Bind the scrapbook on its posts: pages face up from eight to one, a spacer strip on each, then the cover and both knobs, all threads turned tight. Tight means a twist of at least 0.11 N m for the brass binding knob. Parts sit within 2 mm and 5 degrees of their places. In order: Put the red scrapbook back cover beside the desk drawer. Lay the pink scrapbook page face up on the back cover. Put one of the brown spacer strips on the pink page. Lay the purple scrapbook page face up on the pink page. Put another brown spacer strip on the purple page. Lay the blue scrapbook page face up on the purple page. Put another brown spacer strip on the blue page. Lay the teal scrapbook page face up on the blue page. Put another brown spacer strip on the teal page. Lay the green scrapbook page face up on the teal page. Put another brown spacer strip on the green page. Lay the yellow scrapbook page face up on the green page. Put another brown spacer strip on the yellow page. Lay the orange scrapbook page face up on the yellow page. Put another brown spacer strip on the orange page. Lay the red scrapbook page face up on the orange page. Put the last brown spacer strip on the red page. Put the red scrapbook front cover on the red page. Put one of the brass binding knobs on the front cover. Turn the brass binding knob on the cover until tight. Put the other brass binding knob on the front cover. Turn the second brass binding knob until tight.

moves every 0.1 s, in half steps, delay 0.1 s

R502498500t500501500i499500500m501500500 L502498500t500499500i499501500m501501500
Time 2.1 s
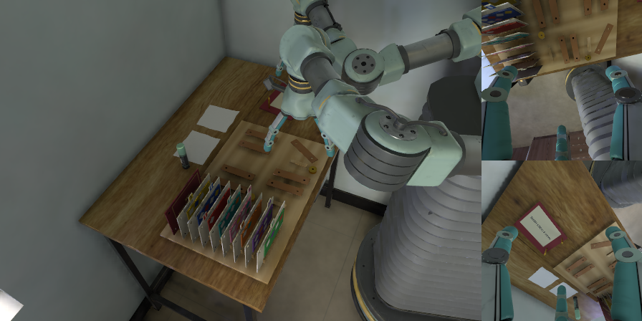C548 R534677503500600500481500402142t500418647i571541647m429541647e563643444 L522659409500600500519500598142t500582647i571459647m429459647e543600342

R502496500t500509500i492496500m508496500 L502496500t500491500i492505500m508505500
Rt500512500i490494500m510494500 Lt500488500i490506500m510506500
Rt500511500i491494500m509494500 Lt500489500i490505500m510505500
Rt500508499i491495499m509495499 L504496500t500492500i491505500m509505500
Rt500506500i491495500m509495500 Lt500494500i490505500m510505500
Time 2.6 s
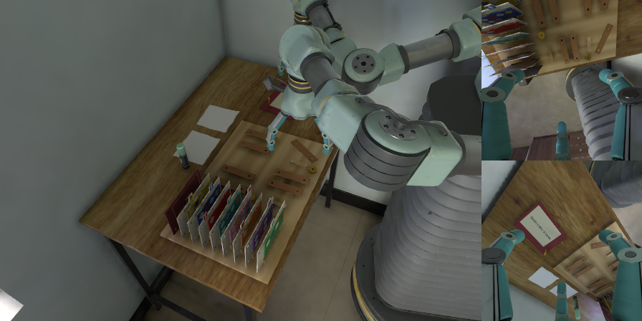C548 R534677503500600500481500402127t500428647i562536647m438536647e563643444 L521659409500600500519500598128t500572647i562464647m438464647e544600342

Rt500505500i491495500m509495500 Lt500495500i490506500m510506500
Rt500506500i490494500m510494500 Lt500495500i491506500m509506500
Rt500507500i490494500m510494500 Lt500493500i490506500m510506500
Rt500508500i490494500m510494500 Lt500492500i490506500m510506500
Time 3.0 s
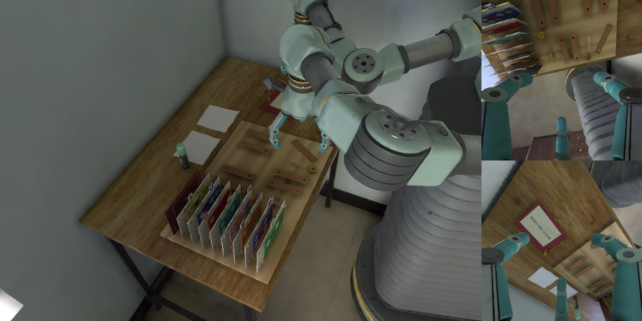C548 R534677503500600500481500402103t500437647i550529647m450529647e563643444 L522659409500600500519500598102t500563647i549471647m451471647e544600342

Rt500508500i490494500m510494500 Lt500492500i490506500m510506500
R504494500t500508500i490494500m510494500 L504496500t500492500i490506500m510506500
R506494500t500508500i490494500m510494500 Lt500491500i489506500m511506500
Rt500508500i489494500m511494500 Lt500492500i489506500m511506500
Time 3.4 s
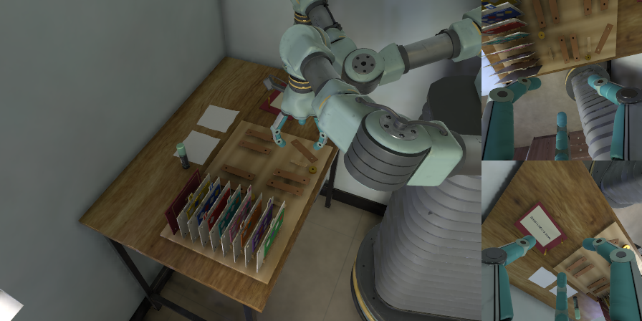C548 R534677503500600500481500402080t500446647i539523647m461523647e563643444 L522659409500600500519500598081t500554647i539478647m461478647e544600342

Rt500511500i489494500m511494500 L504496500t500489500i489506500m511506500
Rt500512500i489494500m511494500 Lt500488500i489506500m511506500
Rt500512500i495497500m505497500 Lt500487500i489506500m511506500
Rt500512500i495497500m505497500 Lt500487499i488507499m512507499
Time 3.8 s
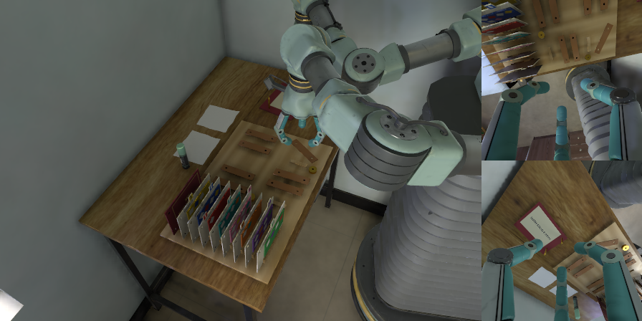C548 R534676503500600500481500402050t500460647i525515647m475515647e563642444 L522659409500600500519500598049t500540647i525486647m475486647e544600342

Rt500513500 Lt500487499i494503499m506503499
Rt500505498i492495497m508495497 Lt500487500i495503500m505503500
Rt500501500i499499500m501499500 Lt500488500i497502500m503502500
Rt500504499i495497498m505497498 Lt500497498i493504497m507504497
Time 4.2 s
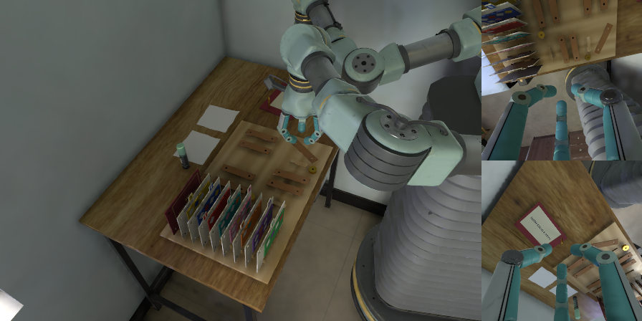C548 R534676503500600500481500402032t500474646i520511647m480511647e563642444 L522659409500600500519500598024t500524646i515491647m485491647e544600342

Rt500514496i486492493m514492493 Lt500500499i499501500m501501500
R502496500t500502501i502501501m498501501 L502496500t500496499i496503498m504503498
R502486500t500498501e500496508 L502486500t500486495i486508491m514508491e498492504
R502470500t500495502e500480508 L502470500t500477489i475514481m525514481e498476504
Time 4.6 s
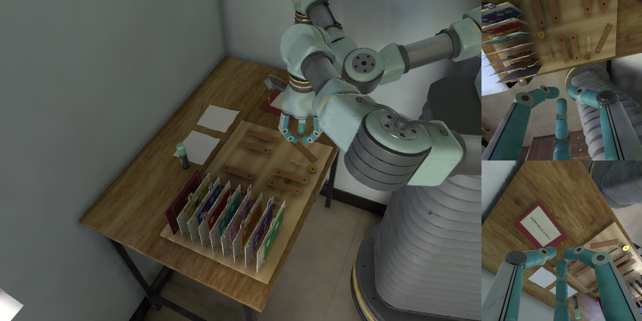C548 R534676503500600500481500402013t500482644i511506643m489506643e563642444 L522659409500600500519500598014t500519645i511494646m489494646e544600342

R502450500e500460508 L504450500t500501502i506497503m494497503e498456504
R504436500e498444506 L504436500t500506503i503497503m497497503e500444504
R504430500e498438506 L504432500t500506504i508495505m492495505e500440506
R504434500e498440506 L502434500t500503502e500442506
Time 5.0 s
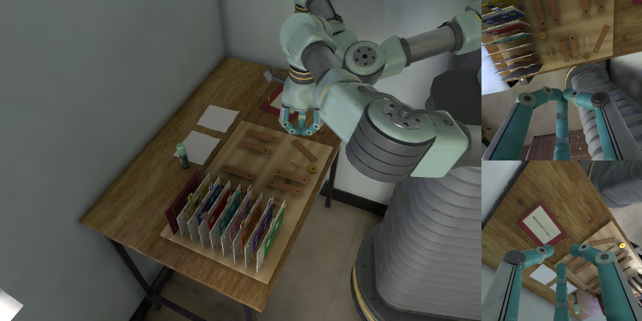C548 R534670503500600500481500402029t500477646i520511647m480511647e563636444 L522652409500600500519500598005t500512645i509496644m491496644e544594342

R502440500e500446506 L502440500i503497502m497497502e498446506
R502452500e502458506 L502452500e496454504
R502470500 L504470502i500499500m500499500e496470504
hold
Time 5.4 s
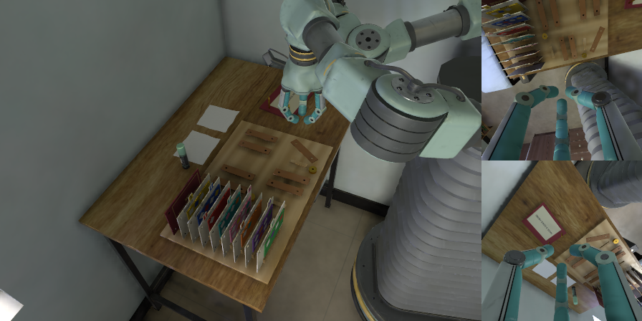C548 R534659503500600500481500402030t500477646i520511647m480511647e563626444 L522642409500600500519500598014t500515647i513493647m487493647e544584342

L504498500
hold
hold
hold
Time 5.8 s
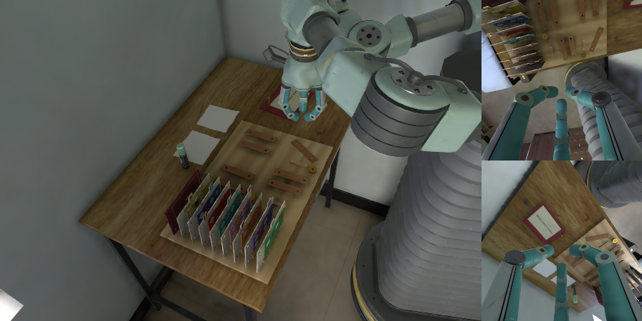C548 R534658503500600500481500402030t500477646i520511647m480511647e564625444 L522641409500600500519500598014t500516647i513492647m487492647e544582342

hold
B502503497
B507510492
B513520485
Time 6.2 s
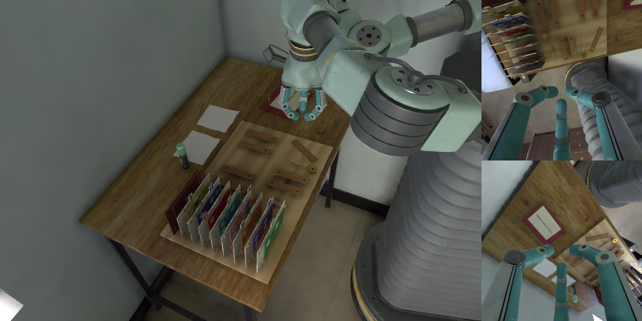C548 R535658503500600500481500402030t500477646i520511647m480511647e563625444 L522640409500600500519500598014t500516647i513492647m487492647e543582341

B519530478
B525538472
B530544467
B534550462
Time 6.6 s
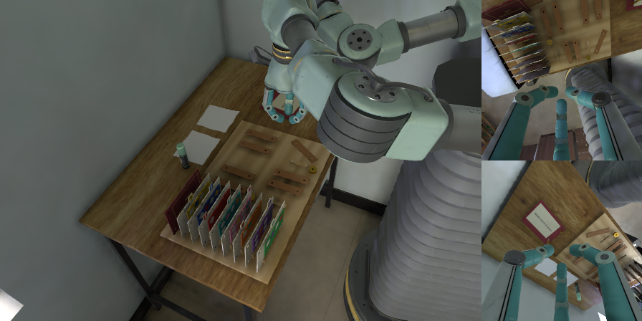C548 R531658500500600500475500403030t500477646i520511647m480511647e557625440 L512641407500600500526500597014t500516647i513492647m487492647e531582338

B537555458
B539558456
B541559455
B541559454
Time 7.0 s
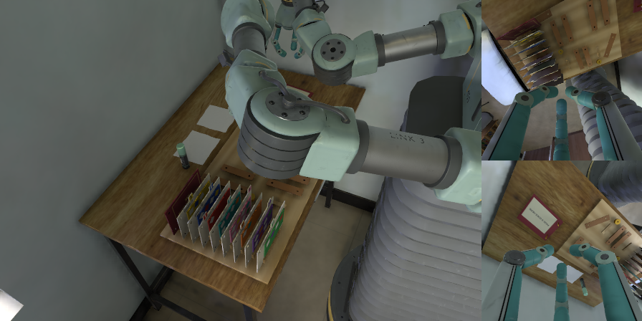C548 R523658494500600500463500407030t500477646i520511647m480511647e543625433 L493641404500600500537500593014t500515647i513492647m487492647e505582335

B541558455
B538556457
B535552460
B531547464
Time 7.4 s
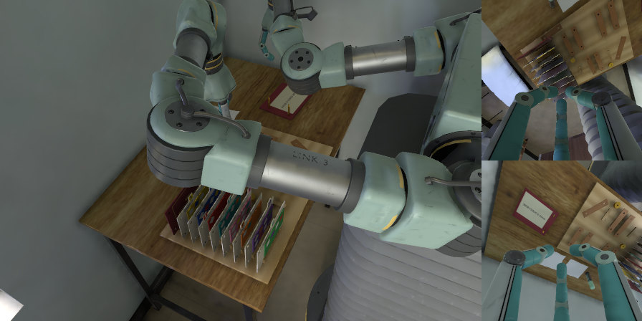C548 R514658490500600500452500412030t500477646i520511647m480511647e526625426 L473641404500600500548500588014t500515647i513492647m487492647e477582334

B527541470
B522533475
B516524481
B510515488
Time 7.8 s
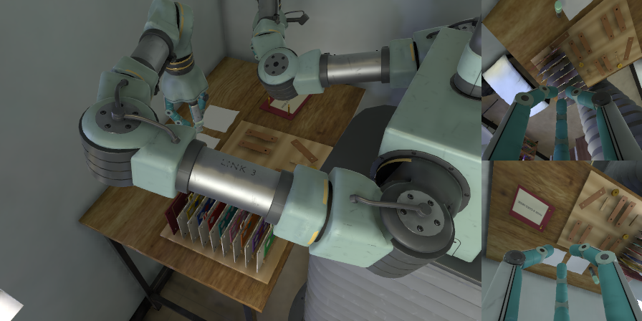C548 R508658488501600500445500417030t500477646i520511647m480511647e514625423 L461641406500600500555500583014t500515647i513492647m487492647e457582336

hold
hold
hold
hold
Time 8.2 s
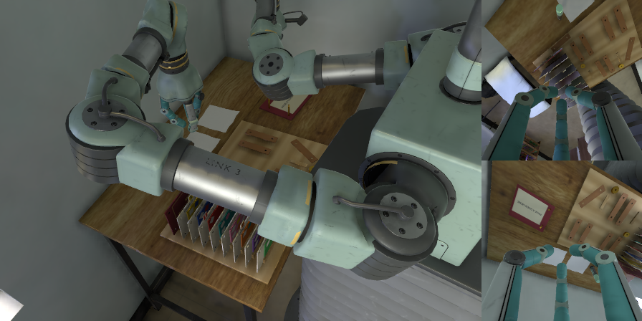C548 R508658488500600500444500417030t500477646i520511647m480511647e511625423 L459640407500600500556500583014t500515647i513492647m487492647e452582337

hold
hold
hold
hold
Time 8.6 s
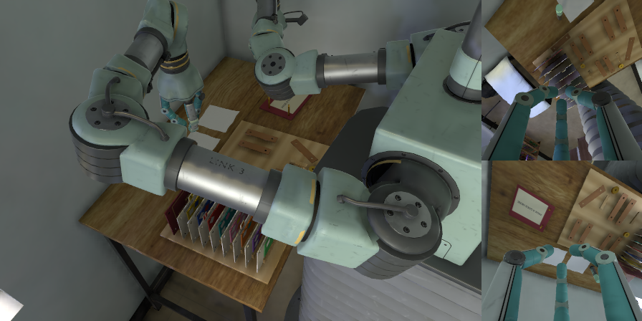C548 R508658488500600500444500417030t500477646i520511647m480511647e511625423 L459641407500600500556500583014t500515647i513492647m487492647e452582336

hold
hold
hold
hold
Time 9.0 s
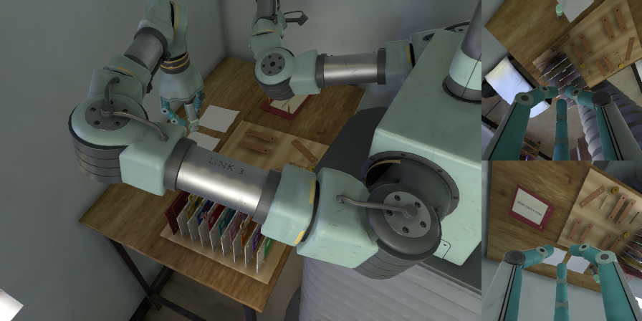C548 R508658488500600500444500417030t500477646i520511647m480511647e511625422 L459641407500600500556500583014t500515647i513492647m487492647e452582336

L502500496
L506512486492492494500
L509528472484484486500
L517554444465466475500
L524574419449452463500
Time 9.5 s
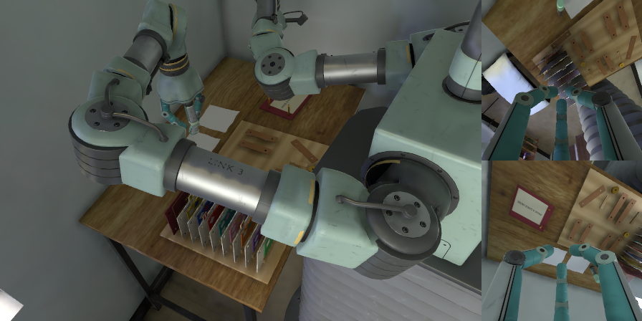C548 R508658488500600500444500417030t500477646i520511647m480511647e511625423 L460642405503600496553501585014t500515647i513492647m487492647e452583336

L536582401435438454500
L543576395427428450500
L550562403425426452500
L550546413425426454500
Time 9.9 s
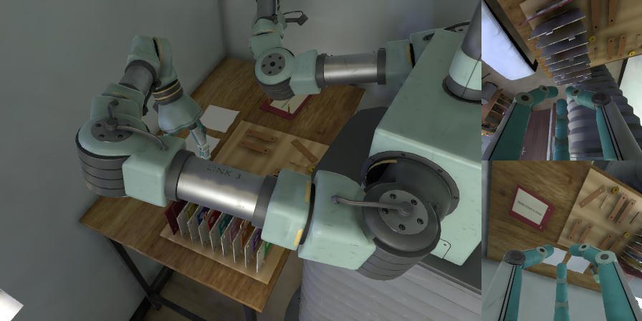C548 R508658488500600500444500417030t500477646i520511647m480511647e511625423 L465655389532590470527522594014t500515647i513492647m487492647e450592337

L548532425421422454500
L546522435415418452500
L537516449415416454500
L527510461417420456500
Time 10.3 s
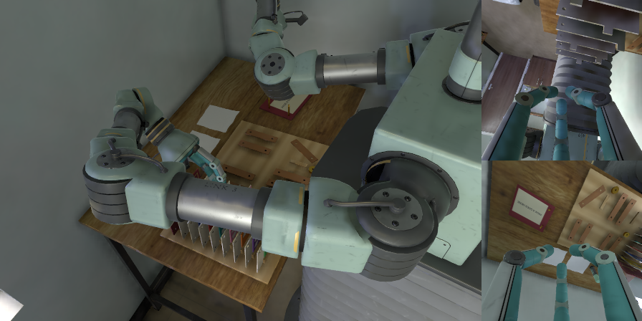C548 R508658488500600500444500417030t500477646i520511647m480511647e511625422 L474661375570558458497561579014t500515647i513492647m487492647e448605334

L511506472415418458500
L499506476411416458500
L485508476411416458500
L475510473413420460500
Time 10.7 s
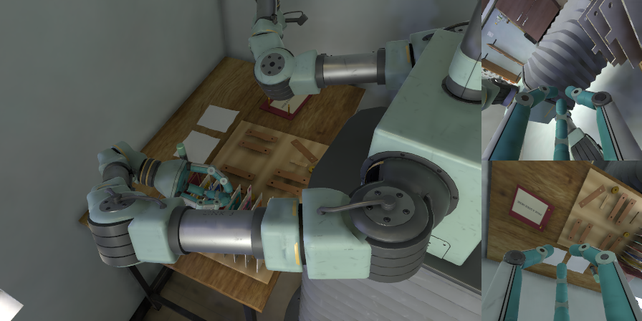C548 R508658488500600500444500417030t500477646i520511647m480511647e511625422 L477662370596520480488593535014t500515647i513492647m487492647e447620324

L467514463413420462500
L463516455411420464500
L467518451407420466500
L475518453407422466500
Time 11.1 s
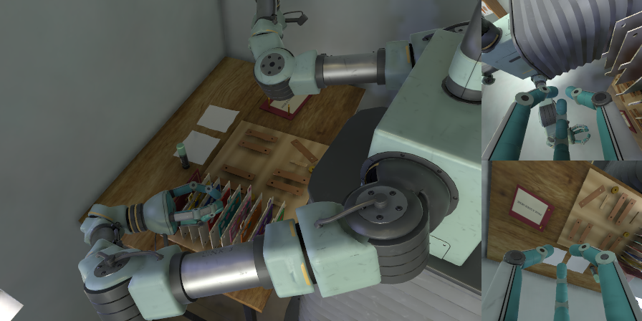C548 R508658488500600500444500417030t500477646i520511647m480511647e511625422 L472664367598500517502599489014t500515647i513492647m487492647e449628302

L487518462405422466500
L493518470405422464500
L497520478405422460500
L498526480407424454500
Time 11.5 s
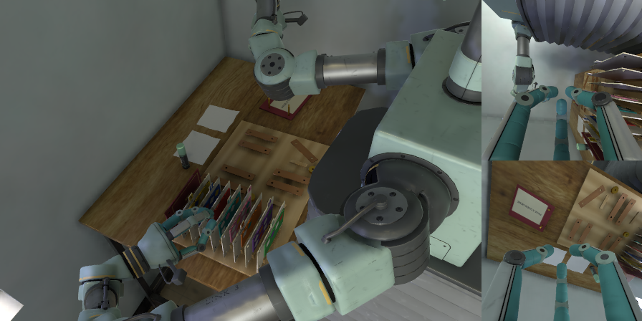C548 R508658487500600500444500417030t500477646i520511647m480511647e511625423 L467668360581504559535577447014t500515647i513492647m487492647e454622276

L495532478415430454500
L495536474427438456500
L493536474443450463500
L495532476459462469500
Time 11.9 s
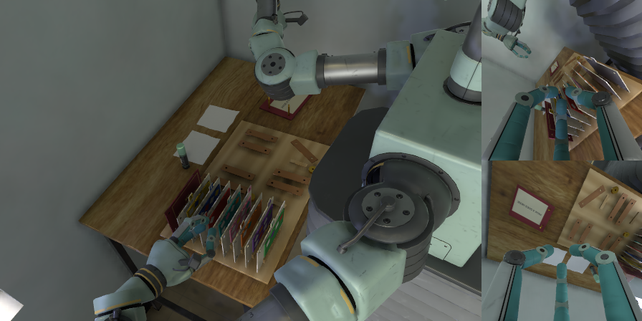C548 R508658488500600500444500417030t500477646i520511647m480511647e512625423 L466673357553525581574532441014t500515647i513492647m487492647e462614260

L498520484476478481500
hold
hold
R504498500
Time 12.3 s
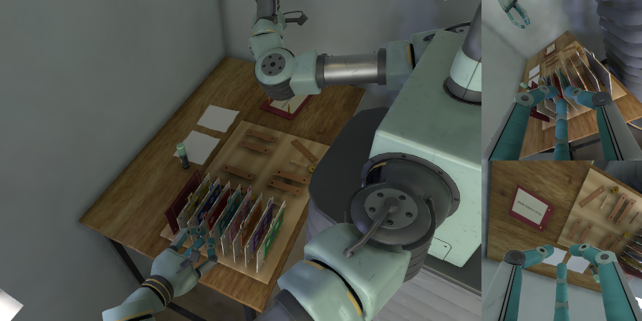C548 R508658488500600500444500417030t500477646i520511647m480511647e512625423 L464679354541537584589506454014t500515647i513492647m487492647e465612256

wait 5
L502496502
hold
hold
hold
Re504510508
Re506516510
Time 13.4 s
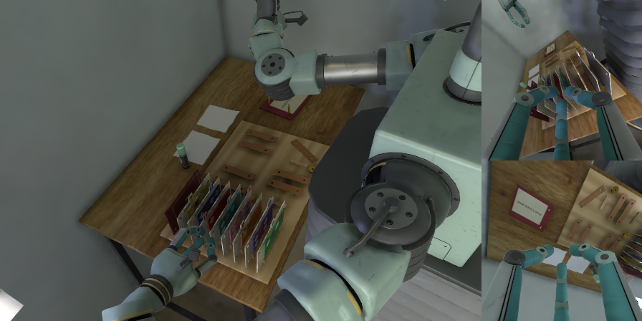C548 R508658488500600500444500417030t500477646i520511647m480511647e511625423 L464679354541537583589505454014t500515647i513492647m487492647e465612256

R502498502504498496500
R500496506512490486500
R498492508525482471500
R494488510539470451500e520570488
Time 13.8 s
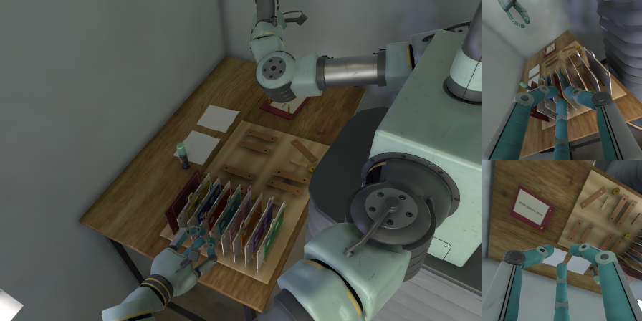C548 R508658488503600502445503417030t500477646i520511647m480511647e512628423 L464679354541537583589505454014t500515647i513492647m487492647e465612256

R490486510550462437500e530592487
R486486506556458427500e540602493
R484488504560456422500
R482486500564456416500
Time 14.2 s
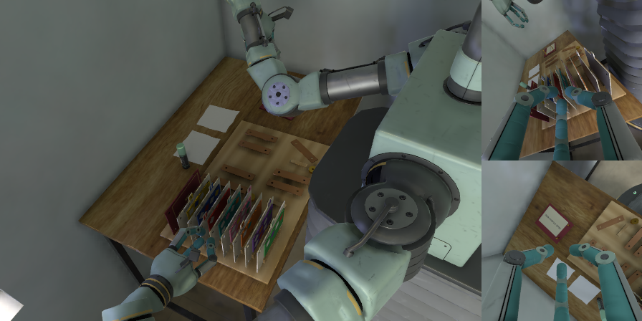C548 R507656490531590530469540414030t500477646i520511647m480511647e516641421 L464679354541537583589505454014t500515647i513492647m487492647e465612256

R480484498568456412500
R480482496570458408500
R482478496572462408500
R484476494572466408500
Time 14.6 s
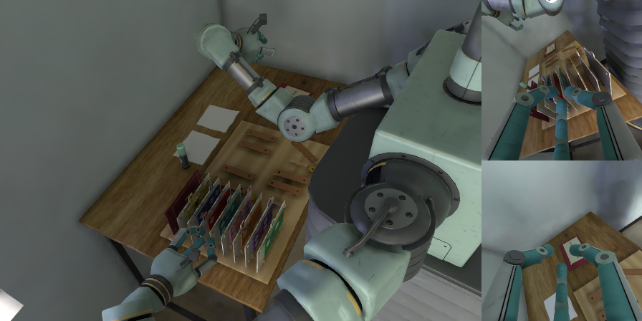C548 R504652492555548569519573434030t500477646i520511647m480511647e525657420 L464679354541537583589505454014t500515647i513492647m487492647e465612256

R486474494572470410500
R486474494574476410500e583564550
R488474494576480412500
R488472492582484412500
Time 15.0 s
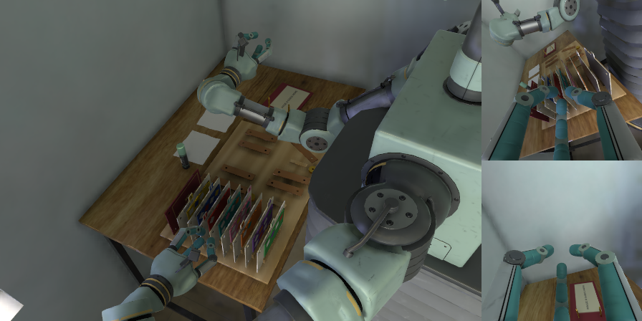C548 R501646491550485585568568473030t500477646i520511647m480511647e539671424 L464679354541537583589505454014t500515647i513492647m487492647e465612256

R490470490586486410500
R490472488586490414500
R492474488586494418500
R494476486590498422500e597484612
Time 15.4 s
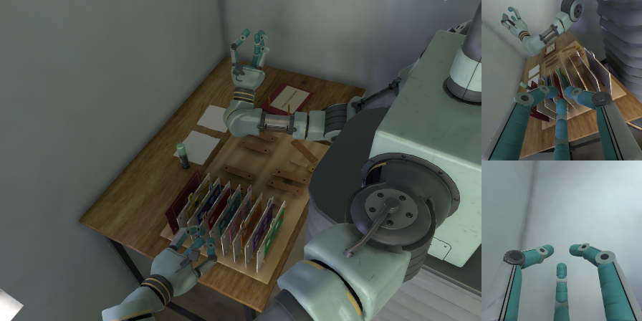C548 R498640489519428566596529505030t500477646i520511647m480511647e556678437 L464679354541537583589505454014t500515647i513492647m487492647e465612256

R496480484594502424500e599464620
R498486484596504428500
R500492486594506434500
R506500488598506436500
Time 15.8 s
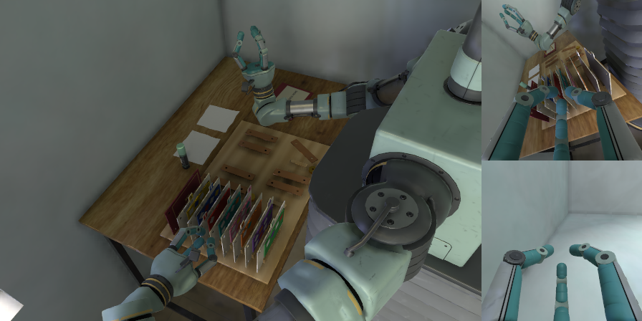C548 R495636485479404520598480507030t500477646i520511647m480511647e573674456 L464679354541537583589505454014t500515647i513492647m487492647e465612256

R510508490602508437500
R516520494607508439500
R520532500609506441500
R526546505609504445500
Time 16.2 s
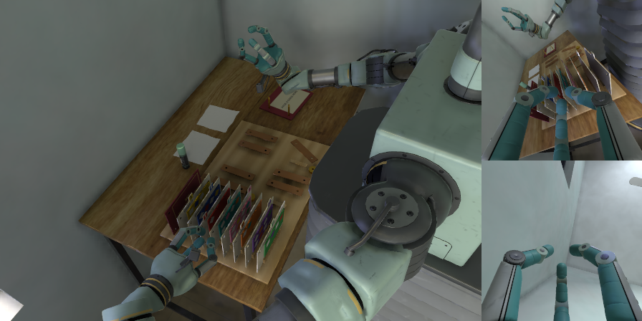C548 R494638481444423470583448480030t500477646i520511647m480511647e589661473 L464679354541537583589505454014t500515647i513492647m487492647e465612256

R532558509609502445500
R540572515609500447500
R546582519607496449500
R551592525603490451500
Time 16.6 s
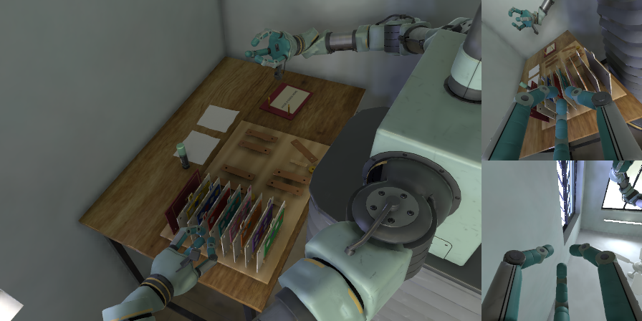C548 R497648481427468440566446449030t500477646i520511647m480511647e600643484 L464679354541537583589505454014t500515647i513492647m487492647e465612256

R551598525595486452500e519420526
R551604527591482452500
R553610527587478452500
R553616525587470450500
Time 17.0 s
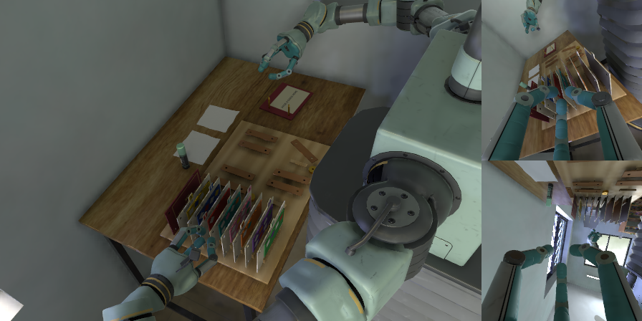C548 R506665485430527434557466425030t500477646i520511647m480511647e606629489 L464679354541537583589505454014t500515647i513492647m487492647e465612256

R555618525587464448500
R551618527589458448500
R549612529589452448500
R539596529583450450500
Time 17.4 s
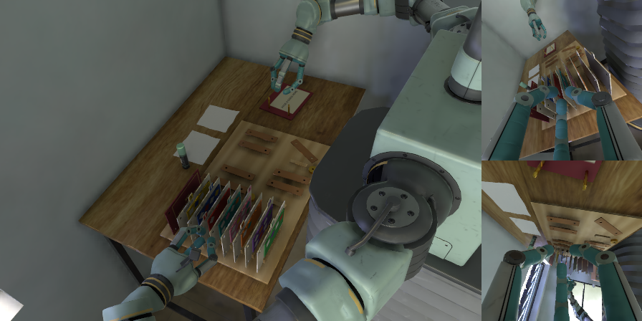C548 R516690491460579454565489425030t500477646i520511647m480511647e602622491 L464679354541537583589505454014t500515647i513492647m487492647e465612256

R529576527575452456500
R517552524561460466500
R510534520547468475500
R506518514530480483500
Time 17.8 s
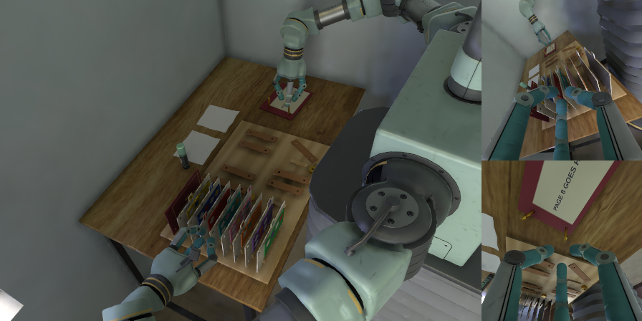C548 R523705496492599488582499443030t500477646i520511647m480511647e592620491 L464679354541537583589505454014t500515647i513492647m487492647e465612256

hold
R502500502504496498500
hold
R502498498
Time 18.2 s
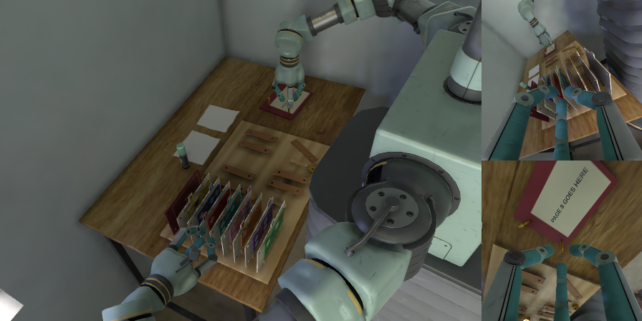C548 R523708499500600500587500450030t500477646i520511647m480511647e587619491 L464679354541537583589505454014t500515647i513492647m487492647e465612256

hold
hold
R502514500t500504501i495497500m505497500
R502532500
R504550500t500505500i495497500m505497500
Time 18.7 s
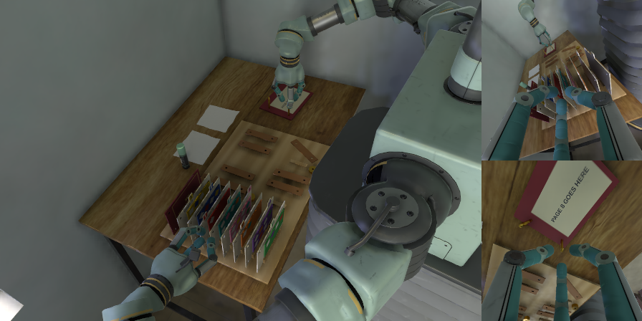C548 R523708499500600500587500451028t500478647i519511647m481511647e588619491 L464679354541537583589505454014t500515647i513492647m487492647e465612256

R502556498t500504498i495497498m505497498
R502552498t500510496i488494494m512493494
R502544500t500503499i496498498m504498498
R502532500t500505498i494496497m506496497
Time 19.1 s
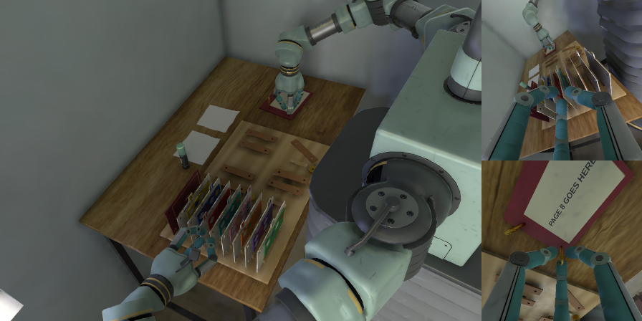C548 R524716499500600500587500451015t500483646i513507646m487507646e585624490 L464679354541537583589505454014t500515647i513492647m487492647e465612256

R502522500t500496502i506503503m494504503
Rm494504503
Rt500496502m493504503
Rm497501501
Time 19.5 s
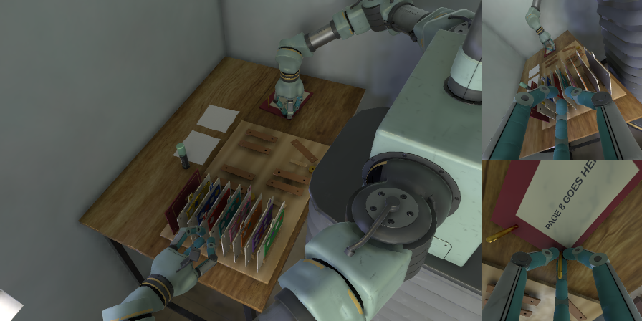C548 R524722499500600500587500451011t500486645i512507645m488507645e584627489 L464679354541537583589505454014t500515647i513492647m487492647e465612256

R502500500m498501501
Rt500498501i502501501
hold
Rt500503501i497499501m503498501
Ri497498501
Rt500504500i496498500m504497500
Rt500505500i495497500m505497500
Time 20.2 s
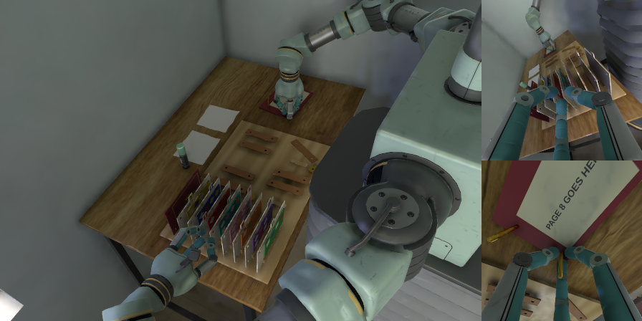C548 R523722499500600500587500451011t500487647i512507647m488507647e584627489 L464679354541537583589505454014t500515647i513492647m487492647e465612256

Rt500505500i495497500m505497500
Rt500501500i496497500m504497500
Rt500502499i498498499m502499499
Rt500508496i491495494m509495494
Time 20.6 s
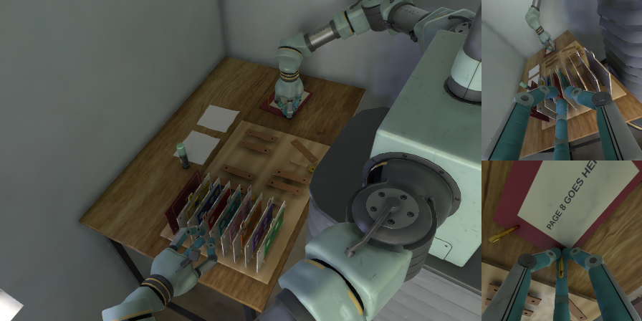C548 R523721499500600500587500451003t500490648i508505647m492504647e584627489 L464679354541537583589505454014t500515647i513492647m487492647e465612256

Rt500515492i484491489m516492489
Rt500518490i480489486m520489486
Rt500516491i481488486
hold
R504498498504498498500m518488486
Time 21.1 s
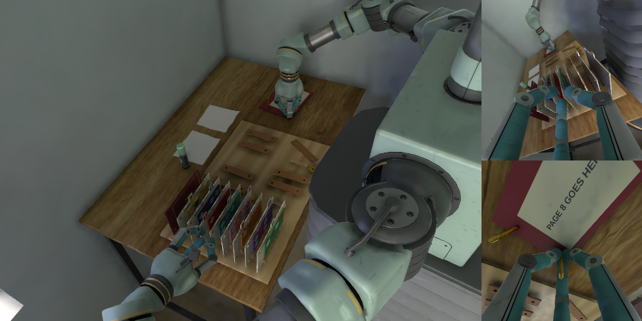C548 R523722499500600500587500451000t500491646i507505646m494504646e584627489 L464679354541537583589505454014t500515647i513492647m487492647e465612256

R504494498508498498500
R504488496516500500500e494486502
R504480494526500501500
R504472494534500501500
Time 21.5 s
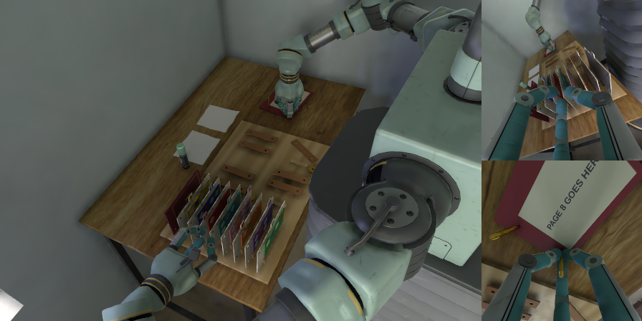C548 R524721499500600506587502451000t500491646i507505646m494504646e584627489 L464679354541537583589505454014t500515647i513492647m487492647e465612256

R502466492540500501500
R512454486534498501500
R529438475522490501500t500516490m516489488
R557432461508482500500
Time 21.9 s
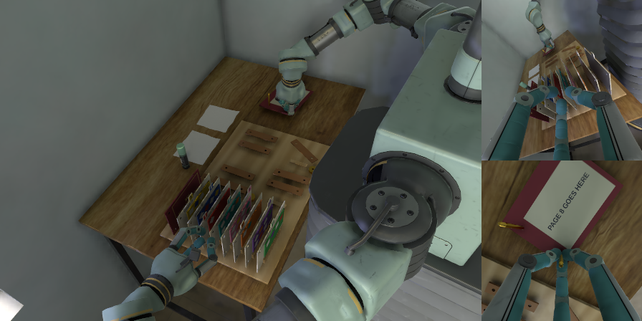C548 R524715497500597526588513454000t500490647i507505646m495504645e584622490 L464679354541537583589505454014t500515647i513492647m487492647e465612256

R583444446496474498500
R600462434490468498500
R610478429486464496500
R608488429486464496500e592484498
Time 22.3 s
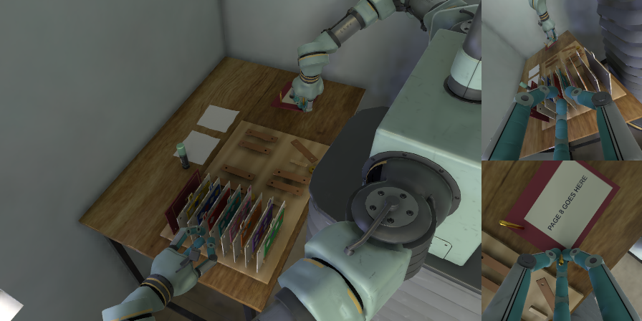C548 R538707488496597524594512467000t500490647i507505646m495503645e597616492 L464679354541537583589505454014t500515647i513492647m487492647e465612256

R602492431486466496500t500517490i482487486m515490490e588486494
R590494438488470496500e578488492
R577494448490474496500e564492490
R559494461494480498500
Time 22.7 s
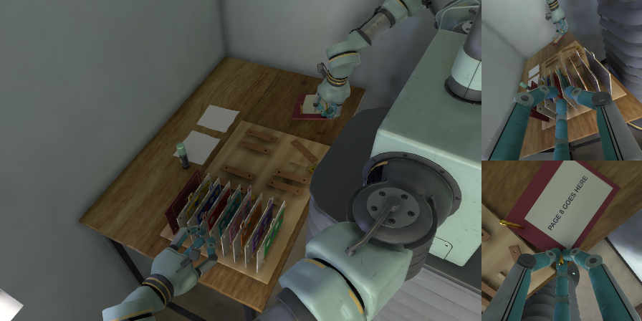C548 R554706477494599516599508486000t500490647i507504646m495503645e613613491 L464679354541537583589505454014t500515647i513492647m487492647e465612256

R541494473496486498500
R526496483
hold
Rt500518490i482486486m514489490
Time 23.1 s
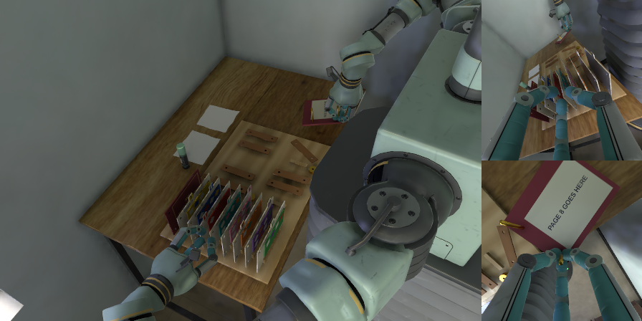C548 R561705472494599513600507493000t500490647i507504646m495503645e620613490 L464679354541537583589505454014t500515647i513492647m487492647e465612256

hold
hold
hold
R502514498502500502500
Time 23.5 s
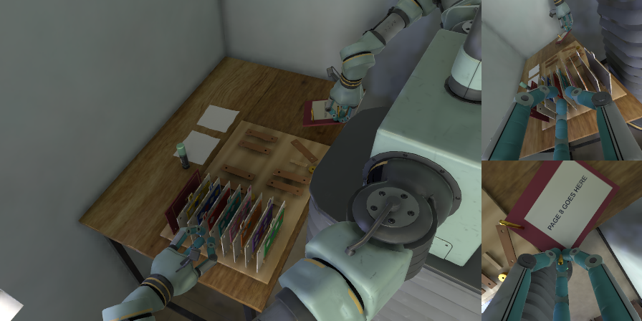C548 R561706472495599512600506493000t500490647i507504646m495503645e621613489 L464679354541537583589505454014t500515647i513492647m487492647e465612256

R502530498504500504500
R502542498498502502500
R502542500492504498500t501518489i483486486m513490491
R500540500486504494500
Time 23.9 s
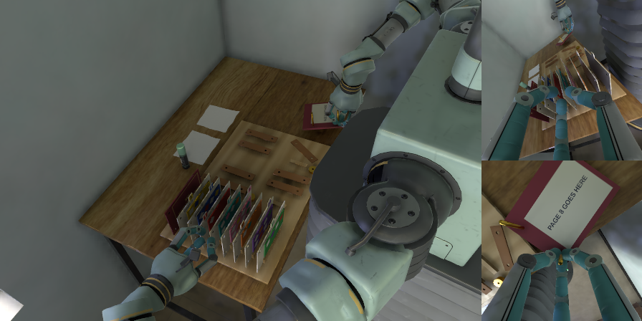C548 R561711472494599512599507493000t500490647i507504646m495503645e619615490 L464679354541537583589505454014t500515647i513492647m487492647e465612256

R500540500484504492500
R500536502484504492500
R500534502486504494500
R502528500
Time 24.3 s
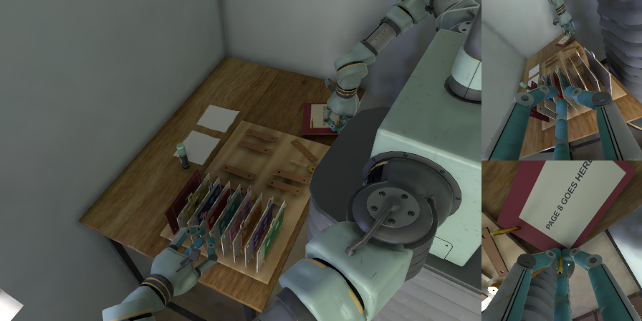C548 R561717472498600504599503490000t500490647i507504646m494503646e616617490 L464679354541537583589505454014t500515647i513492647m487492647e465612256

R502520500496500498500
R502512498
hold
hold
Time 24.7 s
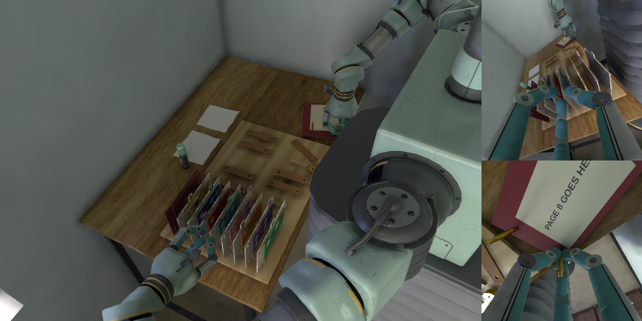C548 R561721472499600500599501489000t500491647i506504646m494503646e614619490 L464679354541537583589505454014t500515647i513492647m487492647e465612256

hold
Rt501514492i487489490m511491492
Rt500505498i496496497m504497498
Rt500499500i501500500m499500500
Rt500498500i502501500m498501500
Rt500497500i502501500m497502500
Rt500496500i503502500m496502500
Rt500488499i511506500m489506500
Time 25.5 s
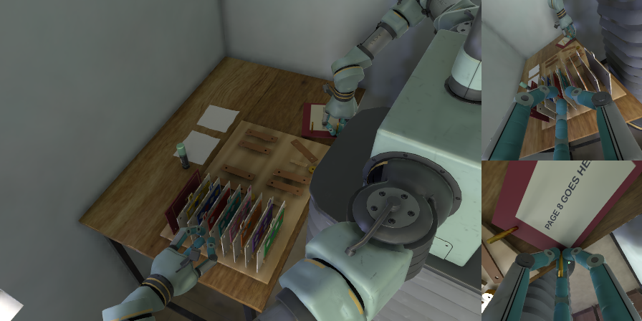C548 R561722472499600500599501489005t500488647i509505646m492505646e614619490 L464679354541537583589505454014t500515647i513492647m487492647e465612256

Rt500486499m490506500
Rt500491499m492505500
Rt500499500
hold
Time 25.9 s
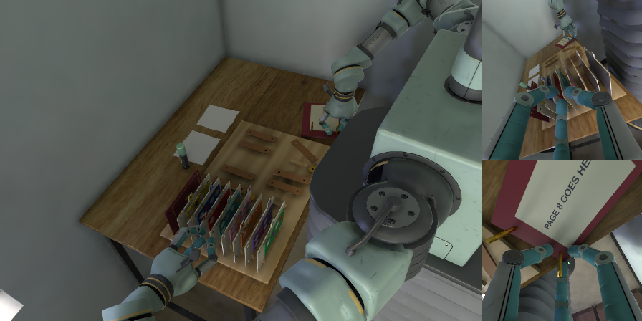C548 R561722472500600500599501489029t500475646i518511646m482510646e614619490 L464679354541537583589505454014t500515647i513492647m487492647e465612256

hold
R502474500t500492500i508505500m492505500 L502522500
R502448500500502500500 L502550500
R496406500500506500500e524454501 L502588500
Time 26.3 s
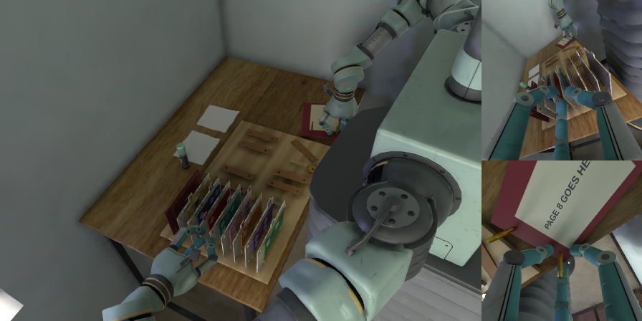C548 R561721472500600500599500489033t500475646i521512646m479512646e614619490 L464679354541537583589505454014t500515647i513492647m487492647e465612256

R484388498498516500500 L502610498
R448412497498546500500 L502614498498500500500
R412458496498580498500i501500500 L502600498
R382498497500604498500 L502574498
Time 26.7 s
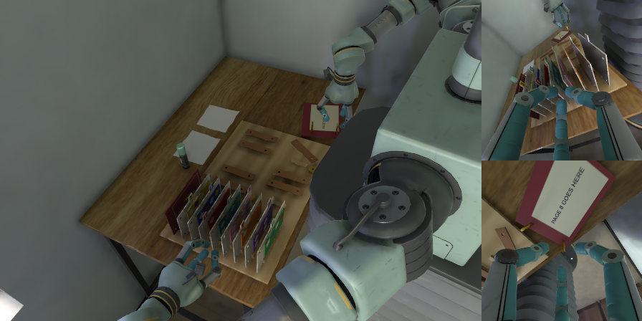C548 R558705472499600500598501480047t500468646i527516646m473516646e617612490 L464696354541537583588505454014t500515647i513492647m487492647e461621263

R370516497500616498500 L500548500
R368520497500618500500e372540497 L500524500
R368520495500618500500
R370518495500618500500 L504500498500500502500
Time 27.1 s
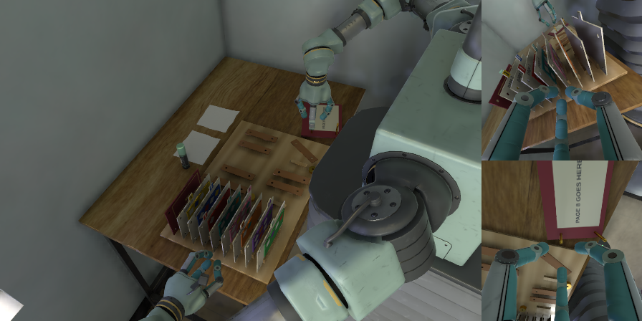C548 R537706472501600500567499426048t500468646i528516646m473516646e598617492 L464706354541537583589505454014t500515647i513492647m487492647e460628268

R372518495502618500500 L504496498
R378518497502612502500
R386518497502604502500
R404514498500588502500
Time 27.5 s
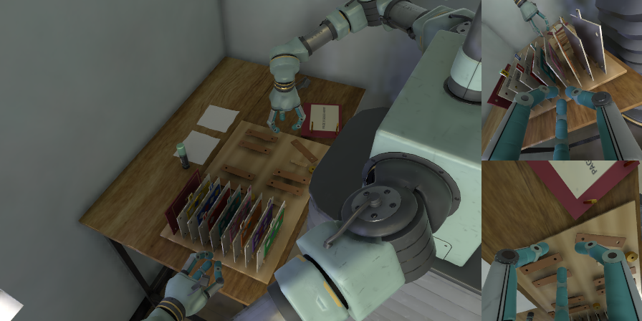C548 R515710472501600500505500400048t500468646i528516646m473516646e578625488 L464707354541538583589505454014t500515647i513492647m487492647e460628267

R424512498500572500500
R448506499500550500500
R468504499500532502500
R484500500500518502500
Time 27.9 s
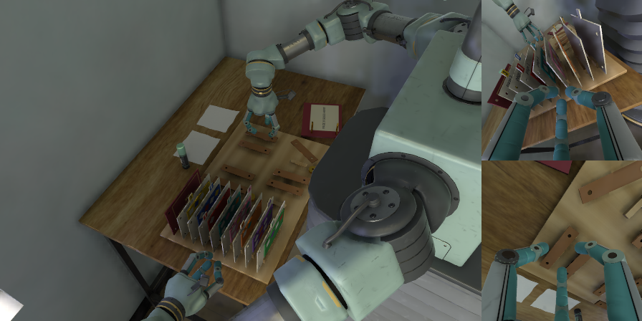C548 R500713472501600499461500408048t500468646i528516646m473516646e566630483 L464707354541538583589505454014t500515647i513492647m487492647e460628267

hold
hold
hold
hold
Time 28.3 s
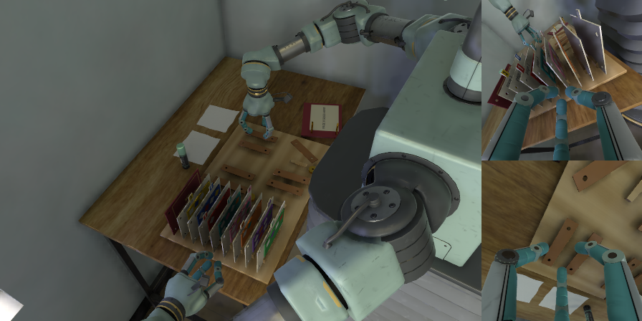C548 R498713472500600499453499412048t500468646i528516646m473516646e564631482 L464707354541538583588505454014t500515647i513492647m487492647e460628267

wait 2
R502512500502498500500 L508502514
R502526500 L515508528
R502540500502498500500 L523516545
R502540502 L525520553
R502532502 L527520553502500502500
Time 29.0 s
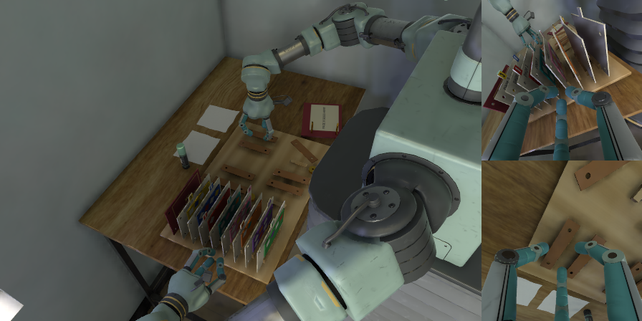C548 R498717472500600500454500411048t500468646i528516646m473516646e564633481 L466708357541538583588505454014t500515647i513492647m487492647e459630269

R504522500 L523518545
R504512498 L519512534
L513508522
hold
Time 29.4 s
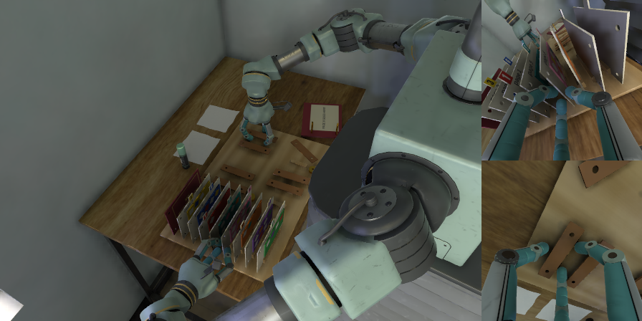C548 R498721472500600500454500411047t500468646i528516646m473516646e563636480 L470712365541537583588506454014t500515647i513492647m487492647e459634274

hold
hold
Ri500501501m499501501
hold
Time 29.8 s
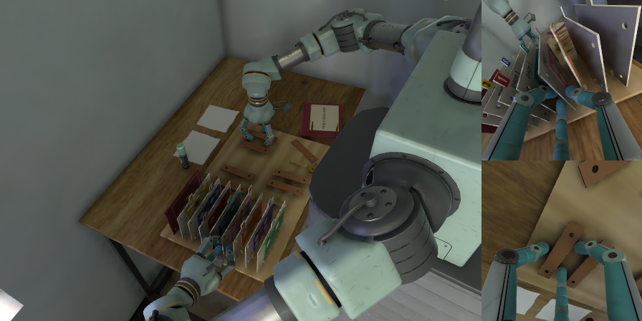C548 R498721472500600500454500411047t500468646i528516646m473516646e563636480 L470712367541537583588506454014t500515647i513492647m487492647e458635275

hold
Rt500504501i496498501m504498501 Lt500494500i495503500m505503500
Ri496498500m504498500
Rt500504500i495498500m505498500 Lt500494500i495503500m505503500
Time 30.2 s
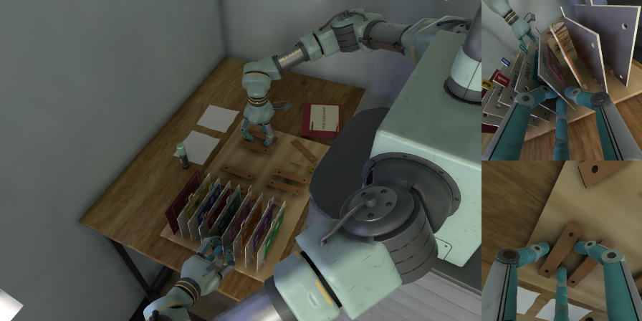C548 R498721472500600500454500411045t500470647i527515647m473515647e563636480 L470712367541537583588506454010t500513647i511493647m489493647e458635275

Rt500506500i495498500m505497500 Lt500494500i495503500m505503500
Rt500506500i495498500m505498500 Lt500499499i495504499m501501499
Rt500505500i495498500m505498500 Lt500488493i485510490m515509490
Rt500500499i495497500m501500500 Lt500476484i473517476m528517476
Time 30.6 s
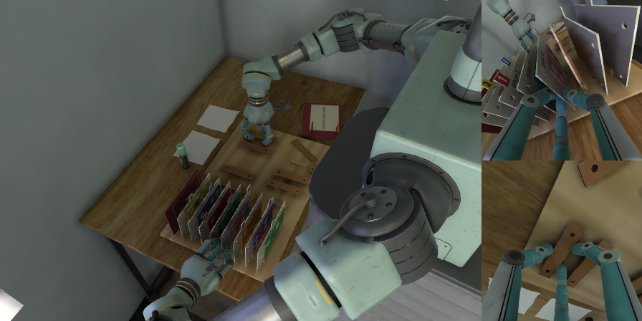C548 R498721472500600500454500411036t500475647i523513647m478513647e563636480 L470712367541537583588506454003t500510648i507495648m492495647e458635275

Ri495497500 Lt500468476i466521463m535521464
Rt500502499i499499499m502499499
Rt500507499i496497498m506496498 Li467520465
Rt500509498i494496497m508495497 Lt500470478
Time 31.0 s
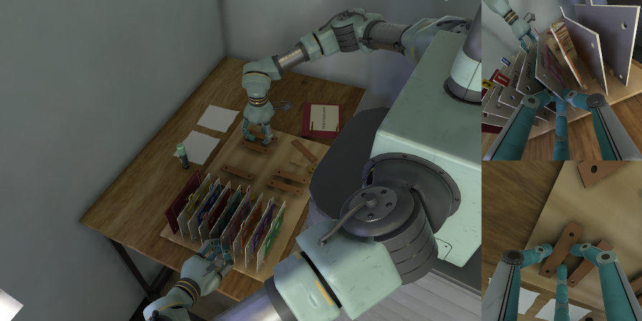C548 R498721472500600500454500411034t500475647i521512647m478513647e563636480 L470712367541537583588506454000t500508646i504496646m495496645e458635275

Rt500507498
R504494500 L504486500
R502480498i496495498 L504466500
R506462502 L506434498
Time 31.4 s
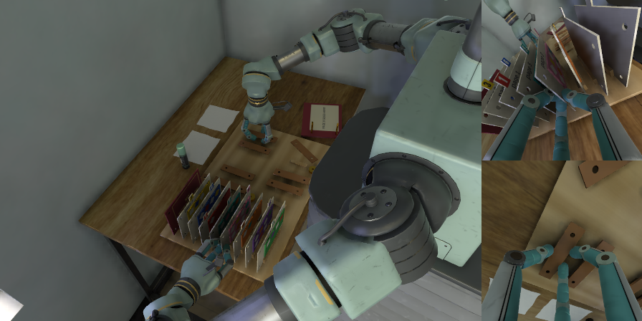C548 R498721472500600501454501411027t500476647i517512645m484512645e563636480 L470712367541537583588506454000t500508646i504496646m495496645e458635275

R512446506500498502500 L506398496
R528440513500496500500 L512374506498500496500
R540436519500494500500 L521362525498500488500
R557436529500492500500 L532378561495500474500
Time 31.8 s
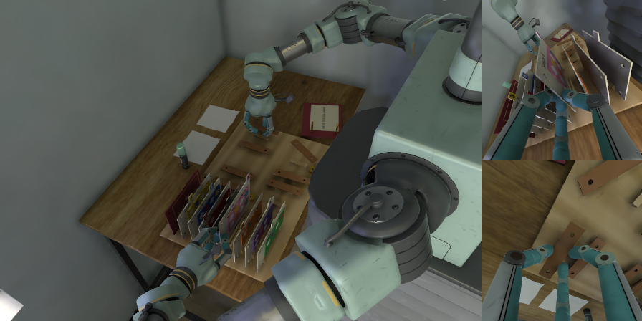C548 R500713473500600501456501410027t500476647i516512645m484512645e566632482 L471695367541537583589505454000t500508646i504496646m495496645e458625270

R575438540502488500500 L543410601493502460500
R589440548502486500500e581450534 L551448633491502450500
R597442554502484498500e591444532 L556476649489502444500
R599442554500484498500e595448526 L558490653489500442500
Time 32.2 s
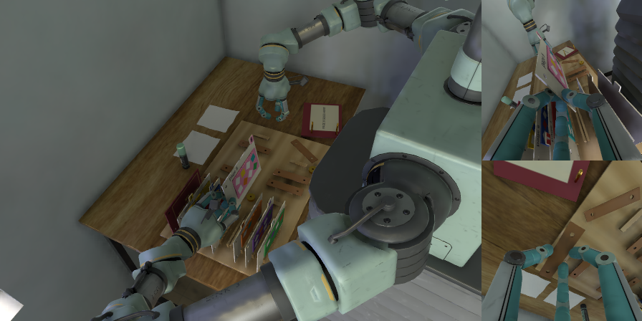C548 R510704478500600502461502408027t500476647i516512645m484512645e577624488 L477682380548532582588487454000t500508646i504496646m495496645e453618277

R599442552500484498500 L562498651487498440500
R599440550500484498500 L568498648483496440500
R597440550502484500500 L576500644479492441500
R597442550502484500500 L579500640475490443500
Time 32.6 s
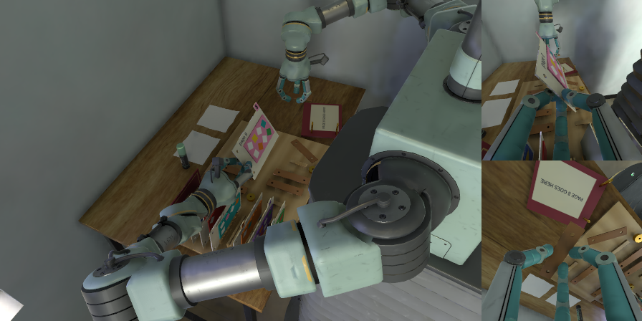C548 R529693489500600502471502404027t500476647i516512645m484512645e594616492 L489680409558520579576450457000t500508646i504496646m495496645e448626303

R591446548502484500500 L585500636471488443500e519540638
R583450542502486498500 L587500632469486443500e525526639
R573456536502488498500 L591500626465484443500e533518641
R561462531502490498500 L597506620465484445500e543524633
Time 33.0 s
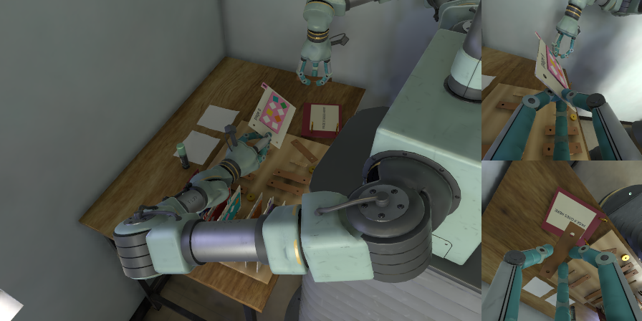C548 R544685497500600503479503402027t500476647i516512645m484512645e611610491 L504681433558514580556421473000t500508646i504496646m495496645e451633326

R549466525502492500500 L603514615465484449500e557540623
R538474517500494500500 L611528609467486453500e569552616
R528478511500496500500 L617538601471486457500e583564606
R518486506 L620550591475488463500e594574596
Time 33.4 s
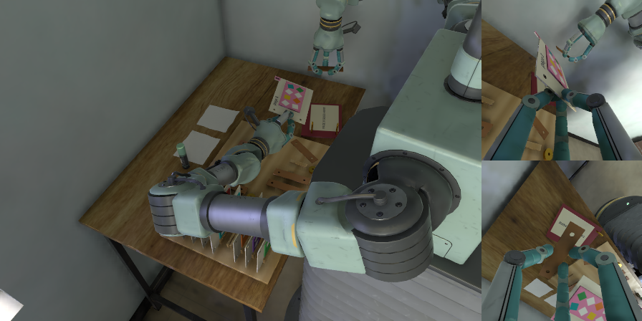C548 R552680501500600504484504401027t500476647i516512645m484512645e621607490 L521684453556514582530405495000t500508646i504496646m495496645e460638348

L622558585481488466500e608582585
L618564575485490472500
L612568565487490476500
L597562554492492482500
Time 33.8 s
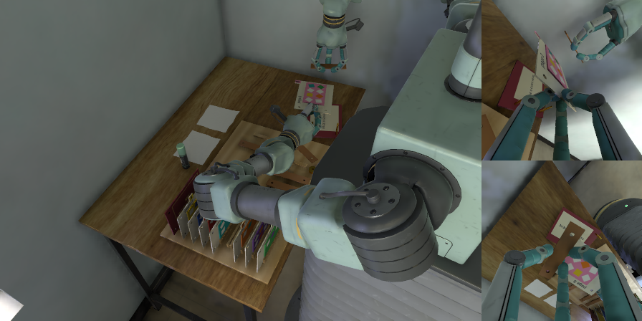C548 R554679502500600504485504401027t500476647i516512645m484512645e623607489 L542694467554512584511401508000t500508646i504496646m495496645e477651363

L583554540494494486500
L563540528496496492500
L544528517498496496500
L526514507498498498500
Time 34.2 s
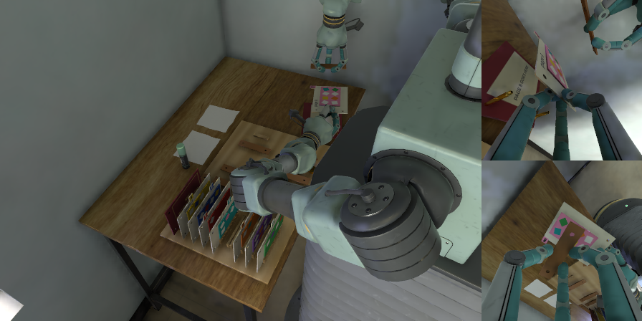C548 R554679502500600504485504401027t500476647i516512645m484512645e622607489 L555703475552512585503401512000t500508646i504496646m495496645e494659372

hold
R502496498
Rt500507497i499496499m501495499
hold
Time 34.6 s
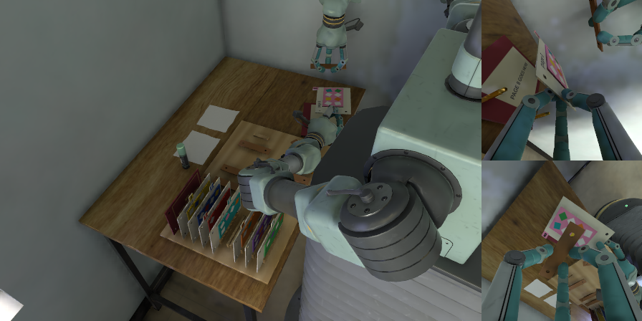C548 R554679502500600504485504401027t500476647i516512645m484512645e622607489 L557705476551512585502401513000t500508646i504496646m495496645e498660373

L502496498
Ri498496499m502496499
hold
L500496496
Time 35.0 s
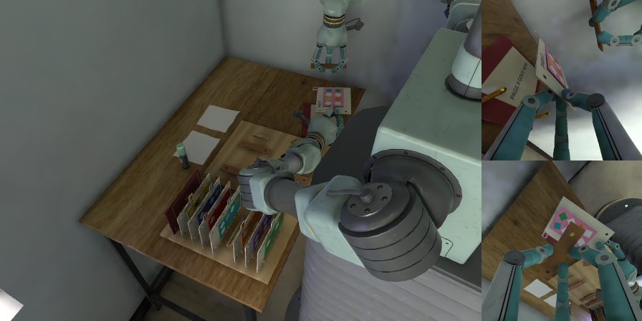C548 R554679502500600504485504401027t500476647i516512645m484512645e623607489 L557705476551512585502401513000t500508646i504496646m495496645e498660373

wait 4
R498496496 L500496494
R498496494 L498496492
hold
hold
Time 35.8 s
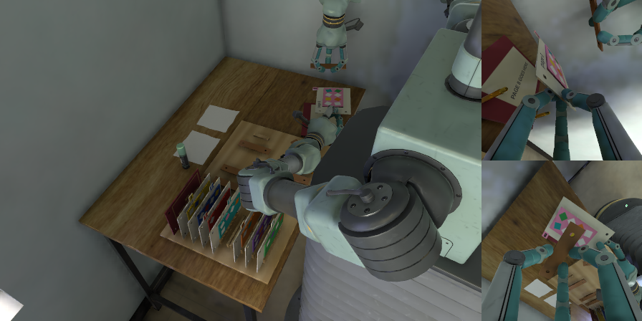C548 R554679502500600504485504401027t500476647i516512645m484512645e622607489 L557705475551512585502401513000t500508646i504496646m495496645e497660373

hold
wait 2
L502496496e502482518
Le503470528
Le503458538
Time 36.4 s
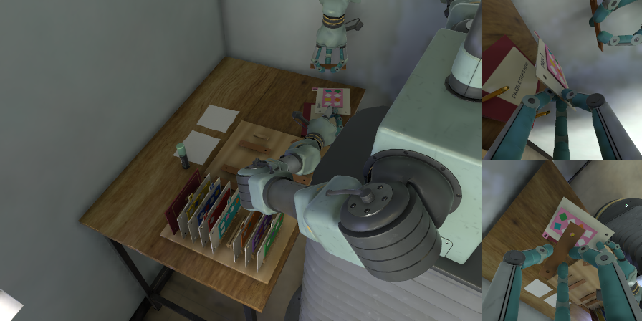C548 R554679502500600504485504401027t500476647i516512645m484512645e622607489 L557705475552512585502401513000t500508646i504496646m495496645e497660373

Le507456540
L500496498e509456540
Le513464534
hold
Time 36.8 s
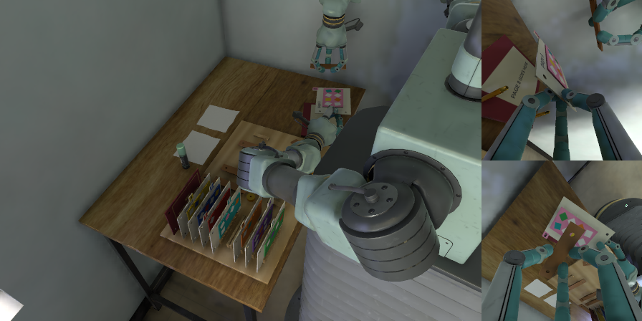C548 R554679502500600504485504401027t500476647i516512645m484512645e622607489 L557705475552512585502401513000t500508646i504496646m495496645e497653379

hold
hold
hold
L488508488502498502500
L476520481504496504500e491530476
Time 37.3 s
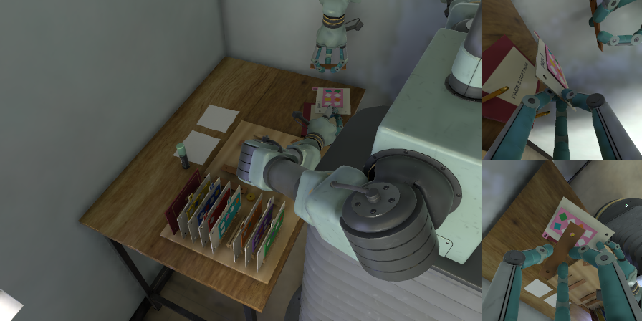C548 R554679502500600504485504401027t500476647i516512645m484512645e622606489 L557705475551512585502401513000t500508646i504496646m495496645e498650381

L467528477506496506500e491538468
L471524479506496504500e493536470
L484518486e504526482
L494514492e508520490
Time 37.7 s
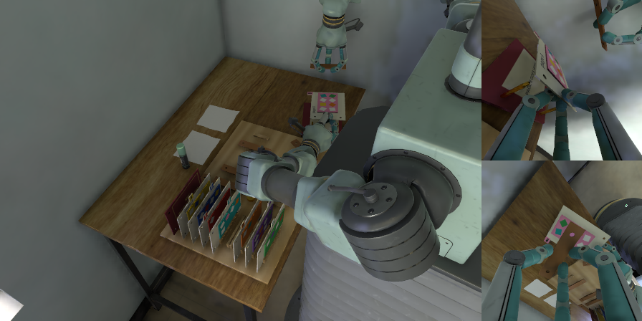C548 R554679502500600504485504401026t500476647i516512645m484512645e622607489 L552709473549511586504401510000t500508646i504496646m495496645e496655376

L500510496e512516494
L502508496e512514494
L500508496e512514494
L500508496e512514496
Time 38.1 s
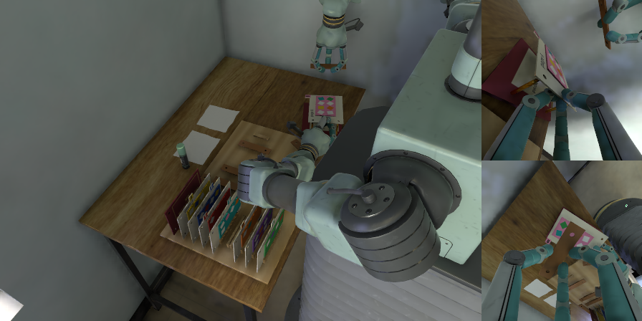C548 R554679502500600504485504401026t500476647i516512645m484512645e622607489 L552711472549510587504401510000t500508646i504496646m495496645e497658374

L500510498e514514496
L502510498500500502500e514514498
L500510498496500502500e508508498
L502508496490500502500e500502498
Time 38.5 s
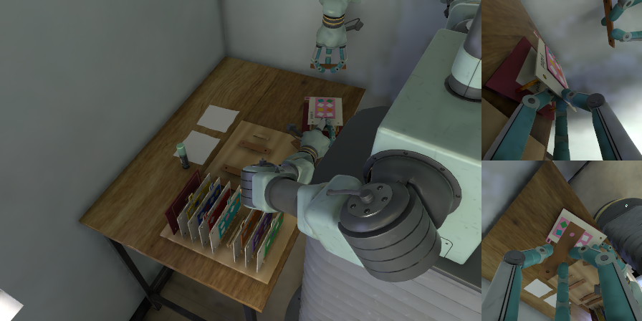C548 R554679502500600504485504401026t500476647i516512645m484512645e622607489 L551714472549511587504401510000t500508646i504496646m495496645e499661373

L500508496486500502500e496496500
L502508496484500502500
L502504498486500502500
L502502498
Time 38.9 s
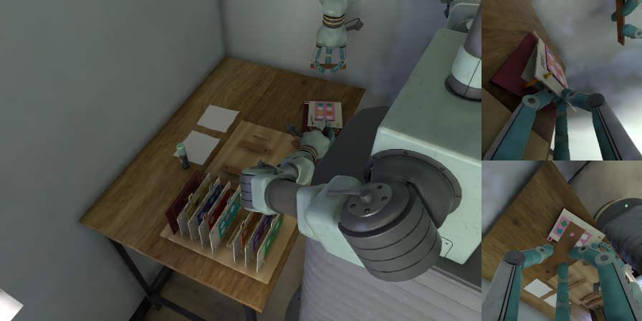C548 R554679502500600504485504401026t500476647i516512645m484512645e622607489 L552716472549516586506401515000t500508646i504496646m495496645e498661372

hold
L500498496498500500500
hold
hold
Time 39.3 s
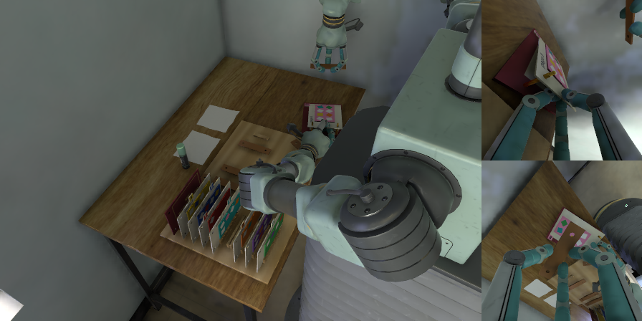C548 R554679502500600504485504401026t500476647i516512645m484512645e622607489 L552717472549521585506402521000t500508646i504496646m495496645e498661373

hold
Rt500506498i499495498m502495498 L502496496
Le504490512
Le504480520
Rt500507497i498497499m502496499 Le507472528
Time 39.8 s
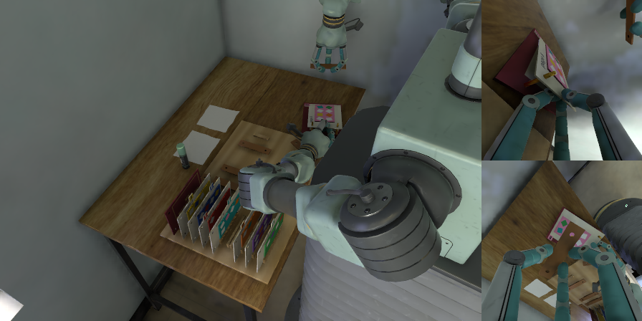C548 R554679502500600504485504401026t500476647i516511645m485512645e622607489 L552717472549521585506402521000t500508646i504496646m495496645e497660373

Le507474528
hold
hold
hold
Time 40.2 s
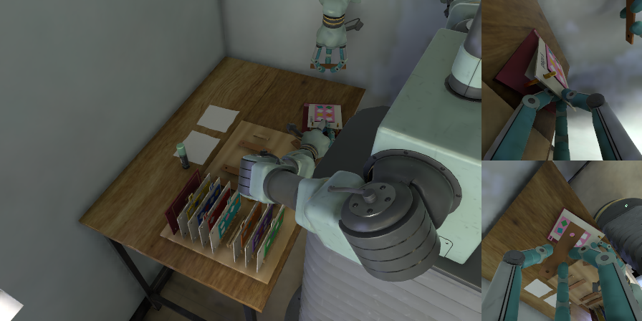C548 R554679502500600504485504401026t500476647i515512645m484512645e622607489 L552717472549521585506402521000t500508646i504496646m495496645e498656377

Lt500472479i468520467m532519468
Lt500485492i483511487m518511487
Lt500501500i499500500m501500500
Lt500502500i501499500m499499500
Lt500502499i502499499m498499499
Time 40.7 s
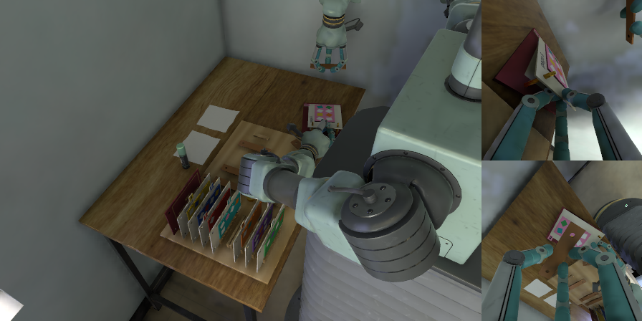C548 R554679502500600504485504401026t500476647i515512645m484512645e622607489 L552717472549521585506402521000t500508646i505496646m495496646e498656377

Lt500502499i502499499m497499499
Lt500504500i505498500m496498500
Lt500504501m496498501
Li504499501
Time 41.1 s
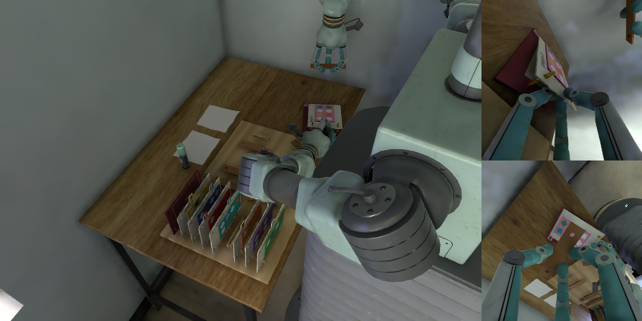C548 R554679502500600504485504401026t500476647i515512645m484512645e622607489 L552717472549521585506402521007t500513646i508494646m491494645e498656377

L500496494t500501500m498499500
L500496490m498500501
L498498484i501500500e492510486
L497500478i501500500e487516478
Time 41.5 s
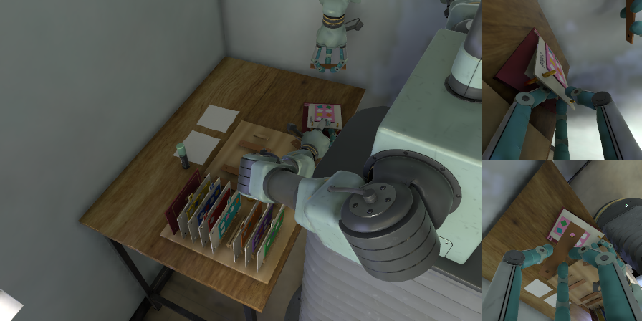C548 R554679502500600504485504401026t500476647i515512645m484512645e622607489 L552717472549521585506402521013t500515646i512492647m488492646e497656377

Rt500507498i499495499 L497500472e483520472
L497500466e479518469
L497496464e477518467
L497492464e475518463
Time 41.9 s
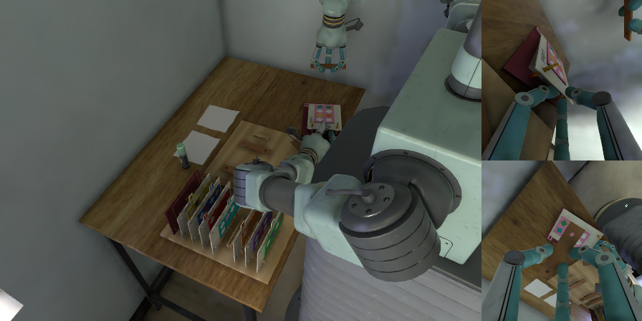C548 R554679502500600504485504401026t500476647i515512645m485512645e622607489 L551717469549522585506402521014t500515646i513492647m487493647e494659372

R500506492 L497478468
R496524480 L497460474
R489550462502500500500 L493430478
R485576444 L489396476502500502500e435458480
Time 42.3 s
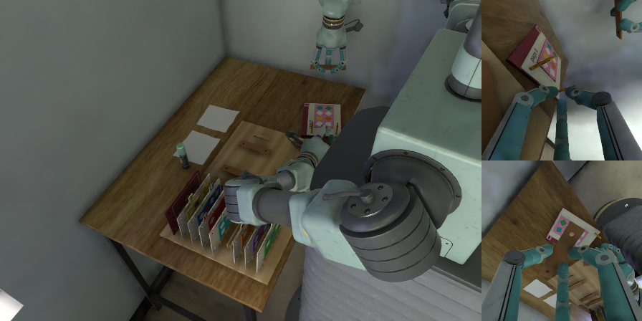C548 R554680501500600504485504401026t500476647i516511645m485512645e622607489 L550715463549522585506402521014t500515646i513492647m487493647e489662365

R480592434504500500500 L467380469506504504500e417432478
R480598430 L435382462510508508500e407422466
R482588438 L409400460512510512500e411436444
R487574446 L399416462514510512500e420442440
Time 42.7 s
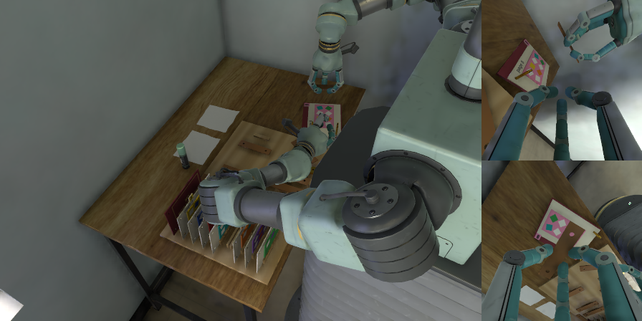C548 R551692493501600505485505401026t500476647i516511645m485512645e617613490 L547700460549521585508402520014t500515646i513492647m487493647e476652361

R489552460 L409432466512510512500
R493534472502500500500 L423444472510508510500
R498518482 L445458479508506506500
L464470485506504504500
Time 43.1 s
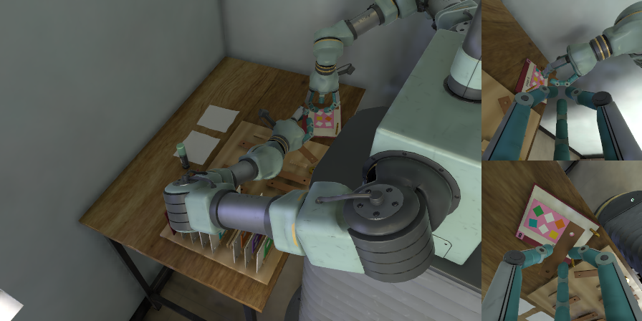C548 R548705485501600505485505401026t500476647i516511645m485512645e612618491 L530687454552518583516402512014t500515646i513492647m487493647e464643352

L480482490
hold
hold
hold
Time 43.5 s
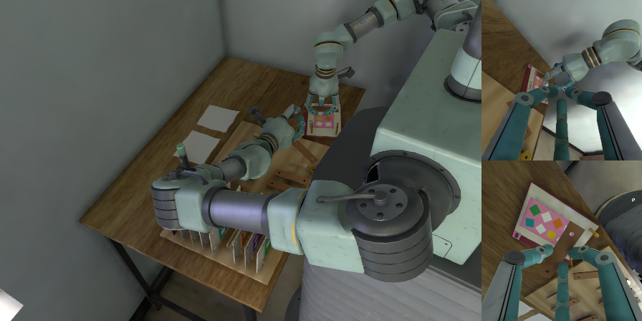C548 R548707484501600506485506401026t500476647i516511645m485512645e611619491 L524682452554517583518402508014t500515646i513492647m487493647e461637350

hold
R504498482
R505500466502502502500
R509502448
R511504442 L502496496
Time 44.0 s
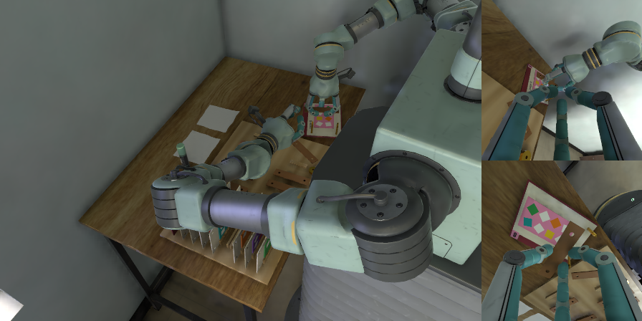C548 R548707483501600506485506401026t500476647i516511645m485512645e611619491 L524682452554517583518402508014t500515646i513492647m487493647e461637350

R509502450500502502500
R507502462
R503504478
R502508490
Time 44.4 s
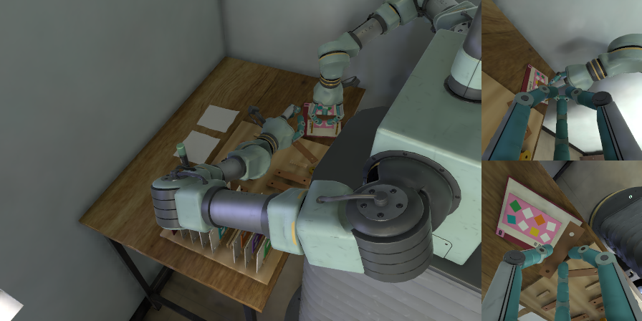C548 R550708474500600507483507402026t500476647i516511645m485512645e611621490 L524682452554517583518402508014t500515646i513492647m487493647e461637350

R502510496
R500510498
R500508498
R500508498502500500500e486502500
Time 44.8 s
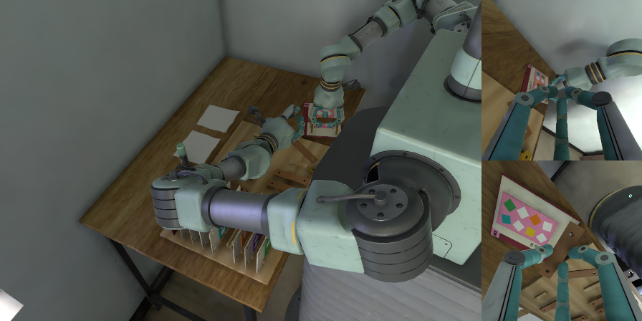C548 R550710473499600507483506402026t500476647i516511645m485512645e611622490 L523682452554517583518402508014t500515646i513492647m487493647e461637350

R502508498
R500508498
R500508496
R500506496
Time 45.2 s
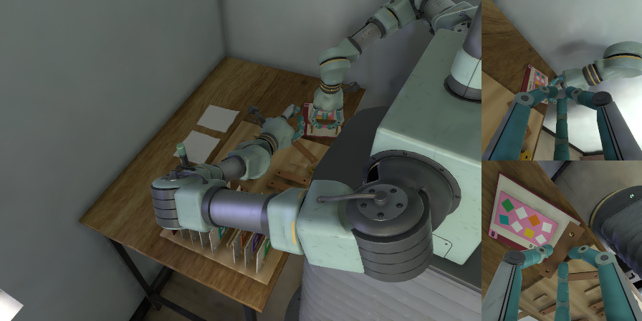C548 R550712473499600507483507402026t500476647i515511645m485512645e609622490 L523682452554517583518402508014t500515646i513492647m487493647e461637350

R500504498
R498500498
R500500500
R502498500
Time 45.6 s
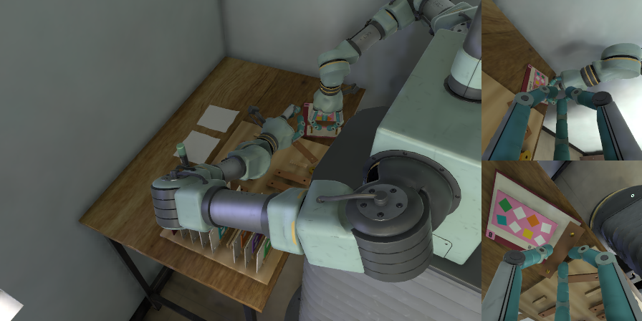C548 R550713473499600507483507402026t500476647i516511645m485512645e609623490 L524682452554517583518402508014t500515646i513492647m487493647e461637350

R504500498
R506498496
R504500494
R500498494
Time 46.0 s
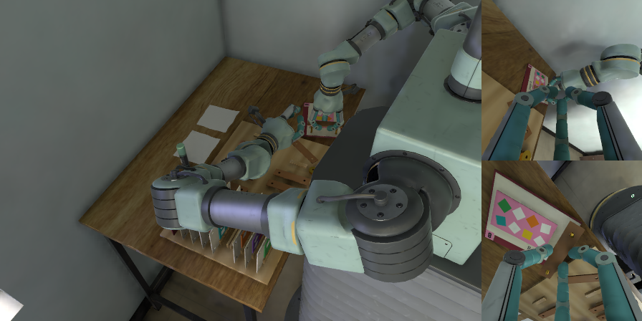C548 R550713473499600507483507402026t500476647i516511645m485512645e609623490 L523682452554517583518402508014t500515646i513492647m487493647e461637350

R498500496i499497499m500496499
R498500498
R498510498
R500520498
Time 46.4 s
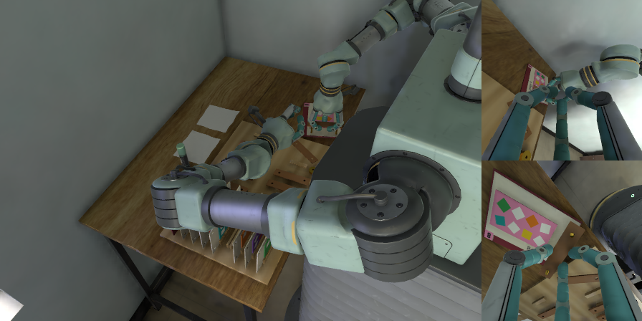C548 R550714472499600507483507402026t500476647i516512645m484512645e609623490 L524682452554517583518402508014t500515646i513492647m487493647e461637350

R500530498m502496499
R502530498
R502524498
R502516498
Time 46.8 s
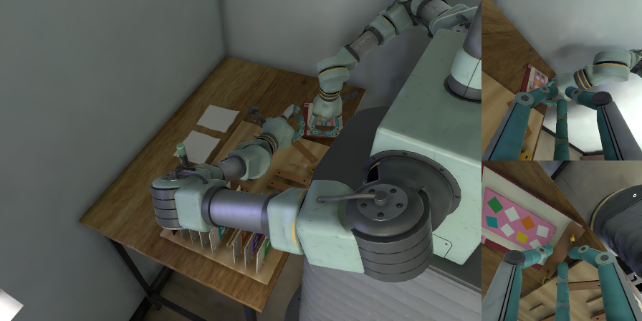C548 R550719473500600507483507402026t500476647i516512645m485512645e608626490 L523682452554517583518402508014t500515646i513492647m487493647e461637350

R500508498
hold
hold
hold
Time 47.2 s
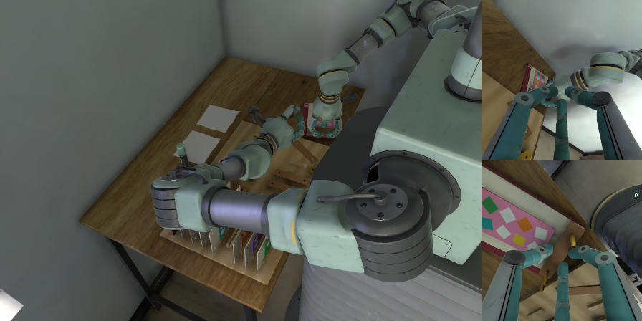C548 R550721473499600507483507402026t500476647i516512645m485512645e607627489 L524682452554517583518402508014t500515646i513492647m487493647e461637350

Rt500505498i499497499m501497499 L490494480504504510500
Rt500502500i500499500m500499500 L473492459509506522500
Rt500499500i501500500m499500500 L448490427515510538500
R500492496t500498500i502501500m498501500 L430488400519512552500
R500474496t500497499i503502500m497502500 L419486376524516561500
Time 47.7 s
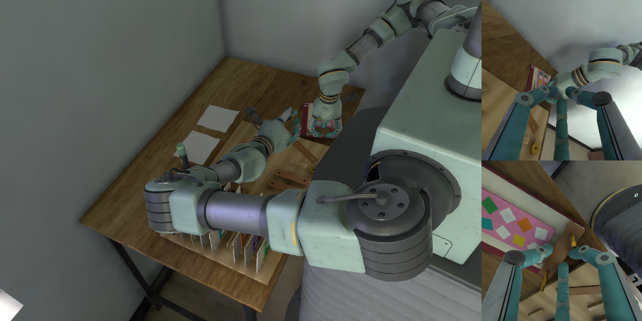C548 R550721473499600507483507402027t500475647i516512645m484512645e607627489 L520682447554519582528404504014t500515646i513492647m487493647e457635346

R500450496t500496499i504502500m496502500 L417484362526516565500
R496414496t500494500i508503501m491503501 L420486352526516565500
R484394494500504500500t500496500i508502501e500450510 L422486348526514563500
R442418485498510500500i507502501m493502501 L428488342526514561500
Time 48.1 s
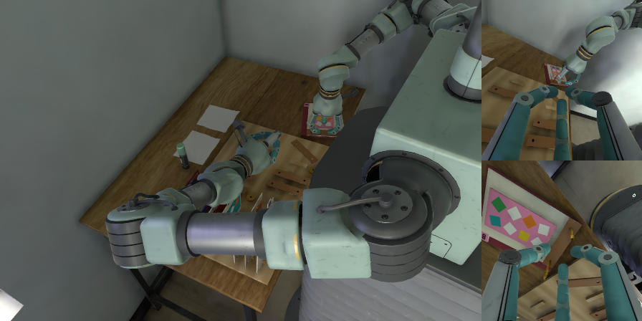C548 R549714472499600507483507402037t500470647i520514645m480514645e609624490 L505680426552527581560421488014t500515646i513492647m487493647e449625325

R397462475496516500500i504501501 L434490340525512559500
R363502465494520500500 L440494335525512555500
R349518462494524500500 L446496333525510551500e526456341
R349524462494524500500 L452504333525510549500e544476337
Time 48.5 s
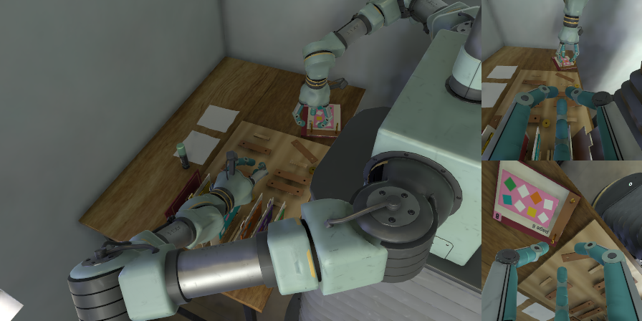C548 R536705469500600506476505403047t500468647i527516646m473516646e597622491 L493679399547533582582450473014t500515646i513492647m487493647e447616298

R351524464496524500500 L458516333523510547500e562496332
R361522465496522502500 L462540337521510545500e572520350
R373518467496520502500 L464562345517512544500e575530372
R395516473496516502500 L469586365513512540500e562542412
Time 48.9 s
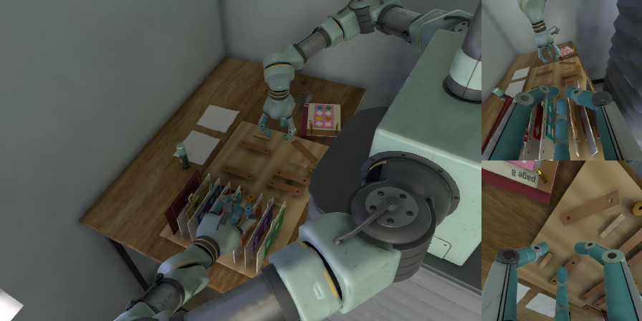C548 R510709464501600502462503407047t500468647i527516646m473516646e573628486 L484681371542533584591479463014t500515646i513492647m487493647e456614269

R415514480496514502500 L475600387509512534500
R442510487498510502500 L484600418507512524500
R462506493 L491588444504510518500
R480500496500504502500 L495566468
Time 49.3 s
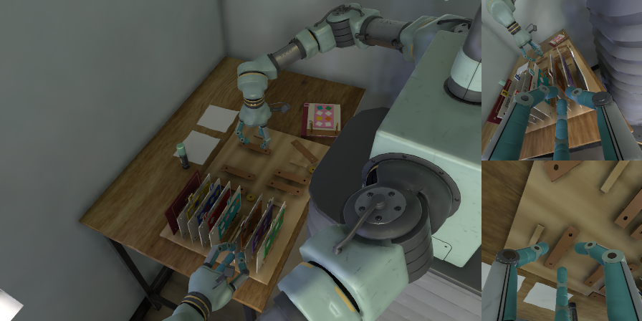C548 R494712460500600500454500411047t500468647i527516646m473516646e559632479 L479697351541536584590500456014t500515646i513492647m487493647e465621257

L500544482500502506500
L502522492
hold
R504498500
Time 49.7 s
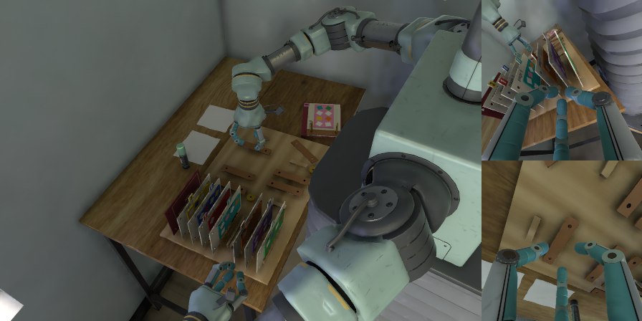C548 R491713459500600500453500412047t500468647i527516646m473516646e556633478 L478706346541537583589505454014t500515646i513492647m487493647e465626259

hold
hold
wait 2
L502498500500502502500
hold
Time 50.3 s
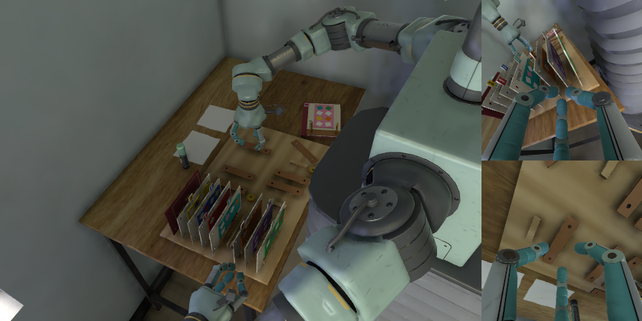C548 R491713459500600500453500412047t500468647i527516646m473516646e556633478 L478707346541537583589505454014t500515646i513492647m487493647e465626259

R504498504
hold
hold
hold
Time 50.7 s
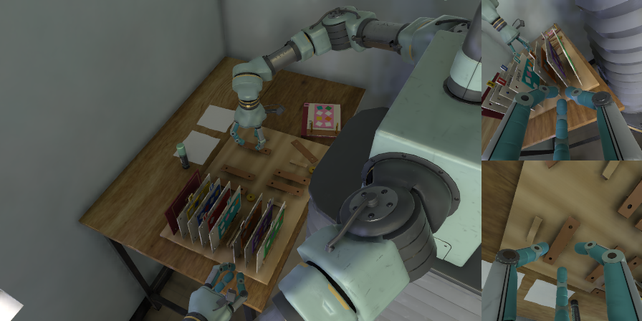C548 R491713459500600500453500412047t500468647i527516646m473516646e557633478 L478707346541537583588506453014t500515646i513492647m487493647e465626260

hold
R506512500 L510502514
R508528500 L517508528
R508540500 L525514545
R506540500 L529518553500498502500
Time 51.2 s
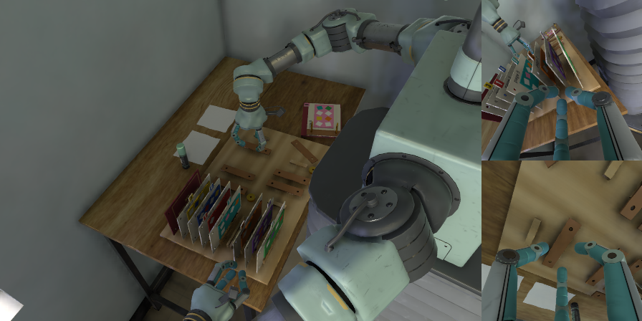C548 R492716459500600500453500412047t500468647i527516646m473516646e557634478 L479708348542537583588506453014t500515646i513492647m487493647e464627261

R504532500 L529518553
R504524500 L527516545
R502512500500500500500 L519512532
L513506522
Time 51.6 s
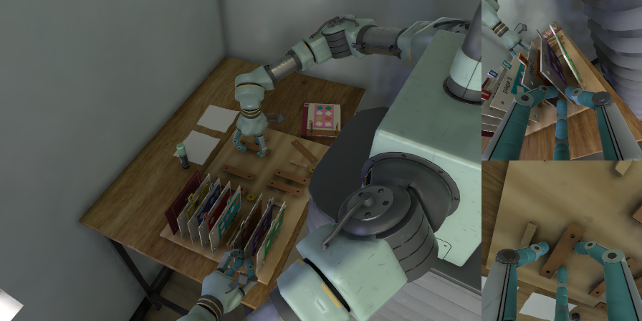C548 R492721459500600500453500412047t500468647i527516646m473516646e557638476 L483711357541537583589506454014t500515646i513492647m487493647e463632265

hold
Rm499500500 L502500506
Ri501500501
hold
Ri501501501m498500501
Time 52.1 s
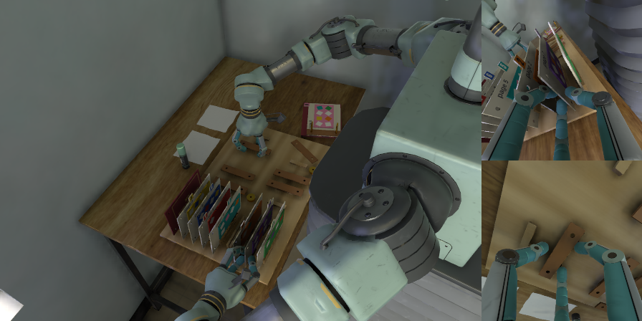C548 R492721459500600500453500412047t500468647i527515646m473516646e556638476 L484712359541537583589506454014t500515646i513492647m487493647e462634267

Rm499500501
hold
Rt500501500
L504498504
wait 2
Ri500502501
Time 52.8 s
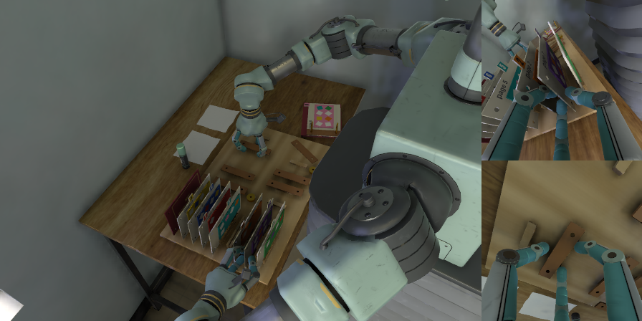C548 R492721459500600500453500412047t500468647i528515646m473515646e557638476 L485712359541537583589506454014t500515646i513492647m487493647e462634267

Rm498501501
hold
Rt500499500
Rt500505500i495499500m504498500 Lt500495500i496503500m505503500
Ri495498500
Rt500505500m505497500 Lt500495500i495503499m505503499
Rt500505500i495498500m505497500 Lt500495500i495503499m506503499
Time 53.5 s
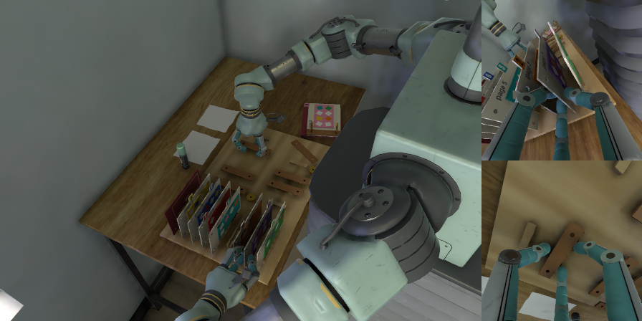C548 R492721459500600500453500412042t500472647i525514647m474515647e557638476 L485712359541537583589506454008t500512646i510494647m490494647e462634267

Rt500505500i496498500m505498500 Lt500501500i495503500m501501500
Rt500505500i496498500m505497500 Lt500501500
Rt500499500i495497500m501500500 Lt500493497i494504496m507505496
Lt500480489i481512485m522513484
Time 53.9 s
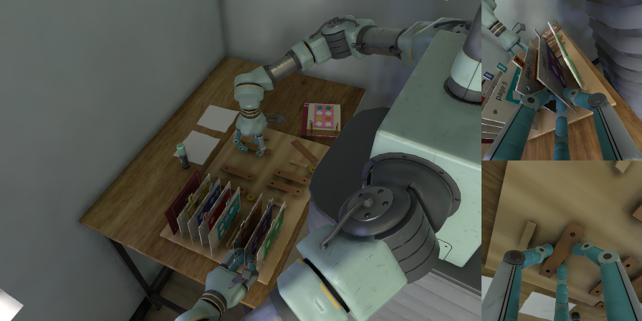C548 R492721459500600500453500412035t500476647i522513647m478513647e556638476 L485712359541537583589506454004t500512647i507496648m492495648e462634267

Rt500499499i495496499 Lt500471480i470518470m533519469
Rt500506498i497498498m505497498 Lt500469477i466520464m536521463
Rt500509497i495496497m509495496 Li467520465m535521464
Ri496497498m508494497
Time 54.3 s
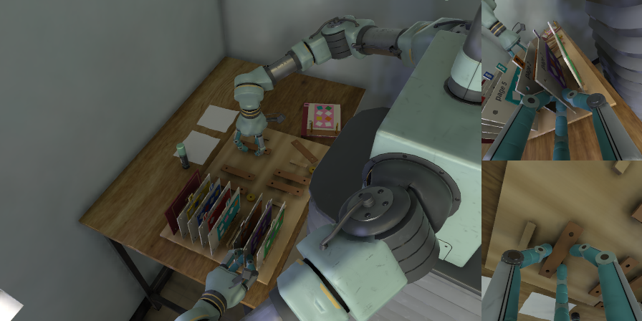C548 R492721459500600500453500412032t500475647i519512647m479513647e556638476 L485712359541537583589506454000t500508646i505496645m495496646e462634267

R504496500t500507498i496496498m505495498 L502488500
R504482498 L504468500
R508464502m503495498 L506438498
R512448508500498500500 L508402496
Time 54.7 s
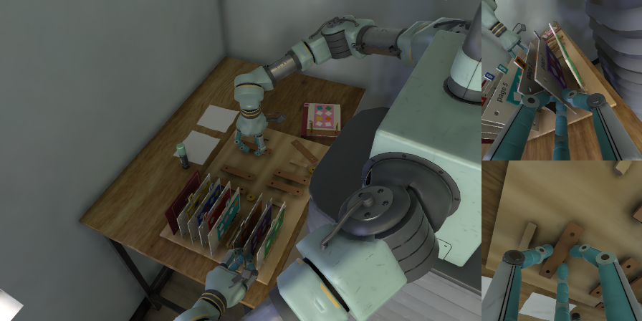C548 R492721459500600500453500412029t500476646i518512646m482512646e557638476 L485712359541537583589506454000t500508646i505496645m495496646e462633267

R524440515500496500500 L510376506500502496500
R537438523500494500500i497495499m502494499 L515364528498502490500
R553438537500492500500 L518376566495502478500
R571444548500490500500 L521404606491502466500
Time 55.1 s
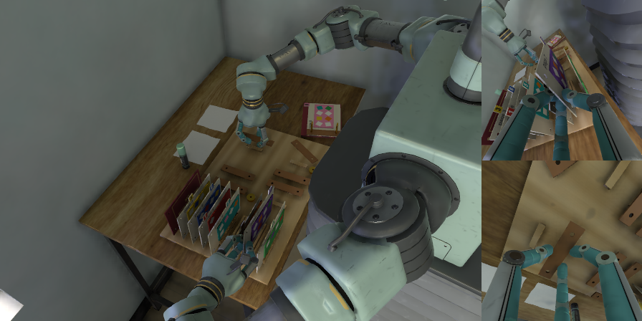C548 R495712461500600500454500411029t500476647i518512646m482512646e560632480 L486693360542537583589504454000t500508646i505496645m495496645e462622261

R586448560500488500500 L521438614491502462500
R594450564502486498500 L514466582493502474500
R596448566502486498500i498494498e593450536 L512484562496502480500
R596446564502484498500e593450530 L512488580493502474500
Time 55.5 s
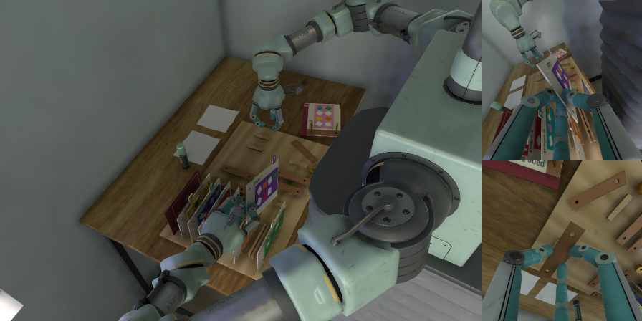C548 R508703471500600501460501408029t500476647i518512646m481511646e574625487 L489680377549533581587486453000t500508646i505496645m495496645e455617274

R596446564502486500500e595454524 L521488620489502460500
R594448564500486500500i495497497m506496497e596458518 L528490649485500450500
R594452566500486500500 L536492661483498446500
R596450566500486498500 L546496659481494446500
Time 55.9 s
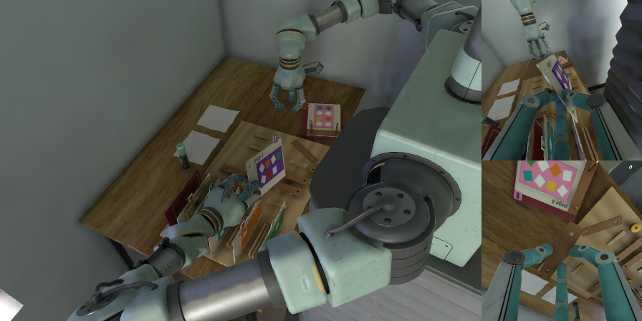C548 R522695480500600502467502406029t500475647i518511646m481511646e591617491 L491679390555528579583470453000t500508646i505496645m495496645e449620292

R594450562502486498500 L556500655479492445500
R589450558502486498500i498495499m502497499 L566502648475488445500
R579454552502488500500 L574506642473486443500e528550645
R569460546502488500500 L581510638469482443500e537546639
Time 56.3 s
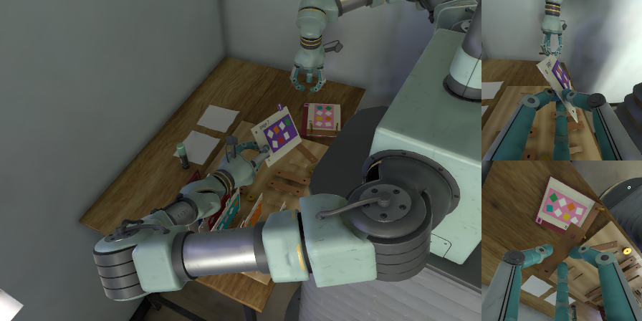C548 R537688491500600502475502403027t500475647i516512645m484511645e608611492 L499678417561519577570440460000t500508646i505496645m495496645e449628319

R559466539 L587516632467482443500e549548635
R549472531502492498500 L595522626467480447500e561556625
R539476523 L601530620469480449500e573562618
R528482515500496498500i498494498m501496499 L609540609471482453500
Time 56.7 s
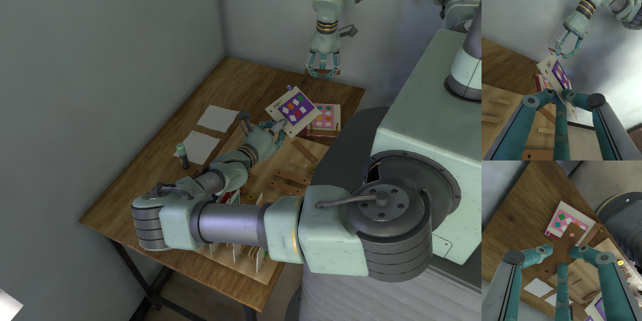C548 R550681500500600503482503402027t500476647i517512645m484511645e619608490 L515681444559514580545412482000t500508646i505496645m495496645e456636342

R518486510500498500500 L613550601475484457500
R510492504500498500500 L618560591477484463500
L616566581481486468500
L614570567485488476500
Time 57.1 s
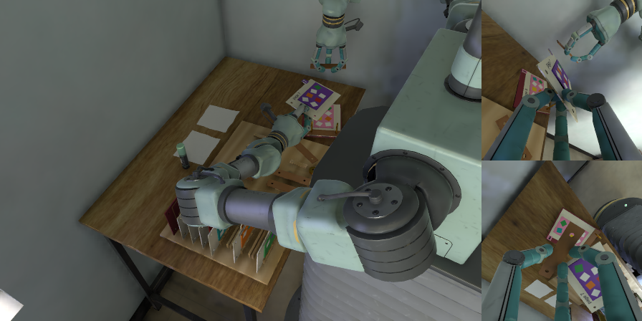C548 R554679502501600503484503401027t500475647i517511645m484511645e622607489 L534688462555512583521402500000t500508646i505496645m495496645e472648359

Rm500496499 L599566554490490482500
L585558540494492488500
L565544526496494492500
L546530517498496494500
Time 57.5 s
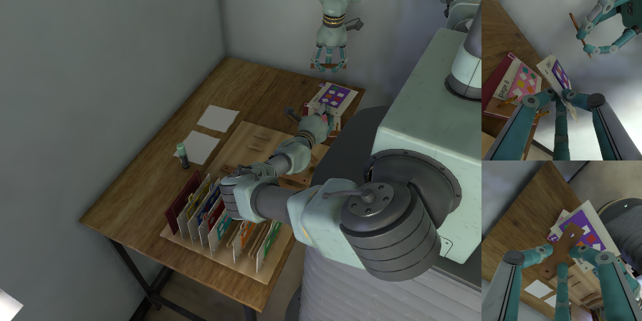C548 R554679503501600503484503401027t500475647i517511645m484511645e622607489 L551700473551511585508401508000t500508646i505496645m495496645e491660368

L528518507
Rt500508497m500496500
hold
hold
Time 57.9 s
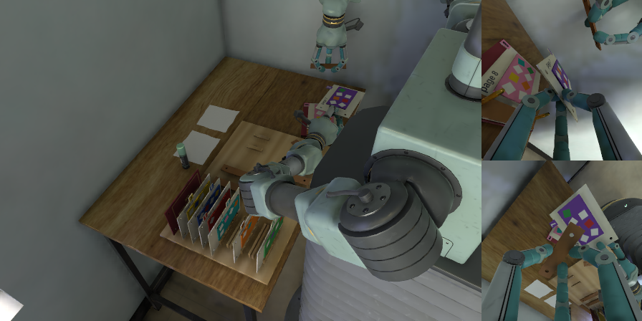C548 R554679502501600503484503401027t500475647i517511645m484511645e622607489 L557704476550511586505401510000t500508646i505496645m495496645e499663371

hold
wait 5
R500496496 L500496494
R498496494m499496499
L500496494
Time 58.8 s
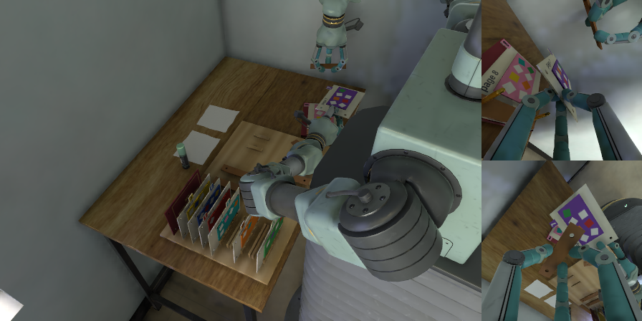C548 R554679502501600503484503401027t500475647i517511645m483511646e622607489 L558705476550511586505401510000t500508646i505496645m495496645e499663371

hold
hold
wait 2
Le498482516
Le497468528
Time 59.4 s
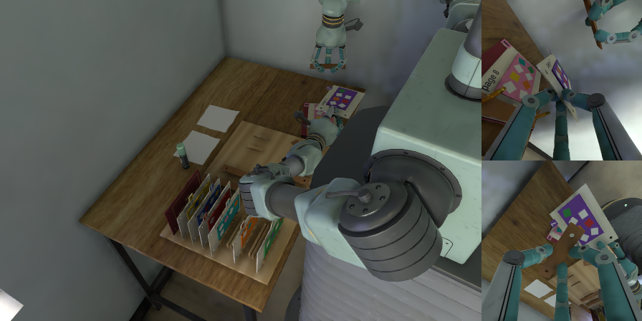C548 R554679502501600503484503401027t500475647i517511645m483511645e622607489 L557705475550511586505401510000t500508646i505496645m495496645e498663371

Le497458536
Le501454538
Le505454540
Le507462534
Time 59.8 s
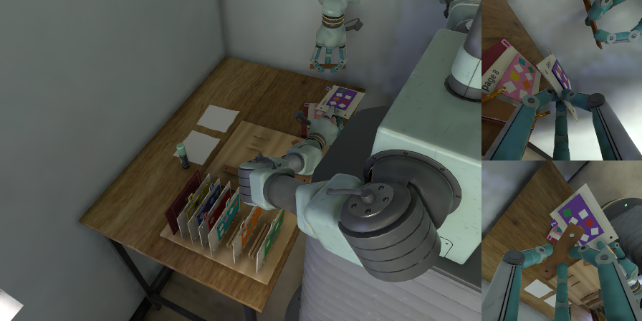C548 R554679502501600503484503401027t500475647i517511645m483511645e622607489 L557705475550511586505401510000t500508646i505496645m495496645e498658375

hold
hold
hold
hold
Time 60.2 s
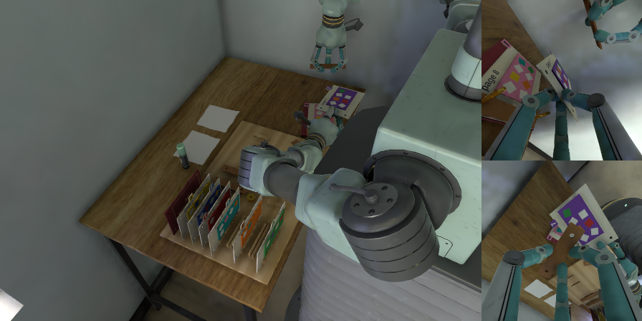C548 R554679502501600503484503401027t500475647i517511645m483511645e622607489 L557705475550511586505401510000t500508646i505496645m495496645e498653379

R502494498
R502484498e496486500 L500486496e504486502
R502470498e496470500 L500470496e504472502
R500458496e496458502 L500458496e504458502
R500460496e496462502 L502460496e506462502
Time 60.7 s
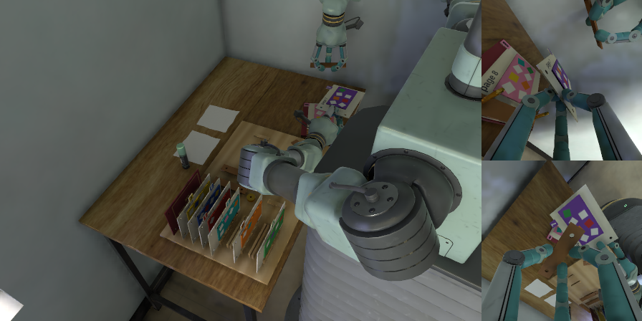C548 R554677502501600503484503401027t500475647i517511645m483511645e622605489 L557703476550511586505401510000t500508646i505496645m495496645e498651379

Re496478502 L502474496e506476502
Le506490502
hold
hold
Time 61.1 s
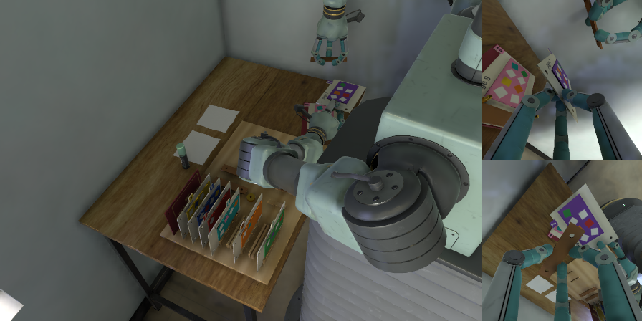C548 R554672502501600503484503401027t500475647i517511645m483511645e622600489 L557698475550511586505401510000t500508646i505496645m495496645e498646379

hold
hold
hold
L498502498500490500500e506522486
L494510500500478502500e509550468
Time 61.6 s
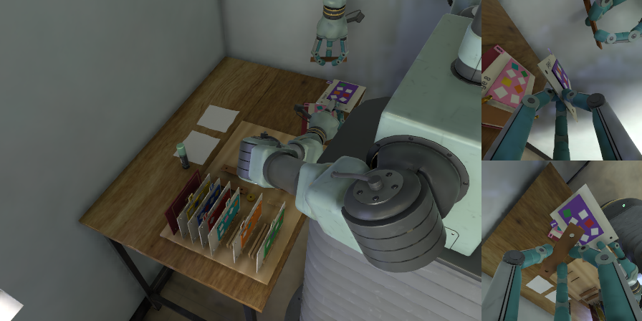C548 R554673502501600503484503401027t500475647i517511645m483511645e622600489 L557698475550511586505401510000t500508646i505496645m495496645e498646379

L488520502500464502500e525582447
L482526504500456502500e541588447
L482526504500456502500e551572459
L484524502500460502500e551550477
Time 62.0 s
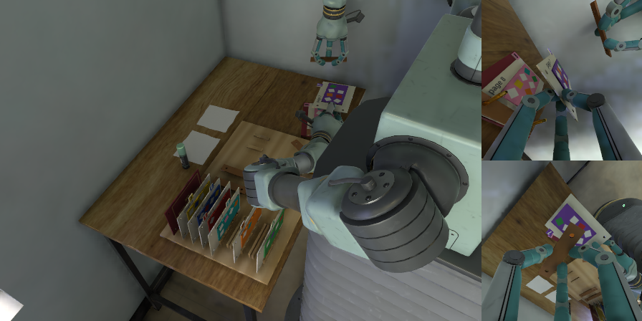C548 R554673502501600503484503401027t500475647i517511645m483511645e622600489 L555701477535511593504401511000t500508646i505496645m495496645e501657372

L490516502500472502500
L494510500500482502500
L496502500500490500500
R500496496
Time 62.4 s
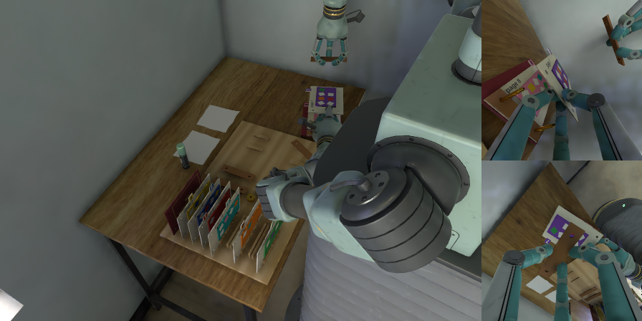C548 R554673502501600503484503401027t500475647i517511645m483511645e622600489 L552706478516512598503401512000t500508646i505496645m495496645e508664369

L500496496
L500496496
hold
hold
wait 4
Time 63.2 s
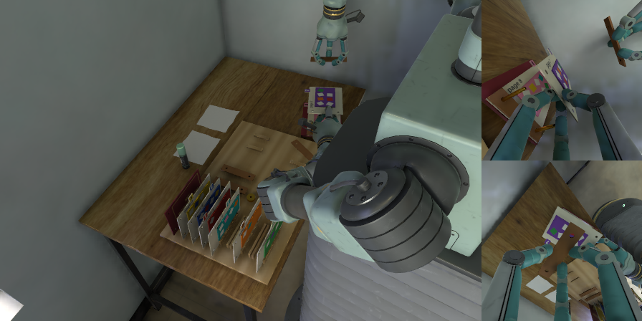C548 R554672502501600503484503401027t500475647i517511645m483511645e622600489 L552706478515512598503401512000t500508646i505496645m495496645e508664369

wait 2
L500506486496500502500
L499514476490500502500
L499520470488500502500
L501518474490500502500
L502514484
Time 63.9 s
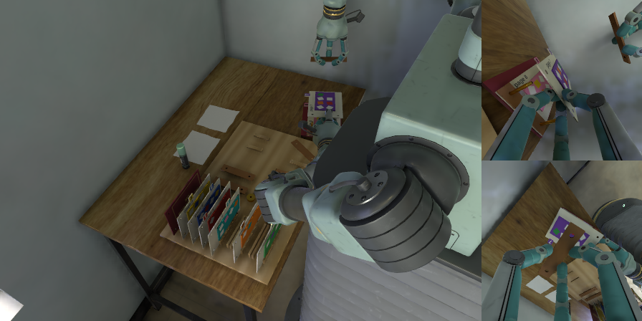C548 R554672502501600503484503401027t500475647i517511645m483511645e622600489 L552708475514516598503401516000t500508646i505496645m495496645e507665367

L502512492
L500510496
L502508498
L500508498
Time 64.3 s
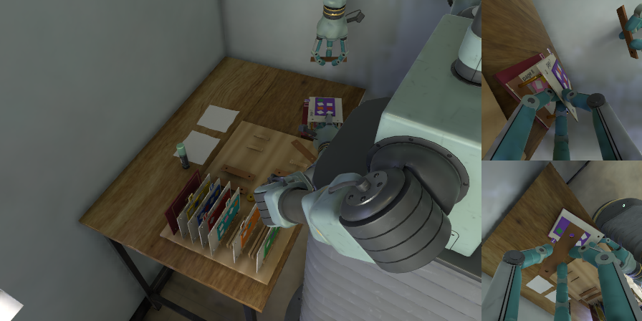C548 R554672502501600503484503401027t500475647i517511645m483511645e622600489 L552711473514519597504402518000t500508646i505496645m495496645e507666366

L500508496
L500508496
L500510496
L502510498496500500500
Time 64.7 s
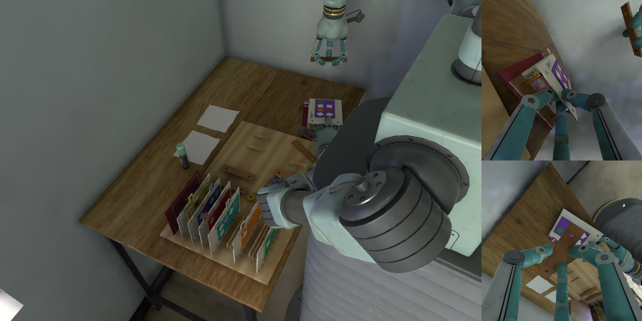C548 R554672502501600503484503401027t500475647i517511645m483511645e622600489 L552713473514519597504402518000t500508646i505496645m495496645e508667366

L502508498494500500500
L502506498492500500500
L500502498494500502500
hold
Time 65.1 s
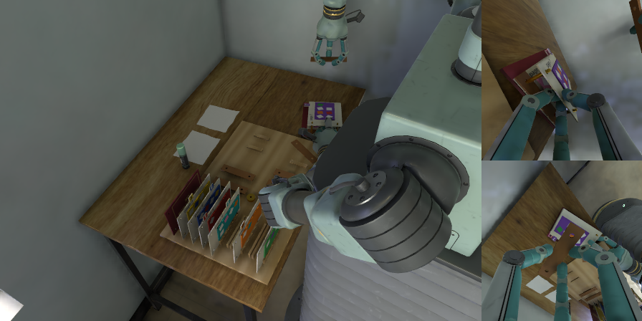C548 R554672502501600503484503401027t500475647i517511645m483511645e622600489 L552715473514522597504402521000t500508646i505496645m495496645e509667366

Lm534520465
hold
hold
hold
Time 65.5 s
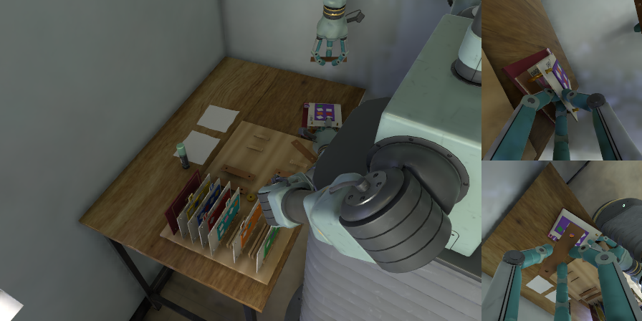C548 R554672502501600503484503401027t500475647i517511645m483511645e622600489 L552716473514523596505403523000t500508646i505496645m495496645e509666367

Lt500477485i474516476m527517476
Lt500492496i490506494m510506494
Lt500501500i501500500m499500500
Lt500502500i501499500m498499500
Lt500503499i502499499m498499499
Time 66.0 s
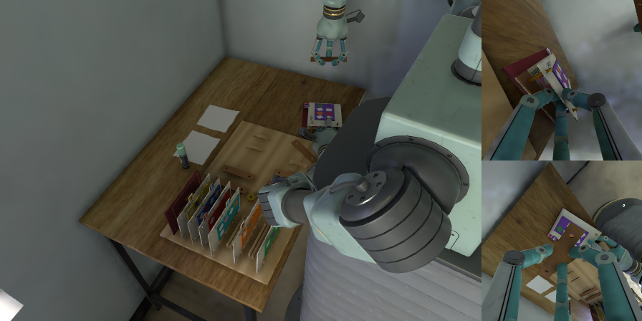C548 R554672502501600503484503401027t500475647i517511645m483511645e622600489 L552716473514523596505403523000t500509646i506495646m494495646e509666367

Lt500503499i503499499m497499499
Lt500504500i505498500m496498500
Lm496498501
L500498496i504499501m496499501
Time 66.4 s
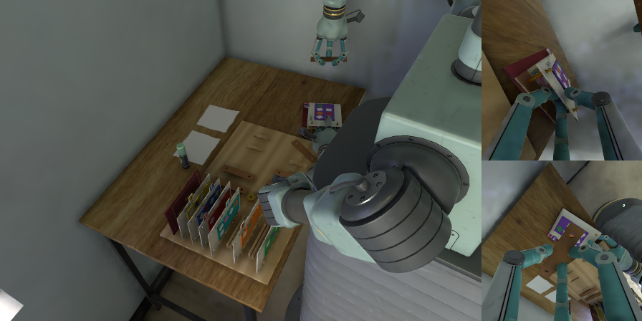C548 R554672502501600503484503401027t500475647i517511645m483511645e622600489 L552716474514523596505403523009t500514646i510493645m490493646e509666367

L500498492
L500498486
L498498480
L497500476
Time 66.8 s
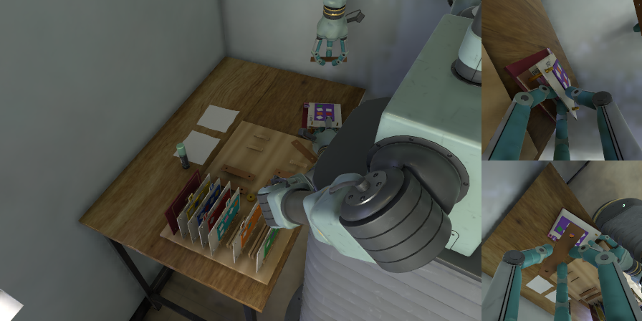C548 R554672502501600503484503401027t500475647i517511645m483511645e622600489 L552716473514523596505403523014t500515646i513493646m487493647e508667366

L495500470e484500488
L495498466
L495494464
R500500496 L495490466
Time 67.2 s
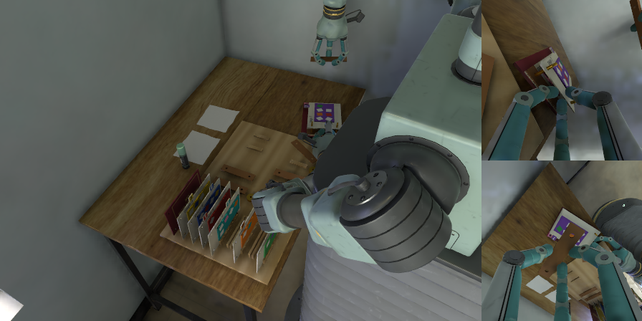C548 R554672502501600503484503401027t500475647i517511645m483511645e622600489 L551716469514523596505403523014t500515646i513493646m487493647e505667364

R498516486 L497474472
R493540474502500502500 L497452478
R487574454502498502500 L491418478500502500500e438462502
R483602440502498504500 L479392473502508500500e412440502
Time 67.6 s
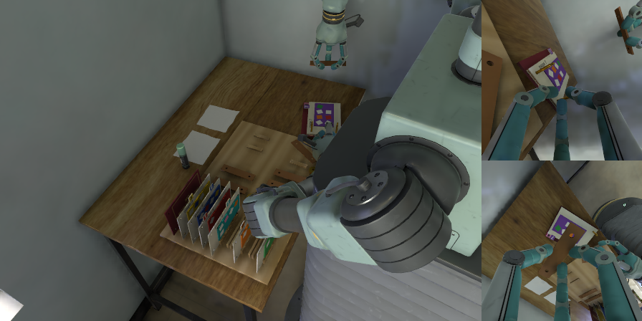C548 R553675501500600503484503401027t500475647i517511645m483511645e621601490 L550713464514523596505403523014t500515646i513493646m487493647e500667361

R478616433502498504500 L445386465504524502500
R478616433502498504500 L415394460508540504500
R483598442 L399412462510548506500
R487578452502498504500 L403426464512548506500e408462416
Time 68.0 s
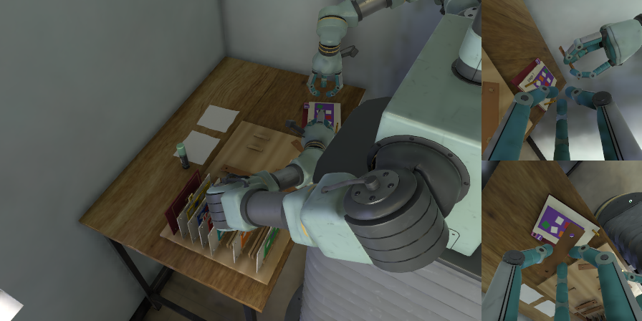C548 R549696490499600505485504401027t500475647i517511645m483511645e616608490 L541694459527521594509402519014t500515646i513493646m487493647e482655359

R493552466 L429440472512542504500e462522405
R497532476 L443462477506530506500e514576400
R500518486 L454480483500520506500e550602411
R500510490 L456486483500514506500e558592431
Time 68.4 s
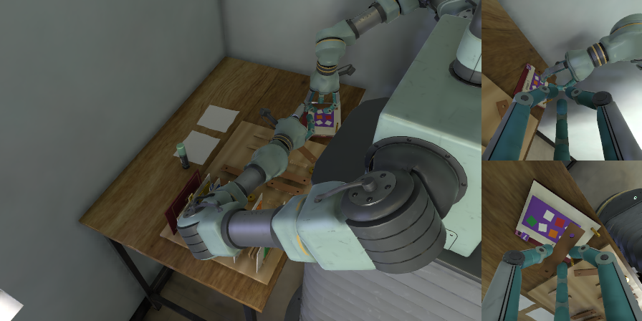C548 R548705485497600505486505401027t500475647i517511645m483511645e612614490 L530685455547516587515402511014t500515646i513493646m487493647e471654344

L468482483502512502500e547562459
L478482487504510502500
hold
L496492494502504500500
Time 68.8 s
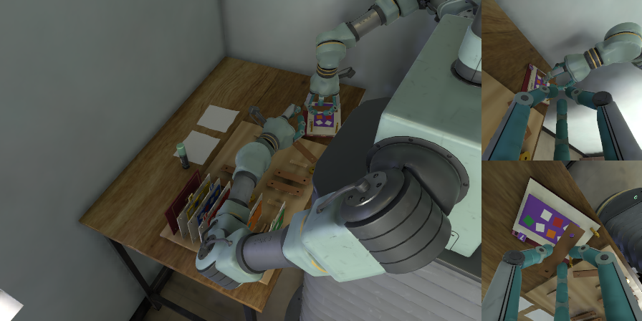C548 R548707484497600505486505401027t500475647i517511645m483511645e611615490 L523683452553518583518402509014t500515646i513493646m487493647e479665335

hold
hold
L504496498
hold
hold
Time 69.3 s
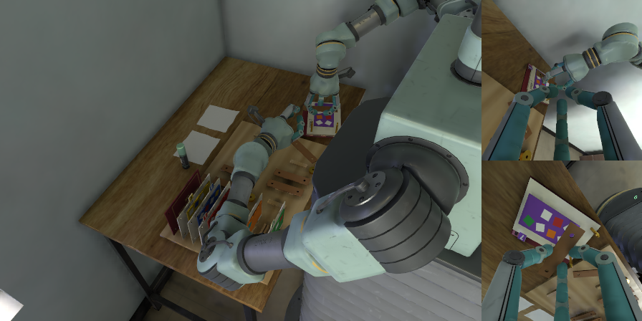C548 R548707484497600505486505401027t500475647i517511645m483511645e611615490 L523682452554517582518402509014t500515646i513493646m487493647e479666334

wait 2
R500496498 L500494498
Re498504502 Le490504504
Re500510502 Le482508506
Re504518502 L502498496e474510507
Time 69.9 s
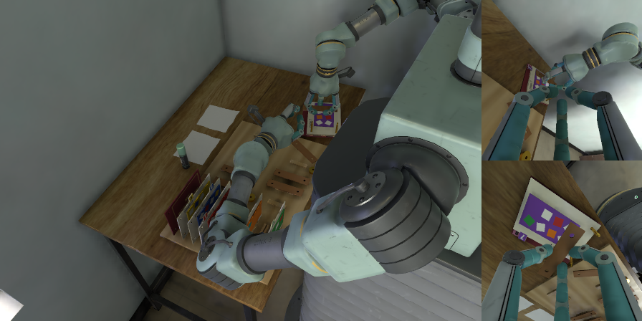C548 R547707484497600505486505401027t500475647i517511645m483511645e611615490 L523682452554517582518402509014t500515646i513493646m487493647e479666335

Re506520502 Le474508507
R500496498 L500496496
hold
hold
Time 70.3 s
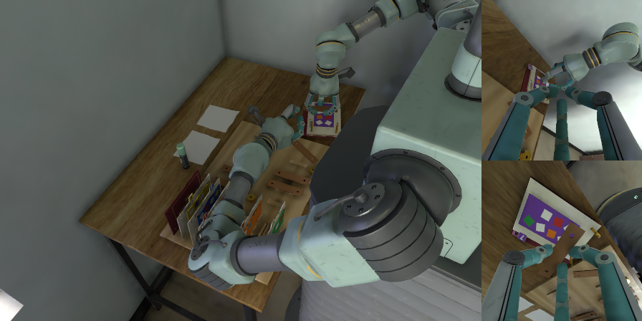C548 R548707484497600505486505401027t500475647i517511645m483511645e612618490 L523682452554517582518402509014t500515646i513493646m487493647e475667335

hold
hold
hold
R504498482
R509500466
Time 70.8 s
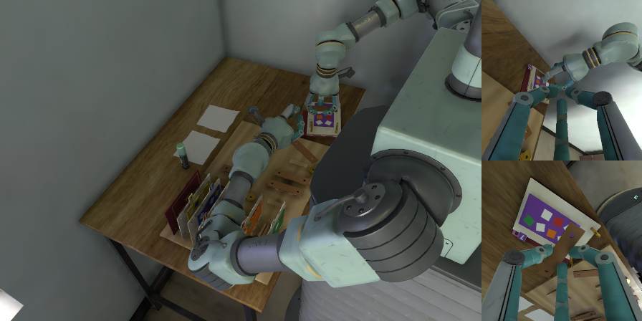C548 R547707484497600505486505401027t500475647i517511645m483511645e612618490 L523682452554517582518402509014t500515646i513493646m487493647e475667335

R513502448
R515504442502502500500
R513502448
R509502460
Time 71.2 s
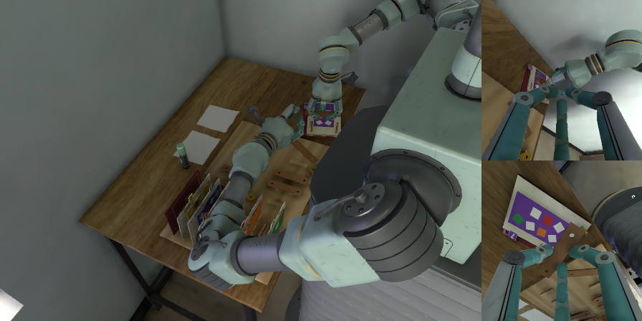C548 R549707477497600506486505401027t500475647i517511645m483511645e613619490 L523682452554517582518402509014t500515646i513493646m487493647e475667335

R505504478
R502508490
R502510496
R500510498
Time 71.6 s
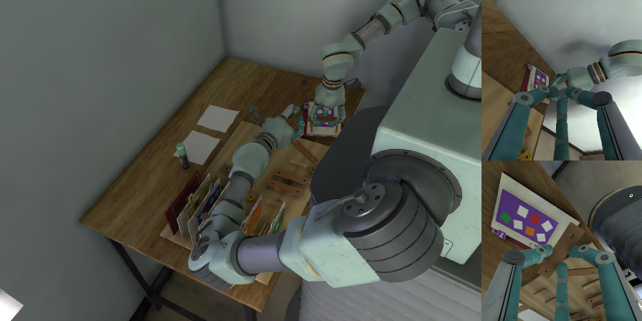C548 R550709473497600506485506401027t500475647i517511645m483511645e612620490 L523682452554517582518402509014t500515646i513493646m487493647e475667335

R500508498
R500508498
R500508498
R500508496
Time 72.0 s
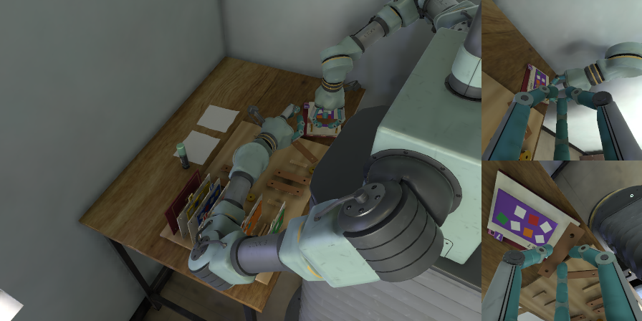C548 R550710473497600506485506401027t500475647i517511645m483511645e612621490 L523682452554517582518402509014t500515646i513493646m487493647e475667335

R500508496
R500506496
R500504498
R498502498
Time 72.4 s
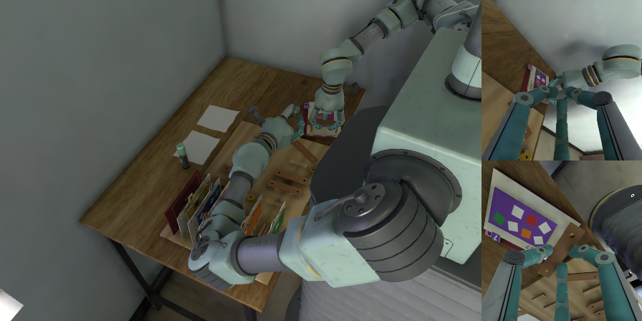C548 R550712472497600506485505401027t500475647i517511645m483511645e611622490 L523682452554517582518402509014t500515646i513493646m487493647e475667335

R500500500
R502498500
R504498498
R506498496
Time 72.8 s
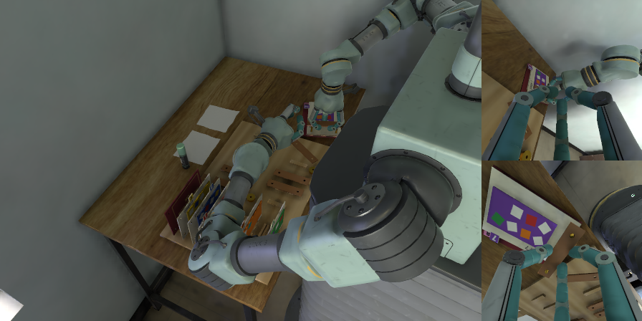C548 R550713473497600506485506401027t500475647i517511645m483511645e611623490 L523682452554517582518402509014t500515646i513493646m487493647e475667335

R502498494
R500498494
R498500496
R498502498
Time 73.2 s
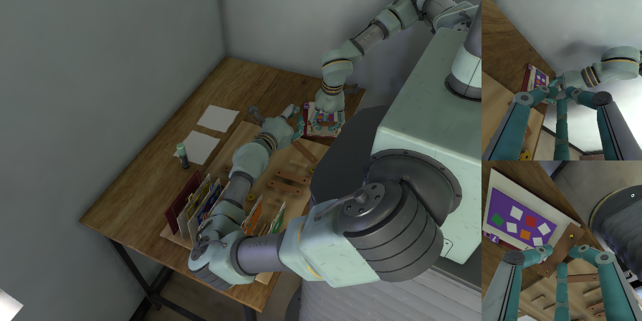C548 R550713472497600506485506401027t500475647i517511645m483511645e611623490 L523682452554517582518402509014t500515646i513493646m487493647e475667335

R498514500
R500524500
R502528498
R502524498
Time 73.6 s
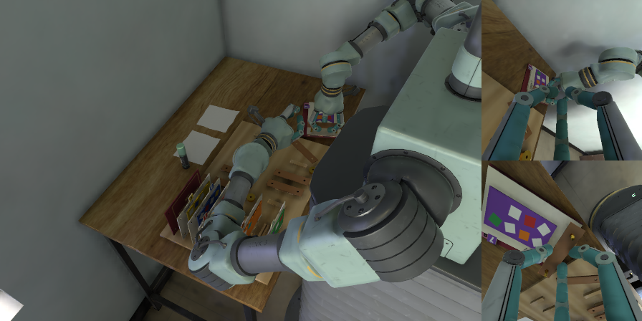C548 R550716473497600506485506401027t500475647i517511645m483511645e610624490 L523682452554517582518402509014t500515646i513493646m487493647e475667335

R502514498 L502496498
hold
hold
hold
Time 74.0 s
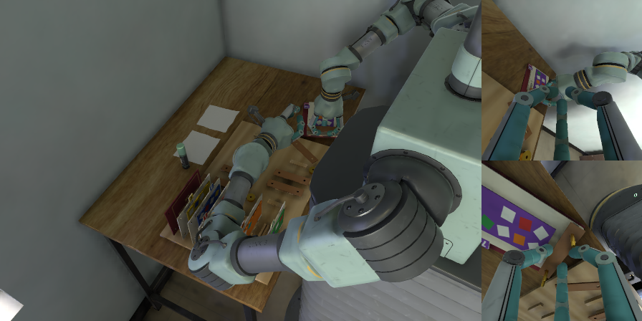C548 R550719473497600506485505401027t500475647i517511645m483511645e610626489 L523682452554517582518402509014t500515646i513493646m487493647e475667335

Rt500506498i499496499m500497500 L492494484506496508500
Rt500502499i500498500m500499500 L479492467512492518500
Rt500499500i501500500m499500500 L459488441521488531500
R500492496t500498500i502501500m498501500 L442484419527484543500
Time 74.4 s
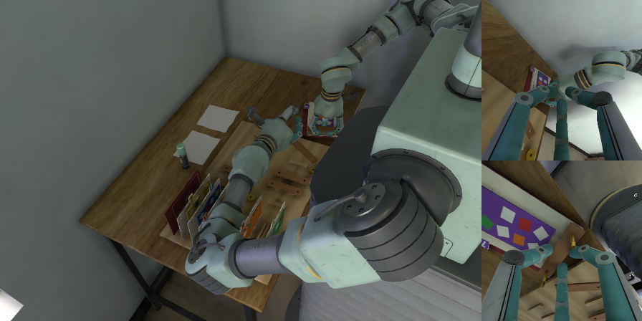C548 R550719473497600506485505401028t500475647i517512645m483511646e610626489 L521682450551517584523403505014t500515646i513493646m487493647e474667333

R500474496t500497500i503501500m496502500 L430482402533484551500
R498448496t500496500i504502500m495502500 L421480392535484557500
R486418488500502500500t500494500i508503501m493503501 L415480384537488559500e455452377
R465404479498504498500t500496500m494503501e474462511 L407480380536490561500e425400392
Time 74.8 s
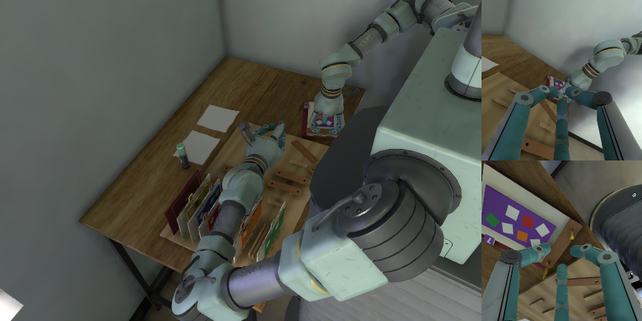C548 R550714472497600506485506401037t500471647i520513646m479513646e610624490 L508679434538514591551414492014t500515646i513493646m487493647e469666315

R427430458498510498500i506502501m495502501e422484510 L399484376532496561500e408354410
R388470439498514498500e372510503 L393484373527502559500
R364504423496518498500e340534490 L391486373521510557500
R356518418496520498500e333542476 L387490373515516556500
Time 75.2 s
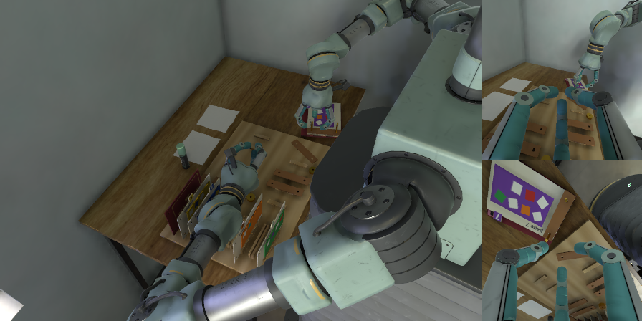C548 R540704467498600505481505402047t500468647i527516647m474515647e601621491 L493677417532509594575437481014t500515646i513493646m487493647e457647297

R356518418496520500500 L387492375509522554500
R358518417498520500500 L387498375503526554500
R358518419498518500500 L387512379497526552500
R358520419496518500500 L389528383495526552500e501448466
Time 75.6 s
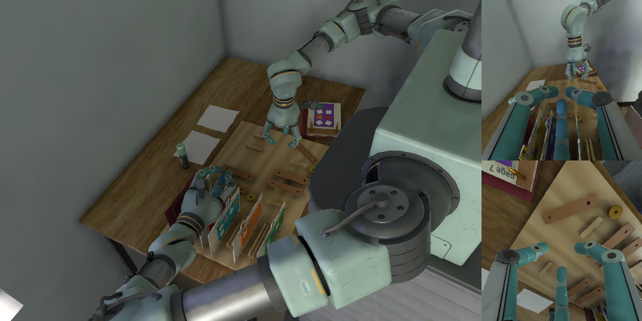C548 R512708452500600503468503405047t500468647i527516647m473515647e574628486 L471676393539514591589469466014t500515646i513493646m487493647e451625286

R364518423496518500500 L391552391493522548500
R374516429496518500500 L399572398493518544500e508518486
R395512441498514502500 L414592412493512538500e506540502
R415510452498512502500 L432600428495508532500
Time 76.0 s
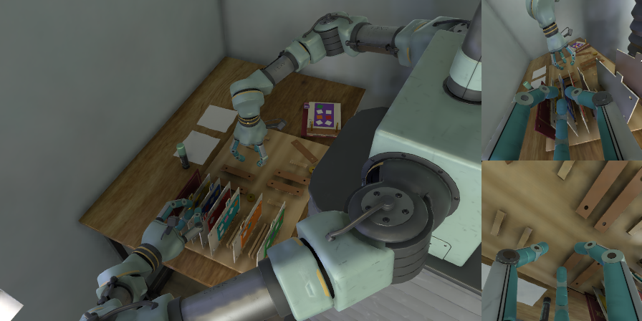C548 R491711441501600501460501409047t500468647i527516647m473516647e551634474 L455684376544527586590490457014t500515646i513493646m487493647e452619281

R441506465 L453596449497504524500
R463504479498506502500 L469584467496502516500
R484500490 L482562482496500510500
L492542490498498506500
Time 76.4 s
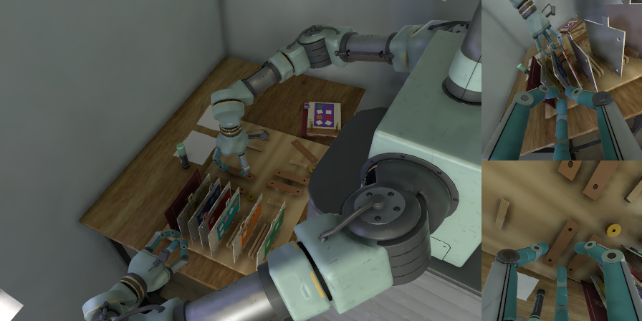C548 R478713434500600500454500411047t500468647i527516647m473516647e540636465 L444703365542536583588504453014t500515646i513493646m487493647e453627283

R500498500 L498520496
hold
hold
hold
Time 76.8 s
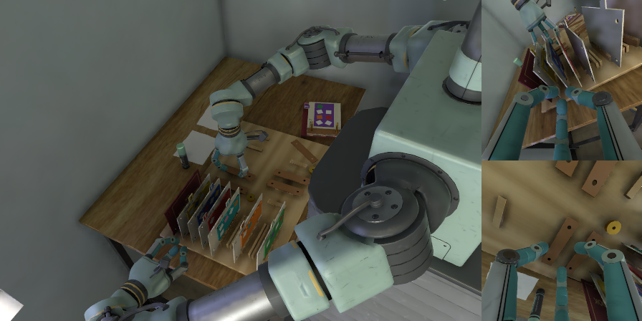C548 R478713434500600500454500411047t500468647i527516647m473516647e540636464 L443707364541537584589505454014t500515646i513493646m487493647e454631284

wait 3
R504496500 L502496500
R504498500 L502498502
R504510500 L508502514500500502500
R506524502502500500500 L515506528500502502500
R506536502 L525514545
R506538502 L529518555500502502500
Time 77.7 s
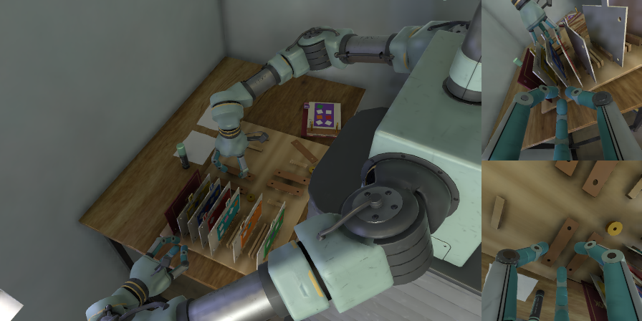C548 R478715434500600500454500411047t500468647i527516647m473516647e540638464 L443707366541537584589506454014t500515646i513493646m487493647e453632285

R504532500 L529520555
R504522500 L525516545
R502510500 L519510534500500502500
L515506522
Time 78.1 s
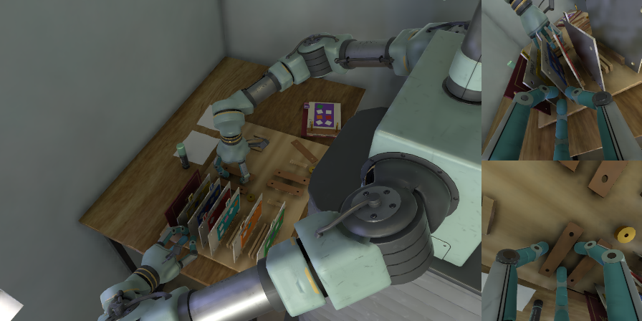C548 R478720434500600501454501411047t500468647i527516647m473516647e540641462 L447711374541537583588506453014t500515646i513493646m487493647e453635291

hold
Rm499501500
L502498502
Rt500501499
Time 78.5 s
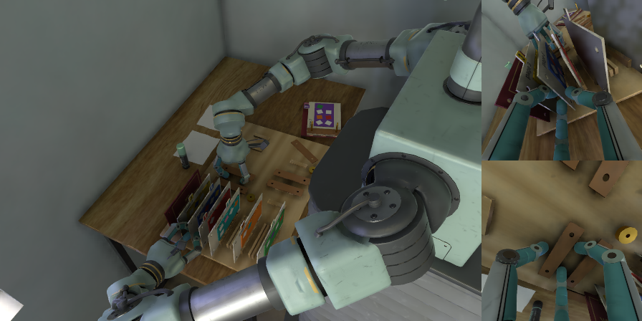C548 R478721434500600501454501411048t500467647i527516646m473516646e540641462 L449712378541537583588507453014t500515646i513493646m487493647e453636292

Ri501501500
hold
hold
Ri501501501m499501501
L504496502
Rm498501501 L504496504
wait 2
Ri501502501
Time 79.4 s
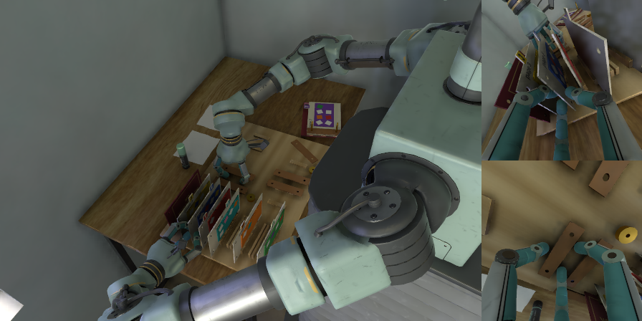C548 R478721434500600501454500411047t500468646i527515646m473516647e540641462 L449712378541537583588507453014t500515646i513493646m487493647e453636292

hold
Rm498502500
Rt500504500i496498500m504498500 Lt500496500i496502500m504502500
hold
Ri496498500 Lt500496500i496502500m505502500
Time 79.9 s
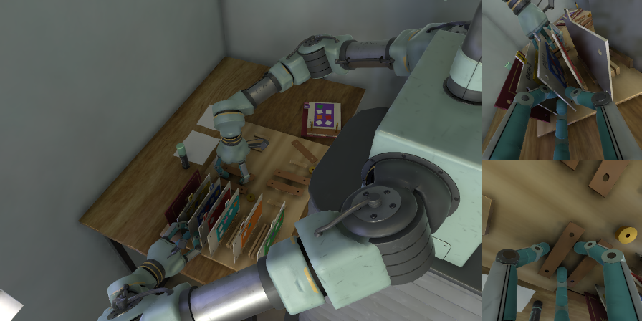C548 R478721434500600500454500411044t500470646i527515647m474515647e540641462 L449712378541537583588507453010t500513646i511493646m488494647e453636292

Rt500504501i496498500m504497500 Lt500496500i496502500m505503500
Ri496498500m504497500 Lt500496500i496502500m505503500
Rt500504500i496498500m504497500 Lt500501500i496503500m501501500
Rt500501500i496498500m505497500 Lt500499499i499502499m502502498
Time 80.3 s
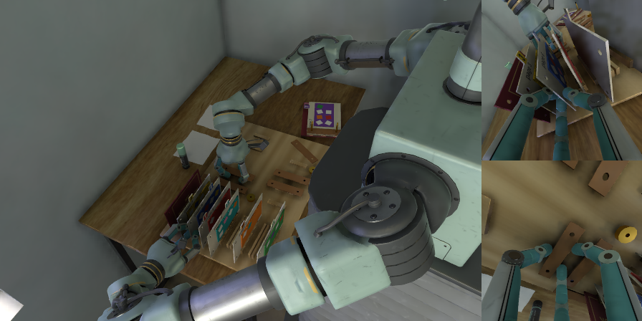C548 R478721434500600501454500411036t500474647i523513647m478513647e540641462 L449712378541537583588507453003t500510647i508495647m493495648e453636292

Ri496497500m501500500 Lt500486493i485509490m516510489
Ri496497500 Lt500474484i473516476m529517475
Ri496497500m499500500 Lt500469477i466520465m536521463
Rt500503499i498499499m503498499 Li466520465m535521464
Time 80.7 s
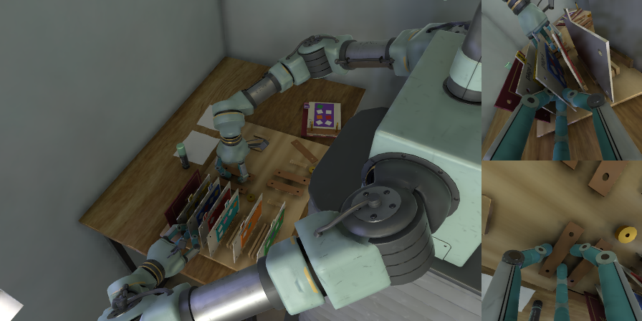C548 R478721434500600501454500411033t500474647i520512647m479513647e540641462 L449712378541537583588507453000t500508646i505496646m495496646e453636292

Rt500507498i495496497m508495497 Lt500471479
R504494502t500507497i494496497 Lt500472479i467520466
R504478500
R508460504i495496498 L504486500
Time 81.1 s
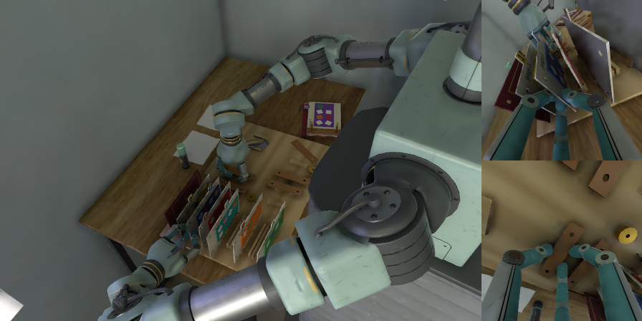C548 R478721434500600501454501411029t500475647i518512646m483511646e540641462 L449712378541537583588507453000t500508645i505496645m495496646e453636292

R512446510i496496498 L506464498
R525440521500498500500 L508432498
R541440533500496500500 L508396496
R557444551500494500500 L516370504498500496500
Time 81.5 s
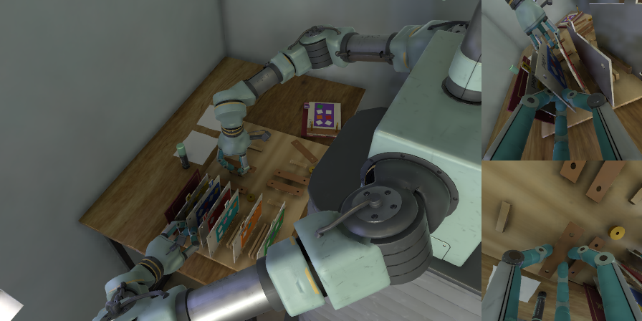C548 R480713436500600501454501411025t500475646i515511645m485511645e541637465 L450706378541538583588507453000t500508645i505496645m495496646e452633290

R574452566500492498500 L528358519496502488500
R584456578500490498500 L553374547493502472500
R590458582500488498500 L576408580491504456500
R592458582500488500500 L576446584489502454500
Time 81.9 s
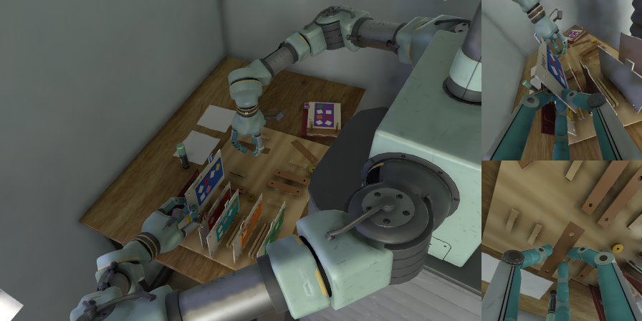C548 R490706445500600501458501409025t500475646i515511645m485511645e552630476 L453686380543537582588501453000t500508645i505496645m495496646e451618284

R592458582502488500500e591456554 L552474561493502468500
R592460582502490500500e595456548 L523488525
R590458582502490498500
R592458580500490498500 L522498519498500488500
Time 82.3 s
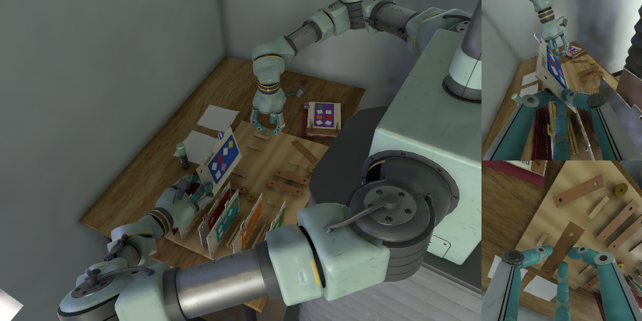C548 R506699459500600502464502407025t500475646i514511645m485511645e568623486 L463680391551531580586481453000t500508645i505496645m495496646e448616292

R590458580500488498500 L554500561493502468500
R592460582502488500500 L586502600487502448500
R590460584502490500500 L605502621482502438500
R592460584502490500500 L611504625480498436500
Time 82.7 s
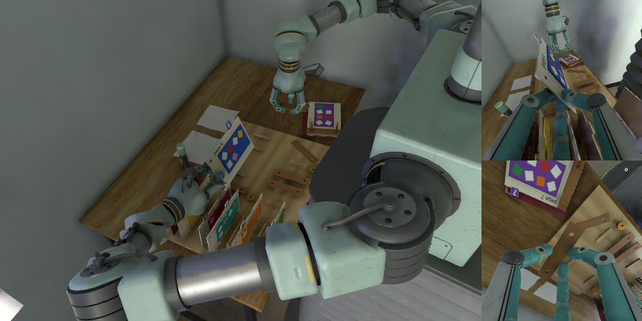C548 R523692474500600502471502404025t500475646i514511645m485511645e586617491 L472680402557524578580462453000t500508645i505496645m495496646e447619300

R590458582500490498500 L613502621476496437500
R590458576502488498500 L617500617474492437500
R584460572502490498500 L619496613470490439500
R576464566502490500500 L621494611469486441500e529538611
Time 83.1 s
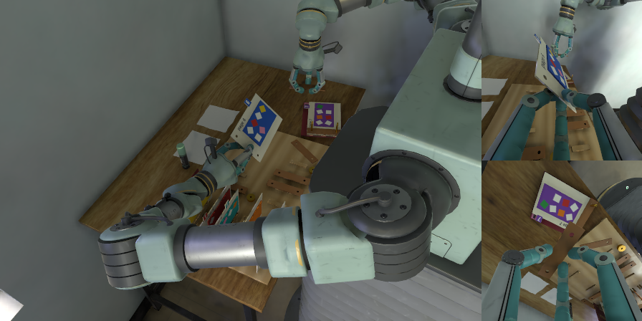C548 R538685488501600503477503403025t500475646i514511645m485511645e605611492 L492680423563513577560430463000t500508645i505496645m495496646e449627320

R568468560 L621494607465486443500e535532613
R557472551500494500500 L623498605463484445500e541528613
R547476541500494498500 L625506603463484447500e553544607
R537480531 L625516601467486453500e565550608
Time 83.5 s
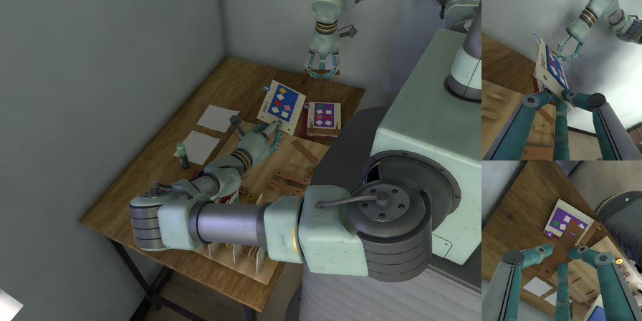C548 R549680498500600503481503402025t500475646i514511645m485511645e618608490 L512680441560509580535408484000t500508645i505496645m495496646e454634338

R527484521502496500500 L622530599471486459500e579566602
R516488512502498500500 L622546595475488467500
L620560591477488473500
L614568583481490478500
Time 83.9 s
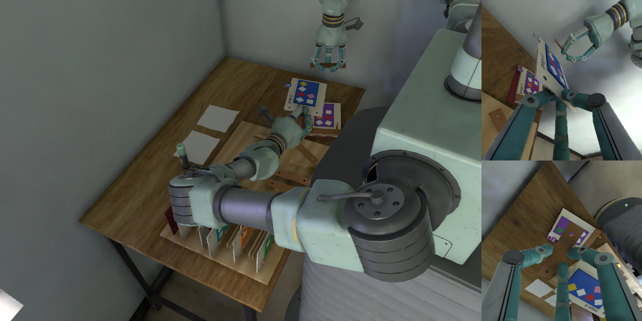C548 R554678502500600503484503401025t500475646i514511645m485511645e622607489 L531684457557509582514401501000t500508645i505496645m495496646e467644356

L604572575488490486500
L588572564492492492500
L571564550494494496500
L553550537496496498500
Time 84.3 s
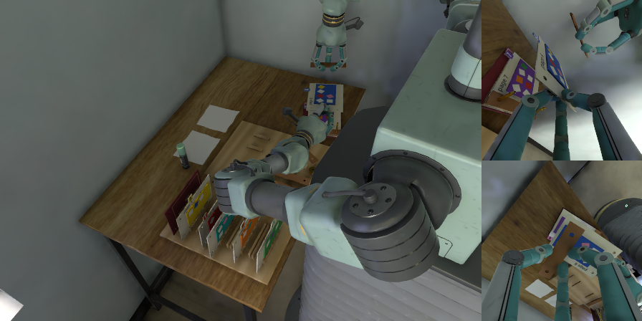C548 R554678503501600504484504401025t500475646i514511645m485511645e622607489 L551698472553511584503401511000t500508645i505496645m495496646e486656368

L537532523
L522518511
L510506504
hold
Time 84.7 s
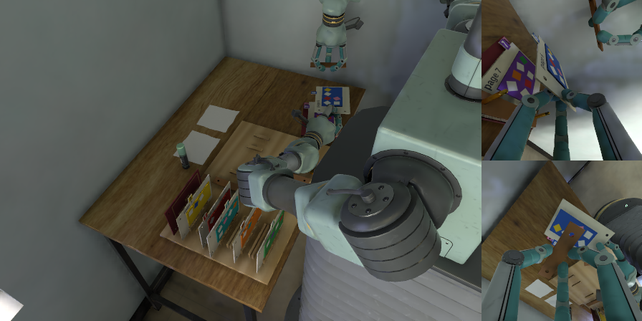C548 R554678503501600504484504401025t500475646i514511645m485511645e622607489 L557704476552512584502401512000t500508645i505496645m495496646e497659374

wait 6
L500496496
L498496494
hold
hold
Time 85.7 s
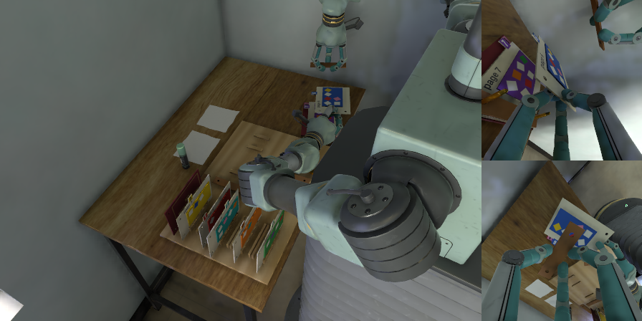C548 R554678503501600504484504401025t500475646i514511645m485511645e622607489 L557705476552512584502401512000t500508645i505496645m495496646e498659374

L500496494
hold
hold
hold
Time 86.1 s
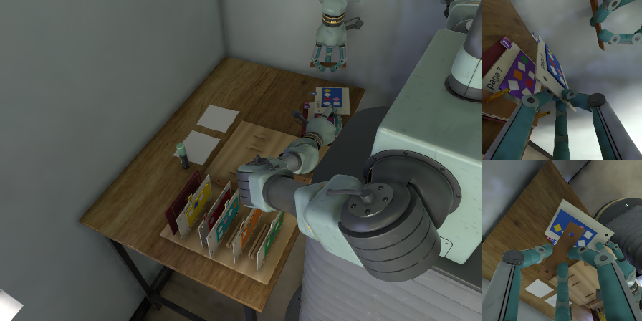C548 R554678503501600504484504401025t500475646i514511645m485511645e622607489 L556705476552512584503401512000t500508645i505496645m495496646e497659374

Le504490510
Le504478520
L502496498e507466530
Le509460536
Le511458538
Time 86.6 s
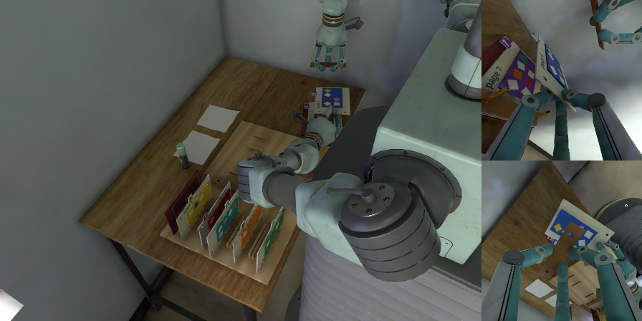C548 R554678503501600504484504401025t500475646i514511645m485511645e622607489 L557705476552512584502401512000t500508645i505496645m495496646e497657376

Le513458538
Le513466532
hold
hold
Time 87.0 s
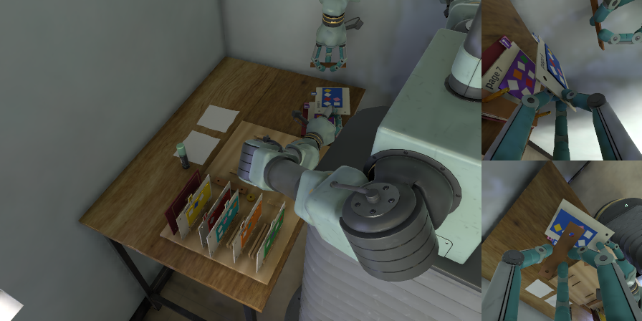C548 R554678503501600504484504401025t500475646i514511645m485511645e622607489 L557705476552512584502401512000t500508645i505496645m495496646e499650382

hold
L498498494
L488508488500498502500
L478520483502498502500e493526478
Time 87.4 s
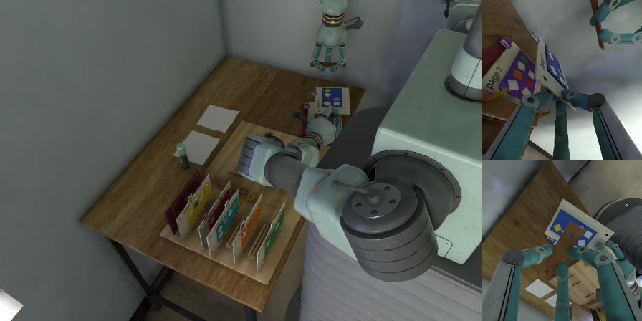C548 R554678503501600504484504401025t500475646i514511645m485511645e622607489 L557705476552512584503401512000t500508645i505496645m495496646e499649383

L472524481502496504500e491534472
L476522483e495534472
L484516488502498502500e502524482
L494514492e510520490
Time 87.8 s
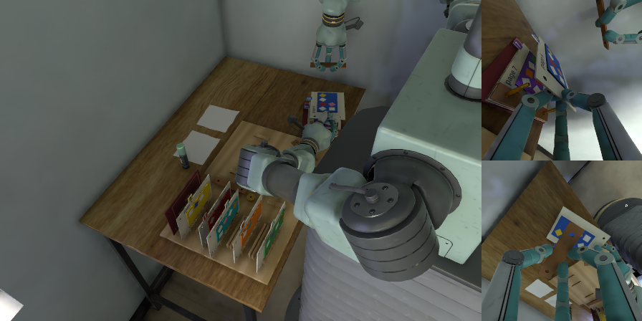C548 R554678503501600504484504401025t500475646i514511645m485511645e622607489 L553708474551512585504401512000t500508645i505496645m495496646e497653378

L500510496e512518494
L502510496e512518494
L502508496e512516496
L500508496e512516496
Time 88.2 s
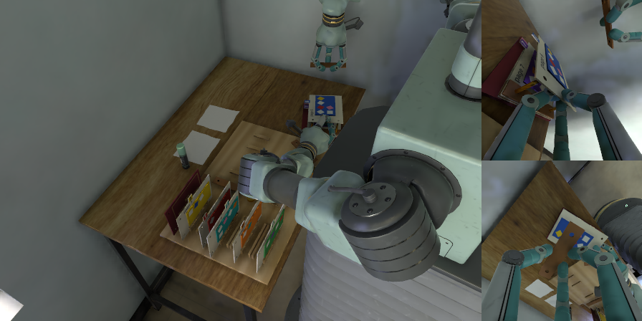C548 R554678503501600504484504401025t500475646i514511645m485511645e622607489 L552711473551512585504401511000t500508645i505496645m495496646e498656376

L500508496e512514496
L500510498e514514496
Rt500507498i499496499m502496498 L500510498494500502500e508508498
L502508498490500502500e500502500
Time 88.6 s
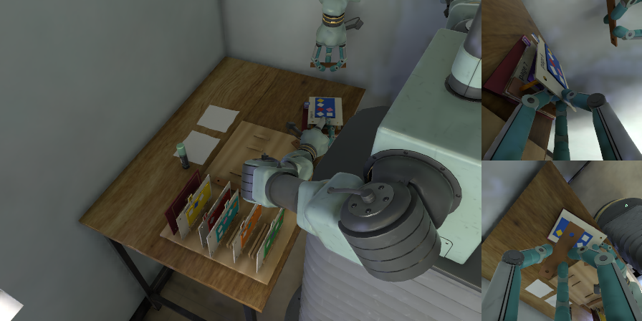C548 R554678503501600504484504401025t500475646i514511645m485511645e622607489 L551714473550512586504401511000t500508645i505496645m495496646e499659375

L502504496488500502500e496496500
L502502496490500500500
hold
L502498496496500500500
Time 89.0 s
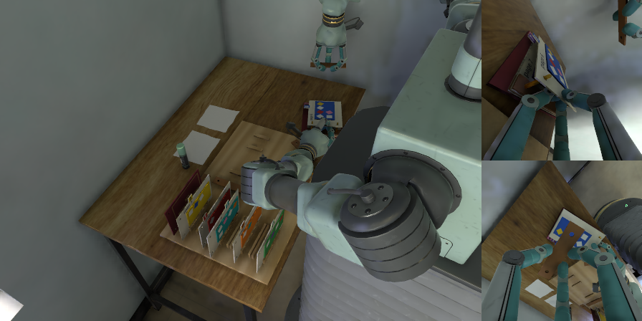C548 R554678503501600504484504401025t500475647i514511645m486511644e622607489 L552715473550517585505402517000t500508645i505496645m495496646e498659375

hold
hold
hold
Lt500478485i473516476m528517475
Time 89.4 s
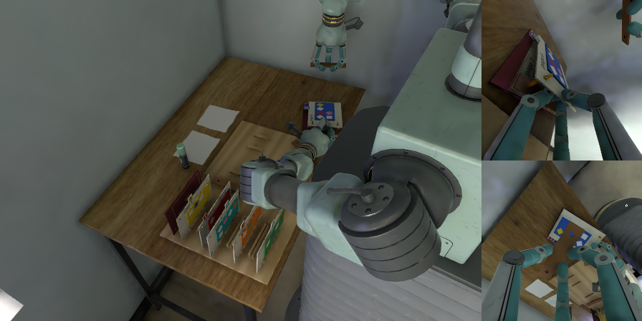C548 R554678503501600504484504401025t500475647i514511645m486511644e622607489 L552716473550519584505402519000t500508645i505496645m495496646e498659375

Ri499495499m501496500 Lt500492496i490506494m511506494
Lt500501500i501500500m499500500
Ri498496499m502496499 Lt500502500i502499500m499499500
Lt500503499i502499499m498499499
Lt500503499i503499499m497499499
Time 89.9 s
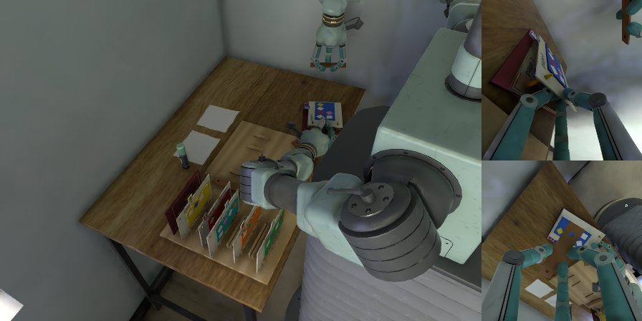C548 R554678503501600504484504401025t500475647i514511645m485511645e622607489 L552716473550519584505402519002t500510646i507495646m494495646e498659375

hold
Li502499500m496498500
Lt500499500
L500496492t500499500
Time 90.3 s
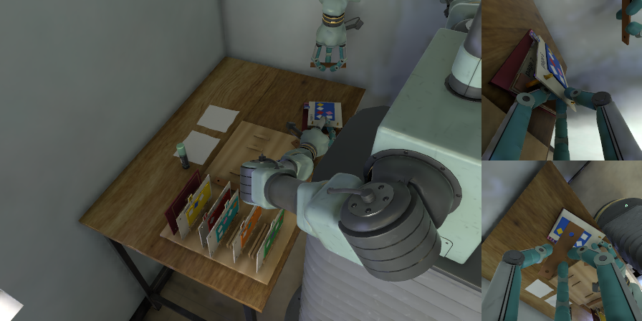C548 R554678503501600504484504401025t500475647i514511645m486511645e622607489 L552716473550519584505402519008t500513645i509494645m491494645e498659375

L498496488
L498498480i501500500
L497500476
L497502470
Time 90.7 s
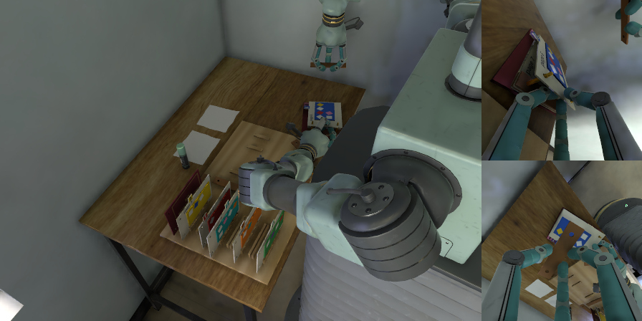C548 R554678503501600504484504401025t500475647i514511645m486511645e622607489 L551716472550519584505402519010t500512645i510493645m489492646e497659374

L497500466
L495496462
R500500496 L497488464
R498514486 L497472470t500501500
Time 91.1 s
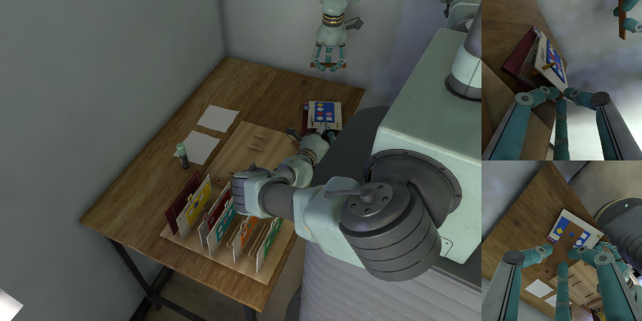C548 R554678503501600504484504401024t500475647i514511645m486511645e622607489 L551716467550519584505402519010t500512645i511493646m489492646e493661369

R493532474502500500500 L497450478t500502501i501500501m499500501
R487562454 L491418478502500502500e445482467
R480584438504500500500 L479392473502502504500i502500501
R478598431e454536507 L449384463506504506500m499500500
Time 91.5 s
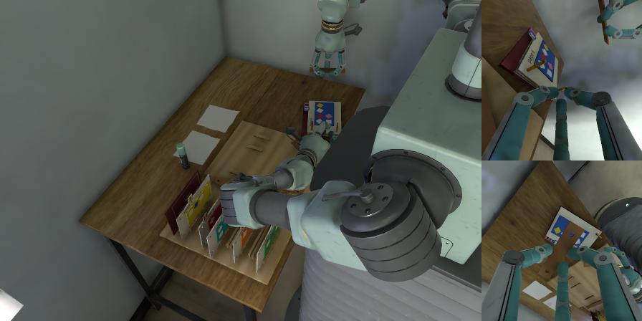C548 R553683500501600504484504401024t500475647i514511645m486511645e621608490 L550710463550519584505402519012t500514646i512493646m488492646e487661364

R478596431504498498500 L421390458508508510500
R483584440 L403408458512508512500t500501500
R487568450 L403422462512508514500
R491546464502500500500 L417438466510508512500
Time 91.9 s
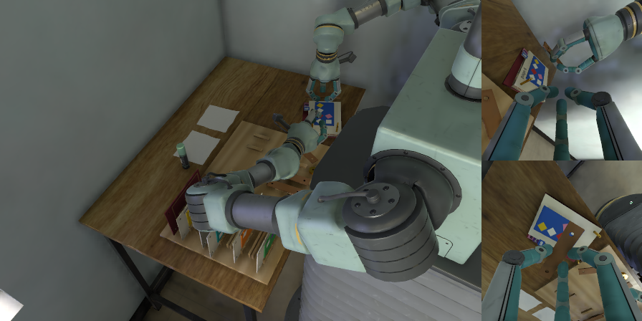C548 R549698490502600506484506401024t500475647i514511645m486511645e613615491 L540694458551519584510402516013t500514646i513493647m487492647e471650356

R495528476 L433448474508506510500
R498514486 L455462479
L472476487504502504500
L486486490
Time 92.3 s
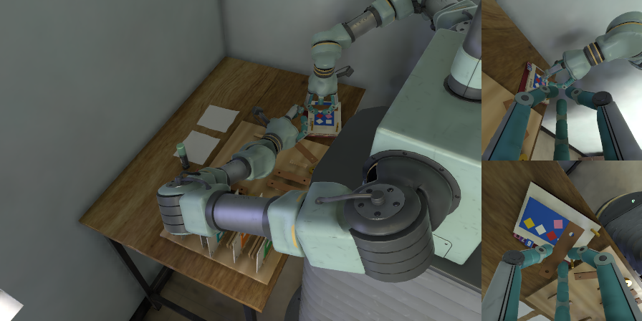C548 R548707484502600507484507401024t500475647i514511645m486511645e610618491 L525683453553517583517402509014t500515646i513493647m487492646e462641350

hold
hold
hold
hold
hold
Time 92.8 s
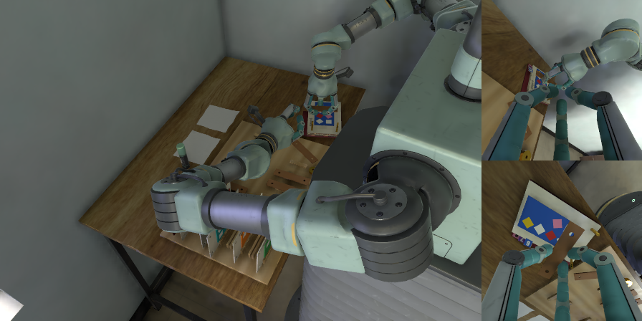C548 R547707484502600507484507401024t500475647i514511645m486511645e609619491 L523682452554517583518402508014t500515646i513493647m487492646e461638350

hold
L504498498
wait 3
R506498482
R509500466500500502500
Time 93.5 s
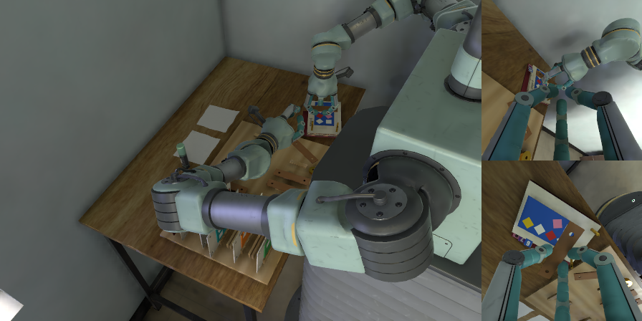C548 R547707484502600507484507401024t500475647i514511645m486511645e609619491 L523682452554517583518402508014t500515646i513493647m487492647e461638350

R513502448
R515502442
R513502450500500502500
R509502462
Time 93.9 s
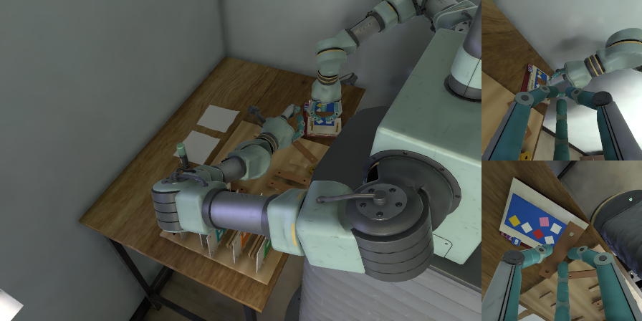C548 R549708476501600507484507401024t500475647i514511645m486511645e610620491 L524682452554517583518402508014t500515646i513493647m487492646e461638350

R506504480
R502506490
R500510496
R500510496
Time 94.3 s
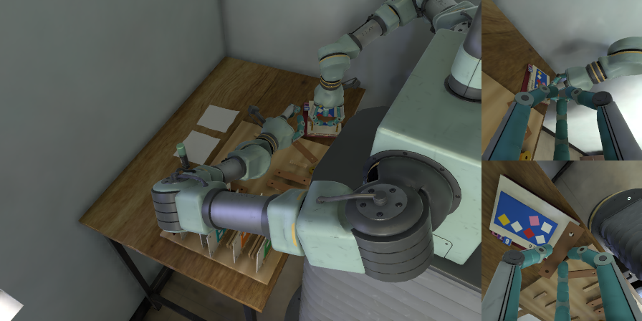C548 R550709473501600507484507401024t500475647i514511645m486511645e610621490 L523682452554517583518402508014t500515646i513493647m487492647e461638350

R502510498
R502508498
R502508498
R500508498
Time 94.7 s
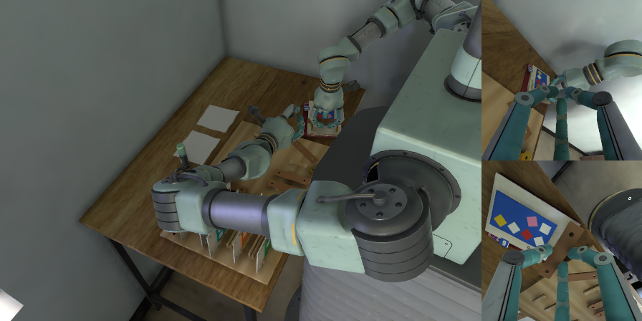C548 R550711473501600507484507401024t500475647i514511645m486511645e610622490 L523682452554517583518402508014t500515646i513493647m487492646e461638350

R500508498
R500506498
R498504498
hold
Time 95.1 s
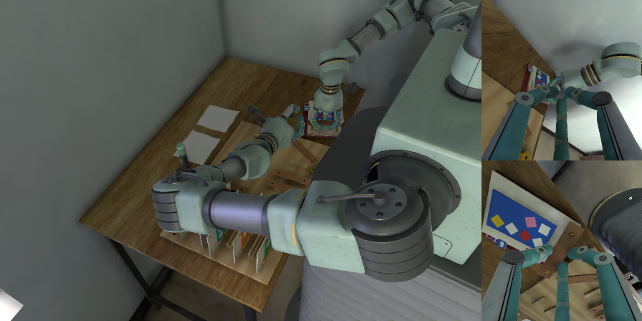C548 R550713473501600507484507401024t500475647i514511645m486511645e609623490 L524682452554517583518402508014t500515646i513493647m487492647e461638350

hold
R502498498
R504498498
R506498496
R504500494
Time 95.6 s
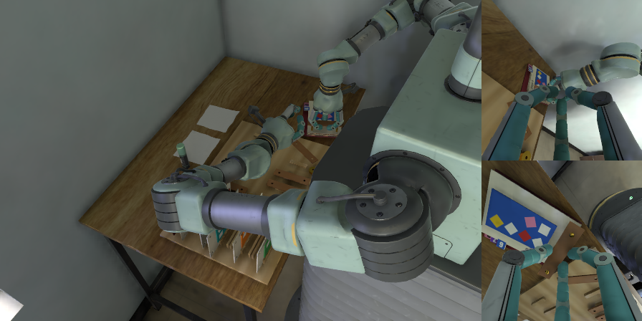C548 R550713473501600507484507401024t500475647i514511645m486511645e609623490 L524682452554517583518402508014t500515646i513493647m487492647e461638350

R500500494
R498500496
R498500500
R498510500
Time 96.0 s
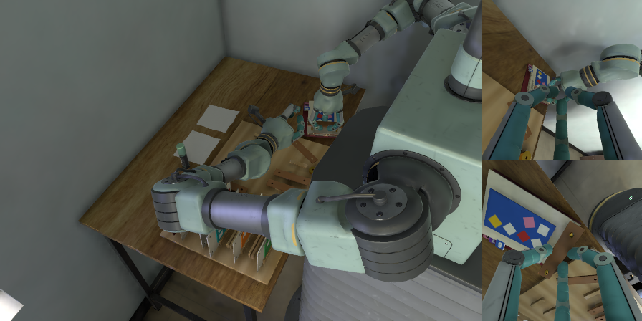C548 R550714473501600507484507401024t500475647i514511645m486511645e609624490 L523682452554517583518402508014t500515646i513493647m487492646e461638350

R500520498e488508500
R502524498e486512498
R502520498e490506500
hold
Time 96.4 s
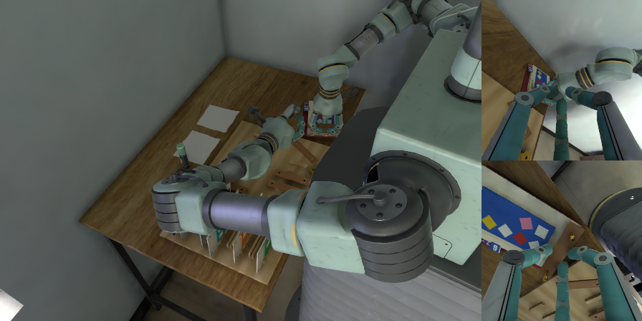C548 R550717473501600507484507401024t500475647i514511645m486511645e608625490 L524682452554517583518402508014t500515646i513493647m487492646e461639350

hold
R500498498
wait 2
Rt500503499i499498499m501498499 L490496484502504508500
Rt500499500i499500500m500499500 L475494469506506518500
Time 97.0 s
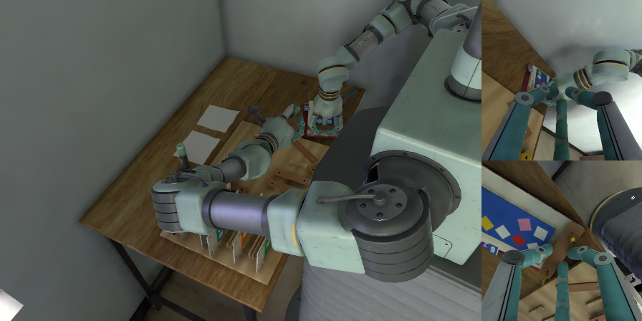C548 R550718473501600507484507401024t500475647i514511645m486511645e608625490 L523682452554517583518402508014t500515646i513493647m487492647e461639350

Rt500498500i501501500m499501500 L451492445511510534500
R500494496t500497500i503501500m497501500 L432490424515512546500
R500474496t500497500i504502500m496502500 L418490404517516556500
R498450494t500494500i510504501m491504501 L411488392520516562500
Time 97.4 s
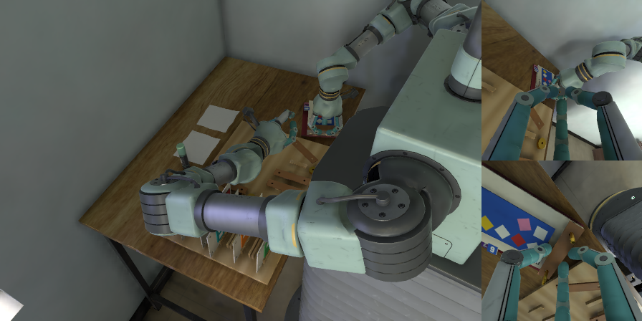C548 R550718473501600507484507401028t500473647i515512645m485512645e608625490 L517682445554521581534406502014t500515646i513493647m487492647e456633344

R488420488500502500500t500496500i510504501m491504501 L409490384520516564500
R469408475500504500500i508502501m492503501 L409490378522516561500
R433432452498508500500i505501501m495501501 L409490372521516559500
R398470430498512500500 L411490368521514557500
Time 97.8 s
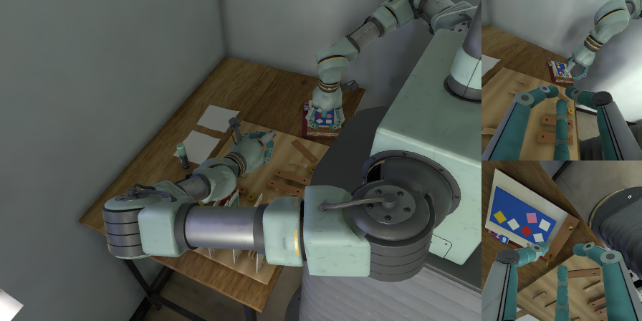C548 R548708471500600507483507402044t500468647i525516646m476516646e608621491 L501681427552531579564424488014t500515646i513493647m487492647e448621327

R374502415496516500500e346534488 L413492364519512554500
R366514409496516500500i501500500m499500500e339540476 L415492362519510550500
R366516407496516502500e341536464 L419494360519510546500e513462368
R368516407498516502500m499500500e349540452 L425496360521510543500e524484357
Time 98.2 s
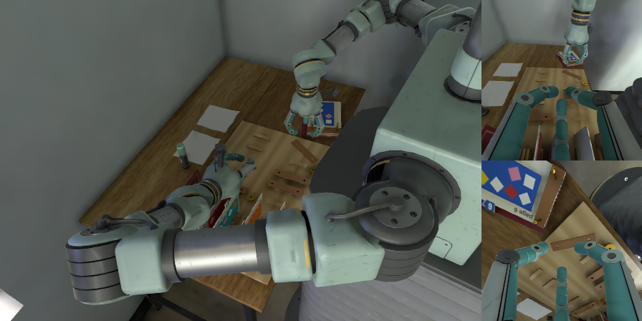C548 R532705461501600505477505403047t500468647i527516647m473516647e587624490 L487680408547537580582448476014t500515646i513493647m487492647e446611306

R368516407498516502500 L429508360521510541500e536510353
R368514409498516502500 L429522362521510541500e547532361
R368516409496516502500 L429546368519510540500e549546383
R368516411496516502500 L431566378517512538500e544560417
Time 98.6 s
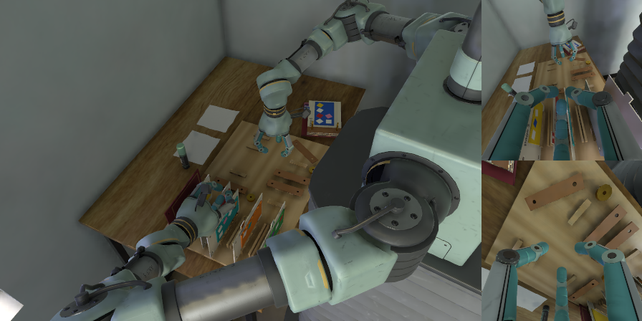C548 R506708444501600503467504406048t500468647i527516647m473516647e562631481 L472681381541538583591477465014t500515646i513493647m487492647e451611281

R376516415496514502500 L441584395515512532500
R386512423498514502500 L452594417513512526500
R406510436498512502500 L467590443508510518500
R425508450498510502500 L479578463506510512500
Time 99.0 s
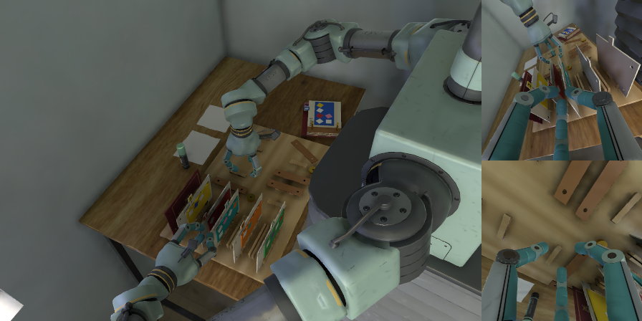C548 R487711431501600501459502409048t500468647i527516647m473516647e542635466 L461692364539538584591496459014t500515646i513493647m487492647e458620269

R449504465 L489556478504506508500
R467502477 L496538488502504506500
R484500488500502502500 L500518496
R494498494
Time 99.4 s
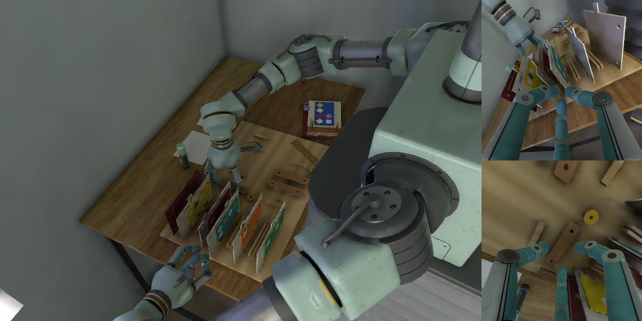C548 R474713423501600500455501411048t500468647i527516647m473516647e533637456 L457705357541537583589504454014t500515646i513493647m487492647e458628272

hold
hold
hold
L502498500
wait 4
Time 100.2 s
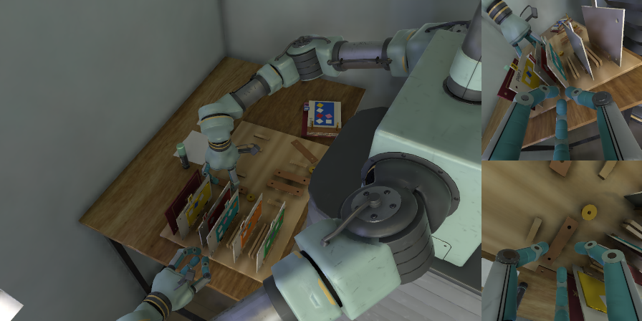C548 R472713422500600500454500411048t500468647i527516647m473516647e532637455 L457707357541538583589505454014t500515646i513493647m487492647e458629272

hold
R504498502 L502496502
R506498504 L504496504
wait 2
L502496502
hold
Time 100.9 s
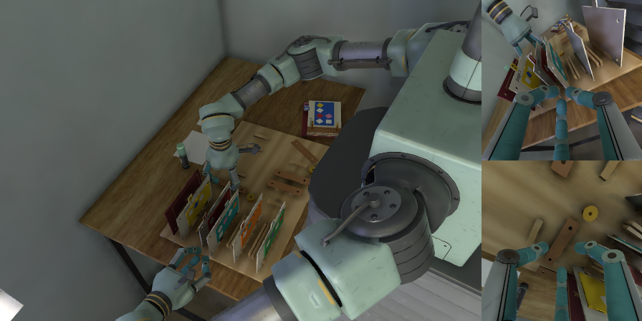C548 R472713422500600500454500411048t500468647i527516647m473516647e532637456 L457707357541538583589505454014t500515646i513493647m487492647e458629273

hold
R502512500 L510506516
R504526498 L517516532502502502500
R504538498 L525524545
R504540500 L525524549
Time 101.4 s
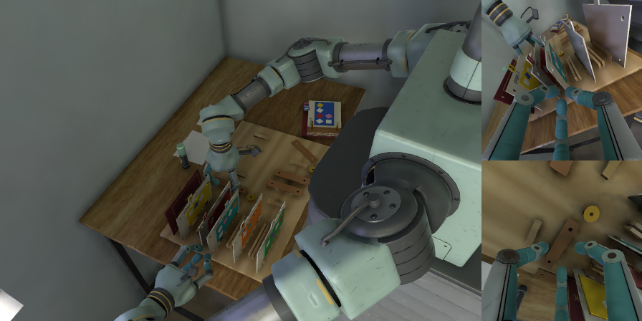C548 R472716422500600500454500411048t500468647i527516647m473516647e532638455 L458708360541537583588506453014t500515646i513493647m487492647e457630274

R502532500498500502500 L523518541500500502500
R502522500 L519512530
hold
R504502500 L506500506
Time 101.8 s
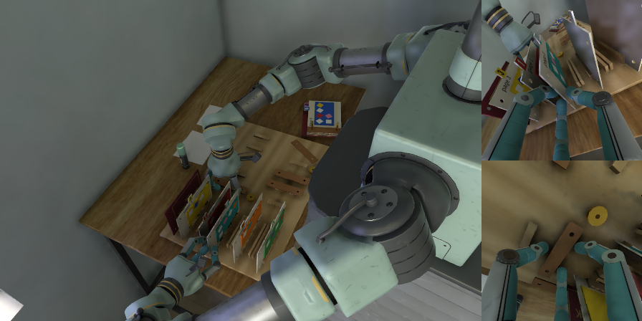C548 R472721422500600500454500411048t500468647i527516647m473516647e533642453 L462712367541537583588507453014t500515646i513493647m487492647e457634279

R504502500500500500500
hold
Rt500501500
hold
Rt500506500i496498500m504498500 Lt500496500i496502500m504503500
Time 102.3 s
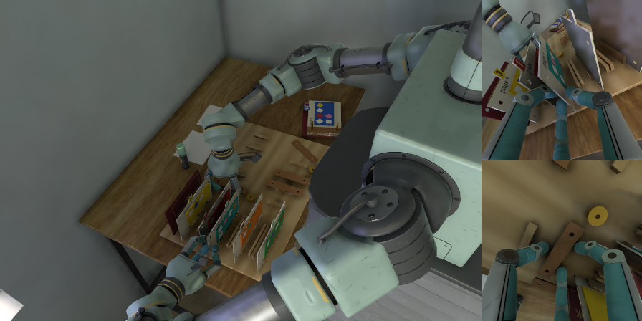C548 R472721422500600500454500411048t500468647i527516646m473516647e533642453 L462712367541537583588507453014t500515646i513493647m487492647e457634279

hold
Rm504498500 Lt500496500i495502500m504503500
Rt500506500i496498500m504497500 Lt500496500i495502500m505503500
Rt500506499i496498500m504497500 Lt500496500i495503500m505503500
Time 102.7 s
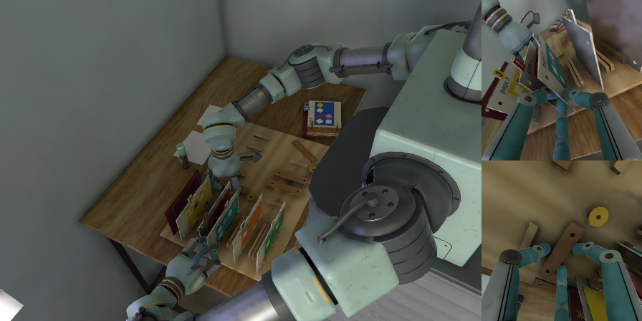C548 R473721422500600500454500411040t500471647i524514646m476514647e533642453 L462712367541537583588507453007t500511646i510494647m490495647e457634279

Rt500506499i496498500m504497500 Lt500501500i495503499m500500499
Rt500501500i496497500m504498500 Lt500489494i486509490m514509490
Ri496497500m500501500 Lt500477485i473516476m528516476
Ri496497500m500501500 Lt500469477i467520464m535520464
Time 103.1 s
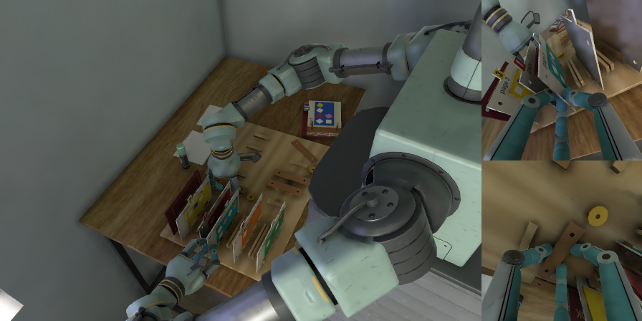C548 R472721422500600500454500411033t500474647i521512647m479512647e533642453 L462712367541537583588507453000t500510646i505496646m493496646e457634279

Ri495497500 Lt500471478i467520465m534519465
Rt500504499i497498499m504497499 Lm534519466
Rt500508498i493496497m508495497 Lt500472480
R502496502t500508497
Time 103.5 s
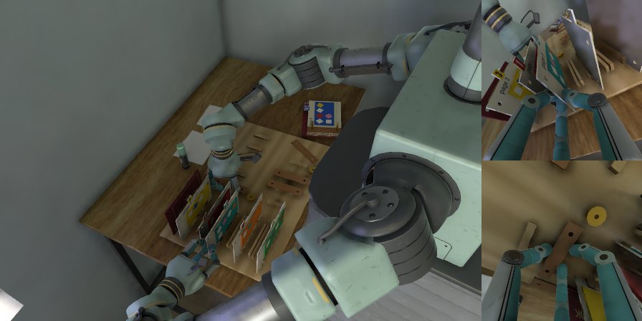C548 R472721422500600500454500411031t500474647i519511647m480512647e533642453 L462712367541537583588507453000t500508645i504497645m494497645e457634279

R502480500i494495497
R506462504i497495498m502496499 L504486500
R512446510i497496498m503496498 L504464500
R527442523500498500500 L506428498
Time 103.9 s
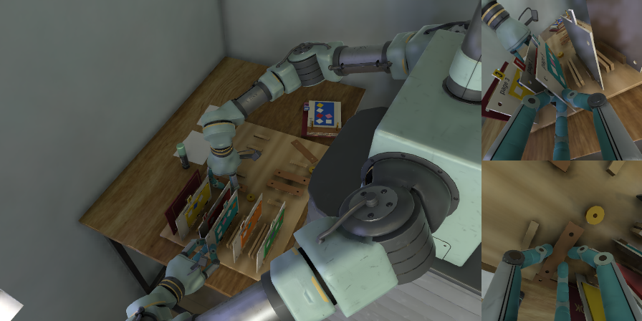C548 R473718422500600500454500411026t500475647i515511645m485511645e533641454 L462711367541537583588507453000t500508645i504497645m494497645e457634279

R541442539500496500500 L508392496
R559448557500494500500 L518368508500500496500
R574454570502492500500 L531360529502498486500
R584460580502490500500 L548378565505496470500
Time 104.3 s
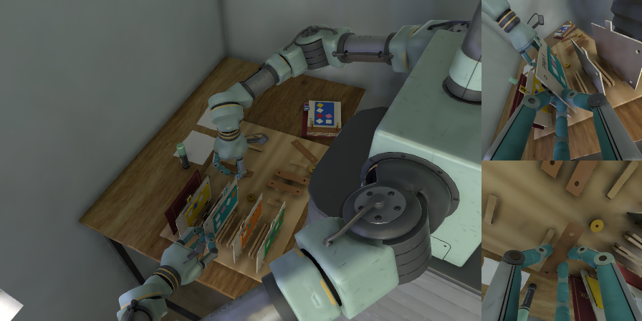C548 R479709429499600500456500410025t500475647i514511645m486511645e538635463 L463694367541537583588506454000t500508645i504497645m494497645e456624272

R588462588502490498500 L563412602507492456500
R588464590500490498500 L561450603507492456500
R588464588500490498500 L542476571503494470500
R588464588500490500500 L519490530
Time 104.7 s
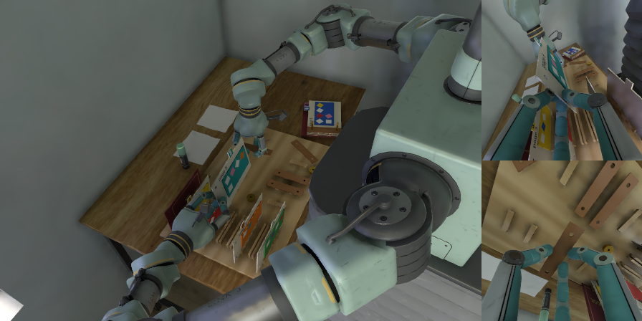C548 R494703443500600501461501408025t500475647i514511645m486511645e552630476 L472680383545525586589487457000t500508645i504497645m494497645e454621276

R590462586502490500500
R590462586502490500500
R590462586502490498500
R588464588500490498500 L515498526502498490500
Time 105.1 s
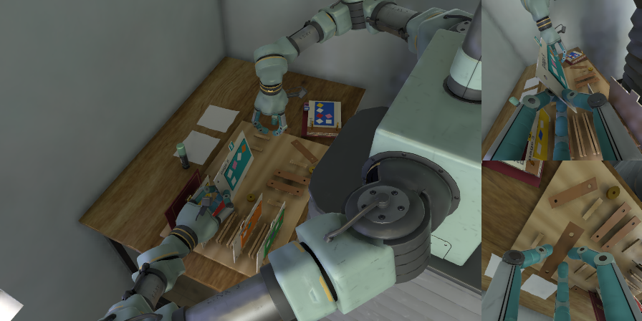C548 R509697458499600502467501406025t500475647i514511645m486511645e569624486 L474679384545523586589484458000t500508645i504497645m494497645e454622278

R588464588500490498500 L540498573503494470500
R588464588500490500500 L567498618503492450500
R590464588502490500500 L584498642499490440500
R590464588502490500500 L592498644490492436500
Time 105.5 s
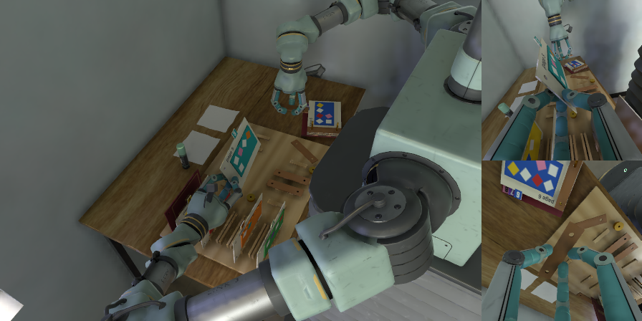C548 R523691472500600502472502404025t500475647i514511645m486511645e587618491 L480679397546514588586469460000t500508645i504496645m494497645e453628285

R590464588502490498500 L597496640482494436500
R586464584502490498500 L599496632474496437500
R582464578502490498500 L599494624468498437500
R574468572502492500500 L597496616462500439500
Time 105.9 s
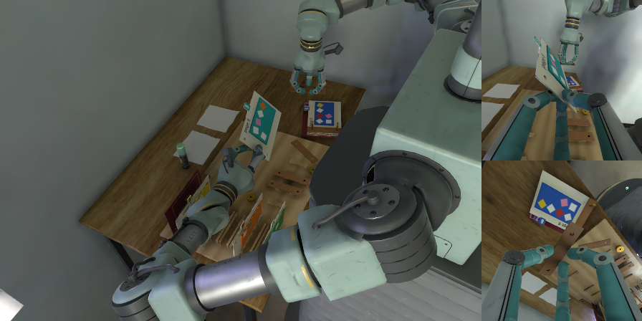C548 R538685487500600503478503402023t500477646i513511645m486511644e605612492 L497679421547507588569435468000t500508645i504496645m494497645e453641305

R568470564500492500500 L595496608461504441500
R557474555500494500500 L599500606459506443500e518492646
R547478545e536484493 L603508606459506445500e526480657
R535482533502496498500 L611522607461504449500e544490659
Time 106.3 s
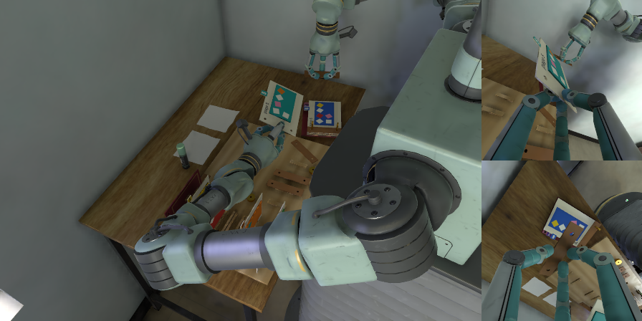C548 R550681499500600503483503402023t500477646i513511645m486511644e618609490 L513679440552510585541410485000t500508645i504496645m494497645e456645327

R525486523 L615536607465502455500e568514646
R516490512 L617550603473498463500e589540630
L616562599479494469500e607558615
R504496498 L614570589485492476500e616564599
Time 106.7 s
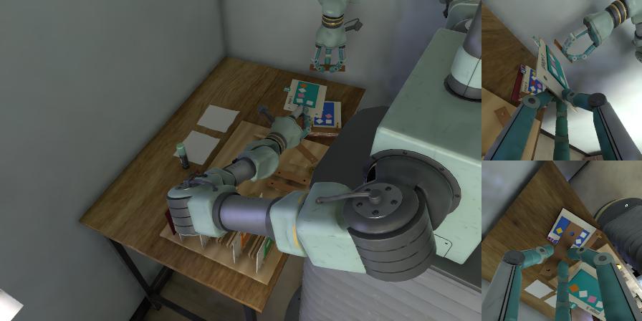C548 R554679503501600503484503401023t500477646i513511645m486511644e622607489 L530685456556512582519402502000t500508645i504496645m494497645e466646352

L608574581490490484500e624564587
L594570570494490490500e620556571
L577562556498490494500e611546557
L557550541e591534542
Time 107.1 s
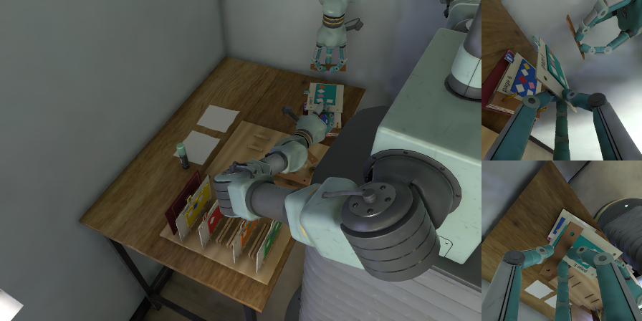C548 R554679503501600503484503401023t500477646i513511645m486511644e622607489 L550698472553512584506401511000t500508645i504496645m494497645e486656368

L541534525500494500500e567520528
L522518513e540510519
L512506504
hold
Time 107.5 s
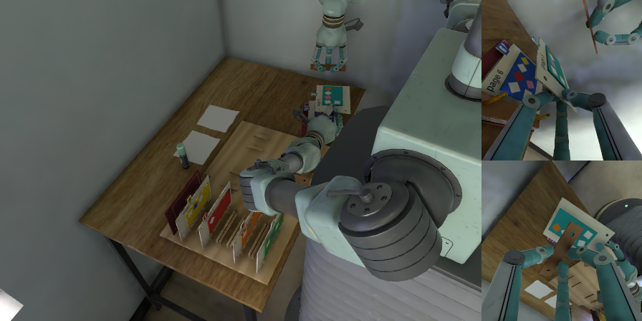C548 R554679503501600503484503401023t500477646i513511645m486511644e622607489 L557705477551512585505401511000t500508645i504496645m494497645e498661373

hold
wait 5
L500496496
R498496494 L498496494
L498496492
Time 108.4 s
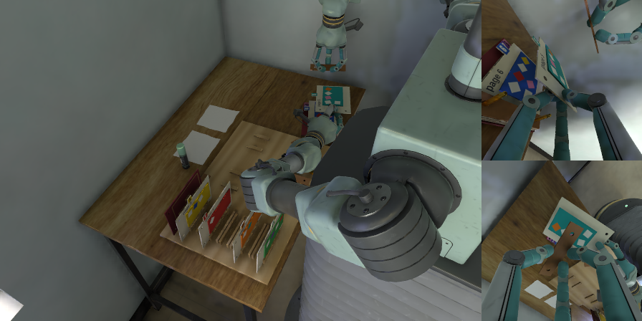C548 R554679503501600503484503401023t500477646i513511645m486511644e622607489 L557705477551512585505401511000t500508645i504496645m494497645e499661373

hold
hold
hold
hold
Le502488512
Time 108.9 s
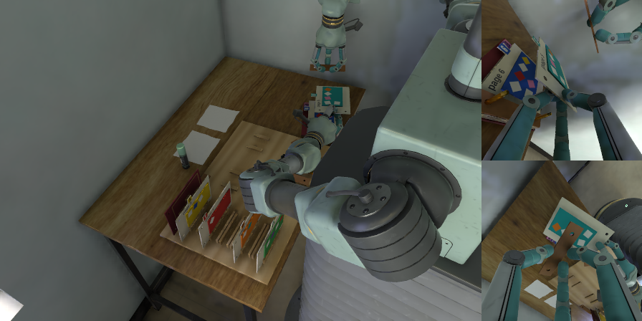C548 R554679503501600503484503401023t500477646i513511645m486511644e622607489 L557705477551512585505401511000t500508645i504496645m494497645e499662372

Le501474522
Le501462532
Le503458538
Le507456540
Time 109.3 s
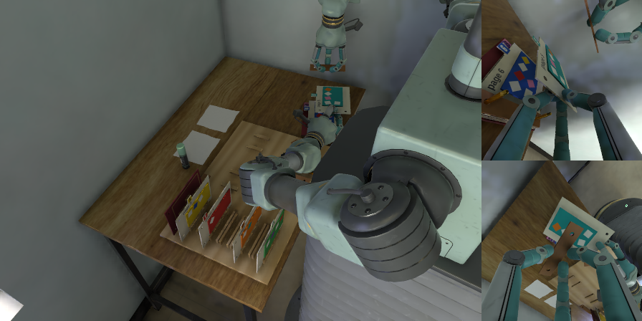C548 R554679503501600503484503401023t500477646i513511645m486511644e622607489 L557705477551512585505401511000t500508645i504496645m494497645e498659375

Le511456540
Le513460536
hold
hold
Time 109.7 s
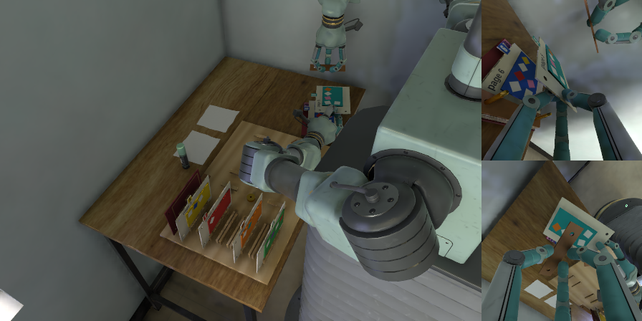C548 R554679503501600503484503401023t500477646i513511645m486511644e622607489 L557705477551512585505401511000t500508645i504496645m494497645e499651381

hold
hold
L488510488500498500500
L476522481e493528478
L469528477502496500500e491534470
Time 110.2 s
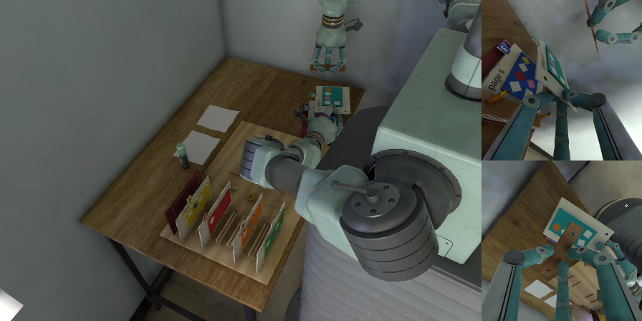C548 R554679503501600503484503401023t500477646i513511645m486511644e622607489 L557705477551512585505401511000t500508645i504496645m494497645e499650382

L474522481e493532472
L486516486e502524482
L494514492e508520490
L500512496e512518492
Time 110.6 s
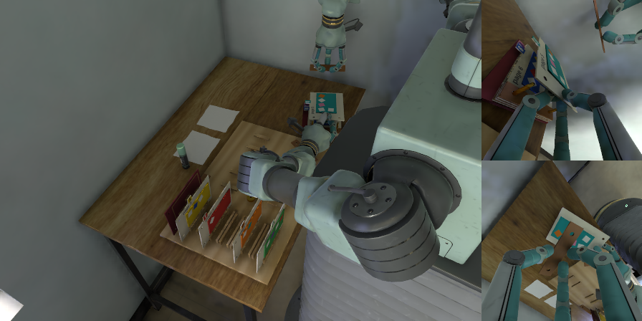C548 R554679502501600503484503401023t500477646i513511645m486511644e622607489 L552710474549511586505401510000t500508645i504496645m494497645e497655377

L500510496e512516494
L500508496e512514494
L500506496e512512496
L502508496e514514498
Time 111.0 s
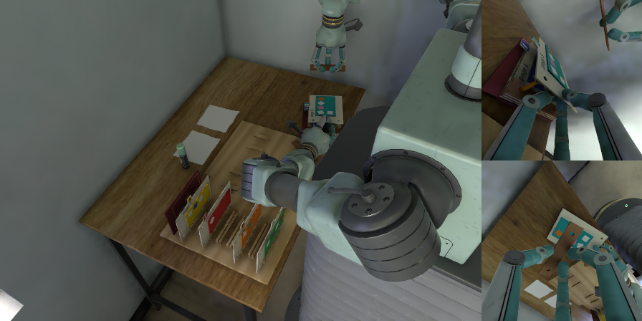C548 R554679503501600503484503401023t500477646i513511645m486511644e622607489 L552712474549511586505401510000t500508645i504496645m494497645e499659375

L502510496e514514498
L500508498496500502500e506508498
L502504498492500502500e500502498
L500500498488500502500
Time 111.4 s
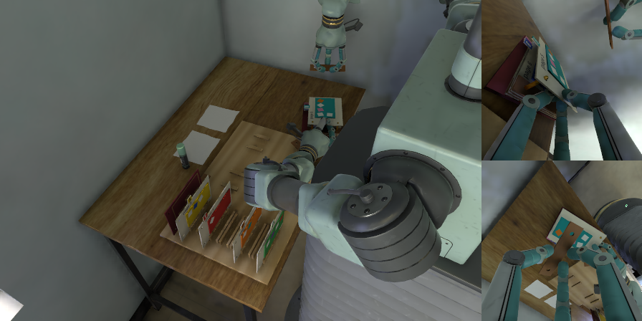C548 R554679503501600503484503401023t500477646i513511645m486511644e622607489 L552714473549511586505401510000t500508645i504496645m494497645e500661374

L502500496
L500498496494500502500
hold
hold
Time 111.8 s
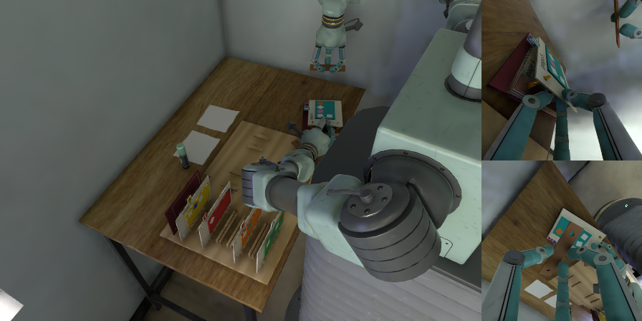C548 R554679503501600503484503401023t500477646i513511645m486511644e622607489 L552715473549517586506402516000t500508645i504496645m494497645e499660374

hold
Lt500478486i474516476m527516477
Lt500492496i490506494m510506494
Lt500501500i501500500m499500500
Lt500502500i501499500m499499500
Lt500503499i502499499m498499499
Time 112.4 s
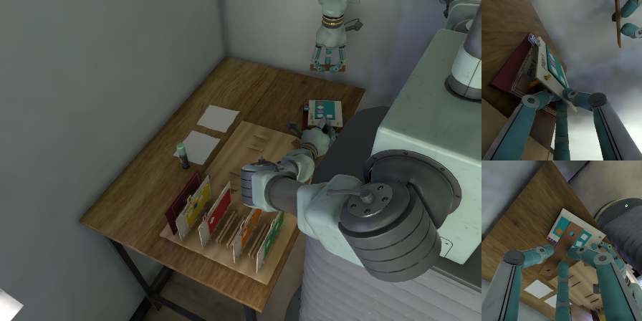C548 R554679503501600503484503401023t500477646i513511645m486511644e622607489 L552715473549518585507402517001t500510646i505495646m493496646e498660374

Lt500502499i502499499m498499499
hold
L502496496
R500498494 Lt500499500
R498512486496500502500 L500496492
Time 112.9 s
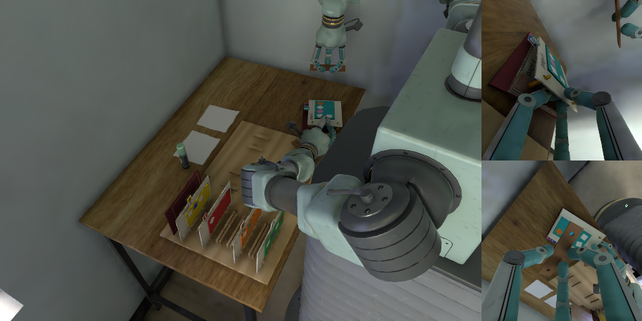C548 R554679503501600503484503401023t500477646i513511645m486511644e622607489 L552715474549518585507402517006t500513645i507494645m491494645e499660374

R493530476490500502500 L500496486
R487556458482498502500 L498498480
R483576446476498505500 L497500476
R480588438474500505500 L497500470
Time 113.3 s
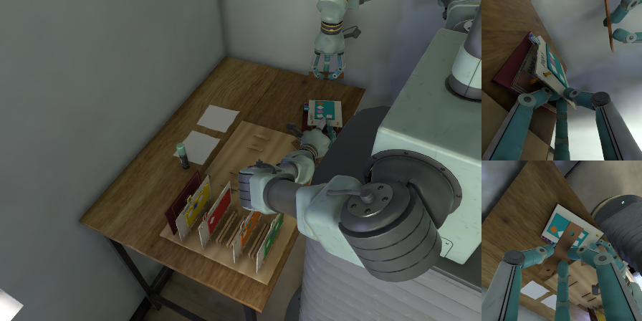C548 R552686498500600497485497401023t500477646i513511645m486511644e621609490 L551715472549518585507402517006t500512645i508494645m490494645e497661373

R482586438474500505500 L497500466
R485574446478500505500 L497496464
R487560456482500502500 L497490464
R491542468488500502500 L497472470t500501501i503499501m499499501
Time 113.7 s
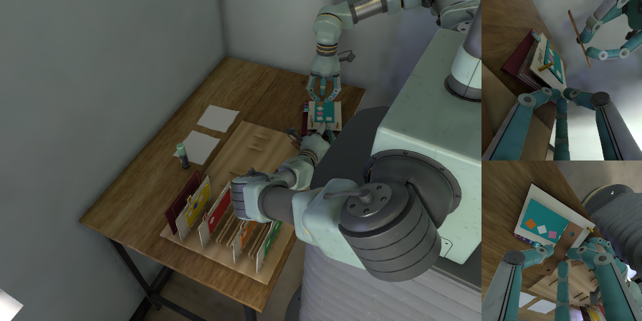C548 R549700489497598482485482403023t500477646i513511645m486511644e616615490 L551716467549518586507402517006t500512645i508494645m490494645e494662368

R493526478492500502500 L497450476t500502501i504499501m498499501
R498512488 L489418476t500502501i504499501m497499501e447488461
L479394471502502502500t500502501i503499501m498499501e431470462
L449384463504504506500m498499501e413446458
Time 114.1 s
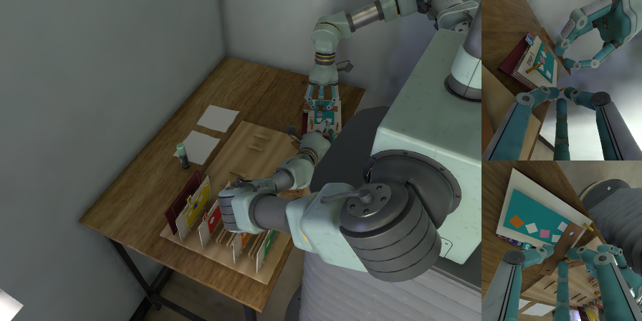C548 R548705485496597478485477404023t500477646i513511645m486511644e614618490 L549707463548518586507402517011t500513646i511493646m488493646e487663362

R500496496 L421392458508508510500e405434452
L401408458508510512500i501500500e411436444
L403424460508510512500e423436450
L417440466508508510500
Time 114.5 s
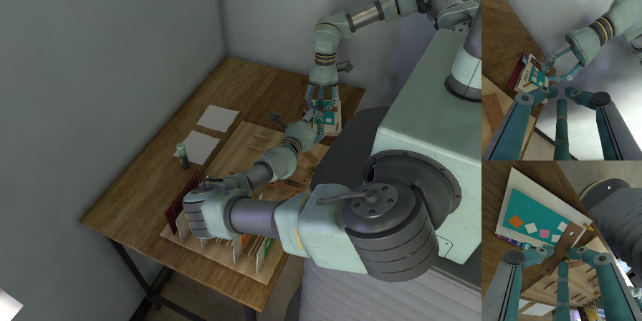C548 R548705485496597478485477404023t500477646i513511645m486511644e614619490 L538692458550518585512402514013t500514647i512493647m487493647e472653354

L435450472506506508500
L455464479504506504500
L472474485502504504500
L486486490502502502500
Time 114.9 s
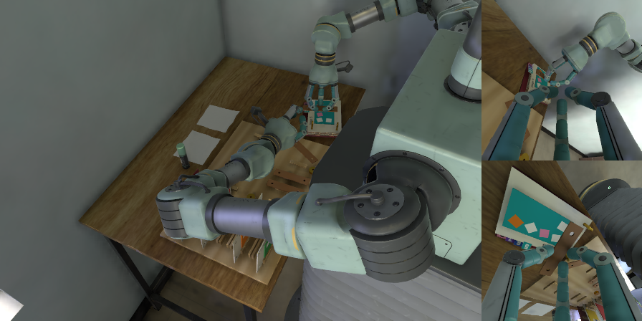C548 R548705485496597478485477404023t500477646i513511645m486511644e614619490 L525683453553517583517402509013t500514647i513493647m487493647e462643349

hold
hold
hold
hold
R506498482
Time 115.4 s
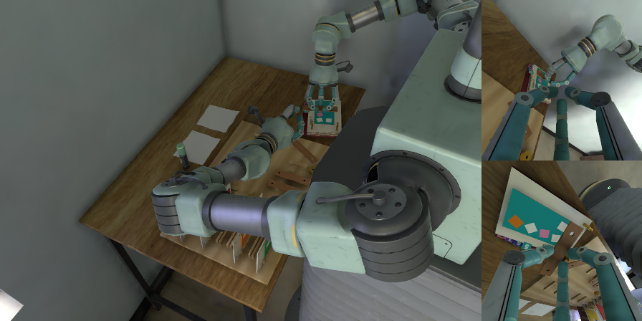C548 R548705485496597478485477404023t500477646i513511645m486511644e614619490 L523682452554517583518402509013t500514647i513493647m487493647e461639349

R509500466
R513502448500500498500
R515504444
R513504450500502498500
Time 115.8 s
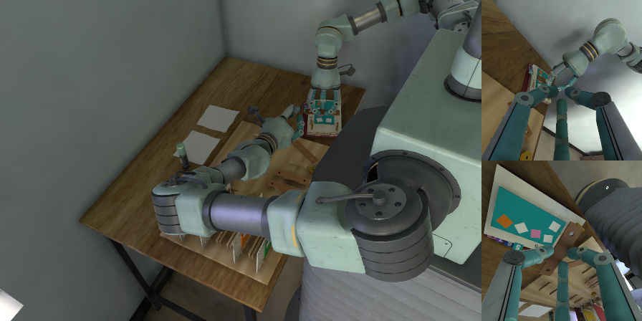C548 R549706480496597478485477404023t500477646i513511645m486511644e615619490 L523682452554517583518402509013t500514647i513493647m487493647e461639349

R509502464
R503504478
R502506490
R502510494
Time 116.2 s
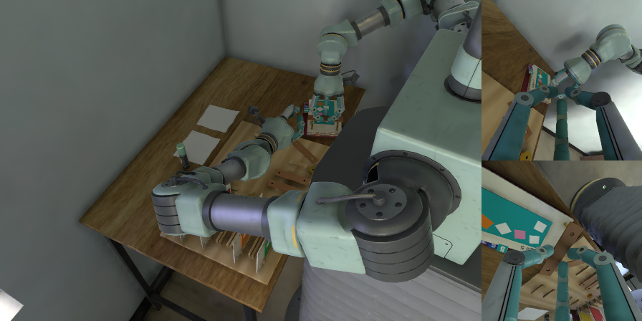C548 R550707474497597478484478404023t500477646i513511645m486511644e616619490 L523682452554517583518402508013t500514647i513493647m487493647e461639349

R502510498
R500510498
R500508498
R500508498
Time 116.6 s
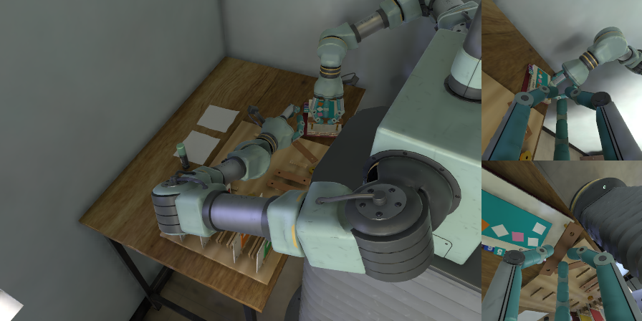C548 R550709474497597478484477404023t500477646i513511645m486511644e616620490 L523682452554517583518402508013t500514647i513493647m487493647e461639349

R502508498
R502508498
R500506496
R498504496
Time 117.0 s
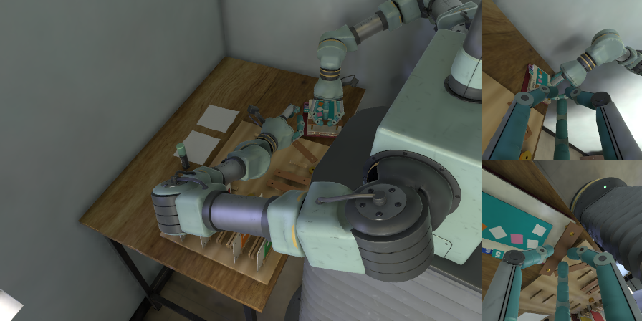C548 R550711474497597478484477404023t500477646i513511645m486511644e615621489 L523682452554517583518402508013t500514647i513493647m487493647e461639349

hold
R500500500
R502498500
R504498498
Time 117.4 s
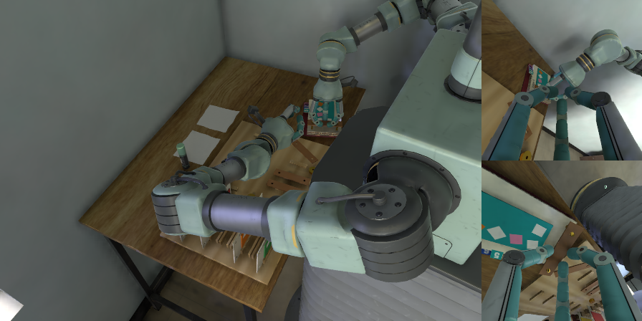C548 R550712474497597478484477404023t500477646i513511645m486511644e615622489 L523682452554517583518402509013t500514647i513493647m487493647e461639349

R506498496
R504498494
R500498494
R498500496
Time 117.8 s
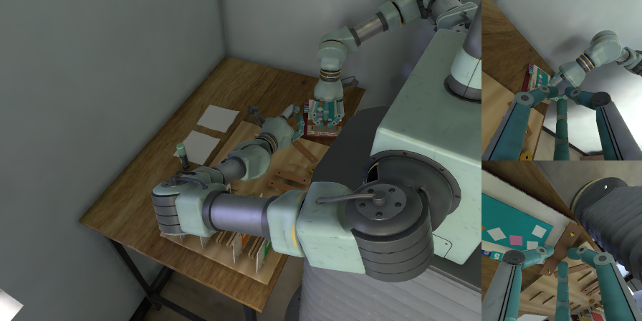C548 R551712474497597478484477404023t500477646i513511645m486511644e615622489 L523682452554517583518402509013t500514647i513493647m487493647e461639349

R498502498
R498508498
R500516498
R502518498e484502502
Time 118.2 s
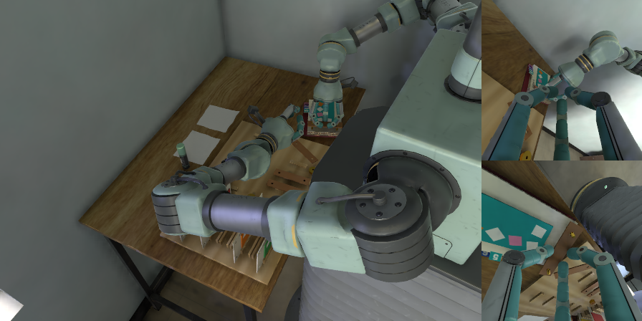C548 R550713474497597478484477404023t500477646i513511645m486511644e615622489 L523682452554517583518402508013t500514647i513493647m487493647e461639349

R502514498e484502502
R500506498e488500502
Re492504500
hold
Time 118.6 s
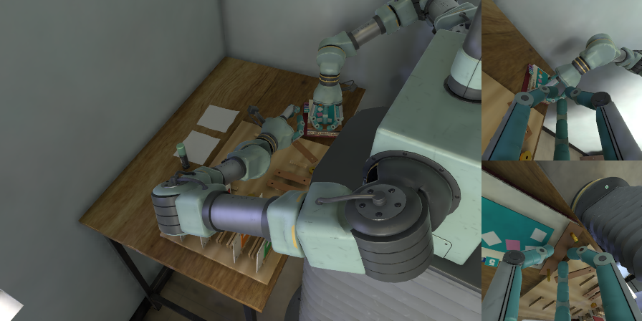C548 R550716474497597478484477404023t500477646i513511645m486511644e613623490 L523682452554517583518402509013t500514647i513493647m487493647e461640349

hold
hold
hold
Rt500504499i500497499m500497500 L490496482504502508500
Rt500499500i505500501m495500501 L475492465506506518500
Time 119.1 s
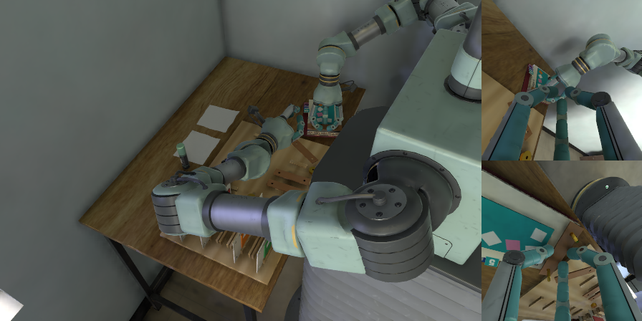C548 R550716474497597478484477404023t500477646i513511645m486511644e613623490 L523682452554517583518402509013t500514647i513493647m487493647e461639349

Rt500493501i512504502m488504502 L452490435513510534500
R502492496t500492501i513505502m487505502 L438486412517514546500
R502474496t500493500i510505501 L427488390521516555500
R498452494t500494500 L425486376523516559500
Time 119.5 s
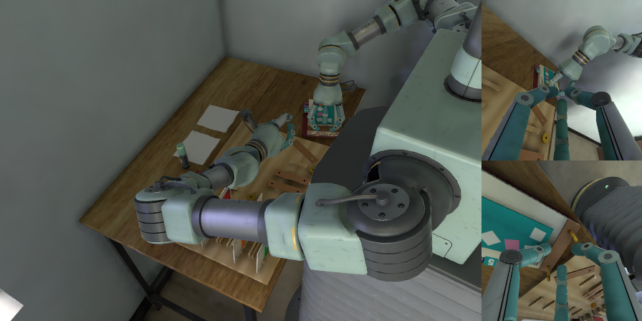C548 R550715474497597478484477404041t500471647i524514647m476514647e613623490 L515681442554522581537407500013t500514647i513493647m487493647e456634342

R485434472504504498500t500497500 L429488366524516561500
R469434443508508498500t500499500 L432488358523514559500
R448460405512516496500t500501500 L438488351523512557500
R431492378516520496500 L444490347523512553500
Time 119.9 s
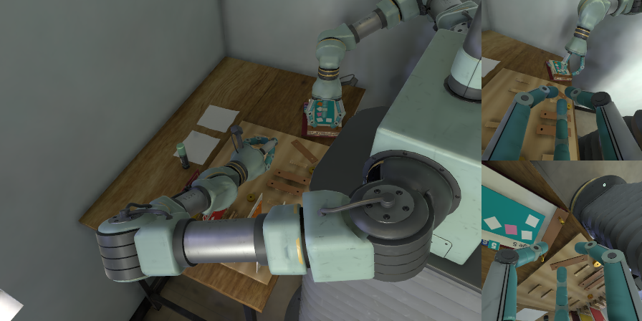C548 R548707471497598479482479404048t500467647i528516647m473516647e614620490 L504680423553529580563424485013t500514647i513493647m487493647e448625321

R423518360518522496500 L452492345521510551500
R420526356518524496500 L460492343521508547500
R425528362518524496500e335562468 L468496341519506544500
R429524372516522496500 L474500341519506542500e544470347
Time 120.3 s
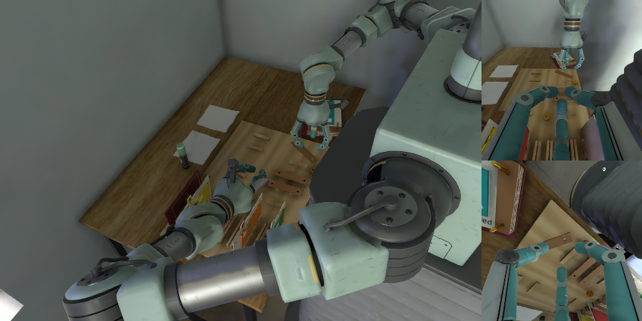C548 R534708447498600491469491405048t500468647i528516647m473516647e595627490 L493679394547534582584453472013t500514647i513493647m487493647e448617295

R441520389514518498500 L478512342519508542500e558484351
R452516411510516498500 L480528344519508540500e574504350
R468510437508512500500 L482550352517510540500e581522368
R479506461 L485568362515510538500e579534392
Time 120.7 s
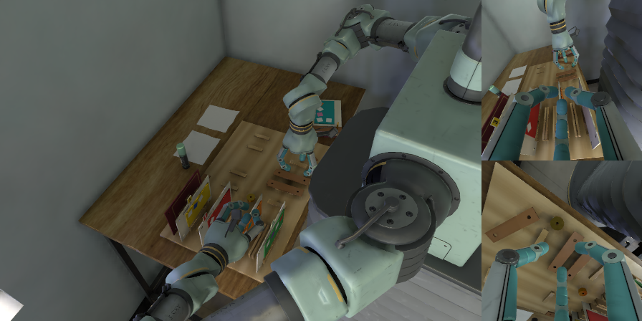C548 R524712429500600499459499409048t500468647i528516647m473516647e570636483 L488682367541534584591477465013t500514647i513493647m487493647e457614268

R492502480502502500500 L489586382513512536500e558538433
L492594404511512530500
L496592432507512524500
L497580454504510518500
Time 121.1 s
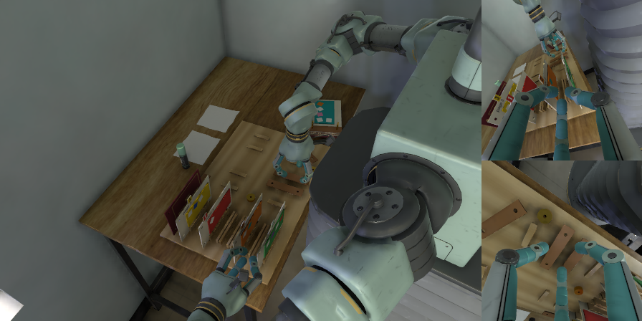C548 R522713425500600500457500410048t500468647i528516647m473516647e564638479 L486696347540536585591498458013t500514647i513493647m487493647e468620253

L499558474
R502498500 L502538484500504506500
L502518494500502504500
L502506498
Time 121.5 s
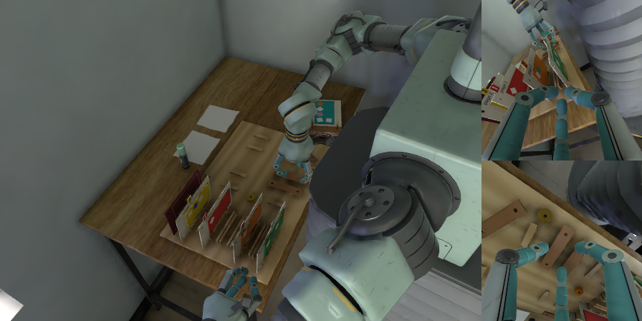C548 R522713425500600500457500410048t500468647i528516647m473516647e564638479 L485706342541537584589505454013t500514647i513493647m487493647e468625255

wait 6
L504498502
R504498504 L504498504
hold
L504498504
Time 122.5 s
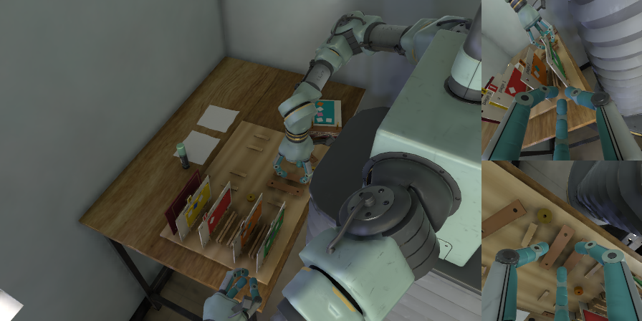C548 R522713425500600500457500410048t500468647i528516647m473516647e564638479 L485707342541537583589505454013t500514647i513493647m487493647e468626255

hold
hold
hold
R504514500500502500500 L508502512
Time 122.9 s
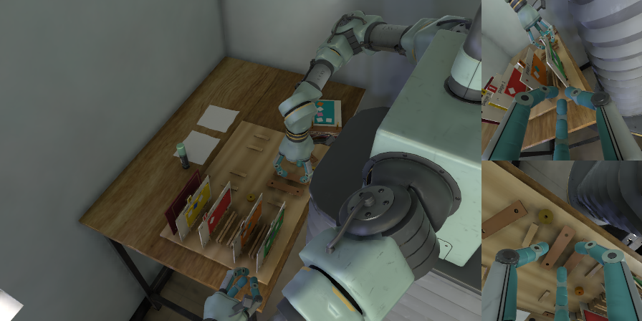C548 R522713426500600500457500410048t500468647i528516647m473516647e564638479 L486707343541537583589505454013t500514647i513493647m487493647e468626255

R504528500 L515508526
R504540498 L523514543500502502500
R502538500 L527518553
R502532500 L527518553
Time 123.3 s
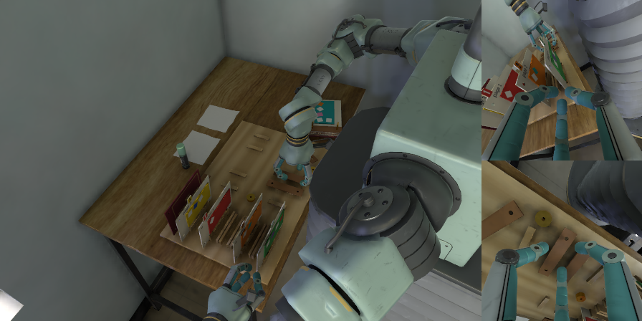C548 R522717426500600500456500410048t500468647i528516647m473516647e565640479 L487708346541537583589505454013t500514647i513493647m487493647e467628257

R502522500 L523518545
R504512500 L519512532500500502500
L513508522
Rm499501500
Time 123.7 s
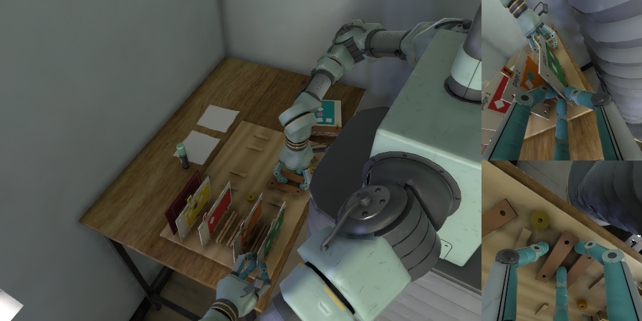C548 R522721425500600500456500410047t500468647i528516646m473515646e565643477 L491712354541537583588506453013t500514647i513493647m487493647e465634262

hold
hold
hold
Rt500504500i497498500m503499500 Lt500496500i496502500m504502500
Rt500505500i496498500 Lt500495500
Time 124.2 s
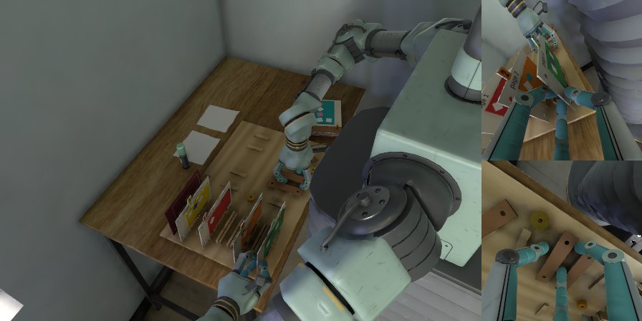C548 R522721425500600500456500410047t500468647i528516646m473515646e565643477 L492712355541537583588507453013t500514647i513493647m487493647e465635263

Rm504498500 Lt500495500i496503500m505503500
Rt500505500i496498500m503498500 Lt500495500i495503500m505503500
Rt500505500i497498500m503498500 Lt500500499i495503500m501501500
Rt500505500i497498500m503498500 Lt500500499i495503499
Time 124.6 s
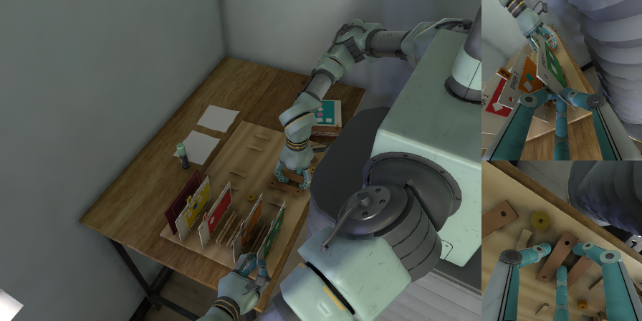C548 R522721426500600500456500410039t500472647i524514646m476514646e565643477 L492712355541537583588507453004t500510648i509495648m492495648e465635263

Rt500505500i497498501m503498501 Lt500491495i492506494m510506494
Rt500506500i497498501m503498501 Lt500478488i479513483m524514482
R502504498t500501499i496497500m504498500 Lt500469479i469519469m534520468
Ri495497500m500501500 Lt500468477i467521465m535521464
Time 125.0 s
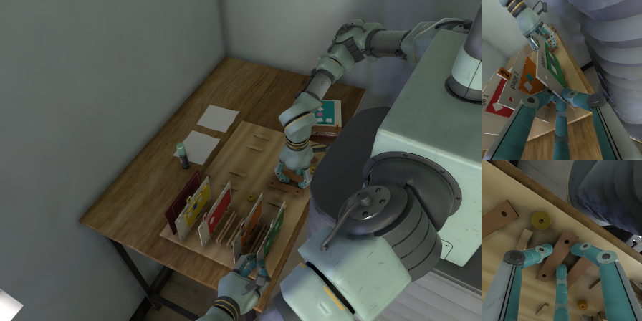C548 R522721426500600500456501410034t500475648i521512647m478512647e565643477 L492712356541538583588507453000t500508646i505496646m494496646e465635263

Ri497499499 Lt500470478i467521465
Rt500507498i495498498m505498498 Lm534521465
R502502502t500510498i493497497m508495497
R502490502t500508498
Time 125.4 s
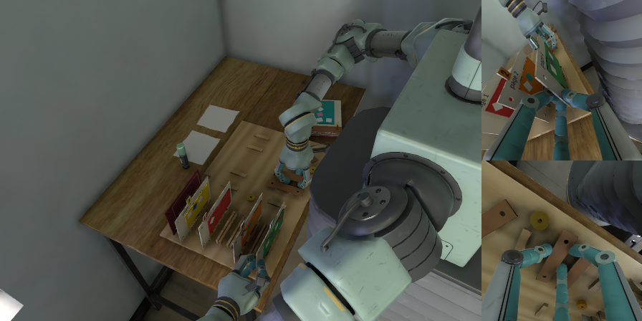C548 R522721425500600500456500410032t500474647i519511646m480512646e565643477 L492712355541537583588507453000t500507646i505496646m495496646e465635263

R504474502t500507498m505494498 L502494500
R506456506i496495498 L504476500
R510444516i497494498m503495498 L506450498
R517440530500498500500 L508412496
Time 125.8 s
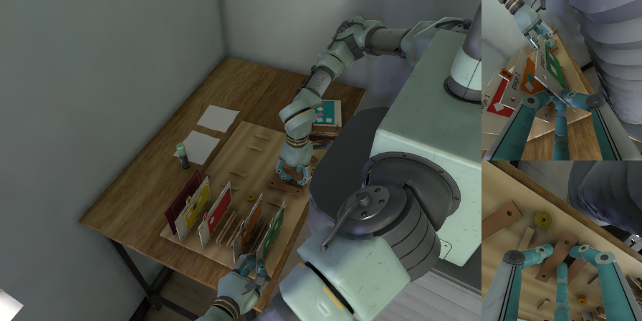C548 R523717426500600500456500410028t500476647i517512646m482511646e565641478 L492711355541538583588507453000t500507646i505496646m495496646e465634263

R523442547502494500500 L508382500500500498500
R534446569502492500500 L508362520498500492500
R542450587502490500500 L509362550496500484500
R548452601500490500500e593436544 L508390594493502470500
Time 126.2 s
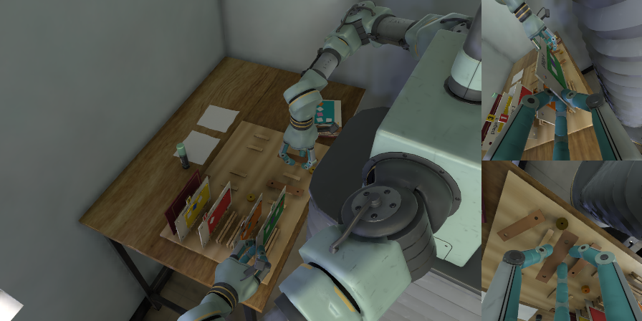C548 R526708434500600501459501409028t500475647i518511646m482511646e571634483 L493692356542537583588504454000t500507646i505496646m495496646e466623257

R549454605500488500500i498495498m502494498e597436538 L507424622491502462500
R549454605500488500500e597438530 L505460602491502468500
R549454603502488500500e597444522 L502480566494500480500
R549454603502490500500i495496498m505497498e594450514 L502488570493500478500
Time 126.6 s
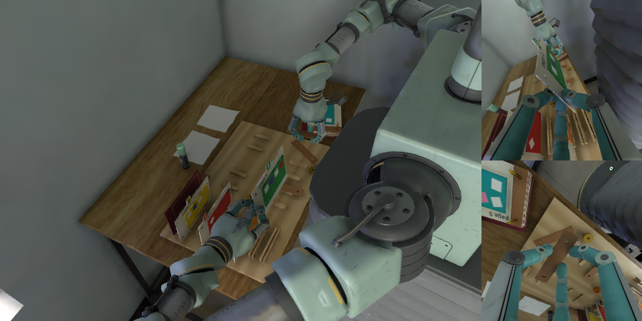C548 R534700452500600501465501406028t500475647i518511646m482511646e587623490 L494680374549534580587486453000t500507646i505496646m495496646e457618269

R550452601502490498500e590454508 L505490606493500468500
R549452603502490498500e588456504 L508490648489500454500
R547454605502488500500e580460498 L512494666485498448500
R549456605502488500500e576466494 L522496670481496446500
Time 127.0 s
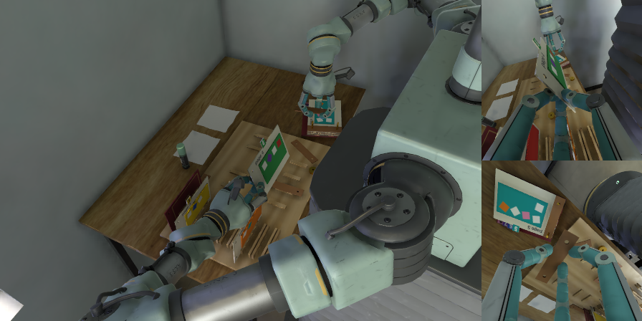C548 R543692469501600502471502404027t500475647i517511646m483512646e604615492 L495678392555528579582467454000t500507646i505496646m495496646e451621285

R549456603502488500500e572466492 L536498665479494445500
R548456595502490500500e562472490 L552502657477492443500
R544458587502490500500m503495498 L566504648474488439500e520544658
R538462575502492500500 L577506638470486439500e532542649
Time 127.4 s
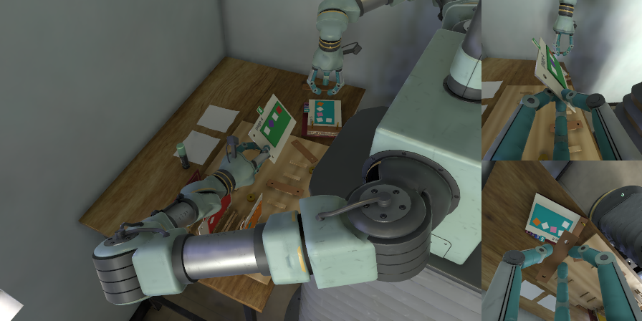C548 R551686487500600502478502403027t500475647i517511646m483511645e617609491 L501678420561519577567436462000t500507646i505496646m495496646e448627314

R532466567502492498500 L585508630467482441500e541542641
R525472555502494498500 L595514622465482443500e551546627
R521478543502494498500m504496498 L603524615465482445500e563560616
R517482532502496500500 L611534609469482449500e579580604
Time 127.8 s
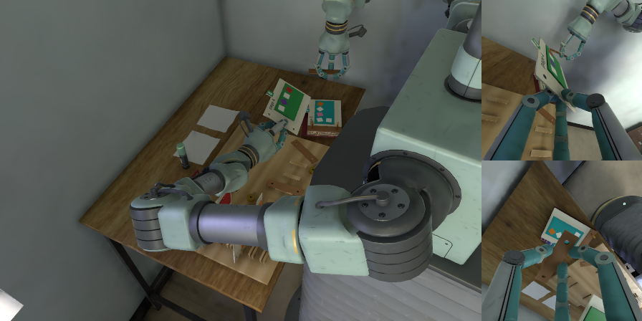C548 R556681498501600503482503402027t500475647i516511645m483511645e624606489 L516680443559513579543411483000t500507646i505495646m495496646e454634338

R512486520 L615546605471482453500e592594594
R506490510 L618556599477482461500e608600585
L616566593479484469500e620594583
L612572583485486476500
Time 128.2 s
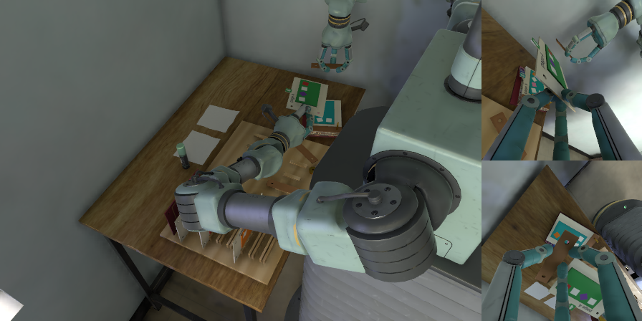C548 R558679502501600504483504401027t500475647i516511645m483511645e626606488 L532686459556511582520402500000t500507646i505495646m495496646e469648355

L602572574488488482500
L587566558492490488500
L569556544494492492500
L549540529
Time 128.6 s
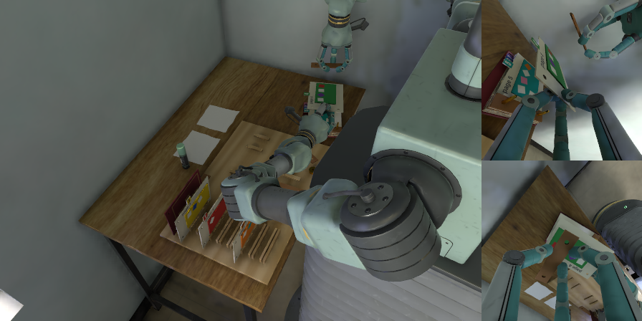C548 R558679502501600504483504401027t500475647i516511645m483511645e626605488 L550698473551511585508401508000t500507646i505495646m495496646e489660367

L530526517
L516512508
hold
hold
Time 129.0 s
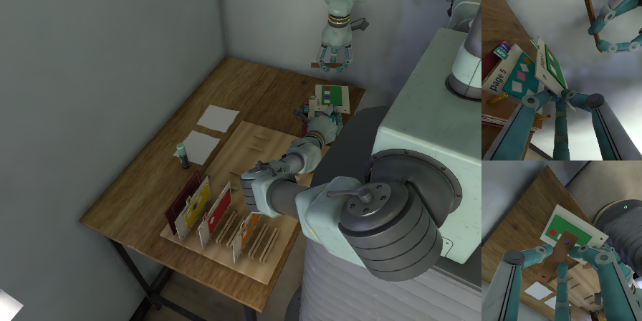C548 R558679502501600504483504401027t500475647i516511645m483511645e625605488 L557705477550512586506401510000t500507646i505495646m495496646e499662372

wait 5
L500496496
R500496494 L500496494
L498496492
hold
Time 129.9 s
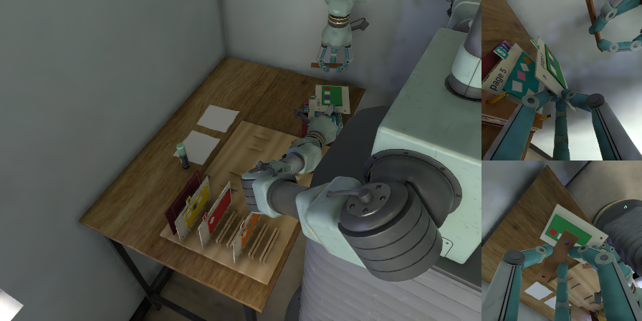C548 R558679502501600504483504401027t500475647i516511645m483511645e626605488 L557705477550512586506401510000t500507646i505495646m495496646e500662372

L500496494
R500496496
hold
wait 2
Le500482516
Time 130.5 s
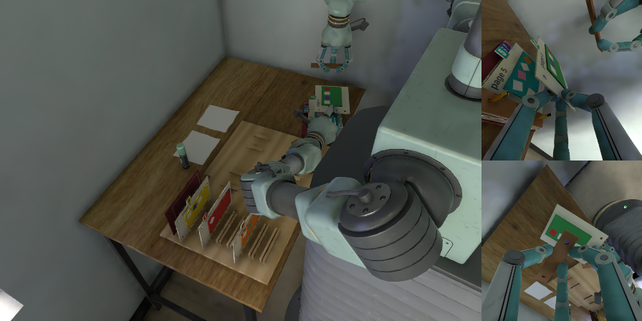C548 R558679502501600504483504401027t500475647i516511645m483511645e625605488 L557705477550512586506401510000t500507646i505495646m495496646e499662372

Le499470526
Le499458536
Le501456538
Le505456538
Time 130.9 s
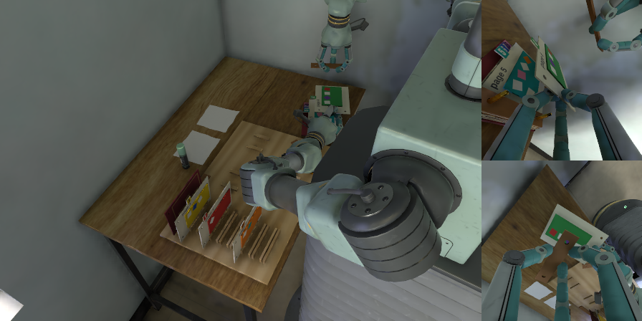C548 R558679502501600504483504401027t500475647i516511645m483511645e625605488 L557705477550512586506401510000t500507646i505495646m495496646e499659375

Le507466532
hold
hold
hold
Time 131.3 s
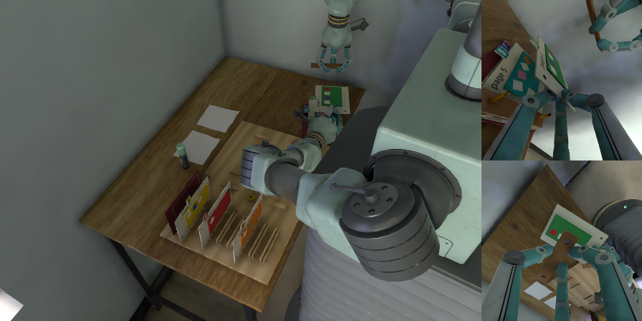C548 R558679502501600504483504401027t500475647i516511645m483511645e625606488 L557705477550512586506401510000t500507646i505495646m495496646e499653380

hold
L490508488500498498500
L477520479e493524478
L471526475500498496500e491530470
L475522477500498496500e493528474
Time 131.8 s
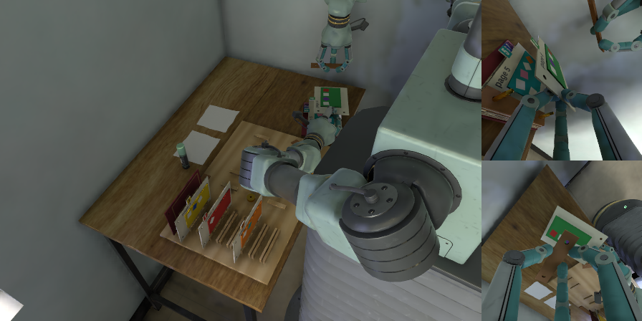C548 R558679502501600504483504401027t500475647i516511645m483511645e625606488 L556705476549511586505401510000t500507646i505495646m495496646e498654379

L486516484e502522484
L496512490e508518490
L500510496e512516494
L500510496e514514496
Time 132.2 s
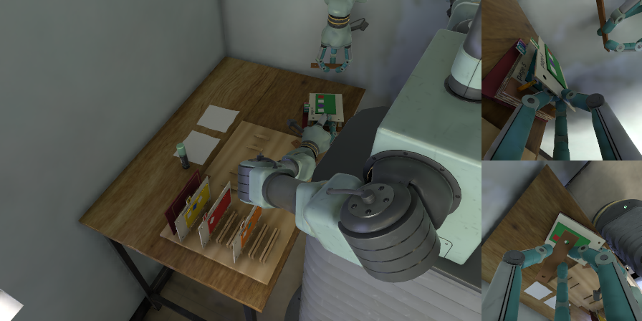C548 R558679502501600504483504401027t500475647i516511645m483511645e625606488 L552710473549511587503401511000t500507646i505495646m495496646e497659375

L500508496e514512498
L500508496e512510498
L500508496496500502500e508506500
L502508496492500502500
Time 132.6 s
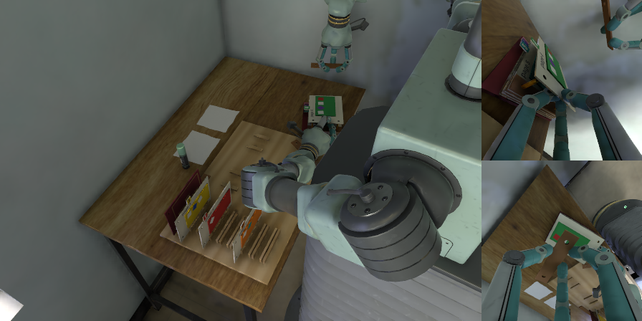C548 R558679502501600504483504401027t500475647i516511645m483511645e625605488 L552712473549511587503401511000t500507646i505495646m495496646e499661373

hold
L502502498494500500500
L502498498496500500500
hold
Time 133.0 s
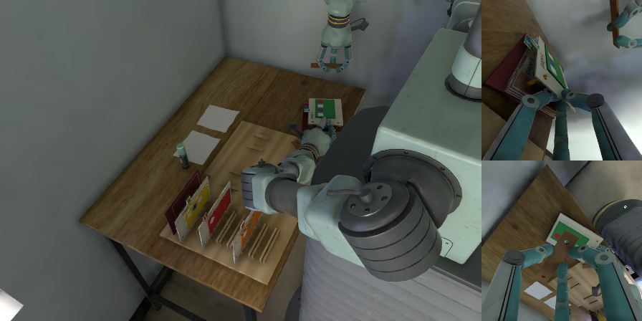C548 R558679502501600504483504401027t500475647i516511645m483511645e625605488 L552714473549514586504401514000t500507646i505495646m495496646e499661373

hold
L500496496
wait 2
Lt500484490i481512485m520512485
Lt500501500i499500500m501500500
Lt500501500i501499500m499499500
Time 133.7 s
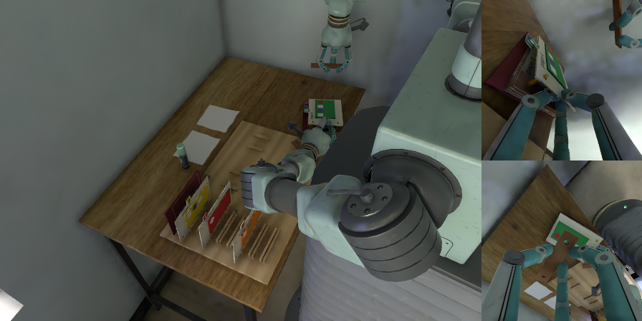C548 R558679502501600504483504401027t500475647i516511645m483511645e625605488 L552714473549516586504401516000t500507646i505495646m495496646e498661373

Lt500502500i502499500m498499500
Lt500503499i502499499m498499499
Lt500504500i504498500m496499500
Lt500505500i505499500m496499500
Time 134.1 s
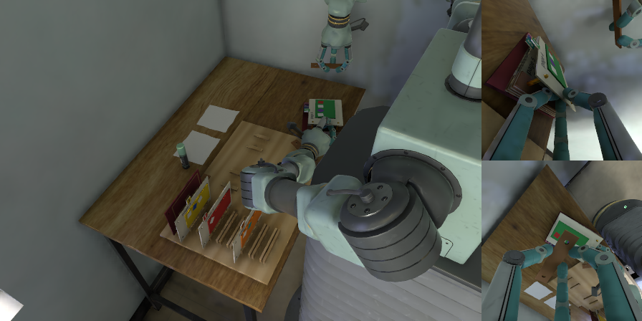C548 R558679502501600504483504401027t500475647i516511645m483511645e625605488 L552714473549516586504401516005t500511646i507493646m492494646e498661373

Lt500503501m496499501
Lt500501500
hold
L500496494i502500501m499500500
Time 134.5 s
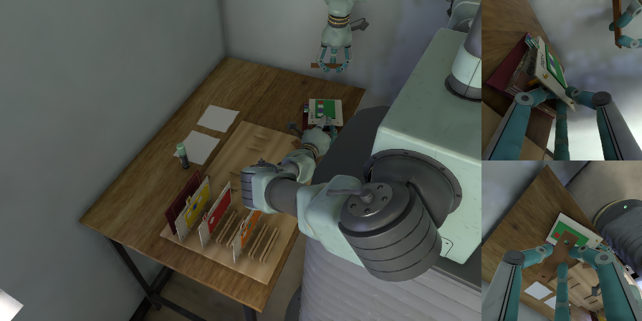C548 R558679502501600504483504401027t500475647i516511645m483511645e625605488 L552714473549516586504401516013t500515646i512492646m488493647e498661373

L500496490
L500498484
L499500478
L497502472
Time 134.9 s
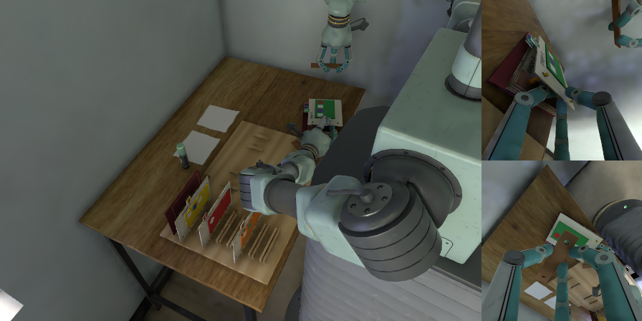C548 R558679502501600504483504401027t500475647i516511645m483511645e625605488 L552714472549516586504401516014t500515646i513492647m487492647e498661372

L495500466
L497496464
L497492464
R500504492i497495498m504497498 L497480468
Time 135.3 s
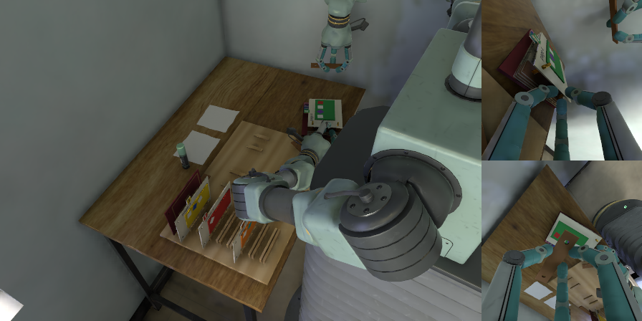C548 R558679502501600504483504401027t500475647i516511645m483511645e625605488 L551715467549516586504401516014t500515646i513492647m487493647e494663368

R496520482 L497464474
R489546464500498500500i496496498m504496498 L493436476e455490469
R483574446 L483406474502502502500e437476466
R480592434 L459390467504504506500
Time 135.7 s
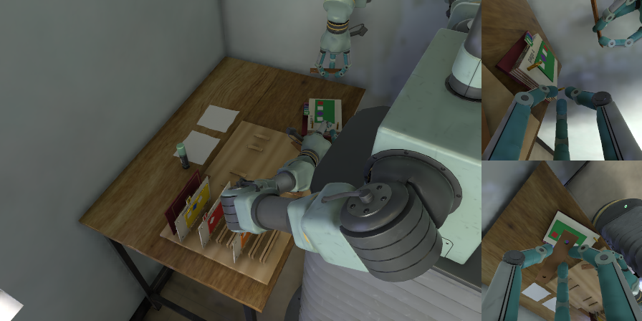C548 R557682500501600504483504401027t500475647i517511645m484512645e624606489 L551710463548516586504401516014t500515646i514492647m487493647e489664363

R480598430502498500500 L427392460506506510500
R480588436 L405406458506508514500
R483572446502498502500 L397420463506510516500
R487554458 L409434466506510514500
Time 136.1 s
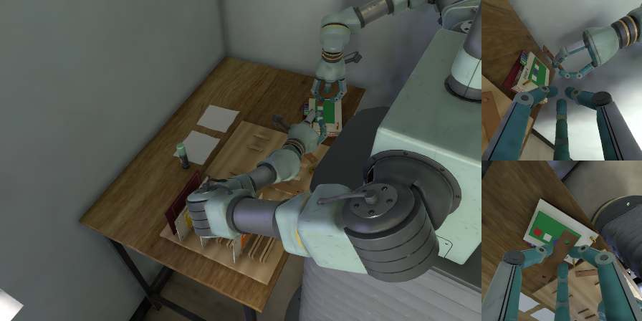C548 R553700488501600504485505401027t500475647i516511645m484511645e618612490 L538692457550516585510401513014t500515646i514492647m487493647e474654355

R493536470 L425446472506508512500
R498520482 L445458477
R500508490 L464470483504504506500
L480480488
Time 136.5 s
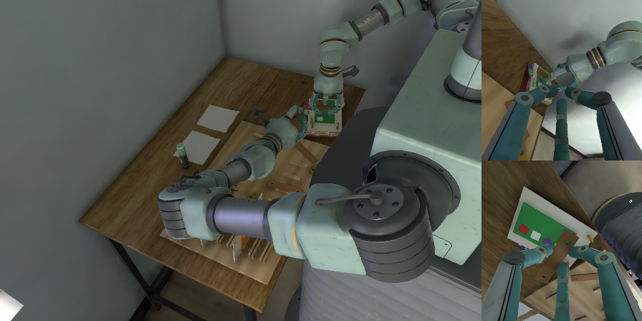C548 R551706484500600505485505401027t500475647i516511645m484511645e614616490 L525684453553517583517402510014t500515646i514492647m487493647e463643349

hold
Rm502495499
L500496498
Rm503496498
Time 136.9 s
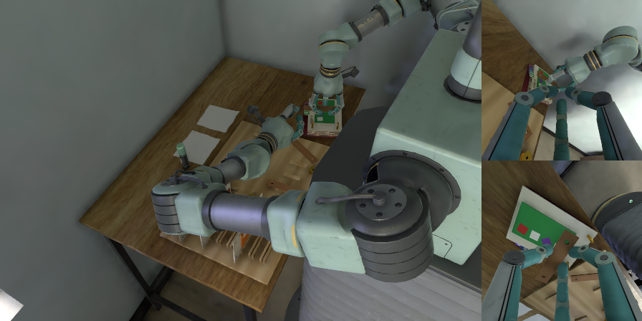C548 R551707484500600505485505401027t500475647i516511645m484511645e614617490 L523682452553517583518402508014t500515646i514492647m487493647e461639349

hold
hold
hold
hold
R504498484
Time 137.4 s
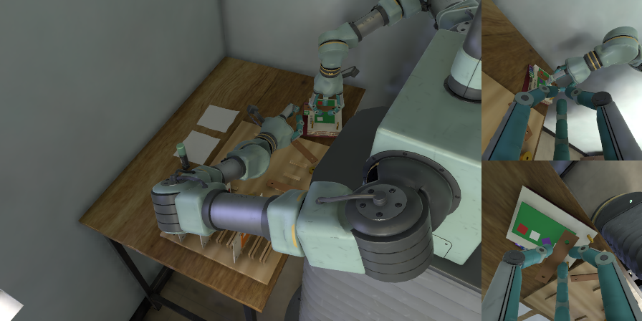C548 R551707484500600505485505401027t500475647i516511645m484511645e614617490 L523682453553517583518402508014t500515646i514492647m487493647e461639349

R507500468500498500500
R513502450
R515502444
R513502450
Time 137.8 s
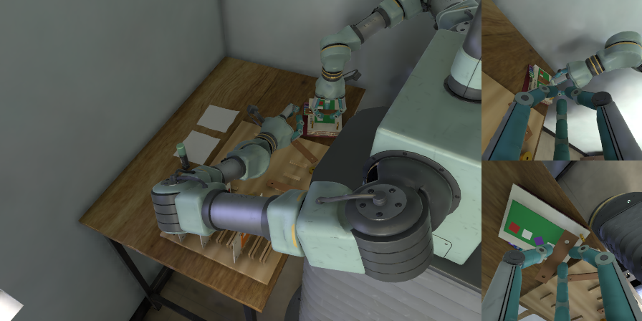C548 R552707479500600505486505401027t500475647i516511645m484511645e614617490 L523682453553517583518402508014t500515646i514492647m487493647e461639349

R509502462
R505504478
R504508490
R502510496
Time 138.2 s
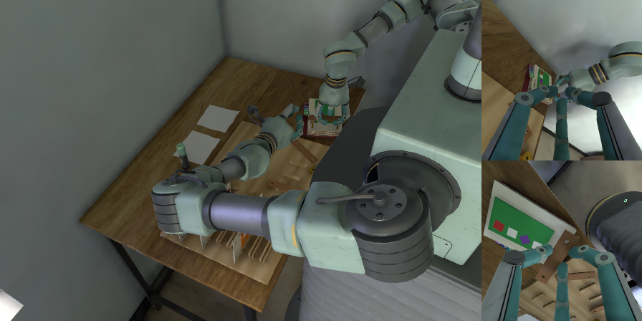C548 R554708473500600505486505401027t500475647i516511645m484511645e614619490 L523682453553517583518402508014t500515646i514492647m487493647e461639349

R500510498
R500508496 L502496496
R500508496
R500508498
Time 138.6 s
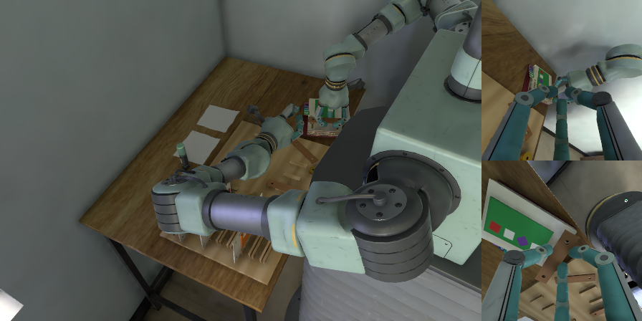C548 R554710473500600505486505401027t500475647i516511645m484511645e614620490 L523682453553517583518402508014t500515646i514492647m487493647e461639349

R500508498
R500508498
R500506498
R500504498
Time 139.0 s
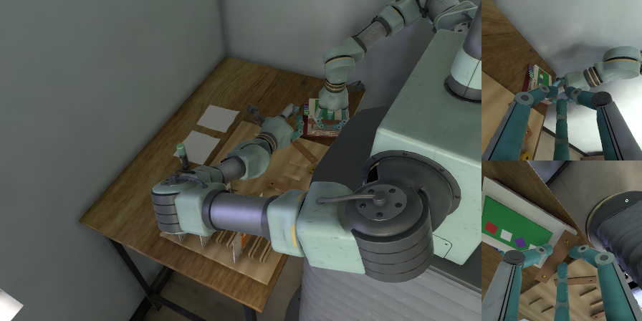C548 R554712473500600504486504401027t500475647i516511645m484511645e613621490 L523682453553517583518402508014t500515646i514492647m487493647e461639349

R498500498
R500500498
R502498500
R506498498
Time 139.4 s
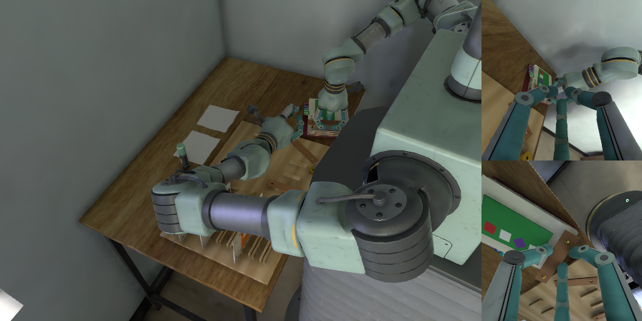C548 R554713473500600505486504401027t500475647i516511645m484511645e612621490 L523682453553517583518402508014t500515646i514492647m487493647e461639349

R506498496
R504500494i497494498
R500500494
R498500496
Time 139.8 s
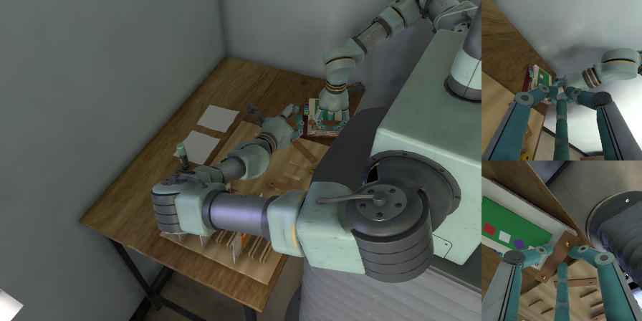C548 R554713473500600505486505401026t500475647i516511645m484511645e613621490 L523682452553517583518402508014t500515646i514492647m487493647e461639349

R498500498
R498504500
R500506498
R500508498
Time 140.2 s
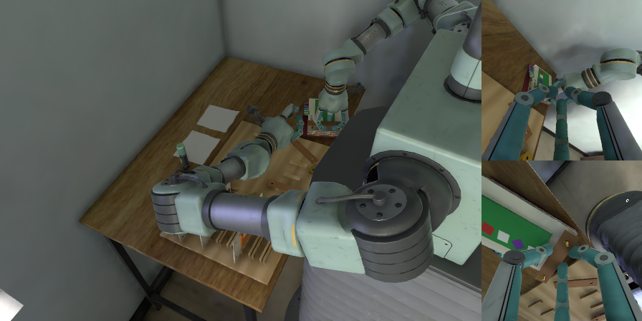C548 R554714473500600504486504401026t500475647i516511645m484511645e612621490 L523682453553517583518402508014t500515646i514492647m487493647e461639349

R502506498
hold
hold
hold
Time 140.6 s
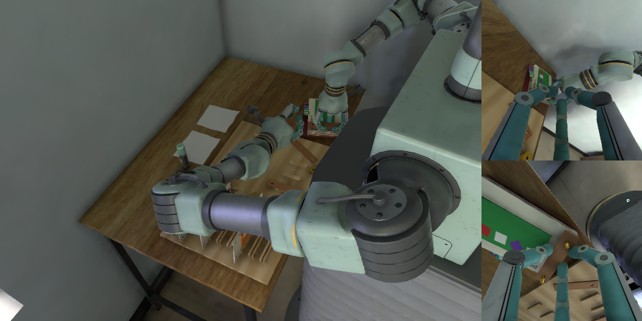C548 R554715473500600504486504401026t500475647i516511645m484511645e612622490 L523682453553517583518402508014t500515646i514492647m487493647e461639349

Rt500506498i498496499m502498499 L488496482502502508500
Rt500502500i499499500m501499500 L469494467506506520500
Rt500499500i501500500m499500500 L441492441511510536500
R500494498t500498500i502501500m498501500 L420492422517514548500
R500476498t500497500i503501500m497501500e500482504 L402490402519516556500
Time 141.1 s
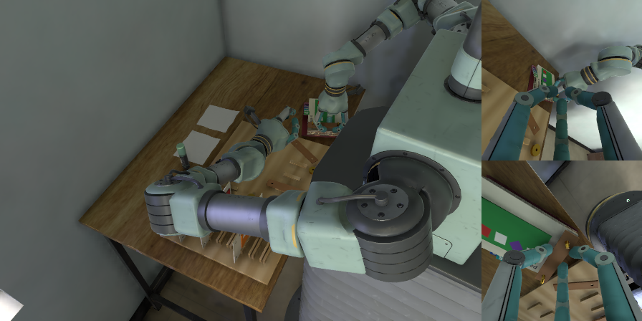C548 R554715473500600504486504401028t500475647i516512646m484512645e612622490 L520682450554519582525403506014t500515646i514492647m487493647e458635346

R500454498t500496500i504502500m496502500 L391490393521518559500
R500434498t500495499i509503500m493503500 L387490389521518559500
R502428496m493503501 L387490387521516559500
R502440496i506502501m494502501 L387490385521516557500
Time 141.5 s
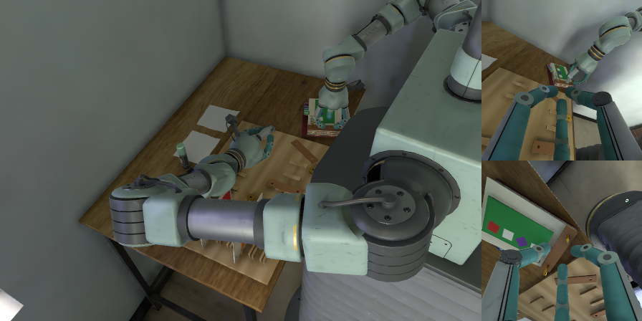C548 R554711473500600505486505401035t500471647i520514646m480513645e613619490 L503681434553527580554416492014t500515646i514492647m487493647e449621333

R502456498 L387490383521514555500
R500476498 L387490383519514552500
Re496500500 L387492383519512548500e497462398
R500494498 L387494383519510546500e503482392
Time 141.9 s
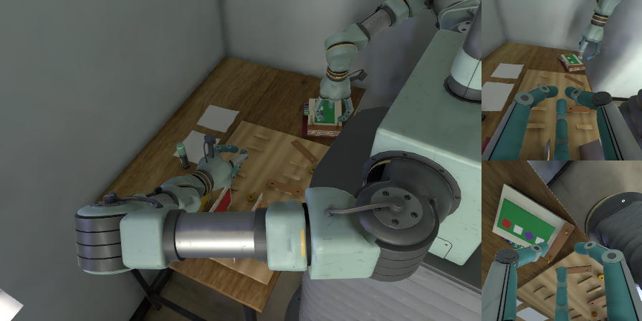C548 R554702473500600505486505401047t500468646i527516647m474516646e616615490 L481680413550535580579444476014t500515646i514492647m487493647e446610316

L387500383521508543500e511504384
L389510383521510543500e517526390
Rm499500500 L391522385521510541500e522546401
L395544389519510542500e524562421
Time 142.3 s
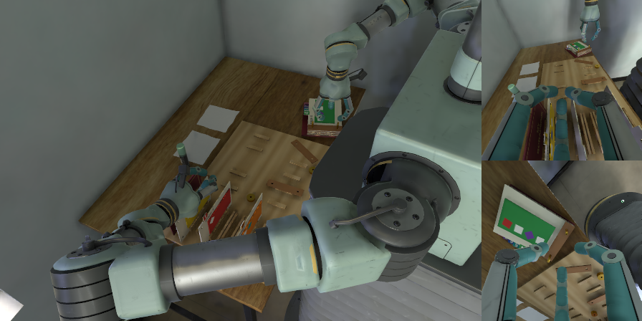C548 R554701473500600504486504401047t500468646i527516647m474516646e616616490 L464680396545537581588466467014t500515646i514493647m487493647e447608296

L403568394517510538500e521574451
L418584408515510532500
L432594426513508526500
L453590447510506520500
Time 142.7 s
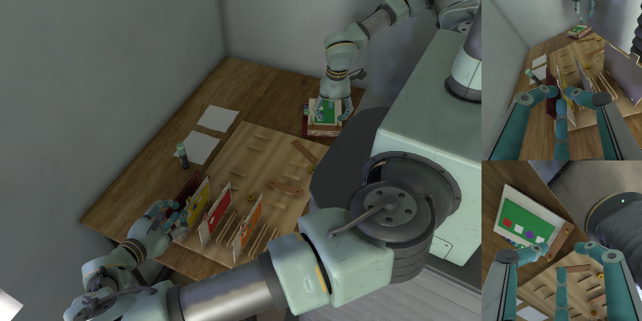C548 R554701473500600505486505401047t500468646i527516647m473516646e616616490 L444690376541538583591494458014t500515646i514493647m487493647e451619285

L469580465506506514500
L483558478504504508500
L492538488
L498518494500500502500
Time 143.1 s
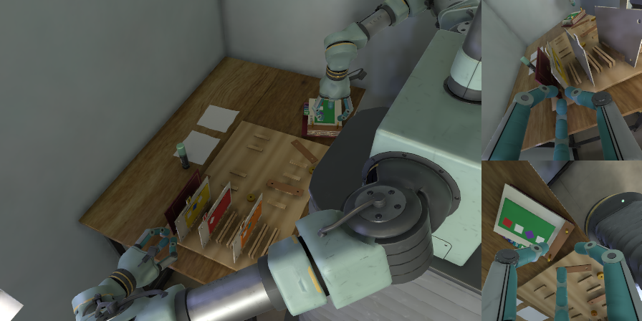C548 R554701473500600505486505401047t500468646i527516647m473516646e616616490 L437704368541537583589504454014t500515646i514493647m487493647e452631290

R502498498 L500508496500500502500
hold
L502498500
hold
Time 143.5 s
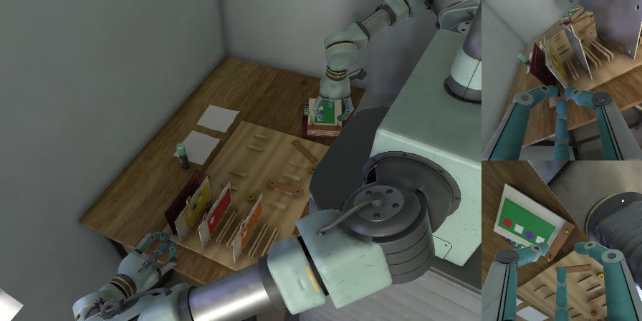C548 R554701473500600505486505401047t500468646i527516647m473516646e616616490 L436707368541537583589505454014t500515646i514493647m487493647e453634291

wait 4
R502498500
L502496502
hold
R502498500
hold
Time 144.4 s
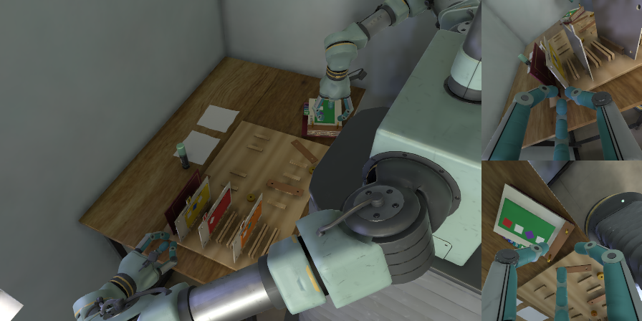C548 R554701473500600505486505401047t500468646i527516647m473516646e616616490 L436707368541537583589505454014t500515646i514493647m487493647e452634291

hold
Rt500498501i502501501m498501501 L502498498
Rt500486504i513507503m487507504
Rt500469504i528516503m472516504
Rt500461501i537521500m463521500
Rt500467497i532518496m469518496
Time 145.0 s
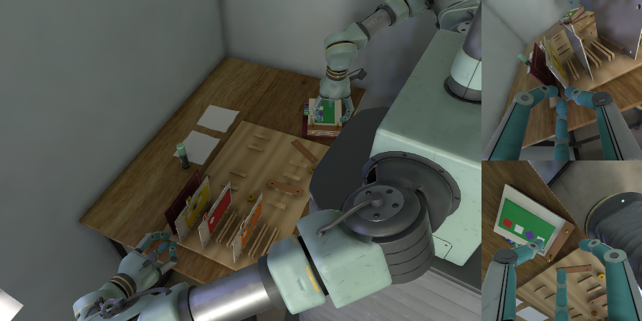C548 R554701473500600505486505401064t500459649i534520649m466520649e616616490 L436707368541537583589505454014t500515646i514493647m487493647e452634291

Rt500480496
Rt500489497i508504497
Rm497502499
hold
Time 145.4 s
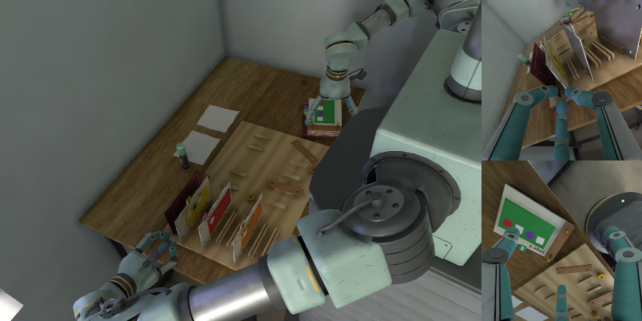C548 R554701473500600505486505401142t500419647i570540647m430540647e616616490 L436707368541537583589505454014t500515646i514493647m487493647e452634291

Rt500501500
R500500498500492502500t500511500i492496500m508495500
R496502494500480500500t500513500i489494500m511494500
R490508488500458500500t500511500i490494500m510494500
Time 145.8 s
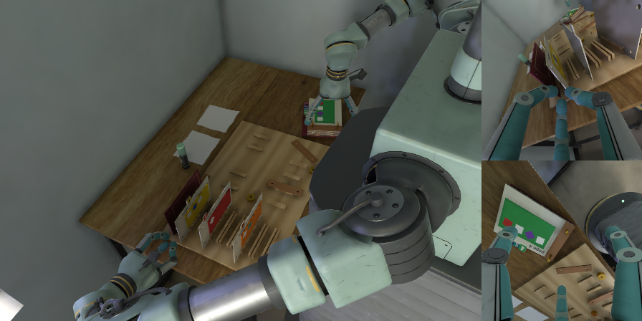C548 R554701473500600505486505401142t500418647i570540646m429541647e616616490 L436707368541537583589505454014t500515646i514493647m487493647e452634291

R482512482500438498500t500508500i490494500m509495500e464498507
R475516479500420498500t500506500i490494500m510494500e454498507
R471518475500408498500t500505500i490494500m510494500e448498507
R469520473500402498500t500505500i490494500m509495500e446504505
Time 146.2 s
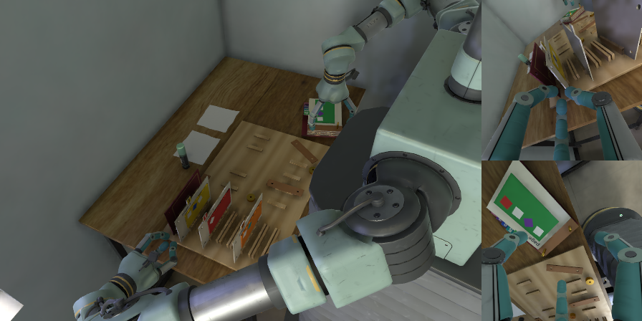C548 R551703471499600504518504402112t500434647i555531647m445532647e612616491 L436707368541537583589505454014t500515646i514493647m487493647e453634291

R469522473500398498500t500507500i490494500m510494500e444500505
R469522473498398498500t500508500i490494500m510494500
R469522473498398498500t500509499i490494496m510494498
R469522473500398498500t500509500i490494492m510494493
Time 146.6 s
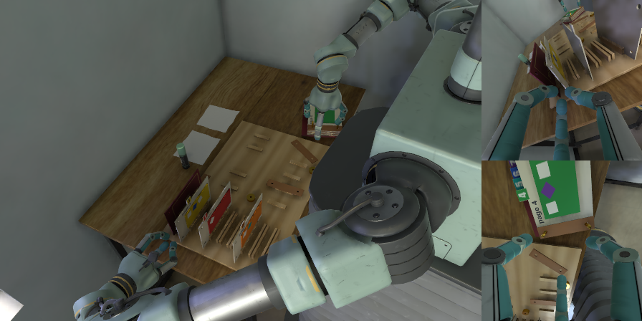C548 R545707466498600503569503428089t500442647i543524647m457525647e603616492 L436707368541537583589505454014t500515646i514493647m487493647e453634291

R469520473500398498500t500509500i489494487m510494489
R471520475500398498500t500509499i496498494m509495488
R471520475500400498500t500512493i496498494m504498494e434492496
R473520475500406498500t500512489m503499496e434492494
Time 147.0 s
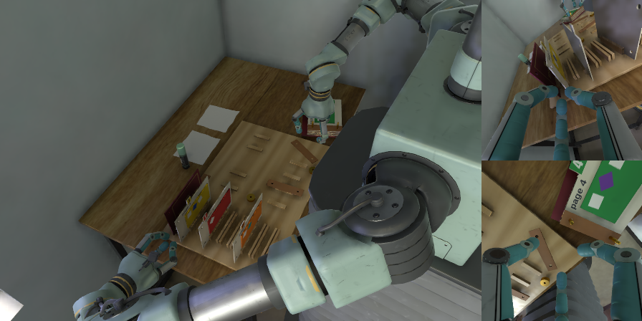C548 R540711462499600502598502479061t500453647i530517636m470517636e593616492 L436707368541537583589505454014t500515646i514493647m487493647e452634291

R475518477500414498500t500511488e438490494
R478514481498426498500t500507497i496498498m504497497e446496491
R484512484498438500500t500498502i499500500m500499500e462500493
R488508488500454500500t500500499e476506495
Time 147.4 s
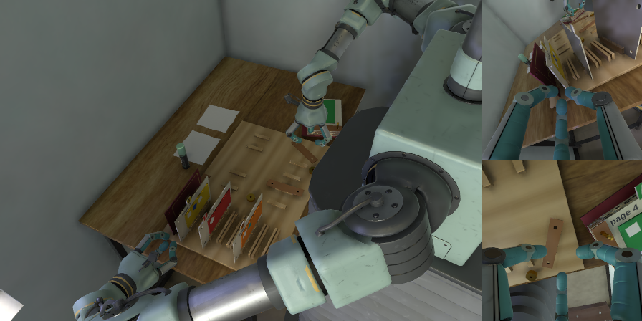C548 R535715458499600501595500531047t500468635i527516633m473516632e583615491 L436707368541537583589505454014t500515646i514493647m487493647e452634291

R492504492500468500500t500500498i499499499m501500500e486508496
R496502494500480500500t500504498i496497498m504498498e492512496
Rt500501499i501500500m499501500
Rt500501498
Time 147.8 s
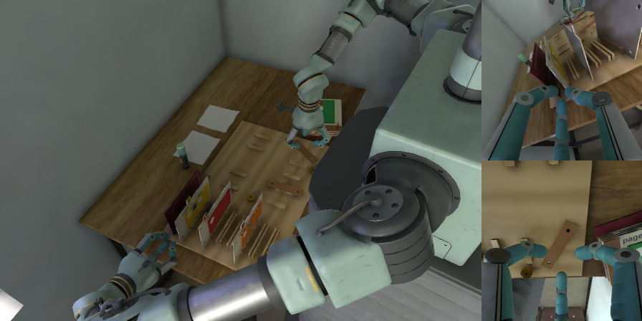C548 R533716457500600500586500552044t500468635i525515632m475515632e580616490 L436707368541537583589505454014t500515646i514493647m487493647e453634291

hold
hold
hold
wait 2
R504512498 L508506516500500502500
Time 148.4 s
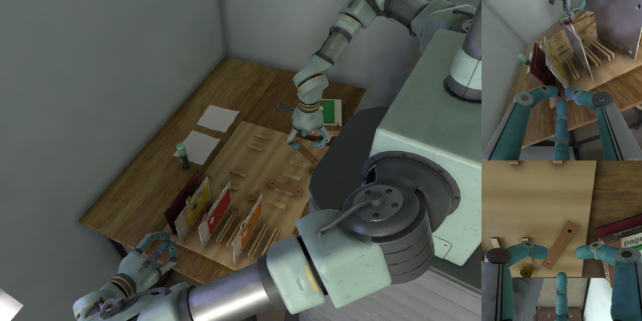C548 R533716456499600500585500553047t500469633i527515633m473516632e580616490 L436707368541537583589505454014t500515646i514493647m487493647e453634291

R506526498500502500500 L517514534
R506538498 L525522549
R504540498 L525524551500502502500
R502532498500500500500 L521518543
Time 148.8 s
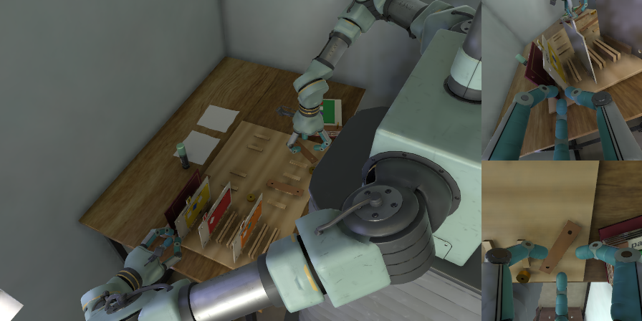C548 R534721456500600500585500552047t500469633i527515633m473516632e579619490 L438710373541538583589506454014t500515646i514493647m487493647e453635294

R502524498 L517512530
L510504516
hold
hold
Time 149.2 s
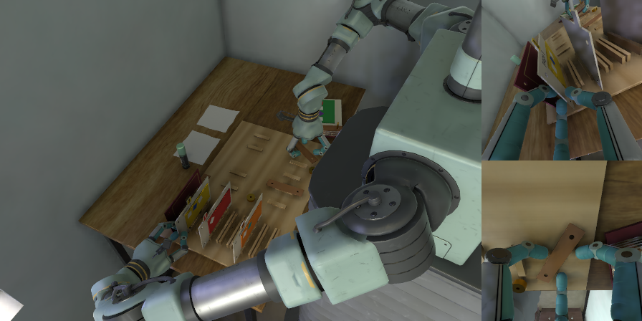C548 R534725456500600500585500552047t500469633i527516632m473516632e578622489 L441712379541538583588506453014t500515646i514493647m487493647e453638298

R502500500
hold
Rt500499500
Rt500504500i496498500m504497500 Lt500496500i495503499m504503500
hold
Rt500503500i496498500 Lt500496501i495503500m505503500
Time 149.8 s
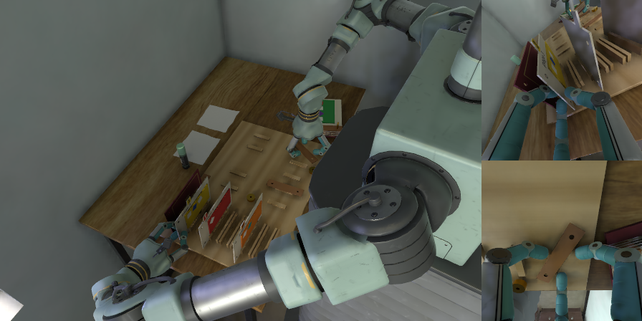C548 R534725456500600500585500552043t500471633i526515632m474515632e578622489 L441712379541538583588506453010t500513646i512494647m489494647e453638298

Rt500505500i496498500m504498500 Lt500496500i498501500m505503500
Rt500505500i496498500m504498500 Lt500497500i501500500m505503500
Ri496498500 Lt500494497i492504496m507505496
Rt500503500i496498500m504498500 Lt500483489i477513484m521513483
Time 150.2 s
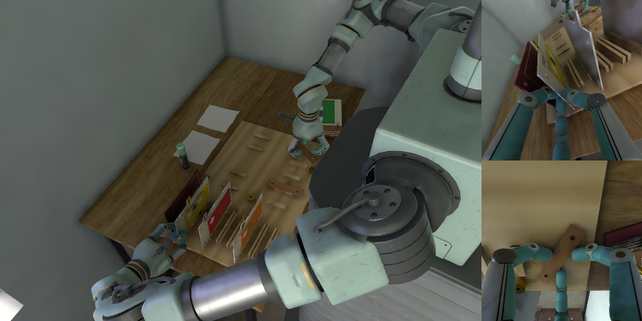C548 R533725456500600500585500552033t500476632i521512632m479512632e578622489 L441712379541538583588506453004t500510647i510494647m493495648e453638298

Rt500498500i496497500m499500500 Lt500473480i467520470m531520468
Ri496497500 Lt500470477i466520465m533521464
Ri496497500 Lt500471479i467520467m533520465
Rt500503499i499499499m503498499 Lt500472479
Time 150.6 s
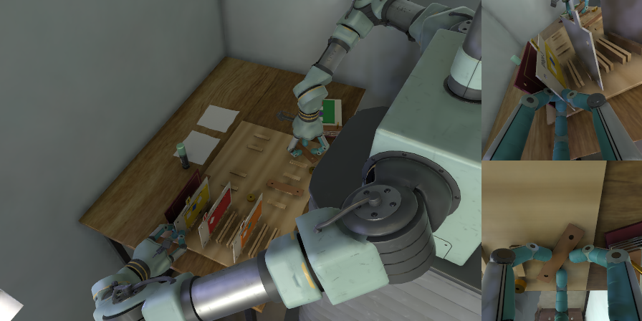C548 R534725456500600500585500552031t500475632i518511632m479512632e578622489 L441712379541538583588506453000t500508645i505496645m495496646e453638298

Rt500505498i498498498m506497498
R502492498i499498498
R502478498
R504460502500504500500t500504499m501497499 L504484498
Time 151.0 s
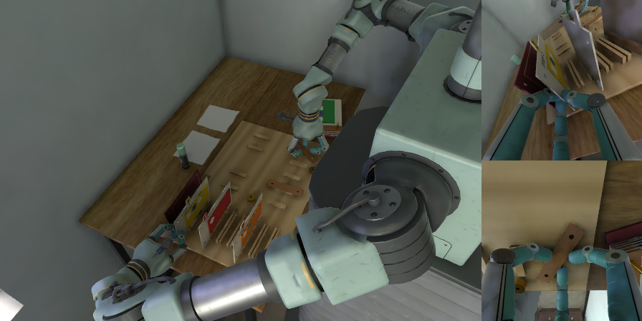C548 R534725456500600500585500552027t500476632i516511632m483511631e578622489 L441712379541538583588506453000t500508645i505496645m495496646e453638298

R504448506500510500500i499497499 L504464498
R508440514500522500500 L506428496
R513438524500534502500 L508392494
R519440538502552502500 L520366502502498496500
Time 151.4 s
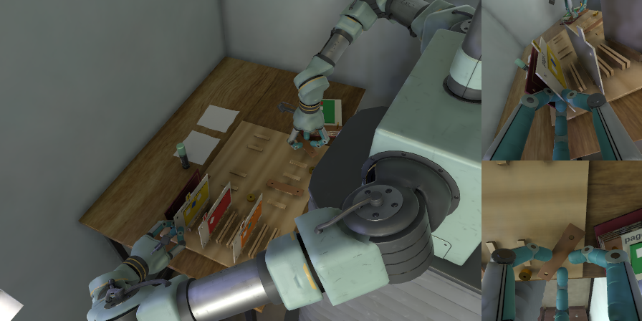C548 R534717457500600500589500546027t500475633i516511631m483511631e581618490 L441706378541538583588506454000t500507645i505496645m495496645e452634295

R525446547502568502500i498497499m502498499 L540358519502498488500
R527450555502580502500e562478508 L569378548503496474500
R530452561502586502500e562476506 L596412578503494460500
R528452563502586502500e564480504 L592450580503494460500
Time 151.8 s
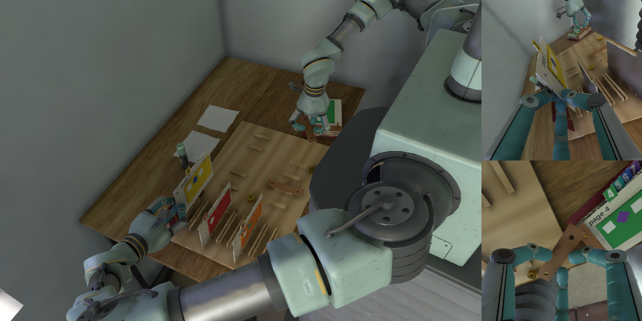C548 R537709464499600501599501514026t500475633i516511632m484511631e592613492 L446686381542535584589502455000t500507645i505496645m495496645e451619285

R528452563502588502500e564482502 L563476554
R528452561502588502500 L549490543502496480500
R528450561502588504500 L568496560501494470500
R527450559502588504500 L602496590501492456500
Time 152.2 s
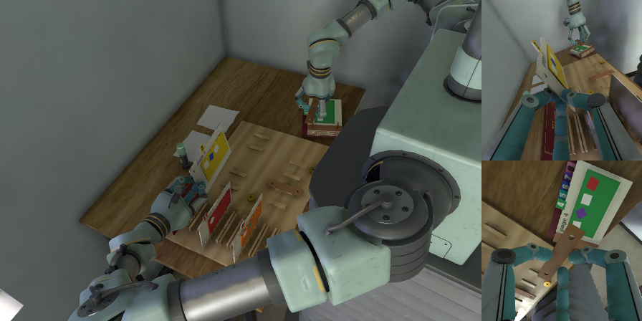C548 R542701475499600503593502464026t500475633i515511632m484511631e603610492 L459680392545527585589486458000t500507645i505496645m495496645e450620288

R528452561502588504500 L621498609499490448500
R530452563502588502500 L627498615495490444500
R528452561502586502500 L627500615489492442500
R527452559502584502500 L627500615483494442500
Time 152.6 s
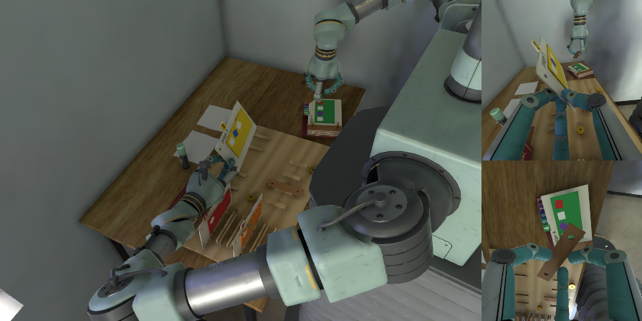C548 R547692487498600505558505418026t500475633i515511632m484511631e613608491 L479679411546513588583457463000t500507645i505496645m495496645e450630299

R525454553502580502500 L625498615477496443500
R523458549502572502500 L623496613469500443500
R519462544502564502500 L619496609463502441500e519518634
R517468538502554502500 L617500607459504443500e522498648
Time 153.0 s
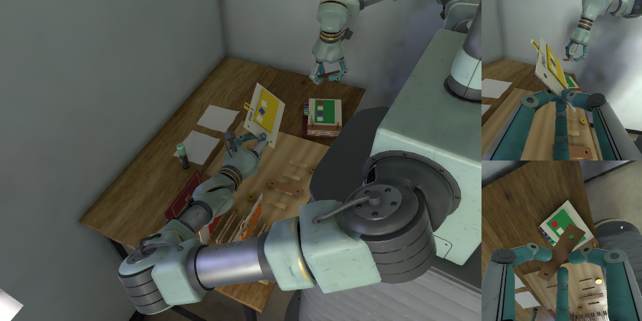C548 R551685497500600506515506401026t500475633i515511632m484511631e619607490 L501679431549510587563427473000t500507645i505496645m495496645e453641316

R513474530502544500500e504488500 L617510605459504445500e534492655
R511480522502534500500 L621524605463504449500e550500655
R508484514502524500500 L623536603467500453500e570520644
R506488508500516500500 L623548601473496459500e589548628
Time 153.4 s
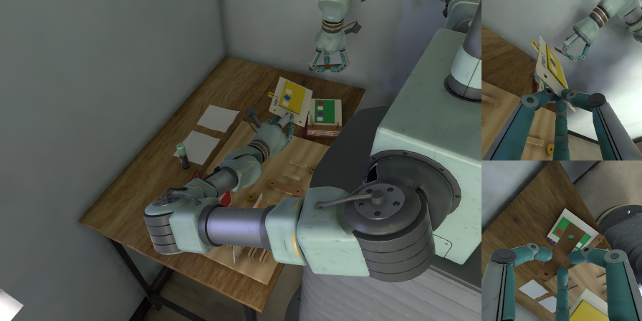C548 R554681502501600507490507401026t500475633i515511632m484511631e621605490 L521682449555514582535407492000t500507645i505496645m495496645e458642341

L622560597477492463500e607568609
L620566589483488468500e620578593
L612570583487486472500e628574583
L598566572492486480500
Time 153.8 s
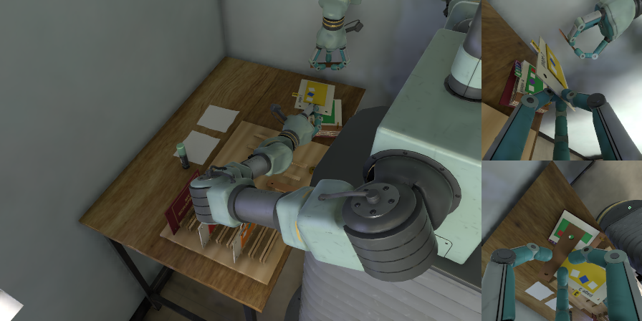C548 R554680503501600506484507401026t500475633i515511632m484511631e622605490 L542692466555513583514401506000t500507645i505496645m495496645e475651361

L581560558496488484500
L561546543498490490500
L543532527498492494500
L524516513
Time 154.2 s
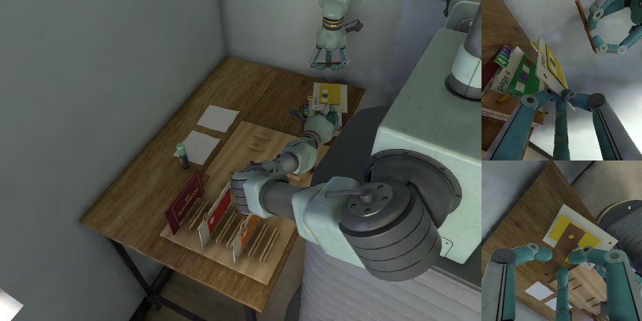C548 R554680503501600507485507401026t500475633i515511632m484511631e621605490 L555702476551511586504401510000t500507645i505496645m495496645e494660371

L512506504
hold
hold
hold
hold
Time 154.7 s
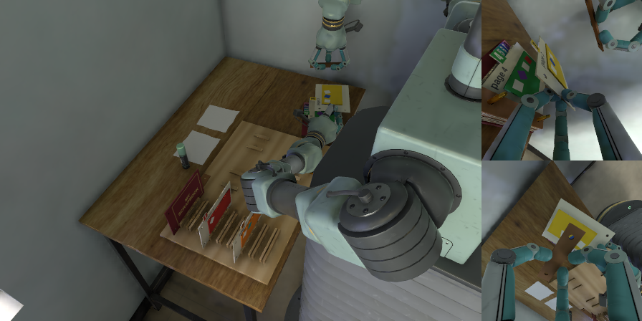C548 R554680503501600507485507401026t500475633i515511632m484511631e621605490 L557704477549511586504401511000t500507645i505496645m495496645e499662373

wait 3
R500496496 L500496496
L500496494
hold
R500496496 L500496494
hold
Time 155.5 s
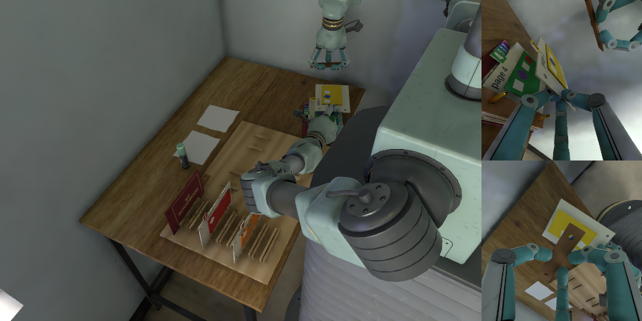C548 R554680503501600507485507401026t500475633i515511632m484511631e621605490 L557704477549511586504401510000t500507645i505496645m495496645e499662372

R500496496
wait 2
Ri499497499m500497499
Le500482518
Le499470528
Le499460534
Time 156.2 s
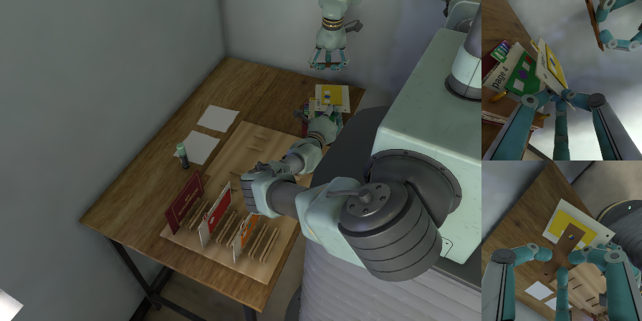C548 R554680503501600507485507401026t500475633i515511632m484511631e621605490 L557704477549511586504401511000t500507645i505496645m495496645e499662372

Le503464532
hold
hold
hold
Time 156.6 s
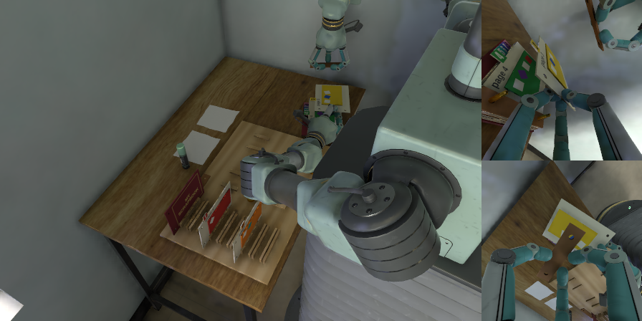C548 R554680503501600507485507401026t500475633i515511632m484511631e621605490 L557704477549511586504401510000t500507645i505496645m495496645e499656377

hold
L488508486
L477520477500498498500e492520480
L469528471e489522474
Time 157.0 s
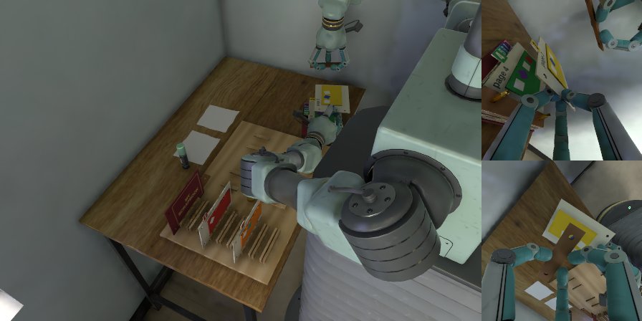C548 R554680503501600507485507401026t500475633i515511632m484511631e621605490 L556705476549511586504401510000t500507645i505496645m495496645e498656377

R500500498 L475524473498498498500
R502514502 L484518482
R504536508498500502500 L496514490
R508568516496500502500 L500512496
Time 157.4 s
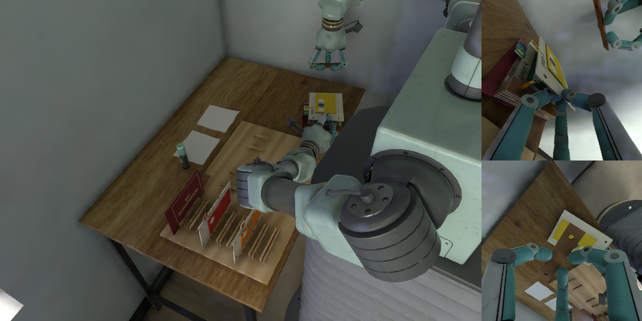C548 R554681503501600507485507401026t500475633i515511632m484511631e621605490 L552709473548511587503401511000t500507645i505496645m495496645e496659373

R511592524494500502500 L502508498
R511608526492500502500 L502508498
R511612526492500502500 L500508498
R508604520 L502506496498500500500e508510496
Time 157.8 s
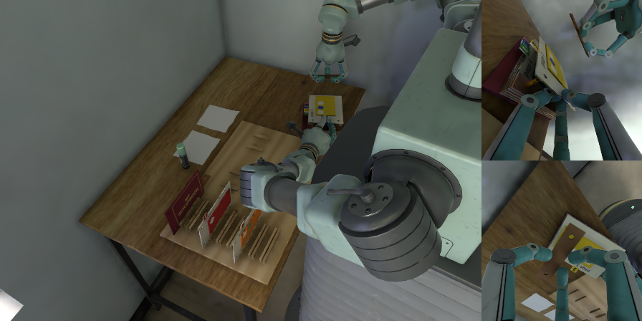C548 R555697507500600502485502401026t500475633i515511632m484511631e619610490 L552712473548511587503401512000t500507645i505496645m495496645e498660373

R506592512 L500502496496500502500e502510494
R502572504500498500500
R502556498 L500498496496500502500
R500538498
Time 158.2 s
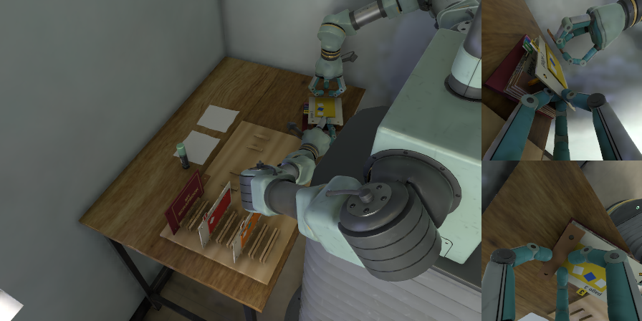C548 R556713510500600500485500401026t500475633i515511632m484511631e614617490 L552713473548514586503401514000t500507645i505496645m495496645e498662372

R502524498
R500510498
hold
R500498496
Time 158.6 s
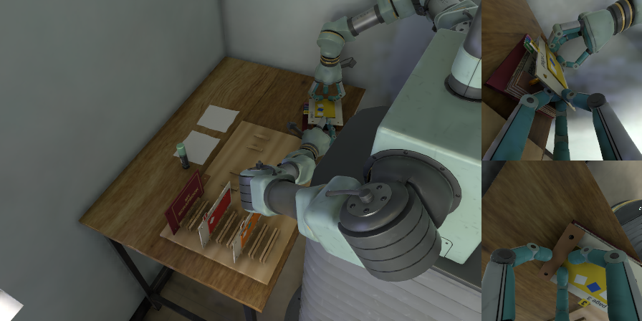C548 R556718510500600500485500401026t500475633i515511632m484511631e612619490 L552713473548515586504401515000t500507645i505496645m495496645e498662372

hold
hold
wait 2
Lt500485491i481512486m519512485
Lt500499500i499500500m501500500
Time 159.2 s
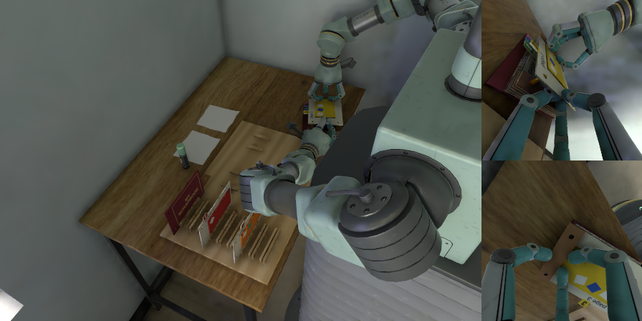C548 R556718510500600500485500401026t500475633i515511632m484510630e612619490 L552713473548515586504401515000t500508645i505496645m495496646e498662372

Lt500501500i501499500m499499500
Lt500502500i502499500m498499500
Lt500503499i503499499m498499499
Lt500503499m498499499
hold
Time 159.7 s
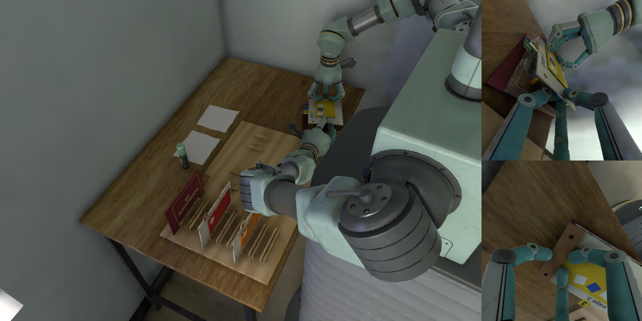C548 R556718510500600500485500401026t500475633i515511632m484510630e612619490 L552713473548515586504401515005t500512646i508494645m492494646e498662372

Lt500500499i502499500
L500496494t500499500
L500496490i502499501
L500498484
L497500478i501499501
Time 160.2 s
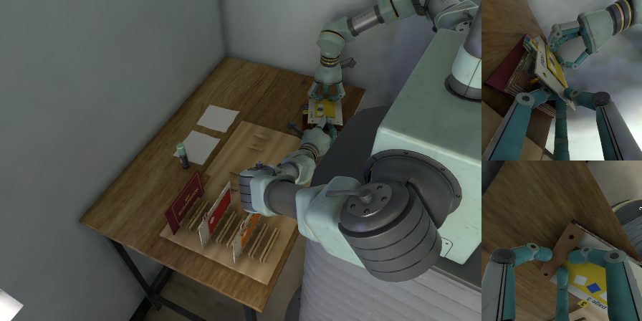C548 R556718510500600500485500401026t500475633i515511632m484510630e612619490 L552713473548515586504401515007t500512645i509494644m491493646e497662372

L497502472
L497500466
R502496498 L497496464i499500500
R502496500 L497492464t500501500i500501500m498499500
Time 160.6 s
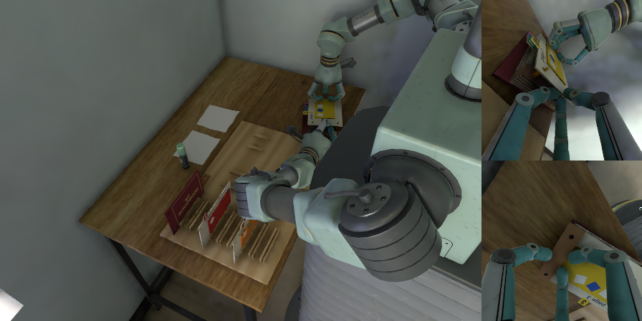C548 R556718510500600500485500401026t500475633i515511632m484510630e612619490 L551714469548515586504401515008t500512645i510493645m491493646e495663368

L497482468t500502501i501500501m497499501
R500496496 L497464474i502500501
R500496492 L491438476t500502501i502499501m498500501
R500496494 L483408472i502500500e441484459
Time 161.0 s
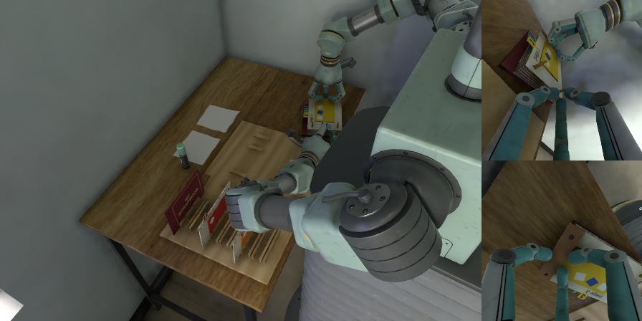C548 R556718510500600500485500401026t500475633i515511632m484511631e612619490 L551712464548515586504401515011t500513646i511493646m489492646e490665363

R500484498e496490502 L459394465502504506500m499500500e421462456
R502464500 L429394460504508510500i501500500m499500500e407438456
R496444482502500502500 L407406460506510516500e407428454
R487438452504502502500 L401420462508510516500e415424458
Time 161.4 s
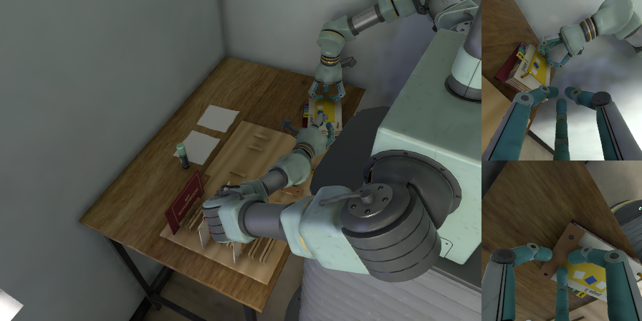C548 R556717510500600500485500401026t500475633i515511632m484511631e613618491 L546699460549515586505401515013t500514646i512493646m488493646e478660356

R476450419506502504500 L413434466506508514500
R469472397508502504500 L427446472506508510500
R469490395508500506500 L447458477504506508500
R472500405508500504500 L464472483
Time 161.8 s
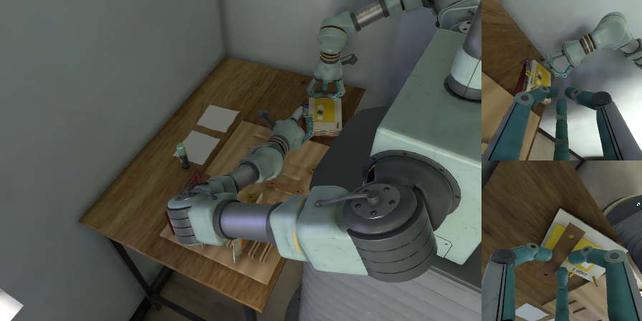C548 R553708500498600504484503401026t500475633i515511632m484511631e616615490 L529686454552517584515402510013t500514646i513493646m487493647e465648349

R478502425506500504500 L480482488
R485500446 L490490494500500502500
R491498466502500502500 L498494496
hold
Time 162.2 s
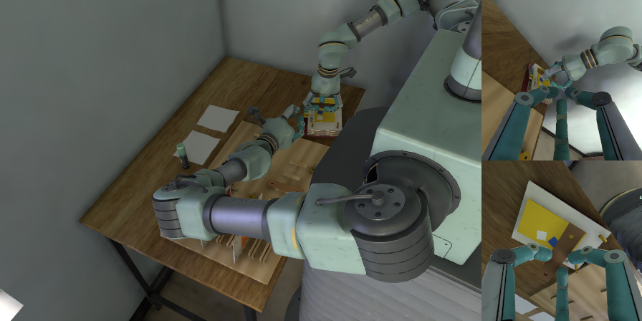C548 R549708486496600508484507402026t500475633i515511632m484511631e613617491 L523682452553517583518402509013t500514646i513493646m487493647e461641348

hold
hold
hold
R502498498
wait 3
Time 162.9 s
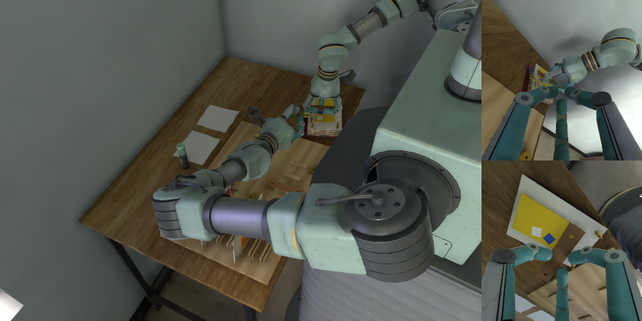C548 R548708484496600508484507402026t500475633i515511632m484511631e612617491 L523682452553517583518402509013t500514646i513493646m487493647e461641348

hold
L504496498
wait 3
R504498482502500500500
R507500464502500498500
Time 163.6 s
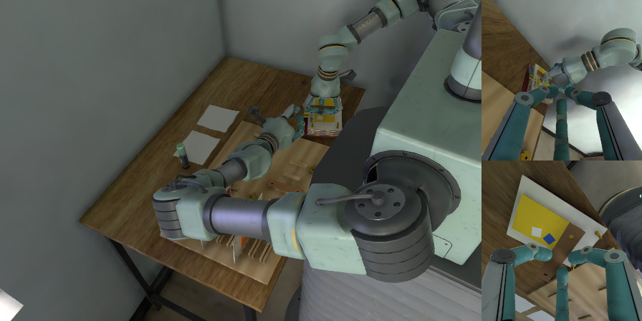C548 R548708484496600508484507402026t500475633i515511632m484511631e612617491 L524682452553517583518402509013t500514646i513493646m487493647e461641348

R511504446504500496500
R513504442
R511504448
R509502462502500498500e484500502
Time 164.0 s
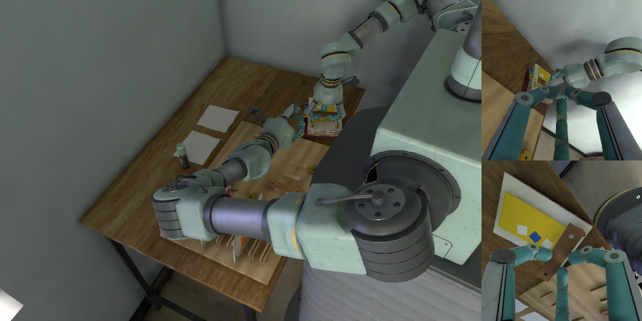C548 R550709476497599510484509402026t500475633i515511632m484511631e611618491 L524682452553517583518402509013t500514646i513493646m487493647e461641348

R505504478e484504500
R502506488e486504500
R500510494e490506500
R500508498
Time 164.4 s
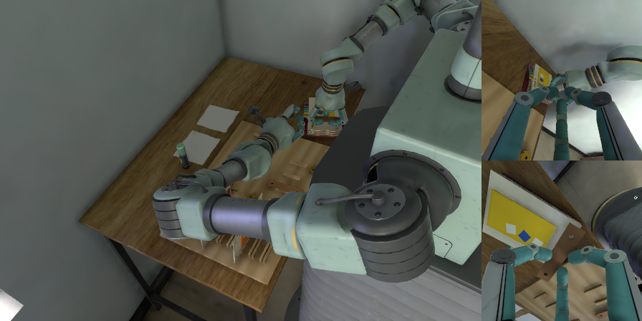C548 R550710473498599511484510402026t500475633i515511632m484511631e609619491 L524682452553517583518402509013t500514646i513493646m487493647e461641348

R500504498
R502500498
hold
hold
hold
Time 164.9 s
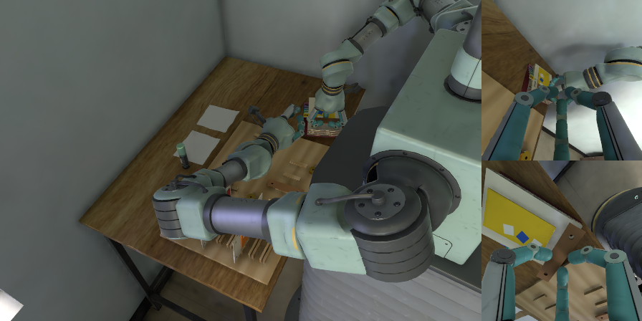C548 R550712473498599510484510402026t500475633i515511632m484511631e608619491 L524682452553517583518402509013t500514646i513493646m487493647e461641348

R500498498
R500500498
R500504498
R502506498
R502508498
R502508496
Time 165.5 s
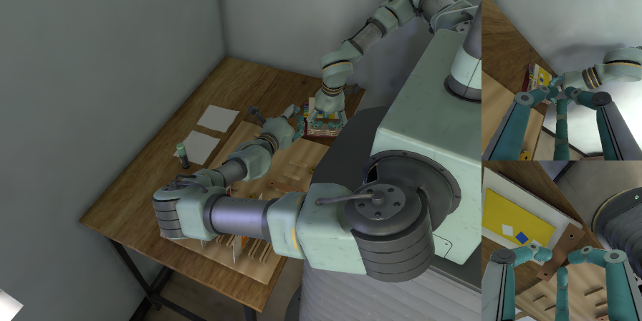C548 R550713473498599510484510402026t500475633i515511632m484511631e608620491 L524682452553517583518402509013t500514646i513493646m487493647e461641348

R500506496
R500504496
R498502498
R498500498
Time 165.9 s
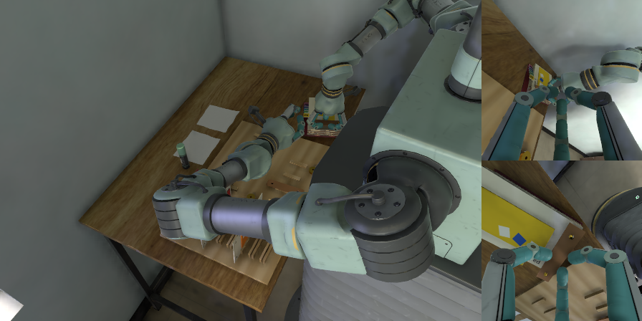C548 R551714473498599510484510402026t500475633i515511632m484511631e608621491 L524682452553517583518402509013t500514646i513493646m487493647e461641348

R500500500
R502498500
R504500498
R504500496
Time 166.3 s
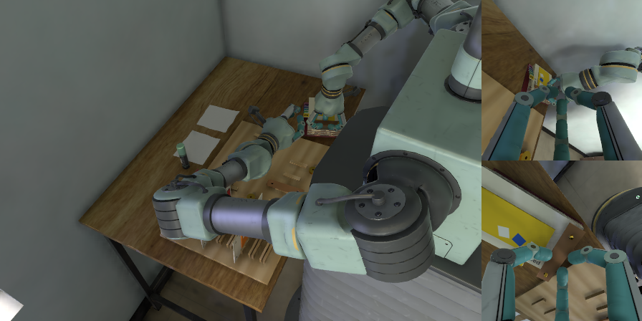C548 R550715473498599510484510402026t500475633i515511632m484511631e608621491 L524682452553517583518402509013t500514646i513493646m487493647e461641348

hold
R500498494
R498498496
R498500498
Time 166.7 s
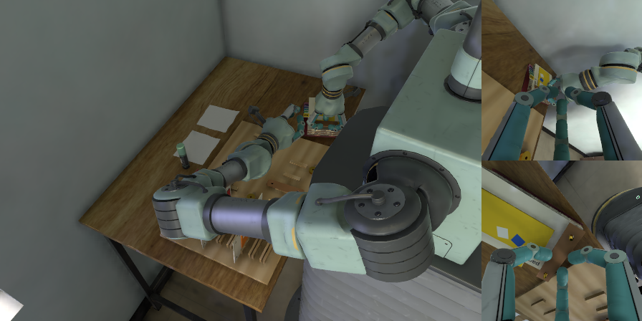C548 R551715473498599510484510402026t500475633i515511632m484510631e608621491 L523682452553517583518402509013t500514646i513493646m487493647e461641348

hold
R502500498
R502500498
hold
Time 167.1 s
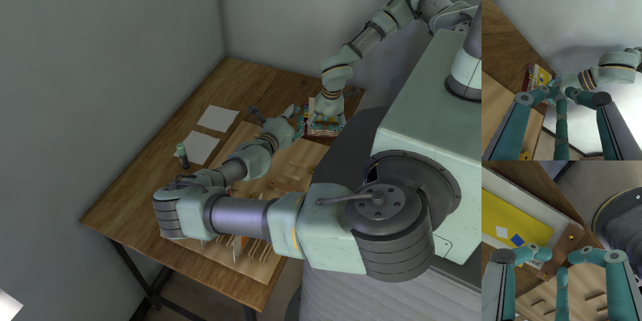C548 R550716473498599510484510402026t500475633i515510632m484510631e607621491 L524682452553517583518402509013t500514646i513493646m487493647e461641348

hold
hold
R500500498
R500504496
R500508496
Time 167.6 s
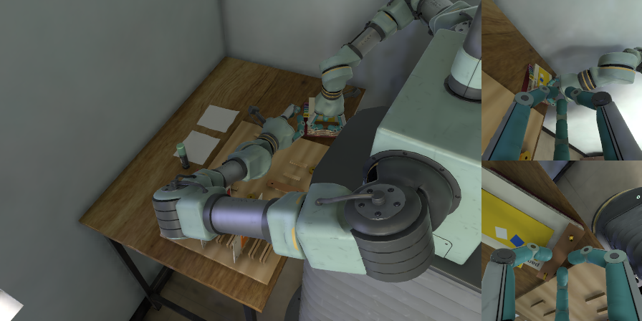C548 R551716473498599510484510402026t500475633i515510632m484510631e607622491 L524682452553517583518402509013t500514646i513493646m487493647e461641348

R502508496
R502504498
hold
hold
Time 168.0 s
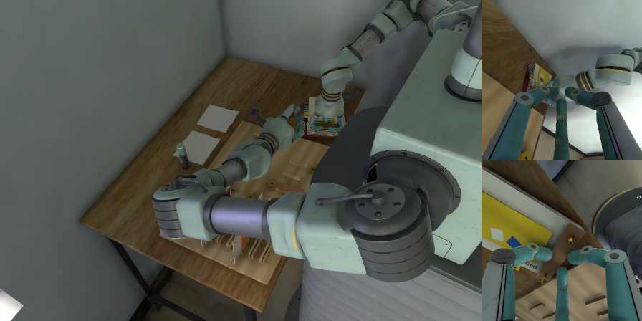C548 R551718473498599510484510402026t500475633i515510632m484510631e607623490 L524682452553517583518402509013t500514646i513493646m487493647e461641348

hold
Rt500503498i500498499m500499500 L488494480504502510500
Rt500500499i504501500m496501501 L471494461509506522500
Rt500496500i509503501m492504502 L446492429515510540500
R500492498t500495501i510504501m491504502 L430490404519512552500
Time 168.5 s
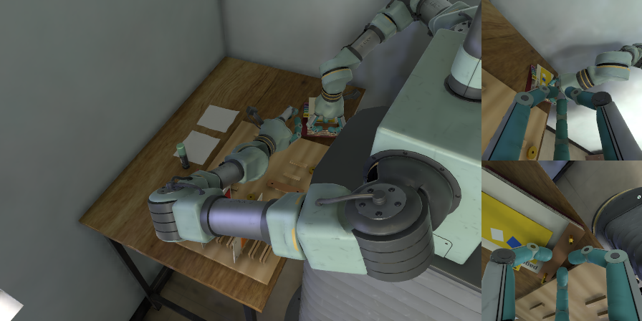C548 R551718473498599510484510402028t500475633i517511631m482511631e607623490 L521682449553519583525403506013t500514646i513493646m487493647e460640346

R500474496t500495500 L415488382522512561500
R498452496 L411488370524514565500
R484424490498502500500t500499499m498501500 L413488360524514565500
R464412483 L414488354524514565500
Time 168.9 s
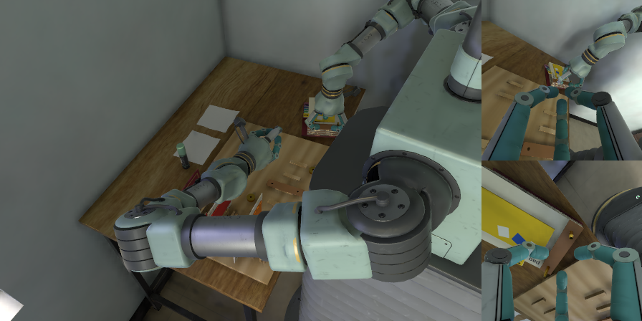C548 R550713473498599511484510402043t500470633i525515632m475515633e608621491 L506681430551527582557418491013t500514646i513493646m487493647e451632329

R423434468496506500500 L420488346524514563500
R389472451496510500500e378504501 L424490342523514559500
R363504441496512500500 L430492340521512555500
R354518438496512498500 L436494338521512551500
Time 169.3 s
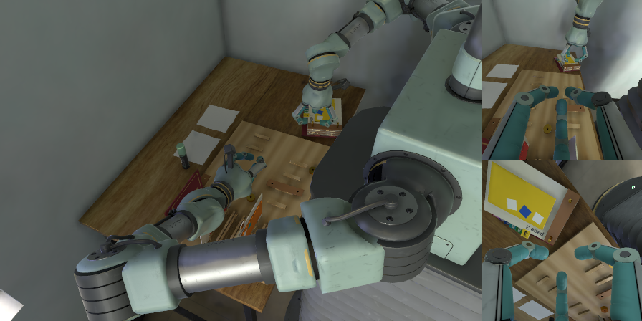C548 R537704468498600508480508402044t500470632i526515632m474515633e600618492 L492679405546533582581446476013t500514646i513493646m487493647e447620305

R354520436496512500500 L442502337521512549500e534460351
R356520436496514500500 L446514337519512548500e550486351
R356518436496514500500 L448536341519512546500e562514356
R356518438496514500500 L450560349517514544500e567536376
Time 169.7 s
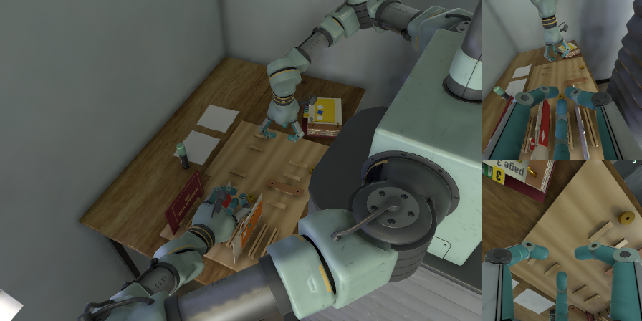C548 R512708457500600506473506404044t500470632i526515632m474515633e573624487 L481681378541535584591475466013t500514646i513493646m487493647e452612279

R354518438496512502500 L457584367515514540500e556552417
R356520440496512502500 L463600389511514532500e539554453
R354518440496512502500 L474600421509512524500
R359518441496512502500 L483590446506510516500
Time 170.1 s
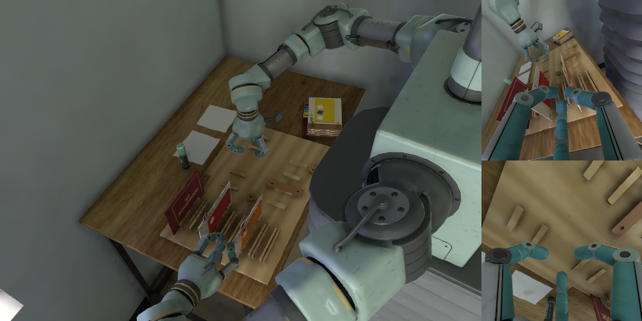C548 R487712447500600504466503406044t500470632i526515632m474515633e550629475 L473695356540536584591499458013t500514646i513493646m487493647e462619261

R367516445496512502500 L491566470504508510500
R379516449496512502500 L498544484
R399512458496510502500 L502522494500502504500
R417508466498508502500
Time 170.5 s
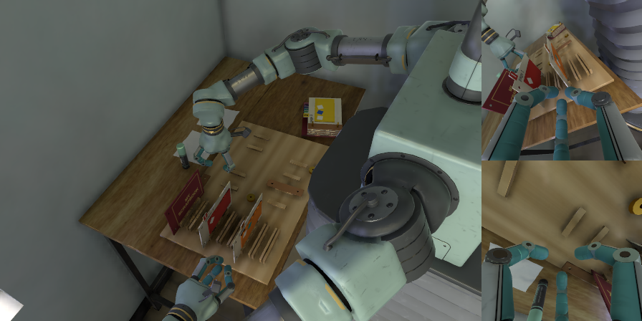C548 R464715437501600501460501409044t500470632i526515632m474515633e531633457 L471706350541536583589505454013t500514646i513493646m487493647e463627263

R443506477 L502500500
R464502485500504502500
hold
R496498498
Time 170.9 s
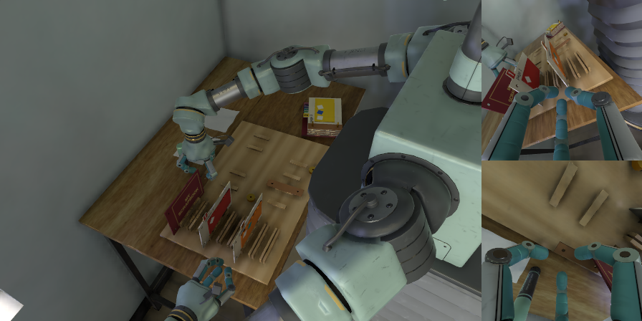C548 R454716434500600500457500410044t500470632i526515632m474515633e521635441 L471707350541537583589505454013t500514646i513493646m487493647e463627263

hold
hold
hold
hold
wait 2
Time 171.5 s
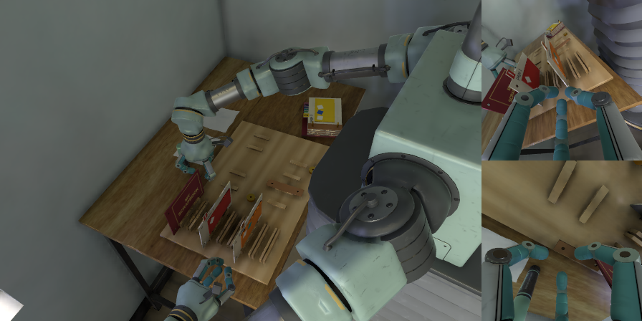C548 R453717433500600500456500410044t500470632i526515632m474515633e521635439 L471707350541537583589505454013t500514646i513493646m487493647e463627263

hold
R508496504 L502498504
hold
R508496504
hold
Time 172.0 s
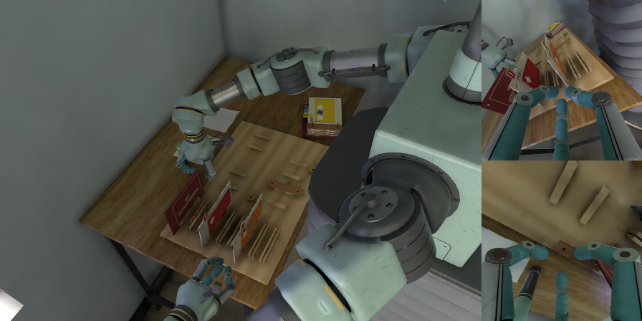C548 R454717434500600500456500410044t500470632i526515632m474515633e521635440 L471707350541537583589505454013t500514646i513493646m487493647e462628264

hold
hold
R506510498
R508524498
R508538498
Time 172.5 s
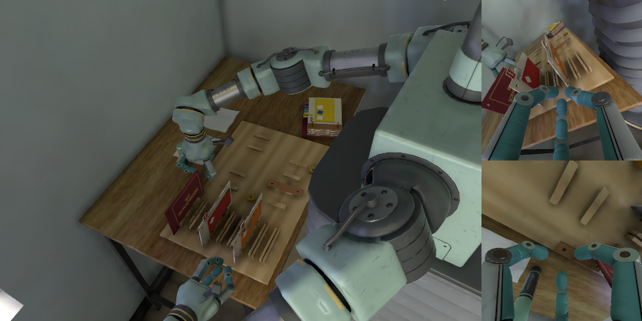C548 R454717434500600500456500410044t500470632i526515632m474515633e521635440 L471707350541537583589505454013t500514646i513493646m487493647e462628264

R506538500
R506532500
R504520500
R506510500
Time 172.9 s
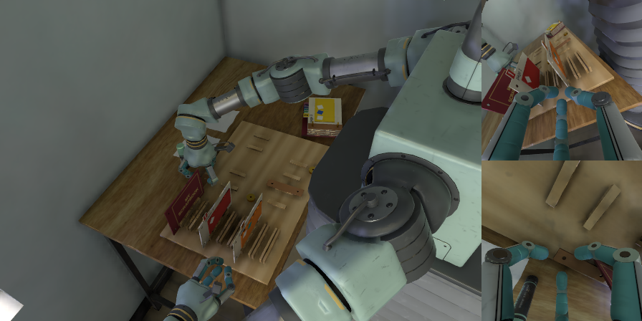C548 R454723434500600500456500410044t500470632i526515632m474515633e521639436 L471707350541537583589505454013t500514646i513493646m487493647e462628264

hold
Rt500499501m501499500
Rt500501500i497498499m504498498
Rt500502500i495498499m505497498
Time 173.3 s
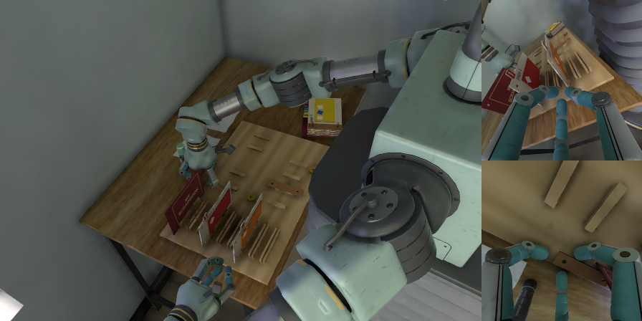C548 R454725434500600500456500410043t500470632i525514632m474515632e520640434 L471707350541537583589505454013t500514646i513493646m487493647e462628264

Rt500503499
Rt500506500i497498501m503498501
Ri497498502
Ri497498501m503498502
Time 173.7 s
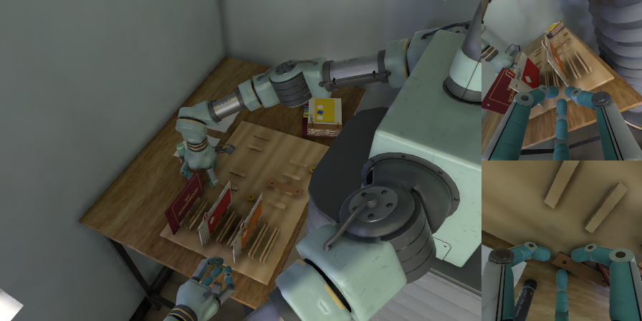C548 R454725434500600500456500410035t500473632i521512631m479512631e520640434 L471707350541537583589505454013t500514646i513493646m487493647e462628264

R506498500500500500500t500503501i496498501m503498501
Rt500503500i496498500m504498500
Rt500504500i500500501m500500501
Rt500504500i500501500
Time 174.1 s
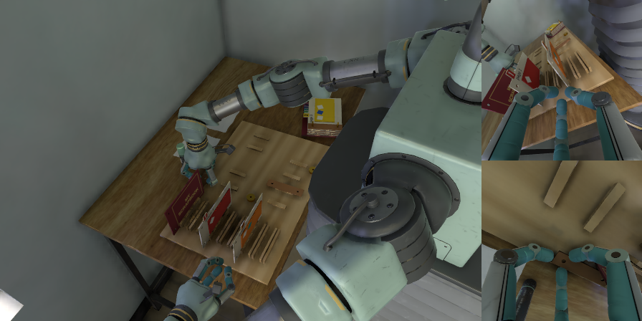C548 R454725433500600500456500410027t500478632i518510633m481510633e520640434 L471707350541537583589505454013t500514646i513493646m487493647e462628264

Rt500504500m500501500
Rt500504500
Rt500504500
R506498500t500504500
Rt500499499i498499499m502498499
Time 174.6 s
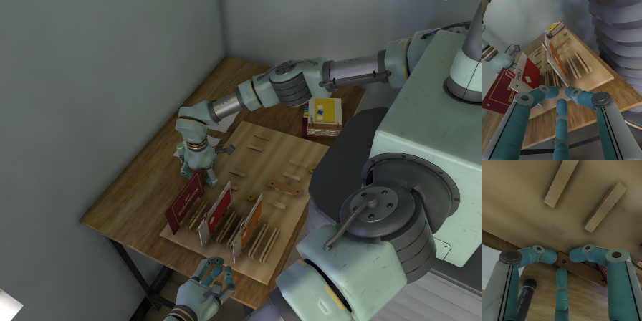C548 R454725433500600500456500410024t500483632i519511632m481511632e520640434 L471707350541537583589505454013t500514646i513493646m487493647e462628264

Rt500500498i495497497m505497497
hold
Rt500501499m505498498
Ri495498498
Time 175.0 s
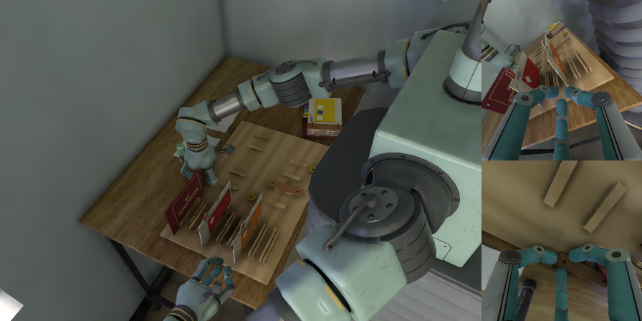C548 R454725433500600500456500410023t500484631i518510632m481510632e520640434 L471707350541537583589505454013t500514646i513493646m487493647e462628264

R506490502
R504480502
R506468504
R508460506
R514462520
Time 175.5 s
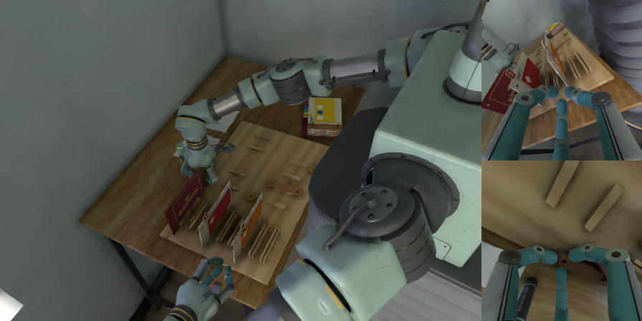C548 R454724434500600500456500410023t500484631i519510632m481510632e521639436 L471707350541537583589505454013t500514646i513493646m487493647e462628264

R523472537
R531484553
R536492561
R538494563
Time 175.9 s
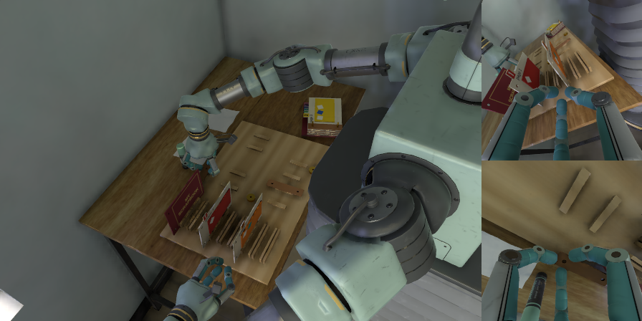C548 R457719439500600500456500410023t500484631i519510632m481510632e524636444 L471707350541537583589505454013t500514646i513493646m487493647e462628264

R540494563
R544496561
R547496559
R545500555
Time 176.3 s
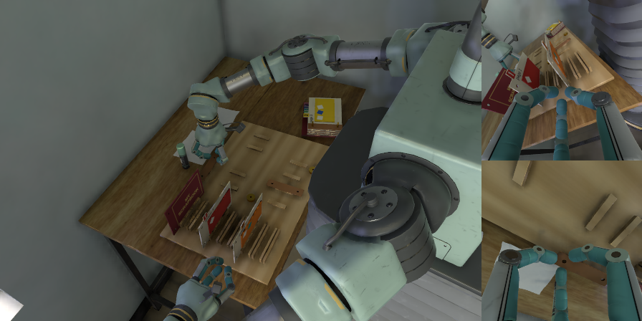C548 R462718448500600500456500410023t500484631i519510632m481510632e530635454 L471707350541537583589505454013t500514646i513493646m487493647e462628264

R541506547
R531516535
R518526520t500501500
R508530508
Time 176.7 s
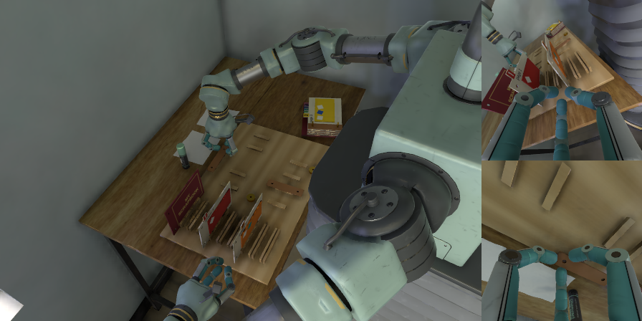C548 R470719458500600500456500410023t500484631i519510632m481510632e536635461 L471707350541537583589505454013t500514646i513493646m487493647e462628264

R504528500500498500500
R504518500
R504508500
L504496502
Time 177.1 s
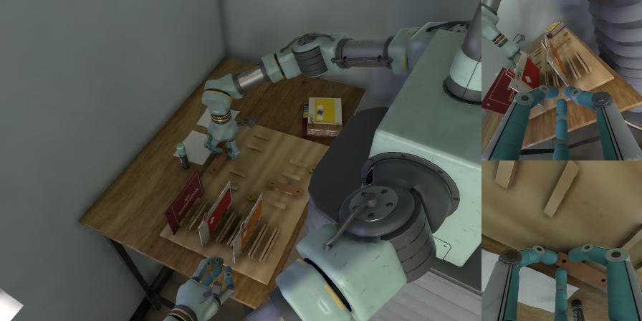C548 R470724459500600500457500410023t500484632i519509632m481510632e536638459 L471707350541537583589505454013t500514646i513493646m487493647e462628264

hold
hold
hold
hold
hold
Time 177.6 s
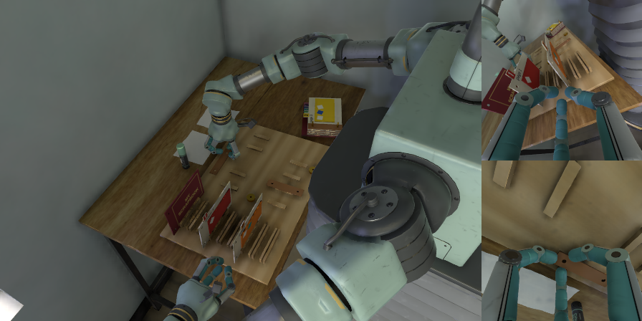C548 R470725459500600500457500410023t500484632i519509632m481510632e536639459 L471707350541537583589505454013t500514646i513493646m487493647e462628264

Ri495499497
R502498500
hold
hold
hold
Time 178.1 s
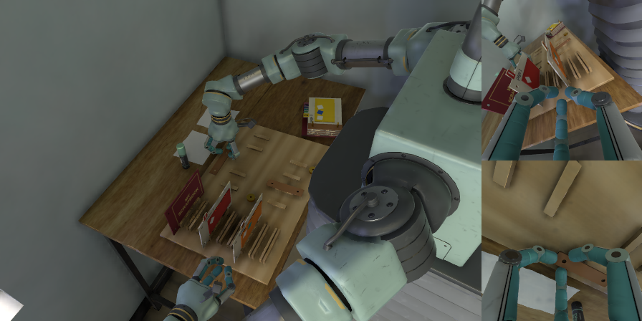C548 R470725459500600500457500410023t500484632i519510632m481510632e536639459 L471707350541537583589505454013t500514646i513493646m487493647e462628264

Ri496499498m503499498
Ri499500500m501499500
Rt500499500i501500500m499500500
Rt500497500i502501500m498501500
Rt500496500i503502500m497502500
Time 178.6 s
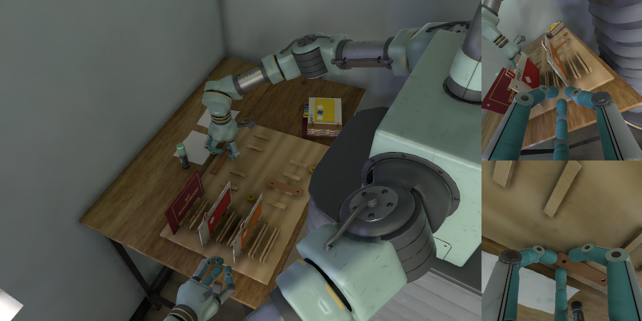C548 R470725459500600500457500410023t500484632i519510632m481510632e536639459 L471707350541537583589505454013t500514646i513493646m487493647e462628264

Rt500495500i504503500m495503500
Rt500488501i509506502m490507502
Rm489507502
Rt500492501i507505502m490507502
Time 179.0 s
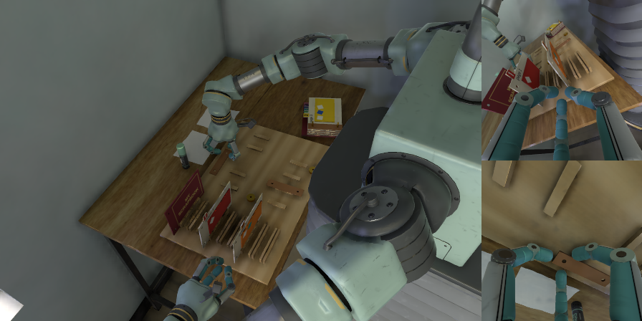C548 R470725459500600500457500410039t500474632i524513633m475514633e536639459 L471707350541537583589505454013t500514646i513493646m487493647e462628264

Rt500497500i505504502
Ri504503502m495504502
Ri504503502
R504496498m500501501
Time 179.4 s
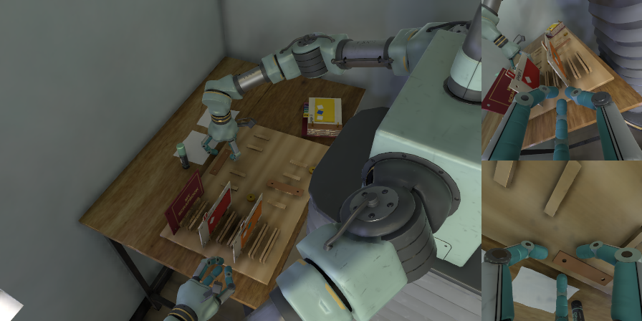C548 R470725459500600500457500410052t500469633i528516633m468519634e536639459 L471707350541537583589505454013t500514646i513493646m487493647e462628264

R504478498500496500500m505497498
R502460496500486500500m506496498
R500458490500458500500i500500499
R498468482500426500500i497498498
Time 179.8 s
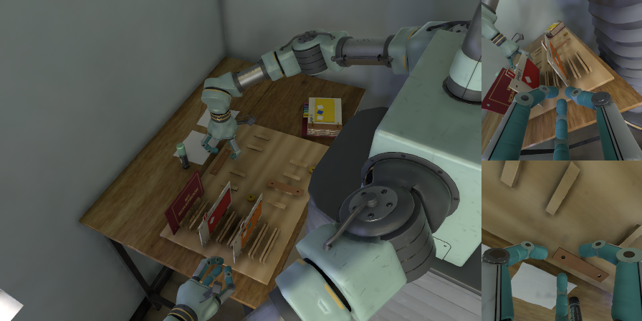C548 R470721458500600500461500408051t500469632i531518635m471517633e536637460 L471707350541537583589505454013t500514646i513493646m487493647e462628264

R497484474500400500500
R495488472500388500500i497498499
R495490472500384500500
R495490472500384500500
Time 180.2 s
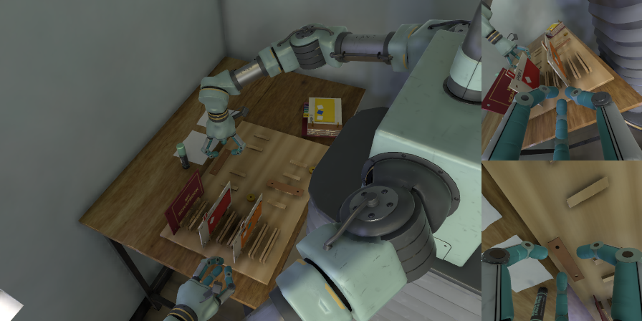C548 R469719454501600500516500401048t500469632i528516633m473516633e535633461 L471707350541537583589505454013t500514646i513493646m487493647e462628264

R495488474500390502500
R497490474500398500500
R498492480500412500500
R498492484500428500500
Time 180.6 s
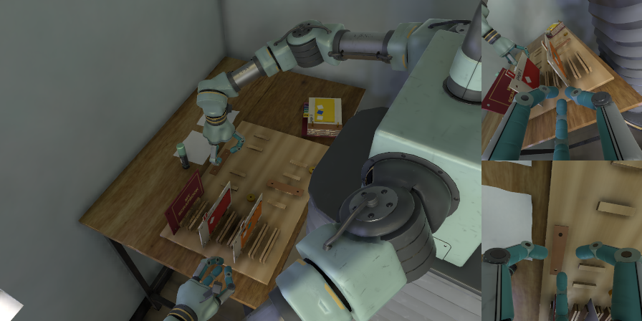C548 R468717450500600500571500430047t500469632i527516633m473516633e533631459 L471707350541537583589505454013t500514646i513493646m487493647e462628264

R500494490500450500500
R502494492498468500500
R504496496498484500500
hold
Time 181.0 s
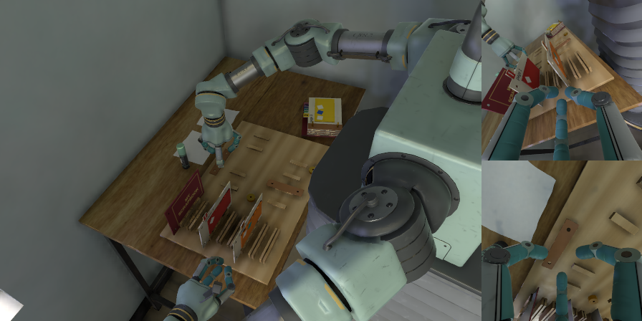C548 R467717448500600500589500454047t500469632i527516633m473516633e531629458 L471707350541537583589505454013t500514646i513493646m487493647e462628264

hold
hold
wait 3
R502512500502498502500 L510502512
R502526500 L517506526500502502500
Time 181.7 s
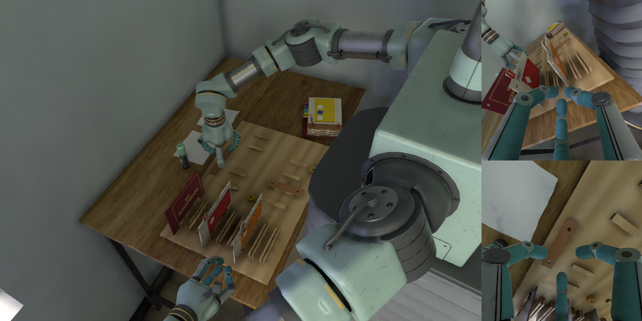C548 R467717448500600500589500455047t500469632i527516633m473516633e531629459 L471707350541537583589505454013t500514646i513493646m487493647e462628264

R502538500 L527512543
R502538500500498500500 L531516553500502502500
R504532500 L531518551500500502500
R504522500 L525516543
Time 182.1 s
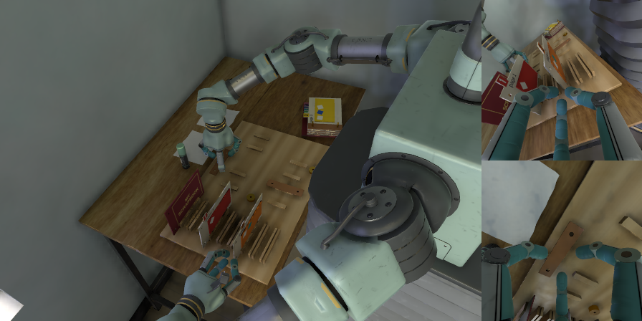C548 R467723448500600500590500456047t500469632i527516633m473516633e531633456 L475710357542537583588506453013t500514646i513493646m487493647e461630267

R504510500 L519512532
L513506522
hold
hold
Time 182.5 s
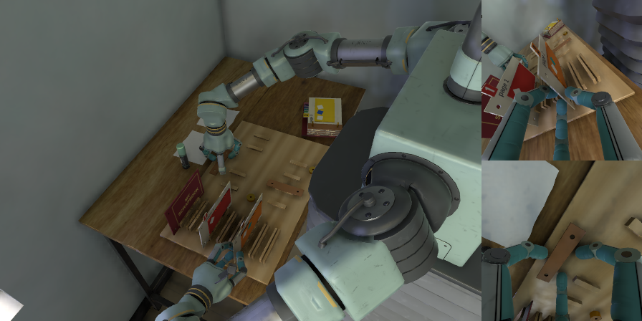C548 R467725448500600500590500456047t500469632i527516633m473516633e530635455 L477712362541537583588507453013t500514646i513493646m487493647e460634271

L502498502
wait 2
Rt500503500i496498500m504497500 Lt500496500i496502500m504502500
hold
Rt500503500i496498500m504498500 Lt500495500i496502500m504503500
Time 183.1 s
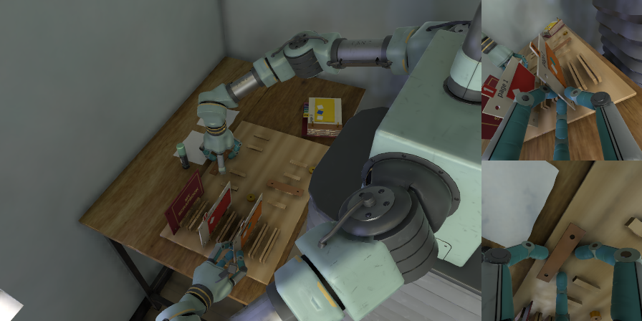C548 R467725448500600500590500456043t500470632i526515632m474515632e530635455 L477712363541537583588507453010t500513646i511494647m489493647e460634271

Rt500503500i496498500m504498500 Lt500495500i496502500m504503500
Rt500506500i496498500m504498500 Lt500501500i496503500m505503500
Ri496498500m504498500 Lt500501500i495503500m500500499
Ri496498500m504498500 Lt500493497i493505496m507505496
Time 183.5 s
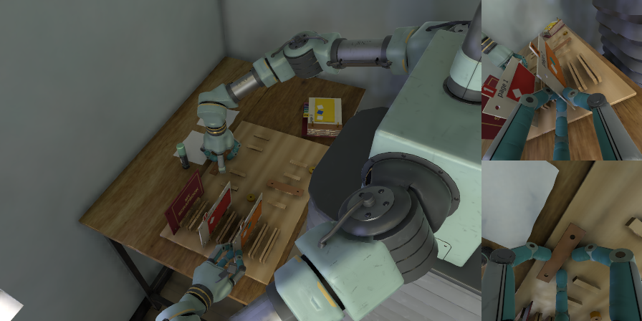C548 R467725448500600500590500456033t500475632i521512632m479512632e530635455 L477712363541537583588507453004t500511647i508495647m492495648e460634271

Rt500498500i496497500m499500500 Lt500480489i480512484m521513484
Ri496497500 Lt500470480i469519470m533519470
Ri496497500 Lt500469476i467520465m535521464
Rt500502500i500499500m502499500 Lt500470478i467520465
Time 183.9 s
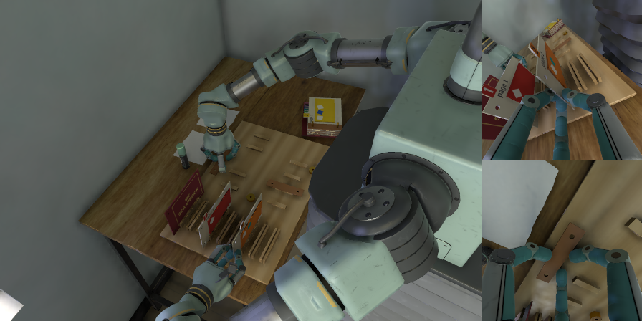C548 R467725448500600500590500456030t500474632i517511632m479512632e530635455 L477712363541537583588507453000t500508646i505496646m495496646e460634271

Rt500505498i498498498m505497498
R502490500
R504476500i497497498m504497498
R508458502500502500500t500504499m502497499 L504486500
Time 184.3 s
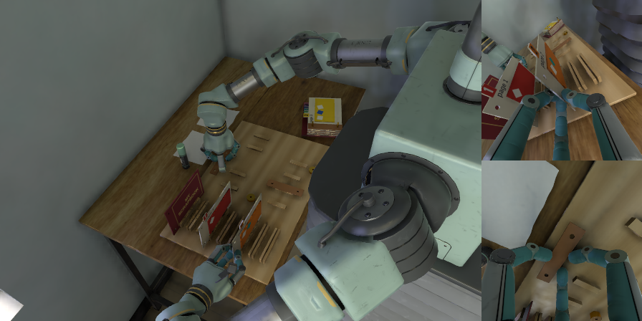C548 R467725448500600500590500456027t500475632i516511632m482511631e530635455 L477712363541537583588507453000t500507646i504496645m495496645e460634271

R514446508500506502500 L506464500
R528440517500512502500m502498499 L508432498
R547440529500518500500 L508398496m534520465
R567444540502526500500 L512374506500500496500
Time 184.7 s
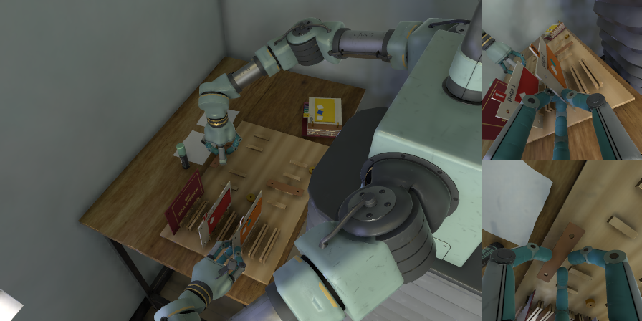C548 R469717450499600501588501453026t500475633i515510631m484511631e533630460 L478706362541537583588507453000t500507646i504496645m495496645e460631269

R585450552502534500500 L517362526500500490500
R599454560502540502500 L526378563499498478500
R604456565502542502500 L533408603499496464500
R606456567500544502500 L533446607499496464500
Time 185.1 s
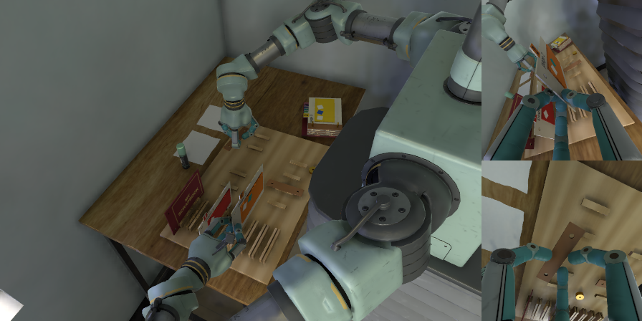C548 R483708458499600502577502437025t500475633i515511631m484511631e545623473 L481685368543535583589500454000t500507646i504496646m495496645e460619264

R604458567500544500500 L522474575499498474500
R604458565502544500500 L511490532
R606456563502542500500
R606454563502542500500 L511496526500498490500
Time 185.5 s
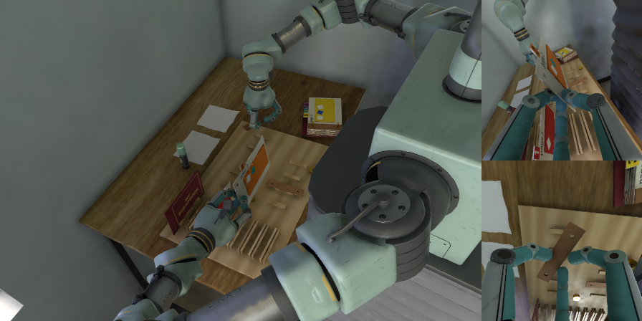C548 R500702470499600503559503419025t500475633i515511631m484511631e563617484 L484680380547529584588487455000t500507646i504496646m495496645e455620274

R606456563502544500500 L522498575499498476500
R604458565502544502500 L537500625497496458500
R604460567502544502500 L548500651493494450500
R604460567502542502500 L560500655489494444500
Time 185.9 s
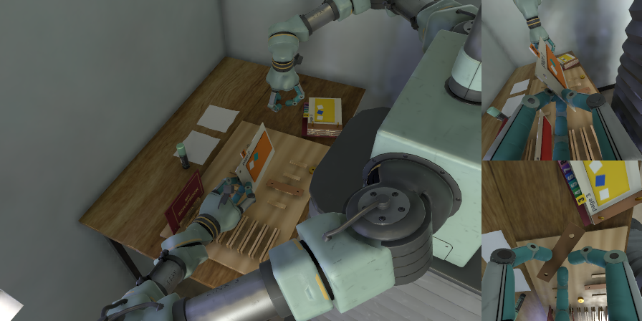C548 R518694480499600505536505407025t500475633i515511631m485511631e582613491 L488680393550523584586473457000t500507646i504496646m495496645e452625283

R606458565502542500500 L570498650483494442500
R602456562502542500500 L580498642477494441500
R597458558502540500500m500497500 L587496634472496439500
R587462552502538500500 L595496624468498439500
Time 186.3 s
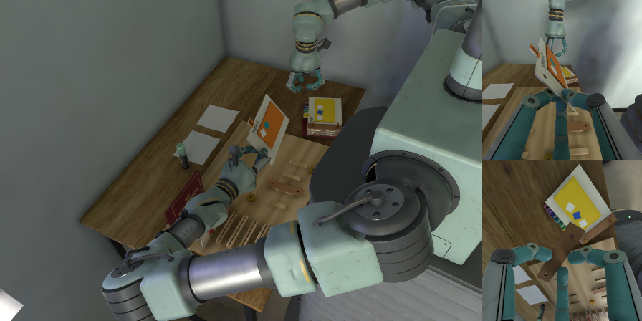C548 R533689490499600506515506401025t500475633i515510631m485511631e602609492 L498680416553515583575446462000t500507646i504496646m495496645e451636307

R579466548502534500500 L597494616465498441500e524518643
R567470540502528500500m501498499 L603500610463498443500e532510645
R555474533500522500500 L607508607463498445500e544510645
R543480523500518500500 L613522605467496447500e561526641
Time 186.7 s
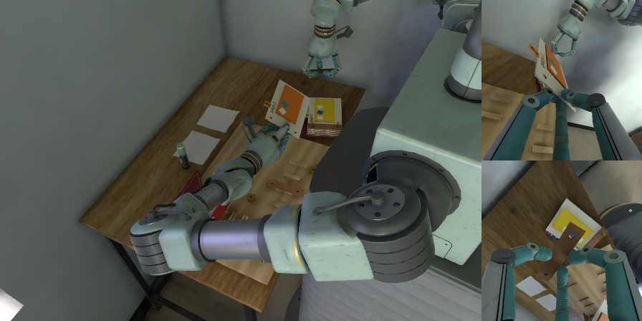C548 R549683500500600507493507401025t500475633i515510631m484510631e616607491 L517680439558512581547414480000t500507646i504496646m495496645e455640331

R530484515500512500500 L613534605469492453500e579546626
R520490508502508500500 L613550601473490459500e595566610
L610562599475486465500
L606570591479486469500
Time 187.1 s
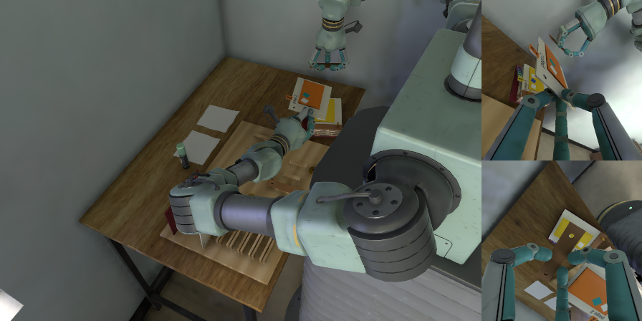C548 R554681503501600507486507401025t500475633i515510631m484510631e622606489 L533685455558511581525403496000t500507646i504496646m495496645e467646353

R500496498 L598572584483484474500
L584566572488484480500
L567560558492486488500
L549546541494488492500
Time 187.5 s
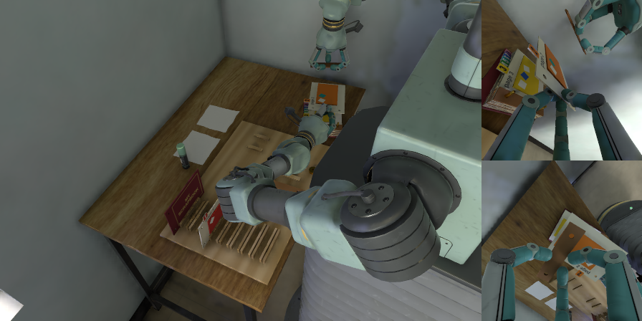C548 R554681503501600507485507401025t500475633i515510631m484510631e622606489 L552699471553511584507401509000t500507646i504496646m495496645e487659366

L535532525496492496500
L520518514
hold
hold
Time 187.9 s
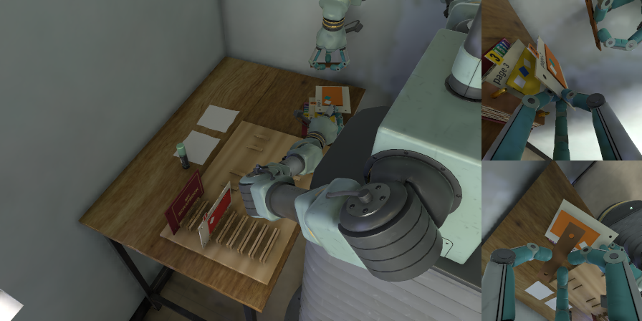C548 R554681503501600507485507401025t500475633i515510631m484510631e622606489 L558704476549512586503401511000t500507646i504496646m495496645e499663371

hold
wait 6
R500496496 L500496494
R498496494 L500496492
hold
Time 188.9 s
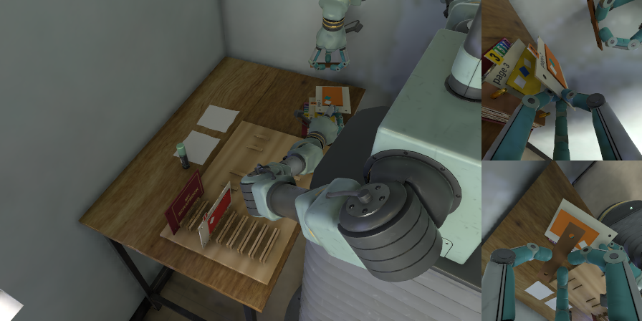C548 R554681503501600507485507401025t500475633i515510631m484510631e622606489 L558705477549512586504401512000t500507646i504496646m495496645e499663371

hold
hold
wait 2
Le498480518
Le497468528
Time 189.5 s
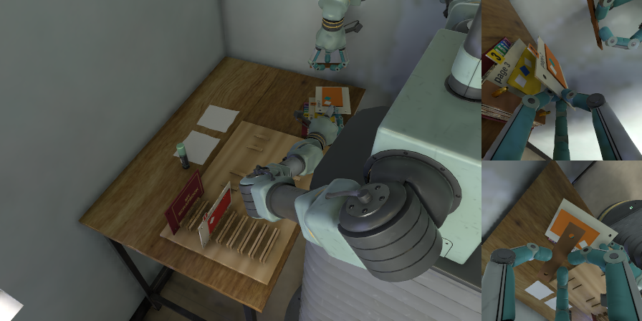C548 R554680503501600507485507401025t500475633i515510631m484510631e622606490 L557705476549512586504401512000t500507646i504496646m495496645e499664371

Le497458536
Le501458536
Le503462532
hold
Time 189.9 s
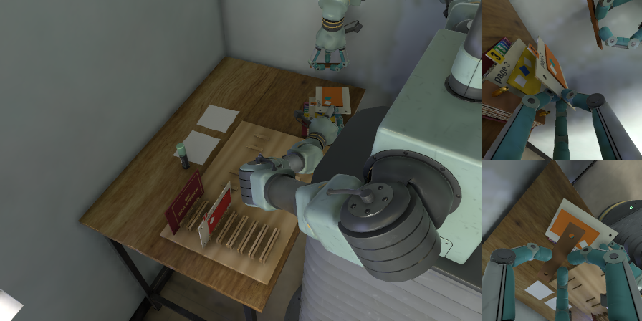C548 R554680503501600507485507401025t500475633i515510631m484510631e622606490 L558705476549512586504401511000t500507646i504496646m495496645e498658375

hold
hold
hold
R502514502498500500500 L488508488
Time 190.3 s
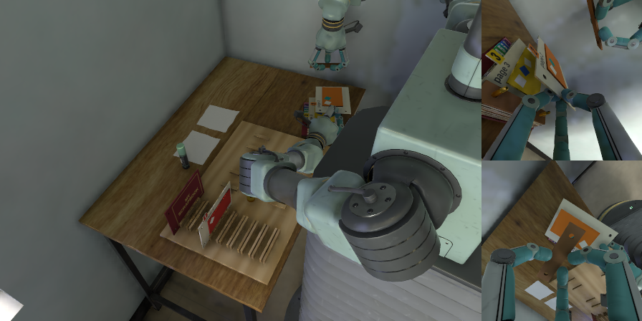C548 R554681503501600507485507401025t500475633i515510631m484510631e622606490 L558705476549512586504401512000t500507646i504496646m495496645e498655377

R506536508496500500500 L474518481502500500500e496518482
R508566516494500500500 L467526477e493524476
R511588522492500500500 L471522479e495524478
R513604526492500500500 L484518486502500500500e504518488
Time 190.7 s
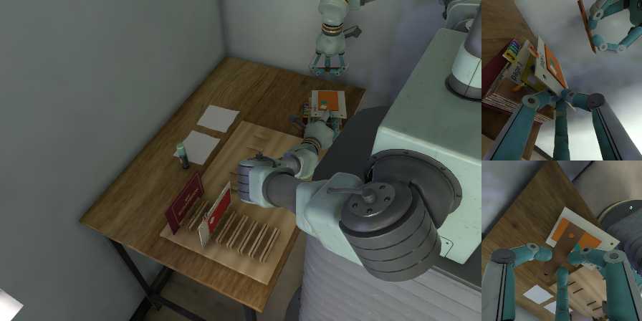C548 R554688505501600505485505401025t500475633i515510631m484510631e621608490 L554708474549511586504401511000t500507646i504496646m495496645e497657375

R513608526492500502500 L492512492e508514494
R510600520494500502500 L500510496498500500500
R506588512 L502508498496500500500
R504570502 L502504498494500502500
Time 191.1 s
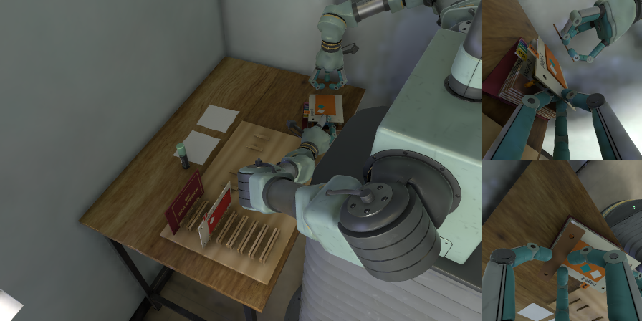C548 R556704509500600500485500401025t500475633i515510631m484510631e617614490 L552711473549511586503401511000t500507646i504496646m495496645e497660373

R502554498 L502502498
R500536496
R500524498 L500498496
R500512498
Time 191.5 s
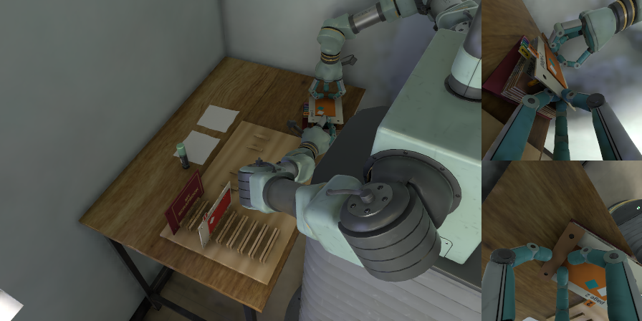C548 R556716509500600500485500401025t500475633i515510631m484510631e614619490 L552712473549514586504401513000t500507646i504496646m495496645e497660373

hold
hold
L502496496500500500500
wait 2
Lt500484490i481512485m520512485
Lt500501500i499500500m501500500
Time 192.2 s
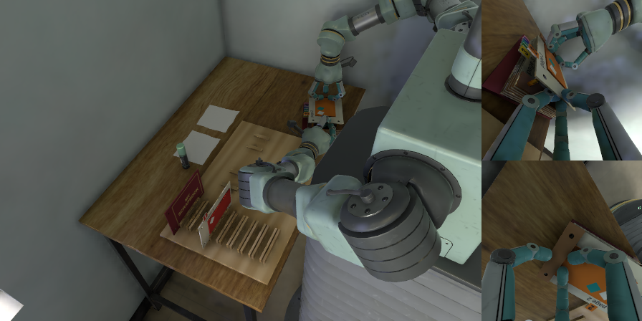C548 R556717510500600500485500401025t500475633i514510631m485510631e613620490 L552712473549514586504401514000t500507646i504496646m495496645e497660373

Lt500501500i501499500m499499500
L500496498t500502500i502499500m498499500
L500496498t500503499i502499499m498499499
Lt500504500i505498500m496498500
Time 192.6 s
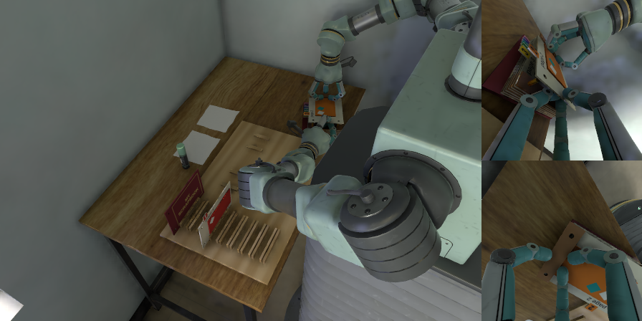C548 R556717510500600500485500401025t500475633i514510631m485510631e613620490 L552712473549514586504401514004t500511646i507494646m492494646e497660373

Lt500505500i506498500m496499500
Lt500502501i506498501m496499501
L500496494i506499501
L498496490i505498501
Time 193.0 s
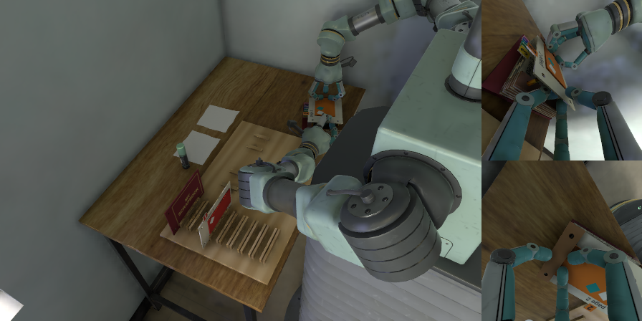C548 R556717510500600500485500401025t500475633i514510631m485510631e613620490 L552712473549514586504401514012t500515646i511493646m488493646e497660373

L498498484i505498501
L497500478
L497502472i502499501
L497500466i500498501
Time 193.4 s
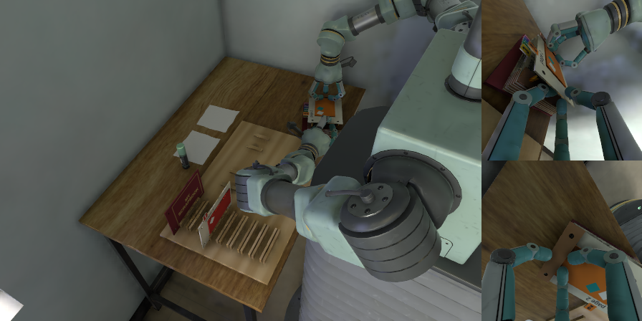C548 R556717510500600500485500401025t500475633i514510631m485510631e613620490 L552712471549514586505401514015t500515647i516493646m488493647e496661372

L497496464i499499501
R502498500 L497494464i497501500
L497484468i497501499
R500498496 L497466474i498501499
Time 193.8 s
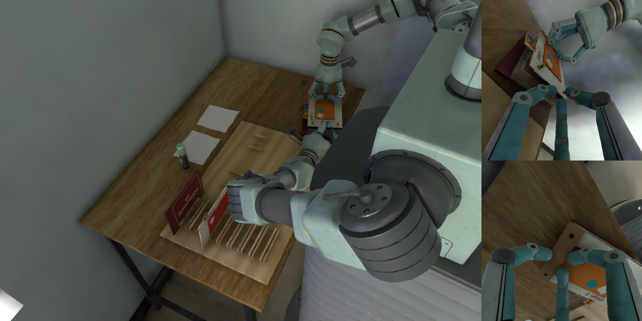C548 R556717510500600500485500401025t500475633i514510631m485510631e613620490 L551712466549514586505401514015t500515647i515492647m488493647e492662367

R500496494 L491440474
Re490496502 L481412470500502502500e437476464
R502486496 L455398465502504506500
R500466498 L427398460504506510500
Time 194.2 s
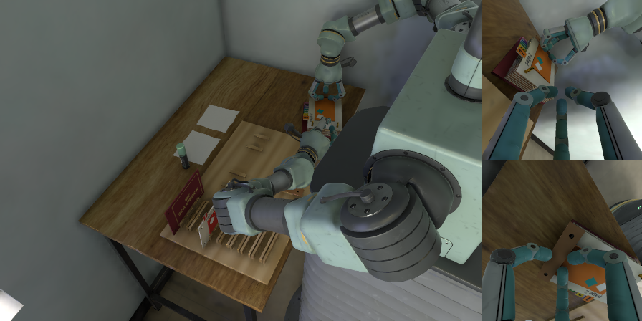C548 R556717509500600500485500401025t500475633i514510631m485510631e613620490 L549703461549515586505401514014t500515647i513492647m488493647e485662361

R496448482502502500500 L407410460506508514500
R485442450506500500500 L403424462506508514500
R476454419508500500500 L413436466506508512500
R469474397512500500500 L429450472504506510500
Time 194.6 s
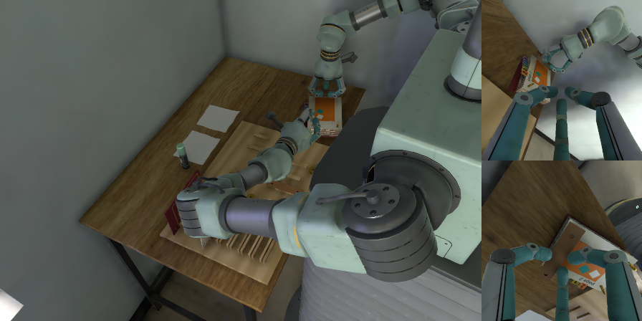C548 R555710505500600502485502401025t500475633i514510631m485510631e615616490 L533689456551516584513401511014t500515647i513492647m488493647e469650353

R469492395512502500500 L447462477502504508500
R472500405510500500500 L466472485502504506500
R478502427508500502500 L480482490
R485500448 L492490494
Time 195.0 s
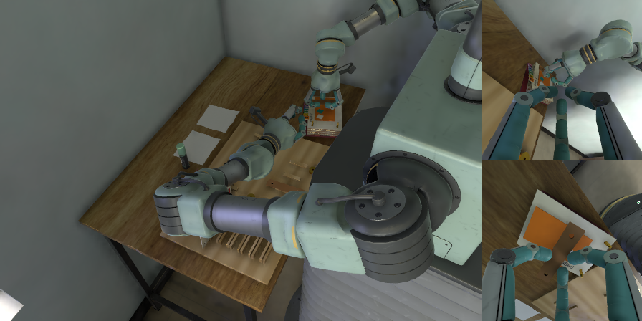C548 R550708489500600508485508402025t500475633i514510631m485510631e613617491 L524683452553517583518402509014t500515647i513492647m488493647e462641349

R491500468
hold
hold
hold
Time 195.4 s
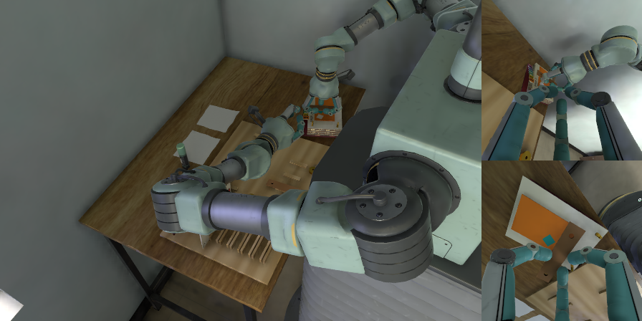C548 R548708484499600510485510402025t500475633i514510631m485510631e610618491 L523682452553517583518402508014t500515647i513492647m488493647e461639350

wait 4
R504498482500500498500
R507500466
R511504448502502496500
R513504442e480506500
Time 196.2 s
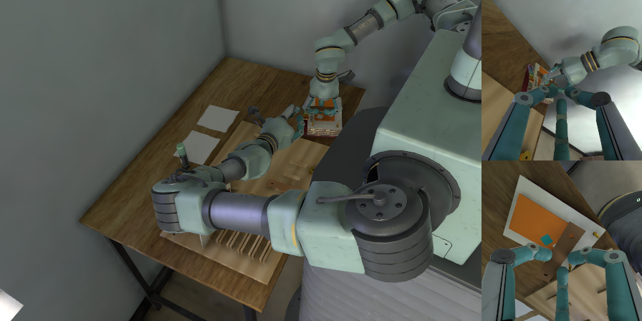C548 R548709482500600510485509402025t500475633i514510631m485510631e610619491 L523682452553517583518402508014t500515647i513492647m488493647e461639350

R511504448
R509502462
R505504478500500498500
R504508488
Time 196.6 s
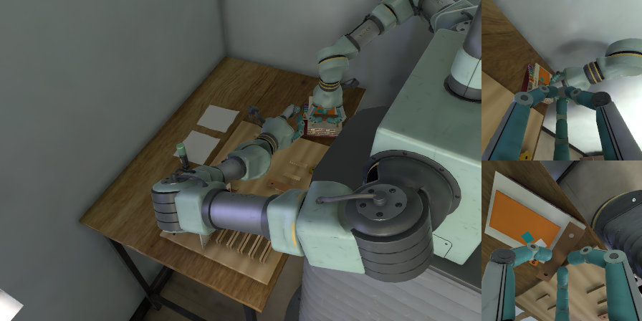C548 R550710474501599511484511402025t500475633i514510631m485510631e608619491 L523682452553517583518402508014t500515647i513492647m488493647e461638350

R500508496
R500508498
R500504498
hold
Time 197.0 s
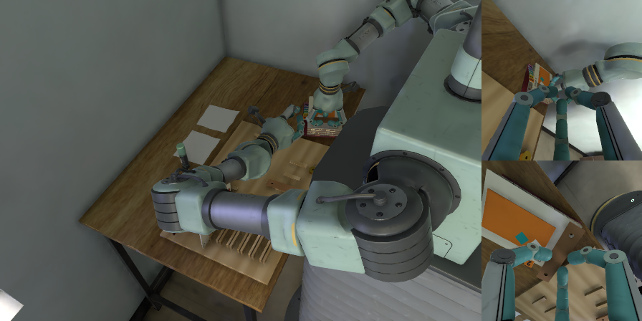C548 R550711473502599510484510402025t500475633i514510631m485510631e607620491 L523682452553517583518402508014t500515647i513492647m488493647e461638350

hold
hold
R500498498500500502500
R500500498
R502504498502500502500
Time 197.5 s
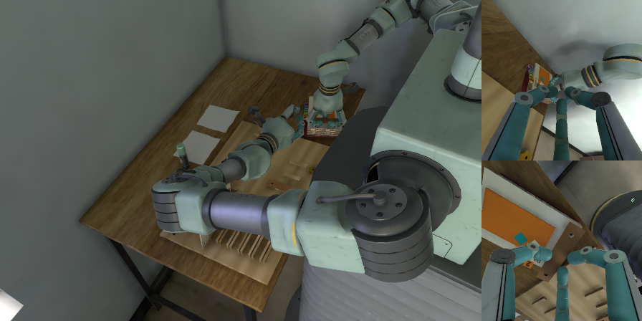C548 R550712473502599510484510402025t500475633i514510631m485510631e607621491 L523682452553517583518402508014t500515647i513492647m488493647e461638350

R502506498
R500508498
R500508498
R500506498
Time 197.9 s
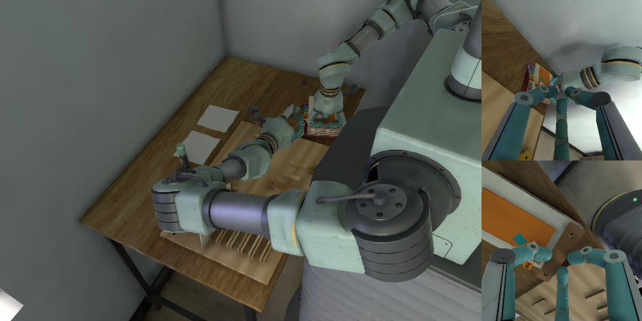C548 R550714473501599511484511402025t500475633i514510631m485510631e607622491 L523682452553517583518402508014t500515647i513492647m488493647e461638350

R500504498
R500502498
R498500498
R500500498
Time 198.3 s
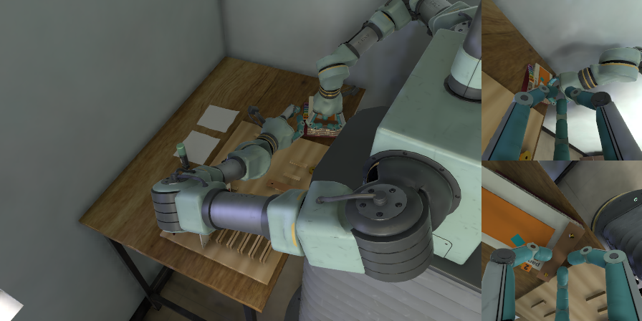C548 R550715473501599511484511402025t500475633i514510631m485510631e606622491 L523682452553517583518402508014t500515647i513492647m488493647e461638350

R502498500
R504500498
R504500496
hold
R500498494
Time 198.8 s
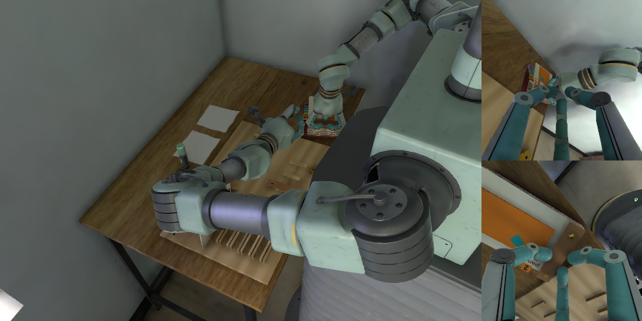C548 R550715473501599511484511402025t500475633i514510631m485511631e606623490 L523682452553517583518402508014t500515647i513492647m488493647e461638350

R498498496
R498500498
hold
R500500498
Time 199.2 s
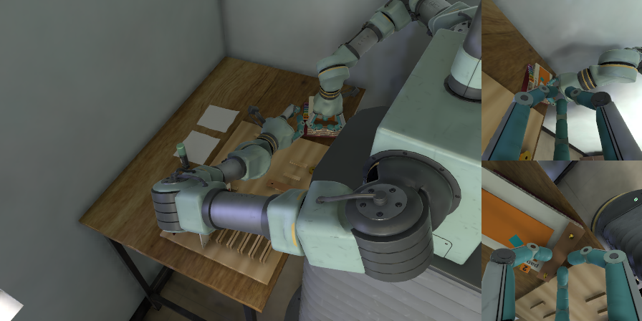C548 R550715473501599511484511402025t500475633i514510631m485511631e606623490 L523682452553517583518402508014t500515647i513492647m488493647e461638350

hold
hold
R502500498
R502502498
R502504498
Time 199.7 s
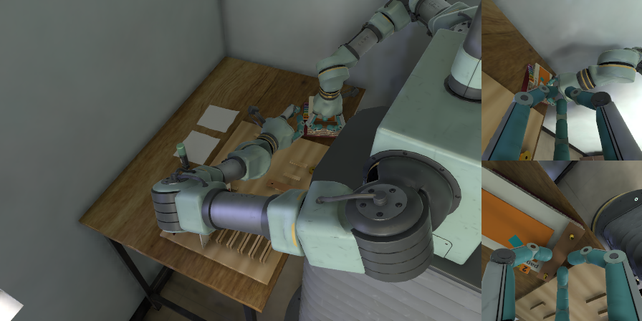C548 R550716473501599511484511402025t500475633i514510631m485511631e606623490 L523682452553517583518402508014t500515647i513492647m488493647e461638350

hold
R500500496
hold
hold
R500498498t500502499i499499500m500499500 L490496484502502508500
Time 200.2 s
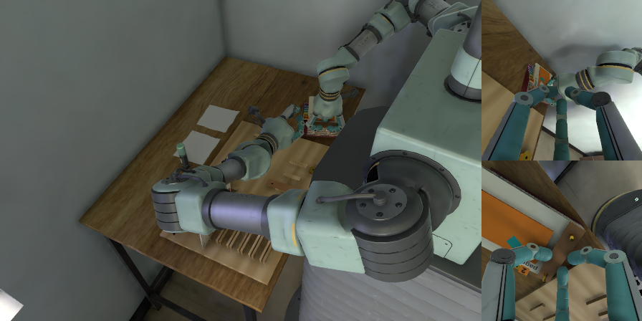C548 R550717473501599511484511402025t500475633i514510631m485511631e606624490 L523682452553517583518402508014t500515647i513492647m488493647e461638350

Rt500499500i499500500m501500500 L475494469506504520500
Rt500498500i501501500m499501500 L451492443511510536500
R500492496t500497500i503502500m497502500 L432490422517512548500
R502474496t500494500i508504501m493504501 L418488404519516556500
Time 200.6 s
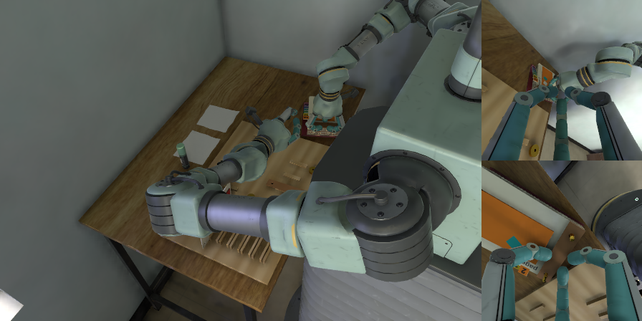C548 R550717473501599511484511402025t500474633i514511631m485511631e606624490 L520682448553519582527404505014t500515647i513492647m488493647e458636346

R502450496t500494500i512505501m489505501 L411488392521516559500
R502430498 L407486384522516561500
R502422498 L403488378522516561500
R502434498i503501500 L403490374521514559500
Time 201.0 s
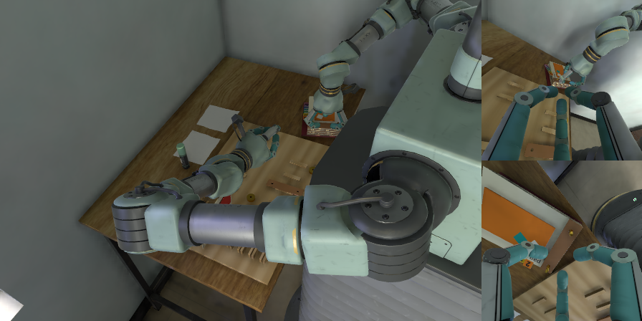C548 R550713473501599511484511402041t500469633i523515632m477515632e608621491 L507681434553526581553416492014t500515647i513492647m488493647e450625331

R502452498 L403490372521514557500
R500474498m499500500 L403492370521512553500
L405490370521510551500
R500494498 L407494368521508547500e511470370
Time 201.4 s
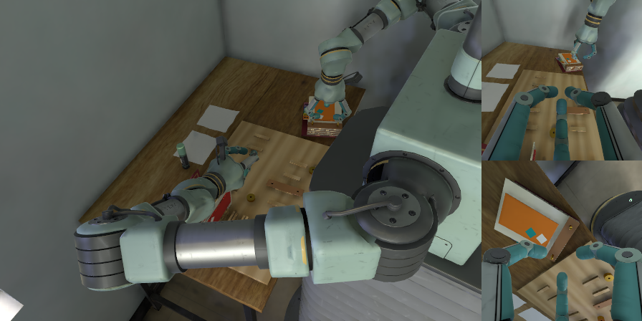C548 R550702473501599511484511402048t500467633i527516632m473516632e610617491 L490680413549534580578441478014t500515647i513492647m488493647e446613312

Re494494502 L409498368521508545500e523494361
L409510368519508542500e533514361
L409524370519508542500e539532377
L413548374517510540500e538544405
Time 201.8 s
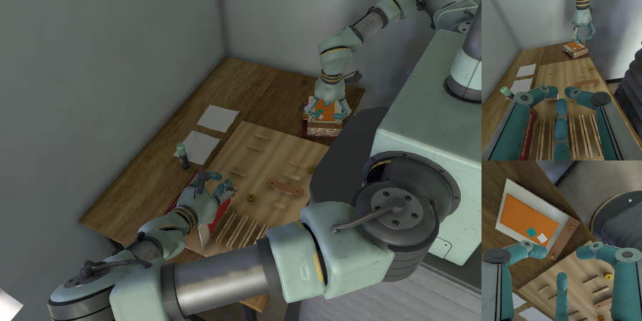C548 R550702473501599511484511402048t500467633i527516632m473516632e610616491 L471679389542536583590471467014t500515647i513492647m488493647e449610288

L419570384515512538500
L432586402513512532500
L446594421511512526500
L463590443508510518500
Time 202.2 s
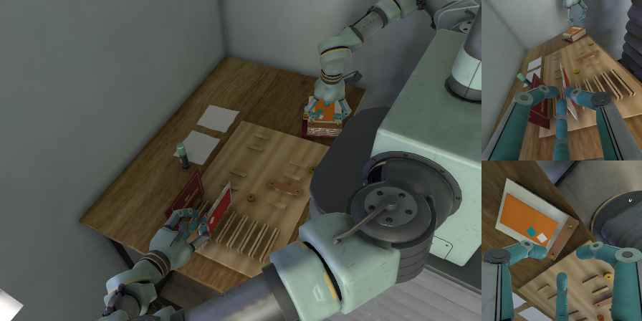C548 R550701473501599511484511402048t500467633i527516632m473516632e609616491 L458688371539537584592492461014t500515647i513492647m488493647e454618275

L475580463504508514500
L485558478502506508500
L494538488
L498518494
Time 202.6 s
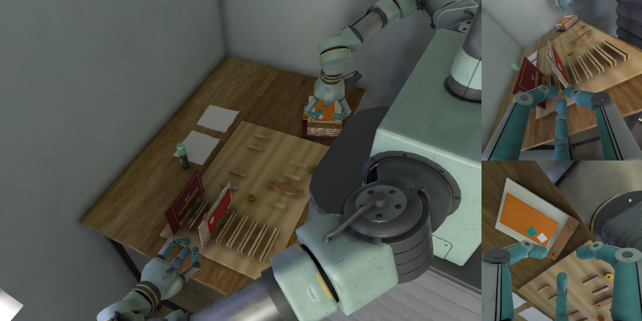C548 R550702473501599511484511402048t500467633i527516632m473516632e609616491 L451704361540537584589504455014t500515647i513492647m488493647e455627277

hold
hold
hold
hold
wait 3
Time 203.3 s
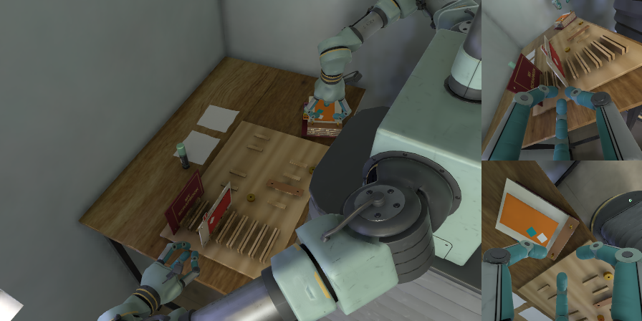C548 R550702473501599511484511402048t500467633i527516632m473516632e609616491 L450707361541538583589505454014t500515647i513492647m488493647e455629279

R502498500
L502498500
R502500502
hold
hold
L502498500
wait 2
Rt500499501i502501502m498501502
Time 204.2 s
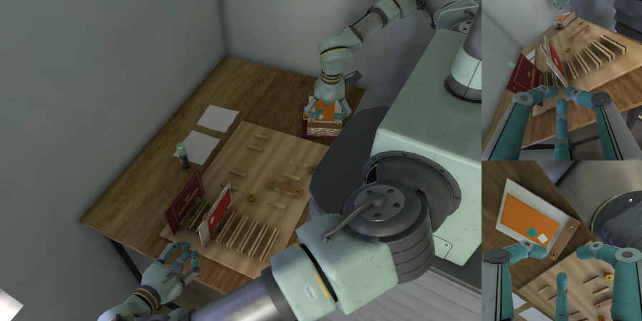C548 R550702473501599511484511402048t500467633i527516632m473516632e610616491 L450707361541538583589505454014t500515647i513492647m488493647e455629279

Rt500488509i511506510m489506510
Rt500474514i527515515m473515515
Rt500463512i535520512m465520512
Rt500467505i531518504m469518504
Rt500477499i519511499m481511499
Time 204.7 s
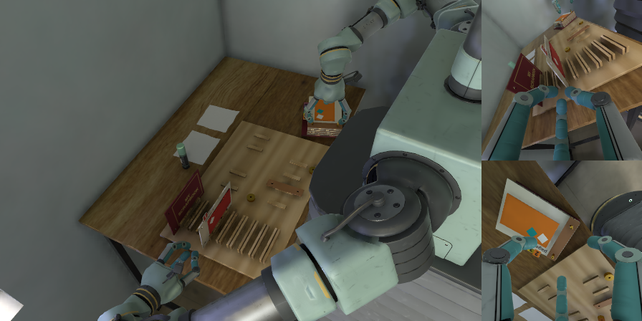C548 R550702473501599511484511402103t500442647i552530648m448530647e610616491 L450707361541538583589505454014t500515647i513492647m488493647e455629279

Rt500488498
hold
hold
hold
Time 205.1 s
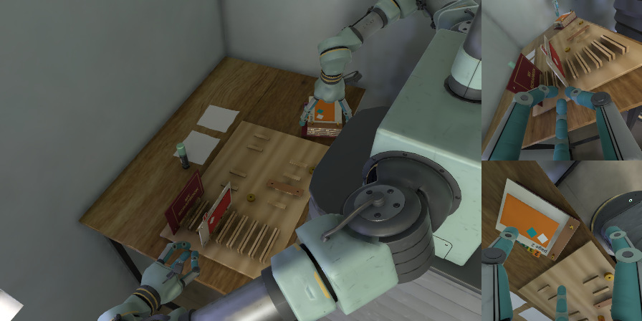C548 R550702473501599511484511402142t500419646i571541647m429541647e610616491 L450707361541538583589505454014t500515647i513492647m488493647e455629279

R494500484498502500500t500512500i493496500m508496500
R485502470498504502500t500513500i490494500m511494500
R473506451496506502500t500511500i490494500m510494500
R464508439496510502500t500507500i491495500m509494500
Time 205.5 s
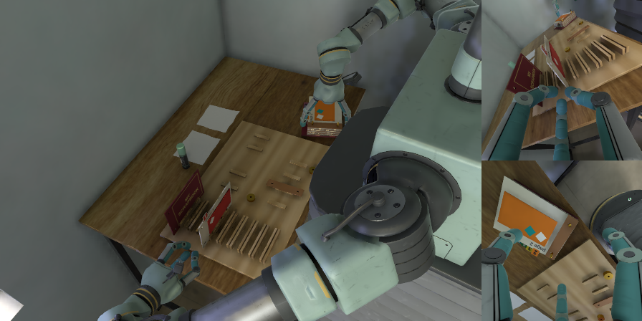C548 R549702471501599510483510402131t500428647i564537647m436537647e608616491 L450707361541538583589505454014t500515647i513492647m488493647e455629279

R456512425496510500500t500505500i491494500m510494500
R450514415496512500500t500505500i491494500m510494500
R448516407496512500500t500505500i491495500m510495500e400538488
R444516403494514502500t500507500i490495500m510494500e398538483
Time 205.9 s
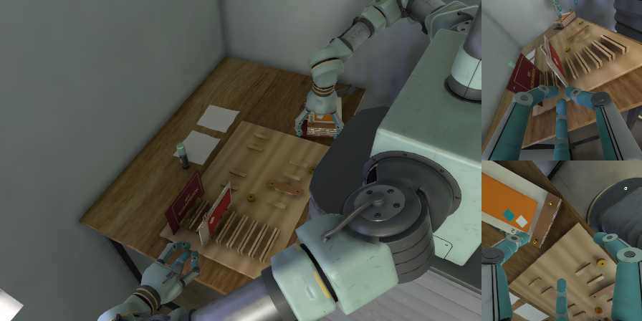C548 R542704460501600508478508403107t500436647i553530647m448530647e597621491 L450707361541538583589505454014t500515647i513492647m488493647e455629279

R444516401494514502500t500508500i490495500m510494500
R444514401494514502500t500508500i490494500m510494500
R444514403494514502500t500508500i490494500m510494500
R446516405494514502500t500508500i490494500m510494500
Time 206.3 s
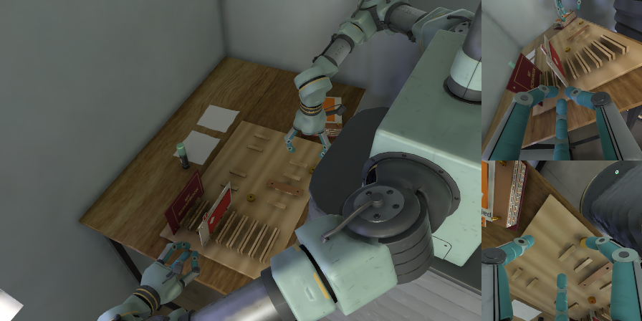C548 R532707444501600505470505405084t500445647i542524647m460523647e580628488 L450707361541538583589505454014t500515647i513492647m488493647e455629279

R448514411494514502500t500508500i489494500m510494500
R452514417496512502500t500511500i495497500m505497500
R458510427496510502500t500512500i495497500m504498500
R466510437496508502500t500512500e443524461
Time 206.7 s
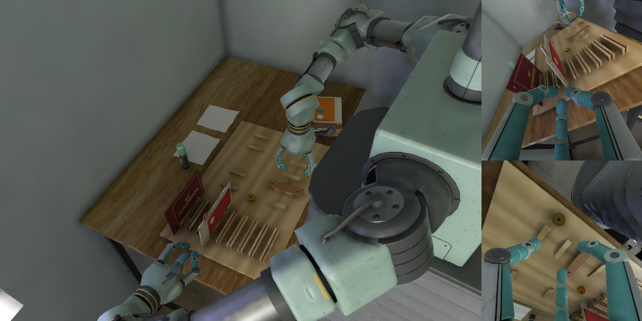C548 R524710430501600502463502407062t500454647i531518647m470517647e565636481 L450707361541538583589505454014t500515647i513492647m488493647e455629279

R473508449496508500500t500502499i494496498m505497498
R479506461t500503500i499499500m501500500
R485504470498504500500t500503500
R489502478498504502500
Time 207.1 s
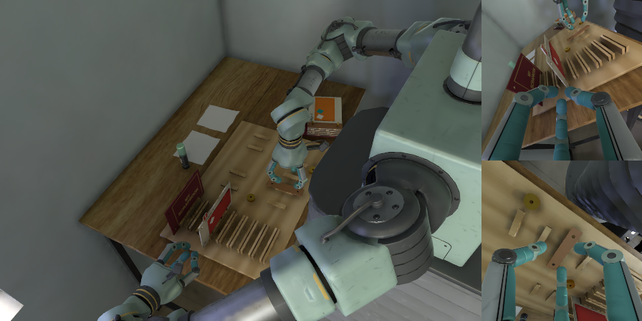C548 R517712419501600500458500409048t500464646i526515646m474515646e556640475 L450707361541537583589505454014t500515647i513492647m488493647e455629279

hold
Rm499500500
hold
hold
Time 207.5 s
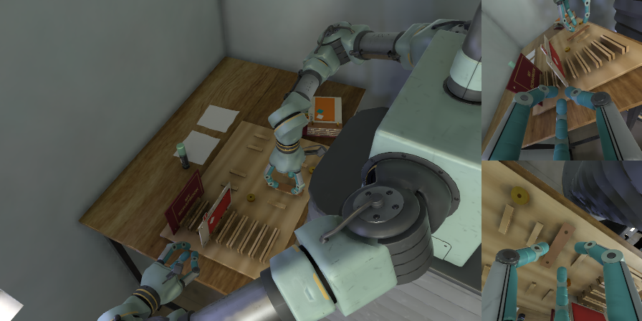C548 R515713416500600499456499410048t500468647i528516647m472516647e554641473 L450707361541537583589505454014t500515647i513492647m488493647e455629279

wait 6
R504498502
hold
hold
hold
R502512500 L508502514502502502500
R502528502502500500500 L515506528
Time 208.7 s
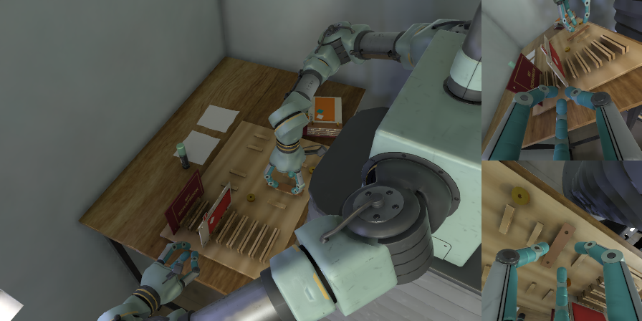C548 R515713416500600499456499410048t500468647i528516647m472516647e555641473 L450707361541537583589505454014t500515647i513492647m488493647e455629279

R504540502 L523514547502502504500
R504542502 L527518555
R504534500 L527518555
R502524500 L525516545
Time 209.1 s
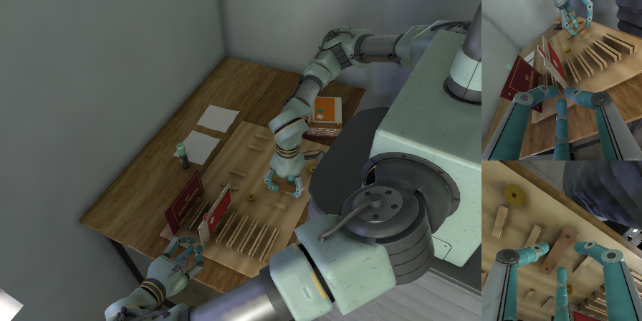C548 R515717416500600500456500410048t500468647i528516647m472516647e555644472 L452709366541537583588506454014t500515647i513492647m488493647e454632282

R502512500 L519510534
R502504500 L513506522
Ri500501500 L508502512
L504500506
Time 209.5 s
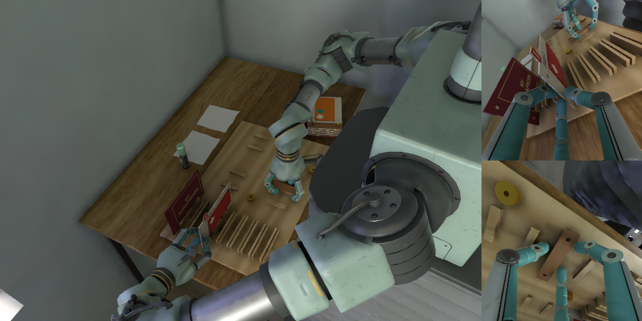C548 R515721416500600500456500410047t500468647i528515647m472515647e556646471 L456712373541537583588507454014t500515647i513492647m488493647e454634286

Rm500501500
hold
Ri500502500
hold
Rt500505500i496499500m504498500 Lt500495500i496503500m504503500
hold
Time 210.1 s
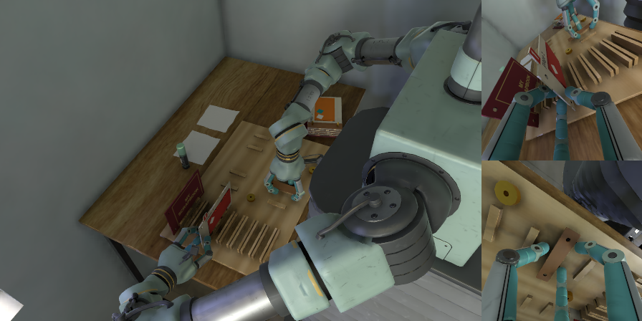C548 R515721416500600500456500410047t500469647i528516646m472516646e556646471 L456712374541537583588507454013t500514647i513492647m488493647e454635287

Rt500505500 Lt500495500i495503500m505503500
Rt500505500i497498500m504498500 Lt500496500i495503500m505503500
Rt500505500i497498500m504498500 Lt500500499i495503499m501500499
Rt500505500i497498500m504498500 Lt500500499i494503499
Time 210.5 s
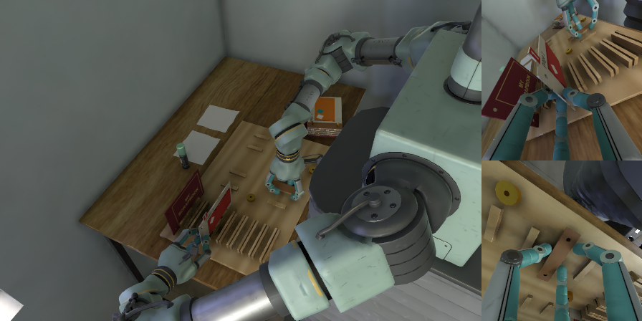C548 R515721416500600500456500410039t500473647i524514646m476514646e556646471 L456712374541537583588507454005t500510648i509495647m492495648e454635287

Rt500506499i497498500m504498500 Lt500486493i485509490m516510490
Rt500501499i496498500m504498500 Lt500474484i474516477m529518477
Rm499500500 Lt500467476i467521464m536521464
Ri496497500 Lt500469477i467520464
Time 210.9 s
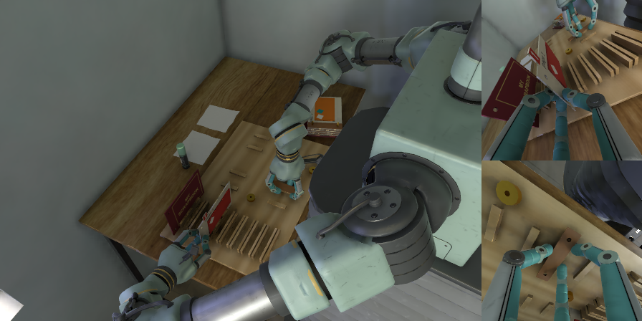C548 R515721416500600501456500410033t500475647i522513646m479512647e556646471 L456712374541537583588507454000t500508646i505496646m495496646e454635287

Ri496498500 Li467520465
Rt500501500i496498500 Lm534520465
Rt500501500i496498500
Ri496497500
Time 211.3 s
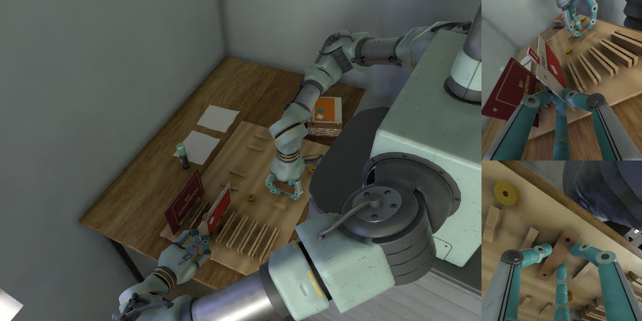C548 R515721416500600500456500410034t500474647i520512647m478512646e556646471 L456712374541537583588507454000t500508646i505496646m495496645e454635287

Rt500502499i498499499m502499499
Rt500506498i494496497m506496498
R502494504i493496497m507496498
R502478502
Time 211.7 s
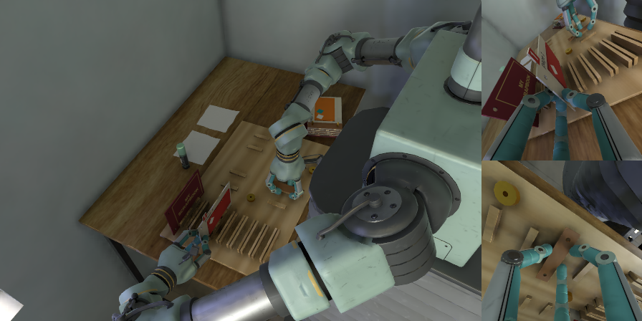C548 R515721416500600500456500410032t500474646i519511646m479512646e556646471 L456712374541537583588507454000t500508646i505496646m495496645e454635287

R504460508500498500500i495495498 L502486500
R510446516i497496498 L504464498
R517440532500496500500t500506498 L506430496
R527440549500496500500 L510396496
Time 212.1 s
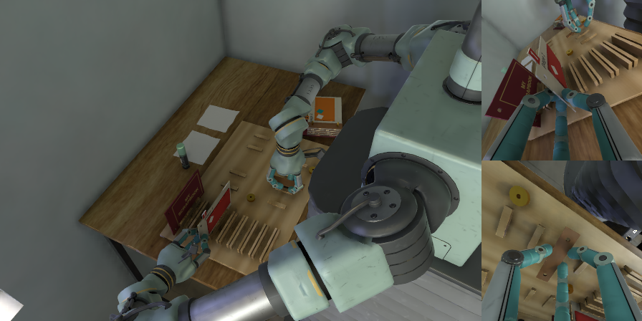C548 R515717417500600500457500410026t500475646i514511645m484511645e556643473 L456711374541537583588507454000t500508646i505496646m495496645e454634286

R536442571502494500500 L518372506500502496500
R544448593502492500500e573438558 L531362525498504488500
R551452605502490500500e590434560 L551378559495506474500
R555456613500488500500 L570410592493508458500
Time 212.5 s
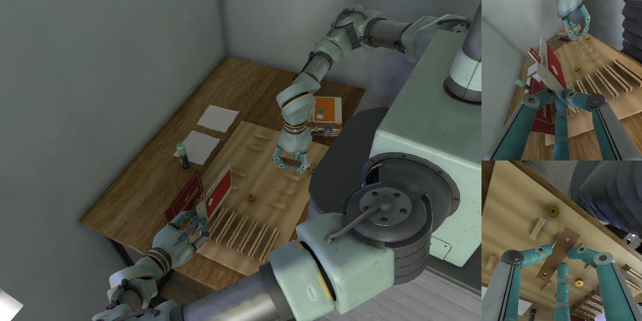C548 R520707427500600501460501408026t500475646i514511645m484511645e564635481 L458692375542537583588505453000t500508646i505496646m495496645e453621279

R555456613500488500500i500496500m501496499 L585448618491508446500
R553456615502488498500 L591474632489510442500
R553456613502488498500 L595490638487508440500
R555456613502490498500 L597496636485506440500
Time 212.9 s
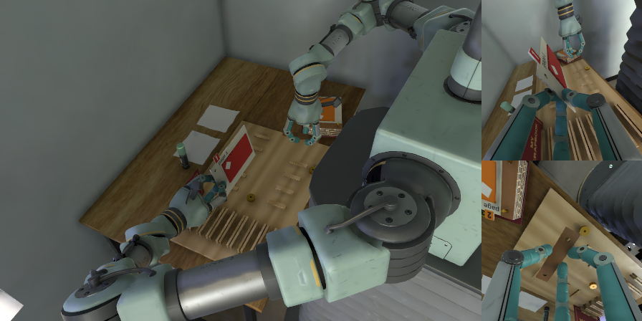C548 R529700446500600501466501406026t500475646i515511645m484511645e582624489 L471680392554528579584479450000t500508646i505496646m495496645e448617292

R555454613502490500500 L599500634482502438500e502550646
R555454613502490500500 L603502629478496439500
R553454611502488500500 L605502625474492439500
R553456611502488500500e584456498 L605504619469488441500
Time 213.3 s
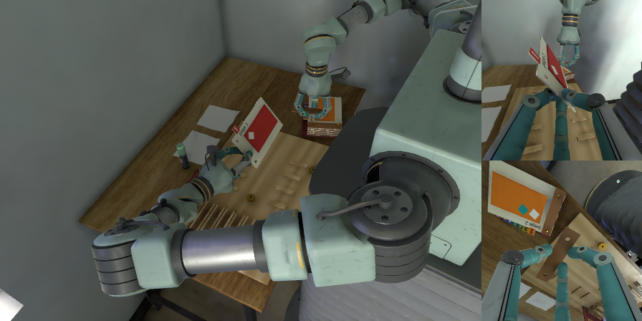C548 R538693466500600502472502404026t500475646i515511646m484511645e601616492 L488680415564515575569446452000t500508646i505496646m495496645e448625317

R551456609502488500500 L603504612465486443500
R551458603502490500500 L601504604461482445500e536542595
R546460595502490498500 L600506600459480447500e542542591
R542464583502492498500 L606514597459478449500e550544593
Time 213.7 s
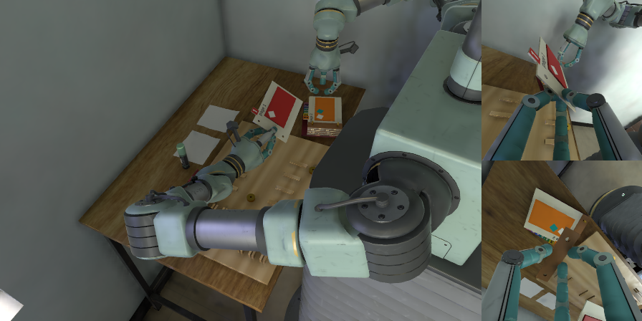C548 R548685487500600502479502402026t500475646i515511646m484511645e615609491 L508681437562509578545415474000t500508646i505496646m495496645e453634335

R534468571502492498500 L612526597461480453500e562556594
R527474559502494500500 L618538597465482457500e578574590
R521478545 L620548595471484465500e594590584
R517484532 L622556591477486471500
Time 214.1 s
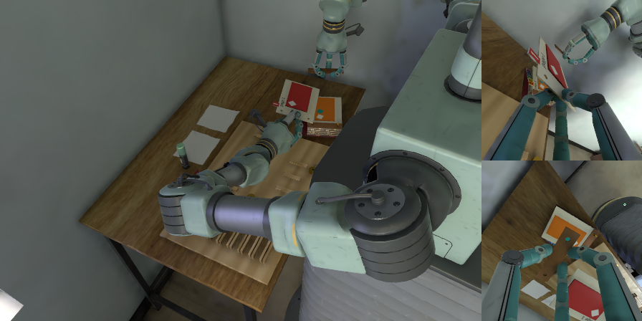C548 R554680499501600503484503401026t500475646i515511646m484511645e622606489 L527686454556511582521402498000t500508646i505496646m495496645e463642350

R510488518502498500500i498496498m500496499 L618562585483488478500
L612564577490490482500
L598562566494492488500
L581554552
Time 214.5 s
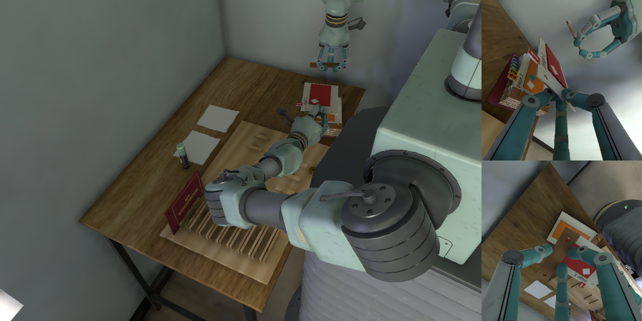C548 R556679503500600504485504401026t500475646i514510645m483511645e624606489 L544695467553512584508401509000t500508646i505496646m495496645e482657363

R500496496i498497499m502498499 L559542539498496498500
L541528525
L522516513500498500500
L512506504
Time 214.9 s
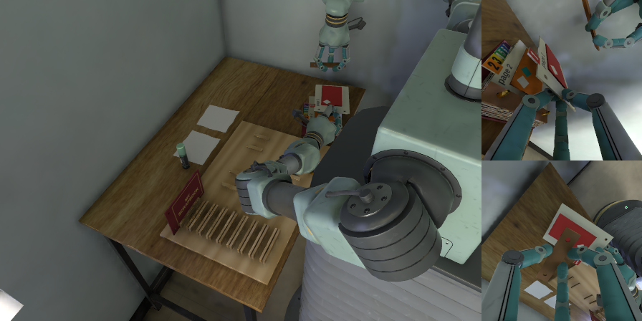C548 R556679503501600504485504401026t500475646i514511645m484511645e624606489 L557704476551512585505401510000t500508646i505496646m495496645e497661372

hold
hold
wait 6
R500496494 L500496494
hold
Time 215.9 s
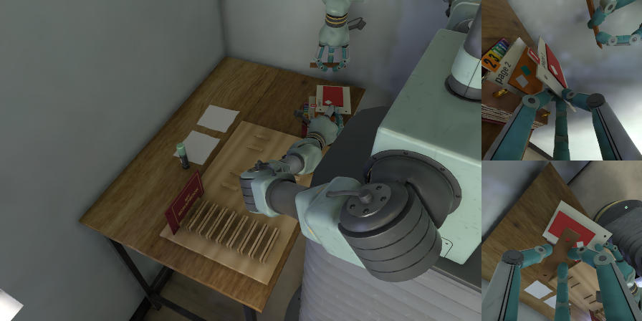C548 R556679503501600504485504401026t500475646i514511645m484511645e624606489 L558705477550511586505401510000t500508646i505496646m495496645e499662373

L500496494
R500496496
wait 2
Le502492508
Le502482516
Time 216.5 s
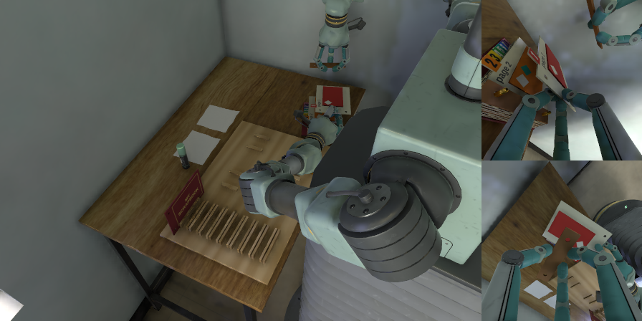C548 R556679503501600504485504401026t500475646i514511645m484511645e624606489 L557705476550511586505401510000t500508646i505496646m495496645e499662372

Le501470526
Le503462534
Le503458536
Le505464532
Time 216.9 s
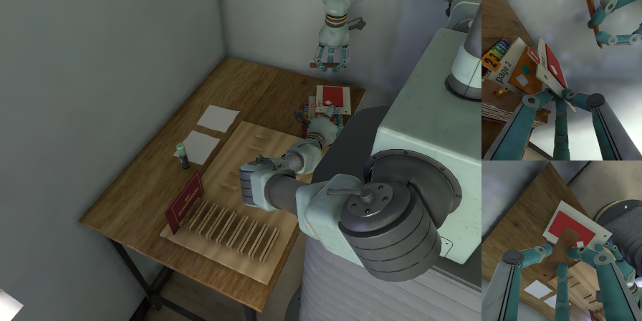C548 R556679503501600504485504401026t500475646i514511645m484511645e624606489 L558705476551511586505401510000t500508646i505496646m495496645e498658375

hold
hold
Rm501496499
hold
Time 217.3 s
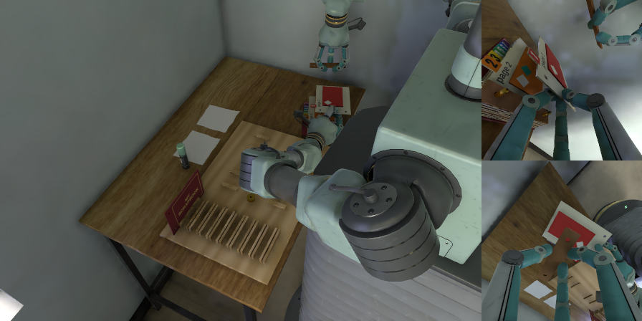C548 R556679503501600504485504401026t500475646i514511645m484511645e624606489 L557705476550511586505401510000t500508646i505496646m495496645e498654379

hold
R500518504498500500500 L488508488500498498500
R502544512m502498499 L476520481500496496500e496520480
R503582522496500500500 L467526477e491526474
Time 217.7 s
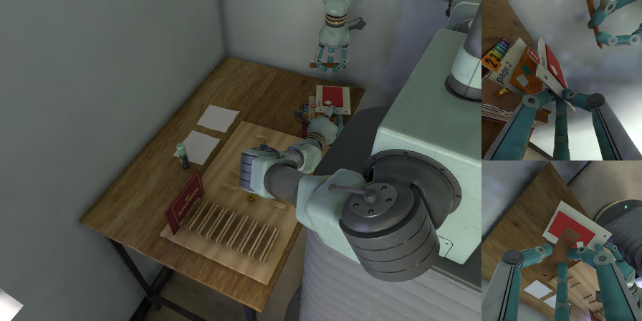C548 R556679503501600504485504401025t500475646i513511645m484511645e624606489 L557705476550511586505401510000t500508646i505496646m495496645e498654379

R503606530496498500500 L472522481500496496500e495524476
R503618530494498500500 L482514488498498498500e498516486
R503614524 L492510494494500500500e502510492
R502596514498500502500 L498506498494500500500e502504498
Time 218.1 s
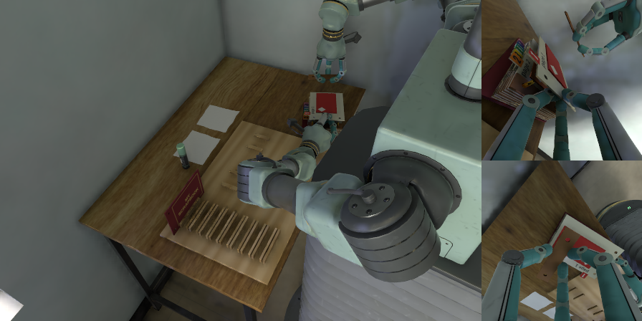C548 R556695507501600501485501401025t500475646i513511645m484511645e619611490 L552709473549511587502401511000t500508646i505496646m495496645e497658374

R502574504
R502550498 L502500496498500500500
R502532496
Rm501496499
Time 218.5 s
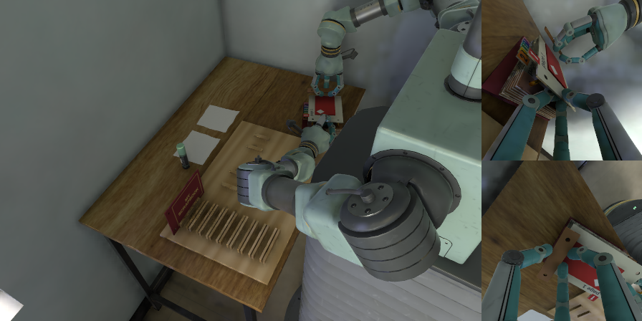C548 R556710509500600499485499401025t500475646i513511645m484511645e615617490 L552711473549514586502401514000t500508646i505496646m495496645e497659374

R500504498
R502502498 Lt500470478
hold
hold
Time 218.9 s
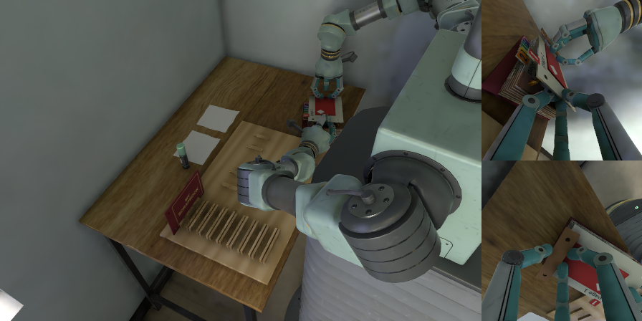C548 R556712509500600499485499401024t500475646i513511644m485511644e615617490 L552711473549514586503401515000t500508646i505496646m495496645e497659374

hold
L500496496500500500500t500484490i481512485m520512485
Lt500501500i499500500m501500500
Lt500501500i501499500m499499500
Rm499497500 Lt500502500i502499500m498499500
L502496498t500503499i502499499m497499499
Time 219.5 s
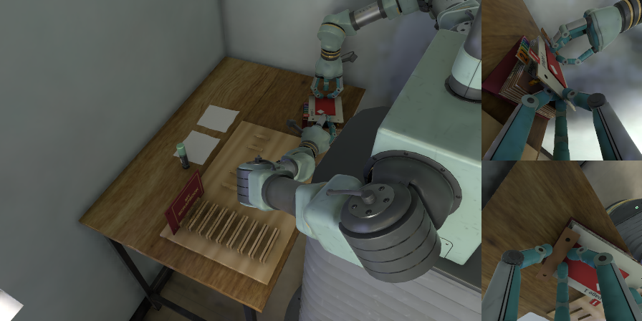C548 R556712509500600499485499401024t500475646i513511644m485511644e615617490 L552711473549514586503401515002t500510647i506495647m494495646e496659374

Lt500505499i505498499m496498499
Rm501498500 Lt500504500i506498500m496499500
Li507498501m496499501
L500498494i507497502
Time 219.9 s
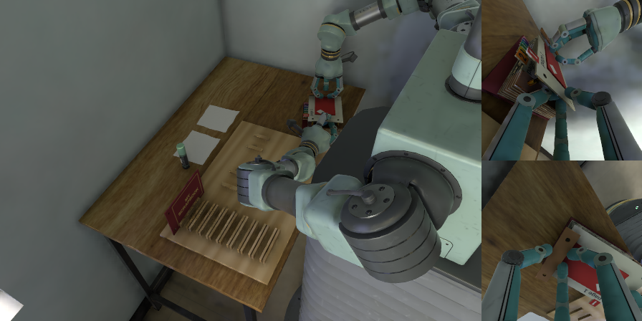C548 R556712509500600499485499401024t500475646i513511644m485511644e615617490 L552711473549514586503401515009t500514646i509494645m490493645e496659374

L498498490i507497502
L498500484
L496502480i505496501
L495502474
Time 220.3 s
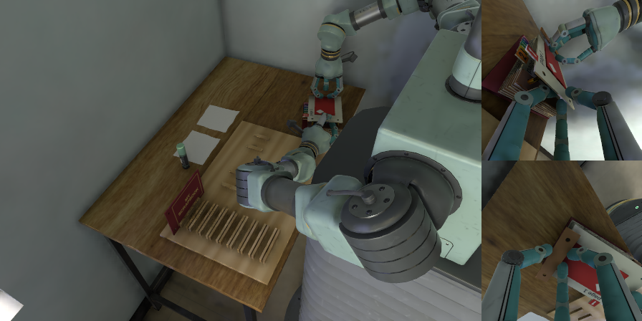C548 R556712509500600499485499401024t500475646i513511644m485511644e614617490 L552711472549514586503401515014t500515646i514494646m488493646e496659373

L495502466i502496501
R502502498 L497498462
R502500500 L497494462i499499501
R502500498 L499480468
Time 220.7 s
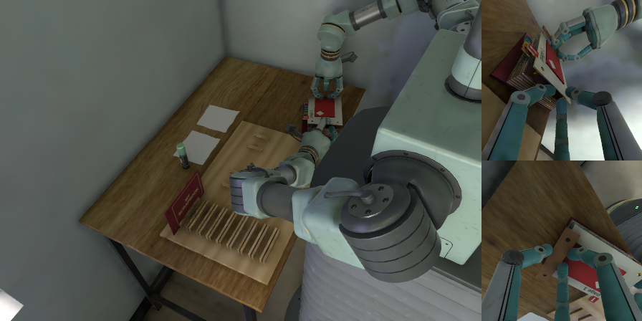C548 R556712509500600499485499401024t500475646i513511644m485511644e614618490 L551712468549514586503401515017t500515646i517490647m488493646e492661369

R502500494 L497466474i497502499
L491440474i497503499
L473414471502502504500e433462470
R502488496 L447402465504504508500
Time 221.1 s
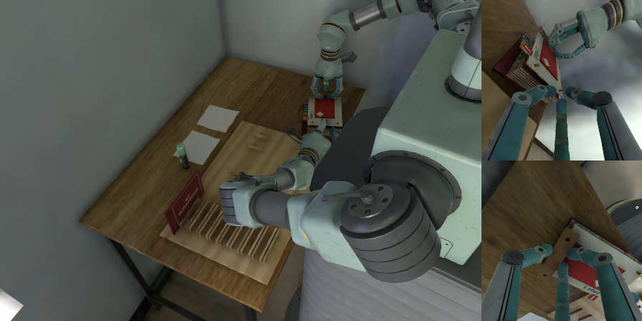C548 R556712509500600499485499401024t500475646i513510644m485511644e614618490 L550707463549514586503401515015t500515646i515491647m488493646e487661364

R502470496 L415404462506506512500i499501500m499500500
R497458476502500500500 L397418465506508514500
R489456442504500500500 L395428467506508516500
R480470408504502500500 L409440470504508514500
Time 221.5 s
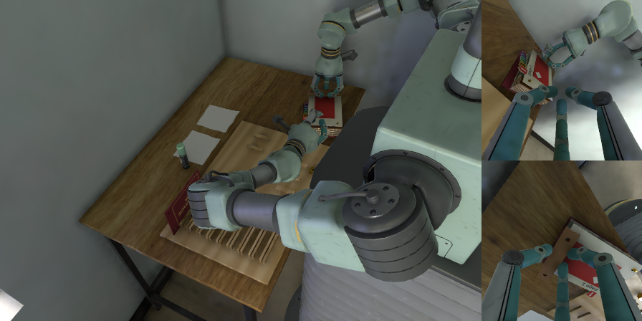C548 R556709509500600500485500401025t500475646i513511645m485511645e616616490 L538692458550515585509401512014t500515646i513492647m487493646e472650357

R477486395506502500500 L425450476504508512500
R477496399 L444462481504506508500
R482502412504500502500 L462474487502504506500
R486500432 L480484490
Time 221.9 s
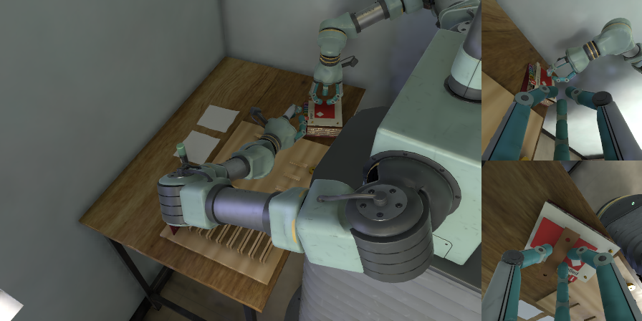C548 R553706495500600502485502401025t500475646i513511645m485511645e616616490 L525684454552517584516402509014t500515646i513493647m487493646e462638353

R491500452
R493498470 L498494496
R498498484
hold
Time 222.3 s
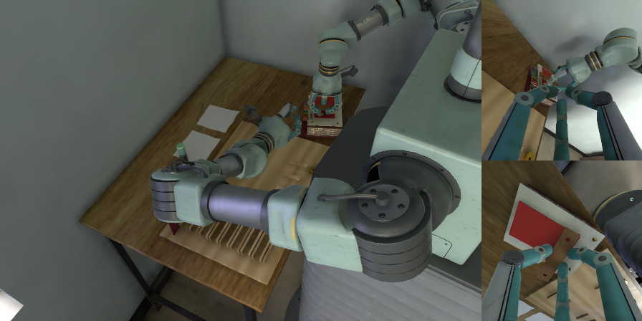C548 R550707484499600504485504401025t500475646i513511645m485511645e614617490 L521682453553517583518402509014t500515646i513493647m487493646e460634352

Rt500505498m501496499
hold
hold
hold
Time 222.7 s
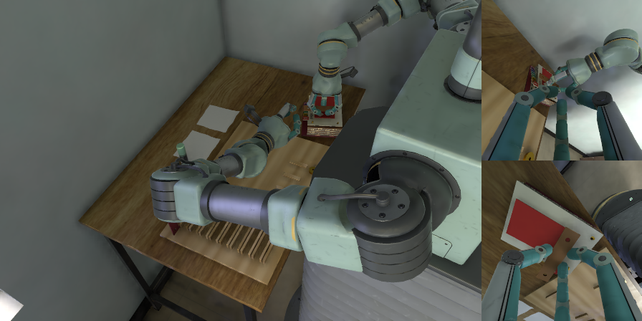C548 R550707484499600504485503401025t500475646i513511645m485511645e614617490 L521682453553517583518402509014t500515646i513493647m487493646e460634352

hold
R508498518
R517502538498500498500
R523508551496500498500
R521514549494500498500
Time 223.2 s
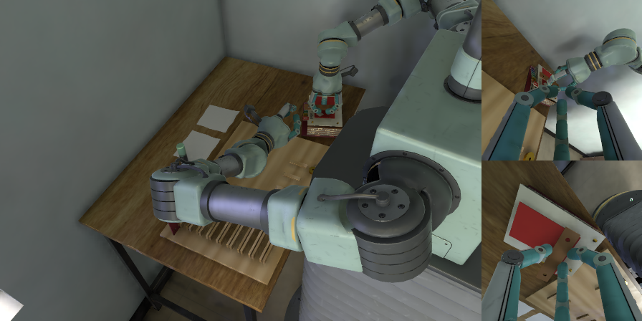C548 R551707486499600503485503401025t500474646i513511645m484511645e615617490 L521682453553517583518402509014t500515646i513493647m487493646e460634352

R515518534
R506520516
R502516502
R500510498
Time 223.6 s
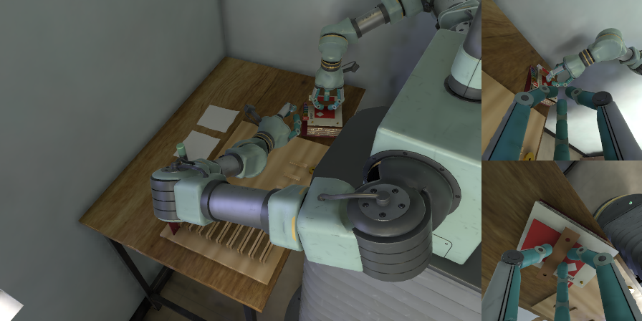C548 R554710493500600500485500401025t500474646i513511645m484511645e616618490 L521682454553517583518402509014t500515646i513493647m487493646e460634352

R502504498
R504502498
R504502496
R502504494
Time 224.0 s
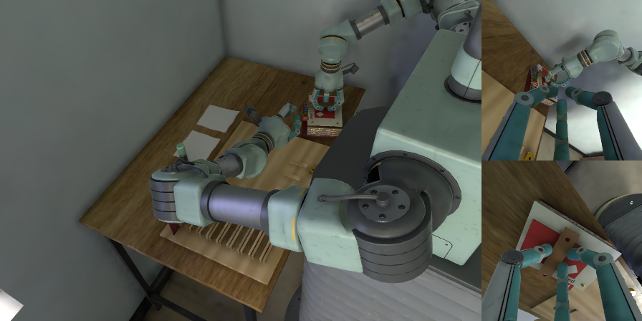C548 R554711493500600500485500401024t500474646i513510644m485511644e616618490 L521682453553517583518402509014t500515646i513493647m487493646e460634352

R498500496
R498498498
hold
R502496496
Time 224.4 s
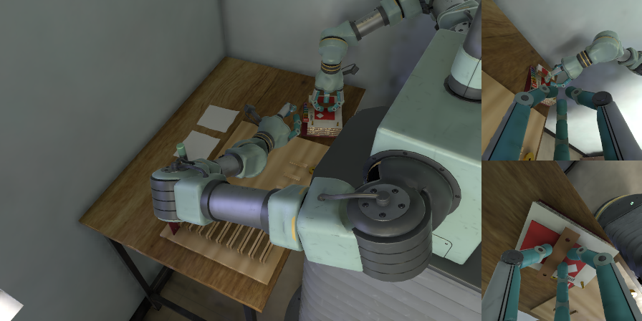C548 R554712493500600501485501401025t500474646i513510645m485511645e616619490 L521682453553517583518402509014t500515646i513493647m487493646e460634352

R500480492
R496462484e502484502
R485460466504500502500e490482504
R481472446506500502500e482490504
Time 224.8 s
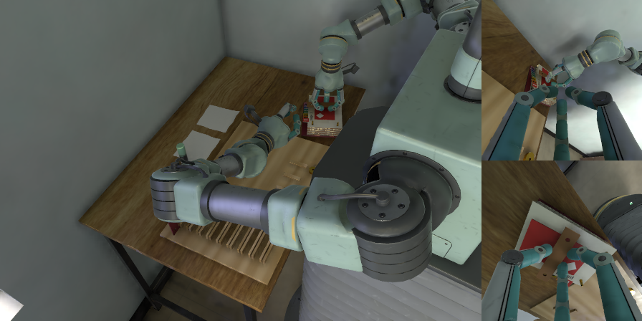C548 R554710492500600501485501401025t500474646i513511645m485511645e616618490 L521682454553517583518402509014t500515646i513493647m487493646e460634352

R481486444506500502500
R485492456
R491496476
hold
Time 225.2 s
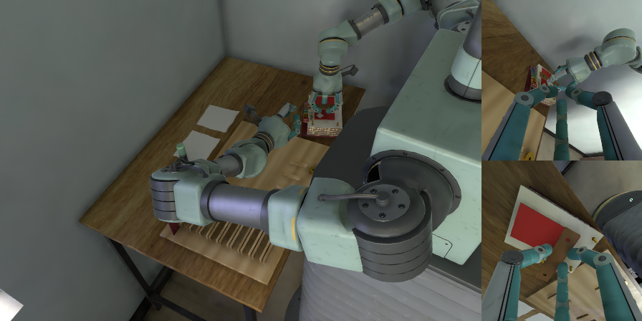C548 R551706485499600504485503401025t500474646i513511645m485511645e614616490 L521682453553517583518402509014t500515646i513493647m487493646e460634352

hold
Rt500505499i498498499
hold
hold
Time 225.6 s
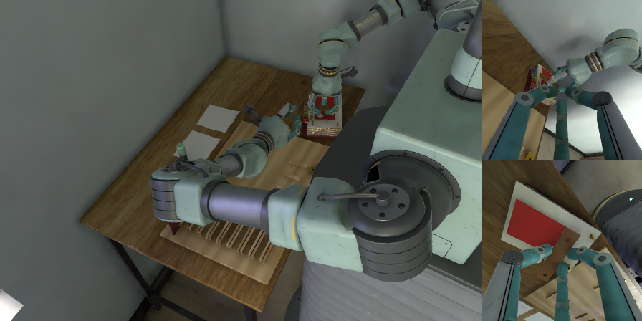C548 R550707484499600503485503401025t500474646i513511644m485511645e613617491 L521682453553517583518402509014t500515646i513493647m487493646e460634352

Rt500506498i500496499m501498499
hold
hold
R504498482502500500500
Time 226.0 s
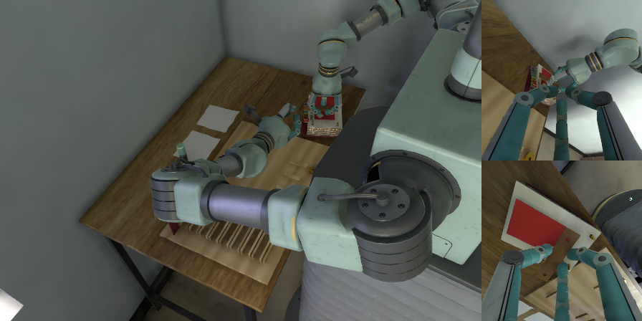C548 R550707484499600503485503401024t500474647i512510644m485511645e613617491 L521682453553517583518402509014t500515646i513493647m487493646e460634352

R507502466504500500500
R511504448
R513506440504500500500
R513504448
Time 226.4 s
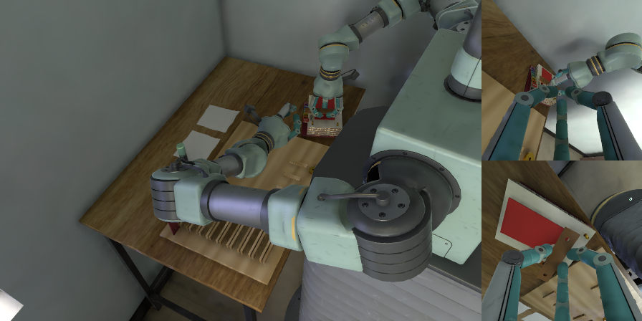C548 R551707481499600505485504401024t500474647i512510644m485511644e613617490 L521682453553517583518402509014t500515646i513493647m487493646e460634352

R509502462502500500500
R506504480
R502508490
R502510496
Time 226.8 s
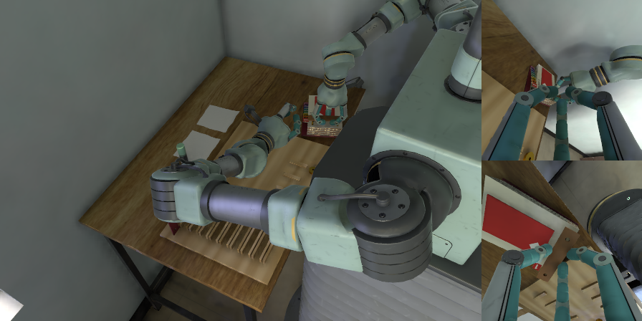C548 R552708473499600506485506401024t500474647i512510644m485511644e613619490 L521682453553517583518402509014t500515646i513493647m487493646e460634352

R500510498
R502508496
R500508496
R502508498
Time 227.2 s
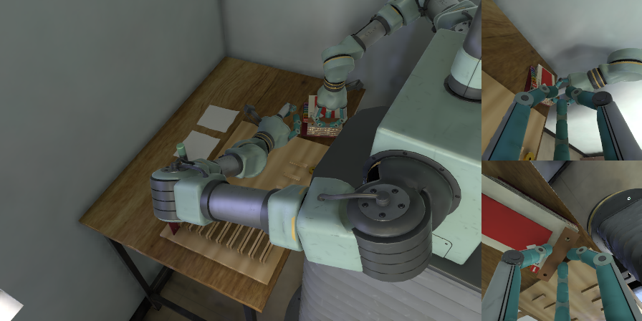C548 R552710473499600506484506401024t500474647i512510644m485511644e612620490 L521682453553517583518402509014t500515646i513493647m487493646e460634352

R500506498
Ri499498500m500497500
hold
hold
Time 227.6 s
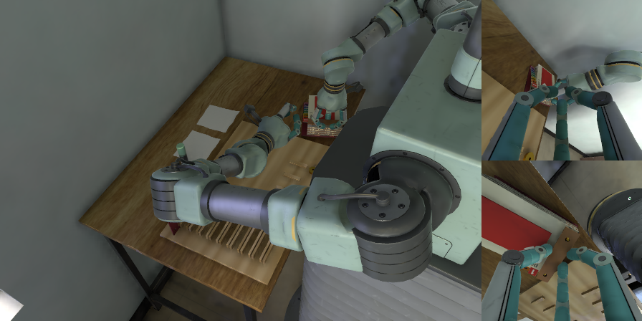C548 R552712473499600506484506401024t500474647i512511644m485511645e612621490 L521682453553517583518402509014t500515646i513493647m487493646e460634352

Rt500504498i499498499
Rt500501500i500499500m500499500
Rt500499500i501500500m500501500
Rt500498500i503501500m498501500
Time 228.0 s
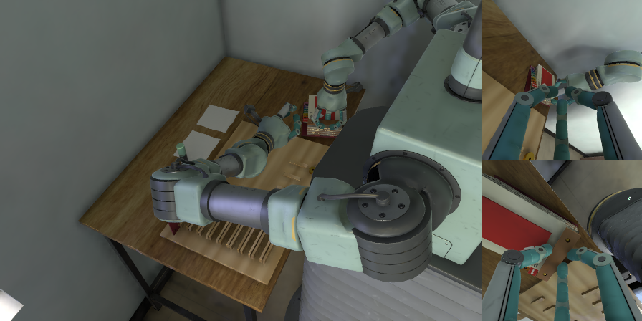C548 R552712472499600506484506401025t500474646i512511645m484511645e612621490 L521682453553517583518402509014t500515646i513493647m487493646e460634352

Rt500497500i504502500m497502500
Rt500496500i505502500m496502500
Rt500495500i511504501m492503501
Rt500497500i511503502m492503501
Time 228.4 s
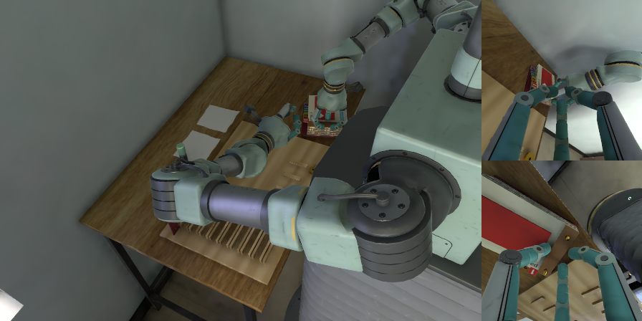C548 R552712472499600506484506401032t500471647i516513645m481513645e612621490 L521682453553517583518402509014t500515646i513493647m487493646e460634352

hold
Ri505501501m496501501
hold
hold
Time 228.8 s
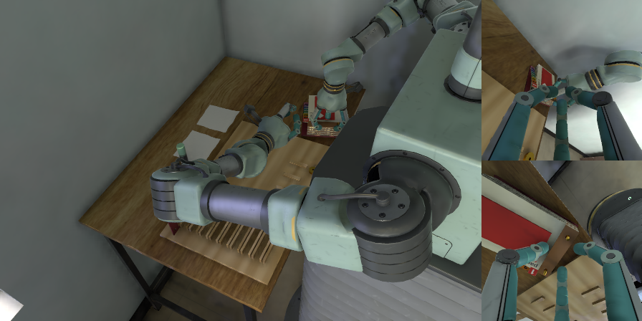C548 R552712473499600506484506401046t500468647i526516647m473516646e612621490 L521682453553517583518402509014t500515646i513493647m487493646e460634352

R502496498
R502494498
R502492498
hold
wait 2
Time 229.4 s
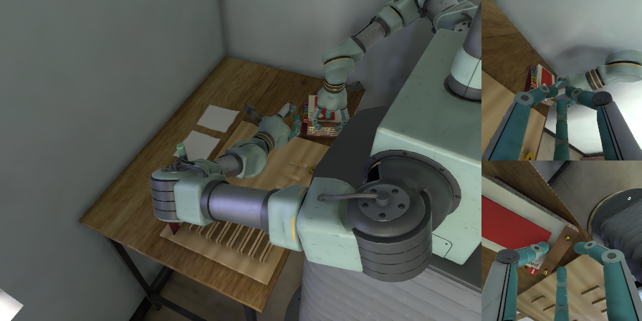C548 R553711473499600506484506401047t500468647i527516647m473516647e612621490 L521682453553517583518402509014t500515646i513493647m487493646e460634352

R500474496t500501500m501500500 L486496484504502508500
R494454490t500505499i495497499m505497499 L467494467508506520500
R465448465t500503500i498499500m502499500 L435492442515512534500
R434462432t500504499i496497499m504497499e416502508 L414490420519516546500
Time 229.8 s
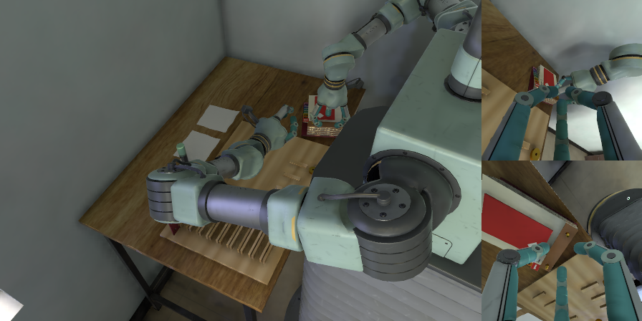C548 R552709472499600506484506401045t500469647i526515646m474515647e612619490 L519682452553518583522403507014t500515646i513493647m487493646e459633351

R404484404498500498500t500500501i501500500m499500500e366520503 L392490405523518553500
R389502391t500499500e342534492 L381490395525518557500
R383512385496500498500t500499500e335542478 L377490391525518557500
R383516383496500500500e339546464 L379490391525518555500
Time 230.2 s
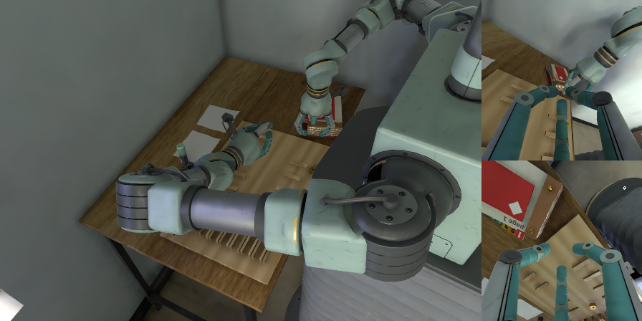C548 R536705457500600505484505401041t500471647i525514646m475514646e595621491 L499681435555524580552415490014t500515646i513493647m487493646e452622340

R385516383e343546450 L381490391525516553500
R385516383496500500500e346542438 L379490391523514549500
R383516383 L379492389523512545500e488474408
R383516385496500500500 L379492391523512543500e494496400
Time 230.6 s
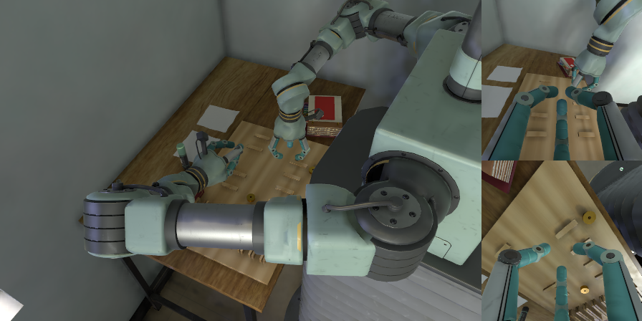C548 R519708440500600503484503401042t500471646i525514646m475514646e568629484 L481680420554528579572435475014t500515646i513493647m487493646e447612324

R389514389 L379496389523510541500e499512396
R397512396496500502500 L379500391523508539500e506524402
R416510412 L381512391521508537500e512540412
R432508432 L383524393519508538500
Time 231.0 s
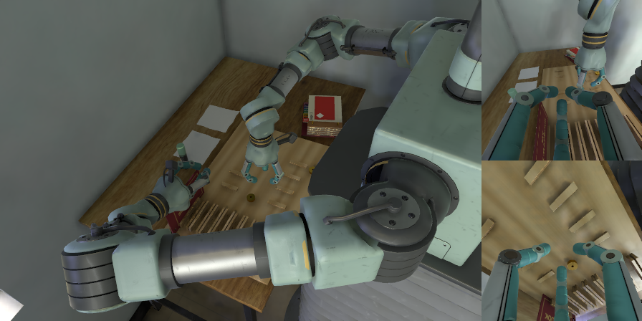C548 R497711420501600501484501401042t500471646i525514646m475514646e546634470 L457680399551530581584461462014t500515646i513493647m487493646e446612306

R453506453 L389546397517506540500
R469502471 L398564404515506538500e516574482
R486500486 L414582418513504536500
R496500494 L430592432509504530500
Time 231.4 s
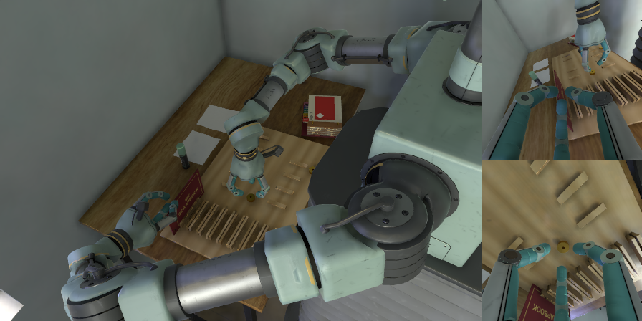C548 R489712412501600501484501401042t500471646i525514646m475514646e536636461 L440686384548532582588482456014t500515646i513493647m487493646e448620296

L453590449505502524500
R504498500 L469578465502500518500
L483558478500500512500
L492538488500500508500
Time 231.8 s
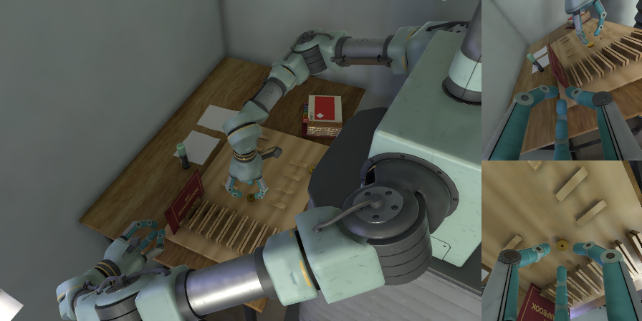C548 R488713411500600501484501401042t500471646i525514646m475514646e536637460 L428703373544536582589498454014t500515646i513493647m487493646e451634300

L498518496
hold
hold
L504496500
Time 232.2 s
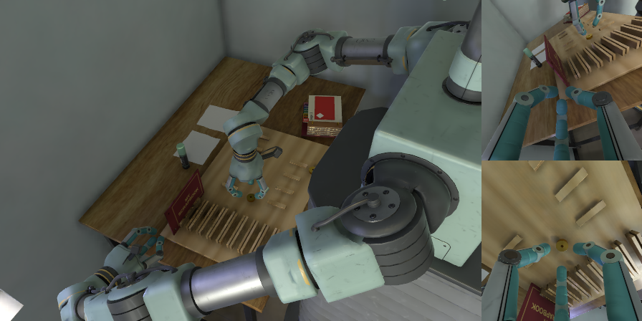C548 R488713411500600501484501401042t500471646i525514646m475514646e536637460 L427707372543537582589500453014t500515646i513493647m487493646e453640304

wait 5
R504498502 L508494504
R504498504
hold
hold
hold
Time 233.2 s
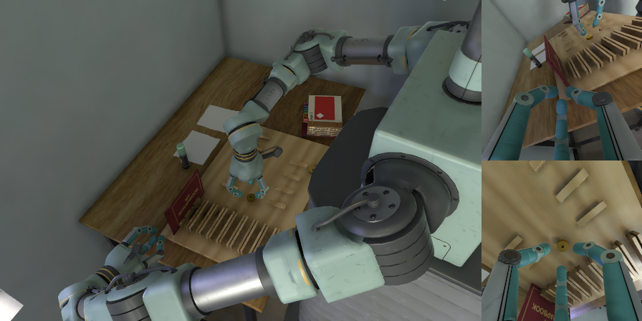C548 R488713411500600501484501401042t500471646i525514646m475514646e536637460 L428707373543537582589500454014t500515646i513493647m487493646e452639303

R504512500498500500500 L510500514
R506526500 L519506528
R508538502 L529512547
R506538502 L535516555498500500500
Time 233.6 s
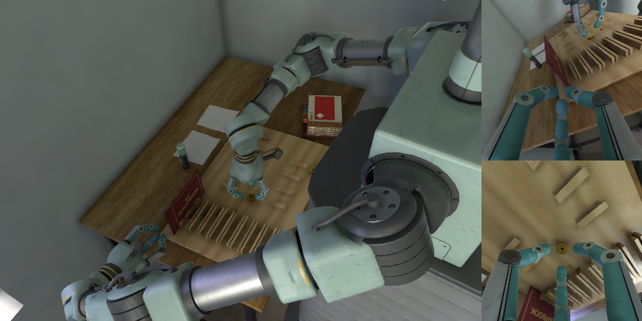C548 R489715411500600500484500401042t500471646i525514646m475514646e536638460 L429708375543537582589500454014t500515646i513493647m487493646e452639304

R506530502 L533516555
R504520500 L529514547
R502510500 L521510533
L517506524
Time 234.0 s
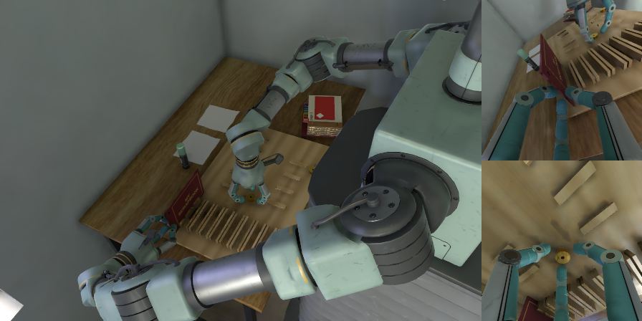C548 R489721412500600500484500401042t500471646i525514646m475514646e537642459 L434711384543538582589500454014t500515646i513493647m487493646e453641307

hold
hold
L504496502
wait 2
Rt500504500i496498500m504498500 Lt500496500i495503500m504502500
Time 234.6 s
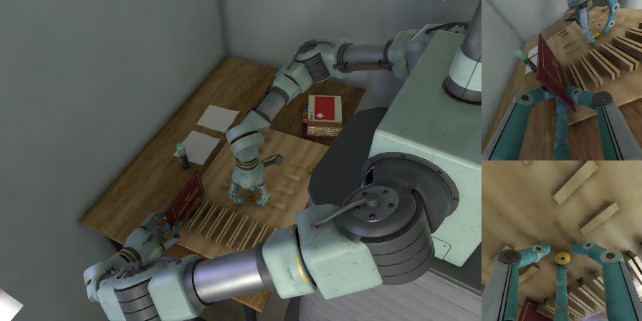C548 R489721412500600500484500401042t500471646i525514646m475514646e537642459 L435712386543537582589500454014t500515646i513493647m487493646e453642309

hold
Rt500504500 Lt500495500i495503500m504502500
Rt500504500i496498500m504498500 Lt500495500i495503499m504502500
Rt500504500m504498500 Lt500501500i499501499m504503500
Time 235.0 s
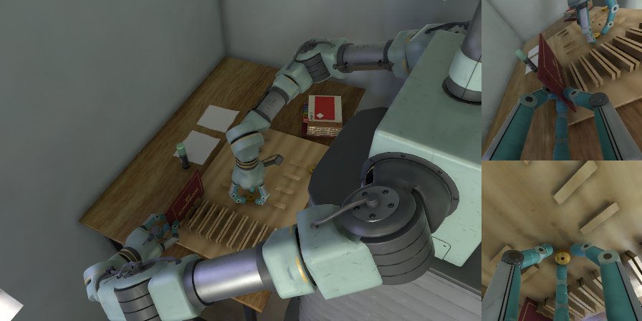C548 R489721412500600500484500401034t500475646i522512646m479512646e537642459 L435712386543537582589500454006t500511647i509495647m490494647e453642309

Rt500504500i497498500m504498500 Lm505503500
Rt500504500i496498500m504498500 Lt500499499i499501499m503503499
Rt500504500m504498500 Lt500485493i484509490m514509489
Rt500504500i496498500m504498500 Lt500474485i471517477m527516476
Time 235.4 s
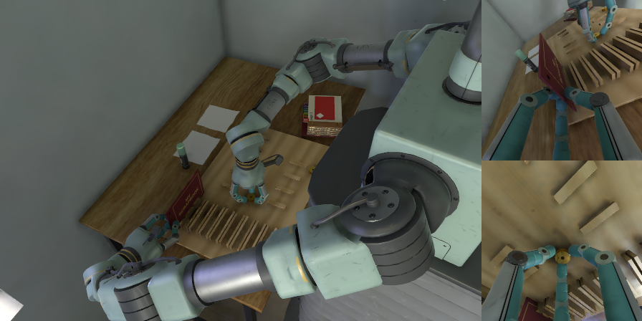C548 R489721412500600500484500401024t500481646i518510646m483510646e537642459 L435712386543538582589500454003t500512647i508496646m494496647e453642309

Rt500504500i499499500m500499500 Lt500468477i464521464m534520464
Rt500501499m502499499 Li466520465m533520465
R504498500t500503498i494497497m506497497 Lt500470478
Rt500504497i492496496m508495496 Lm533520466
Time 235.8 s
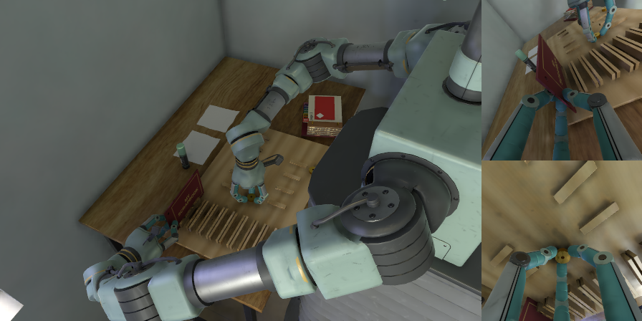C548 R489721412500600500484500401022t500483647i517510647m483510647e537642459 L435712386543538582589500454000t500509646i505496645m495496645e453642309

Rt500505498m507496497
R502488500
R502474500
R506458506 L504484500
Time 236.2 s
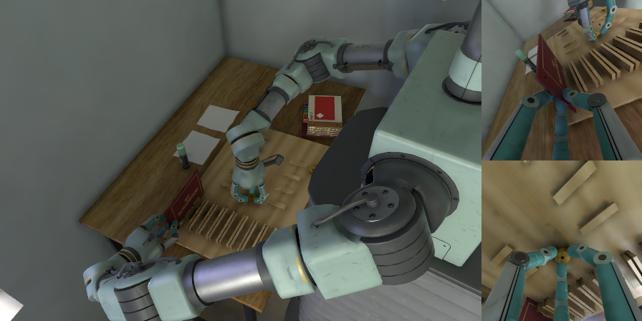C548 R489721412500600500484500401020t500483646i516509646m485509646e537642459 L435712386543537582589500454000t500509646i505496645m495496645e453642309

R512448514 L504462500
R521444527500484500500 L502428498
R531444541500452500500 L504392498
R544448561500424500500 L514366506500502494500
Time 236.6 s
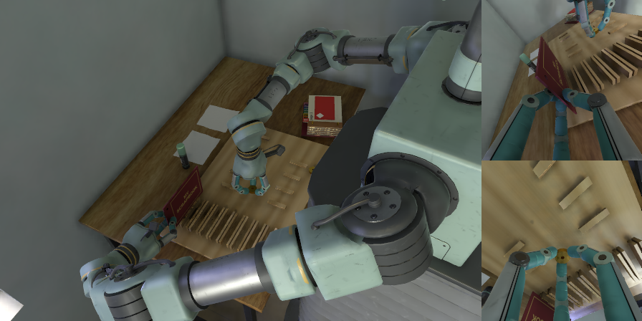C548 R491713414500600500489500401020t500483646i516509646m485509646e538637462 L435706386543538582589500454000t500509646i505496645m495496645e452638306

R558454579498408500500 L535358523498504484500e479402471
R568462594498404500500 L567378548497506466500e484428502
R572464600500402500500 L598412576495508450500
R573466602500402500500 L598452574495508450500
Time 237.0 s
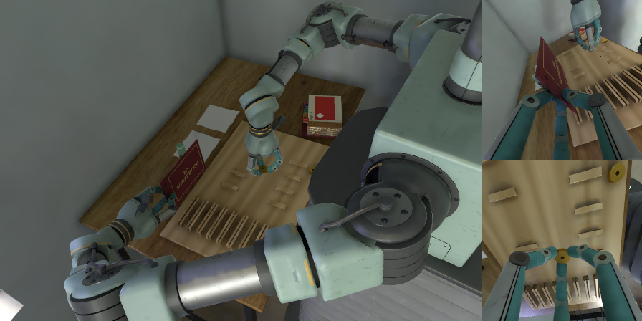C548 R500705427500600499539500408020t500483646i516509646m485509646e546626473 L441684391548534581587489452000t500509646i505496645m495496645e448621299

R573464602500402500500 L565476550495506466500
R573464602500402500500 L528490519
R572464600500402500500
R572464598500402500500
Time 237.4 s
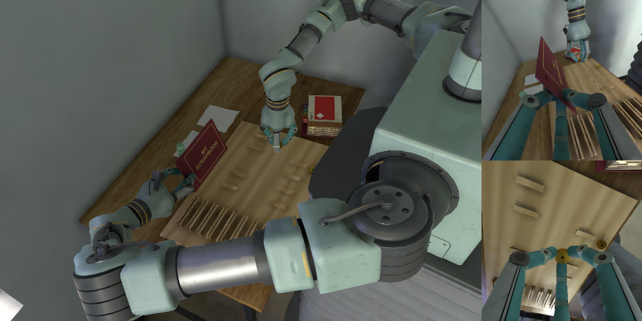C548 R512700445500600499583500444020t500483646i516509646m485509646e561615484 L452680399556526578582472450000t500509646i505496645m495496645e447620304

R570464598500402500500e591438532
R570466600500402500500e591440524 L524498517500502488500
R570466600502402500500 L565498552497506468500
R573466602502402500500i494496497m507498497 L608502583493506446500
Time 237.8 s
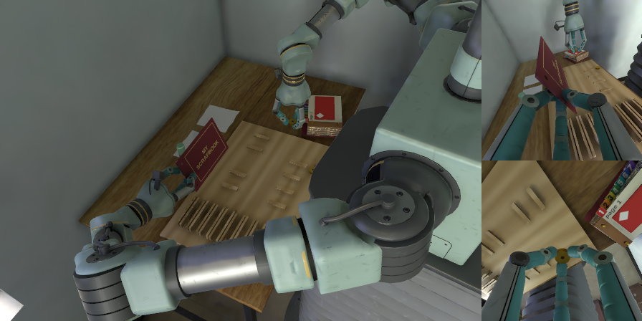C548 R524694461500600499600500497020t500483646i516509646m485509646e578604490 L453680400558524578581469450000t500509646i505496645m495496645e447620305

R572464600500402500500e600474510 L631500601488506436500
R572464600500402500500e600488506 L637500603484500434500
R572466598500402500500e598502502 L639500603480496434500
R570464596500402500500e592502498 L639500601474492437500
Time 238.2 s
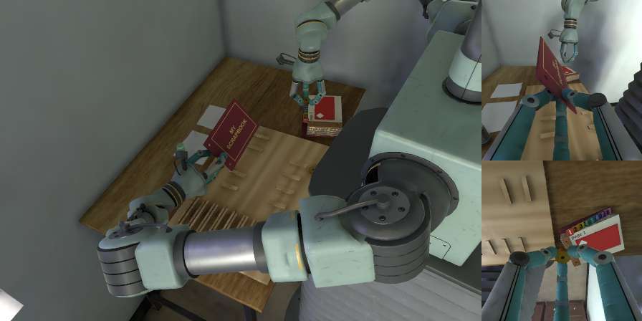C548 R534690477500600499589500545020t500483646i517509646m485509646e596599492 L472680414565510575566443450000t500509646i505496645m495496645e449629318

R566466592500402500500e582504494 L638502597470488439500
R560470585502400500500e566502492 L636502595465484441500e530542575
R552472573502400500500 L632504591461480443500e532538577
R544474561502400500500e540502493 L632504591459480447500e536530583
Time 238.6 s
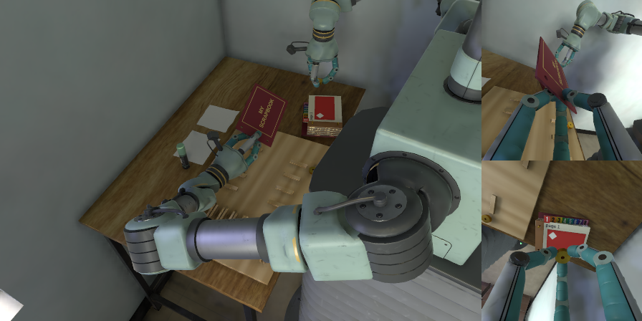C548 R547684494500600499545501589020t500483646i517509646m485509646e612599491 L498680433561499579539413469000t500509646i504496645m495496645e453637330

R537478549500402500500e528504495 L632514591459480453500e548550581
R529484537500402498500i492497497m506496497 L634524593461482459500
R521486527500402500500 L634534593465486465500
R512490516502418500500 L632546591471490471500
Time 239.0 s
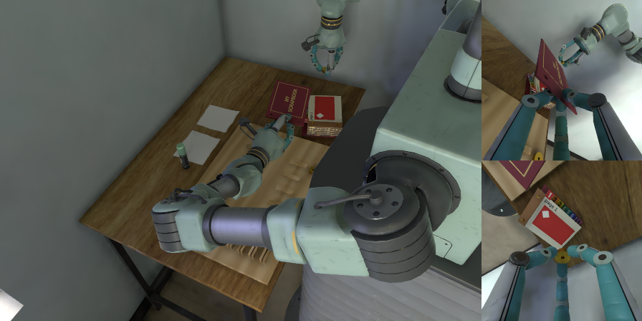C548 R553681503500600499489501599020t500483646i517509646m485509646e619600490 L520683450552503585515401494000t500509646i505496645m495496645e461645343

R508494508502448500500 L628556591477492479500
L622562587484494486500
L614564583488496492500
R500496496 L598562572492500498500
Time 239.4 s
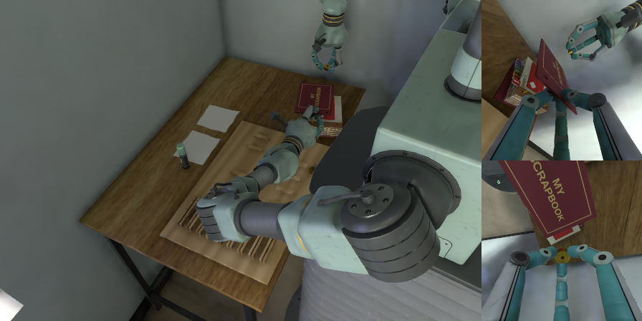C548 R555680505500600500461500592019t500483646i516509646m485509646e620599490 L539692463550507586503400507000t500509646i504496645m495496645e478659356

L581556558
L559544543
L541530527498500502500
L522516515
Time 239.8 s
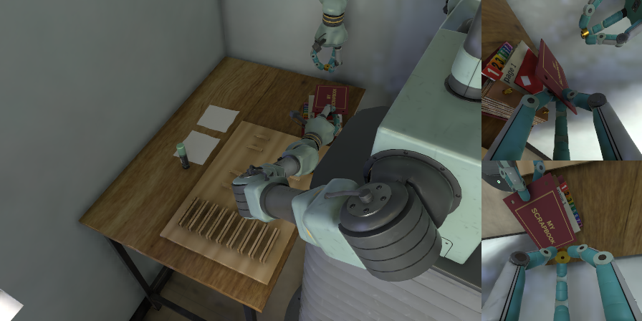C548 R555680505500600500460500592019t500483646i516509646m485509646e620599490 L556703475550510586502401510000t500509646i504496645m495496645e495662370

hold
hold
hold
hold
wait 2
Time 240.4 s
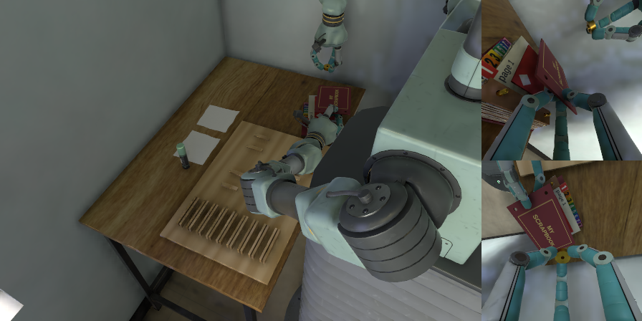C548 R554680505500600500460500592019t500483646i516509646m485509646e620599490 L557705477550511586503401511000t500509646i504496645m495496645e499662372

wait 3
R500496494 L500496494
L498496492
hold
hold
R500496496
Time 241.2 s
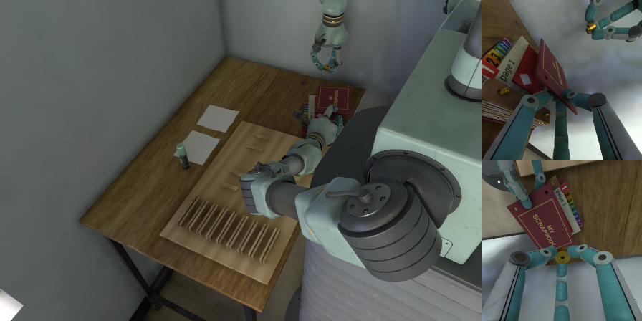C548 R554680505500600500461500592019t500483646i516509646m485509646e620599490 L557705476550511586503401511000t500509646i504496645m495496645e499662372

Rm507498498
hold
R500500498 L498498496
R502518502 L488508488500496502500
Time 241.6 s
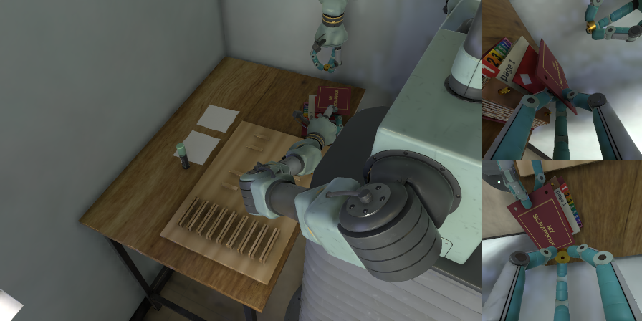C548 R554680505500600500460500592020t500483646i516510646m485509647e620599490 L557705476550511586503401511000t500509646i504496645m495496645e499662372

R506542508 L478520483500492502500
R508574514500500502500 L474526481500490502500
R510598518 L478520485500492502500
R510606516 L486510490498494502500
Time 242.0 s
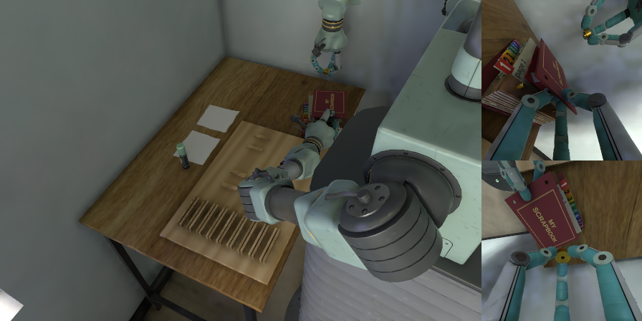C548 R555685506501600500460500592020t500483646i516510646m485510647e618601490 L554707475548512587503401512000t500509646i504496645m495496645e498665369

R508600512 L494502494
R504580504 L500496498496500500500
R502562500 L502494498496500500500
R500542498t500503499m507496497
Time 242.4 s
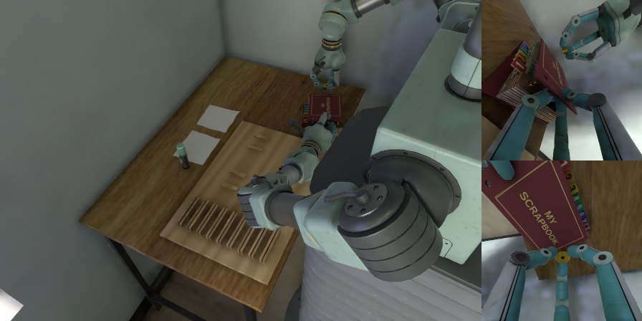C548 R556703509500600500461500592020t500483646i516510646m485510647e614608491 L552710474545513589504401513000t500509646i504496645m495496645e498667367

R502526498
R500512496
hold
R502500496
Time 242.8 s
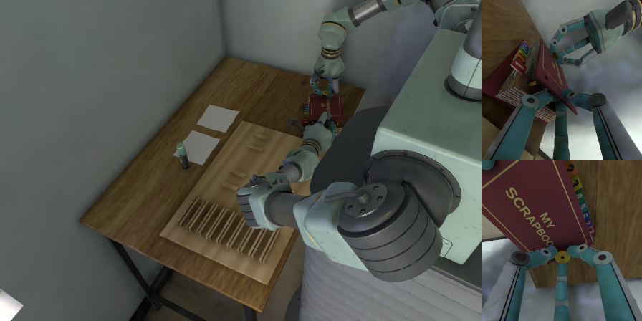C548 R556710509500600500460500592019t500483646i516509646m485509647e612611491 L552710474545515588504401514000t500508646i504496645m495496645e498667367

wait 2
Lt500479486i475516478m525515478
Lt500493497i492505495m508505495
Lt500501500i501500500m499500500
Lt500502500i502499500m498499500
Lt500503499i503499499m498499499
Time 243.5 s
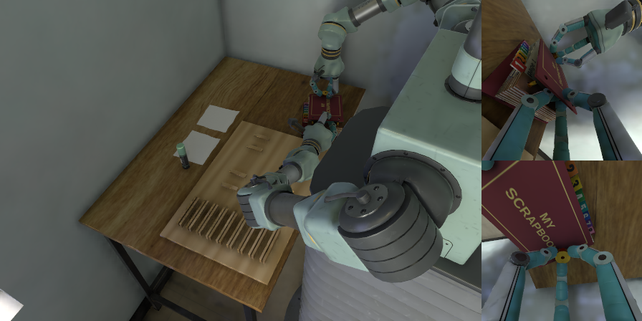C548 R556710509500600500460500592019t500484646i516510646m485509647e612611491 L552710474545515588504401514001t500510646i505495646m494495646e498667367

Lt500503499m498499499
Li502499500
Lt500500501
L500498496t500499500
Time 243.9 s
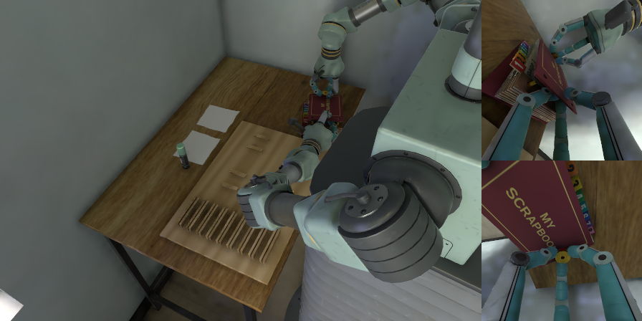C548 R556710509499600500460500592019t500484646i516510646m485509647e612611491 L552709474545515588504401514006t500513645i508494645m492494645e498667367

L500498492i502500500
L500498486
L498500480
L497502472i501499501
L497500462
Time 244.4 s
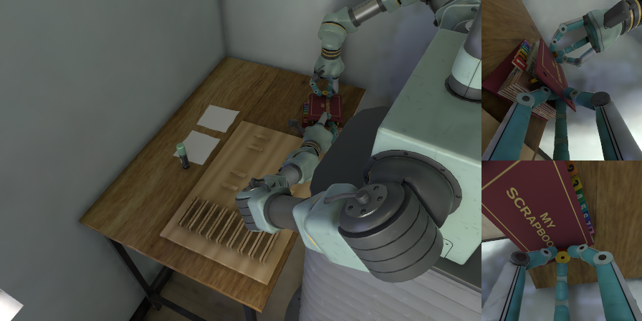C548 R556710509499600500461500592019t500483646i516510646m485509647e612611491 L552710473545515588504401514007t500512645i510494645m491493645e497667366

L503500458498500502500
R502498498 L513500464498498504500
R502498500 L527506473496496504500e529546455
L539508479494496504500i501500499m498499500e539540469
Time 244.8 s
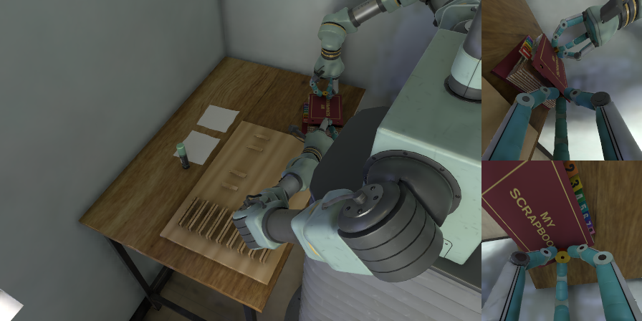C548 R556711509500600500460500592020t500483646i516509646m485509647e612611491 L552711467544516588505401516008t500512645i510492646m491493645e495672358

R500496496 L550510481492496506500t500502501i502500500m497499501e520508504
R500496492 L554512483492496508500m497499501e505482530
L546514491492496508500i502500501e501472544
R500494496 L532514501494496506500m498500501
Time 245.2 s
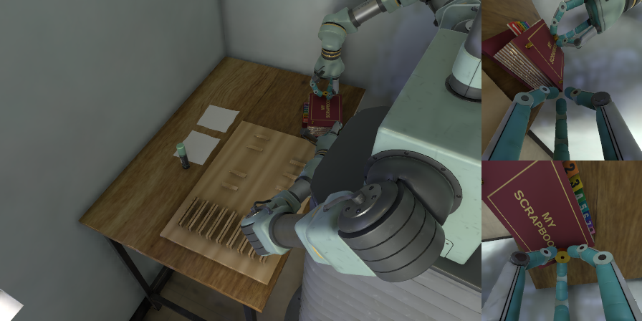C548 R556711509500600500460500592020t500483646i516509646m485509647e612611491 L559713464541520589507402519011t500514646i511493646m489493646e499676356

R500476500 L520508510496498504500t500501500
R498458496500496500500 L512502510
R489442472500480500500 L504498506
R477442443500462500500e494470504
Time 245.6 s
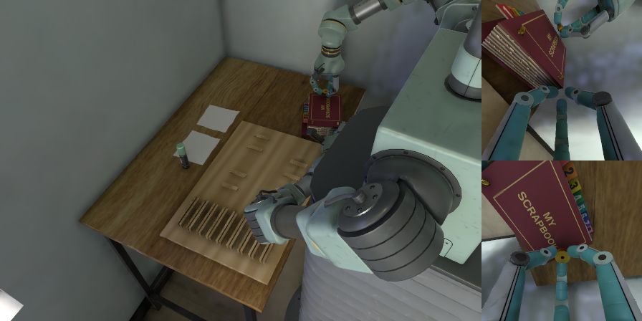C548 R556707509500600500459500591020t500483646i516509646m485509647e613610491 L564715465539524589510403522014t500515646i512493646m487493647e501673361

R460458407500448500500
R449478387500442500500
R447494383500440500500
R451500391500440500500
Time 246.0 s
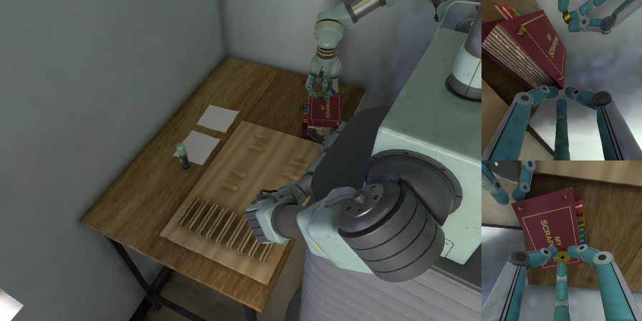C548 R549701494499600500435500576020t500483646i516509646m485509647e611605492 L563715466539524589510403522014t500515646i512493646m487493647e501673361

R460500409500440500500 L502496498
R468500425500440500500
R479498447500442500500
R485498464500444500500
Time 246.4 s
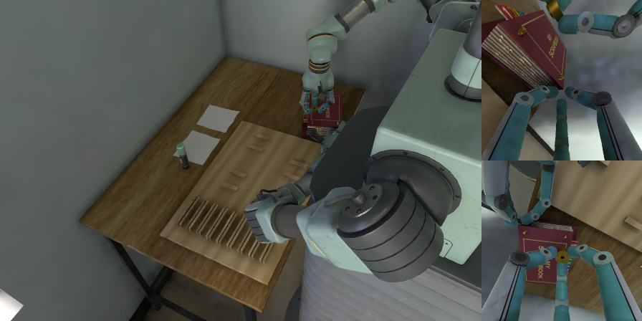C548 R542702479500600500413500549020t500483646i516509646m485509647e601605493 L563715466539524589510403522014t500515646i512493646m487493647e501673362

R494496480500460500500
hold
R500496496
hold
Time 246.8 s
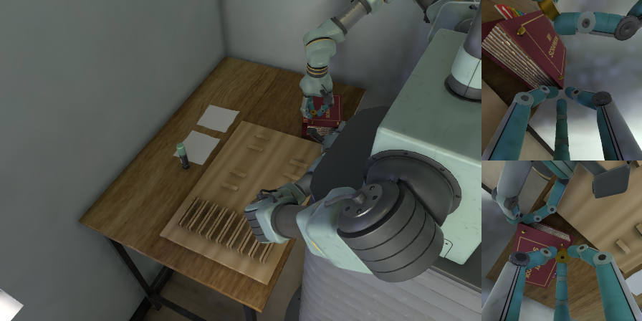C548 R541702476500600500404500528020t500483646i516509646m485509647e597604493 L563715466539524589510403522014t500515646i512493646m487493647e502673362

hold
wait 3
R502510498t501507497i489494495m511495494
R502524500t501509496i487493493m514493492
R502530500
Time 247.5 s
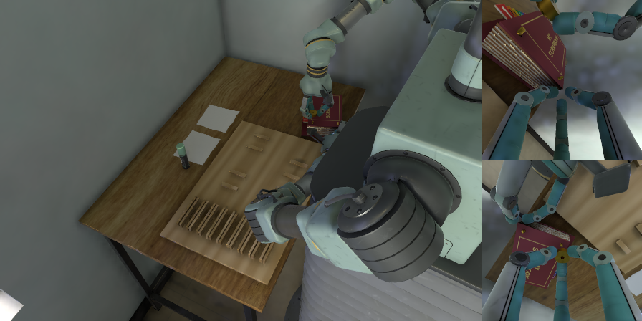C548 R541703476500600500404500529019t500483646i516509646m485509646e597604493 L563715466539524589510403522014t500515646i512493646m487493647e501673362

R500526500i486493493
R500516498
R502512498t501509496
R502508498
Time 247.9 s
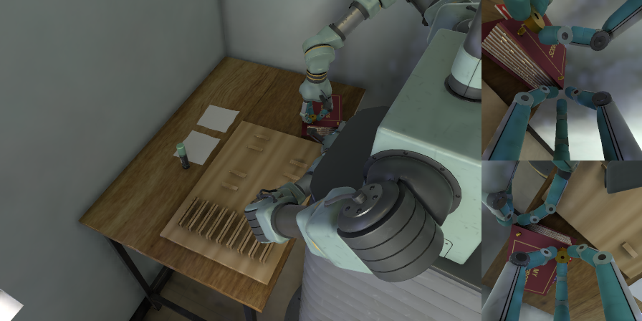C548 R541707477500600500404500529018t500483646i516509646m486508646e596607493 L563715466539524589510403522014t500515646i512493646m487493647e501673362

R500506498
R500506496
R500504496
R502504496
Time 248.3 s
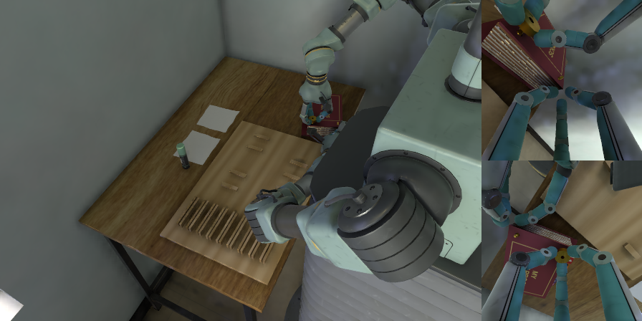C548 R541709477500600500404500529018t500483646i516509646m486508646e595608492 L563715466539524589510403522014t500515646i512493646m487493647e501673362

R502504498500508500500
R502502498500544500500
R500500496500588500500
R502498496502620500500
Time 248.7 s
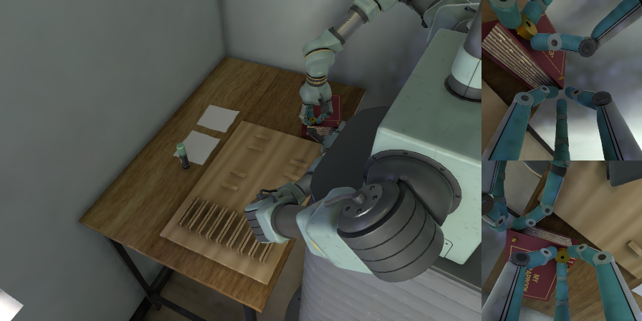C548 R541710477500600500406500534018t500483646i516509646m486508646e595609492 L563715466539524589510403522014t500515646i512493646m487493647e501673362

R500498496502634500500e514520500
R500498496500636500500
R500498496500638500500
R500498496500638500500
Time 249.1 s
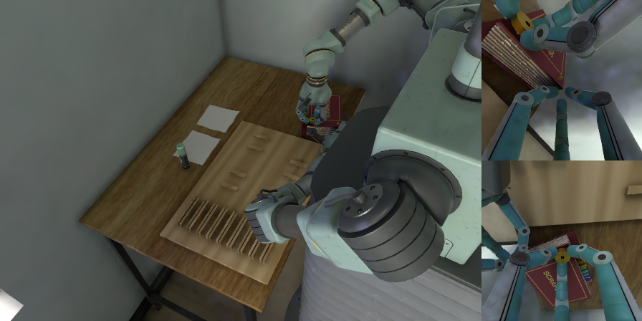C548 R541710476500600500462500592018t500483646i517508646m486509646e598613492 L564715466539524589510403522014t500515646i512493646m487493647e502673362

R500498496500638500500
R500498496500638500500
R500498496500638500500
R498496496502638500500
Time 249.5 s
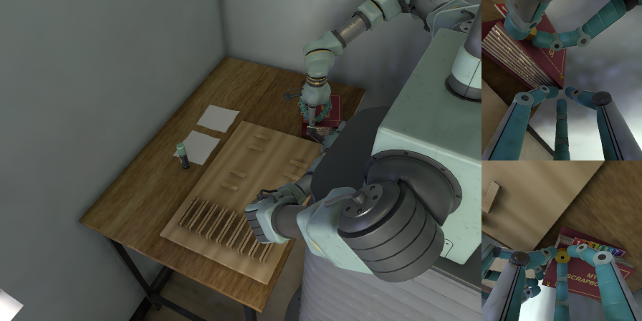C548 R541710476500600500540500592018t500483646i517508646m486509646e600617492 L563715466539524589510403522014t500515646i512493646m487493647e502673362

R498496496502638500500t501509496i485494493m512493494e506516498
R498498496500638500500
R498498498500638500500
R498498498500638500500
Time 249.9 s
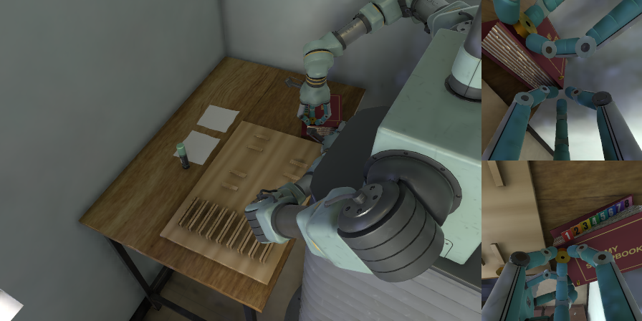C548 R541710476500600500590500545018t500484646i516509646m486509646e602620491 L563715466539524589510403522014t500515646i512493646m487493647e502673362

R500498498500636500500 Li501500500
R500498498500636500500
R500498498500638500500
R500498498500638500500
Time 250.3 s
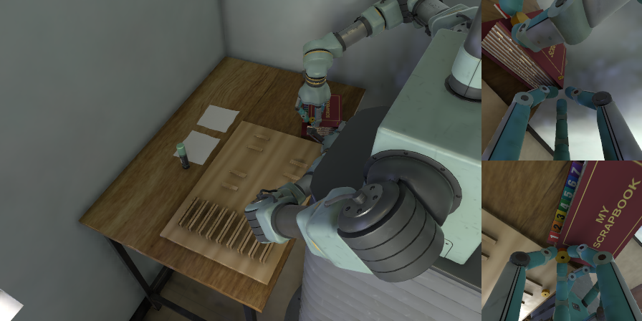C548 R540710476500600500591500458018t500484646i516509646m486509646e604624490 L563715466539524589510403522014t500515646i513493646m487493647e502673362

R500498500500638500500
R500498500500638500500e506516496
R502498500500638500500
R502498498500638500500
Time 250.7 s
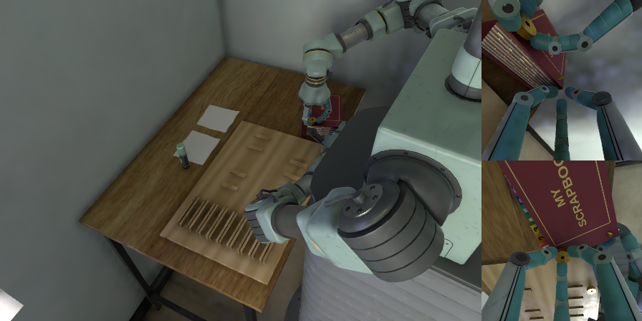C548 R540710477500600500533500406018t500484646i516509646m486508646e605628489 L564715466539524589510403522014t500515646i513493646m487493647e502673362

R502498498500638500500
R502498498500638500500
R502496498500638500500
R502498498500638500500
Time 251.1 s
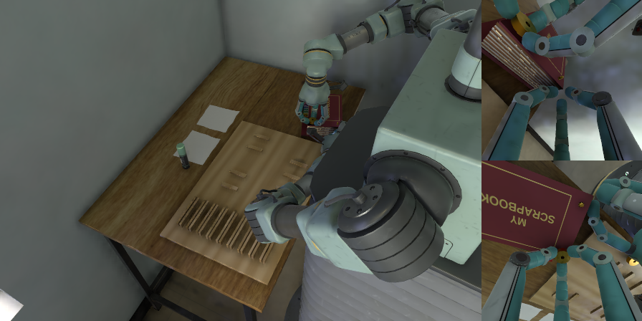C548 R540710477500600500464500407018t500484646i516509646m486508646e607631488 L563715466539524589510403522014t500515646i513493646m487493647e501673362

R502498498500638500500
R502498498500638500500
R502496498500630500500
R502498498500592500500
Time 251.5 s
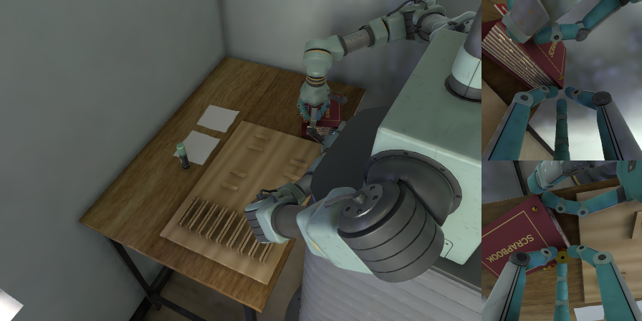C548 R541710477500600500404500470018t500484646i516509646m486508646e609636487 L563715466539524589510403522014t500515646i513493646m487493647e501673362

R502498496500550500500
hold
hold
R500496498
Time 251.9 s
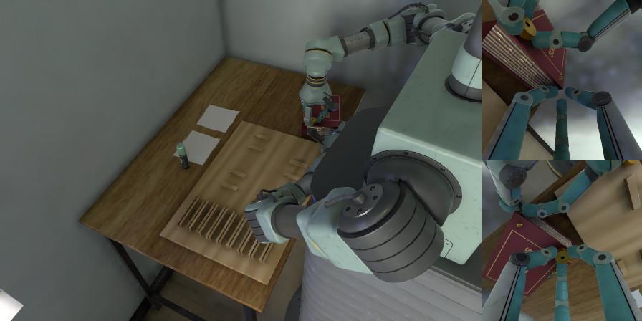C548 R541710477500600500400500501018t500484646i516509646m486508646e609639485 L563715466539524589510403522014t500515646i513493646m487493647e501673362

hold
R500498498500496500500t501504498i492497497m506496497
R500498498500492500500t500501500i499500500m501500500
R500498498500466500500t500499500i501501500m499501500
R500498498500426500500t500497500i502501500m498502500e492480508
R500498498502390500500i502501500m498502500
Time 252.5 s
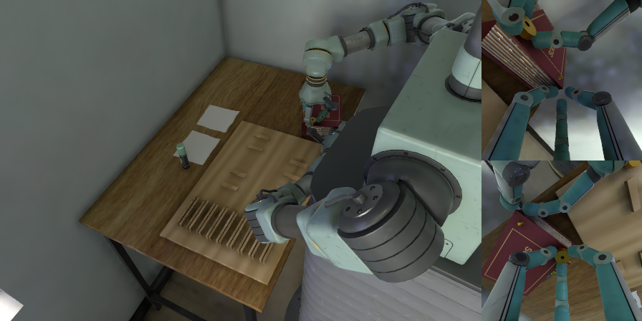C548 R541710477500600500400500496021t500483646i517510647m484509647e609638486 L563715466539524589510403522014t500515646i513493646m487493647e501673362

R500496498502370500500
R502496496500366500500t500499500i502500500
R502496496500364500500t500499500i501500500m499500500
R502496498500364500500t500498500i500500499m498500500
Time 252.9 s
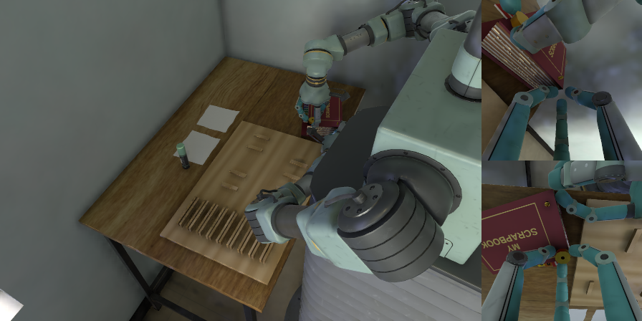C548 R541710477500600500425500434026t500480646i519511647m482511647e608634487 L563715466539524589510403522014t500515646i513493646m487493647e502673362

R500496498500364500500i499500500
R500496498500364500500
R500498498500364500500
R502498498500364500500e488474508
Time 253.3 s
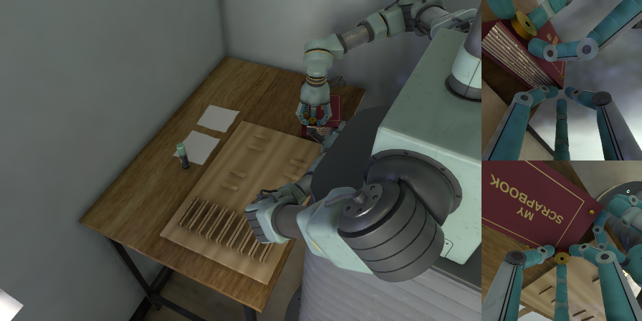C548 R541710477500600500494500400028t500478646i519511646m481511647e607630489 L563715466539524589510403522014t500515646i513493646m487493647e502673362

R500496498502364500500
R500496498502364500500
R500496496500364500500
R502498496500362500500i501500500
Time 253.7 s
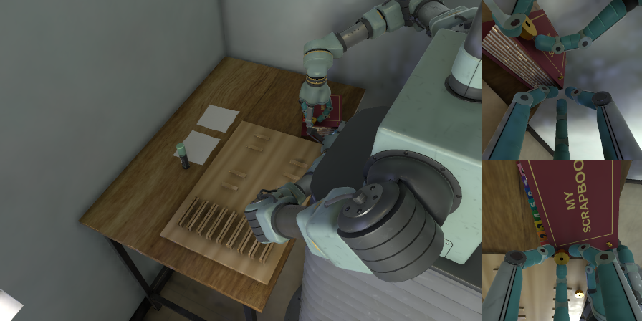C548 R541710477500600500559500420028t500478646i519511647m481511647e605626490 L563715466539524589510403522014t500515646i513493646m487493647e501673362

R502496498500364500500
R502496498500364500500
R500496498500364500500
R500498496500364500500e482478504
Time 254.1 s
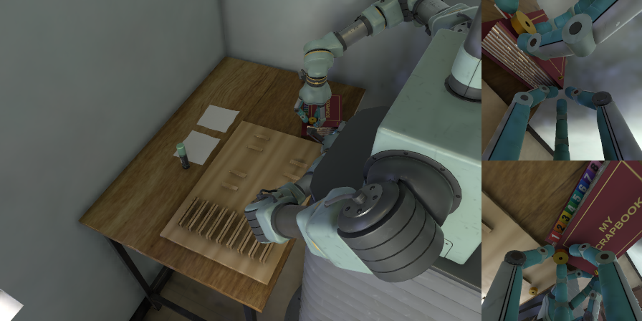C548 R541711477500600500599500486028t500478646i520511647m481511647e604623491 L563715466539524589510403522014t500515646i513493646m487493647e501673362

R500498498500364500500
R500496498500364500500
R500496498500362500500
R500496498500362500500
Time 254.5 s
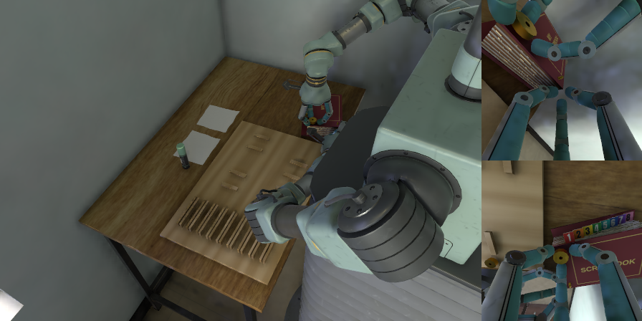C548 R541711477500600500579500561028t500478646i520511647m481511647e601619491 L563715466539524589510403522014t500515646i513493646m487493647e501673362

R502498496500364500500
R500496498500364500500
R502496498500364500500e482476502
R500496498500364500500
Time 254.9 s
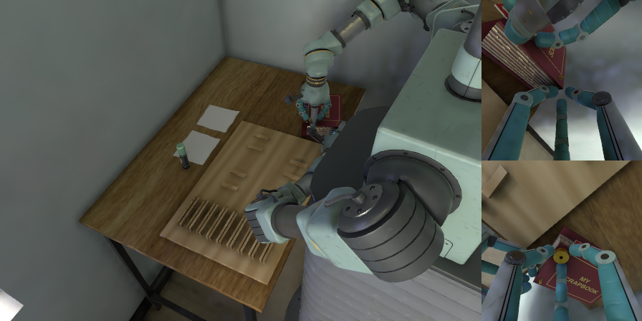C548 R541711477500600500502500600028t500478646i520511647m481511647e600616492 L563715466539524589510403522014t500515646i513493646m487493647e502673362

R500496498500364500500
R500498496500364500500
R500498496500364500500
R502498498500388500500
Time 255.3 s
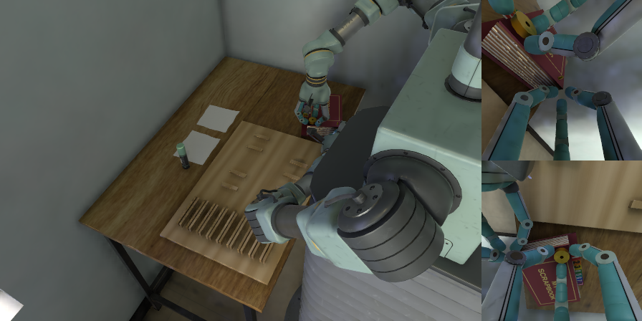C548 R541710477500600500438500578028t500478646i520511647m481511647e597612492 L563715466539524589510403522014t500515646i513493646m487493647e502673362

R502496498500430500500
hold
hold
hold
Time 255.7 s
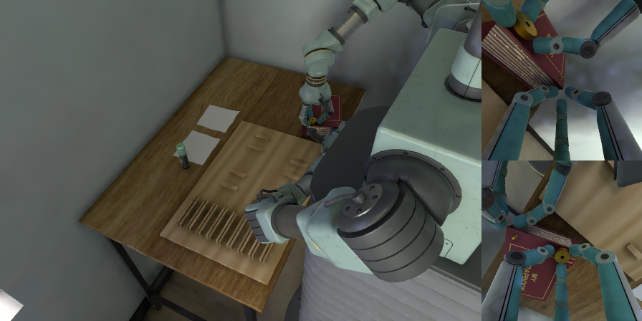C548 R541710477500600500404500529028t500478646i520511647m481511647e595609492 L563715466539524589510403522014t500515646i513493646m487493647e502673362

hold
R500498494502506500500t500504500i495498500m505498500
R498498494502518500500
R498498494502554500500t500504500m505498500e498506500
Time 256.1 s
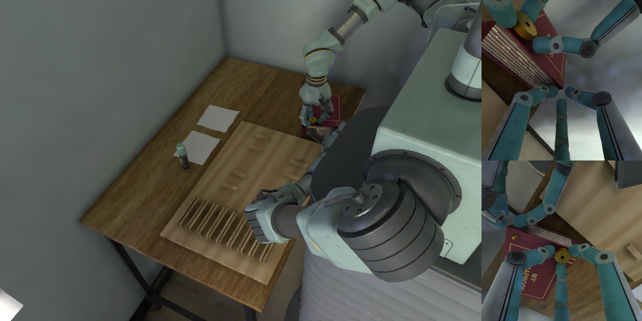C548 R541710477500600500405500530025t500480646i518510647m483510647e595609492 L563715466539524589510403522014t500515646i513493646m487493647e502673362

R500498496500592500500t500499500i500500499m505497500
R500498496500622502500t500502499i496498498m504497498
R502498496500632502500t500507497i491495496m508494495
R502498496500636500500t500511495i487493494m511491492
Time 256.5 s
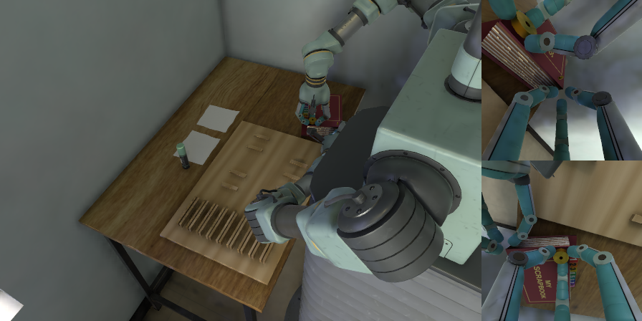C548 R540711477500600500432500574021t500481646i516509646m486510647e596611492 L563715466539524589510403522014t500515646i513493646m487493647e501673362

R502498496500636500500t500511495i488493494m512490492
R502496496500636500500
R500496496500636502500m511489493 Li500500501
R500496496500636502500
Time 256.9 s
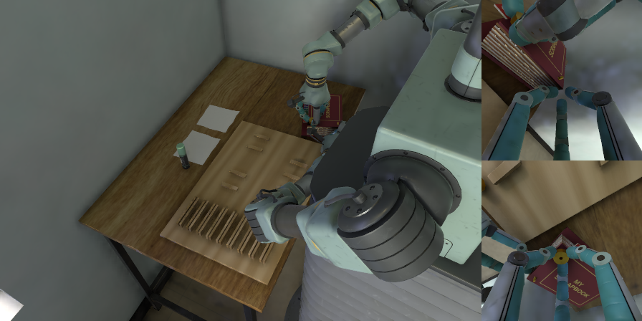C548 R541711476500600500505500600018t500482646i514508646m486510646e599616492 L563715466539524589510403522014t500515646i513493646m487493647e501673362

R500496498500638502500e510516498 Li501500501
R500496496500636500500
R500496496500636500500
R498496496500636500500
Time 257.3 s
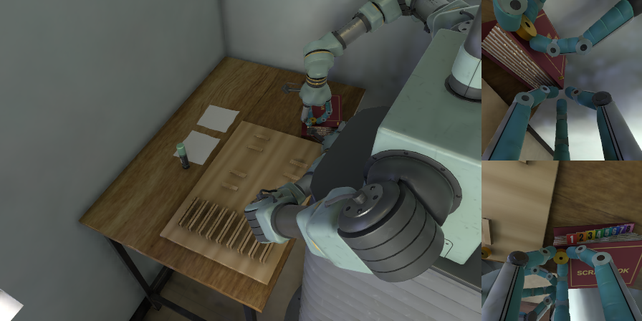C548 R541711476500600500568500574018t500482646i514509646m486510646e601619491 L563715466539524589510403522013t500515646i512493647m487493647e501673362

R500496498500638502500
R498496498500636502500i489492494m510488493
R500496498502636500500 Li502499501
R500496498500636500500t500507497i494495497m506491496
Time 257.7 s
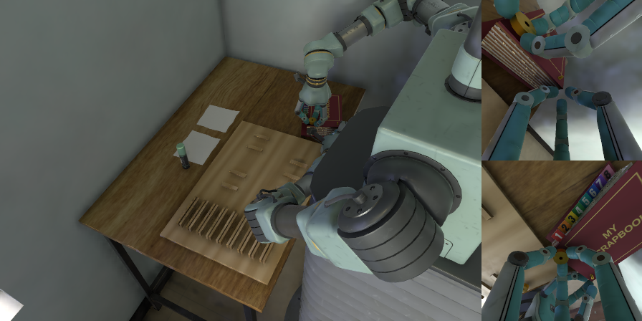C548 R541711476500600500600500494018t500482646i514508646m486509646e603623491 L563715466539524589510403522014t500515646i513493647m487493647e501673362

R500496498500638500500t500508497i492494496m508490495
R500496498500638502500t500510496i491493495m509490494 Li501499500
R500496498500636500500t500511495i490492494m511489493
R500498498500636500500e504516496
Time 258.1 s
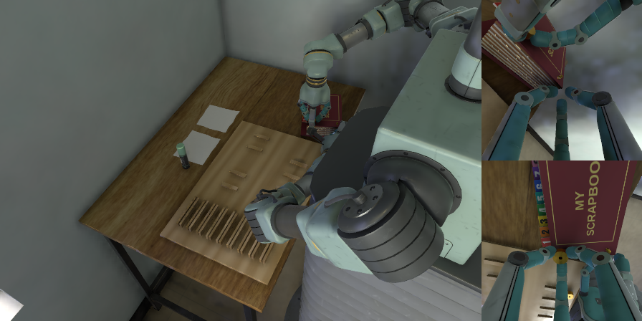C548 R541711476500600500565500424018t500481646i514508646m485509646e605627490 L563715466539524589510403522014t500515646i513492647m487493647e501673362

R500498498500636500500t500508497i494495497m506492496
R500496498502636500500i495495497
R502496498500636500500 Li500501500
R502498498500636500500t500509496
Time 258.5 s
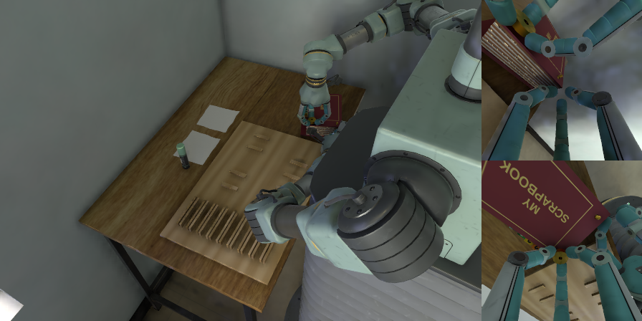C548 R540711476500600501492501400019t500481647i514508646m485508646e606630489 L563715466539524589510403522015t500515646i514492647m487493647e501673362

R502498498500638500500
R502498498500638500500 Li499500500
R502496496500638500500i494495497m507491495
R502496496500636502500
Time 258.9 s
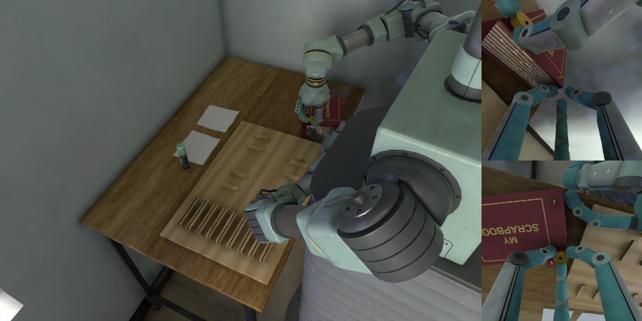C548 R540711476500600500423500436019t500481646i514508646m485508646e608634487 L563715466539524589510403522014t500515646i513493647m487493647e501673362

R502496496500628500500
R502498496500592500500
R500496498500550500500
Ri495495497
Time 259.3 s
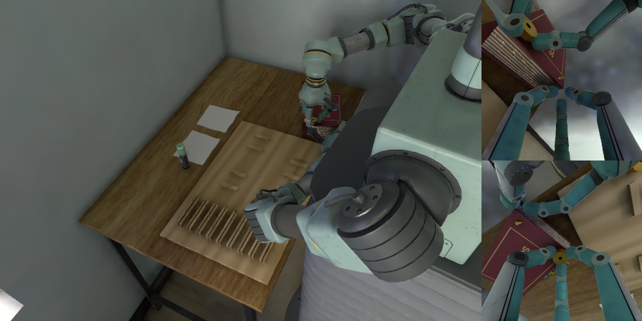C548 R541711476500600500400500498019t500481646i514508646m485508646e609639485 L564715466539524589510403522014t500515646i513493647m487493647e501673362

hold
hold
R502496496500494500500t500507497i497496498m505494497
R502496496500482500500t500502499i499499499m502498499
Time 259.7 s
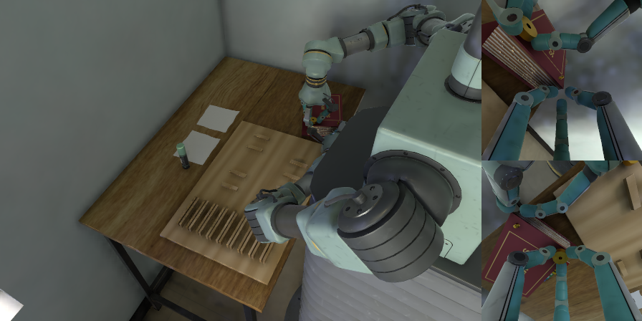C548 R541711476500600500400500501019t500481646i514508646m485508646e609639485 L563715466539524589510403522014t500515646i513493647m487493647e501673362

R500496496500444500500t500499500i501500500m499500500
R500498498502406500500t500498500i502501500m498501500e492476510
R500498498502378500500t500497500i503501500m498502500
R500496498502368500500
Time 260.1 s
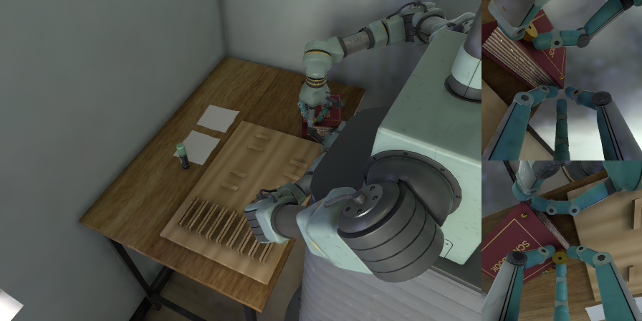C548 R541711476500600500406500467023t500479647i515509646m483509647e609638486 L563715466539524589510403522014t500515646i513493647m487493647e501673362

R500496498500364500500m499501500
R502496498500364498500t500501500i502501500m498501500
R502498498500364498500t500501500
R502496498500364500500m499501500
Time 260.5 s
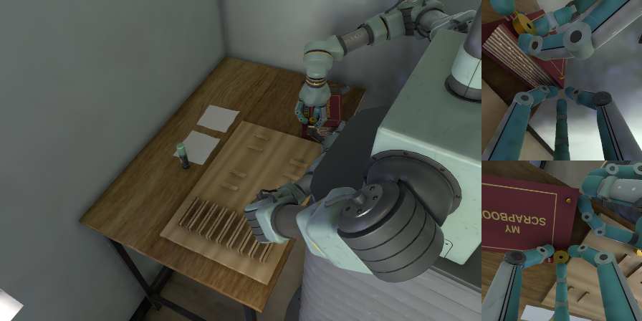C548 R541711476500600500456500410027t500478647i518510646m481510647e607633488 L563715466539524589510403522014t500515646i513493647m487493647e501673362

R500496498500364500500i501501501
R500496498500364500500
R500498496500364500500e486474508
R500498496500364500500
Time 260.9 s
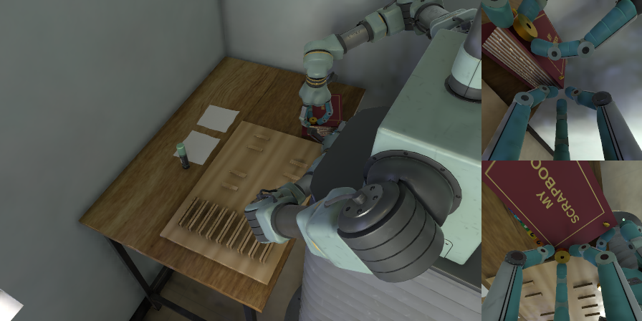C548 R541711476500600500524500403028t500478647i519511647m481511647e606630489 L563715466539524589510403522014t500515646i513493647m487493647e501673362

R500496498502364500500
R502496498502364500500t500499500
R502496498502364500500
R500496496500362498500
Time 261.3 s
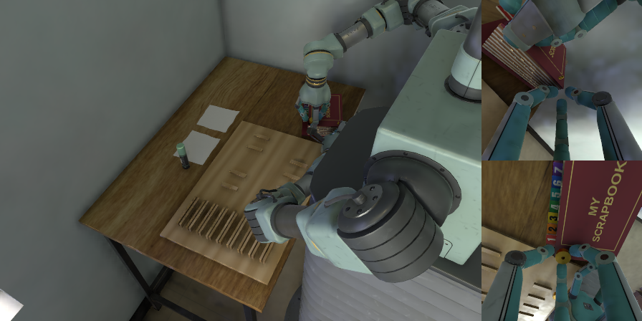C548 R540711476500600501591501458029t500478647i519512647m481511647e604625490 L563715466539524589510403522014t500515646i513493647m487493647e501673362

R500496496500364498500
R500496498500364498500
R502498498500364500500
R500498498500364500500e484476504
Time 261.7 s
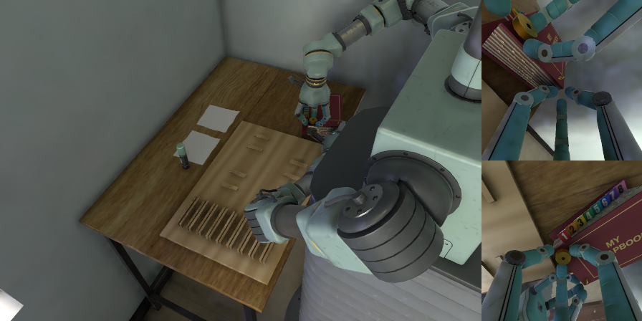C548 R541711476500600500597500525029t500477647i519512647m481511647e602622491 L563715466539524589510403522014t500515646i513493647m487493647e501673362

R500498498500362500500
R500496496500364500500
R500496498500364500500
R502496496500364500500
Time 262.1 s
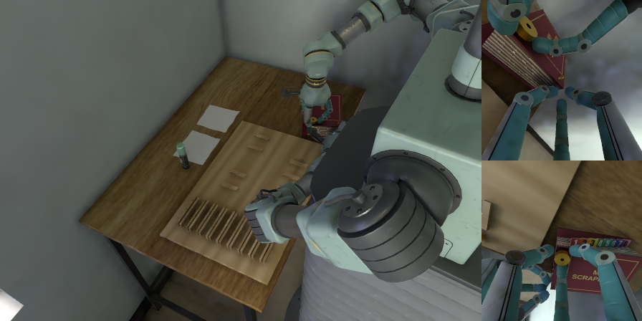C548 R541711476500600500541500591029t500477647i519512647m481511647e600618492 L563715466539524589510403522014t500515646i513493647m487493647e501673362

R502496498500364500500
R502496498502364500500e478472503
R500498498502364500500
R500498496502362500500
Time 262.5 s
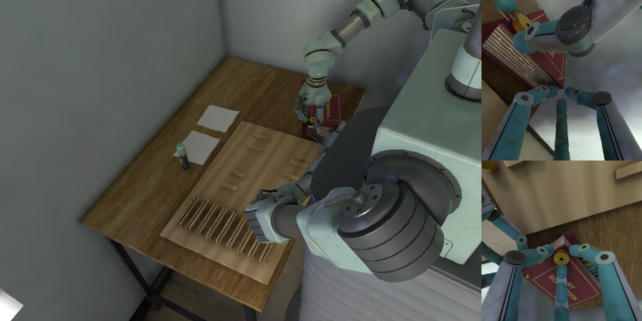C548 R541711476500600500464500593029t500477647i519512647m481511647e598615492 L563715466539524589510403522014t500515646i513493647m487493647e501673362

R500498496500364498500
R502496498500370498500
R500496498500408498500
R500496498500450500500
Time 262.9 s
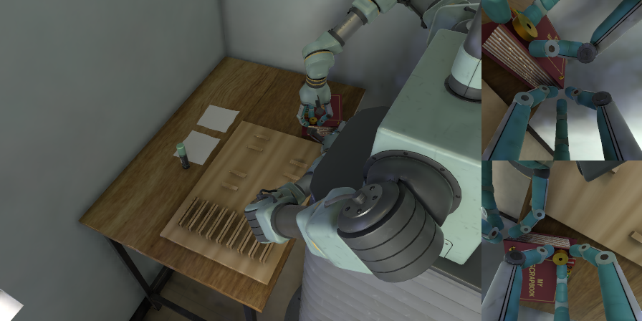C548 R541711476500600500409500541029t500477647i519512647m481511647e595610492 L563715466539524589510403522014t500515646i513493647m487493647e501673362

hold
hold
hold
R502496498500506500500t500504500i496497500m504498500
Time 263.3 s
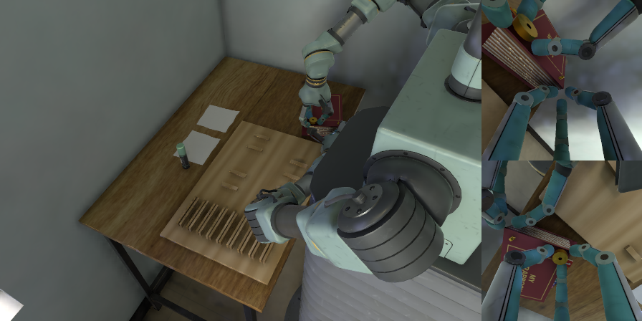C548 R540711476500600500404500528029t500477647i519512647m481511647e594609492 L563715466539524589510403522014t500515646i513493647m487493647e501673362

R504496498500518500500t500505500i495497500m505497500
R504496498500556500500t500505500i495497500
R502496498502594500500t500499500i495497500m501499500
R502496498500622500500t500502499i498499499m502498499
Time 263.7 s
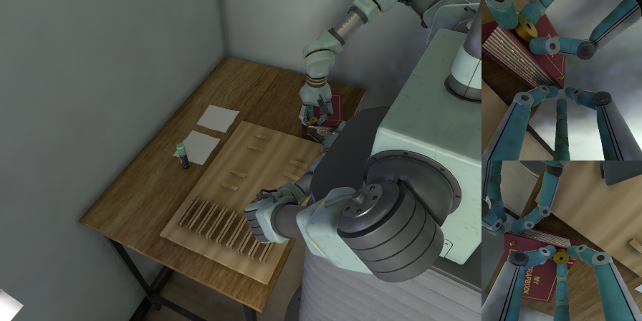C548 R541711477500600500408500538022t500480647i516509647m484510647e595609492 L563715466539524589510403522014t500515646i513493647m487493647e501673362

R502496498500632500500t500506498i492496496m508495496
R504498498500636500500t500509497i489495494m512493494
R502498498500636500500t500508497i488495494m512492494
R502496498500636500500t500508496i487495493
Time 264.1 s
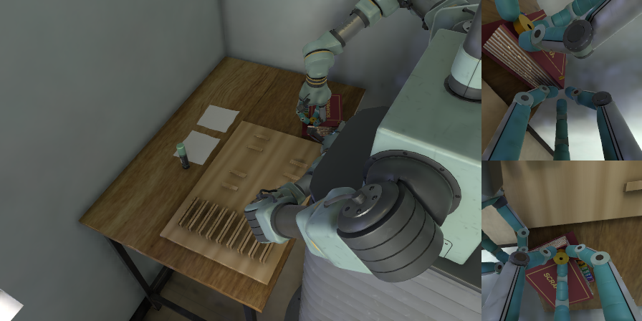C548 R541711477500600500456500590019t500482646i515507647m485510647e598613492 L563715466539524589510403522014t500515646i513493647m487493647e501673362

R502496496500636500500t500509496i486494493m512491493
R502496496502638500500m513490493
R500496496502638500500i486495493e508518498
R500496496502636502500t500509496i485495492m514490492
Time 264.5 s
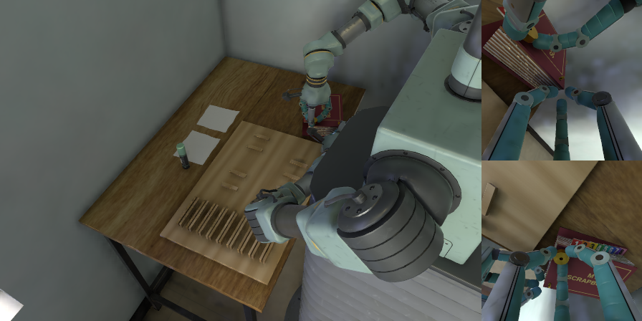C548 R541711477500600500543500590018t500483646i515507647m485510647e601618492 L564715466539524589510403522014t500515646i513493647m487493647e501673362

R500496496500636502500
R500496496500636502500
R500496496500636500500
R500496498500636500500
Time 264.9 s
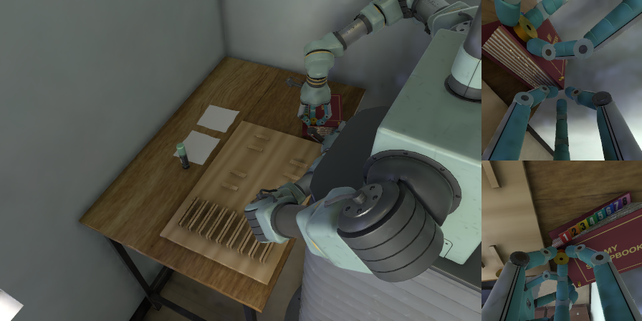C548 R541711476500600500595500533018t500483646i515507646m485510647e603621491 L564715466539524589510403522014t500515646i513493647m487493647e501673362

R500496498500636500500
R500496498502638500500
R500496498502638500500e506518496
R500496498502636500500
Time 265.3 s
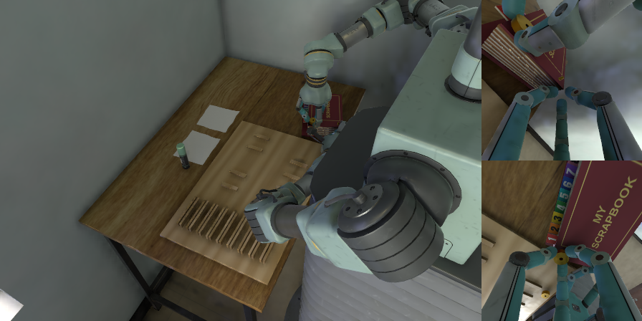C548 R541711477500600500590500455018t500483646i515507646m485510647e605625490 L563715466539524589510403522014t500515646i513493647m487493647e501673362

R500496496500636502500
R500496498500636502500
R500496498500636500500i485496493
R500496498500636500500
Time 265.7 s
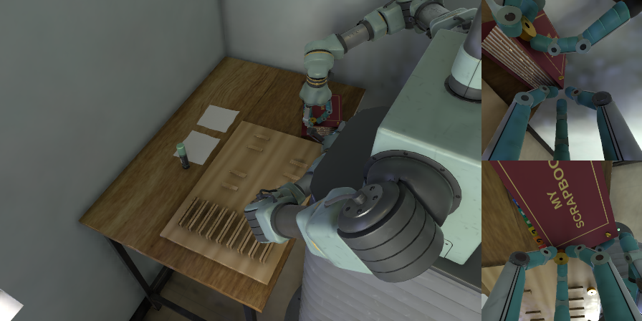C548 R541711476500600500531500405018t500483646i515507646m485510647e606628489 L563715466539524589510403522014t500515646i513493647m487493647e501673362

R500496498502636500500
R502496498502638500500e506518494
R502496498500638500500
R502496498500638500500t500508496i487497494m512491493
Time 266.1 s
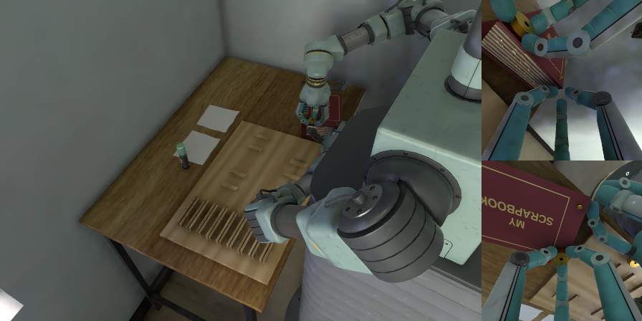C548 R541711477500600501463501407018t500483646i514507646m485510647e607633488 L563715466539524589510403522014t500515646i513493647m487493647e501673362

R500496498500636500500t500507497i489498495m511492494
R500496498500636500500t500506497m510492494
R500496496500628500500m511492494
R502496496500592500500
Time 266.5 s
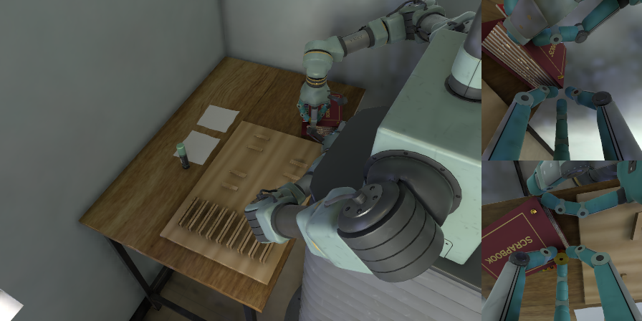C548 R541711477500600500404500470019t500483646i514508646m484510647e609636486 L563715466539524589510403522014t500515646i513493647m487493647e501673362

R502496498502550500500
hold
hold
hold
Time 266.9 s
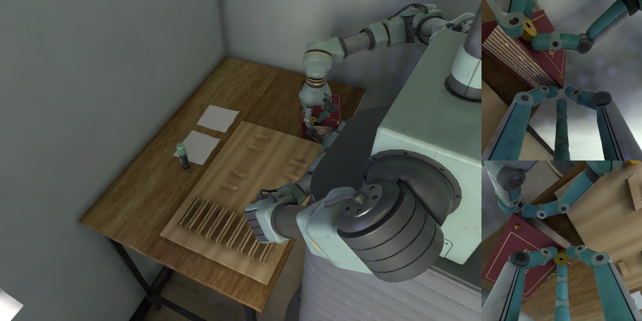C548 R541711477500600500400500501019t500483646i514508646m484510647e609639485 L563715466539524589510403522014t500515646i513493647m487493647e501673362

R500496498500494500500t500505498i492498497m509494496
R500496498500482500500t500502499i497499499m503498499
R500496498500446500500t500499500i501500500m499500500
R502496498500406500500t500498500i502501500m498501500
R500496498500378500500t500497500i503502500m498502500
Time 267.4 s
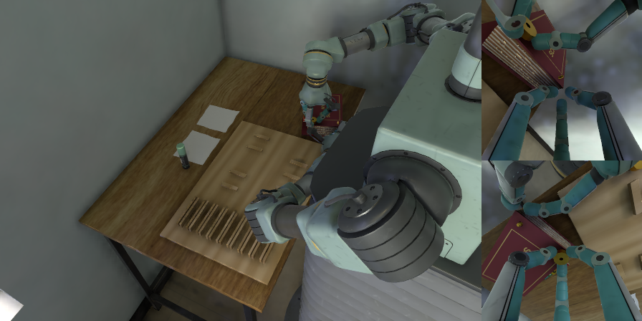C548 R541711477500600501400500491021t500482646i515509647m483510647e609638486 L564715466539524589510403522014t500515646i513493647m487493647e501673362

R500496496500366500500m498502500e490470512
R500496496500364500500t500498500
R502496496500364498500t500499500i502501500
R502496496500364498500t500499500m500500499
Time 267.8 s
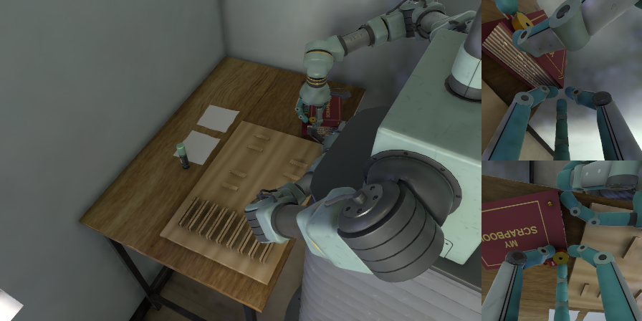C548 R541711477500600501432500427027t500479646i518510647m481512647e608634487 L564715466539524589510403522014t500515646i513493647m487493647e501673362

R500496498500364498500
R500498498500364500500
R500498498500364500500
R502498498500364500500
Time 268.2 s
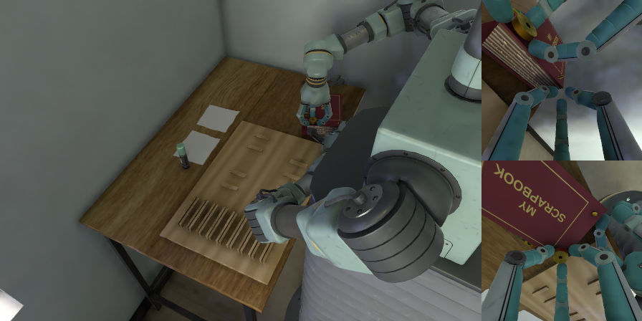C548 R541711476500600500495500400028t500478646i519511647m481512646e606630489 L564715466539524589510403522014t500515646i513493647m487493647e501673362

R502496496500364500500
R502496498500364500500e486474506
R500496498500364500500
R500496498500364500500
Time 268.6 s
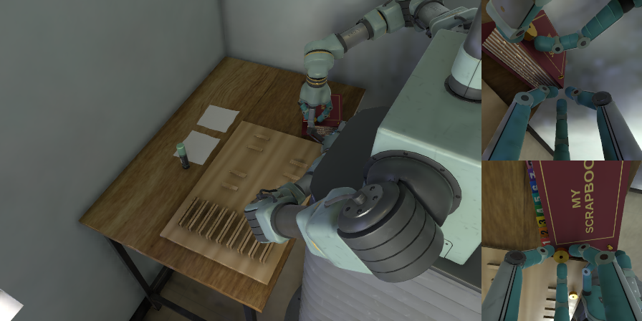C548 R541711477500600500567500426028t500478646i519511647m481512646e605627490 L563715466539524589510403522014t500515646i513493647m487493647e501673362

R500496496500364500500
R500496498500364500500
R500496498500362500500
R500498498500362500500
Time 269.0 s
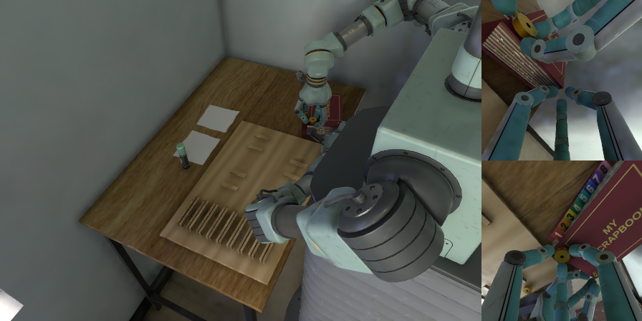C548 R541711476500600500600500506028t500478646i519511647m481512646e603623491 L563715466539524589510403522014t500515646i513493647m487493647e502673362

R500498498502364500500
R500496496502364500500e482476504
R502496496500364500500
R500496496500364498500
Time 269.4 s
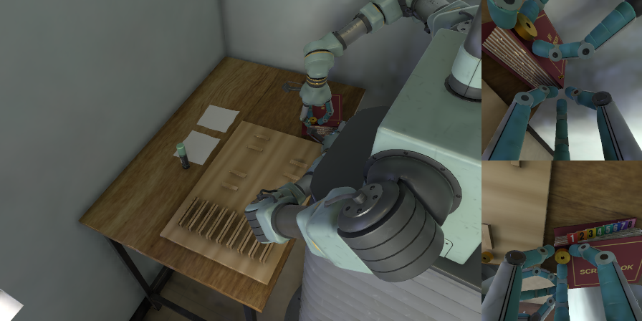C548 R541711477500600501566500575028t500478646i519511647m481512646e602619491 L563715466539524589510403522014t500515646i513493647m487493647e502673362

R502498498500364498500
R500496498500364500500
R502496498500364500500
R500496498500364500500e480474502
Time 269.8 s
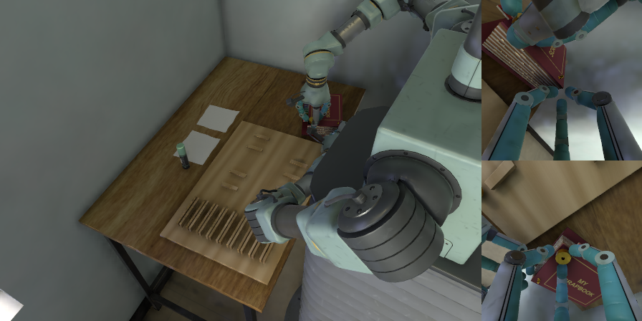C548 R541711476500600500502500600028t500478646i519511647m481512646e599615492 L563715466539524589510403522014t500515646i513493647m487493647e501673362

R500498496500364500500
R500496498500364500500
R502496498500370498500
R502496498502408500500
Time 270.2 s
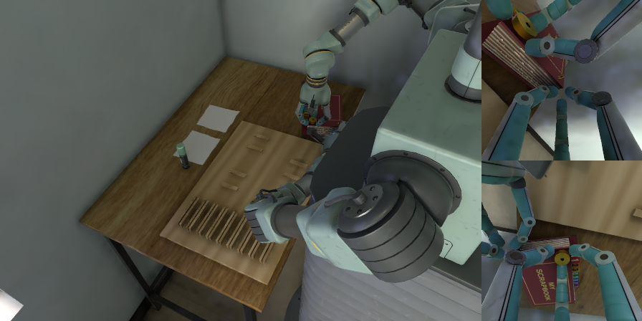C548 R541711476500600500424500565028t500478646i519511647m481512646e596611492 L563715466539524589510403522014t500515646i513493647m487493647e501673362

R500498496500450500500
hold
hold
R500496498
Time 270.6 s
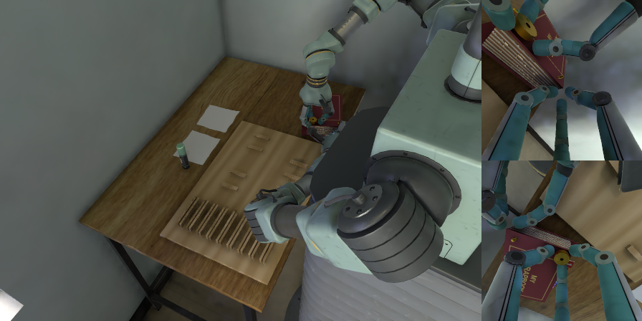C548 R541711476500600500404500529028t500478646i519511647m481512646e595609492 L563715466539524589510403522014t500515646i513493647m487493647e501673362

hold
R500496498502504500500t500504500i495497499m504497500
R500496500502508500500
R500496500502534500500t500504500i495497500
R500496498500574500500t500499500i496498500m499500499
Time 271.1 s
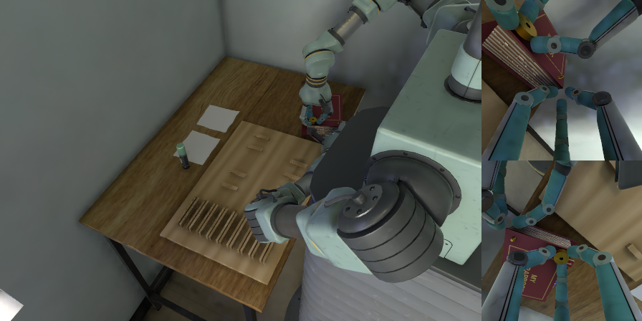C548 R541711477500600501405500531022t500481646i516509646m482510647e595609492 L563715466539524589510403522014t500515646i513493647m487493647e501673362

R500496498500610500500t500502499i498499499m503498498
R500498498500630500500t500506497i493497496m508495496
R502498498500636500500t500509497i490495494m511493495
R502498498500636502500t500506498m510494496e512522498
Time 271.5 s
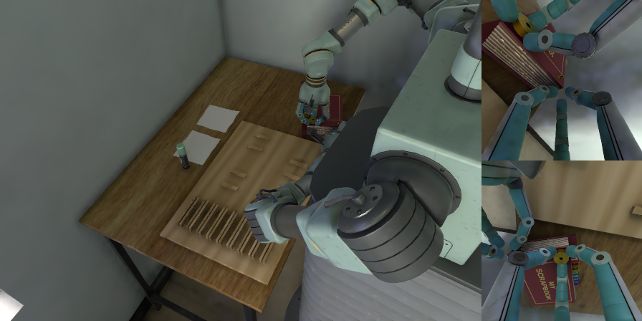C548 R541711477500600500432500573020t500482646i515507646m484510646e596612492 L563715466539524589510403522014t500515646i513493647m487493647e501673362

R502496498500636502500t500507497i490496495m510493495
R502496498502636500500t500508496i488496494m511492494
R502496496500636500500t500509496i486496493m512491493
R502496496500636500500
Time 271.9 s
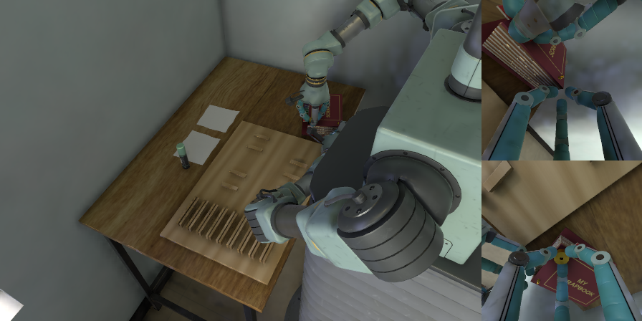C548 R541711477500600500515500599018t500483645i515506646m485510646e599616492 L563715466539524589510403522014t500515646i513493647m487493647e501673362

R502496496500636502500t500506498i488497495m510492495
R502496498502636502500t500505498i491498496m508493496
R500496496502638500500
R500496496500638500500
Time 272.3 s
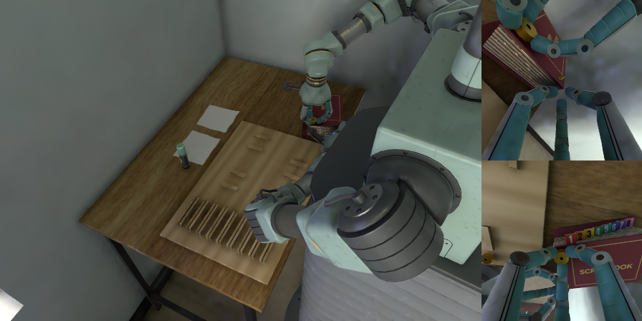C548 R541711477500600500581500559019t500483646i515507646m484510646e602620491 L564715466539524589510403522014t500515646i513493647m487493647e501673362

R500496496500636500500t500506497i489497495m510492495e506520496
R500496498500636502500t500507497i487496494m511491494
R500496498502636502500t500505498i490498496m509493496
R500496496502636502500
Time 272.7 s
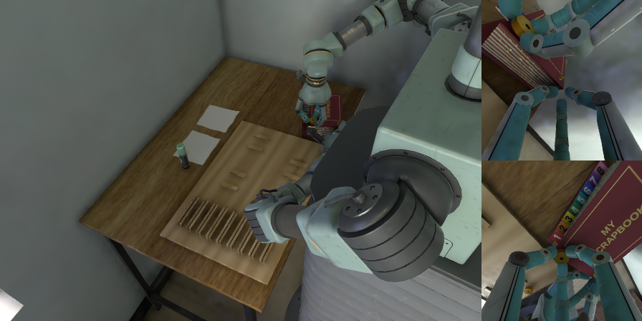C548 R541711477500600500599500484018t500483646i515507646m484510646e603623491 L563715466539524589510403522014t500515646i513493647m487493647e501673362

R500496496502636500500m510492495
R500496496500636500500t500507497i488497495m511491494e504518496
R500496498500638500500t500506497i490498495m510493495
R500496498500638502500m509493495
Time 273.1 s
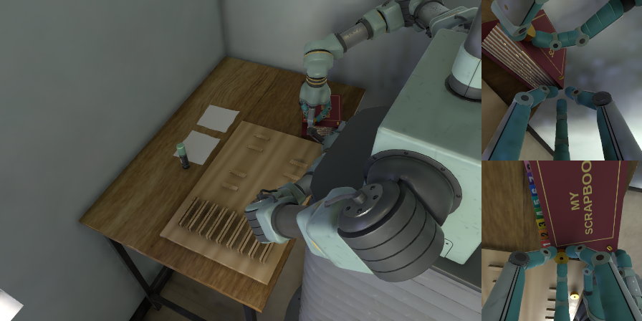C548 R541711477500600500558500418019t500483646i515507646m484510646e605627490 L563715466539524589510403522014t500515646i513493647m487493647e501673362

R500496498500638502500i489497495m510492494
R500496498500636500500i490498496
R500496498500636500500t500505498m509493495
R500496498500636500500
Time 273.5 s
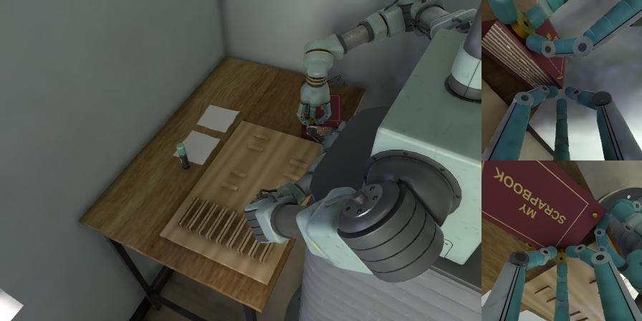C548 R541711477500600500482500402019t500483646i515507646m484510646e607631489 L563715466539524589510403522014t500515646i513492647m487493647e501673362

R500496498502636500500i491498496
R502496498502636500500e504522492
R502496498500636500500
R502496498500636500500
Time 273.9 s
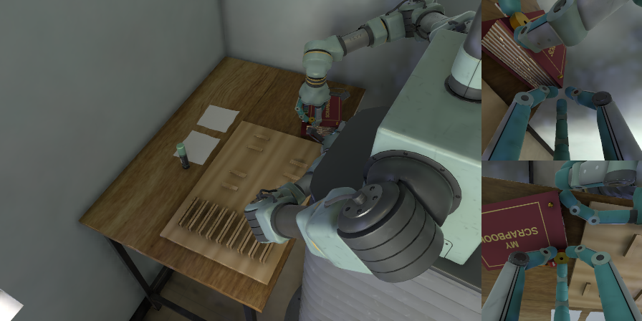C548 R541711477500600501417501444019t500483646i515507646m484510646e608635487 L563715466539524589510403522014t500515646i513492647m487493647e501673362

R502496498500614502500
R502496498500572500500
hold
hold
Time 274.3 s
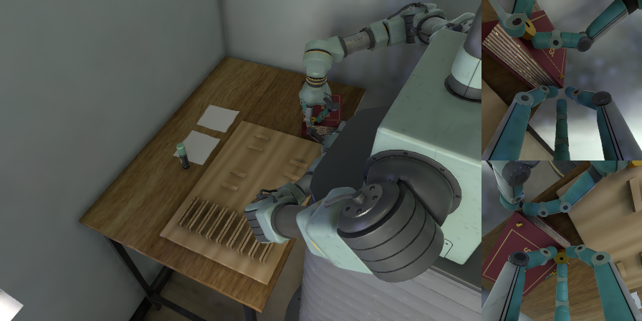C548 R541711477500600500400500500019t500483646i515507646m484510646e609638486 L563715466539524589510403522014t500515646i513492647m487493647e501673362

hold
hold
R500496496502494500500t500503499i495499498m505497498 L500496500
R500496496502482500500t500501500i499500500m501500500 L500496502
R500496496500446500500t500498500i501501500m499501500
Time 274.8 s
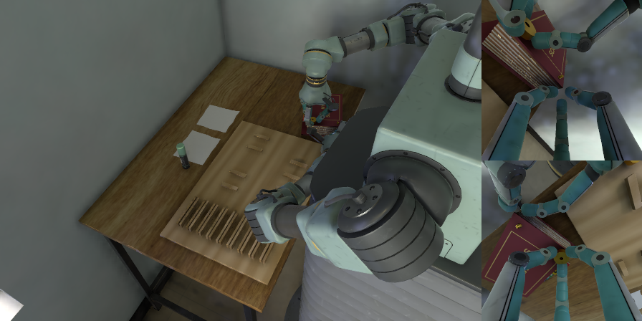C548 R541711477500600500400500501019t500483646i515507646m484510646e609639486 L563715466539524589510403522014t500515646i513492647m487493647e502673362

R500496498500408500500t500497500i503501500m498501500
R500496498500378500500
R500498498500366500500i502501500e490470512
R502498496500364498500
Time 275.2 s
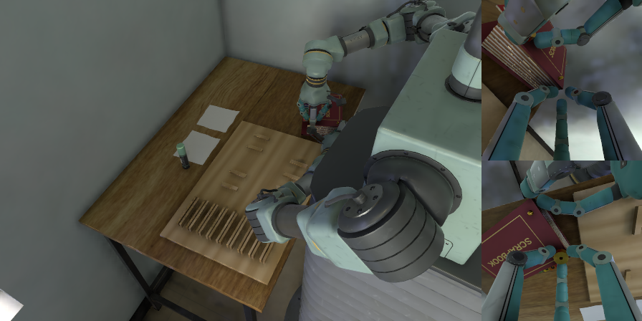C548 R541711477500600501409500459025t500480646i517508646m482511647e609636486 L563715466539524589510403522014t500515646i513493647m487493647e502673362

R502498498500364498500t500499500i502502500
R502496498500366498500
R500496498500364500500
R500496498500366500500
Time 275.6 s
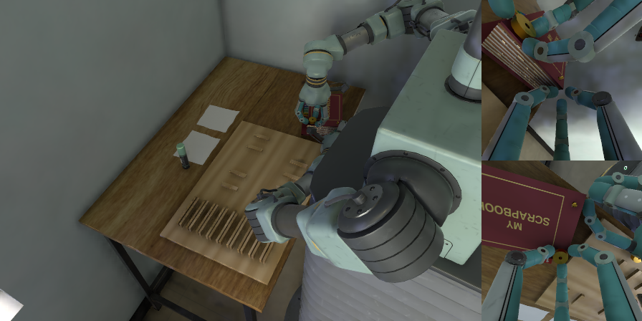C548 R541711477500600501465501406027t500479646i519510646m481511647e607632488 L563715466539524589510403522014t500515646i513493647m487493647e502673362

R500496498500364500500m499500500 Li501500500
R500496498500364500500t500499500
R502496496500364498500
R502498496500364498500i500501500e486476506
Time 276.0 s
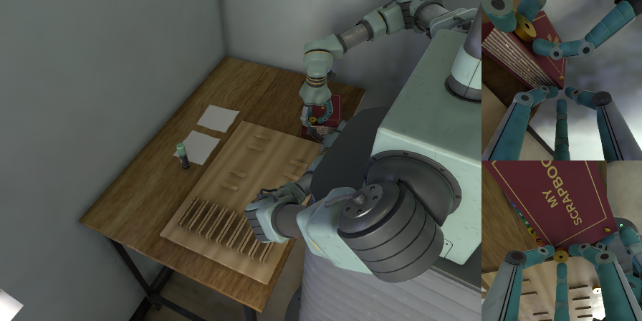C548 R541711477500600500542500409028t500478646i519510646m481511647e606628489 L563715466539524589510403522014t500515646i513492647m487493647e502673362

R502498496500366498500
R500496498500364500500
R500496498500366500500
R500496498500364500500
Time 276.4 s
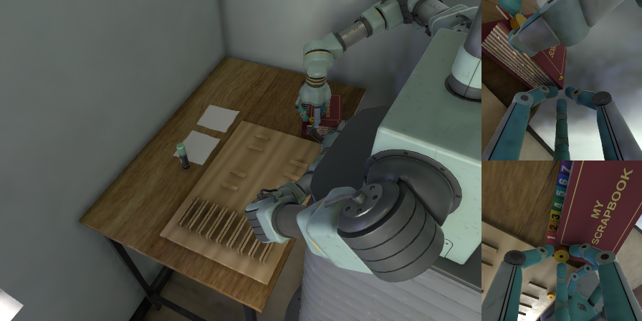C548 R541711477501600501594500465029t500478646i519511646m481511647e604624490 L563715466539524589510403522014t500515646i513492646m487493647e502673362

R500498498500364500500
R500498498500364500500
R500496498500372500500e484476504
R500496498500408500500
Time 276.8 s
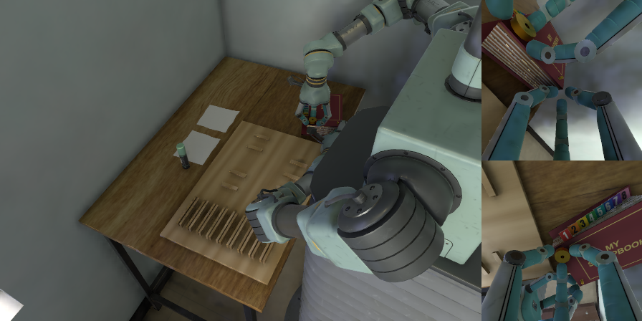C548 R541711477500600501591500543029t500478646i519511646m481511647e602621491 L563715466539524589510403522014t500515646i513493646m487493647e502673362

hold
hold
hold
hold
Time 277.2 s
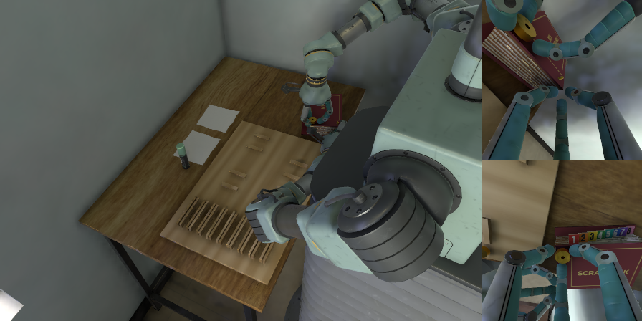C548 R541711477500600500567500575029t500478646i519511646m481511647e601619491 L563715466539524589510403522014t500515646i513493646m487493647e502673362

R500496498500506500500t500503500i497498500m504498500
R500496500500518498500t500504500i496498500
R500498500500552498500t500504500i496498500m504497500
R500498500500588500500t500504500i500500501m504497500
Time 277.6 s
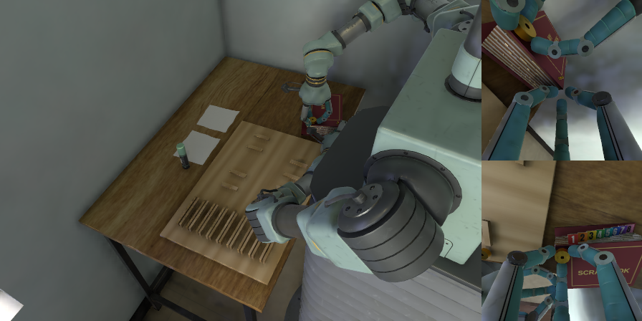C548 R541711477500600500571500571023t500481646i517510647m483510647e601619491 L563715466539524589510403522014t500515646i513493646m487493647e502673362

R500498498500614500500t500504501i501501500m501500500
R502496498502624502500t500501500i498499499m502498499
R500498498502626500500t500505497i491495496m508494495
R502498498502628500500t500510494i485491492m514489491
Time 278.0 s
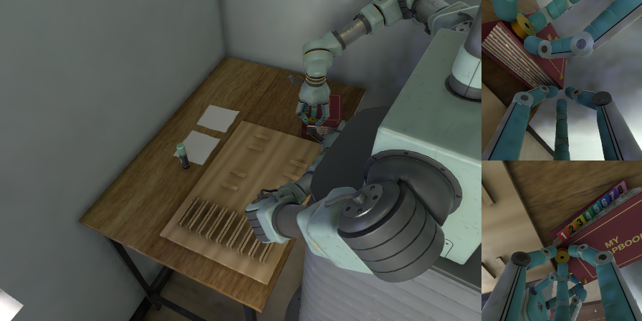C548 R541711477500600500599500515021t500482647i517510647m485511647e602622491 L563715466539524589510403522014t500515646i513493646m487493647e502673362

R500498498500628500500t500512494i485491492m515489491
R500496498500628502500t500509496i489494495m511491494
R500496498500628500500m510491494e506518496
R500496498502628500500
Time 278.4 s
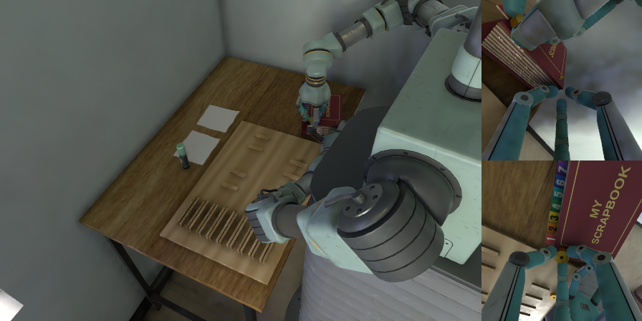C548 R541711477500600500583500444019t500483646i515509646m486510646e604626490 L563715466539524589510403522014t500515646i513493646m487493647e502673362

R500496498502628500500m510490494
R500496498502622500500
R502496496500588500500
hold
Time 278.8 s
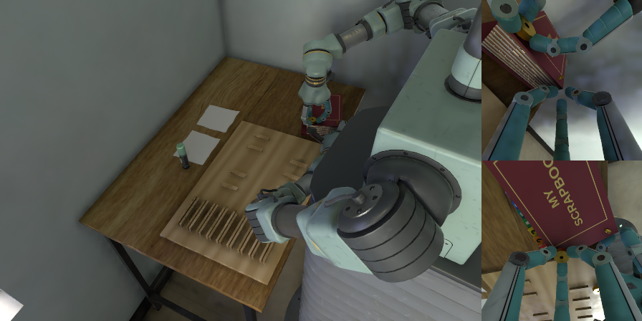C548 R541711477500600500525500403019t500482646i515509646m486509646e606629489 L563715466539524589510403522014t500515646i513493646m487493647e502673362

hold
Rt500512494i487494493m511489493
Rt500513494i486493492m513488492
Rt500514493i484492491m514487491
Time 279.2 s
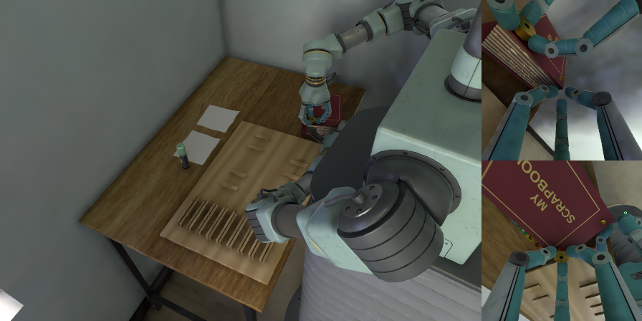C548 R541711477501600500513500401018t500482646i515508646m486509646e606630489 L563715466539524589510403522014t500515646i513493646m487493647e502673362

R500496498500524500500
R500496498500564500500m514486491
R500496498500580500500m513486491e504508498
R502496498502562500500
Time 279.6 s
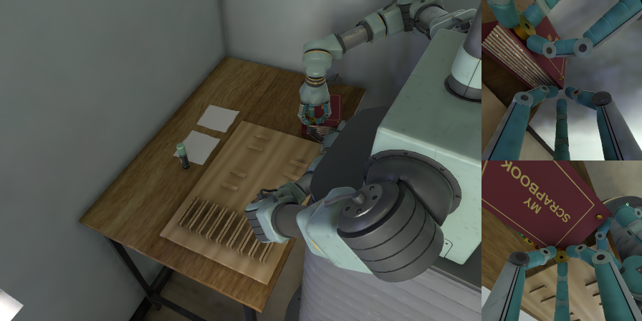C548 R540711477501600500494500400018t500482646i516507646m487509646e606630489 L563715466539524589510403522014t500515646i513493646m487493647e502673362

hold
Ri482495491m512485491
hold
Ri481495491m512488492
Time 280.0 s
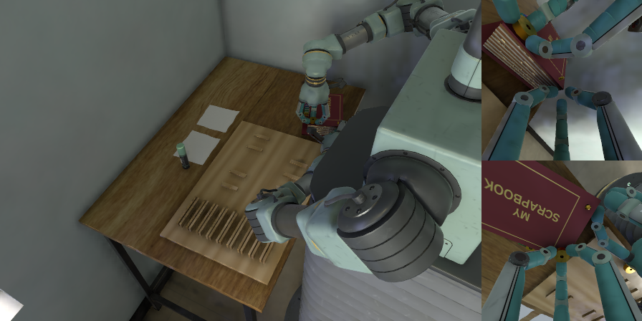C548 R541711477501600500475501403018t500482646i517506646m486506646e606631488 L563715466539524589510403522014t500515646i513493646m487493647e502673362

R502496496500504500500
R500496496500524500500
R502496496500542500500
R500496496500540500500 Li500500501
hold
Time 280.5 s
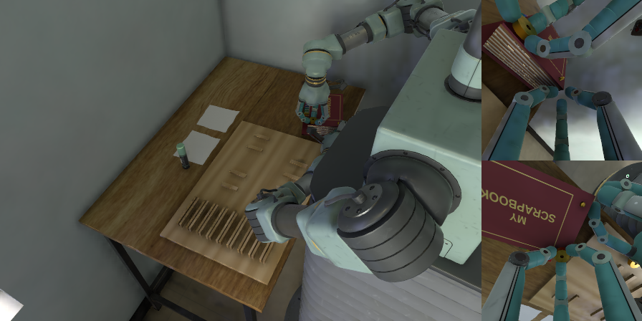C548 R541711477501600500465501406018t500482646i517506646m487506646e607631488 L563715466539524589510403522014t500515646i513493646m487493647e502673362

R500496496500510500500i480496491
hold
Li501499500
hold
R502496496500510502500t500514493i479497490m511490493
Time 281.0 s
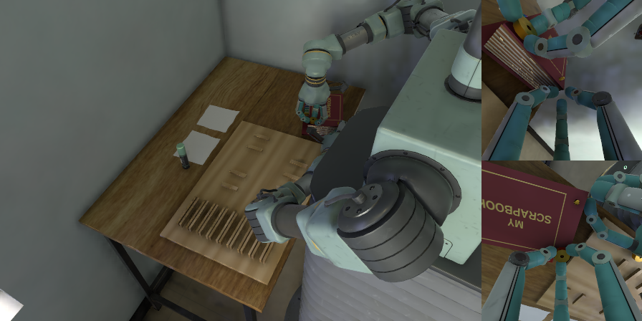C548 R541711477501600500456501410018t500482646i517506646m487506646e607632488 L563715466539524589510403522013t500515646i512493647m487493647e502673362

R502496496500526502500
R502496496500534500500
R500496496500526500500 Li502499501
hold
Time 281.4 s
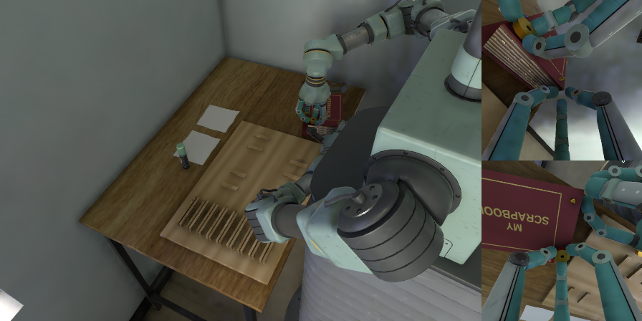C548 R541711477500600500447500415018t500483646i518506646m487508646e607633488 L563715466539524589510403522013t500515646i512492646m487493647e502673362

Ri477498490m510487493
hold
hold
Rt500507497i489498496m505493497 L498484482t500503500i506498501m497498500
Rt500501500i500500501m501500500 L487470466502502500500
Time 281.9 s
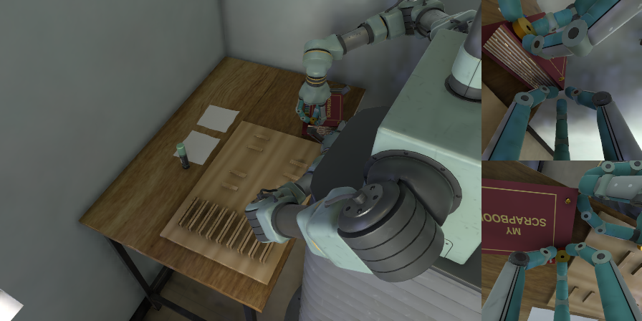C548 R541711477500600500442500418018t500483646i518505646m487508646e607633488 L563715466539524589510403522014t500515646i512492646m487493647e502673362

Rt500498500i501501500m499500500 L455448457504506500500m498499500
R500494496t500497500i502502500m498501500 L421430458506510502500i500499500
R500476496t500497499i502503499m497501499 L393414463508514504500i498500500
R500458496t500493500i506506500m491505500 L383406467510516506500
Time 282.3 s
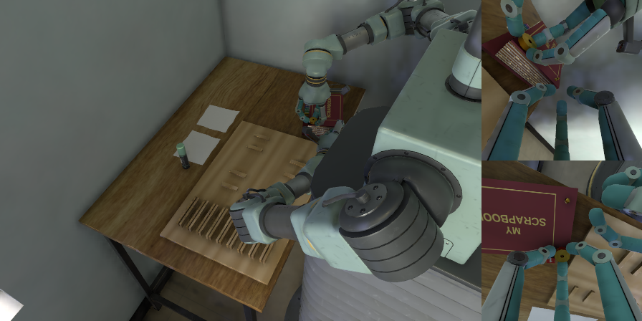C548 R541711477500600500442500418023t500480647i520506647m486509647e607633488 L557709461541523588511403520021t500518646i518490647m485491647e491669359

R500458498t500491500i505506500m490505500 L379404467512518506500
R502474490t500494500i504506500 L377404467512518508500
R499490454i501504500 L375410457514520516500
R494496414500494500500 L375420449517522526500
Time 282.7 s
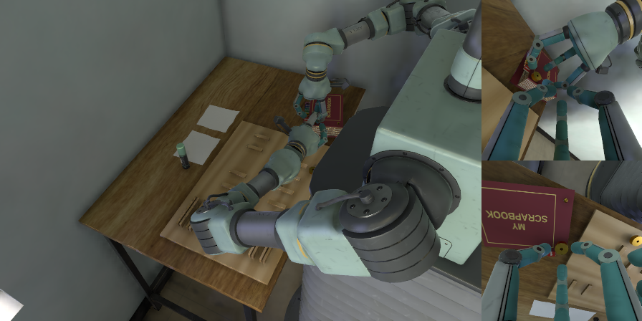C548 R540706477500600500442500418038t500472646i525511647m478513646e608630488 L540695456548520585515402514020t500518646i516491647m485491647e474660348

R489504386500464500500 L384440437521524539500
R489512386500428500500m499500500 L398460428523524549500
R489518394500400500500e438512498 L414478424525524555500
R492518402500390500500 L424486426525524555500
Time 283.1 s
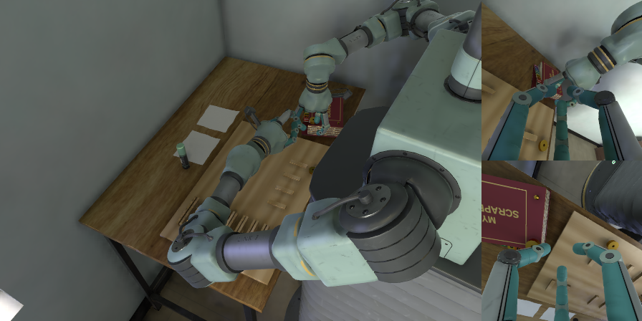C548 R539706462500600500456500410041t500471646i525514647m475515646e603634488 L517683447556521580535406500020t500518646i516491647m485491647e466659332

R492518408500388500500 L434490432523522553500
R494516412500388500500 L440492437521520549500
R494514424500386500500 L451494447517516542500
R494510436500386500500 L459494457515514532500
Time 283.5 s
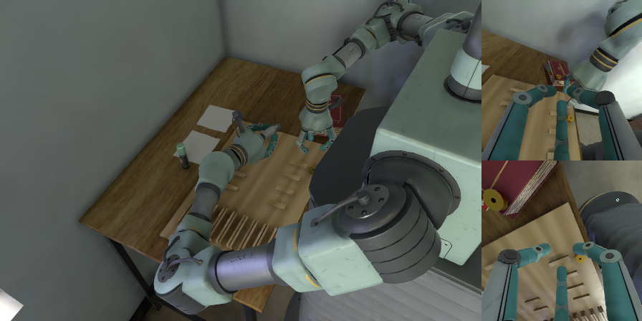C548 R537709448500600500511500401042t500471646i525514647m475515646e592635487 L506681436558527577559421483020t500518646i516491647m485491647e462657320

R497508450500386500500 L471494471511510522500
R497506460500388498500 L484496480506506516500
R499504470500388498500e448474497 L492496490
R499502476500394500500e454470499
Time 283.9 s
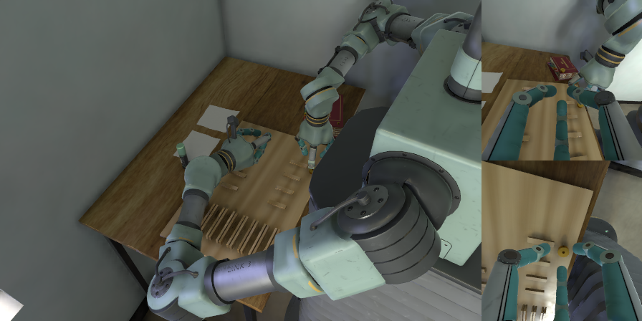C548 R536712437500600500576500435042t500471646i525514647m475515646e582635486 L499681429558532575571436472020t500518646i516491647m485491647e461656315

R500500486500424500500
L502498498
hold
R502498498500498500500
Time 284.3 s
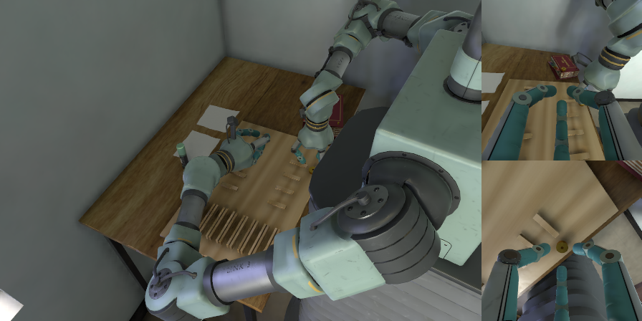C548 R536712434500600501598500479042t500471646i525514647m475515646e576631486 L498681429558533575572437472020t500518646i516491647m485491647e461656314

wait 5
R502498500 L504498500
hold
hold
hold
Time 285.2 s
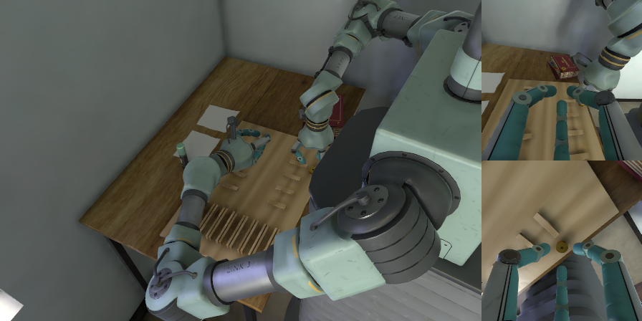C548 R536712434500600501598500480042t500471646i525514647m475515646e576630486 L498681429558533575572437472020t500518646i516491647m485491647e461656315

hold
R502512498
R504526498
R504538496498500500500
R504538498
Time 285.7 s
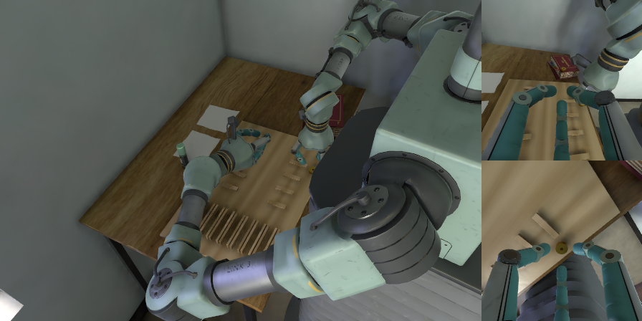C548 R536714434500600500598500479042t500471646i525514647m475515646e576632486 L498681429558533575572437472020t500518646i516491647m485491647e461656315

R502532498
R502522498
R500512498
hold
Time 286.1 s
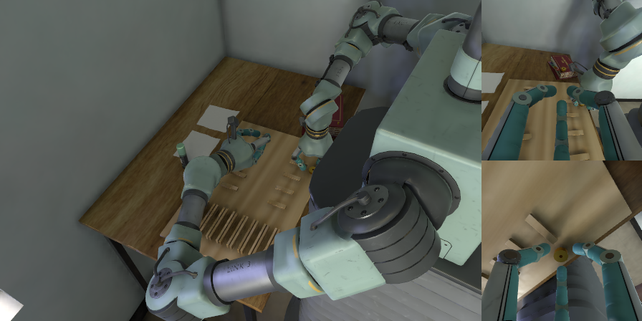C548 R536720434500600499598500480042t500471646i525514647m475515646e577635485 L498681429558533575572437472020t500518646i516491647m485491647e461656315

hold
hold
Rt500503500i497498500m503498500
Rt500504500i496498500m504498500
Ri496498500m504498500
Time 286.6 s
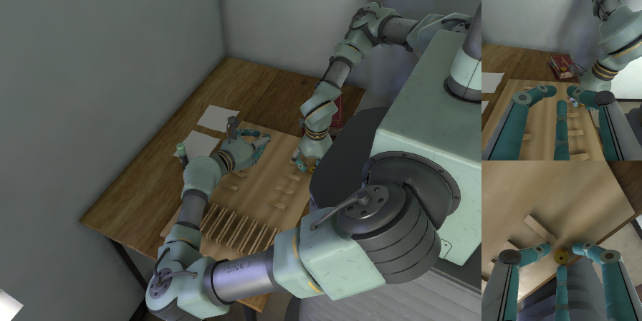C548 R536721434500600500598500479039t500473646i524514647m476514646e577636485 L498681429558533575572437472020t500518646i516491647m485491647e461656315

Rt500504500i496498500m504498500
Rt500504500i496498500m504498500
Rt500504500i496498500m504498500
Rt500504500i496498500m504498500
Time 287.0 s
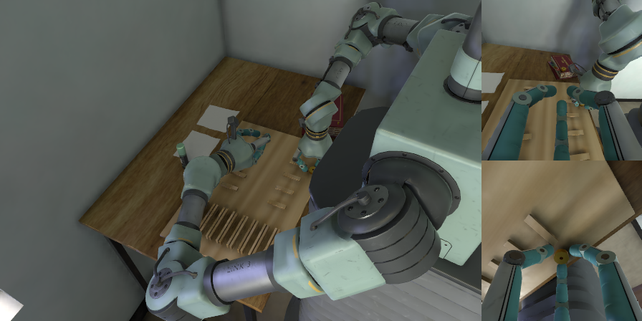C548 R536721434500600500598500479030t500477646i520512647m480512646e577636485 L498681429558533575572437472020t500518646i516491647m485491647e461656315

Rt500504500i496497500m504497500
Rt500504500i496497500m504497500
Rt500499500i496497500m502499500
R502498498t500502499i496498498m504498498
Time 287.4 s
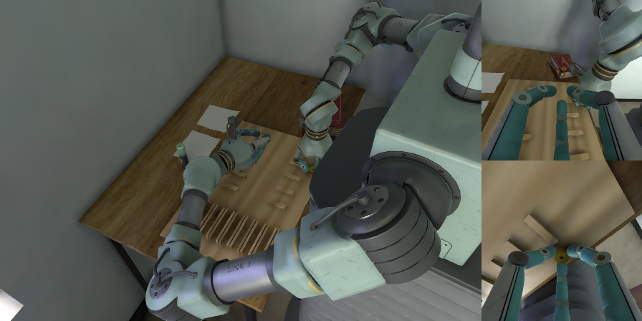C548 R536721434500600500598500479021t500481647i516509647m484510647e577636485 L498681429558533575572437472020t500518646i516491647m485491647e461656315

Rt500508496i490495494m510494494
Rt500514494i484492491m516491491
Rt500514493i483491490m517490490
R502494498t500513494
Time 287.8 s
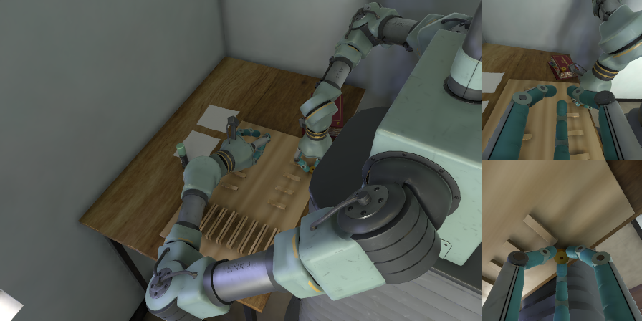C548 R536721434500600500598500479019t500482646i514508646m485509646e577636485 L498681429558533575572437472020t500518646i516491647m485491647e461656315

R502478498
R502458500
R506438510
R515428522500494500500
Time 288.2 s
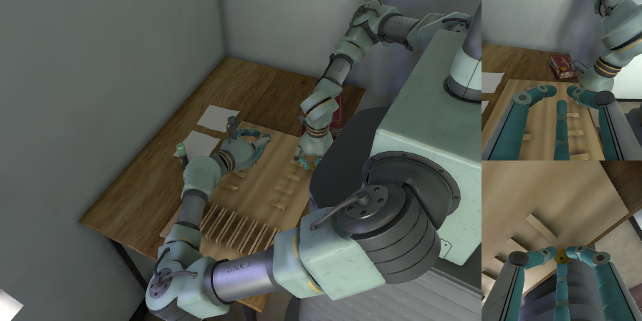C548 R536717434500600500598500479018t500482645i514508646m485509646e577635485 L498681429558533575572437472020t500518646i516491647m485491647e461656315

R527434541500464500500t500510495i486493492m514491492
R535446555500428500500t500508497i489494494m512493494
R540460565502400500500e553420525
R542464567500390500500t500509496i488494494m513492493e559420521 L504498500500500498500
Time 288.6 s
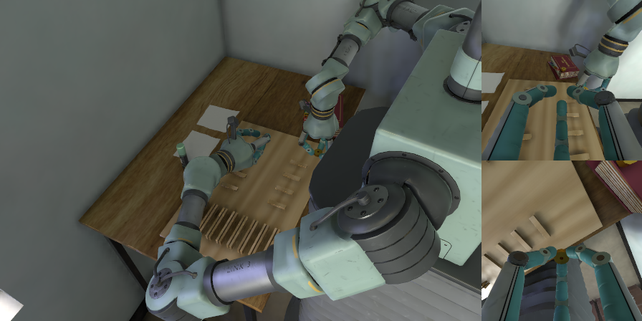C548 R540708439500600500600500496019t500482646i514508646m485509646e583625489 L498681429558533575572437472020t500518646i516491647m485491647e461656315

R542468567500388500500t500511495i486493493m514491492e560422517 L512498510498498492500
R542470569500388500500t500512494i484492491m516490491 L527498521492494480500
R542476567500388500500t500513494m517490490 L547500541485486466500
R540482567502388500500e576472502 L561502555479482453500
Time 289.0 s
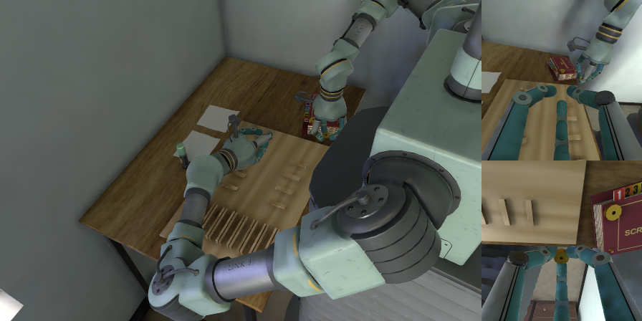C548 R547703451500600500582500557019t500482646i514508646m485509646e594612492 L500681430558531575570434473020t500518646i516491647m485491647e462657316

R540488563502386500500e578490498 L576502566477478445500
R538494561502386500500e580508494 L580504572474476439500
R533498555500386500500e568502494 L588508582473474441500
R531500547500388500500e556504493 L592520592471472443500
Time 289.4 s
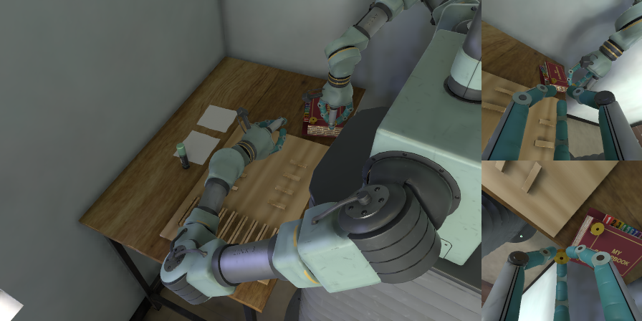C548 R554701464500600500523500597018t500482646i514508646m485509646e608608492 L513682443558523578545411493020t500518646i516491647m485491647e465659326

R525502541500386500500e540504493 L597536604469474455500
R523502535502386500500e532506493 L595554610467476469500
R519502528502386500500 L587564610468480487500
R515502522502388500500 L577568604470482497500
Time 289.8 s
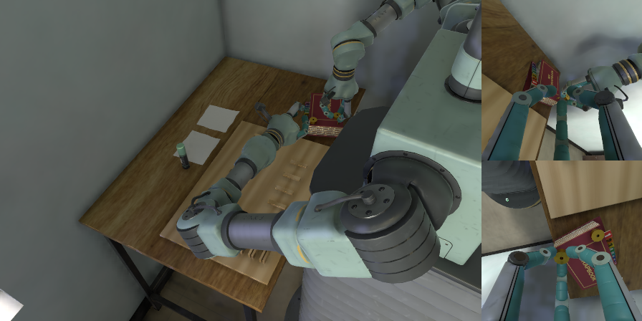C548 R559702471500600500459500591018t500482646i514508646m485509646e617609491 L529689461552524582520403516020t500518646i516491647m485491647e470657347

R510500514502388500500e510500498 L560562589476484503500
R506498510502392500500 L548550573480488504500
R504496504500422500500 L533534549486492504500
R502496500 L523520531490496502500
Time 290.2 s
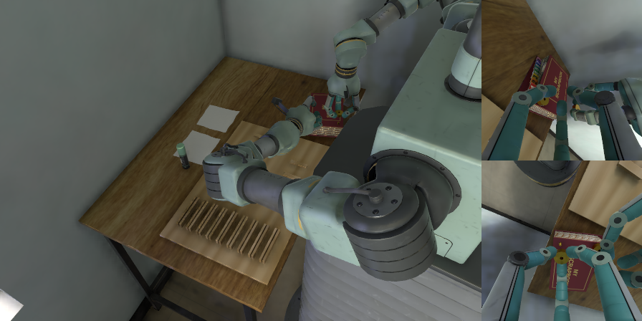C548 R560702474499600500413499549018t500482646i514508646m485509646e620609490 L540700476545536582518407531020t500518646i516491647m485491647e481646371

L512510514
hold
hold
hold
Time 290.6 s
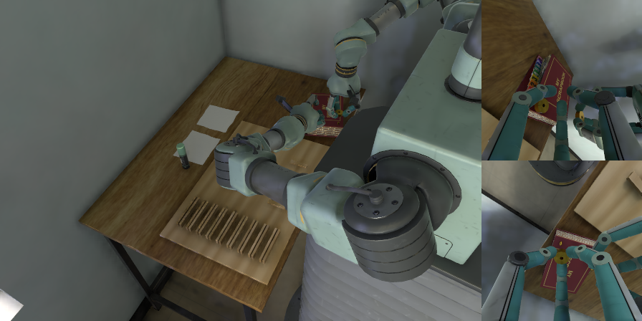C548 R560702474499600500408500539018t500482646i514508646m485509646e620608490 L542702479544539581518408534020t500518646i516491647m485491647e487645377

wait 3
L502496496
hold
hold
L506508502500498500500
L510520508
Rm516489490 L512528508498498500500
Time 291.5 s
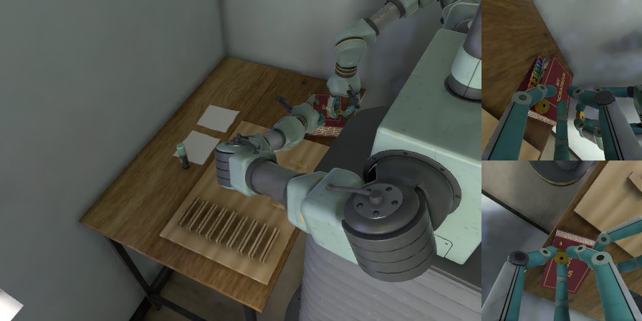C548 R560702474499600500408500539018t500482646i514508646m485509646e620608490 L542703480543539581518408534020t500518646i516491647m485491647e487645377

L508528506
L504524500
L502520498
hold
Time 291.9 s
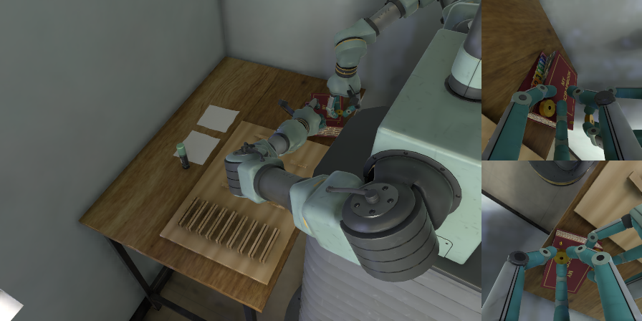C548 R561702474499600500408500539018t500482646i514508646m485508646e620608490 L543708481543539581518408535020t500518646i516491647m485491647e492652376

hold
hold
hold
R502510496t500512495i485493492m515490492 Li500500499
R502522494 L502496496
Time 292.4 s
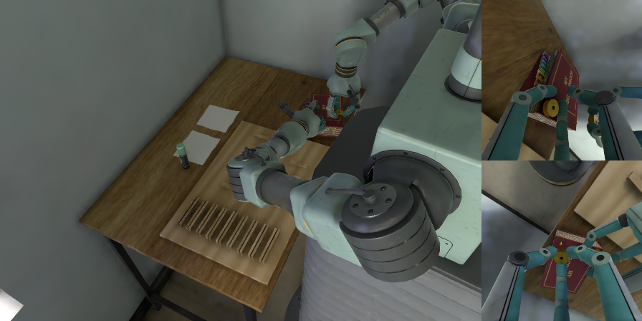C548 R560702474499600500408500539018t500482646i514508646m485508646e620608490 L543710481543539581518408535020t500518646i516491647m484492647e493654375

R504528492t500511495i486493493m514491492 Lm500499500
R502524492502500500500t500510495i487493493m514492492
R502516494
R500512496i488493493
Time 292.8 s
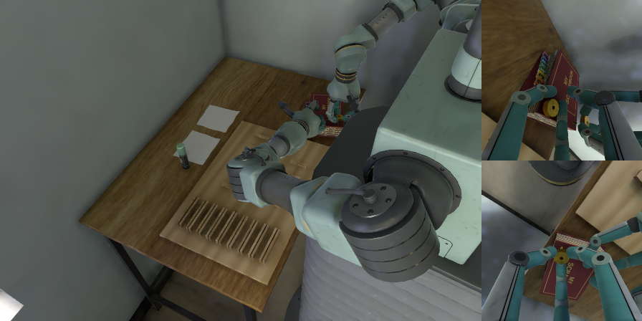C548 R561706474500600500408500539019t500482646i514509646m484508646e618610490 L543710481543539581518408535020t500518646i515491646m485492647e493654375

R500508496i488493494m514492493 Lm500498499
R502508496
R502506498 Lm499498500
R502506498
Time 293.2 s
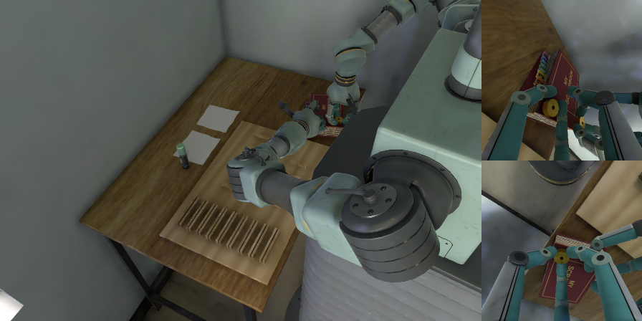C548 R561709473500600500408499539019t500482646i514508646m485509646e617611490 L543710481543539581518408535019t500518646i515491646m485492646e493654375

R500504498
R500504498500506500500 Lm499498501
R500502498500544500500
R500498498500590500500 Lm499497501
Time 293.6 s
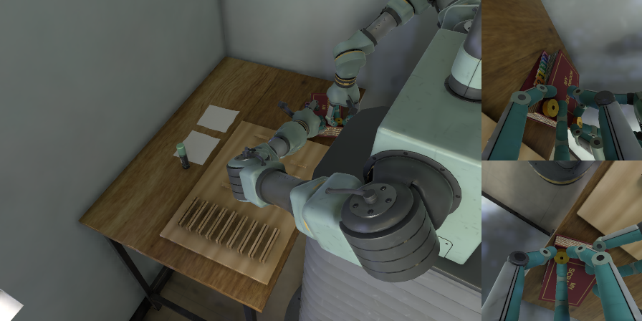C548 R561710473500600500409500541019t500482646i515508646m485509646e617612490 L543710481543539581518408535020t500518646i515491646m485491646e493654375

R500498498500626500500
R500498498500638500500 Lm499498501
R500498498500642500500t500508496i488497494m510491494
R500498498500642500500t500509496i486496494m511490493
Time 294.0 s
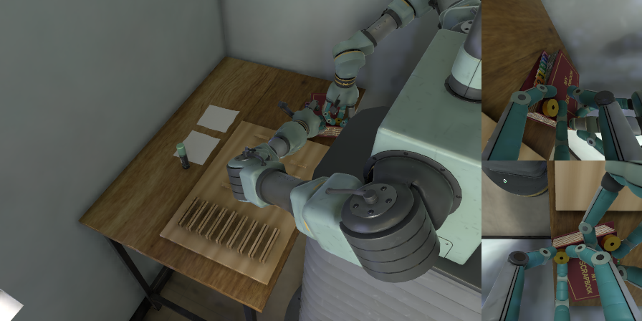C548 R561710473500600500455500589018t500482646i515507646m486510646e618614490 L543710481543539581518408535020t500518646i515491646m484491646e493654375

R500498498500642502500e506514496
R502498498500642502500t500510496
R502498498500642502500m512491493
R502498498500644500500
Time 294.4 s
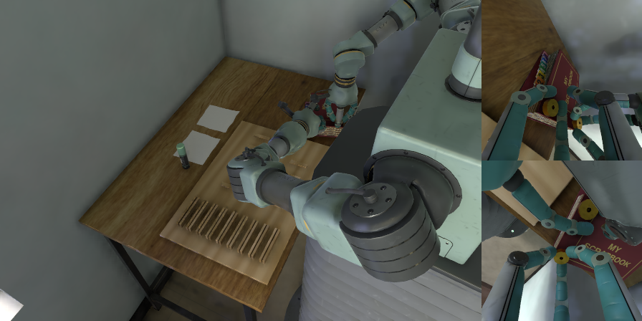C548 R561710474500600500535500594019t500482646i514508646m485509646e620617489 L543709481543540581518408535020t500518646i515491646m484491647e493654375

R502498498500644500500 Lm500497501
R500498498500642500500
R502498498500642500500e502510498
R500498496500642500500
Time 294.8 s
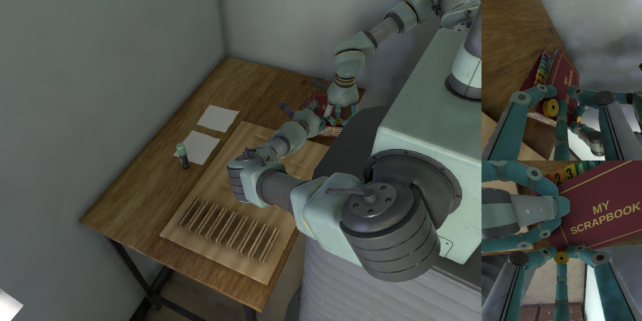C548 R561710474500600500593500537019t500482646i514508646m485509646e622619488 L543710481543540581518408535020t500518646i515491646m484491647e493654375

R500498496502642500500
R500498496502642500500
R500498498500642500500
R500498496500642502500
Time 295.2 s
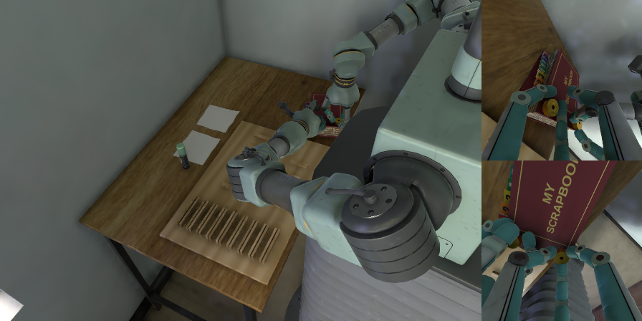C548 R561710474500600501594500467019t500482646i514508646m485509646e622621488 L543709481543540581518408535020t500518646i515491646m484491647e493654375

R502498498500644502500e504510496 Lm500498500
R500498496500644500500
R500498498500642500500
R500498496500642500500
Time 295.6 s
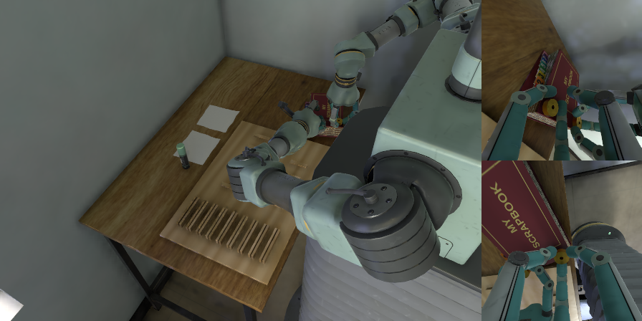C548 R561710474500600500529500404019t500482646i515508646m485509646e624623487 L543709481543540581518408535020t500518646i515491646m485491647e493654375

R500498498502642500500
R500498496500642500500
R500498498500642502500e502510496
R500498498500642502500
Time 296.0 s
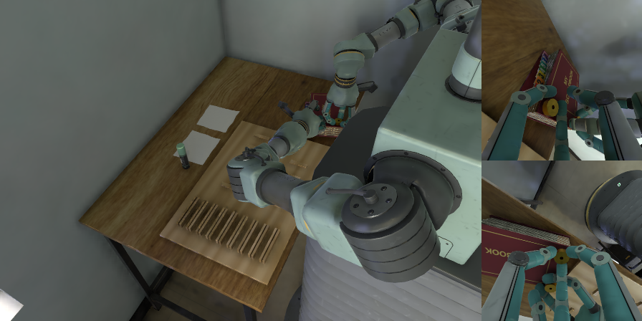C548 R561710473500600500450500414019t500482646i514508646m485509646e624625486 L543710481543540581518408535020t500518646i515491646m485491647e493654375

R500498498502644500500
R500498498500636500500
R500498498500598500500 Lm499498500
hold
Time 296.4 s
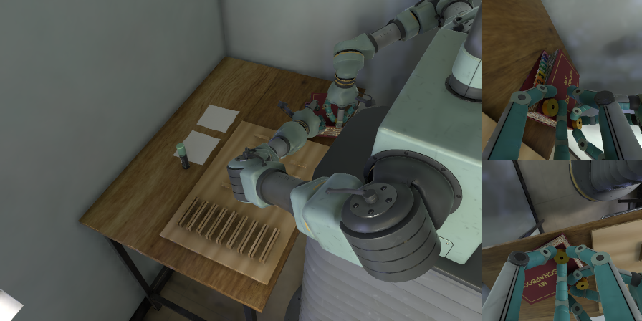C548 R561710473500600500403500477019t500482646i515508646m485509646e625627486 L543710481543539581518408535020t500518646i515491646m485491647e493654375

Rt500506497i491498496m508492495
hold
hold
R502498498500494500500t500505498i493498497m506495497 Lt500497500i498502500m502500500
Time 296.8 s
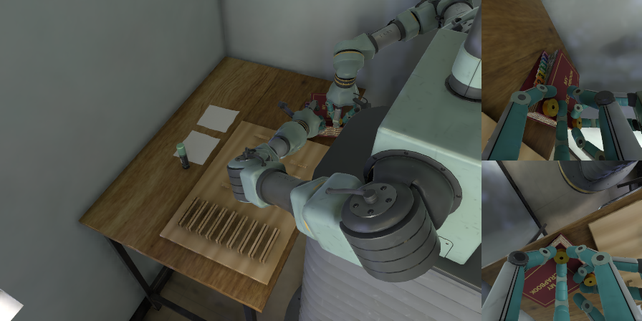C548 R561710473500600500400500491019t500482646i515508646m484508646e626627485 L543710481543539581518408535020t500518646i515491646m485491646e493654375

R502498498500482500500t500502499i498499499m502498499 Lt500495498i493504497m507504497
R502498498500446500500t500499500i501500500m500501500 Lt500486493i483510490m518510490
R500498498500408500500t500498500i502501500m499501500 Lt500479488i475515481m526515481
R500498498500378500500t500497500i503501500m498502500e490488506 Lt500485492i480511486m519511487
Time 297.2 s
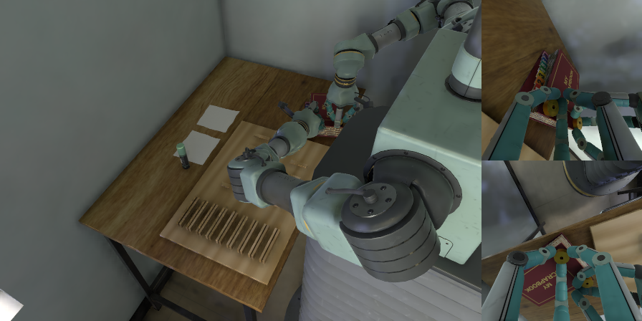C548 R561710473500600500402500480021t500481646i515509647m483509646e626627485 L543710481543540581518408535006t500511644i510495644m491495643e493654375

R500498496502368500500t500498500 Lt500493497i488506493m512506493
R502498496502364500500 Lt500499500i496502499m504501499
R500496496502364500500 Lt500508504i506496504m494495504
R500496498500364498500i501501500 Lt500508504i508495505m492494505
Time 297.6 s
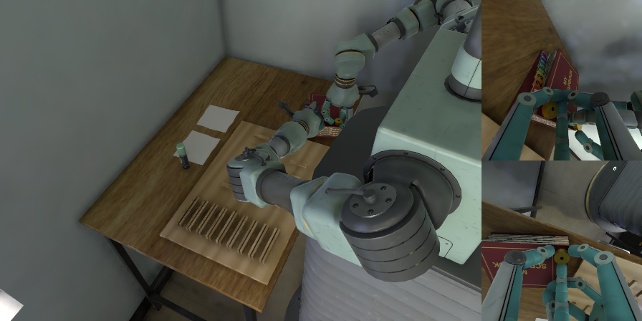C548 R561711473500600500448500415026t500479646i518510647m482511646e625625486 L543710481543539581518408535000t500509643i507497643m494497643e493654375

R500496498500364498500m499500500 Li506496504
R500498498500364498500t500499501i501501500e488486506 Lt500502501
R500498496500362500500m499501500 Lm499499500
R500496498500362500500
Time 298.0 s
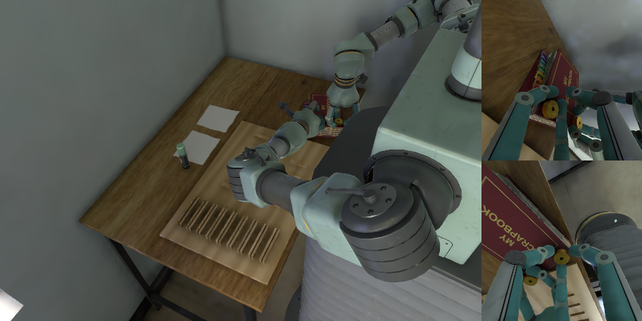C548 R561711473500600500524500403028t500478647i519511647m481511647e624624487 L543710481543539581518408535015t500516647i513493647m487492647e493654375

R502498496500364500500 Lm500501500
R502496498500364500500
R502498498500364500500
R500496498500364500500
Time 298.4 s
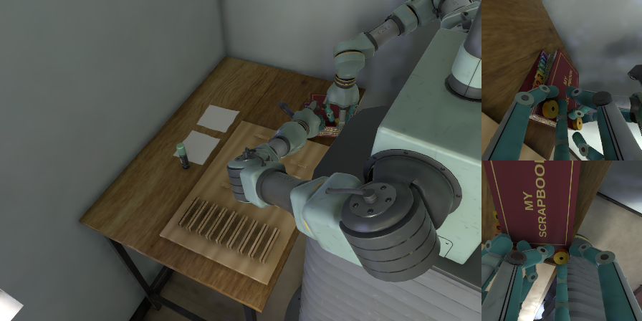C548 R561711473500600500586500449029t500478647i519511647m480511647e623621488 L543710481543539581518408535015t500516647i513493647m487493647e493654375

R500498498500364500500e488484506
R500496496500364500500
R500496498500364500500
R500496496502364500500
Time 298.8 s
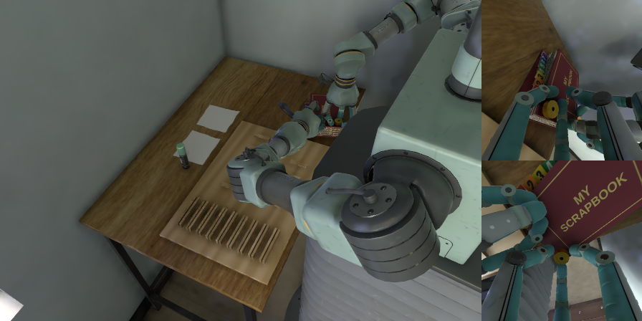C548 R561711473500600500597500526029t500478647i519511647m480512647e621619488 L543710481543539581518408535015t500516647i513493647m487493647e493654375

R502498498502364500500
R502498496500362500500
R500496498500362498500
R500496498500364498500
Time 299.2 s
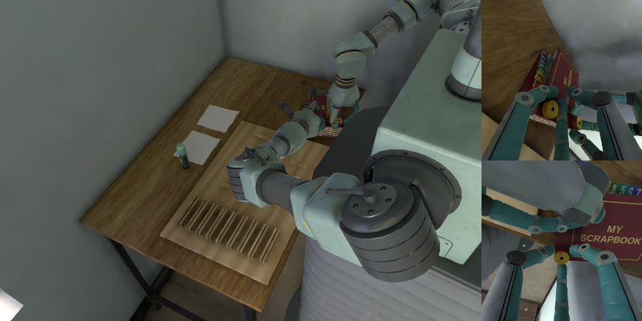C548 R561711473500600500549500587029t500478647i519511647m480512647e620618489 L543710481543539581518408535015t500516647i513493647m487493647e493654375

R500496498500364500500e486486504
R500498498500364500500
R500498496500364500500
R500496496502364500500
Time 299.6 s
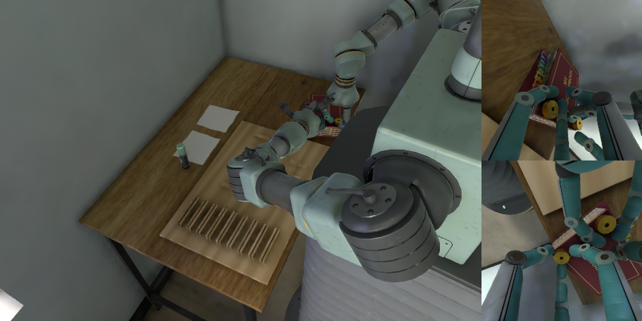C548 R561711473500600500472500596029t500478647i519511647m480512647e619615490 L543710481543539581518408535015t500516647i513493647m487493647e493654375

R502496496500364500500
R502496498500364500500e484482504
R500498498500370498500
R500498498502408498500
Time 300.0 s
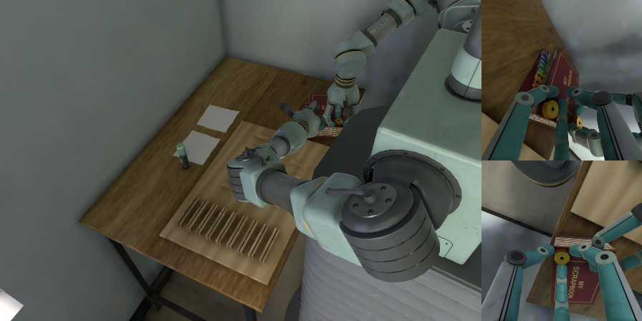C548 R561711473500600500417500556029t500478647i519511647m480512647e617613490 L543710481543539581518408535015t500516647i513493647m487493647e493654375

R500496498502450500500
hold
R502496498500496500500
hold
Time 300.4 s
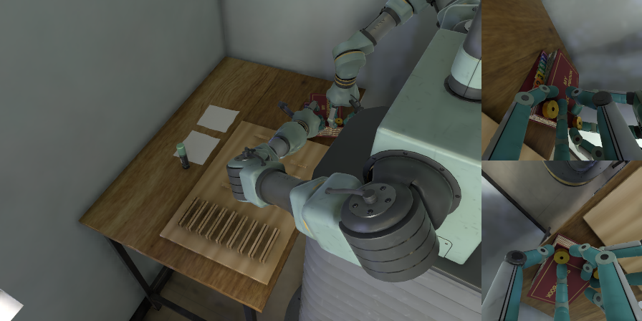C548 R561711474500600501402500519029t500478647i519511647m480512647e616611491 L543710481543539581518408535015t500516647i513493647m487493647e493654375

hold
hold
R500498496500506500500t500506500i496497500m504497500
R500498496500518500500
R500498496500554500500t500506500i496497500m504497500
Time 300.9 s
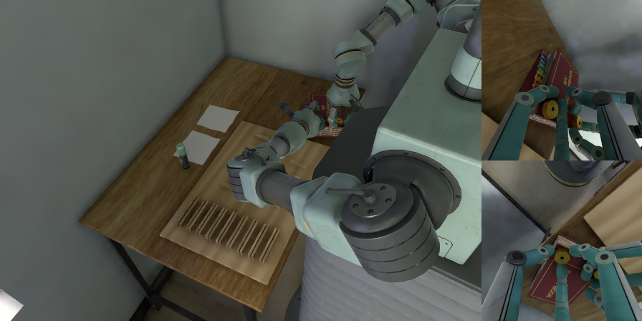C548 R561711474500600500402500519027t500479647i519511647m481511647e616611491 L543710481543539581518408535015t500516647i513493647m487493647e493654375

R502498496500594500500t500501500i499500500m505498500
R502498496500622500500t500504498i495498498m504498498
R502498496500632500500t500509496i490495495m508494495
R500498496500634500500t500512495i486493493m512491493
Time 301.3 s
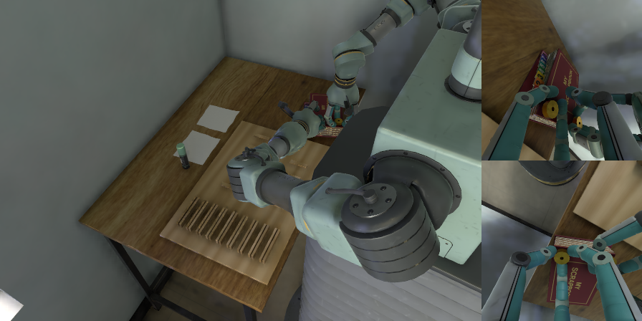C548 R561711473500600500419500558021t500482647i517509647m484510647e617613490 L543710481543539581518408535015t500516647i513493647m487493647e493654375

R500496496500636502500t500508496i490494495m508492495e508508498
R500496498500636502500t500508496i490494495m509492495
R500496498500636502500
R502496498500636500500t500509496i489494494
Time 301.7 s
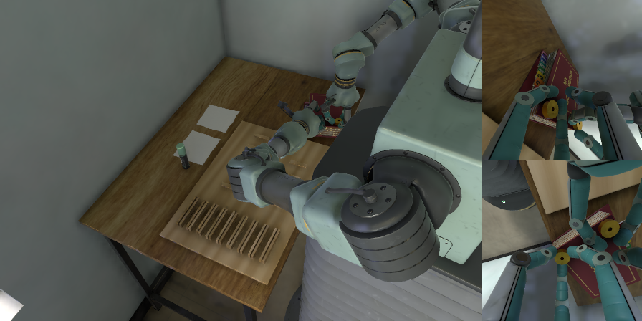C548 R561711473500600500474500597019t500483647i515509647m485510646e619615490 L543710481543539581518408535015t500516647i513493647m487493647e493654375

R502496496500636500500t500508496i491495495m508492495
R502496496500636500500
R500496496500636500500
R500496498500636500500
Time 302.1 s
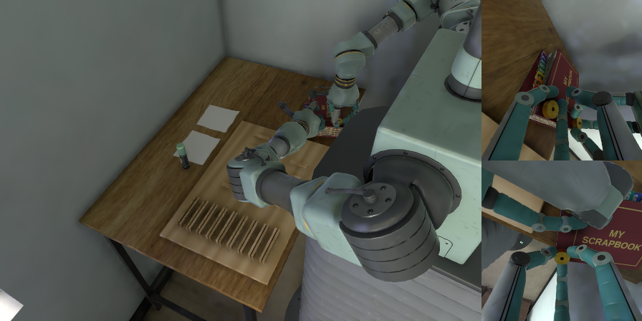C548 R561711473500600500559500581019t500483647i516509646m485509646e620618489 L543710481543539581518408535015t500516647i513493647m487493647e493654375

R500496498500636500500
R502496498500636500500
R502496496500636500500e502506498
R502496496500636500500
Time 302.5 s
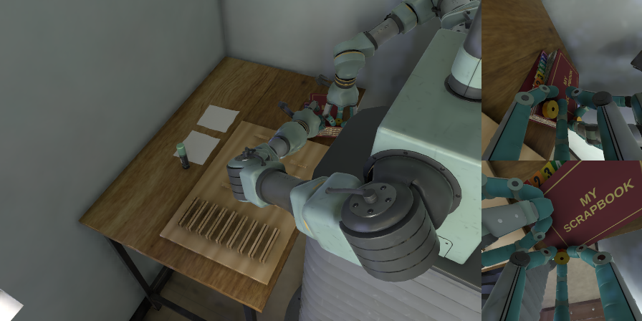C548 R561711473500600500599500515019t500483647i516509646m485509646e622620488 L543710481543539581518408535015t500516647i513493647m487493647e493654375

R500496496500636500500
R500496496500636498500
R500496498500636498500
R500496498500636500500t500510496i489494495m509492495
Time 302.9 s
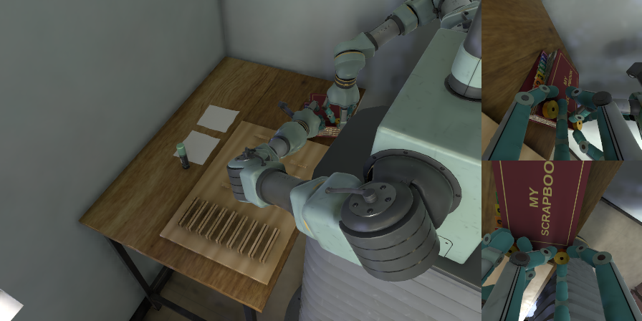C548 R561711473500600500580500441019t500483647i515509646m485509646e623621488 L543710481543539581518408535015t500516647i513493647m487493647e493654375

R500496498502636500500t500509496i490495495m508492495
R502496496502636500500i491495496m507493496
R502496496500634500500e502508498
R502496496500634500500t500510496i490494495m509492495
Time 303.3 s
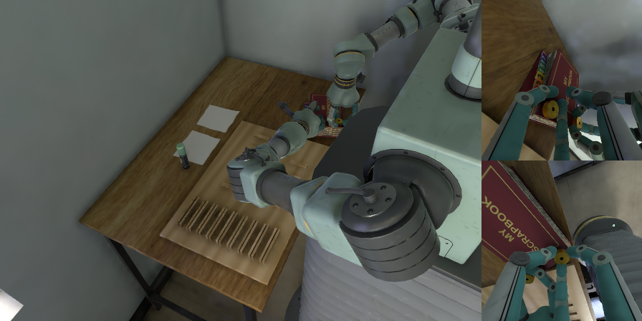C548 R561711473500600500514500401019t500483647i515509646m484509646e624624487 L543710481543539581518408535015t500516647i513493647m487493647e493654375

R500496498500636500500t500509496i492495496m508493495
R500496496500636500500
R500496496500636500500t500510496i490494495m509492495
R502496496500636500500t500511495i489493494m510491494
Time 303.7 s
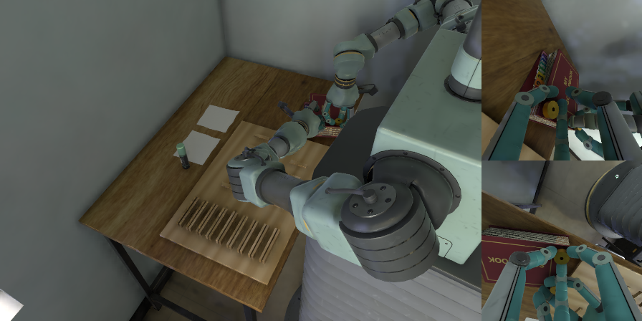C548 R561711473500600500440500420019t500483647i515509646m484509646e625625486 L543710481543539581518408535015t500516647i513493647m487493647e493654375

R500496498500628500500t500509496i492495496m507493496
R500496498500592500500
R500496498500550500500
hold
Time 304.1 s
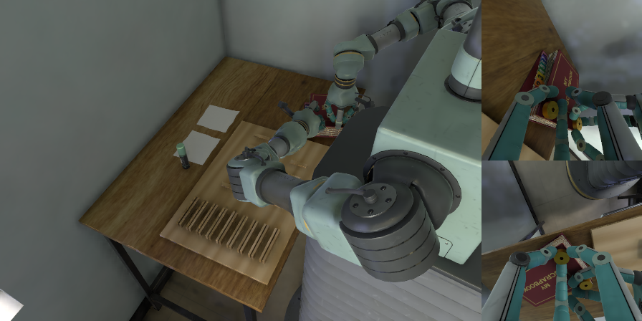C548 R561711473500600500402500480019t500483647i515509646m484509646e626628485 L543710481543539581518408535015t500516647i513493647m487493647e493654375

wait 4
R500494498
hold
hold
R500494498500494500500t500504498i496497498m504496498
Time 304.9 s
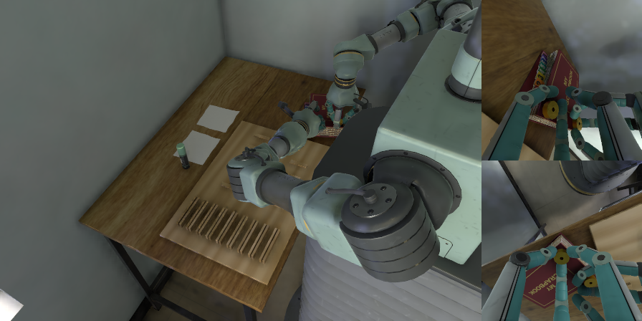C548 R561711473500600500401500487019t500483647i515509646m484509646e626628485 L543710481543539581518408535015t500516647i513493647m487493647e493654375

R500494498500482500500t500501500i499500500m501500500
R500494498500446500500t500499500i501501500m499501500e494490504
R500496496500408500500t500498500i502501500m497501500
R500496496500378500500t500497499i503501499m497502499
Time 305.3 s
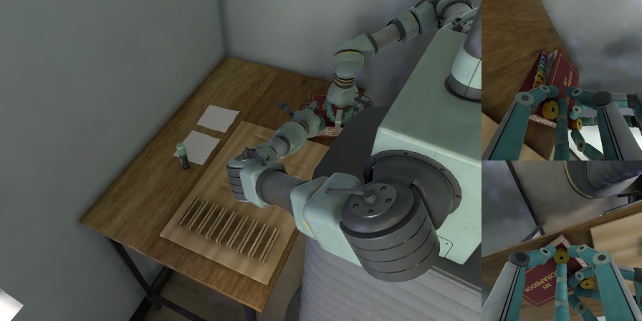C548 R561711473500600500404500471022t500481647i517510647m483509646e625627486 L543710481543539581518408535015t500516647i513493647m487493647e493654375

R502498496500366500500m498501500
R502498498500364500500
R502496498500364502500t500499500
R500496498500364500500e490486506
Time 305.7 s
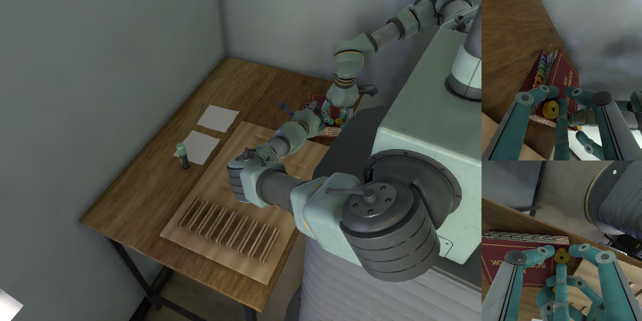C548 R561711473500600500451500413027t500478646i519511646m481510646e625625486 L543710481543539581518408535015t500516647i513493647m487493647e493654375

R500496496500364500500m500501500
R500498496500364500500
R500498496500364500500
R502498498500364500500
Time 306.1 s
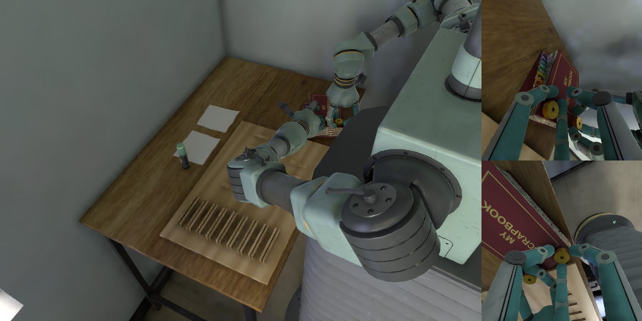C548 R561711473500600500528499404028t500478646i519511646m481511646e623623487 L543710481543539581518408535015t500516647i513493647m487493647e493654375

R502496498500362500500
R500496498500362502500e490488504
R500496498500364502500
R500496498500364500500
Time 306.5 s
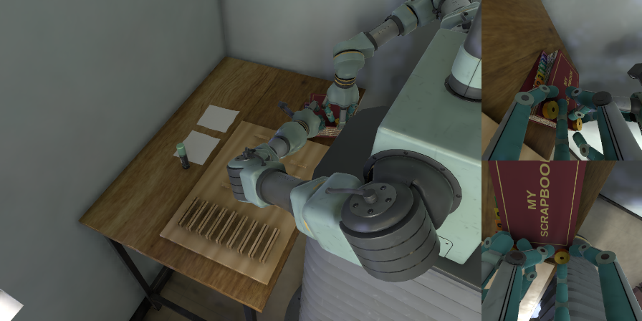C548 R561711473500600500588500453028t500478646i519511646m481511646e623622488 L543710481543539581518408535015t500516647i513493647m487493647e493654375

R502496498500364500500
R500498496500364500500
R500498496500364500500e488484506
R500498496500364500500
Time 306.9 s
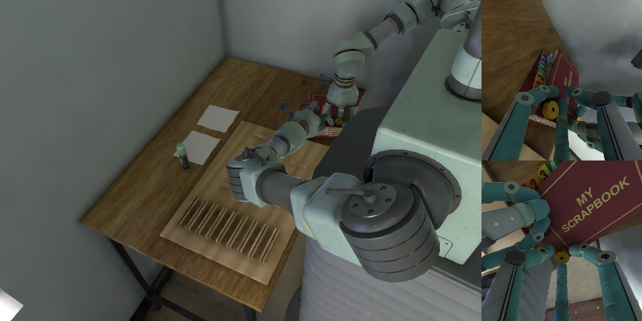C548 R561711473500600500598500520028t500478646i519511646m481511646e622620488 L543710481543539581518408535015t500516647i513493647m487493647e493654375

R500496498500364500500
R502496498500364500500
R502496498500364500500
R500496498500364502500
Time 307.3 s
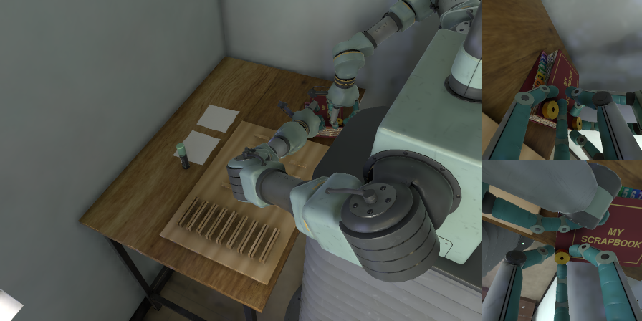C548 R561711473500600500546500589028t500478646i519511646m481511646e620617489 L543710481543539581518408535015t500516647i513493647m487493647e493654375

R500498496500362500500
R500498498500362500500e484486504
R500498498500364500500
R500496498500364500500
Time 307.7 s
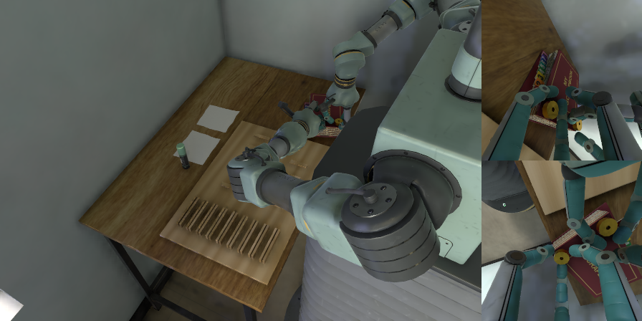C548 R561711473500600500469500595028t500478646i519511646m481511646e619616490 L543710481543539581518408535015t500516647i513493647m487493647e493654375

R500496496500364500500
R502496496500364500500
R502496498500370500500e486484504
R502498498500408500500
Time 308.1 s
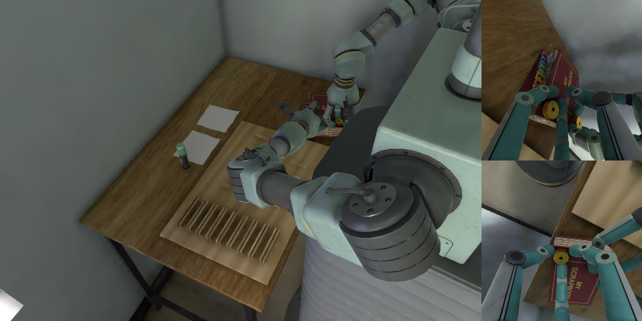C548 R561711473500600500411500545028t500478646i519511646m481511646e617613490 L543710481543539581518408535015t500516647i513493647m487493647e493654375

R500498498500450500500
hold
hold
hold
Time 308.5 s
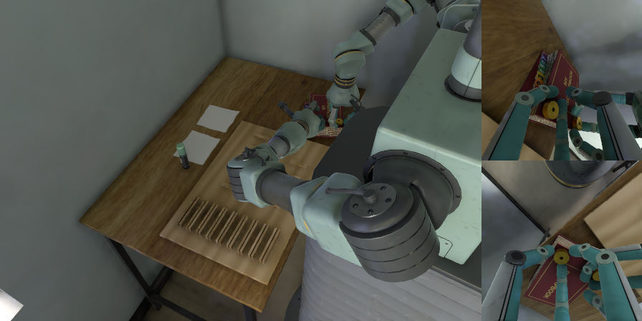C548 R561711473500600500401500515028t500478646i519511646m481511646e616611491 L543710481543539581518408535015t500516647i513493647m487493647e493654375

R502496496502506500500t500504500i498499500m503498500
R502496496502518500500i497498500
R502496496502554500500t500505500i497498501m504498500
R500496496500592502500t500499500i497498501m504497500
R500496496500622502500t500499500i496498500m504497500
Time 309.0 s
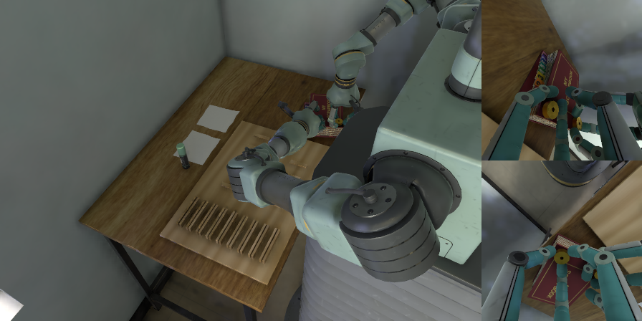C548 R561711473500600500403500525023t500481647i517510646m483510647e616612491 L543710481543539581518408535015t500516647i513493647m487493647e493654375

R502496496500634502500t500503499i497499499m502498499
R504498496500636500500t500508497i493497496m507495496e504510498
R504498496500636500500t500511496i489494494m511491493
R502498496500636500500t500511495i487492492m513489491
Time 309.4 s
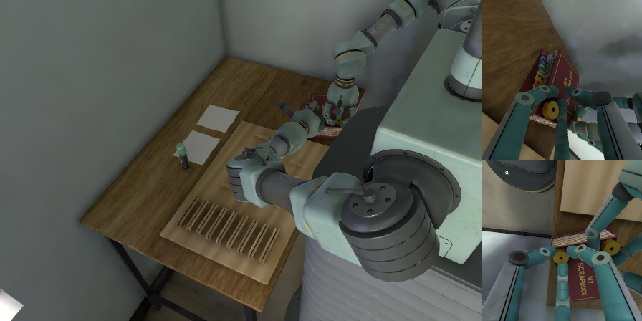C548 R561711473500600500444499583020t500482646i515509647m486511647e618614490 L543710481543539581518408535015t500516647i513493647m487493647e493654375

R500496496500636500500m512489492
R500496496500636500500i488493493
R500496498500636502500
R500496498500636502500
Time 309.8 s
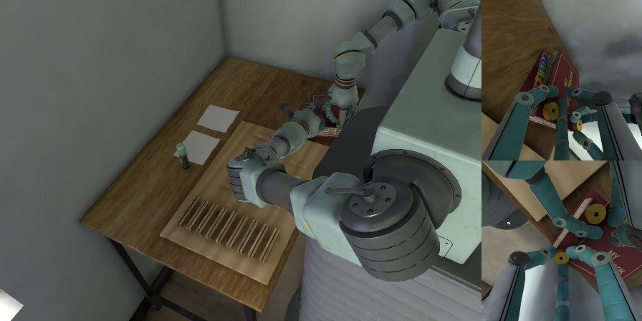C548 R561711473500600500520500598018t500482646i514508646m487511646e619616489 L543710481543539581518408535015t500516647i513493647m487493647e493654375

R500496498500636502500
R500496498500634500500
R500496498500634500500
R500496498500636500500e502508498
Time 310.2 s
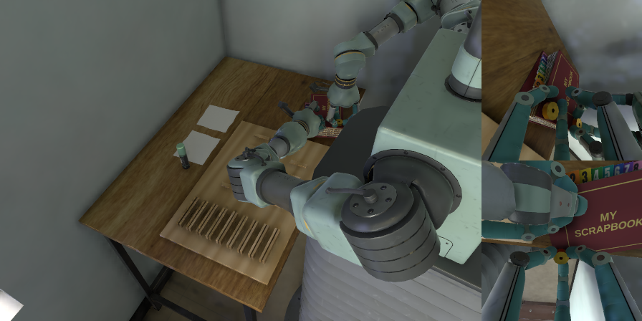C548 R561711473500600500578500563018t500482646i514508646m487511646e621619489 L543710481543539581518408535015t500516647i513493647m487493647e493654375

R500496498502636500500
R500496498502636500500
R500496496500636500500
R502496496500636500500
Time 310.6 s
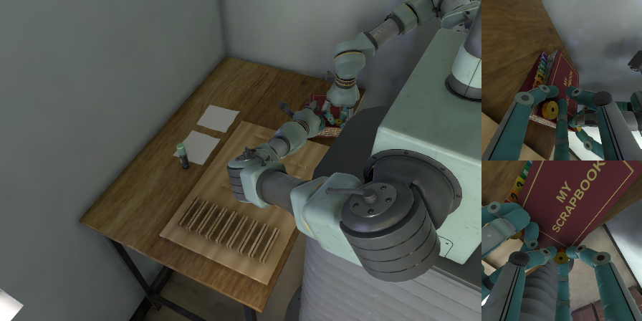C548 R561711473500600500598500480018t500482646i514508646m487511646e622621488 L543710481543539581518408535015t500516647i513493647m487493647e493654375

R502496496500636502500
R500496498500636500500t500511495i488494494m510489493
R500496498500636500500e502508498
R500496498500636500500
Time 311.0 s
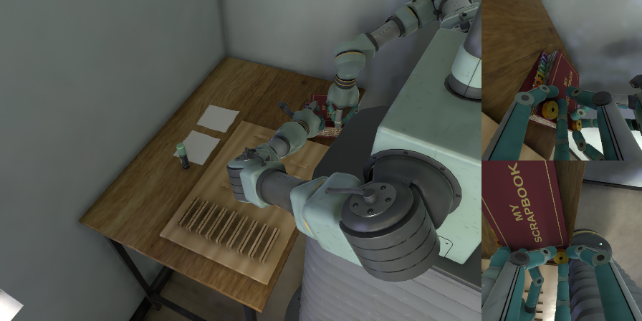C548 R561711473500600500563500422018t500482646i514508646m487511646e624623487 L543710481543539581518408535015t500516647i513493647m487493647e493654375

R500496498500636500500
R500496498500636500500
R502496498500636500500
R502496498500636500500
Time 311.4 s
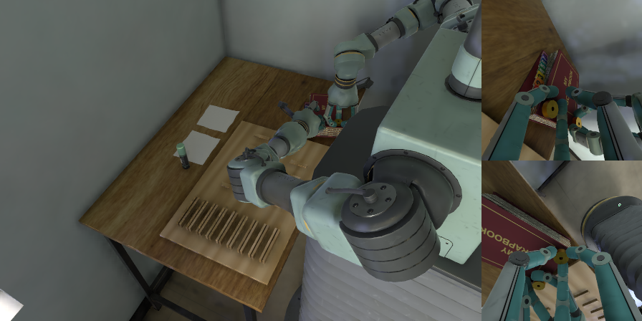C548 R561711473500600500479500402018t500482646i514508646m486511646e624624487 L543710481543539581518408535015t500516647i513493647m487493647e493654375

R502496498500636500500e502508498
R500496498500636500500
R500496496500628500500
R500496496502592500500
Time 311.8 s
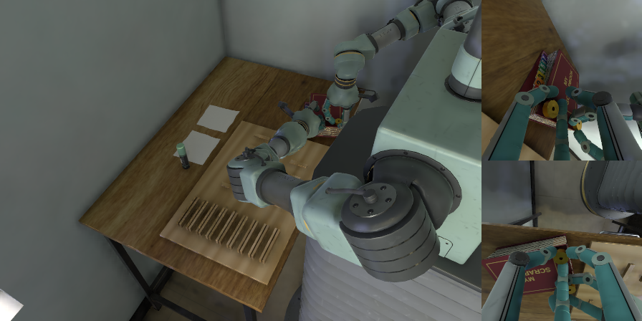C548 R561711473500600500416500446018t500482646i514508646m486511646e625626486 L543710481543539581518408535015t500516647i513493647m487493647e493654375

hold
R502496498500516500500
hold
hold
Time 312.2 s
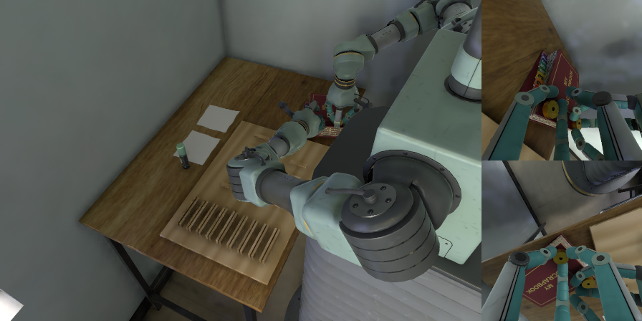C548 R561711473500600501401500484018t500482646i513509646m486510646e625627486 L543710481543539581518408535015t500516647i513493647m487493647e493654375

Ri489493494m512490493
R502496496500496500500t500506497i495497497m506495497
R500496496500492500500t500501500i499500500m500499500
R500496496500466500500t500498500i501501500m499501500
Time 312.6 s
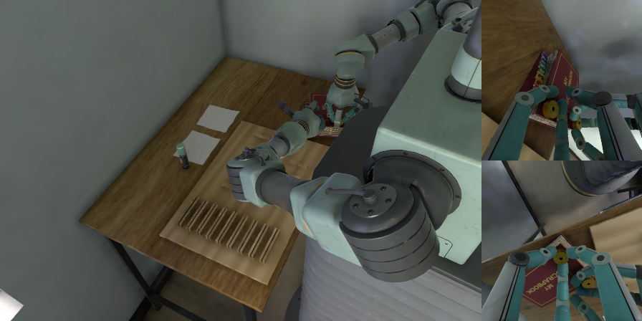C548 R561711473500600500401500483019t500482646i514509646m485511646e626627486 L543710481543539581518408535015t500516647i513493647m487493647e493654375

R500496498500426500500t500497500i502501500m498501500
R500496498502390500500t500497500i503501500m498501500
R502496498502372500500
R500496498500366500500
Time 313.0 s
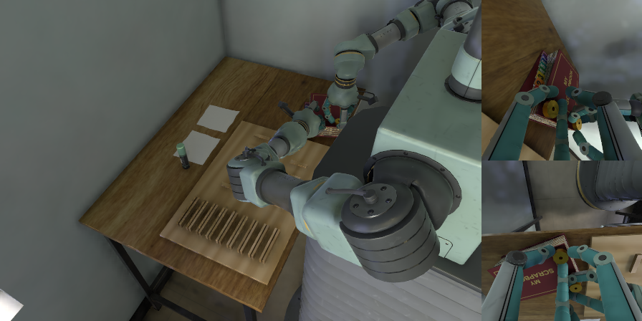C548 R561711473500600500413500451024t500479647i516510646m483512647e625627486 L543710481543539581518408535015t500516647i513493647m487493647e493654375

R502498496500364500500i501500500e490482506
R500498498500364500500i502500500m499499500
R500496498500364500500m498499500
R500496498500366500500t500499500
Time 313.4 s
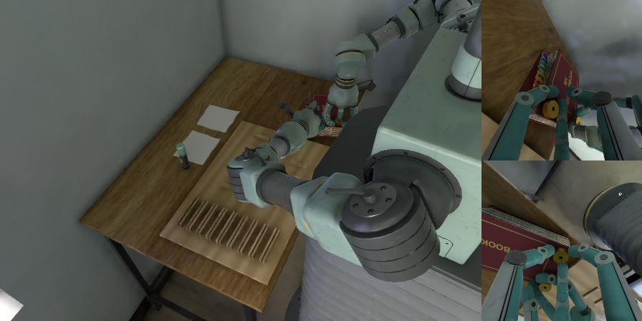C548 R561711473500600500472500404026t500478647i518511646m482512647e624624487 L543710481543539581518408535015t500516647i513493647m487493647e493654375

R500496496500364500500
R500498496502364500500
R500498496502364500500
R500498498502364500500
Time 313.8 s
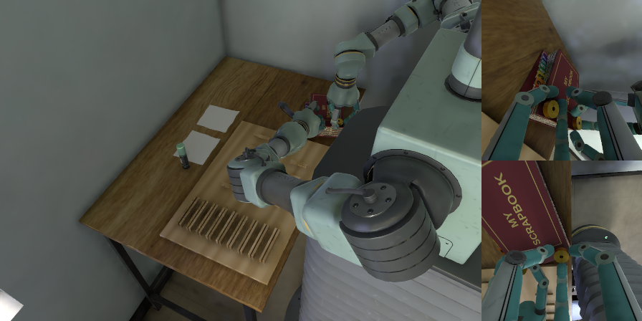C548 R561711473500600500557500418028t500477647i519511646m481511647e623622487 L543710481543539581518408535015t500516647i513493647m487493647e493654375

R502496498500364500500
R502496498500364498500
R502496498500366498500e488484506
R500496498502366500500
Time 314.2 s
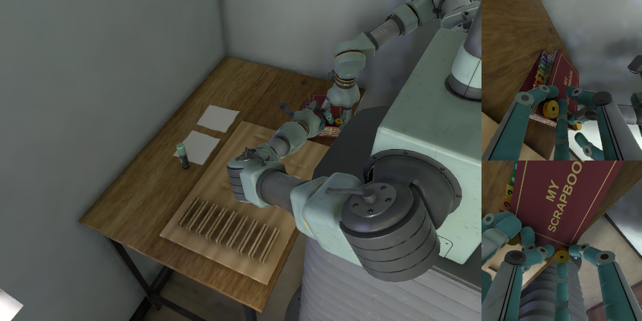C548 R561711473500600500598500483029t500477647i519511646m481511647e623621488 L543710481543539581518408535015t500516647i513493647m487493647e493654375

R500498496500364500500
R500498496500364500500
R500498496500364500500
R502496498500364500500
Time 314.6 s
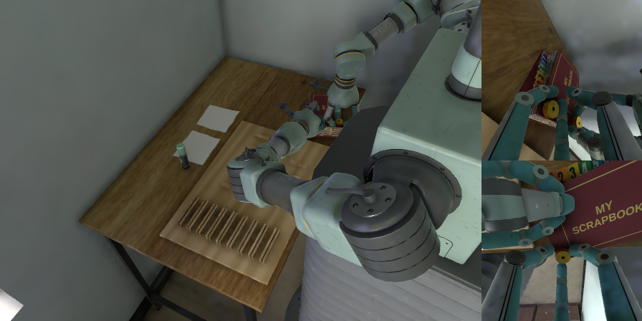C548 R561711473500600500587500549029t500477647i519511646m481511647e621619489 L543710481543539581518408535015t500516647i513493647m487493647e493654375

R500496498500364500500
R502496498502364500500e486486504
R500498498502366500500
R500496498502366500500
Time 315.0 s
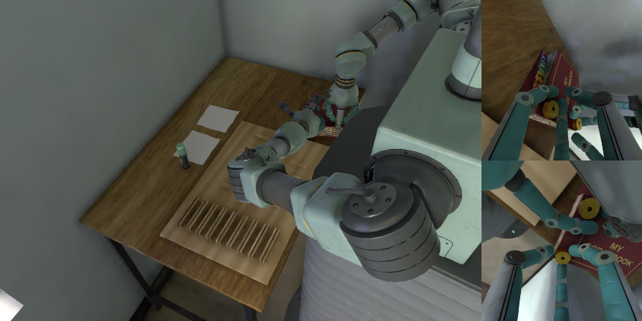C548 R561711473500600500517500599029t500477647i519511646m481511647e620617489 L543710481543539581518408535015t500516647i513493647m487493647e493654375

R500496498500366498500
R502496496500364498500
R500496496500364498500
R500498496500364500500e480484504
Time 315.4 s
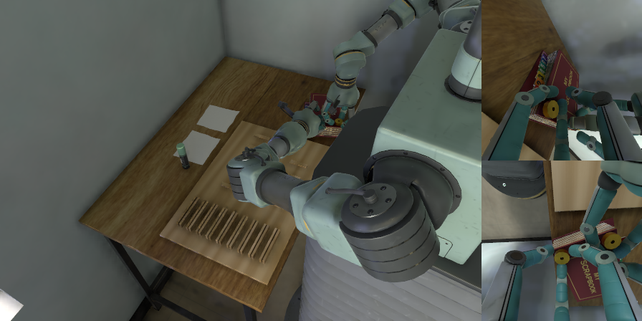C548 R561711473500600500451500587029t500477647i519511646m481511647e618615490 L543710481543539581518408535015t500516647i513493647m487493647e493654375

R500498498500364500500
R500498498500388500500
R502496498500430500500
hold
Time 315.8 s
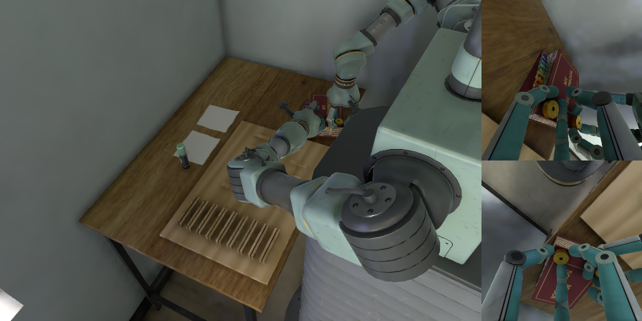C548 R561711473500600500403500522029t500477647i519511646m481511647e616612491 L543710481543539581518408535015t500516647i513493647m487493647e493654375

hold
hold
R500498498502500500500
hold
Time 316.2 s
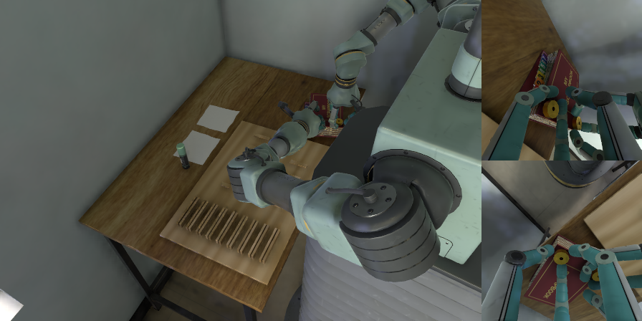C548 R561711473500600500401500515029t500477647i519511646m481511647e616611491 L543710481543539581518408535015t500516647i513493647m487493647e493654375

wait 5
R502498496
hold
hold
hold
R500496498500506500500t500504500i497498501m504497500
R502496498498518500500t500505500m505497500
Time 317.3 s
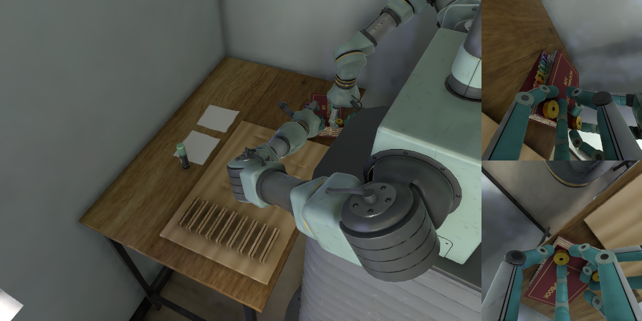C548 R561711473500600501401500515029t500477647i519511646m481511647e616611491 L543710481543539581518408535015t500516647i513493647m487493647e493654375

R502496498498554500500t500505500i496498500m505497500
R502496498498592500500t500505500i495497500m500500499
R502496498500622498500t500500499i495497500
R500496498500632500500t500502499i496499498m505496498
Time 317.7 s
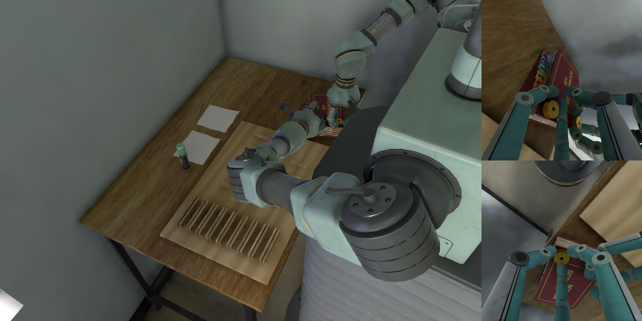C548 R561711473500600500408500539021t500482647i516509647m483511648e617612490 L543710481543539581518408535015t500516647i513493647m487493647e493654375

R500498498502636500500t500505497i491497495m511493496
R502498498500636500500t500509496i488495493m514491494e506510498
R502498496500636500500
R502496496500636500500t500508497i487495494m514491493
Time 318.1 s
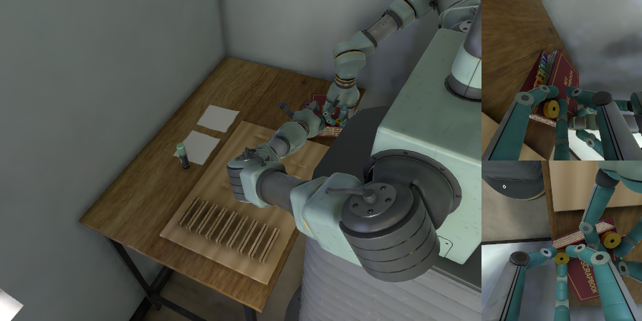C548 R561711473500600500462500592019t500484646i515507647m484511647e619615490 L543710481543539581518408535015t500516647i513493647m487493647e493654375

R502496496500636500500t500509496i486495493m515490492
R502496496500636500500t500510496i485495492
R502496496500636500500m515489491
R500496498500636500500
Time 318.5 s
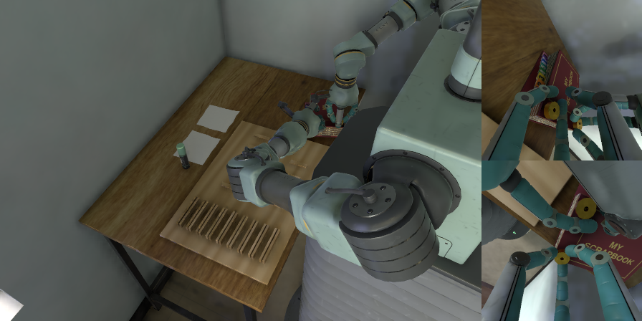C548 R561711473500600500529500596018t500484646i515506647m484511647e620617489 L543710481543539581518408535015t500516647i513493647m487493647e493654375

R500496496500636500500t500508496i486496493m514490492
R500496498500634500500t500506497i489498495m511491494
R500496496502634500500e502510498
R500496496502636500500
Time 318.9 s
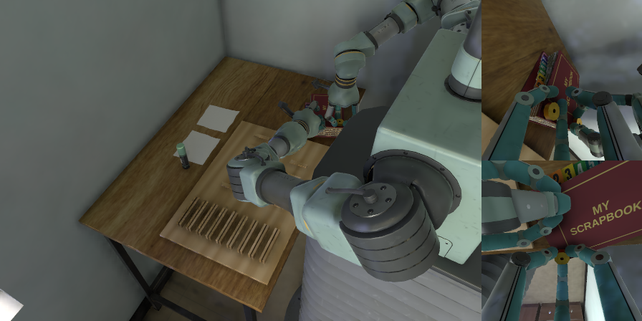C548 R561711473500600499589500546018t500484646i515506646m484511647e622619488 L543710481543539581518408535015t500516647i513493647m487493647e493654375

R500496496502636500500
R500496496500636500500
R500496498500636500500
R500496498500636500500e502508498
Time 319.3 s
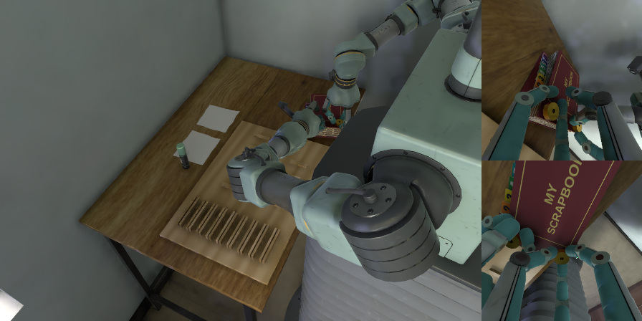C548 R561711473500600500592500461019t500484646i515506647m484510647e623621488 L543710481543539581518408535015t500516647i513493647m487493647e493654375

R500496498500636500500
R500496498500636500500
R500496498500636500500
R500496498500636500500
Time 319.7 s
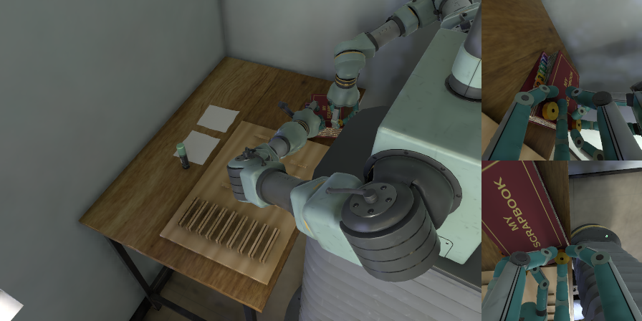C548 R561711473500600500537500407019t500484646i515507647m484510647e624623487 L543710481543539581518408535015t500516647i513493647m487493647e493654375

R500496498502636500500
R500496498500636500500i490498496m513492494e500508498
R500496498500636500500
R500496498500636500500t500507497i489497495m513492493
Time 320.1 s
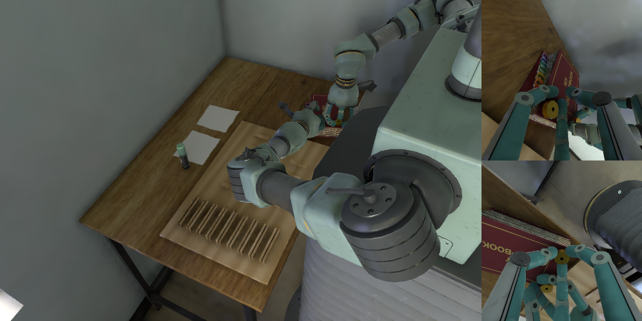C548 R561711473500600500460500408019t500484646i515507647m484510647e625625486 L543710481543539581518408535015t500516647i513493647m487493647e493654375

R500496498500636500500
R500496498500628498500
R502496498500592500500
Ri489498495
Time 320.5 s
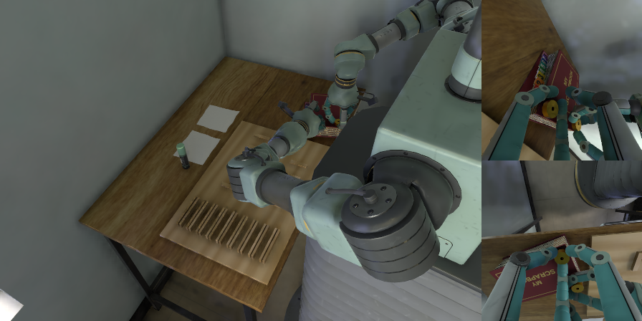C548 R561711473500600500407500463019t500484646i516507647m484511647e625627486 L543710481543539581518408535015t500516647i513493647m487493647e493654375

R502496498500516500500
hold
hold
R500496496500494500500t500505498i492499497m509493495
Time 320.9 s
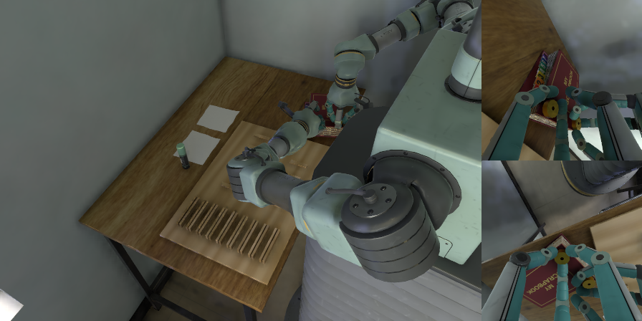C548 R561711473500600500401500484019t500484646i516507647m485511647e626627486 L543710481543539581518408535015t500516647i513493647m487493647e493654375

R500496496500482500500t500502499i497500499m503498498
R500496496500444500500t500499500i501500500m499500500
R500496498500406500500t500498500i502501500m499501500
R500496498500376500500t500497500i503501500m498502500
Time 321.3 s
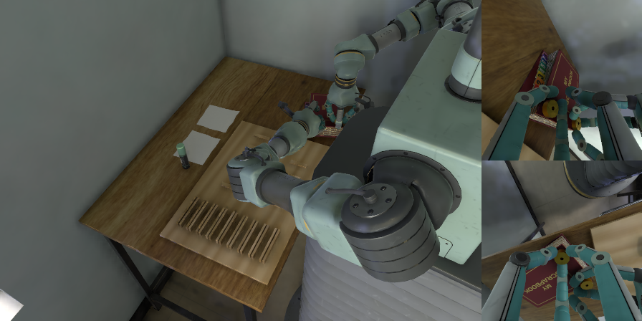C548 R561711473500600500402500478020t500484646i516507647m483511647e626627486 L543710481543539581518408535015t500516647i513493647m487493647e493654375

R502498498500366500500t500497500i504502500m498502500e490484506
R500498498500362500500m498502500
R500498498500362500500m499501500
R500496496500362500500t500499500i500502500m500499500
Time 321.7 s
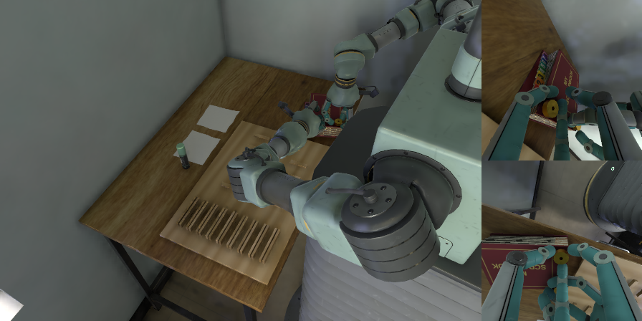C548 R561711473500600500446500416028t500479646i520509647m481513647e624625486 L543710481543539581518408535015t500516647i513493647m487493647e493654375

R502496496500360502500t500499500
R502496496500360502500t500499500
R502496498500362500500m500499499
R500498498500362500500
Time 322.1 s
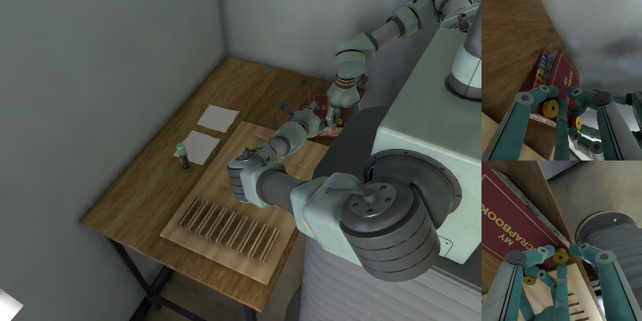C548 R561711473500600500514500401029t500478646i520511647m480512647e624623487 L543710481543539581518408535015t500516647i513493647m487493647e493654375

R500498498500362500500e488486506
R500498498500360500500
R500496498500362500500
R500496496500362500500
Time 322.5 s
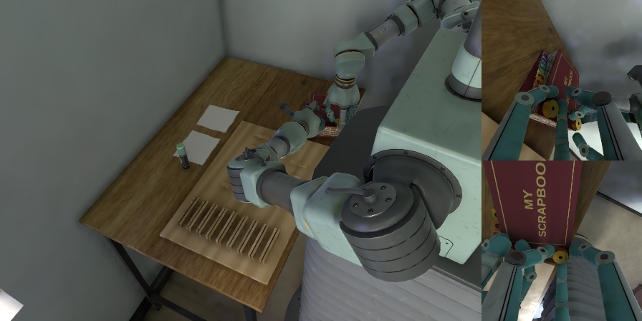C548 R561711473500600500581499442029t500478646i520511647m481511646e622621488 L543710481543539581518408535015t500516647i513493647m487493647e493654375

R502496496500362502500
R502498496500360502500
R502496498500360502500
R500496498500362500500e486484506
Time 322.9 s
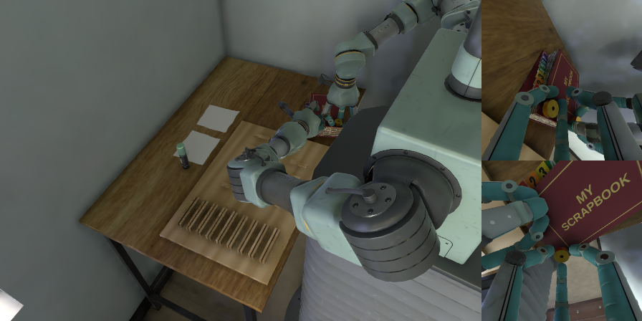C548 R561711473500600500596500528029t500478646i520511647m481511646e622619488 L543710481543539581518408535015t500516647i513493647m487493647e493654375

R500496498500362500500
R500498498500362500500
R502498498500368500500
R502498498500406500500
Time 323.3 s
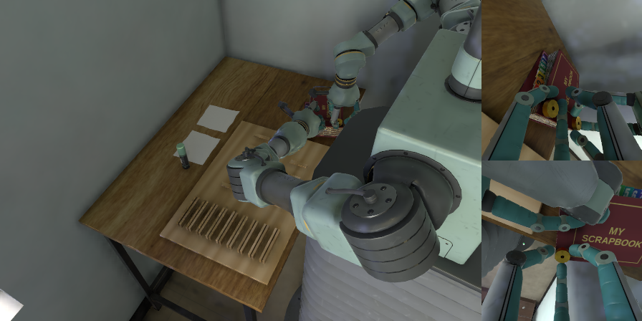C548 R561711473500600500546500589029t500478646i520511647m480511646e620617489 L543710481543539581518408535015t500516647i513493647m487493647e493654375

hold
R500496496500484500500
hold
hold
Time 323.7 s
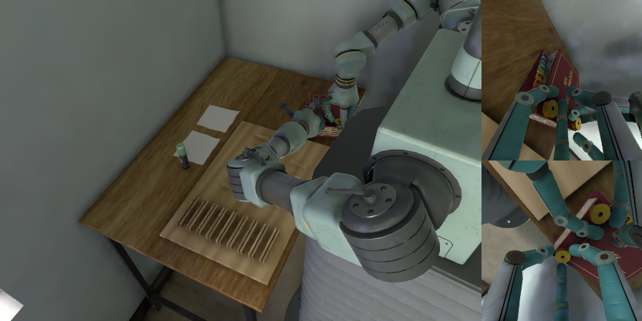C548 R561711473500600499507501600029t500478646i520511647m480511646e620616489 L543710481543539581518408535015t500516647i513493647m487493647e493654375

hold
R498498498502506500500t500505500i495497500m504498500
R496498500502518500500
R496498498502552500500t500505500i495497499
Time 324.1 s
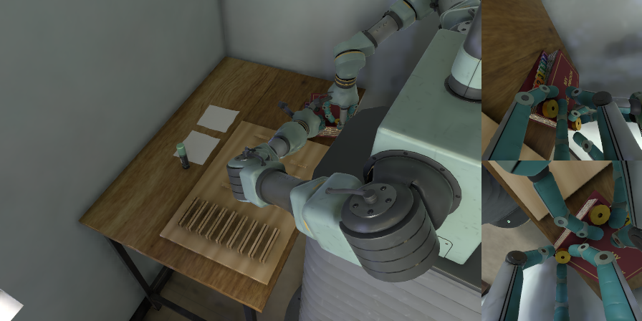C548 R561711473500600500507500600027t500479646i519510647m481511646e619616489 L543710481543539581518408535015t500516647i513493647m487493647e493654375

R498496498502586500500i499500499m504498500
R500496498502612500500t500505498i493497497m506496498
R502496498500622500500t500510495i487494493m512492493
R502498498500624502500t500514493i481491490m517488489e506506498
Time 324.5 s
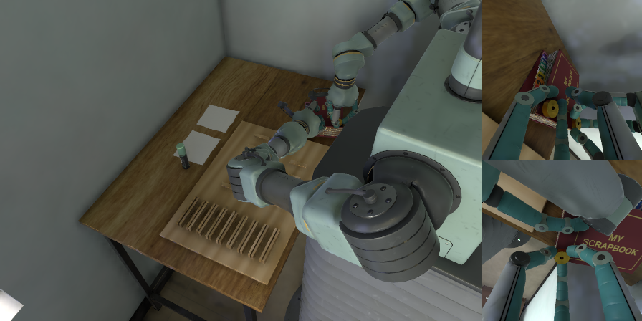C548 R561711473500600501553499585020t500483647i516508646m484510647e620618489 L543710481543539581518408535015t500516647i513493647m487493647e493654375

R502496496500624502500
R502496496502626502500i482493491m515488490
R502496496500626500500
R500496496500626500500
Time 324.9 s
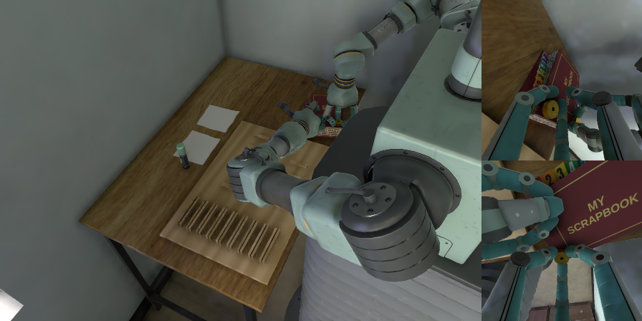C548 R561711473500600501596500528018t500484646i515507646m485510646e621619489 L543710481543539581518408535015t500516647i513493647m487493647e493654375

R500496496500624500500
R500496496500624500500
R500496498500626500500
R500496498500626502500
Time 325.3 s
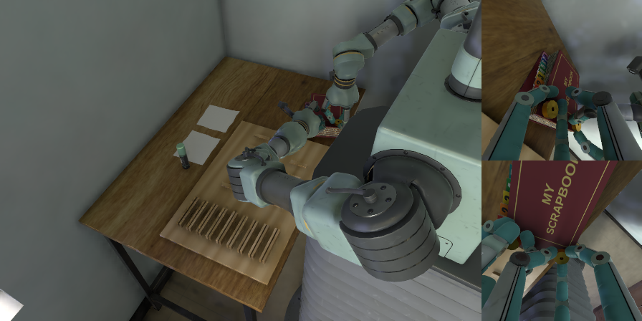C548 R561711473500600500594500466018t500484646i515507646m485510646e622621488 L543710481543539581518408535015t500516647i513493647m487493647e493654375

R500496498502618502500i483495491m515487490
R500496498502584500500e500502500
R500496498500546500500
R500496498500516500500
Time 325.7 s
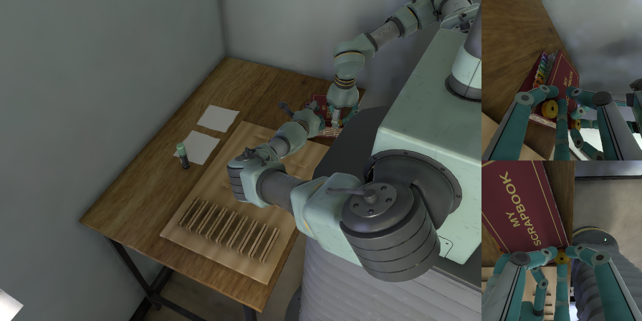C548 R561711473500600501549500413018t500484646i514507646m484510646e623623487 L543710481543539581518408535015t500516647i513493647m487493647e493654375

hold
hold
hold
R500496498500530500500
R500496498500558500500
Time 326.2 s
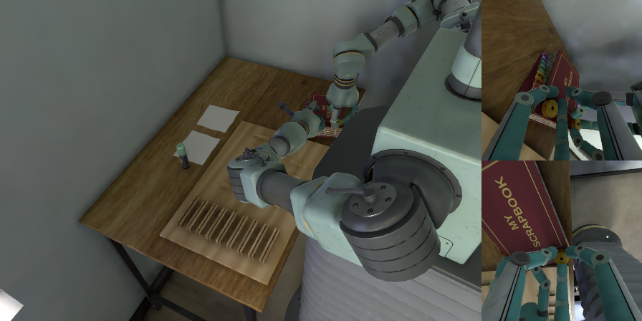C548 R561711473500600500546500411018t500484646i514507646m484510646e623623487 L543710481543539581518408535015t500516647i513493647m487493647e493654375

R500496498500558500500i483496492m515486489
hold
hold
Ri481498492m514484490
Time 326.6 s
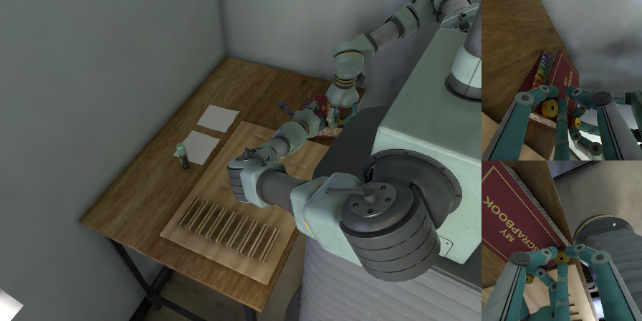C548 R561711473500600500521500402018t500484646i515506646m485511646e623623487 L543710481543539581518408535015t500516647i513493647m487493647e493654375

hold
hold
R502496498500518500500
R502496498500534500500i481499492m513483490
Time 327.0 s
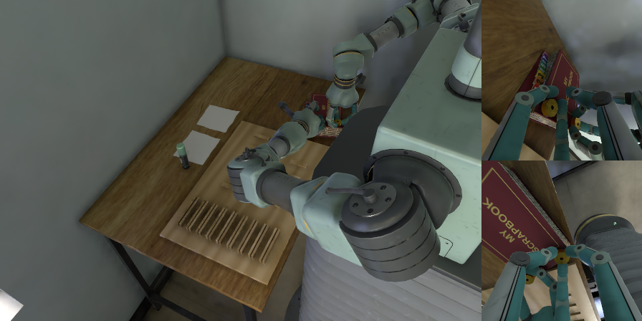C548 R561711473500600500520500402018t500484646i515506646m485510646e623623487 L543710481543539581518408535015t500516647i513493647m487493647e493654375

R502496498500534500500
hold
hold
hold
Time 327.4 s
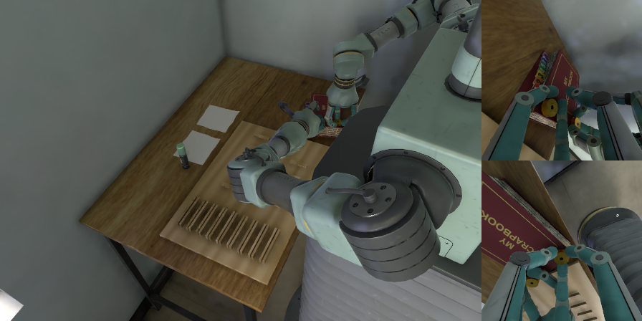C548 R561711473500600500505500400018t500484646i515506646m485510646e624624487 L543710481543539581518408535015t500516647i513493647m487493647e493654375

Ri481500492m513482489
hold
R500496498502510500500
R500496498502528500500
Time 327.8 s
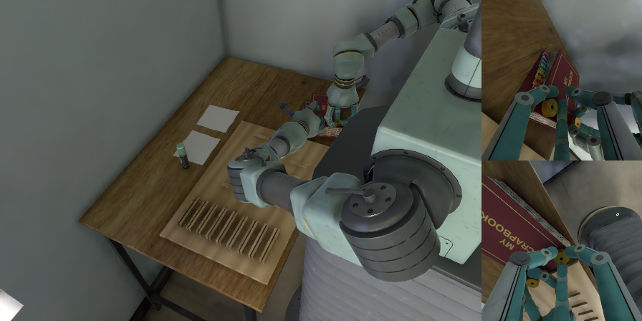C548 R561711473500600500505500400018t500484646i514507646m484510646e624624487 L543710481543539581518408535015t500516647i513493647m487493647e493654375

R500496496500534500500i482501493
hold
R500496496500512500500 Li498499499
hold
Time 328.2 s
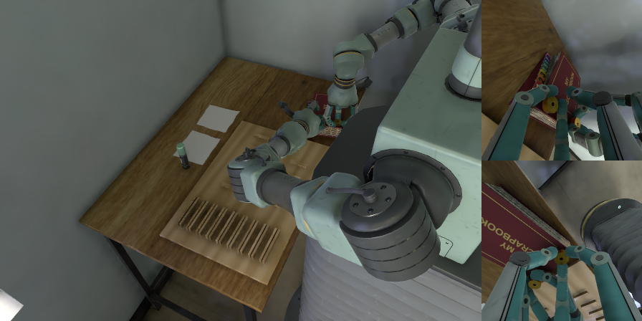C548 R561711473500600500490500400018t500484646i514507646m484511646e624624487 L543710481543539581518408535015t500516647i514493647m487493647e493654375

Ri482501492m513480488
Li497499499
Rt500510495i488497495m512488492 L500494494t500504500i501497499m496497500
Rt500503499i495500499m503495498 L496478490i502496499
Rt500499500i500501500m499500500 L489462478i503496499
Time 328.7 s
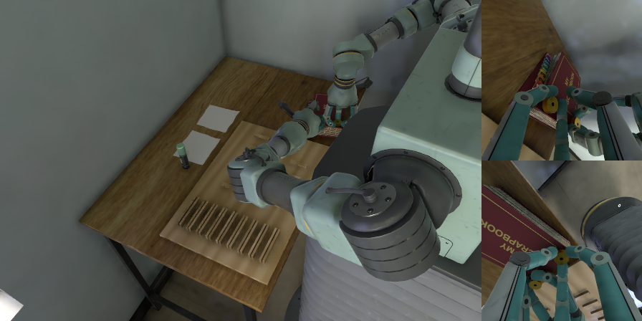C548 R561711473501600500489500401018t500484646i514507646m484511646e624625487 L543710481543539581518408535015t500516647i514493647m487493647e493654375

Rt500498500i501502500m498500500 L477450449i501497499
R500494498t500497500i502503500m497501500 L466450419
R500478498t500496500i503503500m496501500 L463450397i500501500
R500458498t500494500i506505500m494501500 L469452395
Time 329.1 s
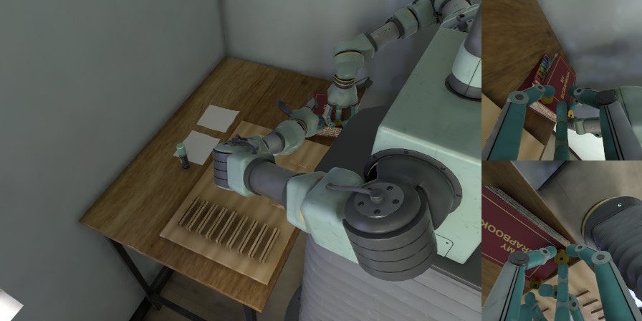C548 R561711473500600500489500401023t500481646i517507647m483513646e624624487 L540703475543539581518408535024t500520647i517488646m483490647e483643375

R502434500i504504500m497500500 L480458406
R504420504 L486466422i500501501
R506408512m500499500 L493474444
R509404522 L495482464
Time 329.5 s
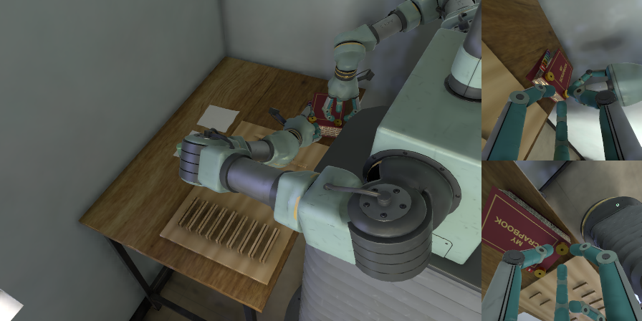C548 R560704473500600500488500401033t500476646i521512647m478513646e626621487 L535697460543539581518408535024t500520647i517490646m483490647e471632369

R509412524 L498490480
R507426522 L498494490
R504448514500500500500
R502464510
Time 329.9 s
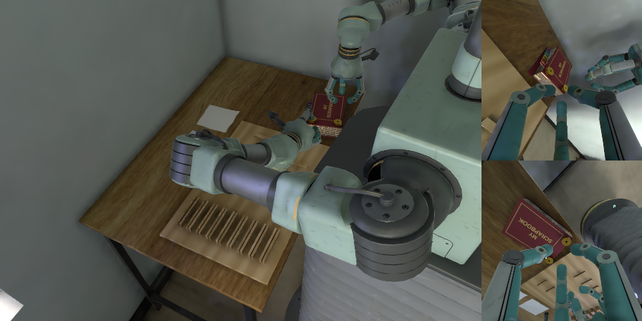C548 R562688478500600500488500401034t500476646i521512647m478513646e630614486 L534695454543539581518408535024t500520647i517490647m483490647e468630367

R502480504
hold
hold
hold
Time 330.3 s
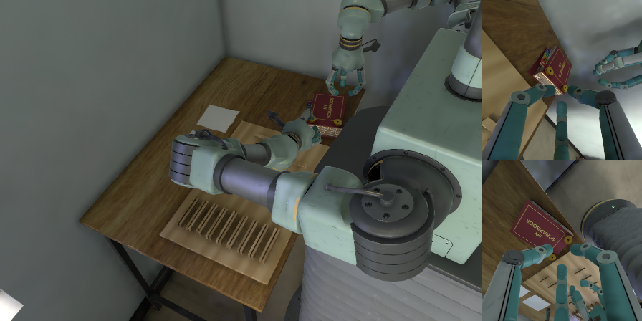C548 R562683479500600500488500401034t500475646i521512647m478513646e631613486 L534695454543539581518408535024t500520647i517490647m483490647e468629367

hold
hold
hold
hold
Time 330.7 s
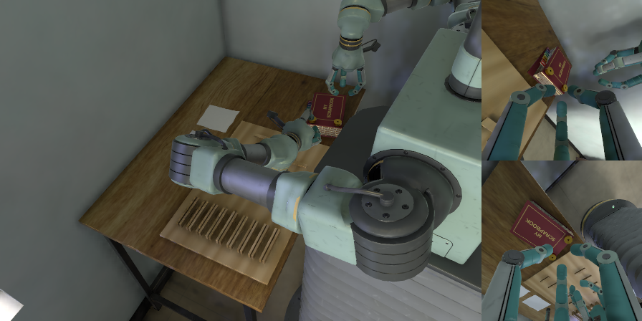C548 R562683479500600500488500401034t500475646i521512647m478513646e631613486 L534695454543539581518408535024t500520647i517490647m483490647e468629367

hold
hold
hold
hold
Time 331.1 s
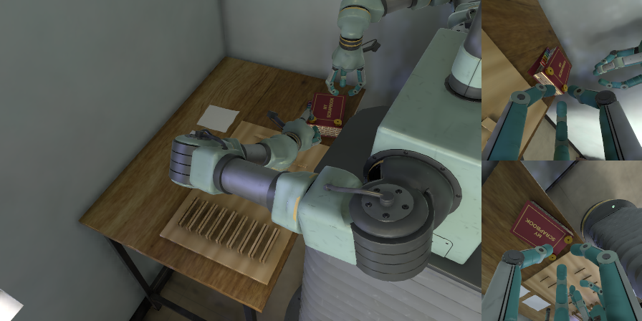C548 R562683479500600500488500401034t500475646i521512647m478513646e631613486 L534695454543539581518408535024t500520647i517490647m483490647e468629367

done
